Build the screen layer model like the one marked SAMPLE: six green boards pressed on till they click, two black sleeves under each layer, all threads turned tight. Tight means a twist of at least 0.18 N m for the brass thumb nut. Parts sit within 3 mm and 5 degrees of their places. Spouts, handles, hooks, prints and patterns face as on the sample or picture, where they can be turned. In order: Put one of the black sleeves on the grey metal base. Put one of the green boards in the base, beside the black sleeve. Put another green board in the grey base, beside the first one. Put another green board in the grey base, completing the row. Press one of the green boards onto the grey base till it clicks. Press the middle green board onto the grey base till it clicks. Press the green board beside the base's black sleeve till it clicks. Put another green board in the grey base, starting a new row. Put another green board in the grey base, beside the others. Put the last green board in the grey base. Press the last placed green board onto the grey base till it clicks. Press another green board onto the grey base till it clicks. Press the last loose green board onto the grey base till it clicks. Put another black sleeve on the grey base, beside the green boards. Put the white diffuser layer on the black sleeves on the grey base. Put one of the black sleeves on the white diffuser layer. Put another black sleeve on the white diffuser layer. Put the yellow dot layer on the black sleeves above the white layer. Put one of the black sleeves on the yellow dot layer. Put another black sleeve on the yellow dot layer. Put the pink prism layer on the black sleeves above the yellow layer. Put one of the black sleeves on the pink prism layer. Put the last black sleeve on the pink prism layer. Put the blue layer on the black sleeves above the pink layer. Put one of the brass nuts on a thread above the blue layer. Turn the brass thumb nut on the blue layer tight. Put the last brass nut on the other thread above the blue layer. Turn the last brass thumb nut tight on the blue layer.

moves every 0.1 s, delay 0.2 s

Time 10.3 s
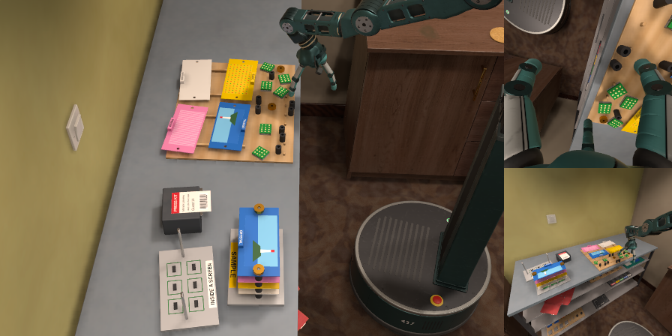C549 R551847645500600500405500532148t500416653i573542653m427542653e588765621

hold
R499502501500495501500t500506500i495497500m505497500
R499505503501487502500t500512500i490494500m510494500
R498506504502479503500t500511500i490494500m510494500
R497506505502473504500t500509500i491495500m509495500
R497501504501469503500t500506500i491495500m509495500
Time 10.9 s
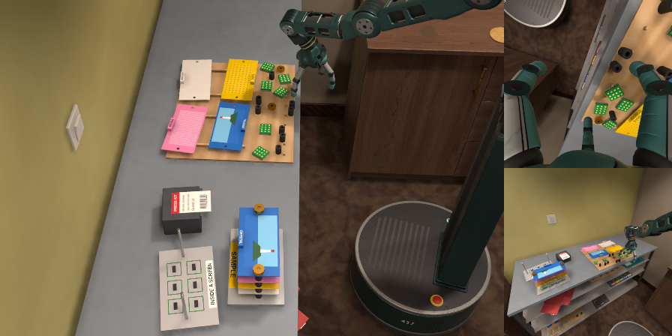C549 R551848646498600501402498520133t500425653i565537653m435537653e588766620

R499495502500467501500t500505500i491495500m509495500
R500489501500467500500t500505500i492495500m508495500
R501484499501468499500t500507500i497498500m503498500
R501481497501467498500i501500500m499500500
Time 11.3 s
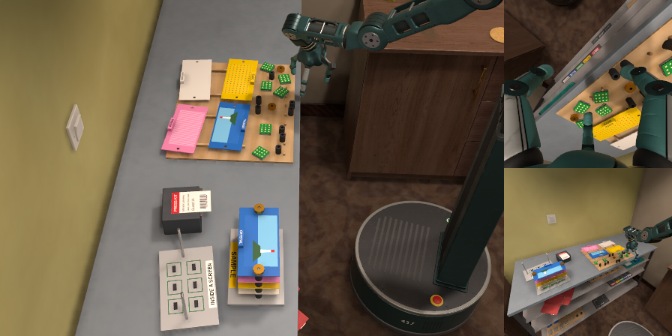C549 R550848648494600499404494473111t500434653i554531653m446531653e593774615

R501480497501467498500t500506500i488493499m512493499
R501479497501467498500t500498500i498499500m502499500
R501479497501468498500t500500499i499500500m501500500
R502479497501468499500t500501500i504503500m496503500
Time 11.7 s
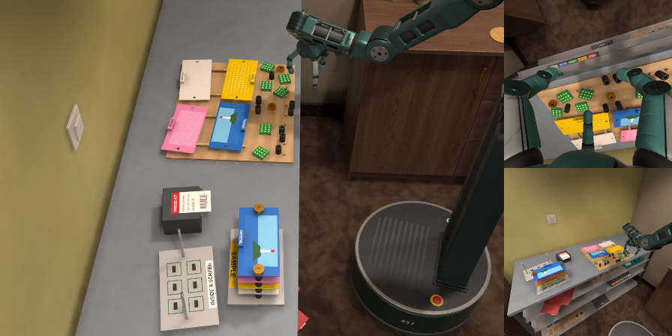C549 R550839647497600498428497431095t500441653i547527653m453527653e599781610

R502479497501468499500t500503500
R502482497501472499500
R501486498501478499500
R501491499501486499500
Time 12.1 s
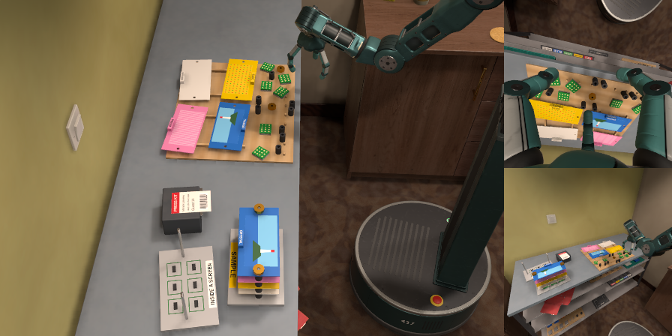C549 R551830646499600500468499405099t500441653i550529653m450529653e604786605

hold
hold
R499500501
R494495506499497501500t500506500i495497500m505497500
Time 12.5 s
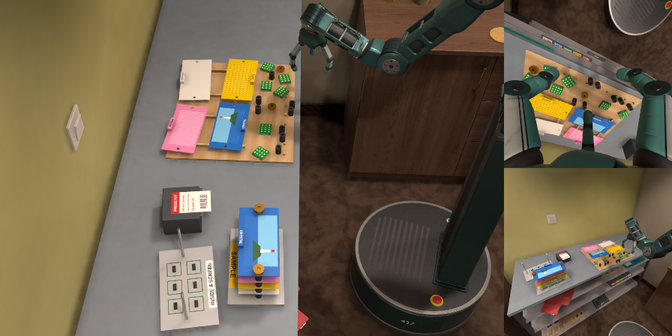C549 R551827645500600501485501401099t500442653i550529653m450529653e607788604

R488489511499493501500t500512500i490494500m510494500
R482486518500490500500t500511500i490494500m510494500
R476484524500488500500t500511500i490494500m510494500
R472484529500486500500t500512500i490494500m510494500
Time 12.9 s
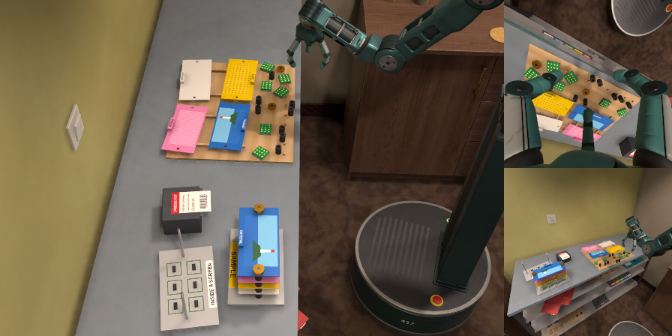C549 R548824649500600500492500400084t500450653i544525653m456525653e605787606

R470483531500485500500t500512500i489494500m511494500
R470483532500485500500t500513500i489494500m511494500
R469482532501485501500t500513500i489494500m511494500
R471482530501485501500t500503499i498499499m502499499
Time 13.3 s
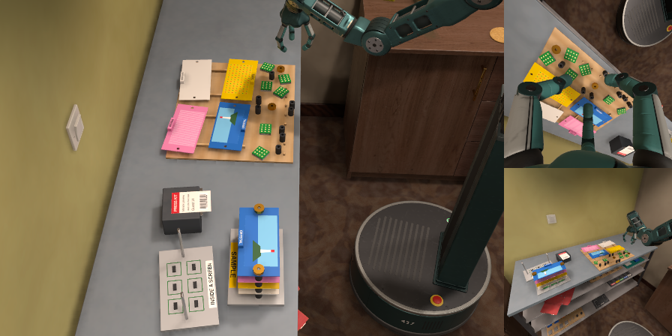C549 R535817661501600499513499401055t500465653i531518653m469518653e595777614

R473483527500486501500t500510496i487493495m513493495
R479485522500489501500t500503500i498499500m502499500
R485487515501492501500i498499501m502499501
R493492507501495501500t500501500i498499500m502499500
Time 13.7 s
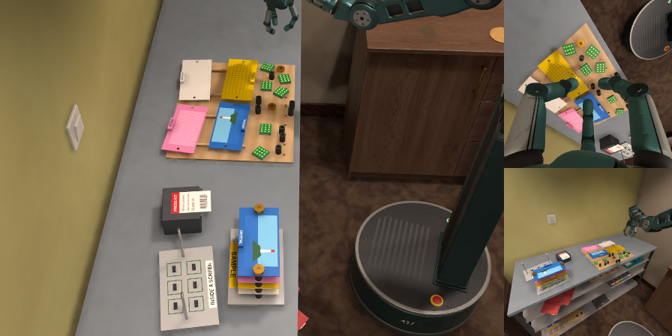C549 R523809674501600499534499406031t500476651i521512650m479512650e586761624

Rt500515493i480489490m520489490
Rt500503499i497498499m503498499
Rt500508497i491495496m509495496
R499501500t500491504i510506505m490506505
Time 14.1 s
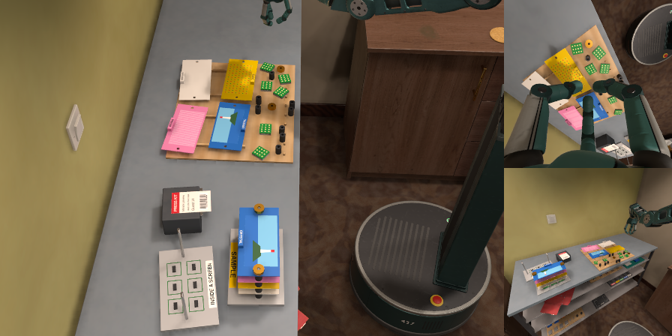C549 R521807677500600500539500408011t500485648i511506647m489506647e584754627

R499503500
R500507500e500507500
R501513500e500515500
R500519500m499501501e500519501
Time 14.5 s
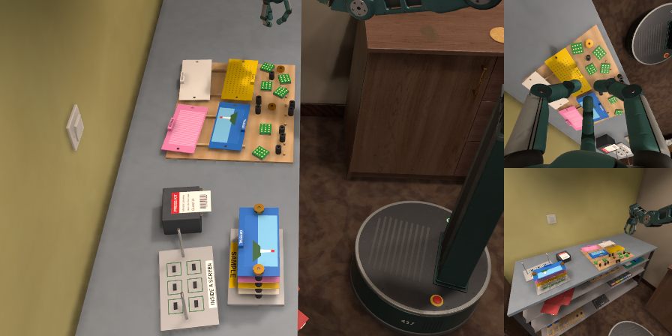C549 R520807677500600500539500408026t500478652i518510651m482510651e584754627

R499522500e500520500
R500525500e500520500
R500521500e500519500
R500520500e500519500
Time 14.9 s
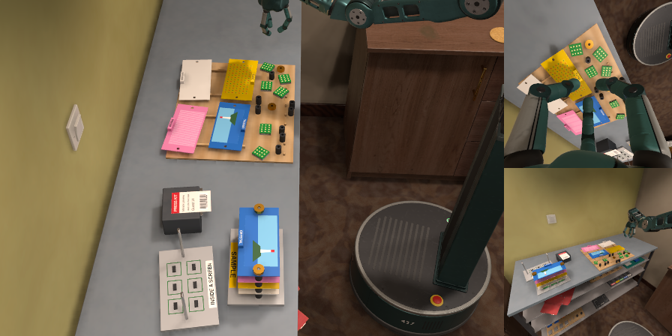C549 R520816677500600500539500408030t500476652i520512652m480512652e584762627

R500518500e500519500
R500518500e500519500
R500519500e500519500
R500519500e500519500
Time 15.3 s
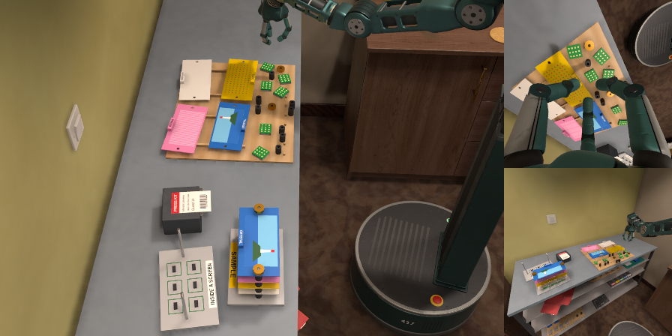C549 R521825677500600500539500408030t500476652i520512652m480512652e584770626

R500518500e500519500
R500519500e500519500
R500519500e500519500
R500518500e500519500
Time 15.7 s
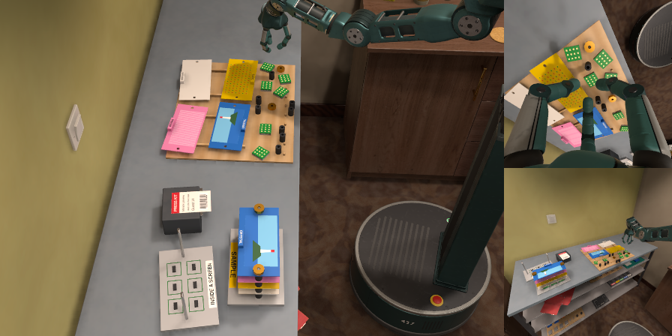C549 R521834677500600500539500408030t500476652i520512652m480512652e584779626

R500518500e500519500
R500519500e500519500
R500519500e500519500
R500518500e500519500
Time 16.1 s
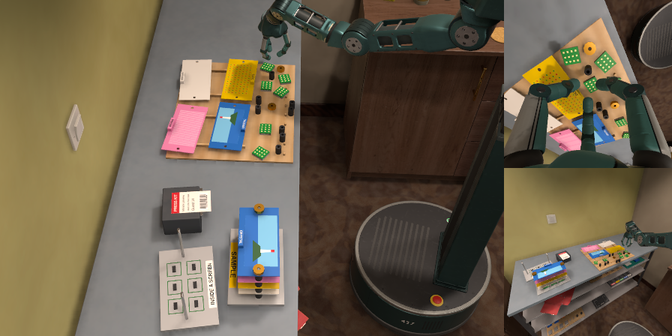C549 R520842677500600500539500408030t500476652i520512652m480512652e584787626

R500518500e500519500
R500519500e500519500
R500519500e500519500
R500517500e500519500
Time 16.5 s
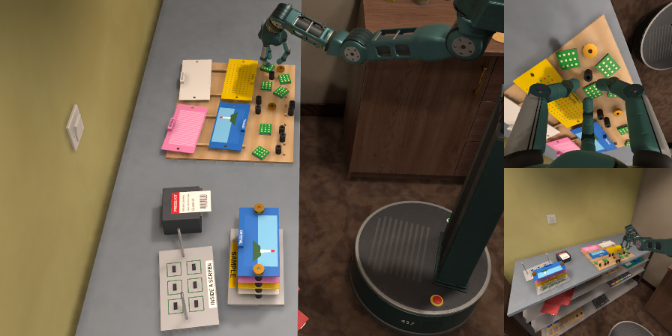C549 R521850677500600500539500408030t500476652i520512652m480512652e584795626

R500512500e500518500
R500505500e500511500
hold
hold
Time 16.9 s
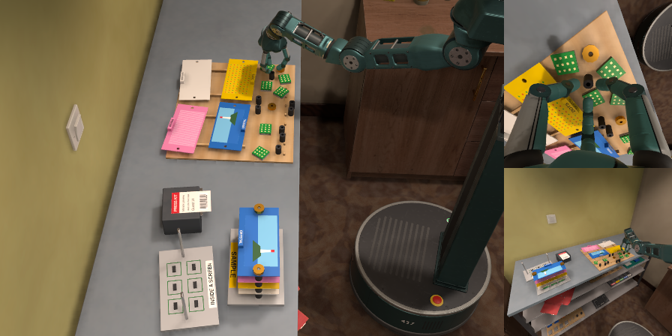C549 R520857677500600500539500408030t500476652i520512652m480512652e584803627

hold
hold
R500510499
R500518499
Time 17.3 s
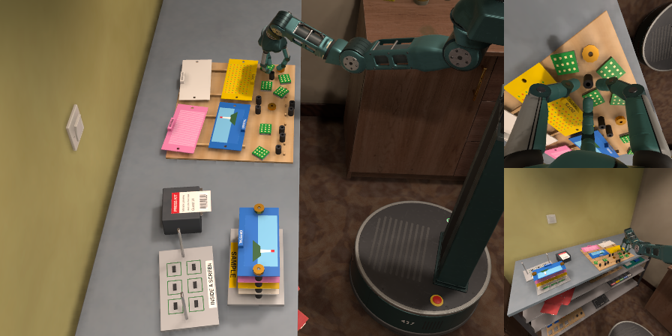C549 R521856677500600500539500408030t500476652i520512652m480512652e584804627

R500518499
R500512500
R500506500
hold
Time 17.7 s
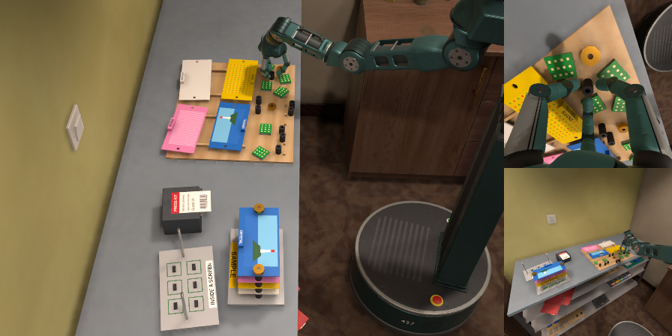C549 R520863677500600500539500408030t500476652i520512652m480512652e584805626

hold
Rt500502500i499499501m502499500
Rt500505500i497498501m504497500
Ri496498500
Rt500505500i495497500m505497500
Rt500505500i495497500m505497500
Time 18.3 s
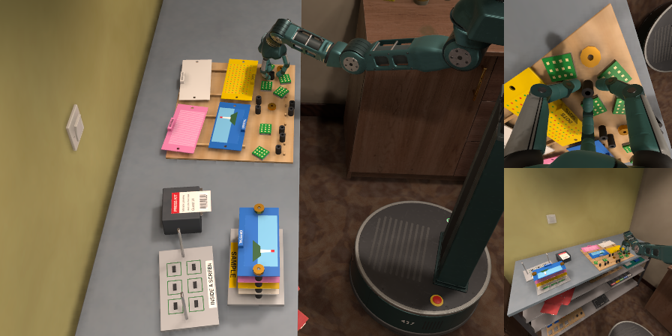C549 R520863677500600500539500408027t500479652i519511653m481511653e584805626

Rt500505500i495497500m505497500
Rt500502500i497499500m502499500
Rt500503498i494497497m506497497
Rt500507496i489494494m511494494
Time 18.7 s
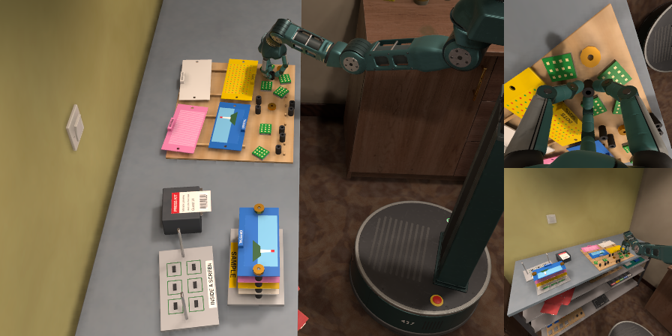C549 R520863677500600500539500408016t500484653i515508653m486508653e584805626

Rt500511494i485492491m514492491
R500499500t500510495
R501490500
R501479499499501500500m512493493
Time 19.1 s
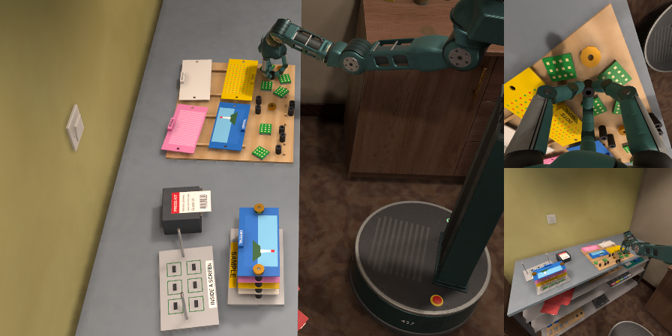C549 R520863677500600500539500408014t500485652i514508653m487507652e584805626

R505470497499503500500
R510464494500505500500
R517463490500507499500
R523462487500509499500
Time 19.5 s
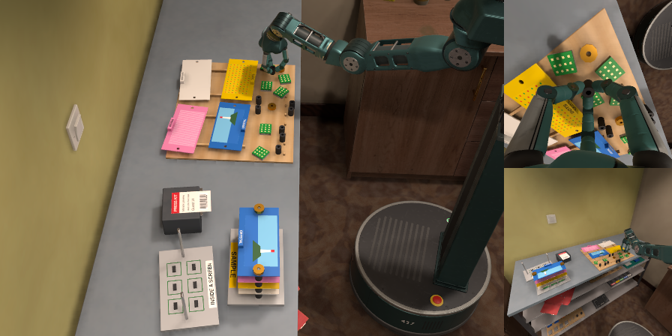C549 R521855676499600500537500407013t500485652i514508653m488507652e584805626

R526462485500510499500
R527463484499511499500
R525464484499511499500
R523466486499510499500
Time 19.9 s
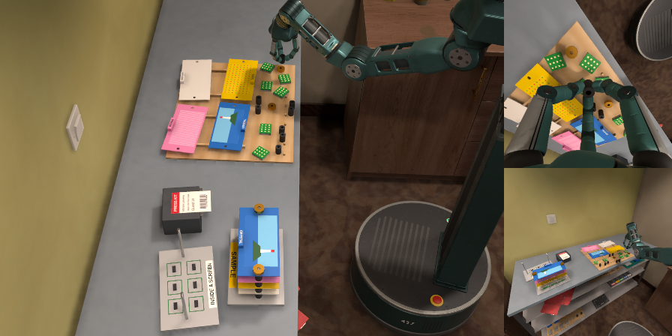C549 R530839671499600500525501403013t500485652i514508653m488507652e586810624

R519472488500508499500
R514480491500506499500
R508490495
R502497499
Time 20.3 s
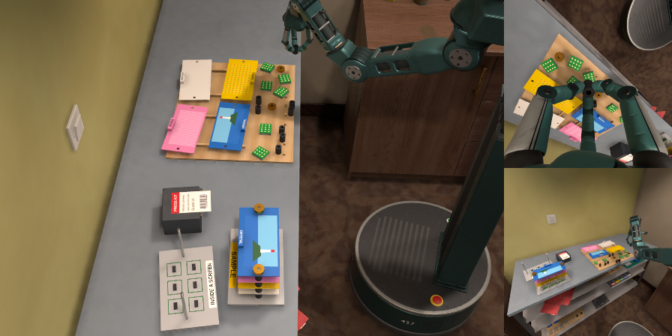C549 R540824665499600500511500401013t500485652i514508653m488507652e586810623

hold
hold
hold
B500500504
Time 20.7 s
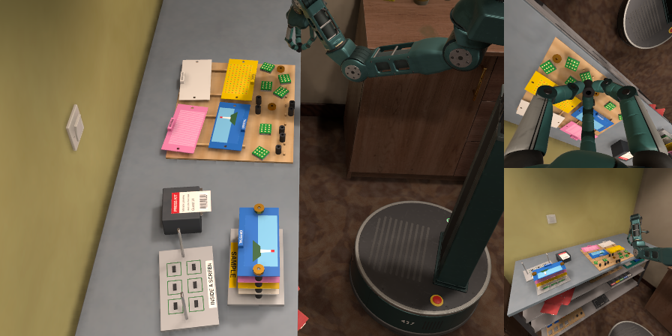C549 R542822664500600500509500400013t500485652i514508653m488507652e585810623

B500500511
B500500519
B500500527
B500500535
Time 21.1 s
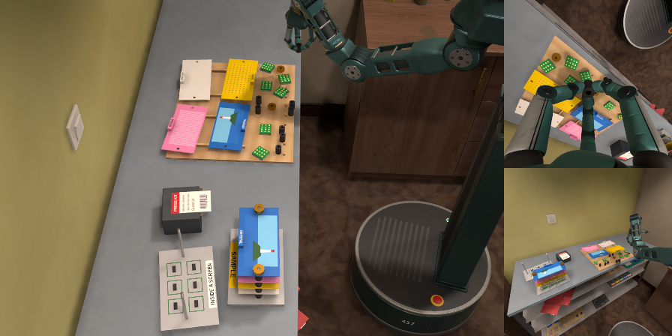C549 R541822662500600500510500401013t500485652i514508653m488507652e585810622

R500500499 B500500542
B500500548
R500500499 B500500553
B500500559
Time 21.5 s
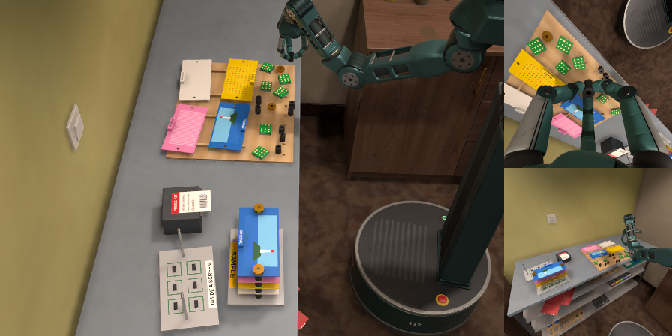C549 R533822649500600500520500402013t500485652i514508653m488507652e581810613

R500499499 B500500565
R500499499 B500500570
B500500573
R500500499 B500500577
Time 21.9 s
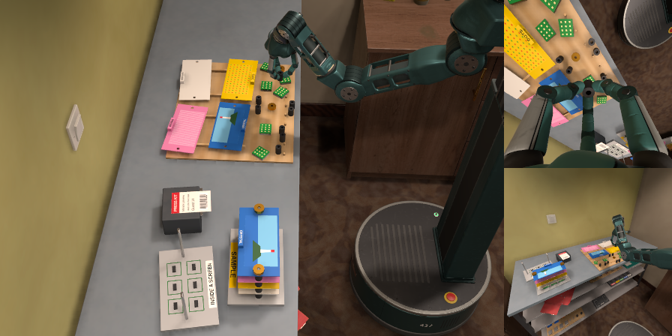C549 R523822624500600500537500407013t500485652i514508653m488507652e576810597

B500500580
Ri486491491 B500500581
B500500583
B500500584
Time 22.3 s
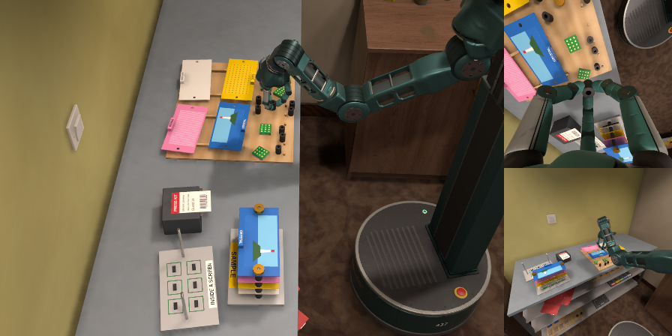C549 R517822589500600500557500418013t500485652i514508653m488507652e575810575

B500500583
B500500582
B500500581
B500500578
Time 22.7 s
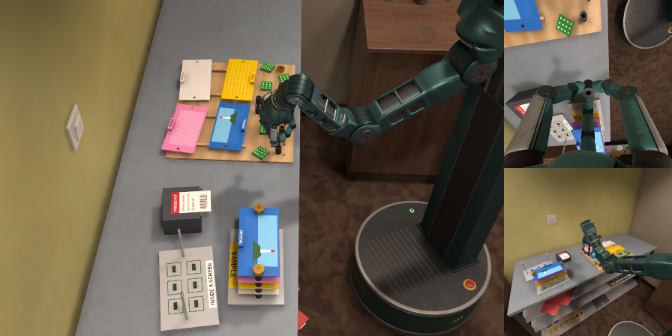C549 R520822551500600500576500435013t500485652i514508652m488507652e579810552

B500500574
B500500570
B500500566
B500500561
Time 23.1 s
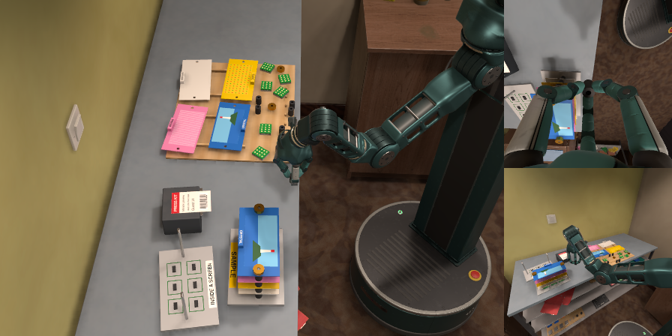C549 R531822517500600500589500455013t500485652i514508652m488507652e588810532

B500500555
R499500501 B500500549
Ri486491492m512494494 B500500542
Ri486490492 B500500535
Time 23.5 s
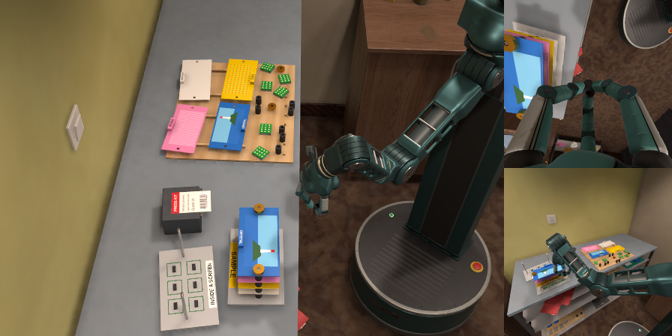C549 R545822492500600500596500472013t500485652i514508652m488507652e599810518

Ri486490492 B500500528
Ri486490492 B500500520
R500500501i486490491 B500500512
R499500502i486490491
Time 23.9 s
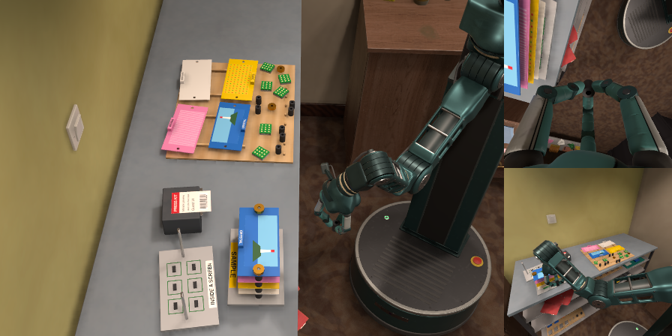C549 R556822479500600500599500483013t500485652i514508652m487507652e606810511

R499500501i486490491 B506500495
Ri486490492 B515500485
Ri486490492 B526499474
R497502497i486490492 B536499465
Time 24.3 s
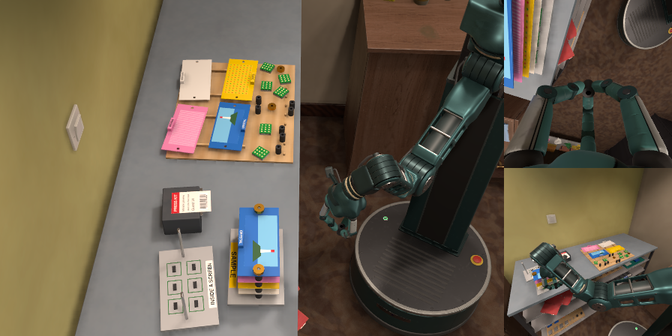C549 R557822477500600500599500485013t500485652i514508652m487507652e607810509

Ri486490491 B545498457
R498501500i486490491 B553498449
R498501501i486490491 B559497444
Ri486490491 B564497440
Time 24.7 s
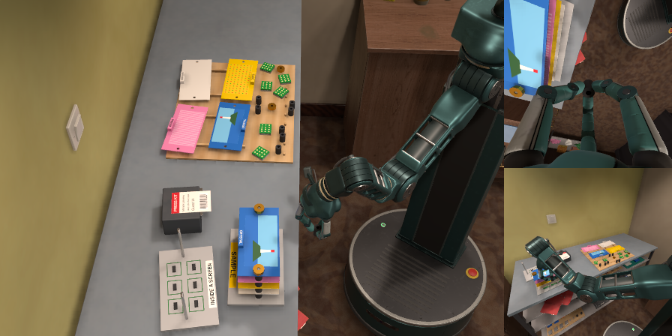C549 R539822477500600500597500475013t500485652i514508652m487507652e591810503

Ri486490492 B566496437
Ri486490492 B567496436
Ri486490491 B566496438
Ri486490491 B563496441
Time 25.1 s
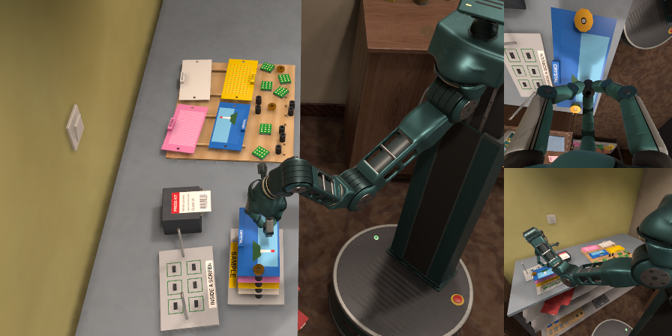C549 R505822480500600500591500458013t500485652i513508652m487507652e562810497

Ri486490491 B557497445
Ri486490491 B551497452
Ri486490491 B544498459
Ri486490491m512494493 B535498468
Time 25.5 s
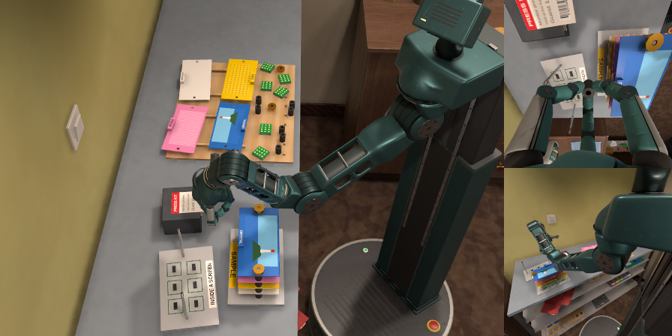C549 R472822490501600500581500442013t500485652i513508652m487507652e532810496

R502499500i486490491m512494493 B525499478
Ri486490492 B514499488
R503498499i486490492m512494494
Ri486490492m512494494
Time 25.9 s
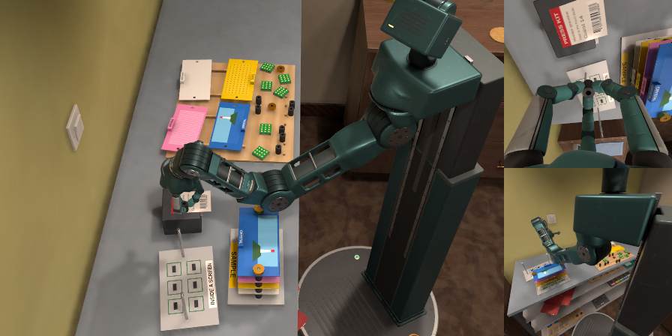C549 R454822498501600500575499434013t500485652i513508652m487507652e515810498

Ri486490492m512494494
Ri486490491
Ri486490491
Ri486490491
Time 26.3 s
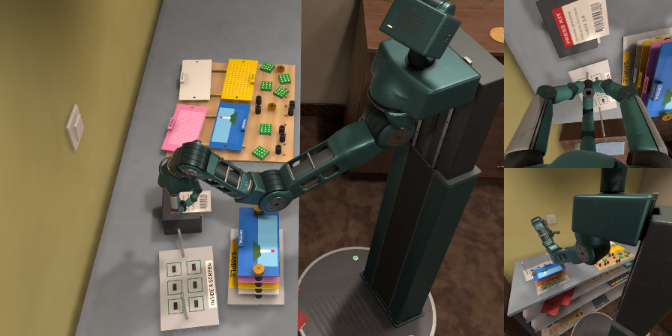C549 R455822498500600500575500434013t500485652i514508652m487507652e513810498

Ri486490491m512494493
Ri486490491m512494493
Ri486490492m512494494
R500500500i486490492m512494494
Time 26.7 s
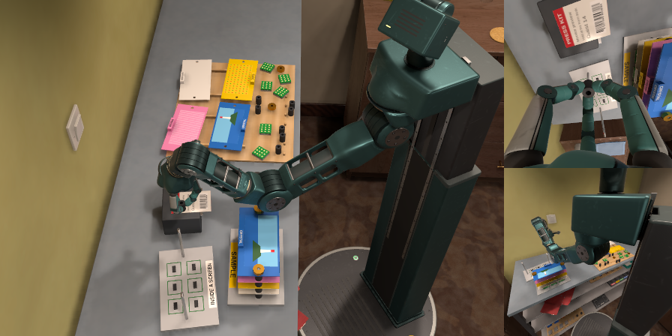C549 R454822498500600500575500433013t500485652i513508652m487507652e513810498

R500500496500499500500i486490492m512494494
R500499488500496500500i486490491
R501498477500492500500i486490491
R502498466500490500500i486490491
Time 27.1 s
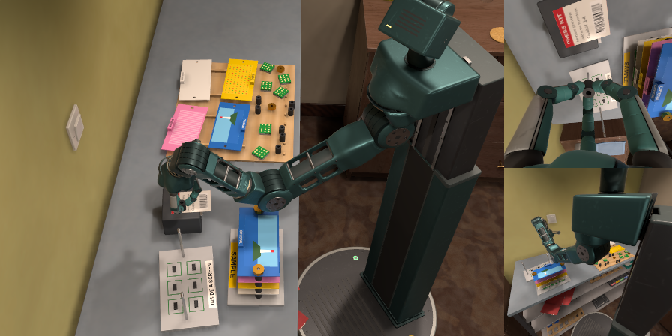C549 R454822498500600500575500434013t500485652i514508652m487507652e513810498

R503499458500488500500i486490492m512494494
R503499454500487500500i486490492m512494494
R502498451500486500500i486490491m512494493
R502498450499486500500i486490491m512494493
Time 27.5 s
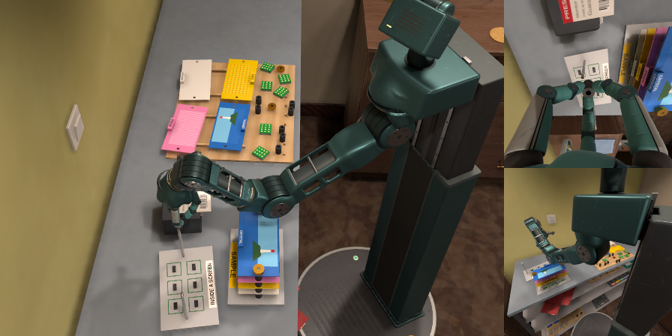C549 R455821484500600500584500445013t500485652i513508652m487507652e515808491

R502498451499486500500i486490491m512494493
R502498451500486500500i486490491m512494494
R502498451500486501500i486490491m512494494
R503498453499486501500i486490491m512494494
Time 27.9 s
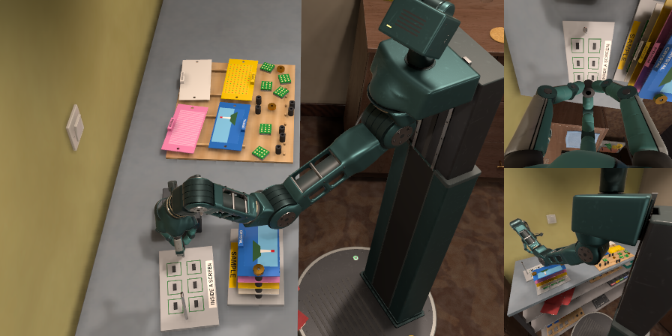C549 R455821463501600500593499464013t500485652i513508652m487507652e517804480

R503500460499488500500i486490492m512494494
R501503473499492500500i486490492m512494494
R500506485499495500500i486490492m512494494
Ri486490491m512494494
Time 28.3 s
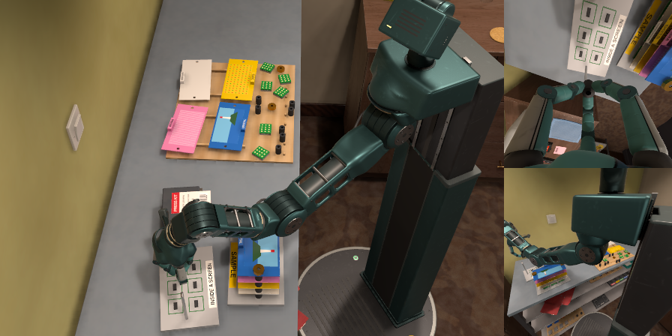C549 R456820443500600500599500483013t500485652i513508652m487507652e519798471

Ri486490491m512494494
Ri486490491m512494494
Ri486490492m512494494
R500502500500500501500i486490492m512494494
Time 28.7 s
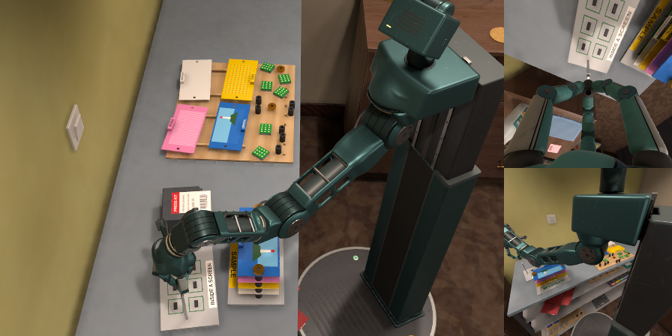C549 R456822439501600500599499488013t500485652i513508652m487507652e520798470

R500509499i486490491m512494493
R500513499i486490491m512494494
R500513500501500500500i486490491m512494494
R500512500i486490491m512494494
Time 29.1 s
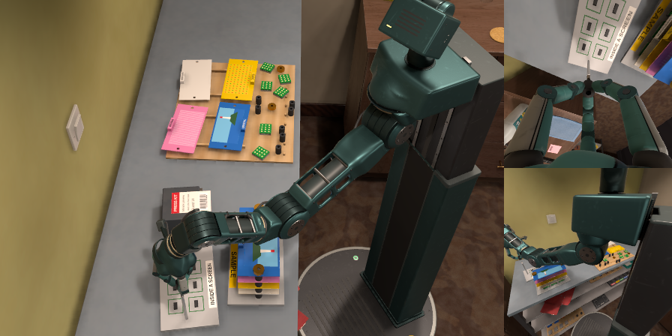C549 R456823439500600500599500488013t500485652i514508652m487507652e520799470

R500509500i486490492m512494494
R500507500i486490492m512494494
R500506501i486490492m512494494
R500509501i486490491m512494494
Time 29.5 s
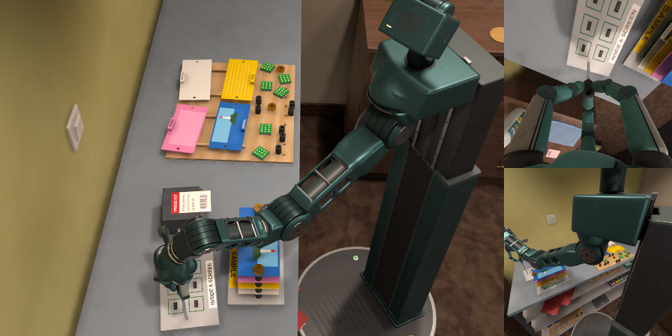C549 R456828439500600501599500488013t500485652i513508652m487507652e522802470

R500516500i486490491m512494494
R500522500498500501500i486490491m512494494
R500524501494500504500i486490492m512494494
R500524502489500508500i486490491m512494493
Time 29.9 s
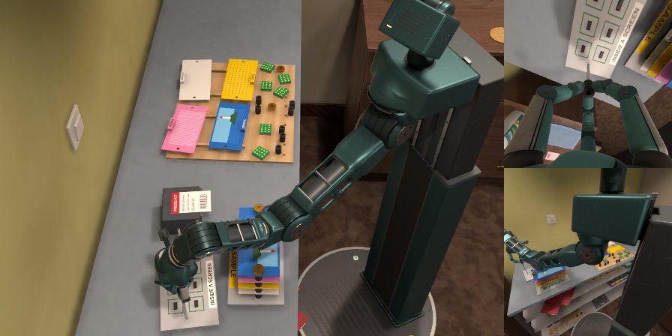C549 R456833439500600500599500488013t500485652i513508652m487507652e522804471

R501524502486500510500i486490491m513494493
R501525502486500511500i486490491m513494493
R501525502485500511500i487490492m513494494
R501525502485500511500i487490492m513494493
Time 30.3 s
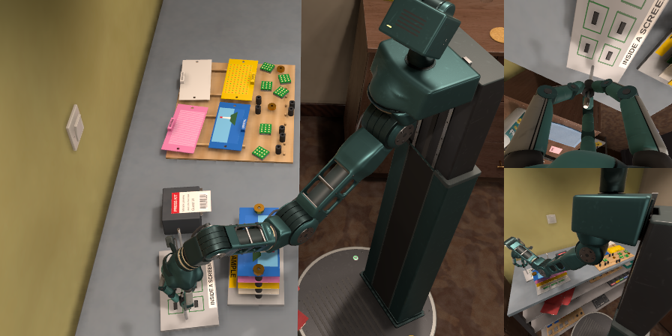C549 R457843439490599487599508487013t500485652i513508652m487507652e528818477

R500524502486500510500i487490493m513494493
R500522501489500508500i488491494m513493493
R500521500494500505500i488491494
R498501499500500500500i489491494m514493492 B500500500
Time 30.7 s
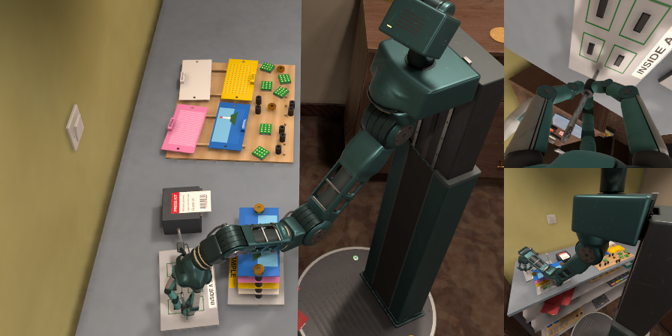C549 R457853440475591466597521484014t500485652i513508651m487508653e539833487

Ri489491494m514492492
Ri489491494
Ri489491495
Ri489491495
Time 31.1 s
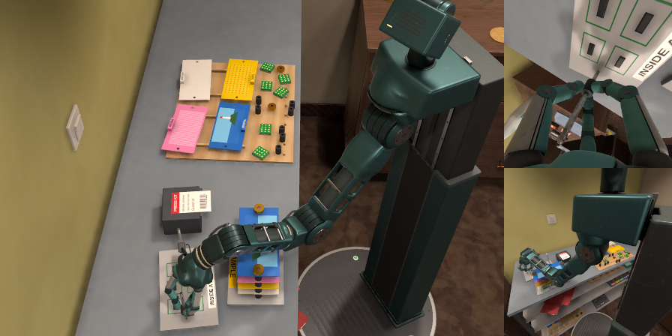C549 R457853440474590465596522484015t500484652i513507651m486508653e540833488

Rt500508497i493494497m510495495
Ri493494497
Rt500508496i493494497m510494494e502496501
R499502499i493494497e503492502
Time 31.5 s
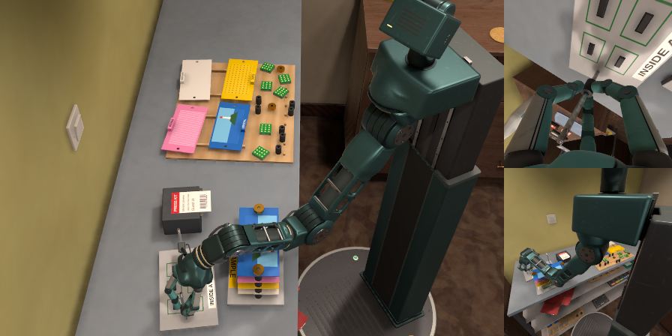C549 R457853440474590465596522484015t500484653i513507651m486508653e540833488

Ri494494497e504490502
Ri493493497m511493494e504489503
Ri494494497m510494494e505488503
R500501500i494494497m510494494e505486503
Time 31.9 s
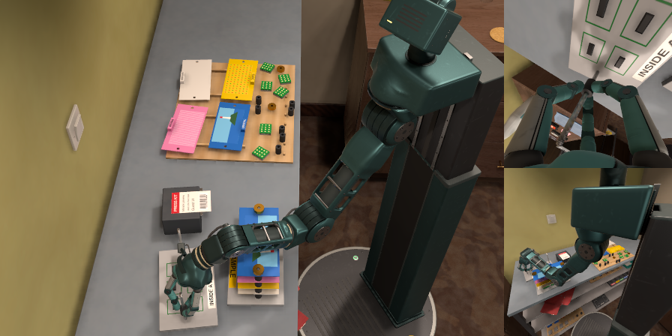C549 R457854440474590466596521484015t500484653i513507651m486508653e541830488

Ri494494497m510493494e505485503
Ri494494498m510493494e505484503
Ri495494498m510493494e505484503
Rt500509496i495494498m510493494e504483503
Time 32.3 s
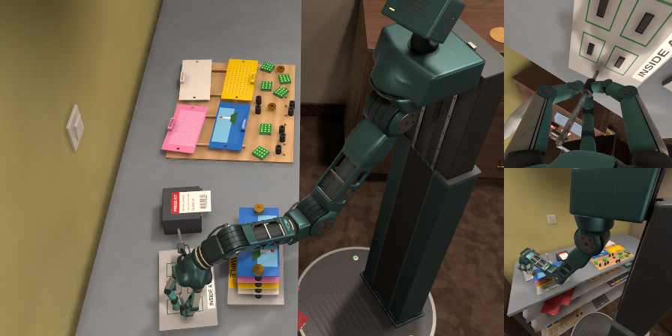C549 R456854439474590466596521484015t500484653i513507651m486508653e542824490

Ri495494498m510493494e504482502
Ri495494498m510493494e504482502
Ri495494498m510493494e503483502
R501500500i495494498m510492494e502485501
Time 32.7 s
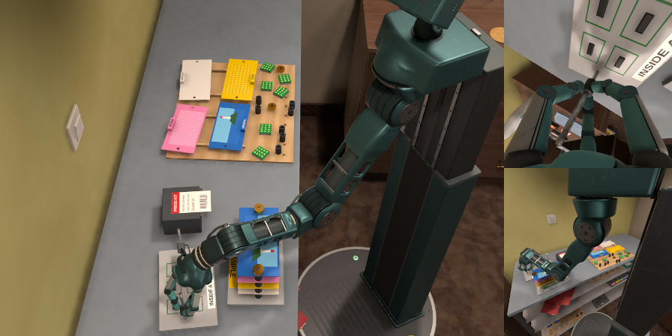C549 R456854439474590465596521484015t500484653i513507651m486508653e544816490

Ri495494498m510492494e502488501
R500500500i495494498m510492494e501491501
Ri496494498m509492494e501493501
R500499500t500509495i496494498m509492494
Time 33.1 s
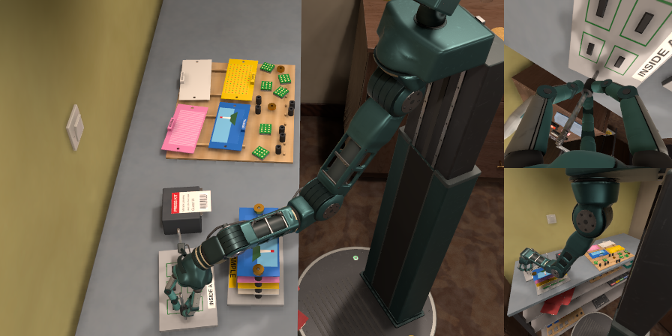C549 R457854439474590466596521484015t500484653i513507651m486508653e545809491

Ri496494498m509492494
Ri496494498m509492494
Ri496494498m509492494
Ri496495498m509492494
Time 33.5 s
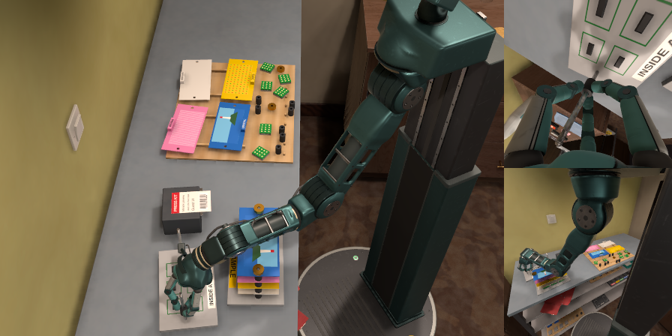C549 R457854439474590466596521484015t500483652i513507651m486508653e545808491

Ri496495498m509492494
R500501500499500501500i496495498m509491494
R500506501496500503500t500510495i496495498m509491494
R501511501495500504500i496495499m509491494
R501515501i495494498m509491493
R501517500499500501500t500511495i494493497m511490493
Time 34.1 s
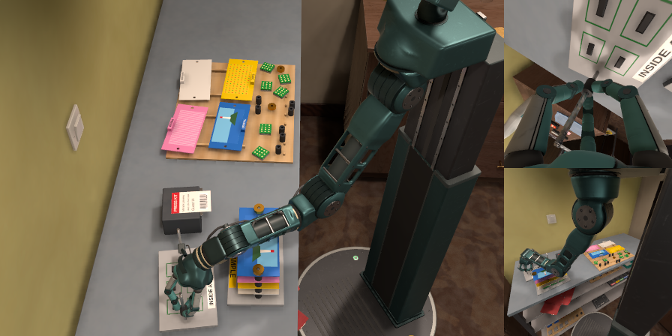C549 R457854439472589464596523483015t500483652i513508651m486508653e546808492

R501516500t500512494i492492496m512489492
R501512500t500513494i491491496m513489492
Ri491491496m513489492
R500502500i491491496m513488492
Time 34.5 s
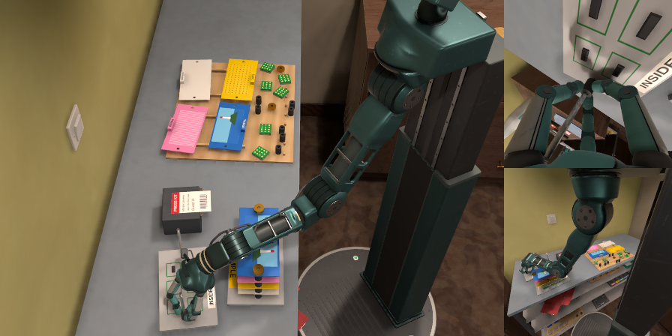C549 R457861439471587461595524483015t500483652i514508652m487508652e547809493

R500501500i492492496m513488492
Rt500512494i493492496m512489492
Rt500507497i496495498m507493496
R500501500499499500500t500502499i499499500m502498499
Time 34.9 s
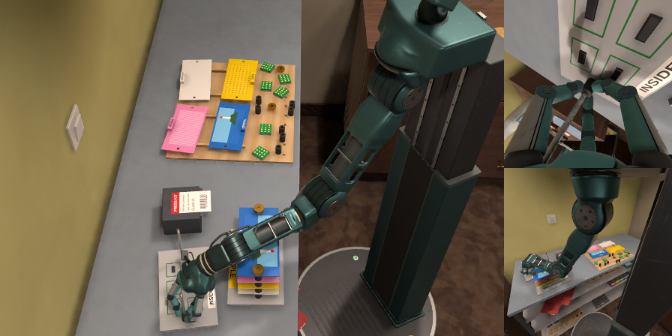C549 R457862440471587461595524483015t500483652i513508652m487508653e547809493

Rt500499500i501500500m499500500
R500500500500500500500t500499500i501501500m499501500
Rt500499499i502501500m498501499
R499500500t500498499i503502500m498501499
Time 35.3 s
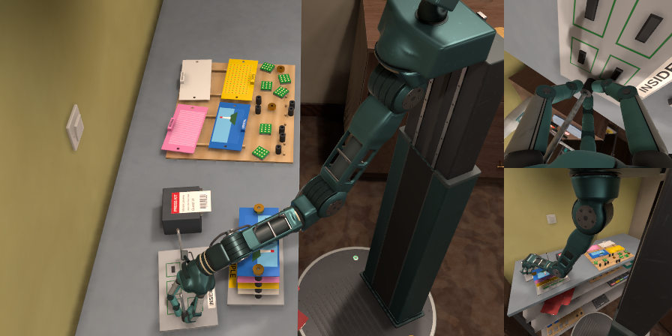C549 R457862440471587461596524484017t500482653i514508652m486508653e547809493

R499497500t500493500i507504500m494504500
R500486500t500489500i511506500m489506500
R500476500501500499500t500485500i514508500m486508500
R499474499506500495500t500488500i512507500m488507500
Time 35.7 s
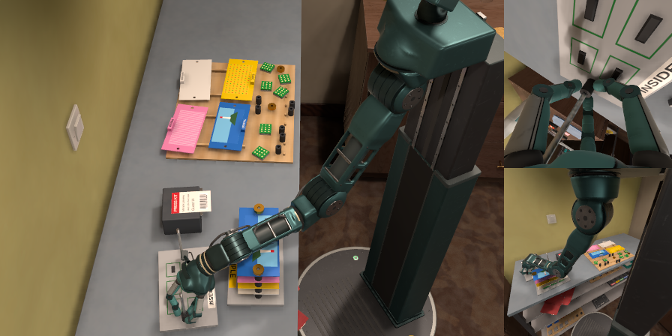C549 R457862440471587461596524483025t500478652i517510652m483510652e547809493

R498474498512500492500
R498474497514500490500
R498475497515500489500
R498475498515500489500
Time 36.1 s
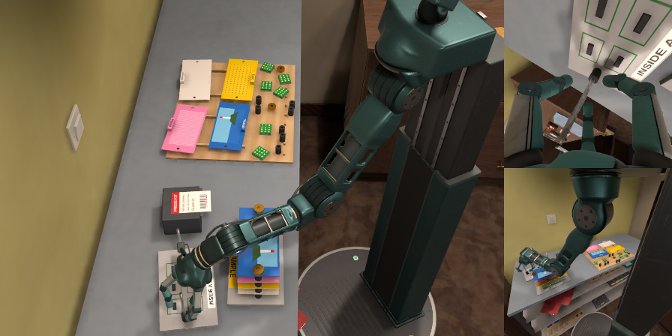C549 R457852440477592469597520485056t500463653i531518652m469518653e543806490

R499473498514500489500
R499470498513500490500
R499469504510502492500
R498470519505506496500
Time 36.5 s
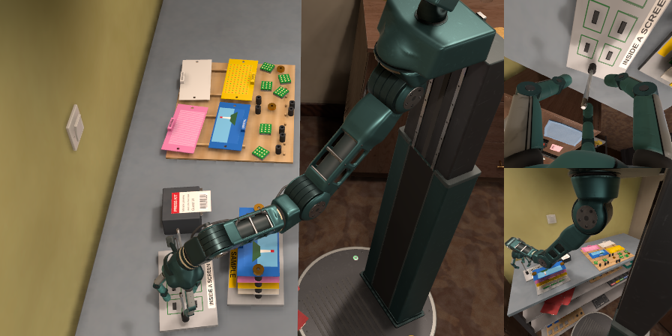C549 R456841439493599490599506488059t500462653i533519652m468519653e532793480

R498475535501511499500
R498484547499513500500
R498492553499514500500
R499497554499514500500
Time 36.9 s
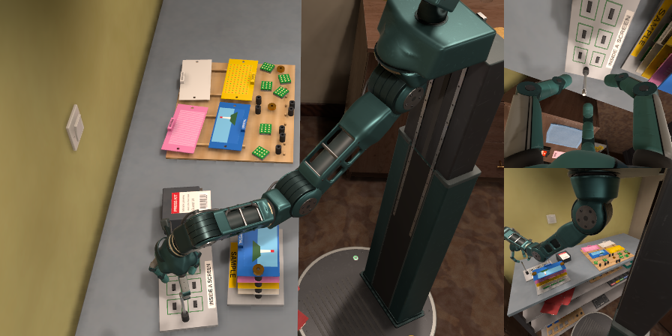C549 R456828447499600499598500479059t500462653i533519652m467519653e527788479

R500499553499514500500
R502501553500515500500
R504502553500515500500
R506503553500514500500
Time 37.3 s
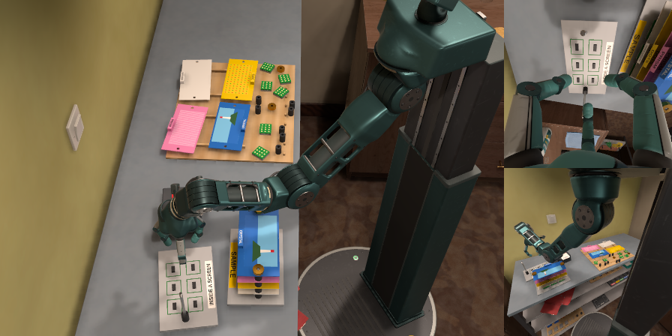C549 R456826470498600497591500459059t500462653i533519652m467519653e528795490

R508505553500514499500
R511507552501515499500
R513508551501515500500
R515509550500515500500
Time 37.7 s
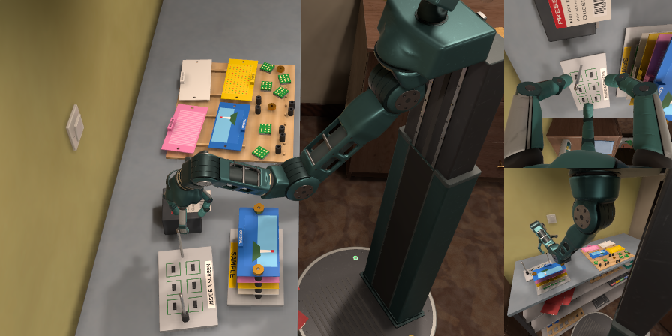C549 R459827493498600496580500440059t500462653i533519652m467519653e530800500

R518509549500515500500
R520510549501515499500
R521511548501515499500
R522512547501515499500
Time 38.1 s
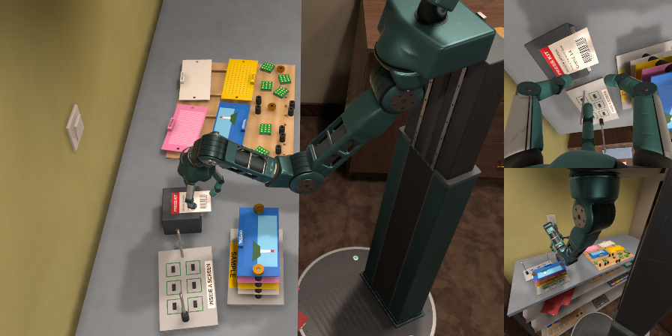C549 R465831515497600497564500423059t500462653i533519652m467519653e535806510

R524513546501515499500
R525513545501515500500
R526513545500515500500
R527514544500515499500
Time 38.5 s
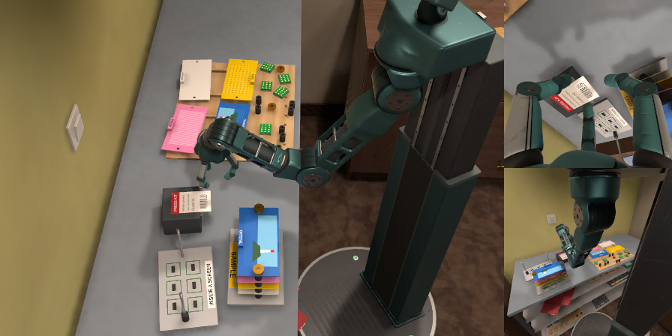C549 R475836536498600498545499411059t500462653i533519652m467519653e542810518

R528515543501515499500
R528515543501515499500
R529516541501514499500
R529517541501515499500
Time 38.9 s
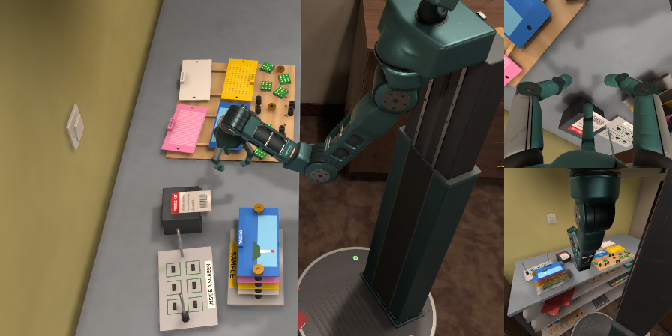C549 R487842556498600499524499403059t500462653i533519652m467519653e550814524

R529518540500515499500
R528520539500515499500
R525521533501513499500
R517522522501510499500
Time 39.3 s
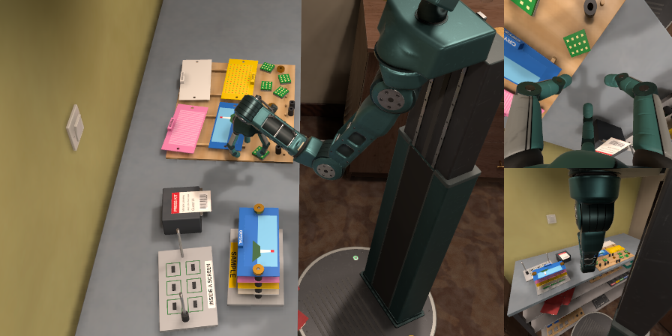C549 R500850574499600499501499400059t500462653i533519652m467519653e556816530

R509519512501506499500
R503510505
R501503501
hold
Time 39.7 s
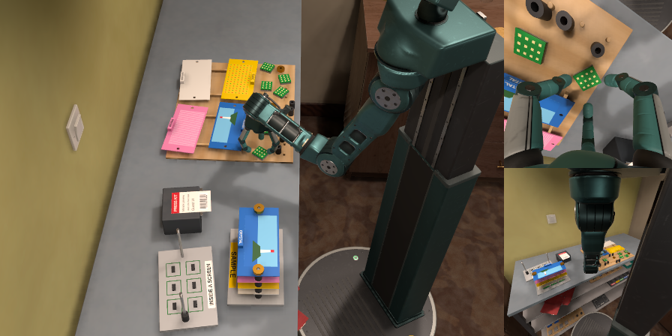C549 R508859584500600499486499401059t500462653i533519652m467519653e559816532

hold
R500508499500501500500
R501516498
R501516499
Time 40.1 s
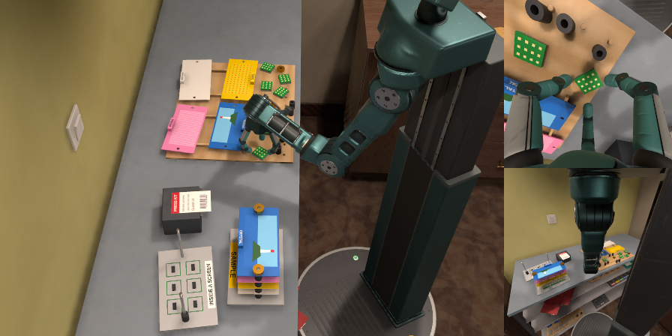C549 R508860584500600500486500401059t500462653i533519652m467519653e560816532

R501511499
R501506500
hold
hold
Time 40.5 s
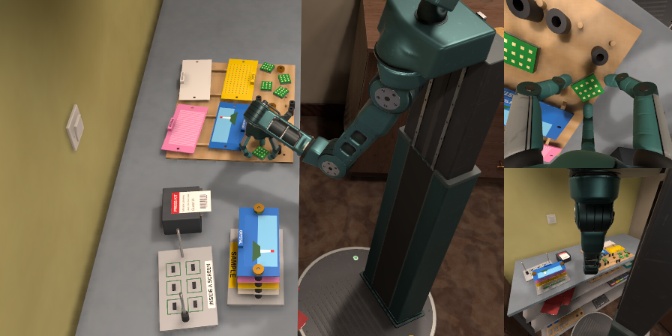C549 R508866584500600500485500401059t500462653i533519652m467519653e561817531

Rt500503500i498499500m502499500
Rt500505500i496498500m504497500
Rt500505500
Rt500505500i496498500m504497500
Rt500505500i496498500m504497500
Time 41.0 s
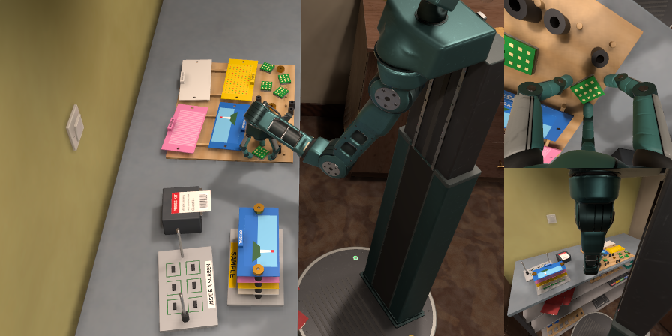C549 R509866584500600500485500401055t500465653i531518652m469518652e561817531

Rt500505500m504497500
Rt500500499i496498501m501500500
Rt500499500
Ri496498500
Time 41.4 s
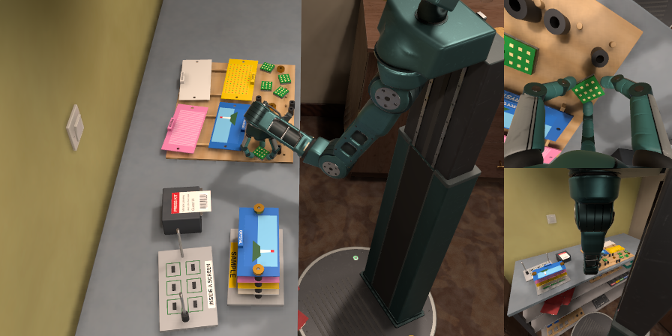C549 R509866584500600500485500401045t500470653i527515652m472516653e561817531

Ri495497500
Ri499499499
Rt500506498i494497497m507496498
Rt500510497i490494495m512493496
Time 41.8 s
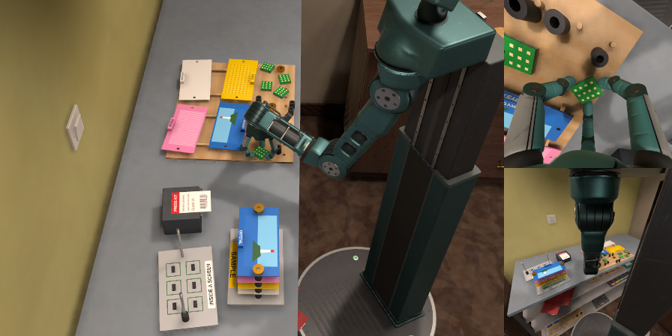C549 R509866584500600500485500401043t500469653i523513653m472516653e561817531

Rt500512496i487492494m515491494
R499498500
R499491500500501500500
R497483499499503500500
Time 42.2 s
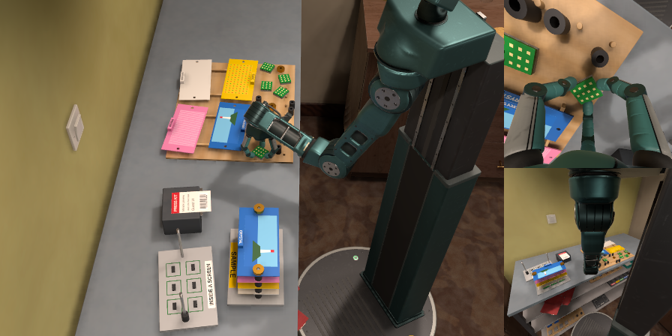C549 R509866584500600500485500401038t500471652i520512651m474515652e561817531

R486483494497509500500
R473488488494517500500
R461491484493522500500
R454491481493524501500
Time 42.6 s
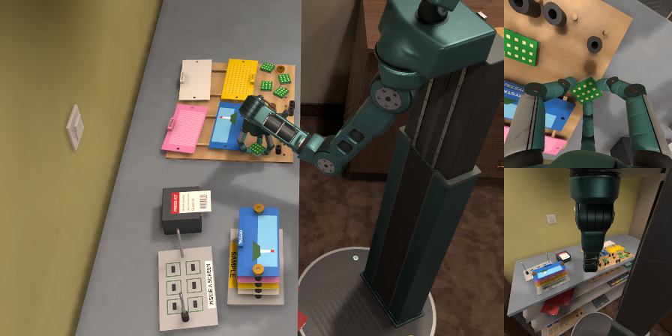C549 R504860582500600497475497403038t500471652i520512651m474515652e557815533

R452491479493525502500
R452491477494526502500i490494496
R453490476494526503500
R453489475494526505500
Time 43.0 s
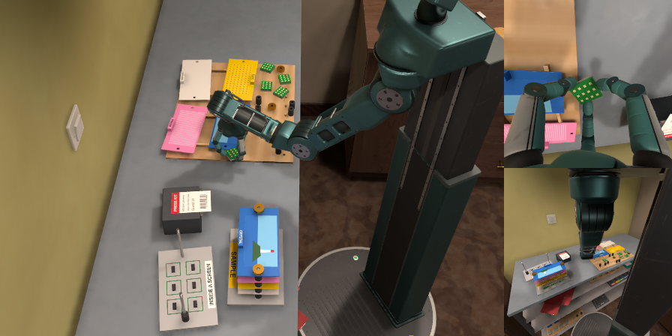C549 R484857574495599487442487420038t500471652i520512651m474515652e539805538

R455489474495527505500
R456488471496528506500
R459486469497529506500
R461484466497530507500
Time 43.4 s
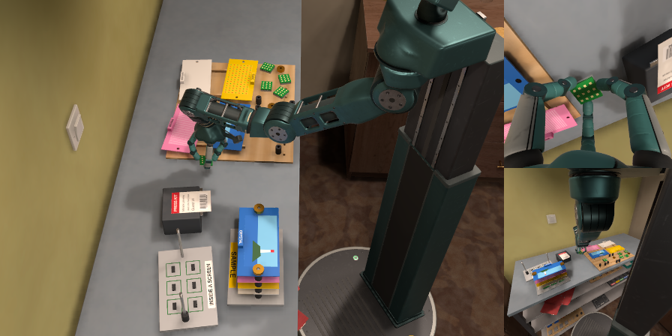C549 R464852562483597484417477450038t500471652i520512651m474515652e522789540

R465484462498532507500
R469485459499533506500
R474486456500534504500
R480487454500535502500
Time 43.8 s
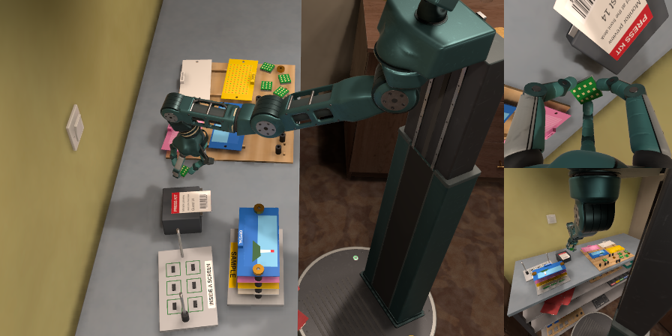C549 R447845547468594493406467493038t500471652i520512651m474515652e513779535

R487486451500536500500
R493484451499535498500
R497483449498535497500
R500483449498535497500
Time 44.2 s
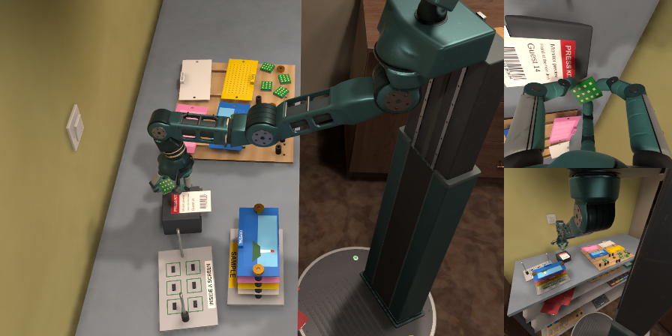C549 R439839526467594511415466541038t500471652i520512651m474515652e509775523

R501483450497535497500
R501483451496535497500
R502485451495535498500
R503488451495535498500
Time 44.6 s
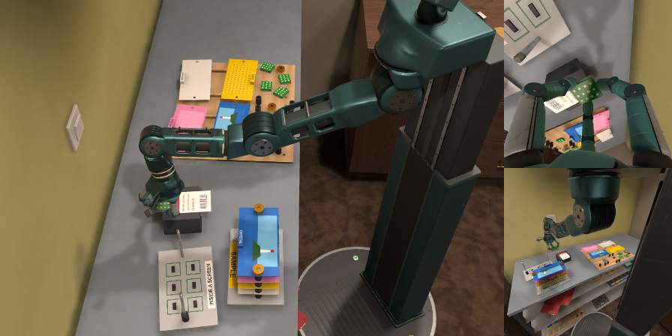C549 R439832504481596521446471579038t500471652i520512651m474515652e507771512

R504493452494535498500
R504496453494534499500
R506502454494534499500
R507507456494535500500t500511496m513491494
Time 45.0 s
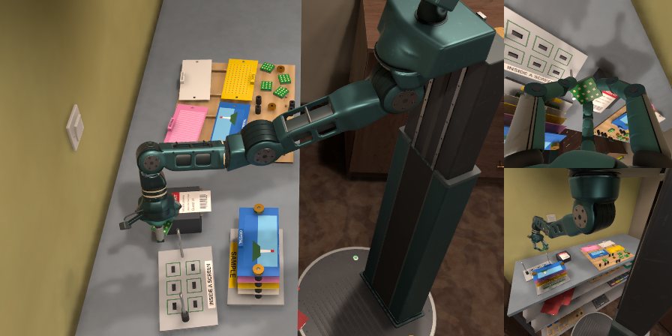C549 R440828483495598520493479598038t500471652i520512651m474515652e507768502

R509512457493535501500m513491494
R510514459493534502500m513491494
R511517461493534503500m513491494
R511520465493533504500m513491494
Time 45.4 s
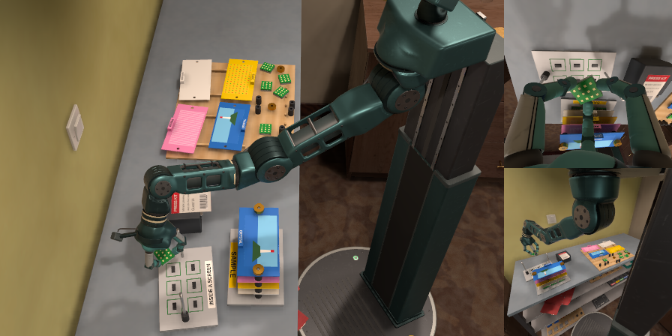C549 R444831463503599511543488590038t500471652i520512651m474515652e511774493

R509520473494527504500i491494496m513491494
R506517483496519503500m513491494
R503510492498510502500m513491494
R501504498499504501500m513491494
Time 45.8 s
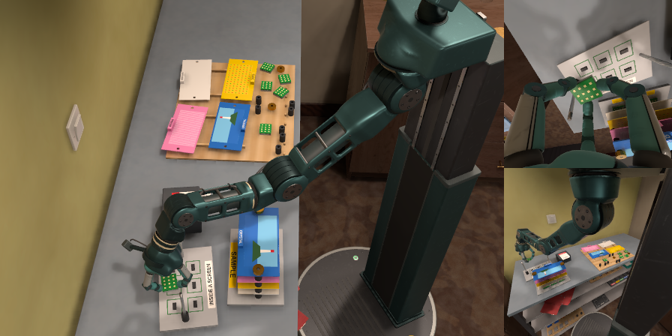C549 R448839449501600501577499564038t500471652i520512651m474515652e520785487

Ri491494496m513491494
Ri491494496m513491494
R500499500m513491495
Rm513491495
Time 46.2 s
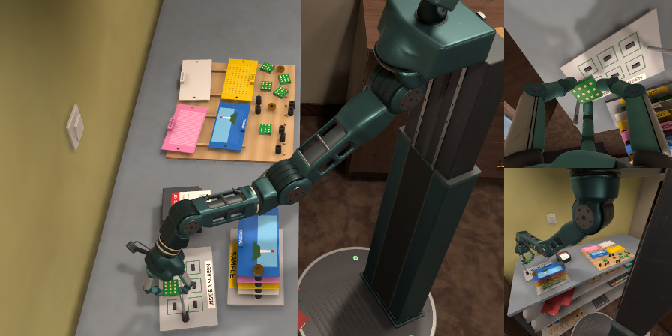C549 R448841448500600500581500558038t500471652i520512651m474515652e522787486

R500502500i491494496m513491494
R500508500i491494496m513490494e500508500
R500516500i491494496m513490494e500517500
R500522500i491494496m513490494e500522500
R500526500i491494496m513490494e500522500
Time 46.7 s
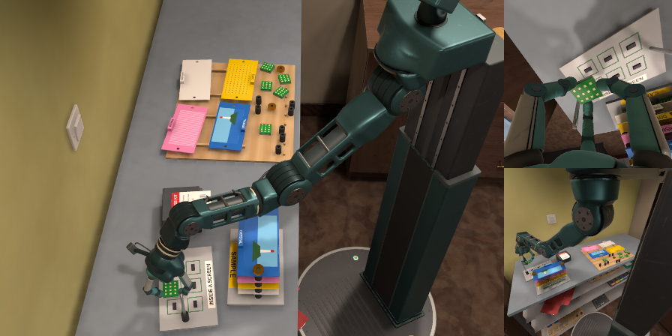C549 R448844448500600500581500559038t500471652i520512651m474515652e522788486

R500526500i491494496m513490494e500522500
R500524500i491494496m513490494e500522500
R500521500i491494496m513490494e500522500
R500517500m513490495e500522500
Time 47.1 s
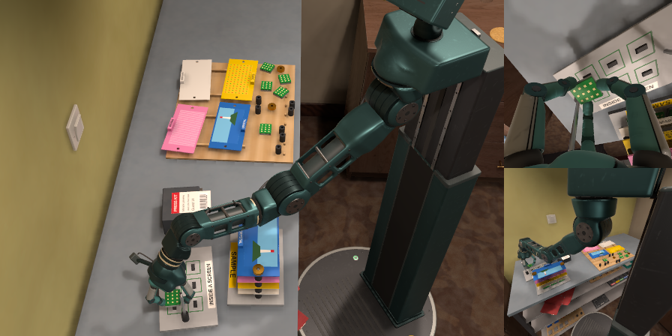C549 R448855448500600500581500559038t500471652i520512651m474515652e522798486

R500510500m513490495e500517500
Ri491494496m513490494
Rm513490494
Rm513490494
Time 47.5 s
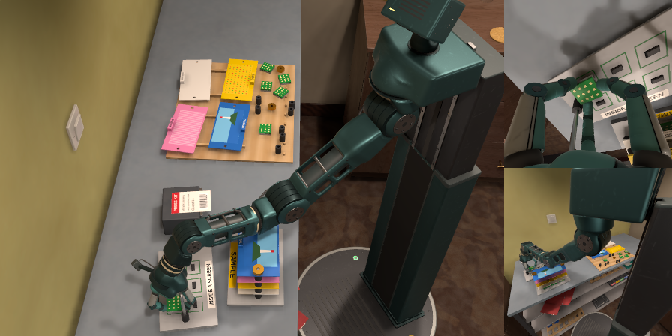C549 R448861448500600500581500559038t500471652i520512651m474515652e522807486

Rm513490494
Rm513490494
R500503501500499500500m513490494
R499506503m513490494
R499508503500499500500m513490494
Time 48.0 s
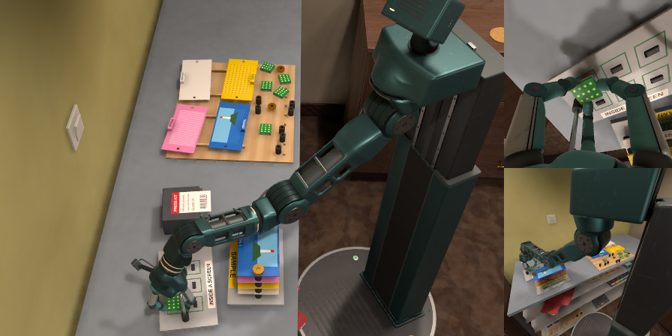C549 R448861448500600500581500559038t500471652i520512651m474515652e522807486

R500507502m513490494
R500506500i491494497m513490494
R500505500i491494497m513490494
R500504500i491494496m513490494
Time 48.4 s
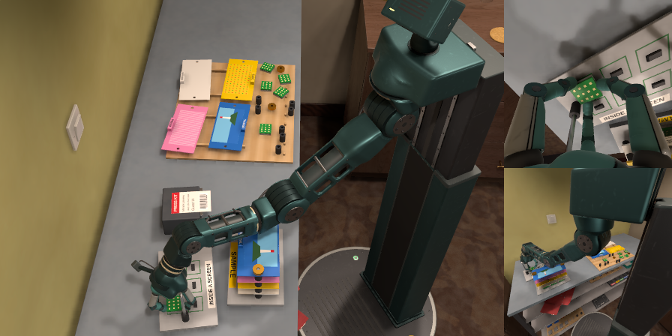C549 R448864449500600500580500560038t500471652i520512651m474515652e522807487

Ri491494496m513490494
R500502500i491494496m513490494
Ri491494496m513490494
Rt500511496i491494496m513490494
Rt500506498i496497498m507495497
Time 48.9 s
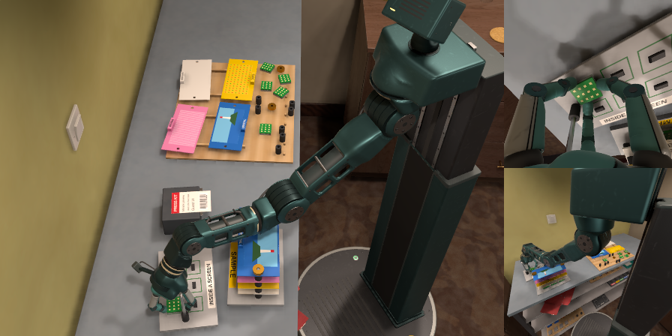C549 R448865449499600500580501560039t500471652i521512652m474515652e522807487

Rt500499500i499500500m501500500
Ri501500500m499500500
Rt500499500i501501500m499501500
Rt500498500i502501500m499501500
Rt500497500i503501500m498501500
R500495500t500491500i512507500m492505500
R500484500t500488500i516509500m489507500
R497475507501502500500t500493500i511506500m493504500
R491472519501505500500t500499500i504502500m499501500
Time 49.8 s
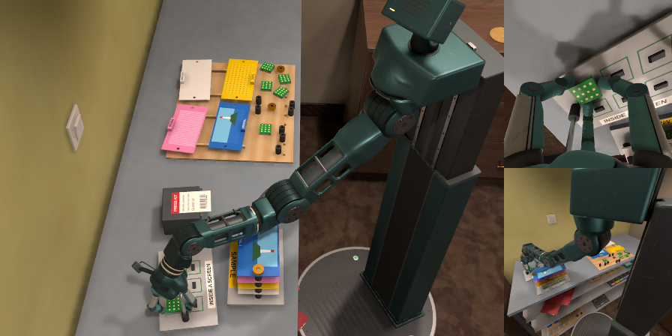C549 R448865449500600500580500560049t500465652i526515652m470517652e522807487

R485475531501508500500
R480482542501509500500
R479488547501509500500
R480490549501509500500
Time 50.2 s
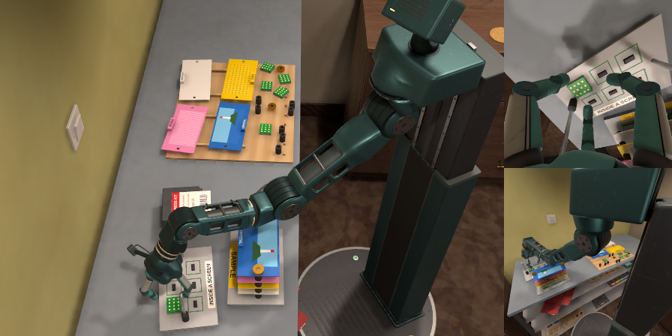C549 R444854457499600501584500554066t500459652i536521652m464521652e520806490

R482491550501509501500
R484492550502508501500
R487492551502508500500
R490493552501507500500
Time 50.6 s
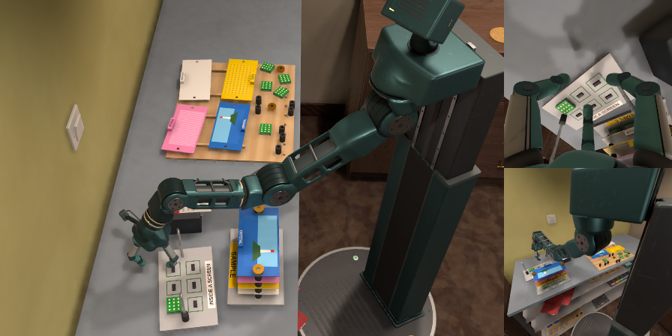C549 R436849478499600502591500542065t500459652i536521652m465520652e515803499

R494495553501506501500
R499496554501506502500
R503497553502505502500
R507498553502504501500
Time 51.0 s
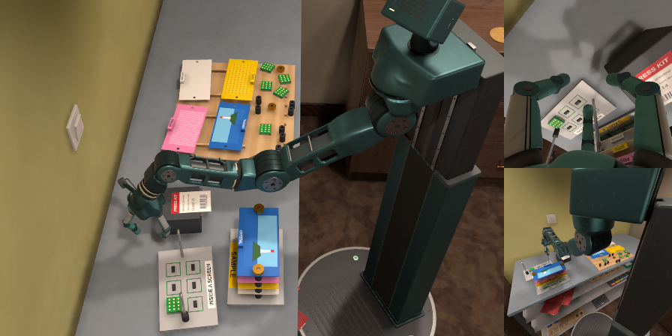C549 R431846501499600504595500532065t500459652i536521652m465520652e513802510

R510499553501504501500
R512500552501504501500
R514500552502504501500
R516500552502503501500
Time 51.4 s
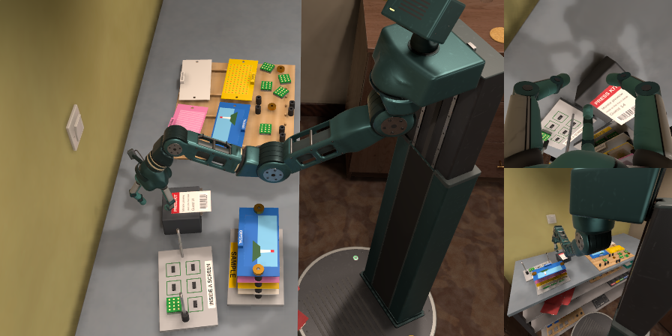C549 R434845524497600506597502525065t500459652i536520652m465520652e516807521

R518501550502503502500
R520501549502503502500
R521501549502503501500
R523502549501503501500
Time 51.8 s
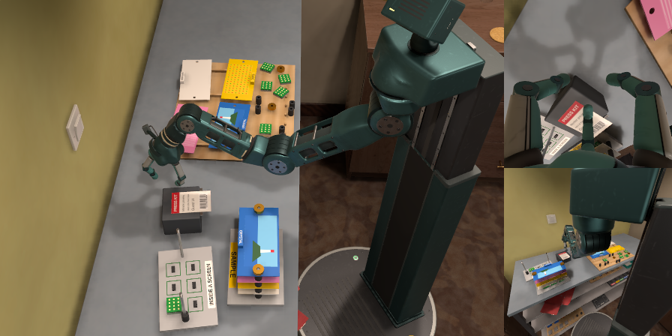C549 R441845547495599508598504520065t500459652i536520652m465520652e522811531

R524503548501503502500
R525503548502503501500
R526503547502503501500
R527503546502504501500
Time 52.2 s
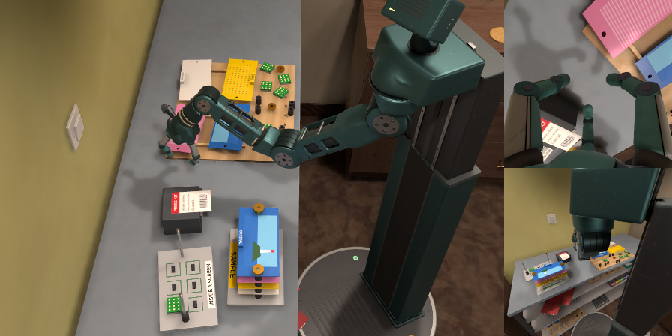C549 R451846568492599511599506516065t500459652i536520652m465520652e529815540

R528503546502504501500
R528503546502504502500
R529503545502504502500
R530503544502503501500
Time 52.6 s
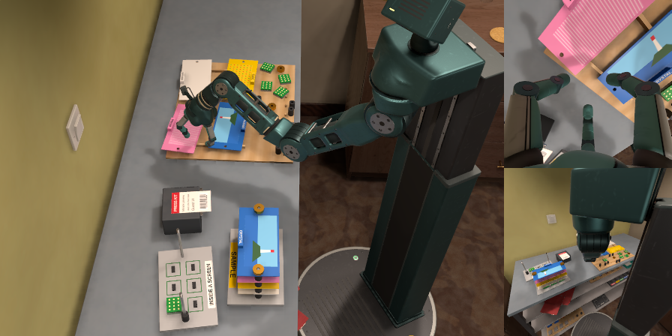C549 R463847589491599514599507511065t500459652i535520652m465520652e536818549

R531503543502503501500
R532504543502504501500
R532504543502504501500
R533503543502504501500
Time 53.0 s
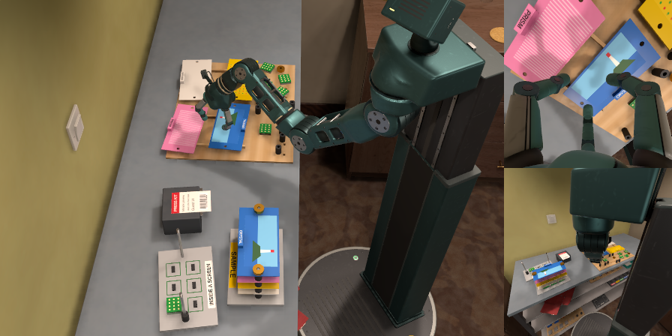C549 R476848608489598517599510506065t500459652i535520652m465520652e543818557

R533503542502504502500
R534504541503504502500
R534503540503505501500
R535503540502505501500
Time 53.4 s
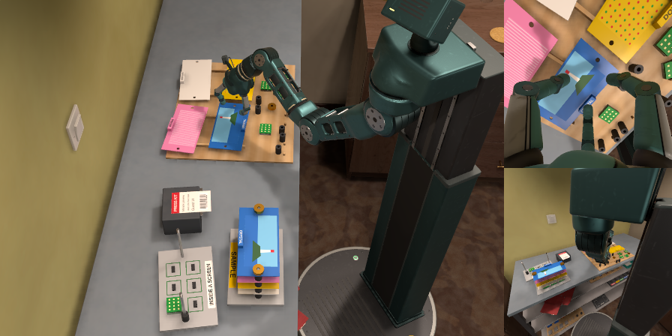C549 R490850627488597520599512500065t500459652i535520652m465520652e551817564

R535503541502504501500
R536504540503504501500
R536504538504505501500
R535505537504505501500
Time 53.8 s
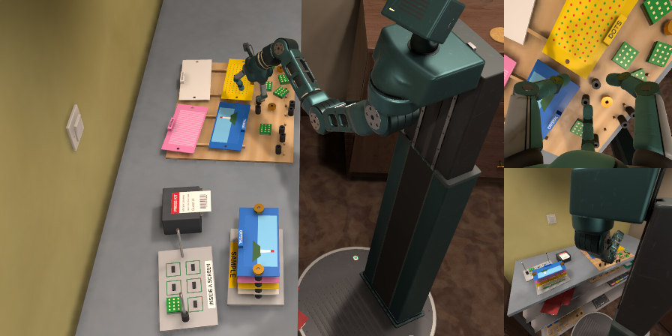C549 R506852645488596524599514494065t500459652i535520652m465520652e558814572

R529506531503504502500
R521509521503503502500
R511509511
R504505503
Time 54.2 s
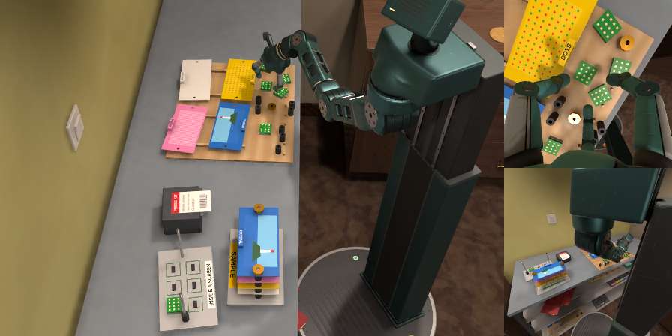C549 R520854661488595529598517488065t500459652i535520652m465520652e565810579

hold
hold
hold
R500507500501501500500
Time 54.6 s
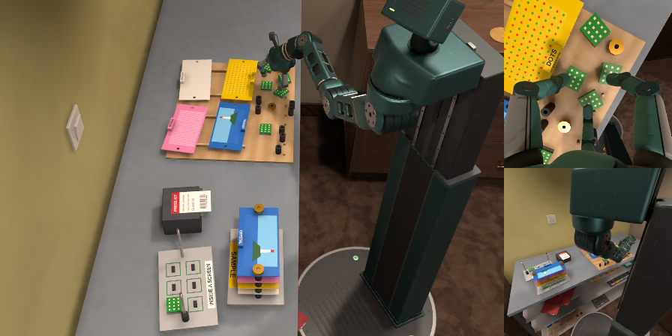C549 R524856664487594531598517487065t500459652i535520652m465520652e566809580

R500513500
R499512498
R498507496
R495503494
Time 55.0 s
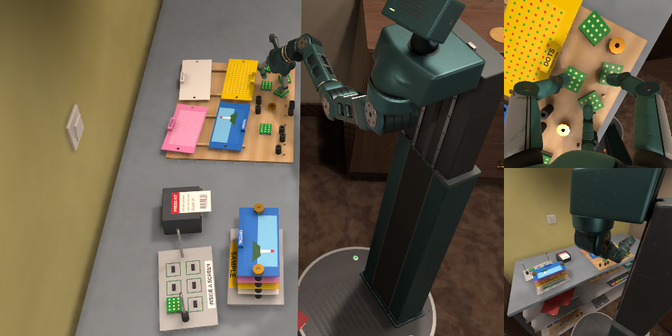C549 R524859664488594532598517486065t500459652i535520652m465520652e566810579

R492501491
R491501489500500499500m498501501
R493500490
R496493493499500500500
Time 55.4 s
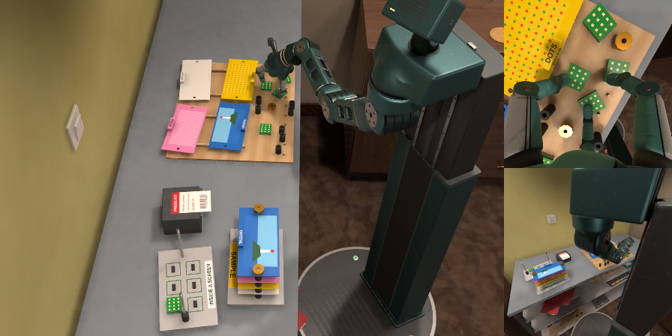C549 R522861661488594532598518487064t500459652i535520652m466519652e566812577

R500488496497500499500m497502501
R503491495492500497500m499501500
R505498492487500495500
R506502491484500494500m501500500
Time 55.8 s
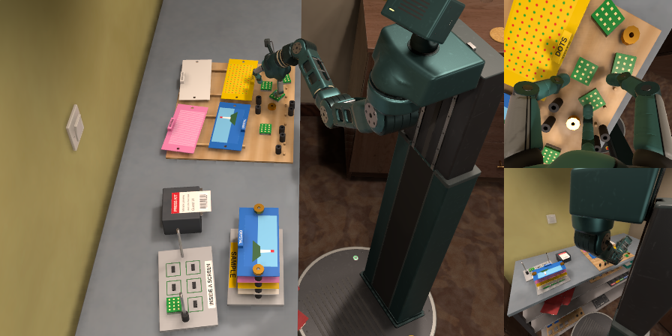C549 R520858658489595531598516486065t500459652i535520652m465520653e565814576

R506503490484500494500
R505503491487500495500
R504502493491500496500
R503500496495500498500
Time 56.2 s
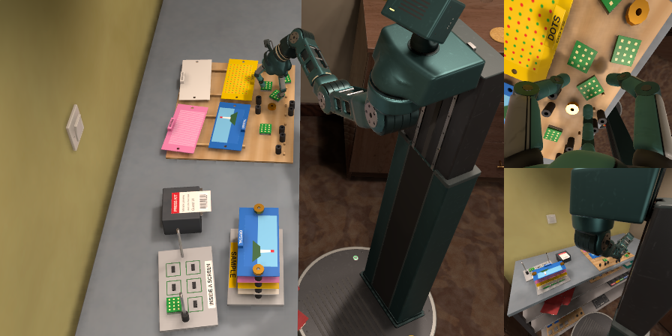C549 R522859653497599509599505484065t500459652i535520652m465520652e563805582

hold
hold
hold
Rm501499500
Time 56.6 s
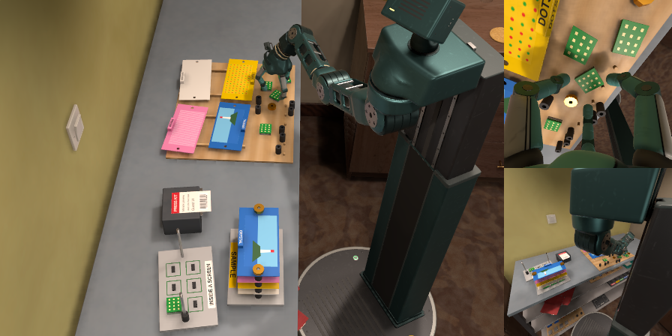C549 R524859651500600501599500484065t500459652i535520652m465520653e562800585

Rt500509498i489494498m511494497
Rt500502500i499499500m502499500
Rt500507499i492496498m508495498
R500501501500499500500t500498501i502501501m497502501
R501503503500498500500i502501501
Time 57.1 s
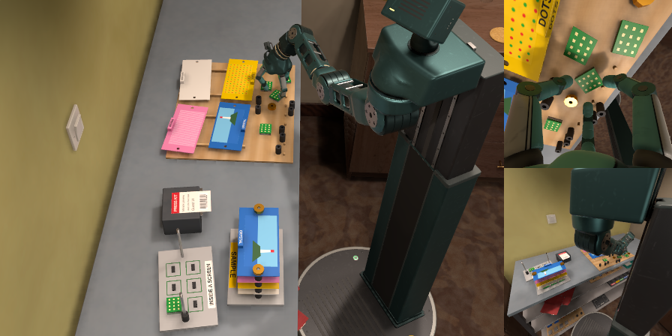C549 R524859651500600501599500484054t500464652i531518651m470517652e562800585

R502507503499498500500
R502513501
R501514500
R500513500
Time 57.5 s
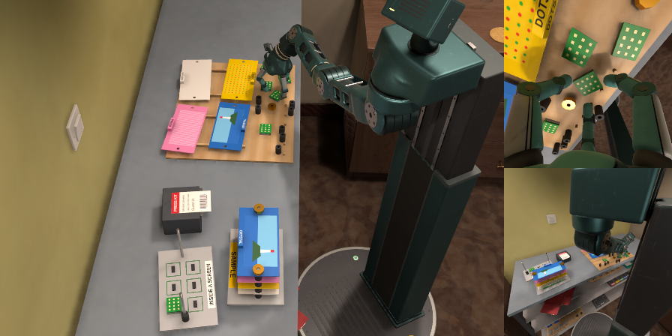C549 R524862652500600500599500486057t500463652i532518652m468518652e562797587

R500509500
hold
R500501500
hold
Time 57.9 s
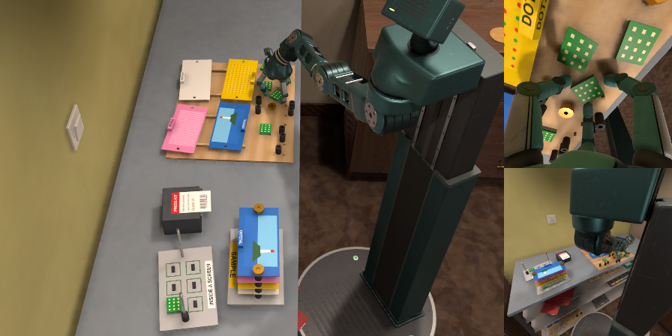C549 R524866652500600500599500486058t500463652i532519652m468519652e561794588

hold
Rt500505500i496498500m504498500
hold
Rt500505500i496498500
Rt500505500i496498500m504498500
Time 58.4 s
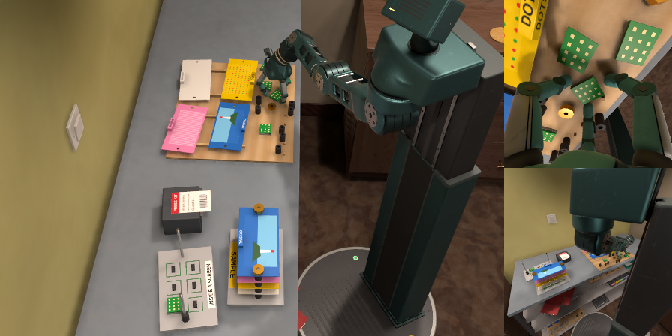C549 R524866652500600500599500486056t500464652i532518652m468518652e561794589

Rt500505500i496498500
Rt500505500i496498500m504498500
R500500500500499500500t500500499i496498500m499500500
Rt500499499i496498500
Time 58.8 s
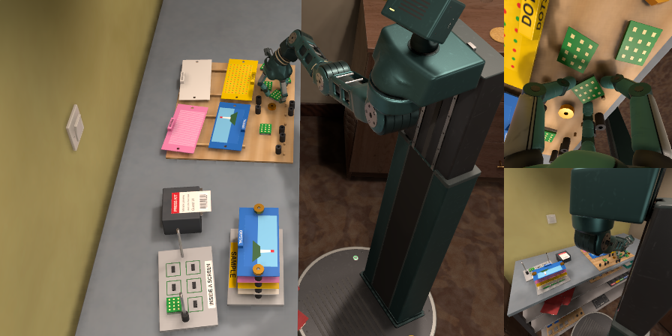C549 R524866652500600500599500486045t500470653i527515652m472516652e561794589

Rt500504499i498499499m503498499
Rt500509498i493496497m509495497
Rt500512497i489494495m514492495
Rt500512496i487493494m515491494
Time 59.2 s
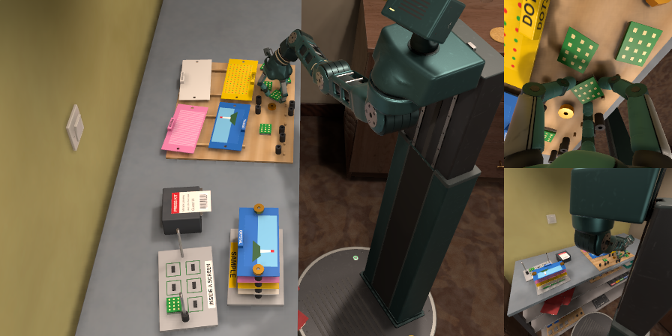C549 R524866652500600500599500487043t500470652i523514652m472516652e561793589

R500495500i489494495
R500487500
R500486499
R501492499
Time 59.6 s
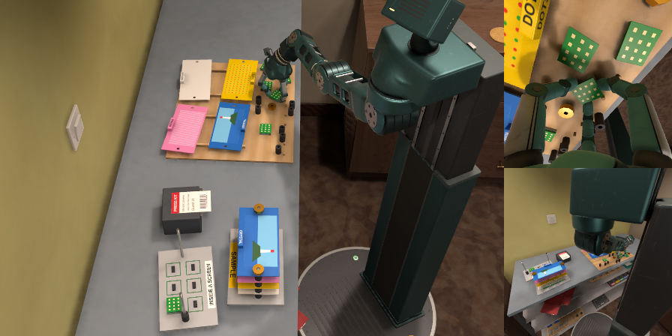C549 R524866652500600500599500487039t500472652i521512651m473515652e561794589

hold
hold
hold
R500497500
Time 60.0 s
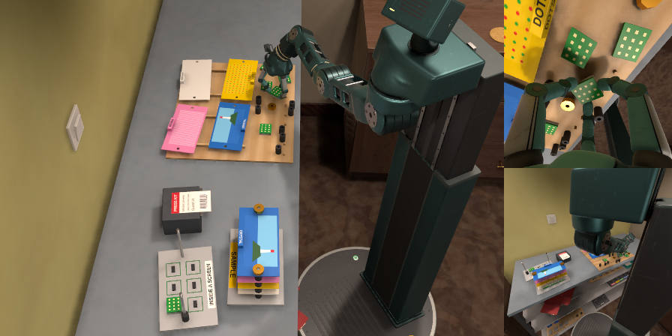C549 R524862652500600500599500487039t500472652i522512651m473515652e562797587

R500490500e500493499
R500483499e500486499
R500479500i490495497e500482499
R500481499e500483499
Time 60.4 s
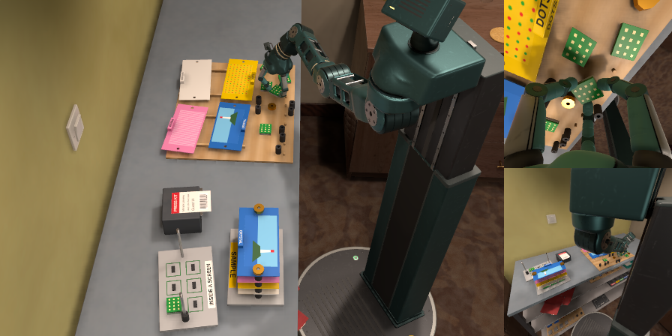C549 R524859652500600500599500487039t500472652i522512651m473515652e562796587

R500486500e500481500
Re500487500
hold
hold
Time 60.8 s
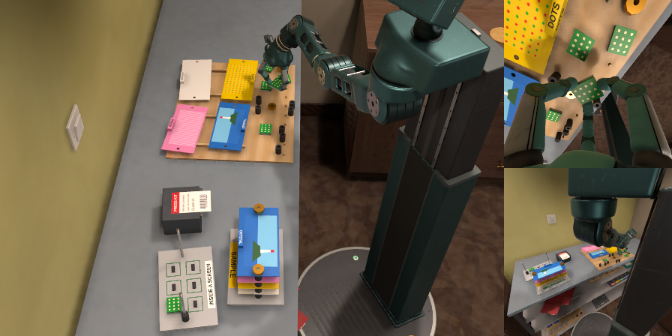C549 R524852652500600500599500487039t500472652i522512652m473515652e562788587

hold
R500499500
R498498497i490495496
R492497488500499500500
R484496477499498499500i490495496
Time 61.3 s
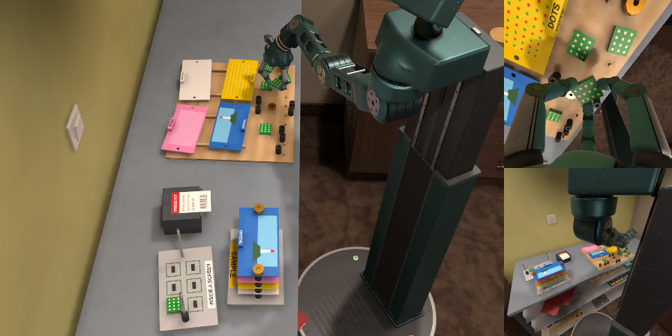C549 R524852652500600500599500487039t500472652i522512652m473515652e562786587

R477496467498496499500i490496496
R472496460498496499500i490496496
R470496456498496499500i490496496
R469496455498496499500i490496496
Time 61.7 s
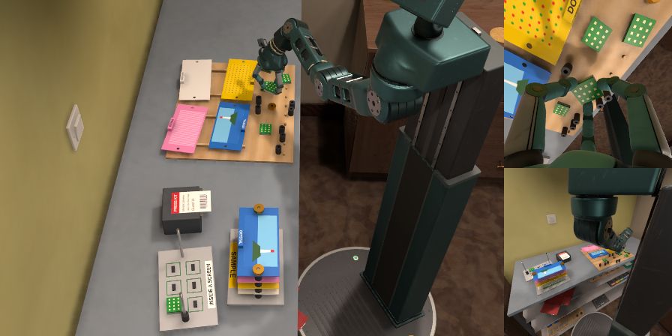C549 R518851643501600499600499490039t500472652i522512652m473515652e559795581

R469496455498496499500i490496496m515492495
R469496455498496499500i490496496m515492495
R468496454499495499500i490496496m515492495
R469496454499495499500i490496496
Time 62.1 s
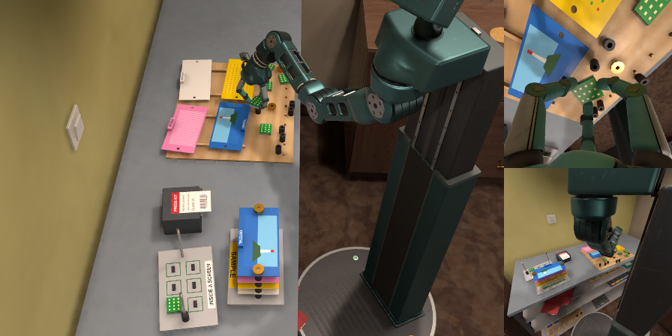C549 R505849624503600497600497496039t500472652i522513652m473515652e553805570

R469497454498496500500i490496496m515492494
R469497455498496500500t500512495i490496496m515492494
R469496454499496499500i490496496m515492494
R470496454499496499500i490496496m515492494
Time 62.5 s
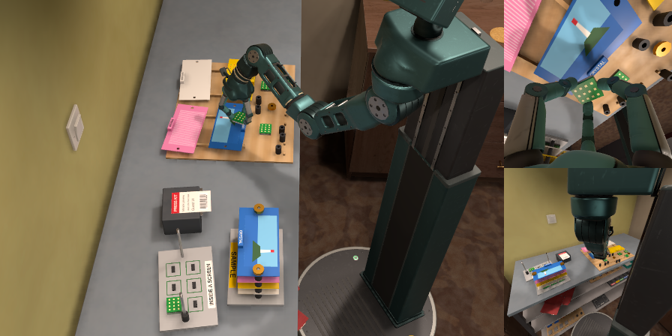C549 R491847604504600495600496503039t500472652i522513652m473515652e547809560

R470496454499495500500i489496496m515492494
R470496454499495500500i489496496m515492494
R471496454499496499500i490496496m515492494
R470496453499496499500i490496496m515492494
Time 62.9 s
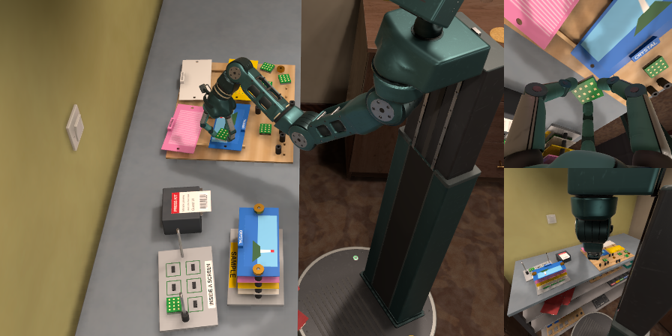C549 R477846584505600494599495510039t500472652i522512652m473515652e540810551

R470496453499495500500i489497496m515493494
R471495453499495500500i489497496m515493494
R471495453499495500500i489497496m515493494
R472496453500495500500i489497496m516493494
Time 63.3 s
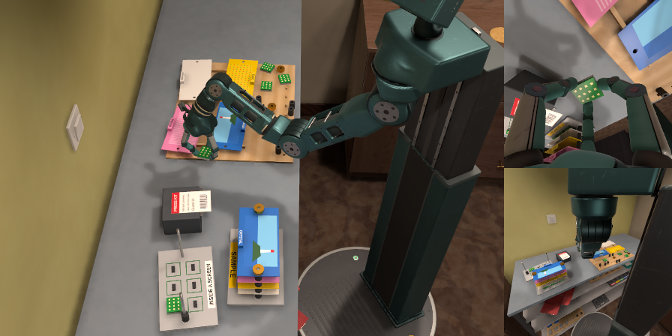C549 R464844564507600494598494517039t500472652i522513652m473515652e533808542

R472496452500495500500i489497496m516493494
R473496452500495501500t500512496i489497496m516493494
R474496452500495501500i489497496m516493494
R474497451500495501500i489497496m516493494
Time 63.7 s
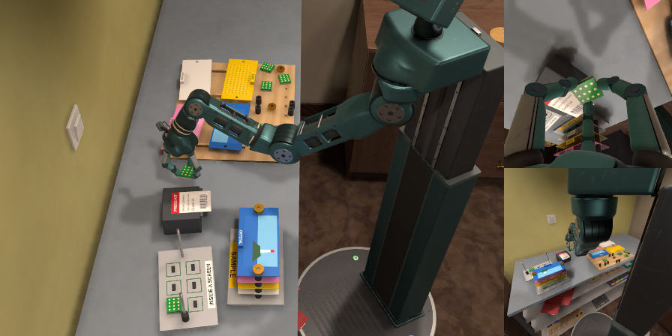C549 R452842543508599494597493524039t500472652i522513652m473515652e524804533

R476497451500495500500i489497496m516493494
R478498450500494500500i489497496m516493494
R480499448500494501500i489497496m516493494
R483500447500494502500i489497496m516493494
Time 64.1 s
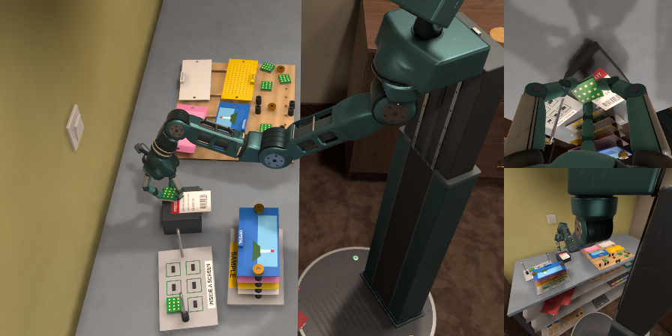C549 R440841522509599495595493532039t500472652i522512652m473515652e516797523

R487502447501493502500i489497496m516493494
R493505447501492502500i489497496m516493494
R501508447501492503500i489497496m516493494
R510512448501492503500i489498496m516493494
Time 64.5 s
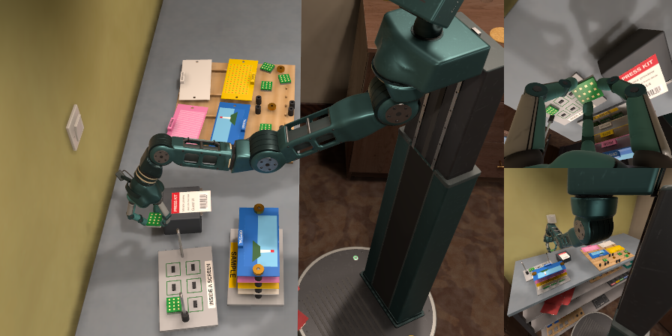C549 R433842499508600497591494541039t500472652i522512652m473515652e510787512

R518517451500493503500i489498496m516493494
R525521456500493503500i489498496m516493494
R527525463501494503500i489498496m516493494
R525528471501495503500i489498496m516493494
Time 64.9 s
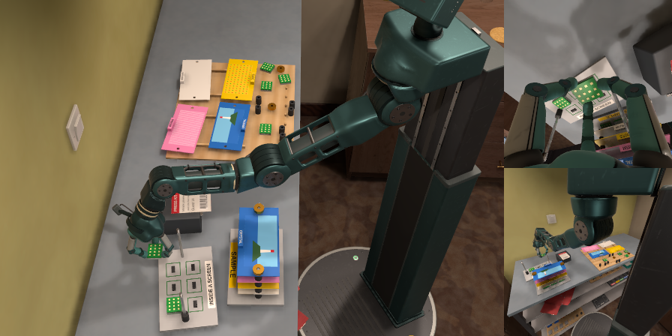C549 R436847476505600499586497551039t500472652i522513652m473515652e513790500

R517528482500496502500i489498497m516493494
R508524492i489498497m516493494
R502513498i489498497m516493494
R500503500i489498496m516493494
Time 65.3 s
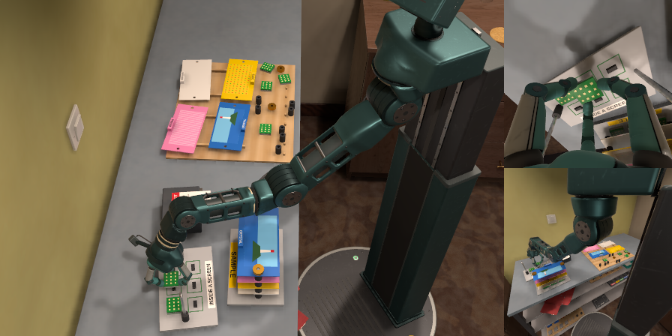C549 R446858463500600500582499558039t500472652i522513652m473515652e522801494

R500499500500500501500i489498496m516493494
Ri489498496m516493494
Ri489498496m516493494
R500501500i489498496m516493494
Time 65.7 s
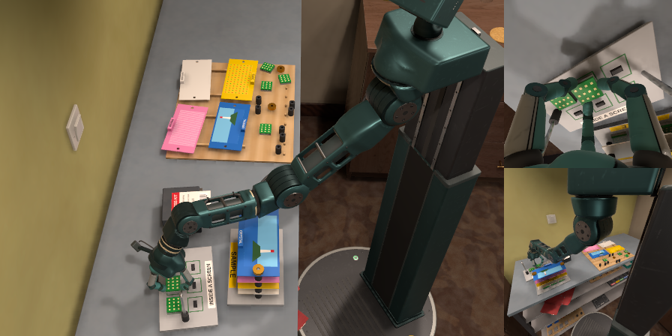C549 R446862463500600500581500558039t500472652i522513652m473515652e523801494

R500503501500499499500i489498496m516493494
R500504501i489498496m516493494
R499505500500499500500i489498496m516493494
R500506500i489498496m516493494
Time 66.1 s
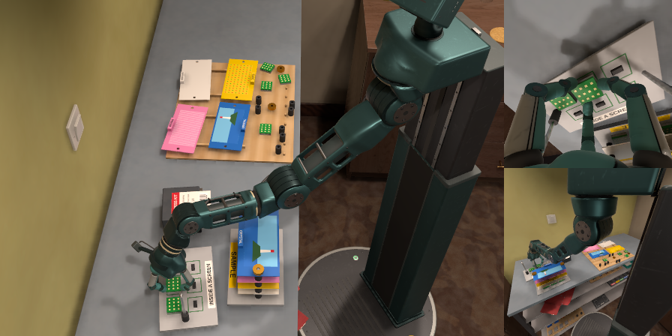C549 R447862463500600500581500559039t500472652i522513652m473515652e523801494

R500505500i489498496m516493494
R500504500i489498496m516493494
R500502500i489498496m516493493
Ri489498496m516494494
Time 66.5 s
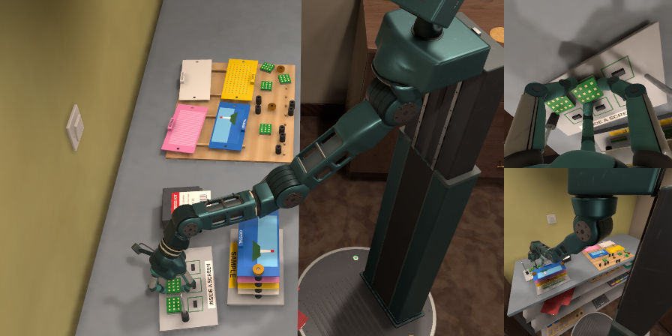C549 R446865463500600500580500560039t500472652i522513652m473515652e523801494

Ri489498496m516494494
Ri489498496m516494494
Rt500508498i493499498m510496497
Rt500502499i498500499m503499499
Rt500499500i501500500m499500500
Rt500499500i501501500m499501500
Rt500498500i502501500m499501500
Rt500498500i502501500m498501500
R500497500t500493500i508505500m494503500
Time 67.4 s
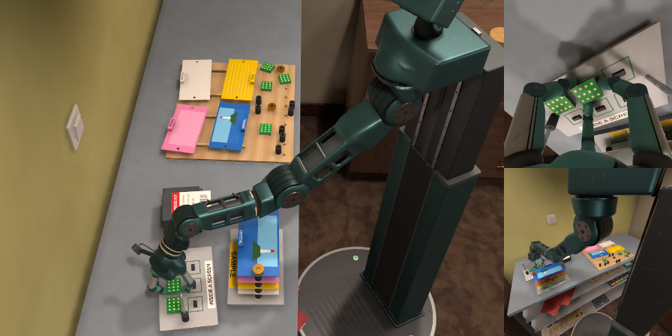C549 R446865463500600500580500559043t500470652i523513652m472516652e523801494

R500486500t500491500i508505500m493504500
R499473501t500494500m496502500
R497461507500498500500t500499500m500500501
R496454515500496499500m502499500
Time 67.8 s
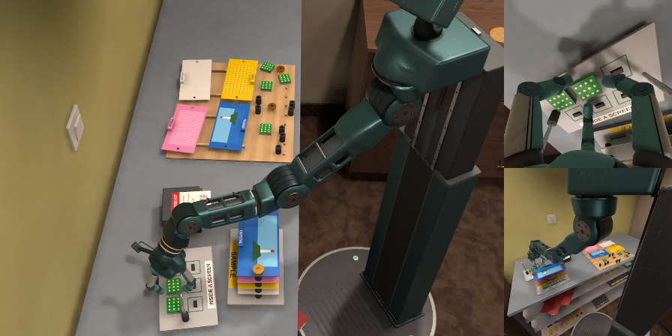C549 R446861463500600500580500560058t500462652i530518652m466520652e523801494

R495453524500495498500
R495457533500495498500
R499461539500495498500
R505466542500496498500
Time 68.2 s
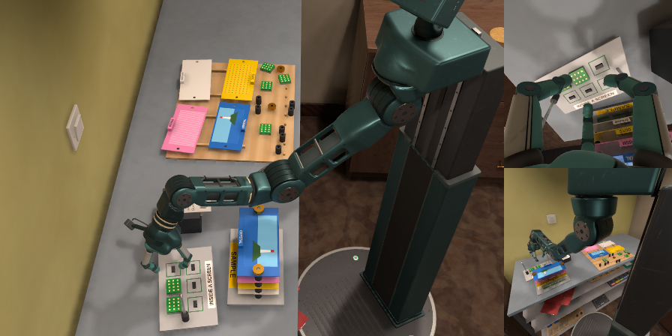C549 R445842471501600500577499564058t500463652i532519652m467519652e520799497

R513473546500498498500
R520481548500500498500
R523490550500501498500
R523498550500502498500
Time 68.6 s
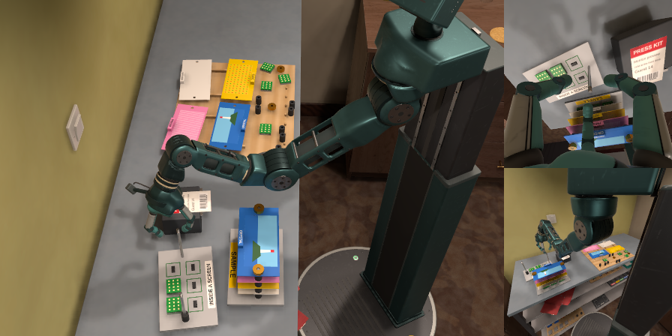C549 R448828490503600500574498568058t500463652i532519652m467519652e518799507

R523503550500504499500
R524506550500504499500
R525509550501504499500
R525510549501504499500
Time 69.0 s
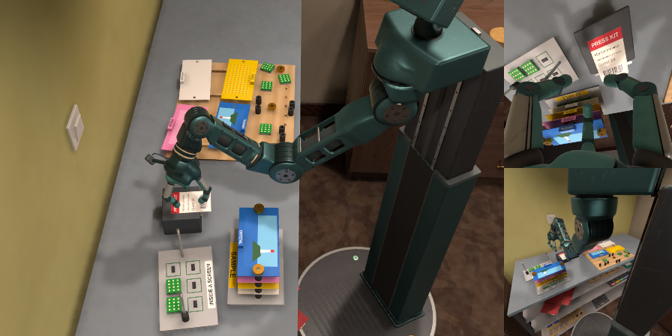C549 R459827511504600499576498565058t500463652i532519652m467519652e523806518

R525511548500504499500
R525512549500504500500
R525513548500503500500
R525513548500504500500
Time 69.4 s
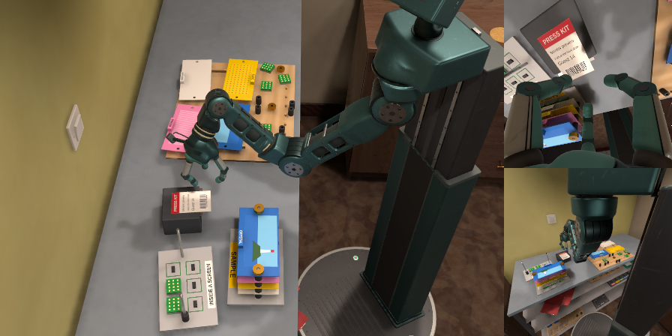C549 R470832533504600499580497560058t500463652i532519652m467519652e532812529

R525513548501504500500
R526513547501504500500
R526513547501504500500
R526514548500504500500
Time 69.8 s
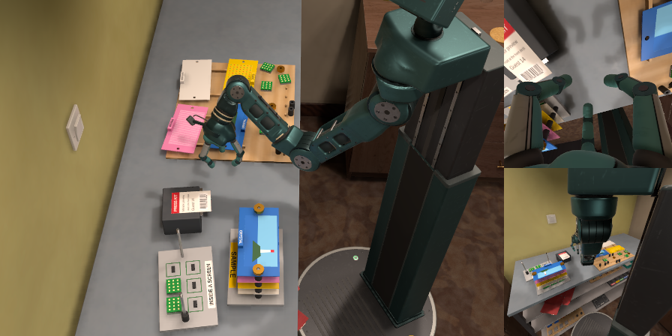C549 R481838554503600499583498555058t500463652i532519652m467519652e541816537

R525513548500503501500
R526514547501503501500
R526514547501504500500
R526514547501504500500
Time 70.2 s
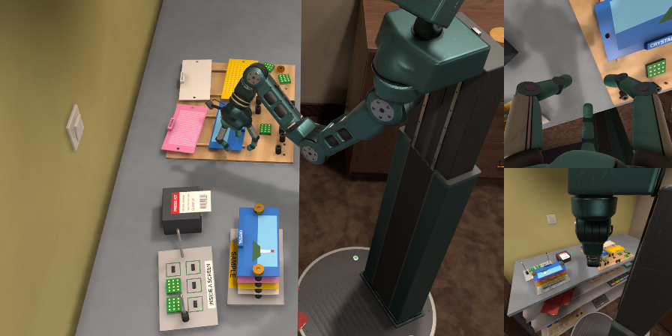C549 R492843575502600499586499551058t500463652i532519652m467519652e549818545

R526514547501504501500
R525514546501504501500
R525516545501503500500
R522517540501503500500
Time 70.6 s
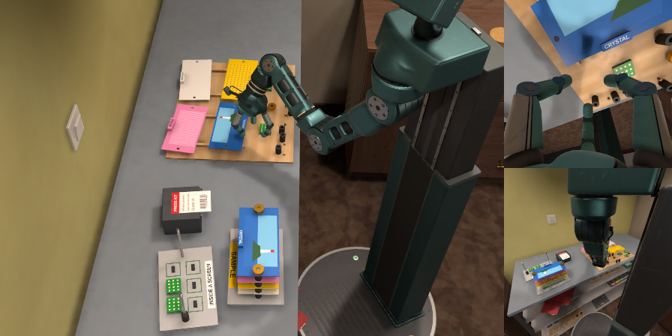C549 R504850595501600499589499545058t500463652i532519652m467519652e555817553

R516519528501502501500
R509518516501501501500
R504510506
hold
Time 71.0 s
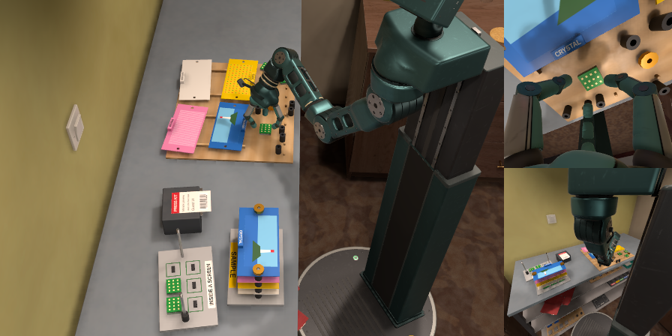C549 R513858610500600500591500542058t500463652i532519652m467519652e559814561

hold
R499509500500501500500
R499517500
R500517500
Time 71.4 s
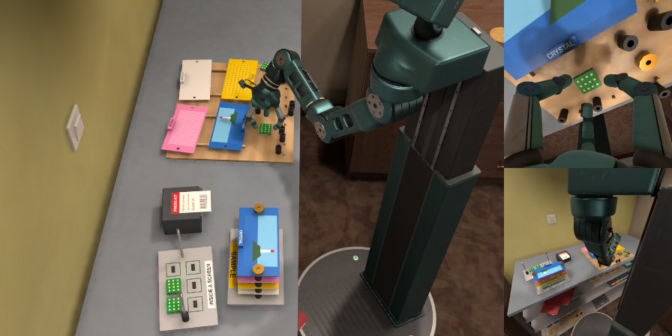C549 R513860611500600500591500542058t500463652i532519652m467519652e560814561

R500512500
R500506499
hold
R500500500
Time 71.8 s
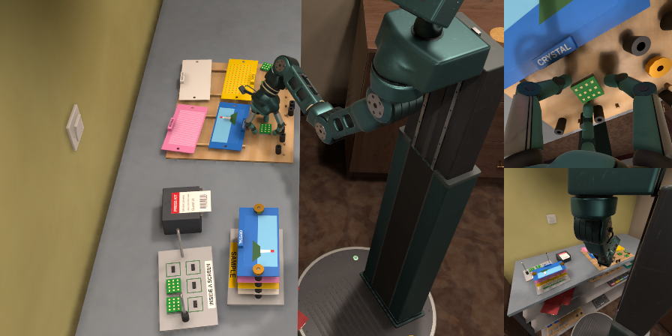C549 R513866611500600500591500541058t500463652i532519652m467519652e560815561

hold
Rt500503500i498499500m502499500
Rt500505500i496498500m504498500
Rt500505500
Rt500505500i497498500m504498500
Rt500505500i496498500m504498500
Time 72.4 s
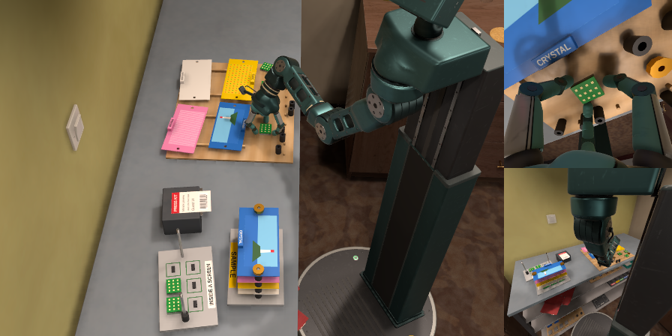C549 R513866611500600500591500541052t500466652i530517652m470518652e560815561

Rt500505500m504498500
Rt500499500i497498500m500500501
Rt500499500i497498501m499500500
Ri497498501
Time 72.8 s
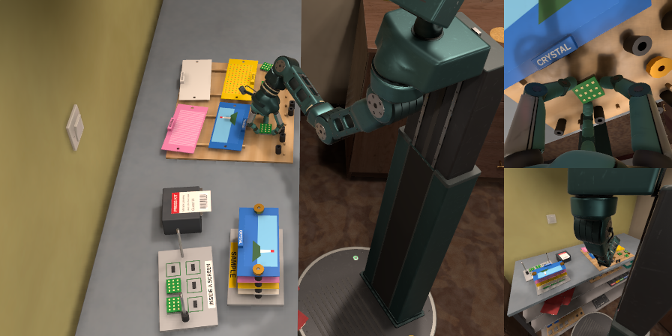C549 R513866611500600500591500541044t500471653i526515652m472516653e560815561

Ri496498500
Rt500503499i497498499m504498499
Rt500507498i493496497m509495497
Rt500511496i488493494m514492495
Rt500511496i487493494m514492495
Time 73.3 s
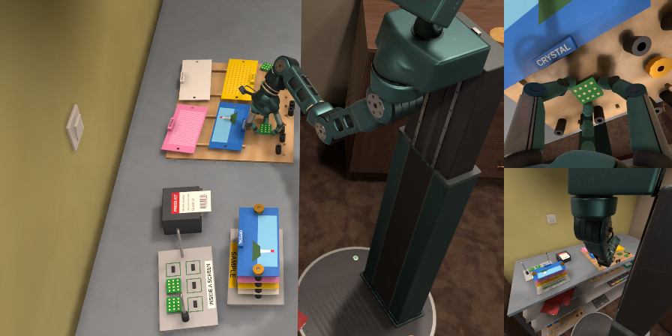C549 R513866611500600500591500541043t500470653i523513653m472516653e560815561

R500498500m514492495
R499488498
R496478494i490494496
R486476482
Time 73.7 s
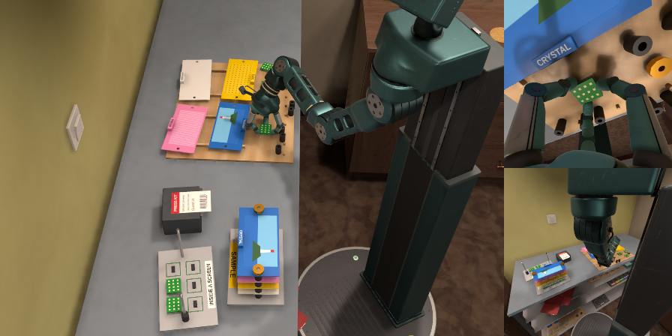C549 R513866611500600500591500541039t500472652i521512651m474515652e560815561

R477479469500500501500
R471483460
R468485457
R467488457499501501500
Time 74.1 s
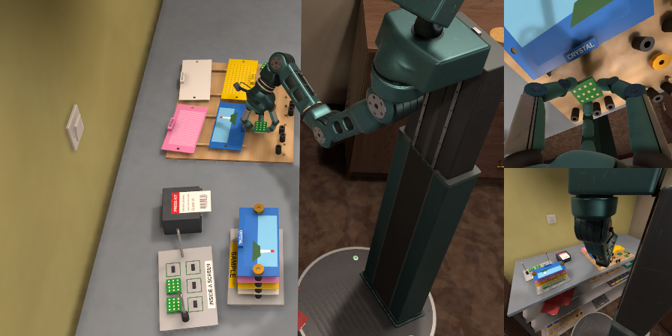C549 R507857604499600500591501541039t500472652i521512651m474515652e558816557

R467490457
R468492456
R467492457
R467492457
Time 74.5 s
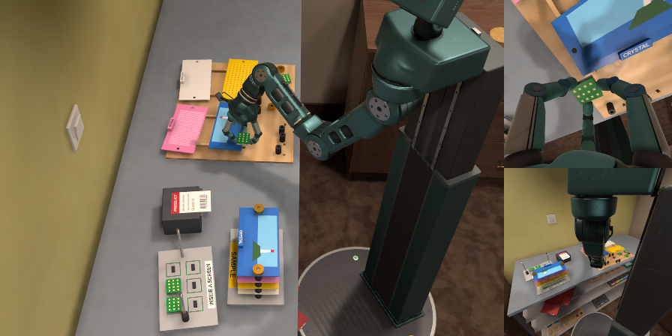C549 R493851585498600500592502540039t500472652i521512651m474515652e553818548

R467493456499499501500
R467493456
R466493457
R467493457
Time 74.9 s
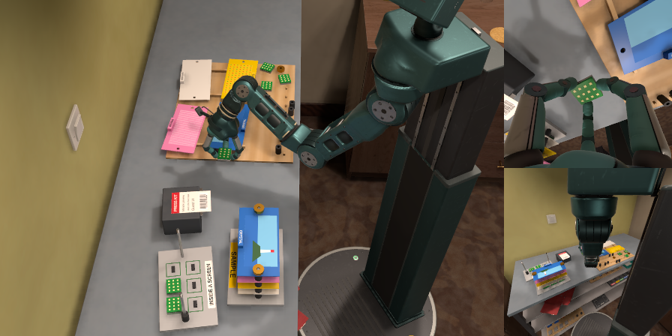C549 R478848566498600499591502541039t500472652i521512651m474515652e546818541

R467492456499499501500
R467492456
R467492456500499501500
R468492456500498500500
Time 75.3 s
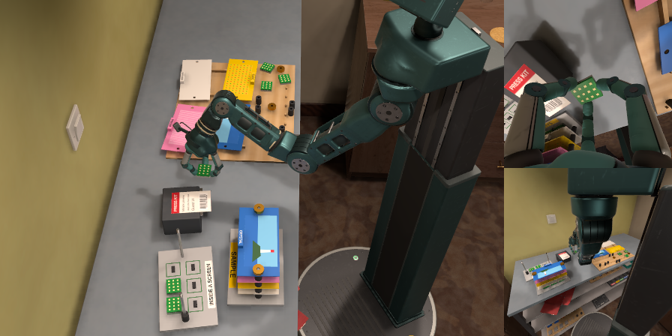C549 R463845547498600499591502541038t500472652i521512651m474515652e537815534

R469492456
R470491455500498500500
R471491454500498500500
R472491453499498500500
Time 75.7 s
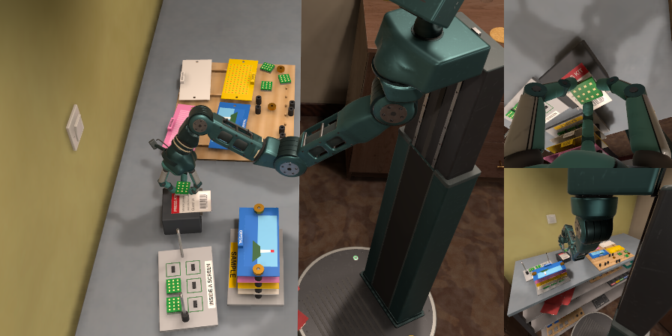C549 R449842528498600499590502543038t500472652i521512651m474515652e527808526

R474492452499497500500
R478495450500496500500
R484498448501496500500
R493504448500495500500
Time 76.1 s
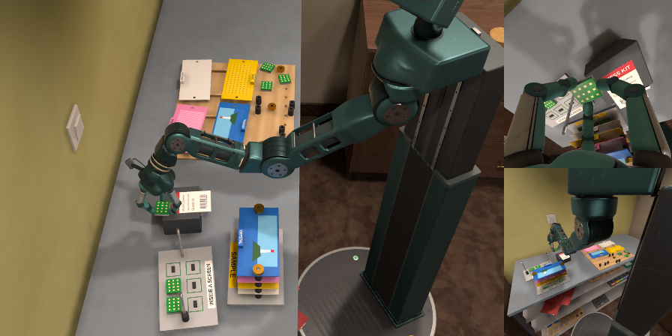C549 R437838507500600498589501547038t500472652i521512651m474515652e517798516

R502509451500494501500i491494496m513491494
R508513462501495501500
R510514474500497500500i491494496m513491494
R512515483500497500500i491494496m513491495
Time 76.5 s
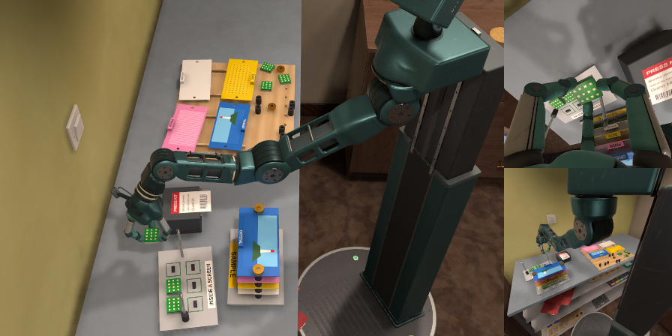C549 R433840485500600499585500553038t500472652i521512651m474515652e513791505

R512516490t500511496i491494496m513491495
R512517494500498500500i491494496m513491495
R512518498i491494496m513491494
R512518501i491493496m513491494
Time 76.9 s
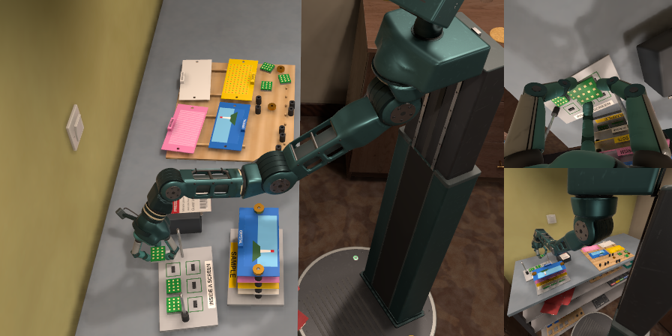C549 R438847476500600500582500557038t500472652i521512651m474515652e517795500

R511517502500499500500i491493496m513491494
R510515503i491493496m513491495
R508515503i491493496m513491495
R505515502i491493496m513491495
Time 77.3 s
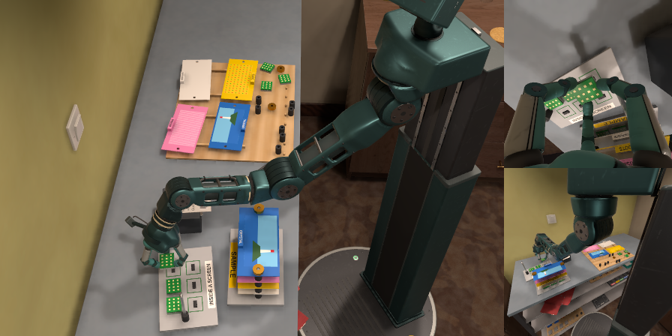C549 R443854476500600500581500558038t500472652i521512651m474515652e521801501

R502514501i491493496m513491494
R500509500i491493496m513491494
R500503500i491493496m513491494
Ri491493496m513491495
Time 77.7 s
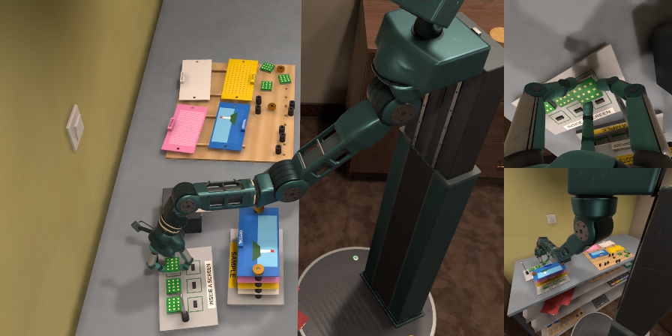C549 R445861477500600500581500558038t500472652i521512651m474515652e524804502

Ri492493496m513491495
R500500500i492493496m513491495
R500503501i492493496m513490494
R499505502i492493496m513490494
R499506502i492493496m513490494
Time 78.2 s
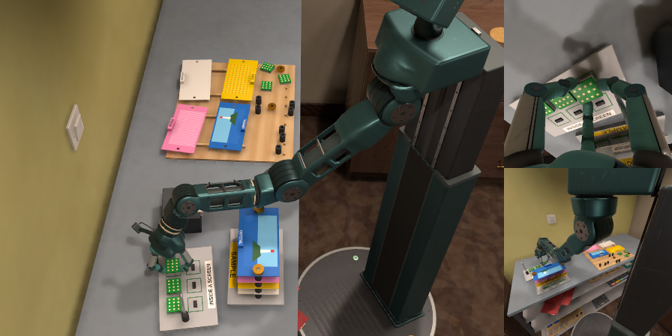C549 R445862477500600500581500558038t500472652i521512651m474515652e524804502

R499505501i492493496m513490495
R500505500i492493496m513490495
R500505500i492493496m513490494
Ri492493496m513490494
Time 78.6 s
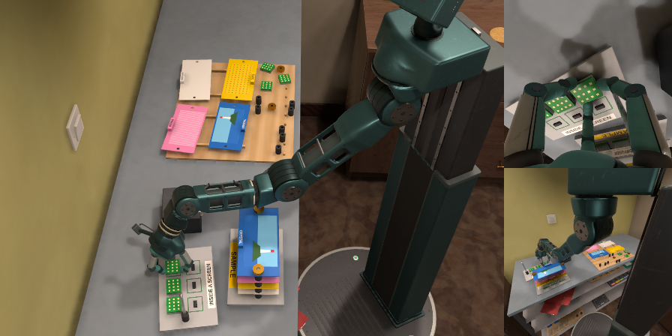C549 R445864477500600500581500558038t500472652i521512651m474515652e523804502

Ri492493496m513490494
Ri492493496m513490494
Ri492493496m513490494
Rt500508497i494495497m510493496
Rt500503499i498498499m503497499
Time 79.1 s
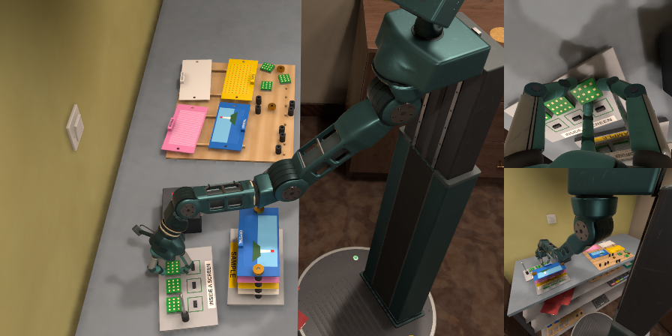C549 R445865477500600500581500558039t500472652i521512651m474515652e523804502

R500501500501499500500t500499500i501500500m499500500
Rt500499500
R500501500500500500500t500498500i502501500m499501500
Rt500498500i502501500m498501500
R500499500t500494500i507504500m495503500
R500492500t500492500i509505500m493504500
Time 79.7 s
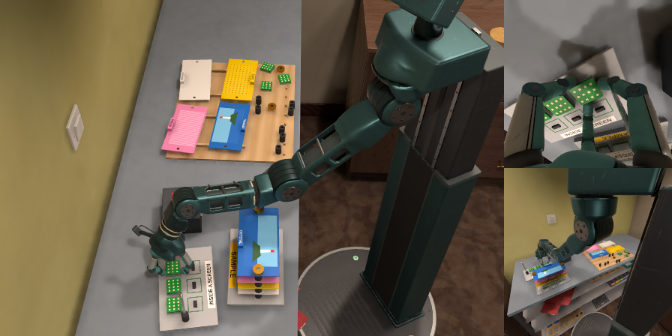C549 R445865477500600500581500559043t500469652i523513652m472516652e523804502

R500484500t500495500m495503500
R500480500i505503501m499500501
R500481500
R500488499
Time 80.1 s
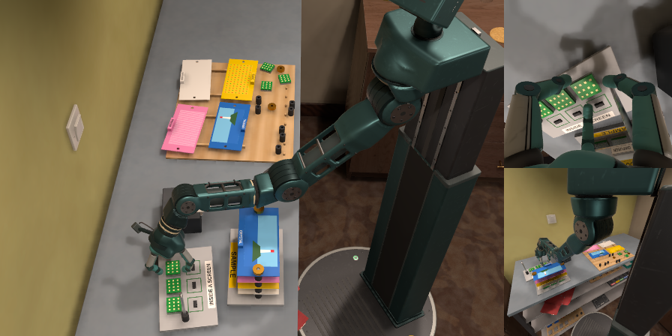C549 R445861477500600500581500559059t500462652i531518652m466520652e524804502

hold
hold
R500500500
R500500500t500502501i497498500m503498500
R501504496t500504501i495497500m505497500
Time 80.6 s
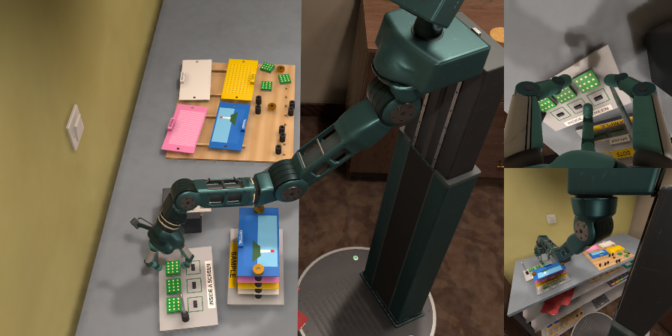C549 R445857477500600500581500559059t500462652i532519653m467519653e524804502

R502508493t500505500m505497500
R501507494t500506500i495497500m505497500
Rt500506500i495497500m505497500
R500500500t500505500i495497500m505497500
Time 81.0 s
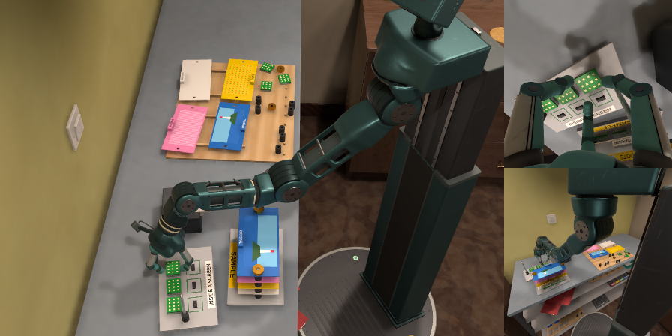C549 R445859475500600500581500559049t500467653i528516653m472516653e524804501

Rt500506500i495497500m505497500
Rt500506500i495497500m505497500
Rt500505500i495497500m505497500
Rt500506500i495497500m505497500
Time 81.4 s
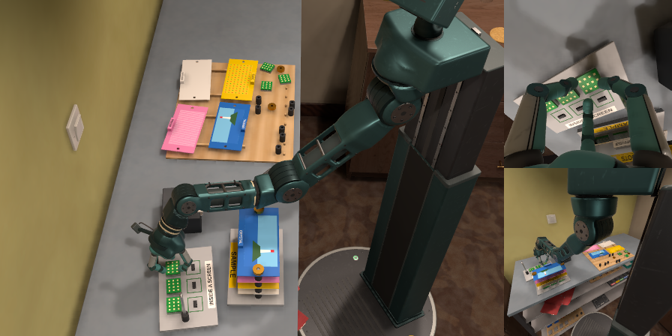C549 R445859475500600500581500559035t500474653i522513653m478513653e524804501

Rt500506500i495497500m505497500
Rt500506500i495497500m505497500
Rt500506500i495497500m505497500
Rt500506500i495497500m505497500
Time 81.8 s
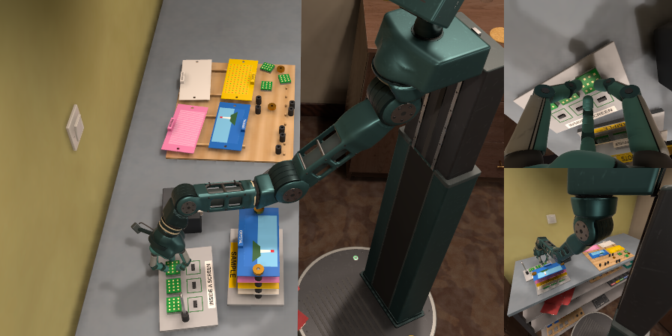C549 R445859475500600500581500559021t500482653i516509653m483510653e524804501

Rt500506500i495497500m506497500
Rt500506499i495497499m506497499
Rt500506499i495497499m506497499
Rt500505500i495497500m505497500
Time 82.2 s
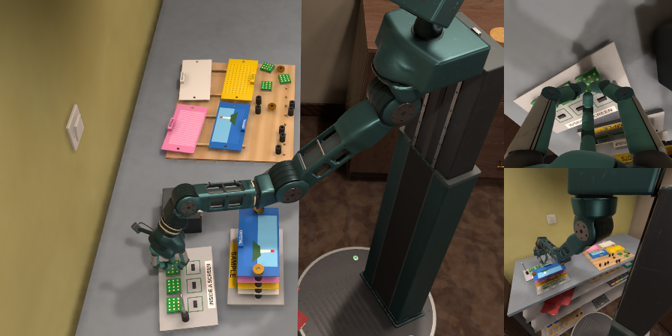C549 R445859475500600500581500559007t500489653i510506653m490506653e524804501

Rt500504500m504498500
R500503500t500503499i496498498m505497498
R500508500500501500500t500506497i493496496m507496496
R499512499m507496496
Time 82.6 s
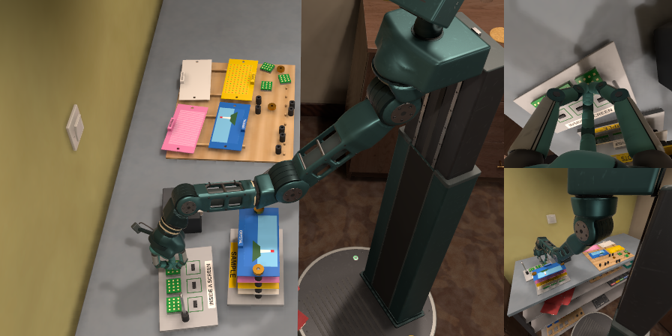C549 R445859475500600500581500559000t500492654i508504654m493504654e524804501

R499514499m507496496
R500514500
R501519500t500516491i480489486m520488486
R501521500t500527482i468481472m533481472
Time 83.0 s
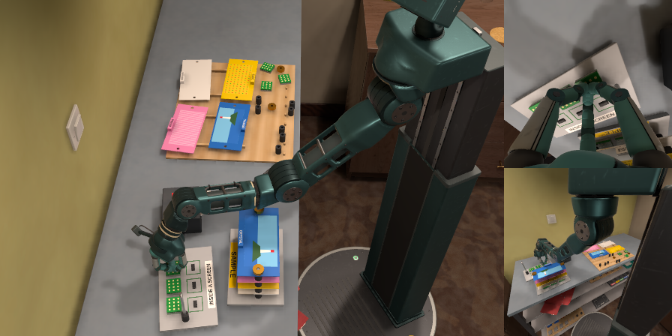C549 R445862475499600500581501558000t500493653i507504653m493504653e523804501

R501521500t500532476i462478463m538478462
R501517501i463479463
R501509501
R502501498
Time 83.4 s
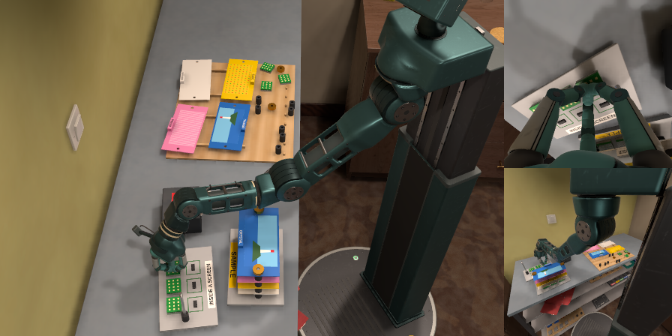C549 R445863475498600500581502558000t500494652i505503652m495503652e523803500

R503494492
R503490483
R503490476i464479464
R504497475
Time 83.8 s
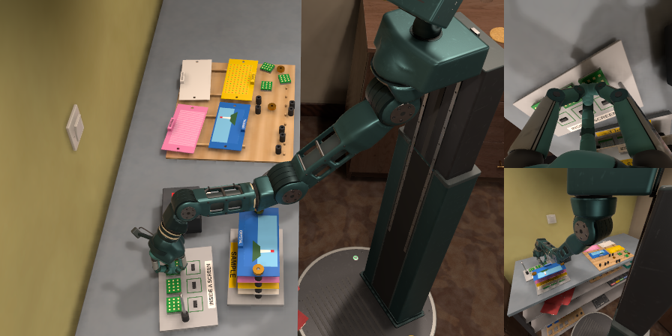C549 R445861472500600500581500558000t500494652i505503652m495503652e524804500

R502506480
R501512487
R500514494
R500513499t500529479i466480467m535480467
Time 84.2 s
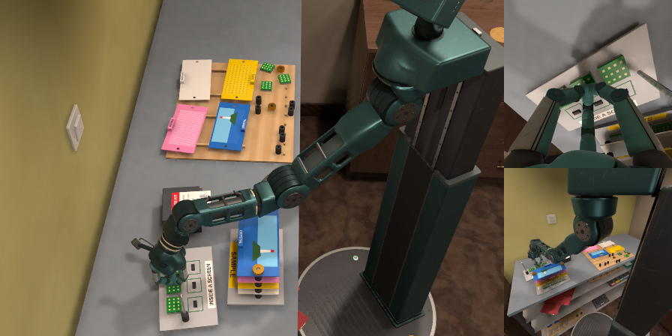C549 R446862463500600501581500558000t500494652i505503652m495503652e523802495

R501517500t500531477i464479464m537479463
R501520500
R501520500500500498500
R501516500
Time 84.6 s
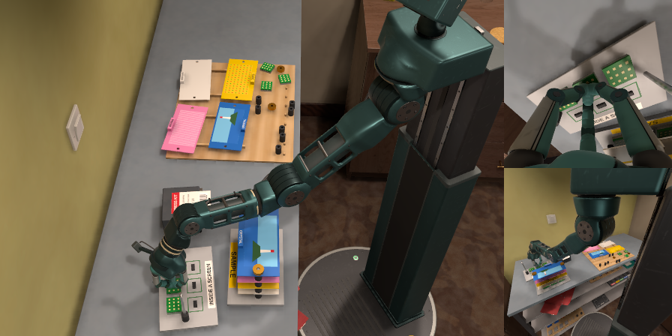C549 R446863462498600500581502558000t500495652i505503652m495503652e522800494

R501509500
R501501497
R502493491
R503490483
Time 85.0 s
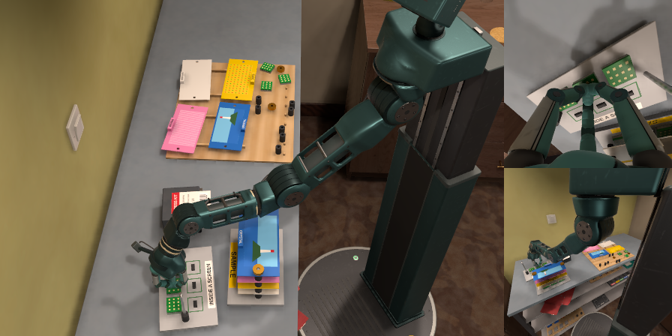C549 R446863462500600500581501558000t500495652i505503652m495503652e523801494

R503490476
R504498476
R502506480
R501512488
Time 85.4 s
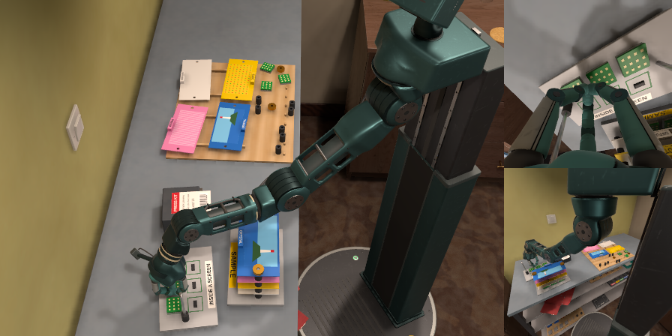C549 R447859454500600500581500558000t500494652i505503652m495503652e522799490

R500514495
R500514499t500529479i466480467m535480467
R501517500t500531477i464479464m537479463
R501520500
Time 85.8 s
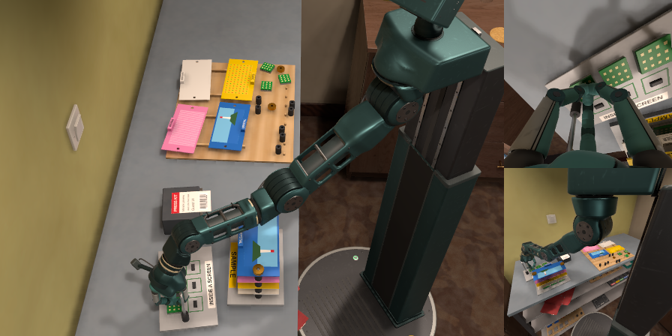C549 R447863449500600500581500558000t500495652i505503652m495503652e521796487

hold
hold
hold
R501512500t500526481i468482470m533481470
R501504500t500503494i490494489m510494489
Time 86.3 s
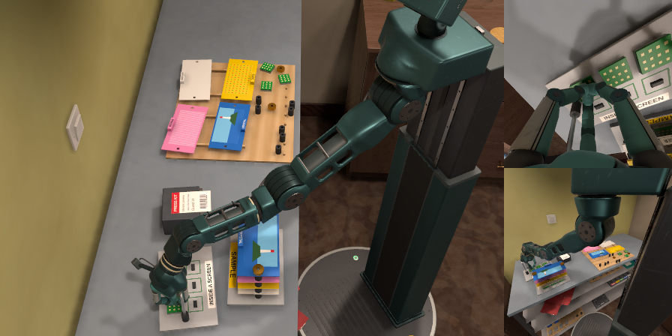C549 R447863449499600499581502558000t500495652i505503652m495503652e520794486

R501494500t500480500i519511500m481511500
R501482501t500468501i529517501m470517501
R501467503
R501460508500498500500t500483501
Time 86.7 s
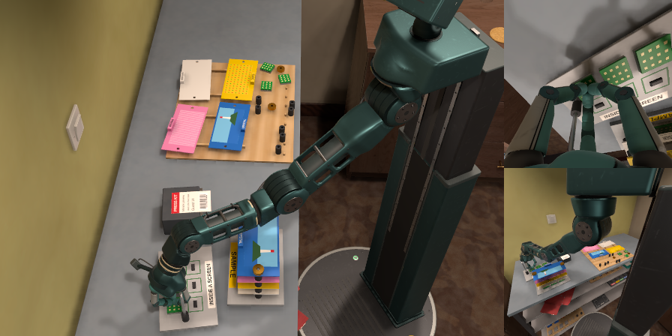C549 R447861449500600500581500558013t500484651i512507650m488507650e522796487

R498463520500495500500
R495469532500493500500
R494473539501492499500
R495474541501492499500
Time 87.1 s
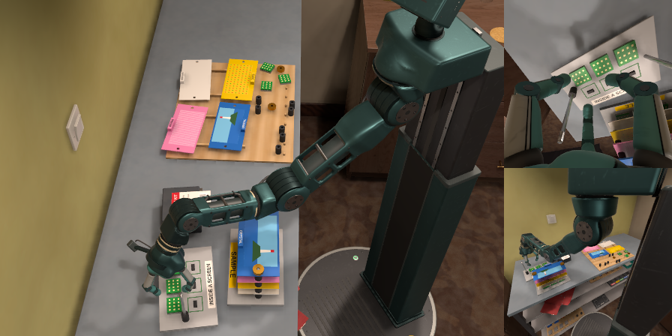C549 R447845455499600500578501562063t500460653i534520652m465520653e522798489

R497474542500492500500
R500476543500492500500
R504479542500493499500
R508483539500495499500
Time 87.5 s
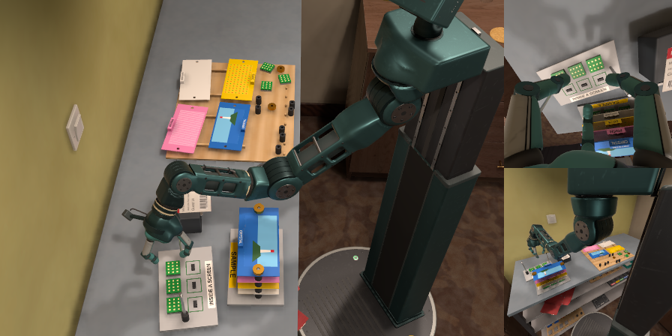C549 R446834473499600500570501571064t500460653i535520652m465520652e519798499

R510487531500497499500
R509491522500498499500
R505496512
hold
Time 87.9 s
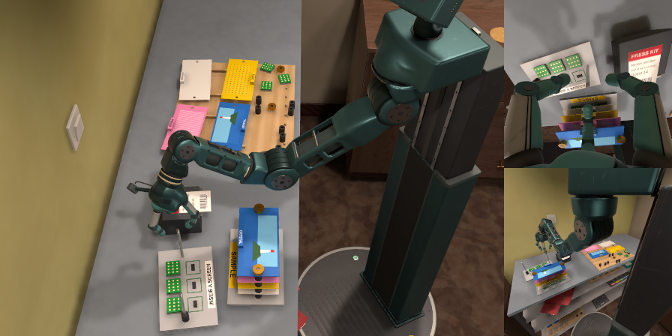C549 R449827488500600500565501576064t500460653i535520652m465520652e519800508

R500500500
hold
hold
B492500500
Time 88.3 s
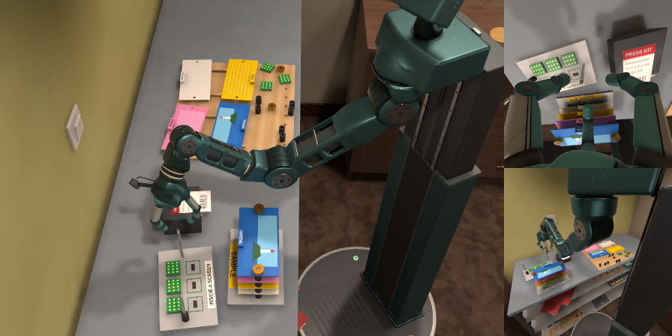C549 R450826491500600500565500576064t500460653i535520652m465520652e519800510

B480500500
B465500500
R505496502500500501500 B454500501
B445500501
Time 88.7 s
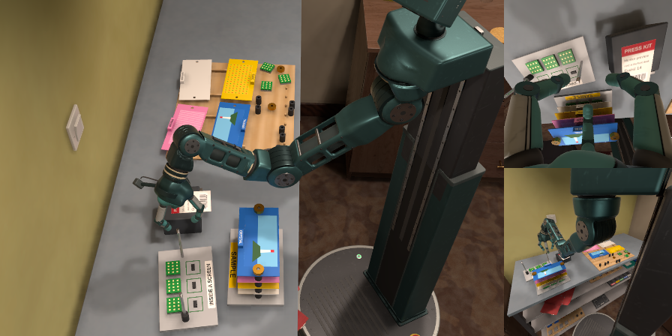C549 R454827492501600500565499576064t500460653i535520652m465520652e522800511

B441500501
B440500501
B443500501
B450500500
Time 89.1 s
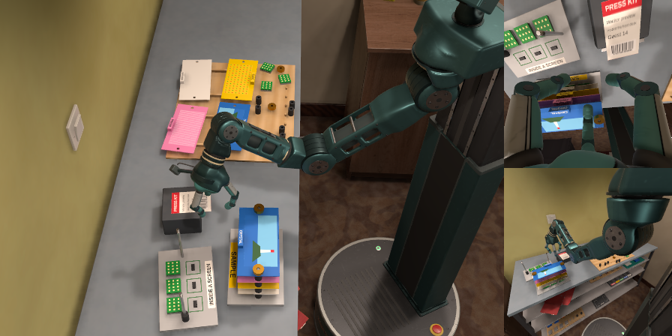C549 R477826503500600500564500576064t500460653i535520652m465520652e543800520

B460500500
R498502499 B472500500
B487500500
B497500496
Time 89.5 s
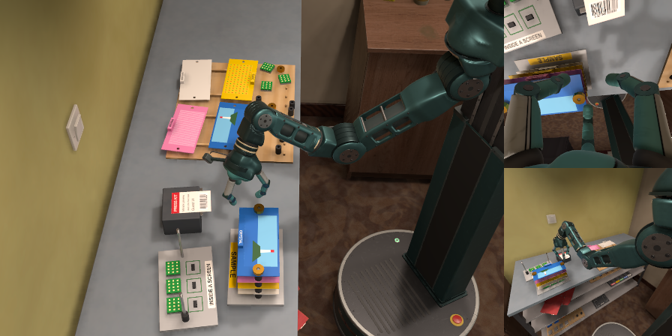C549 R496825511500600500564500577064t500460653i535520652m465520652e563800529

B501500486
B501500471
R501499502 B500500458
R502498504 B500500447
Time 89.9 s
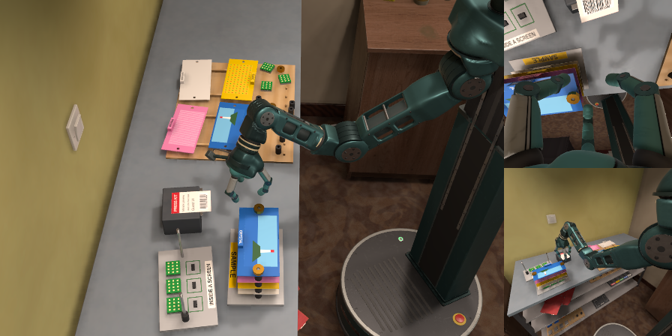C549 R496827515500600500566500575064t500460653i535520652m465520652e566800532

B500500439
B500500431
B500500427
R500500500 B500500424
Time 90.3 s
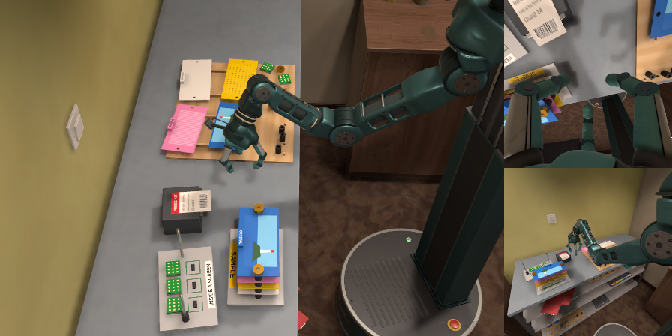C549 R494826542500600500578500563064t500460653i535520652m465520652e565800545

B500500425
R501499501 B500500428
B500500432
B500500439
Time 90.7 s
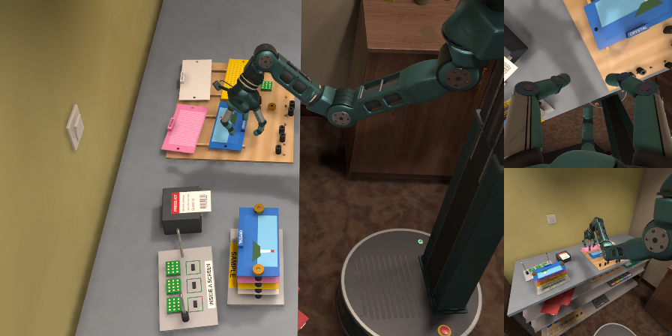C549 R497826577500600500590500544064t500460653i535520652m465520652e567800564

B500500449
R500500499 B500500460
B500500472
R500500498 B500500485
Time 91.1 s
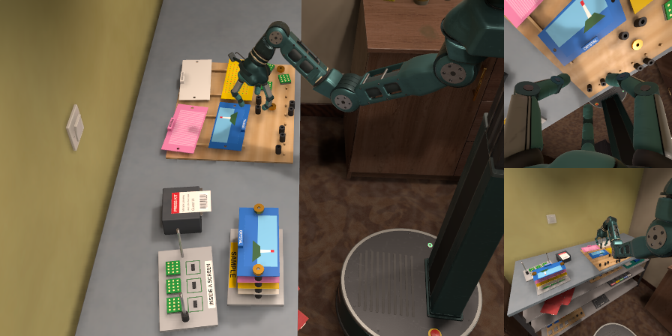C549 R505826604500600500596500527064t500460653i535520652m465520652e572800579

R499500497 B503500497
R499500498 B514500506
B529500513
B542501518
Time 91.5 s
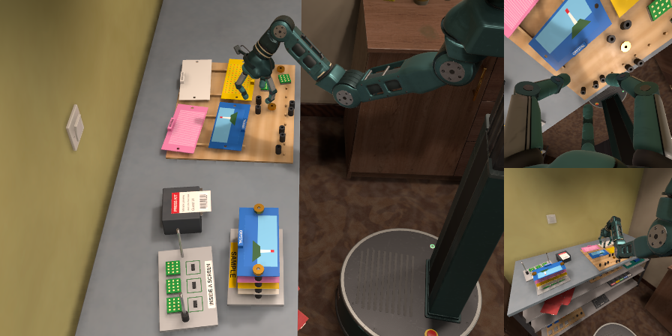C549 R507826609500600500597500524064t500460653i535520652m465520652e574800583

B552501521
R495503500 B557501522
B559501523
B555501522
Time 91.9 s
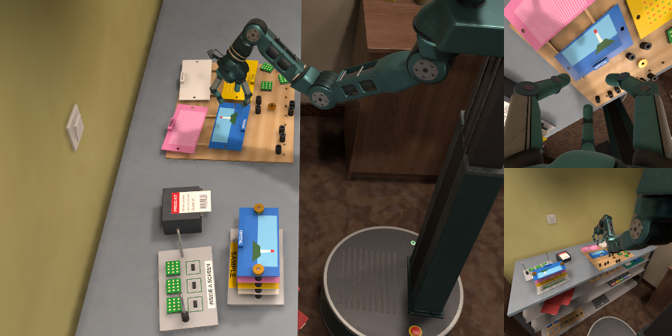C549 R484826605500600500596500529064t500460653i535520652m465520652e556800583

B547501519
R502499500 B536500514
B522500509
hold
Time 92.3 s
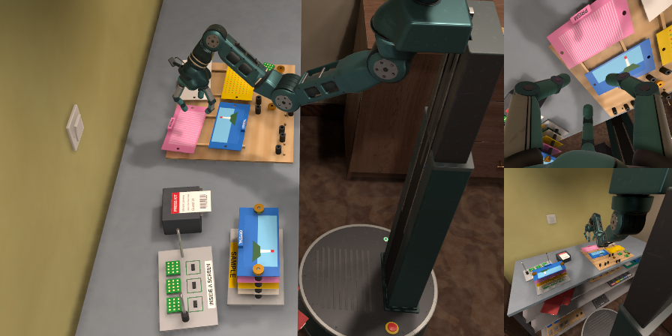C549 R458827598501600500594499535064t500460653i535520652m465520652e530800581

hold
hold
hold
hold
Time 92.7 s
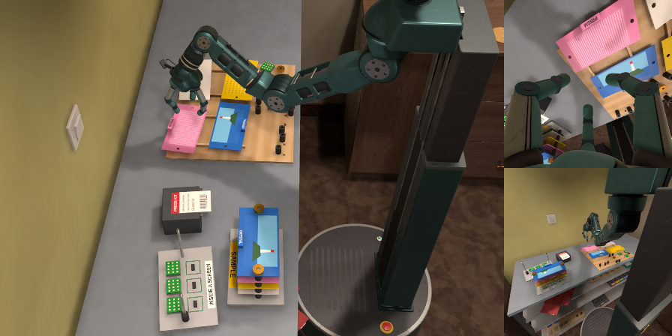C549 R454826596500600500593500536064t500460653i535520652m465520652e524800580

hold
hold
hold
R508500509501503501500
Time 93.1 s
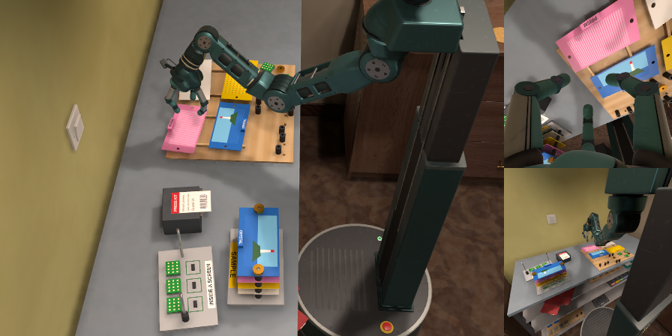C549 R454826597500600500593500536064t500460653i535520652m465520652e524800580

R513503519501506502500
R518505530501508502500
R521504537502508501500
R525504542502509501500
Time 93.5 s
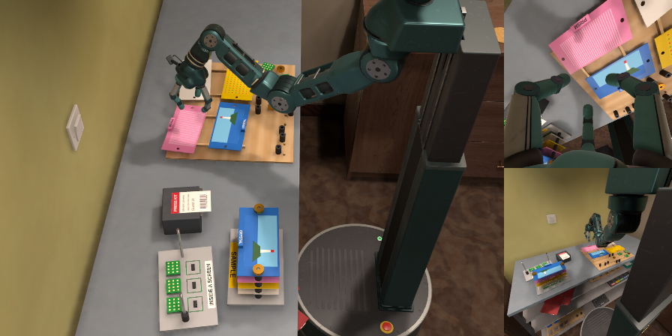C549 R458827602498600501595501530064t500460653i535520652m465520652e526802581

R527504543502510502500
R528504543502510502500
R527503543502510501500
R527503544503510501500
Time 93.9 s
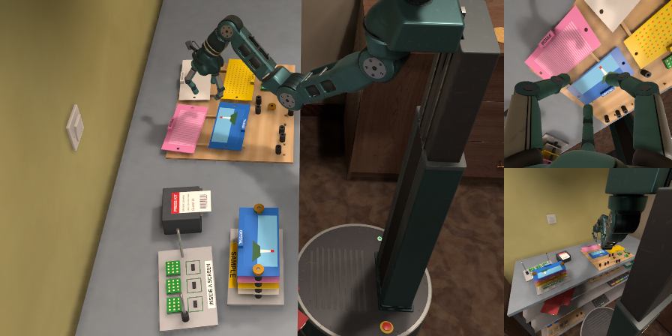C549 R469829620496600504599503516064t500460653i535520652m465520652e534806588

R527503544503510501500
R527503543503510502500
R527503544503510502500
R527503544503509501500
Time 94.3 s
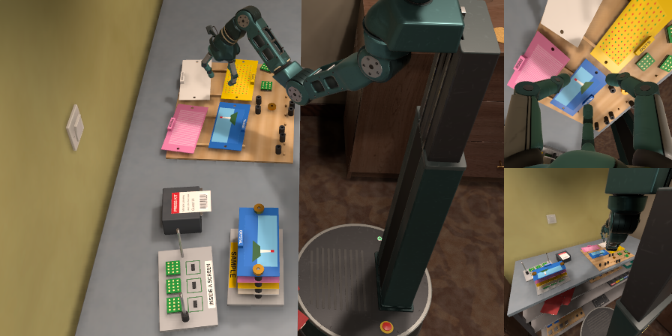C549 R481830639495600508600505501064t500460653i535520652m465520652e541807594

R527503544503509501500
R527503543504510501500
R527504543505510501500
R527504543505510501500
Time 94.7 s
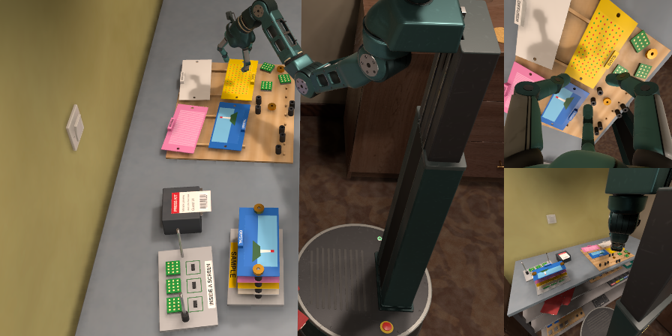C549 R493832659494599513599508487064t500460653i535520652m465520652e548807601

R527503542505510502500
R526503543505510502500
R526503543506510501500
R526504541506510501500
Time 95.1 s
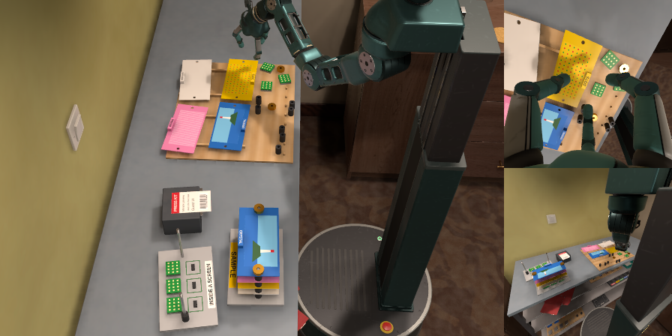C549 R505833678495598521596511473064t500460653i535520652m465520652e554805607

R524504538507509501500
R519503531507507500500
R513503521506506500500
R507502511504504500500
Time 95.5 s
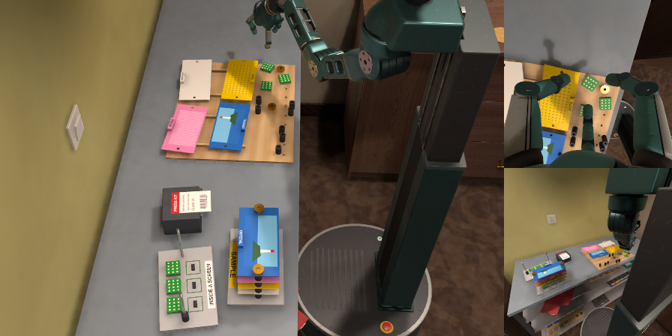C549 R516835696497595530591515461064t500460653i535520652m465520652e559802613

hold
hold
hold
hold
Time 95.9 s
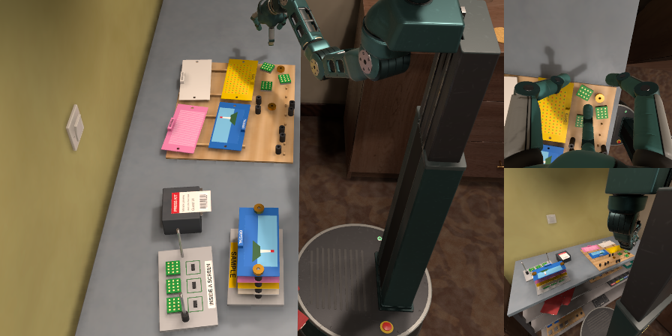C549 R519836700499594534589517457064t500460653i535520652m465520652e560801614

hold
R500504499e500505499
R500512499e500513500
R500520500e500520500
R499525500e500523499
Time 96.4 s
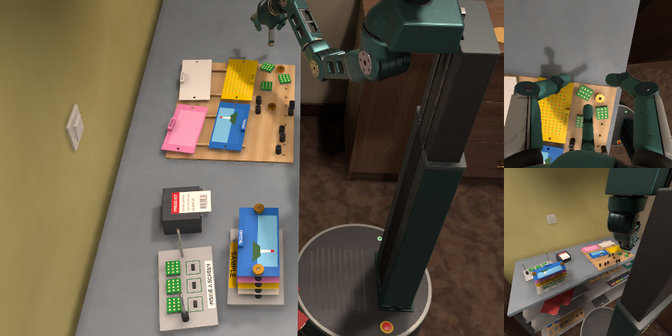C549 R519837700498594534589517458064t500460653i535520652m465520652e560802614

R499526500e501523499
R500525500e501522499
R501521500e501521500
R501519500e501521500
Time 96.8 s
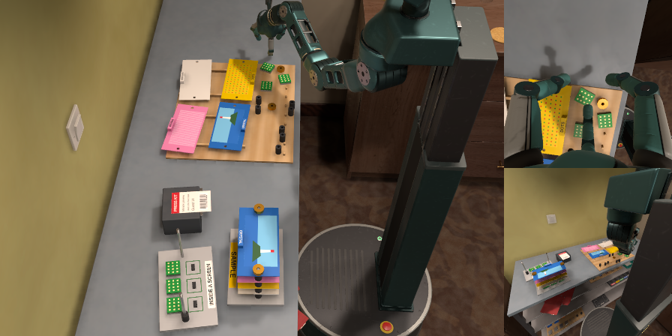C549 R518848700498594534589517458064t500460653i535520652m465520652e560811613

R500515500e500520501
R499508500e500513501
hold
R500499500
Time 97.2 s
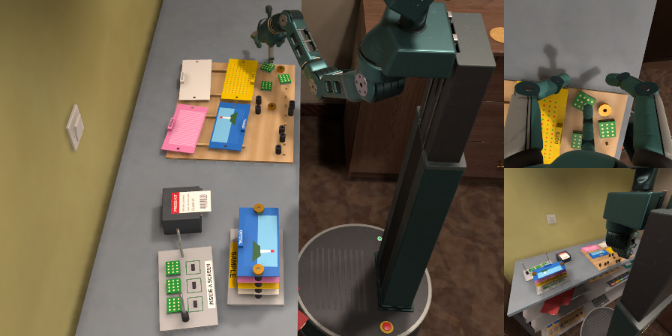C549 R519856700499594534589517458064t500460653i535520652m465520652e560821614

hold
hold
R499508500
R497514501
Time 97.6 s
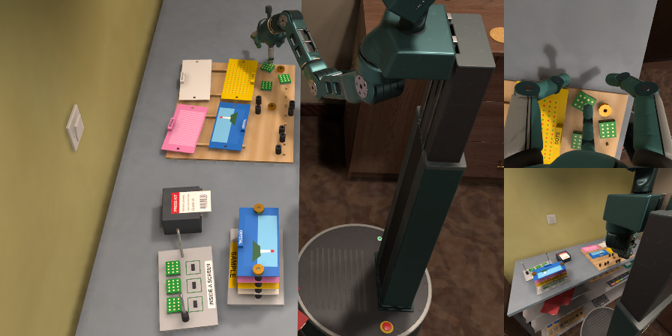C549 R519855700498594534589517458064t500460653i535520652m465520652e560822614

R498514500
R500510501
R505506503
R509502506500500501500
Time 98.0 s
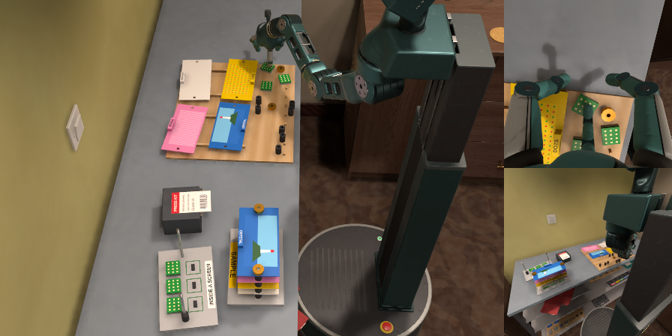C549 R518860700499594534589517458064t500460653i535520652m465520652e560822613

R508495505
R504489501498500500500
R500491494492500499500
R499497488486500499500
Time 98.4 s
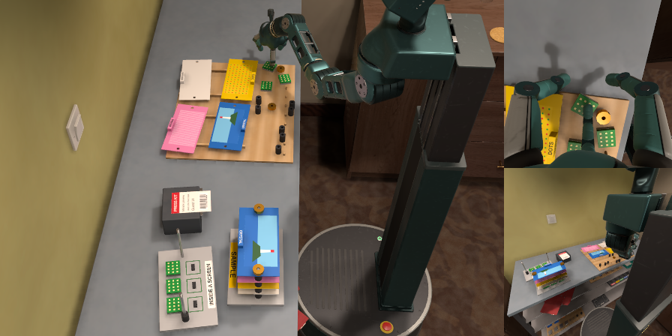C549 R520859701498594533589517458064t500460653i535520652m465520652e561822614

R499502485483500499500
R499503485483500499500
R499503488486500499500
R499502491489500499500
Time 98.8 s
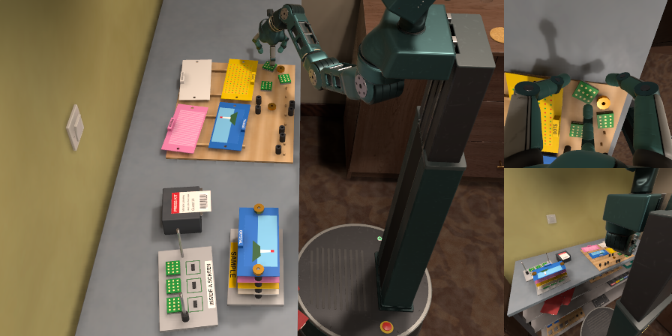C549 R520859696499599513589507455064t500460653i535520652m465520652e560816619

R500501494
R500500498498500500500
hold
hold
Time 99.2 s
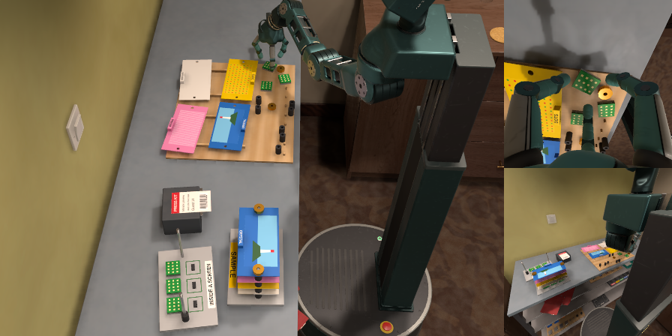C549 R520859692500600500589500455064t500460653i535520652m465520652e559810622

Rt500503500i498499500m502499500
Rt500505500i496498500m504498500
Rm504498500
Rt500505499i494497499m506497499
Rt500513496i485491495m515491495
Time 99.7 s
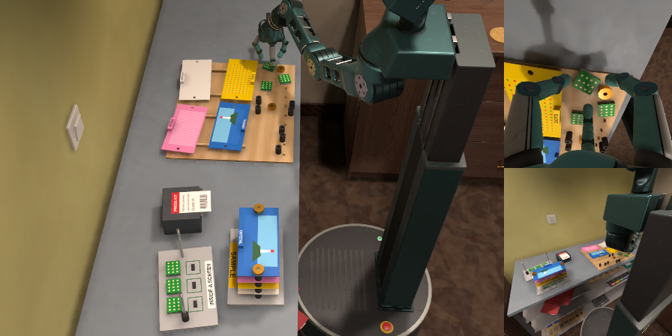C549 R520859692500600500589500455060t500462653i533519652m466519652e559809623

R498502499t500499500i499500500m501500500
R497505499t500496501
R498510499
R499514500
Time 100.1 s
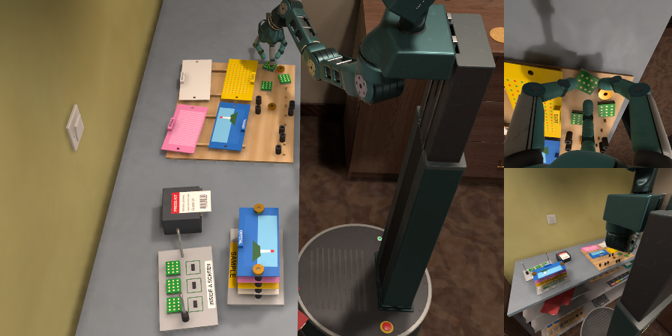C549 R520860692500600500589500455038t500471651i523513650m477514650e559809623

R500514500
R500511500
R500506500
R500501500501500500500
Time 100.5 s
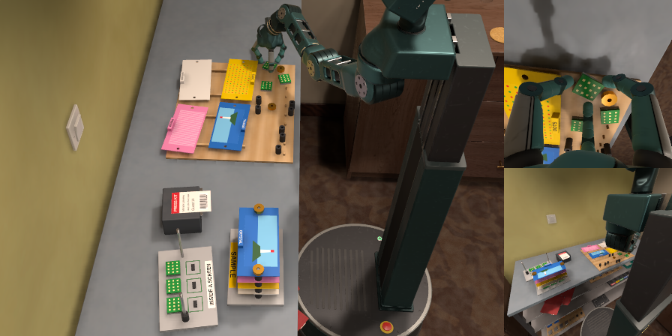C549 R519865692500600500589500455052t500465652i530517652m470517652e558810622

hold
hold
Rt500502500i498499500m502499500
Rt500505500i496498500m504498500
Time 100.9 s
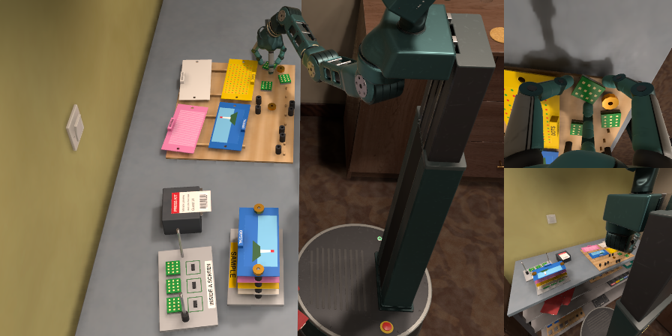C549 R519866692500600501589500455052t500465652i530517652m470517652e559810622

hold
Rt500504500i496498500m504498500
Rt500504500i496498500m504498500
Rt500504500i501500500m499500500
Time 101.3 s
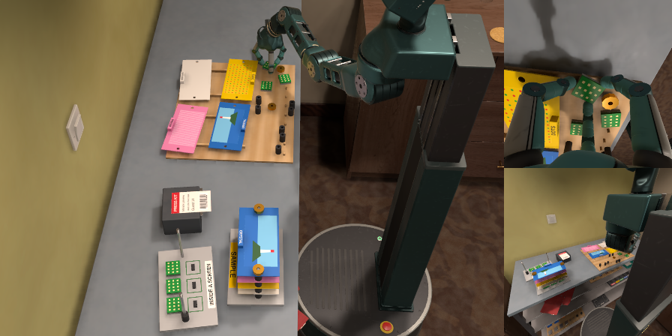C549 R519866692500600501589500455045t500470652i527515652m472516652e559810622

R500501500t500501499i498499499m503499499
Rt500504498i492495497m508495497
Rt500508497i486492495m514492495
Rt500510497i486492495m515492495
R500499500
R500491500t500507497
R498482497i486493494
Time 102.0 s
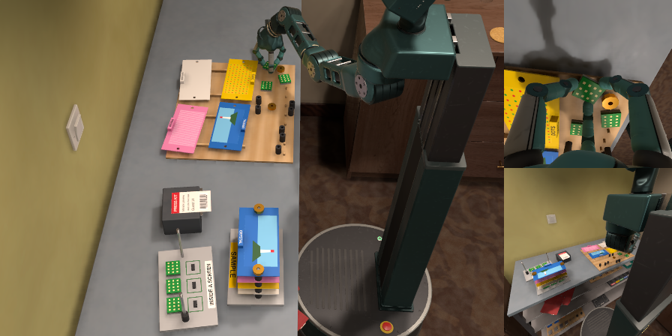C549 R519866692500600500589500455040t500474651i525514652m474515652e558810622

R493479488500497500500
R487481476499493500500i486493494
R481484465498491500500
R476487458499491499500
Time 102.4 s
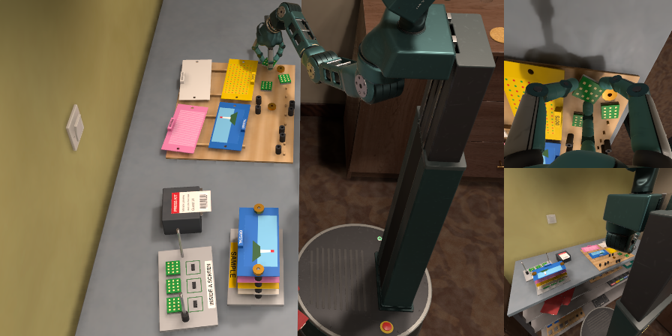C549 R518860690500600501590501456040t500474651i525514652m474515652e558812621

R474492453499491499500
R474495452499490499500i486493494m515493494
R475496452498490499500i486493494m515493494
R475497452498490499500i486493495m515493495
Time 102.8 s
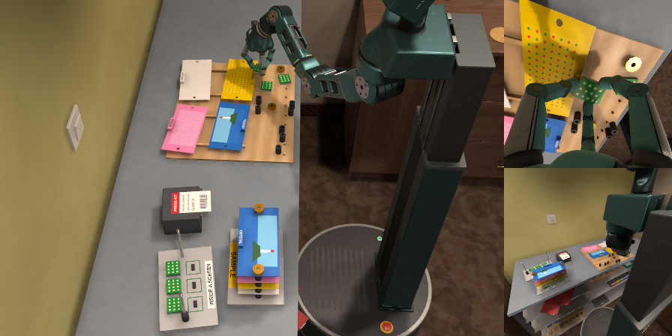C549 R508855672500600500595499469040t500474651i525514652m474515652e554820612

R475499451499490499500i486494495m515493495
R475499451499491499500i486494495m515493495
R475499451499491499500t500507498i485494494m515493494
R476499452499491500500i485494494m515493494
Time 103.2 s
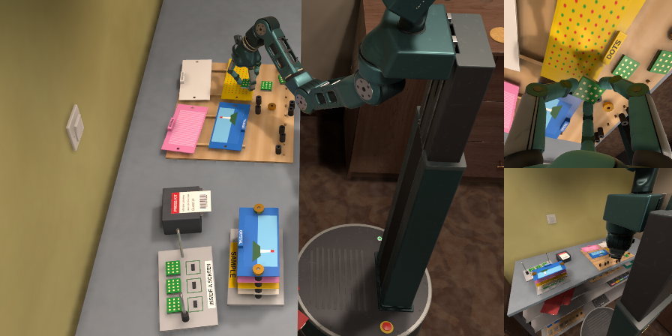C549 R497854651502600499599498484040t500474651i525514652m474515652e548826602

R476498451499491500500i485494494m515493494
R476497450499490499500i485494494m515494494
R477497450499490499500i485494494m515494494
R478497450499491499500i485494494m515494494
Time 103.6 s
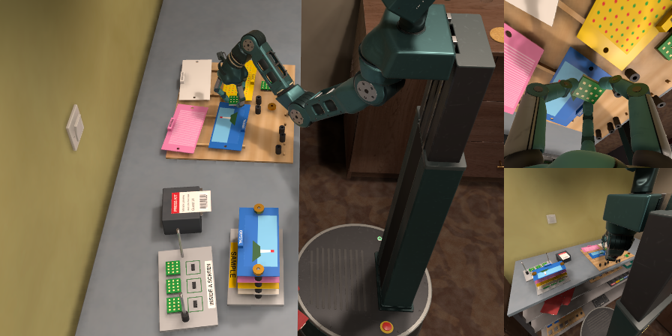C549 R486853630503600498600497497040t500474652i525514652m474515652e543830592

R479495451499491499500i485494494m515494494
R479494451499490500500i485494494m515494494
R479493450499490500500i485494494m515494494
R480493449499490499500i485494494m515494494
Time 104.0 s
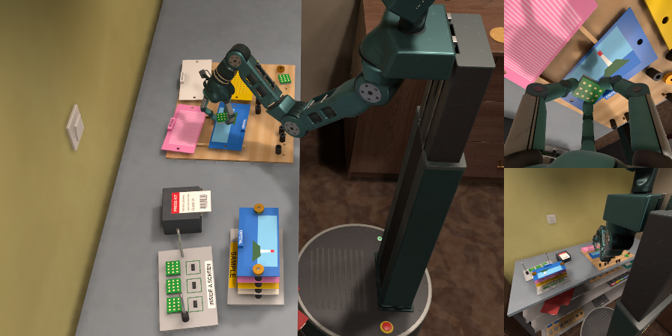C549 R476852608505600498599495512040t500474652i525514652m474515652e537831583

R481492449500490499500i485494494m515494494
R482491449500489500500i485495494m515494494
R483489449499489500500i485495494m515494494
R484488449499489500500i485495494m515495494
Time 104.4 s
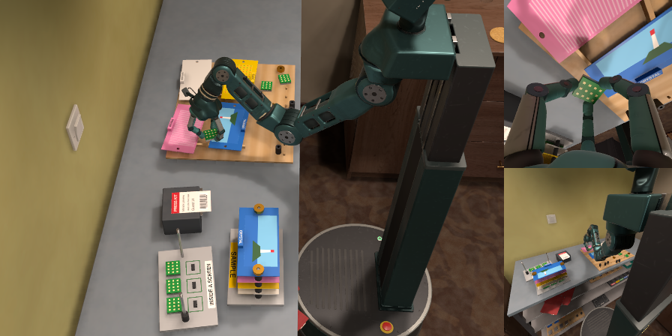C549 R468849586506600499596494527040t500474652i525514652m474515652e530829573

R485488449500489500500i485495494m515495494
R486487449500489500500i485495494m516495494
R487486449500488499500i485495494m516495494
R488486449500487500500i485495494m516495494
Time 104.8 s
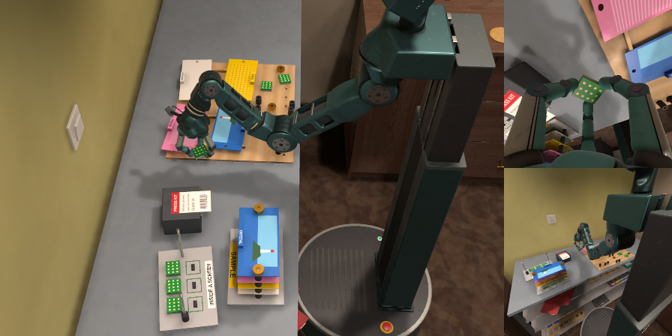C549 R460844564507600500590494543040t500474652i525514652m474515652e524825563

R489485448499487500500i485495494m516495494
R490484449499487500500i485495494m516495494
R491484449500487501500i485495494m516495494
R492484448500486501500i484495494m516495494
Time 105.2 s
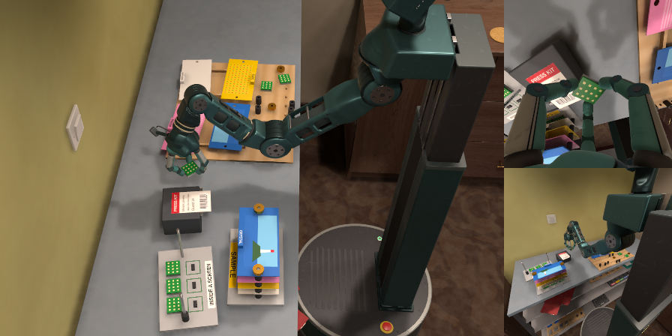C549 R455838541508600501580493559040t500474652i525514652m474515652e517819552

R494484448500485500500i484495494m516495494
R495485448500485501500i484495494m516495494
R496486448499484501500i484495494m516495494
R498487447499483501500i484495494m516495494
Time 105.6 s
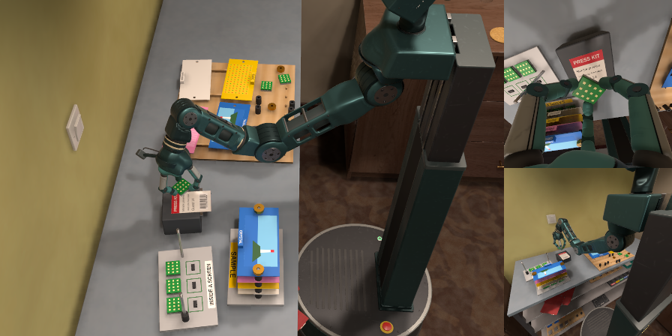C549 R451831519507600503566493575040t500474652i525514652m474515652e512809540

R500491447499483501500i484495494m516495494
R502495448499482501500i484495494m516495494
R505501451499481502500i484495494m516495494
R508508455499482502500i484495494m516495494
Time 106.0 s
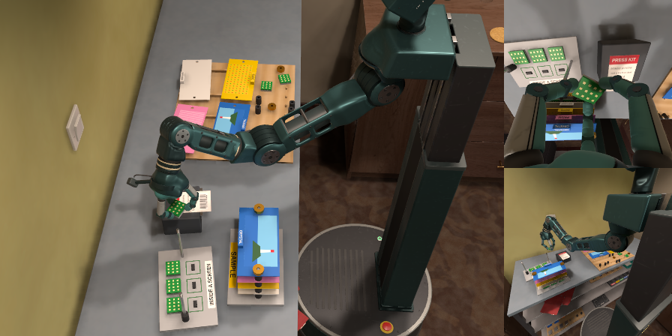C549 R450826495505600505545494589040t500474652i525514652m474515652e510799527

R512520459498482501500t500506497i484495494m516495494
R514529464498482501500t500506498i484496494m516495494
R516539472498483501500i484496494m516495494
R515545479497485501500i484496494m516495494
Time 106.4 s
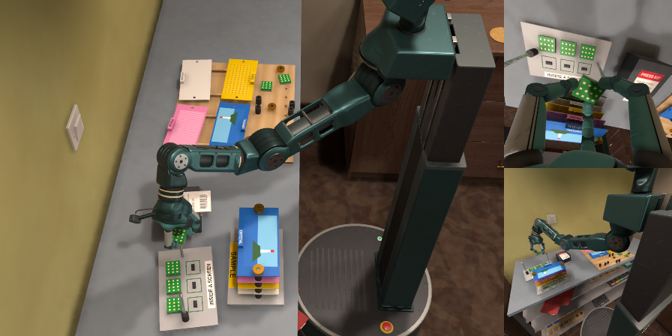C549 R453830475502600504519495598040t500474651i525514652m474515652e511792518

R513549485497487500500i484496494m516495494
R510547491498490500500i484496494m516495494
R507540496499494500500i484496494m516495494
R503529498499497501500i484496494m516495494
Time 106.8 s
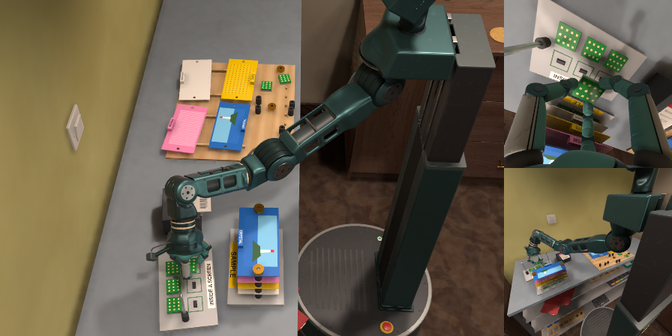C549 R459849465500600502496498600040t500474652i525514652m474515652e515798514

R501516500i484496494m516495494
Ri484496494m516495494
Ri484496494m516495494
Ri484496494m516495494
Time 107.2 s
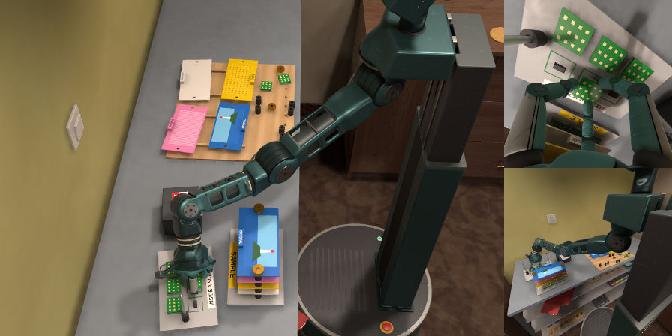C549 R461862464500600501489499599040t500474652i525514652m474515652e517800514

R500499500i484496494m516496494
Ri484496494m516496494
R500499499t500506498i484496494m516496494
Ri484496494m516496494
Ri484496494m516496494
Ri484496494m516496494
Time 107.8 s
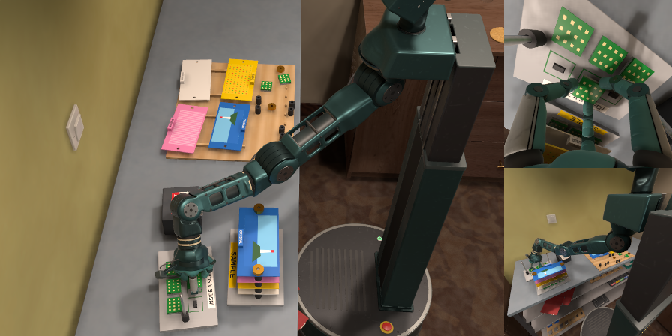C549 R461862464499600500490500599040t500474652i525514652m474515652e517800514

Ri484496494m516496494
Ri484496494m516496494
R500499500i484496494m516496494
Ri484496494m516496494e499503500
Ri484496494m516496494e499508500
Ri484496494m516496494e499512500
Ri484496494m516496494e499510500
Rt500505498i484496494m516496494
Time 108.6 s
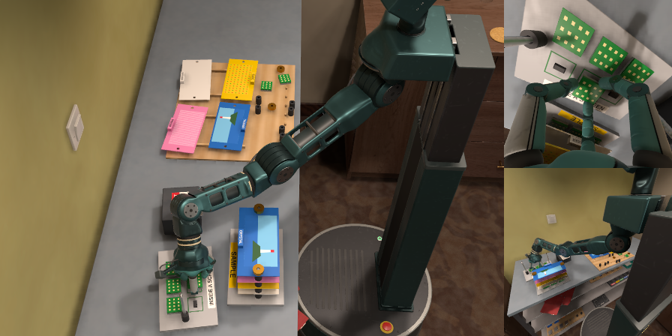C549 R461862463499600500490500599040t500474652i525514652m474515652e517802514

Ri484496494m516496495
Ri484496494m516496495
Ri484496494m516496495
Ri483496494m517496494
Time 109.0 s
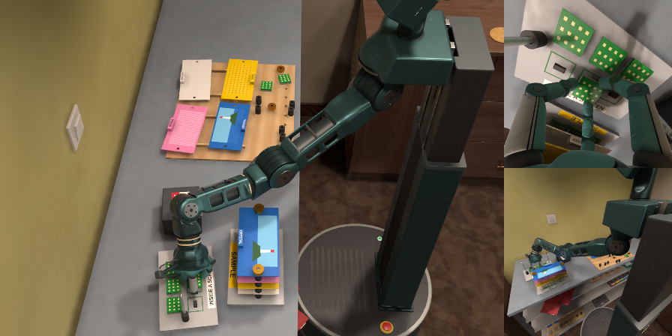C549 R461861463500600500490500599040t500474652i525514652m474515652e517804514

Ri483496494m517496494
R499501500i483496494m517496494
R497502499499499499500i484496494m517496494
R497502499i484497494m517496494
R498503500500500500500i483496494m517496494
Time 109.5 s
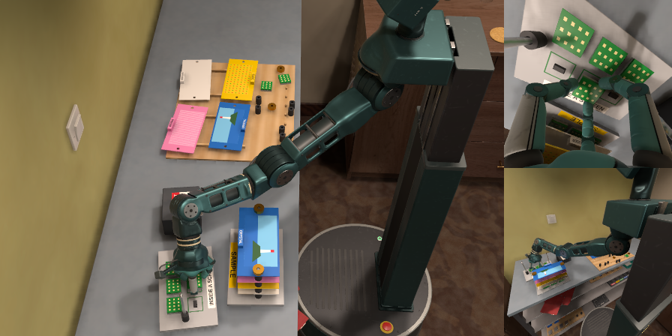C549 R461862463500600500489500599040t500474652i525514652m474515652e517804514

R500505500i483496494m517496494
R500505500i483497494m517496494
R500506500i484497494m517496494
R500505500i483497494m517496494
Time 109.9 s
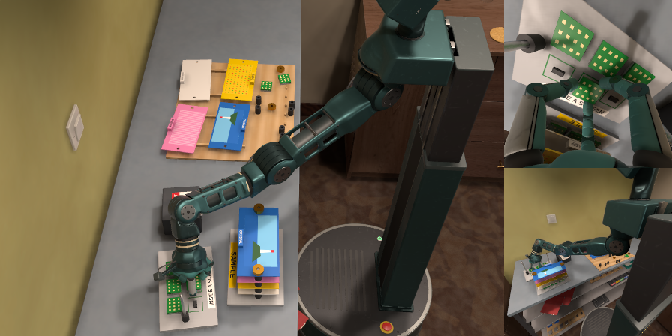C549 R460864463500600500489500599040t500474652i525514652m474515652e515801514

R500503500i484497495m516497495
Ri484497495m516497495
Ri484497495m516497495
Ri484497495m517497495
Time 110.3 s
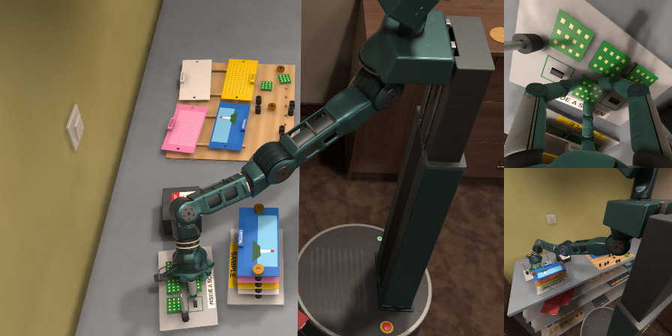C549 R460865463500600500489500599040t500474652i524514651m474515652e515800513

Ri486496495m515495495
Rt500502499i493499498m508498498
Rt500499500i500500501m501500500
Ri501501500m499500500
Rt500499500i502501500m499501500
Rt500498500i503501500m499501500
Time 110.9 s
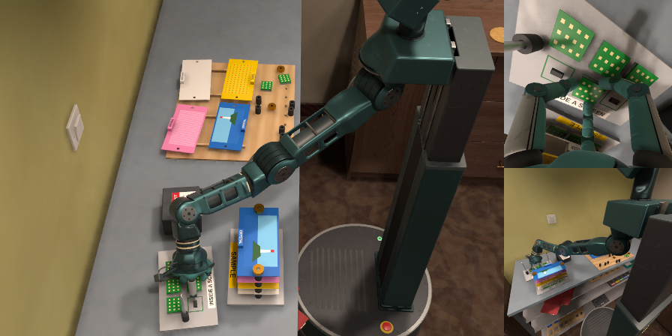C549 R460865463500600500489500599041t500473652i524514652m473516652e515800513

Rt500496500i504502500m498501499
R500499500t500492500i509505501m494503499
R500494500t500493501i511506502m494503500
R499490501t500495501i511507502m497502501
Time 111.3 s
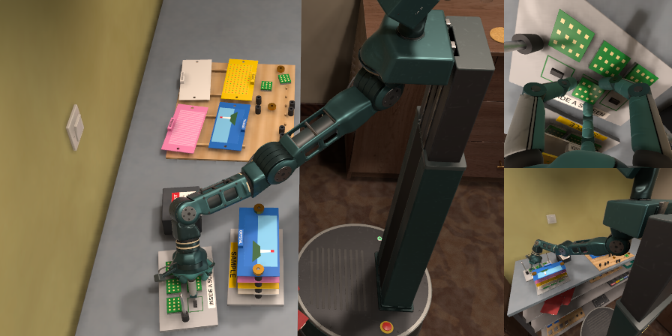C549 R460865463500600500489500599045t500470652i524514651m471517652e515800513

R499488501i511506502m501500501
R500491501
Rt500499500i499500500
Ri496498500
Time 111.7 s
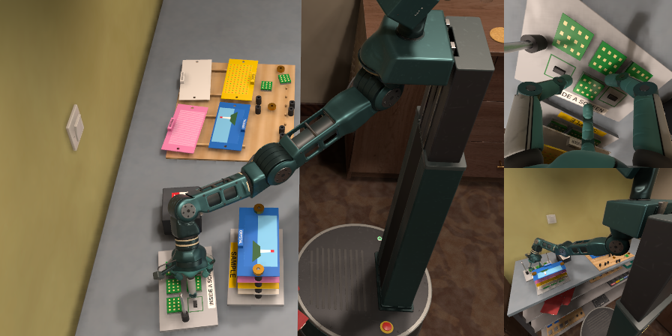C549 R460861463500600500489500599061t500463653i535520653m466520653e515801514

Ri495497500
hold
hold
hold
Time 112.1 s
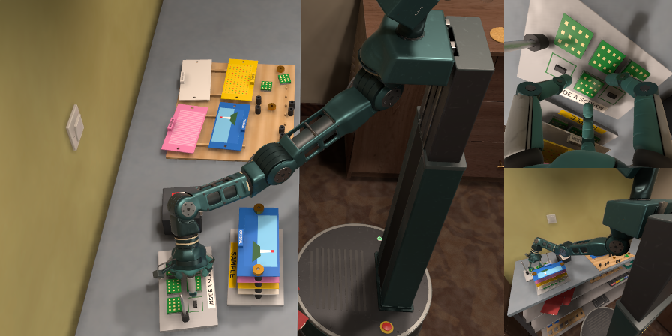C549 R460860463500600500489500599060t500462653i534520653m468519653e515801514

R500500501
hold
hold
R500498500t500501500i499499500m501499500
R501489501t500503499i496498499m504498499
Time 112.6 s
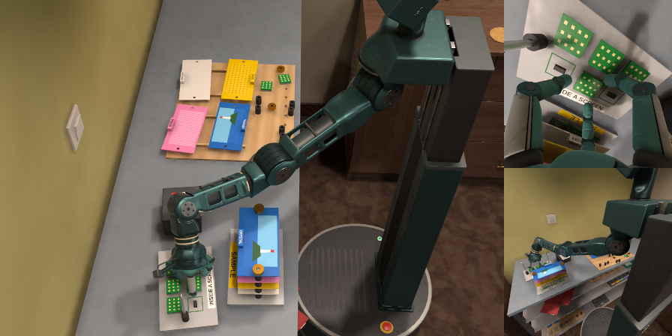C549 R460860463500600500489500599058t500462653i532519653m468519653e515802514

R501478502500501500500t500509498i489494497m511494497
R503467507500502500500t500503499i496498499m504498499
R506459512500503500500t500499501i502501501m498501501
R509457519500505501500
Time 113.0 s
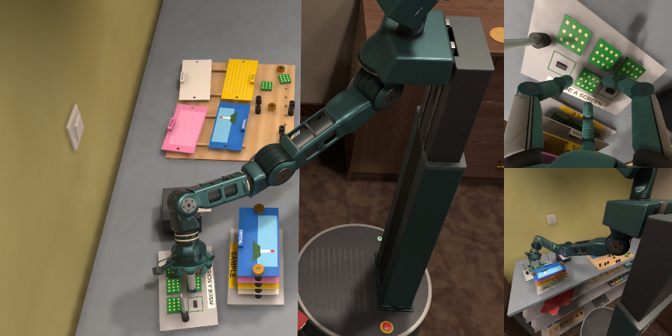C549 R460856464500600500490500599049t500466652i528516652m472516652e516803514

R510458525501506500500
R508462533501506499500t500499500i502501500
R504468539500507499500
R498481546500508499500
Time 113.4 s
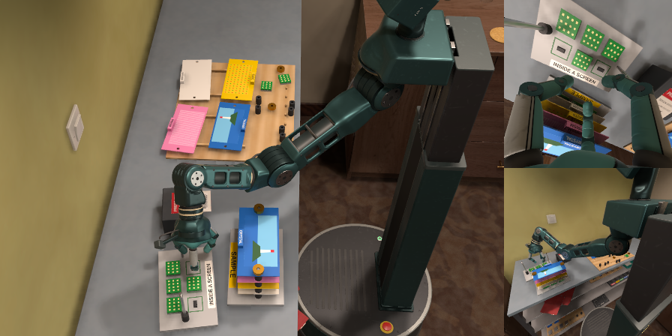C549 R464838471499600500496500600052t500465653i529517653m471517653e517808517

R492493550500509498500
R490502551499509498500
R490509551499510499500
R492513550500511500500
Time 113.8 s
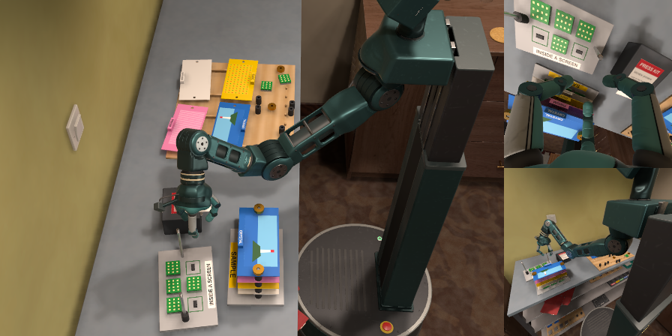C549 R464828490500600499508501600053t500465652i530518652m470517653e514811527

R495515549500512500500
R497517549501511500500
R498517549501510500500
R501515549501509500500
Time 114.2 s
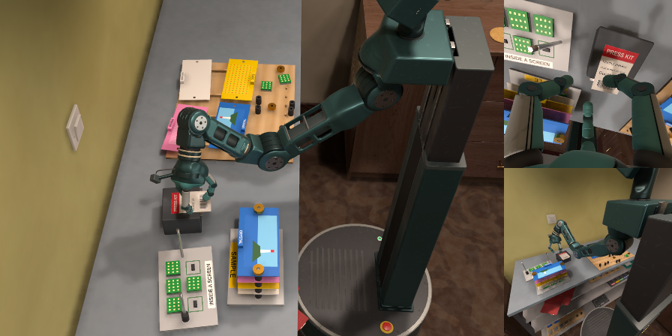C549 R460833512500600498524502597053t500465652i530518652m470517653e515818540

R503513545501508500500
R503510537501505500500
R503507527501503499500
R502503514
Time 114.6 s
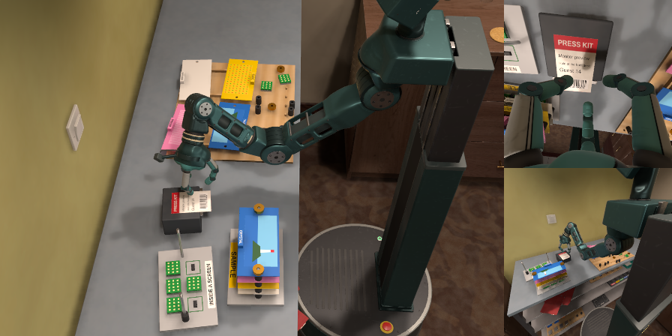C549 R461840533500600499537501593053t500465652i530518652m470517653e518825552

R501501504
R500500500
hold
B499500500
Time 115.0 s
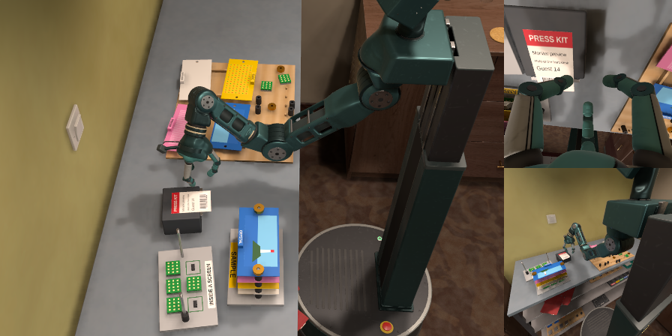C549 R462842541500600499540500592053t500465652i530518652m470517653e520826556

B490500500
B476500500
B463500498
B460500497
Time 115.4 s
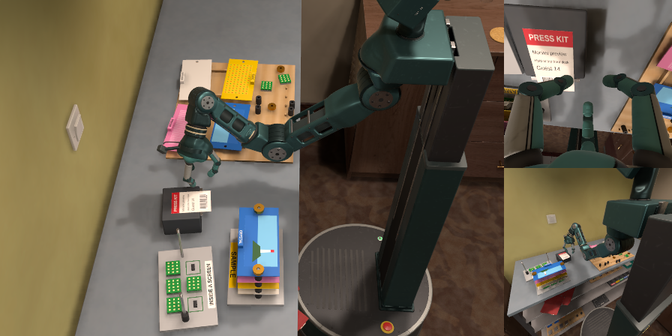C549 R462842540501600500540500592053t500465652i530518652m470517653e521826555

B467500497
B483500497
hold
hold
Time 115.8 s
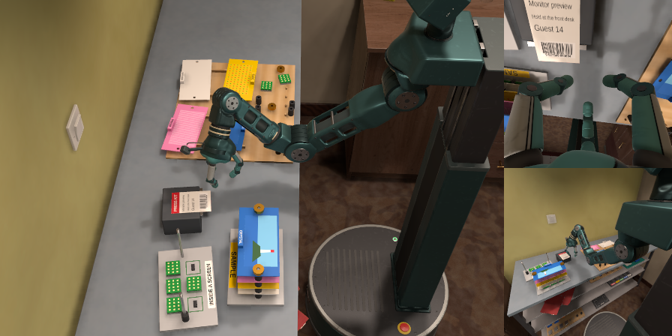C549 R480841539500600500540500592053t500465652i530518652m470517653e536826554

hold
hold
hold
hold
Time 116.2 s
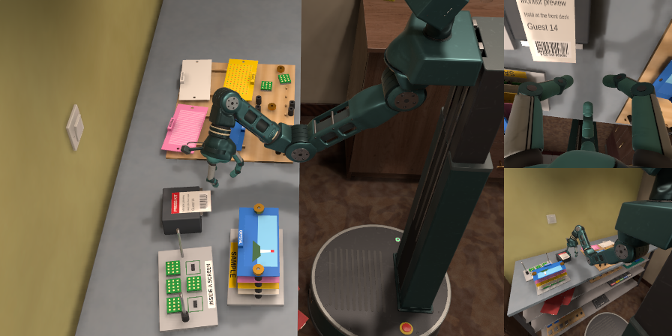C549 R478843540501600500540500591053t500465652i530518652m470517653e537826555

hold
hold
hold
R503503509500504501500
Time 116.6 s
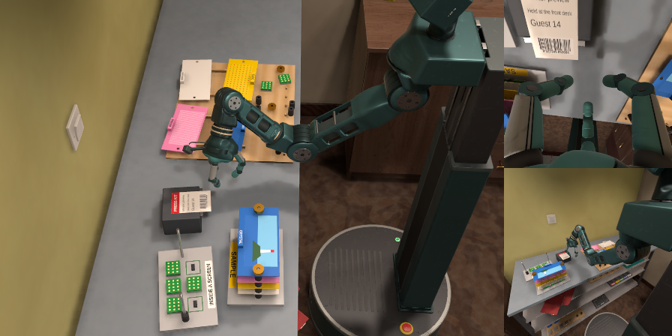C549 R479842540501600500540500592053t500465652i530518652m470517653e537826554

R503508520499508501500
R504510532499510500500
R506510541499511501500
R509510547500512501500
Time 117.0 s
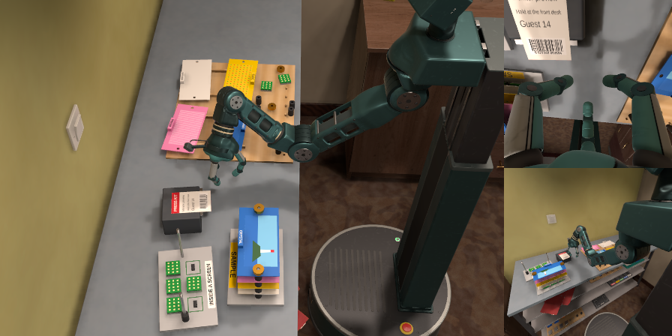C549 R480844543500600499545501589053t500465652i530518652m470517653e539828556

R510508549500512500500
R511507550500511500500
R512508550500510500500
R513508550501509500500
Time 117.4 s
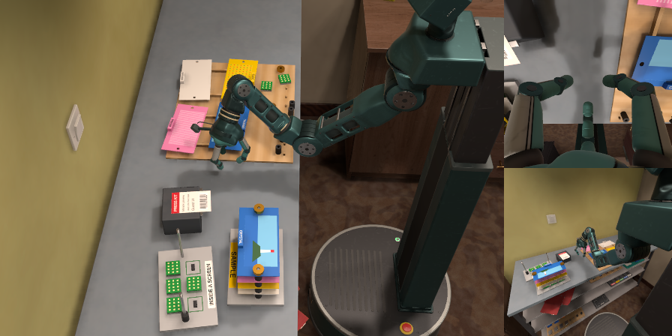C549 R483848563499600498560502580053t500465652i530518652m470517653e545832566

R513506550501509500500
R514505549500508500500
R514505549500508500500
R515504549501507500500
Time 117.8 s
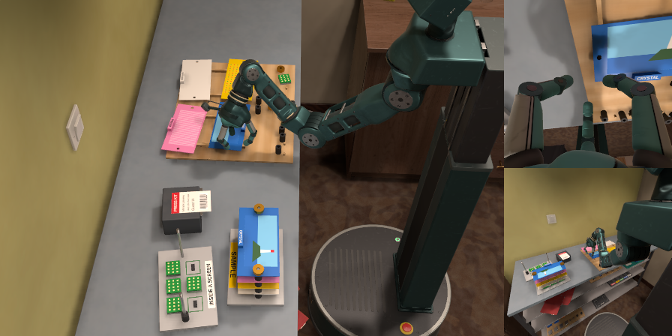C549 R489851585498600499571502570053t500465652i530518652m470517653e550834576

R515503549501507499500
R515503549501507499500
R516504549501506500500
R516503549500506500500
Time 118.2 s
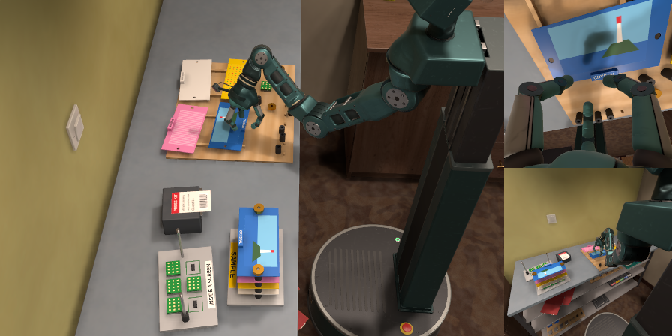C549 R496853607498600499579502562053t500465652i530518652m470517653e555833586

R516502550500506500500
R517502549501506499500
R517502549501506499500
R516502549501506500500
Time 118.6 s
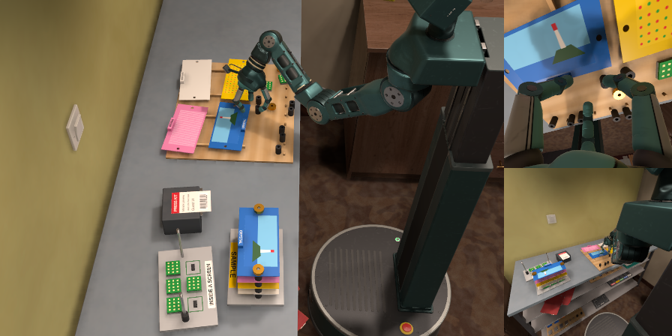C549 R503854628499600499584502554053t500465652i530518652m470517653e559829597

R516503548501506500500
R516504547501505499500
R515505544501505499500
R511508532501504500500
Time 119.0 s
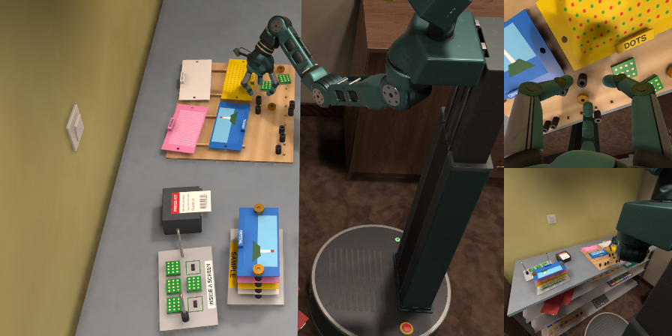C549 R510855650499600499589501546053t500465652i530518652m470517653e562821608

R507511520501503500500
R503507509
R501502502
hold
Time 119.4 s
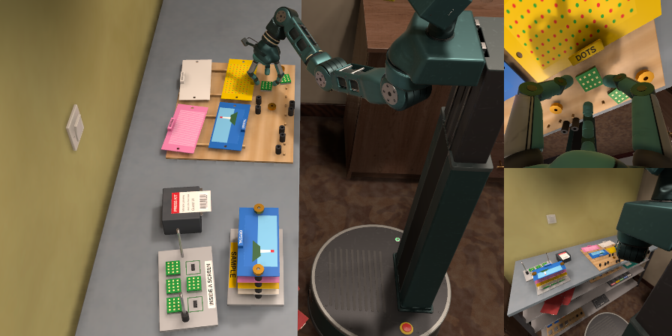C549 R515859664500600500591500541053t500465652i531518652m470517653e565813616

hold
R499509499500501500500
R498517499
R499517498
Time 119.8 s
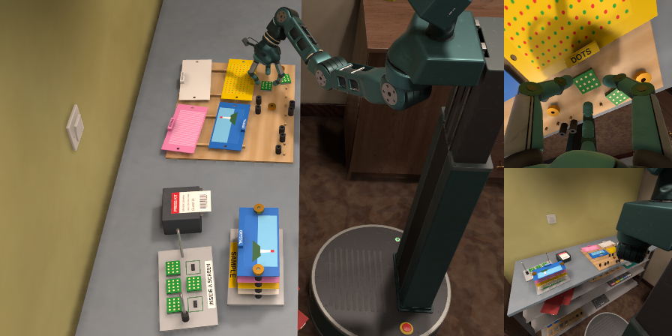C549 R516860665500600500591500540053t500465652i530518652m470517653e565813616

R499512499
R500506500
hold
hold
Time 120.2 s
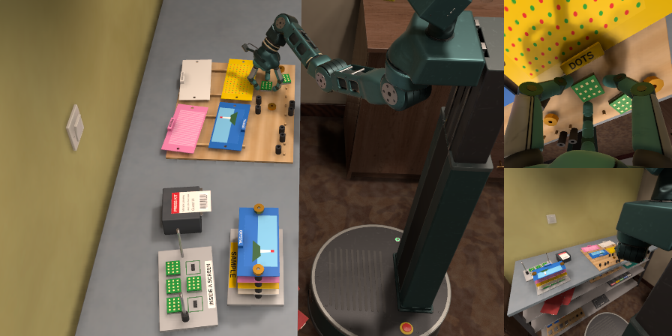C549 R515866665500600500592500540053t500465652i530518652m470517653e565814615

Rt500505500i496498500m504497500
hold
Rt500505500i496498500m505497500
R499501500500500501500t500505500i496498500m505497500
Rt500499500i496498500m501500500
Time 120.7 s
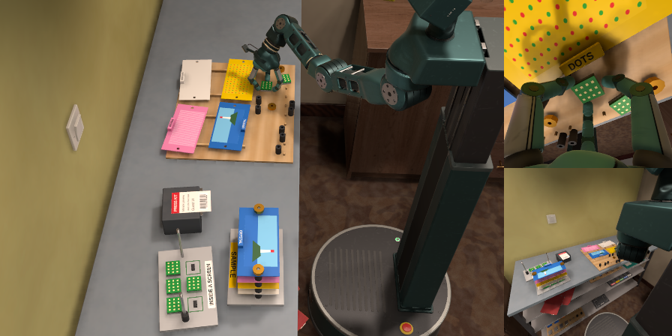C549 R515866665500600500592500540047t500468652i528516652m472516653e565814615

Rt500499500i496498500
Rt500504499i497498499m505497498
R500501500t500510497i492496496m511494496
Rt500513496i488493494m516491494
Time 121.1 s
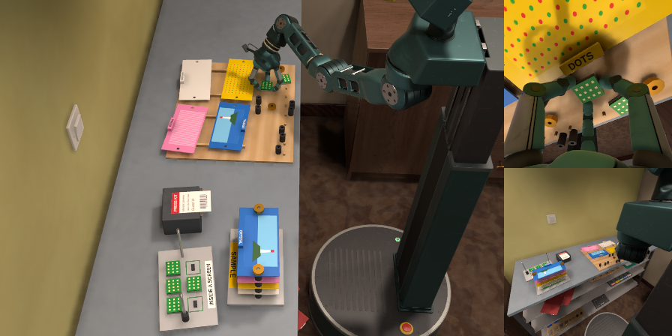C549 R515866665500600500592500540045t500469653i525514653m472516653e565815615

Rt500512496i488493495m516491494
R499494499
R498484497i490494496
R495477487500499500500
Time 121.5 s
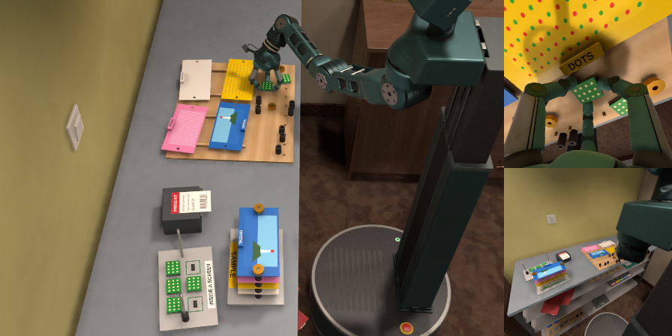C549 R515866665500600500592500540039t500471652i522513651m474515652e565815615

R490477470499499500500t500512496
R485482457499498501500
R483486451499498501500
R482491449498498500500
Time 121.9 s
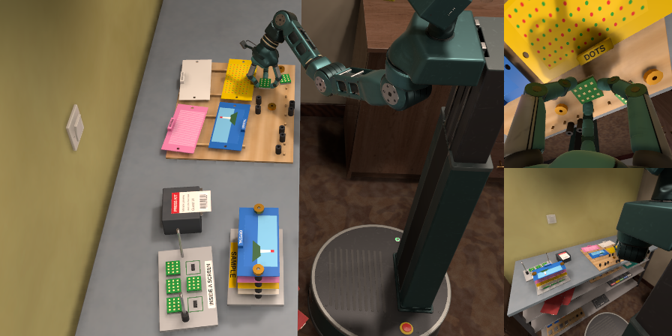C549 R513858658499600499591501540039t500471652i522513651m474515652e564818612

R482493449498498500500
R482495449499498500500
R482495448499498500500
R481496448498498500500
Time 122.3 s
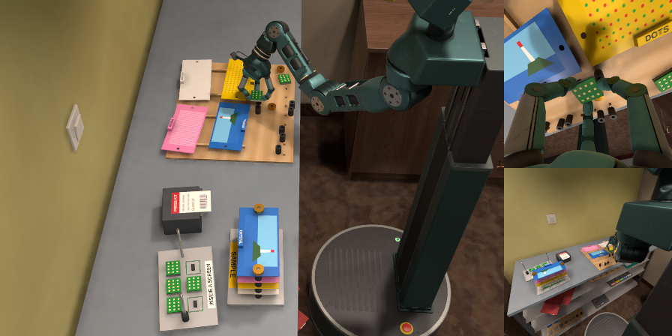C549 R505854636498600498590502543039t500471652i522513651m474515652e560827601

R481496448498498500500
R482496448499498500500
R482496449499498501500
R482496448499498501500
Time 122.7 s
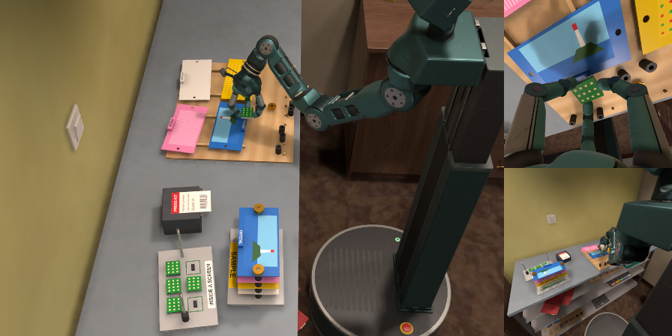C549 R497852614498600496589503546039t500471652i522513651m474515652e556832590

R483496448499498500500
R483496447498498500500
R483495448499498500500
R483494449499497500500
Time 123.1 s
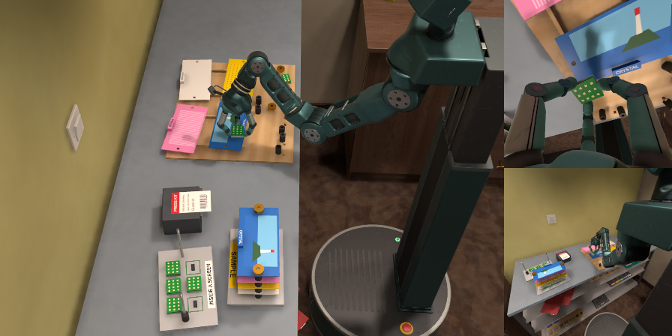C549 R489850591498600496587504549039t500471652i522513651m474515652e551834578

R483493449499497500500
R483493448499498500500
R483492448499498500500
R484491448499497500500i490495497
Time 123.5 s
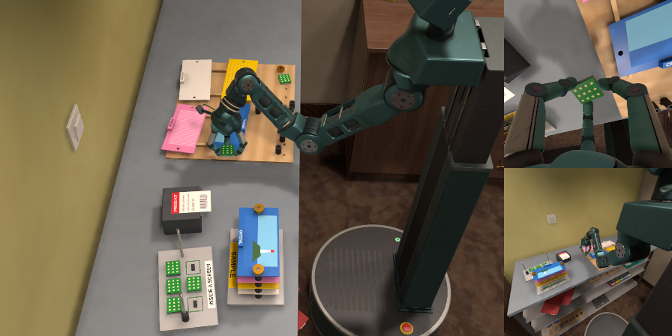C549 R481848568499600494585504552039t500471652i522513651m474515652e546833567

R485489448
R486489448500498500500
R487489447500497500500
R489488447499497500500
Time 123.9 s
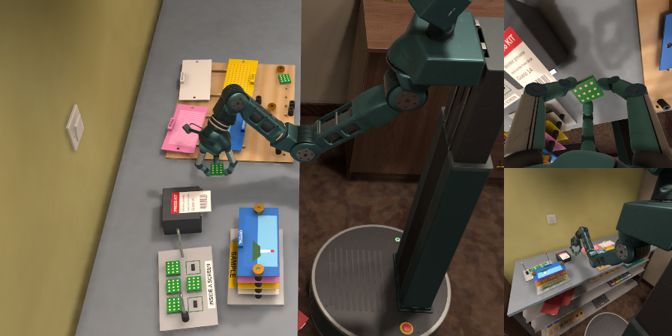C549 R474844545499600493584504555039t500471652i522513652m474515652e540829556

R490488448499497500500
R492488447500497500500
R494489446501497500500
R497491446501497500500
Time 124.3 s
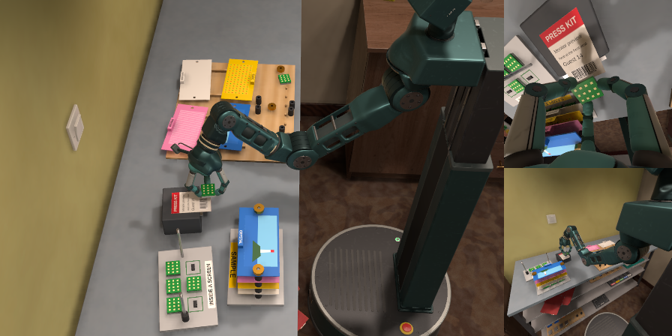C549 R469839522500600493581504558039t500471652i522513652m474515652e535822543

R499494445501497500500
R499500447
R499509451501499501500
R498514460502500501500
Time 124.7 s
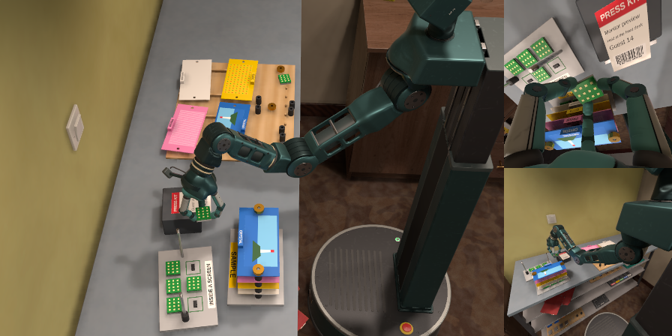C549 R467835498501600495578502562039t500471652i522513652m474515652e532814529

R497515472
R496516482501501501500i490496496
R495518489
R494519492500502501500
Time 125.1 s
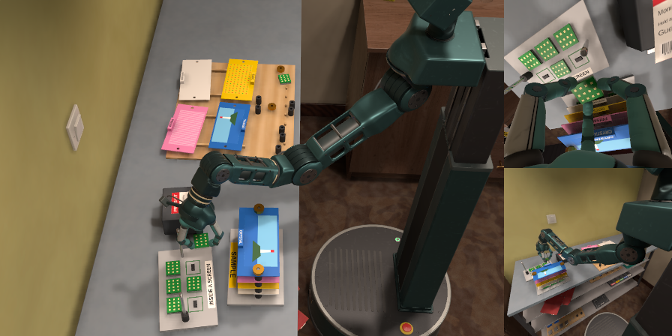C549 R466840481501600498578500562039t500471652i522513652m474515652e534809519

R492520496
R492519499501502500500t500512495i490496496
R492519501i490496496
R492517502500501501500i490496496
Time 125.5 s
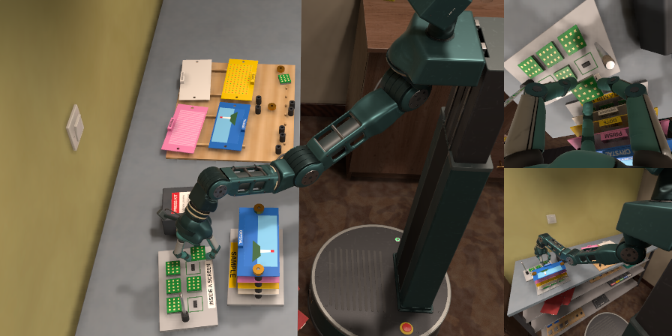C549 R463849477500600498580501560039t500471652i522513652m474515652e534808517

R492516503500501501500i490496496
R494515502t500512496i490496496
R497515501i490496496
R499512500i490496496
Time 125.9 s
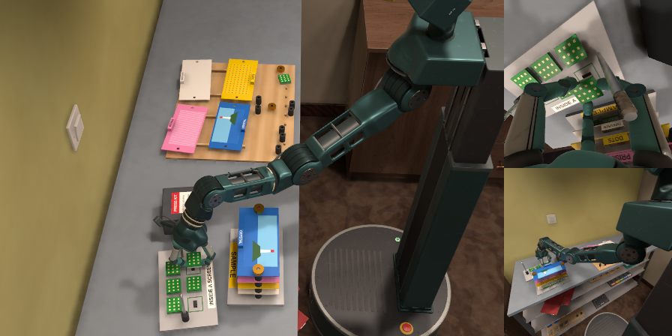C549 R460857478500600500581500559039t500472652i522513652m474515652e533806518

R500506500i490496496
Ri490496496
Ri490496496
Ri490496496
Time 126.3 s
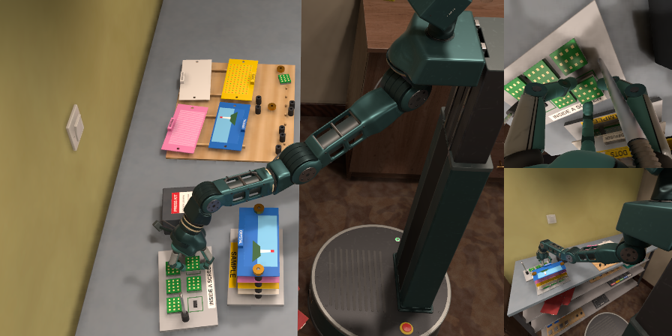C549 R459861478500600500581500559039t500471652i522513652m474515652e532806518

R500501500i490496496
R499504501i490496496
R499506501501499500500i490496496m516492494
R500506501i490496496m516492494
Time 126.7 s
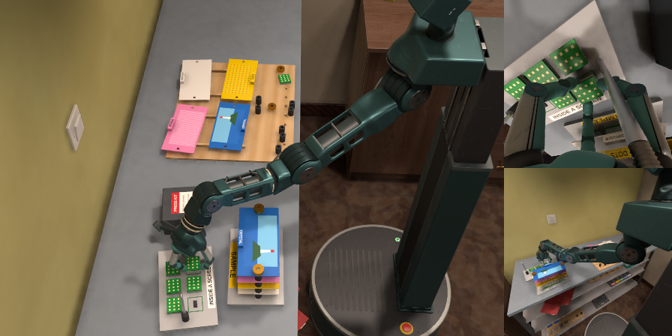C549 R459862478500600500581500559039t500471652i522513652m474515652e533806518

R500506500i490496496m516492494
R500506500i490496496m516492494
R500503500i490496496m516492494
Ri490496496m516492494
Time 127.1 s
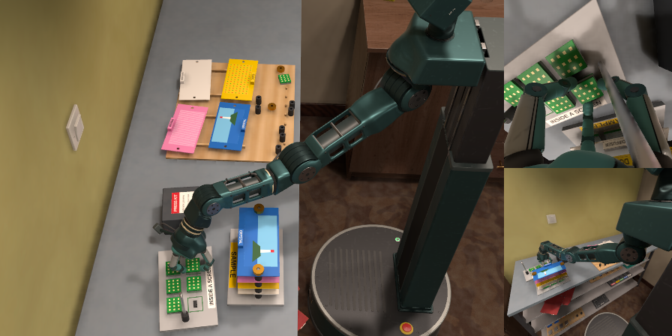C549 R459865478500600501580500559039t500471652i522513652m474515652e532805518

Ri490496496m516492494
Ri490496496m516492494
Ri490496496m516492494
Rt500506498i495498498m508496497
Rt500501500i500500501m501500500
Rt500499500i501500500m499500500
Rt500499500i501501500m499501500
Rt500498500i502501500m499501500
Rt500497500i502501500m498501500
R500498500t500490500i509505500m493504500
R500492500t500486500i510506500m492505500
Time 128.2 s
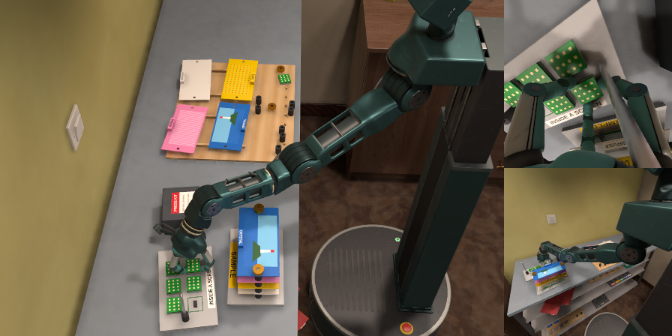C549 R459865478500600500580500559043t500470652i524514652m472516653e532805518

R499486499t500486500m495503500
R497481499t500486501
R497481502500501500500t500493501i502501500
R495480506500502500500t500503500
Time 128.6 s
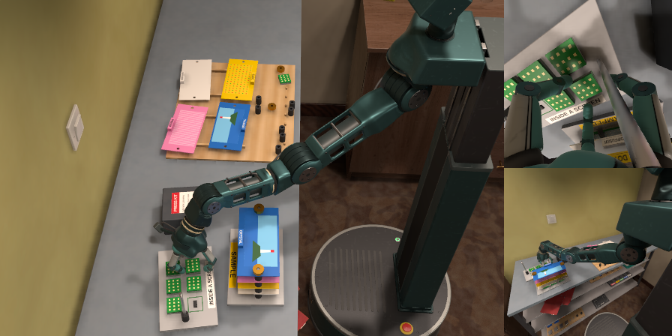C549 R459862478500600501580499560062t500461652i533519652m465520653e532806518

R493480514501503499500t500506500
R490481524501504499500
R488482535501505499500
R490482544501506499500
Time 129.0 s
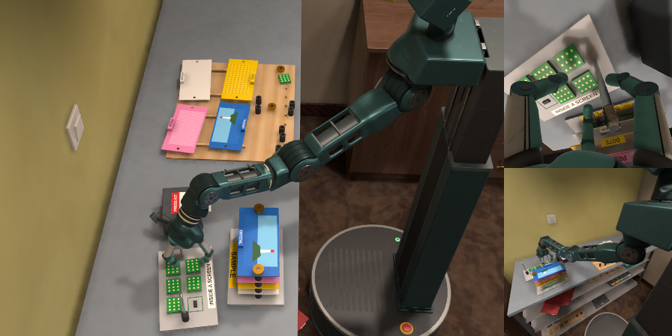C549 R457854481501600501582499557066t500457652i535520652m465520653e531803519

R495485550502507498500
R502489553502507498500
R508492554501507498500
R513496553501507498500
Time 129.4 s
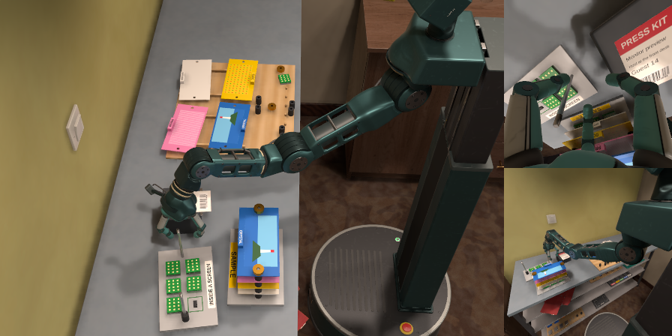C549 R453846499502600503587497550064t500459652i535520652m465520653e528804527

R517498552501507498500
R519500551501507498500
R520501551501508497500
R521501551501508497500
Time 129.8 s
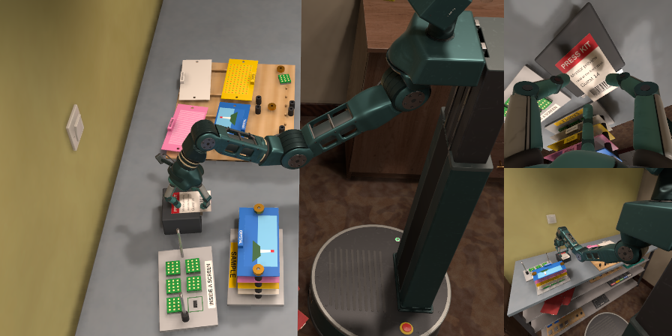C549 R459844523505600503591494540064t500459652i535520652m465520653e530815539

R522502549500508498500
R523503549500508498500
R524503549501508498500
R524503549501507498500
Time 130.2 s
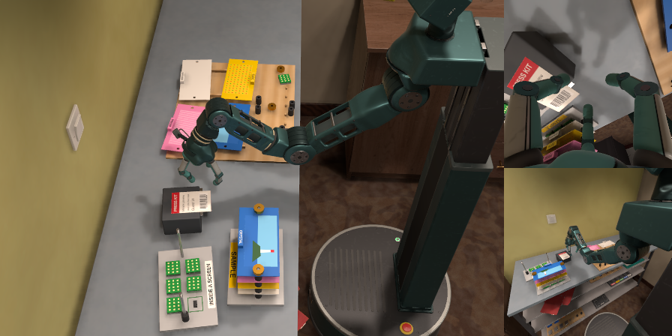C549 R468845545508600503595492529064t500459652i535520652m465520653e535823550

R524503548500507498500
R525503549500508498500
R526503549501508497500
R526503548501507497500
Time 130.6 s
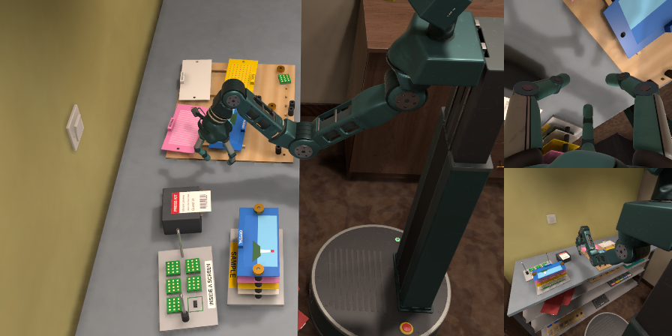C549 R479846566510599502598490518064t500459652i535520652m465520653e541829561

R526504547500507498500
R526504547500507498500
R526503548501507498500
R526503548501507498500
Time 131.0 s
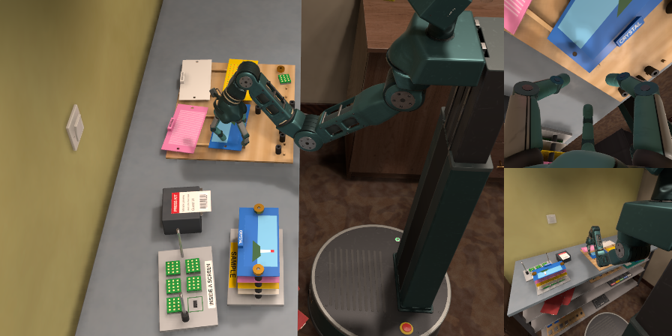C549 R491847587513599501599487507064t500459652i535520652m465520653e547832572

R527504547500507497500
R527504547500507497500
R527503547500507497500
R528503547500506497500
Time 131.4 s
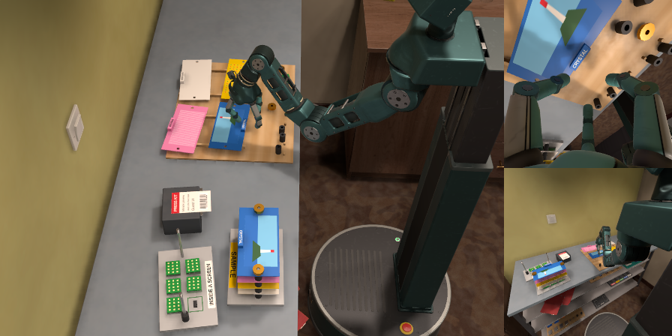C549 R503849608517599499599483496064t500459652i535520652m465520653e553833582

R528503547500506497500
R528503547500507497500
R528502547500507497500
R528503546500506497500
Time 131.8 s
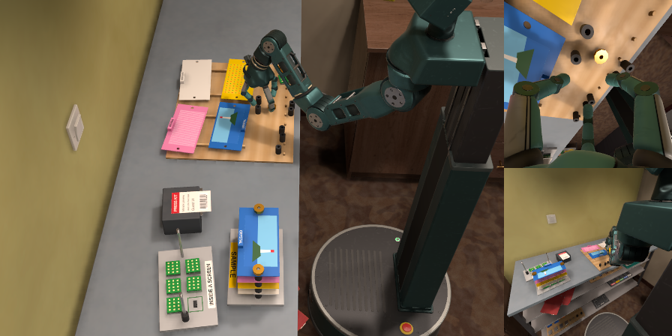C549 R515850628521598496597479486064t500459652i535520652m465520653e558831593

R529503546500506497500
R529503546500506496500
R528503546500506496500
R527503545500506496500
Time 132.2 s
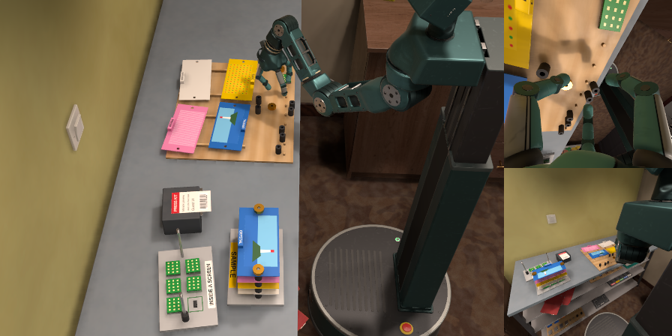C549 R528852649524597493594475477064t500459652i535520652m465520653e564827604

R523505537499506496500
R516508525499504496500
R509508514500502497500
R503504505
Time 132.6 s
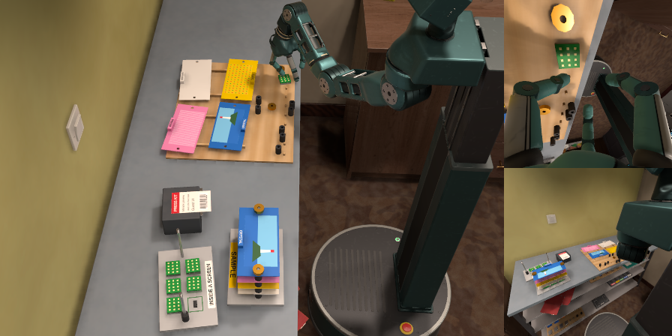C549 R540853667530595489589468469064t500459652i535520652m465520653e568818615

hold
hold
hold
R499508500
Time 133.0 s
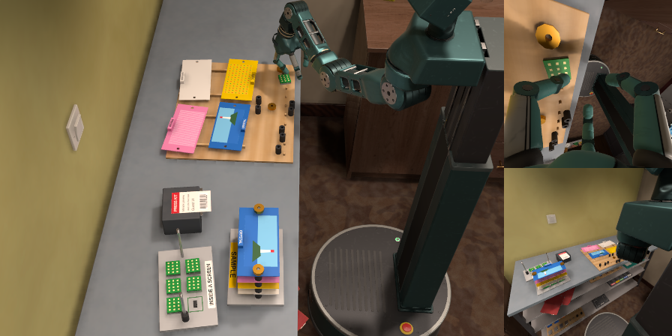C549 R542856671532594488588466467064t500459652i535520652m465520653e569815617

R499514500
R500514499
R502509500
R506504501
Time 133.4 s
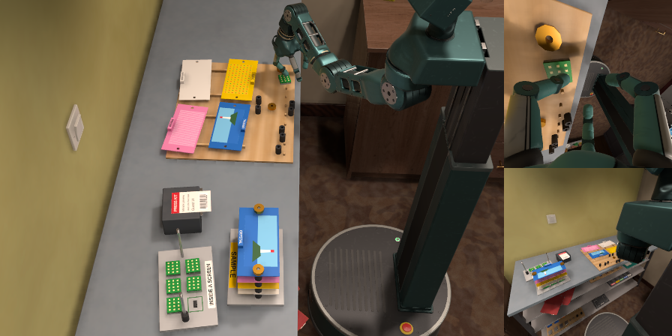C549 R542859671532594488588466467064t500459652i535520652m465520653e569816616

R511502502
R508495502500501500500
R502489501501501502500
R494491502503500508500
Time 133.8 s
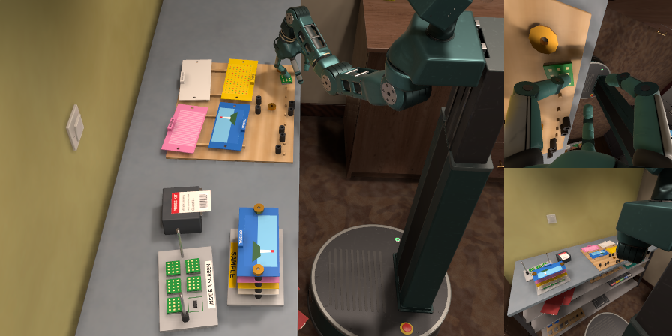C549 R544861671532594488588466467064t500460652i535520652m465520653e570818616

R489498503505500513500
R486502504506500515500
R485504504506500516500
R487504504505500514500
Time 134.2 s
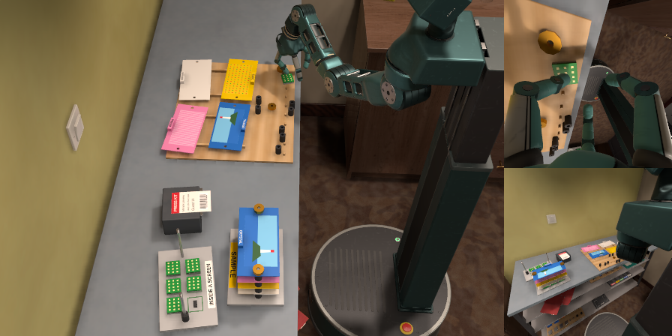C549 R542858672521597492591478465064t500460652i535520652m465520653e573820615

R491503502503500510500
R495501501502500505500
hold
hold
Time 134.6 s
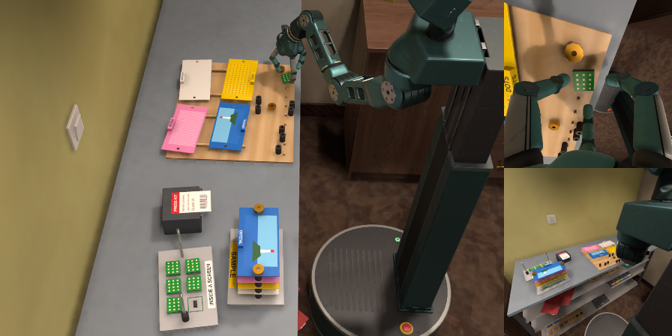C549 R536859674501600500594498465064t500460652i535520652m465520653e576826612

hold
R498502499499500500500t500501500i499499500m502499500
R497505499t500508498i490494497m511494497
R497510500t500502500i498499500m502499500
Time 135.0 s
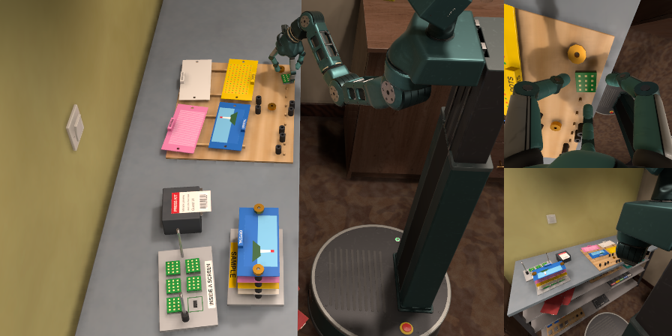C549 R535860674500600501594500465064t500460652i535520652m465520653e576826612

R499514500t500506499i492495498m508495498
R500514499t500498501i503502501m497502501
R500511499i503502501
R500506500
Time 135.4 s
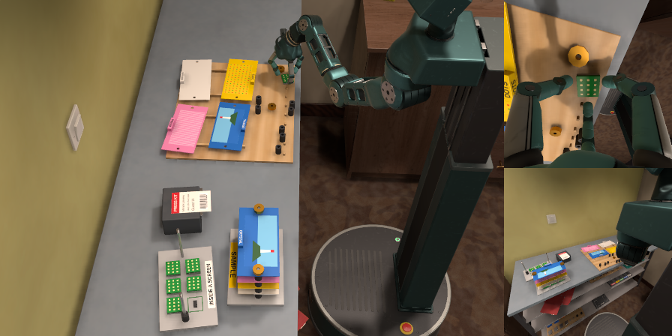C549 R534864674500600500594500465050t500465651i528516651m472516651e576827611

hold
hold
Rt500502500i498499500m502499500
Rt500505500i496498500m504498500
hold
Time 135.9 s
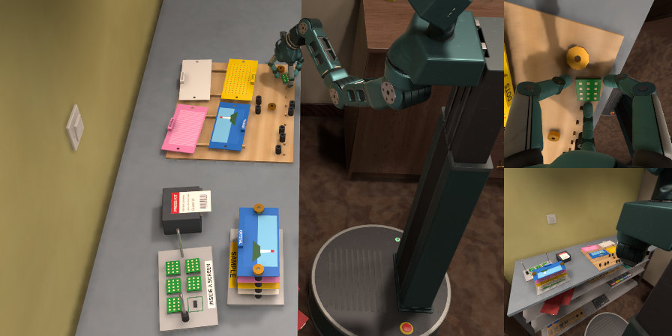C549 R534866674500600500594500465057t500463652i531518652m468518652e577828610

Rt500505500i496498500m504498500
Rt500505500i497498500m504498500
Rt500505500i496498500m504498500
Rt500499500i501500500m504498500
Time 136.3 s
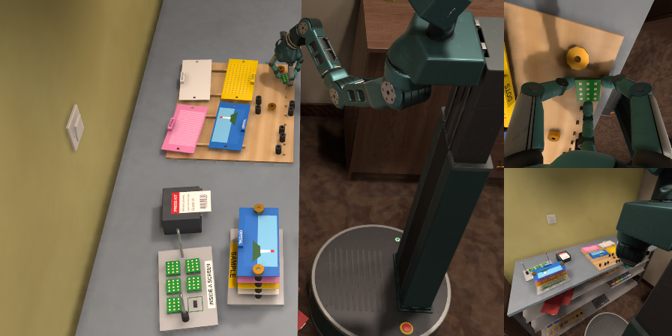C549 R534866674500600500594500465047t500468652i528516652m473516652e577828610

Rt500501500i499499500m501500500
Rt500506498i493496498m505497498
Rt500511497i488493496m510494496
R500499500t500512496i486492495m513493495
R500492500i486492494
R500485500
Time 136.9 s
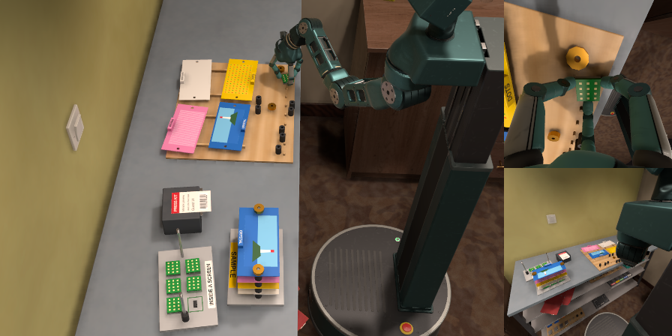C549 R534866674500600500593500465042t500470652i526515652m476514652e577828610

R500488500
R500495500m510494496
hold
hold
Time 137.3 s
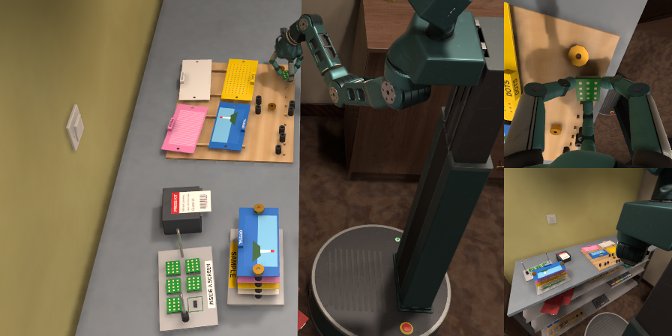C549 R534862674500600500593500465040t500471652i526515652m477513652e576827611

hold
R500496499e500497500
R500489499e500490500
R500482500e500483500
R500477500i487491495e500479501
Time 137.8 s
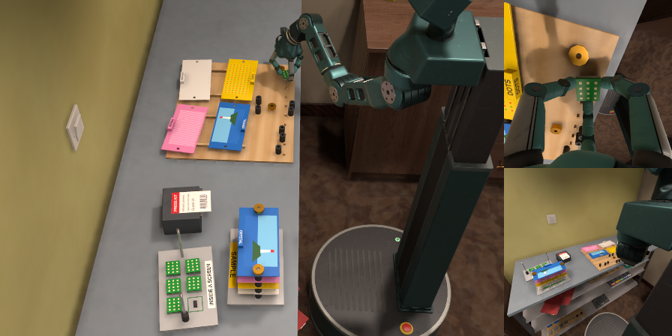C549 R534861674500600500594500465040t500471652i526515652m477513652e576826611

R500475500i488491495e500478501
R500477500i488491495e500479500
R500479500i488491495e500480500
R500481499i488491495e501481500
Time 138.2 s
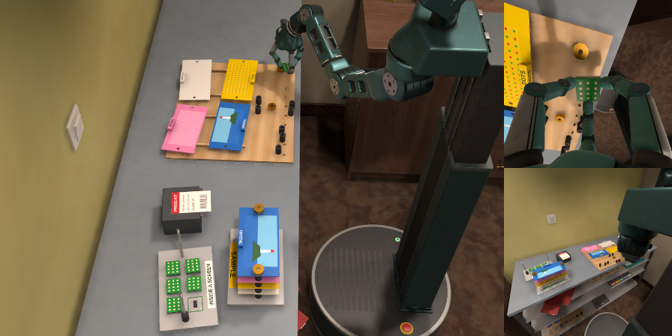C549 R534852674500600500594500465040t500471652i526515652m477513652e576818612

R500480500i488491495e500480500
R500481500i488491495e500480500
R500481500i488491495e500480500
R500481500i488490495e501480500
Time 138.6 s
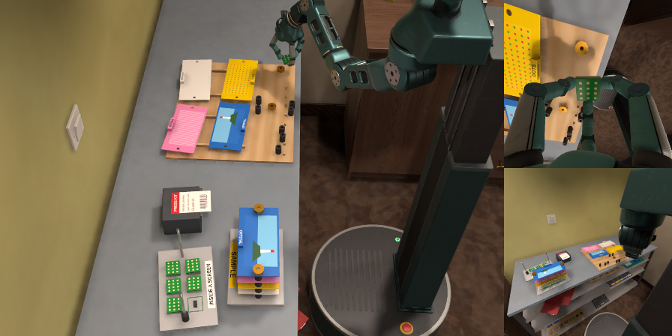C549 R534843674500600500594500465040t500471652i526515652m477513652e576809612

R500480500i488490495e501480500
R500483499i488490495e501481499
R500490499i488490495e501486498
Ri488490495
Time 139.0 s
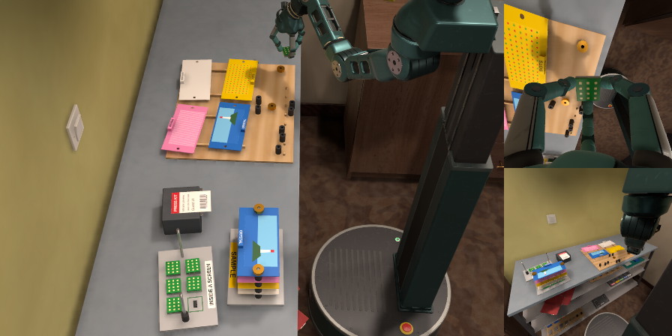C549 R534834674500600500594500465040t500471652i526515652m477513652e576800612

Ri488490495
Ri488490495
Ri488490495
Ri488490495
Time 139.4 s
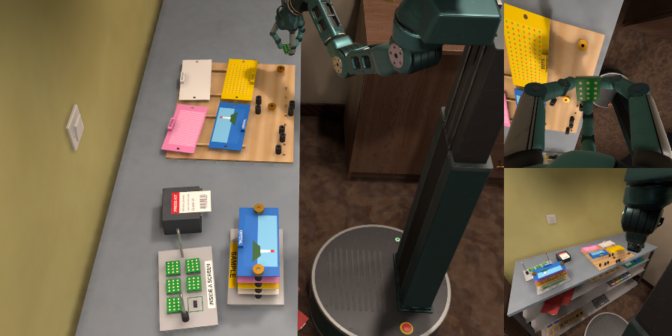C549 R534832674500600500594500465040t500471652i526515652m477513652e576797611

Ri488490495 B496500500
Ri488489495 B485500500
Ri488489495 B470500500
Ri488489494 B460500500
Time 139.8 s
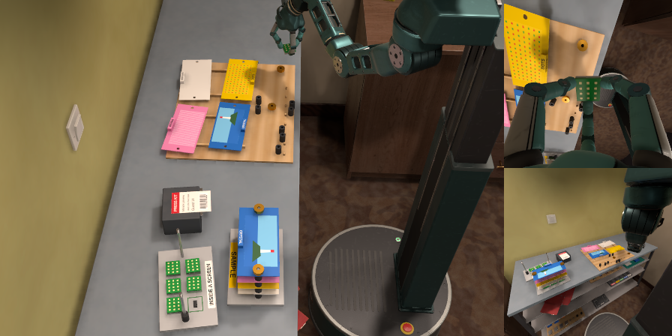C549 R535832674500600500594500465040t500471652i526515652m477513652e577797611

Ri488489494 B462500500
R504498500500500501500i488489494 B474500500
Rt500511496i488489495 B490500502
Ri488489495 B500500510
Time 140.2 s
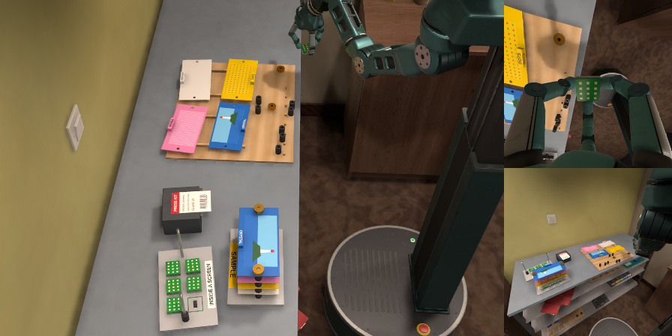C549 R553831673499600500593500464040t500471652i525515652m477513652e591796610

Ri488489494m509494496 B503500523
R497501499i488489494 B502500537
R503497498i488489494 B500500548
Ri488489494 B499500557
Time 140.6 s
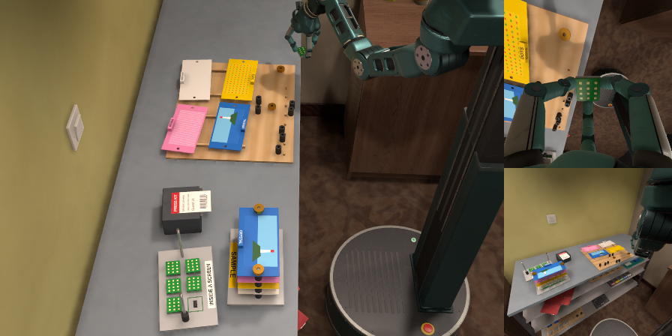C549 R545833669500600500595500469040t500471652i526515652m477513652e592797608

R501499499i488489494 B499500565
R497501499i488489494 B500500572
Ri488489494 B500500575
Ri488489494 B500500576
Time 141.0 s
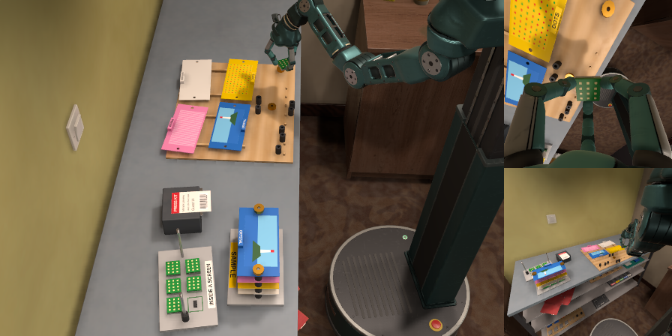C549 R527832650500600500599500486040t500471652i525515652m477513652e583797599

Ri488489494 B500500574
Ri488488494 B500500570
Ri488488494 B500500564
Ri488488494m509495496 B500500555
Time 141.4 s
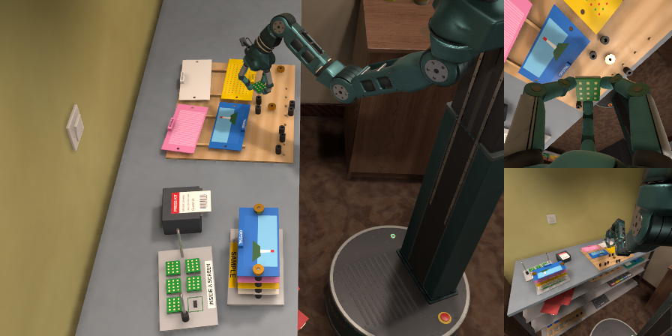C549 R506832621500600500600500509040t500471652i525515652m477513652e573797585

Ri488488494 B500500545
R500500501i488488494 B500500533
Rt500512496i488488494 B500500520
R501499502i488488494m508495497 B501500507
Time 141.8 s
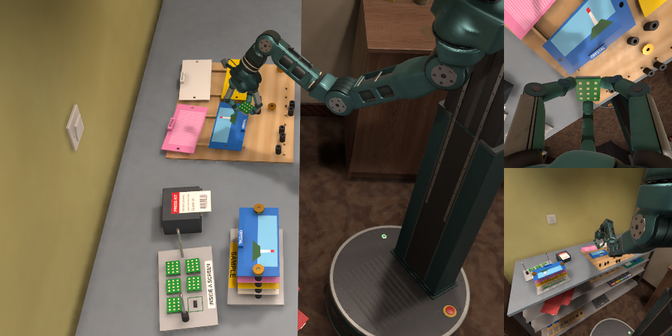C549 R496832599500600500597500525040t500471652i525515652m477513651e568797573

Ri488488494 B510500498
R500500501i488488494 B524500491
Ri489488494 B538499487
Ri489488494 B549499484
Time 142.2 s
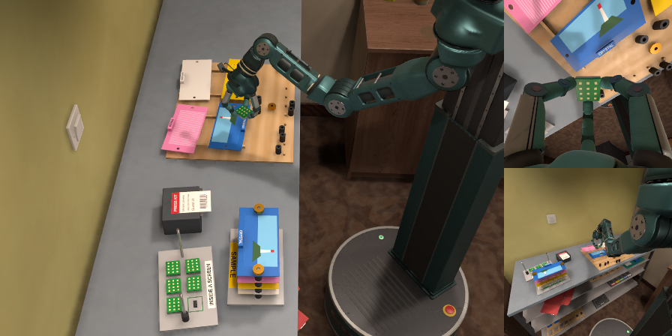C549 R494831596499600499596501527040t500471652i525515652m477513652e566796570

Ri488488494 B556499484
Ri488488494 B556499483
Ri488488494 B551499484
Ri488488494 B542499487
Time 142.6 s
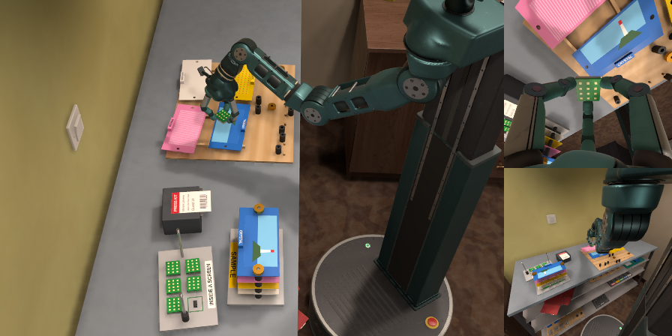C549 R477832591500600500598500522040t500471652i525515652m477513652e549797563

Ri489488494 B530500491
Ri489488494 B514500496
Ri488488494
Ri488488494m508495497
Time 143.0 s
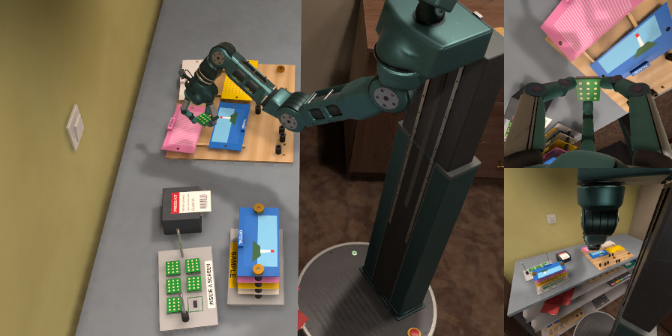C549 R464832589500600500598500518040t500471652i526515652m477513652e534796557

Ri489488494
Ri489488494
Ri489488494m508495497
Ri489487494
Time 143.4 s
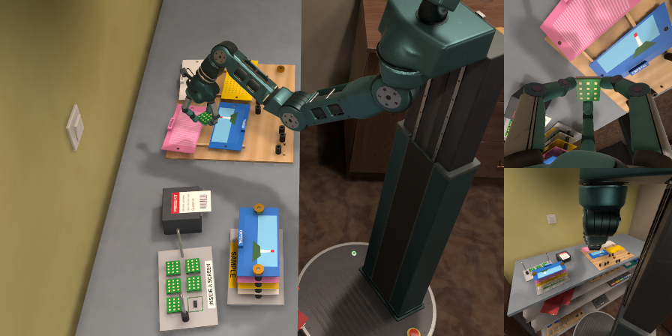C549 R466832589500600500598500518040t500471652i526515652m477514652e533796557

Ri489487494
Ri489487494
Ri489487494
Ri489487494m507495497
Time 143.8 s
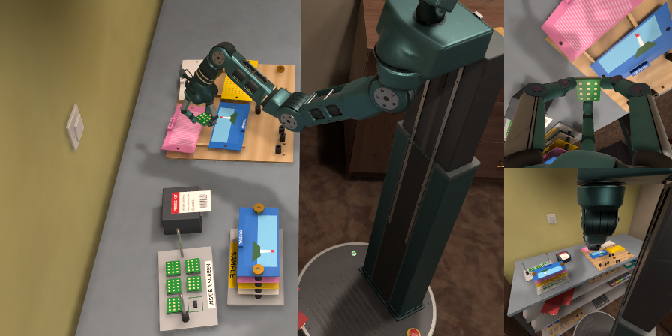C549 R465832589500600500598500518040t500471652i526515652m477514652e533797557

R497503495501493498500i489487494
R494507488502484496500i489487494
R491509480503475495500i489487494
R488508474503468495500i489487494
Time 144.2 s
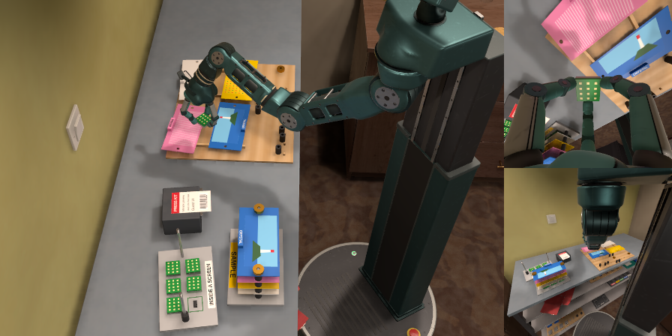C549 R464833588502600501597498526041t500471652i526515652m477514652e533796557

R487508469504465495500i489487494
R486507468504465496500i489487494
R486506467504465497500i489487494
R486505467504465498500i489487494
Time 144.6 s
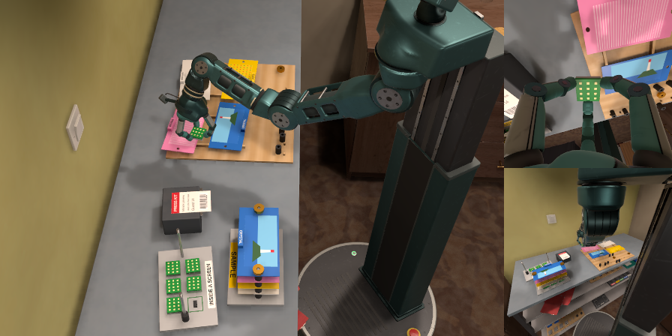C549 R459837576507599509574488567041t500471652i525515652m476514652e526791553

R486505467505466498500i489487494
R487505468505466499500i489487494
R487504468505465499500i489487494
R488503468504465500500i489487494
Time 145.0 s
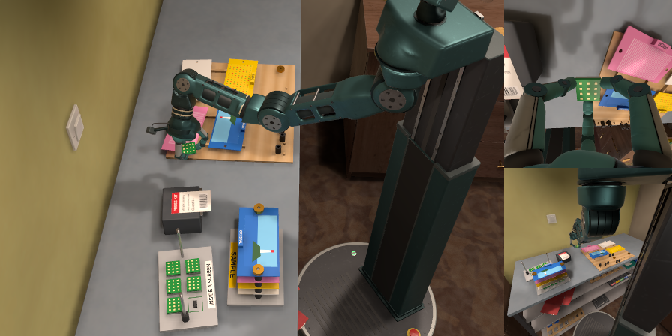C549 R453839562504598519530481593041t500471652i525515652m477514652e519786546

R488502468504465501500i489487494
R488503469505465501500i489487494
R488502469505465501500i489487494
R489501470504465502500i489487495m507496498
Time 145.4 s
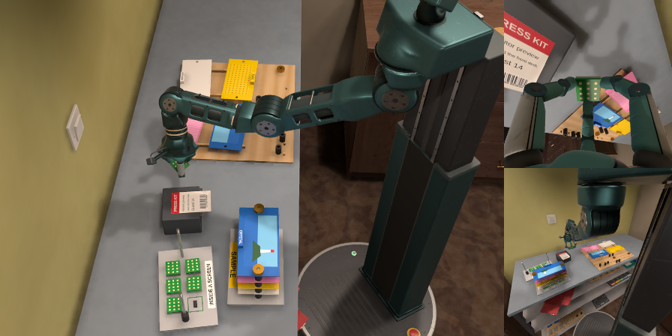C549 R447841549491596525479474594041t500471652i525515652m477514652e513781538

R490500471503465503500i489487495
R491500471503465503500i489487494
R491499472503465502500i489487494
R491498472502464503500i489487494
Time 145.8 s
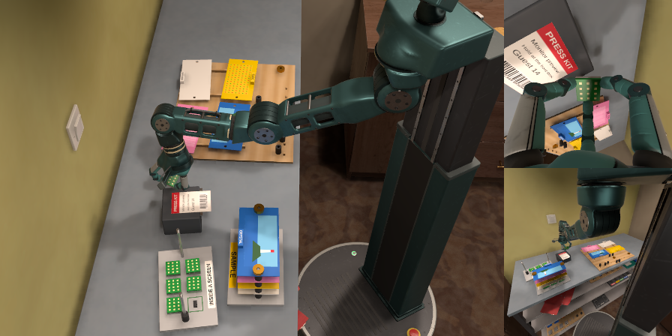C549 R442842535475594522435467569041t500471652i526515652m476514652e510779529

R492497472502464503500t501511496i489487495
R494496473502465503500t501511496i489487495
R494494473501465502500i489487494
R496493473500465502500t501512495i488487494
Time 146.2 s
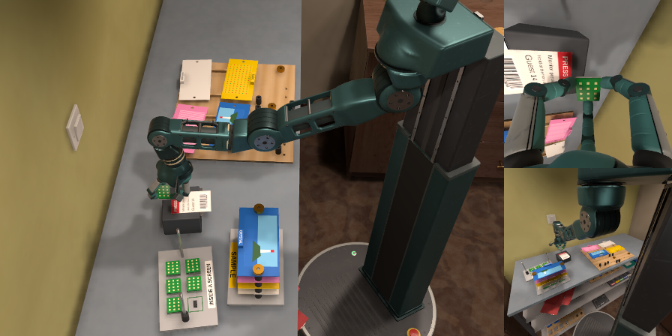C549 R438841523463592509411462525041t500471652i526515652m476514652e510778522

R497491474500465501500t501512495i488487494
R499490473501464501500t501511496i490487495
R501487473501464500500t501511496i490487495
R504486473501465499500t501511496i489487494
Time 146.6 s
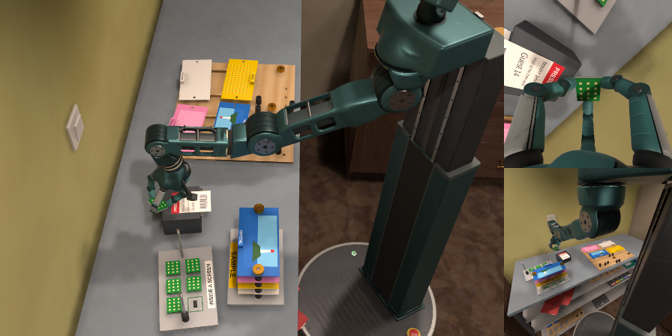C549 R436837511461591488412460476041t500471652i526515652m476514652e509776517

R506484473502465499500t501511496i489487494
R508483472502464498500t501511496i489487494
R510484471503465497500t501511496i489487494
R511485471504465497500i489487495m507496497
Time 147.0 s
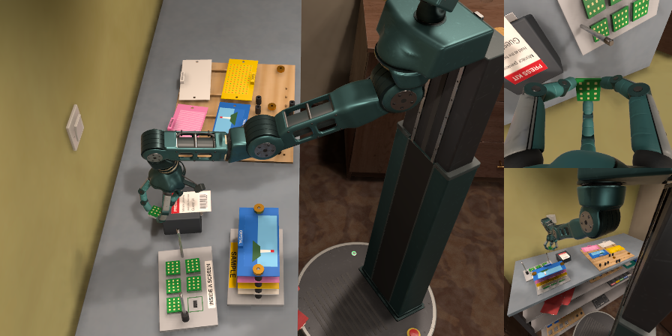C549 R438831498473592472436462433041t500471652i526515652m476514652e508773511

R512489470505464498500i490487495
R513492470505465499500i490487495
R515496471506465499500t501511496i489487494
R516500471507465499500t501511496i489487494
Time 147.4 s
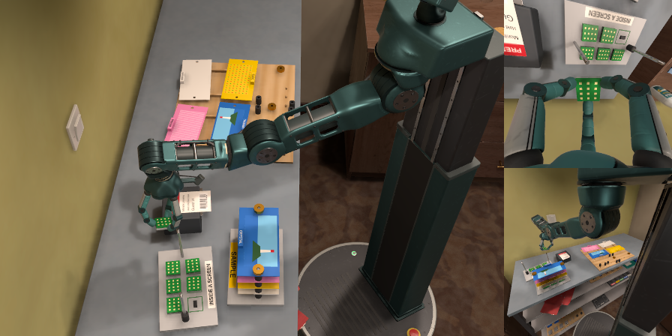C549 R443825486493595469479468408041t500471652i526515652m476514652e508769503

R518506471507466501500t501511496i489487494
R520512471507465502500t501511496i489487494
R520518472507465503500t501511496i489487494
R520522473506466504500t501511496i489487494
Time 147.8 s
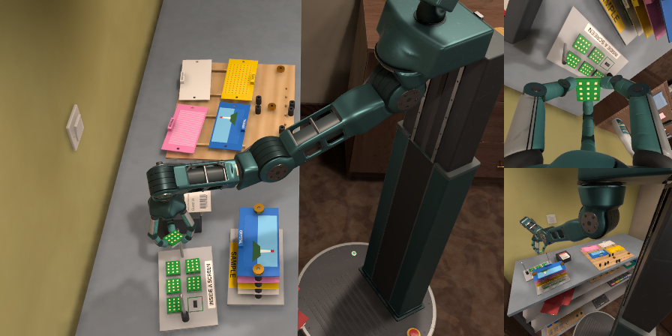C549 R451827473506598479529478407041t500471652i526515652m476514652e512774493

R518525476505471504500t501511496i489487494
R515524480504476504500t501511496i490487494
R510522483503481504500t501511496i490487494
R507520485502485503500i490487494
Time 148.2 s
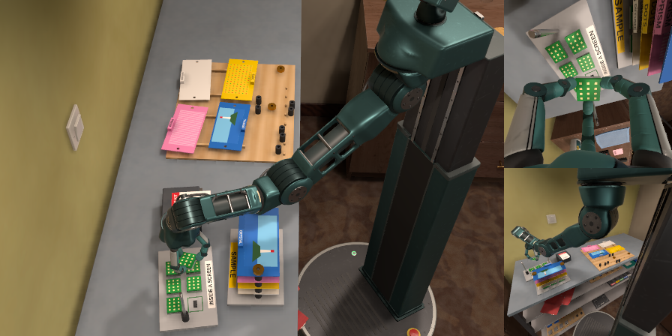C549 R459836462508599492570489429041t500471652i526515652m476514652e523786486

R505519486501488503500t501511496i489487495
R504519487501490503500t501511496i489487495
R503520488501491502500t501511496i489487495
R502519489501492502500t501511496i489487494
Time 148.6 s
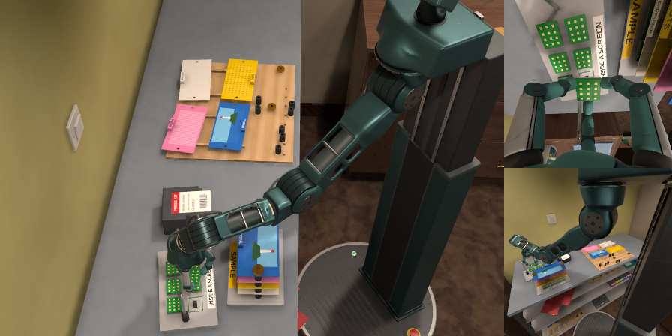C549 R462845456504600497584495446041t500471652i526515652m476514652e529792484

R501519490501494502500t501511496i489487494
R500519491501495502500t501511496i489487494
R499520493500496502500t501511496i489487494
R499522495500497502500t501511496i489487495
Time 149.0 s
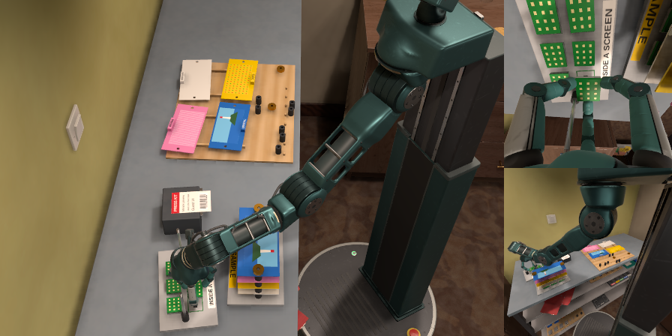C549 R463854451502600500590498456041t500471652i526515652m476514652e531793482

R500515497i489487495m508496497
R500505499i489487495
Rt501511496i489487494
Rt501511496i489487494
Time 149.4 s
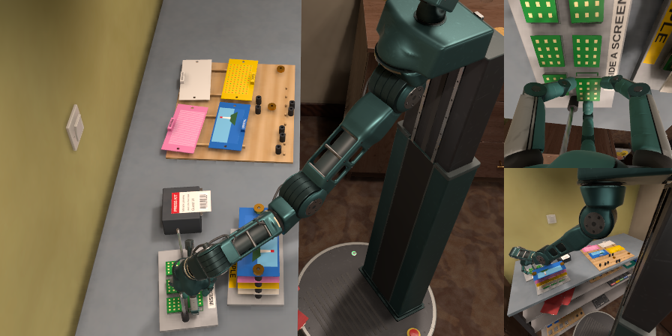C549 R462861449500600500591500459041t500471652i526515652m476514652e531792480

Rt501511496i489487494
R499503500t501511496i489487494
R498507500i489487495
R499507499i489487495
R500506499i489487495
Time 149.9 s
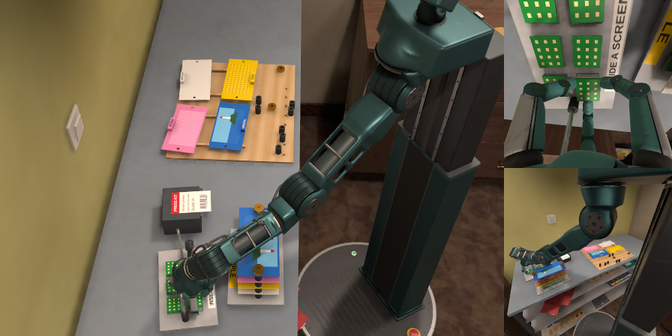C549 R462862449500600500591500459041t500471652i526515652m476514652e531792480

R500505500t501511496i489487494
R500505501t501511496i489487494
R500503500t501511496i489487494
Rt501511496i490487495
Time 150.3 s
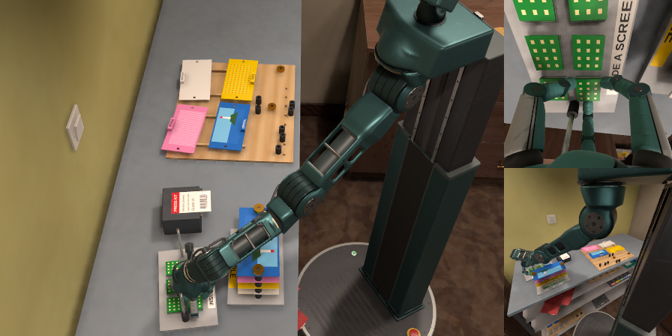C549 R462865449500600500591500459041t500471652i526515652m476514652e530790479

Rt501510497i490487495
Rt501510497i490487495
Rt501509497i490491496m506497498
Rt500504499i496495499m503499499
Rt500500499i501500500m499500500
Rt500499500
Rt500498500i501501500m499501500
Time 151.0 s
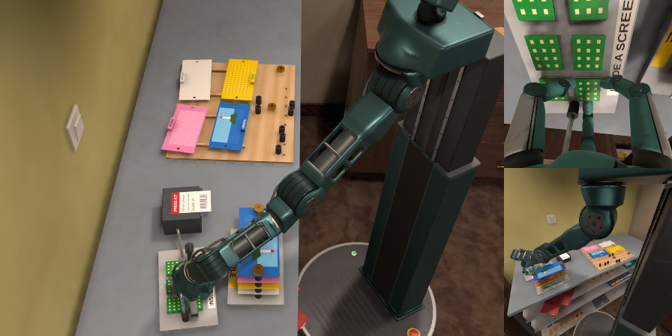C549 R462865449500600500591500459041t500471652i526515652m476514652e529789479

Rt500497500i502501500m498501500
Rt500495500i504502500m495503500
R499495501t500492500i506504500m493504500
R499486501t500490501i507504500
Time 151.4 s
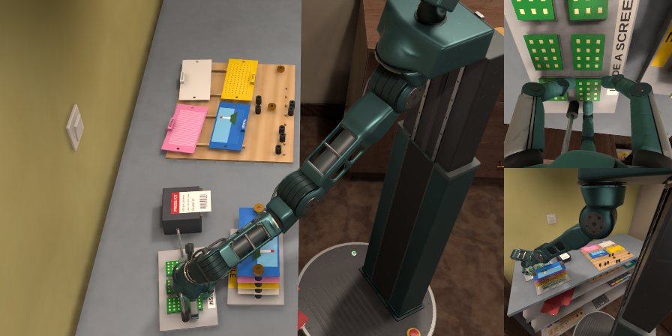C549 R462865449500600500591500459044t500470652i528516652m475515652e529789479

R498479500500500500500t500490502i503502501
R500479500t500493501i500500501
R500486500t500501500
Rt500503500i499499500
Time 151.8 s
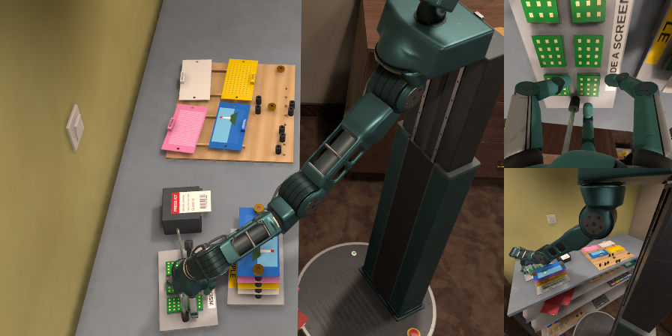C549 R462860449500600500591500459060t500460652i534520652m468518652e531791480

Rt500504500
Rt500502500
Rt500502500i498499500
R501503502t500505500i495497500m503498501
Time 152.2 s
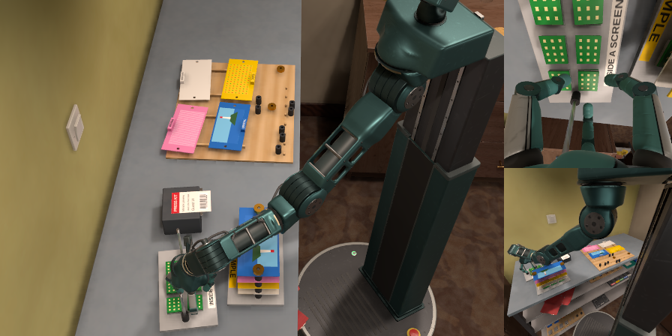C549 R462857449500600500591500459059t500462653i533519653m468519652e531792480

R501507505t500505500
R501507505t500505500i495497500m504498500
Rt500505500i495497500m505497500
Rt500505500i495497500m505497500
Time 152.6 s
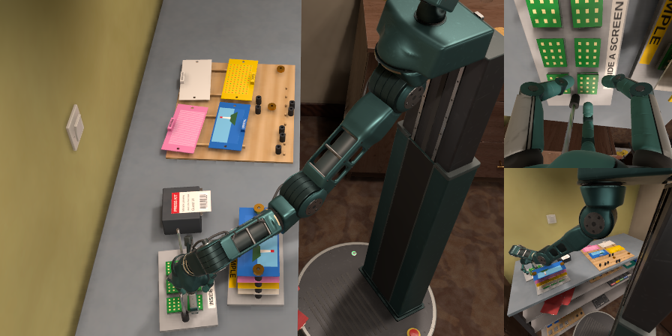C549 R462859451500600500591500459050t500467653i529516653m470517653e531793481

Rt500505500i495497500m504497500
Rt500505500i495497500m505497500
Rt500505500i495497500m505497500
Rt500505500i495497500m505497500
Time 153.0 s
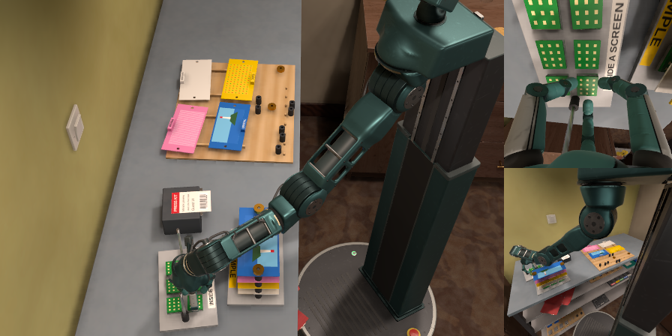C549 R462859451500600500591500459038t500473653i523513653m475514653e532793481

Rt500505500i495497500m505497500
Rt500505500i495497500m505497500
Rt500505500i495497500m505497500
Rt500505500i495497500m505497500
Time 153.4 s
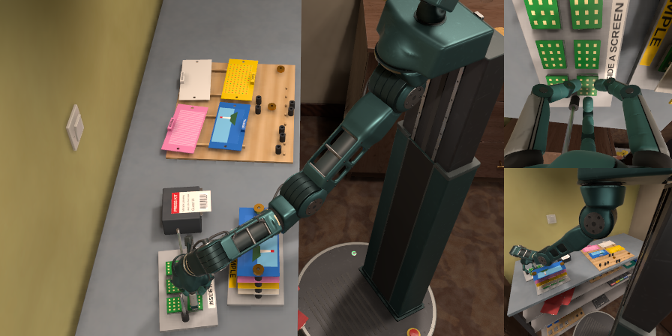C549 R462859451500600500591500459024t500480653i517510653m481511653e532793481

Rt500505500i495497500m505497500
Rt500505500i495497500m505497500
Rt500505500i494497500m505497500
Rt500505500i494497499m505497499
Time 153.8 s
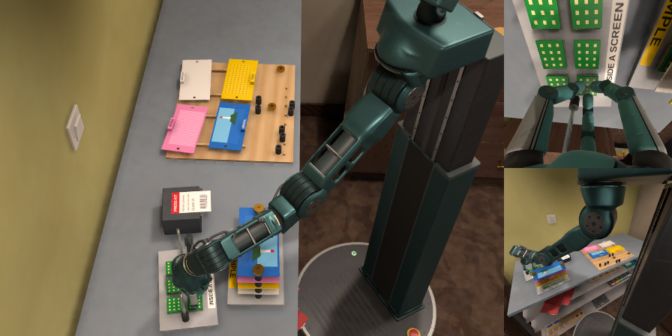C549 R462859451500600500591500459011t500486653i511506653m487507653e532793481

Rt500505500i495497499m505497499
Rt500505500m505497500
R500501500t500504498i495497497m504498498
R499506500t500505497i493496496m506497496
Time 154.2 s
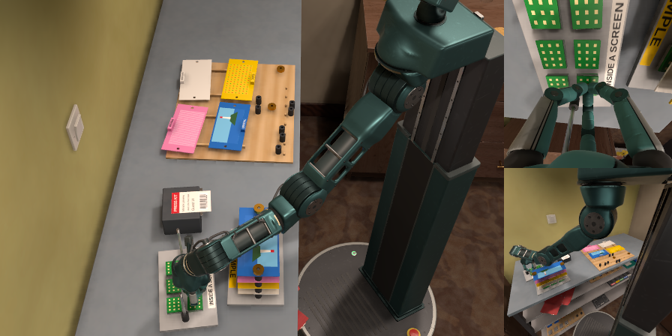C549 R462859451500600500591500459001t500491653i507504653m492505653e532793481

R498510500t500505497m506497496
R499513500i493496497m506497497
R500515501t500505498
R500516500t500510495i487492492m512493493
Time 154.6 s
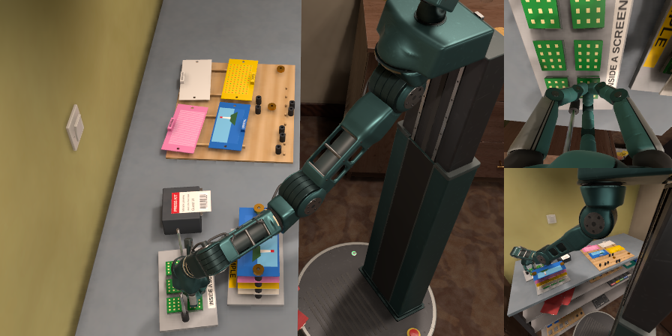C549 R462862451500600500591500459000t500492653i506504653m493504653e531792481

R500520500t500521487i473484479m526485480
R500521500500500499500t500531477i463478464m536479465
R501519500t500531477i462478463m536479464
R501512500
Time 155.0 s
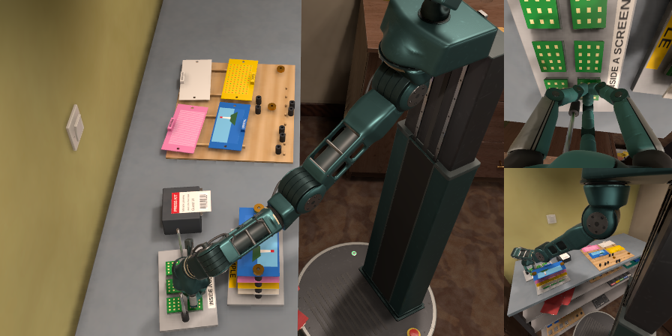C549 R461863451499600500591501459000t500493652i505503652m494503652e529788480

R501504501
R500497506
R500491513
R499489522
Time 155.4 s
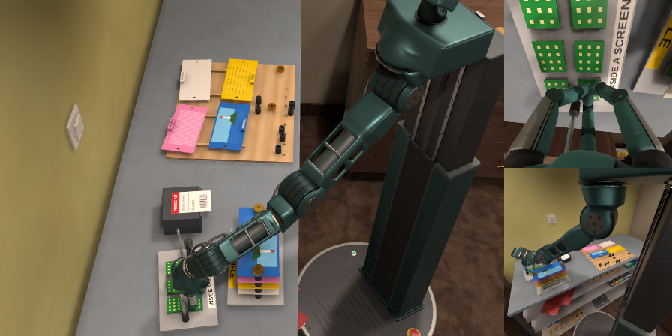C549 R461863451500600500591500459000t500494652i505503652m495503652e530791481

R499493527
R498502524
R498510516
R498514508
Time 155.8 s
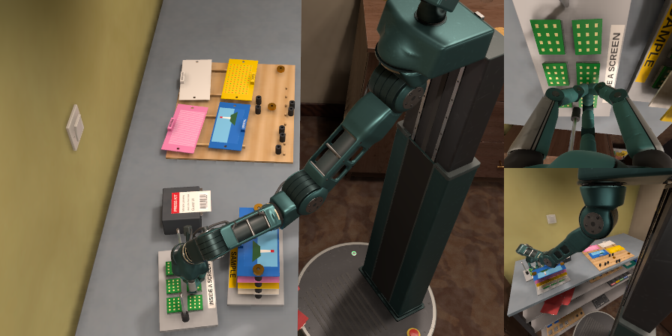C549 R461859461500600500591500459000t500494652i505503652m495503652e533798487

R499515502
R501515501t500525483i468481471m530482473
R501519501t500526482i467481470m531482471
R500520500t500530478i463479464m536479465
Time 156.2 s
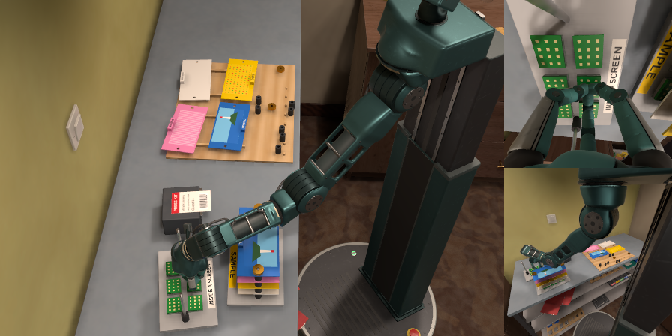C549 R460863464499600500591501459000t500494652i505503652m495503652e533799489

R500519500
R500512500
R500504501
R500497506502500500500
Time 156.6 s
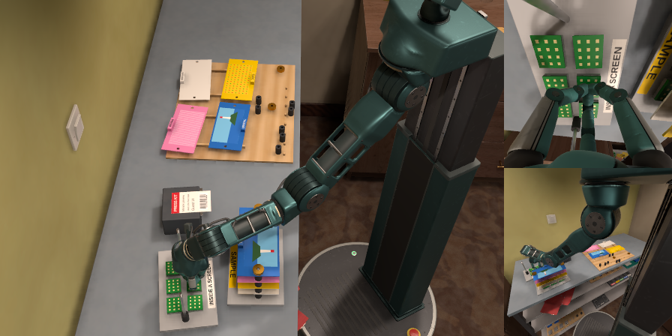C549 R460863464499600500591501459000t500494652i505503652m495503652e532799489

R500491513504500502500i463479463
R500489521505500504500
R499493525506500505500
R499502522506500505500
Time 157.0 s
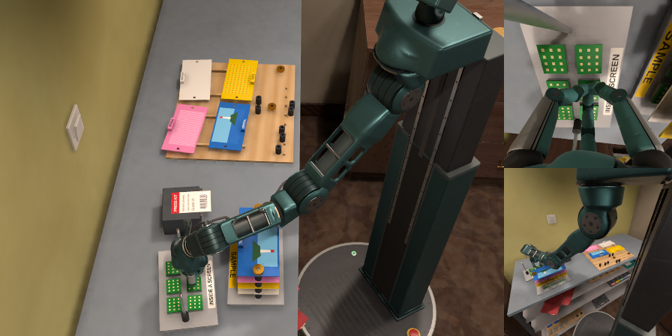C549 R460861467498600503591503459000t500494652i505503652m495503652e534802490

R498509516504500504500
R498514508
R499515502501500500500t500528480i465480466m533481468
R501515500t500522485i471483475m527484476
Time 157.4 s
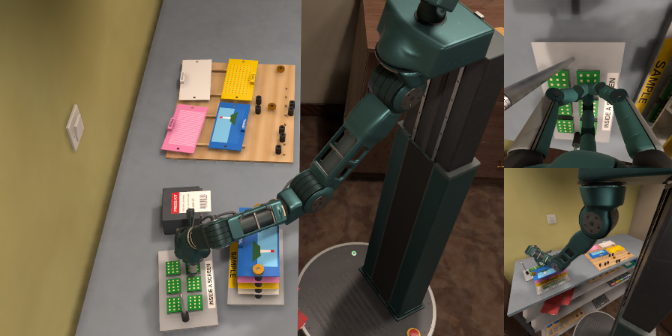C549 R459862476491599510591512460000t500494652i505503652m495503652e538806494

R501519500t500516489i478487483m520489484
R501520500t500509494i486492491m512493491
Rt500503498i495497498m504498498
Rt500501499i497498499m501499499
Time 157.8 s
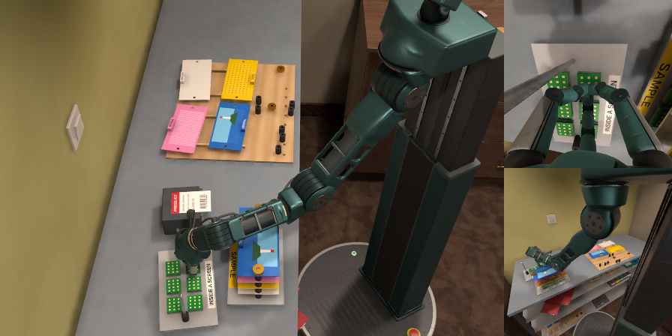C549 R459863476490599511591514460000t500493651i505503651m494503651e537805494

R501519500i497499500m501500500
Ri498499500
Rt500513492i484491490m514492490
R501517500t500519489i477487484m521488485
R501510500t500511494i486492491m513492491
R501502500t500494499i503501499m497502499
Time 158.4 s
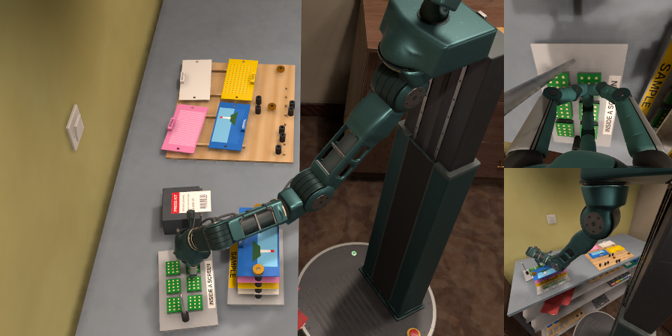C549 R459863476490599511591513460000t500492651i505503650m494503650e537805494

R501491500t500484502i515508503m486508503
R501481500t500484502i515509503m485508503
R501476500
R502478500m495503501
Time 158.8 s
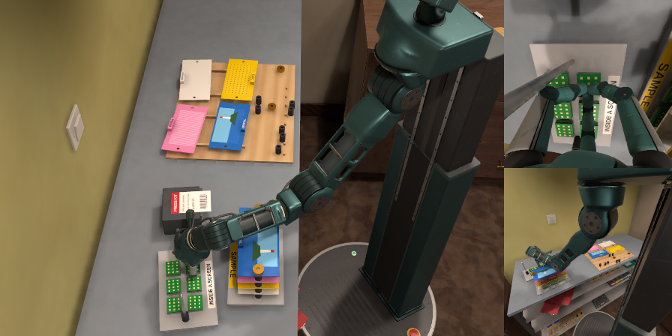C549 R459862476492599511591512460007t500487651i509505650m490506650e538806494

R501479500
R501480501500501500500
R503480502500502500500t500501500
R506480504500502500500
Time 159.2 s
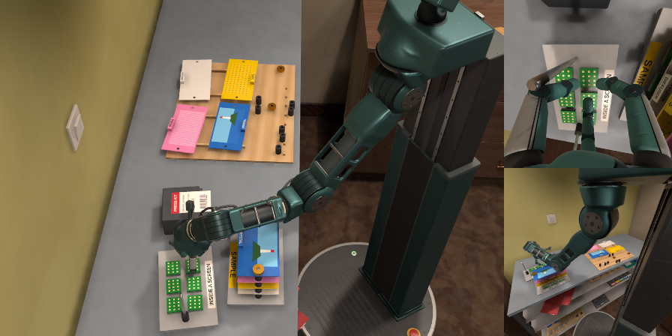C549 R460852477492599511591512460031t500476652i521512653m479512652e538806494

R507480507500503501500i499500500
R508481509501504500500m501500500
R508483511501504500500
R507485513500504500500
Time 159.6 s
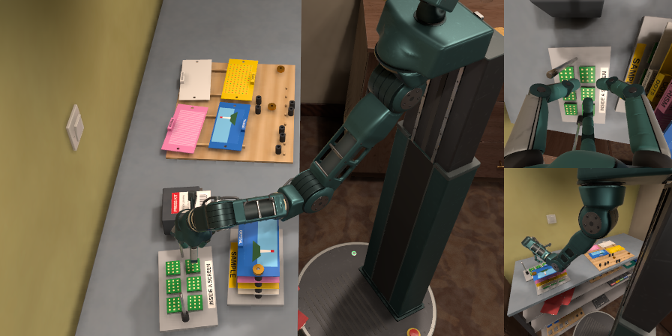C549 R462843478491599511589513457031t500477652i521512653m479512652e538806494

R508485520500506499500
R510485529500508499500
R510489540499511499500
R510493549499512498500
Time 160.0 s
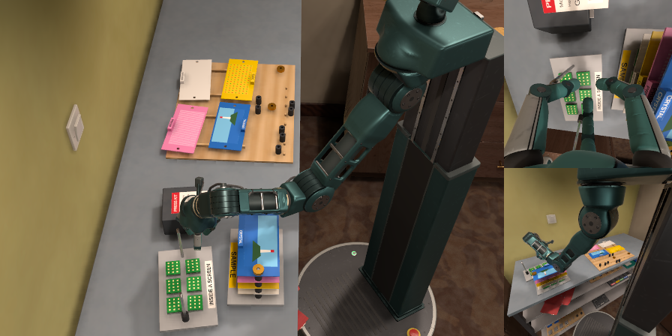C549 R465836485492599512586513450030t500477652i520512653m480512652e539807496

R509498553499513498500
R509503553499513498500
R509505552499512498500
R511507552499511499500
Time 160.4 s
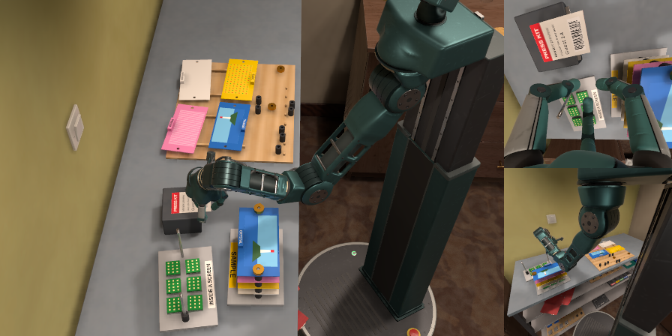C549 R470833504496599511576510436030t500477652i520512653m480512652e540810505

R512508552499511500500
R513509552499511499500
R514510551499511499500
R516510550500510500500
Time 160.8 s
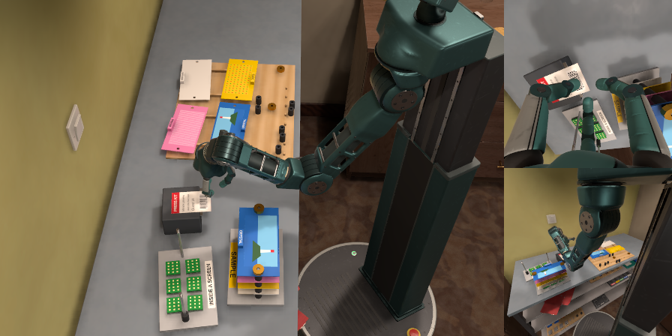C549 R475835527499600509564508423030t500477652i520512653m480512652e543814515

R517509550500510500500
R518509550499510500500
R519510549499510500500
R520510549500510501500
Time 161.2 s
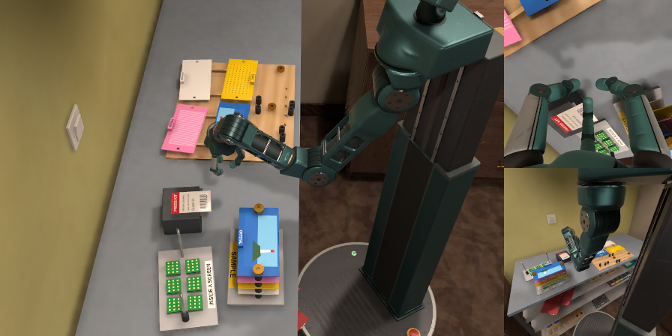C549 R482840549501600507551506414030t500477652i520512653m480512652e547816524

R522509549500510501500
R523508548499511500500
R524508547499511500500
R525507547500510500500
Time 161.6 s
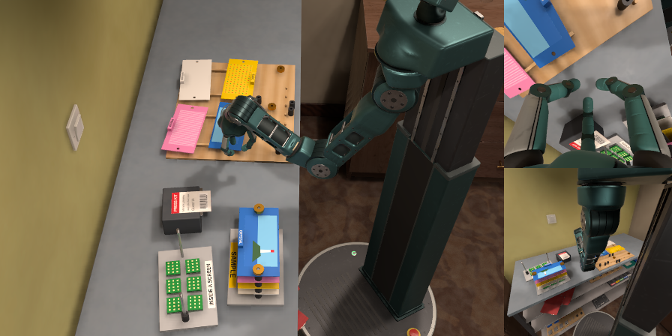C549 R491844571501600505537505407030t500477652i520512653m480512652e552818532

R527507546500511500500
R527507545500511501500
R528507545500511501500
R530506544500511500500
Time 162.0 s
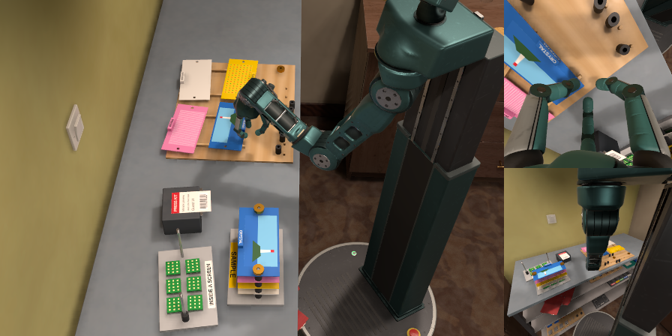C549 R502847592502600503521503402030t500477652i520512653m480512652e555817540

R531505544500511500500
R531506543499511500500
R532506542499511501500
R532506542500511501500
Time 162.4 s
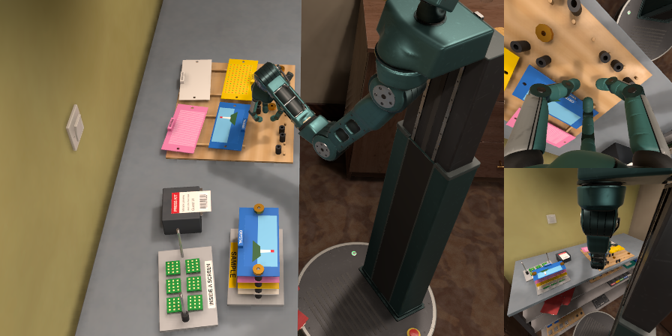C549 R515850611501600502504502400030t500477652i520512653m480512652e558816548

R532506540500511500500
R531507537500511500500
R524510528500509500500
R515511517500506500500
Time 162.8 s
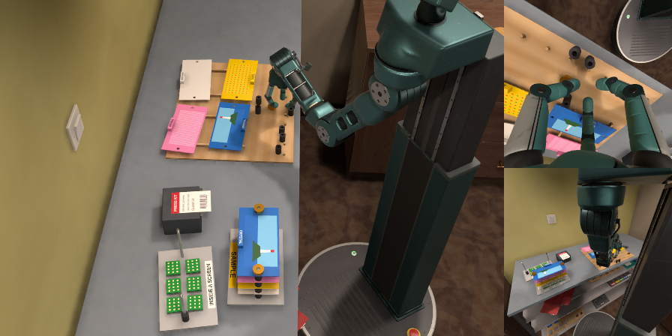C549 R529853629501600500488500401030t500477652i520512653m480512652e561813558

R506507507501503500500
hold
R500500499
R500500500500500500500
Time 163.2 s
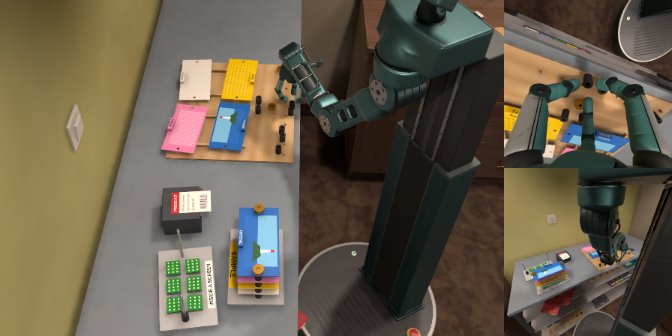C549 R537857638500600499478499402030t500477652i520512653m480512652e563810564

hold
hold
R500508499
R501515499
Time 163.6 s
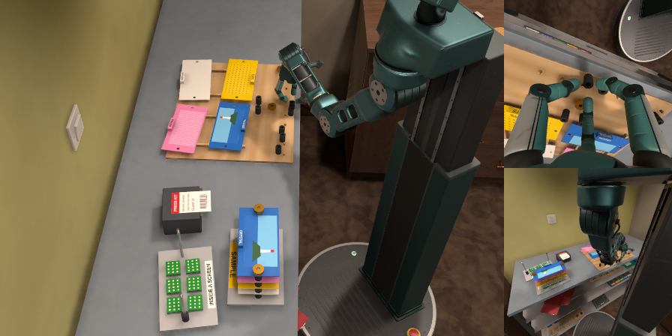C549 R536857638500600500478500403030t500477652i520512653m480512652e563810563

R501515499
R501511500
R500506500
hold
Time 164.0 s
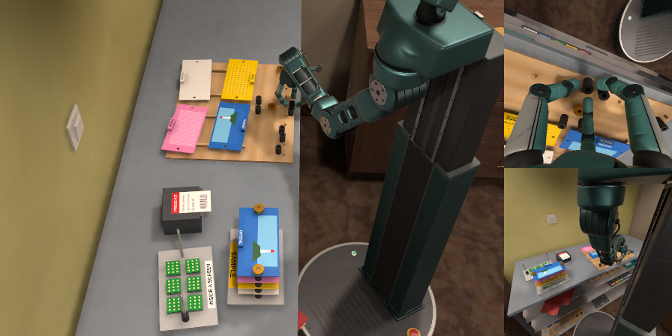C549 R537862638500600500478500403030t500477652i520512653m480512652e564811563

hold
hold
Rt500505500i495497500m504498500
hold
Rt500505500i495497500m504497500
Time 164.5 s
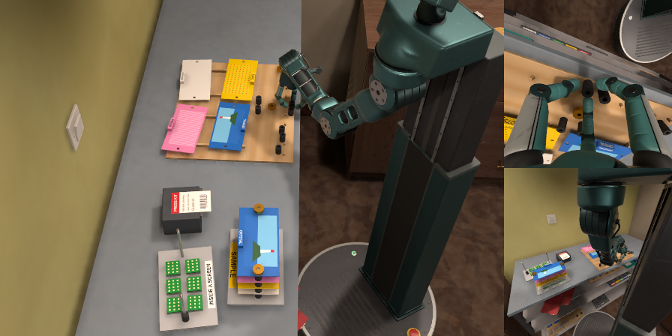C549 R537863638500600500478500403030t500477652i520512653m480512652e564811563

Rt500505500i495497500m504497500
Rt500505500i495497500m504497500
Rt500505500i495497500m505497500
Rt500503498i495497497m504498497
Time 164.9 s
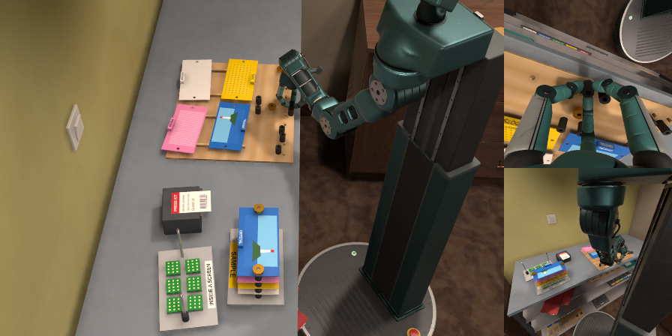C549 R537863638500600500478500403017t500484653i514508653m485509653e564811563

Rt500506496i490494494m509495494
Rt500510494i486492490m514492491
hold
R500496500i487493492
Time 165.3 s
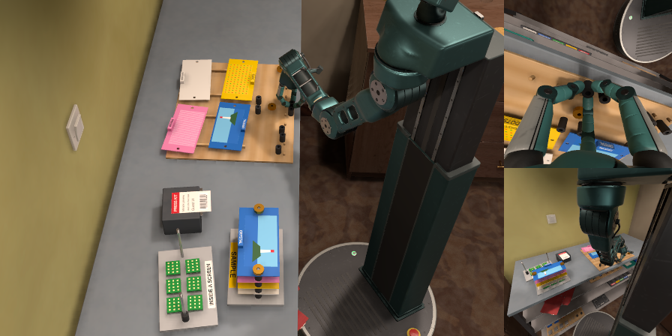C549 R537863638500600500478500403014t500485652i512507653m486508652e564811563

R500489500
R499483499
R498480496
R494481489500498500500
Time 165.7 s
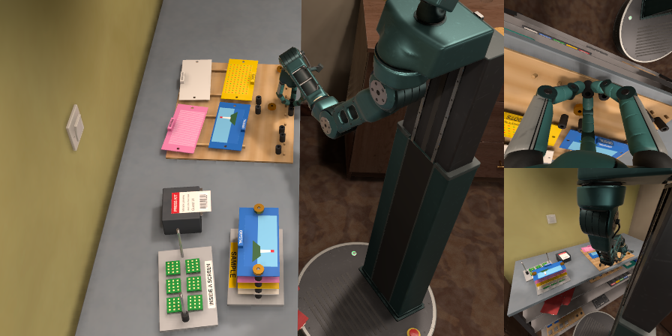C549 R537860638500600500478500403013t500486652i512507652m486508652e564811563

R489485480500496500500
R484488471500495500500
R479489462500494500500
R477489457500493500500
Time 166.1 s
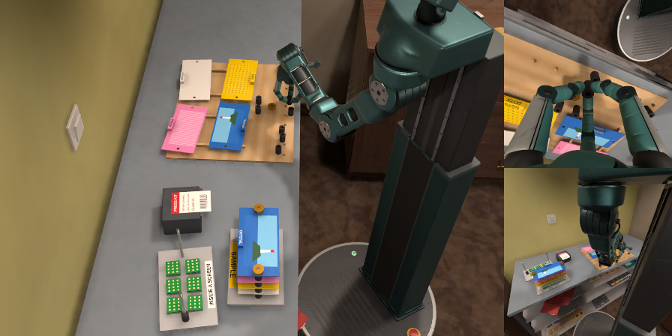C549 R533853632500600500481500402013t500486652i512507652m486508652e563812560

R475489455499492500500
R474490454499493500500
R474491454499493500500
R474490453499493500500
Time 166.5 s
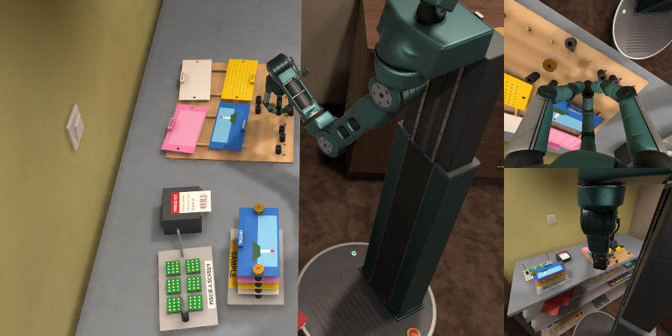C549 R523848613500600501492501400013t500486652i512507652m486508652e561816550

R474490453499493500500
R474491454499493500500
R474491454499493500500
R474491454500493500500i487494493m514491492
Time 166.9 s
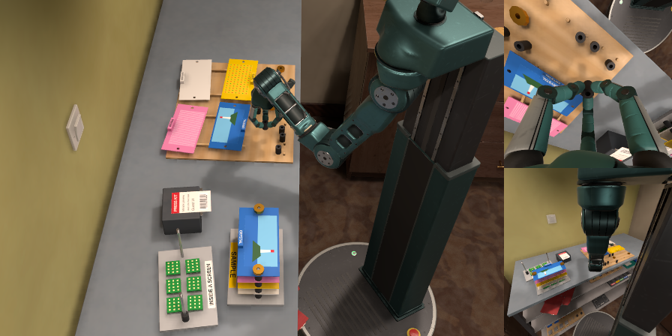C549 R511843592500600501503501400013t500486652i512507652m486508652e559818542

R474491454500493500500
R474491453499493500500
R474490454499493500500
R473490454499492500500
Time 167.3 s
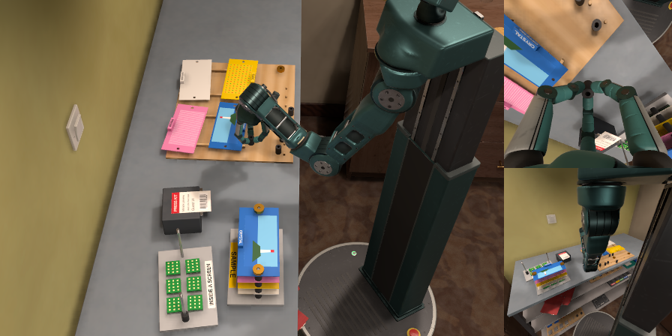C549 R500840572500600501513501401013t500486652i512507652m486508652e554818534

R474491454499493500500i487494493m514491492
R474491453499493500500i487494493m514491492
R474491454500493500500i487494493m514491492
R474491453500493500500i487494494m514491492
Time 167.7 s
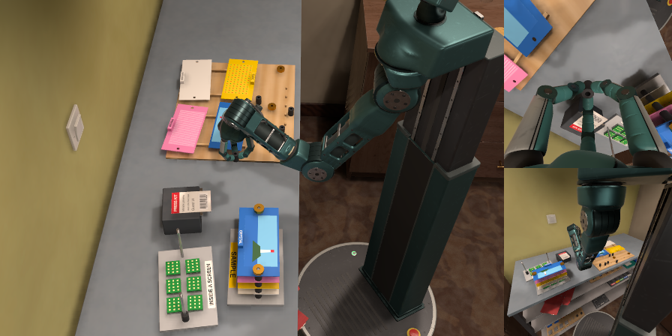C549 R488835552500600500524500403013t500486652i512507652m486508652e547816527

R474490453499493500500i487494494m514491492
R474490454499493500500i487494493m514491492
R474490454499493500500i487494493m514491492
R474490454500492501500i487494493m514491492
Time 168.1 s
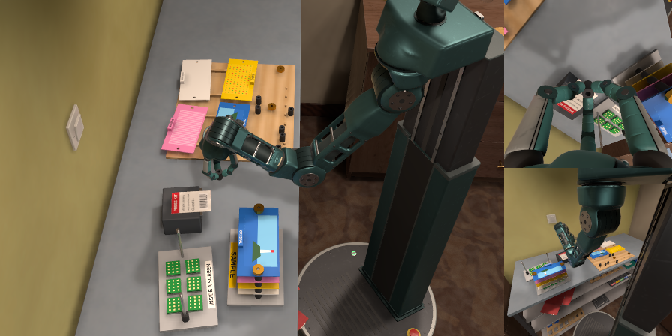C549 R476831531500600500534500406013t500486652i512507652m486508652e538811519

R474490454500492501500i487494493m514491492
R475490453499493500500i487494493m514491492
R475489454499493500500i487494493m514491492
R475489455500492501500i487494493m514491492
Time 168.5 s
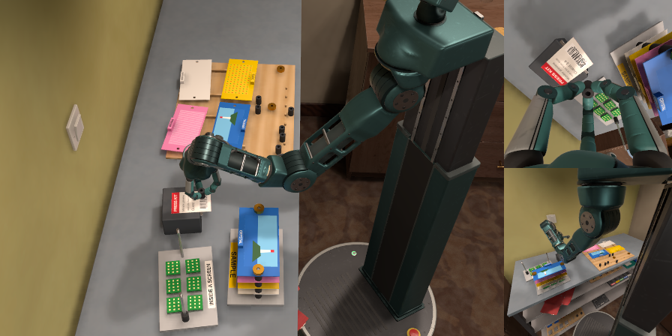C549 R465827511500600500545500411013t500486652i512507652m486508652e530803509

R475488456500492501500i487494493m514491492
R480490463499494501500i487494493m514491492
R487494476499496501500i487494493m514491492
R493499488500497500500i487494493m514491492
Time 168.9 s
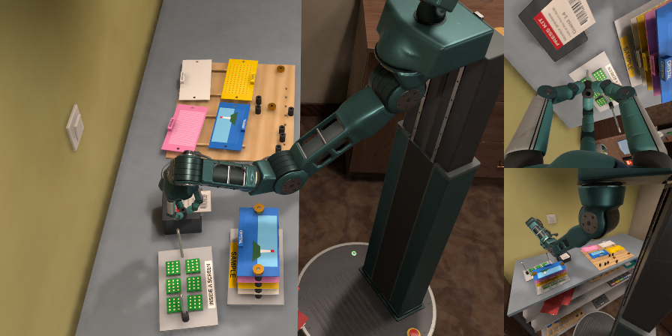C549 R454822492500600501555500416013t500486652i512507652m486508652e522792498

R497500496i487494493m514491492
Ri487494493m514491492
R500500500499500501500i487495493m514491492
Ri487495493m514491492
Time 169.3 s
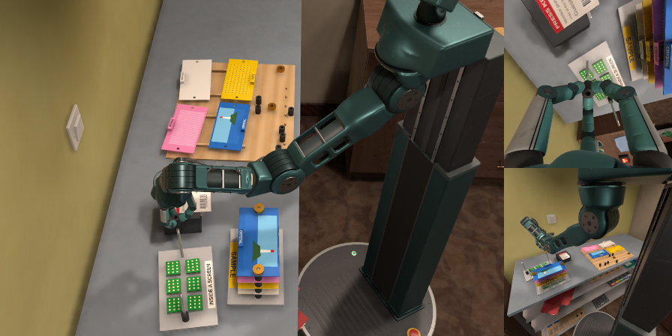C549 R451822487501600500558500418013t500486652i512507652m486508652e519786494

Ri487495493m514491492
R500503501t499509496i487495493m514491492
R500510501t499509496i487495493m514491492
R500514501t499509496i487495493m514491492
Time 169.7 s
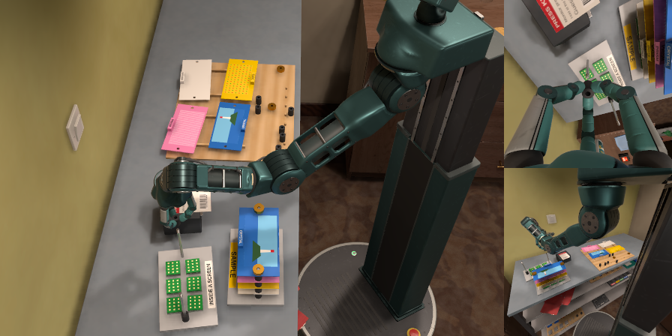C549 R451822487500600500558500418013t500486652i512507652m486508652e519787495

R500513501t499509496i487495493m514491492
R500511501t499509496i487495493m514491492
R500508500t499509496i487495493m514491492
R500507500t499509496i487495493m514491492
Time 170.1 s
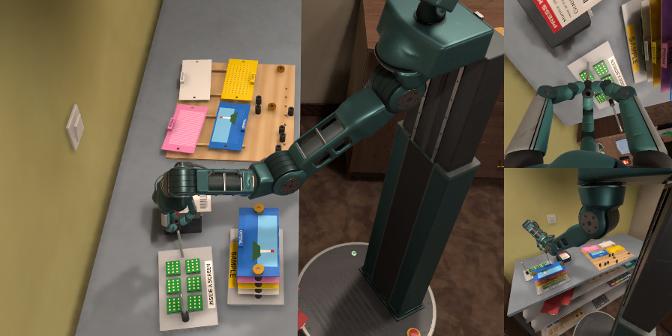C549 R451827487500600500558500418013t500486652i512507652m486508652e520789495

R500506500t499509496i487495493m514491492
R500510500t499509496i487495493m514491492
R500517500t499509496i487495493m514491492
R501522500500500503500t499509496i487495493m514491492
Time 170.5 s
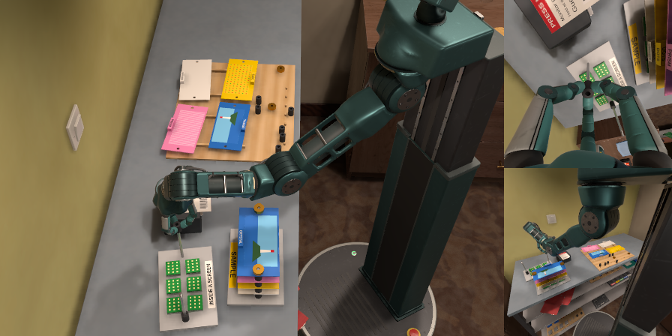C549 R451830487500600500558500418013t500486652i512507652m486508652e521790495

R501524500499500508500t499509496i487495493m514491492
R502524500499500513500i487495493m514491492
R503524500499500517500t499509495i487495493m514491491
R502524500498500519500i487495494m514491492
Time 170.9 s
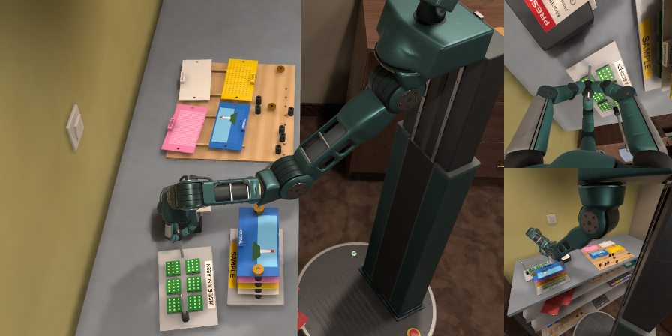C549 R451840487492600499557504418013t500486652i512507652m486508652e525795496

R502525500498500519500i487495494m514491492
R502525500498500518500t499509496i487496494m514491492
R501524500498500517500t499509496i488496495m514490492
R501522500499500513500t499509496i488496495m514490492
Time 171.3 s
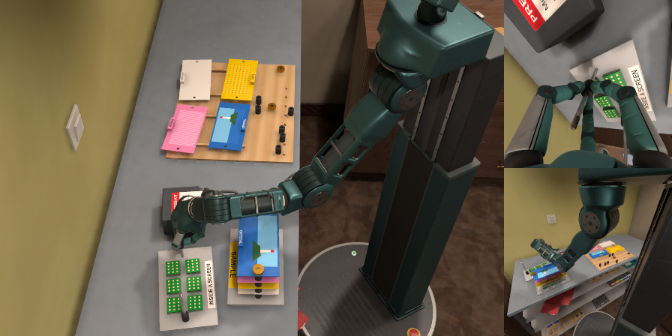C549 R452850487466594497554517418013t500485652i512507651m485508652e539809500

R500520500500500507500t499509495i488496495m515490491
R499518499t499509495i487496494m515490490
R498515499t499509495i487496494m515490490
R499510500t499509496i487496495m515490491
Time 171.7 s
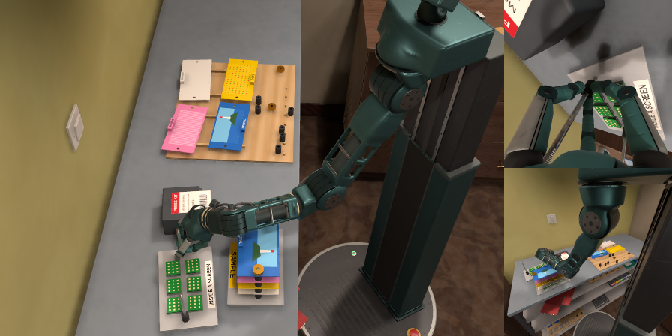C549 R452859487452588496551524418014t500485652i512507652m485509653e549815503

R499505500t499509496i487496494m515490491
Rt499509496i487496494m515490491
Rt499509496i487496495m515490491
Rt499509496i487496495m515490491
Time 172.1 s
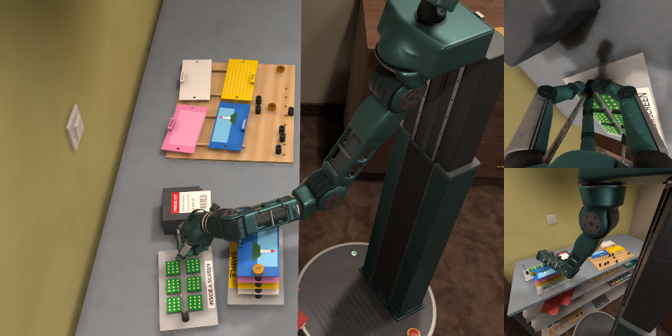C549 R452863487452588496551524418015t500485652i513507652m485509653e549815503

Rt500505498i493498498m508495496
Rt500500499i499500500m501500500
Rt500499500i501500500m499500500
Rt500498500i502501500m499501500
R499501500t500498500i502501500m499501499
Rt500497500i503501500m498501499
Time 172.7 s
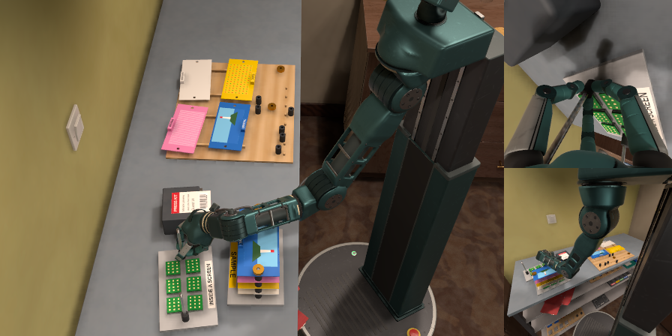C549 R452863487452588496551524418018t500484652i514508652m483510653e549815503

R500495500t500495500i506503500m496502499
R500486500t500495500i506504500m497502500
R500479500500500497500i504502500
R499476500500500492500
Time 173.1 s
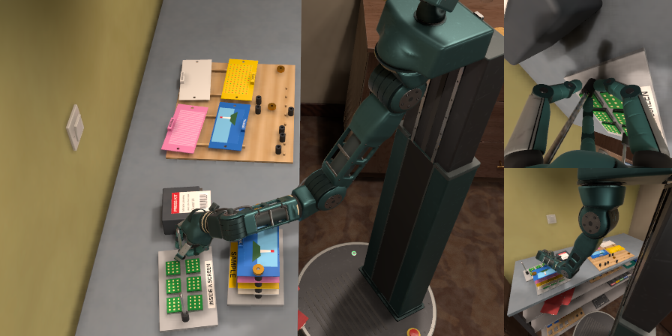C549 R452861487452588496551524418026t500479652i518510652m481511652e549815503

R498476500501500487500
R497475500502500484500
R497476500502500483500
R497475500502500482500
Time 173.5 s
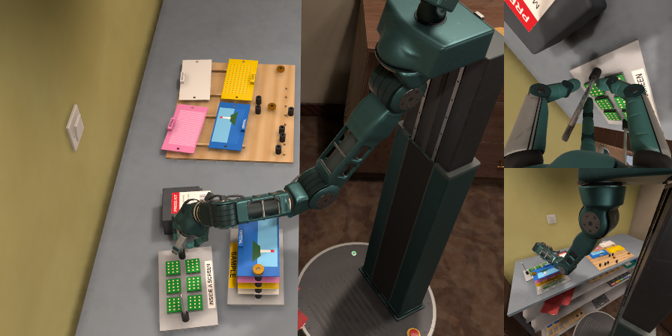C549 R452851487464593497554518418030t500477652i521512652m480512652e543812501

R497475500502500482500
R497475500501500482500
R498476500501500486500
R499475500501500493500
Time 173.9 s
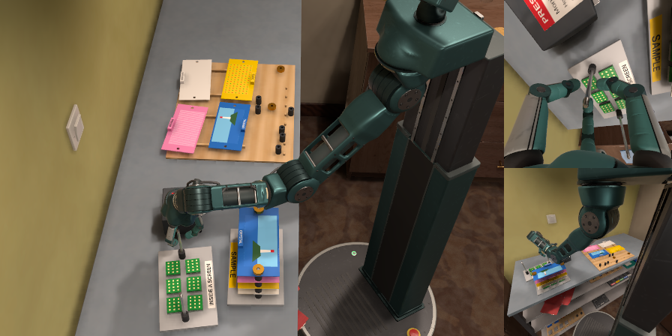C549 R451840487490600499557505418030t500477652i521512652m480512652e529799497

R500480500
R501490500
hold
hold
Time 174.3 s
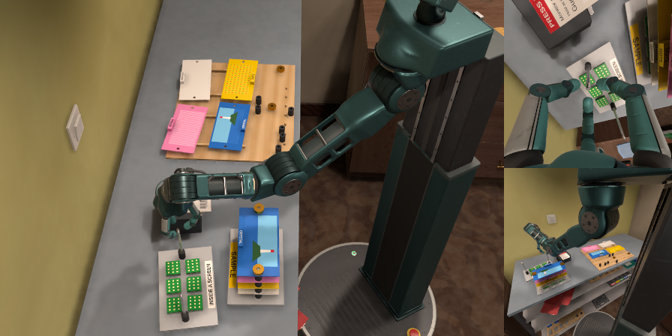C549 R451831487500600500558500418030t500477652i521512652m480512652e521790495

hold
hold
R501491508500503500500t500501500i498499500m501499500
R503483518500506500500t500504499i495497498m506497498
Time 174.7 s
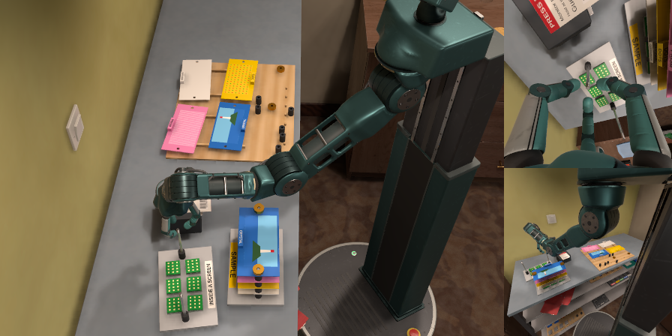C549 R451831487500600500558500418030t500477652i521512652m480512652e521790495

R506482532499508500500t500501500i499499500m501499500
R509487544499510500500t500504499i494497498m506496498
R511493551500512500500t500499501i501501501m498501501
R512497554501513499500
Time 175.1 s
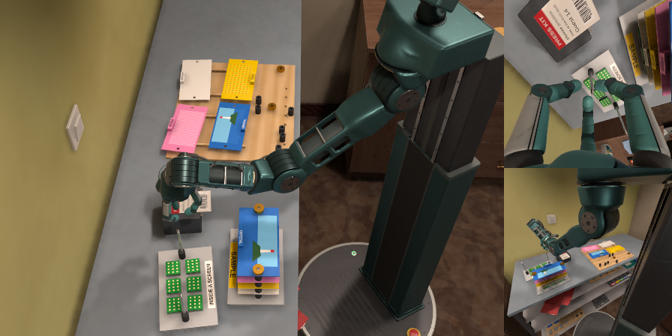C549 R453825497499600499550500413024t500479652i518510651m483510652e521791499

R512499554501513499500
R512500554500512500500
R513500555500513500500
R513500555501513500500
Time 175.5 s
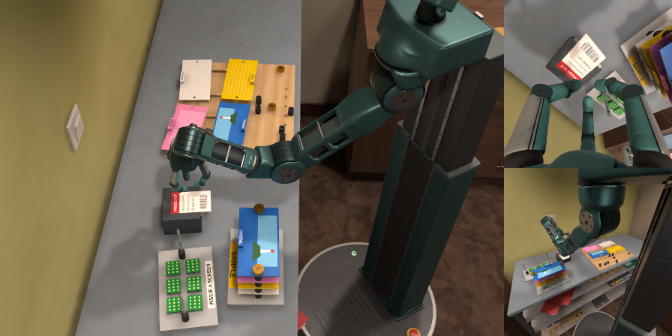C549 R459824521500600500532500405026t500479652i518511652m482511652e522796510

R513500553501513499500
R513500550500512499500
R510500541500510500500
R507500530501508500500
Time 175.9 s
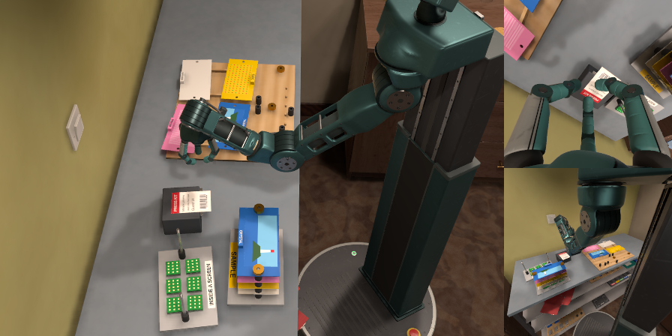C549 R464824544500600500513500401026t500479652i519511652m481511652e524799522

R504500516501505500500
hold
hold
hold
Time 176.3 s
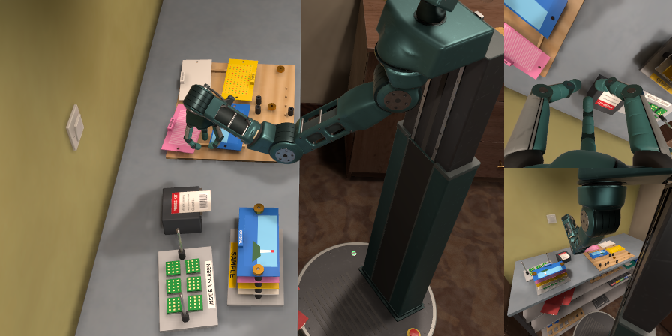C549 R467824555500600500503500400026t500479652i519511652m481511652e525799529

hold
hold
B500500503
B499500511
B498500522
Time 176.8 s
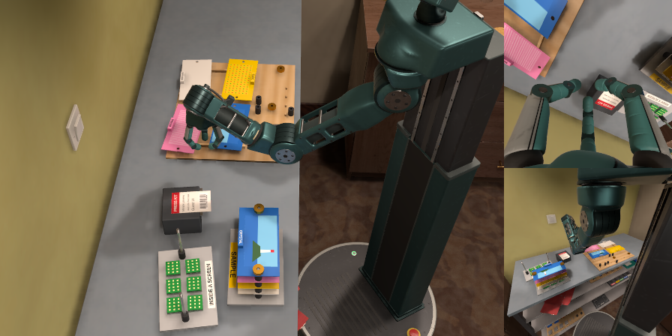C549 R467824555500600500503500400026t500479652i519511652m481511652e525799529

R500499499 B498500534
B497500545
R500500498 B496500555
B496500563
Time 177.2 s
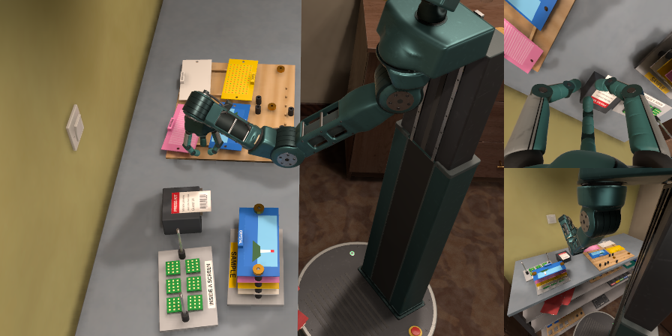C549 R466824547500600500509500400026t500479652i519511652m481511652e525799525

B496500569
B495500573
B494500577
R501499500 B494500578
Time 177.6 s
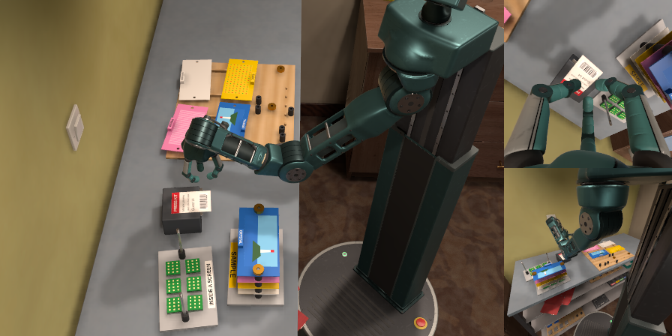C549 R467824522500600500527500404026t500479652i519511652m481511652e529799511

R501499500 B495500578
B495500575
B495500571
B495500565
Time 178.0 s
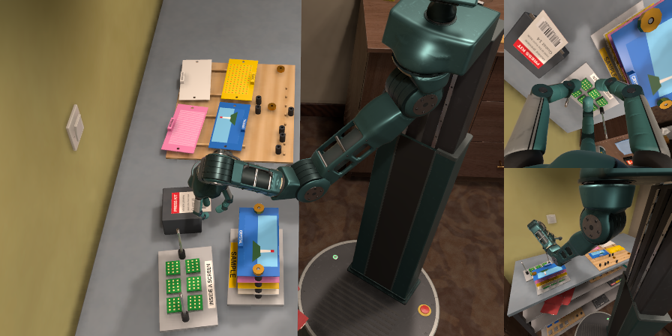C549 R474824492500600500549500413026t500479652i519511652m481511652e537799495

B496500558
B497500549
B498500538
R499500501 B498500527
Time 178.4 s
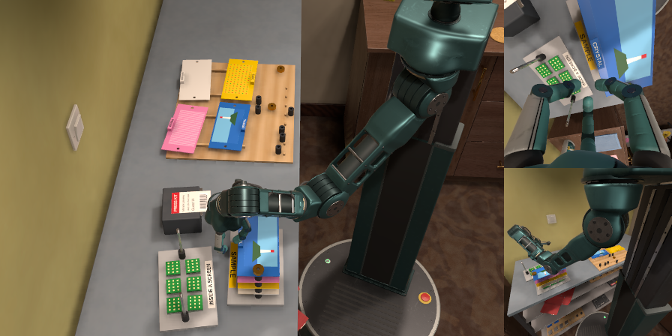C549 R486824467500600500565500424026t500479652i519511652m481511652e547799484

B498500516
R499500502 B499500508
B500500514
R500500499 B500500531
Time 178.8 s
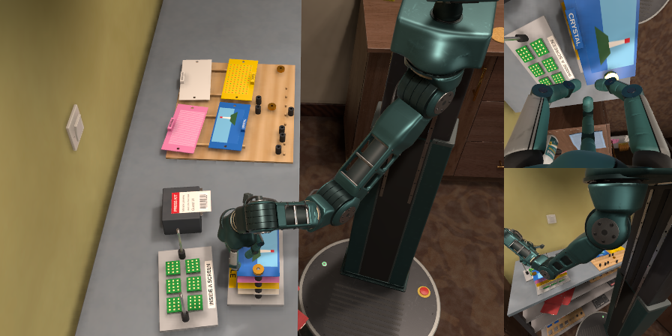C549 R493824458500600500572500430026t500479652i519511652m481511652e552799479

B500500549
B500500557
R502500499 B500500556
B500500547
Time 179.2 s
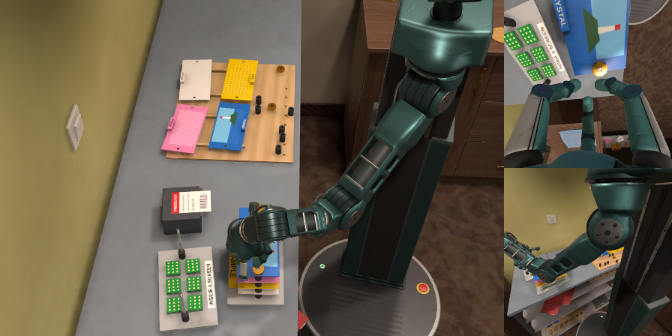C549 R499824448500600500577500437026t500479652i519511652m481511652e557799474

B500500531
R498500501 B499500512
R498500501 B494500501
B484500498
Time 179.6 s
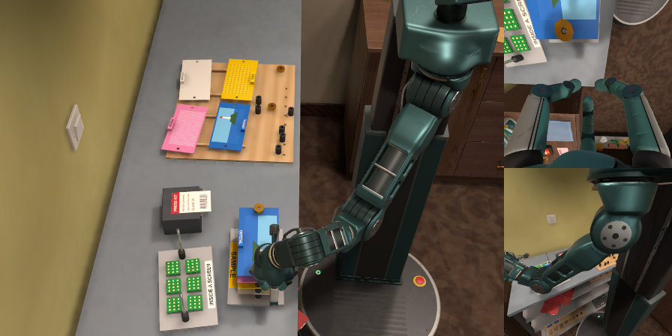C549 R514824433500600500586500448026t500479652i519511652m481511652e566799467

B474500499
B464500500
B455500501
B447500502
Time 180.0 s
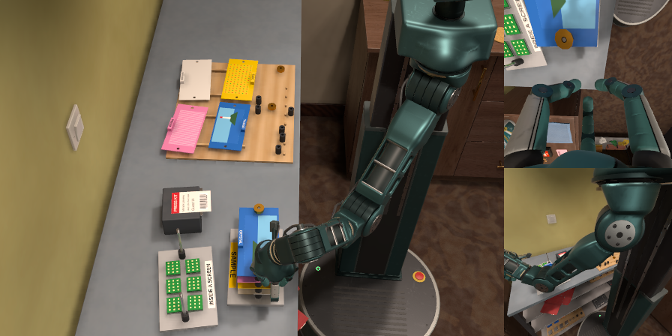C549 R513824439500600500586500448026t500479652i519511652m481511652e567799474

B442500502
B437500501
B434500501
B432500501
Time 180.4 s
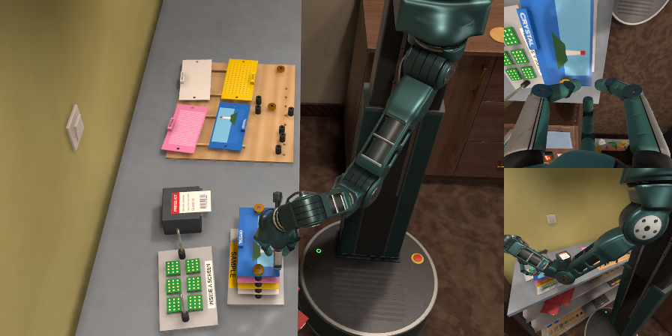C549 R516824461500600500586500448026t500479652i519511652m481511652e569799496

B433500501
B435500500
B439500500
B444500500
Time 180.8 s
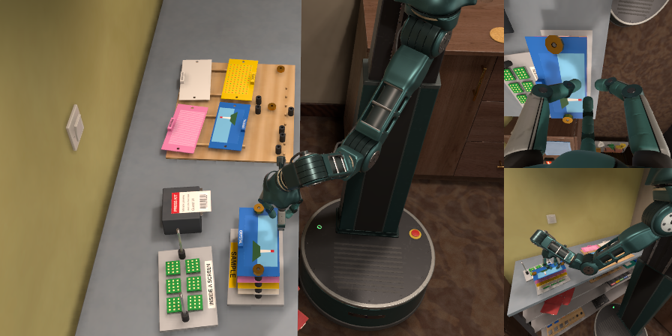C549 R520824491500600500586500448026t500479652i519511652m481511652e572799525

B450500500
B458500500
B467500500
B477500500
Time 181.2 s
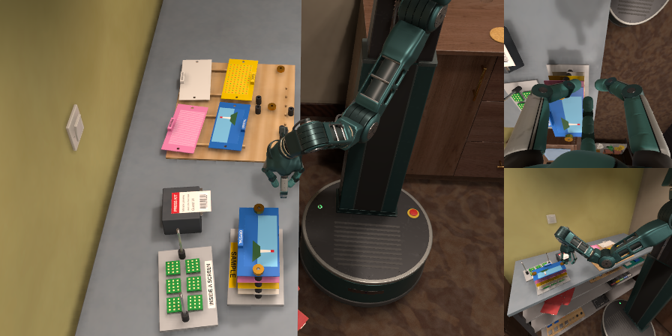C549 R522824515500600500586500448026t500479652i519511652m481511652e575799549

B488500500
B496500498
B500500493
B501500486
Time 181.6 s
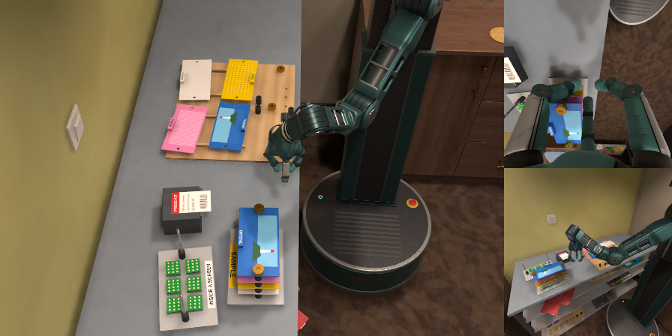C549 R524823527500600499586500449026t500479652i519511652m481511652e576799560

B500500478
R499499503 B500500471
B500500465
B500500459
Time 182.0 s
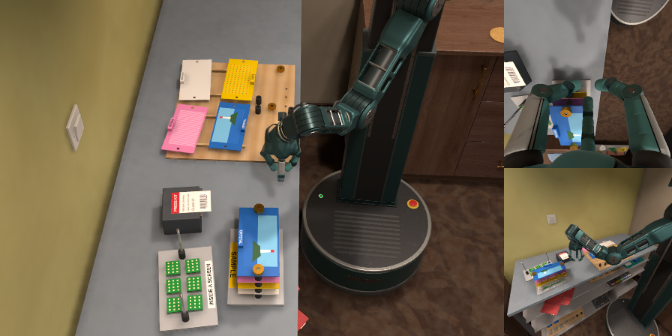C549 R520824529500600500584500446026t500479652i519511652m481511652e574799562

B500500453
B500500448
R499500501 B500500442
B500500437
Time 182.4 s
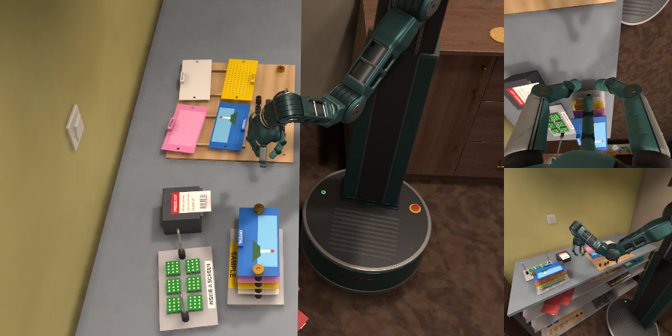C549 R509824542500600500577500436026t500479652i519511652m481511652e566799568

B500500432
B500500429
B500500425
B500500422
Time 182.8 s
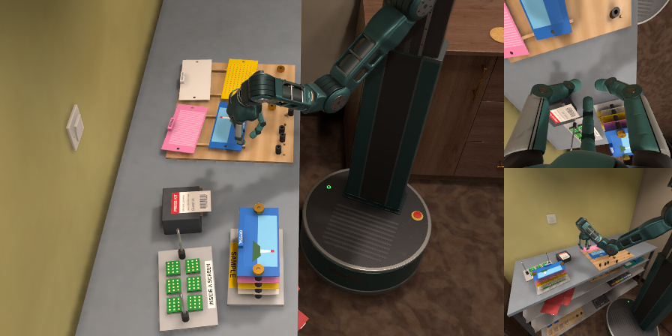C549 R495824565500600500563500423026t500479652i519511652m481511652e556799579

B500500420
B500500418
B500500416
B500500416
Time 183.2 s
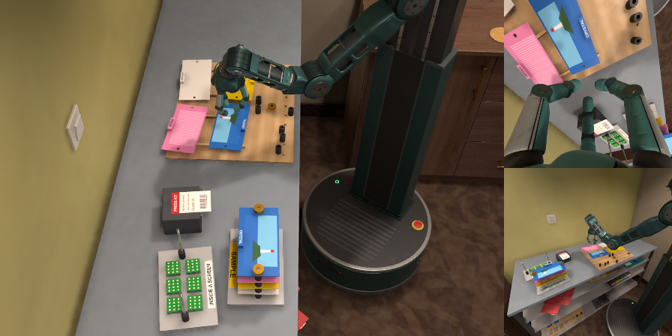C549 R483824596500600500544500410026t500479652i519511652m481511652e547799595

B501500416
B501500416
R500500500 B500500417
B500500419
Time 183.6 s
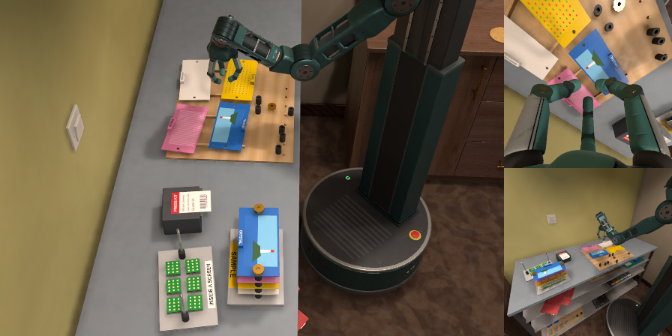C549 R480824631500600500519500402026t500479652i519511652m481511652e541799615

B500500422
B500500425
B500500429
B500500434
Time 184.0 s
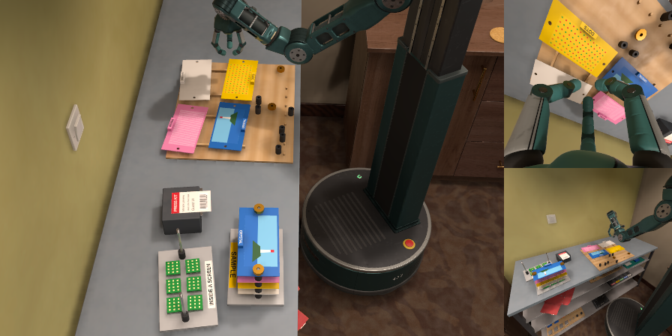C549 R485824665500600500495500400026t500479652i519511652m481511652e540799634

B500500438
B500500442
R500500499 B500500448
B500500454
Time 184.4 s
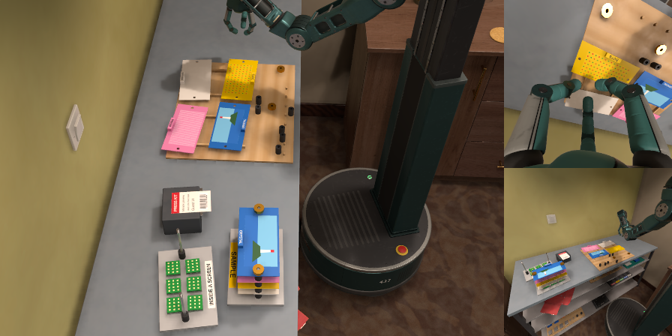C549 R496824692500600500474500403026t500479652i519511652m481511652e543799650

B500500461
B500500467
B500500474
B500500481
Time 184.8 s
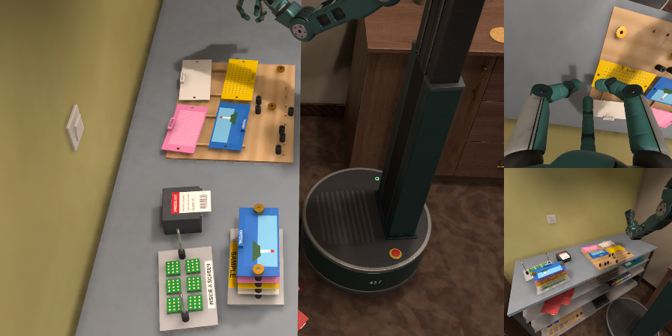C549 R506824709500600500461500408026t500479652i519511652m481511652e547799661

R499500499 B500500488
B501500494
B508500499
B519500501
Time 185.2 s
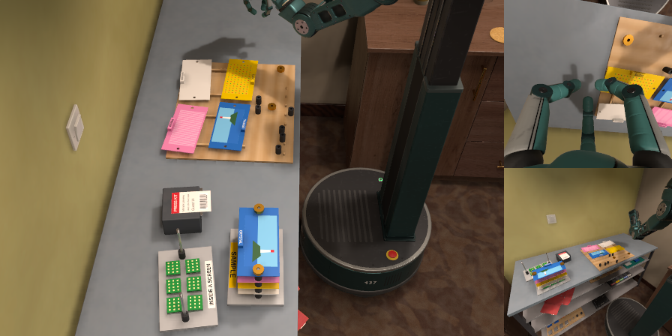C549 R511824716500600500455500411026t500479652i519511652m481511652e549799665

B526500500
B521500500
R497501500
hold
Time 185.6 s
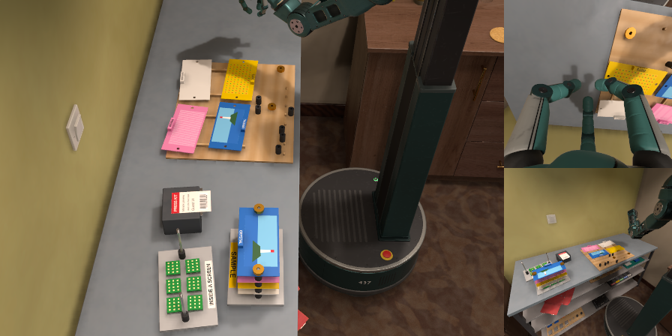C549 R505823716499600500455500411026t500479652i519511652m481511652e543799666

hold
hold
hold
hold
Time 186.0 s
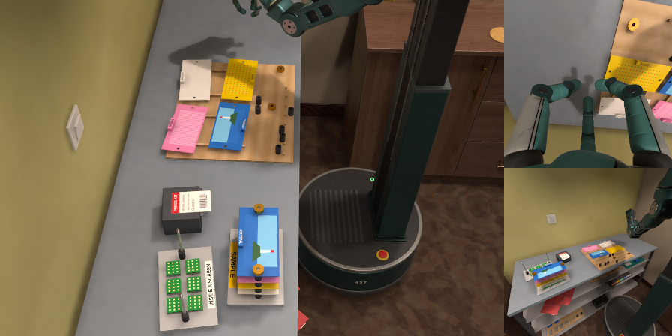C549 R503824716500600500455500411026t500479652i519511652m481511652e540799666

hold
hold
hold
R492497493500497500500
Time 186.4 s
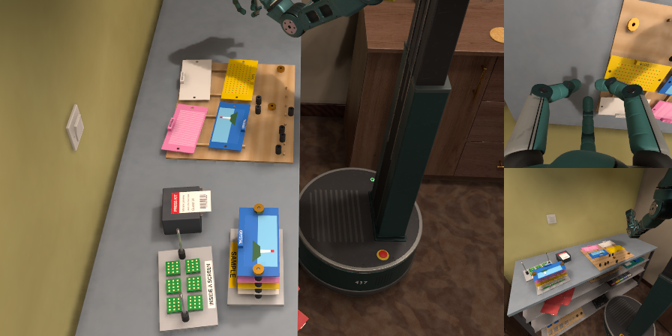C549 R501824716500600500455500411026t500479652i519511652m481511652e540799666

R477496486500495500500
R465495479500493501500
R459494474501491501500
R456493471501490501500
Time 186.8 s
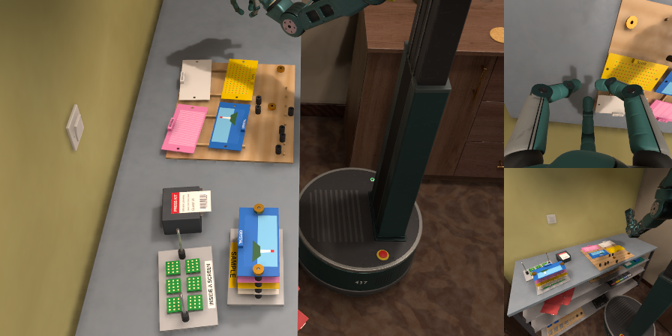C549 R498823713500600500458500409026t500479652i519511652m481511652e538797664

R455493470500490501500
R454494470500490502500
R453494470500490502500
R453494470500491502500
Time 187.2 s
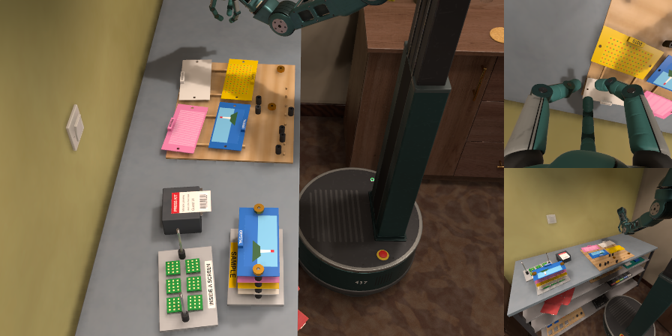C549 R479820701499600501472500404027t500479652i519511652m481511652e528791658

R453494470500491502500
R454494471500490502500
R457493472500490503500
R465494477500492503500
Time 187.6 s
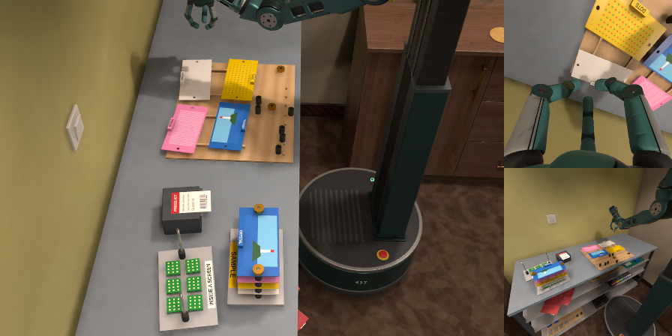C549 R458818688497600500486500401027t500479652i519511652m481511652e518780651

R474494483500494503500
R486496492
R496499498500499501500
hold
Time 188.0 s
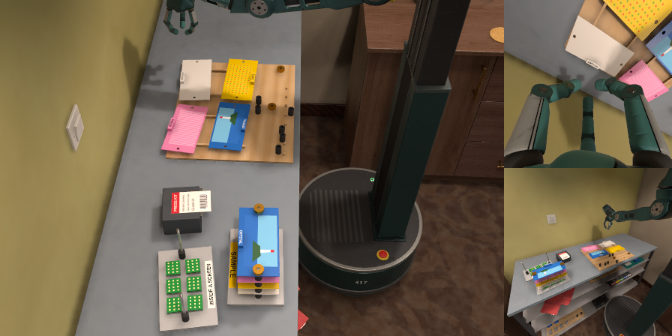C549 R443815678493600500498500400027t500479652i519511652m481511652e510765646

hold
R500500500
hold
R500501500
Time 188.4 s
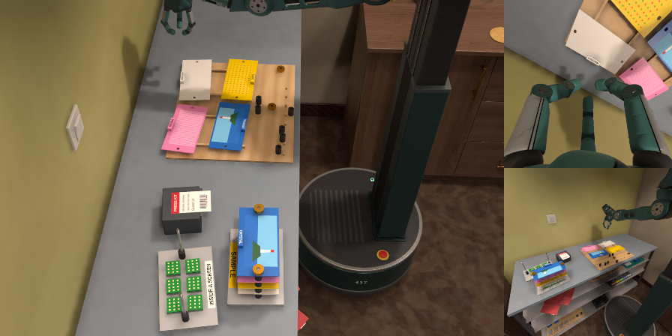C549 R441815678493600500499500400027t500479652i519511652m481511652e510763646

R500506500e500505500
R500513500e500512500
R500518500e500518500
R500522500e500520500
R500523500e500520500
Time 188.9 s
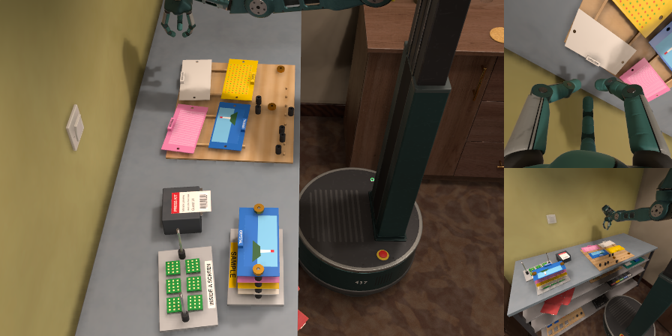C549 R442818677492600500499500400027t500479652i519511652m481511652e510766646

R500522500e500519500
R500519500e500519500
R500519500e500519500
R500518500e500519500
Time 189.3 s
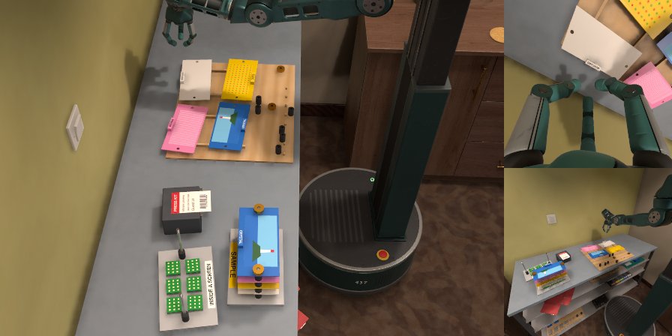C549 R441828677493600500499500400027t500479652i519511652m481511652e510775646

R500517500e500518500
R500517500e500518500
R500519500e500519500
R500519500e500519500
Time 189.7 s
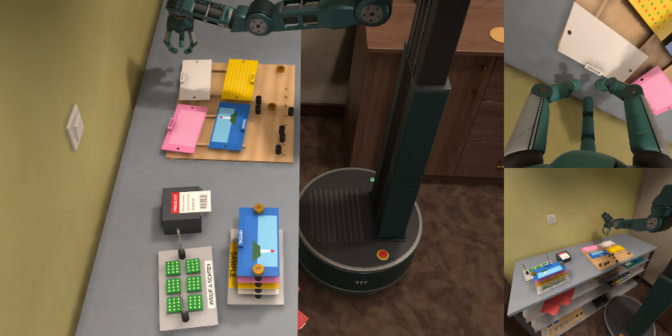C549 R441836677493600500499500400027t500479652i519511652m481511652e510783646

R500519500e500519500
R500518500e500519500
R500519500e500519500
R500519500e500519500
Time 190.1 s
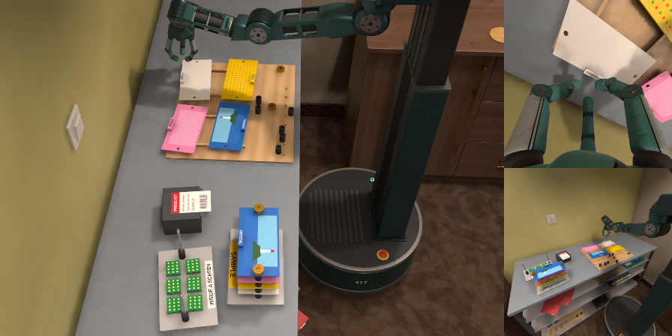C549 R441844677493600500499500400027t500479652i519511652m481511652e510791646

R500518500e500519500
R500515500e500519500
R500510500e499515500
hold
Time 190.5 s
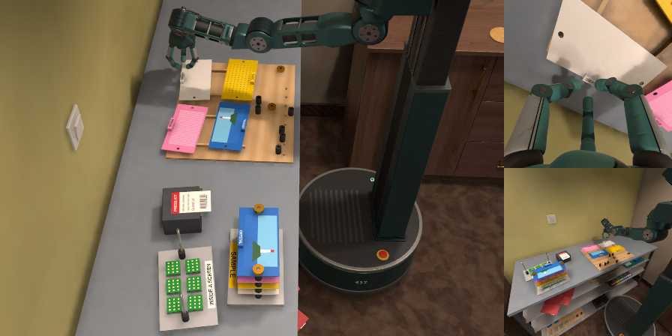C549 R441852677493600500499500400027t500479652i519511652m481511652e510799646

hold
hold
hold
hold
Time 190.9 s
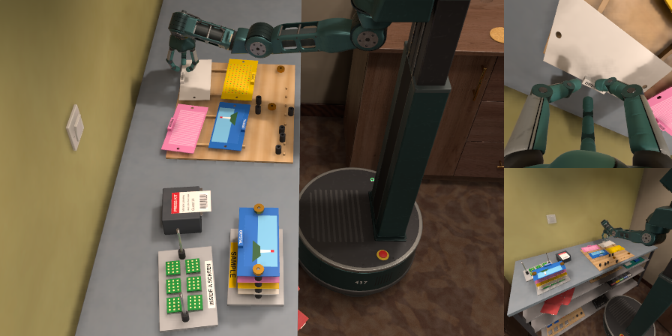C549 R441855678493600500499500400027t500479652i519511652m481511652e510803646

R499498500500500502500
R498496500500499503500
R498500500500499503500
R499504500500500503500
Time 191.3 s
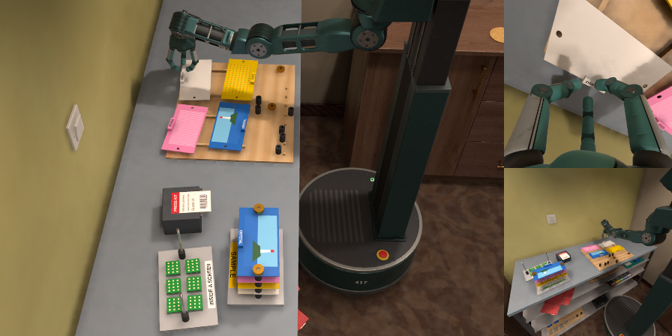C549 R441854677491600500499500400027t500479652i519511652m481511652e510804646

R500505500
R500502500500500501500
hold
hold
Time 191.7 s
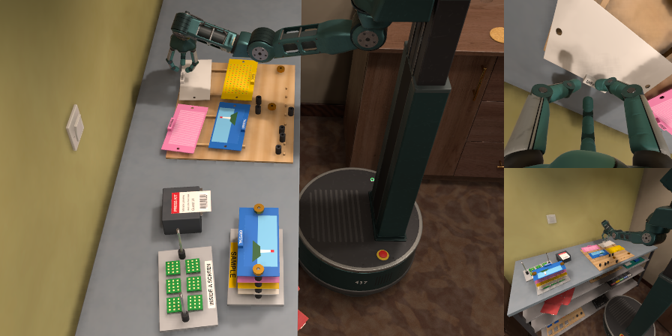C549 R440855678488599500500500400027t500479652i519511652m481511652e511808646

R500510500
R500519500
R500519500
R500513500
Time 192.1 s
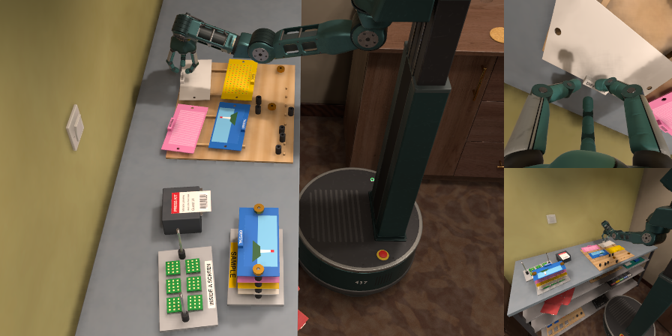C549 R441858677487599500500500400027t500479652i519511652m481511652e512809646

hold
hold
R500501500
hold
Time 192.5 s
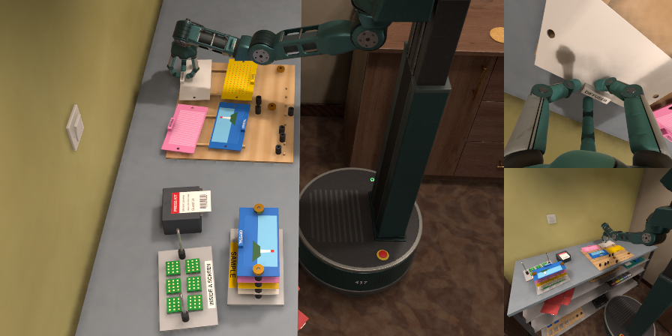C549 R441862677487599500500500400026t500479652i518511652m481511652e512810646

hold
Ri501501501
Rt500505500i497498501m504498500
Ri492495501
Rt500505500i496498500m504497500
Rt500505500i495497500m501500500
Rt500505498i493496497m507496497
Rt500517491i479488486m522487486
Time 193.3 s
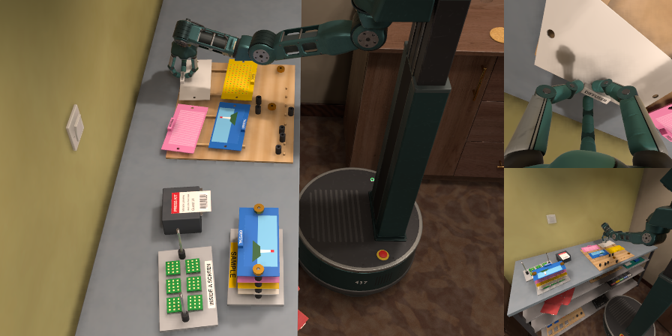C549 R441862677487599500500500400017t500483653i513508653m484509653e512810646

Rt500526483i468482474m533481474
Rt500520488i475486481m527485481
R500496500i474485481m527485481
R500490500
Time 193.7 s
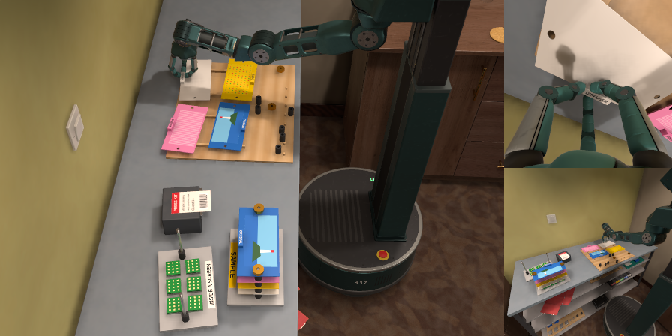C549 R441863678487599500500500400011t500487651i511506651m486508652e512811646

R500486500
R500485500i474486481
R500489500
hold
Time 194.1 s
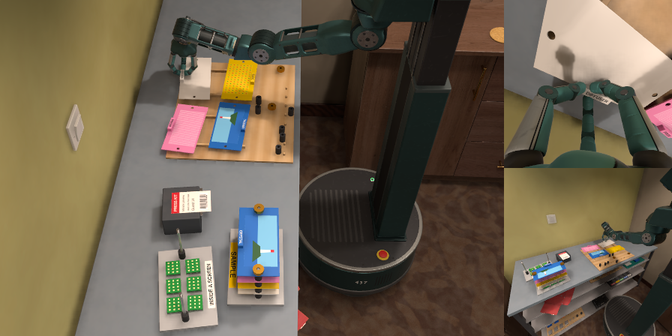C549 R441859677487599500500500400010t500487651i511506651m486508652e512810646

R500499500
hold
hold
R500498500
R500491500e500492499
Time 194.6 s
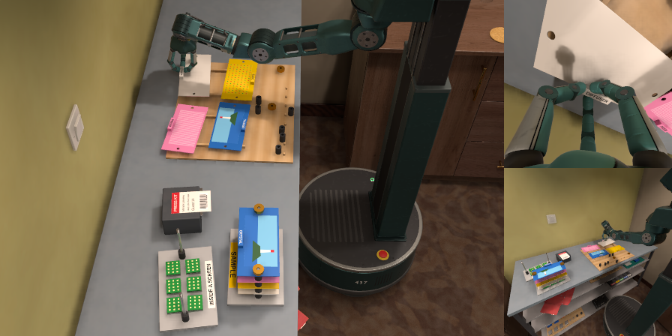C549 R440856678487599500500500400010t500488651i511506651m486508652e512809646

R500483500e500484499
R501477500t500518489i474486480m527485480e500479499
R501475500i474486480m527485480e500478500
R500478500i474486481m527485481e500479500
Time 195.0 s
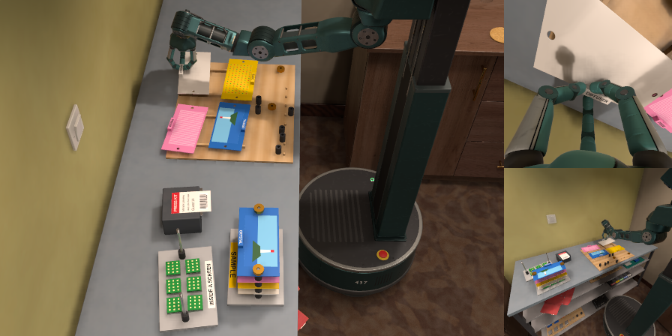C549 R440852678487599500500500400010t500488651i511506651m486508652e512806646

R500481500i474486481m527486481e500480499
R500481500i473487481m527486481e500480499
R500480500i473487481m527486481e500480499
R500485500i473487481m527486481e500482499
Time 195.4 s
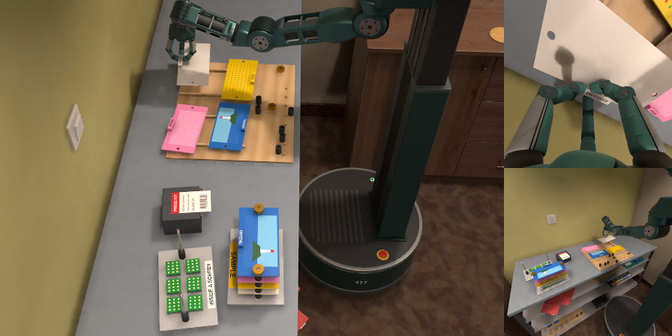C549 R441843678487599500500500400010t500488651i511506651m486508651e511797646

R501493500i473487481m527486481e501488499
Ri473487481m527486481e500496499
R500500500t500517490i473487481m527486481
Ri473487481m527486481
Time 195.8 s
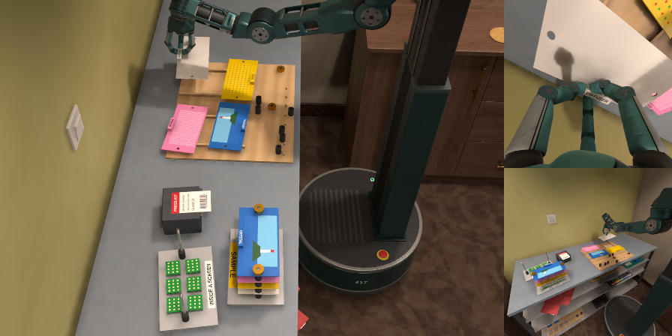C549 R441836678487599500500500400010t500488651i511506651m486508651e512789646

Ri473487481m528486481
R501498500i473487481m528486481
R506494506500502498500i473487480m528486481
R514490513500504496500i473487480m528486481
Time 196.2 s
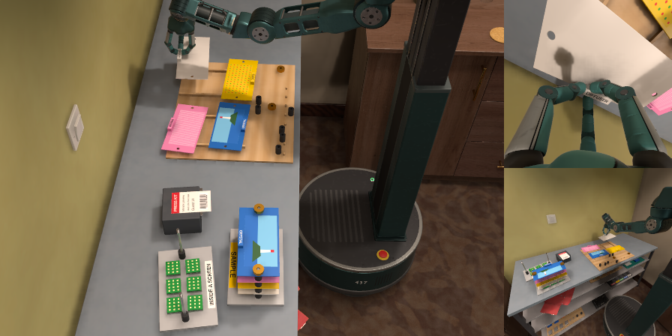C549 R441836678487599500500500400010t500488651i511506651m486508651e512789646

R522486522500506495500i473487480m528486481
R529485528500507495500i473487480m528486481
R534483533500508496500i473487480m528486481
R536483534500509496500t500519489i471486479m529485479
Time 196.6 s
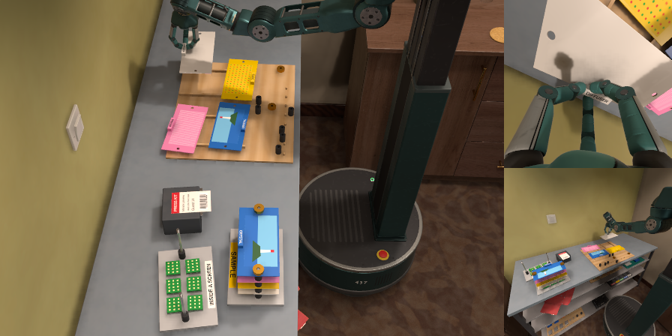C549 R446833683492600501494500400010t500488651i511506651m486508651e512789649

R535484534499509496500t500522487i468485475m532484475
R534484533499508497500t500524484i465483470m535482471
R528487527500507497500t500525483i464482468m537481469
R521491520500505498500i464482468m536481469
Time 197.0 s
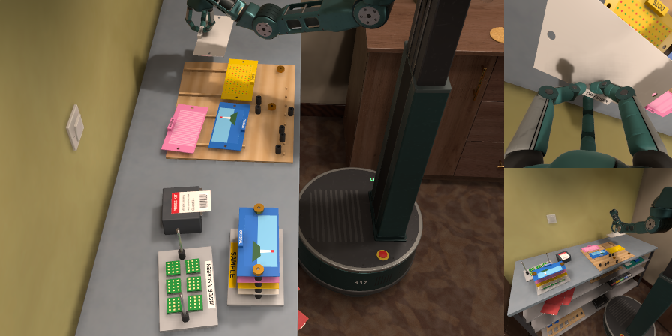C549 R461826697497600501482500402010t500488651i510506651m487508651e517793657

R511494510500503499500i464482468m536481469
R504498503t500520487i468485474m532484475
Rt500516491i472488480m528487481
Ri472488480m528487481
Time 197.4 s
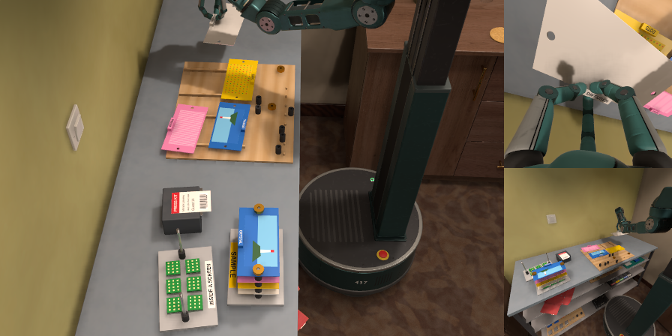C549 R471821706500600500474500403009t500489650i510506651m487508651e520793663

Ri472488480m528487481 B499500501
Ri472488480m528487481 B493500509
Ri472488480m528487481 B480500525
Ri472488480m528487481 B466499543
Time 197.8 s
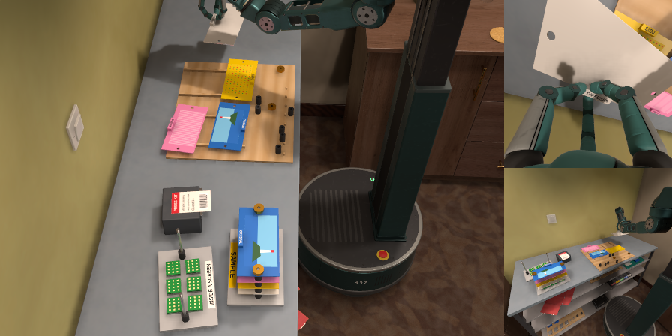C549 R471821706500600500474500403010t500488650i511506651m487508651e520793663

R504496497i472488480m528487481 B456498556
R505496497i472488480m529488481 B452497561
Rt500516491i472488480m529488481 B454497558
Ri472488480m529488481 B461498548
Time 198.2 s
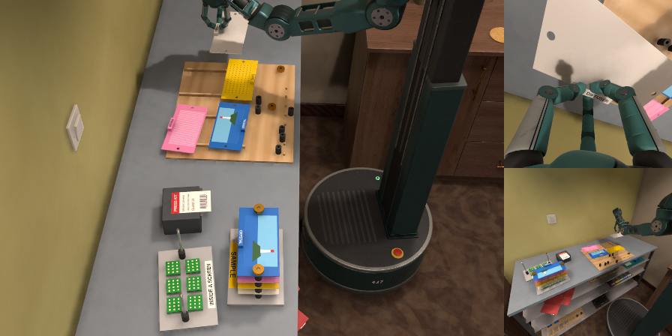C549 R475822690500600500485500401010t500488650i511506651m487508651e529793653

Ri472488479m529488480 B473499531
R497502502i471488479m529488480 B488500514
R497502502i471488479m529488480 B498500506
Ri471488479m529488480 B502500511
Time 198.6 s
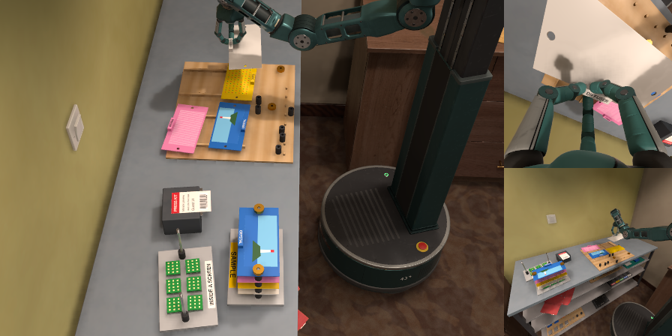C549 R486821670499600501500501400010t500488651i511506651m487508651e543793641

Ri471488479m529488480 B501500522
R501499498i471489479m529488480 B500500533
Ri471489479m529488480 B500500542
Ri471489479m529488480 B500500549
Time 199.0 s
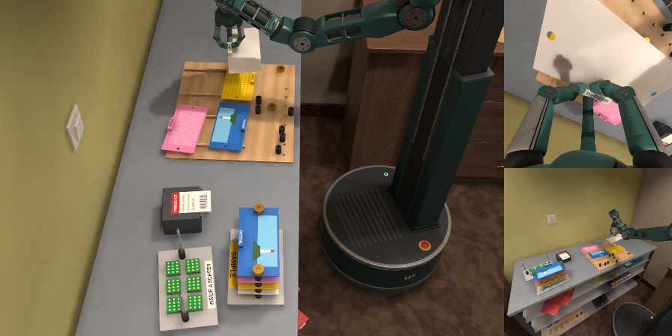C549 R484822665500600500504500400010t500488651i511506651m487508651e543793638

R499500499i471489479m529488480 B500500556
Rt500515491i471489479m529488480 B500500563
Ri471489479m529488480 B500500569
R501499499i471489479m529488480 B500500573
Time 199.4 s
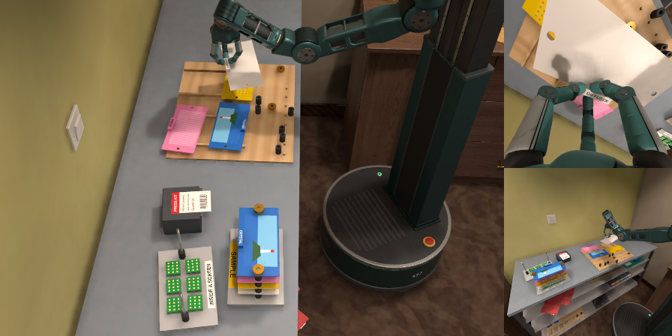C549 R481821642500600500518500402010t500488651i511506651m487508651e543793623

Ri471489479m529488480 B500500577
R501499499i471489479m530488480 B500500579
Rt500515492i471489479m530488480 B500500581
Ri471489479m530488480 B500500581
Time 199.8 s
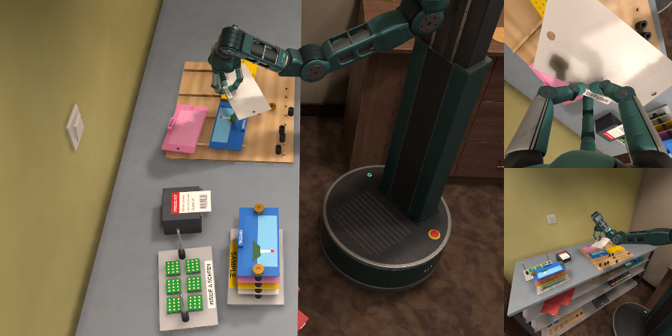C549 R482821606500600500539500408010t500488650i511506651m487508651e547793602

Ri471489479m530488480 B500500580
Ri471489478m530488479 B500500577
Ri471489478m530488479 B500500574
Ri471489478m530488479 B500500570
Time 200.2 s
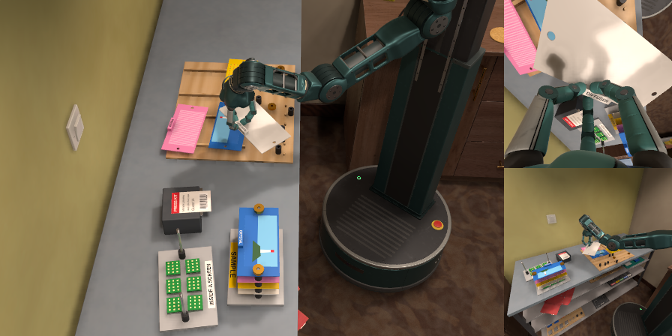C549 R493821568500600500560501420010t500488651i511506651m487508651e557793580

Ri471489478m530488479 B500500564
Ri471489478m530488479 B500500558
Ri471489479m530488479 B500500550
R499500501i470489479m530488479 B500500542
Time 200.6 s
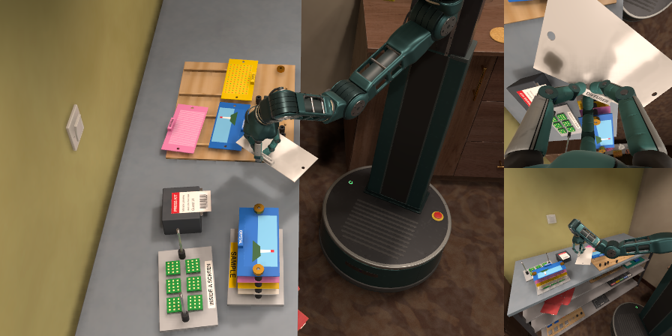C549 R510821538499600500576501435010t500488651i510506651m487508651e570793564

Ri470489479m530488479 B500500533
Ri470489478m530488479 B500500524
Ri470489478m530488479 B500500514
R499499502i470489478m530488479
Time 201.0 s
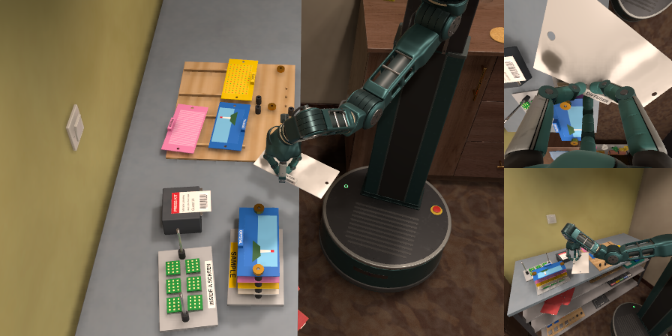C549 R523821522499600500584501445010t500488651i510506651m487508651e579793555

Ri470489478m530488479 B506500501
Ri470489478m530488479 B517500500
Ri470489478m530488479 B529500501
R499503495t500514492i470489478m530488479 B539500502
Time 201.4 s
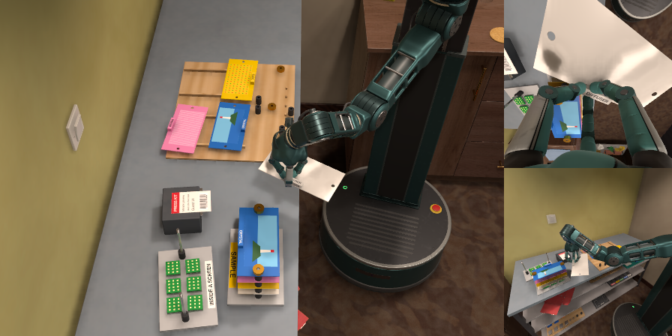C549 R526821519499600500585501448010t500488651i510506651m487508651e581793553

Ri470489478m530488479 B548500502
Ri470489478m531488479 B555500502
Ri470489478m531488479 B561500503
Ri470489478m531488478 B564500503
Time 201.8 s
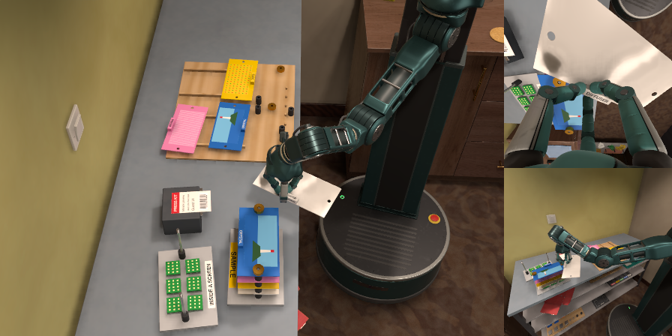C549 R521821503499600500585500448010t500488651i510506651m487508651e576793537

Ri470489478m531488478 B565500503
Ri470489478m531488478 B565500503
Ri470489478m531488478 B563500503
Ri470489478m531488479 B559500502
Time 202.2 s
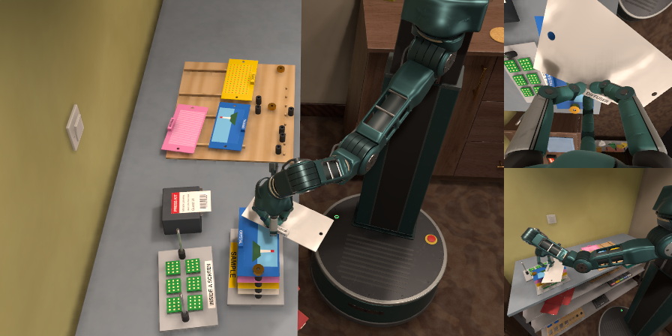C549 R513821476499600500586500448010t500488651i510506651m487508651e568793511

Ri470489478m531488479 B552500502
Ri470489478m531488479 B543500502
Ri470489478m531488479 B534500502
Ri470489478m531488479 B524500501
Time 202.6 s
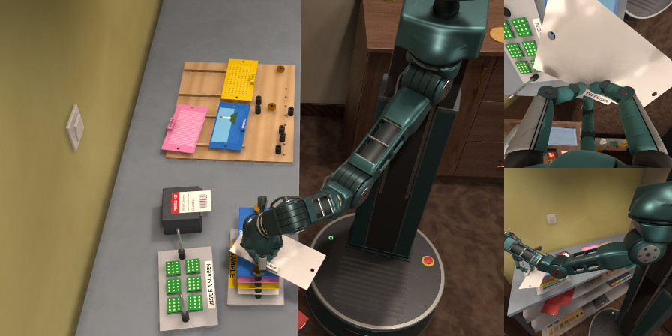C549 R506822450500600500586501449010t500488651i510506651m487508651e561793486

Ri470489477m531488478 B513500500
Rt500514493i469489478m531488478 B504500497
Ri469489478m531488478 B501500489
Ri469489477m531488478 B502500477
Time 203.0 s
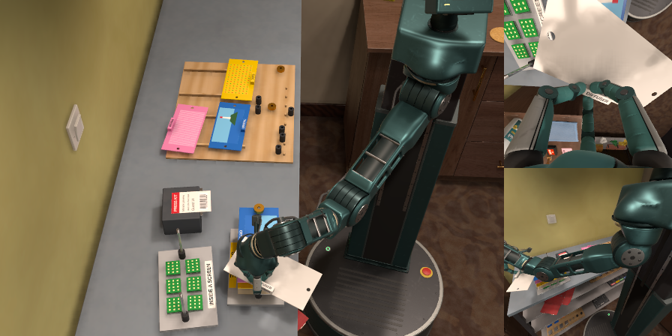C549 R503822439500600500586501449010t500488651i510506651m487508651e558793475

R499500501i469489477m531488478 B504500465
Ri469489477m531488478 B506500455
Ri469489477m531488478 B508500446
R499500501i469489477m531488478 B509500438
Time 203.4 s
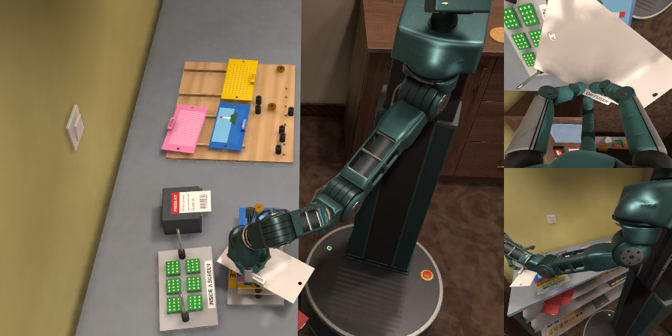C549 R496821446499600500583501444010t500488651i510506651m487508651e553793478

Ri469489477m531488478 B509500432
Ri469489477m531488478 B509500427
Ri469489477m531488478 B510499424
Ri469489477m531488478 B511499422
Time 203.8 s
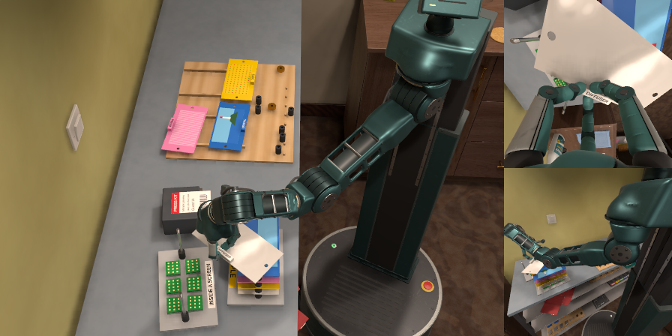C549 R477821466499600500572501430010t500488651i510506651m487508651e539793487

Ri469489477m531488478 B511499422
Ri469489478m531488478 B510499424
Ri469489478m532488478 B510499428
Ri469489478m532488478 B509499433
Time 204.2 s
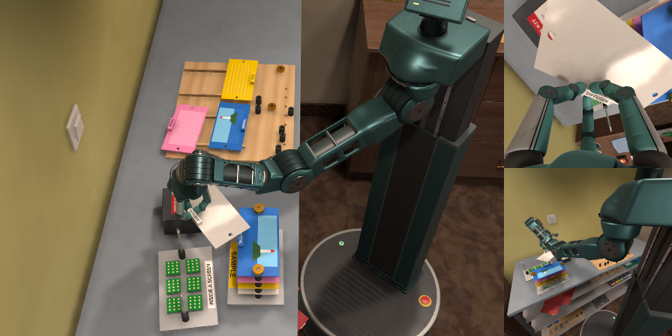C549 R459821496500600500554500416010t500488651i510506651m487508651e523793503

Rt500513493i469489478m532488478 B508500441
Ri469489477m532488478 B507500449
Ri469489477m532489478 B506500458
Ri469489477m532489478 B504500468
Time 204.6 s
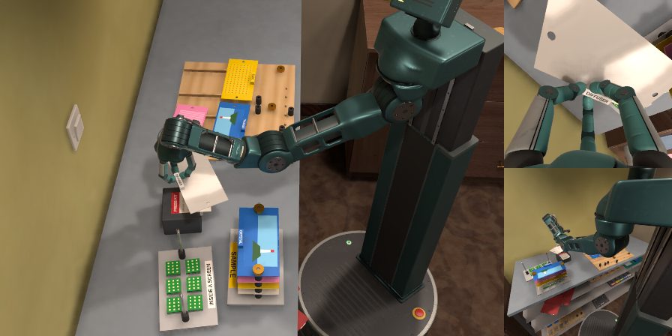C549 R449821526500600500535500406010t500488651i510506651m487508651e514793519

R500500499i469489477m532489478 B502500480
R501499498i469489477m532489478
R501499498i469490477m532489478
Ri469490477m532489478
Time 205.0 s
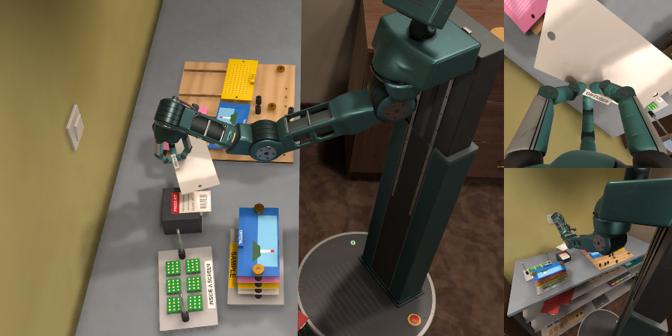C549 R446821541500600500526500403010t500488651i510506651m487508651e510793528

Ri469490477m532489478
Ri469490477m532489478
Ri469490477m532489478
Ri469490477m532489478
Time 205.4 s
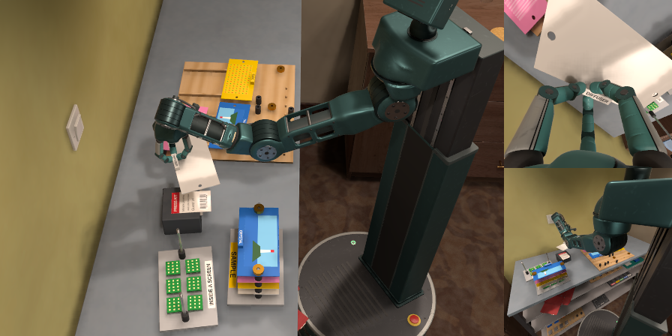C549 R446821541500600500525500403010t500488651i510506651m487508651e510793527

Ri469490477m532489478
Ri469490477m532489478
Ri469490477m532489478
Ri469490477m532489477
R500496500i469490477m532489477e500497500
R500490500i468490477m532489478e500490500
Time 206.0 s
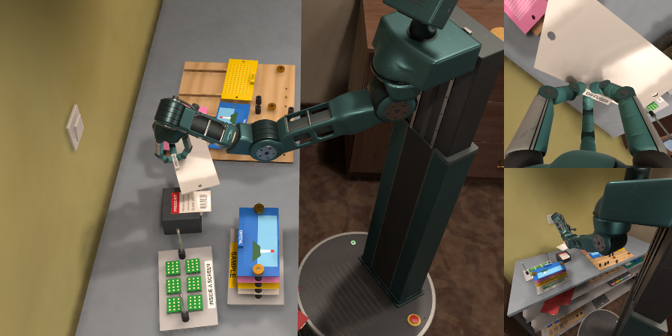C549 R446821541500600500526500403010t500488651i510506651m487508651e510793527

R500483500i468490477m532489478e500483500
R500477500i468490477m532489478e499479500
R501476500i468490477m532489478e499479500
R501478500i468490477m532489478e500479500
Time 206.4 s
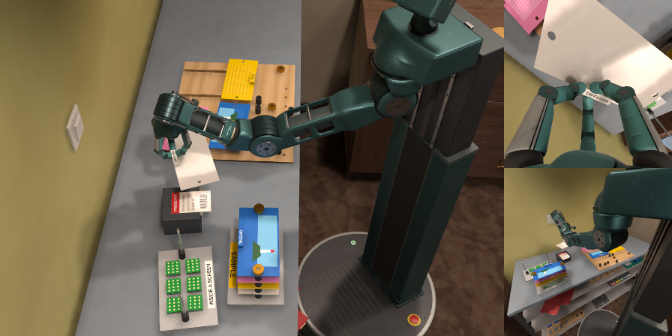C549 R446816541500600500526500403010t500488651i510506651m487508651e510789527

R500478500i468490477m532489478e500478500
R500479500i468490477m532489478e500478500
R500479500i468490477m532489478e500478500
R500477500i468490476m532489477e500477500
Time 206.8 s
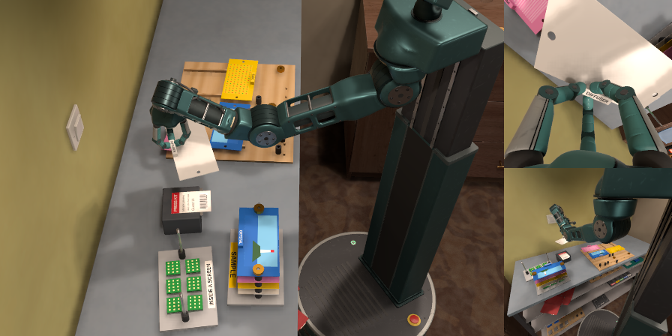C549 R446806541500600500525500403010t500488651i510506651m487508651e510780527

R500477500i468490476m532489477e500477500
R500478500i468490476m532489477e500478500
R500481500i468490476m532489477e500480500
R500486500i468490476m532489477e501484500
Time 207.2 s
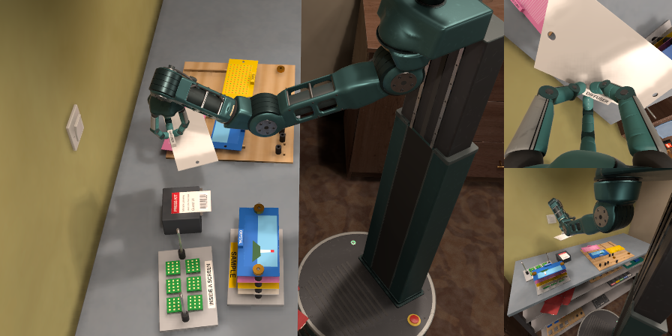C549 R446796541500600500526500403010t500488651i510506651m487508651e510770527

Ri468490476m532489477e501491500
Ri468490476m532489477
Ri468490476m532489477
Ri468490476m532489477
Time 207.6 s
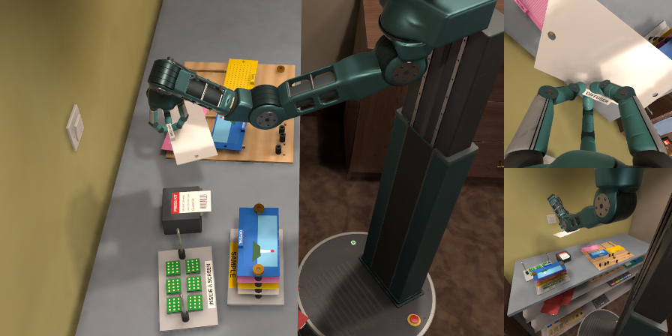C549 R446791541500600500525500403010t500488651i510506651m487508651e510763527

Rt500512493i468490476m532489477
Ri468490476m532489477
R499506497497505500500i468490476m532489477
R497514493493510499500i468490476m532489477
R495520487490516499500i468490476m532489477
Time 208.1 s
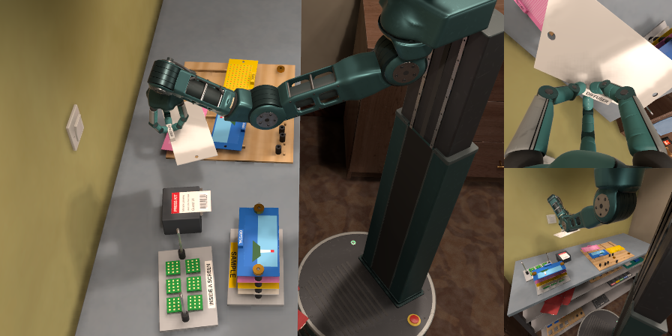C549 R446792541500600500526500403010t500487651i510506651m487508651e510763527

R493521483489520500500t500514492i466489474m534488475
R492520479489522501500i466489474m534488475
R492518477489523502500t500517490i464487470m537486471
R492517477490524503500t500520488i461485466m539484467
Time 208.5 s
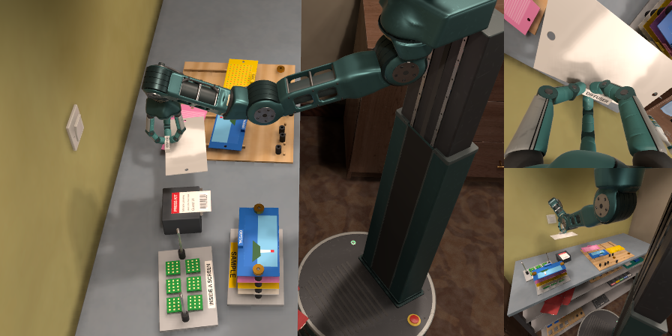C549 R444799535499599487504487401010t500487651i510506651m487508651e508760528

R492516477490524504500t500521487i460484463m540484465
R492515476491524504500i460484463m540484465
R493514476492524504500t500520488i460484464m540484467
R493512476493524504500i460484464m539485468
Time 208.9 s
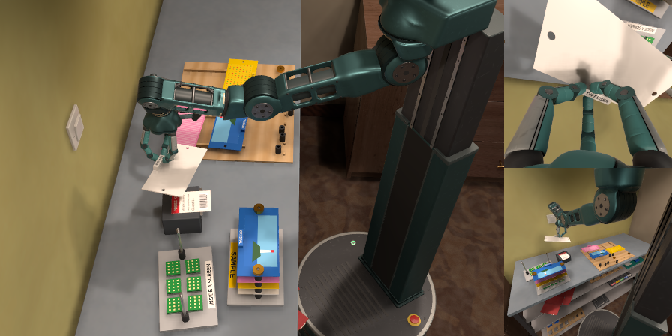C549 R440807525488596474470472409009t500488650i510506651m487508651e507756528

R493512476494524504500t500518489i462485466m538486469
R494510476495524504500t500513494i466489474m533489477
R495508476495524503500t500511495i467490476m532490478
R496506477495525503500t500511494i467490475m533490477
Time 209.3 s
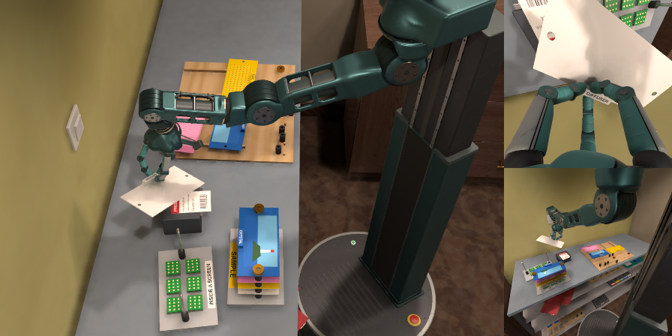C549 R437813514472592472442461428009t500488650i510506651m487508651e508758524

R497504478496525503500i467490476m533490478
R499503478497525501500i467490476m533490478
R501501478498525500500i467490476m533490478
R503499478498524500500i467490475m533490477
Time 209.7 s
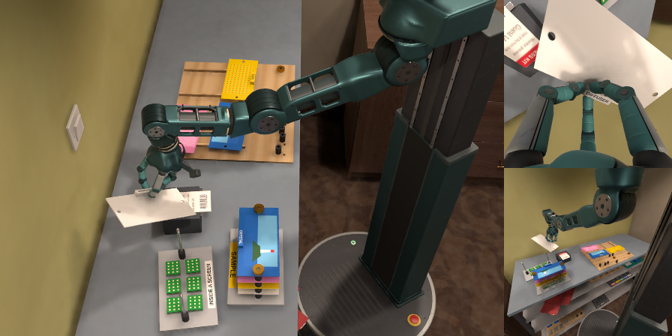C549 R434816504459589479423454457010t500487651i510506651m487508651e510760519

R505498478498524500500i467490475m533490477
R507497479498525499500i467490475m533490477
R509497480498525498500i467490475m533490477
R511496481498525497500i467490475m533490477
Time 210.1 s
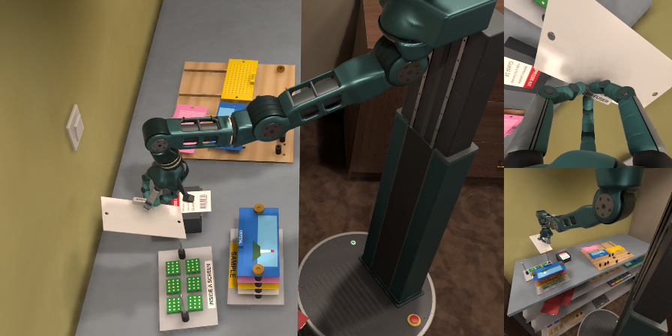C549 R435816495453588493413453489010t500487651i510506651m487508651e511760513

R513495481498525496500t500513493i466489473m534489475
R515493481498525496500t500516491i463487469m537487471
R517492481498525495500t500519489i461485465m539485467
R518491481497524494500t500520488i460484463m540484465
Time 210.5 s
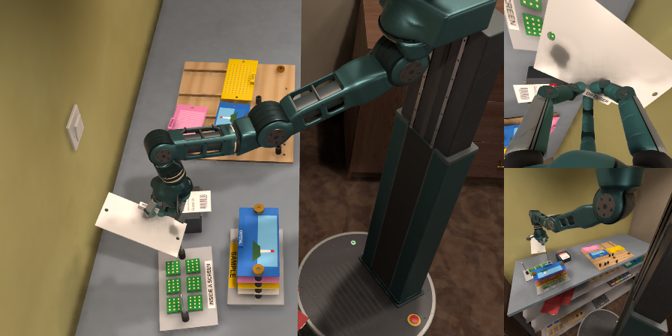C549 R440814486457590508413457524010t500487651i510506651m487508651e512758507

R518490482496524493500t500517490i462486467m538486470
R517489482496524493500t500520488i460485464m539485468
R517489482495524493500i460484463m540485467
R518488481494524493500i460484463m540485467
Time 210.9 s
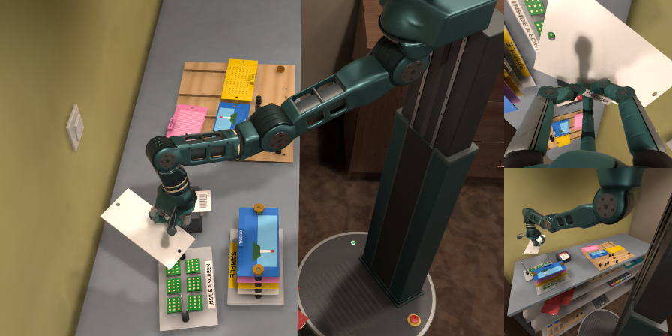C549 R448811478470594517424466556009t500488651i510506651m487508651e513756502

R518488481494524493500i460485464m539485468
R517488482494524493500i460485464m539485468
R517487483493524493500i460485463m539485467
R516485483491524494500i460485463m540485467
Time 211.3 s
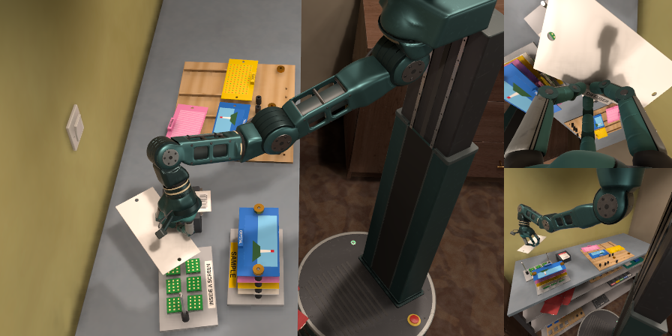C549 R456806470487598518447478582009t500488651i510506651m487508651e514757500

R516485484491523494500i460485463m539485467
R512486489492518495500i460485464m539485468
R508488493493513496500i460485464m539485468
R504492497496507498500t500519488i460485463m539485467
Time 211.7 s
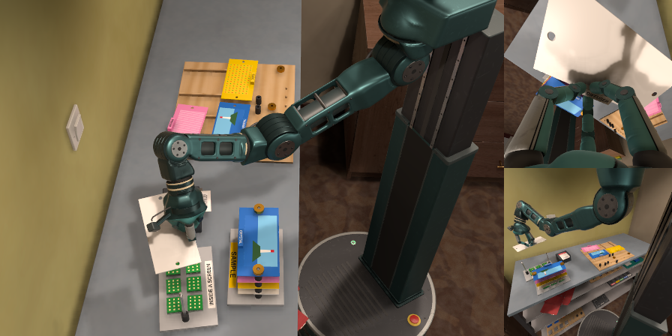C549 R464800462501600508477493597009t500488651i510506651m487508651e516762500

Ri460485463m540485467
Ri460485463m540485467
R499500500500500500500t500519489i460485464m539485468
Ri460485464m539485468
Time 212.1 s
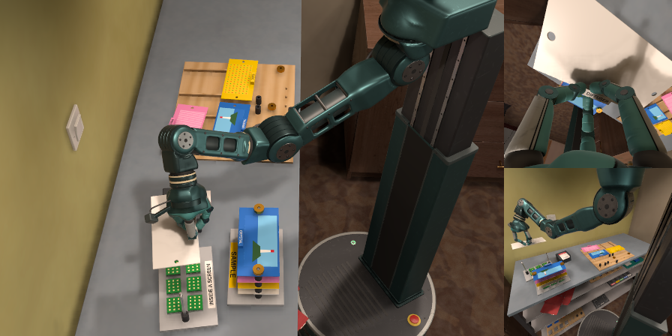C549 R466796460505600500489500599009t500488650i510506651m487508651e517764501

R500500500i460485463m540485467
R500503500i460485463m540485467e500504500
R500510500i460485464m540485468e500510500
R500517500i460485464m539486468e500517500
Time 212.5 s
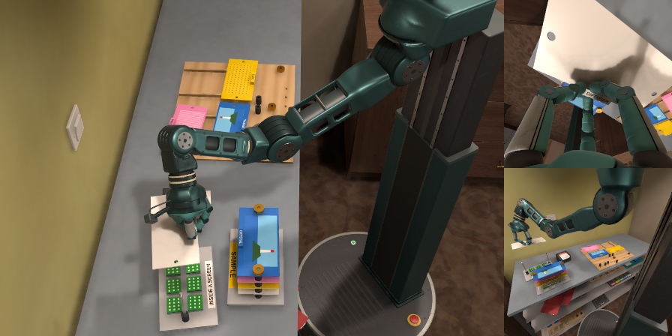C549 R466796460505600500489500599009t500488650i510506651m487508651e517764501

R500523500i460485463m540486467e500522500
R500527500i460485463m540485467e501524500
R500524500t500514492i463488469m536488473e501522500
R500520500t500509496i467491476m532492480e500520500
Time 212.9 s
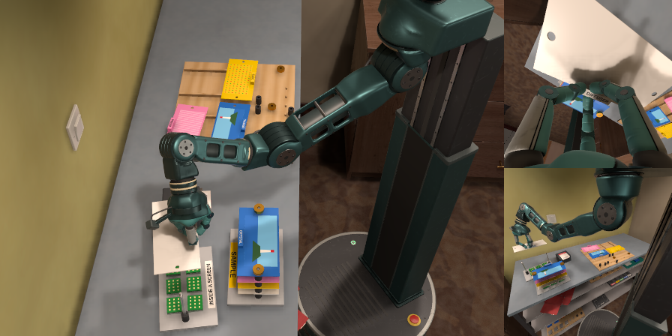C549 R466803460505600500489500599009t500488650i510506651m487508651e517771501

R500518500i466490474m533491477e500520500
R500520500t500510495i466490474m534490477e500521500
R500521500i466490474m534490477e500521500
R500520500i466490474m534490477e500521500
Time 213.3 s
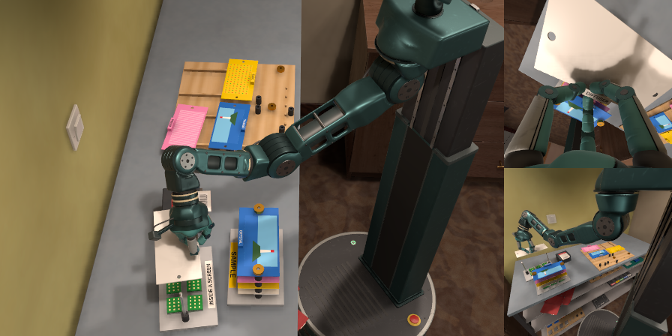C549 R466813460505600500489500599010t500487651i510506651m487508651e517781501

R500520500i466490474m534490477e500521500
R500518500i466490474m534490477e500520500
R500514501i466490474m534490477e499518500
R500506500i466490474m534490477
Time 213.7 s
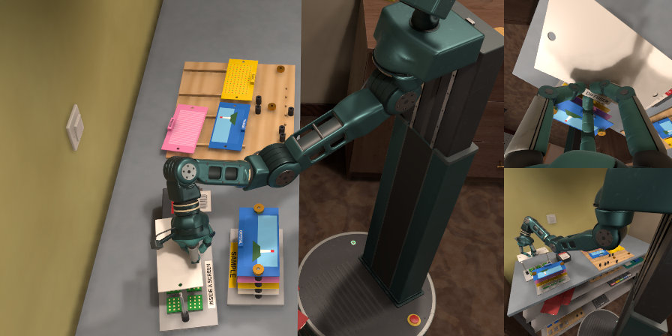C549 R466823460505600500489500599010t500487651i510506651m487508651e517790501

R500501500i466490474m534490477
Ri466490474m534491477
Ri466490474m534491477
Ri466490474m534491477
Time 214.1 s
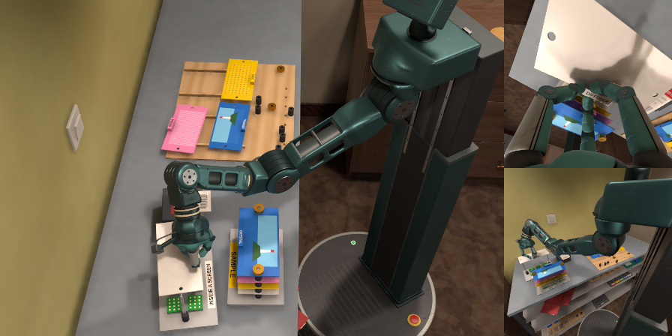C549 R466826460505600500489500599010t500487651i510506651m487508651e517794501

Ri466490474m534491477
R500505499500501501500i466490474m534491477
R500510498500502502500i466490474m534491477
R500510498500502502500i466490474m534491477
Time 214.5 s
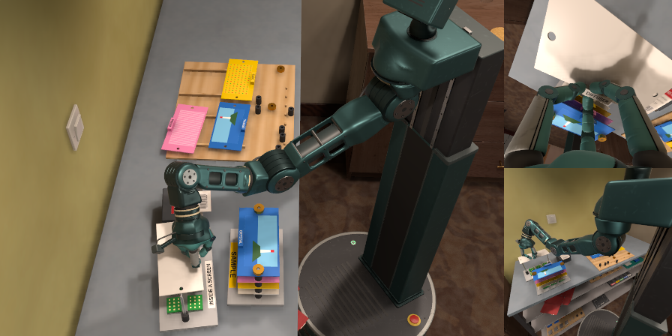C549 R466826460505600500490500599010t500487651i510506651m487508651e517794501

R500508499i466490474m534491477
R500507500i466490474m534491477
R500508500i466490474m534491477
R500513500i466490474m534491477
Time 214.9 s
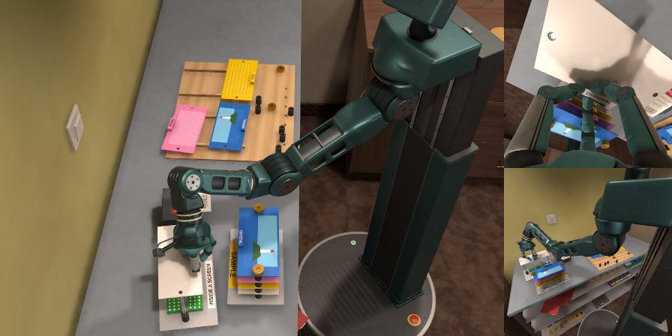C549 R465830459503600500492500600010t500487651i510506651m487508651e518797501

R500519500i466490474m534491477
R500527500i466490474m534491477
R500532500i466490474m534491477
R501532501i466490474m534491477
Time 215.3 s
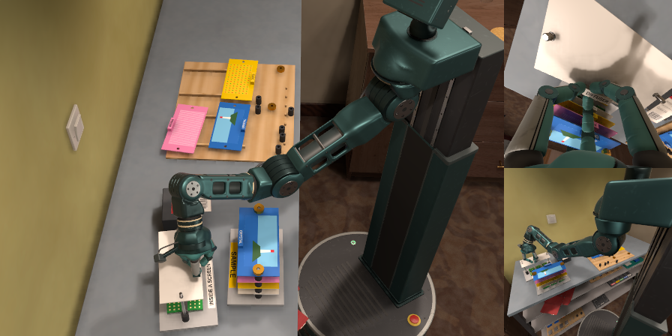C549 R465837459503600500492500600010t500487651i510506651m487508651e519800502

R500528500i466490474m534491477
R500524500i466490474m534491477
R500520500i466490474m534491477
R500516500i466490474m534491477
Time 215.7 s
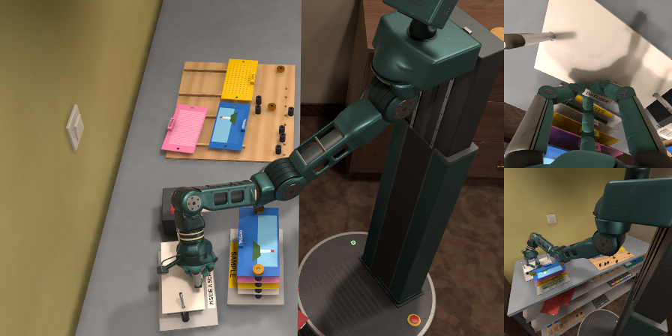C549 R465851459503600501492500600010t500487651i510506651m487508651e522804503

R500513500i466490474m534491477
R500508500i466490474m534491477
Ri466490474m534491477
Ri466490474m534491477
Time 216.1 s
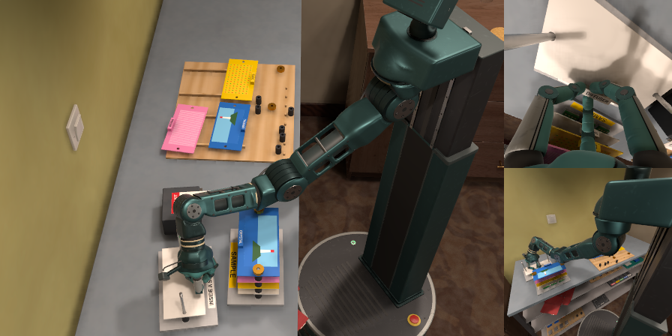C549 R465857459503600500492500600010t500487651i510506651m487508651e522806503

Ri466490474m534491477
Rt500509495i470490478m530491481
Rt500504498i486496493m513496494
Rt500499500i500500501m500500501
Rt500499500i501500500m499500500
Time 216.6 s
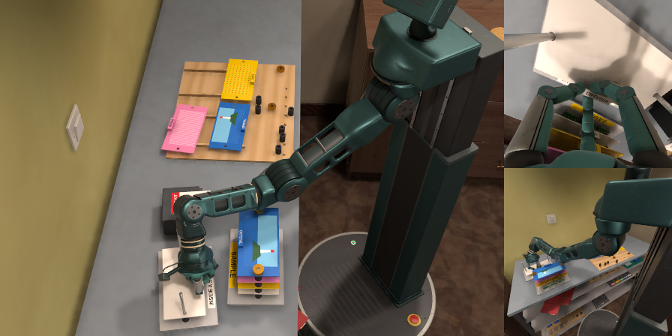C549 R465858459503600500492500600010t500487651i510506651m487508651e522806503

Rt500498500i501501499m499500499
Rt500498500i501501499m499500499
Rt500495500i504502499m497502499
Rt500494500i507504500m494503500
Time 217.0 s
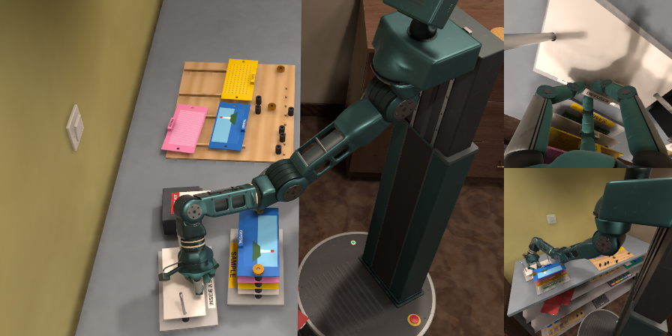C549 R465857459503600500492500600015t500485651i513507652m484509652e522806503

R500499500t500494501
R500490500i504502501m498501501
R501478501
R502469509501504498500t500499500
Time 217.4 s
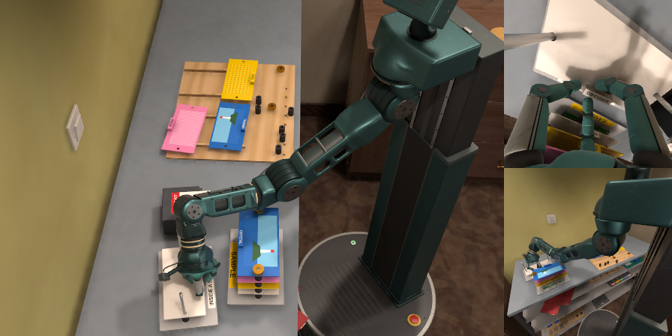C549 R465857459503600500492500600029t500478652i519511651m479512651e522806503

R504464521501508497500t500499500
R505466534501511496500
R506473545502512495500
R502480551501513494500
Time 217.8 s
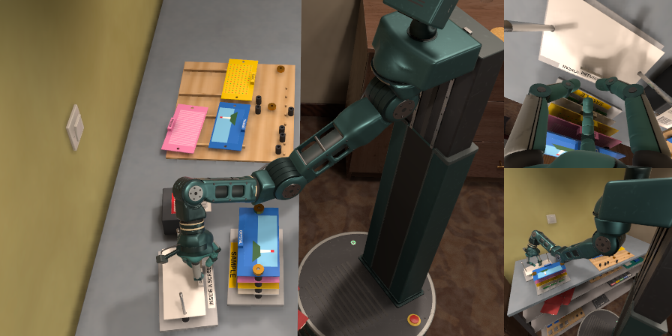C549 R467843465505600501500499600030t500477652i520511652m480512652e522806505

R499487554501513494500
R497494555501514495500
R496499555500514496500
R500503555499516497500
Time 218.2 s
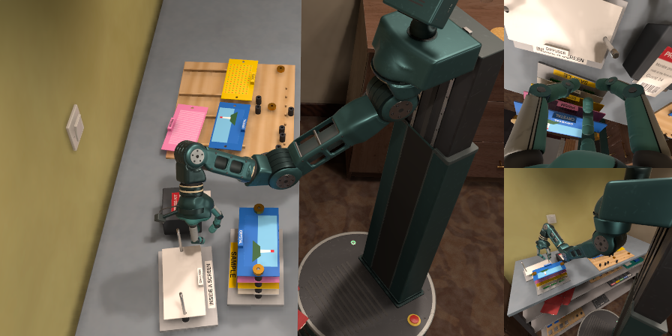C549 R468835488513599500519497598030t500477652i520511652m480512652e520809516

R506507553499517498500
R512510549500518500500
R516512546500518501500
R520512543500519501500
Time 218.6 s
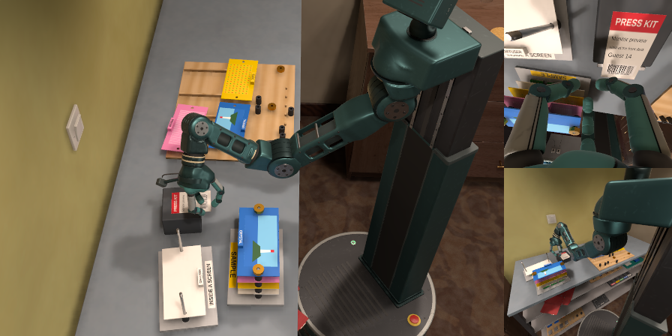C549 R469837511516599495542498591030t500477652i520511652m480512652e522814530

R522512542501519501500
R524512542502518502500
R526511541502518502500
R528510541502518502500
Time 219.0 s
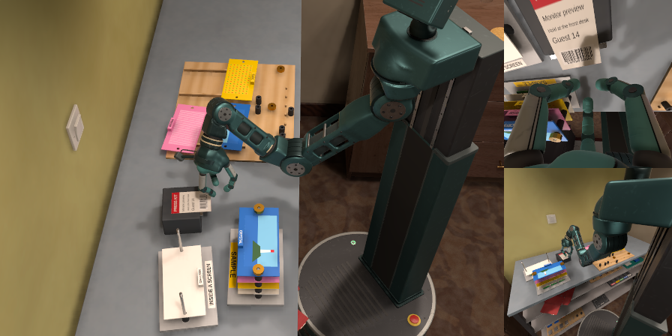C549 R478842530511599491566499575030t500477652i520511652m480512652e533825540

R529510541502519501500
R529510540502518501500
R528509539502518501500
R528508539502518500500
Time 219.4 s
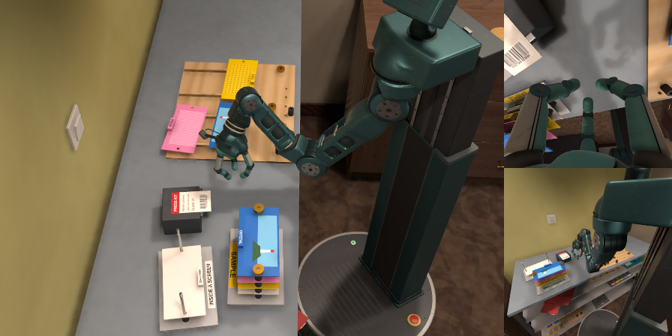C549 R490847548506599491585500553030t500477652i520511652m480512652e546833546

R528507539503519500500
R528507539503519500500
R528506538503518500500
R528506538503518500500
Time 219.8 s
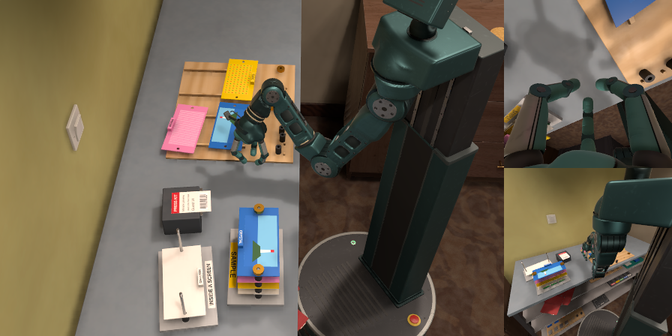C549 R503850565502600493596500528030t500477652i520511652m480512652e558838550

R527506538503518500500
R526505537502518500500
R526505537502519500500
R525504536503519499500
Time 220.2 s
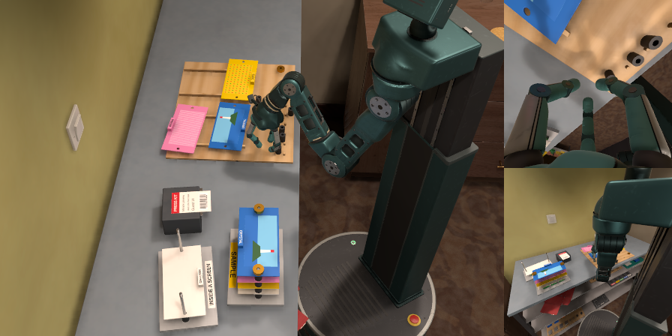C549 R515853582500600496600500500030t500477652i520511652m480512652e567841552

R523505533503518499500
R517508524503514499500
R510510514502509499500
R504507506501504499500
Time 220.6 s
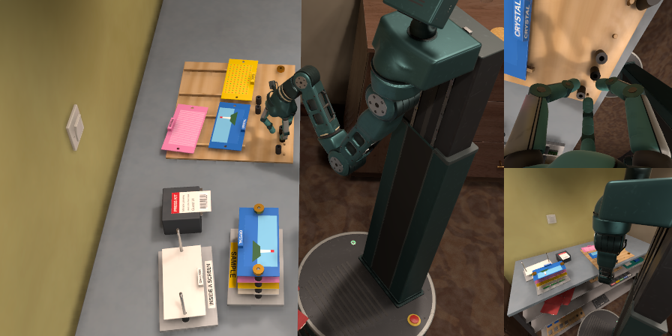C549 R525855597499600499596500473030t500477652i520511652m480512652e572841554

R501503502
hold
hold
R499508500
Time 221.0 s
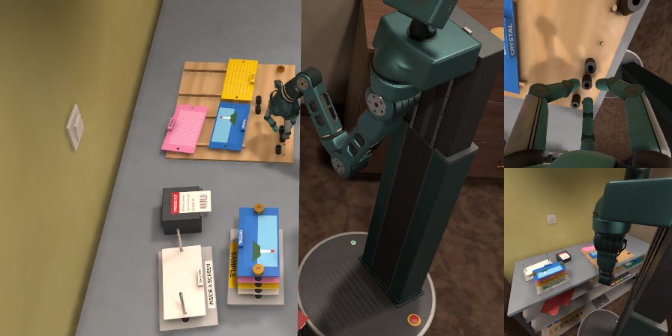C549 R527858599500600500595500467030t500477652i520511652m480512652e574842553

R498516500501501501500
R498516499
R499511499500500500500
hold
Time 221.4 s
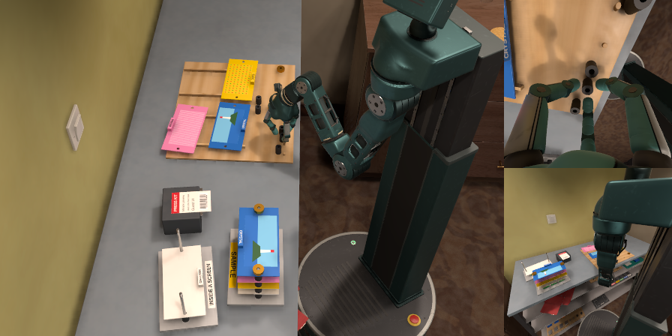C549 R527862599500600500594500467030t500477652i520511652m480512652e575843551

hold
R500500501
hold
Rt500502500i498499500m501499500
Rt500505500i496498500m503498500
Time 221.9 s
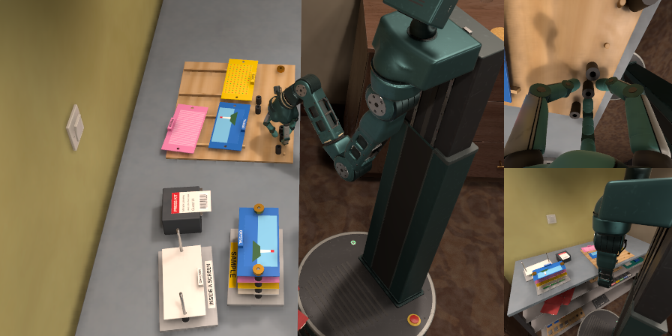C549 R526864599500600500594500467030t500477652i520511652m480512652e576843549

hold
Rt500505500i496498500m504498500
Rt500505500i496498500m504498500
Rt500505500i496498500m504498500
Rt500505500i496498500m504498500
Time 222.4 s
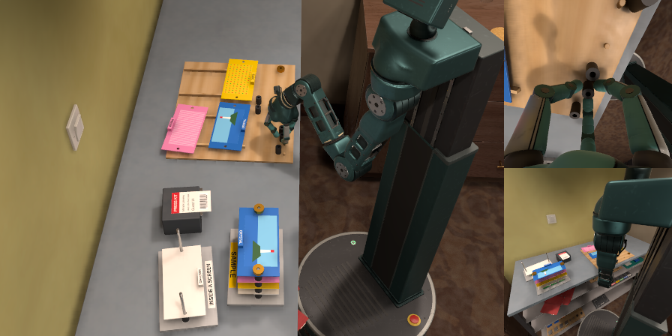C549 R526864599500600500594500467022t500482652i516509652m482510652e576843550

Rt500501499i498499499m502499499
Rt500505497i493496496m507496496
Rt500509495i488493493m512493493
R500498500t500510495i487493493m513492493
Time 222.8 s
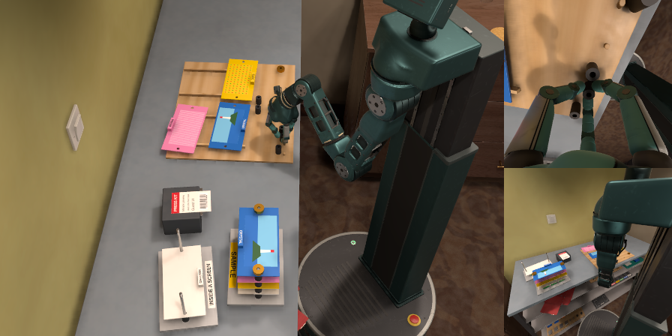C549 R527864599500600500594500467016t500485653i514508653m484509653e576843550

R500489500
R498478498500499500500
R490473489500496500500
R480473479499492500500
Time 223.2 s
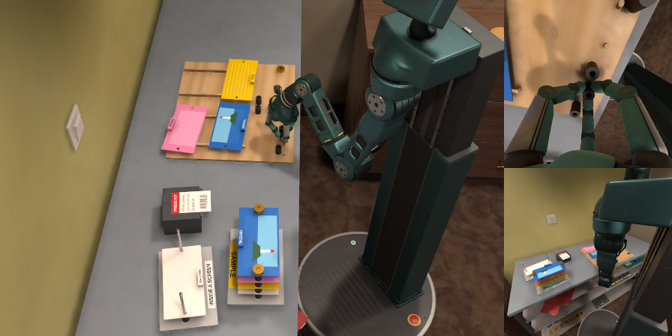C549 R527862599500600500594500467013t500487652i513507652m485508652e575843550

R471478470498489500500
R466482465498488500500
R465485463499489500500
R465486462499489500500
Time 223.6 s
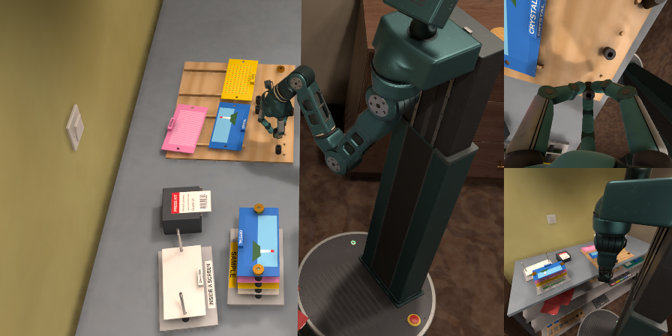C549 R519851591500600499597500477013t500487652i512507652m485508652e568840554

R466487462498488499500
R467487461498488499500
R466487461498489500500
R467487461498489500500
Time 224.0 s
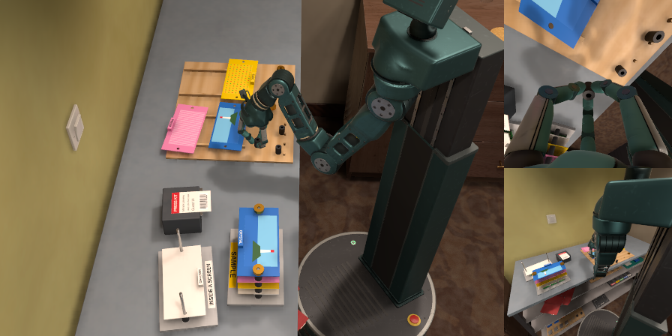C549 R503845575501600498600499495013t500487652i512507652m485508652e557837552

R468486460498488499500
R469486459498488499500
R470486459498488499500
R471485458499488499500
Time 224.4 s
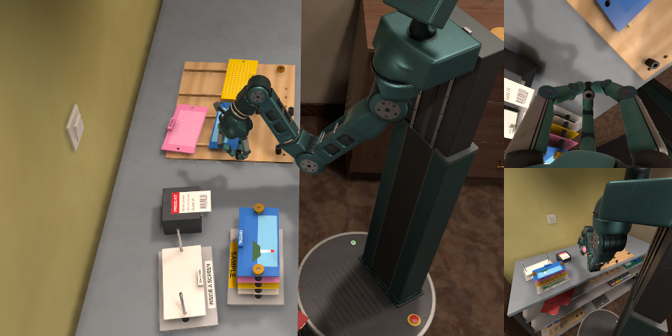C549 R489839557503600496599497513013t500487652i512507652m485508652e544832548

R472484457499488499500
R474484456499488499500
R476485455499488499500
R478486454499488499500
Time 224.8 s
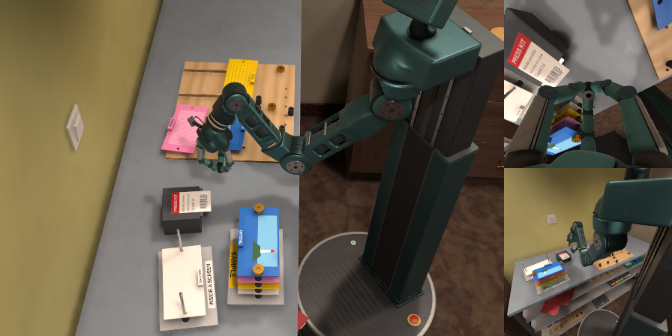C549 R476833539507600495595495531013t500487652i512507652m485508652e532824541

R481487453500489499500
R483488451500490499500
R486490449500491500500
R488492449501491501500
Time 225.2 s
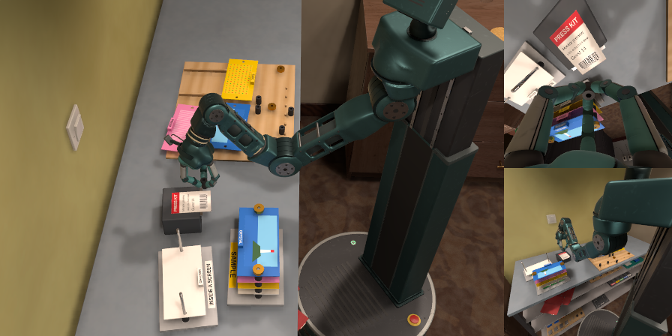C549 R466827519510599497588493547013t500487652i512507652m485508652e523814531

R490494448501492502500
R492495447500492502500
R494497447500492503500
R495497447500492503500
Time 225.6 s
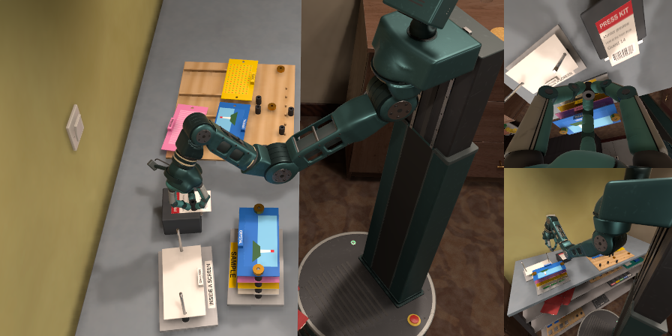C549 R460823497510599499581492558013t500487652i512507652m485508652e518807518

R496498447499493503500
R496498447499493503500
R497498447500492503500
R498498448500492503500
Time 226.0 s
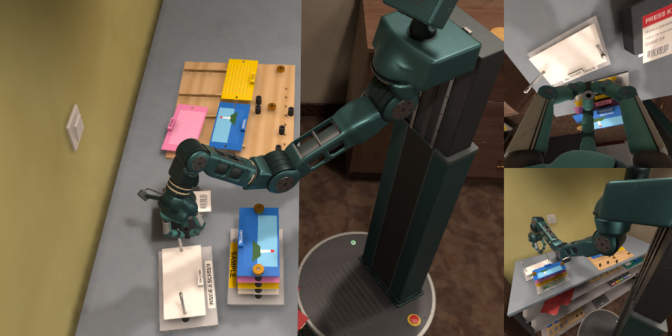C549 R458822473507600500574495567013t500487652i512507652m485508652e518800505

R498499449499493503500
R498499452499493503500
R499502464499494503500
R499506477499496502500
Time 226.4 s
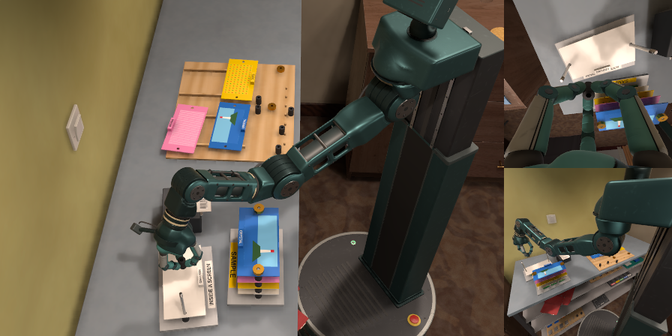C549 R456821450503600501566497575013t500487652i512507652m485508652e519790493

R499505490499498501500t500508496i488494493m513492492
Ri488494493
R500500501499500501500i488494493
Ri488495493m513492493
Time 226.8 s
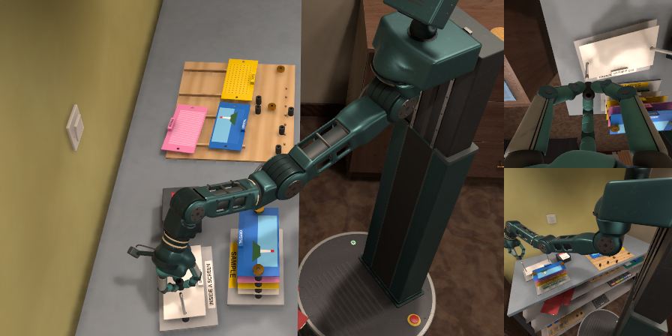C549 R456823439501600501560499580013t500487652i512507652m485508652e520783487

Ri488495494m513492493
R500501500i488495494m513492493
R499506499i488495494m513492493
R498511498i488495494m513492493
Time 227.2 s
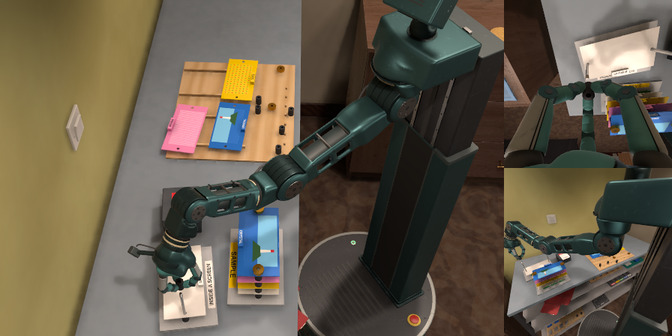C549 R456823439500600500560500580013t500486652i512507651m485508651e520784488

R499513498i488495494m513492493
R500512499i488495494m513492493
R500510500i488495494m513492493
R500507501i488495494m513492493
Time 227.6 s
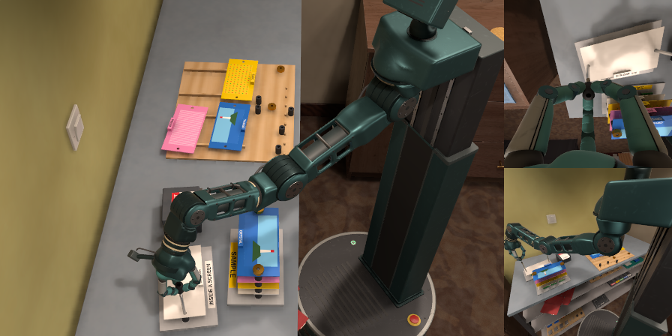C549 R455827439500600500561500580013t500486652i512507651m485508652e520785488

R500506501i488495494m513492493
R500507500i488495494m513492493
R500513500i488495494m513492493
R500520500i488495494m513492493
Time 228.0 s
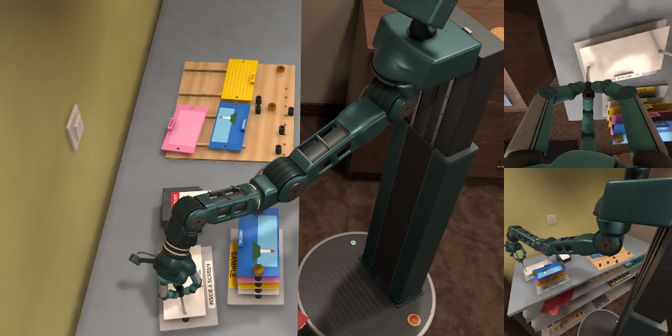C549 R456830439500600500560500580013t500486652i512507651m485508652e520786488

R500527500i488495494m513492493
R500531500i488495494m513492493
R500530500i488495494m513492493
R500526500i488495494m513492493
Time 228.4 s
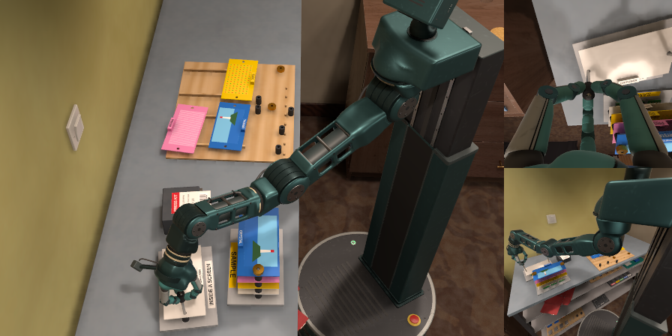C549 R456839439500600500560500580013t500486652i512507651m485508652e521789488

R500522500i488495494m513492493
R500518500i488495494m513492493
R500514500i488495494m513492493
R500512500i488495494m513492493
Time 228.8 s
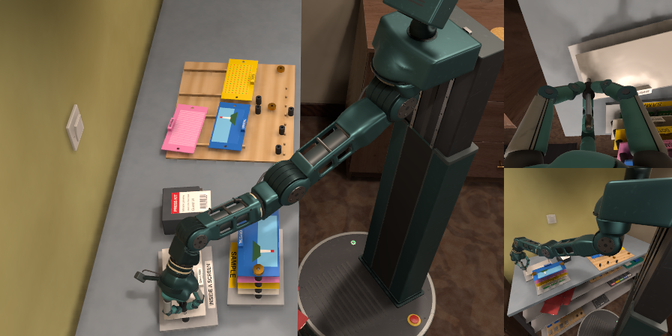C549 R456851439500600500561500580013t500486652i512507651m485508652e522790489

R500507500i488495494m513492493
Ri488495494m513492493
Ri488495494m513492493
Ri488495494m513492493
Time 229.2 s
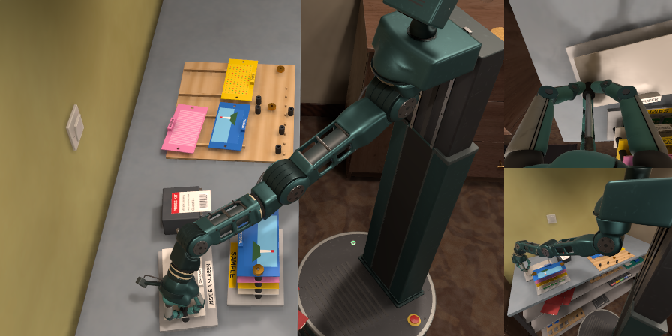C549 R456856439500600500561500580013t500487652i512507651m485508651e521789489

R500500500500499499500t500506497i491496495m510494495
Rt500502499i497499498m503498498
Rt500499500i501500500m499500500
Rt500499500
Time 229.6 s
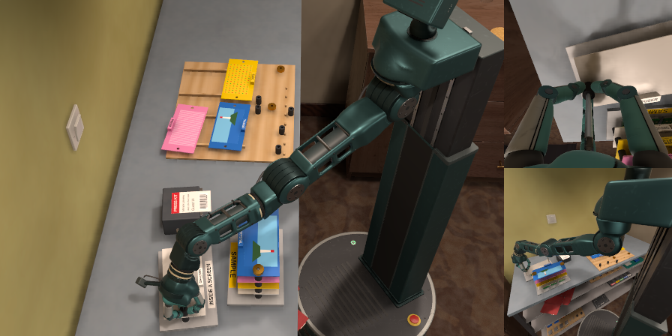C549 R456855439500600500560500580014t500486652i513507651m485508652e521788488

Rt500498500i501501500m499501500
Rt500498500i502501500m498501500
R500499500t500493500i505503500m495503500
R500488500
R500475500i504502501m498501501
R500466500
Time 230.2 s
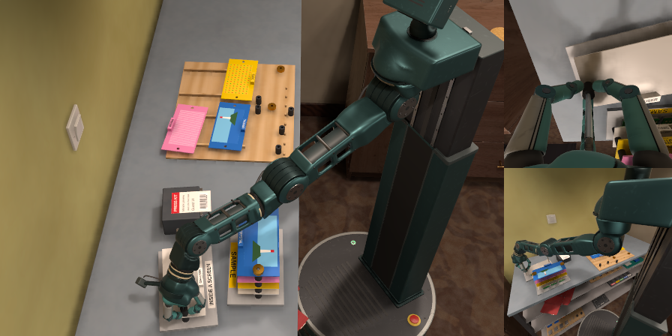C549 R456855439501600500560500580022t500482652i516509652m482510652e521788488

R500461500t500499500
R500463500
R500469501500501500500
R499476507500502500500
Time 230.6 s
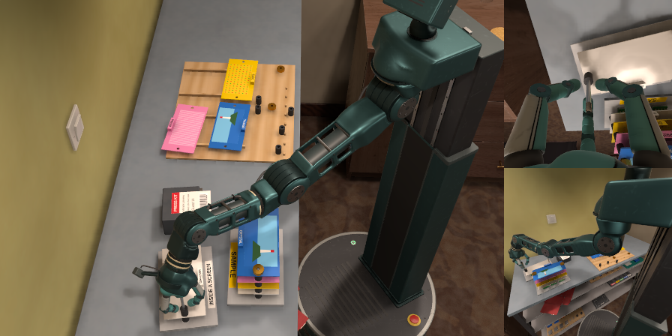C549 R456842439500600500560500580029t500477652i519511652m480512653e521789489

R499482514501504499500
R499488522501505499500t500500501
R499493528500506499500
R498495537500507499500
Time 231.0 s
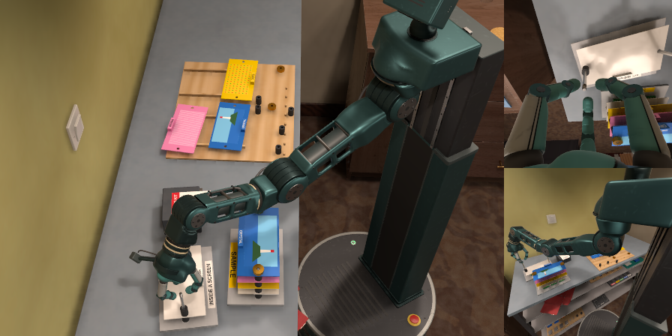C549 R455831442500600500562500578029t500477652i519511652m480512653e520789490

R498495545501508498500
R499495552501509498500
R500495555500510498500
R500496556500510498500
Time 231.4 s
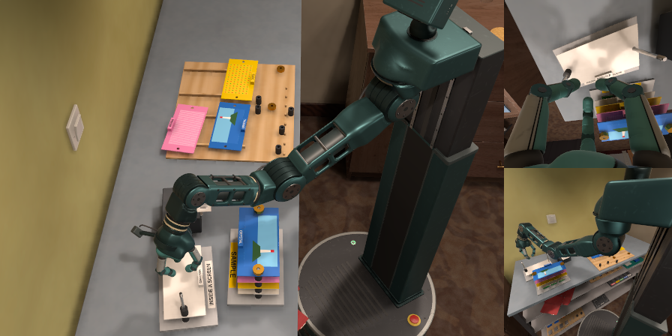C549 R455828457502600500570499571029t500477653i519511652m480512653e520797497

R501497555501510498500
R502499555501510499500
R503500556501509499500
R505501556500509498500
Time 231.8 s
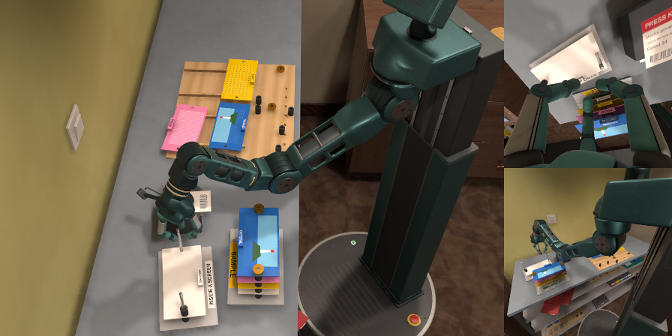C549 R455826481504600500580497560029t500477653i519511652m480512653e519804509

R507501555500510498500
R509503555500510499500
R511505554500510500500
R514507553501511500500
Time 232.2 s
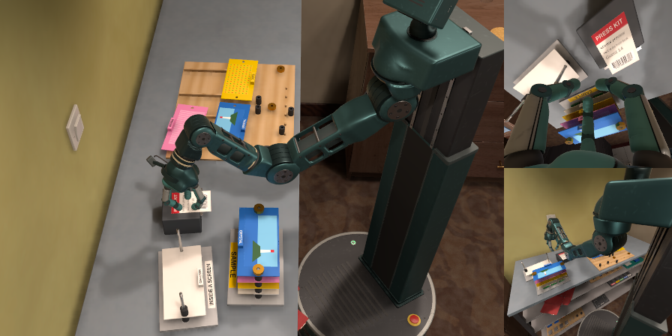C549 R457826506505600499588496547029t500477653i519511652m480512653e520810522

R516508552501511500500
R518509551501511500500
R521510551501512500500
R522511550501513501500
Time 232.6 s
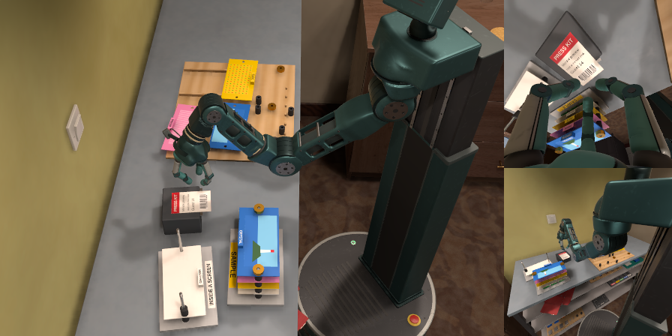C549 R463829529505600498594496533029t500477653i519511652m480512653e525817535

R524511549501513501500
R525511548501513501500
R526511548501513500500
R528511547501513500500
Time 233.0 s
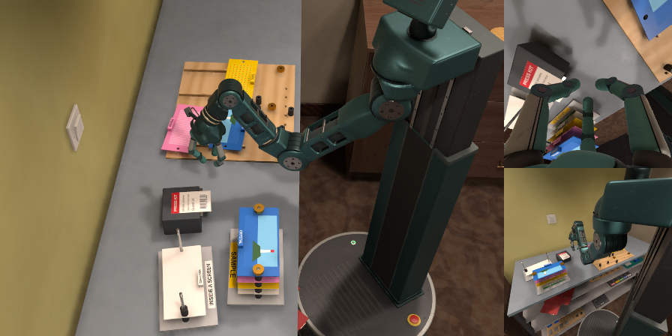C549 R473834551503600498599498514029t500477653i519511652m480512653e533824545

R529511546501514500500
R530511545501514500500
R531510544501514500500
R533510543501514501500
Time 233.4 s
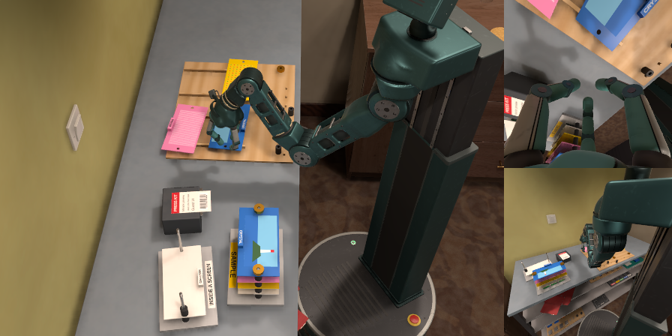C549 R485839572501600498600498494029t500477653i519511652m480512653e543829553

R534511543501514500500
R534511543501513500500
R535510542501513500500
R536511541501514500500
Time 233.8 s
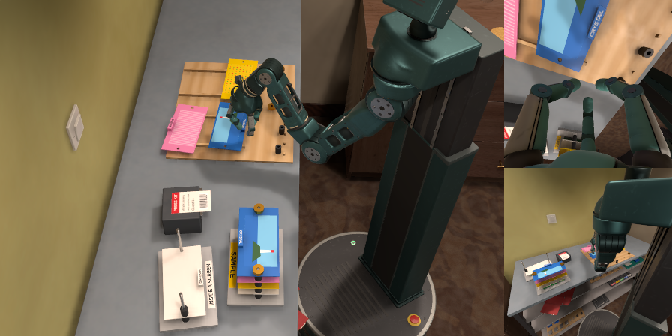C549 R500843591500600499596499473029t500477653i519511652m480512653e553833559

R536510541501514500500
R537511540501513499500
R537511540501513499500
R537512538501514500500
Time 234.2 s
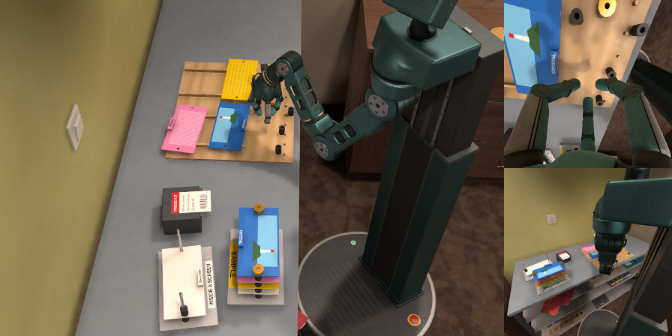C549 R515848609500600499589500453029t500477653i519511652m480512653e562835564

R535513535501513500500
R526515525501510500500
R516515515500507500500
R507510507500504499500
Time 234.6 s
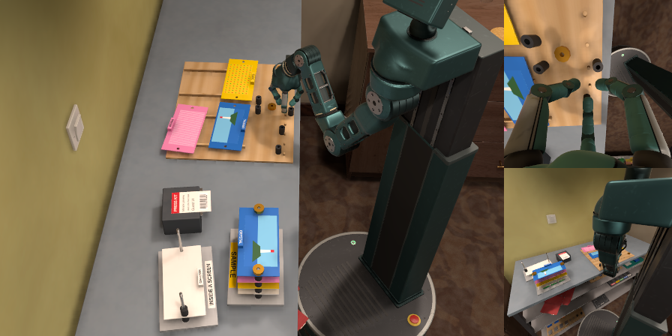C549 R531853625500600500577500437029t500477653i519511652m480512653e570836568

hold
R499500500501500500500
R500500500
hold
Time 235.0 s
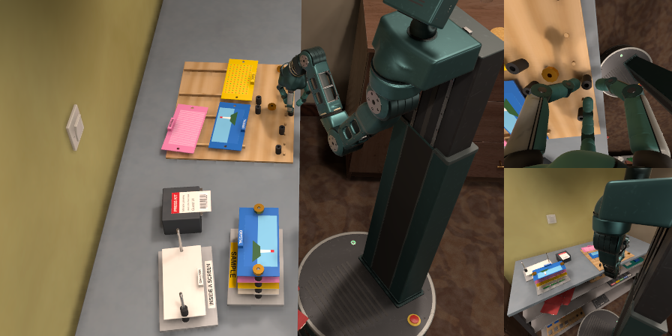C549 R536857630500600499573499431029t500477653i519511653m480512653e572836568

R500501499
R499509500
R499516500
R499516500
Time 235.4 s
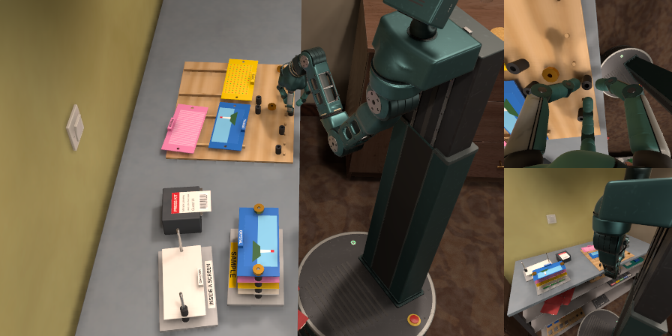C549 R536858630500600500573500432029t500477653i519511653m480512653e572836568

R500511500
R500506500
R500502500
hold
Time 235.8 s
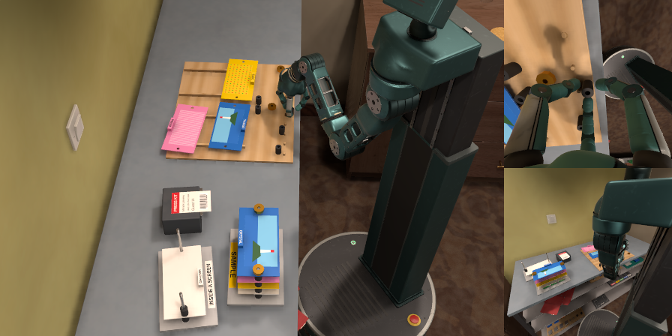C549 R535864630500600500573500432029t500477653i519511653m480512653e573838565

hold
Rt500504500i498499500m503498500
Rt500506500i496497500m505497500
Rt500506500m505497500
Rt500506500i495497500m505497500
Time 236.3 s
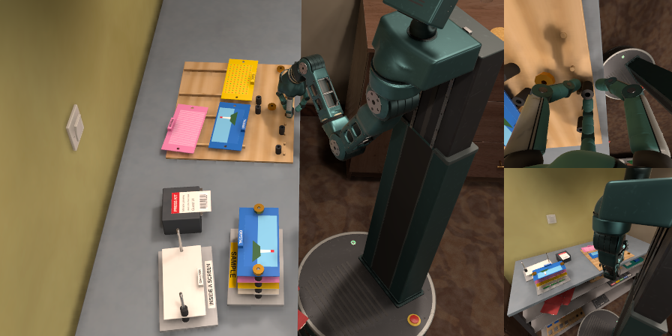C549 R535864630500600500573500432026t500479653i519511653m481511653e573838565

Rt500506500i495497500m505497500
Rt500501500i495497500m501499500
Rt500504498i496498498m505497497
Rt500508496i492495495m510494494
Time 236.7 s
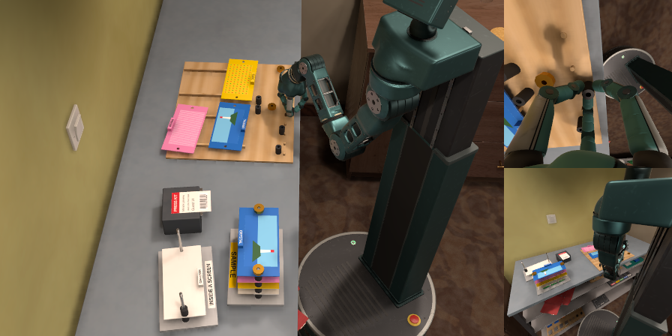C549 R535864630500600500573500432016t500485654i514508653m485508654e573838565

R500498500t500509495i490495493m512493493
R500488500i491495494
R499478498500498500500i491495495
R493476488500493500500
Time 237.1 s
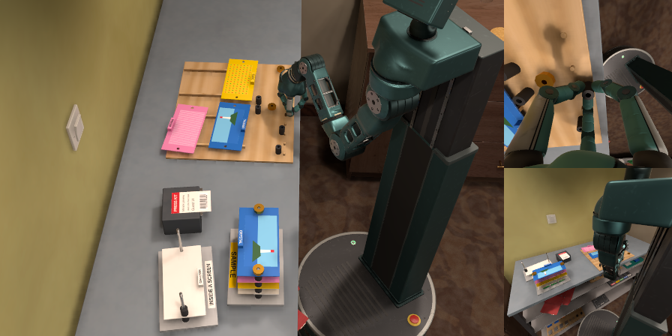C549 R535863630500600500573500432014t500486652i513508652m486508653e573838565

R485479477500488500500
R478483468500485500500t500509496i490495495
R474487461500483500500t500510496i489494495m513492493
R472489458499482500500t500510495i488493494m514492492
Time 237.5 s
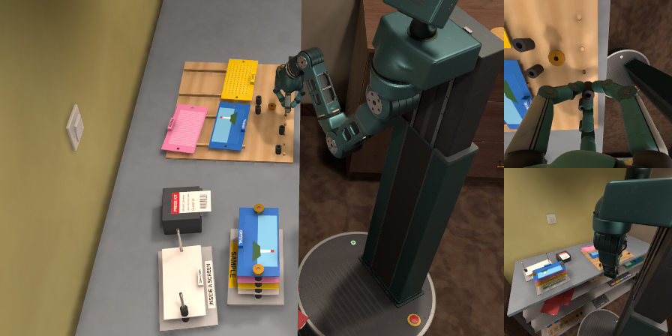C549 R531854623500600501581501441014t500486652i513508652m486508653e571836567

R472490457499481500500t500511495i487493493m515491492
R472490456499481501500
R472491456499482501500
R471491456499482501500
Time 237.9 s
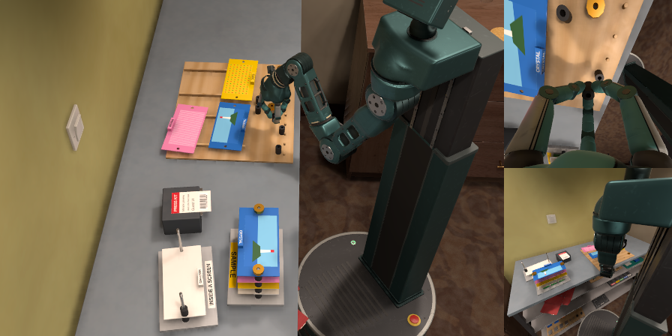C549 R519849605500600501594500466013t500486652i513508652m486508653e566837562

R471491456499482500500
R472491456499482500500
R472490456499482501500
R471490456499482501500
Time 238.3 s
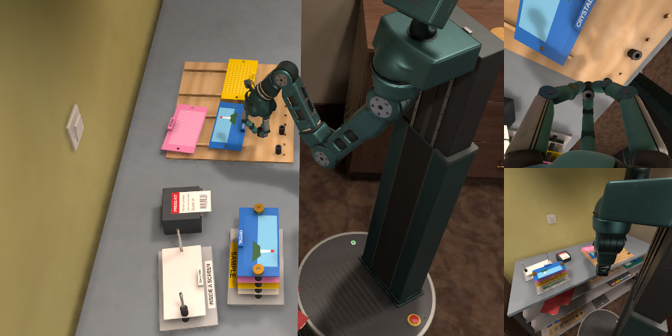C549 R506845585499600500600501493013t500486652i513508652m486508653e560837557

R472491456499482500500
R472491455499482500500
R472491456499482501500
R473490456499482501500
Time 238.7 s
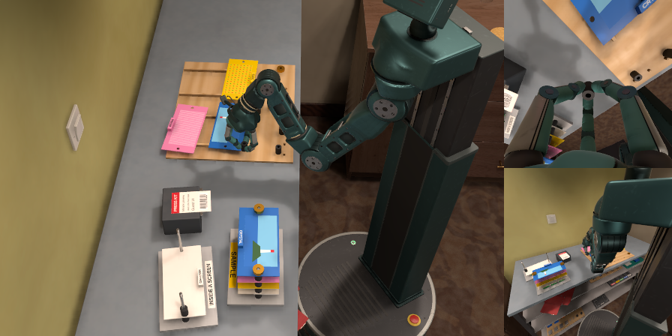C549 R494841566499600499598501520013t500486652i513508652m486508653e551834552

R474489457499482500500
R475489457499482500500
R475489457499482500500
R475489457499482500500
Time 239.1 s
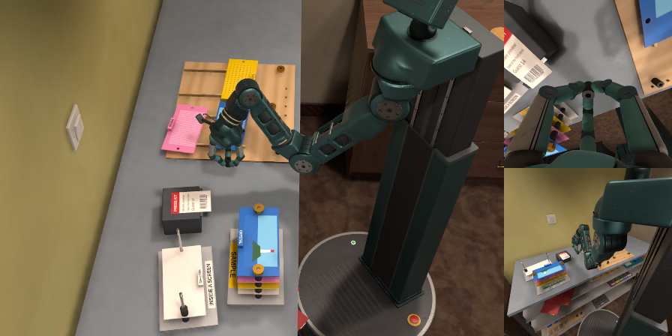C549 R482836547500600498589501546013t500486652i513508652m486508653e541830546

R476489457500482500500
R477489457500482500500
R477489456500482500500
R477489455500482500500
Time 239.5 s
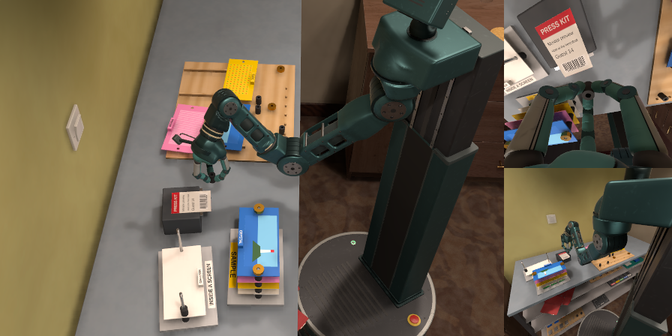C549 R471832528501600498573500569013t500486652i513507652m486508653e530822539

R477489454500482500500
R478489454500482500500i487494493m515491491
R479489454500482501500
R480488454500482502500i487494493m515491491
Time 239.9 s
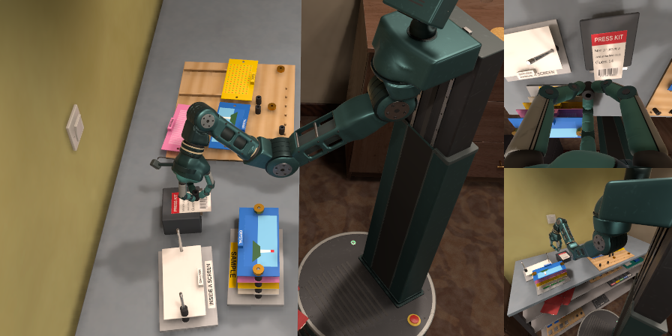C549 R461827508502600499551499586013t500486652i513507652m486508653e521812529

R483489458500483502500i487494493
R488494471499487501500i487494493
R493499484499492501500i487494493
R497501494i487494493
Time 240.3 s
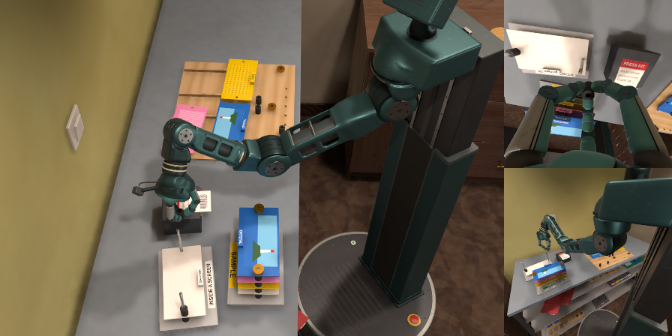C549 R453822489501600501527499596013t500486652i513508652m486508653e514799518

R499501499500499501500i487494493m515491491
Ri487494493
Ri487494493m515491491
R500501500i487494493m515491491
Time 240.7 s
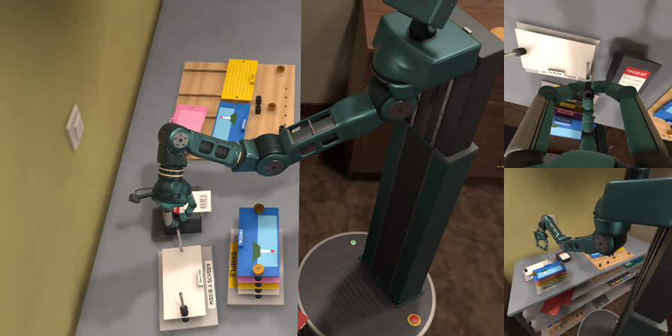C549 R451823487500600500522500597013t500486652i513508652m486508652e512795516

R500506499i487494493m515491491
R499512499i487494493m515491491
R499514500i487494493m515491491
R500512500i487495493m515491491
R500510500i487495493m515491491
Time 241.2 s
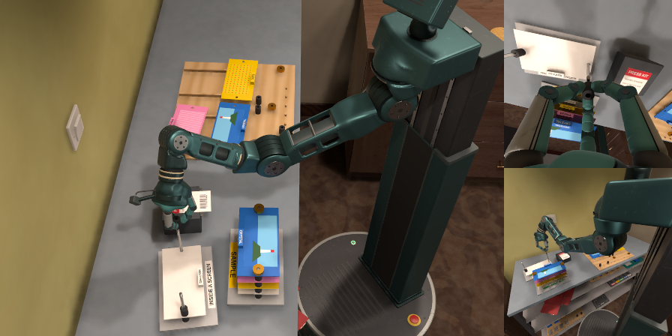C549 R451825487500600500523500597013t500486652i513508652m486508652e513797516

R500508500i487495493m515491491
R500507500i487495494
R500507500i487495494
R500512500i487495494
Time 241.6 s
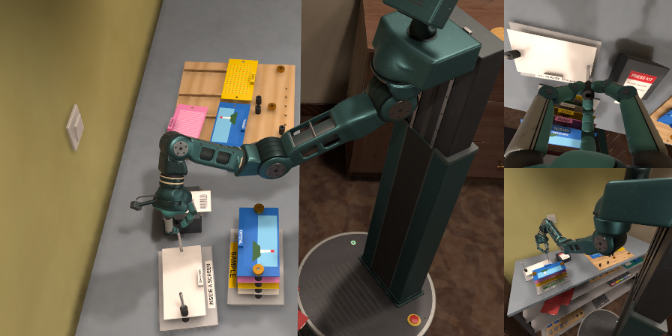C549 R451830487500600500523500597013t500486652i513507652m486508652e514799516

R500519500i487495493m515490491
R500527500i487495493m515490491
R500531500i487495493m515490491
R500530500i487495493m515490491
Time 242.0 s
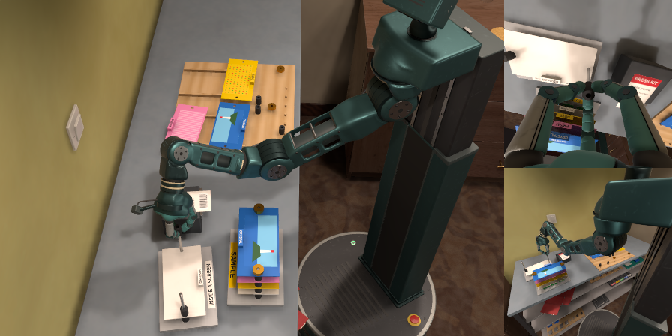C549 R451835487500600500523500597013t500486652i513508652m486508652e515801517

R500527500i487495494m515490492
R500522500t499511495i487495494m515490492
R501518500i487495494m515490491
R500515500t499510495i487495493m515490491
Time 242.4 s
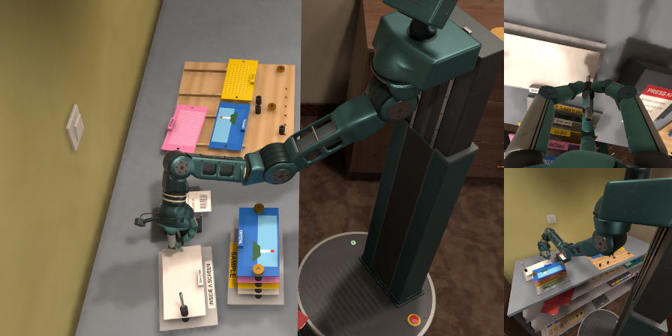C549 R451848487500600500523500597013t500486652i513507652m486508653e518805517

R500512500t499510495i487495493m515490491
R500507500t499510495i487495493m515490491
Rt499511495i487495494m515490491
Rt499510495i487495494m515490491
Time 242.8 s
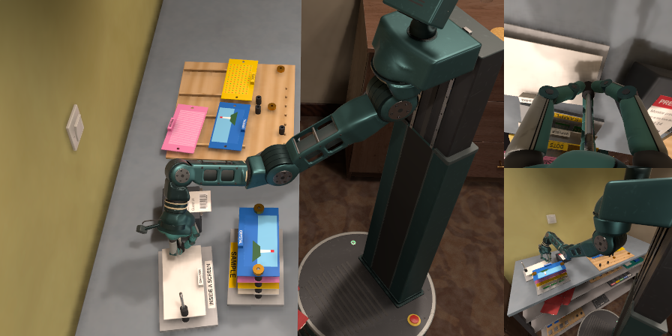C549 R451855487500600500523500597013t500486652i513507652m486508653e519807517

Rt499510495i487495494m515490491
Rt499510495i487495493m515490491
Rt499510495i487495493m515490491
Rt500505498i493497497m508495496
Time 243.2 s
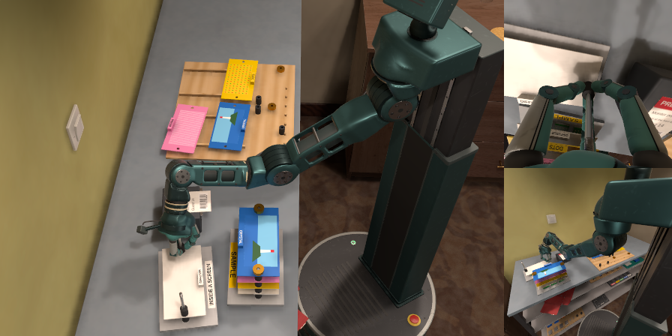C549 R451856487500600500523500597013t500486652i513508652m486508653e519807517

Rt500501500i500500501m501500500
Rt500499500i501500500m499500500
Rt500498500i501501500m499501500
Rt500498499i502501499m499501499
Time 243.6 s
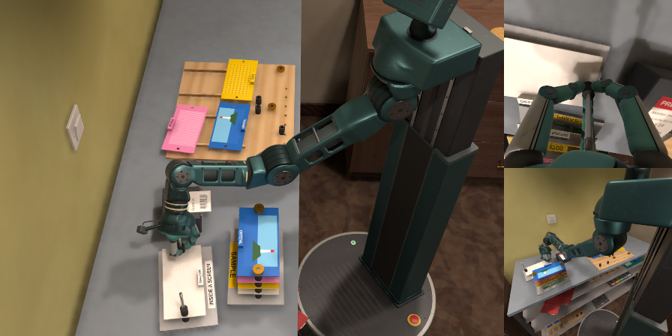C549 R451856487500600500523500597015t500485653i514508653m486508653e519807517

Rt500497500i502501500m498501500
R500495500t500493500i506503500m494503500
R500488500i505503500m496503500
R500480500i503502500
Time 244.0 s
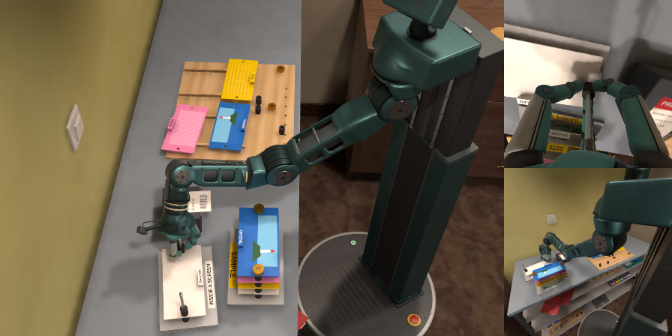C549 R451856487500600500523500597021t500482653i516509652m483510653e519807517

R500473500
R500467500
R500462500
R500464500
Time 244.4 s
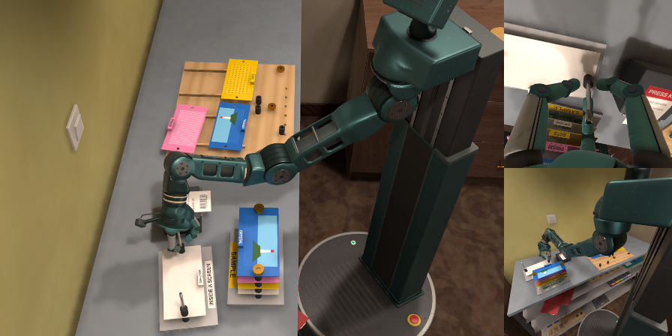C549 R451846487500600500523500597030t500477653i520512652m480512653e518806517

R500470500
R500482500
R500493500
R500499500
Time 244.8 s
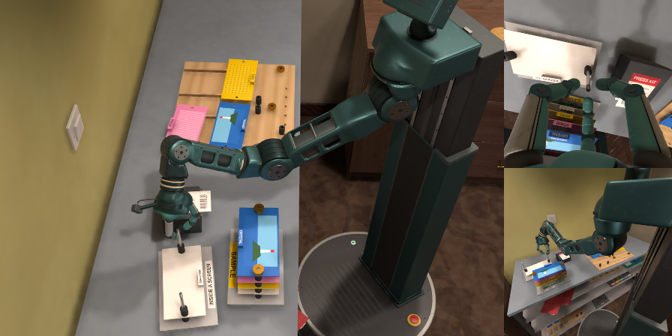C549 R451832487500600500523500597030t500477653i520512652m480512653e515800517

hold
hold
R502494509500505500500t500502499i498499499m503498499
R504489520499510500500t500506498i493496497m508496497
R508489533499514500500t500502499i498499499m503498499
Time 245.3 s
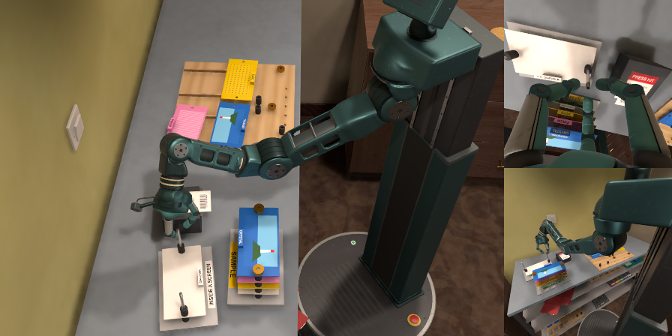C549 R451831487500600500523500597030t500477653i520512652m480512653e514799517

R511492544500516500500t500505499i494497498m506497498
R513496551500517500500t500498501i503502502m496502501
R514499553500518500500
R515502553500517499500
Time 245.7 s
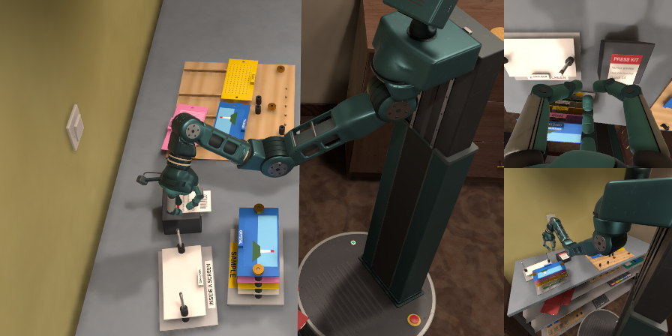C549 R455827503499600499544501590018t500482651i515509650m486508651e517805523

R515504553501517499500m498501501
R515506553501516499500
R515507554501516500500
R516507553500516500500
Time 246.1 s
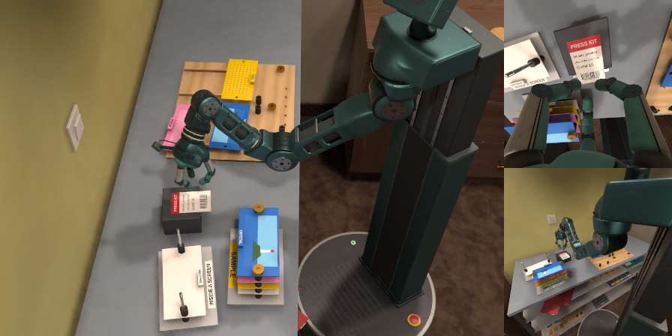C549 R461828526499600499566501575027t500479652i519511652m481511652e522813535

R516507553500516499500
R515508553501516499500
R515508553501516500500
R515508553501516500500
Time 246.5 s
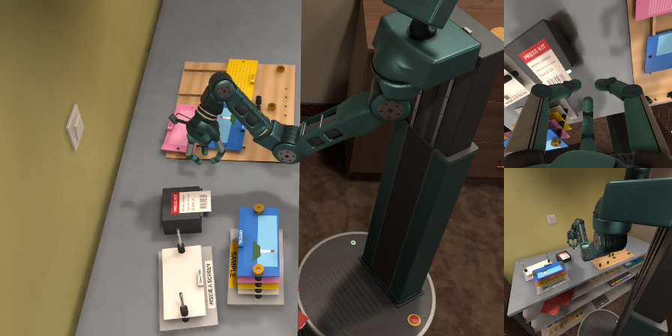C549 R469831550500600499582501557027t500479652i519511652m481511652e528819547

R516509553500516500500
R515509552500515500500
R515508553501515499500
R516508553501516499500
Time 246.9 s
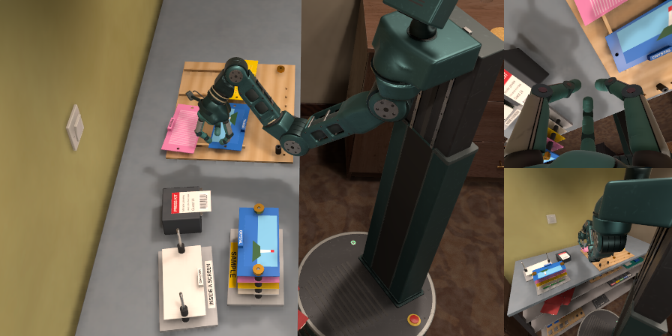C549 R475835573499600499593501536027t500479652i519511652m481511652e535822557

R515508552501516500500
R515509553501516500500
R516509553500516500500
R516509553500516500500
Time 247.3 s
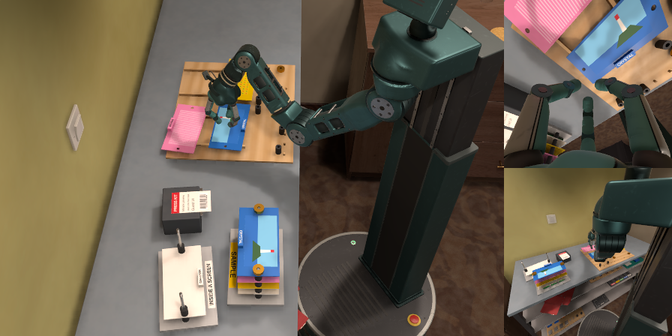C549 R482838596500600500599500513027t500479652i519511652m481511652e541822567

R515508553501516500500
R515508552501516500500
R515509552501516500500
R515509552501515500500
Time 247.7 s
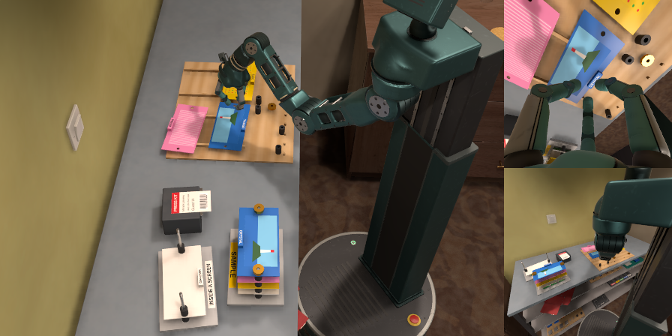C549 R489842619500600499599500488027t500479652i519511652m481511652e545820576

R516509553501516500500
R516510553501516500500
R515510552501516500500
R514511551501516501500
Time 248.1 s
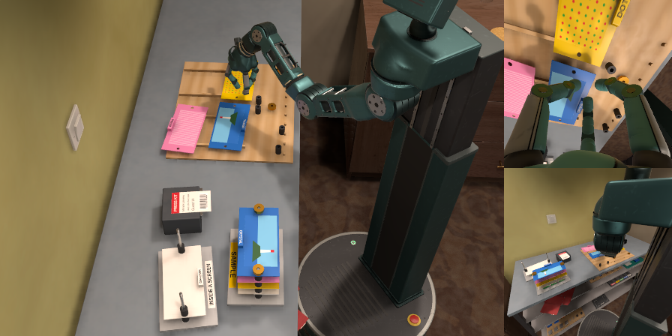C549 R496846642500600499594499465027t500479652i519511652m481511652e548814586

R513512547501516501500
R510514534501512500500
R505515520501508500500
R501510508
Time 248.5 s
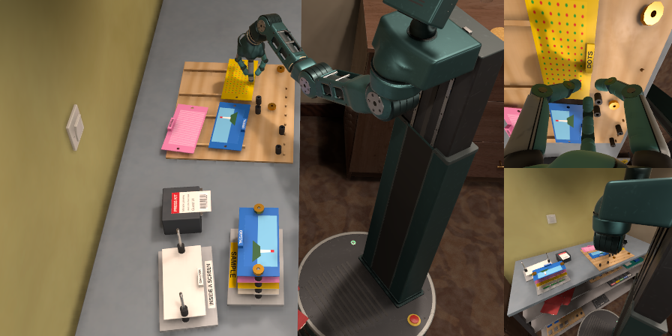C549 R503852663500600499583499444027t500479652i519511652m481511652e551803596

R499503502
R499500499501500500500
hold
hold
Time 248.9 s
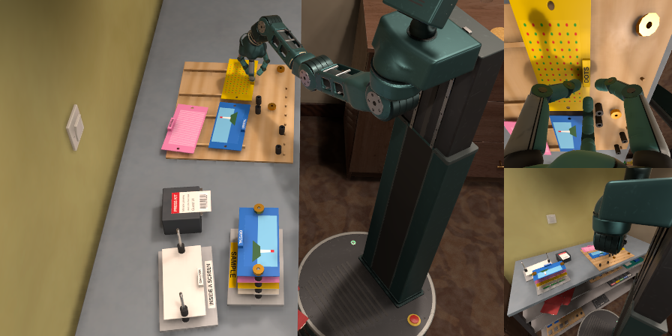C549 R503855667500600500580500440027t500479652i519511652m481511652e550798599

hold
hold
R499510500
R498519501
R498518500
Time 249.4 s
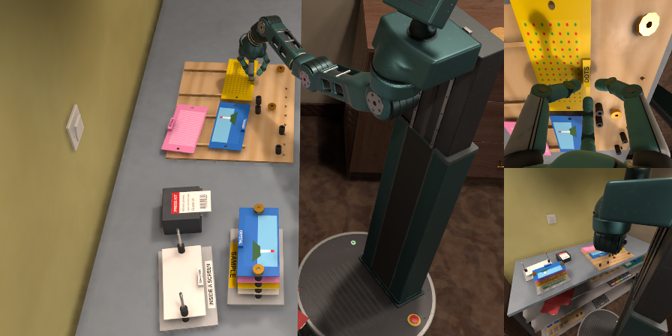C549 R503856667500600500580500440027t500479652i519511652m481511652e550799599

R499512500
R500506500
R500502500
hold
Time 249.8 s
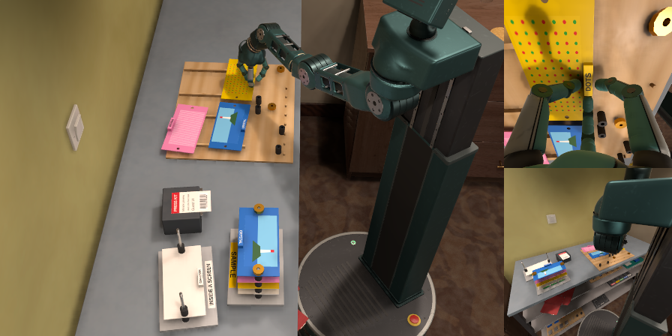C549 R503863667500600500580500440027t500479652i519511652m481511652e550797599

hold
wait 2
Rt500505500i496498500m504497500
Rt500509500m509495500
Rt500504500i496497500m504498500
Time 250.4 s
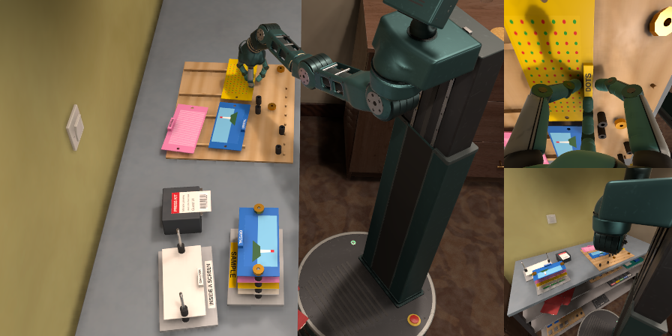C549 R503863667500600500580500440026t500479652i519511652m481511652e550797599

Rt500504500i495497500m504498500
Rt500499500m500500499
Rt500506497i493496496m508496496
Rt500518490i478488485m522487485
Rt500528482i467481472m533481473
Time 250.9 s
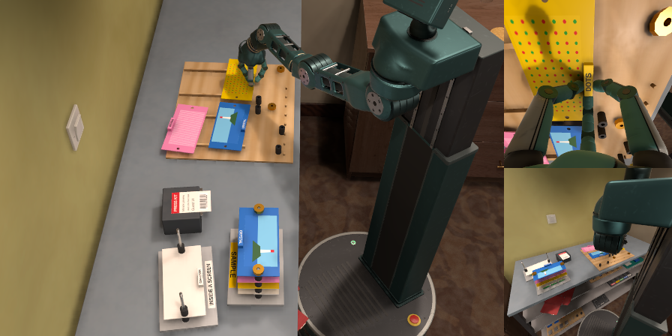C549 R503863667500600500580500440016t500485653i514508653m486508653e550797599

R500496500t500530480i465480468m535480469
R500490500i465480469m534480470
R500486500t500524486i471483477m528484478
R500485500t500520488i474485481m522487484
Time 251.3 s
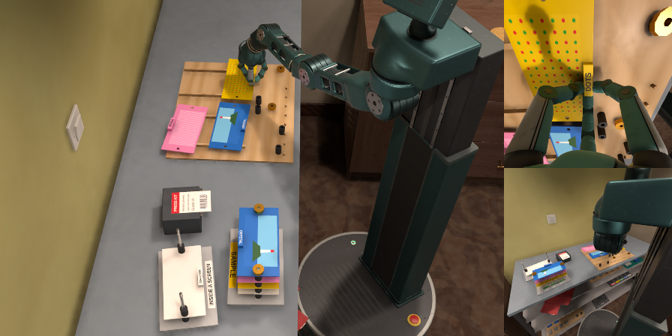C549 R503862667500600500580500440010t500487651i512507651m489506651e550797599

R500489500m521487484
R500495500
R500498500t500522487i473484479m523486483
Rt500525484i470482475m526484479
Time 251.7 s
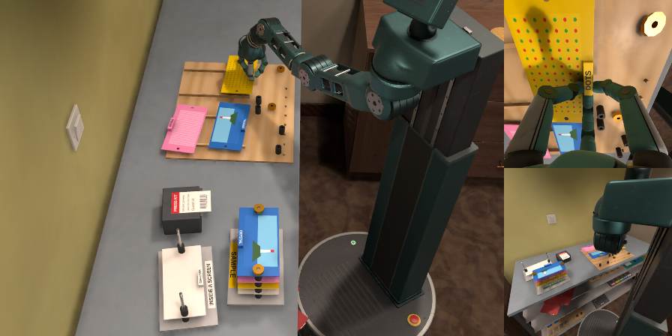C549 R503857667500600500580500440009t500487651i512507651m491505650e550798599

Rt500528482i467480471m529483475
R500498500t500529480i466479469m531482473
R500492500i466479469e501494499
R500483500i466479469e501487499
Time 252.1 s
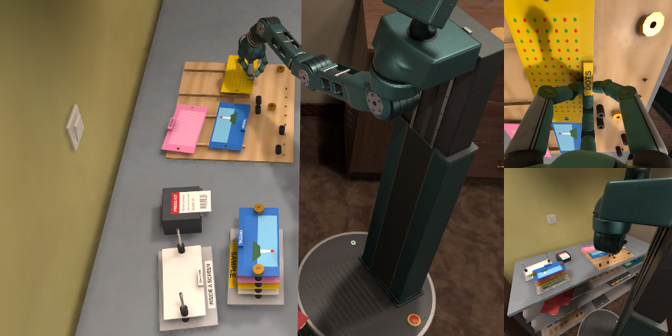C549 R503857667500600500580500440009t500487651i512507651m491505650e550798599

R501476499t500527483i468480473m528483477e501483499
R501476499t500521487i474483480m522487484e501481499
R500479500t500521488i475483481m521487485e500480500
R500481500i475483481m521487485e500481500
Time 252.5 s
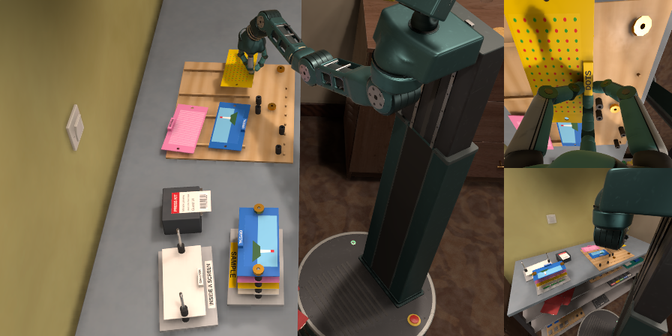C549 R503848667500600500580500440009t500487651i512507651m491505650e550793599

R500483500i475483481m521487485e500482500
R500483500i475483481m521487485e501482500
R500483500i475483481m521487485e500482500
R500488500i475483481m521487485e500483500
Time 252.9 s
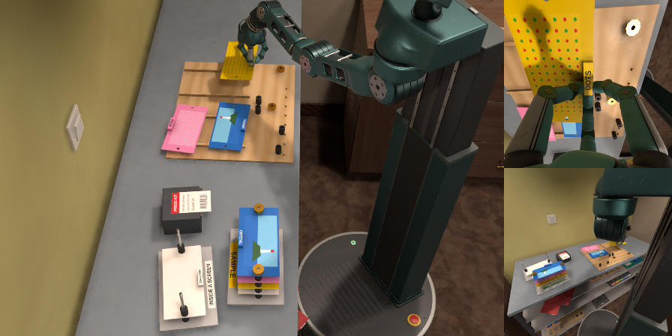C549 R503841667500600500580500440009t500487651i512507651m491505650e550785599

Ri475483481m521487485e501490499
Ri475482480m521487485
Ri475482480m520487485
Ri475482480m520487485
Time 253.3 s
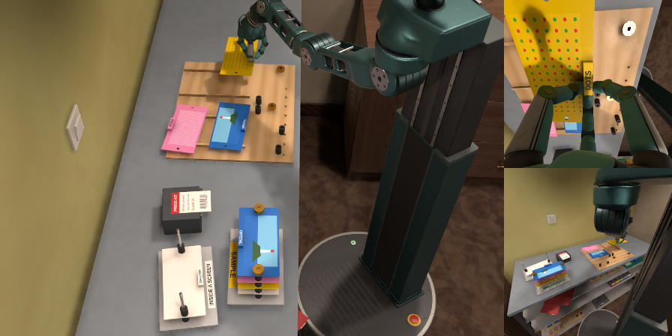C549 R503837667500600500580500440009t500487651i512507651m491505650e550778599

Ri476482480m520487485
R499500498500497500500i476482480m520487485
R496501493500491500500i476482480m520487485
R493503488500484499500i476482480m520487485
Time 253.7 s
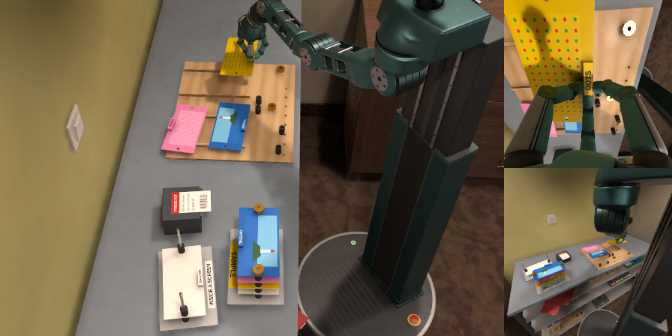C549 R503837667500600500580500440009t500487651i512507651m491505650e550778599

R490504482500478498500t501521487i476482480m520487485
R487504478499475497500t501521487i476481480m520487485
R486504476500474497500t501521487i476481480m520487485
R485502476500474498500t501521487i476481480m520487485
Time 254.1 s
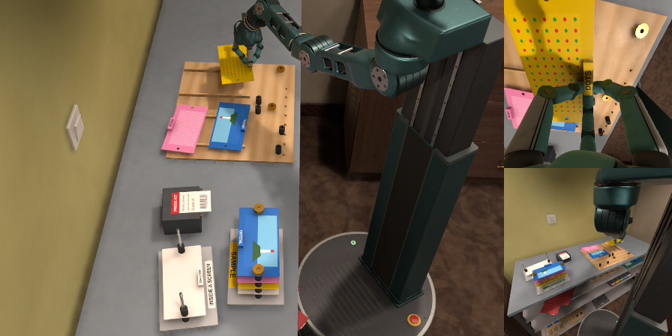C549 R499838661503600500593498463009t500487651i512507651m491505650e549779598

R485503474500474498500t501521487i476481480m520487485
R484501474501474497500t501521487i476481480m520487486
R485502474501474497500t501522487i476481480m520487486
R484501475501474498500t501522487i476481480m520487486
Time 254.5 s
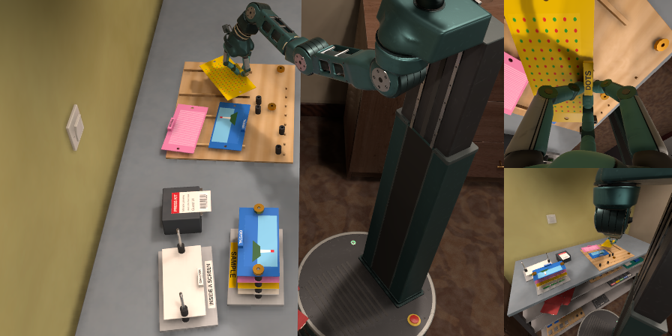C549 R493840650506600503600494502009t500487651i512507651m491505650e545779595

R483500474501474498500t501522487i476481480m519487486
R484500474502474498500t501522487i476481480m519487486
R484501474502474498500t501522487i476480480m519487486
R484501474502474498500t501522487i476480480m519487486
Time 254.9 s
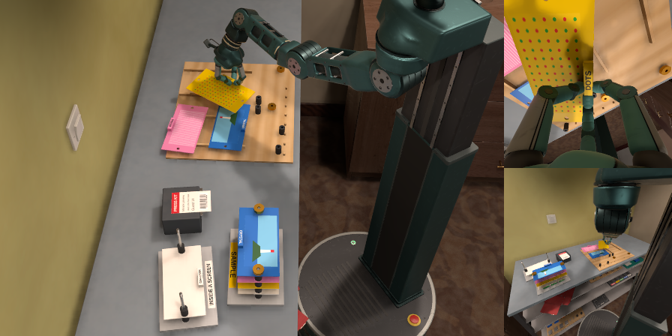C549 R485840639508599508591490540009t500487651i512507651m491505650e540779592

R483499474502474498500t501522487i476480480m519487486
R484500474503474498500t501522487i476480480m519487487
R484500475503475498500t501522487i476480480m519487487
R484500474503475498500t501523486i474479478m521486485
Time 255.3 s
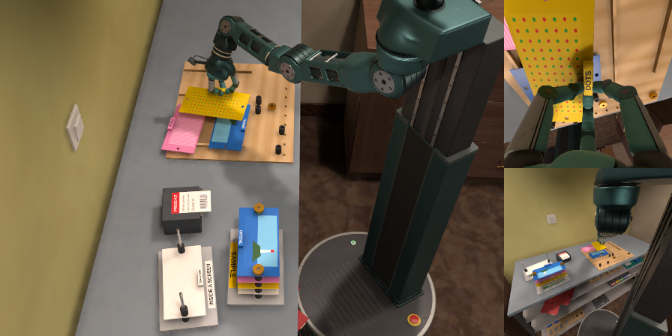C549 R478841628506599515568485572009t500487651i512507651m491505650e535779587

R484499475503475499500t501525484i473478476m522485483
R484500475503474500500t501525484i473478476m522485483
R484500476503474500500t501526483i471478474m524484482
R484500476504474500500t501526483i471478474m524484482
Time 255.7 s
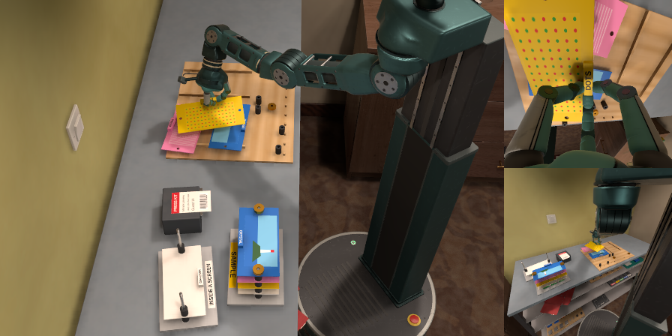C549 R471841617501598522536479591009t500487651i512507651m491505651e529778581

R484499476504475500500t501528482i470477472m525483480
R485499477503475500500t501528482i470477472m525484480
R485499477503474501500t501529480i468476470m526483478
R485499477503474501500t501530478i467475467m528482476
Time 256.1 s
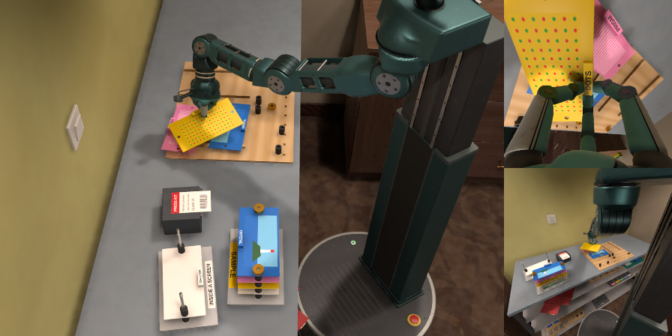C549 R463841607491596526498474596009t500487651i512507651m491505651e524778575

R485499477503474501500t501530478i467475467m528482476
R486499478503475502500t501530479i467475468m527482477
R486499478503475502500t501530479i467475467m527482477
R487499478503474502500t501530479i467475467m527482477
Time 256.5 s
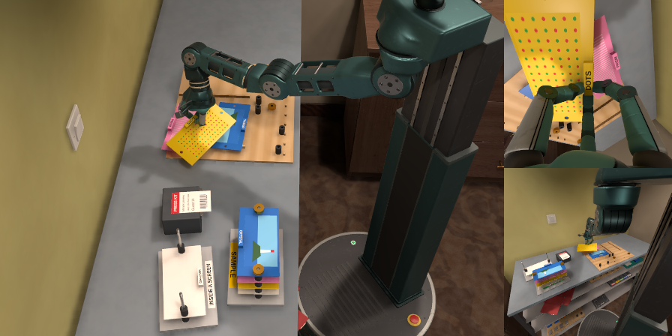C549 R456840597479595525462469587008t500487651i512507651m491505650e520777569

R487498477502474502500t501530479i467475467m527482477
R488499478502474502500t501530479i467475467m527482477
R489498478502474502500t501530479i467475467m527482477
R490498477501474502500t501530479i467475467m527482477
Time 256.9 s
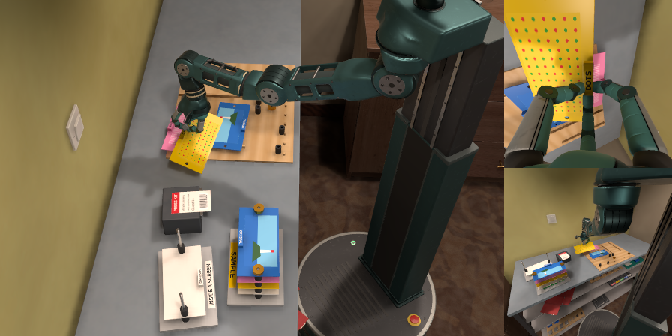C549 R450840587468593518433464565008t500487651i512507651m491505650e518777563

R491498477501474502500t501530479i467475467m527482478
R491497477501474502500t501530479i467475467m527482478
R493496477501474501500t501530479i467475467m527483478
R494496476501474501500t501530479i467475467m527483478
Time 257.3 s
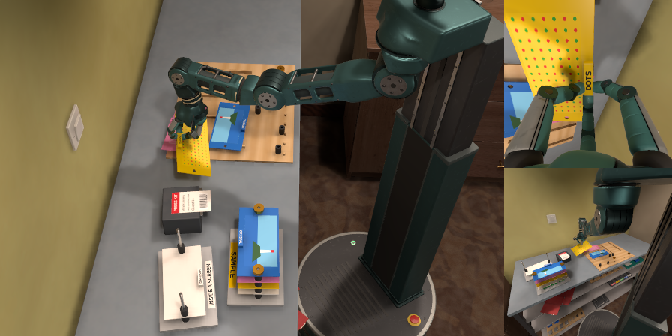C549 R445839577460591506414460533008t500487651i512507651m491505650e516777559

R495496475501474501500t501530479i467475467m526483478
R497496474500474500500t501530479i467475467m526483478
R498496473500474500500t501530479i467475466m526483478
R499496472501474499500t501530479i467474466m526483478
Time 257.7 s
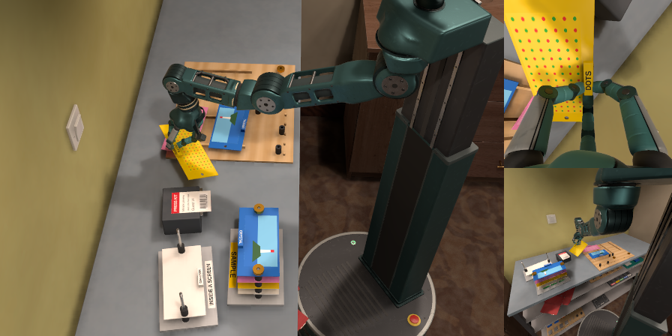C549 R443837566459591491409459497008t500487651i512507651m491505650e514776554

R500496471502474499500t501529479i467474466m526483478
R501495469502474499500t501529480i467474467m526483479
R502495468502474498500t501530479i467474466m526483478
R503494467502474497500t501530479i467474467m526483479
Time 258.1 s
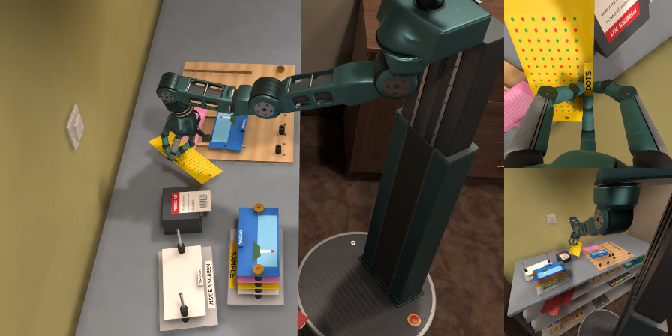C549 R443836553467592477417460461008t500487651i512507651m491505650e512775548

R504493466503475497500t501530479i467474466m526483479
R505493465504475498500t501529479i467474466m526483479
R505493463504474498500t501529479i467474466m526483479
R506493463504474498500t501530479i467474466m526483479
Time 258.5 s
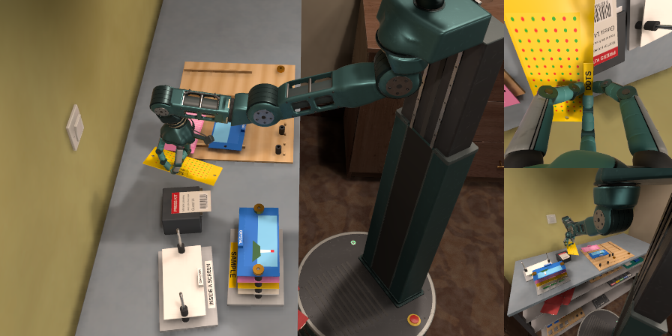C549 R444833539481594471437465431008t500487651i512507651m491505650e510773540

R507492462504474498500t501530479i467474466m525483479
R508493462505475499500t501530479i467474466m525483479
R509493461505475500500t501529479i467474466m525483479
R510492460505474500500t501529480i467474466m525483480
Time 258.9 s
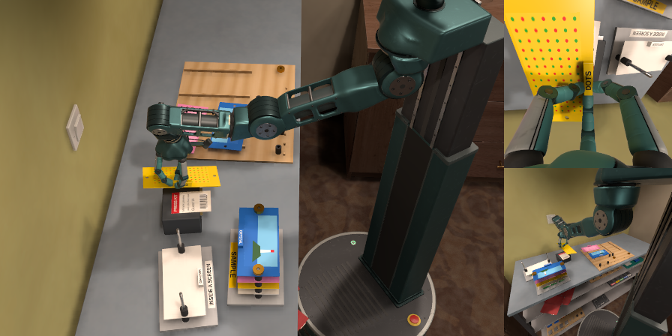C549 R447830522495596472468472410008t500487651i512507651m491505650e510774528

R509491460505474500500t501530479i467474466m525483480
R510492460505475501500t501530479i467474466m525483480
R511493460505475501500t501530479i467474466m525483480
R511494459505474502500t501529479i467474466m525483480
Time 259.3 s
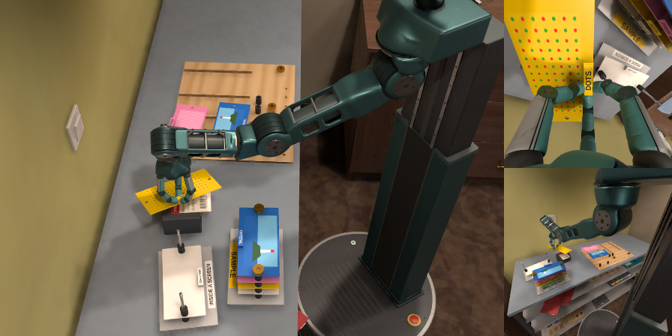C549 R451827505504598480505480402008t500487651i512507651m491505650e513776516

R511494460504474503500t501529479i467474466m525483480
R513496460504475503500t501530479i467474466m525483480
R513497460504475503500t501530479i467474466m525483481
R513498461503475503500t501530479i467473465m524483480
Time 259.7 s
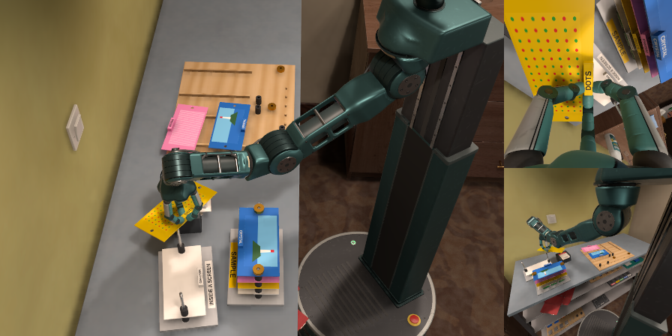C549 R456824488507599489543487411008t500487651i512507651m491505650e518780504

R513499462502474503500t501530479i467473465m524483480
R512500463502474504500t501529479i467473465m524484480
R512501465502475504500t501529479i467473465m524484480
R510504472501478504500t501530479i467473465m524484481
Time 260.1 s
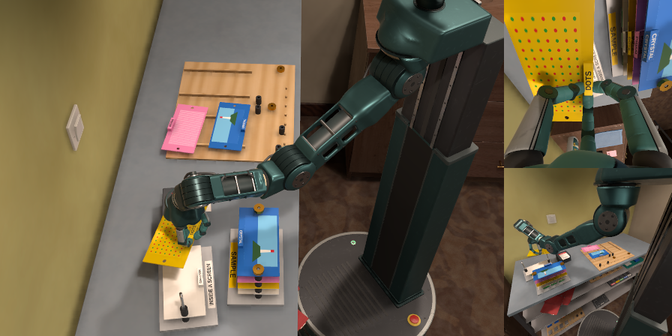C549 R462824471505600497574494433008t500487651i512507651m491505650e525783495

R507508482501484503500t501530479i467473465m524484481
R504508491500491502500t501529479i467473465m524484481
Rt501529479i467473465m524484481
R500501500t502530479i467473465m524484481
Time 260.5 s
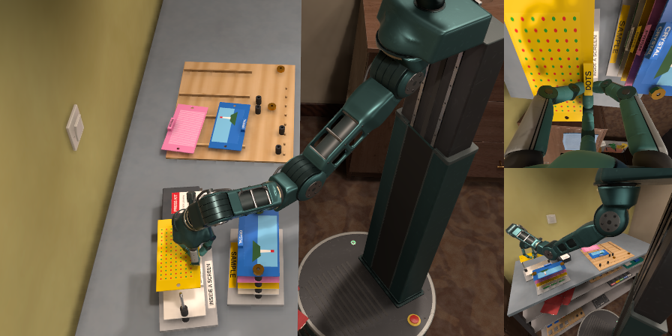C549 R466826460501600500590500457008t500487651i512507651m491505650e531788490

R499500500500500500500t502530479i467473465m524484481
Rt502530479i467473465m524484481
Rt502529479i467473465m524484482
R501500499501500501500t502529479i467473465m523484482
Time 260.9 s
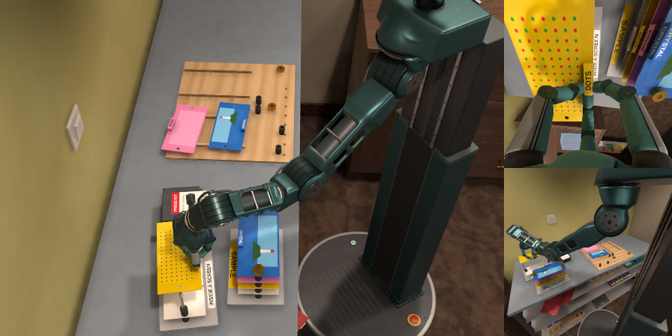C549 R465827460500600500591500459008t500487651i512507651m491505650e532789490

R501501497502500502500t502530479i467473465m523484482
R501503496503499501500t502530479i467473465m523484482
R500506498t502530479i467473465m523484482
R500508500t502529479i467473465m523484482
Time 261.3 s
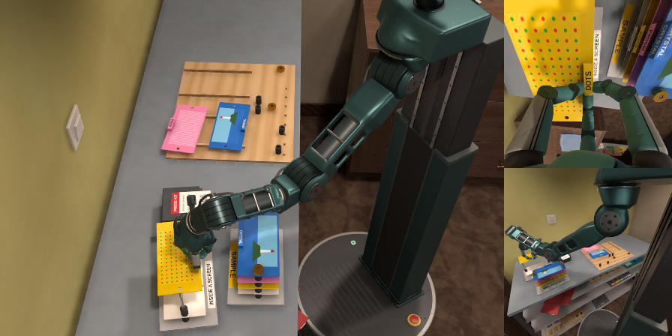C549 R466827459499600502591502459008t500487651i512507651m491505651e533789490

R500508501t502529479i467473465m523484482
R500507501t502530479i467473465m523484482
R500507500t502530478i467473464m523484482
R500510500t502530479i467472464m523484482
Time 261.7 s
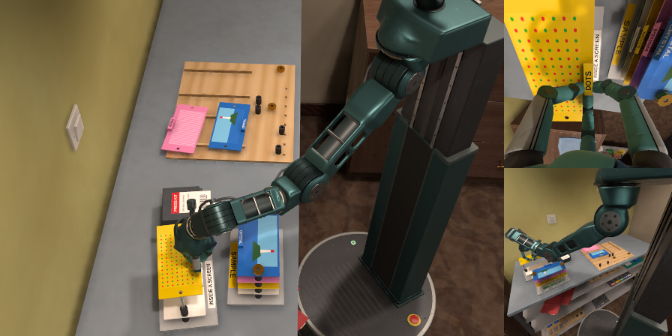C549 R466830459499600503591502460008t500487651i512507651m491505651e533789489

R500516500t502529479i468473465m523484482
R500522500t502529480i468473466m523484483
R500525500t502529479i468473465m523484482
R500525501t502529480i468473467m523484482
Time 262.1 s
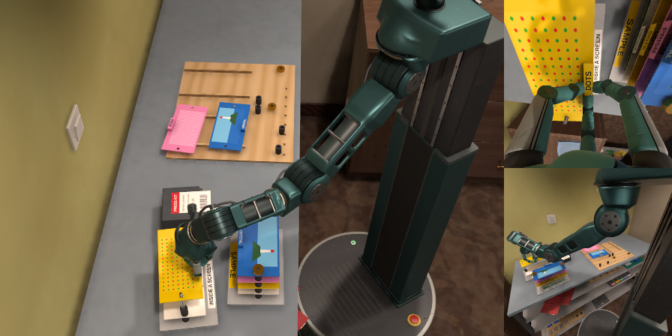C549 R466836459499600503591502460009t500487651i512507651m491505651e534790490

R500521501t502529480i468473466m523484482
R500517500t502529480i468473466m523484482
R500515500t502529480i468473466m523484482
R500510500t502529480i468472466m523484482
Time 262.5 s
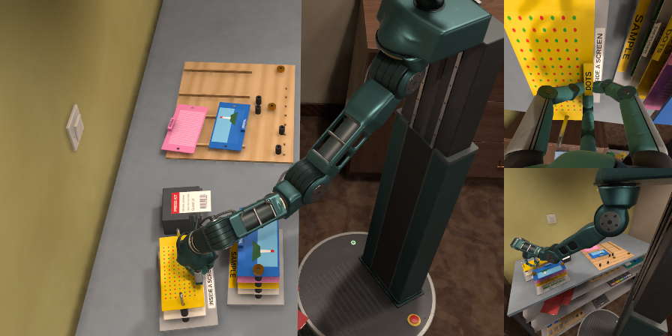C549 R466846459499600503591502460009t500487651i512507651m491505651e534791490

R500504500t502529480i468472466m523484482
Rt502529480i468472466m523484482
Rt502529480i468472466m522484483
Rt502529480i468472466m522484483
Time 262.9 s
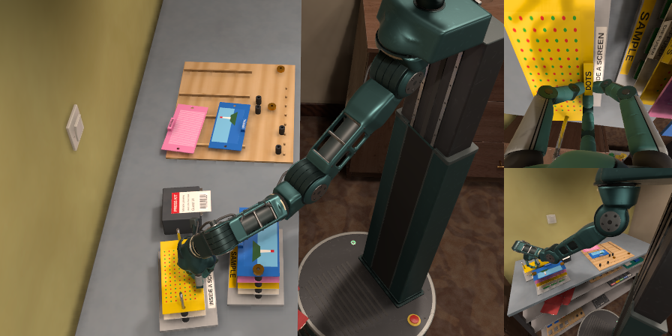C549 R466850459499600503591502460009t500487651i512507651m491505651e535792490

Rt501517490i479484483m513491491
R500500500500501500500t500502499i498498499m501499499
Rt500499500i501500500m499500500
R500500500t500499500i501500500m499501500
Rt500499499i501500499m499501500
Rt500499499i501501499m498501500
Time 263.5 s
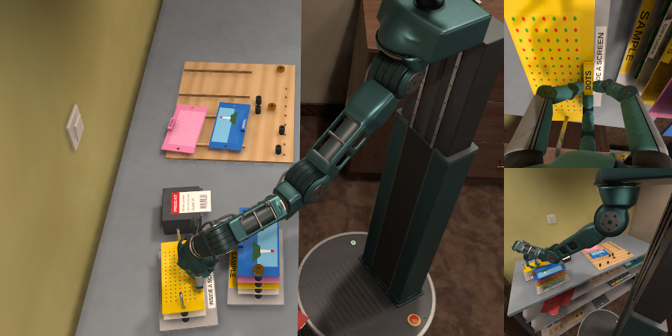C549 R466850459499600503591502459012t500485652i514508652m490506651e535792490

Rt500494500i505503500m492505501
Rt500492501i506503501m490506501
R500494500t500494501i504502501m493504501
R500483500t500498501
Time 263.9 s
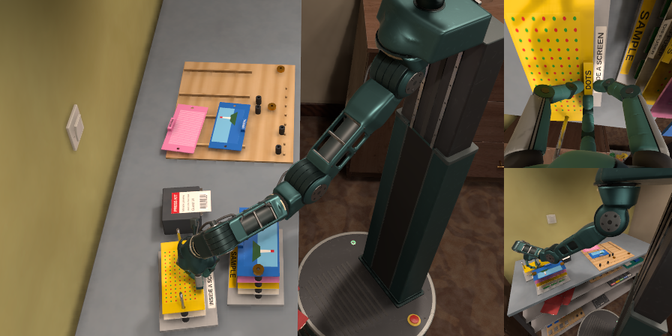C549 R466850459499600503591502459018t500482651i516509651m487508651e535792490

R500476508500502500500
R501476524500507500500
R501480540500511500500
R501485550500513500500
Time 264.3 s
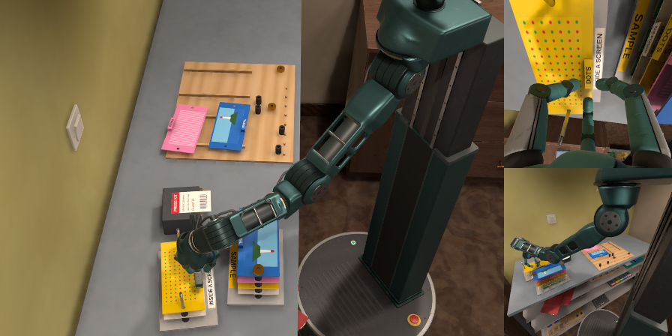C549 R466844460499600503591502458030t500477652i520512652m480512652e535792491

R502490554500514500500
R503492555500514500500
R503494554501513500500
R504495554501513500500
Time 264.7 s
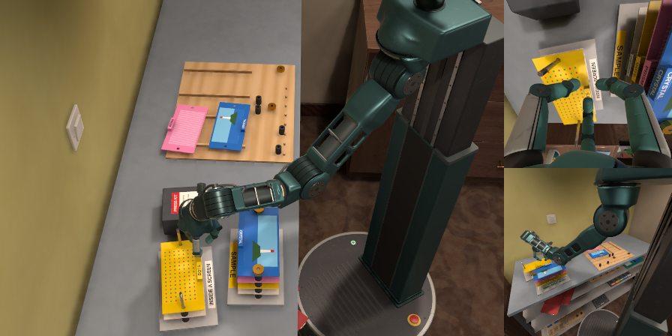C549 R466837480498600502581503442030t500477652i520512652m480512652e536799501

R506496555501513499500
R507498554500513499500
R509500554500513500500
R511501554500513500500
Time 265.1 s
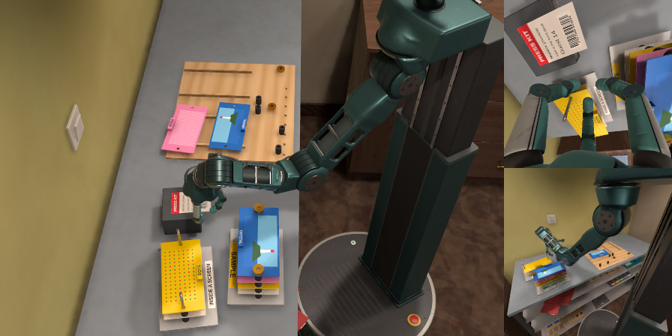C549 R468834504499600503568503427030t500477652i520512652m480512652e537805512

R512502554501513500500
R512503553501513500500
R513504553500513500500
R514504553500513500500
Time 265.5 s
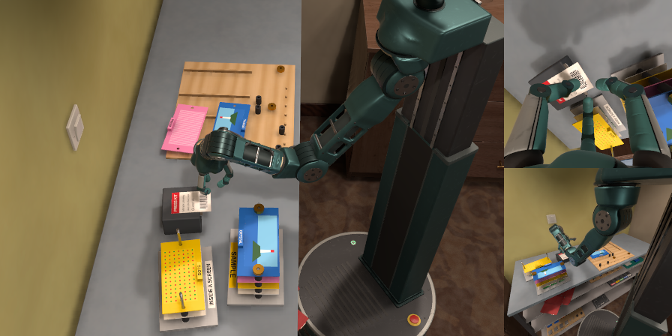C549 R473835528499600503552503415030t500477652i520512652m480512652e539809523

R515505553500513500500
R514506553501512500500
R514506553501512500500
R515506552500513500500
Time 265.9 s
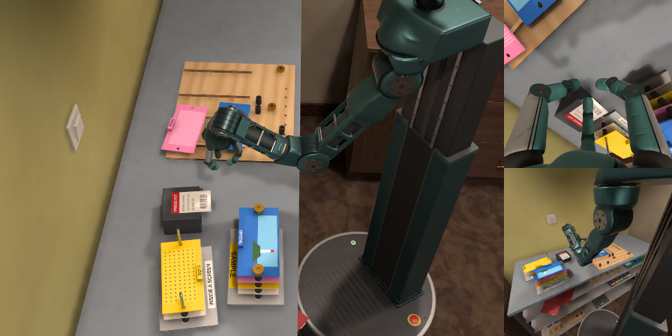C549 R479836551500600502534502406030t500477652i520512652m480512652e543812533

R515507551500513500500
R515508552500512500500
R515508553500512500500
R516508552500512500500
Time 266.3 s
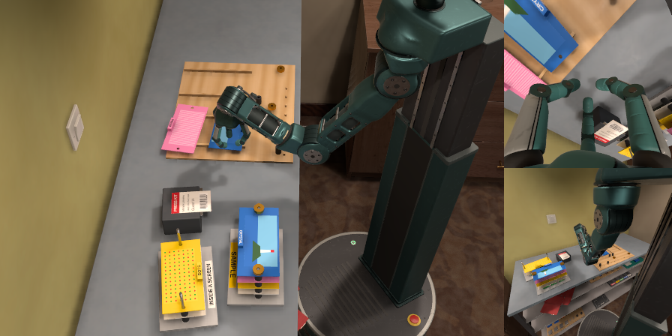C549 R486839574500600502516502401030t500477652i520512652m480512652e545813543

R515509552501512500500
R515509552501512500500
R516509551500512500500
R516510552500512500500
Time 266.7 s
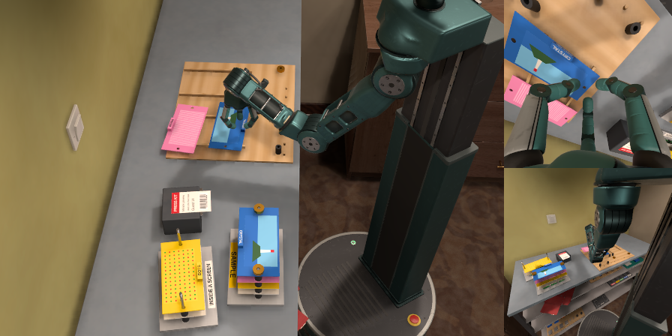C549 R493843597500600501497501400030t500477652i520512652m480512652e547812553

R516511552500512500500
R515511551500512500500
R515511551501512501500
R515513549501512501500
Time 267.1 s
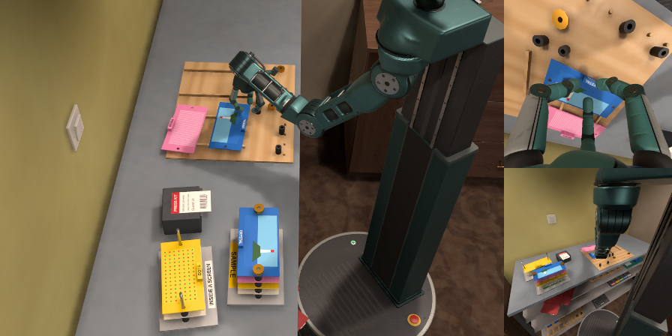C549 R500848620501600500479500402030t500477652i520512652m480512652e547808564

R513515541500511500500
R509517528500509500500
R505514515501505500500
R502507506501502500500
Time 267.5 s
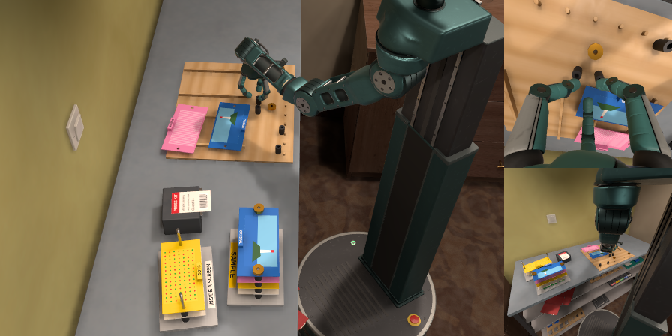C549 R507854640500600499462499407030t500477652i520512652m480512652e546799577

R500501501
hold
hold
hold
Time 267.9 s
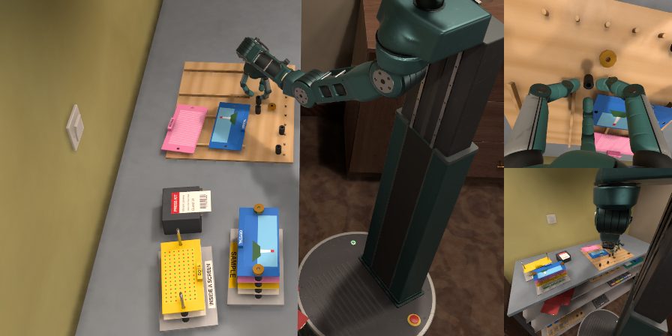C549 R508857645500600500458500409030t500477652i520512652m480512652e545796580

R500509499
R501517499
R501516499
R500511500
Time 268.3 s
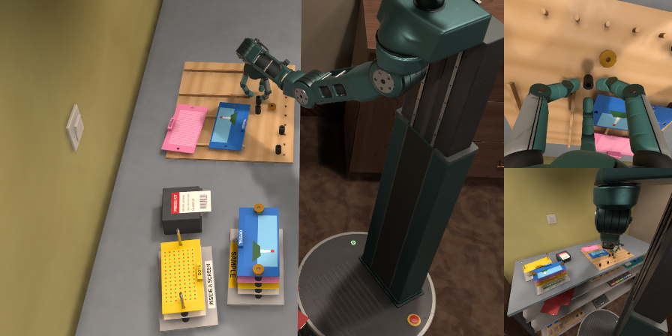C549 R508859644500600500458500409030t500477652i520512652m480512652e545797580

R500506500
hold
hold
Rt500503500i498499500m502499500
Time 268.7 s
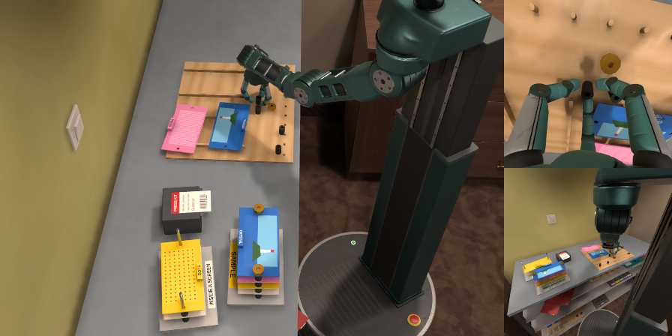C549 R508864644500600500458500409030t500477652i520512652m480512652e545796580

Rt500505500i496498500m504498500
Rt500505500
Rt500505500i496498500m504498500
Rt500505500i496498500m504498500
Rt500505500i496498500m504498500
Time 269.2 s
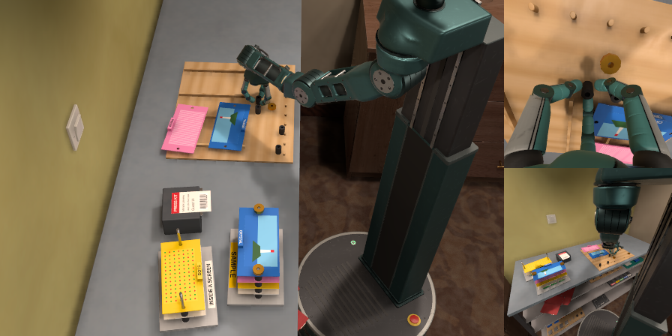C549 R508864644500600500458500409023t500481652i517510652m483510652e545796580

Rt500505500i496498500m504498500
Rt500503498i496498498m504498498
Rt500506496i491495495m509495495
Rt500510494i486492492m514492492
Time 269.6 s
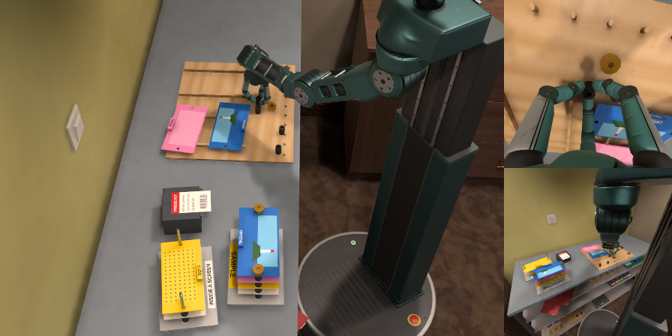C549 R508864644500600500458500409016t500486653i515509653m485509653e545796580

R500498500
R500488500
R499477497501499500500i487492492m512493493
R494474483500495500500
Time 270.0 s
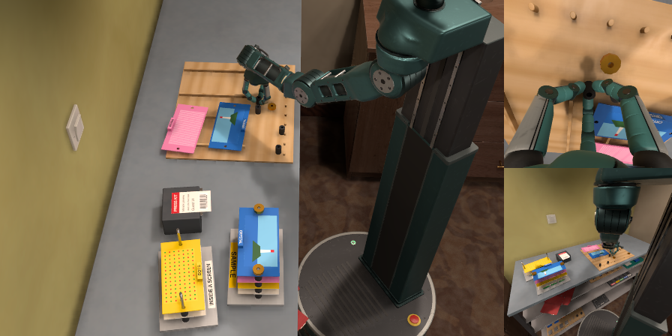C549 R508864644500600500458500409014t500486652i514508652m487508652e545796580

R489477467500491500500
R485482456500489500500
R483486450500488500500
R481488449499488500500
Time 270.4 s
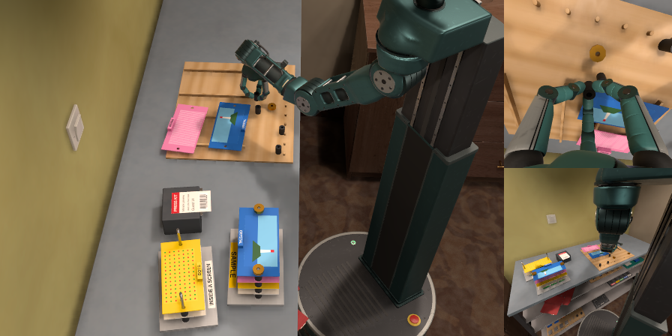C549 R505854637500600501464500407013t500486652i514508652m487508652e546802574

R481489449499489500500
R482490449499489500500
R482490448500488499500
R482490449500489499500
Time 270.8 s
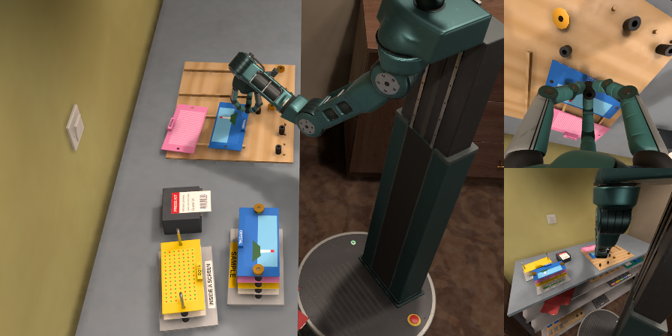C549 R497848615499600501481501402013t500486652i514508652m487508652e547809562

R482490449499489500500
R482490448499489500500
R482490449499489500500
R481490449499488500500
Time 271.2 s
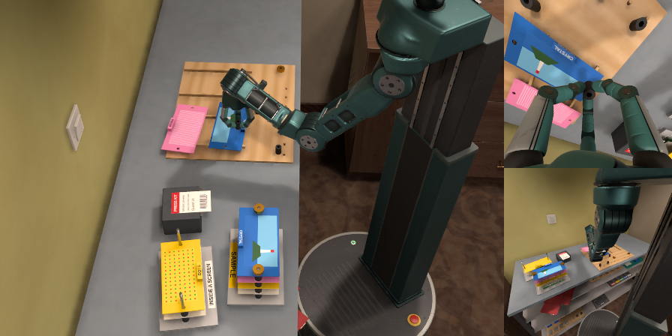C549 R489844593500600501498501400013t500486652i514508652m487508652e545812551

R481490448499488500500
R482490448500489500500
R482490449500489500500
R481490449499489500500
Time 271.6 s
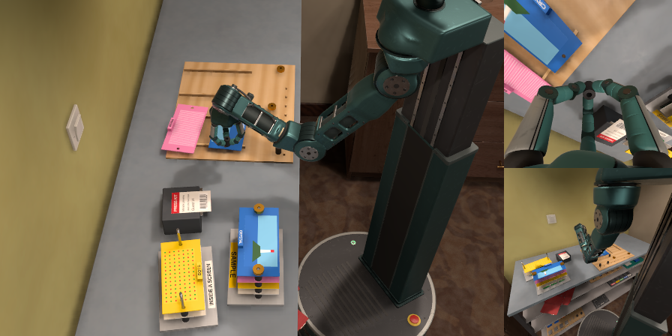C549 R481840570500600500516500401013t500486652i514508652m487508652e542812541

R482491449499489500500
R482490448499489500500
R482490449500489500500
R482490449500488500500
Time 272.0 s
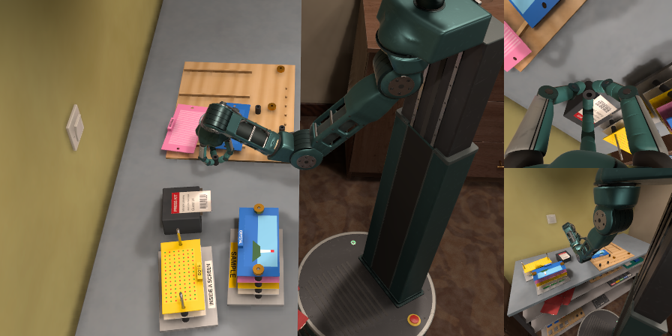C549 R473835548500600501532501405013t500486652i514508652m487508652e537809532

R482490449499488500500
R481489449499489501500
R482489449500489501500
R482489448500488500500
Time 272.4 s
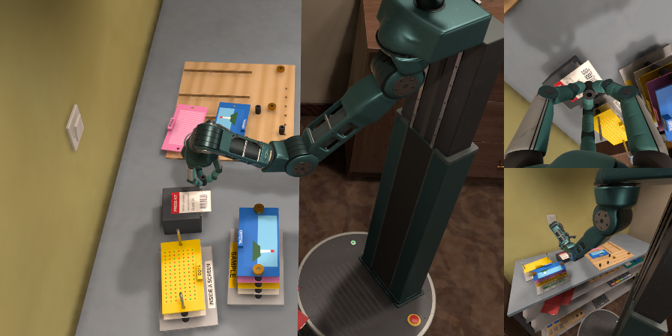C549 R465831525500600501548500412013t500486652i514508652m487508652e531803521

R482488449499488500500
R482487451499489500500
R484487454499489501500
R488492466499491501500
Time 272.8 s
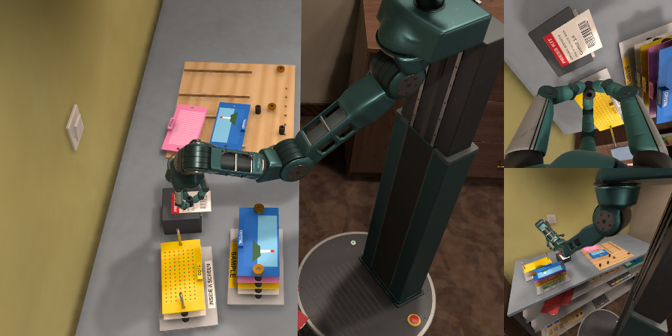C549 R457826503500600501563500422013t500486652i514508652m487508652e525793510

R493497479500494500500
R497499491500497500500
R499499498
Rt500509496i487492492m513494493
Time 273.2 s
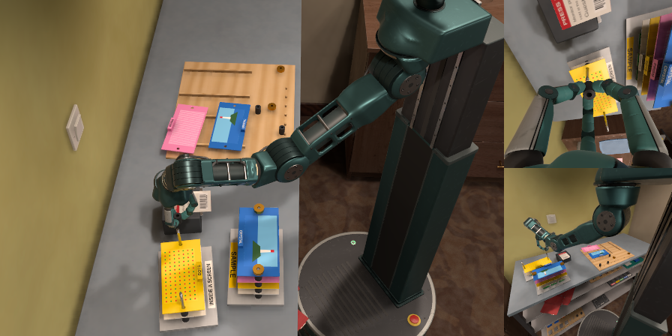C549 R452823487500600501573500431013t500486652i514508652m487508652e522784502

Ri487492492m513494493
R500502501i487492492m513494493
R498508501i487492492m513494493
R497513501i487492493m513494493
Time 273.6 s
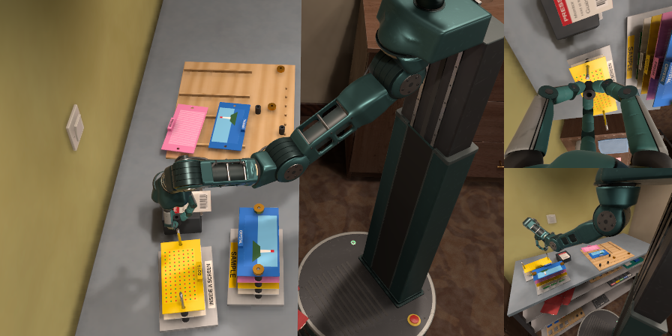C549 R451822487500600500573500432013t500486652i514508652m487508652e522783501

R498514501i487492493m513494493
R500512500i487492493m513494493
R501509500i487491492m513494493
R500507500m513494493
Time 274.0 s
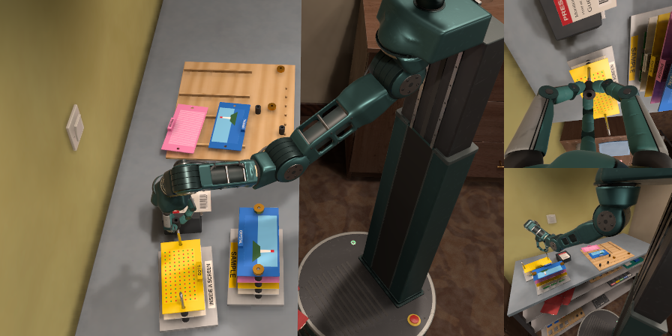C549 R450827487500600500573500432013t500486652i514508652m487508652e522784502

R500507500i487491492m513494493
R500508500m513494493
R500513500m513495493
R500518500m513495493
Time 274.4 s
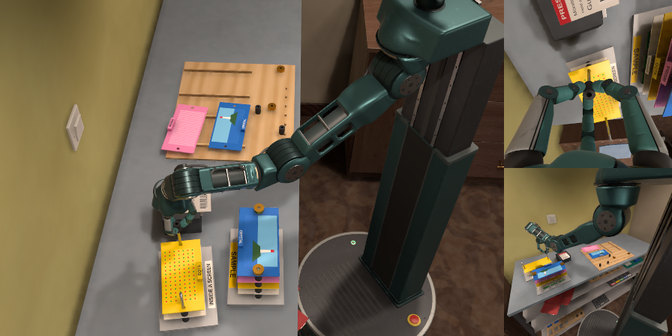C549 R451831487500600500573500432013t500486652i514508652m487508652e522785502

R500522500m513495493
R500524500i487491493m513495493
R500522500i487491493m513495493
R500518500i487491493m513495493
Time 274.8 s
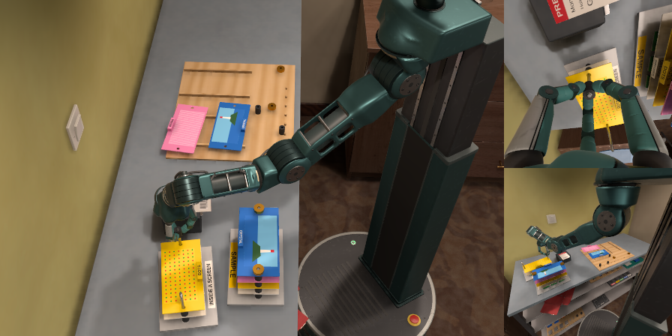C549 R451838487500600500573500432013t500486652i514508652m487508652e523786502

R500515500i487491492m513495493
R500512500i487491492m513495493
R500506500i487491492m513495493
Ri487491492m513495493
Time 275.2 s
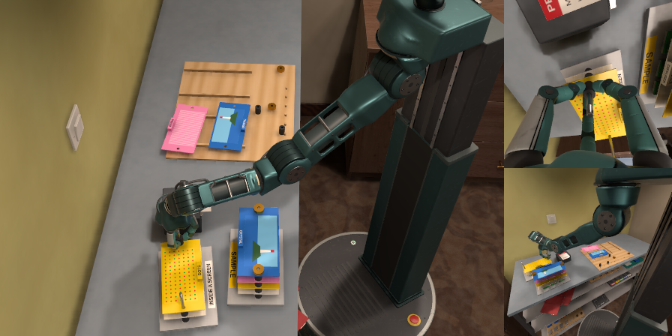C549 R451847487500600500573500432013t500486652i514508652m487508652e523787502

R500501500i487491493m513495494
Rt501509496i487491493m513495494
Rt500506497i490493495m510496495
Rt500502499i497498498m503499498
Rt500499500i501500500m499500500
Rt500499500
Rt500498500i501501500m499501500
Rt500498500i502501500m498501500
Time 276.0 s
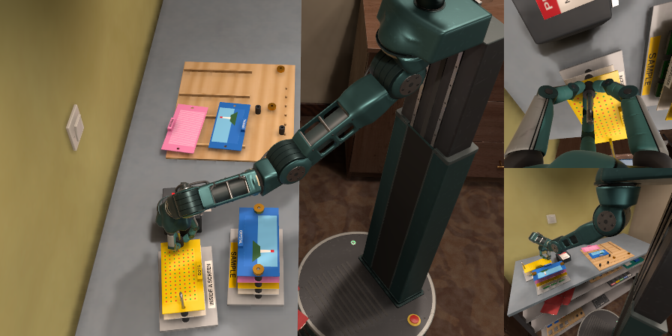C549 R451848487500600500573500432016t500485652i515509652m486508652e523787502

R500499500t500493500i505503500m495503500
R500492500m495503500
R500485500t500495500i503502500
R500483500
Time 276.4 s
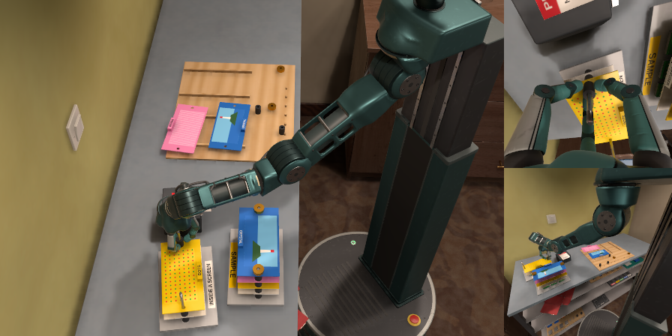C549 R451848487500600500573500432024t500480652i518511652m482510652e523787502

R500484500
R500483500
R500481500
R500480500
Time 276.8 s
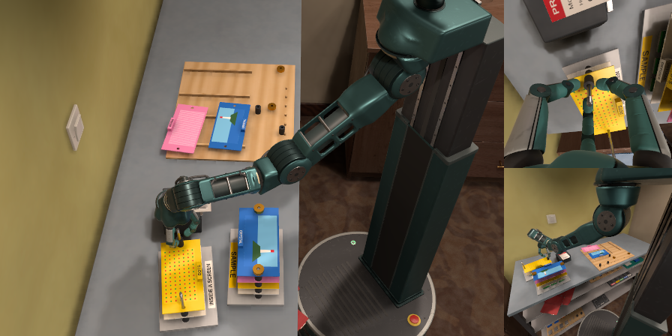C549 R451841487500600500573500432030t500477652i520512652m480512652e523787502

R500479501
R502481506500501500500
R504484511
R507489516500501500500
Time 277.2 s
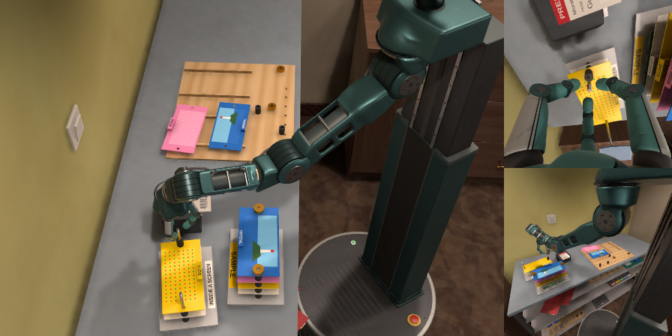C549 R451832487500600500573500432030t500477652i520512652m480512652e523786502

R507493519499502500500
R509497524499503500500
R511498529500503500500
R515501538500503499500
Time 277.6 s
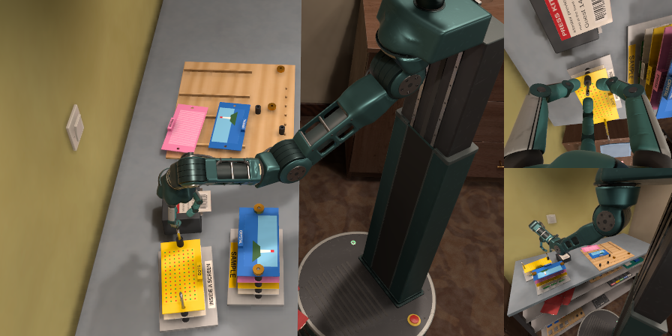C549 R453827495499600499571500430030t500477652i520512652m480512652e524790506

R517504546500503499500
R519507550500504500500
R520508551501504500500
R519508550501504499500
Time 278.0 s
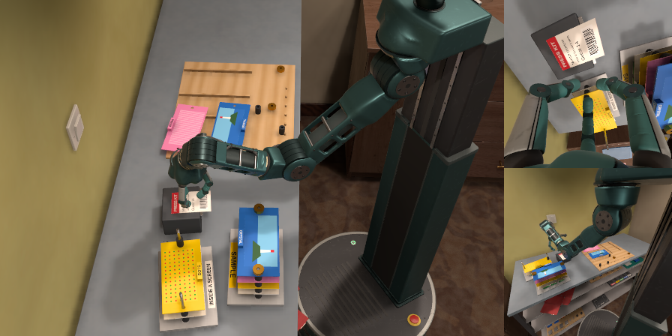C549 R460828512499600499568500426030t500477652i520512652m480512652e529799514

R518509549500504499500
R519509549500504500500
R519510550501504500500
R519510550501504500500
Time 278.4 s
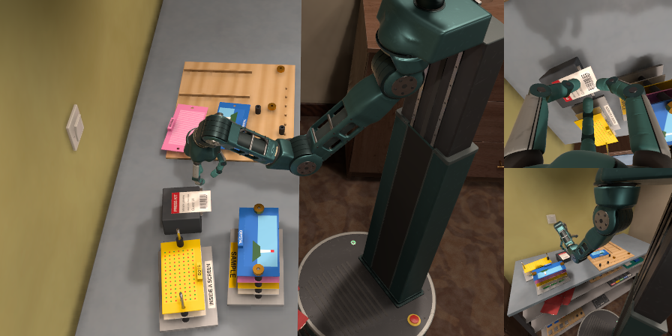C549 R469832534499600499563499422030t500477652i520512652m480512652e536807526

R518510549500504500500
R519510549500504499500
R519510549501504499500
R519510549501504500500
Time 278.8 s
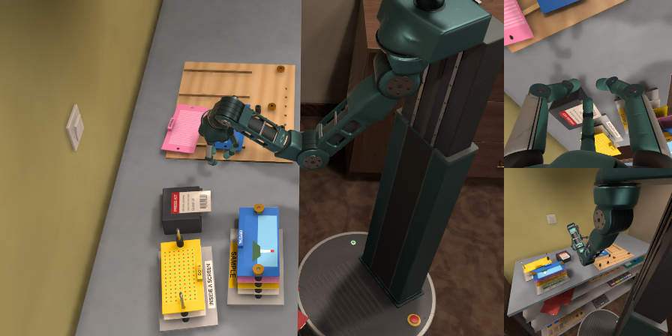C549 R477837556499600499558499419030t500477652i520512652m480512652e543813536

R519511549501504500500
R519510550500504500500
R519510549500504500500
R518510549501504500500
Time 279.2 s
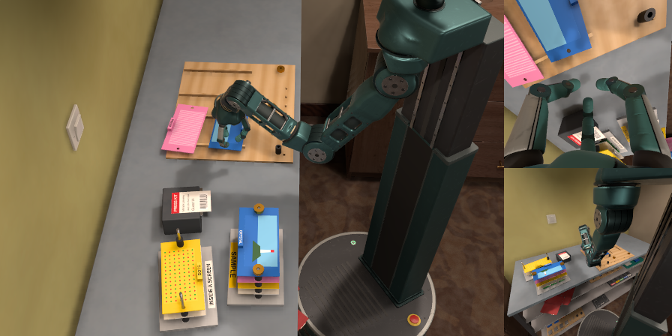C549 R486841577500600499553500415030t500477652i520512652m480512652e549815544

R518511549501503500500
R519511549501504500500
R519511549501504500500
R518511549500504500500
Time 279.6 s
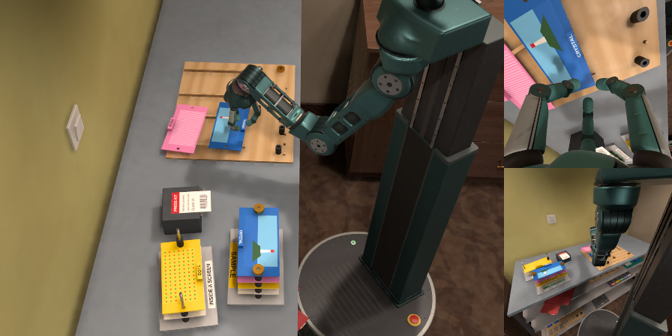C549 R494846599500600499548500412030t500477652i520512652m480512652e554816552

R518512549500504500500
R518513547501504500500
R517514543501504500500
R513516532501503501500
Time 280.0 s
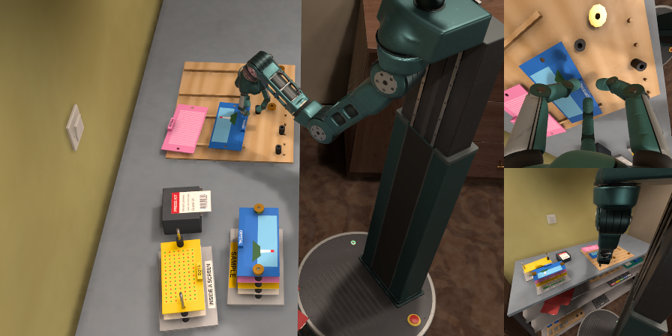C549 R502851620500600499543499410030t500477652i520512652m480512652e556814561

R508516519501502501500
R503510508
R500503502
hold
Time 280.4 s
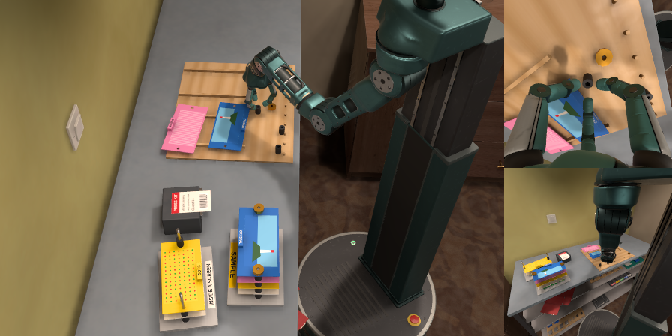C549 R507858632500600499539500408030t500477652i520512652m480512652e557812568

hold
hold
R500508499500500499500
R501516499
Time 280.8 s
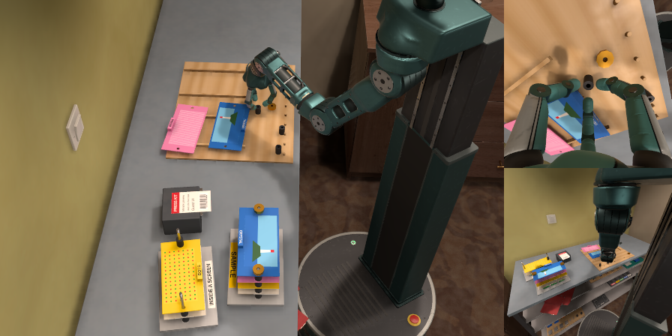C549 R507858633499600500539500408030t500477652i520512652m480512652e557812568

R501515499
R500511500
R500506500
hold
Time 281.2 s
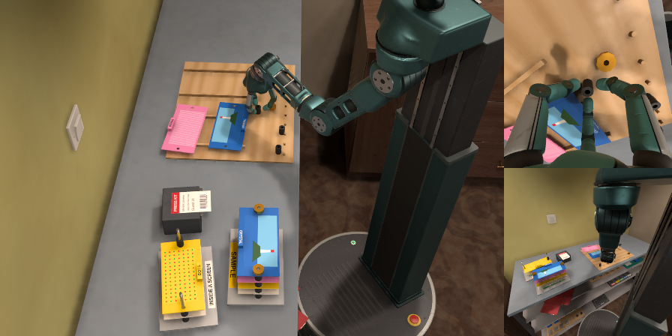C549 R507863633500600500539500408030t500477652i520512652m480512652e558812567

hold
Rt500504500i496498500m503498500
hold
Rt500504500i496498500m503498500
Rt500504500i496498500m503498500
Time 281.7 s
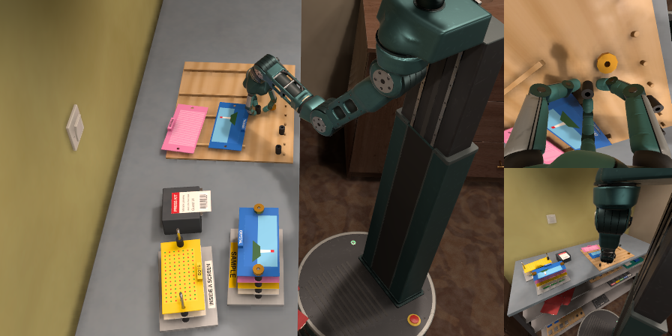C549 R507864633500600500539500408029t500478652i520511652m480511652e558812567

Rt500504500i496498500m503498500
Rt500504500i496498500m504498500
Rt500504500i496498500m504498500
Rt500501499i498499499m502499499
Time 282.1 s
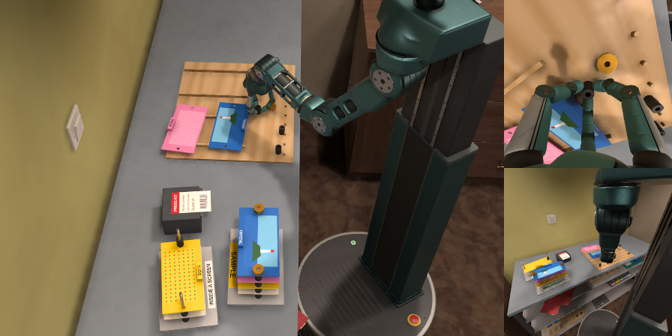C549 R507864633500600500539500408018t500483652i515509652m484509652e558812567

Rt500505497i493496496m507496496
Rt500509495i488493493m512493493
R500494500t500510495i487492492m513493493
R500482500
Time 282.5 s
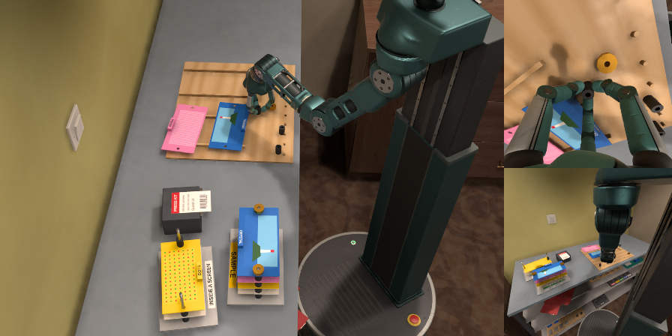C549 R507864632500600500539500408015t500485652i513508652m485508652e558812567

R498471493500499500500i488493493
R494466481500496500500
R489467469500492500500
R486471459500491500500
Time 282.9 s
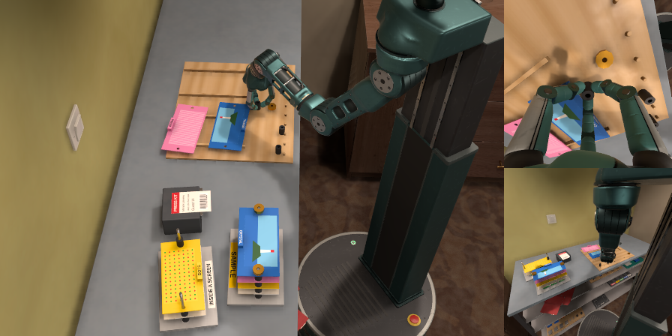C549 R507857632500600500540500408013t500486651i512507651m486508652e557812567

R484475454500491500500
R484478452499491499500
R484479452499490499500
R484480452499491500500
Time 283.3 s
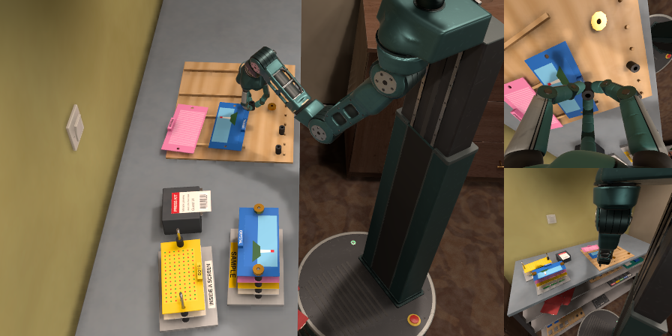C549 R501844615500600501551501414013t500486651i512507651m486508652e556814560

R484480451499491500500
R484481451499491500500
R484481451500491500500
R485482451500491500500
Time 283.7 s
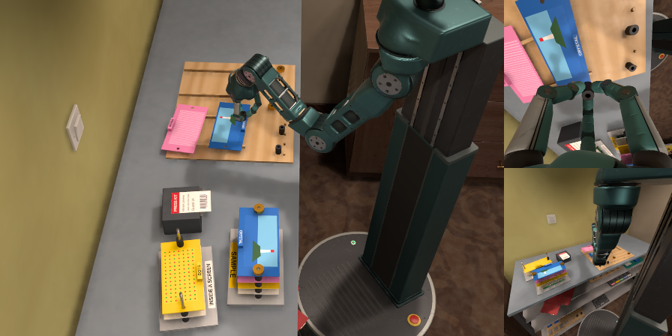C549 R494835594500600501562501422013t500486651i512507651m486508652e552815553

R485482451499491500500
R485481451499491500500
R485481451500491500500
R485482450500491500500
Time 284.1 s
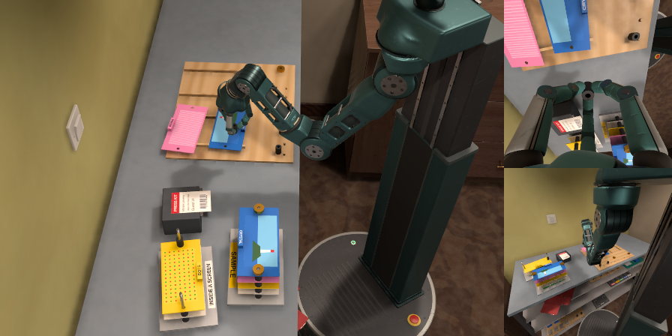C549 R487827573500600501573501431013t500486651i512507651m486508652e547814545

R485482450499491500500
R486483451499491500500i489494494m513492492
R487483451499491500500
R486482450500490500500
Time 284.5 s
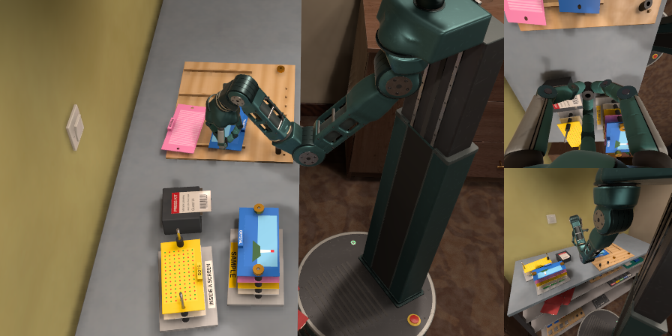C549 R481819551499600501581501442013t500486651i512507651m486508652e540810536

R486482450500490500500
R487482450499491500500
R488482449499491500500
R489482449500491500500
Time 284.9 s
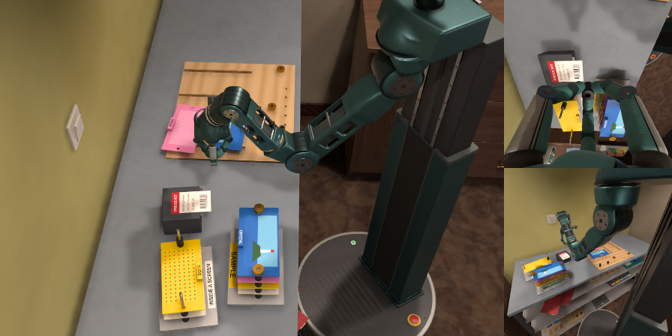C549 R475811529499600501589501454013t500486651i512507652m486508651e533805525

R489482450500491500500
R489482450499492501500
R489482450499492501500
R490481450499491500500
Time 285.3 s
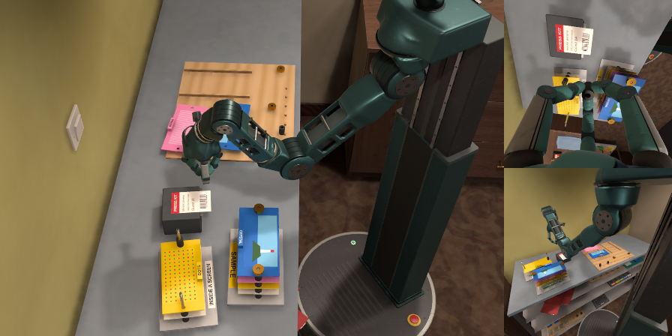C549 R469804507500600501594501467013t500486651i512507652m486508651e527796513

R490481450500491500500
R490481449500491500500
R490481449499491500500
R491480449499491500500
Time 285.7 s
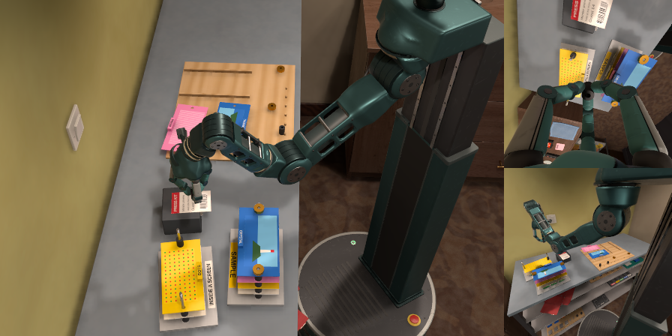C549 R465796485500600501598501479013t500486651i512507652m486508651e523785501

R491479450499491501500
R491479451499491501500
R492478452499492500500
R492476454500492500500
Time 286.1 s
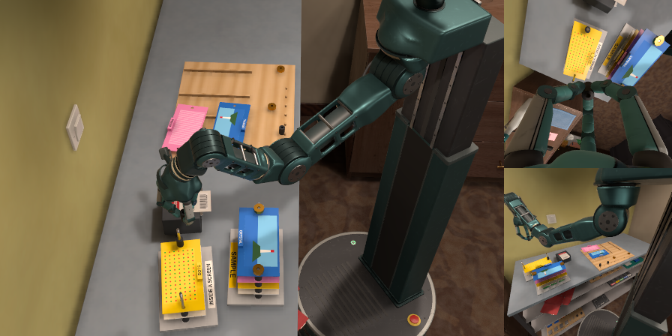C549 R460787463500600501600500493013t500486651i512507652m486508651e521770489

R493476462500492501500
R495477473499494501500
R496483484499496501500
R498492494
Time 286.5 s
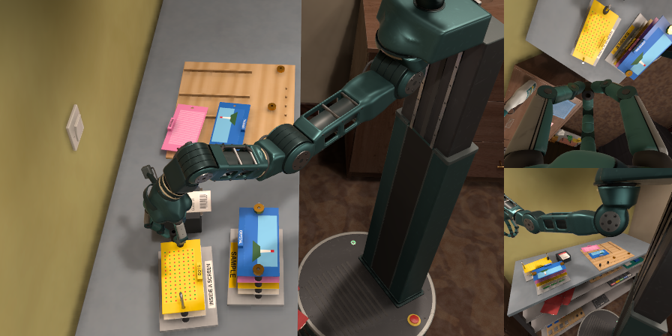C549 R457777443500600501600499505013t500486651i512507652m486508651e521748480

hold
R499500500499500500500
hold
hold
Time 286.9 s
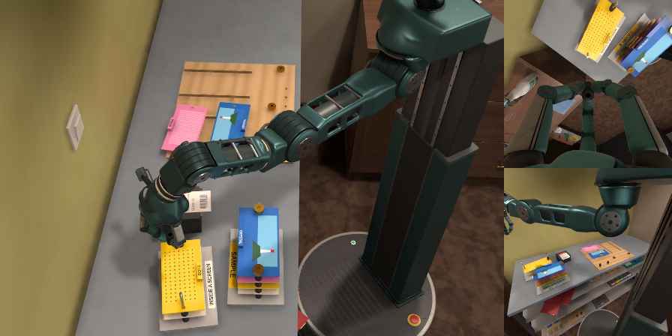C549 R456773439500600500600500509013t500486651i512507652m486508651e522739479

R500501501i488494494m512491493
R500505501i488494494m512491493e500505499
R500511500i488494494m512491493e500510499
R500516500i488494494m512491493e500515500
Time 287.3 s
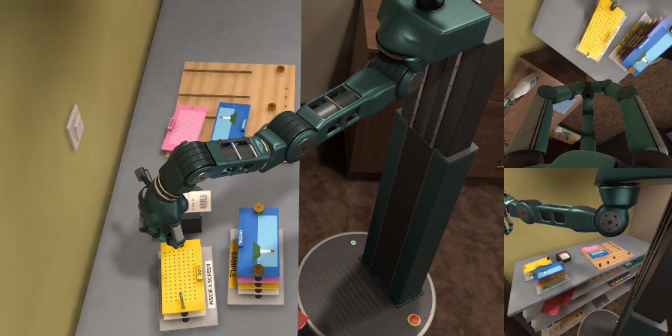C549 R456773439500600500600500509013t500486651i512507652m486508651e522739479

R500520500i488494494m512491493e500519500
R500525500i488494494m512491493e500524500
R500526500i488494494m512491493e500526500
R501525500t500508496i488494493m512491492e500526499
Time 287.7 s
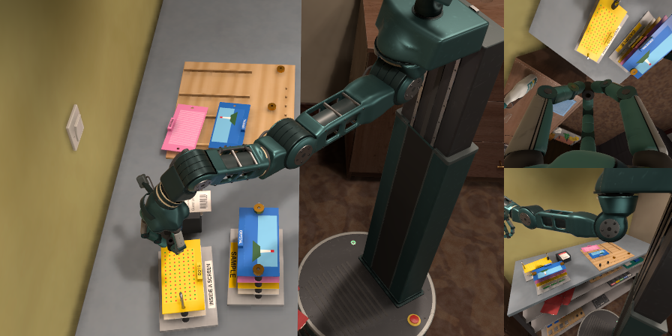C549 R456780439500600500600500509013t500486651i513507652m486508651e522746479

R501516500i488494493m512491492e500517499
R500507500i488494494m512491493e500507499
R500509501i488494494m512491493
R500506501i488494494m512491493e499506500
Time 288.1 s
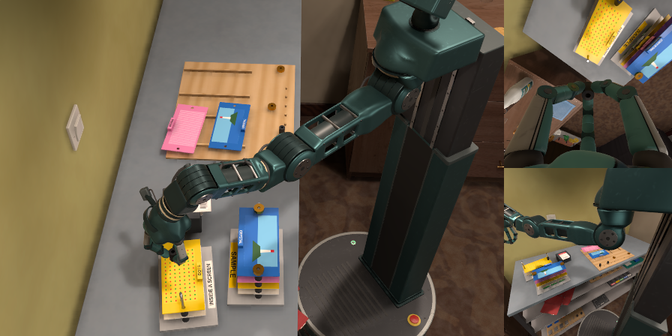C549 R456789439500600500600500509013t500486651i512507652m486508651e522756479

R500505500i488494494m512491493
Ri488494494m512491493
R500501500i488494494m512491493e500500499
R500502500i488494493m512491493e499501499
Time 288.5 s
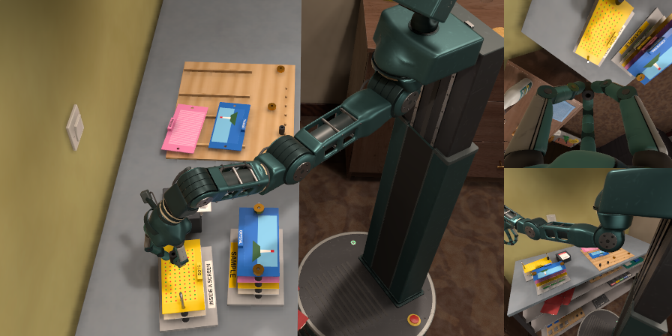C549 R456792439500600500600500509013t500486651i513507652m486508651e522759479

R500511500i488494493m512491493e499510499
R500519500i488494493m512491493e500518499
R500513500i488494494m512491493
Ri488494494m512491493
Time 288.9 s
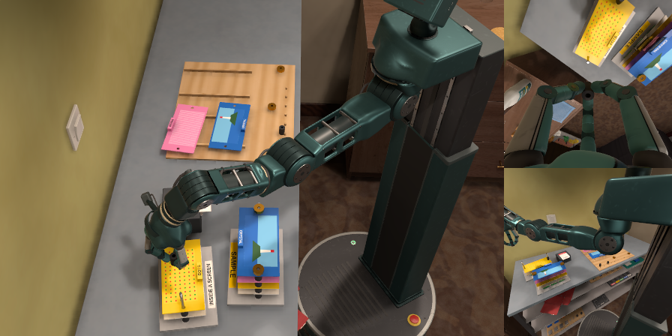C549 R456795439500600500600500509013t500486651i512507652m486508651e522761479

Ri488494494m512491493
Ri488494494m512491493
Ri488494493m512491493
Ri488494493m512491493
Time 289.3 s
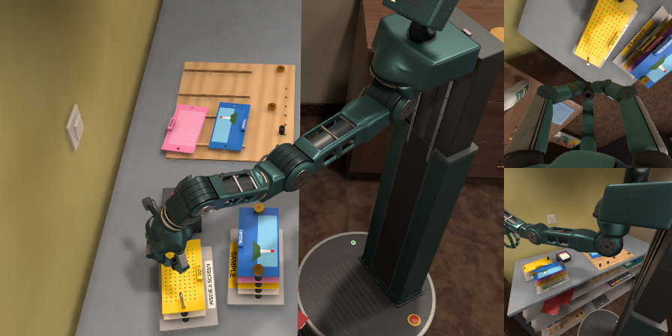C549 R456798439500600500600500509013t500486651i512507652m486508651e522764479

Ri488494493m512491493
Ri488494494m512491493
Ri488494494m512491493
Ri488494494m512491493
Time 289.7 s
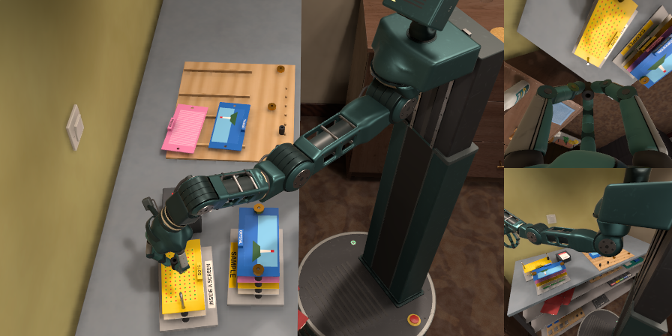C549 R456798439500600500600500509013t500486651i512507652m486508651e522764479

Ri488494494m512491493
Rt499508496i488494493m512491493
Rt499508496i488494493m512491493
Rt499508496i488494493m512491493
Ri488494494m512491493
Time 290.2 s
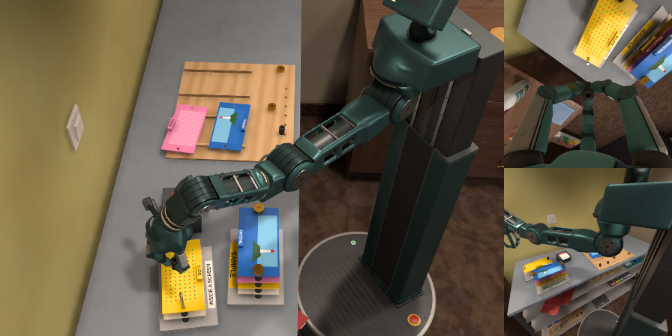C549 R456798439500600500600500509013t500486651i513507652m486508651e522764479

Ri488495494m512491493
Ri488495494m512491493
R500520500i488494494m512491493
R499570500i488494494m512491493
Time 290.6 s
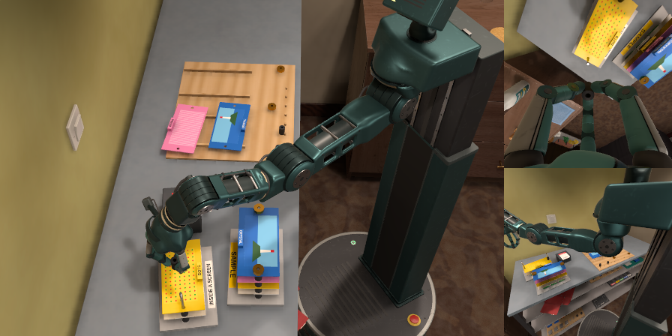C549 R456798439500600500600500509013t500486651i512507652m486508651e522764479

R498596501i488494494m512491493
R498567501i488494494m512491493
R499525500i488494494m512490493
R501508500i488494494m512490493
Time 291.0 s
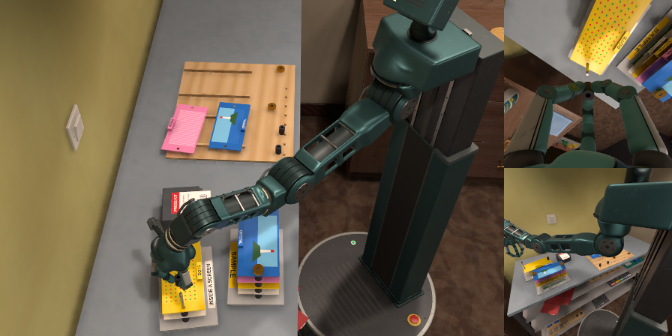C549 R456822439500600500600500509013t500486651i513507652m486508651e523781481

R502506501i488494494m512490493
R501506500t499508496i488494493m512490492
R499510499t499508496i488494493m512490492
R499515500i488494494m512490493
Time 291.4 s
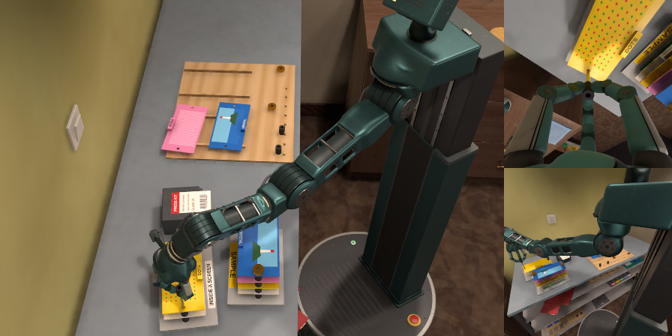C549 R456830439500600500600500509013t500486651i512507652m486508651e524785481

R500520500i488495494m512490493
R500523500i488495494m512490493
R500523500i488495494m512490493
R500521500i488495494m512490493
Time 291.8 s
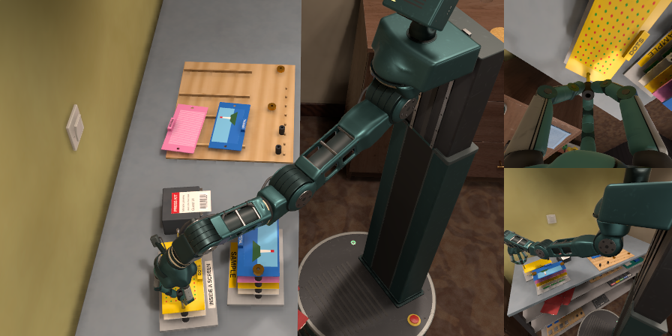C549 R456836439500600500600500509013t500486651i512507652m486508651e525787482

R500518500i488495494m512490493
R500514500t499508497i488495494m512490493
R500510500t499508497i488495494m512490493
R500505500t499508496i488495493m512490492
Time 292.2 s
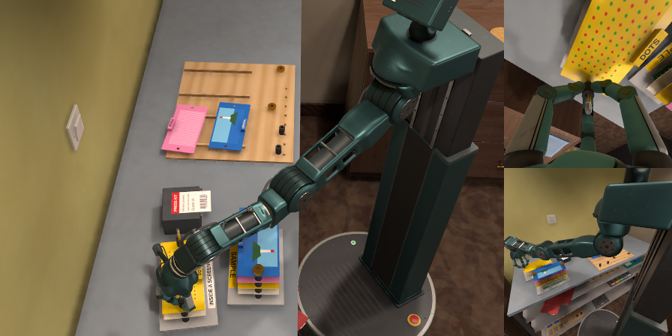C549 R456846439500600500600500509013t500486651i512507652m486508651e525788482

Rt499508496i488495494m512490493
Rt499508496i488495494m512490493
Rt499508496i488495494m512490492
Rt500505498i493497497m508494496
Rt500501500i499499500m501499500
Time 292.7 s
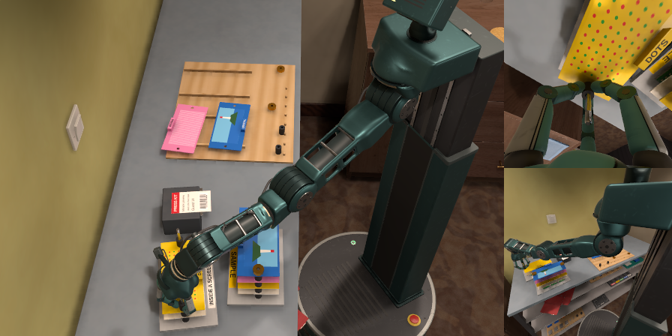C549 R456848439500600500600500509014t500486652i513507652m486508652e525788482

Rt500499500i501500500m499500500
Rt500499500i501501500m499501500
Rt500498499i501501499m499501499
Rt500497500i502501500m498501500
R500497500t500494500i505503500m495503500
R500489500
R500480500t500496500i504502500m498501500
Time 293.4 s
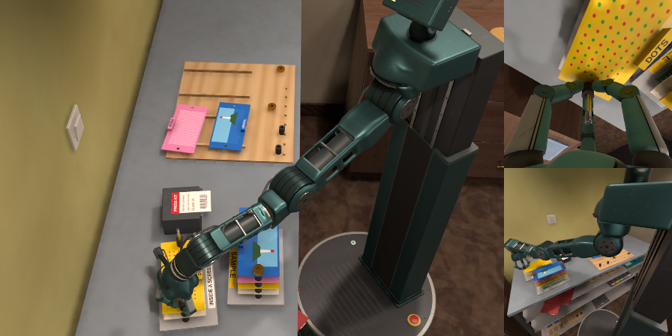C549 R456848439500600500600500509020t500482652i515509652m483510652e525788482

R500472500m500500501
R500469500
R500471500
R501479501
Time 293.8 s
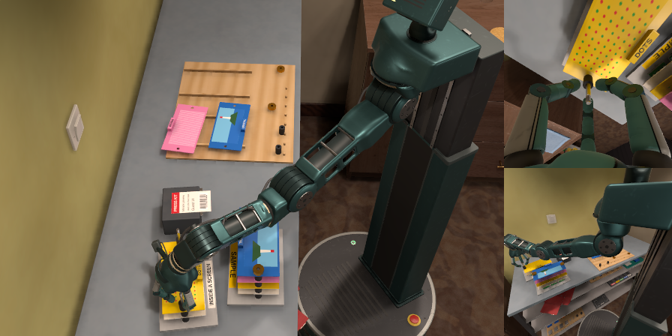C549 R456839439500600500600500509029t500477652i520511652m480512652e525788482

R500489500
hold
R500500500t500500501
hold
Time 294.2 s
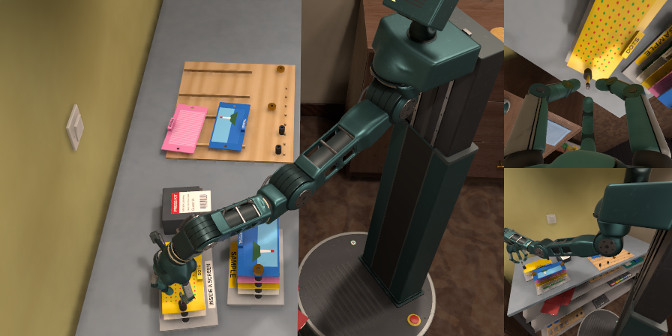C549 R456831439500600500600500509029t500477652i520511652m480511653e524785481

hold
R500493500t500501499m502499499
R500485500t500501500i499500501m501499500
R500482500t500501500
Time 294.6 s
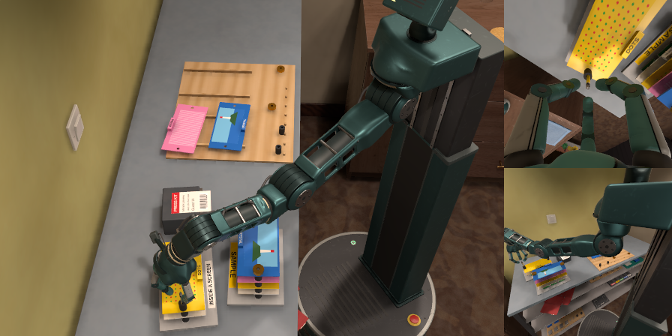C549 R456831439500600500600500509029t500477653i520511652m480511653e524785481

R500485500
R500490500
hold
hold
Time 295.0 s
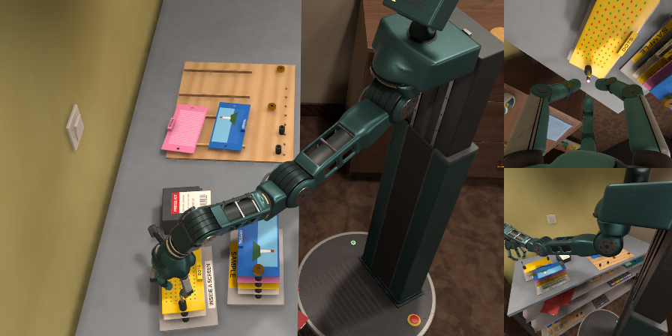C549 R456824439500600500600500509027t500478653i519511653m481511653e524782481

hold
B499500500
B491500500
B476500500
B461500500
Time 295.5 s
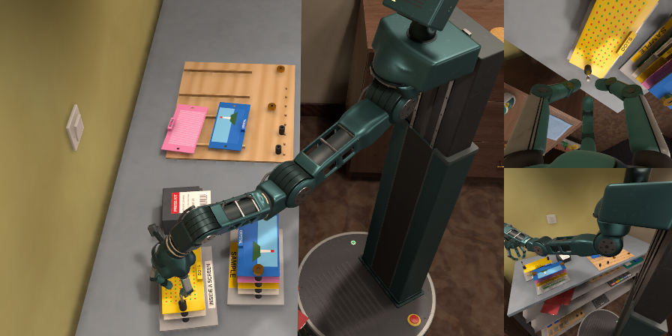C549 R456824439500600500600500509027t500478653i519511653m481511653e524782481

B451500500
B448500500
B453500500
B466500500
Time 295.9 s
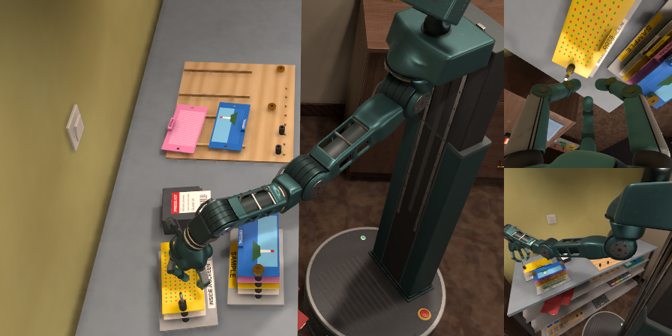C549 R468824446500600500600500509027t500478653i519511653m481511653e537782488

B482500500
B495500496
B501500487
B502500473
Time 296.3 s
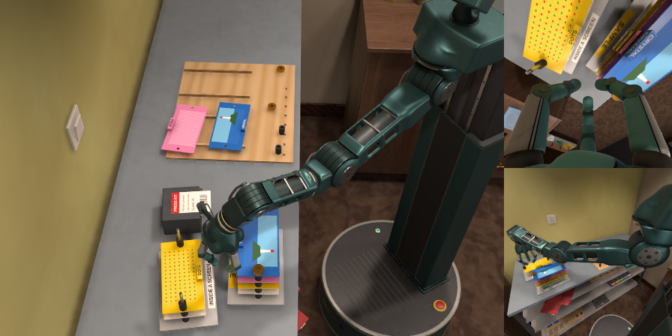C549 R484823454499600500600501509027t500478653i519511653m481511653e551782495

R500499502 B501500460
R500498503 B500500449
R500499503 B499500441
B499500434
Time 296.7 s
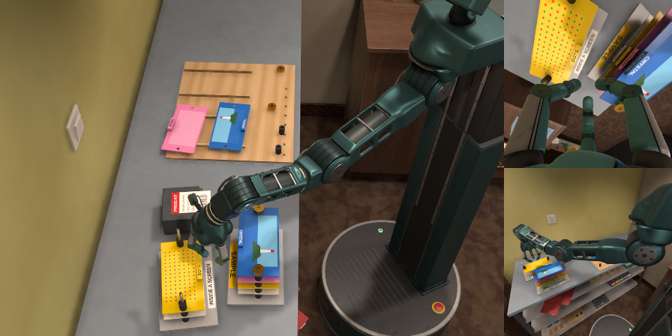C549 R475824464500600500600500502027t500478653i519511653m481511653e546782501

B500500428
R499500501500501500500 B500500425
B500500424
R500499501 B500500425
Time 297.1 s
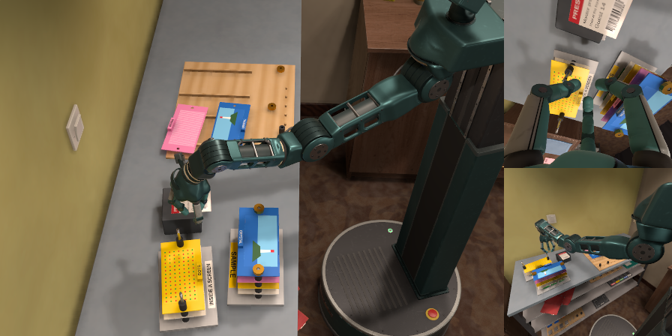C549 R461824497500600500598500482027t500478653i519511653m481511653e537782519

B500500429
B500500436
B500500444
R500500498 B500500454
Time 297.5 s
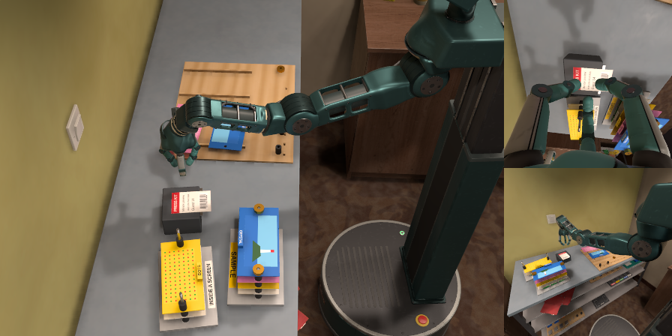C549 R452824538500600500592500460027t500478653i519511653m481511653e531782542

B500500466
B500500478
R500500498 B501500490
R500500497500499500500 B508500501
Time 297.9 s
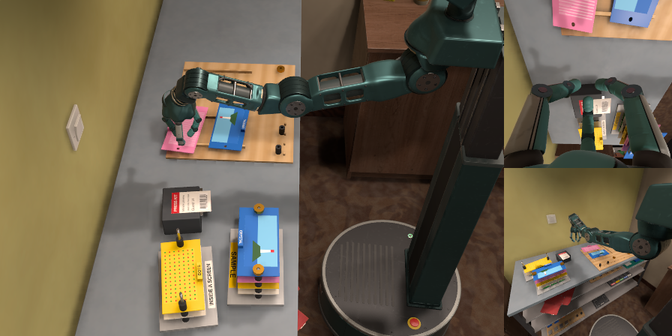C549 R451824564500600500585500447027t500478653i519511653m481511653e530782557

R500500498 B523500510
B538501516
B547501519
B550501519
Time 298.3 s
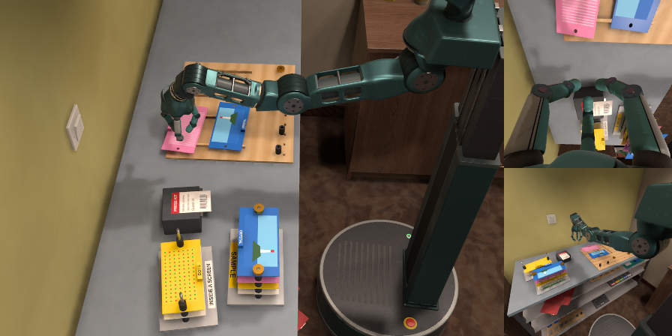C549 R448823565499600500585501447027t500478653i519511653m481511653e526782558

B546501516
B535500513
B518500506
hold
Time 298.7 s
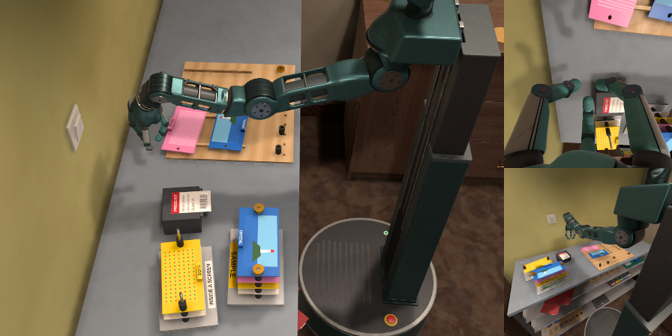C549 R425825558500600500588500452027t500478653i519511653m481511653e506782555

hold
hold
hold
hold
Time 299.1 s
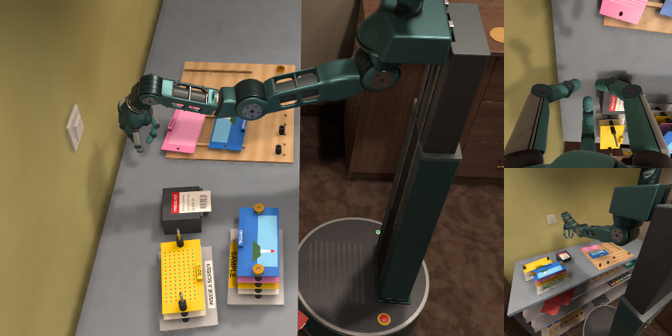C549 R422824556500600500588500453027t500478653i519511653m481511653e501782554

hold
hold
hold
hold
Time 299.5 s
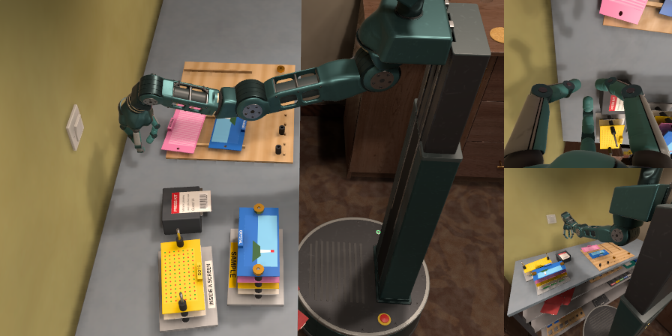C549 R421824556500600500588500453027t500478653i519511653m481511653e501782554

R500500502500501500500
R501501510500507500500
R504501520499513500500
R507500532499519501500
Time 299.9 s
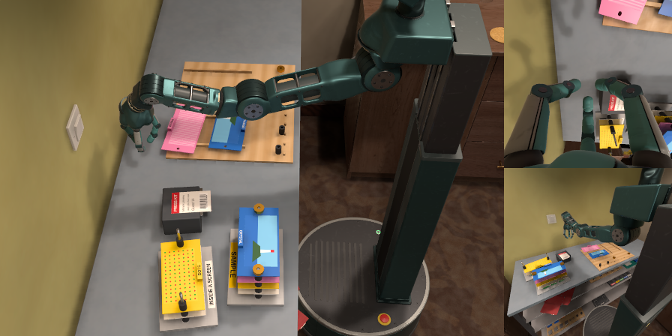C549 R422824557500600500588500452027t500478653i519511653m481511653e501782554

R509500541499523501500
R511501546499526501500
R511502549499528501500
R511501550499528502500
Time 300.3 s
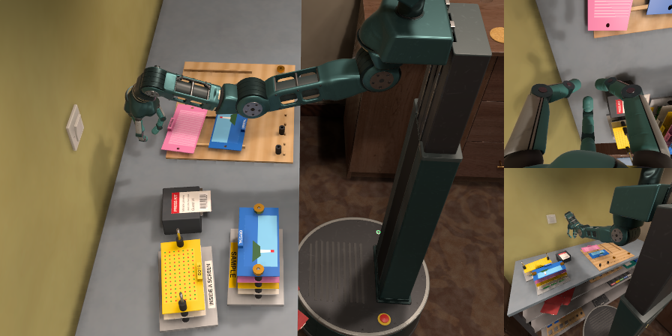C549 R425824569498600498572500431027t500478653i519511653m481511653e502784560

R511500551499528502500
R511501550499528502500
R511500550500528502500
R511501548500528503500
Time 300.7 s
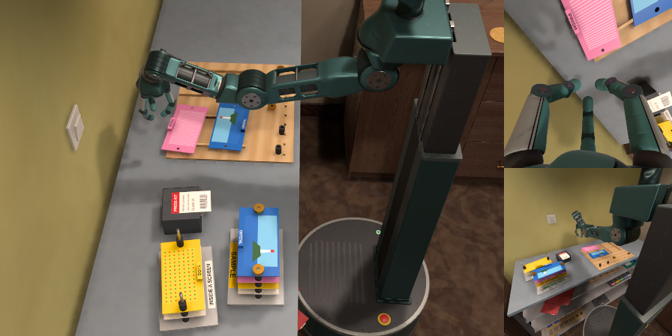C549 R429825591495600498537500407027t500478653i519511653m481511653e502785570

R510501544500526504500
R508501536500522503500
R505500525501516502500
R503500513501509501500
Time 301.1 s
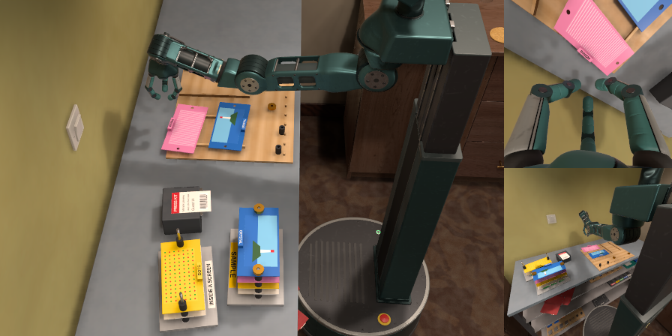C549 R434825612489599500497500400027t500478653i519511653m481511653e503781580

hold
hold
hold
hold
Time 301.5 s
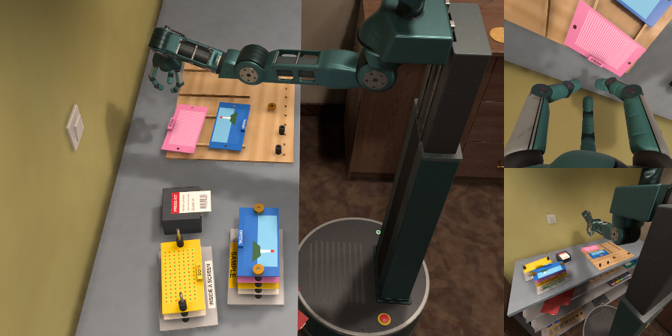C549 R436825619487599502481500402027t500478653i519511653m481511653e503776583

hold
R500501500
R500507500e501508499
R500514500e500517500
R500521500e500523500
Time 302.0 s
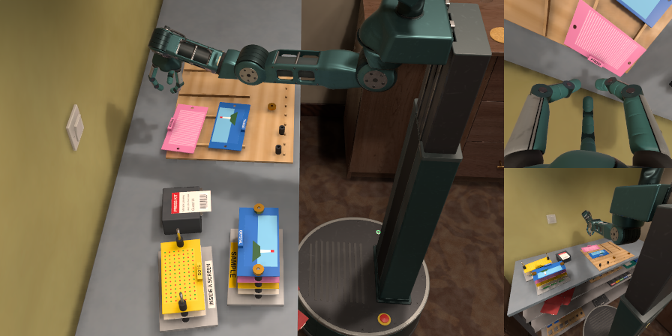C549 R435825619488599502481500402027t500478653i519511653m481511653e503776583

R499525500e500525500
R500529500e501526500
R500527500e501525500
R500523500e500523500
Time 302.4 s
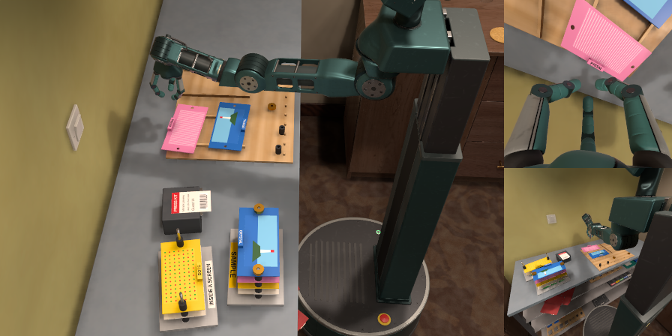C549 R435834619487599502481500402027t500478653i519511653m481511653e503785583

R500521500e500523500
R500522500e500523500
R500522500e500523500
R500521500e500522500
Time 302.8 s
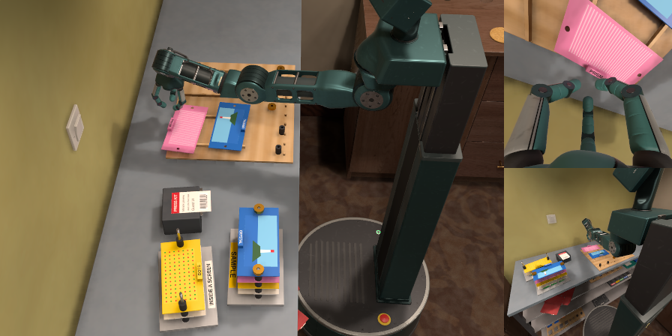C549 R435845619487599502481500402027t500478653i519511653m481511653e503796583

R500517500e500521500
R500510500e501514500
hold
R500500500
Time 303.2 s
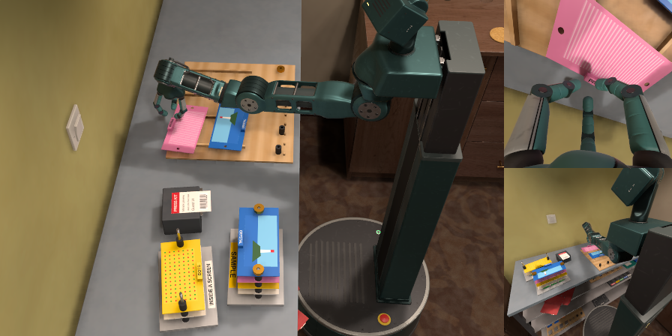C549 R436854619488599502481500402027t500478653i519511653m481511653e503805583

hold
hold
R500511499
R500520499500500501500
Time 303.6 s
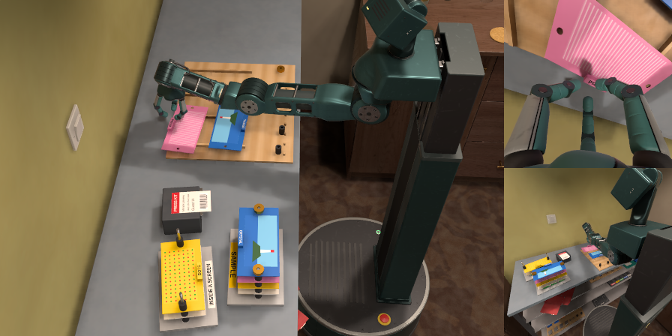C549 R436855619488599502481500402027t500478653i519511653m481511653e503806583

R500520499
R500513500
R501507500
hold
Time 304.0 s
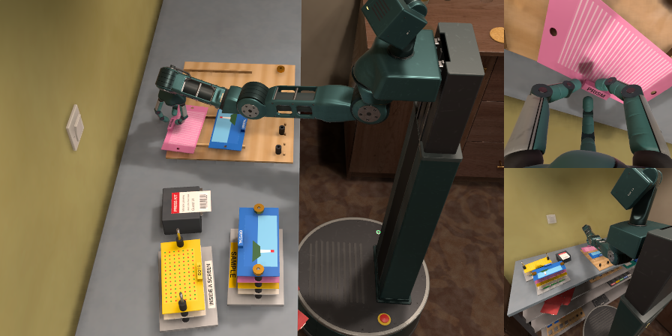C549 R435861618487599502481500402027t500478653i519511653m481511653e503810583

hold
hold
Rt500505500i496498500m505497500
hold
Rt500505500i496498500m505497500
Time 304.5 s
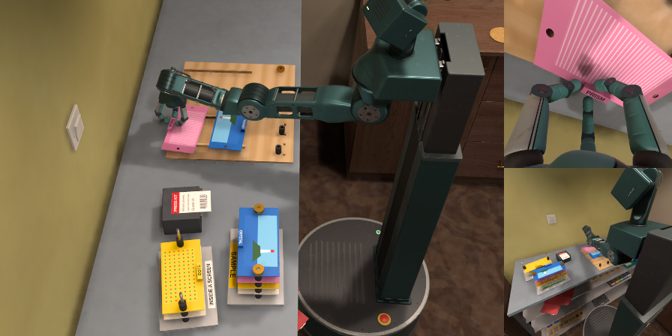C549 R436862618487599502481500402026t500478653i518510652m481511653e504811583

Rt500505500i496498501m501499500
Rt500500499
Rt500506497i494497497m510494495
R499502500t500518490i480489486m525486484
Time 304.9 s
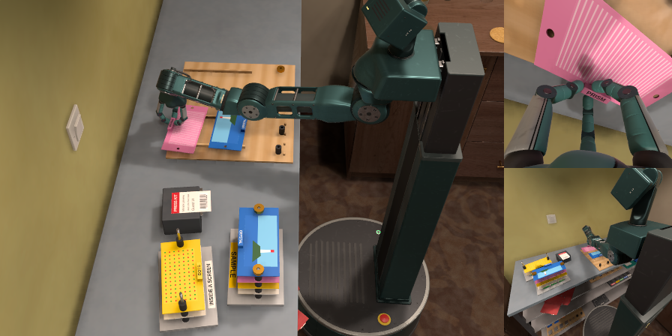C549 R436862618487599502481500402017t500483653i513508652m485509653e504811583

Rt500528483i469482474m536479471
R500497500t500530480i466481469m538478466
R500491499
R500486500t500519488i471484476m533481473
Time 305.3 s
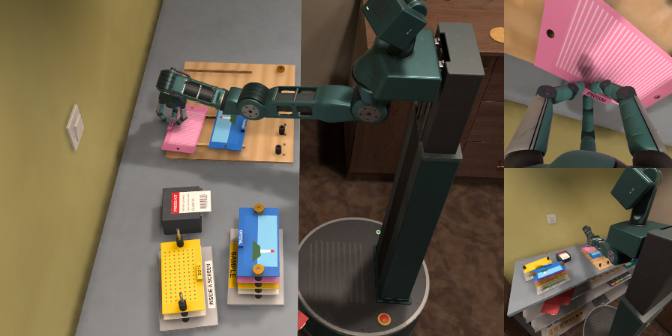C549 R436863619487599502481500402012t500486651i511506651m487508652e503810583

R499485500t500513492i475486481m529483478
R500489500i475486481
Ri474486481
Ri474487481m530484478
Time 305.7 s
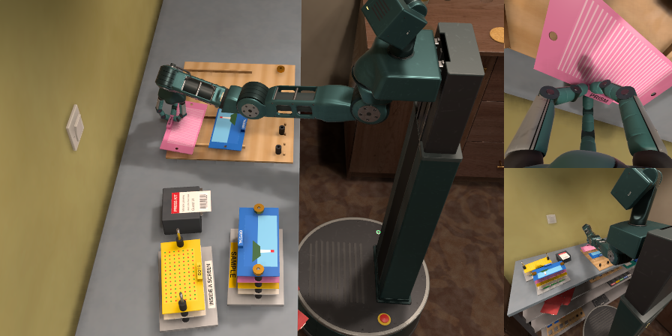C549 R436858618487599502481500402008t500491649i511506651m487508652e503809583

R500500500i474487480m530484478
Ri474487480m530484478
R500498500i474487481m530484478
R500495500t500513493i474487481m530484478e499492500
R500489500i473488481m530485478e500487500
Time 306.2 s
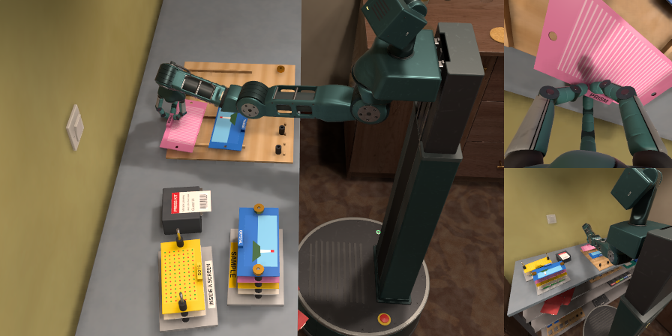C549 R436857618487599502481500402008t500491649i511506651m487508652e503809583

R500484500i473488480m530485477e500483500
R501480500i473488480m531485478e500480500
R500475500i473488480m531485478e499476500
R500471500i473489480m531485478e499474500
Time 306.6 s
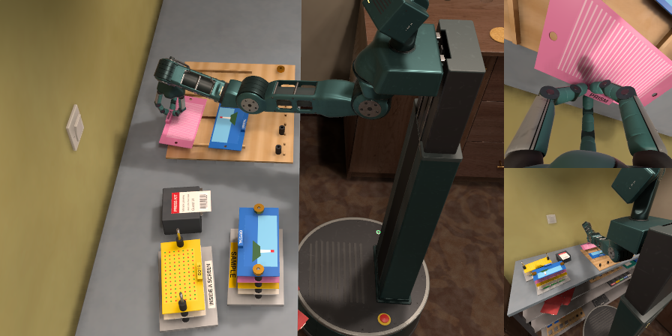C549 R436851618487599502481500402008t500490650i511506651m487508652e503804583

R500473500i473489480m531486478e499475500
R500476500t500513493i473489480m531486478e500477500
R501479500i473489480m531486478e500478500
R500478500i473489480m531486478e500477500
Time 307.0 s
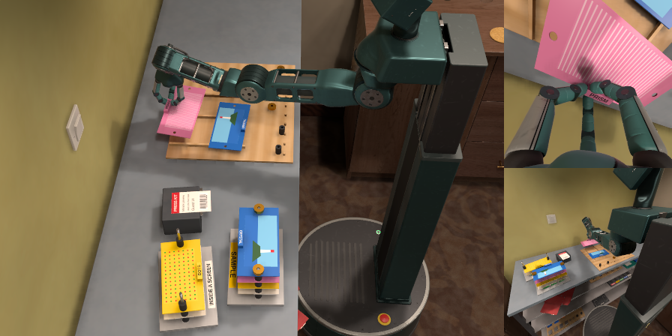C549 R435839618487599502481500402008t500490650i511506651m487508652e503794583

R500478500t500512493i473490480m531486478e500477500
R500478500i473490480m531487478e500477500
R501477500i473490480m531487478e500477500
R500477500i472490480m531487478e500477500
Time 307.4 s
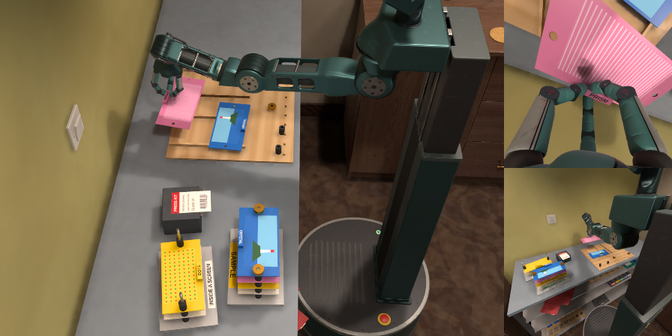C549 R435830618487599502481500402008t500490650i511506651m487508652e503784583

R500477500t500511494i472490481m531487478e500477500
R500478499i472490480m531487477e500477499
R500477499i472490480m532487477e500477500
R501478500i472490480m532487477e500478500
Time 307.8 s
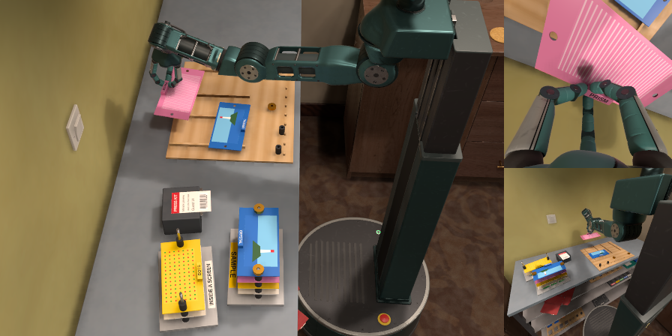C549 R436820618487599502481500402008t500490650i511506651m487508652e503774583

R501478500i472490480m532487477e500478500
R500481500i472490480m532487477e500478500
R500485500i471490480m532487477e500480500
R500490500i471490480m532487477
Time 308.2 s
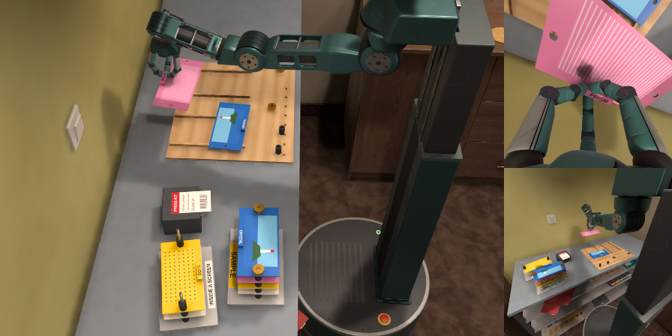C549 R436810618487599502481500402008t500490650i511506651m487507652e503764583

Rt500510495i471490480m532487477
R500499500i471490480m532487477
Ri471491479m532487476
Ri471491480m532487477
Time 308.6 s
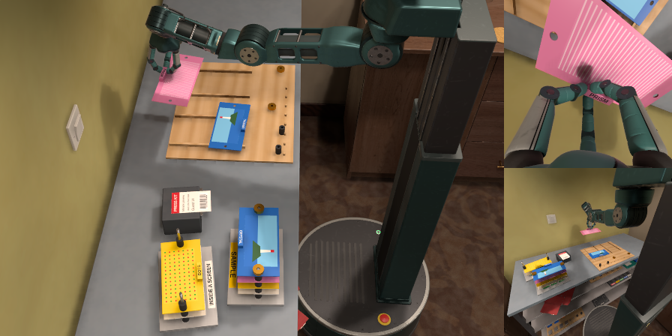C549 R436807618487599502481500402009t500490650i511506651m487507652e503759583

Rt500509495i471491480m532487477
Ri471491480m532487477
Ri471491480m532488477 B493500500
Ri471491480m532488477 B481500500
Ri471491480m532488477 B467500500
Ri471491480m533488477 B455500499
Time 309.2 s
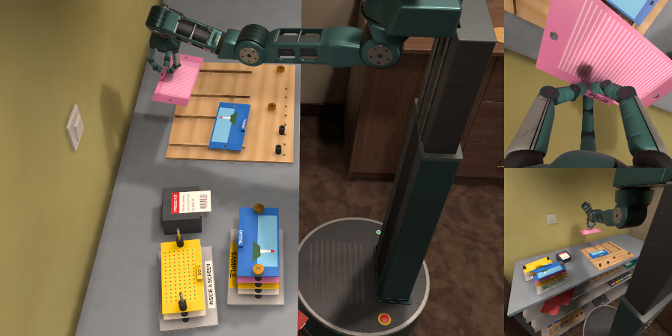C549 R436807618487599502481500402009t500490650i511506651m487507652e504759583

Rt500508495i471491479m533488476 B446500498
Ri471491479m533488476 B441500498
Rt500508496i470491479m533488476 B440500499
Rt500509496i469491478m534487475 B443500500
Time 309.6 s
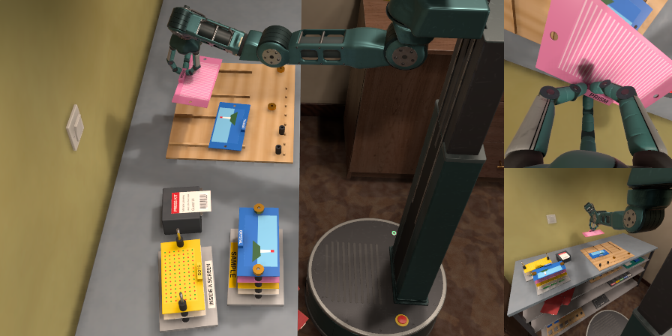C549 R454807616487599502481500402009t500490650i511506651m487507652e522759581

Ri469490477m535487474 B450500500
Ri469491477m535487474 B460500500
Ri469491477m534487474 B472500500
Rt500508496i470491478m534487475 B487500500
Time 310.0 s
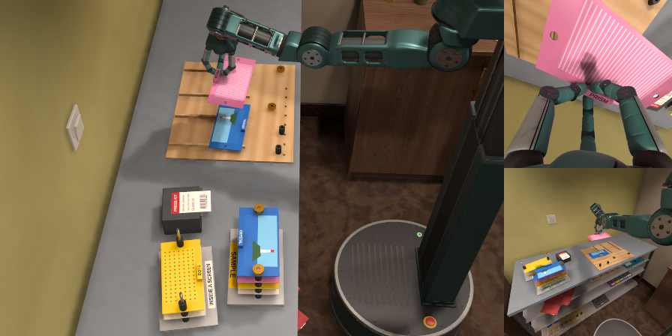C549 R480806614486599502481500402009t500490650i511506651m487507652e547759579

Ri470491478m534488475 B497500504
Rt500507496i470492478m534488475 B501500513
R497502500500500499500i470492478m534488475 B501500526
R501499498i469492478m534488475 B500500537
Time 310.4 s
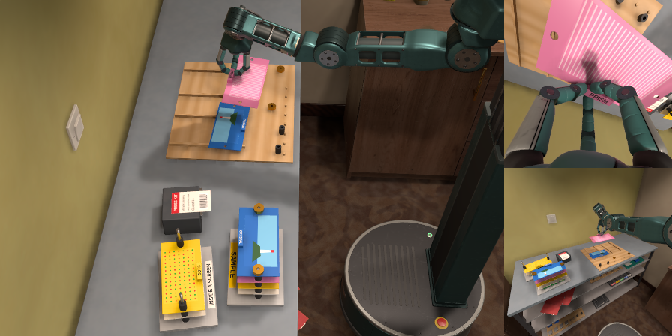C549 R487806614486599502481500402009t500490651i511506651m487507652e554759578

R503497497t500508496i469491477m535487474 B500500547
R502497497i468491477m535487473 B500500556
Ri468491476m536487473 B500500563
R498501499i468491476m536487473 B500500569
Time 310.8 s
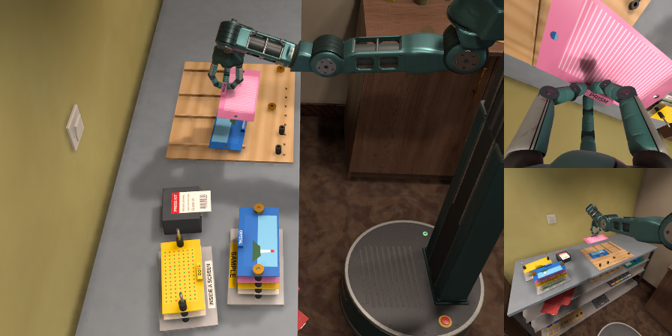C549 R481807596487599501491500400009t500489650i511506650m487507652e552759568

Ri468491476m536487473 B500500574
Ri468491476m536487473 B500500577
Ri468491476m536487472 B500500578
Ri467491476m536487473 B500500577
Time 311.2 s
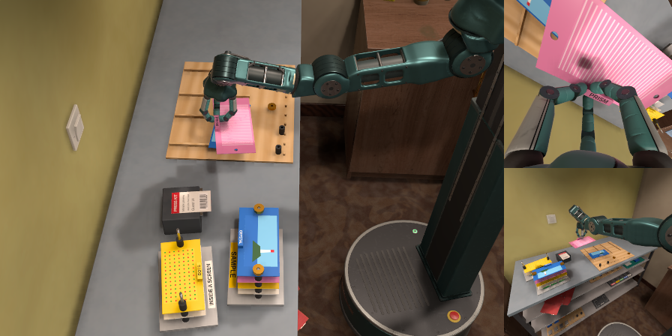C549 R476807559487599498512500401009t500490650i511506650m487507652e552758546

Rt500507497i467491476m536487473 B500500575
Ri467491476m536487473 B500500571
Ri467491476m536487473 B500500566
Ri468491476m535488475 B500500558
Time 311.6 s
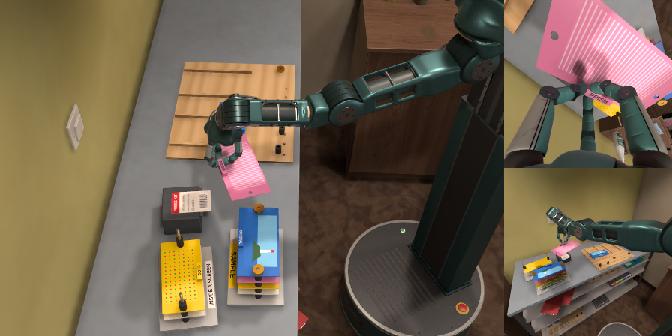C549 R481807518488599496535500406009t500489650i511506650m487507652e557758523

Rt500506497i468491477m534489476 B500500549
Ri468491477m534489475 B500500539
R499500502i468492477m535489474 B500500529
Ri469492477m535489474 B500500517
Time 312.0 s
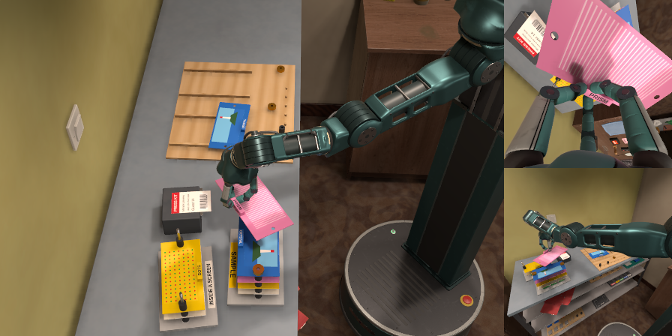C549 R490807487489599493551500414009t500489651i511506650m487507652e564758505

R499500502i469491477m535489474 B501500506
Ri469491477m535489474 B508500496
Ri468491477m535489474 B520500488
Ri468491477m535489474 B533500480
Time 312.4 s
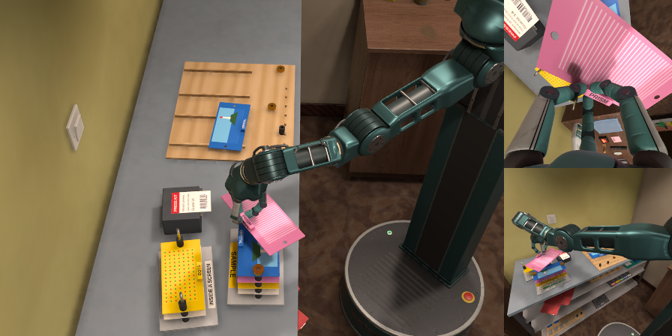C549 R495807477489599493556500417009t500489651i511506650m487507652e567758500

Ri468491477m535489474 B544499474
R495504498i468491477m535489475 B553499468
Ri468491477m535490475 B559498465
Ri468491477m535490475 B562498464
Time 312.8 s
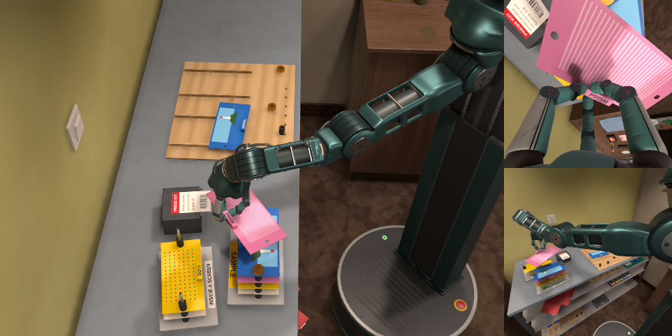C549 R481806479488599493551500414009t500489651i511506650m487507652e554759497

Rt499505498i468491477m535490475 B562498464
Ri468491477m535490474 B559498466
Ri468491477m535490475 B553499468
Ri469491477m534490476 B545499474
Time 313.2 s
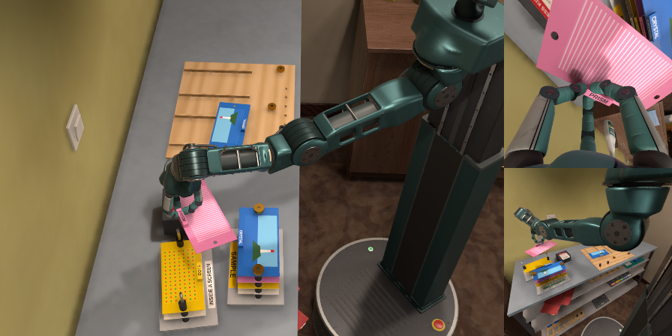C549 R452806482488599494542500409009t500489651i511506650m487507652e527759493

Ri469491477m534491476 B535499479
Ri469491478m534491477 B523500486
R504497501i469491478m534491476 B510500495
R504497500i469491478m534490476
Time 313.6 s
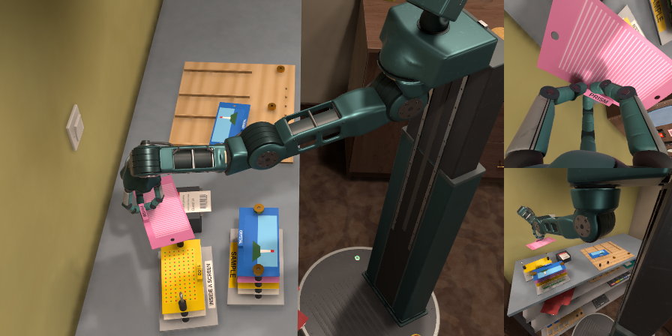C549 R429807487488599496534500406009t500489651i511506650m487507652e506759491

Ri469491478m534491476
Ri469491478m534491476
Ri469492478m534491476
Ri470492478m534491476
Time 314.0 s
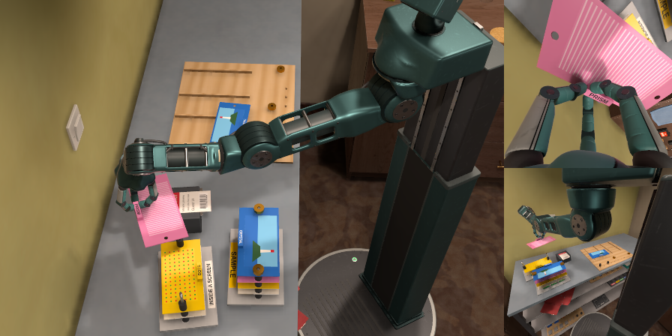C549 R428806488488599496533500406009t500489651i511506650m487507652e504758491

Ri469492478m534491476
Ri469491478m534490476
Ri469491478m534490476
Ri469491478m534491476
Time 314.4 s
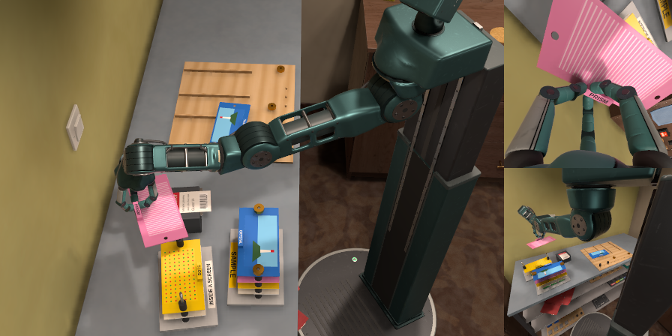C549 R427807488488599496533500406009t500489651i511506650m487507652e504759491

Ri469491478m534491476
R501502499496504499500i470492478m534491476
R503503498492509499500i470492478m534491476
R505504498489514500500i469491478m534490476
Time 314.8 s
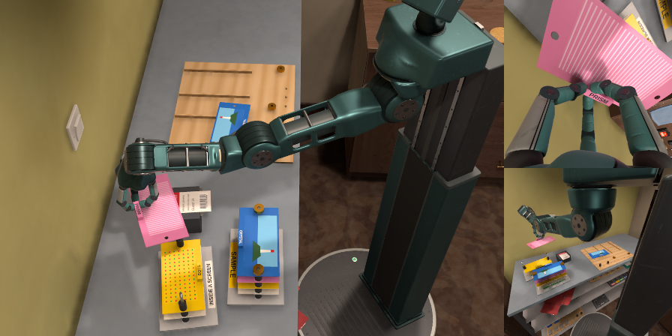C549 R428806488488599496533500406009t500489651i511506650m487507652e504759491

R507505496488519500500i469491478m535490475
R506505494488521500500t499505497i469491478m535490476
R503504493489521500500i469491478m534491476
R502505492489522500500i469491478m534491476
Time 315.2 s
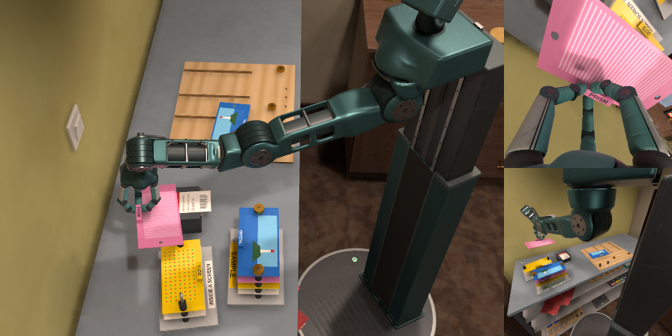C549 R430808486486598483514485402009t500489651i511506650m487507652e503761494

R501506492490522500500t499506497i468491476m536489473
R499506492491522501500t499506497i468490476m537489472
R498506491491522501500t499506497i467490475m537488472
R498506491491523501500t499506497i467490475m537489472
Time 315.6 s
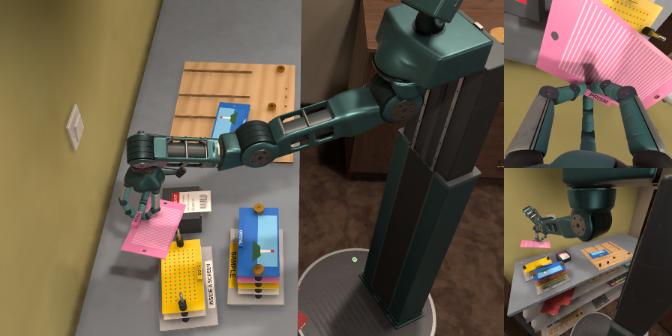C549 R430811482478594474482470407009t500489651i511506650m487507652e503762495

R497506491492523501500t499506497i467490475m537489473
R496507490493523502500t499506497i467490475m537489473
R497507490493523502500t499506497i467490475m537489473
R498508490494523502500t499506497i467490475m537489473
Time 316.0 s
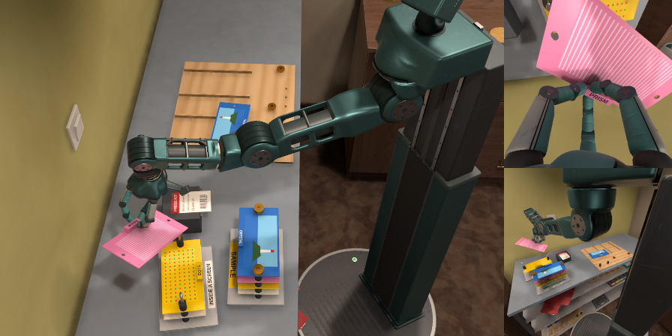C549 R429813478466590472453458423009t500489651i511506650m487507652e504763495

R498508491495523501500i467490475m537489473
R500508491495524501500i467490475m537489473
R502507491496524501500i467490475m537489473
R504508491497524500500i467490475m537489473
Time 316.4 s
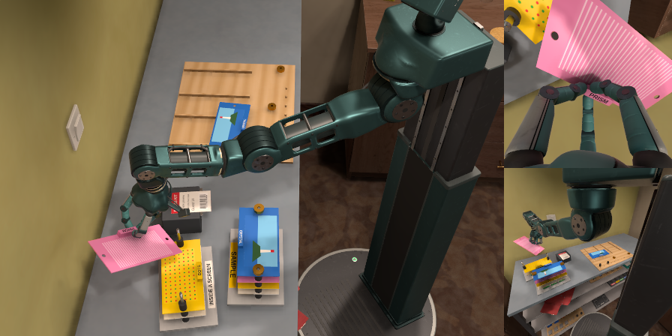C549 R427817474455587478431451447009t500489651i511506650m487507652e505765494

R504506492497524499500i467490475m537489473
R506505492497524499500i467490475m537489473
R507503492497524499500i467490475m537489473
R509502493497524498500i467490475m537489473
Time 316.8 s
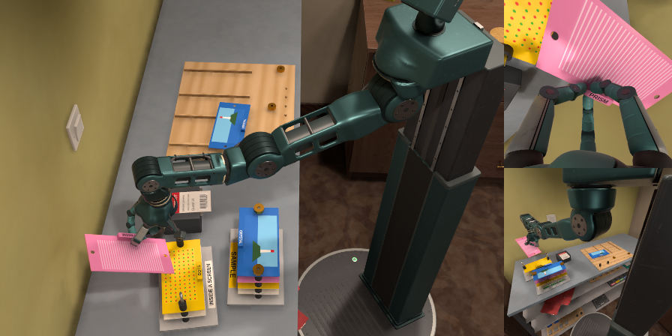C549 R428820471449586491417449478009t500489651i511506650m487507652e506767490

R510501493497524497500t499507497i465489473m538488471
R511500493497524497500t499505498i467490475m537489473
R512498493497525496500t499507497i465489473m538489472
R514497494497524495500t499507497i466489473m537489473
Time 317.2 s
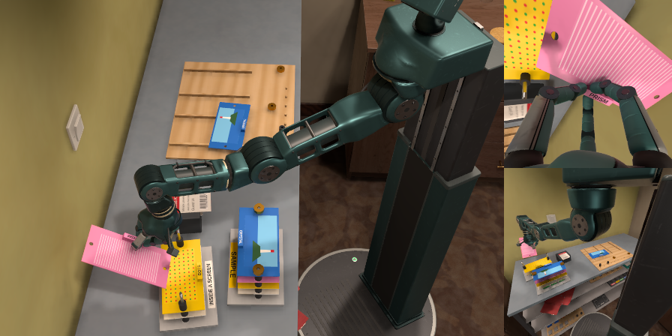C549 R432821468451587506414451511009t500489651i511506650m487507652e507768487

R514496494496524495500t499507497i466489474m536490474
R515497494495524494500t499505498i468491476m534491477
R516497495495523493500t499506497i467490474m535490475
R517498495495523493500t499509495i464488471m538488471
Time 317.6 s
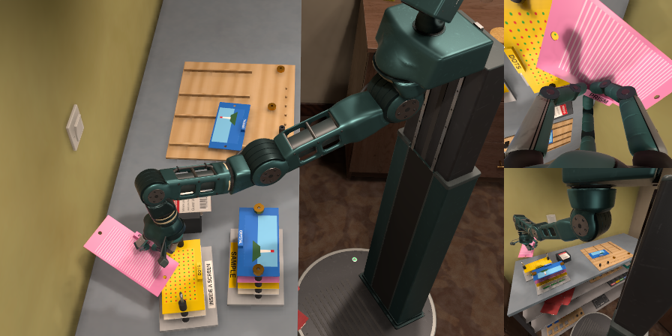C549 R438820465462591518421458544009t500489651i511506650m487507652e508767485

R518500495494524493500t499505498i469491477m534491477
R519502495494524492500t499504498i469491477m533492478
R520503496493524492500t499504498i469491477m535491476
R522504497492523493500t499505498i469491477m535490475
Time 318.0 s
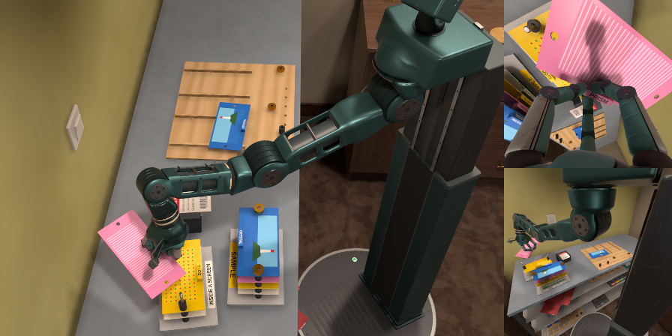C549 R446820462479595521438470573009t500489651i511506650m487507652e509770486

R525506498492523494500t499505498i469491477m536490475
R527507498491523494500t499505498i468491477m535490475
R528508499490521494500t499506497i467490475m535490475
R521509500491516495500t499509495i465488472m537489472
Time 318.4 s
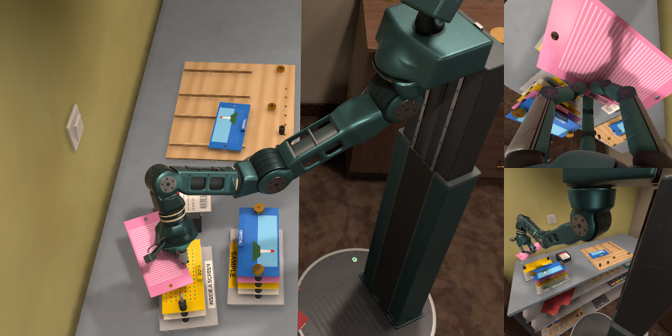C549 R456821461495599514465485593009t500489651i511506650m487507652e512781489

R512511500493510496500t499511494i463487469m539487469
R505508500t499512493i462486466m540486467
R501503501499501499500t499512493i462486467m540487467
Rt499510494i464488470m539488470
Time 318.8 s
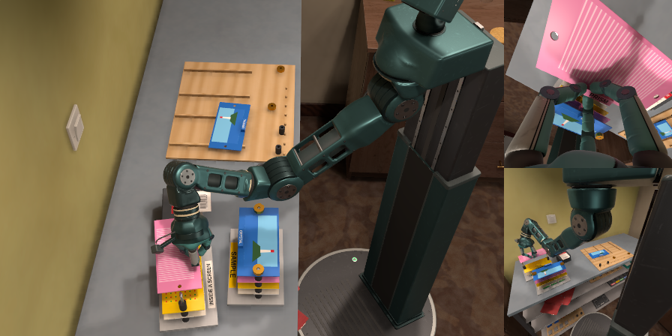C549 R465825460505600501488499599008t500490651i511506650m487507652e519793494

Rt499504498i469491477m533492478
R500500499501500501500t499504498i467490475m535491476
R500501497502500501500t499505498i467490475m537489472
R499502495503500501500t499505498i467490475m538489472
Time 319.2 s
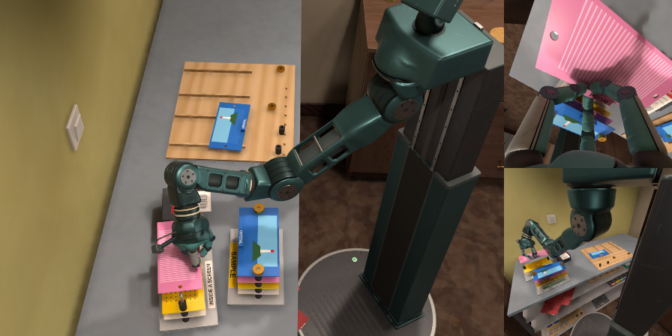C549 R466826460506600500489501599009t500489650i511506650m487507652e519794495

R499505496t499505498i467490475m537489473
R500508498t499505498i467490475m536490475
R500509500t499505497i467490475m535491475
R500508500t499505498i467490476m535491476
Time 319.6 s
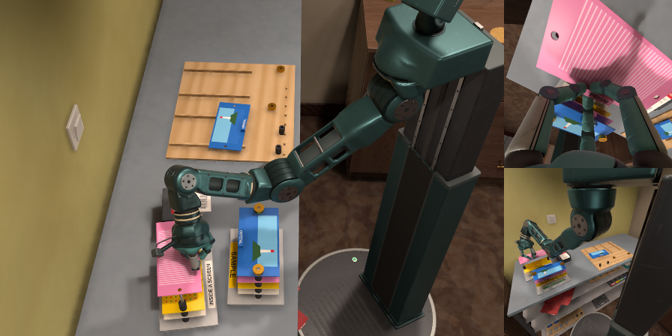C549 R465827459505600503490497599009t500489651i511506650m487507651e520793493

R500507500t499505498i468490476m535490475
R500507500i467490475m537489472
R500511500t499505498i467490476m536490475
R500516500i468491476m534491477
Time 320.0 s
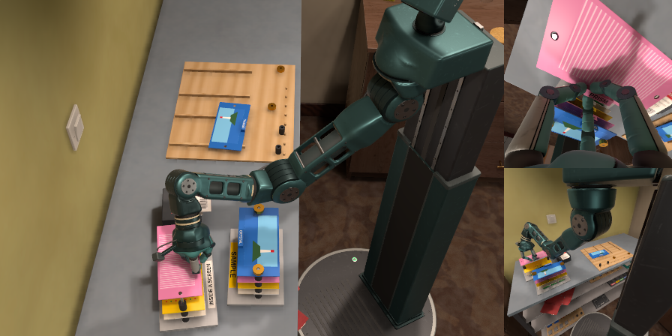C549 R465831458505600503490497599009t500489651i511506650m487507652e520794493

R500517500t499505498i469491477m533492478
R500517500t499505497i467490475m535491476
R500519500t499508496i467490476m539488471
R500520500t499512494i464488472m543485463
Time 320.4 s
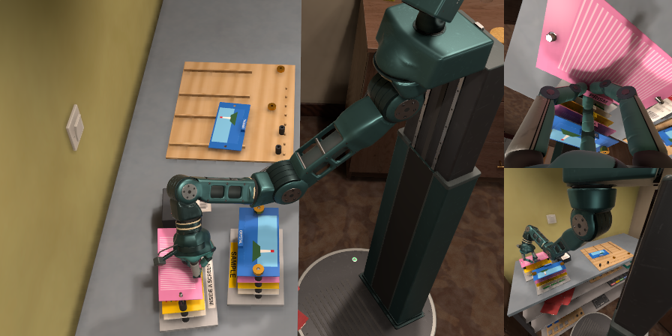C549 R465836458504600503490498599010t500489651i511506650m486508653e522796494

R499511499t499514492i461485465m545482457
Rt499508496i464488471m540487469
Rt499507497i465489473m537489473
Rt499506497i466489474m537490473
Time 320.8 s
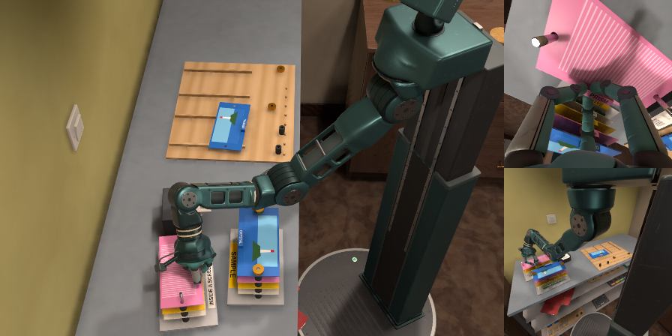C549 R465843458505600503490497599008t500490650i511506649m487507652e523798494

R499500500t499503498i473490481m530490480
Rt500501499i489497494m512497494
R500500500501501500500t500500499i501500500m500500501
Rt500499500m499500500
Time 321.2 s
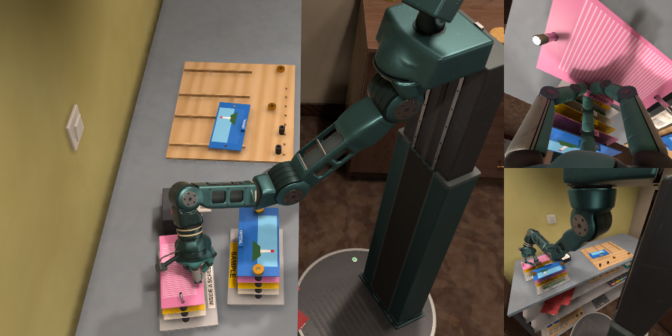C549 R466842458504600503490497599009t500490651i511506650m487508652e523797494

R500500500500500500500t500499500i501501500m499500499
R500500500t500498500i501501499m499501499
Rt500493501i504502500m497502500
Rt500491501i508505501m495503500
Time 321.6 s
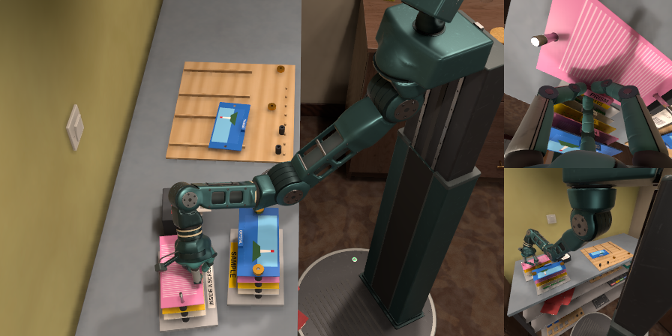C549 R466842458505600504490497599013t500488650i513507650m485509653e523797494

R500499500t500492501i507504502
R500489500t500495501i504502502m498501500
R500479501
R498477509500505501500
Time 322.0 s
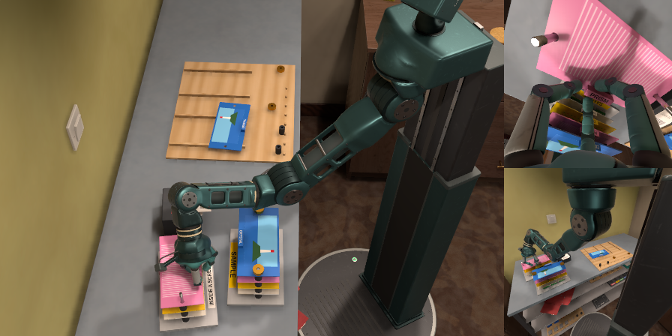C549 R465842458505600504490497599027t500479651i519511651m480511652e523797494

R497480520500511501500
R496486530500515501500t500499500
R496491538500517501500
R497495543500518501500
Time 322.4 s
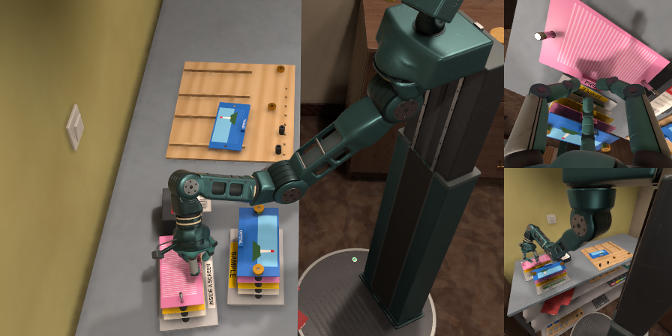C549 R465833462504600503498497600030t500477652i521512652m480512652e522797496

R499496545500518501500
R502499548500518501500
R505501551500518501500
R509503552500517500500
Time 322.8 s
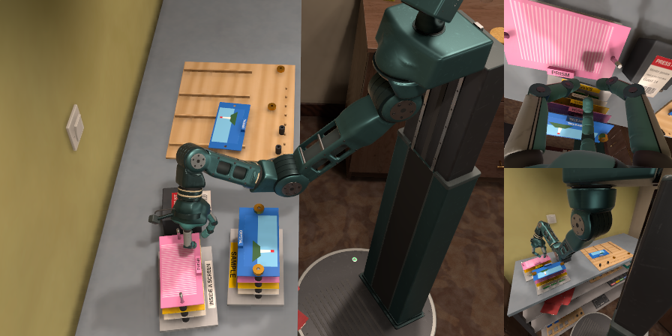C549 R464830480502600502525498597030t500476652i521512652m480512652e525802505

R512504552501515500500
R515506551501513501500
R518508550500513501500
R522509548500512500500
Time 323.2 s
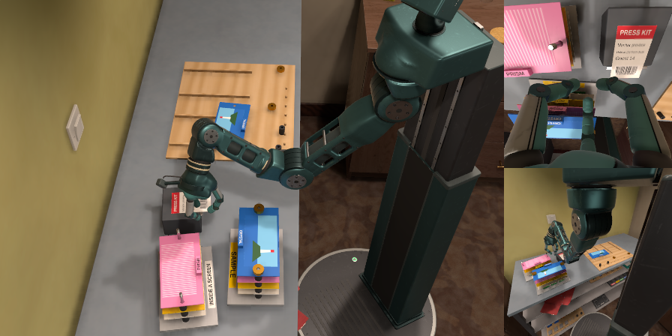C549 R467831503502600501548498588030t500476652i521512652m480512652e531808516

R524509547501511500500
R526509546501510500500
R526510546500509500500
R526510545500509500500
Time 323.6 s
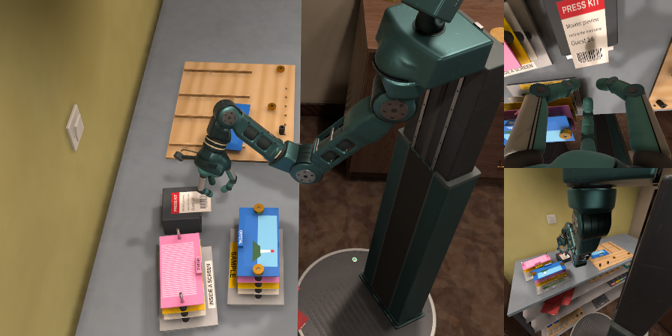C549 R476835524501600501563499577030t500476652i521512652m480512652e540814524

R527510545501509500500
R527509545501509499500
R527509546500509499500
R527509545500509500500
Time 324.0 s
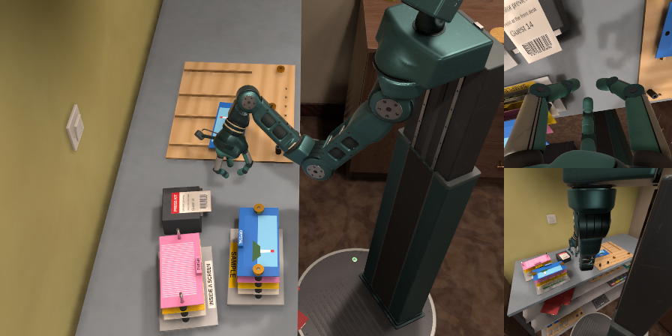C549 R488839544500600500574500568030t500476652i521512652m480512652e550818531

R527510545501509500500
R527510545501508500500
R527510545500508500500
R527510546500509500500
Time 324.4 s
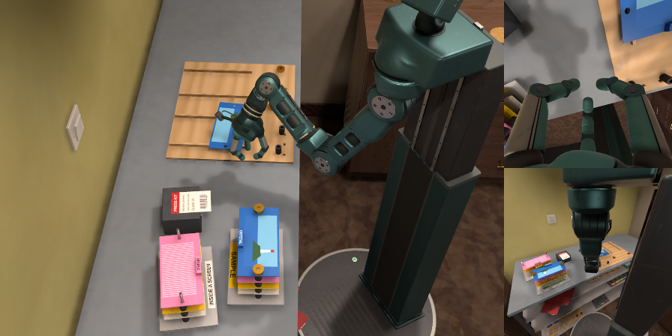C549 R500843564500600500582500557030t500476652i521512652m480512652e558819537

R526510546501509500500
R526510545501509500500
R527511544501509500500
R526512543501508500500
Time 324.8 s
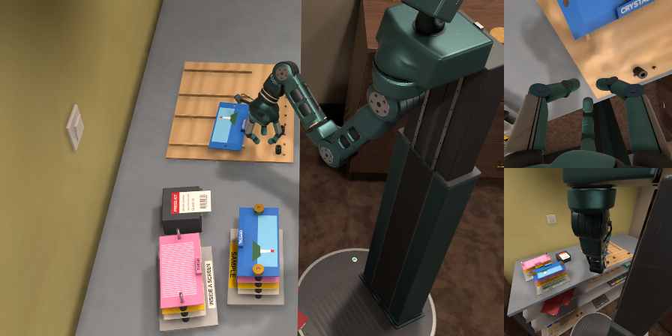C549 R512848584500600500589500546030t500476652i521512652m480512652e563819544

R525513541500508500500
R518514530500507500500
R511516519501505500500
R505511509
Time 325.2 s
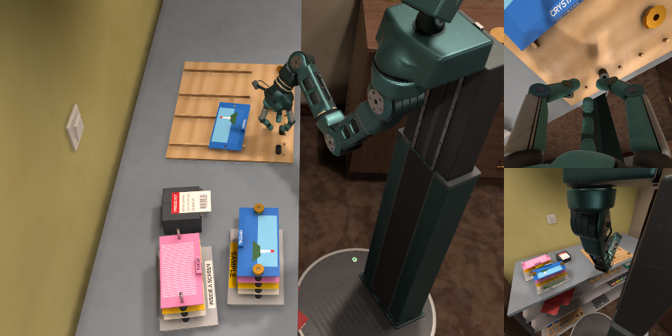C549 R524853603499600499594501534030t500476652i521512652m480512652e567816552

hold
hold
R500500499
hold
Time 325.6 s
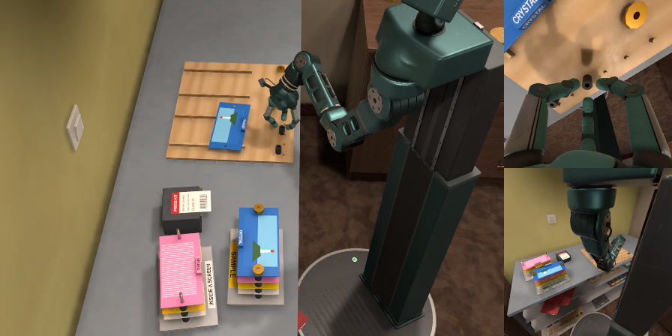C549 R527858608499600500596500530030t500476652i521512652m480512652e568815554

R500504500500501499500
R499512500
R498516499
R499514499
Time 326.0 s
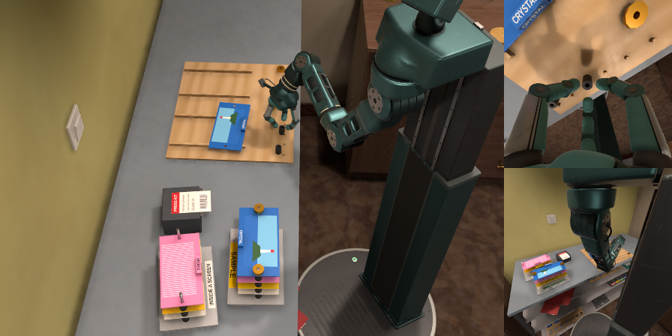C549 R527858608500600500596500529030t500476652i521512652m480512652e568815553

R500509500
R500504500
hold
hold
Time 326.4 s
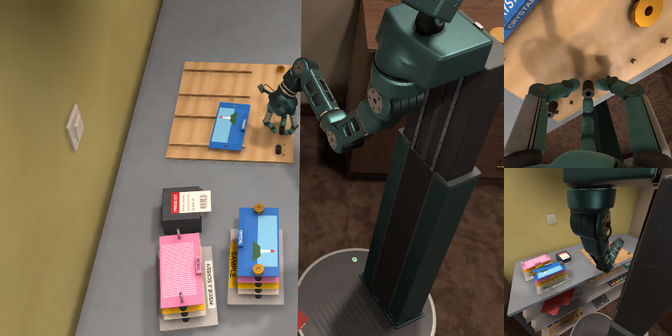C549 R526864608500600500596500529030t500476652i521512652m480512652e568816553

Rt500501500i499499500m501499500
Rt500504500i496498500m504498500
hold
Rt500504500i496498500m504498500
Rt500504500i496498500m504498500
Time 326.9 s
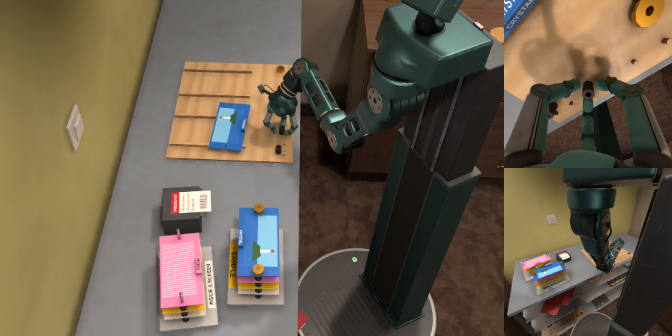C549 R526864608500600500596500529026t500479652i519511652m482510652e568816552

Rt500504500i496498500m504498500
Rt500504500i496498500m499500500
Rt500504500i496498500
Rt500502499i497498498m505497498
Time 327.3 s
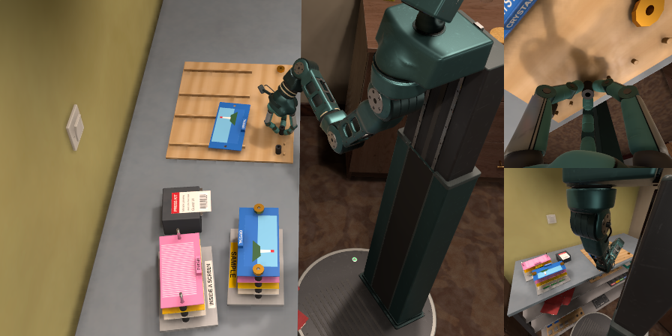C549 R526864608500600500596500529018t500484652i515508653m484509653e568816552

Rt500505497i493496495m510494496
R501499500t500505497i492495495m511494495
R500490500t500506497i491495495m512493494
R499478499i492495496
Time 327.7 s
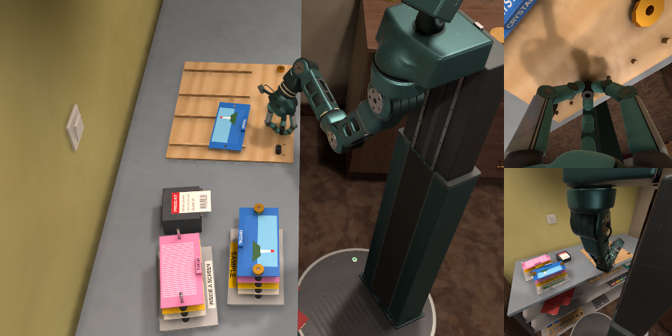C549 R526864608500600500596500529015t500485652i513507652m484509653e568816552

R491473487500496500500m509494495
R483475473500492500500
R476481461500490500500t500507496i491494495m511494494
R473485455499489500500t500508496i490494495m512493494
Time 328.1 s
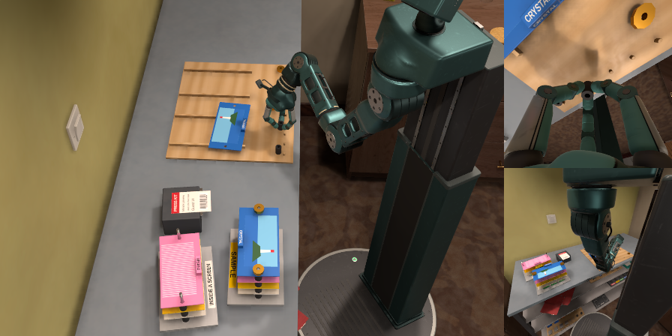C549 R524855604500600501594500533014t500485652i513507651m486508652e567816552

R471487454499489500500t500509496i488493494m513492493
R471488455500490500500
R472488454500490500500i489493494
R472488454499489500500i489493494
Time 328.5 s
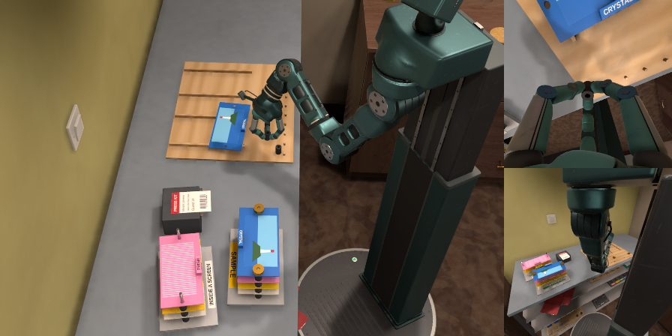C549 R512849585500600501588499547014t500486651i512507651m486508652e563818545

R471489454499489501500
R471489454499489501500
R472489454499489500500
R471488454500489500500
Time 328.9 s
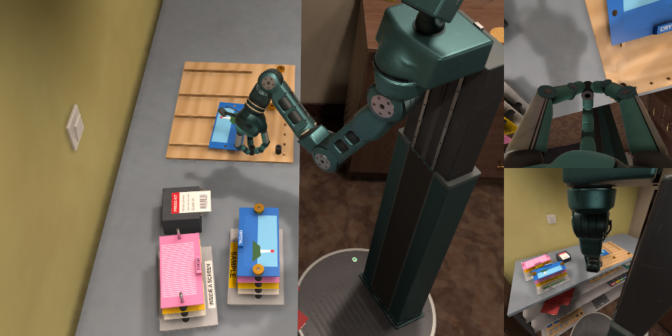C549 R499843565500600501579500561013t500486651i512507652m486508652e557819539

R471488454500489500500
R471488454499489501500i489492494
R472488454499489501500i489492494m514492493
R472488454499489500500i489492494
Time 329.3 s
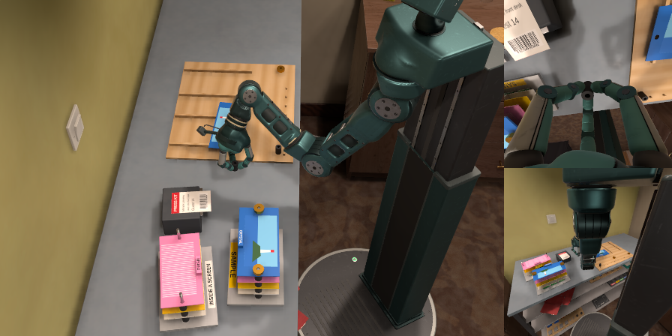C549 R487838545500600501568499574013t500486651i512507652m486508652e549817533

R472488454500489500500i490492494
R472488454500488500500i490492494
R472488454499488500500i490492494m514491492
R471488454499489501500i490492494m514491492
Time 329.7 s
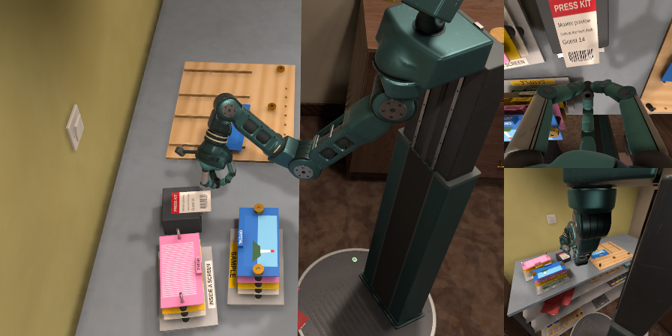C549 R474833524500600501554499584013t500486652i512507652m486508652e538812526

R471487454499489501500i490492494m514491492
R472486454500488500500i490492494m514491492
R473485455500488500500i490492494m514491492
R475485458499489501500i490492494m514491492
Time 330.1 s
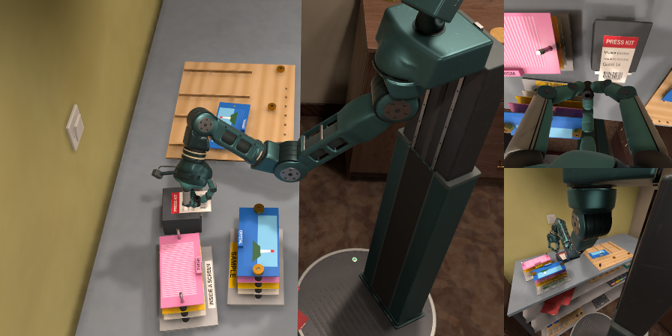C549 R461828504500600500539500592013t500486652i512507652m486508652e527804518

R481490469499491501500i490491494m514491492
R488495481500494501500i490491494m514491492
R494498491500497501500i490491494m514491492
Ri490491494m514491492
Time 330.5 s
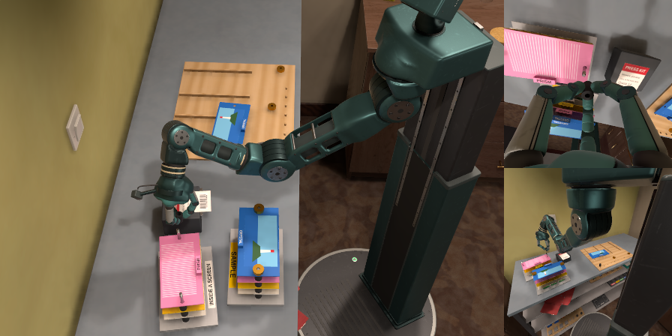C549 R452823489500600500524499597013t500486652i512507652m486508652e516793510

Ri490491494m514491492
Ri490491494m514491492
R500500501500500499500i490491494m514491492
R499501500500500496500i490491494m514491492
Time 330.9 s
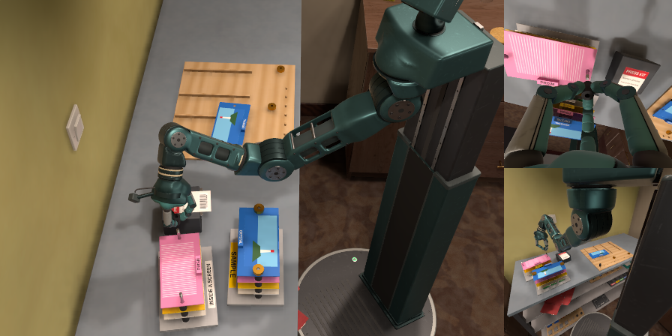C549 R451822487500600500523500597013t500486652i512507652m486508652e515791508

R499502500500500492500i490491494m514491492
R499506500500500494500i490491494m514491492
R499511500i491491494m514491492
R500513500i491491494m514491492
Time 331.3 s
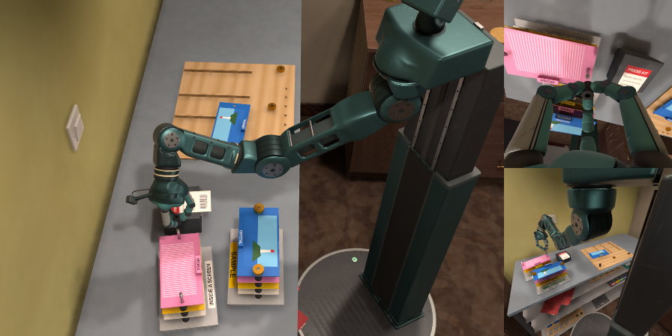C549 R451823487507600500523498597013t500486652i512507652m486508652e513788508

R500512500i491491494m514491492
R500510500i491490494m514491492
R500508500i491490494m514491492
R500507500i491490494m514491492
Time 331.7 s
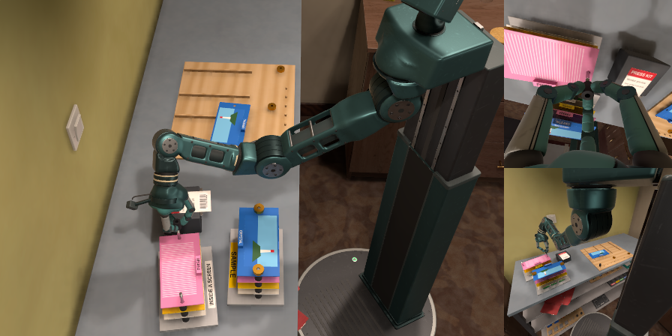C549 R451829487508600500523498597013t500486652i512507652m486508652e513789509

R500506500i491490494m514491492
R500503500i491490494m514491492
R500501500i491490494m513491492
Ri491490494m513491492
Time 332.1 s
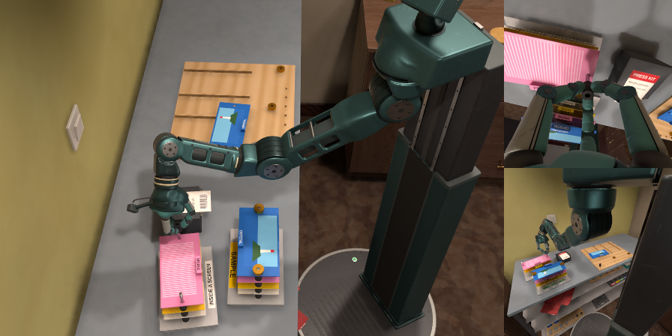C549 R451831487508600500523498597013t500486652i512507652m486508652e514790509

Ri491490494m513491492
R500501500i491490494m513491492
R500506500i491490494m513491492
R500512500i491490494m513491492
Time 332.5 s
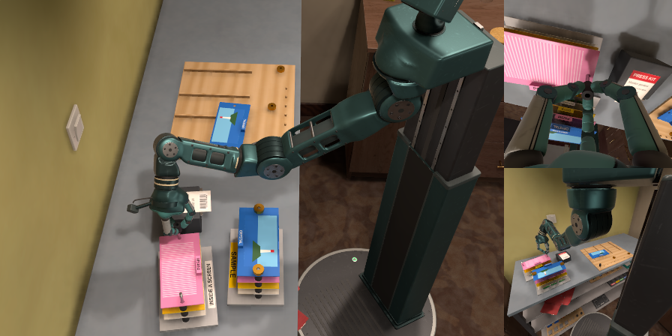C549 R451832487508600500523498597013t500485652i512507652m486508652e514790509

R500515500i491490493m513491492
R501515500i491490493m513491492
R500513500i491490494m513491493
R500511500i491490494m513491492
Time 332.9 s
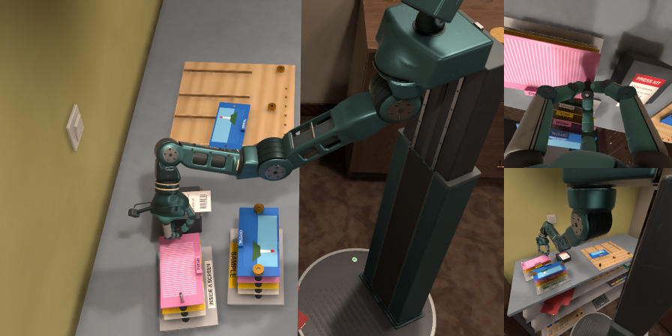C549 R451837487508600500523498597013t500485652i512507652m486508652e515791509

R500506500i491490494m513491492
R500502500i491490494m513491492
Ri491490494m513491492
Ri491490494m513491492
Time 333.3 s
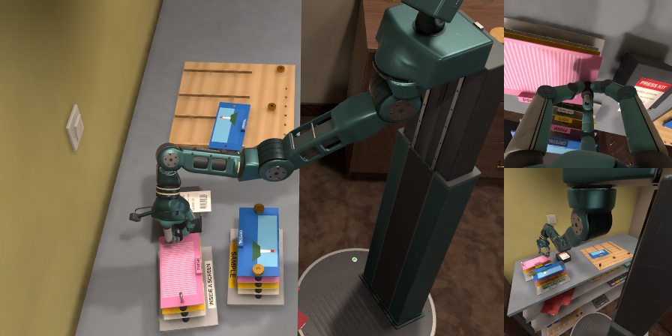C549 R451840487507600500523498597013t500485652i512507651m486508652e515792509

Rt500508496i493492495m510493494
Rt500503499i497497499m504497498
R500501500500499499500t500499500i501500500m499500500
hold
R500501500500500500500t500498500i502501500m499501500
Rt500498500i502501500m498501500
R500499500t500495500i505503500m496502500
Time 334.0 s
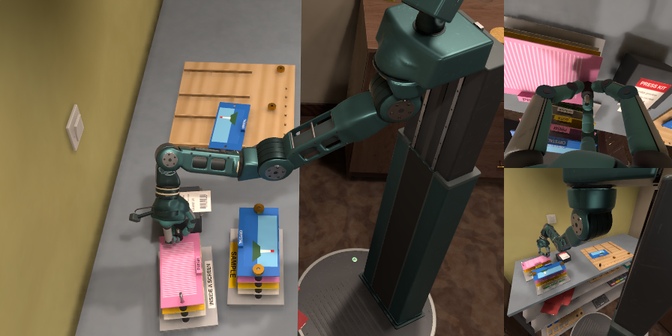C549 R451841487508600500522498598017t500484652i514508652m484509653e515791509

R501493500500500502500t500495500i505503500m496502500
R501486500500500503500t500496501
R501480500499501505500t500497501
R501476501499501505500i501501501
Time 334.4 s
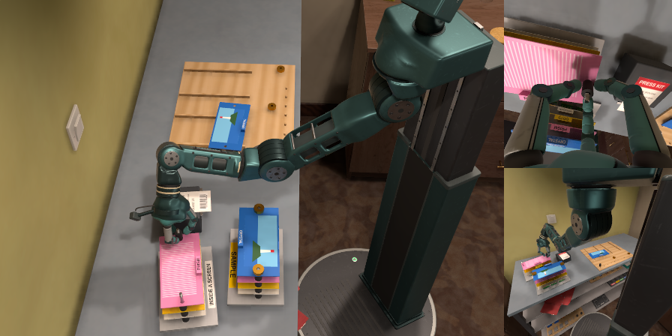C549 R451839487506600500522498598027t500479652i518511652m481511653e516792509

R507478509500504503500t500499500
R514482518500507501500
R520489527500510500500
R523495533500511499500
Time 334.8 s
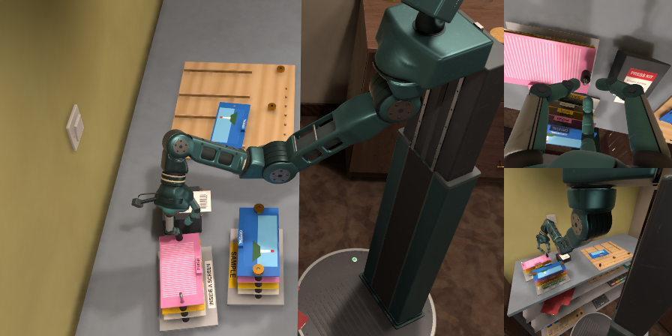C549 R453829490500600500526500596030t500477653i520512653m480512653e518795510

R527502538500513499500
R529506542500514499500
R531509544500515499500
R531510544501515499500
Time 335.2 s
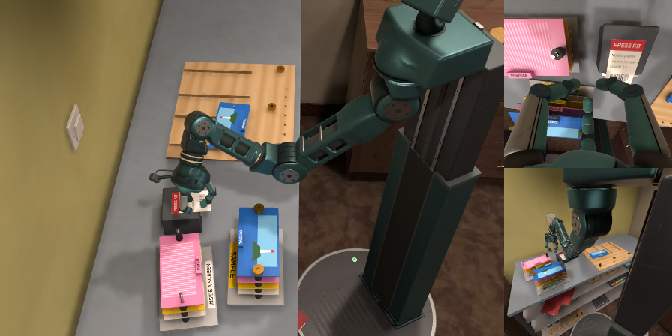C549 R463828504500600499543501590030t500477653i520512653m480512653e526804516

R530511544501515499500
R530512544501515499500
R531513543500515499500
R531514543500515500500
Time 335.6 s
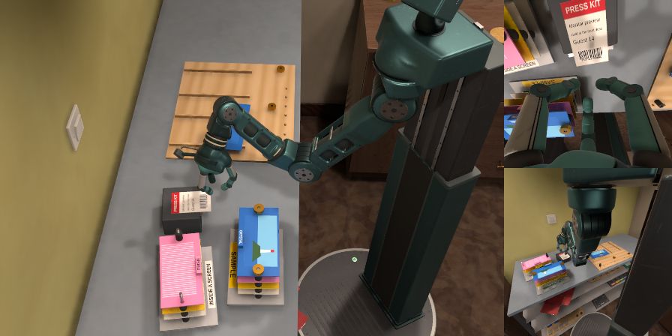C549 R477832524501600499563500578030t500477653i520512653m480512653e538813524

R531514543501515500500
R531514543501516499500
R531514542501516499500
R531514542501515500500
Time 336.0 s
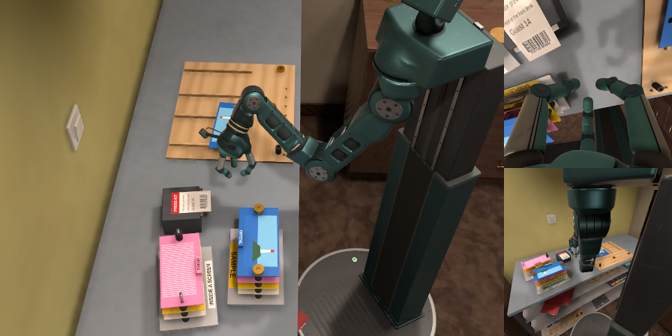C549 R491838543500600499579500561030t500477653i520512653m480512653e551819529

R531514542501515500500
R531514542501515500500
R531515542500515500500
R530515542500515500500
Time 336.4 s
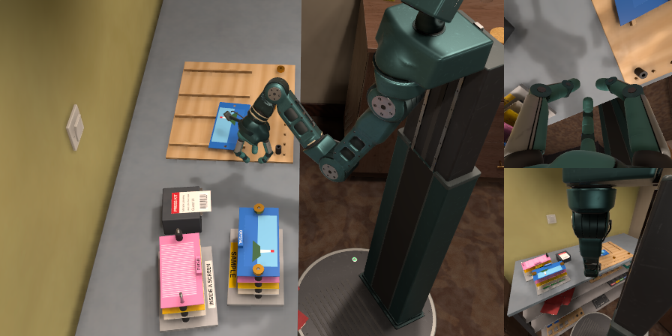C549 R505845561500600499591500541030t500477653i520512653m480512653e562822532

R530516541501515499500
R528517538501515499500
R521519528501512500500
R513519517501508500500
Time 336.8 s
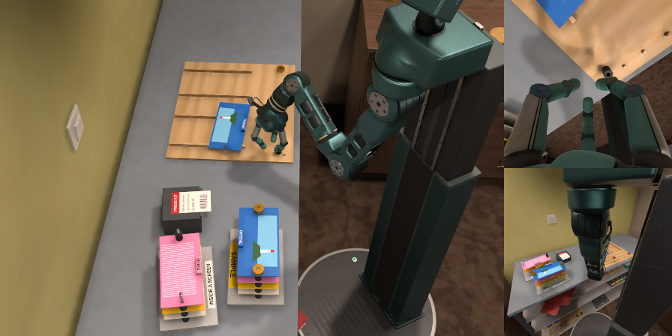C549 R518852579500600499598500519030t500477653i520512653m480512653e569823535

R505512507
R501504502
hold
hold
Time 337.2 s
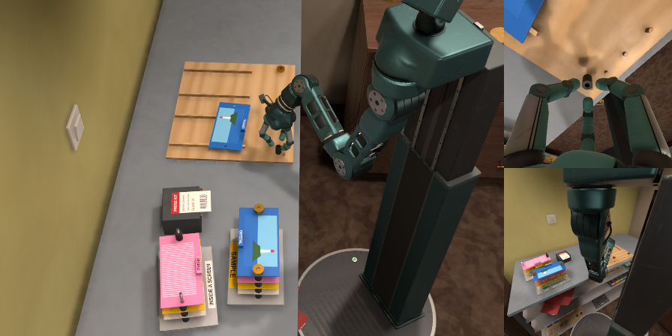C549 R523858586500600499600500509030t500477653i520512653m480512653e572823535

R499508499501501500500
R499516499
R499516499
R499511500
R500506500
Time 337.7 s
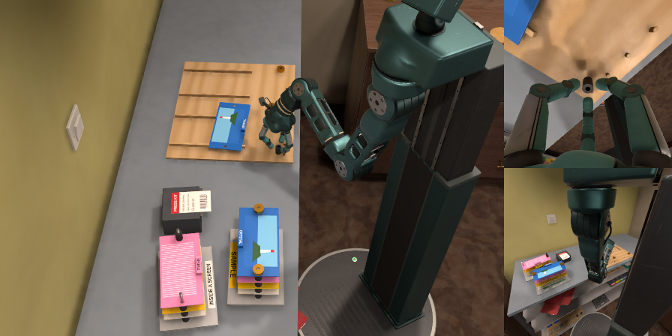C549 R523861586500600500600500508030t500477653i520512653m480512653e573824533

hold
hold
hold
Rt500505500i495497500m505497500
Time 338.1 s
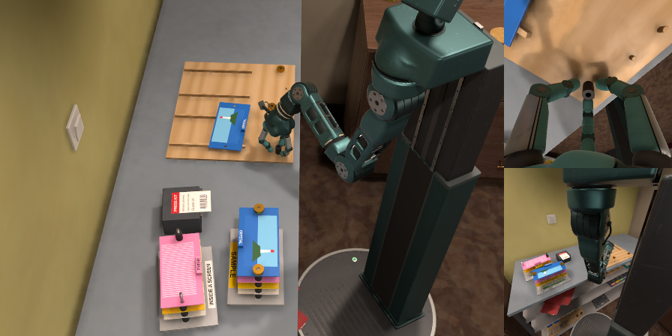C549 R523864586500600500600500508030t500477653i520512653m480512653e573824533

hold
Rt500505500i495497500m505497500
Rt500505500i495497500m505497500
Rt500505500i495497500m505497500
Rt500503500i499499500m501499500
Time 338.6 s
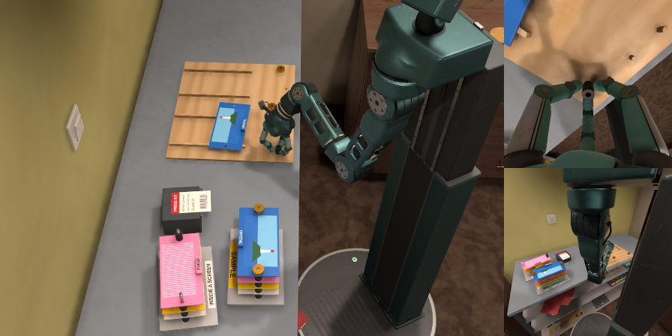C549 R523864586500600500600500508020t500481653i516509653m484509653e573824533

Rt500504497i494496496m506497496
R500500500t500508495i488493493m511494493
Rt500511494i485491491m515491491
Rm514492492
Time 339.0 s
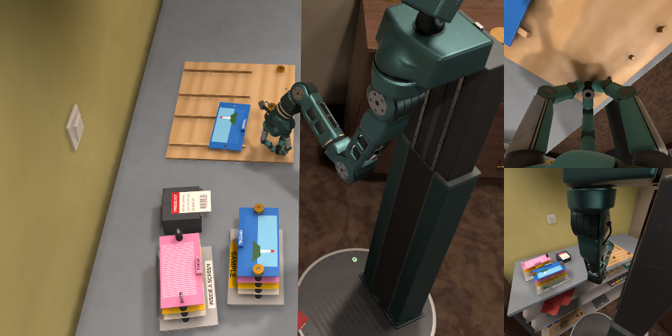C549 R523864586500600500600500508015t500484652i513508653m486508653e573824533

R500493500
R500482500t500509496
R495474494500497500500
R486471482499492499500
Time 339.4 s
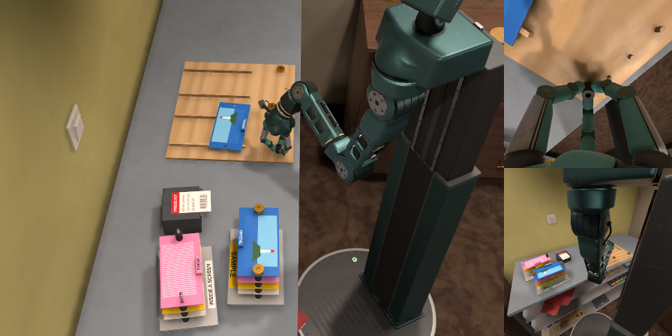C549 R523862586500600500600500508014t500485652i513507652m487508652e573824533

R478472470499488499500
R473477462499486499500
R470481458499485499500
R470483457499485499500
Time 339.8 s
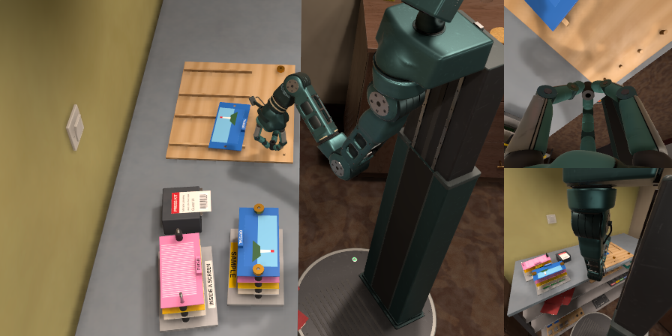C549 R516850577501600500598499521014t500485652i513507652m487508652e569823534

R470484457498486499500
R470484457498486499500
R470486457499485499500
R470486456499485499500
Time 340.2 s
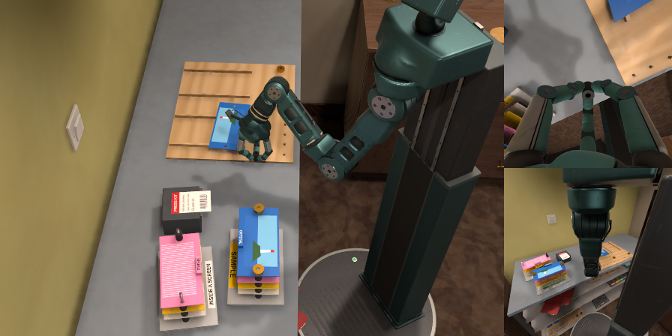C549 R503843558503600499591498542014t500485652i513507652m487508652e562822533

R471486455499486499500
R471486456499486499500
R472486455499486499500
R473487454499486499500
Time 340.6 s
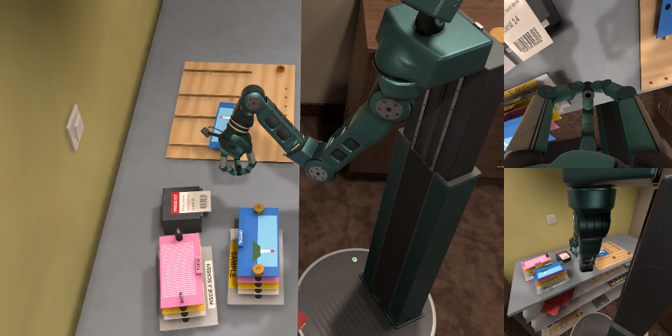C549 R490837539505600500579496561014t500485652i513507652m487508652e551818529

R474488453499486499500
R477488453499486500500
R479489451499486501500
R481491450499487501500
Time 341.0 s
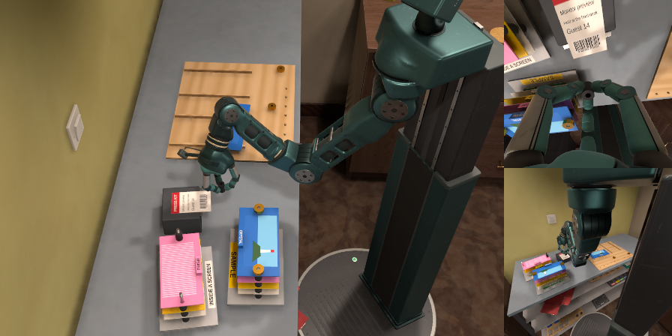C549 R478831519507600500564495577014t500485652i513507652m487508652e538813523

R483492449499487501500
R484493448500487502500
R485493448500488502500
R487494448499488501500
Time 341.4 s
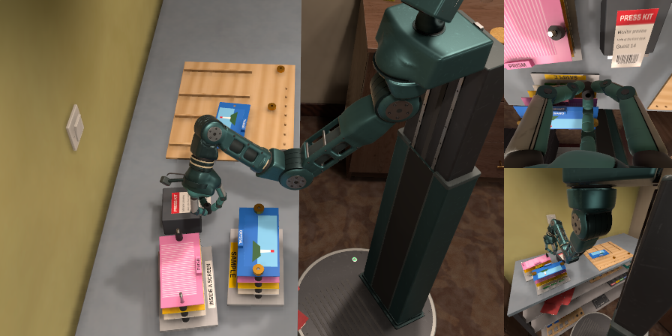C549 R470827497506600501547496588014t500485652i513507652m487508652e530807514

R487494447499488502500
R488495447499488502500
R488495448499488502500
R488495448498488502500
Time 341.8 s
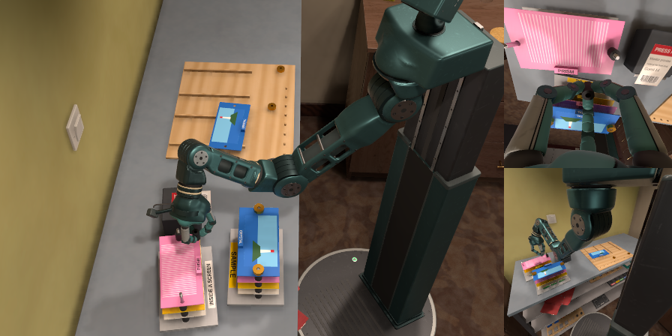C549 R463825473504600502530497595014t500485652i513507652m487508652e523800502

R489494448498488502500
R490494449499488501500i486493492
R491497457499489501500
R494501471499492502500
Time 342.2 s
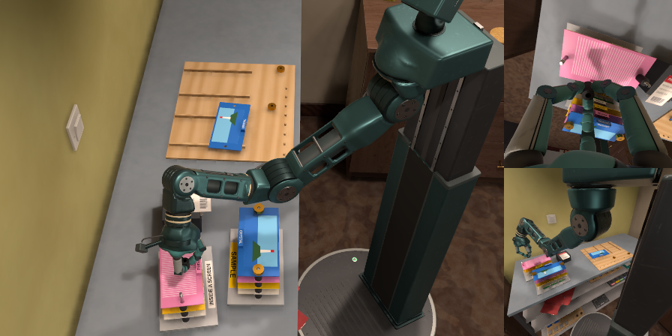C549 R458823451502600501512499599014t500485652i513507652m487508652e518790490

R497503485499495502500i486493492
R499502495i486493492
R499500500499500500500i486493492
Ri486494492
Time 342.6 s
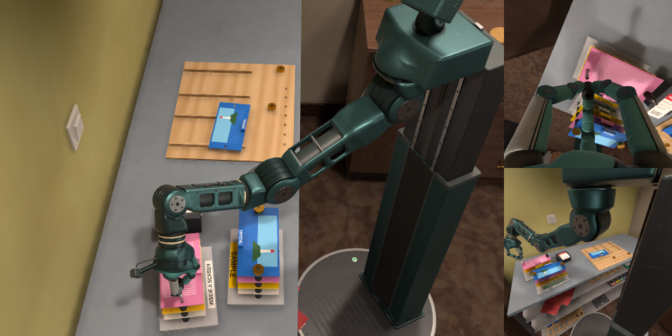C549 R456823439500600501501499600014t500485652i513507652m487508652e515781483

Ri486494492
R500503500i486494493
R500509499i486494493
R500513499499500500500i486494493
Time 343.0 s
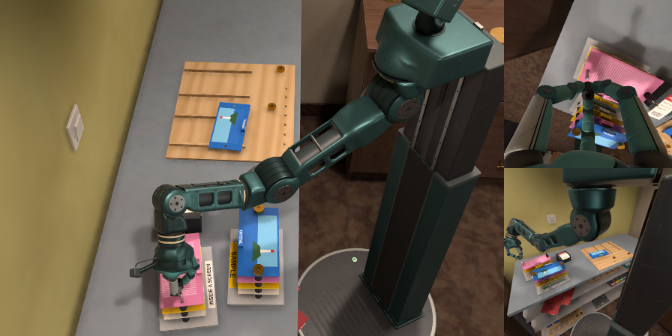C549 R456823439500600500502500600013t500485652i512507652m486508652e515781483

R500513499i486494492
R500511500i486494492
R500508500i486494492
R500507500i486494493
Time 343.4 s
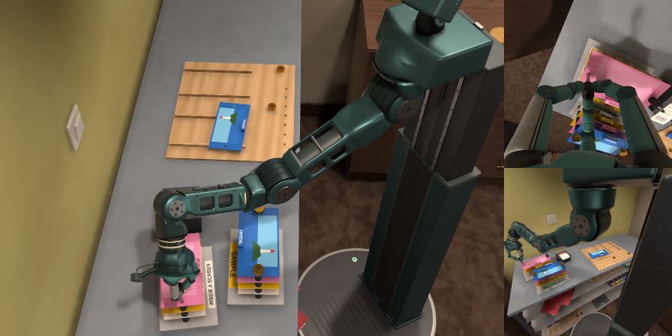C549 R456828439500600499502501600014t500485652i513507652m487508652e515782483

R500507500i486494493
R500509500i486494493m514491492
R500512500i486494493
R500515500i486494492
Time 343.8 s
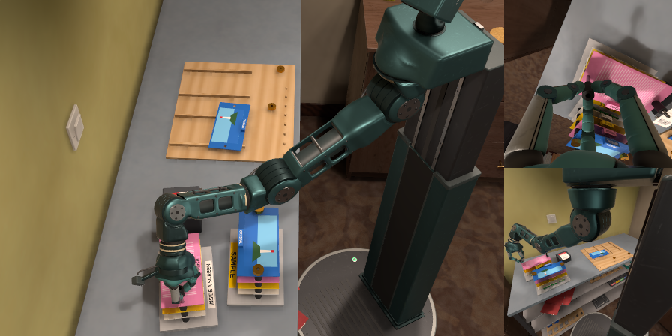C549 R456832439500600499502501600014t500485652i513507652m487508652e516783483

R500515500i486494492
R500513500i486494492
R500511500i486494493
R500508500i486494493
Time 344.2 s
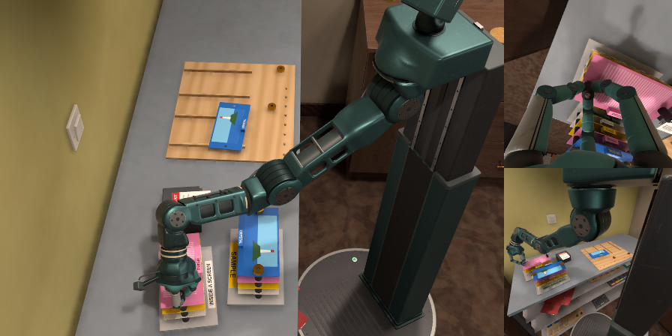C549 R456838439500600499502501600013t500485652i513507652m487508652e516783483

R500504500i486494493
Ri486494493
Ri486494493
Ri486494493
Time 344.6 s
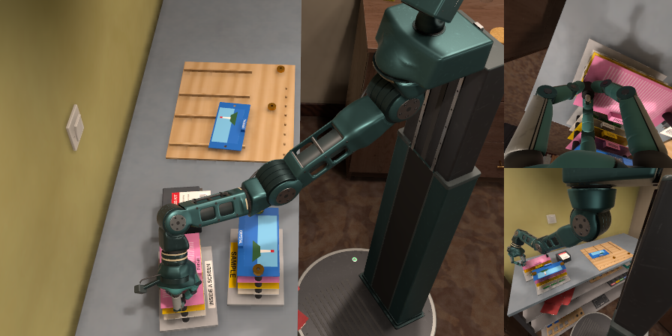C549 R456841439500600499502501600014t500485652i513507652m487508652e516784483

Rt500505498i492497496m507495496
Rt500501500i499500500m501500500
Rt500499500i501500500m499500500
Rt500498500i501501500m499501500
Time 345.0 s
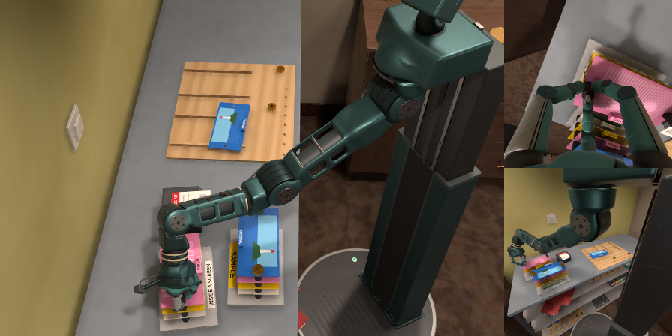C549 R456841439500600499502501600014t500485652i513507652m486508652e516784484

Rt500498499i502501499m498501499
Rt500497500i502501500m498501500
R500495500t500495500i506503500m495503500
R500487500
R500481500t500497500
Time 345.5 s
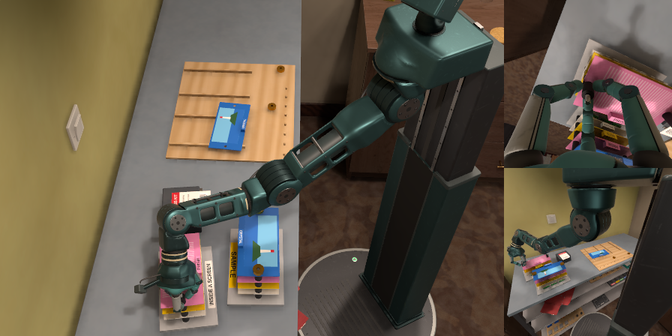C549 R456840439500600499502501600021t500481652i516509652m484510652e516784484

R500479500501500500500
R500483500
R500491500
hold
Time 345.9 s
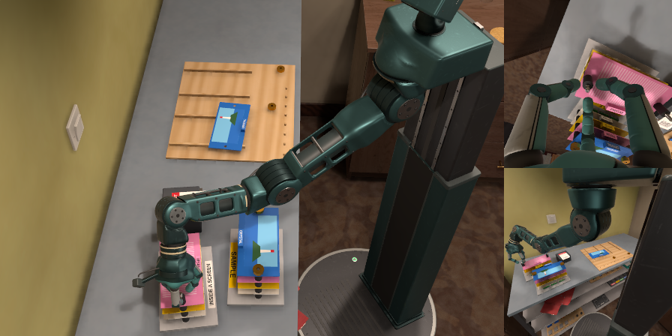C549 R456832439500600500502500600030t500477652i520512653m480512652e516783483

hold
R501495510500503500500i499500500
R502489522500506500500t500504499i494497498m506497498
R503489535500508500500t500501500i499499500m501499500
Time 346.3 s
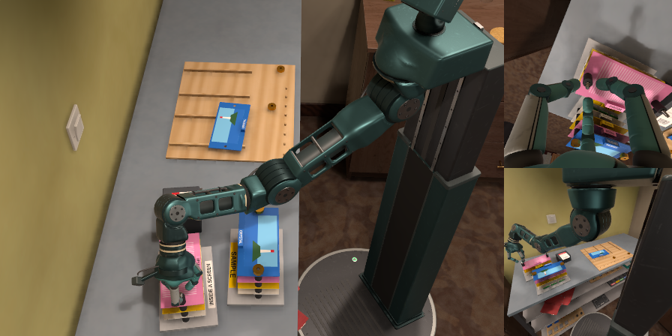C549 R456831439500600500502500600030t500477652i520512653m480512652e516782483

R504491545500510500500t500505498i493496497m507496497
R505495551500511499500t500499501i502501501m499501501
R505498553500510499500
R506501553501510499500
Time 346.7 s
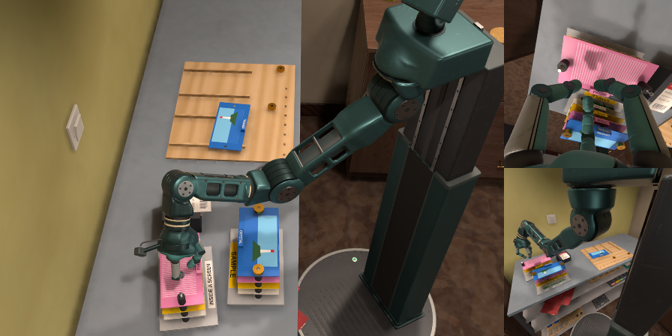C549 R457827456500600500516501599021t500481651i516509651m484509651e519791491

R507502553501510499500
R507502554500510500500
R507503554500510500500
R508504554501511499500
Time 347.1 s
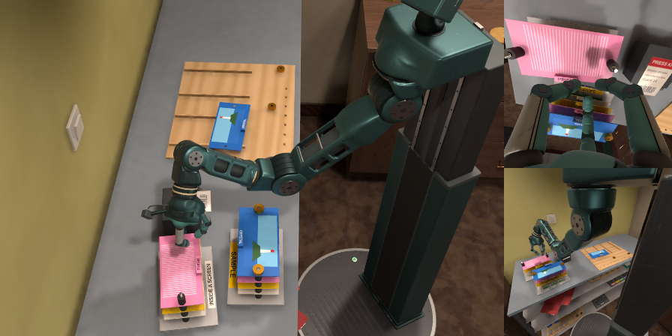C549 R460827479500600500531500595027t500478653i519511653m482511652e522799503

R509505553501510499500
R510506552501510500500
R510506552500510500500
R511506553500510500500
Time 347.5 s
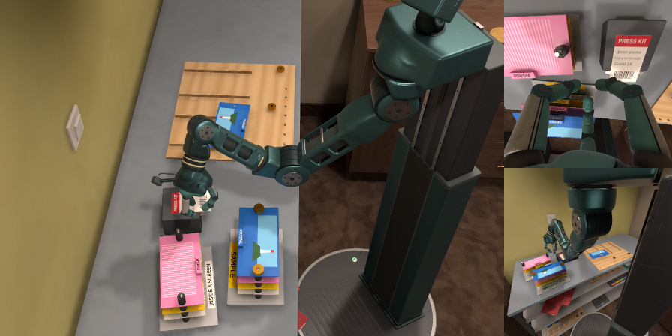C549 R464829503500600500545500589027t500478653i519511653m481511652e527805515

R512507553501509500500
R512507553501509499500
R512507552500509499500
R512508552500509500500
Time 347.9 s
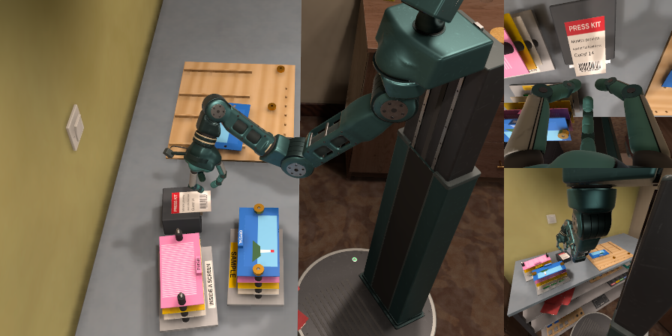C549 R469832526500600500558500582027t500478653i519511653m481511652e533809525

R513509552501510500500
R514509552501510500500
R514509551501509500500
R514510551501509500500
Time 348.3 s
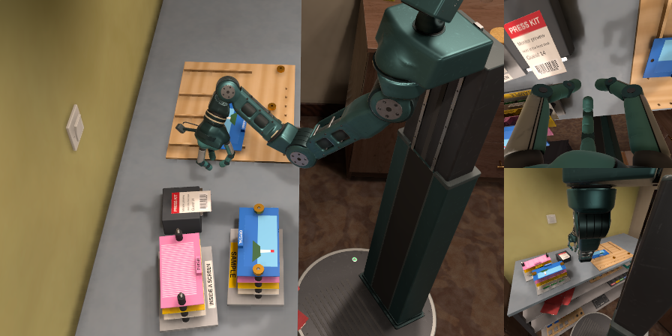C549 R475835549500600499569500572027t500478653i519511653m481511652e538810535

R515510551500509500500
R515510551500509500500
R515511551501509500500
R515512551501509500500
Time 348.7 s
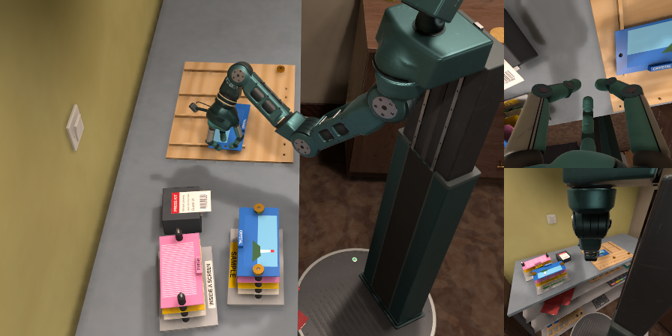C549 R481840571500600499578500562027t500478653i519511653m481511652e542809545

R515511551501509500500
R516512550501509500500
R516513549501509500500
R515515548500509500500
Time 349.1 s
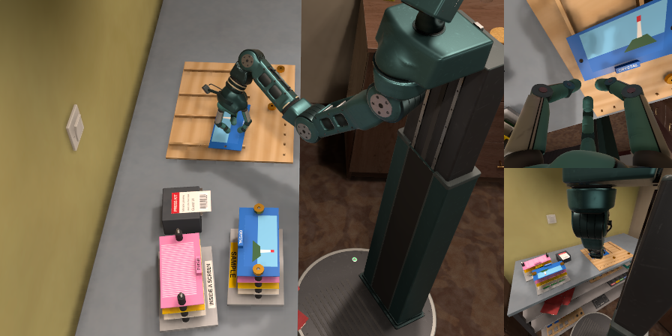C549 R488845593500600499586500551027t500478653i519511653m481511652e546806555

R514516544501508500500
R510518532501507501500
R506518519501505501500
R503511508501502500500
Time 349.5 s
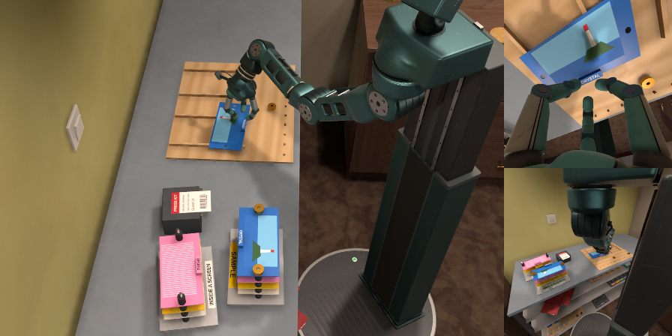C549 R495852613500600499592500539027t500478653i519511653m481511652e548799565

hold
hold
R500500499
hold
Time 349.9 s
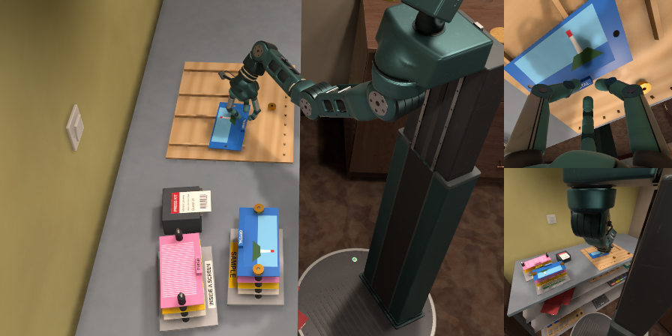C549 R496856617500600500593500536027t500478653i519511653m481511652e549797568

hold
R499509500
R498518500
R498518500
R499512500
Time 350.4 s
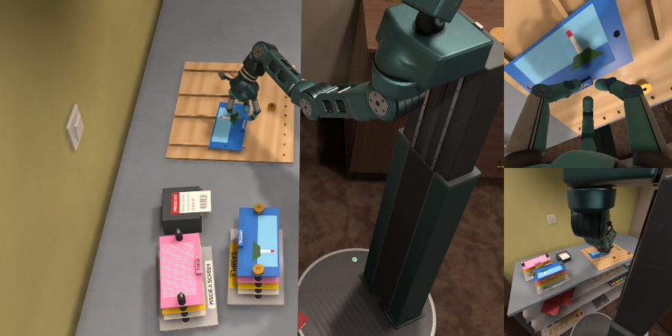C549 R496857617500600500593500536027t500478653i519511653m481511652e549797568

R500506500
hold
hold
Rt500505500i496498500m504498500
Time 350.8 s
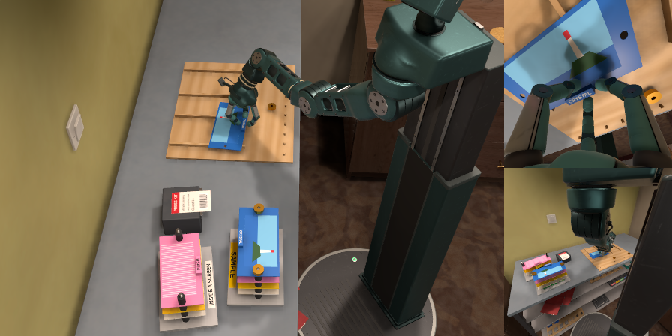C549 R495863617500600500593500536027t500479652i519511652m481511652e548796569

hold
Rt500505500i496497500m505497500
Rt500505500i496497500m502499500
Rt500505500i496497500m500500499
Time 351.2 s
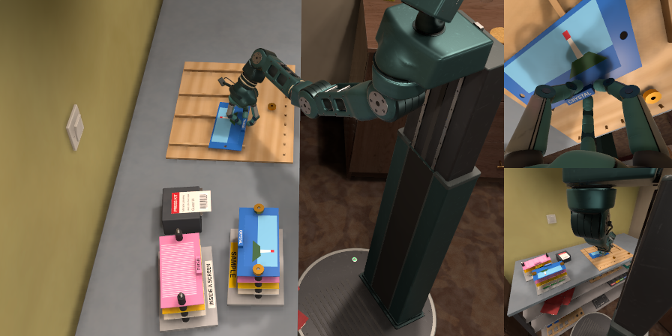C549 R495863617500600500593500536020t500483652i516509652m484509653e548796569

Rt500501500i499499500m503498499
Rt500511494i485491491m518490490
Rt500522486i472484479m530482479
R500495500t500524484i470483475m532481475
R500483500t500518489i477487483m525485482
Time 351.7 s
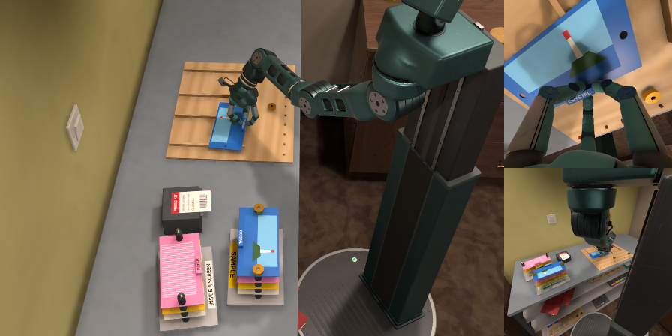C549 R495863617500600500593500536013t500486652i513507652m486508652e548796569

R497474491t500519489m526485482
R493473474t500519488i477487483m527484480
R489476460500499500500t500523485i473485479m531482476
R487480453t500525483i470483475m533480472
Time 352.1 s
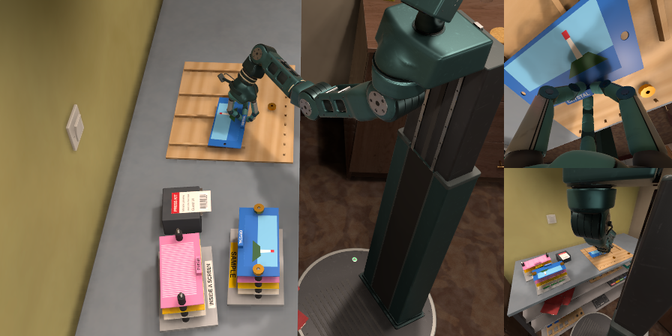C549 R495857615500600500593500536010t500487651i511506651m487508652e548798567

R485482451499499500500t500528480i468481471m536479468
R485484451t500528481
R485484451499499501500i468482472m536479468
R486485450499498500500
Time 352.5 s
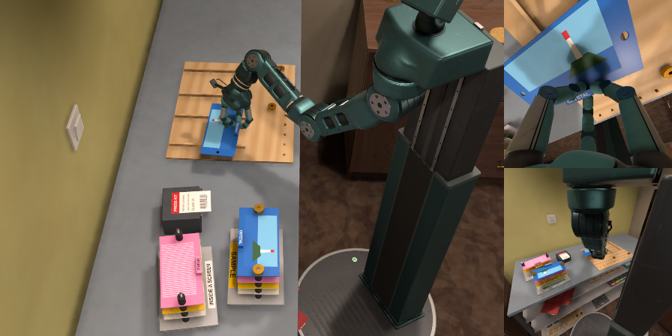C549 R489847596500600500593500538010t500488651i510506650m487508652e548807555

R486485450499498500500
R486485449
R486485449499499500500
R487486450499498500500
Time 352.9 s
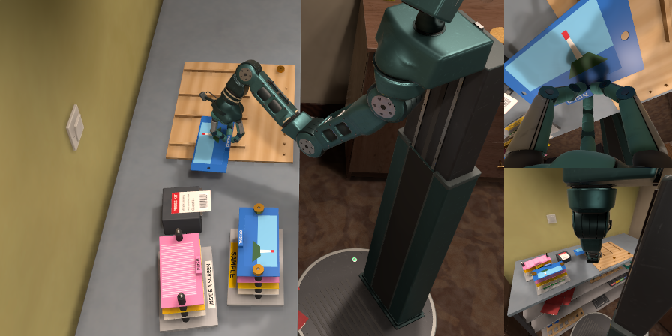C549 R483841574500600500592501540009t500488651i510506650m487508652e546811544

R488486450499498501500
R488486449499498501500
R488486449499498500500
R489487448499497500500
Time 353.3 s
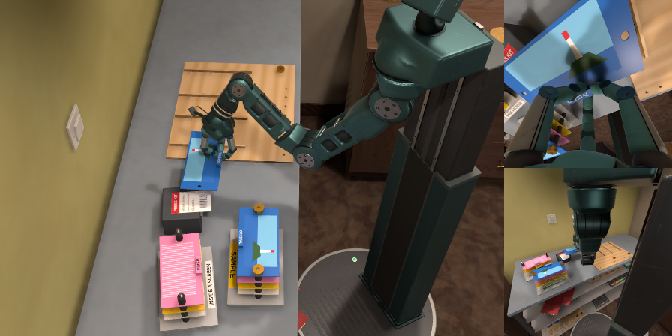C549 R477834552499600499591501542009t500488651i510506650m487508652e543813535

R490488448499497500500
R490488449499497500500
R491490448500497500500
R492492448500497500500i469483474m536478468
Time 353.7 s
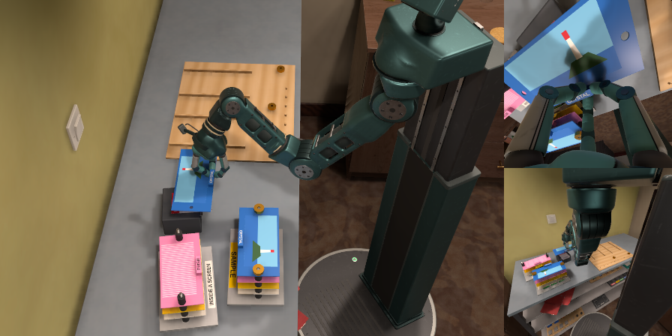C549 R472829530499600498589502545009t500488651i510506650m487508652e538813526

R493494446499497500500t499523485i474486480m531481475
R494496446500497500500t499519488i478488485m527483480
R494498446500496501500i478488485m527483480
R495499446500496501500t499520488i478488485m527482480
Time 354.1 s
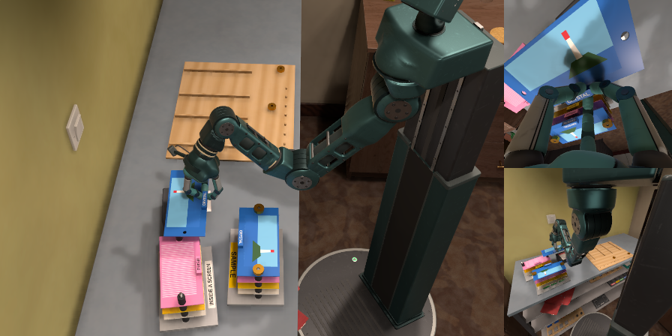C549 R468825507500600498587501549009t500488651i510506650m487508652e534811515

R495499447500496500500t499520488m527482480
R496499448501495500500t499520488m527482480
R497502456501496500500t499521487i476487483m528481478
R498506470500497500500i477488484m527482479
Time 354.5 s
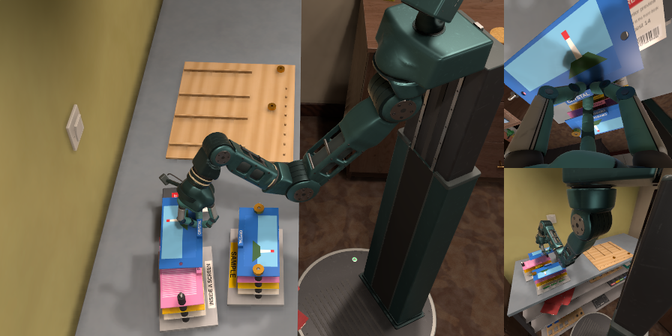C549 R466825483500600499584501554010t500487651i510506651m487508652e532808503

R499507483500498500500t499520488i478488485m527482480
Rt499520488i478488485m527482480
Rt499520488i478488485m527482480
Rt499520488i478488485m527482479
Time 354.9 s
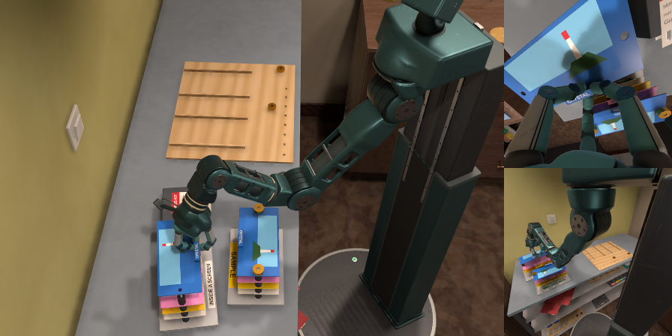C549 R465827469500600500581500558010t500487651i510506650m487508652e531806496

Rt499520488i478488485m526482479
R500500501498500500500t499520488i478488485m526482479
R499501502494499499500t499520488i478488485m526481479
R499503503494499499500t499520488i478488485m526481480
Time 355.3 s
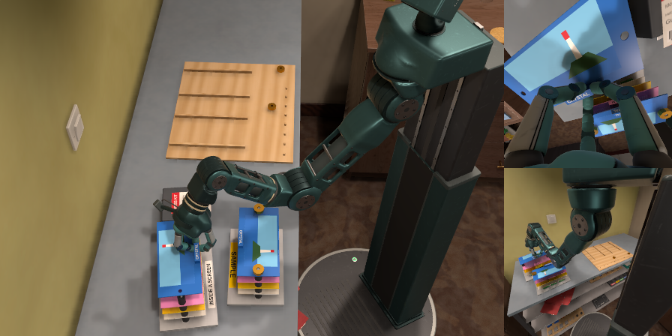C549 R465827469500600500581500559010t500487651i510506651m487508652e531806496

R500506502t499520488i478488485m526481479
R500507500t499520488i478488485m526481479
R501508499t499520488i478488485m526481479
R501507499t499520488i478488485m526481479
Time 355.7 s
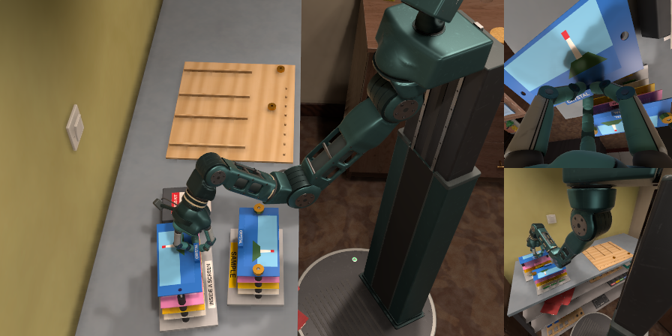C549 R464828469501600494581503559010t500487651i510506651m487508652e531807498

R500507500t499520488i478488485m526481479
R499505501t499520488i478488485m526481479
Rt499520487i478488485m526481479
R500500500t499520487i478488485m526481479
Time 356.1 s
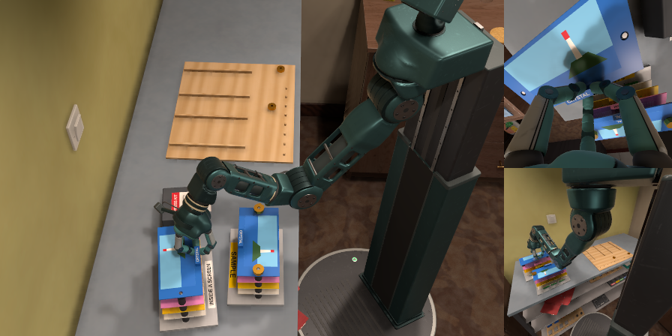C549 R465832469501600494581503559010t500487651i510506651m487508652e533808499

Rt499520488i479488486m526481479
Rt499520488m526481479
R500502500t499520488m526481479
R500507500t499520488m526480479
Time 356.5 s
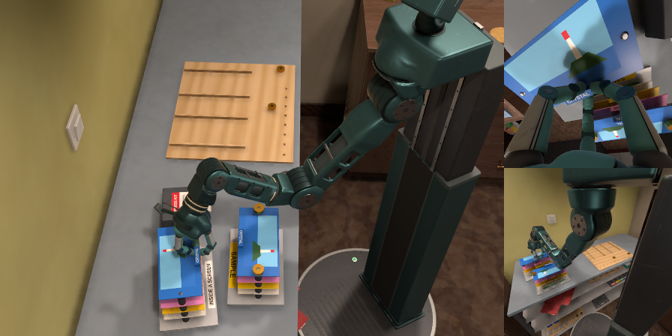C549 R464832469501600494581503559010t500487651i510506651m487508652e533808499

R500508500t499520488i479489486m526480479
Rt499520488i479489486m526480479
Rt499520488i479489486m526480479
Rt499520488i479489486m526480479
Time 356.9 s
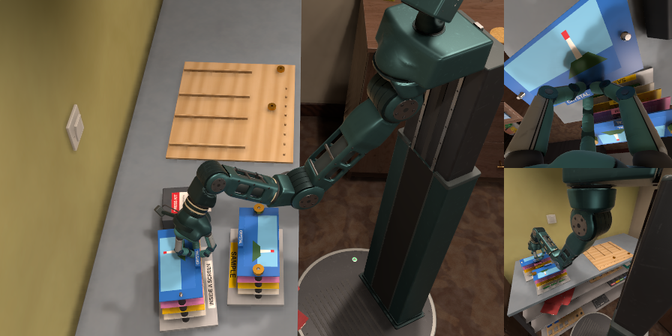C549 R464835469501600494581503559010t500487651i511506651m487508652e534809499

Rt499521488i479489486m526480479
Rt499511495i489494494m514489491
Rt500500499i499500500m501500500
Rt500499500i501500500m499500500
Rt500499500i501501500m499501500
Rt500499499i502501499m499501499
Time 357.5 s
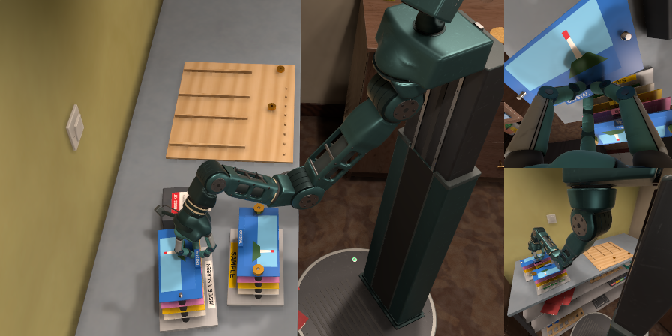C549 R464835469501600494581503559012t500486652i511506651m486508652e534809499

Rt500498499i502501499m499501499
Rt500491500i508505501m493504500
Rt500488501i511506502m491505501
R500494500
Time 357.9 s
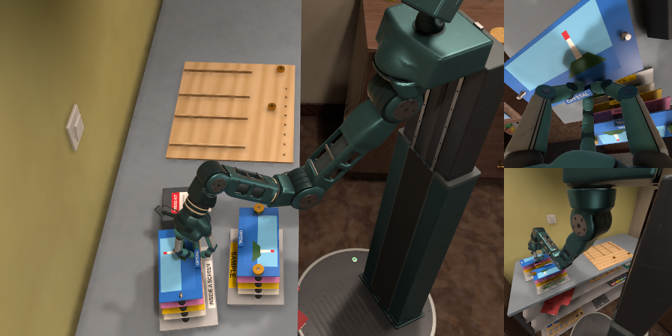C549 R464835469501600494581503559016t500484651i513507650m484509652e534809499

R501483500
R502479510500502499500i503502500
R503485528501506498500
R505493543502510497500
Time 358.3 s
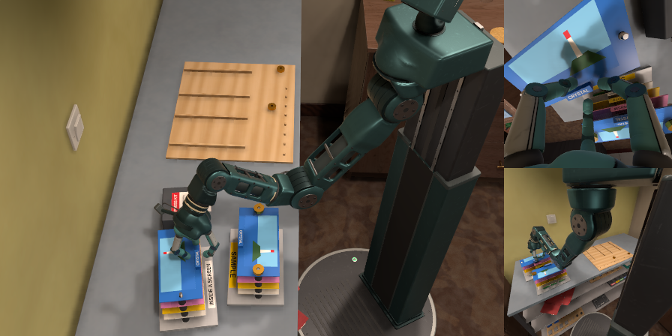C549 R465831469501600494581503559038t500472652i523513652m476514653e533808499

R506498551502511496500
R507500554502510496500
R508501554502510497500
R508502554502511497500
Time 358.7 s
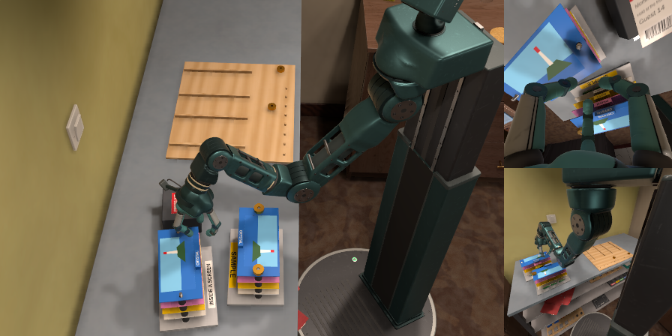C549 R467827485504600495587499549040t500472652i525514652m475514653e532809505

R509502554501511497500
R510503554501510498500
R512504554501510498500
R513505553501511499500
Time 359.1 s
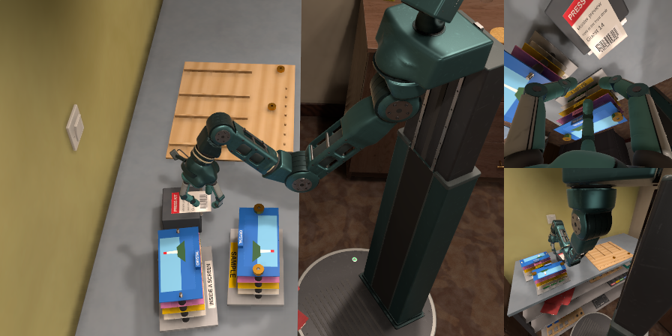C549 R470828509508600496594494534040t500472652i525514652m475514653e534811516

R515507552501512499500
R517508551501512500500
R518509551501512500500
R519510551501512500500
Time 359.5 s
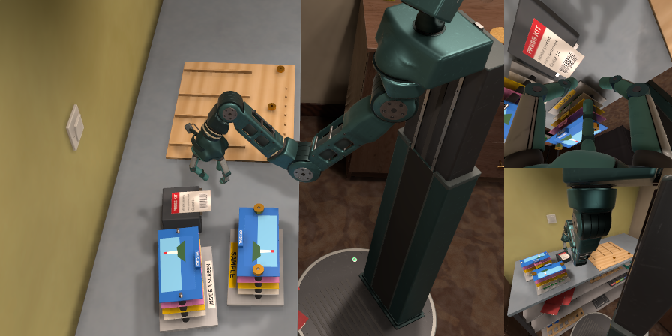C549 R476830533509599495598492518040t500472652i525514652m475514653e539813526

R519510550502512501500
R519511550502512501500
R520511549501512501500
R520511549501512501500
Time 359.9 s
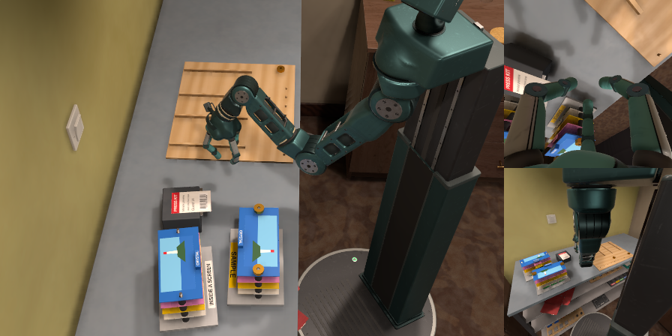C549 R485834555507600495600493499040t500472652i525514652m475514653e545815534

R520511549502512501500
R521512550502512500500
R521511549502512500500
R520511549502512501500
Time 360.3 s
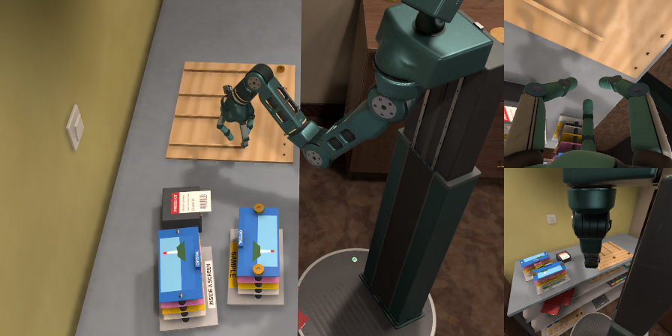C549 R494839577504600495598495481040t500472652i525514652m475514653e552816541

R520512549502512501500
R521512549501513501500
R521512549502513501500
R521513549502512501500
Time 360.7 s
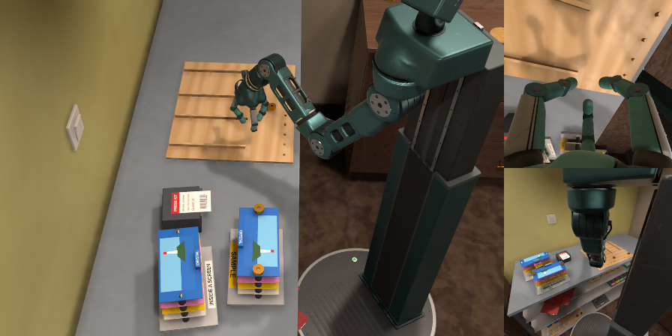C549 R503845598503600496593496463040t500472652i525514652m475514653e556814548

R521513549502512501500
R520514547502513500500
R519516546502513500500
R516517538502511501500
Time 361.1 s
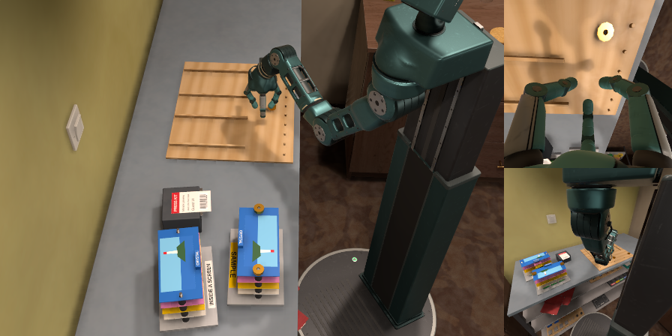C549 R512850620501600497584498446040t500472652i525514652m475514653e559810557

R510518525502508501500
R505515512502505500500
R502508504
hold
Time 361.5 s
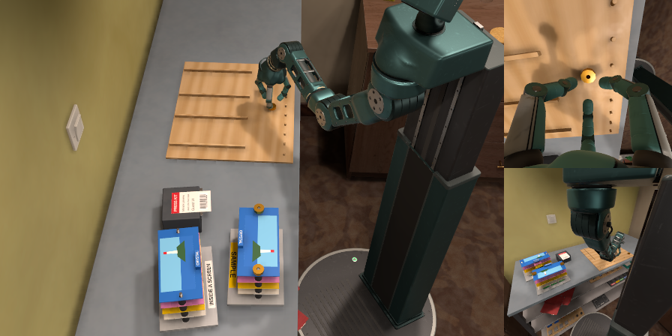C549 R519858636500600498574499433040t500472652i525514652m475514653e560805565

hold
hold
hold
R499508499
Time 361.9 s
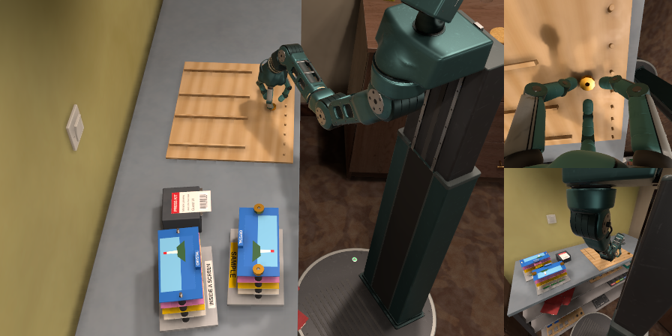C549 R520860637500600500573500432040t500472652i525514652m475514653e560805566

R499516499501500500500
R499516499
R500511500
R500505500
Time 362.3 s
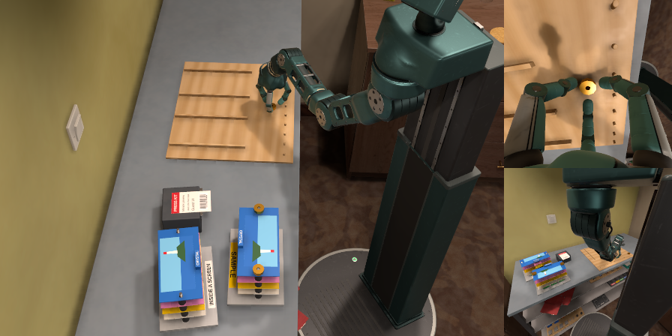C549 R519864637500600500573500432040t500472652i525514652m475514653e560805565

R500501500
R500500500
hold
Rt500502500i498499500m503498499
Rt500504500i496498500m505497499
hold
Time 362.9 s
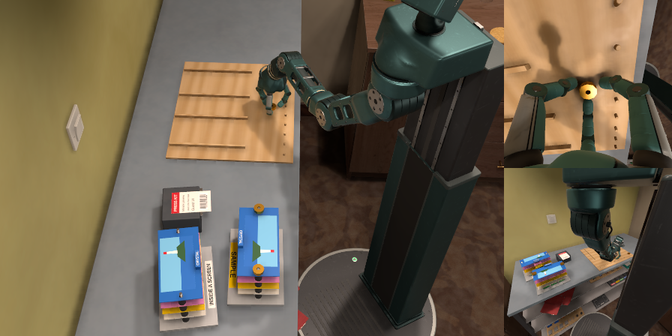C549 R519866637500600500573500432040t500472652i525514652m475514653e560805565

Rt500504500i496498500m504498500
Rt500504500i496498500m503498500
Rt500503499i495497498m504497498
Rt500513494i483490491m517490491
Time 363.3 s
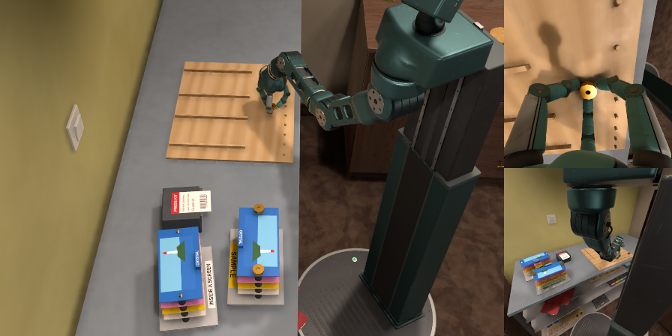C549 R519866637500600501573500432030t500477652i521512652m481511652e560805565

Rt500519490i476486485m524486485
R500498500t500521490i475485484m525485484
R499489498500498500500t500521489i475485483m525485483
R497480494500496500500
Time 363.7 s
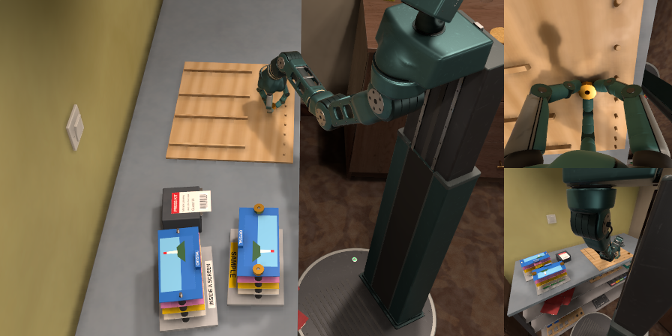C549 R519866637500600500573500432022t500480651i517510651m484509651e560805565

R492478481500491500500i476486484m524486484
R487480468499485500500i477486485m524486485
R484483459499482500500
R482484455499481500500
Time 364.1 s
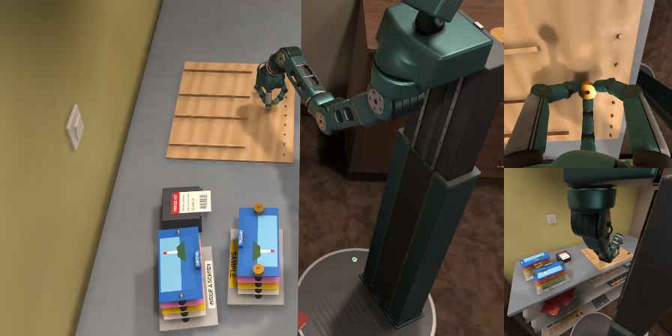C549 R517858632500600501580501439022t500480651i516509651m484509651e560807563

R482486453499481500500t500520490i477486486m523486485
R481487452499481500500
R481488452499481499500t500519490i478487486m522486485
R481488452499481499500i479487486m522487486
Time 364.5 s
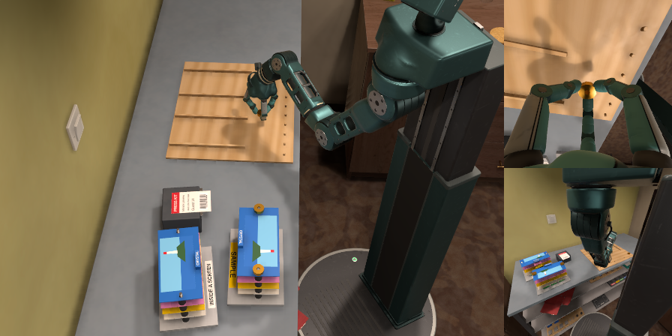C549 R509852612500600500593500464022t500480651i516509651m484509651e560813554

R481488451499481500500
R481489451499481500500t500519491i479487487m521487487
R481489451499481500500
R481489451499482500500i479487487m521486487
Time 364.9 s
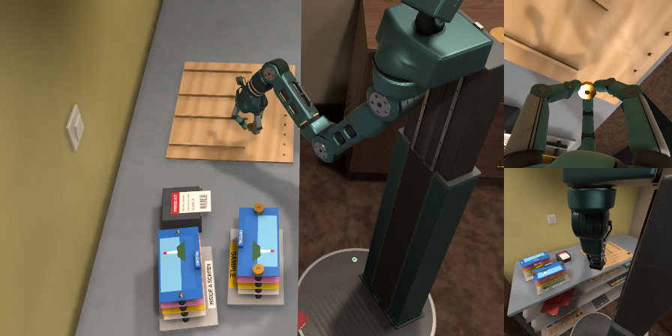C549 R501846591500600500600500492022t500480651i516509651m484509651e558816545

R481489451499482499500i480487488m521487487
R482489451499481499500t500518491i480487488m520487487
R482489451499481500500t500517491i481487488m520487487
R482489451499481500500i481487488m519487488
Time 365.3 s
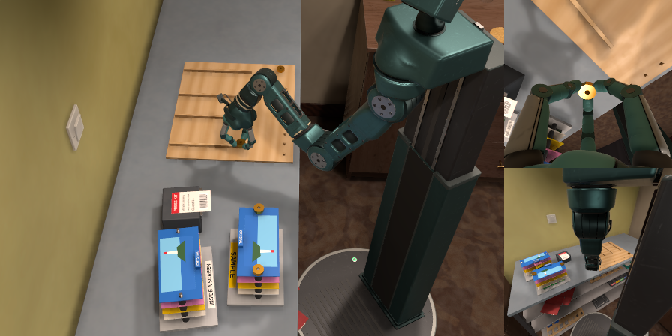C549 R492842569501600500598499520022t500480651i516510651m484509651e554817539

R482489451499481500500t500517492i482488489m519487489
R482490451499482499500i482487489m519487488
R483490451499482499500i481487489m519487488
R483490450499481500500i482487489m519487488
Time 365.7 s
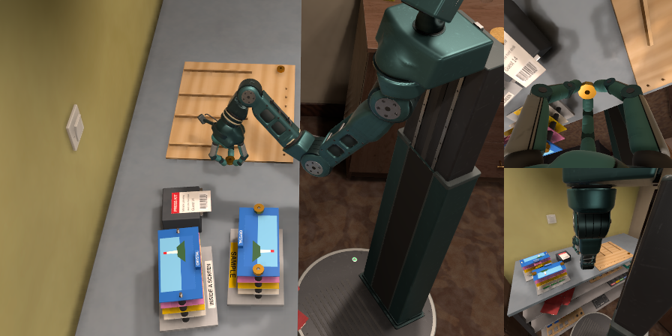C549 R484837548502600500588498548022t500480651i517510651m484509651e548817533

R483490450499481500500i482488489m518487488
R484491449499481500500t500516492i483488489m518487489
R485491449499482500500i483488490m517487489
R486491449500482500500i483488490m517487489
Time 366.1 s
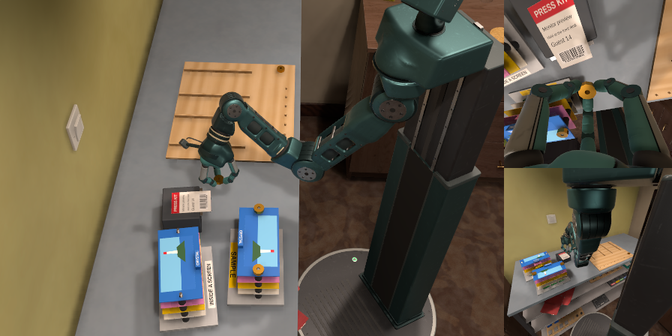C549 R477833526503600500571498570022t500480651i517510651m484509651e541814526

R486492448500481500500i483488490m517487489
R486493447499481500500i483488490m517487489
R487493447499482501500i483488490m517487489
R488493447499482501500i483487490m517487489
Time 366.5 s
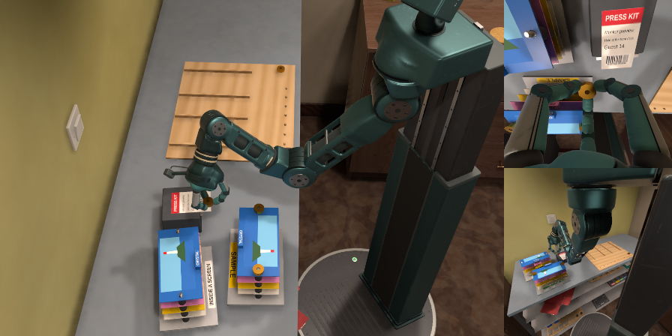C549 R470829503503600501548498588022t500480651i517510651m484509651e533809517

R489493446499481501500i483487490m517487489
R489493446499481501500i483487490m517487489
R488493447499482501500i484487490m517487489
R489493448499482501500i484487490m517487489
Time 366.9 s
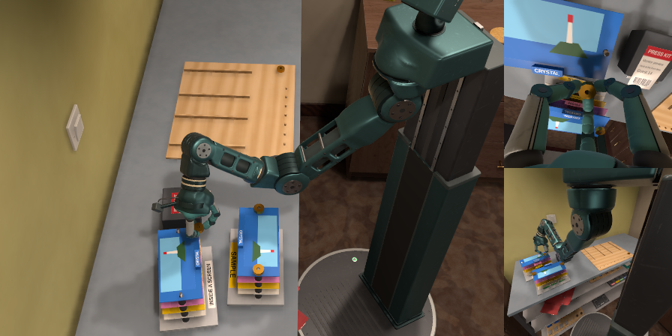C549 R465827480502600501522498598022t500480651i517510651m484509651e525803506

R489493448499481501500i484487490m516487489
R490493449499481501500i484487490m516487489
R490492450499482501500i484487490m516487490
R491493455499483500500i484487489m516487489
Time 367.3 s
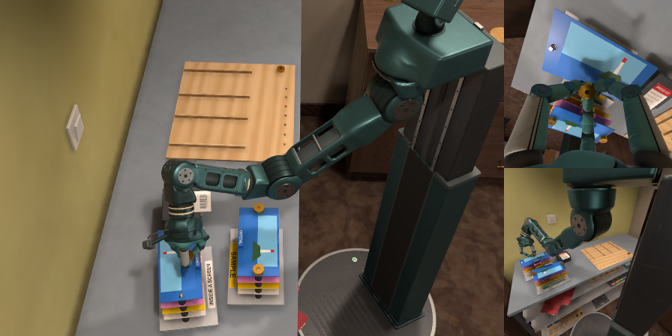C549 R460824457501600501493499600022t500480651i517510651m484509651e518792494

R494497468499486500500i484487489m516487489
R497502483499491501500i484487490m516486489
R499503494t500517492i483487490m517486489
R500501499i483486489m517486488
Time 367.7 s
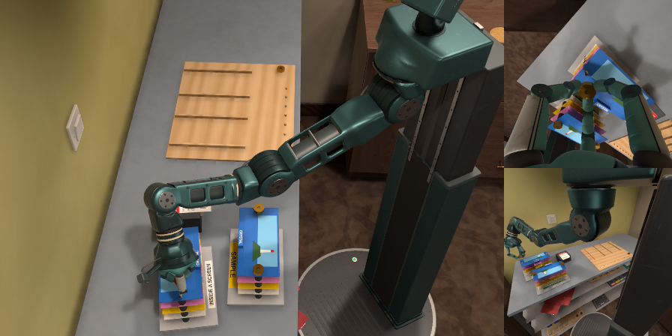C549 R456822440500600500471500596022t500480651i517510651m484509651e512774483

Ri483486489m517486488
Ri484486490m517486489
R500501500i484486490m516486490
R499507500500499500500i484486490m516486490
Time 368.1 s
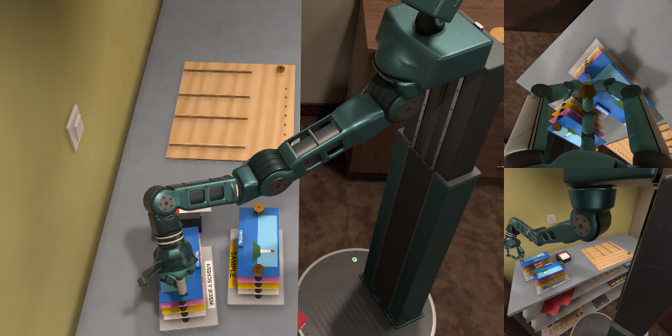C549 R456822439500600500469500595022t500480651i517510651m484509651e511772482

R498514501t500516492i484486490m516486490
R499516501500500499500i485486490m516486489
R500515500i485487490m516486489
R500511500i485486490m516486489
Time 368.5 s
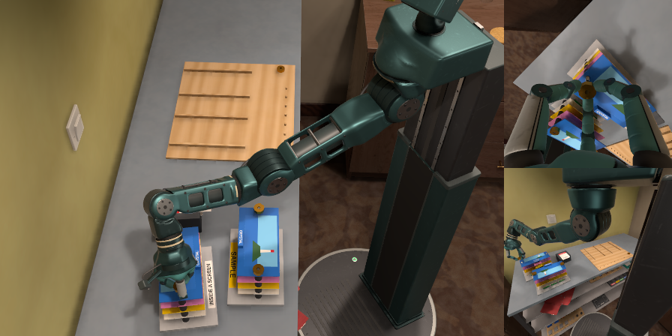C549 R456826439500600500469500595022t500480651i517510651m484509651e511772482

R500509500i485486490m516486489
R500507500i485486490m516486489
R500506500i485486490m516486489
Ri485486490m516486489
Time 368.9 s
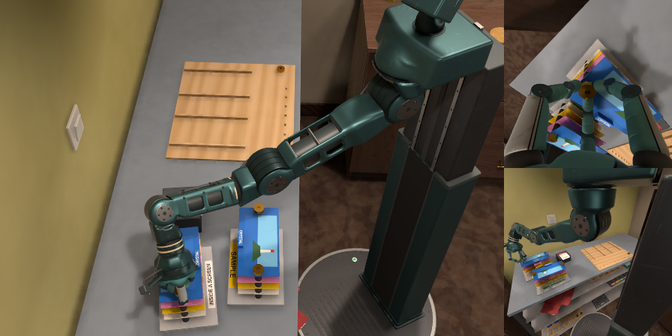C549 R456831439501600500469500595022t500480651i517510651m484509651e511771482

R500501500i485486490m516486490
Rt500517492i485486490m516486490
Ri485486490m516486489
R500500500i485486490m516486489
R500502499i485486491m515486490
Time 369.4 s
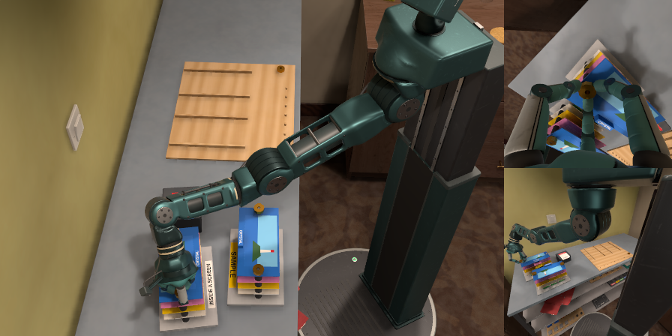C549 R456833439501600500469500595022t500480651i517510651m484509651e511771482

R499505498500503501500t500516492i485486491m515486490
R499504499500514501500i486486491m515486490
R499502499500526500500i486487491m516485490
R499502498500533500500i486487491m515486490
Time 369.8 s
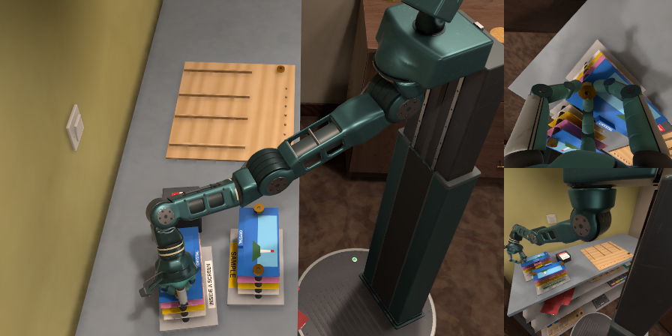C549 R456834439500600500473500596022t500480651i516509651m483510651e511772482

R499502499500541500500i486487491m515485490
R499502499500548500500i486487490m516485489
R499502499501552500500t500516492i486486490m516485489
R499502499501552501500i485486490m516485489
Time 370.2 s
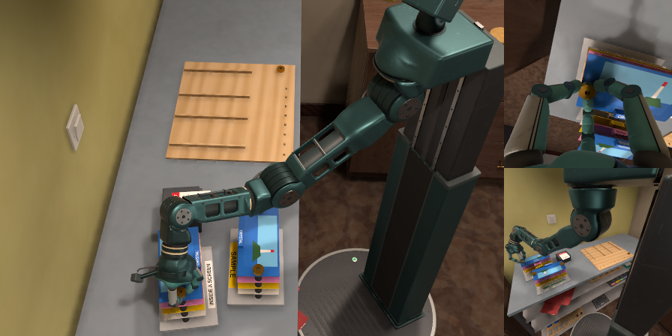C549 R456834439501600500527500596022t500480651i517510651m483510651e518786483

R499502499500537501500t500517491i484486489m517484488
R498502499499515501500i484485489m518484488
Rt500518491i483485489m518484488
Ri482485488m519484487
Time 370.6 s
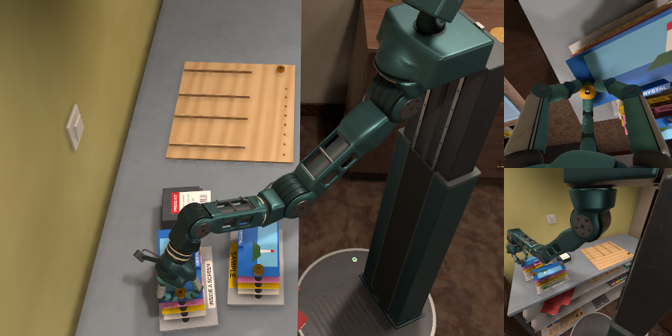C549 R456834439500600500577500564022t500481651i517510651m484509651e525794481

Rt500516492i484487490m517487489
R498500499t500507497i493494496m507494496
R498499499t500499500i500500501m500500501
Rt500499500i501500500m499500500
R499499499500498500500t500498500i501501500m499501500
R499500499500485500500t500498500i501501499m499501499
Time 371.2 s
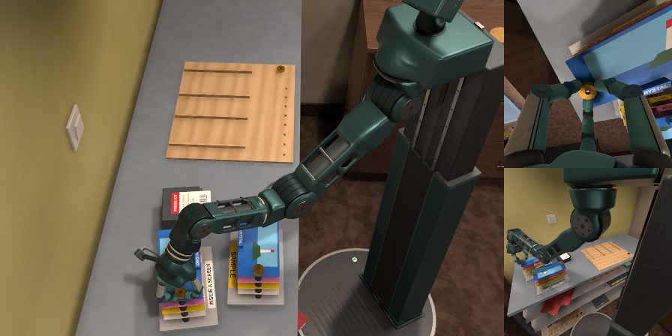C549 R456834439500600500577500564024t500480651i518510652m482510652e525794481

R499500500500469500500t500496500i503502499m497502499
R500500500500460500500t500492501i508505500m491505500
R500500501500459500500t500492501
R500500500500472500500t500494501i505503501
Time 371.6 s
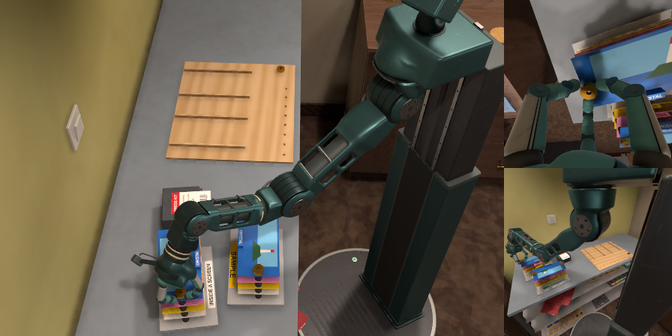C549 R456834439500600500561500580030t500477651i520512651m480511651e523792482

R499499500499489500500m498501501
hold
R500500500500500500500t500499500
hold
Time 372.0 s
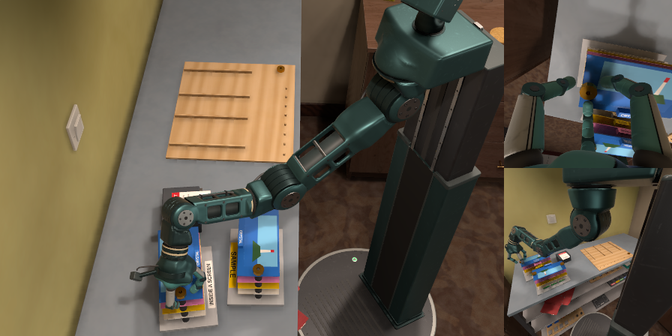C549 R456833439500600500524500597047t500469652i527516652m472516652e519787483

R501500506
R502500513
R498501514
R492501511
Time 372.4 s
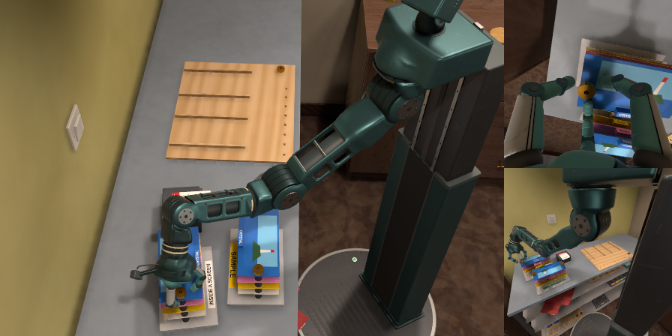C549 R456833440500600500524500597047t500468652i528516652m472516653e519788484

R490500512
R492500515
R499500517t500503500
R507500516t500503500
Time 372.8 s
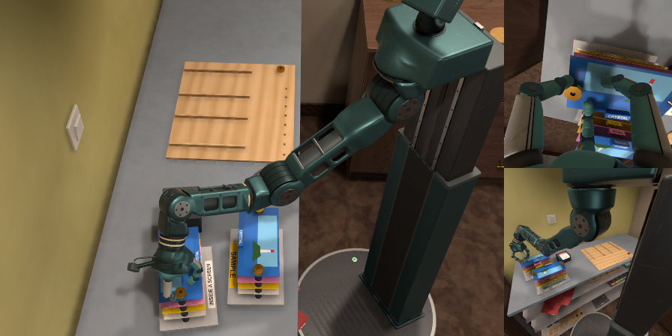C549 R453834445500600500524500597049t500465653i528516652m472516653e518788486

R513500511
R518500505
R519500497
R518501490t500498500
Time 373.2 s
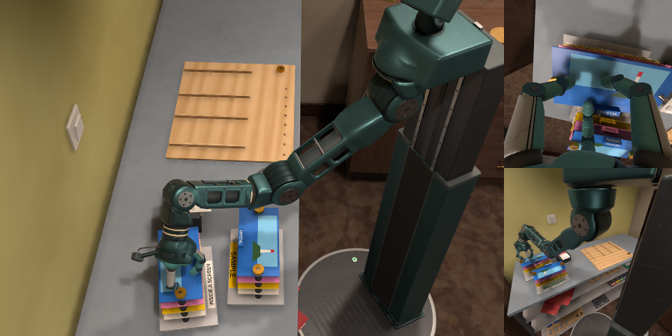C549 R456833452500600500524501597047t500469653i528516652m472516653e520792490

R513501484
R506501480t500494501
R497501481t500493502
R489501484t500492502
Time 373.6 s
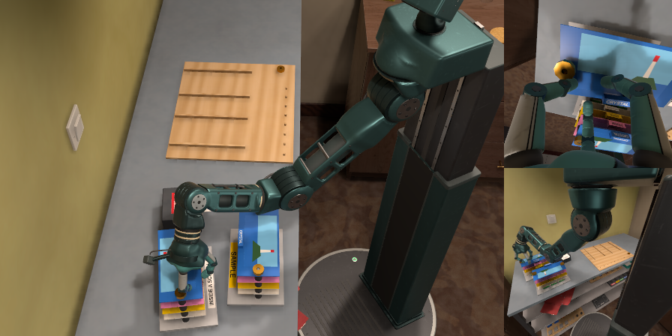C549 R463833448500600500524500597044t500473651i528516652m472516653e524797489

R484500490t500493501
R482500496t500496501
R486499494
R493499488t500501500
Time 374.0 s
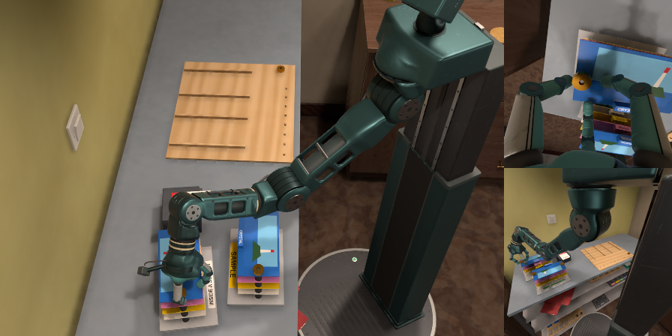C549 R459834442500600500523500597050t500464653i528516652m472516653e522793486

R498499488t500503499
R500500494t500504499
R500500498
hold
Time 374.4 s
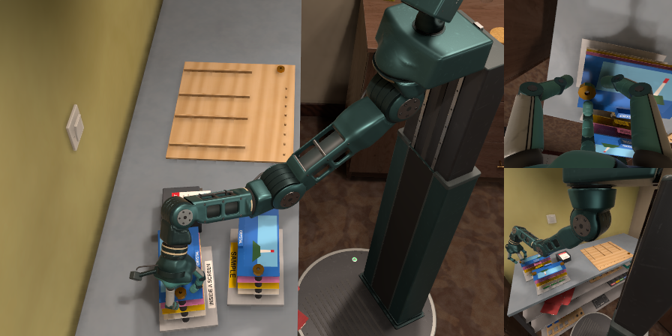C549 R456834439500600500524500597049t500465653i528516652m472516653e519787483

R500500501
R502500506
R503500512
R498500513
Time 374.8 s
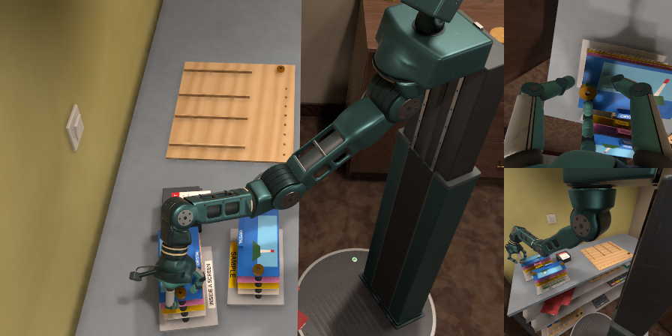C549 R456834439500600500524500597048t500467652i528516652m472516653e519787483

R491500511
R490500512
R493501515
R500500517t500503500
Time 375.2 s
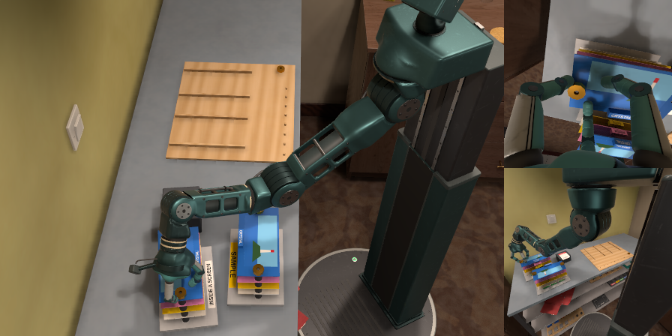C549 R454834444500600500524500597049t500466653i528516652m472516653e518788486

R507500516
R513500511t500502500
R518500506t500502499
R520500497
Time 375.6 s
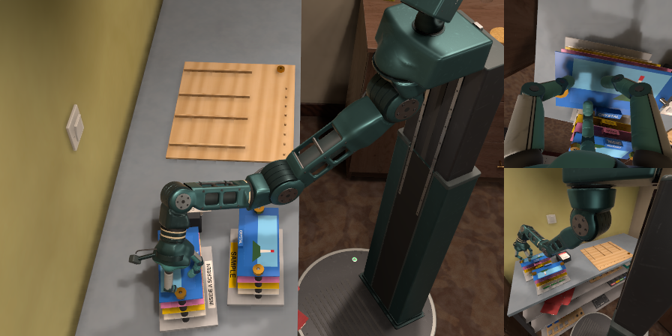C549 R454834451500600500524500597048t500467653i528516652m472516653e519791489

R518501490
R512501484t500497501
R505501480t500495501
R497500481t500493502
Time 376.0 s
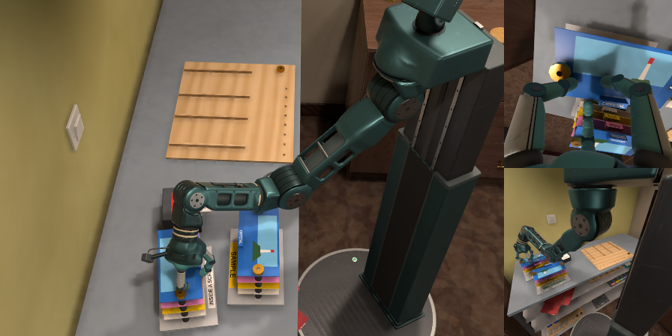C549 R462834450500600500524500597044t500473651i528516652m472516653e524797490

R489500484t500491502
R484500489t500493502
R482500496t500496501
R483500502
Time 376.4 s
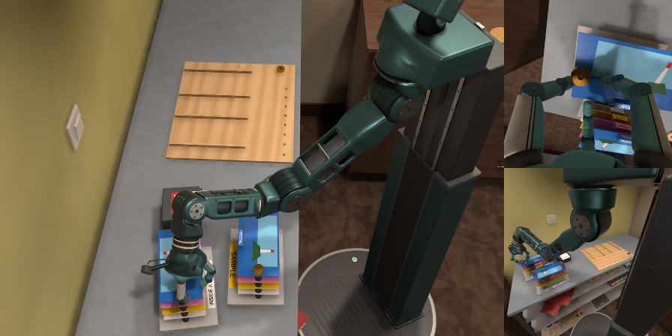C549 R461834443500600500523500597048t500466652i528516652m472516653e523795486

R486499506t500501500
R490499510t500503500
R494500514t500504499
R500500516
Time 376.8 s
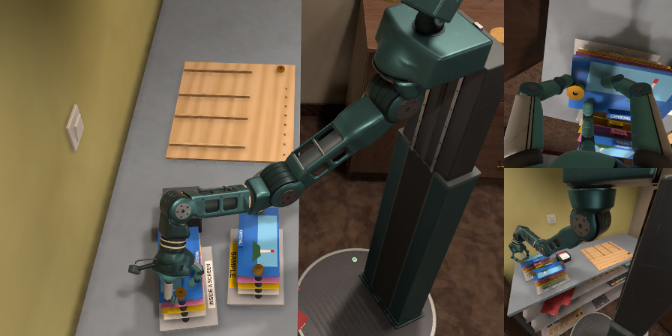C549 R454834444500600500524500597050t500464653i528516652m472516653e518788486

R507500516t500503499
R513500511
R518500505t500502500
R520500497t500501500
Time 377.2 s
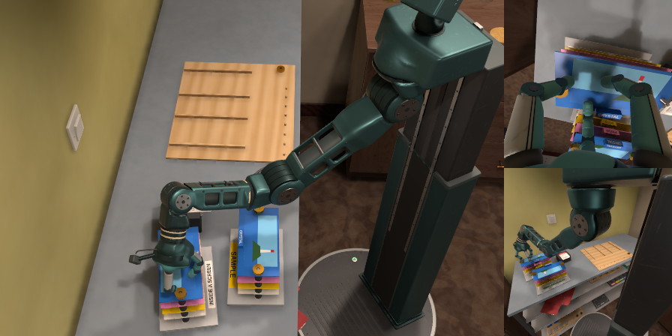C549 R454834451500600500524500597048t500467653i528516652m472516653e519791490

R519501490
R512501484t500496501
R505501480t500495501
R496501481t500493502
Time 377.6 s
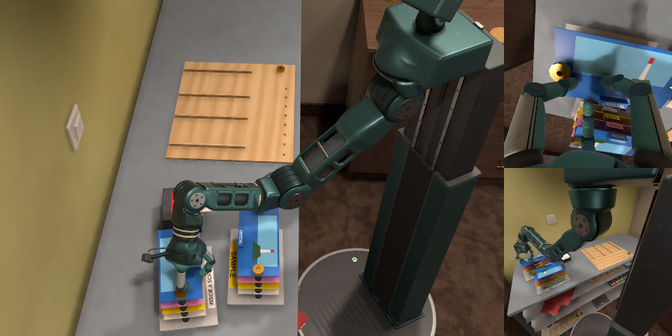C549 R462834450500600500524500597044t500472651i528516652m472516653e524797490

R489501484t500492502
R484500490t500493502
R482500496t500496501
R487500494
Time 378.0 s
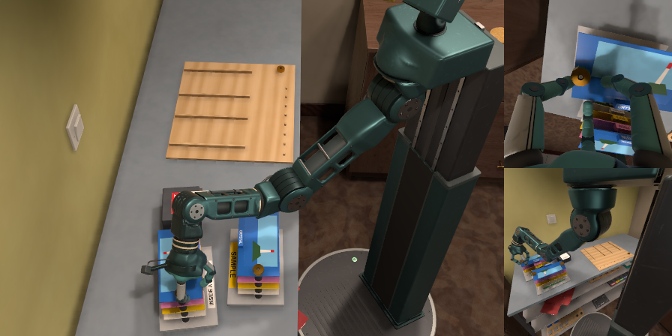C549 R461834443500600500523500597048t500467653i528516652m472516653e523795486

R493499488
R497499488t500503499
hold
Rt500503499
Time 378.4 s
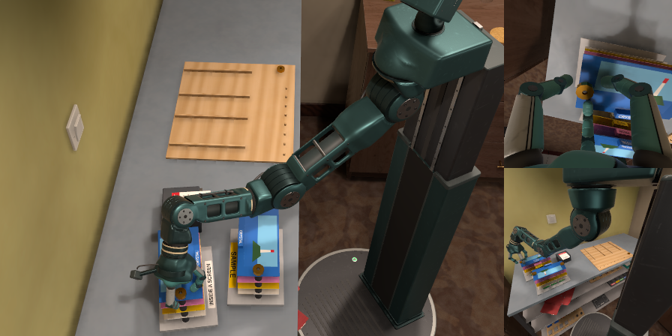C549 R456834439500600500524500597050t500464653i528516652m472516653e519788484

hold
hold
R502500506
R504500513
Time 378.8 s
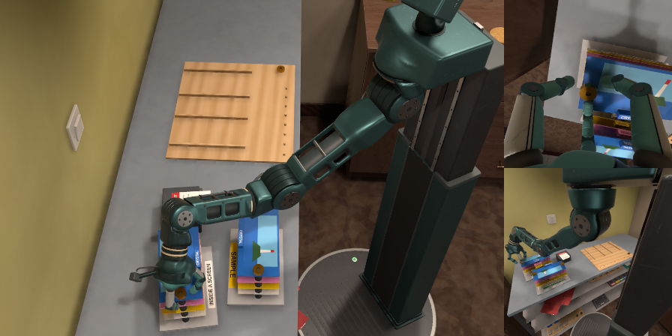C549 R455834439500600500524500597048t500467652i528516652m472516653e519787483

R499500514
R491500511
R489500512
R492501515t500503500
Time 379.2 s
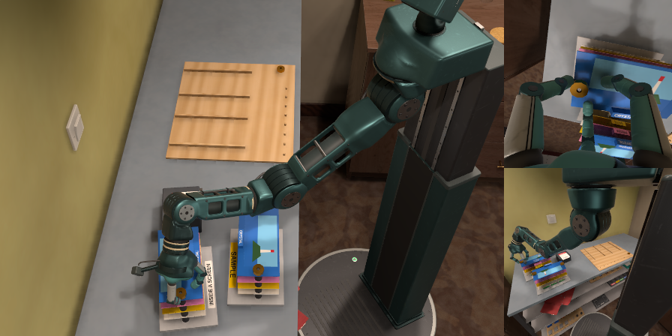C549 R456834443500600500524500597049t500465653i528516652m472516653e520790486

R500500517t500504499
R507499516
R513500511t500503499
R518500505
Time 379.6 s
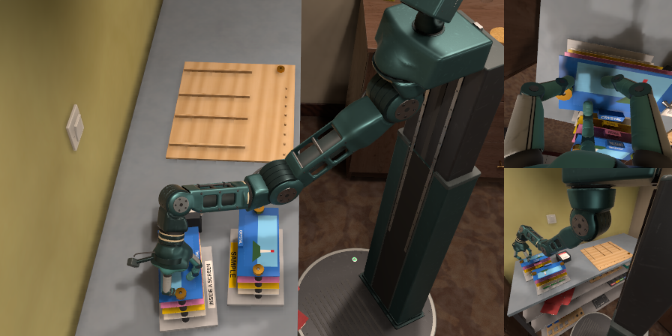C549 R453834449500600500524500597048t500467653i528516652m472516653e518789489

R520500497
R518501490t500498501
R512501485t500496502
R505501481t500495502
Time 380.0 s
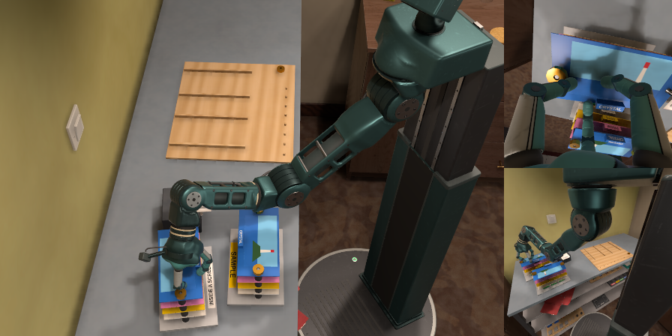C549 R460834451500600499524501597044t500473651i528516652m472516653e523796491

R497501481t500493502
R489501484t500491502
R484500489
R482500496t500496501
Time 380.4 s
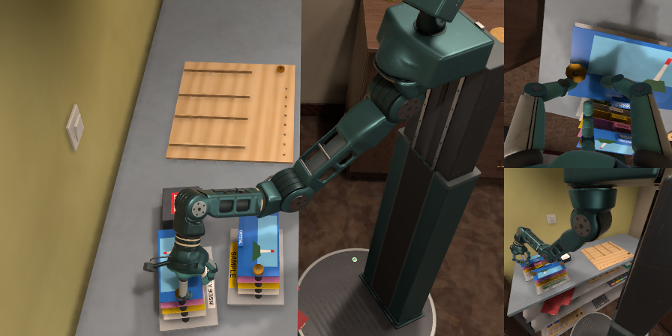C549 R462835444500600500524500597046t500470652i528516652m472516653e524796487

R486500494
R493500488500499500500t500501500
R498500488500488500500t500503499
R499500494500473500500t500503499
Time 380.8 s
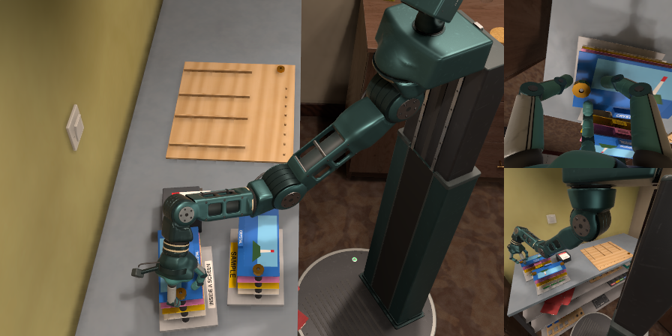C549 R456835441500600500524500597050t500464654i527516652m472516653e520789485

R499500499500468500500
R499500501499469500500
R500500501499475500500t500501500
R500500500500486500500
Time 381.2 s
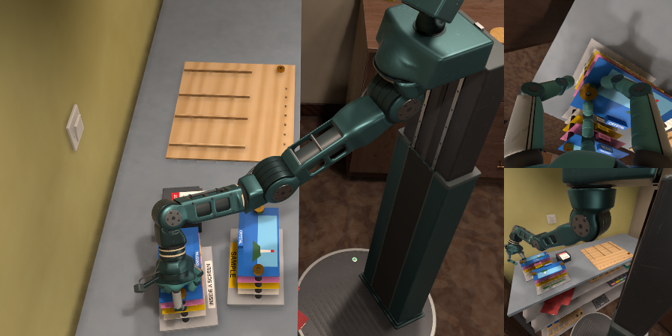C549 R456835438500600501486499599048t500467653i527516652m472516653e514779482

hold
hold
hold
R500499500t500504500i497498500m504498500
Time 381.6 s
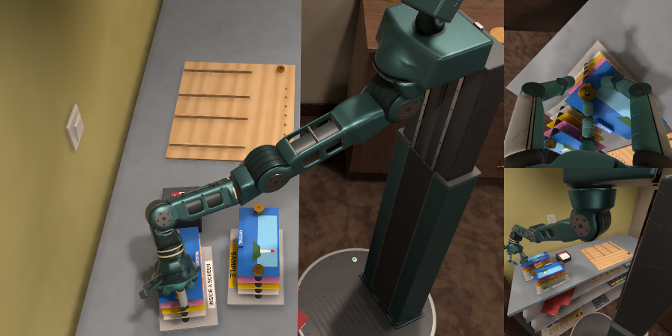C549 R456835439500600500469500595047t500468653i527516652m472516653e510768481

Rt500510500i492496500m508495500
R500499500500501500500t500512500i490494500m511494500
Rt500506500i496497500m504498500
Rt500507497i491495496m510494496
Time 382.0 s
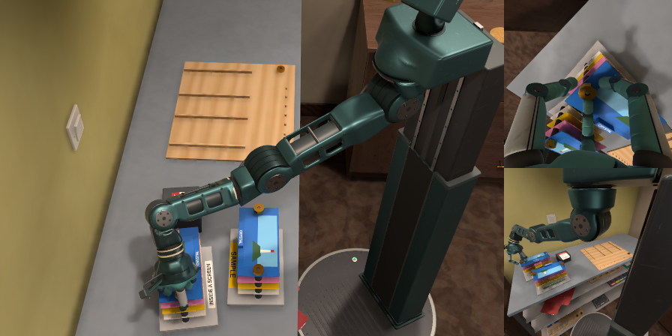C549 R456834439500600500469500595035t500475653i523513652m477513653e510769481

Rt500514492i482490489m520488488
R500500500500501500500t500518491i479488487m524486485
Rt500516492i481489489
R500500500t500517491i480489488m524486485
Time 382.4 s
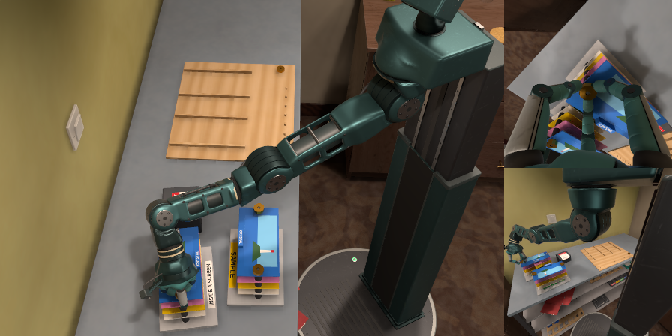C549 R456835439501600500470500595023t500481651i516509650m482511652e510769481

R499501500499503500500t500515492i482490489m522487486
R499501500500514500500
R499501500500526501500t500516491i480489488m524486485
R500501500500533501500t500520489i476486484m528484481
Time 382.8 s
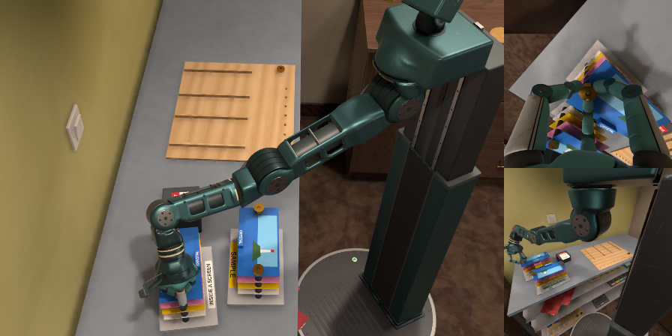C549 R456835439501600500475500597022t500481651i516509650m482511651e511771482

R500501500500537500500t500522487i473485481m531482478
R499501500500541500500t500521489i475486483m528483480
R500500500500541500500i474485483m529483480
R500500499500533500500t500522488i473485481m530482478
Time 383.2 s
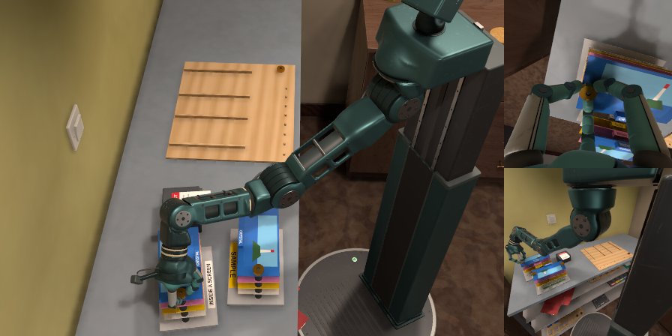C549 R456835439501600500525500597022t500481650i516509650m482510651e518786483

R499500499500517500500m530483479
R500500499500505501500
hold
hold
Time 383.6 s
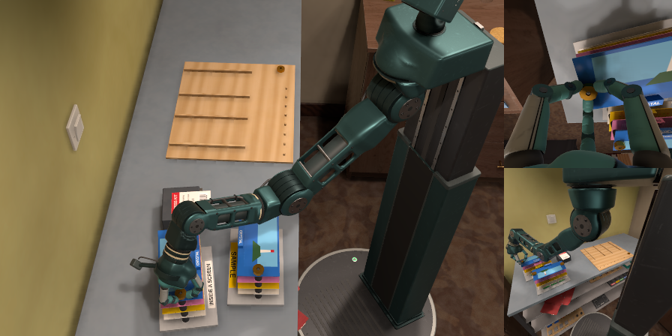C549 R456835439500600500560500580022t500482650i516509650m482510651e523792482

R499500499500513500500
R499500499500524500500
R500500499500518500500
R500500499500507500500
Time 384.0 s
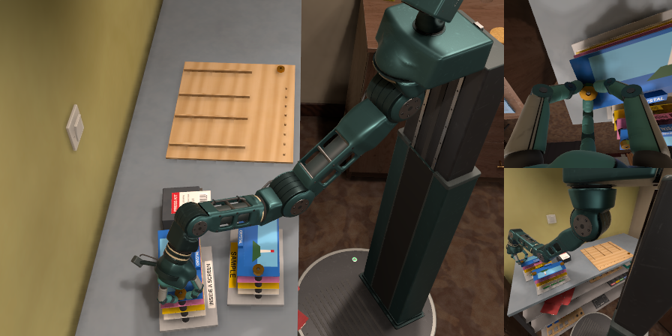C549 R456835439500600500570500571022t500482650i516509650m482510651e524793482

hold
hold
R500499499t500516491i478488486m524487485
R500498499500499500500t500506497i492495496m509495496
Rt500499500i500500501m499500500
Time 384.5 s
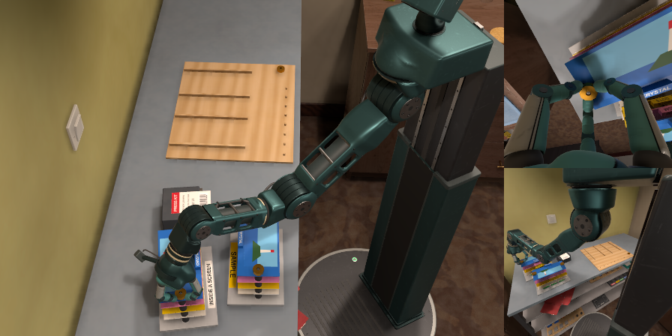C549 R456835439500600500578500563022t500481650i516509650m482510651e525794481

R500499500500499500500t500499500i501500500
Rt500499500i501501500m499501500
R500500500500495499500t500498500i501501499m499501500
R500500500500477499500t500494500i505503500m495503500
R500500500500458500500t500491501i509505501m493504500
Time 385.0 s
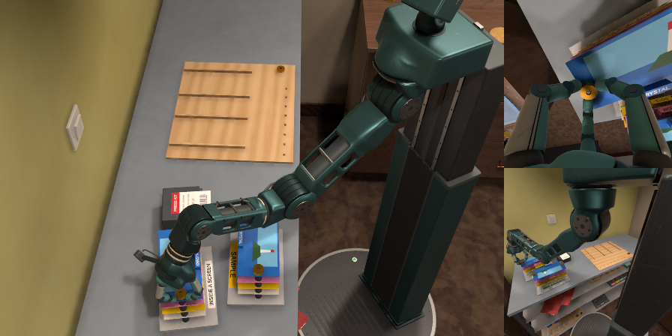C549 R456834439500600500577500564027t500479651i519511651m480511652e525794481

R500500501500449500500t500492501
R500500501500449500500t500495501m496502500
R499500500499456500500t500497501i502501501
R499499499499464500500
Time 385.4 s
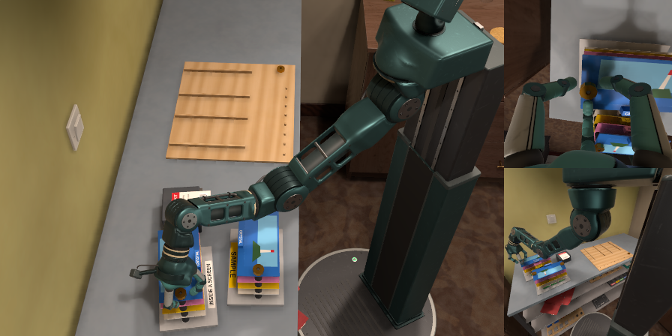C549 R456834439500600501525499597044t500470652i527515652m474515652e520789483

R499499500500469500500
R500500500500478500500
R501500501500490500500
hold
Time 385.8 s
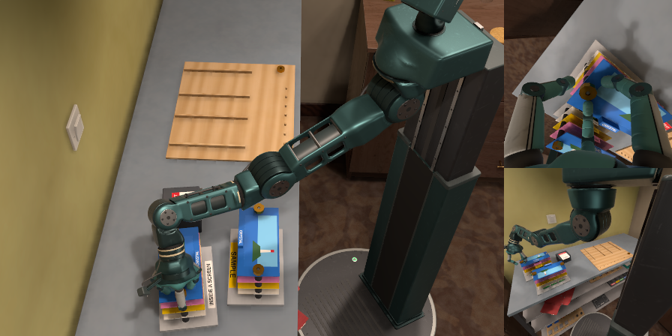C549 R456834439500600500473500596047t500468653i528516652m473516652e512775482

R500500500500500500500
hold
hold
Rt500501500
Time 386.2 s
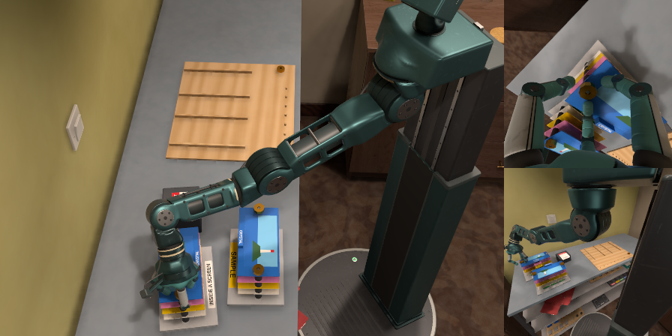C549 R456834439500600500469500595047t500468653i528516652m473516652e511771482

Rt500506500i495497500m504498501
R499500500t500512500i490494500m509495501
R499500500500501500500t500512500i490494500m510494500
Rt500503499i496498499m504497499
Rt500511495i485492493m515491493
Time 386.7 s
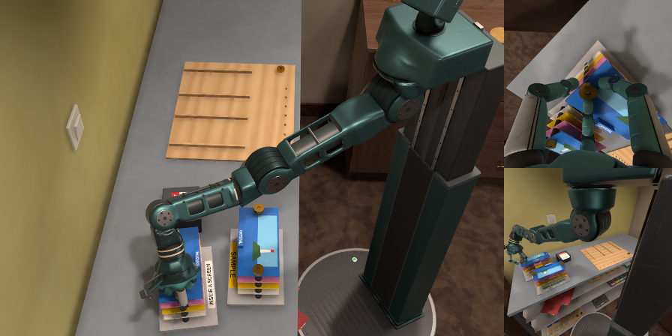C549 R456834439500600500469500595033t500477653i522513653m478513653e510770481

R500500500500501500500t500519490i477487486m524486485
Rt500519491m524486486
hold
R500500500
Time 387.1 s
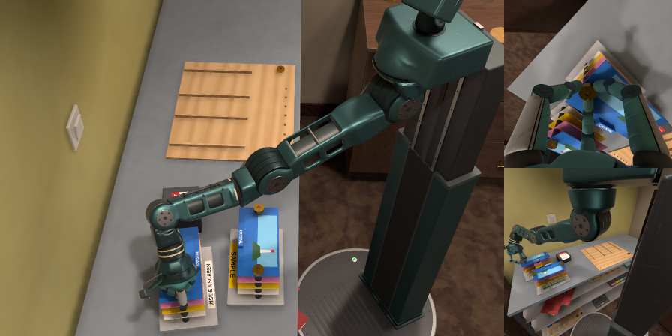C549 R456835439500600500470500596022t500482651i516509651m482511652e511771482

R500501500500503500500m523486486
R500501500500514500500
R500501500500526500500
R500501500500533500500t500518491i479488487m525485484
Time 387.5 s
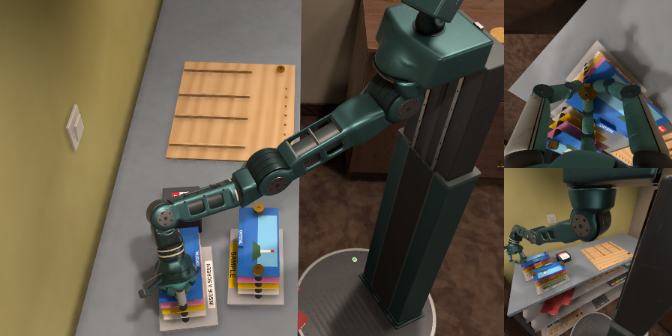C549 R455835439500600500475500597022t500482651i516509651m482511652e511771482

R501501500500537500500t500521489i476486484m528484481
R501501500500540500500t500523487i473485481m531482478
R501501500500542500500t500524486i472484480m532481477
R501500499500534501500i472484480
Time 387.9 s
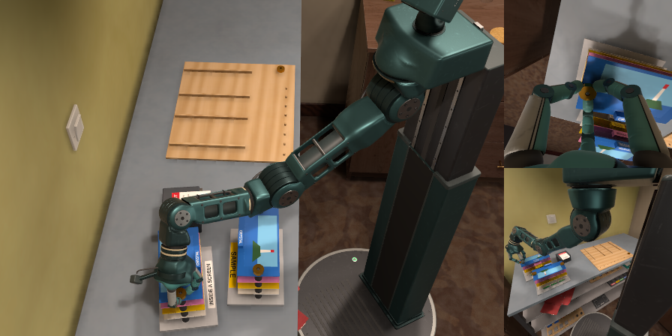C549 R455835439501600500525500597021t500482651i516509651m482510652e518786483

R501500499500517501500
hold
hold
R501500498501513500500
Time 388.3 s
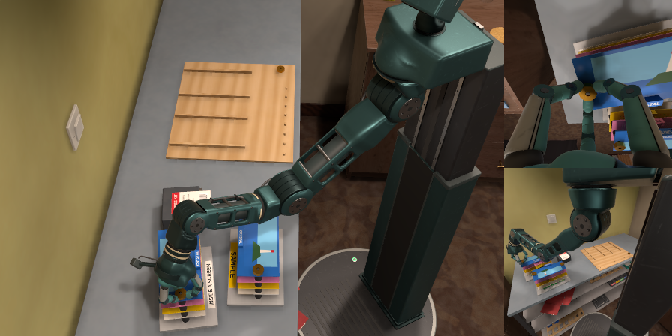C549 R455835439500600499560501580021t500482651i515509650m482510652e523793482

R500500498501525500500
R500500498500519500500
hold
hold
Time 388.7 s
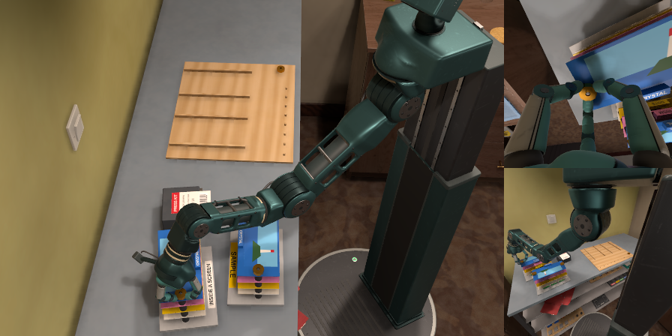C549 R455835439500600500576500565021t500483651i515509650m482510652e525793481

hold
R501499498t500512494i484492491m518490490
R501499498500499500500t500501500i499500500m501500500
R501499498t500499500i501500500m499500500
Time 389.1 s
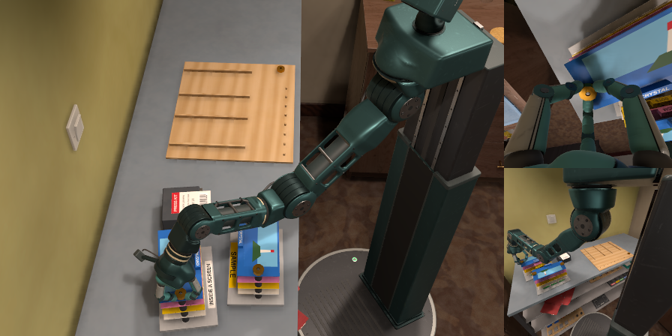C549 R455835439500600500578500563021t500482651i515509651m482511652e525794481

R501499498500499500500t500499500i501500500m499501500
R501500499500498500500t500498499i501500499m499501499
R500500499500495500500t500498499i501500499m498501499
R500500500501477500500t500490500i507504500m493504500
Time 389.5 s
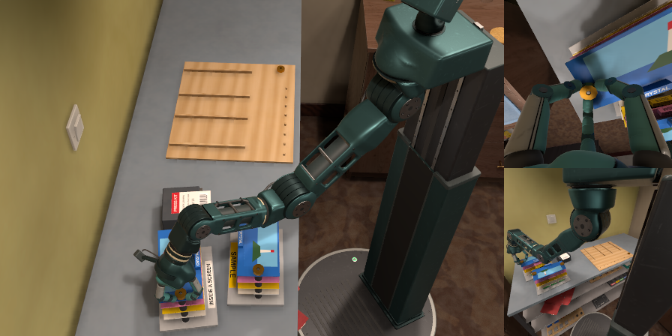C549 R456834439500600500577500564027t500480652i519511652m480511652e525794481

R500500500501458500500t500490501i509505501m493504501
R500500501500449500500t500492501i508505501
R499499501499449499500i504502501
R499499500499456499500
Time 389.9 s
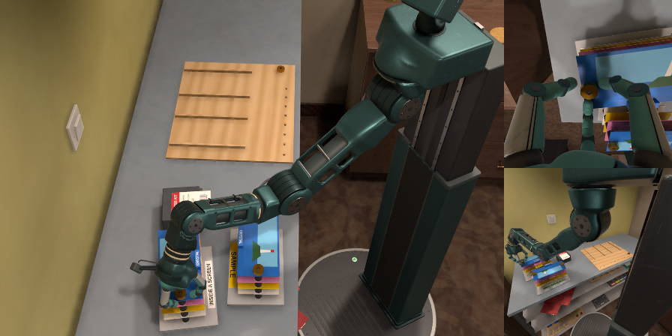C549 R456835438500600501544499590043t500470652i526515652m474515652e523792482

R499499500499465500500m499501500
R499500500500469500500
R500500500500477500500
hold
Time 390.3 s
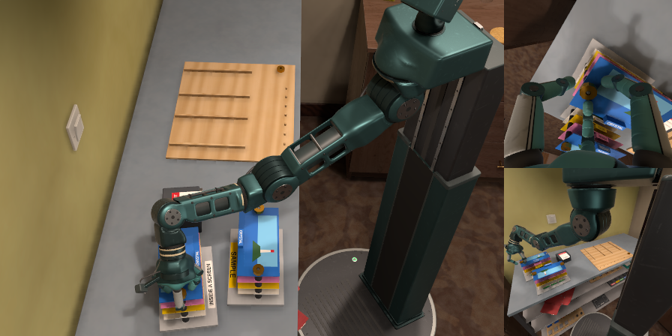C549 R456835439500600500483500599047t500468652i528516653m472516652e514779483

R500500501500498500500
hold
R500500500i499500500
Rt500505500i495497500m505497500
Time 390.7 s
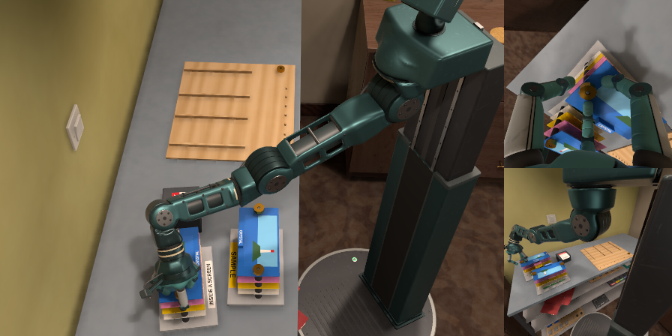C549 R456834439500600500469500595048t500468652i528516653m472516652e510770481

Rt500511500i490494500m510494500
R500500500500501500500t500511500i489494500m510494500
Rt500501500i498499499m502499499
Rt500507497i489494495m510494495
Rt500514493i481489489m520489489
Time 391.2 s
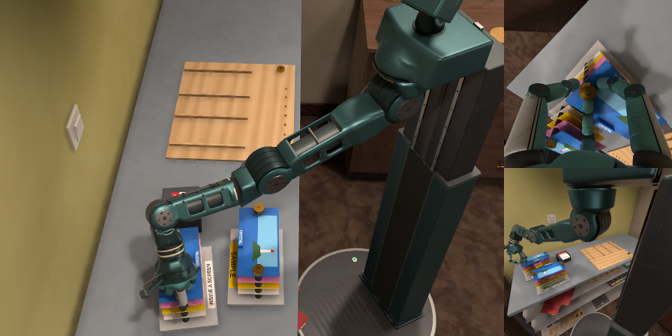C549 R456834439500600500469500595029t500478652i520512653m480512653e510770481

R499500500500501500500t500515493i481489489m520488489
Rt500516492i480488488m522487487
R499500500t500517492i479488487m523486486
R499501500500501500500t500519490i476486484m526485483
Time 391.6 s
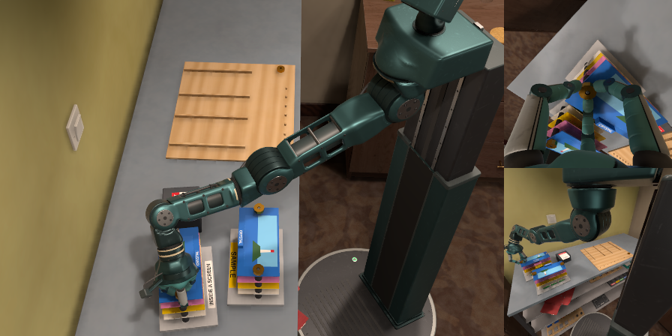C549 R456834439500600500470500595023t500480651i516509651m482510651e511770482

R499501500500509500500t500522488i473485481m529483480
R499501500500522500500i472484480m530483479
R499501499500530501500t500523488
R499501499500536501500
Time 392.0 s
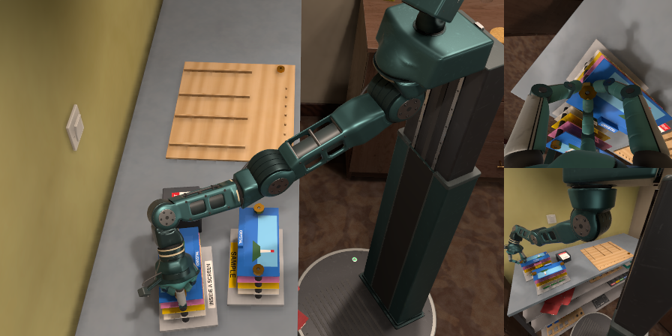C549 R456835439501600500480500598022t500481651i516509650m482510651e511773482

R499501500500540500500
R499501500500542500500
R499501500500539501500
R499501499500524501500
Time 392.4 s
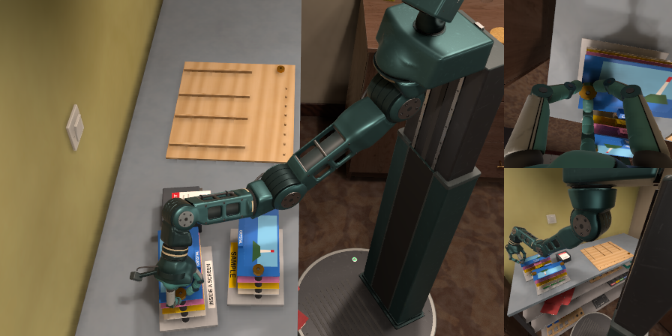C549 R456835439501600500534500594022t500481651i516509650m482510651e519788483

R499501499500509500500
hold
hold
R499501500501513500500
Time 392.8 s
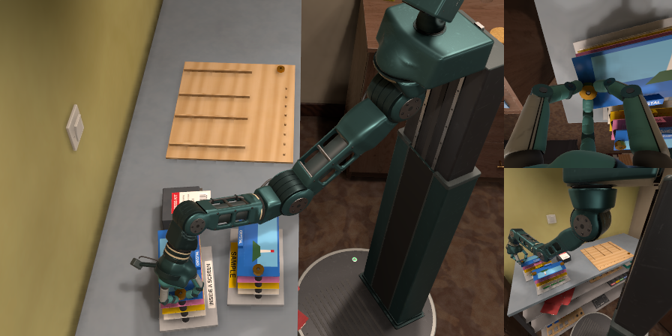C549 R456835439500600500560500580022t500482650i516509650m482510651e523792482

R499501500501524500500
R499501500500518501500
hold
R499501499500501500500
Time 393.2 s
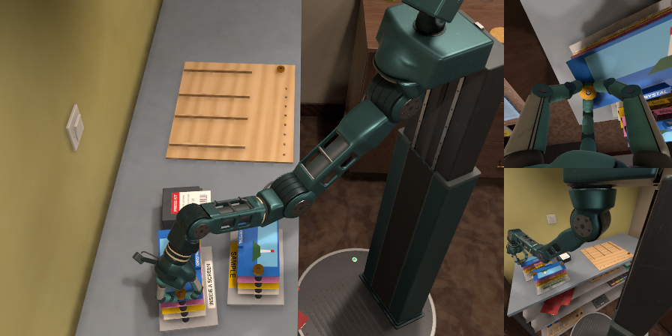C549 R456835439500600500576500565022t500482650i516509651m482510651e525793481

hold
Rt500521488i471484479m530483479
Rt500516491i477487485m524487485
R499500499t500506497i492495496m509495496
R500499500t500499500i500500501m499500500
R500499500500498500500t500499500i501500500
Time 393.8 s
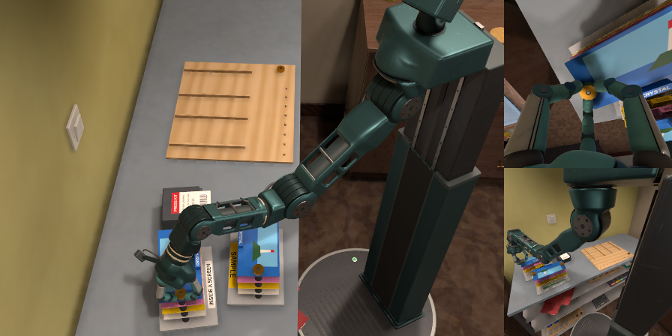C549 R456835439500600500578500563022t500481650i516510651m482510651e525794481

Rt500499500i501501500m499501500
Rt500498500m499501500
R500500500500496500500t500494500i505503500m495503500
R500500500500477500500t500491501i509505500m493504500
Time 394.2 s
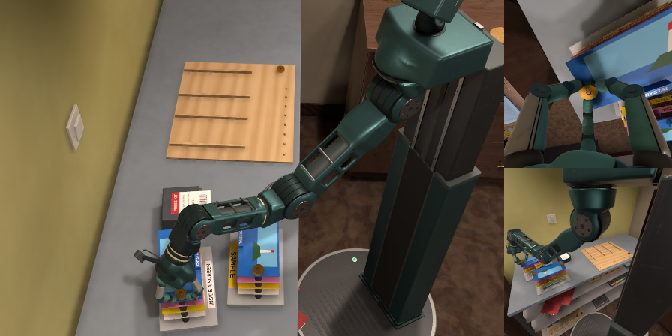C549 R456834439500600500577500564027t500479651i519511651m480512652e525794481

R500500500501458499500t500492501i508505501m494504501
R499500500500449499500t500495501
R499500500499449500500t500497501
R500500500499457500500
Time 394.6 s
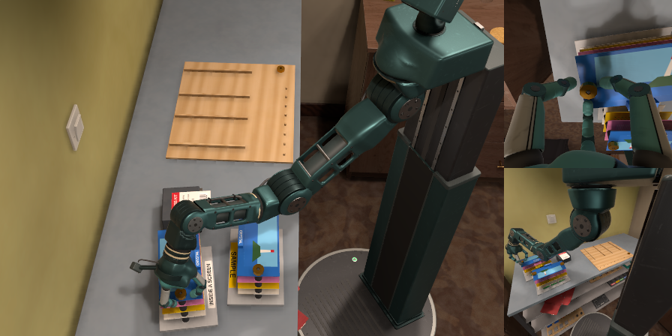C549 R456834439500600501544499590044t500470652i527515652m474515652e522791482

R500499500499465500500
R499499500500468500500
R500500500500477500500
R500500500500490500500
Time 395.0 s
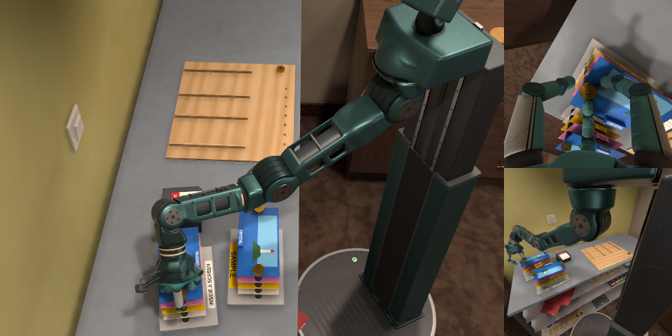C549 R456834439500600500483500599047t500468653i528516652m473516652e514779483

R500501501
hold
Rt500501500
Rt500507500i495497500m505497500
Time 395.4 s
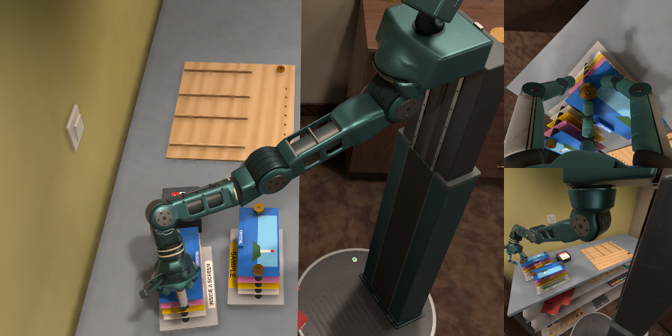C549 R456834439500600500469500595047t500468653i528516652m473516652e510770481

Rt500512500i490494500m510494500
Rt500512500i490494500m511494500
R500500500500501500500t500504498i495497498m505497498
Rt500512494i485491492m515491492
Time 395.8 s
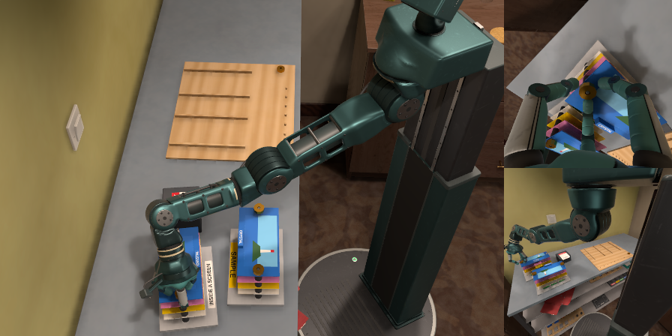C549 R456834439500600500469500595031t500477653i521512653m479512653e510770481

Rt500520489i477487485m525486484
R500499500500501500500i478487487
Rt500517492i480488488m523487486
R500499500t500517492
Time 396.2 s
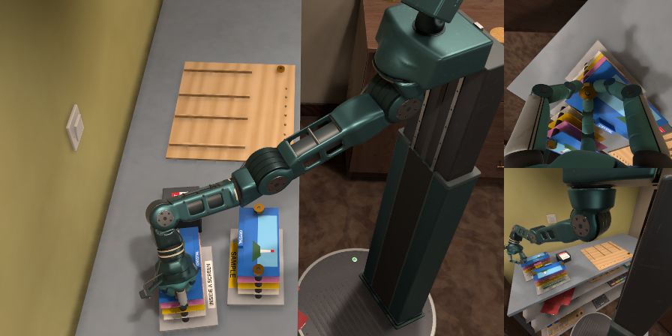C549 R456835439500600500470500595022t500481651i516509650m482510651e511771482

R500500500500501500500
R500500500500509500500
R500500500500522500500
R500501500500531501500
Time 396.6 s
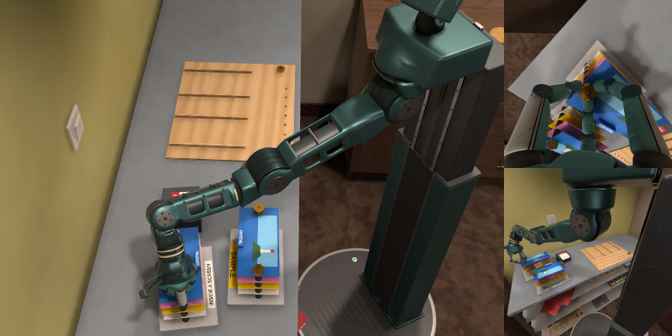C549 R456835439500600500473500596022t500482651i516509650m482510652e511771482

R500500500500537501500
R500500500500540500500t500518491i479488488m525485485
R500501500500542500500t500517492i480489489m523486486
R500500499500538500500m523486486
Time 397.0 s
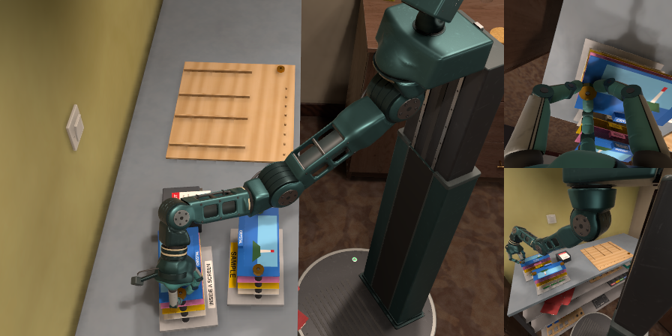C549 R456835439500600500520500598022t500482651i516509650m482510651e518785483

R500500499500522500500t500519490i477487486m526484483
R500500499500507500500t500522488i474486483m529483480
Rt500524486i471484480m532481477
hold
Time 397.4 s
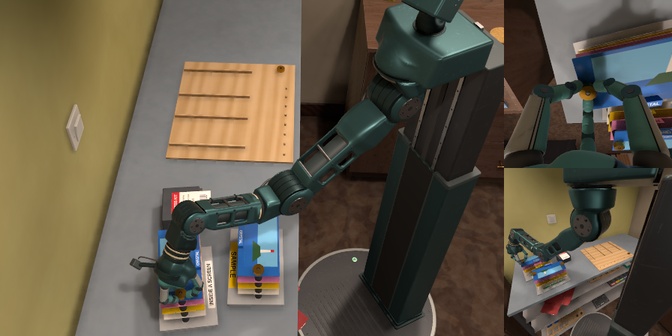C549 R456835439500600500560500580022t500482651i516509651m482510652e523792482

R500500499500503500500i472484480
R501500499500515500500
R501500499500524501500
R500500499500517500500
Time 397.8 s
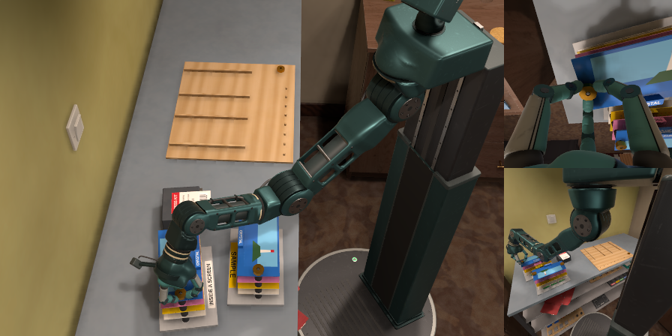C549 R456835439500600500564500577021t500482651i516509651m482510651e523792482

hold
hold
R501499499t500517491i479489487m524486485
Rt500505498i493496497m508495497
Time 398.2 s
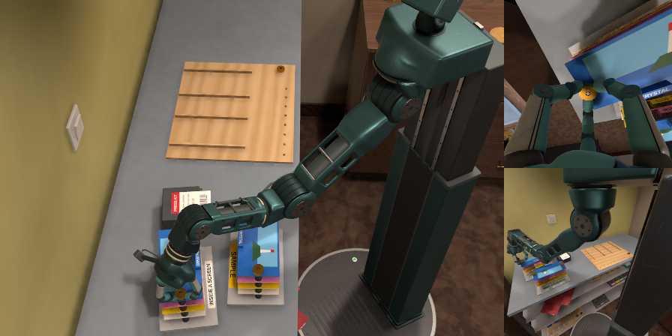C549 R456835439500600500577500563021t500482651i516509651m482510651e525794481

R501498499500499500500t500499500i501500500m499500500
Rt500499500
Rt500499499i501500499m499501499
R501500499500496500500t500498499i501500499m498501499
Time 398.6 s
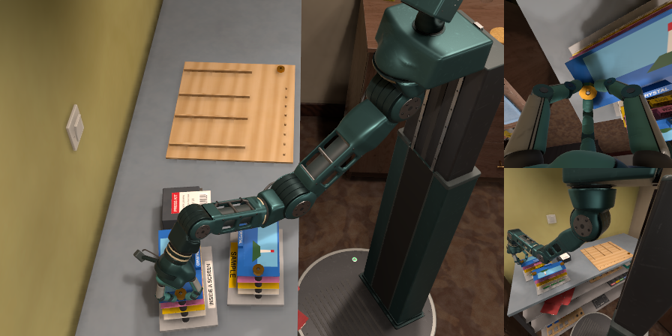C549 R456834439500600500577500564025t500480652i518510652m481511652e525794481

R501500500501477500500t500493500i505503500m494503500
R500500501501458500500t500489501i509505500m492504501
R499500501500449500500i508505501
R499500500499449500500i505503501
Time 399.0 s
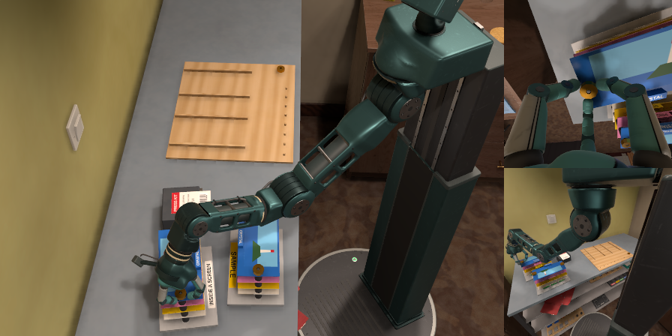C549 R456834439500600501560499580034t500475651i522512651m477513652e524793481

R499500500499456500500
R499499500499464500500
R499500500500469500500
R500500500500477500500
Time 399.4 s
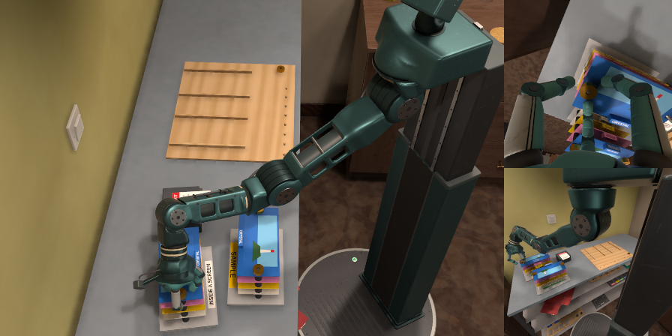C549 R456835439500600500495500600047t500468652i528516652m473516652e516783483

hold
hold
R500500500500500500500
R500499500
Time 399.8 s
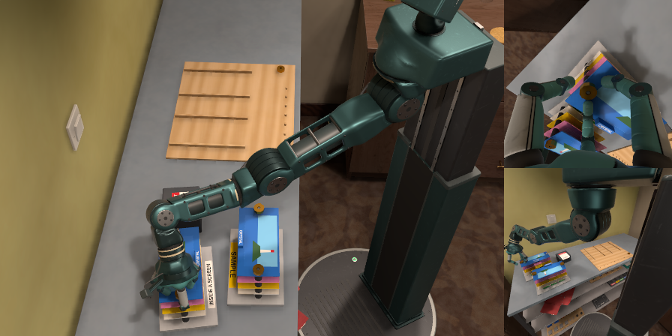C549 R456835439500600500469500595047t500468652i528516652m473516652e511771482

hold
hold
Rt500505500i495497500m505497500
Rt500511500i490494500m510494500
R499500500500501500500t500511500i490494500m510494500
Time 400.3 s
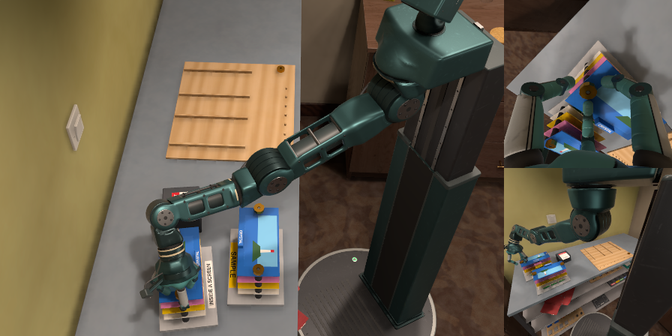C549 R456834439500600500469500595047t500468652i528516652m473516652e511771482

Rt500501500i498499499m502499499
Rt500506497i490494495m510494495
R500500499500501500500t500515493i480489489m521488488
Rt500523487i472484481m531482479
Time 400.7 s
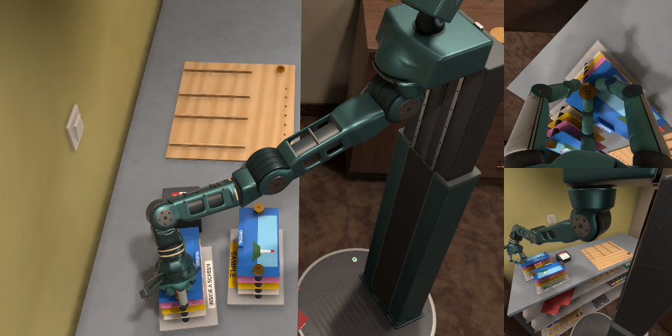C549 R456834439500600500469500595028t500478652i519511652m480512653e511771482

Rt500520489i475486483m528484481
R499500499500501500500t500521489i474485482m530483480
R499501499t500522488i472484480m531482478
R499501499500509500500
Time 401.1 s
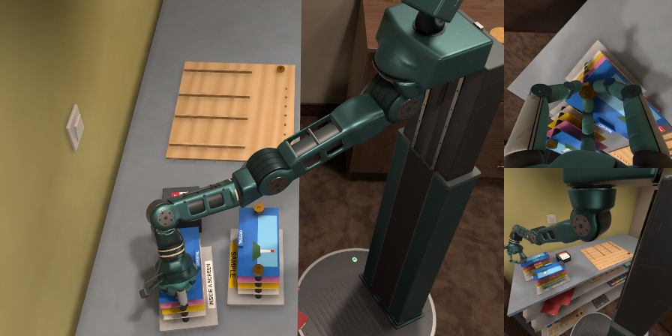C549 R456835439500600500470500595022t500481650i516509650m482510651e511771482

R499501499500522500500
R499501500500531500500
R499501500500537501500
R499501500500542501500
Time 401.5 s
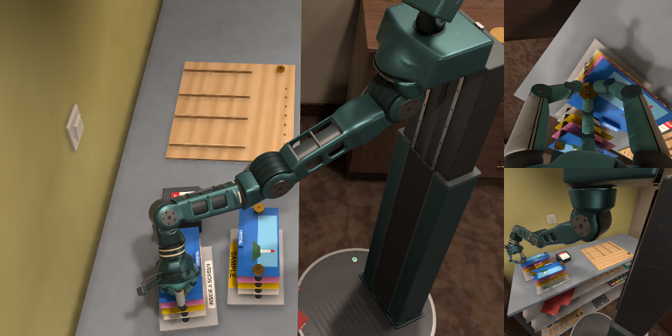C549 R456835439500600500486500599022t500481650i516509650m482510651e513777482

R499501499500543500500
R499501499500540500500t500519490i474486483m528484481
R499501499500525501500t500520489i473485481m529484479
R499501499500509501500t500521489i471484480m530483478
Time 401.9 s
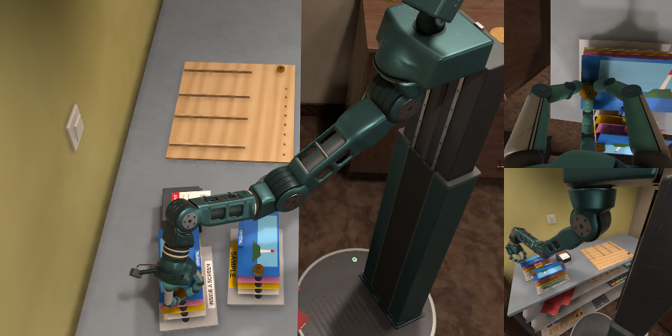C549 R456835439501600500543500590022t500481650i516509650m483510651e521790483

Rm530483478
hold
R499500500500500500500t500515492i477487486m524487485
R500500500t500505497i492495496m509495496
R500499500t500499500i500500501m499500500
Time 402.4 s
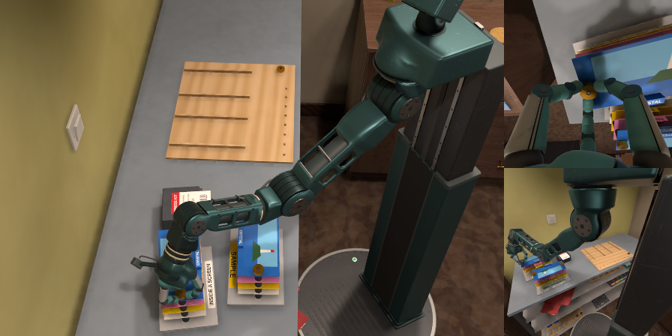C549 R456835439500600500562500578021t500482650i517510650m483510651e524793482

R500499500500499500500t500499500i501500500
Rt500499500i501500500m499501500
Rt500498500i501501499m499501500
R500500500500496500500t500494501i505503500m495503500
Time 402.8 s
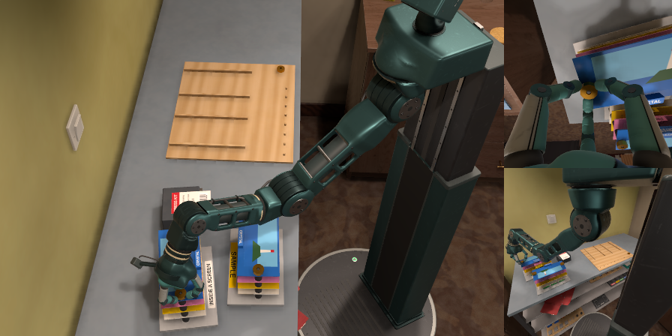C549 R456834439500600500562500579026t500480651i519511651m481511652e524793482

R500500500500481500500t500490501i509505500m492504500
R500500501500466499500t500492501i507504501
R500500500500459500500t500495501
R500500500500457500500t500498501i502501501m498501501
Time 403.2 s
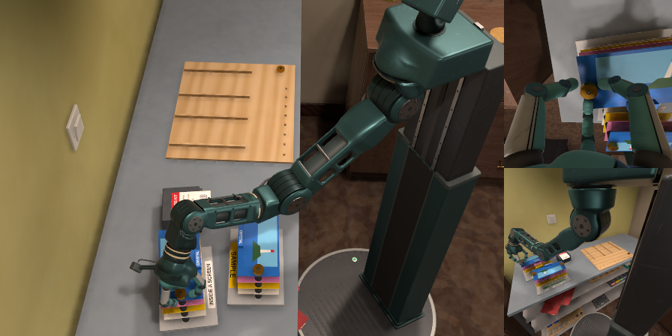C549 R456834439500600500546500589041t500472651i525514651m475514652e522792482

R500500500500461500500t500498501
R499499500500466500500t500499500
R500500500500473500500
R500499500499485500500
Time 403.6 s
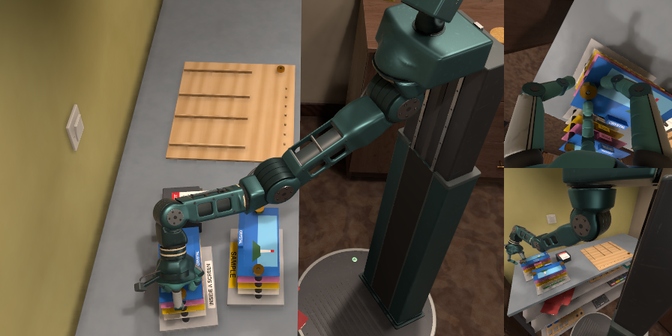C549 R456835439500600500487500599047t500468653i527516652m472516653e515781483

hold
hold
hold
Rt500503500i497498500m504498500
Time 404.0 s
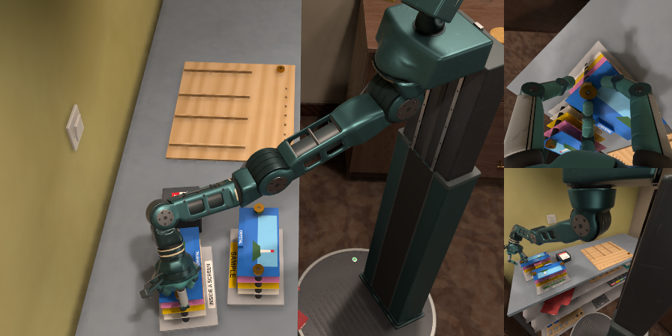C549 R456834439500600500469500595048t500468652i527516652m472516653e511771482

Rt500509500i492496500m509495500
R499500500501501500500t500512500i490494500m511494500
Rt500506500i496497500m504497499
R500500500500501500500t500507497i490494496m511494495
Rt500514493i481489489m521488488
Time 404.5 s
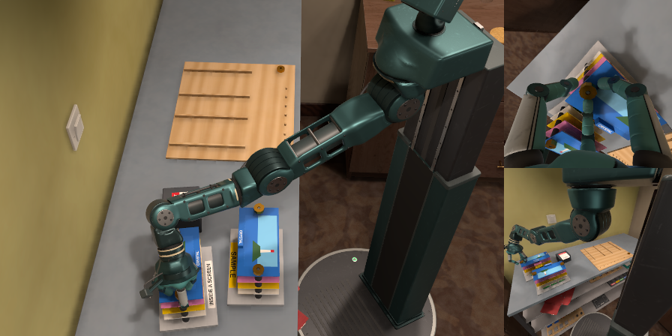C549 R456834439500600500469500595032t500476652i521512652m479512653e511771481

Rt500514493i481489489m522487488
R500499499500501500500t500514493m521488487
R500500499t500517491i480488487m524486485
R500501499500503500500t500520489i477487484m527484482
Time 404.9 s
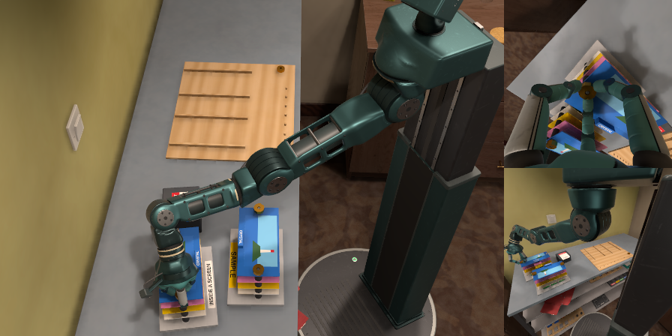C549 R456835439500600500470500595023t500480651i516509651m482510652e511771482

R500501499500514500500t500522488i474485482m529483480
R500501499500526500500t500523487i473484481m531482478
R500500499500533500500
R500500499500536500500
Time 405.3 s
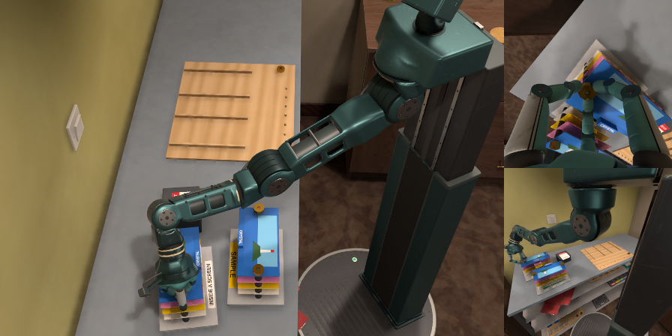C549 R456835439500600500479500598022t500481651i515509650m482510651e512775482

R500501499500539501500
R500500499500539501500
R500500499500529501500
R499500499500514500500
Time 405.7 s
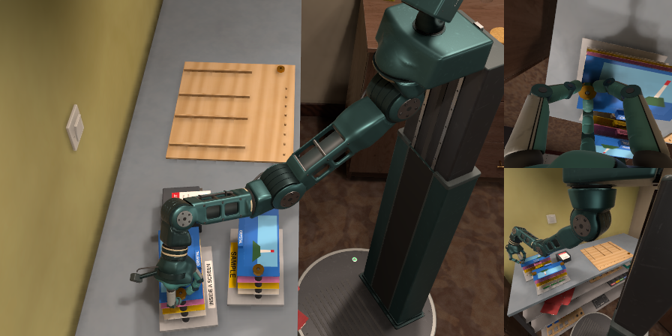C549 R456835439500600500530500595022t500481650i516509650m482510651e520788483

hold
hold
R500500500t500521488i471483479m529482478
hold
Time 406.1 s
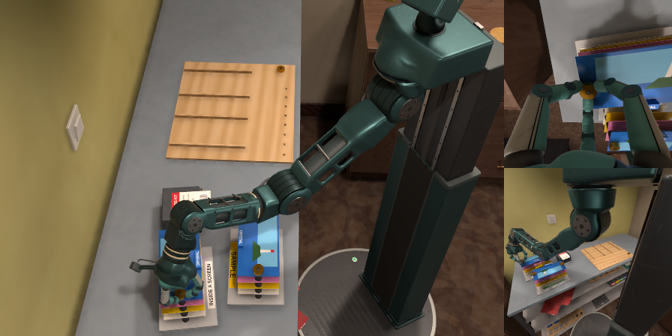C549 R456835439501600500553500585021t500482650i517510651m483510651e522791482

R500500500500505500500
R500500500500520500500
R500500500500531500500
R500500501500523501500i471482479m528483480
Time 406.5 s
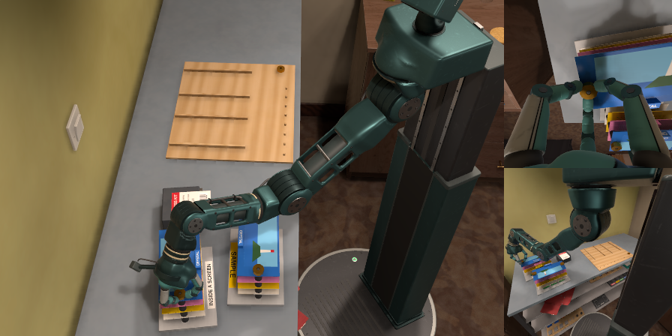C549 R456835439500600500558500581021t500482650i517510651m484510651e523792482

hold
hold
Rt500520489i472482480m526485482
Rt500510496i485491493m513492493
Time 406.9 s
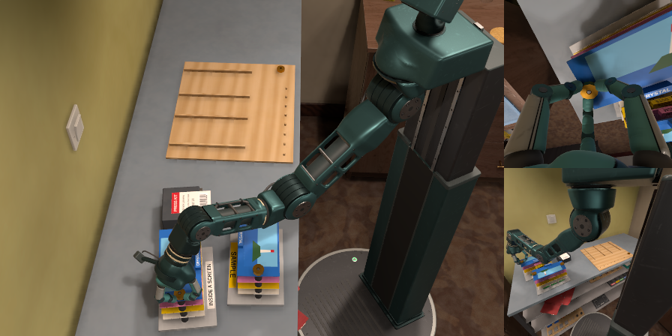C549 R455835438500600500577500564021t500482650i518510651m485509650e525794481

Rt500499500i499500500m501500500
Ri501500500m499500500
Rt500499500i501500500m499501500
Rt500499499i501500499m498501499
Rt500498500i502501500m497502500
Rt500490501i507504500m491505501
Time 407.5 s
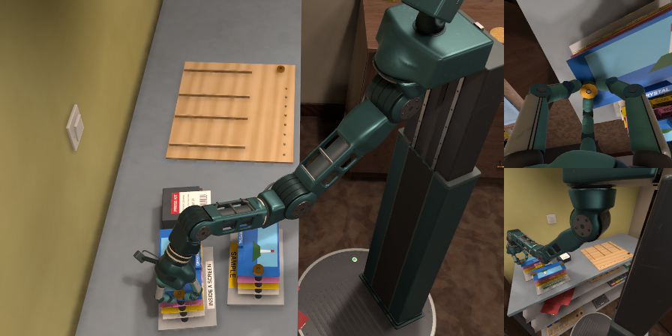C549 R456835439500600500577500564026t500479651i520512652m483510651e525794481

Rt500488502i507504501
Rt500493501m493504501
hold
R500495500500498500500i502501500
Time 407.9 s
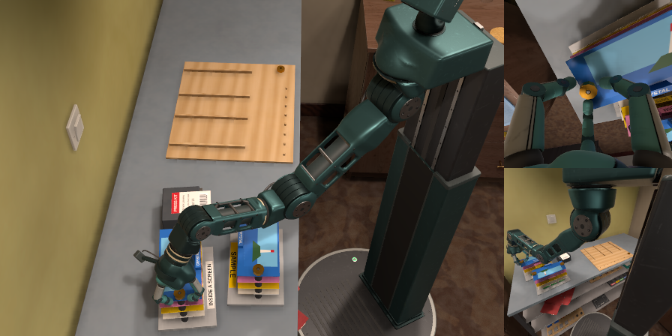C549 R456835439500600500577500563044t500468652i526515652m475514652e525794481

R500488500500494500500
R500483500500491500500
R500483500500491500500
R500487500500493500500
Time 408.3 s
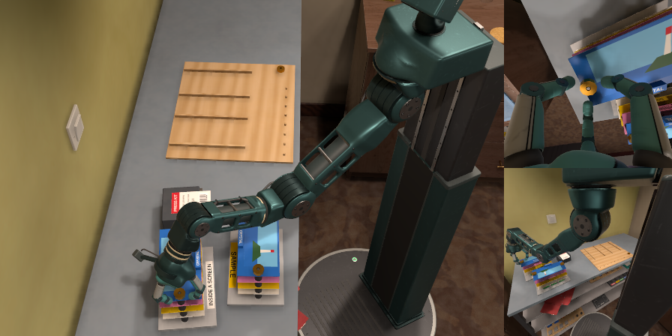C549 R456832439500600500574500568047t500468652i528516652m473516652e525793481

hold
hold
hold
hold
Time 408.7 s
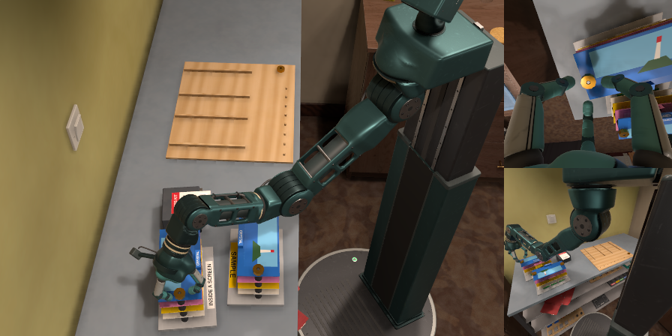C549 R456827439500600500568500574047t500468652i528516652m473516652e523791481

B499500500
B491500500
B478500500
B464500500
R505496502499500500500 B453500501
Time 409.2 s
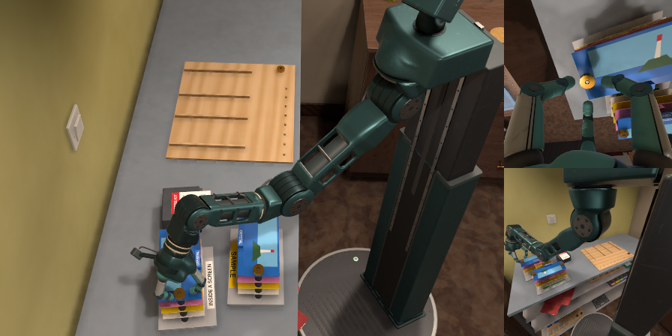C549 R457828440500600501568500573047t500468652i528516652m473516652e524791481

B444500501
B440500501
B441500500
B445500500
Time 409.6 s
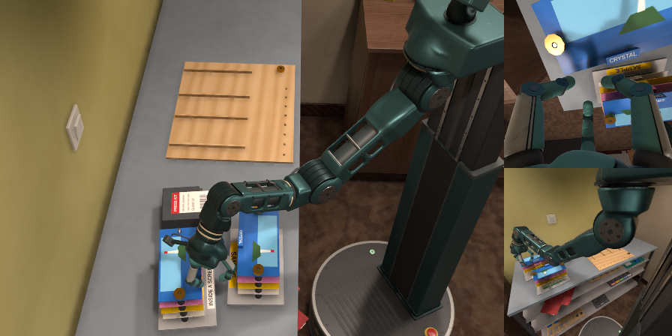C549 R477827449500600500568500573047t500468652i528516652m473516652e541791490

B453500500
B464500500
R498501499 B478500500
B491500499
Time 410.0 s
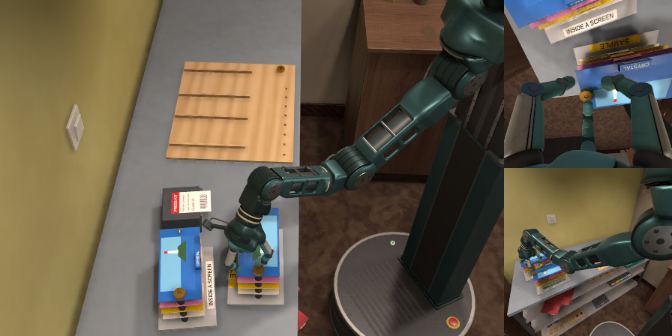C549 R498827459500600500568500573047t500468652i528516652m473516652e563791500

B499500490
B501500474
R498501501 B501500457
B500500444
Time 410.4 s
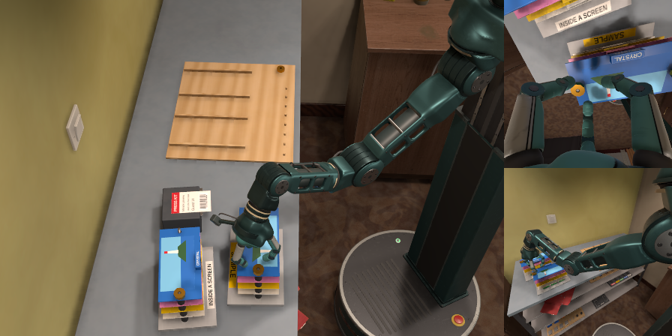C549 R500827462500600500569500572047t500468652i528516652m473516652e568791503

R501498504 B500500436
B500500431
B500500431
B500500435
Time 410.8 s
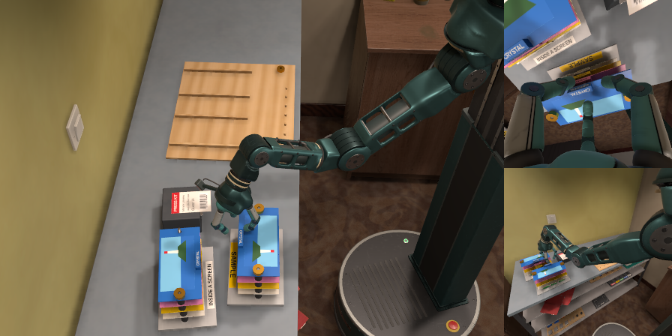C549 R488827490500600500581500559047t500468652i528516652m473516652e563791516

B500500443
B500500455
B500500470
R501500498 B500500486
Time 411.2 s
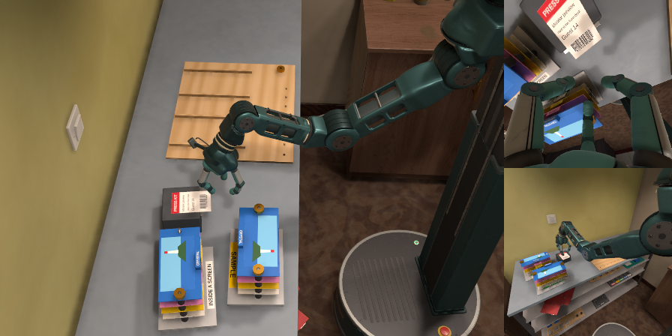C549 R481828521500600500590500543047t500468652i528516652m473516652e559791533

R500500496 B506500495
B519500496
B534500491
B546499486
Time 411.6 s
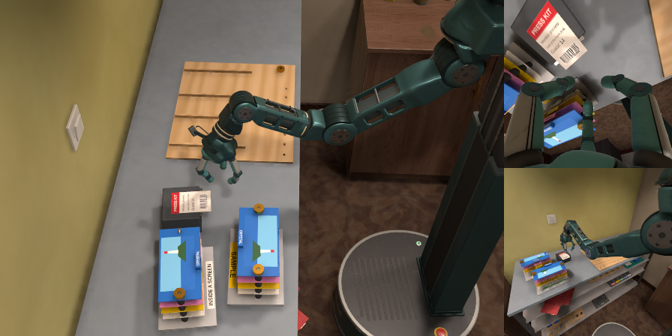C549 R479827527500600500592500539047t500468652i528516652m473516652e558791538

B554499483
B558499483
B557499483
B551499484
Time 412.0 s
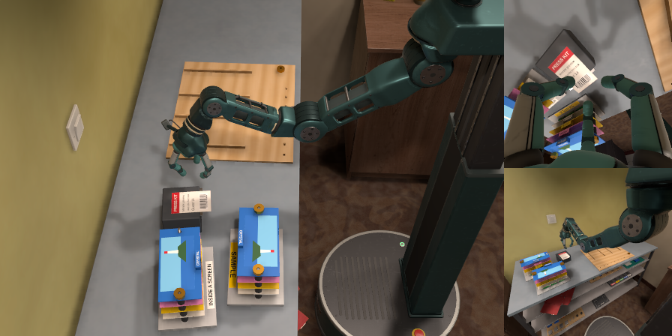C549 R457828534500600500594500535047t500468652i528516652m473516652e539791542

B542499488
B529500492
B514500497
hold
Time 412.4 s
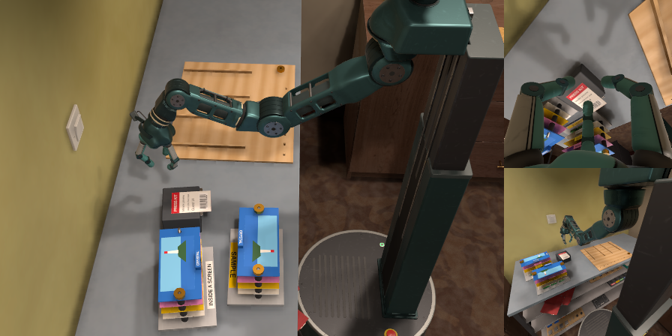C549 R435828543501600500595500531047t500468652i528516652m473516652e517791547

hold
hold
hold
hold
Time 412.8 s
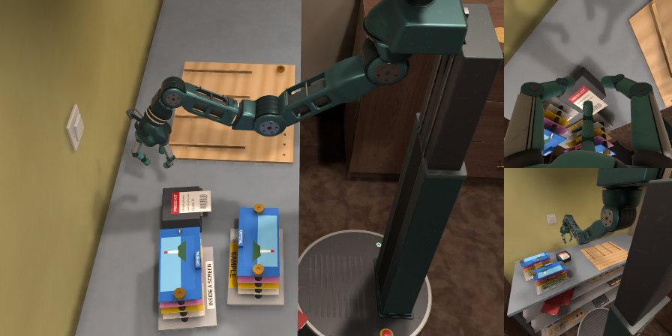C549 R435827543500600500595500531047t500468652i528516652m473516652e513791548

hold
hold
hold
R507503509500503500500t500503500i497498500m502499500
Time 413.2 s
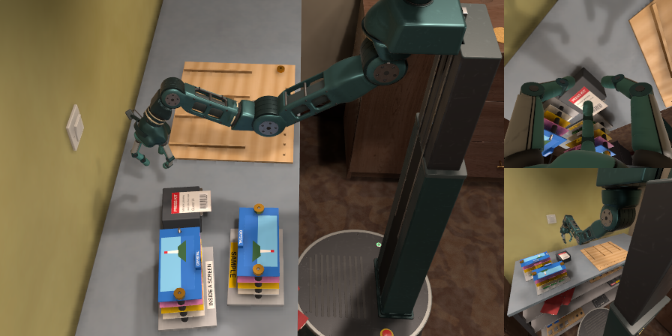C549 R434828543500600500595500531047t500468652i528516652m473516652e513791547

R513509520500506500500t500503499i496498499m504498499
R519512531500509500500t500513495i483490493m517490493
R524510538500511500500t500500501i499500500m500500501
R528509542500511500500t500509498i489493496m511494496
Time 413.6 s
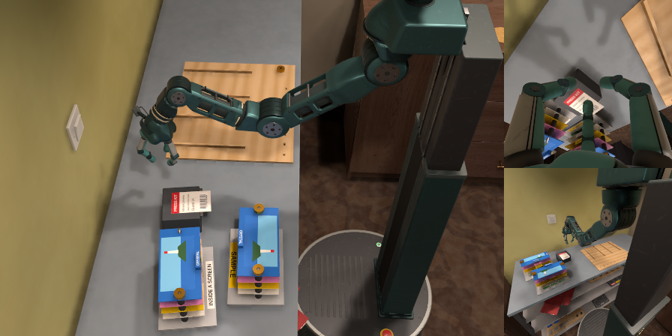C549 R438830549500600500597500525040t500471651i525514651m476514651e516794549

R530509544500511500500t500495503i507504504m493504504
R530509545500511499500
R529508545500511499500
R529508545500511499500m497502501
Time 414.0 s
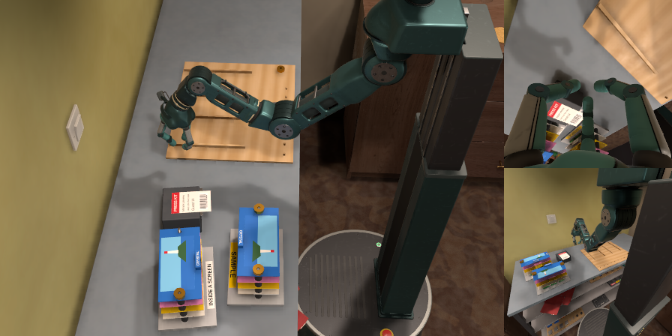C549 R450834567499600499600501508030t500475651i519511651m481511651e525804556

R529508544501511500500
R529508544501511500500
R530508545500511499500
R530508545500511499500
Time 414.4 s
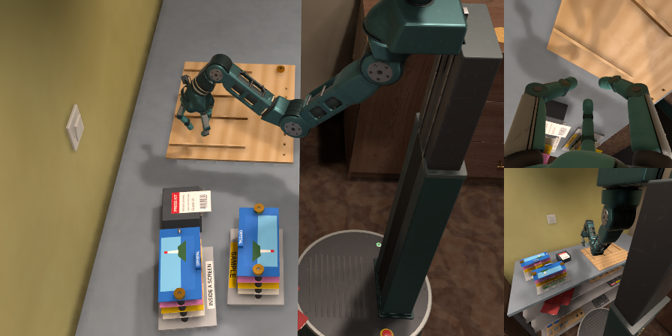C549 R463837587499600500600500492040t500472653i524514653m476514653e535810564

R529508545501511500500
R529508545501511500500
R529507545500511500500
R530508544500511499500
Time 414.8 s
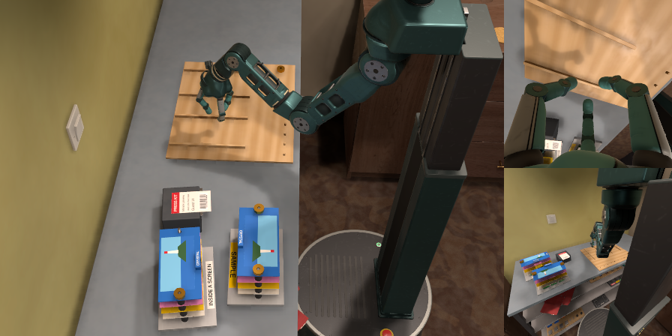C549 R476841607500600500597500475040t500472653i525514653m476514653e543813570

R530508545500511499500
R529508545501511500500
R529507545501511500500
R529508545500510500500
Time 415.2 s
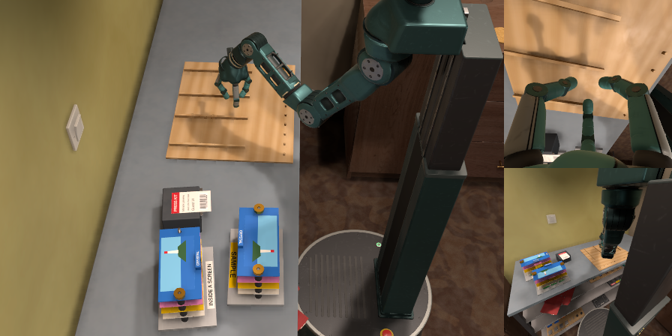C549 R489844626500600499591500459040t500472653i525514653m476514653e549813577

R530508545500510500500
R530507545501511500500
R529508544501512500500
R529508544501511499500
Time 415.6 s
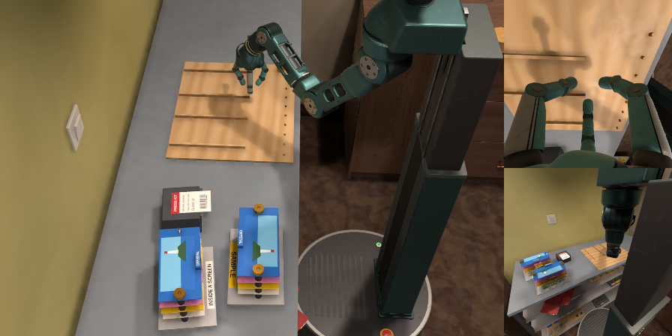C549 R503848646500600499584500445040t500472653i525514653m476514653e554812585

R529508544501511499500
R529508545501511500500
R529509545501511500500
R529509543501511500500
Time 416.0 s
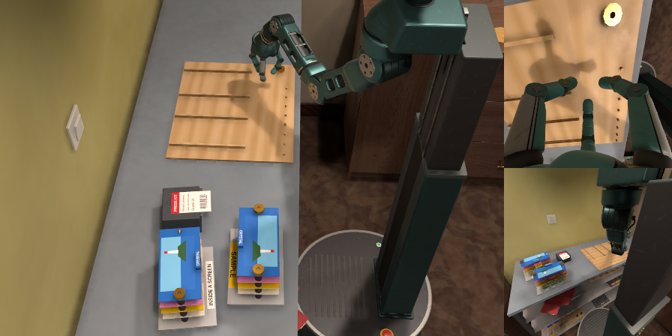C549 R515851665500600499573499431040t500472653i525514653m476514653e557807595

R527510540500511500500
R519513529500509500500
R511514518501506500500
R505510508
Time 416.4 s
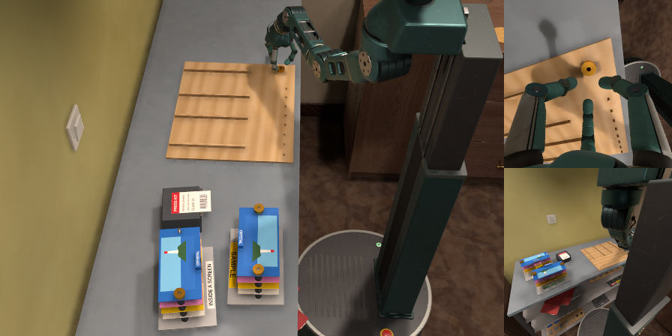C549 R528856683500600499561499420040t500472653i525514653m476514653e561797607

R501503502501501500500
hold
hold
hold
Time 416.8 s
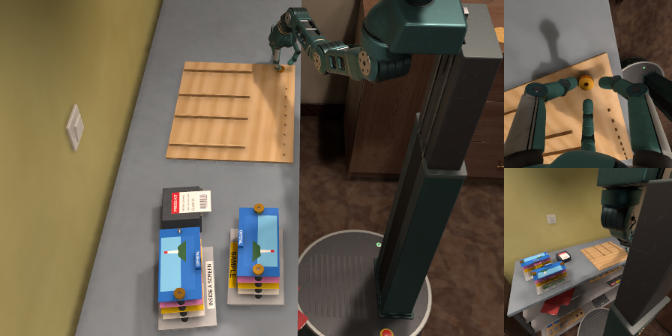C549 R530859687500600499557500418040t500472653i525514653m476514653e561793611

R498509500
R497517500
R498516500
R499511501501500500500
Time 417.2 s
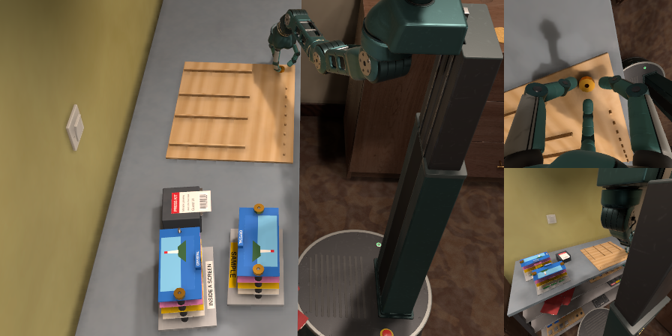C549 R529862687500600499557500418040t500472653i525514653m476514653e561793611

R500506500
hold
hold
Rt500506500i495497500m505497500
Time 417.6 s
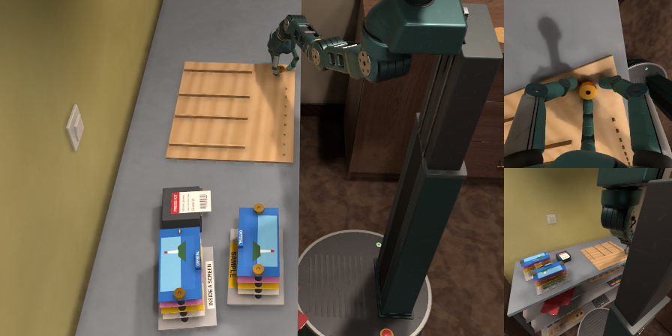C549 R529866687500600500557500418040t500472653i525514653m476514653e560790612

hold
Rt500506500i495497500m505497500
Rt500504499i495497498m506497498
Rt500512495i485491493m515491493
Rt500501500i499499500m501499500
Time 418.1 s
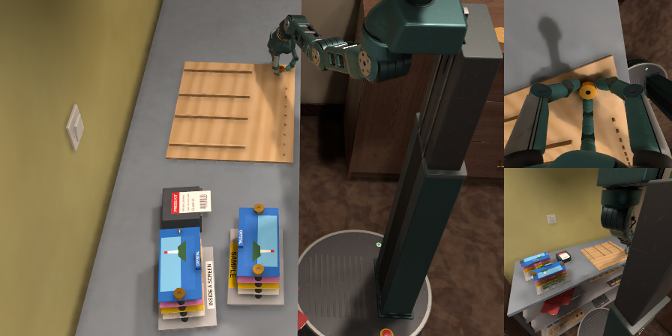C549 R529866687500600500557500418029t500477653i520512653m480511653e560791612

R500495500500499500500
R499486499t500504499i496497498m505497498
R497482491500495500500t500508496i490494495m510494495
R492483478500489500500t500506497i493496496m507496496
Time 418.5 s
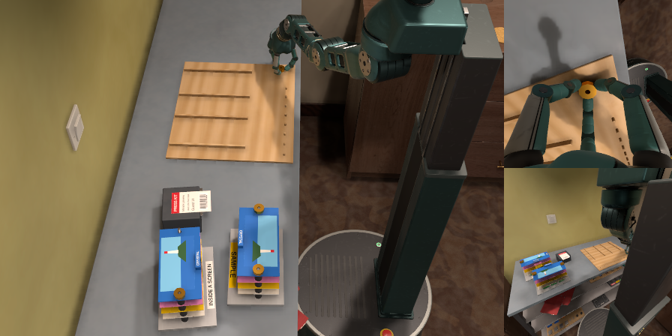C549 R529865687500600500558500418026t500478653i519511653m482510653e560791612

R487486465500483500500t500504498i496497498m505497498
R484487456500479500500i495497498m505497498
R481488451500478500500t500508497i491495496m509495496
R480489449499478500500m510494495
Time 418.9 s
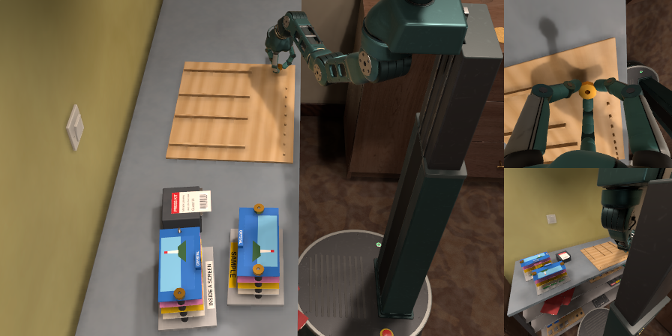C549 R526858678500600501569501428024t500479652i518510652m483510652e561801603

R480490448499478500500
R481491449499478500500
R481491449499478500500t500507497i492495496m508495496
R480491449499479500500
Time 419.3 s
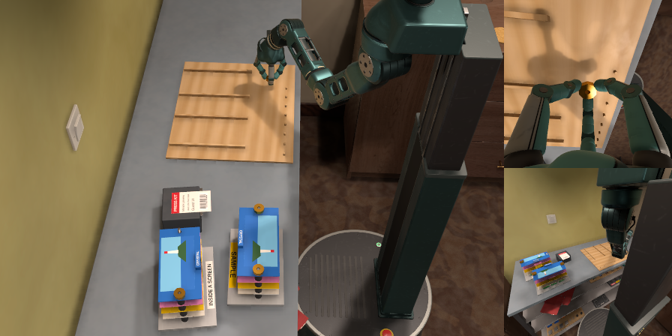C549 R517853656500600501589501455023t500480652i517510652m483510652e562811590

R480491449499479500500
R480491449499479500500
R480491449499479500500
R479491449499479500500
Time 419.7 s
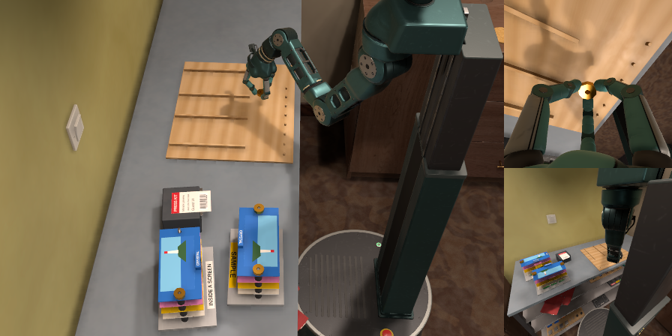C549 R509849634499600501599501485023t500480652i517510652m483510652e561817580

R480491448499479500500
R480492448499479500500
R480492449499479500500
R480491449499479500500
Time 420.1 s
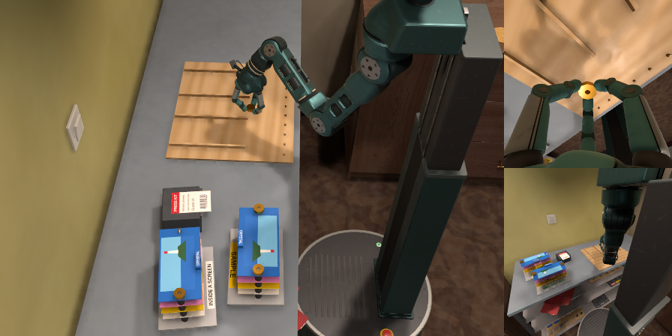C549 R500846612500600501599500517023t500480652i517510652m483510652e558819572

R480491449499479500500
R481491450500479500500
R481491449500479500500
R480491448499479500500
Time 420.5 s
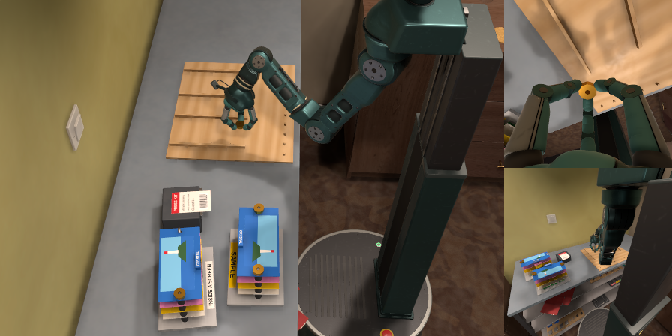C549 R491842589500600500588500548023t500480652i517510652m483510652e553819566

R480492449499479500500
R481491449499479500500
R481491449499479500500
R481491449499479500500
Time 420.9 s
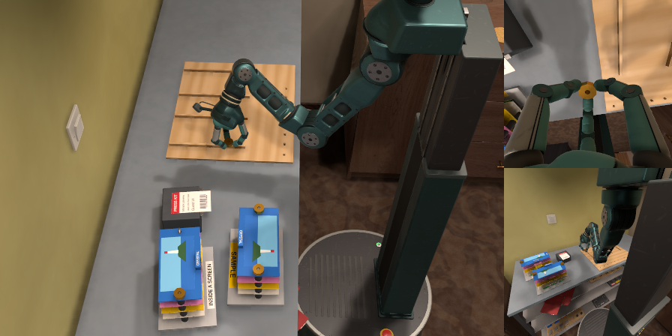C549 R483838567500600501568500573023t500480652i517510652m483510652e546817560

R481491449499479500500
R481491449499479500500
R480491449499479501500
R480490449499478501500
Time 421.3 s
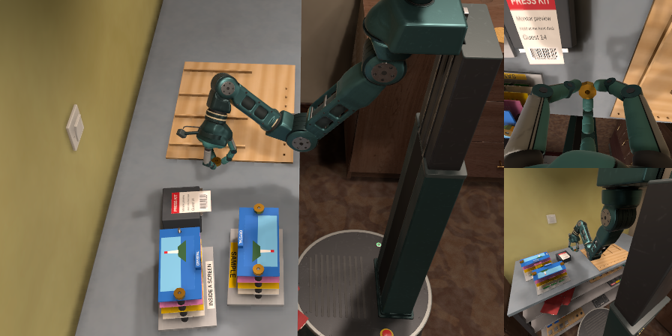C549 R474834544500600500542500591023t500480652i517510652m483510652e536813553

R481490449500478500500
R481490449500478500500
R481489449499478500500
R482488449499477500500
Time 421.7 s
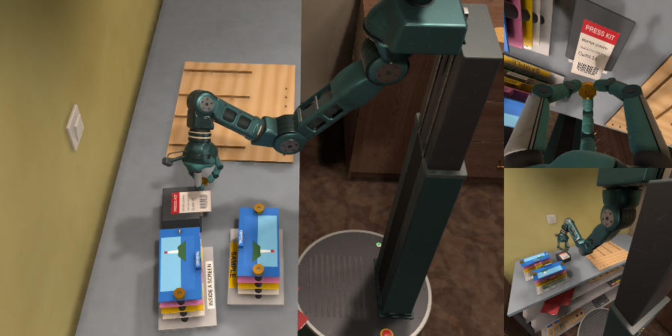C549 R466830522500600500510500599023t500480652i517510652m483510652e525804543

R482487451500477501500
R482486452500477501500
R485488460499479500500i493494497m508494496
R491493473499484500500i493494497m508494496
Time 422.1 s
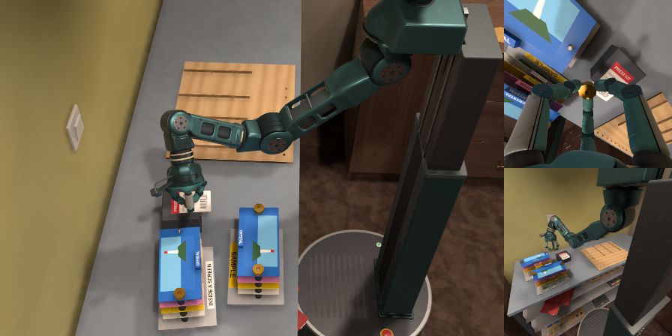C549 R457825500500600500476500597023t500480652i517510652m483510652e514789530

R496498487500491500500i493494496m508494496
R498500496i493494496m508494496
Ri493495496m507494496
Ri494495497m507494496
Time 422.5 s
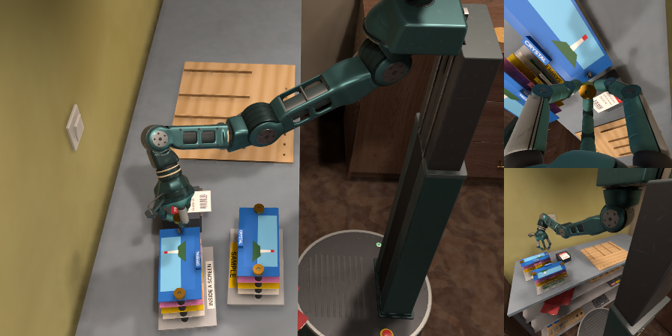C549 R453822487500600500453500588023t500480652i517510652m483510652e507772522

Ri493495497m507494496
R500504501i493494496m508494496
R499511502i492494496m508494496
R498516502i492494496m508494496
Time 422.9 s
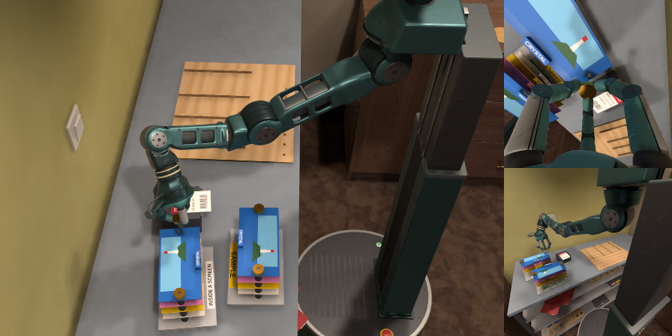C549 R452822487500600500453500588024t500480652i517510652m483510652e507772522

R499516501499500501500i493494496m508494496
R500514500i493494496m508494496
R500511500500500500500i493494496m508494496
R500507500t500508497i492494497m508493496
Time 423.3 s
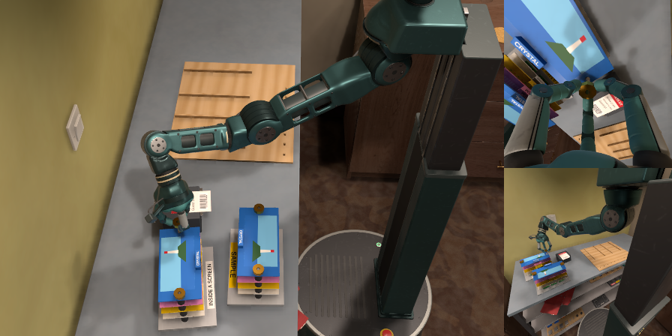C549 R452828487500600500453500588023t500479652i517510652m483510652e507773523

R500506500i492494497m509493496
R500506500i492493496m509493496
Rt500507497i493494496m508494496
Rt500506498i494495497m506495497
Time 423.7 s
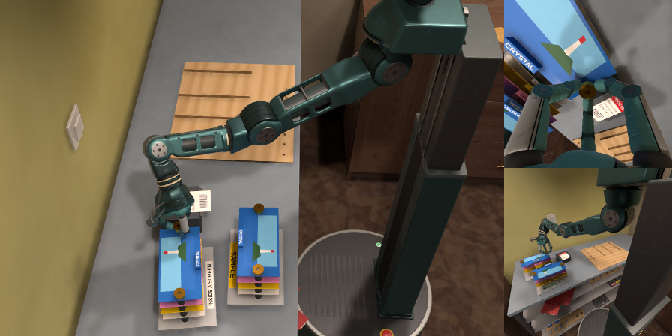C549 R452832487500600500453500588023t500480652i517510652m483510652e507773523

Rt500505498i496496498m505495497
Rt500504498i497496498m504496497
R500501500i498497498m503497498
R500504499i497497498m503497498
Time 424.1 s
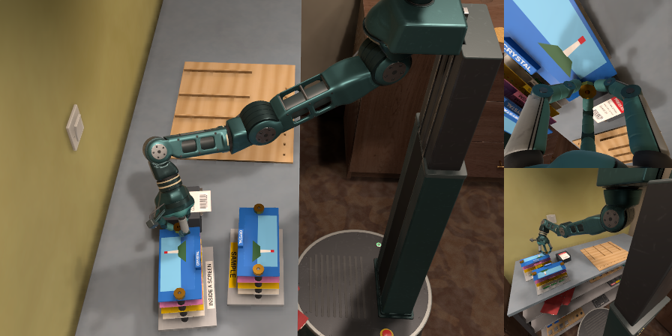C549 R452833487500600500453500588024t500479652i517510652m483510652e507772522

R499504498500508500500t500506498i494494497m507494497
R499502499500522500500t500510496i489491494m511491494
R500502499500532500500t500512495i487490493m515489492
R500502499500540500500i488491493m514490492
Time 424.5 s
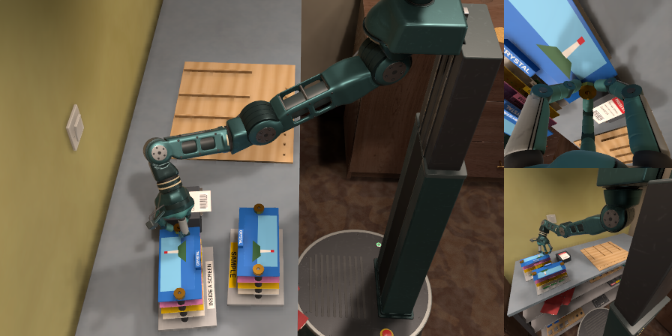C549 R452834487500600500457500590024t500480652i517510652m482510652e507773523

R499502499500546500500t500511496i489491494m513491493
R499502499500549500500t500510496i490492495m512491494
R500501499500550500500t500509496i491492495m511491494
R499502499500550501500i491493495m510492494
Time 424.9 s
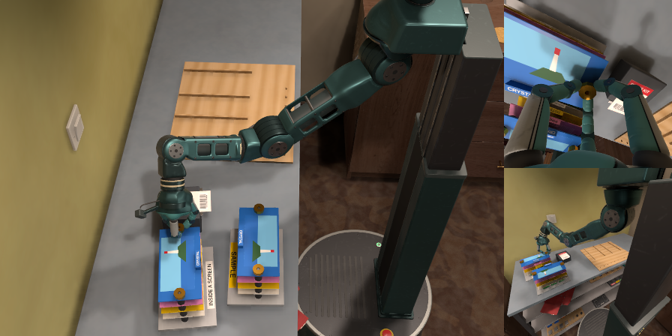C549 R452834487500600500512500599023t500480652i517510651m483510652e515789524

R499502499500549501500t500508497i492493496m510492495
R499501499500535501500i492493496m510492495
Rt500509496i491492495m511491494
R499501499500503500500i491493496m510492495
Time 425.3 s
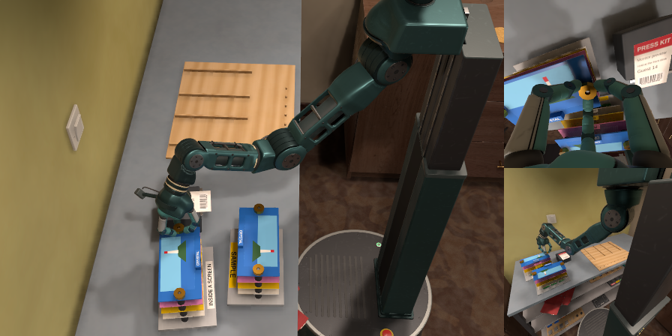C549 R452834487500600499576500565023t500480652i517510651m483510652e523798522

Rt500508497i492493496m510492495
Rt500507497i492494496m509493495
R499500499t500503499i496497498m504497498
R499499499t500499500i500500499m499500500
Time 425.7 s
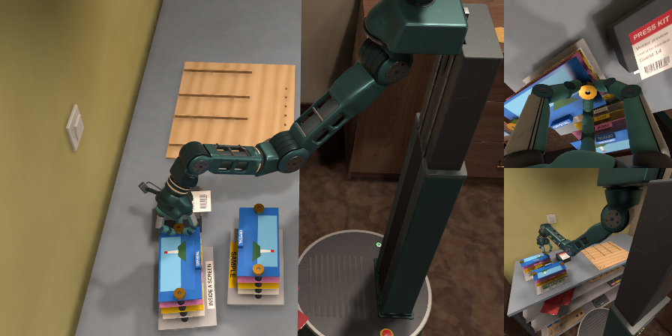C549 R452834487500600499584500555024t500480652i517510652m483510652e524798521

R499498499i501500500
R499499499500498500500t500499500i501501500m499501500
R499499499500483500500t500498500i501501500m499501500
R500500500500463500500t500496500i503502500m497502500
R500500501500452500500t500491500i508505500m492505500
R499500501500448500500t500492500
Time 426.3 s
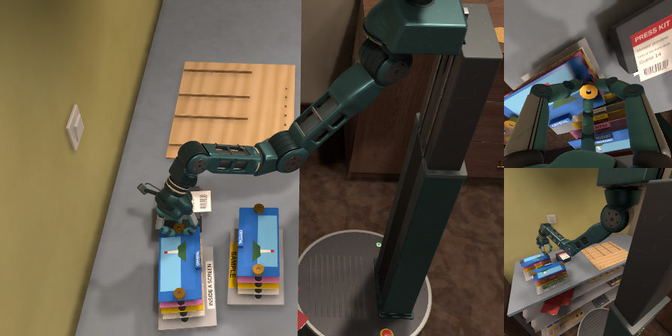C549 R452833487500600500578500563029t500478652i520512652m481511652e523798522

R499500501500448500500t500494500
R499500500500448500500i502501500
R500499499499463500500m499501500
R500499499499484500500
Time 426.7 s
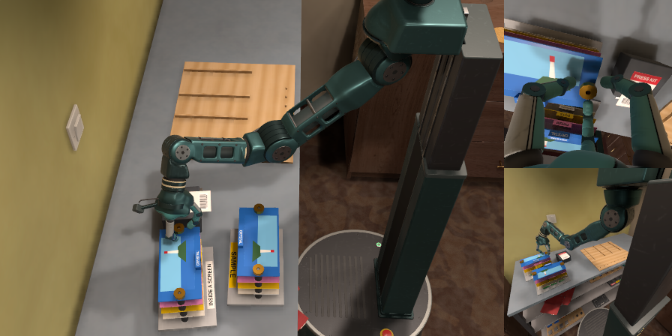C549 R452833487500600500514500599046t500469652i528516652m473515652e516790524

hold
hold
hold
hold
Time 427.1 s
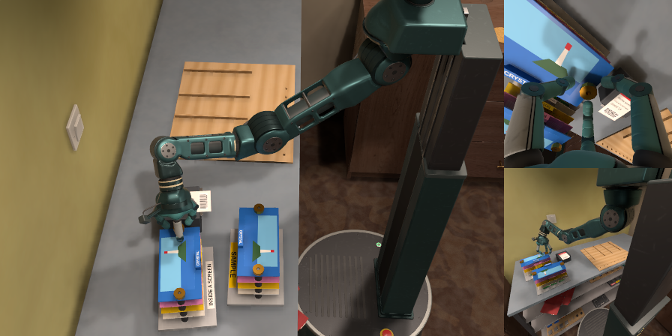C549 R452833487500600500480500598048t500468652i528516652m472516652e511782524

hold
hold
R500500501
hold
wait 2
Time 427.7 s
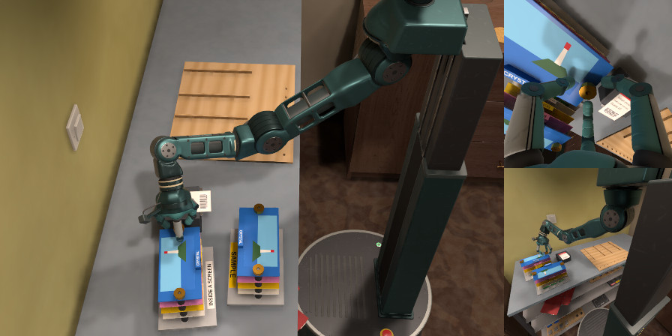C549 R452833487500600500481500598048t500468652i528516652m472516652e511782524

R498501507
R496501513
R492500511
R488499506
R486500508t500502500
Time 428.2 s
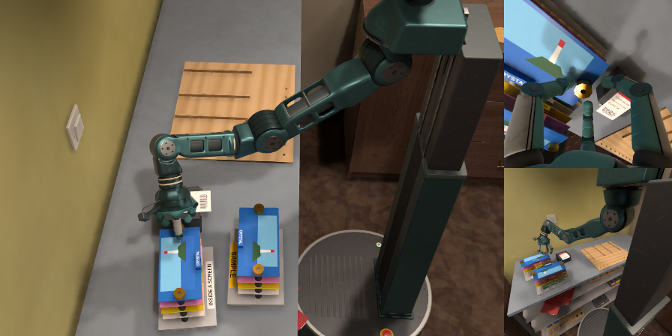C549 R451834490500600500481500598048t500468652i528516652m472516652e511782525

R488500512t500503500
R493500516
R500500518t500504499
R508500516t500504499
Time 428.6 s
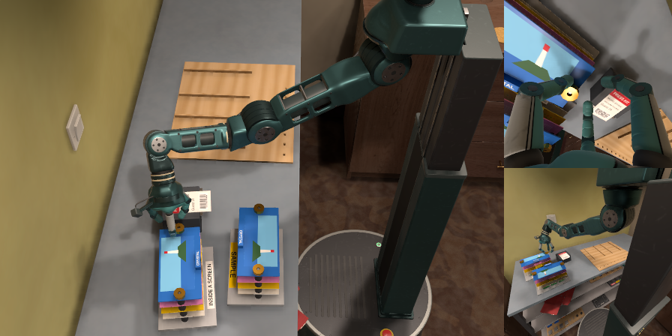C549 R446834493500600500481500598050t500465653i528516652m472516652e506774527

R515500512
R520500505
R520501497
R516501489t500498500
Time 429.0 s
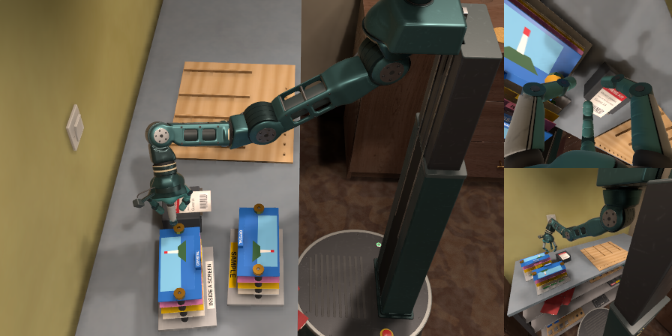C549 R448833500499600499481500598046t500471652i528516652m472516652e509782531

R511501484t500496501
R503500482t500494501
R496500482t500493502
R489500485t500493502
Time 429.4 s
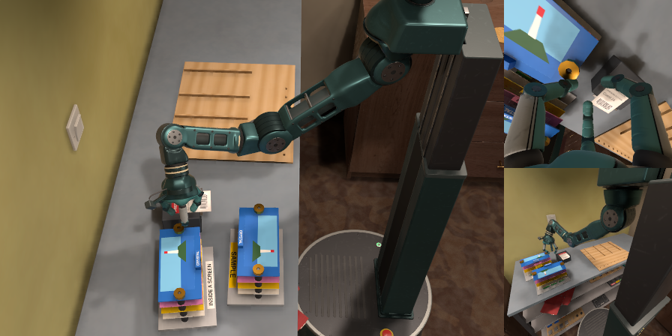C549 R455834497500600500481500598044t500473651i528516652m472516652e514789529

R485500489
R490500488
R498499486
R502499490t500502499
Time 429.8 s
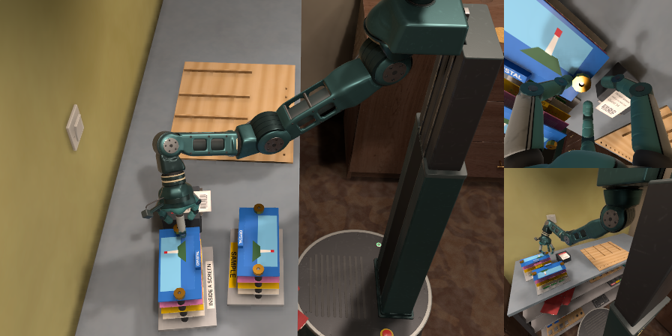C549 R452834491500600500480500598050t500464653i528516652m472516652e512784526

R502499496t500503499
hold
hold
R498501508
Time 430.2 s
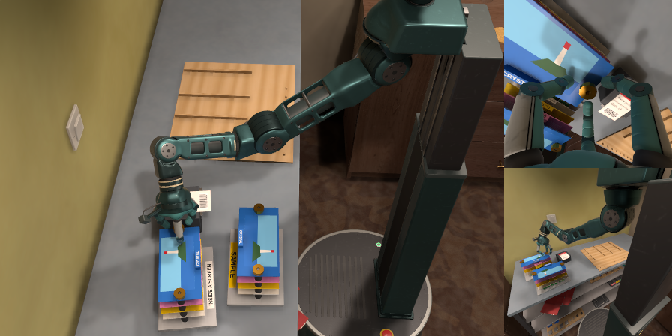C549 R452834487500600500481500598049t500466652i528516652m472516652e511782524

R496501514
R492500512
R487499506
R486500507
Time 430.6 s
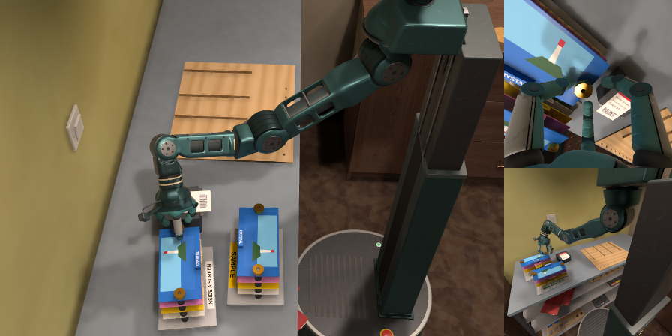C549 R451834490500600500481500598048t500467652i528516652m472516652e511783525

R488500512t500504499
R493500517
R500500519t500505499
R508500516
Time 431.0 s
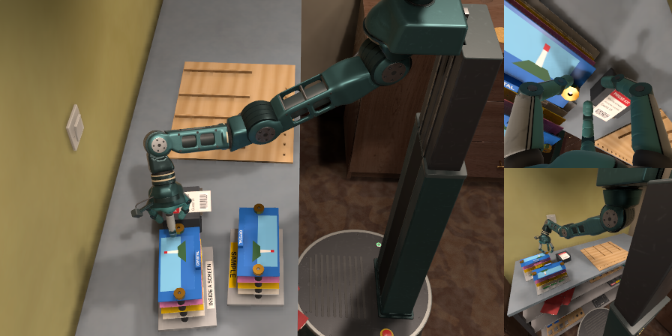C549 R446834493500600500481500598050t500465653i528516652m472516652e507775527

R515500512t500503500
R520501505
R520501498
R516501490t500497501
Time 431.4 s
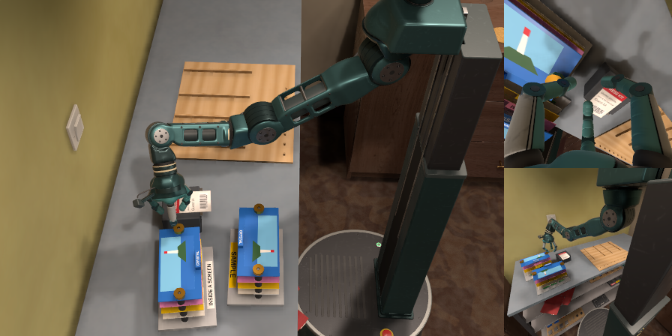C549 R448834500499600499481501598046t500471652i528516652m472516652e509782531

R511501484t500496501
R503501482t500494501
R496500482t500493501
R489500486t500493501
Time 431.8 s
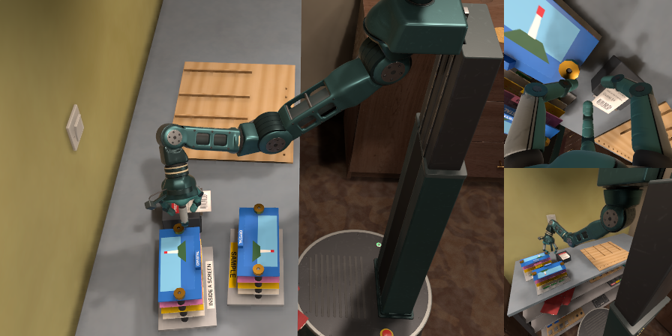C549 R455834497500600500481500598044t500473651i528516652m472516652e514789529

R484500491t500496501
R483500496
R484499501t500501500
R486499507t500503500
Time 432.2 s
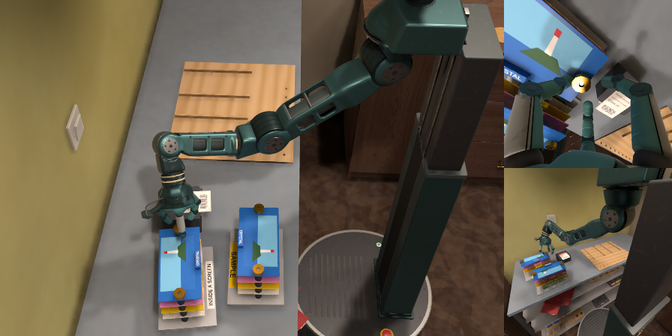C549 R452834491500600500480500598050t500464653i528516652m472516652e511784526

R489500511
R495500515t500504499
R501500517t500504499
R508500516t500505499
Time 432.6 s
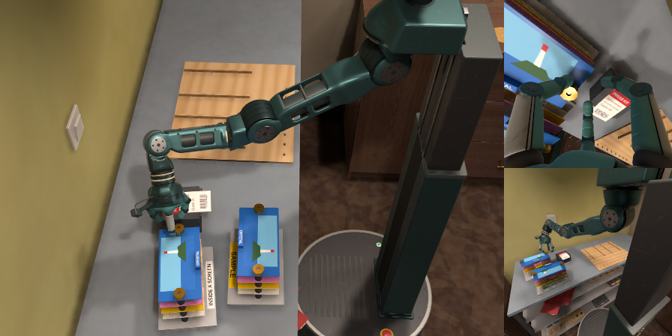C549 R446834493500600500481500598050t500465653i528516652m472516652e506774527

R515501513t500504499
R521501506
R522500498
R517501489t500498500
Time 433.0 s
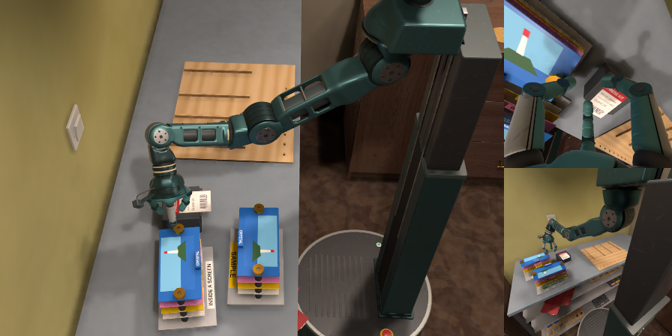C549 R447834500499600499481501598046t500470652i528516652m472516652e509782531

R511501484t500496501
R502501483t500494502
R495501483t500493502
R489500486t500494502
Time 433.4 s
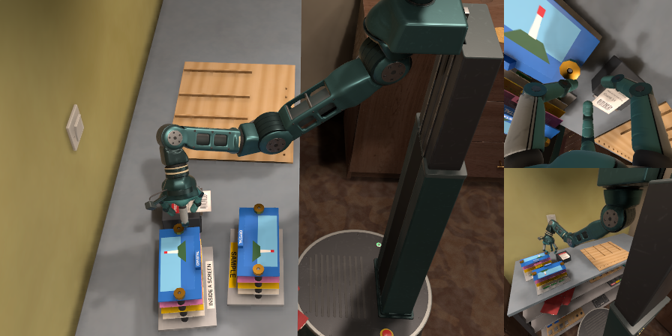C549 R455834497500600500481500598044t500473651i528516652m472516652e514790529

R486500489t500496501
R491500488t500499500
R499500487
R502499491t500502499
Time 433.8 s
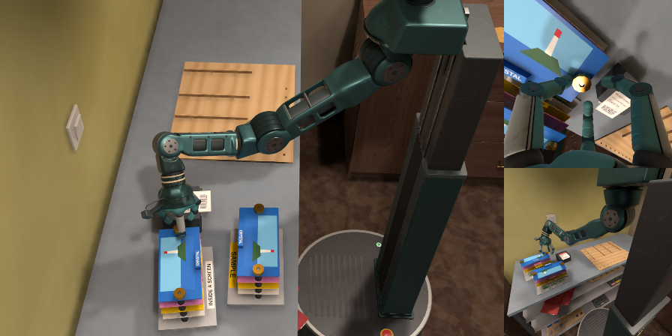C549 R452834491500600500480500598050t500465653i528516652m472516652e512784526

Rt500503499
R500500499
hold
R500501501
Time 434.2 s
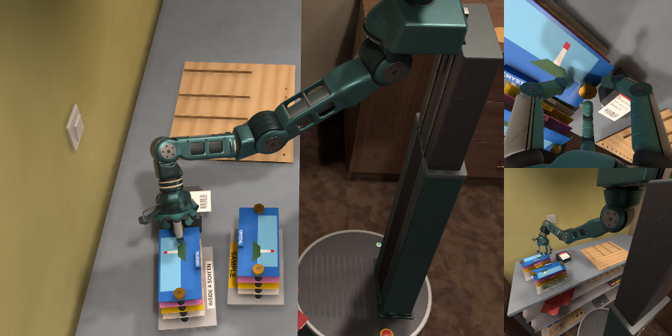C549 R452834487500600500481500598049t500466652i528516652m472516652e511782524

R498500508
R496500513
R492499511
R487500506
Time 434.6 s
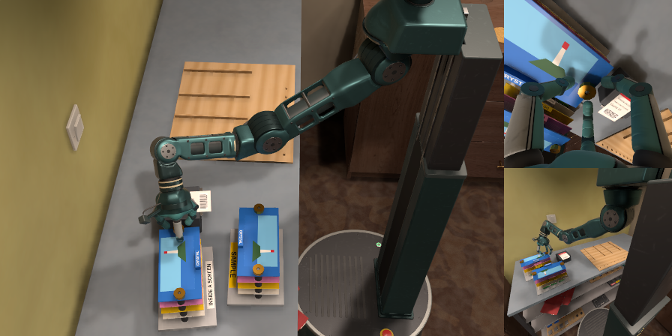C549 R451834488500600500481500598048t500468652i528516652m472516652e511782524

R486500507t500502500
R488500512t500503500
R493500517t500504499
R500500519t500505499
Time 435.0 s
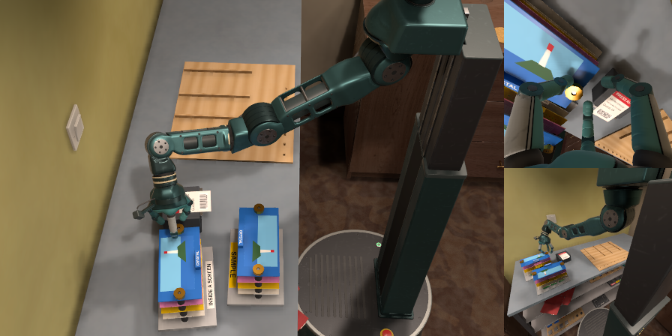C549 R447834491500600500481500598050t500465653i528516652m472516652e507776526

R509500516
R515500511
R519501504
R519501497
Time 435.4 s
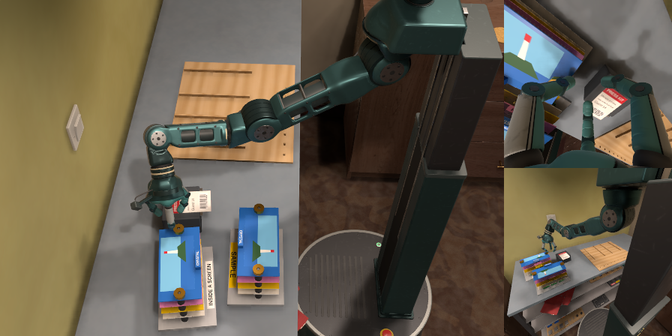C549 R446834499500600499481500598047t500470652i528516652m472516652e508779530

R516501490t500497501
R511500484t500496501
R503500481t500494501
R495500481
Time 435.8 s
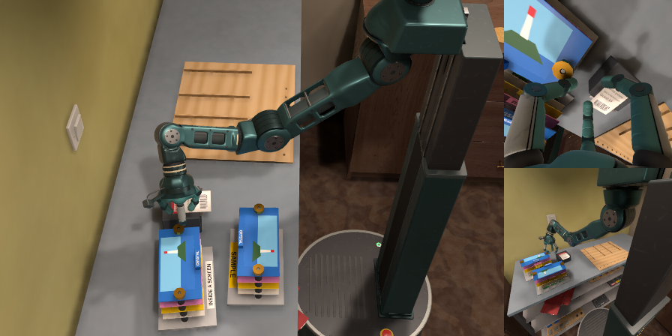C549 R453834499500600500481500598045t500473651i528516652m472516652e514789530

R489500485t500494501
R485500489t500496501
R490500488t500499501
R498499486
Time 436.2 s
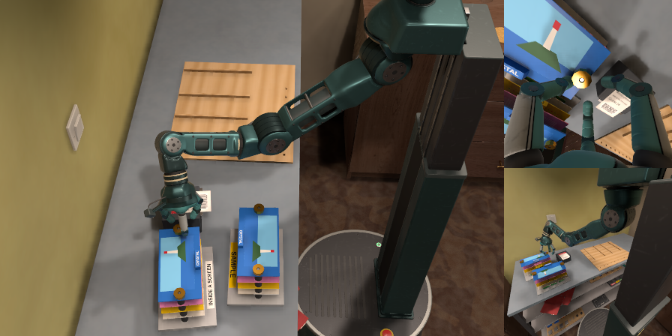C549 R454835492500600500480500598049t500466652i528516652m472516652e513786527

R502500490t500501500
R502500496t500502499
Rt500502499
hold
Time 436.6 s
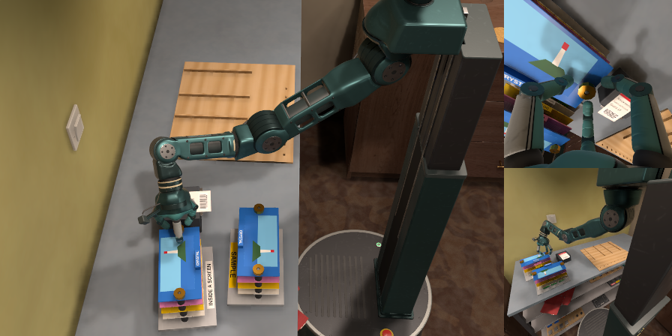C549 R451835487500600500481500598049t500465653i528516652m472516652e511782524

R499500502
R498500508
R497500513
R492500511
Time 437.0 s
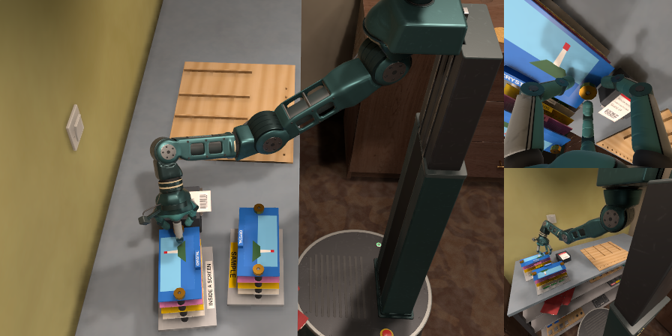C549 R451835487500600500481500598048t500467652i528516652m472516652e511782524

R487500506
R486500507t500503500
R488500512
R493500516t500504499
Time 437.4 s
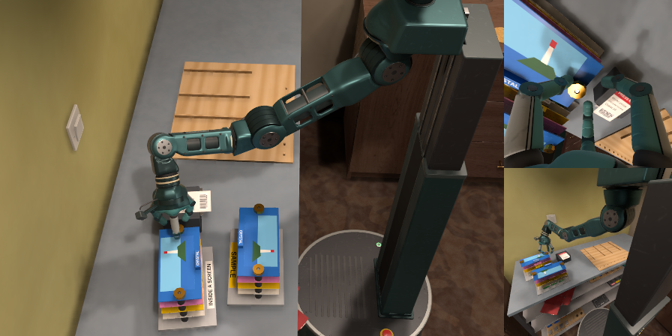C549 R448835491500600499481501598050t500465653i528516652m472516652e508778526

R500500519t500505499
R508500517t500505499
R516501513t500505499
R523501508
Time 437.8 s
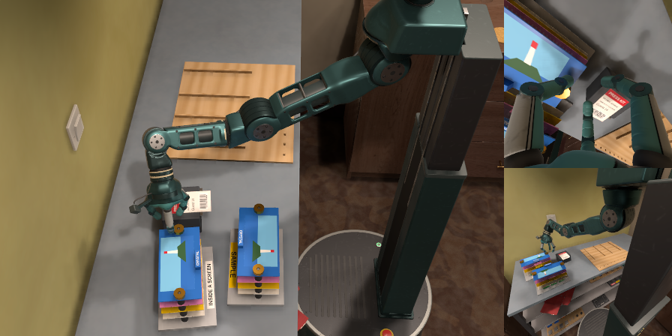C549 R445835496499600499481501598049t500466653i528516652m472516652e506776529

R524500502t500499500
R520500492
R513501483t500497500
R504501479
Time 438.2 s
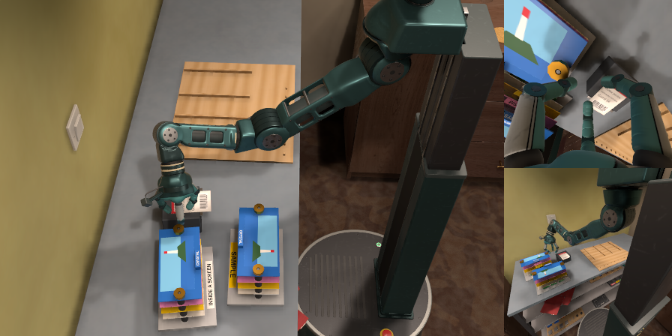C549 R453835501499600499481501598046t500471652i528516652m472516652e513789531

R495500480t500498500
R488499484t500499501
R486499488
R491499489
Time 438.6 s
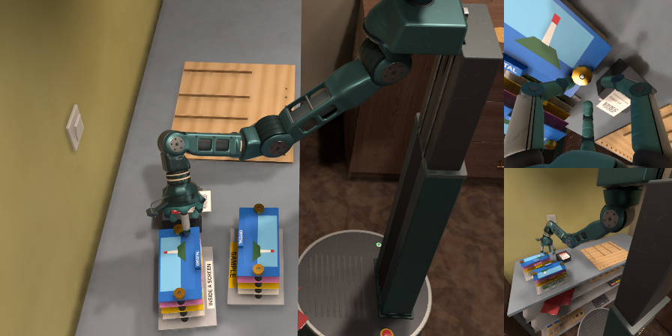C549 R455835492500600500481500598047t500468652i528516652m472516652e514789527

R498500490500498500500
R500500494500487500500
R500500498500475501500
R501500500500478500500
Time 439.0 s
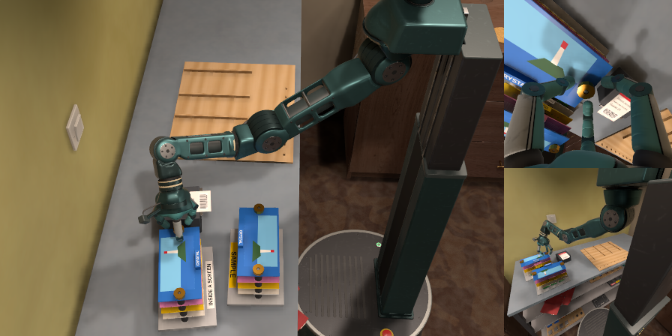C549 R451835487500600500479500598048t500468653i528516652m472516652e511781524

hold
R500500500500498500500
hold
Rt500502500m501500500
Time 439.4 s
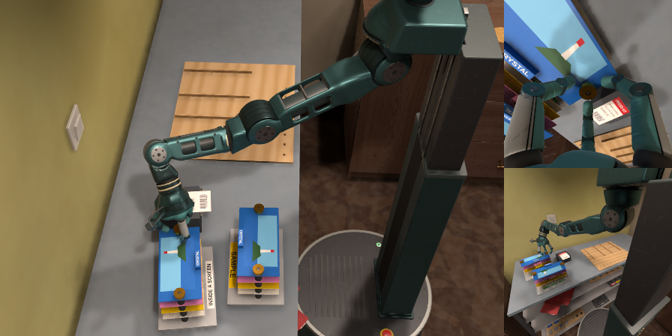C549 R451835487500600500455500589048t500468653i528516652m472516652e506771522

Rt500507500i495497500m505497500
R500499501t500512500i490494500m510494500
R500499501500501500500t500512500m510494500
Rt500506500m504498500
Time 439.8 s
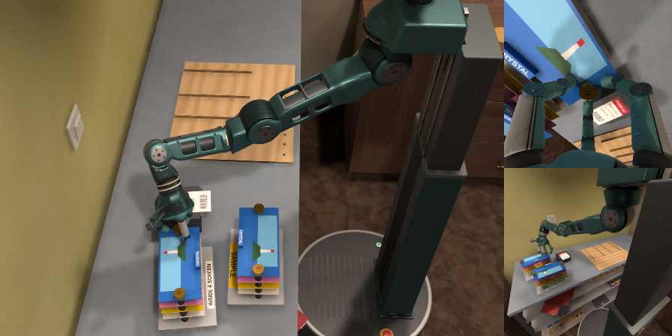C549 R451835487500600500454500589044t500470653i527516652m474515652e506771522

R500500500500501500500t500501500i496498500m504498500
Rt500504498i498499499m504498498
Rt500514493i486492492m516491491
R500500500500501500500t500523488i475486484m526485483
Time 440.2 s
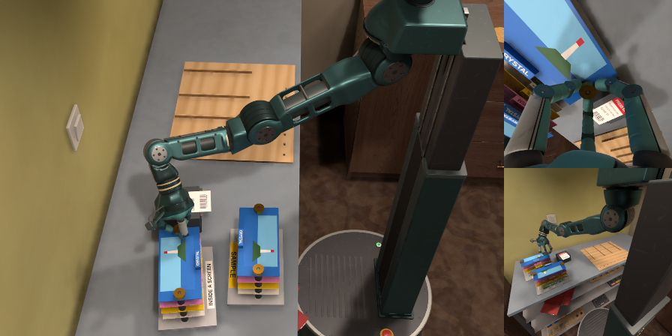C549 R451834487500600500455500590026t500479653i519511652m481511653e507772522

Rt500525486i472484481m529483480
R500500500500501500500t500527485i471483479m531482478
R500501500500511500500
R500500500500525500500
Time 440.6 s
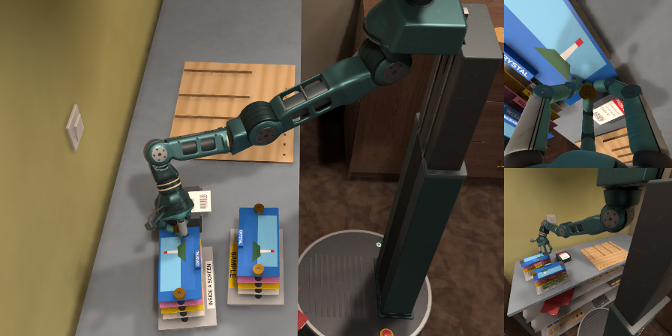C549 R451835487500600500456500590022t500481652i517510651m483510652e507772522

R500500500500533500500t500526485
R500501500500538500500
R500500500500541501500i472484481m530482479
R500500500500542501500
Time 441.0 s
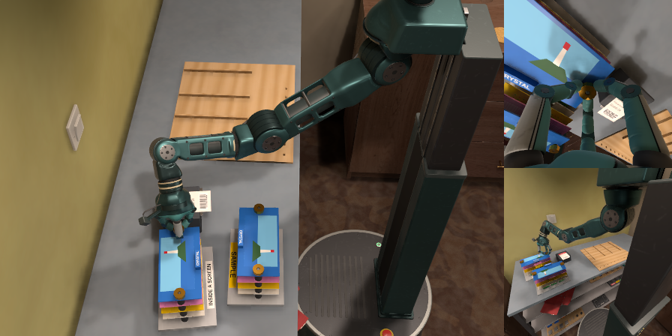C549 R451835487500600500486500599022t500481652i516509651m483510651e512783524

R500500499500535500500
R500500499500519500500
hold
R499500499500501500500
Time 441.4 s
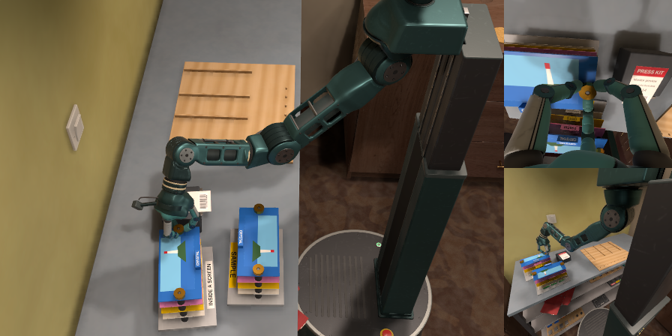C549 R451835487500600500542500591022t500481652i516510651m483510651e519794524

hold
R500500499500505500500
R500500499500518500500
R499500499500529500500
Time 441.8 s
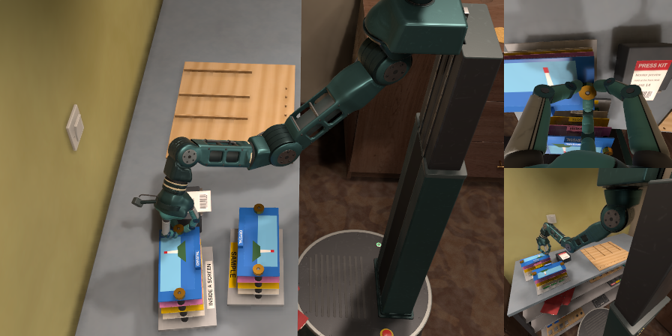C549 R451835487500600499547500588022t500481652i516510651m483510651e520795524

R499500499500533500500
R499500499500528500500i473484481m529482479
R499500499501516500500
Rm529482479
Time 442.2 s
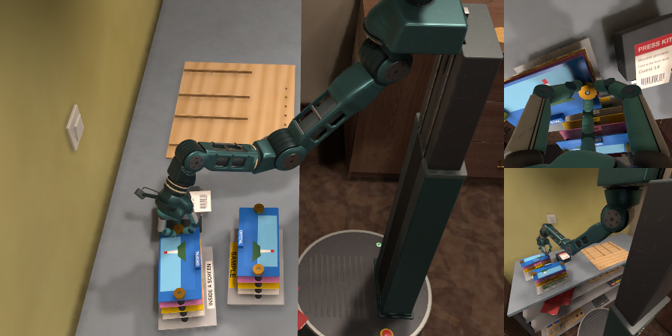C549 R452835487500600499575501566021t500481652i516509651m483510651e523798522

R499500499500501500500i473484481m528482479
Ri473484481m529482479
Ri473484481m528482479
Rt500516492i483489490m518488489
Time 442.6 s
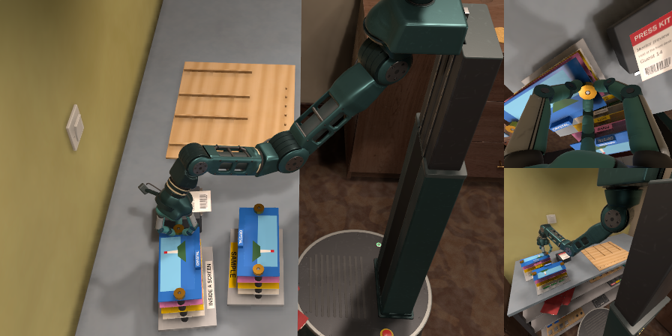C549 R452835487500600499584501555021t500481652i516509651m483510651e524798521

R499499499t500503499i497498499m503498499
R499498499t500499500i501500500m499500500
R499499499501499500500t500499500m499501500
Rt500499499i501501499m499501499
R500499500500499499500t500498499i501501499m499501499
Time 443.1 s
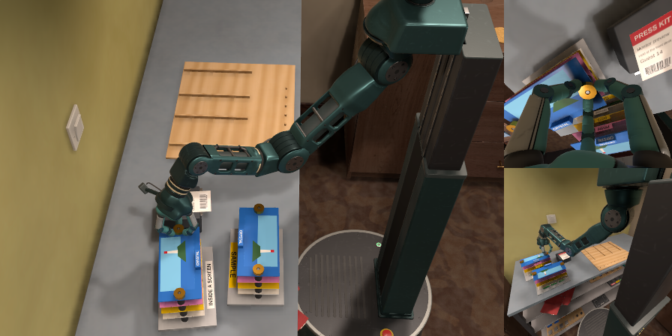C549 R452835487500600499584501554025t500480653i518510652m482510652e524798521

R500499500500491499500t500492500i506504500m494503500
R500500500500473500500t500490501i510506501m491505501
R500501501500458500500i508505501m493504501
R500501501500453500500t500496500i504502501
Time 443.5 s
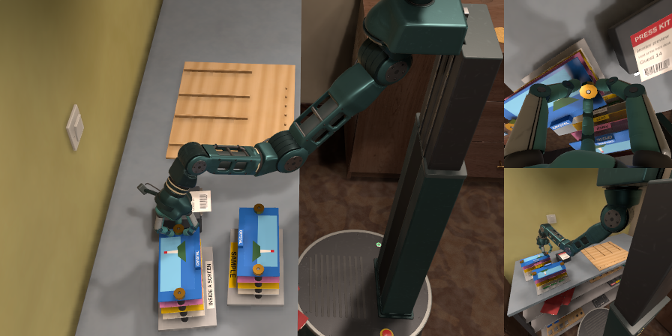C549 R451834487500600500580500559032t500476652i521512651m479512652e523798521

R500500500500452500500
R499500500500452500500
R499499500499454500500
R500499500499461500500
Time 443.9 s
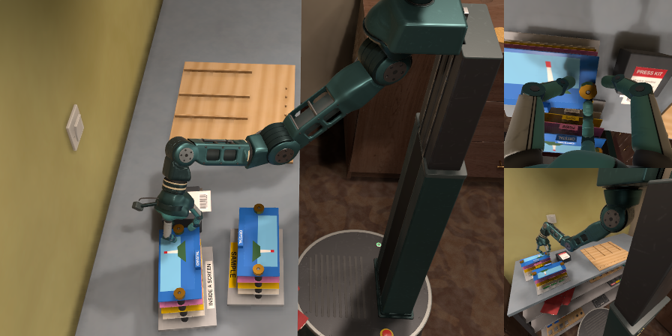C549 R452835487500600500526500596048t500468652i528516652m473516652e517792524

R500500500500466500500
R499500501500473500500
R500499500500486500500
hold
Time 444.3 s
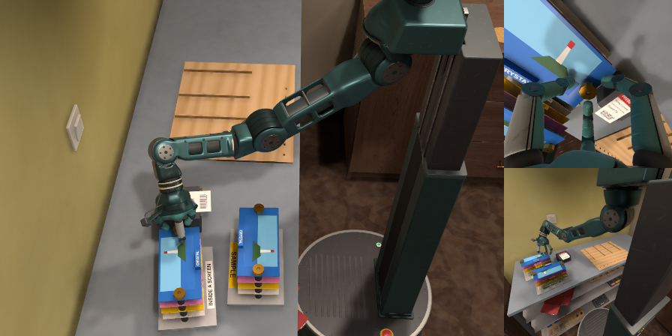C549 R451835487500600500466500594048t500468652i528516653m472516652e509778523

R501501500500499500500
hold
hold
Rt500504500i496498500m504498500
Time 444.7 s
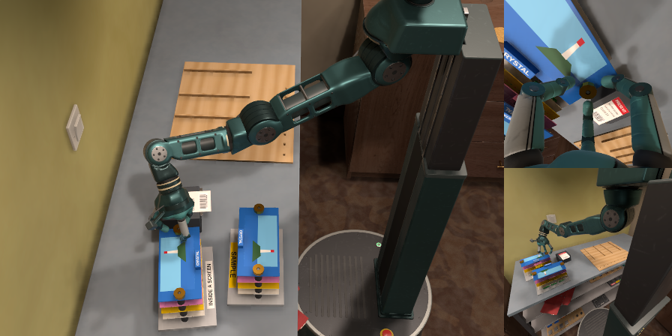C549 R452834487500600500454500589048t500468652i528516653m472516652e507772522

R499500500500501500500t500510500i491495500m509495500
Rt500512500i489494500m510494500
R500499500500501500500t500502499i496498499m503498499
Rt500511495i485491493m515492493
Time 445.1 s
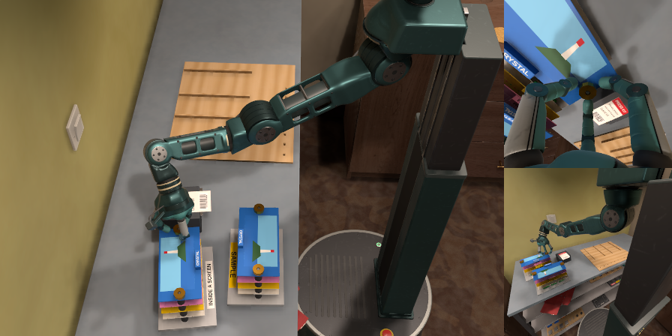C549 R451835487500600499455500589035t500475652i523513653m478513653e507772522

R500500500500501500500t500519490i476486485m525486485
Rt500520491i476486485m526485484
Rt500517493i480488488m522487487
R500501499500501500500t500519490i477487485m525485484
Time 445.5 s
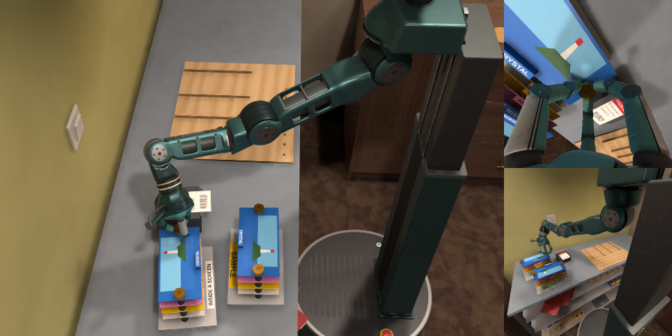C549 R451834487500600500456500590022t500480651i516509651m482510651e507772522

R500501500500503500500t500522488i474485482m528484481
R500502500500515500500t500524487i472484480m531482478
R500502500500528500500
R499501500500535500500
R498501501501542500500i470483479m529483479
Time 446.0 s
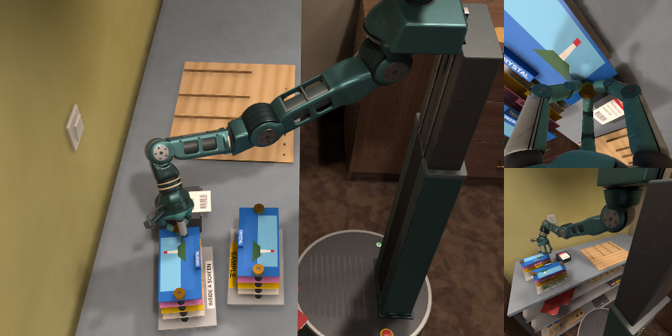C549 R452835487500600499465500594022t500481651i516509650m483510651e508776523

R498502501500548500500
R500501500499534500500
R502501500500514500500
hold
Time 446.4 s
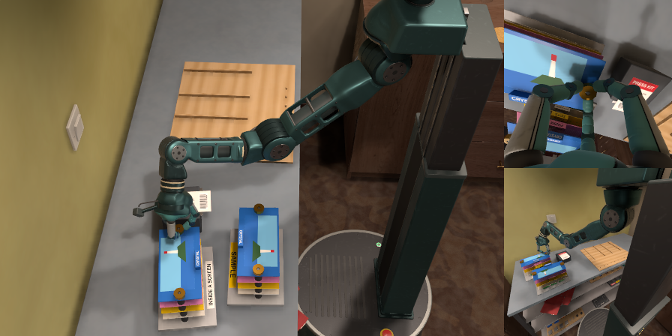C549 R451835487500600500523500597021t500483650i515509651m481511651e517791524

hold
R502501500500517499500
R502501500500530499500t500521487i472485479m532482477
R501501499500523501500
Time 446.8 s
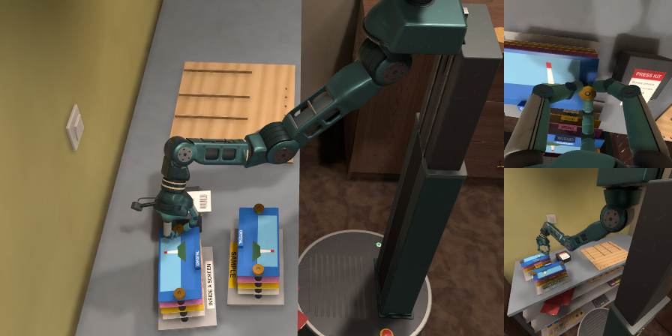C549 R451835487499600500533500594021t500482651i515509651m481511652e518793524

Rt500525486i473485480m530483478
R498501499500503500500i471484479m529484479
hold
hold
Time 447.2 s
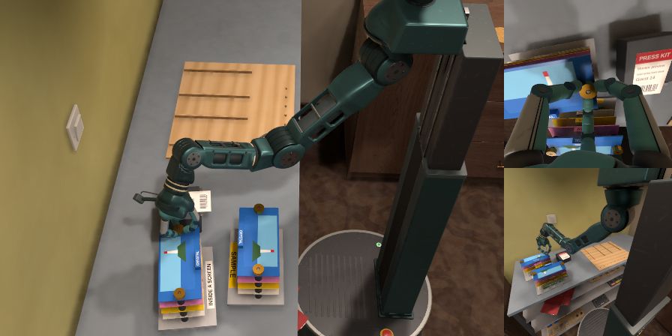C549 R452835487499600500558501581021t500481650i517510651m484509650e521796523

Rt500517491i476487485m523488486
Rt500506497i491495496m508496496
R499501501t500499500i500500501m499500500
Rt500499500i501500500
Rt500499500i501501500m499501500
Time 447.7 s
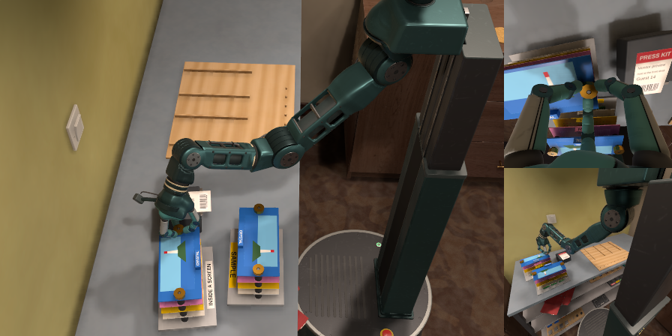C549 R452835487500600500559501581022t500482650i518510651m484510651e521796523

Rt500498500i501501500m499501500
Rt500494500i505503500m495503500
Rt500489501i508504501m491505501
Rt500491501
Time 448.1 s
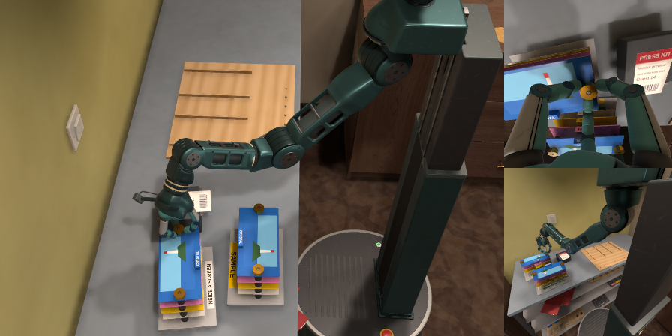C549 R451835487500600499559501581027t500479651i519511652m481511651e521796523

Rt500495501
R500499499i502501500
R500493499m498501501
R500486500i501501500
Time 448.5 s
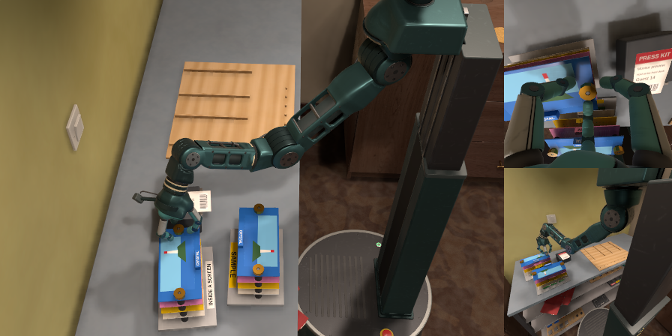C549 R451835487500600499559501581045t500469652i526515652m473515652e521796523

R500483501
R500484501
R500490500
R500496500
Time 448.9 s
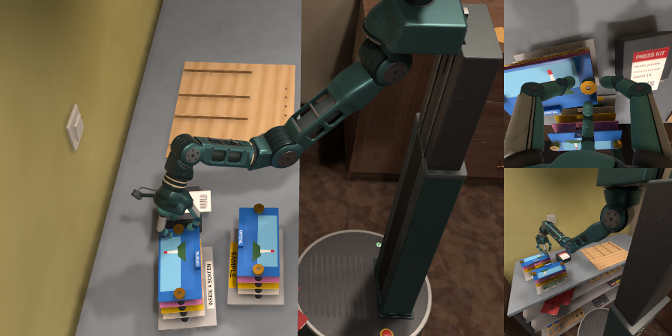C549 R451830487500600499559501581048t500468652i528516652m471516653e520795523

hold
hold
R507493503t500494500i505503500m496503499
R515485506t500488500i510506500m491505499
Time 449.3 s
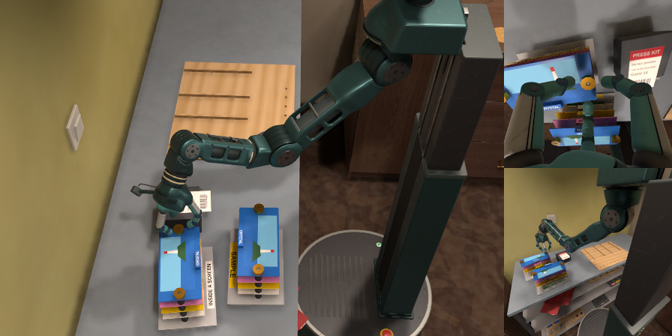C549 R451827487500600499559501581048t500468652i528516652m471517653e520794523

R523480510t500487500i511506500m490506500
R530477514
R534475516501500499500
R535476516
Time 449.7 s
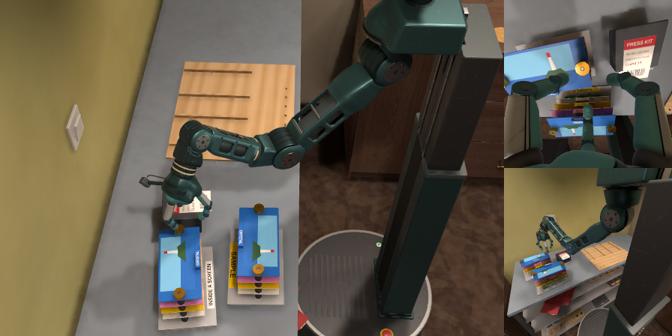C549 R459821490499600499559501581070t500456652i537521652m463521652e522797524

R530480513
R522485510
R511493505
R503498502
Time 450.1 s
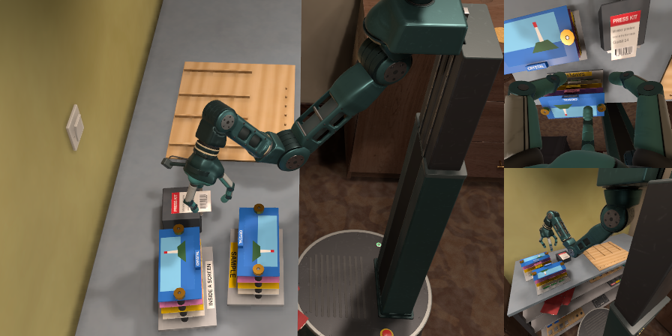C549 R472811496499600500559501581074t500454652i539523652m461523653e526802526

hold
hold
hold
hold
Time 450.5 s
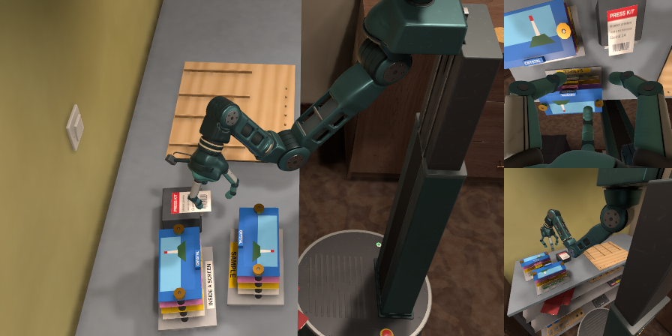C549 R474810497500600500559500581074t500454652i539523652m461523653e526802526

hold
R500499499
hold
hold
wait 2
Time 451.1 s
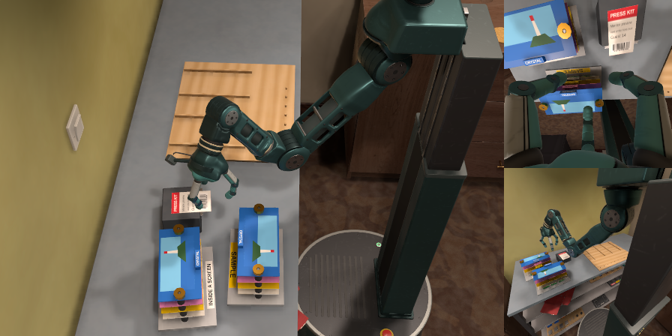C549 R474810497500600500559500581074t500454652i539523652m461523653e526802526

hold
hold
hold
hold
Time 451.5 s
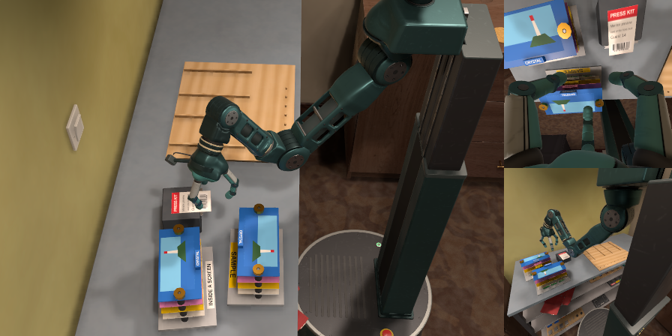C549 R474810497500600500559500581074t500454652i539523652m461523653e526802526

hold
hold
hold
hold
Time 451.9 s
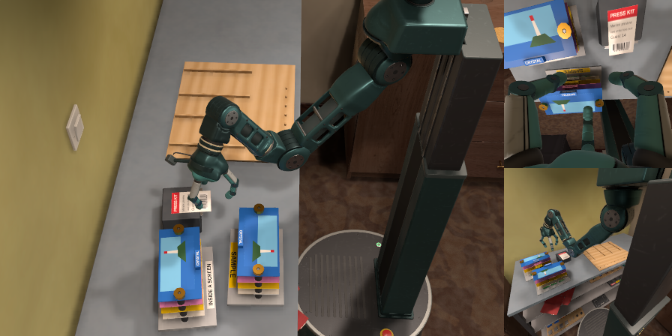C549 R474810497500600500559500581074t500454652i539523652m461523653e526802526

done
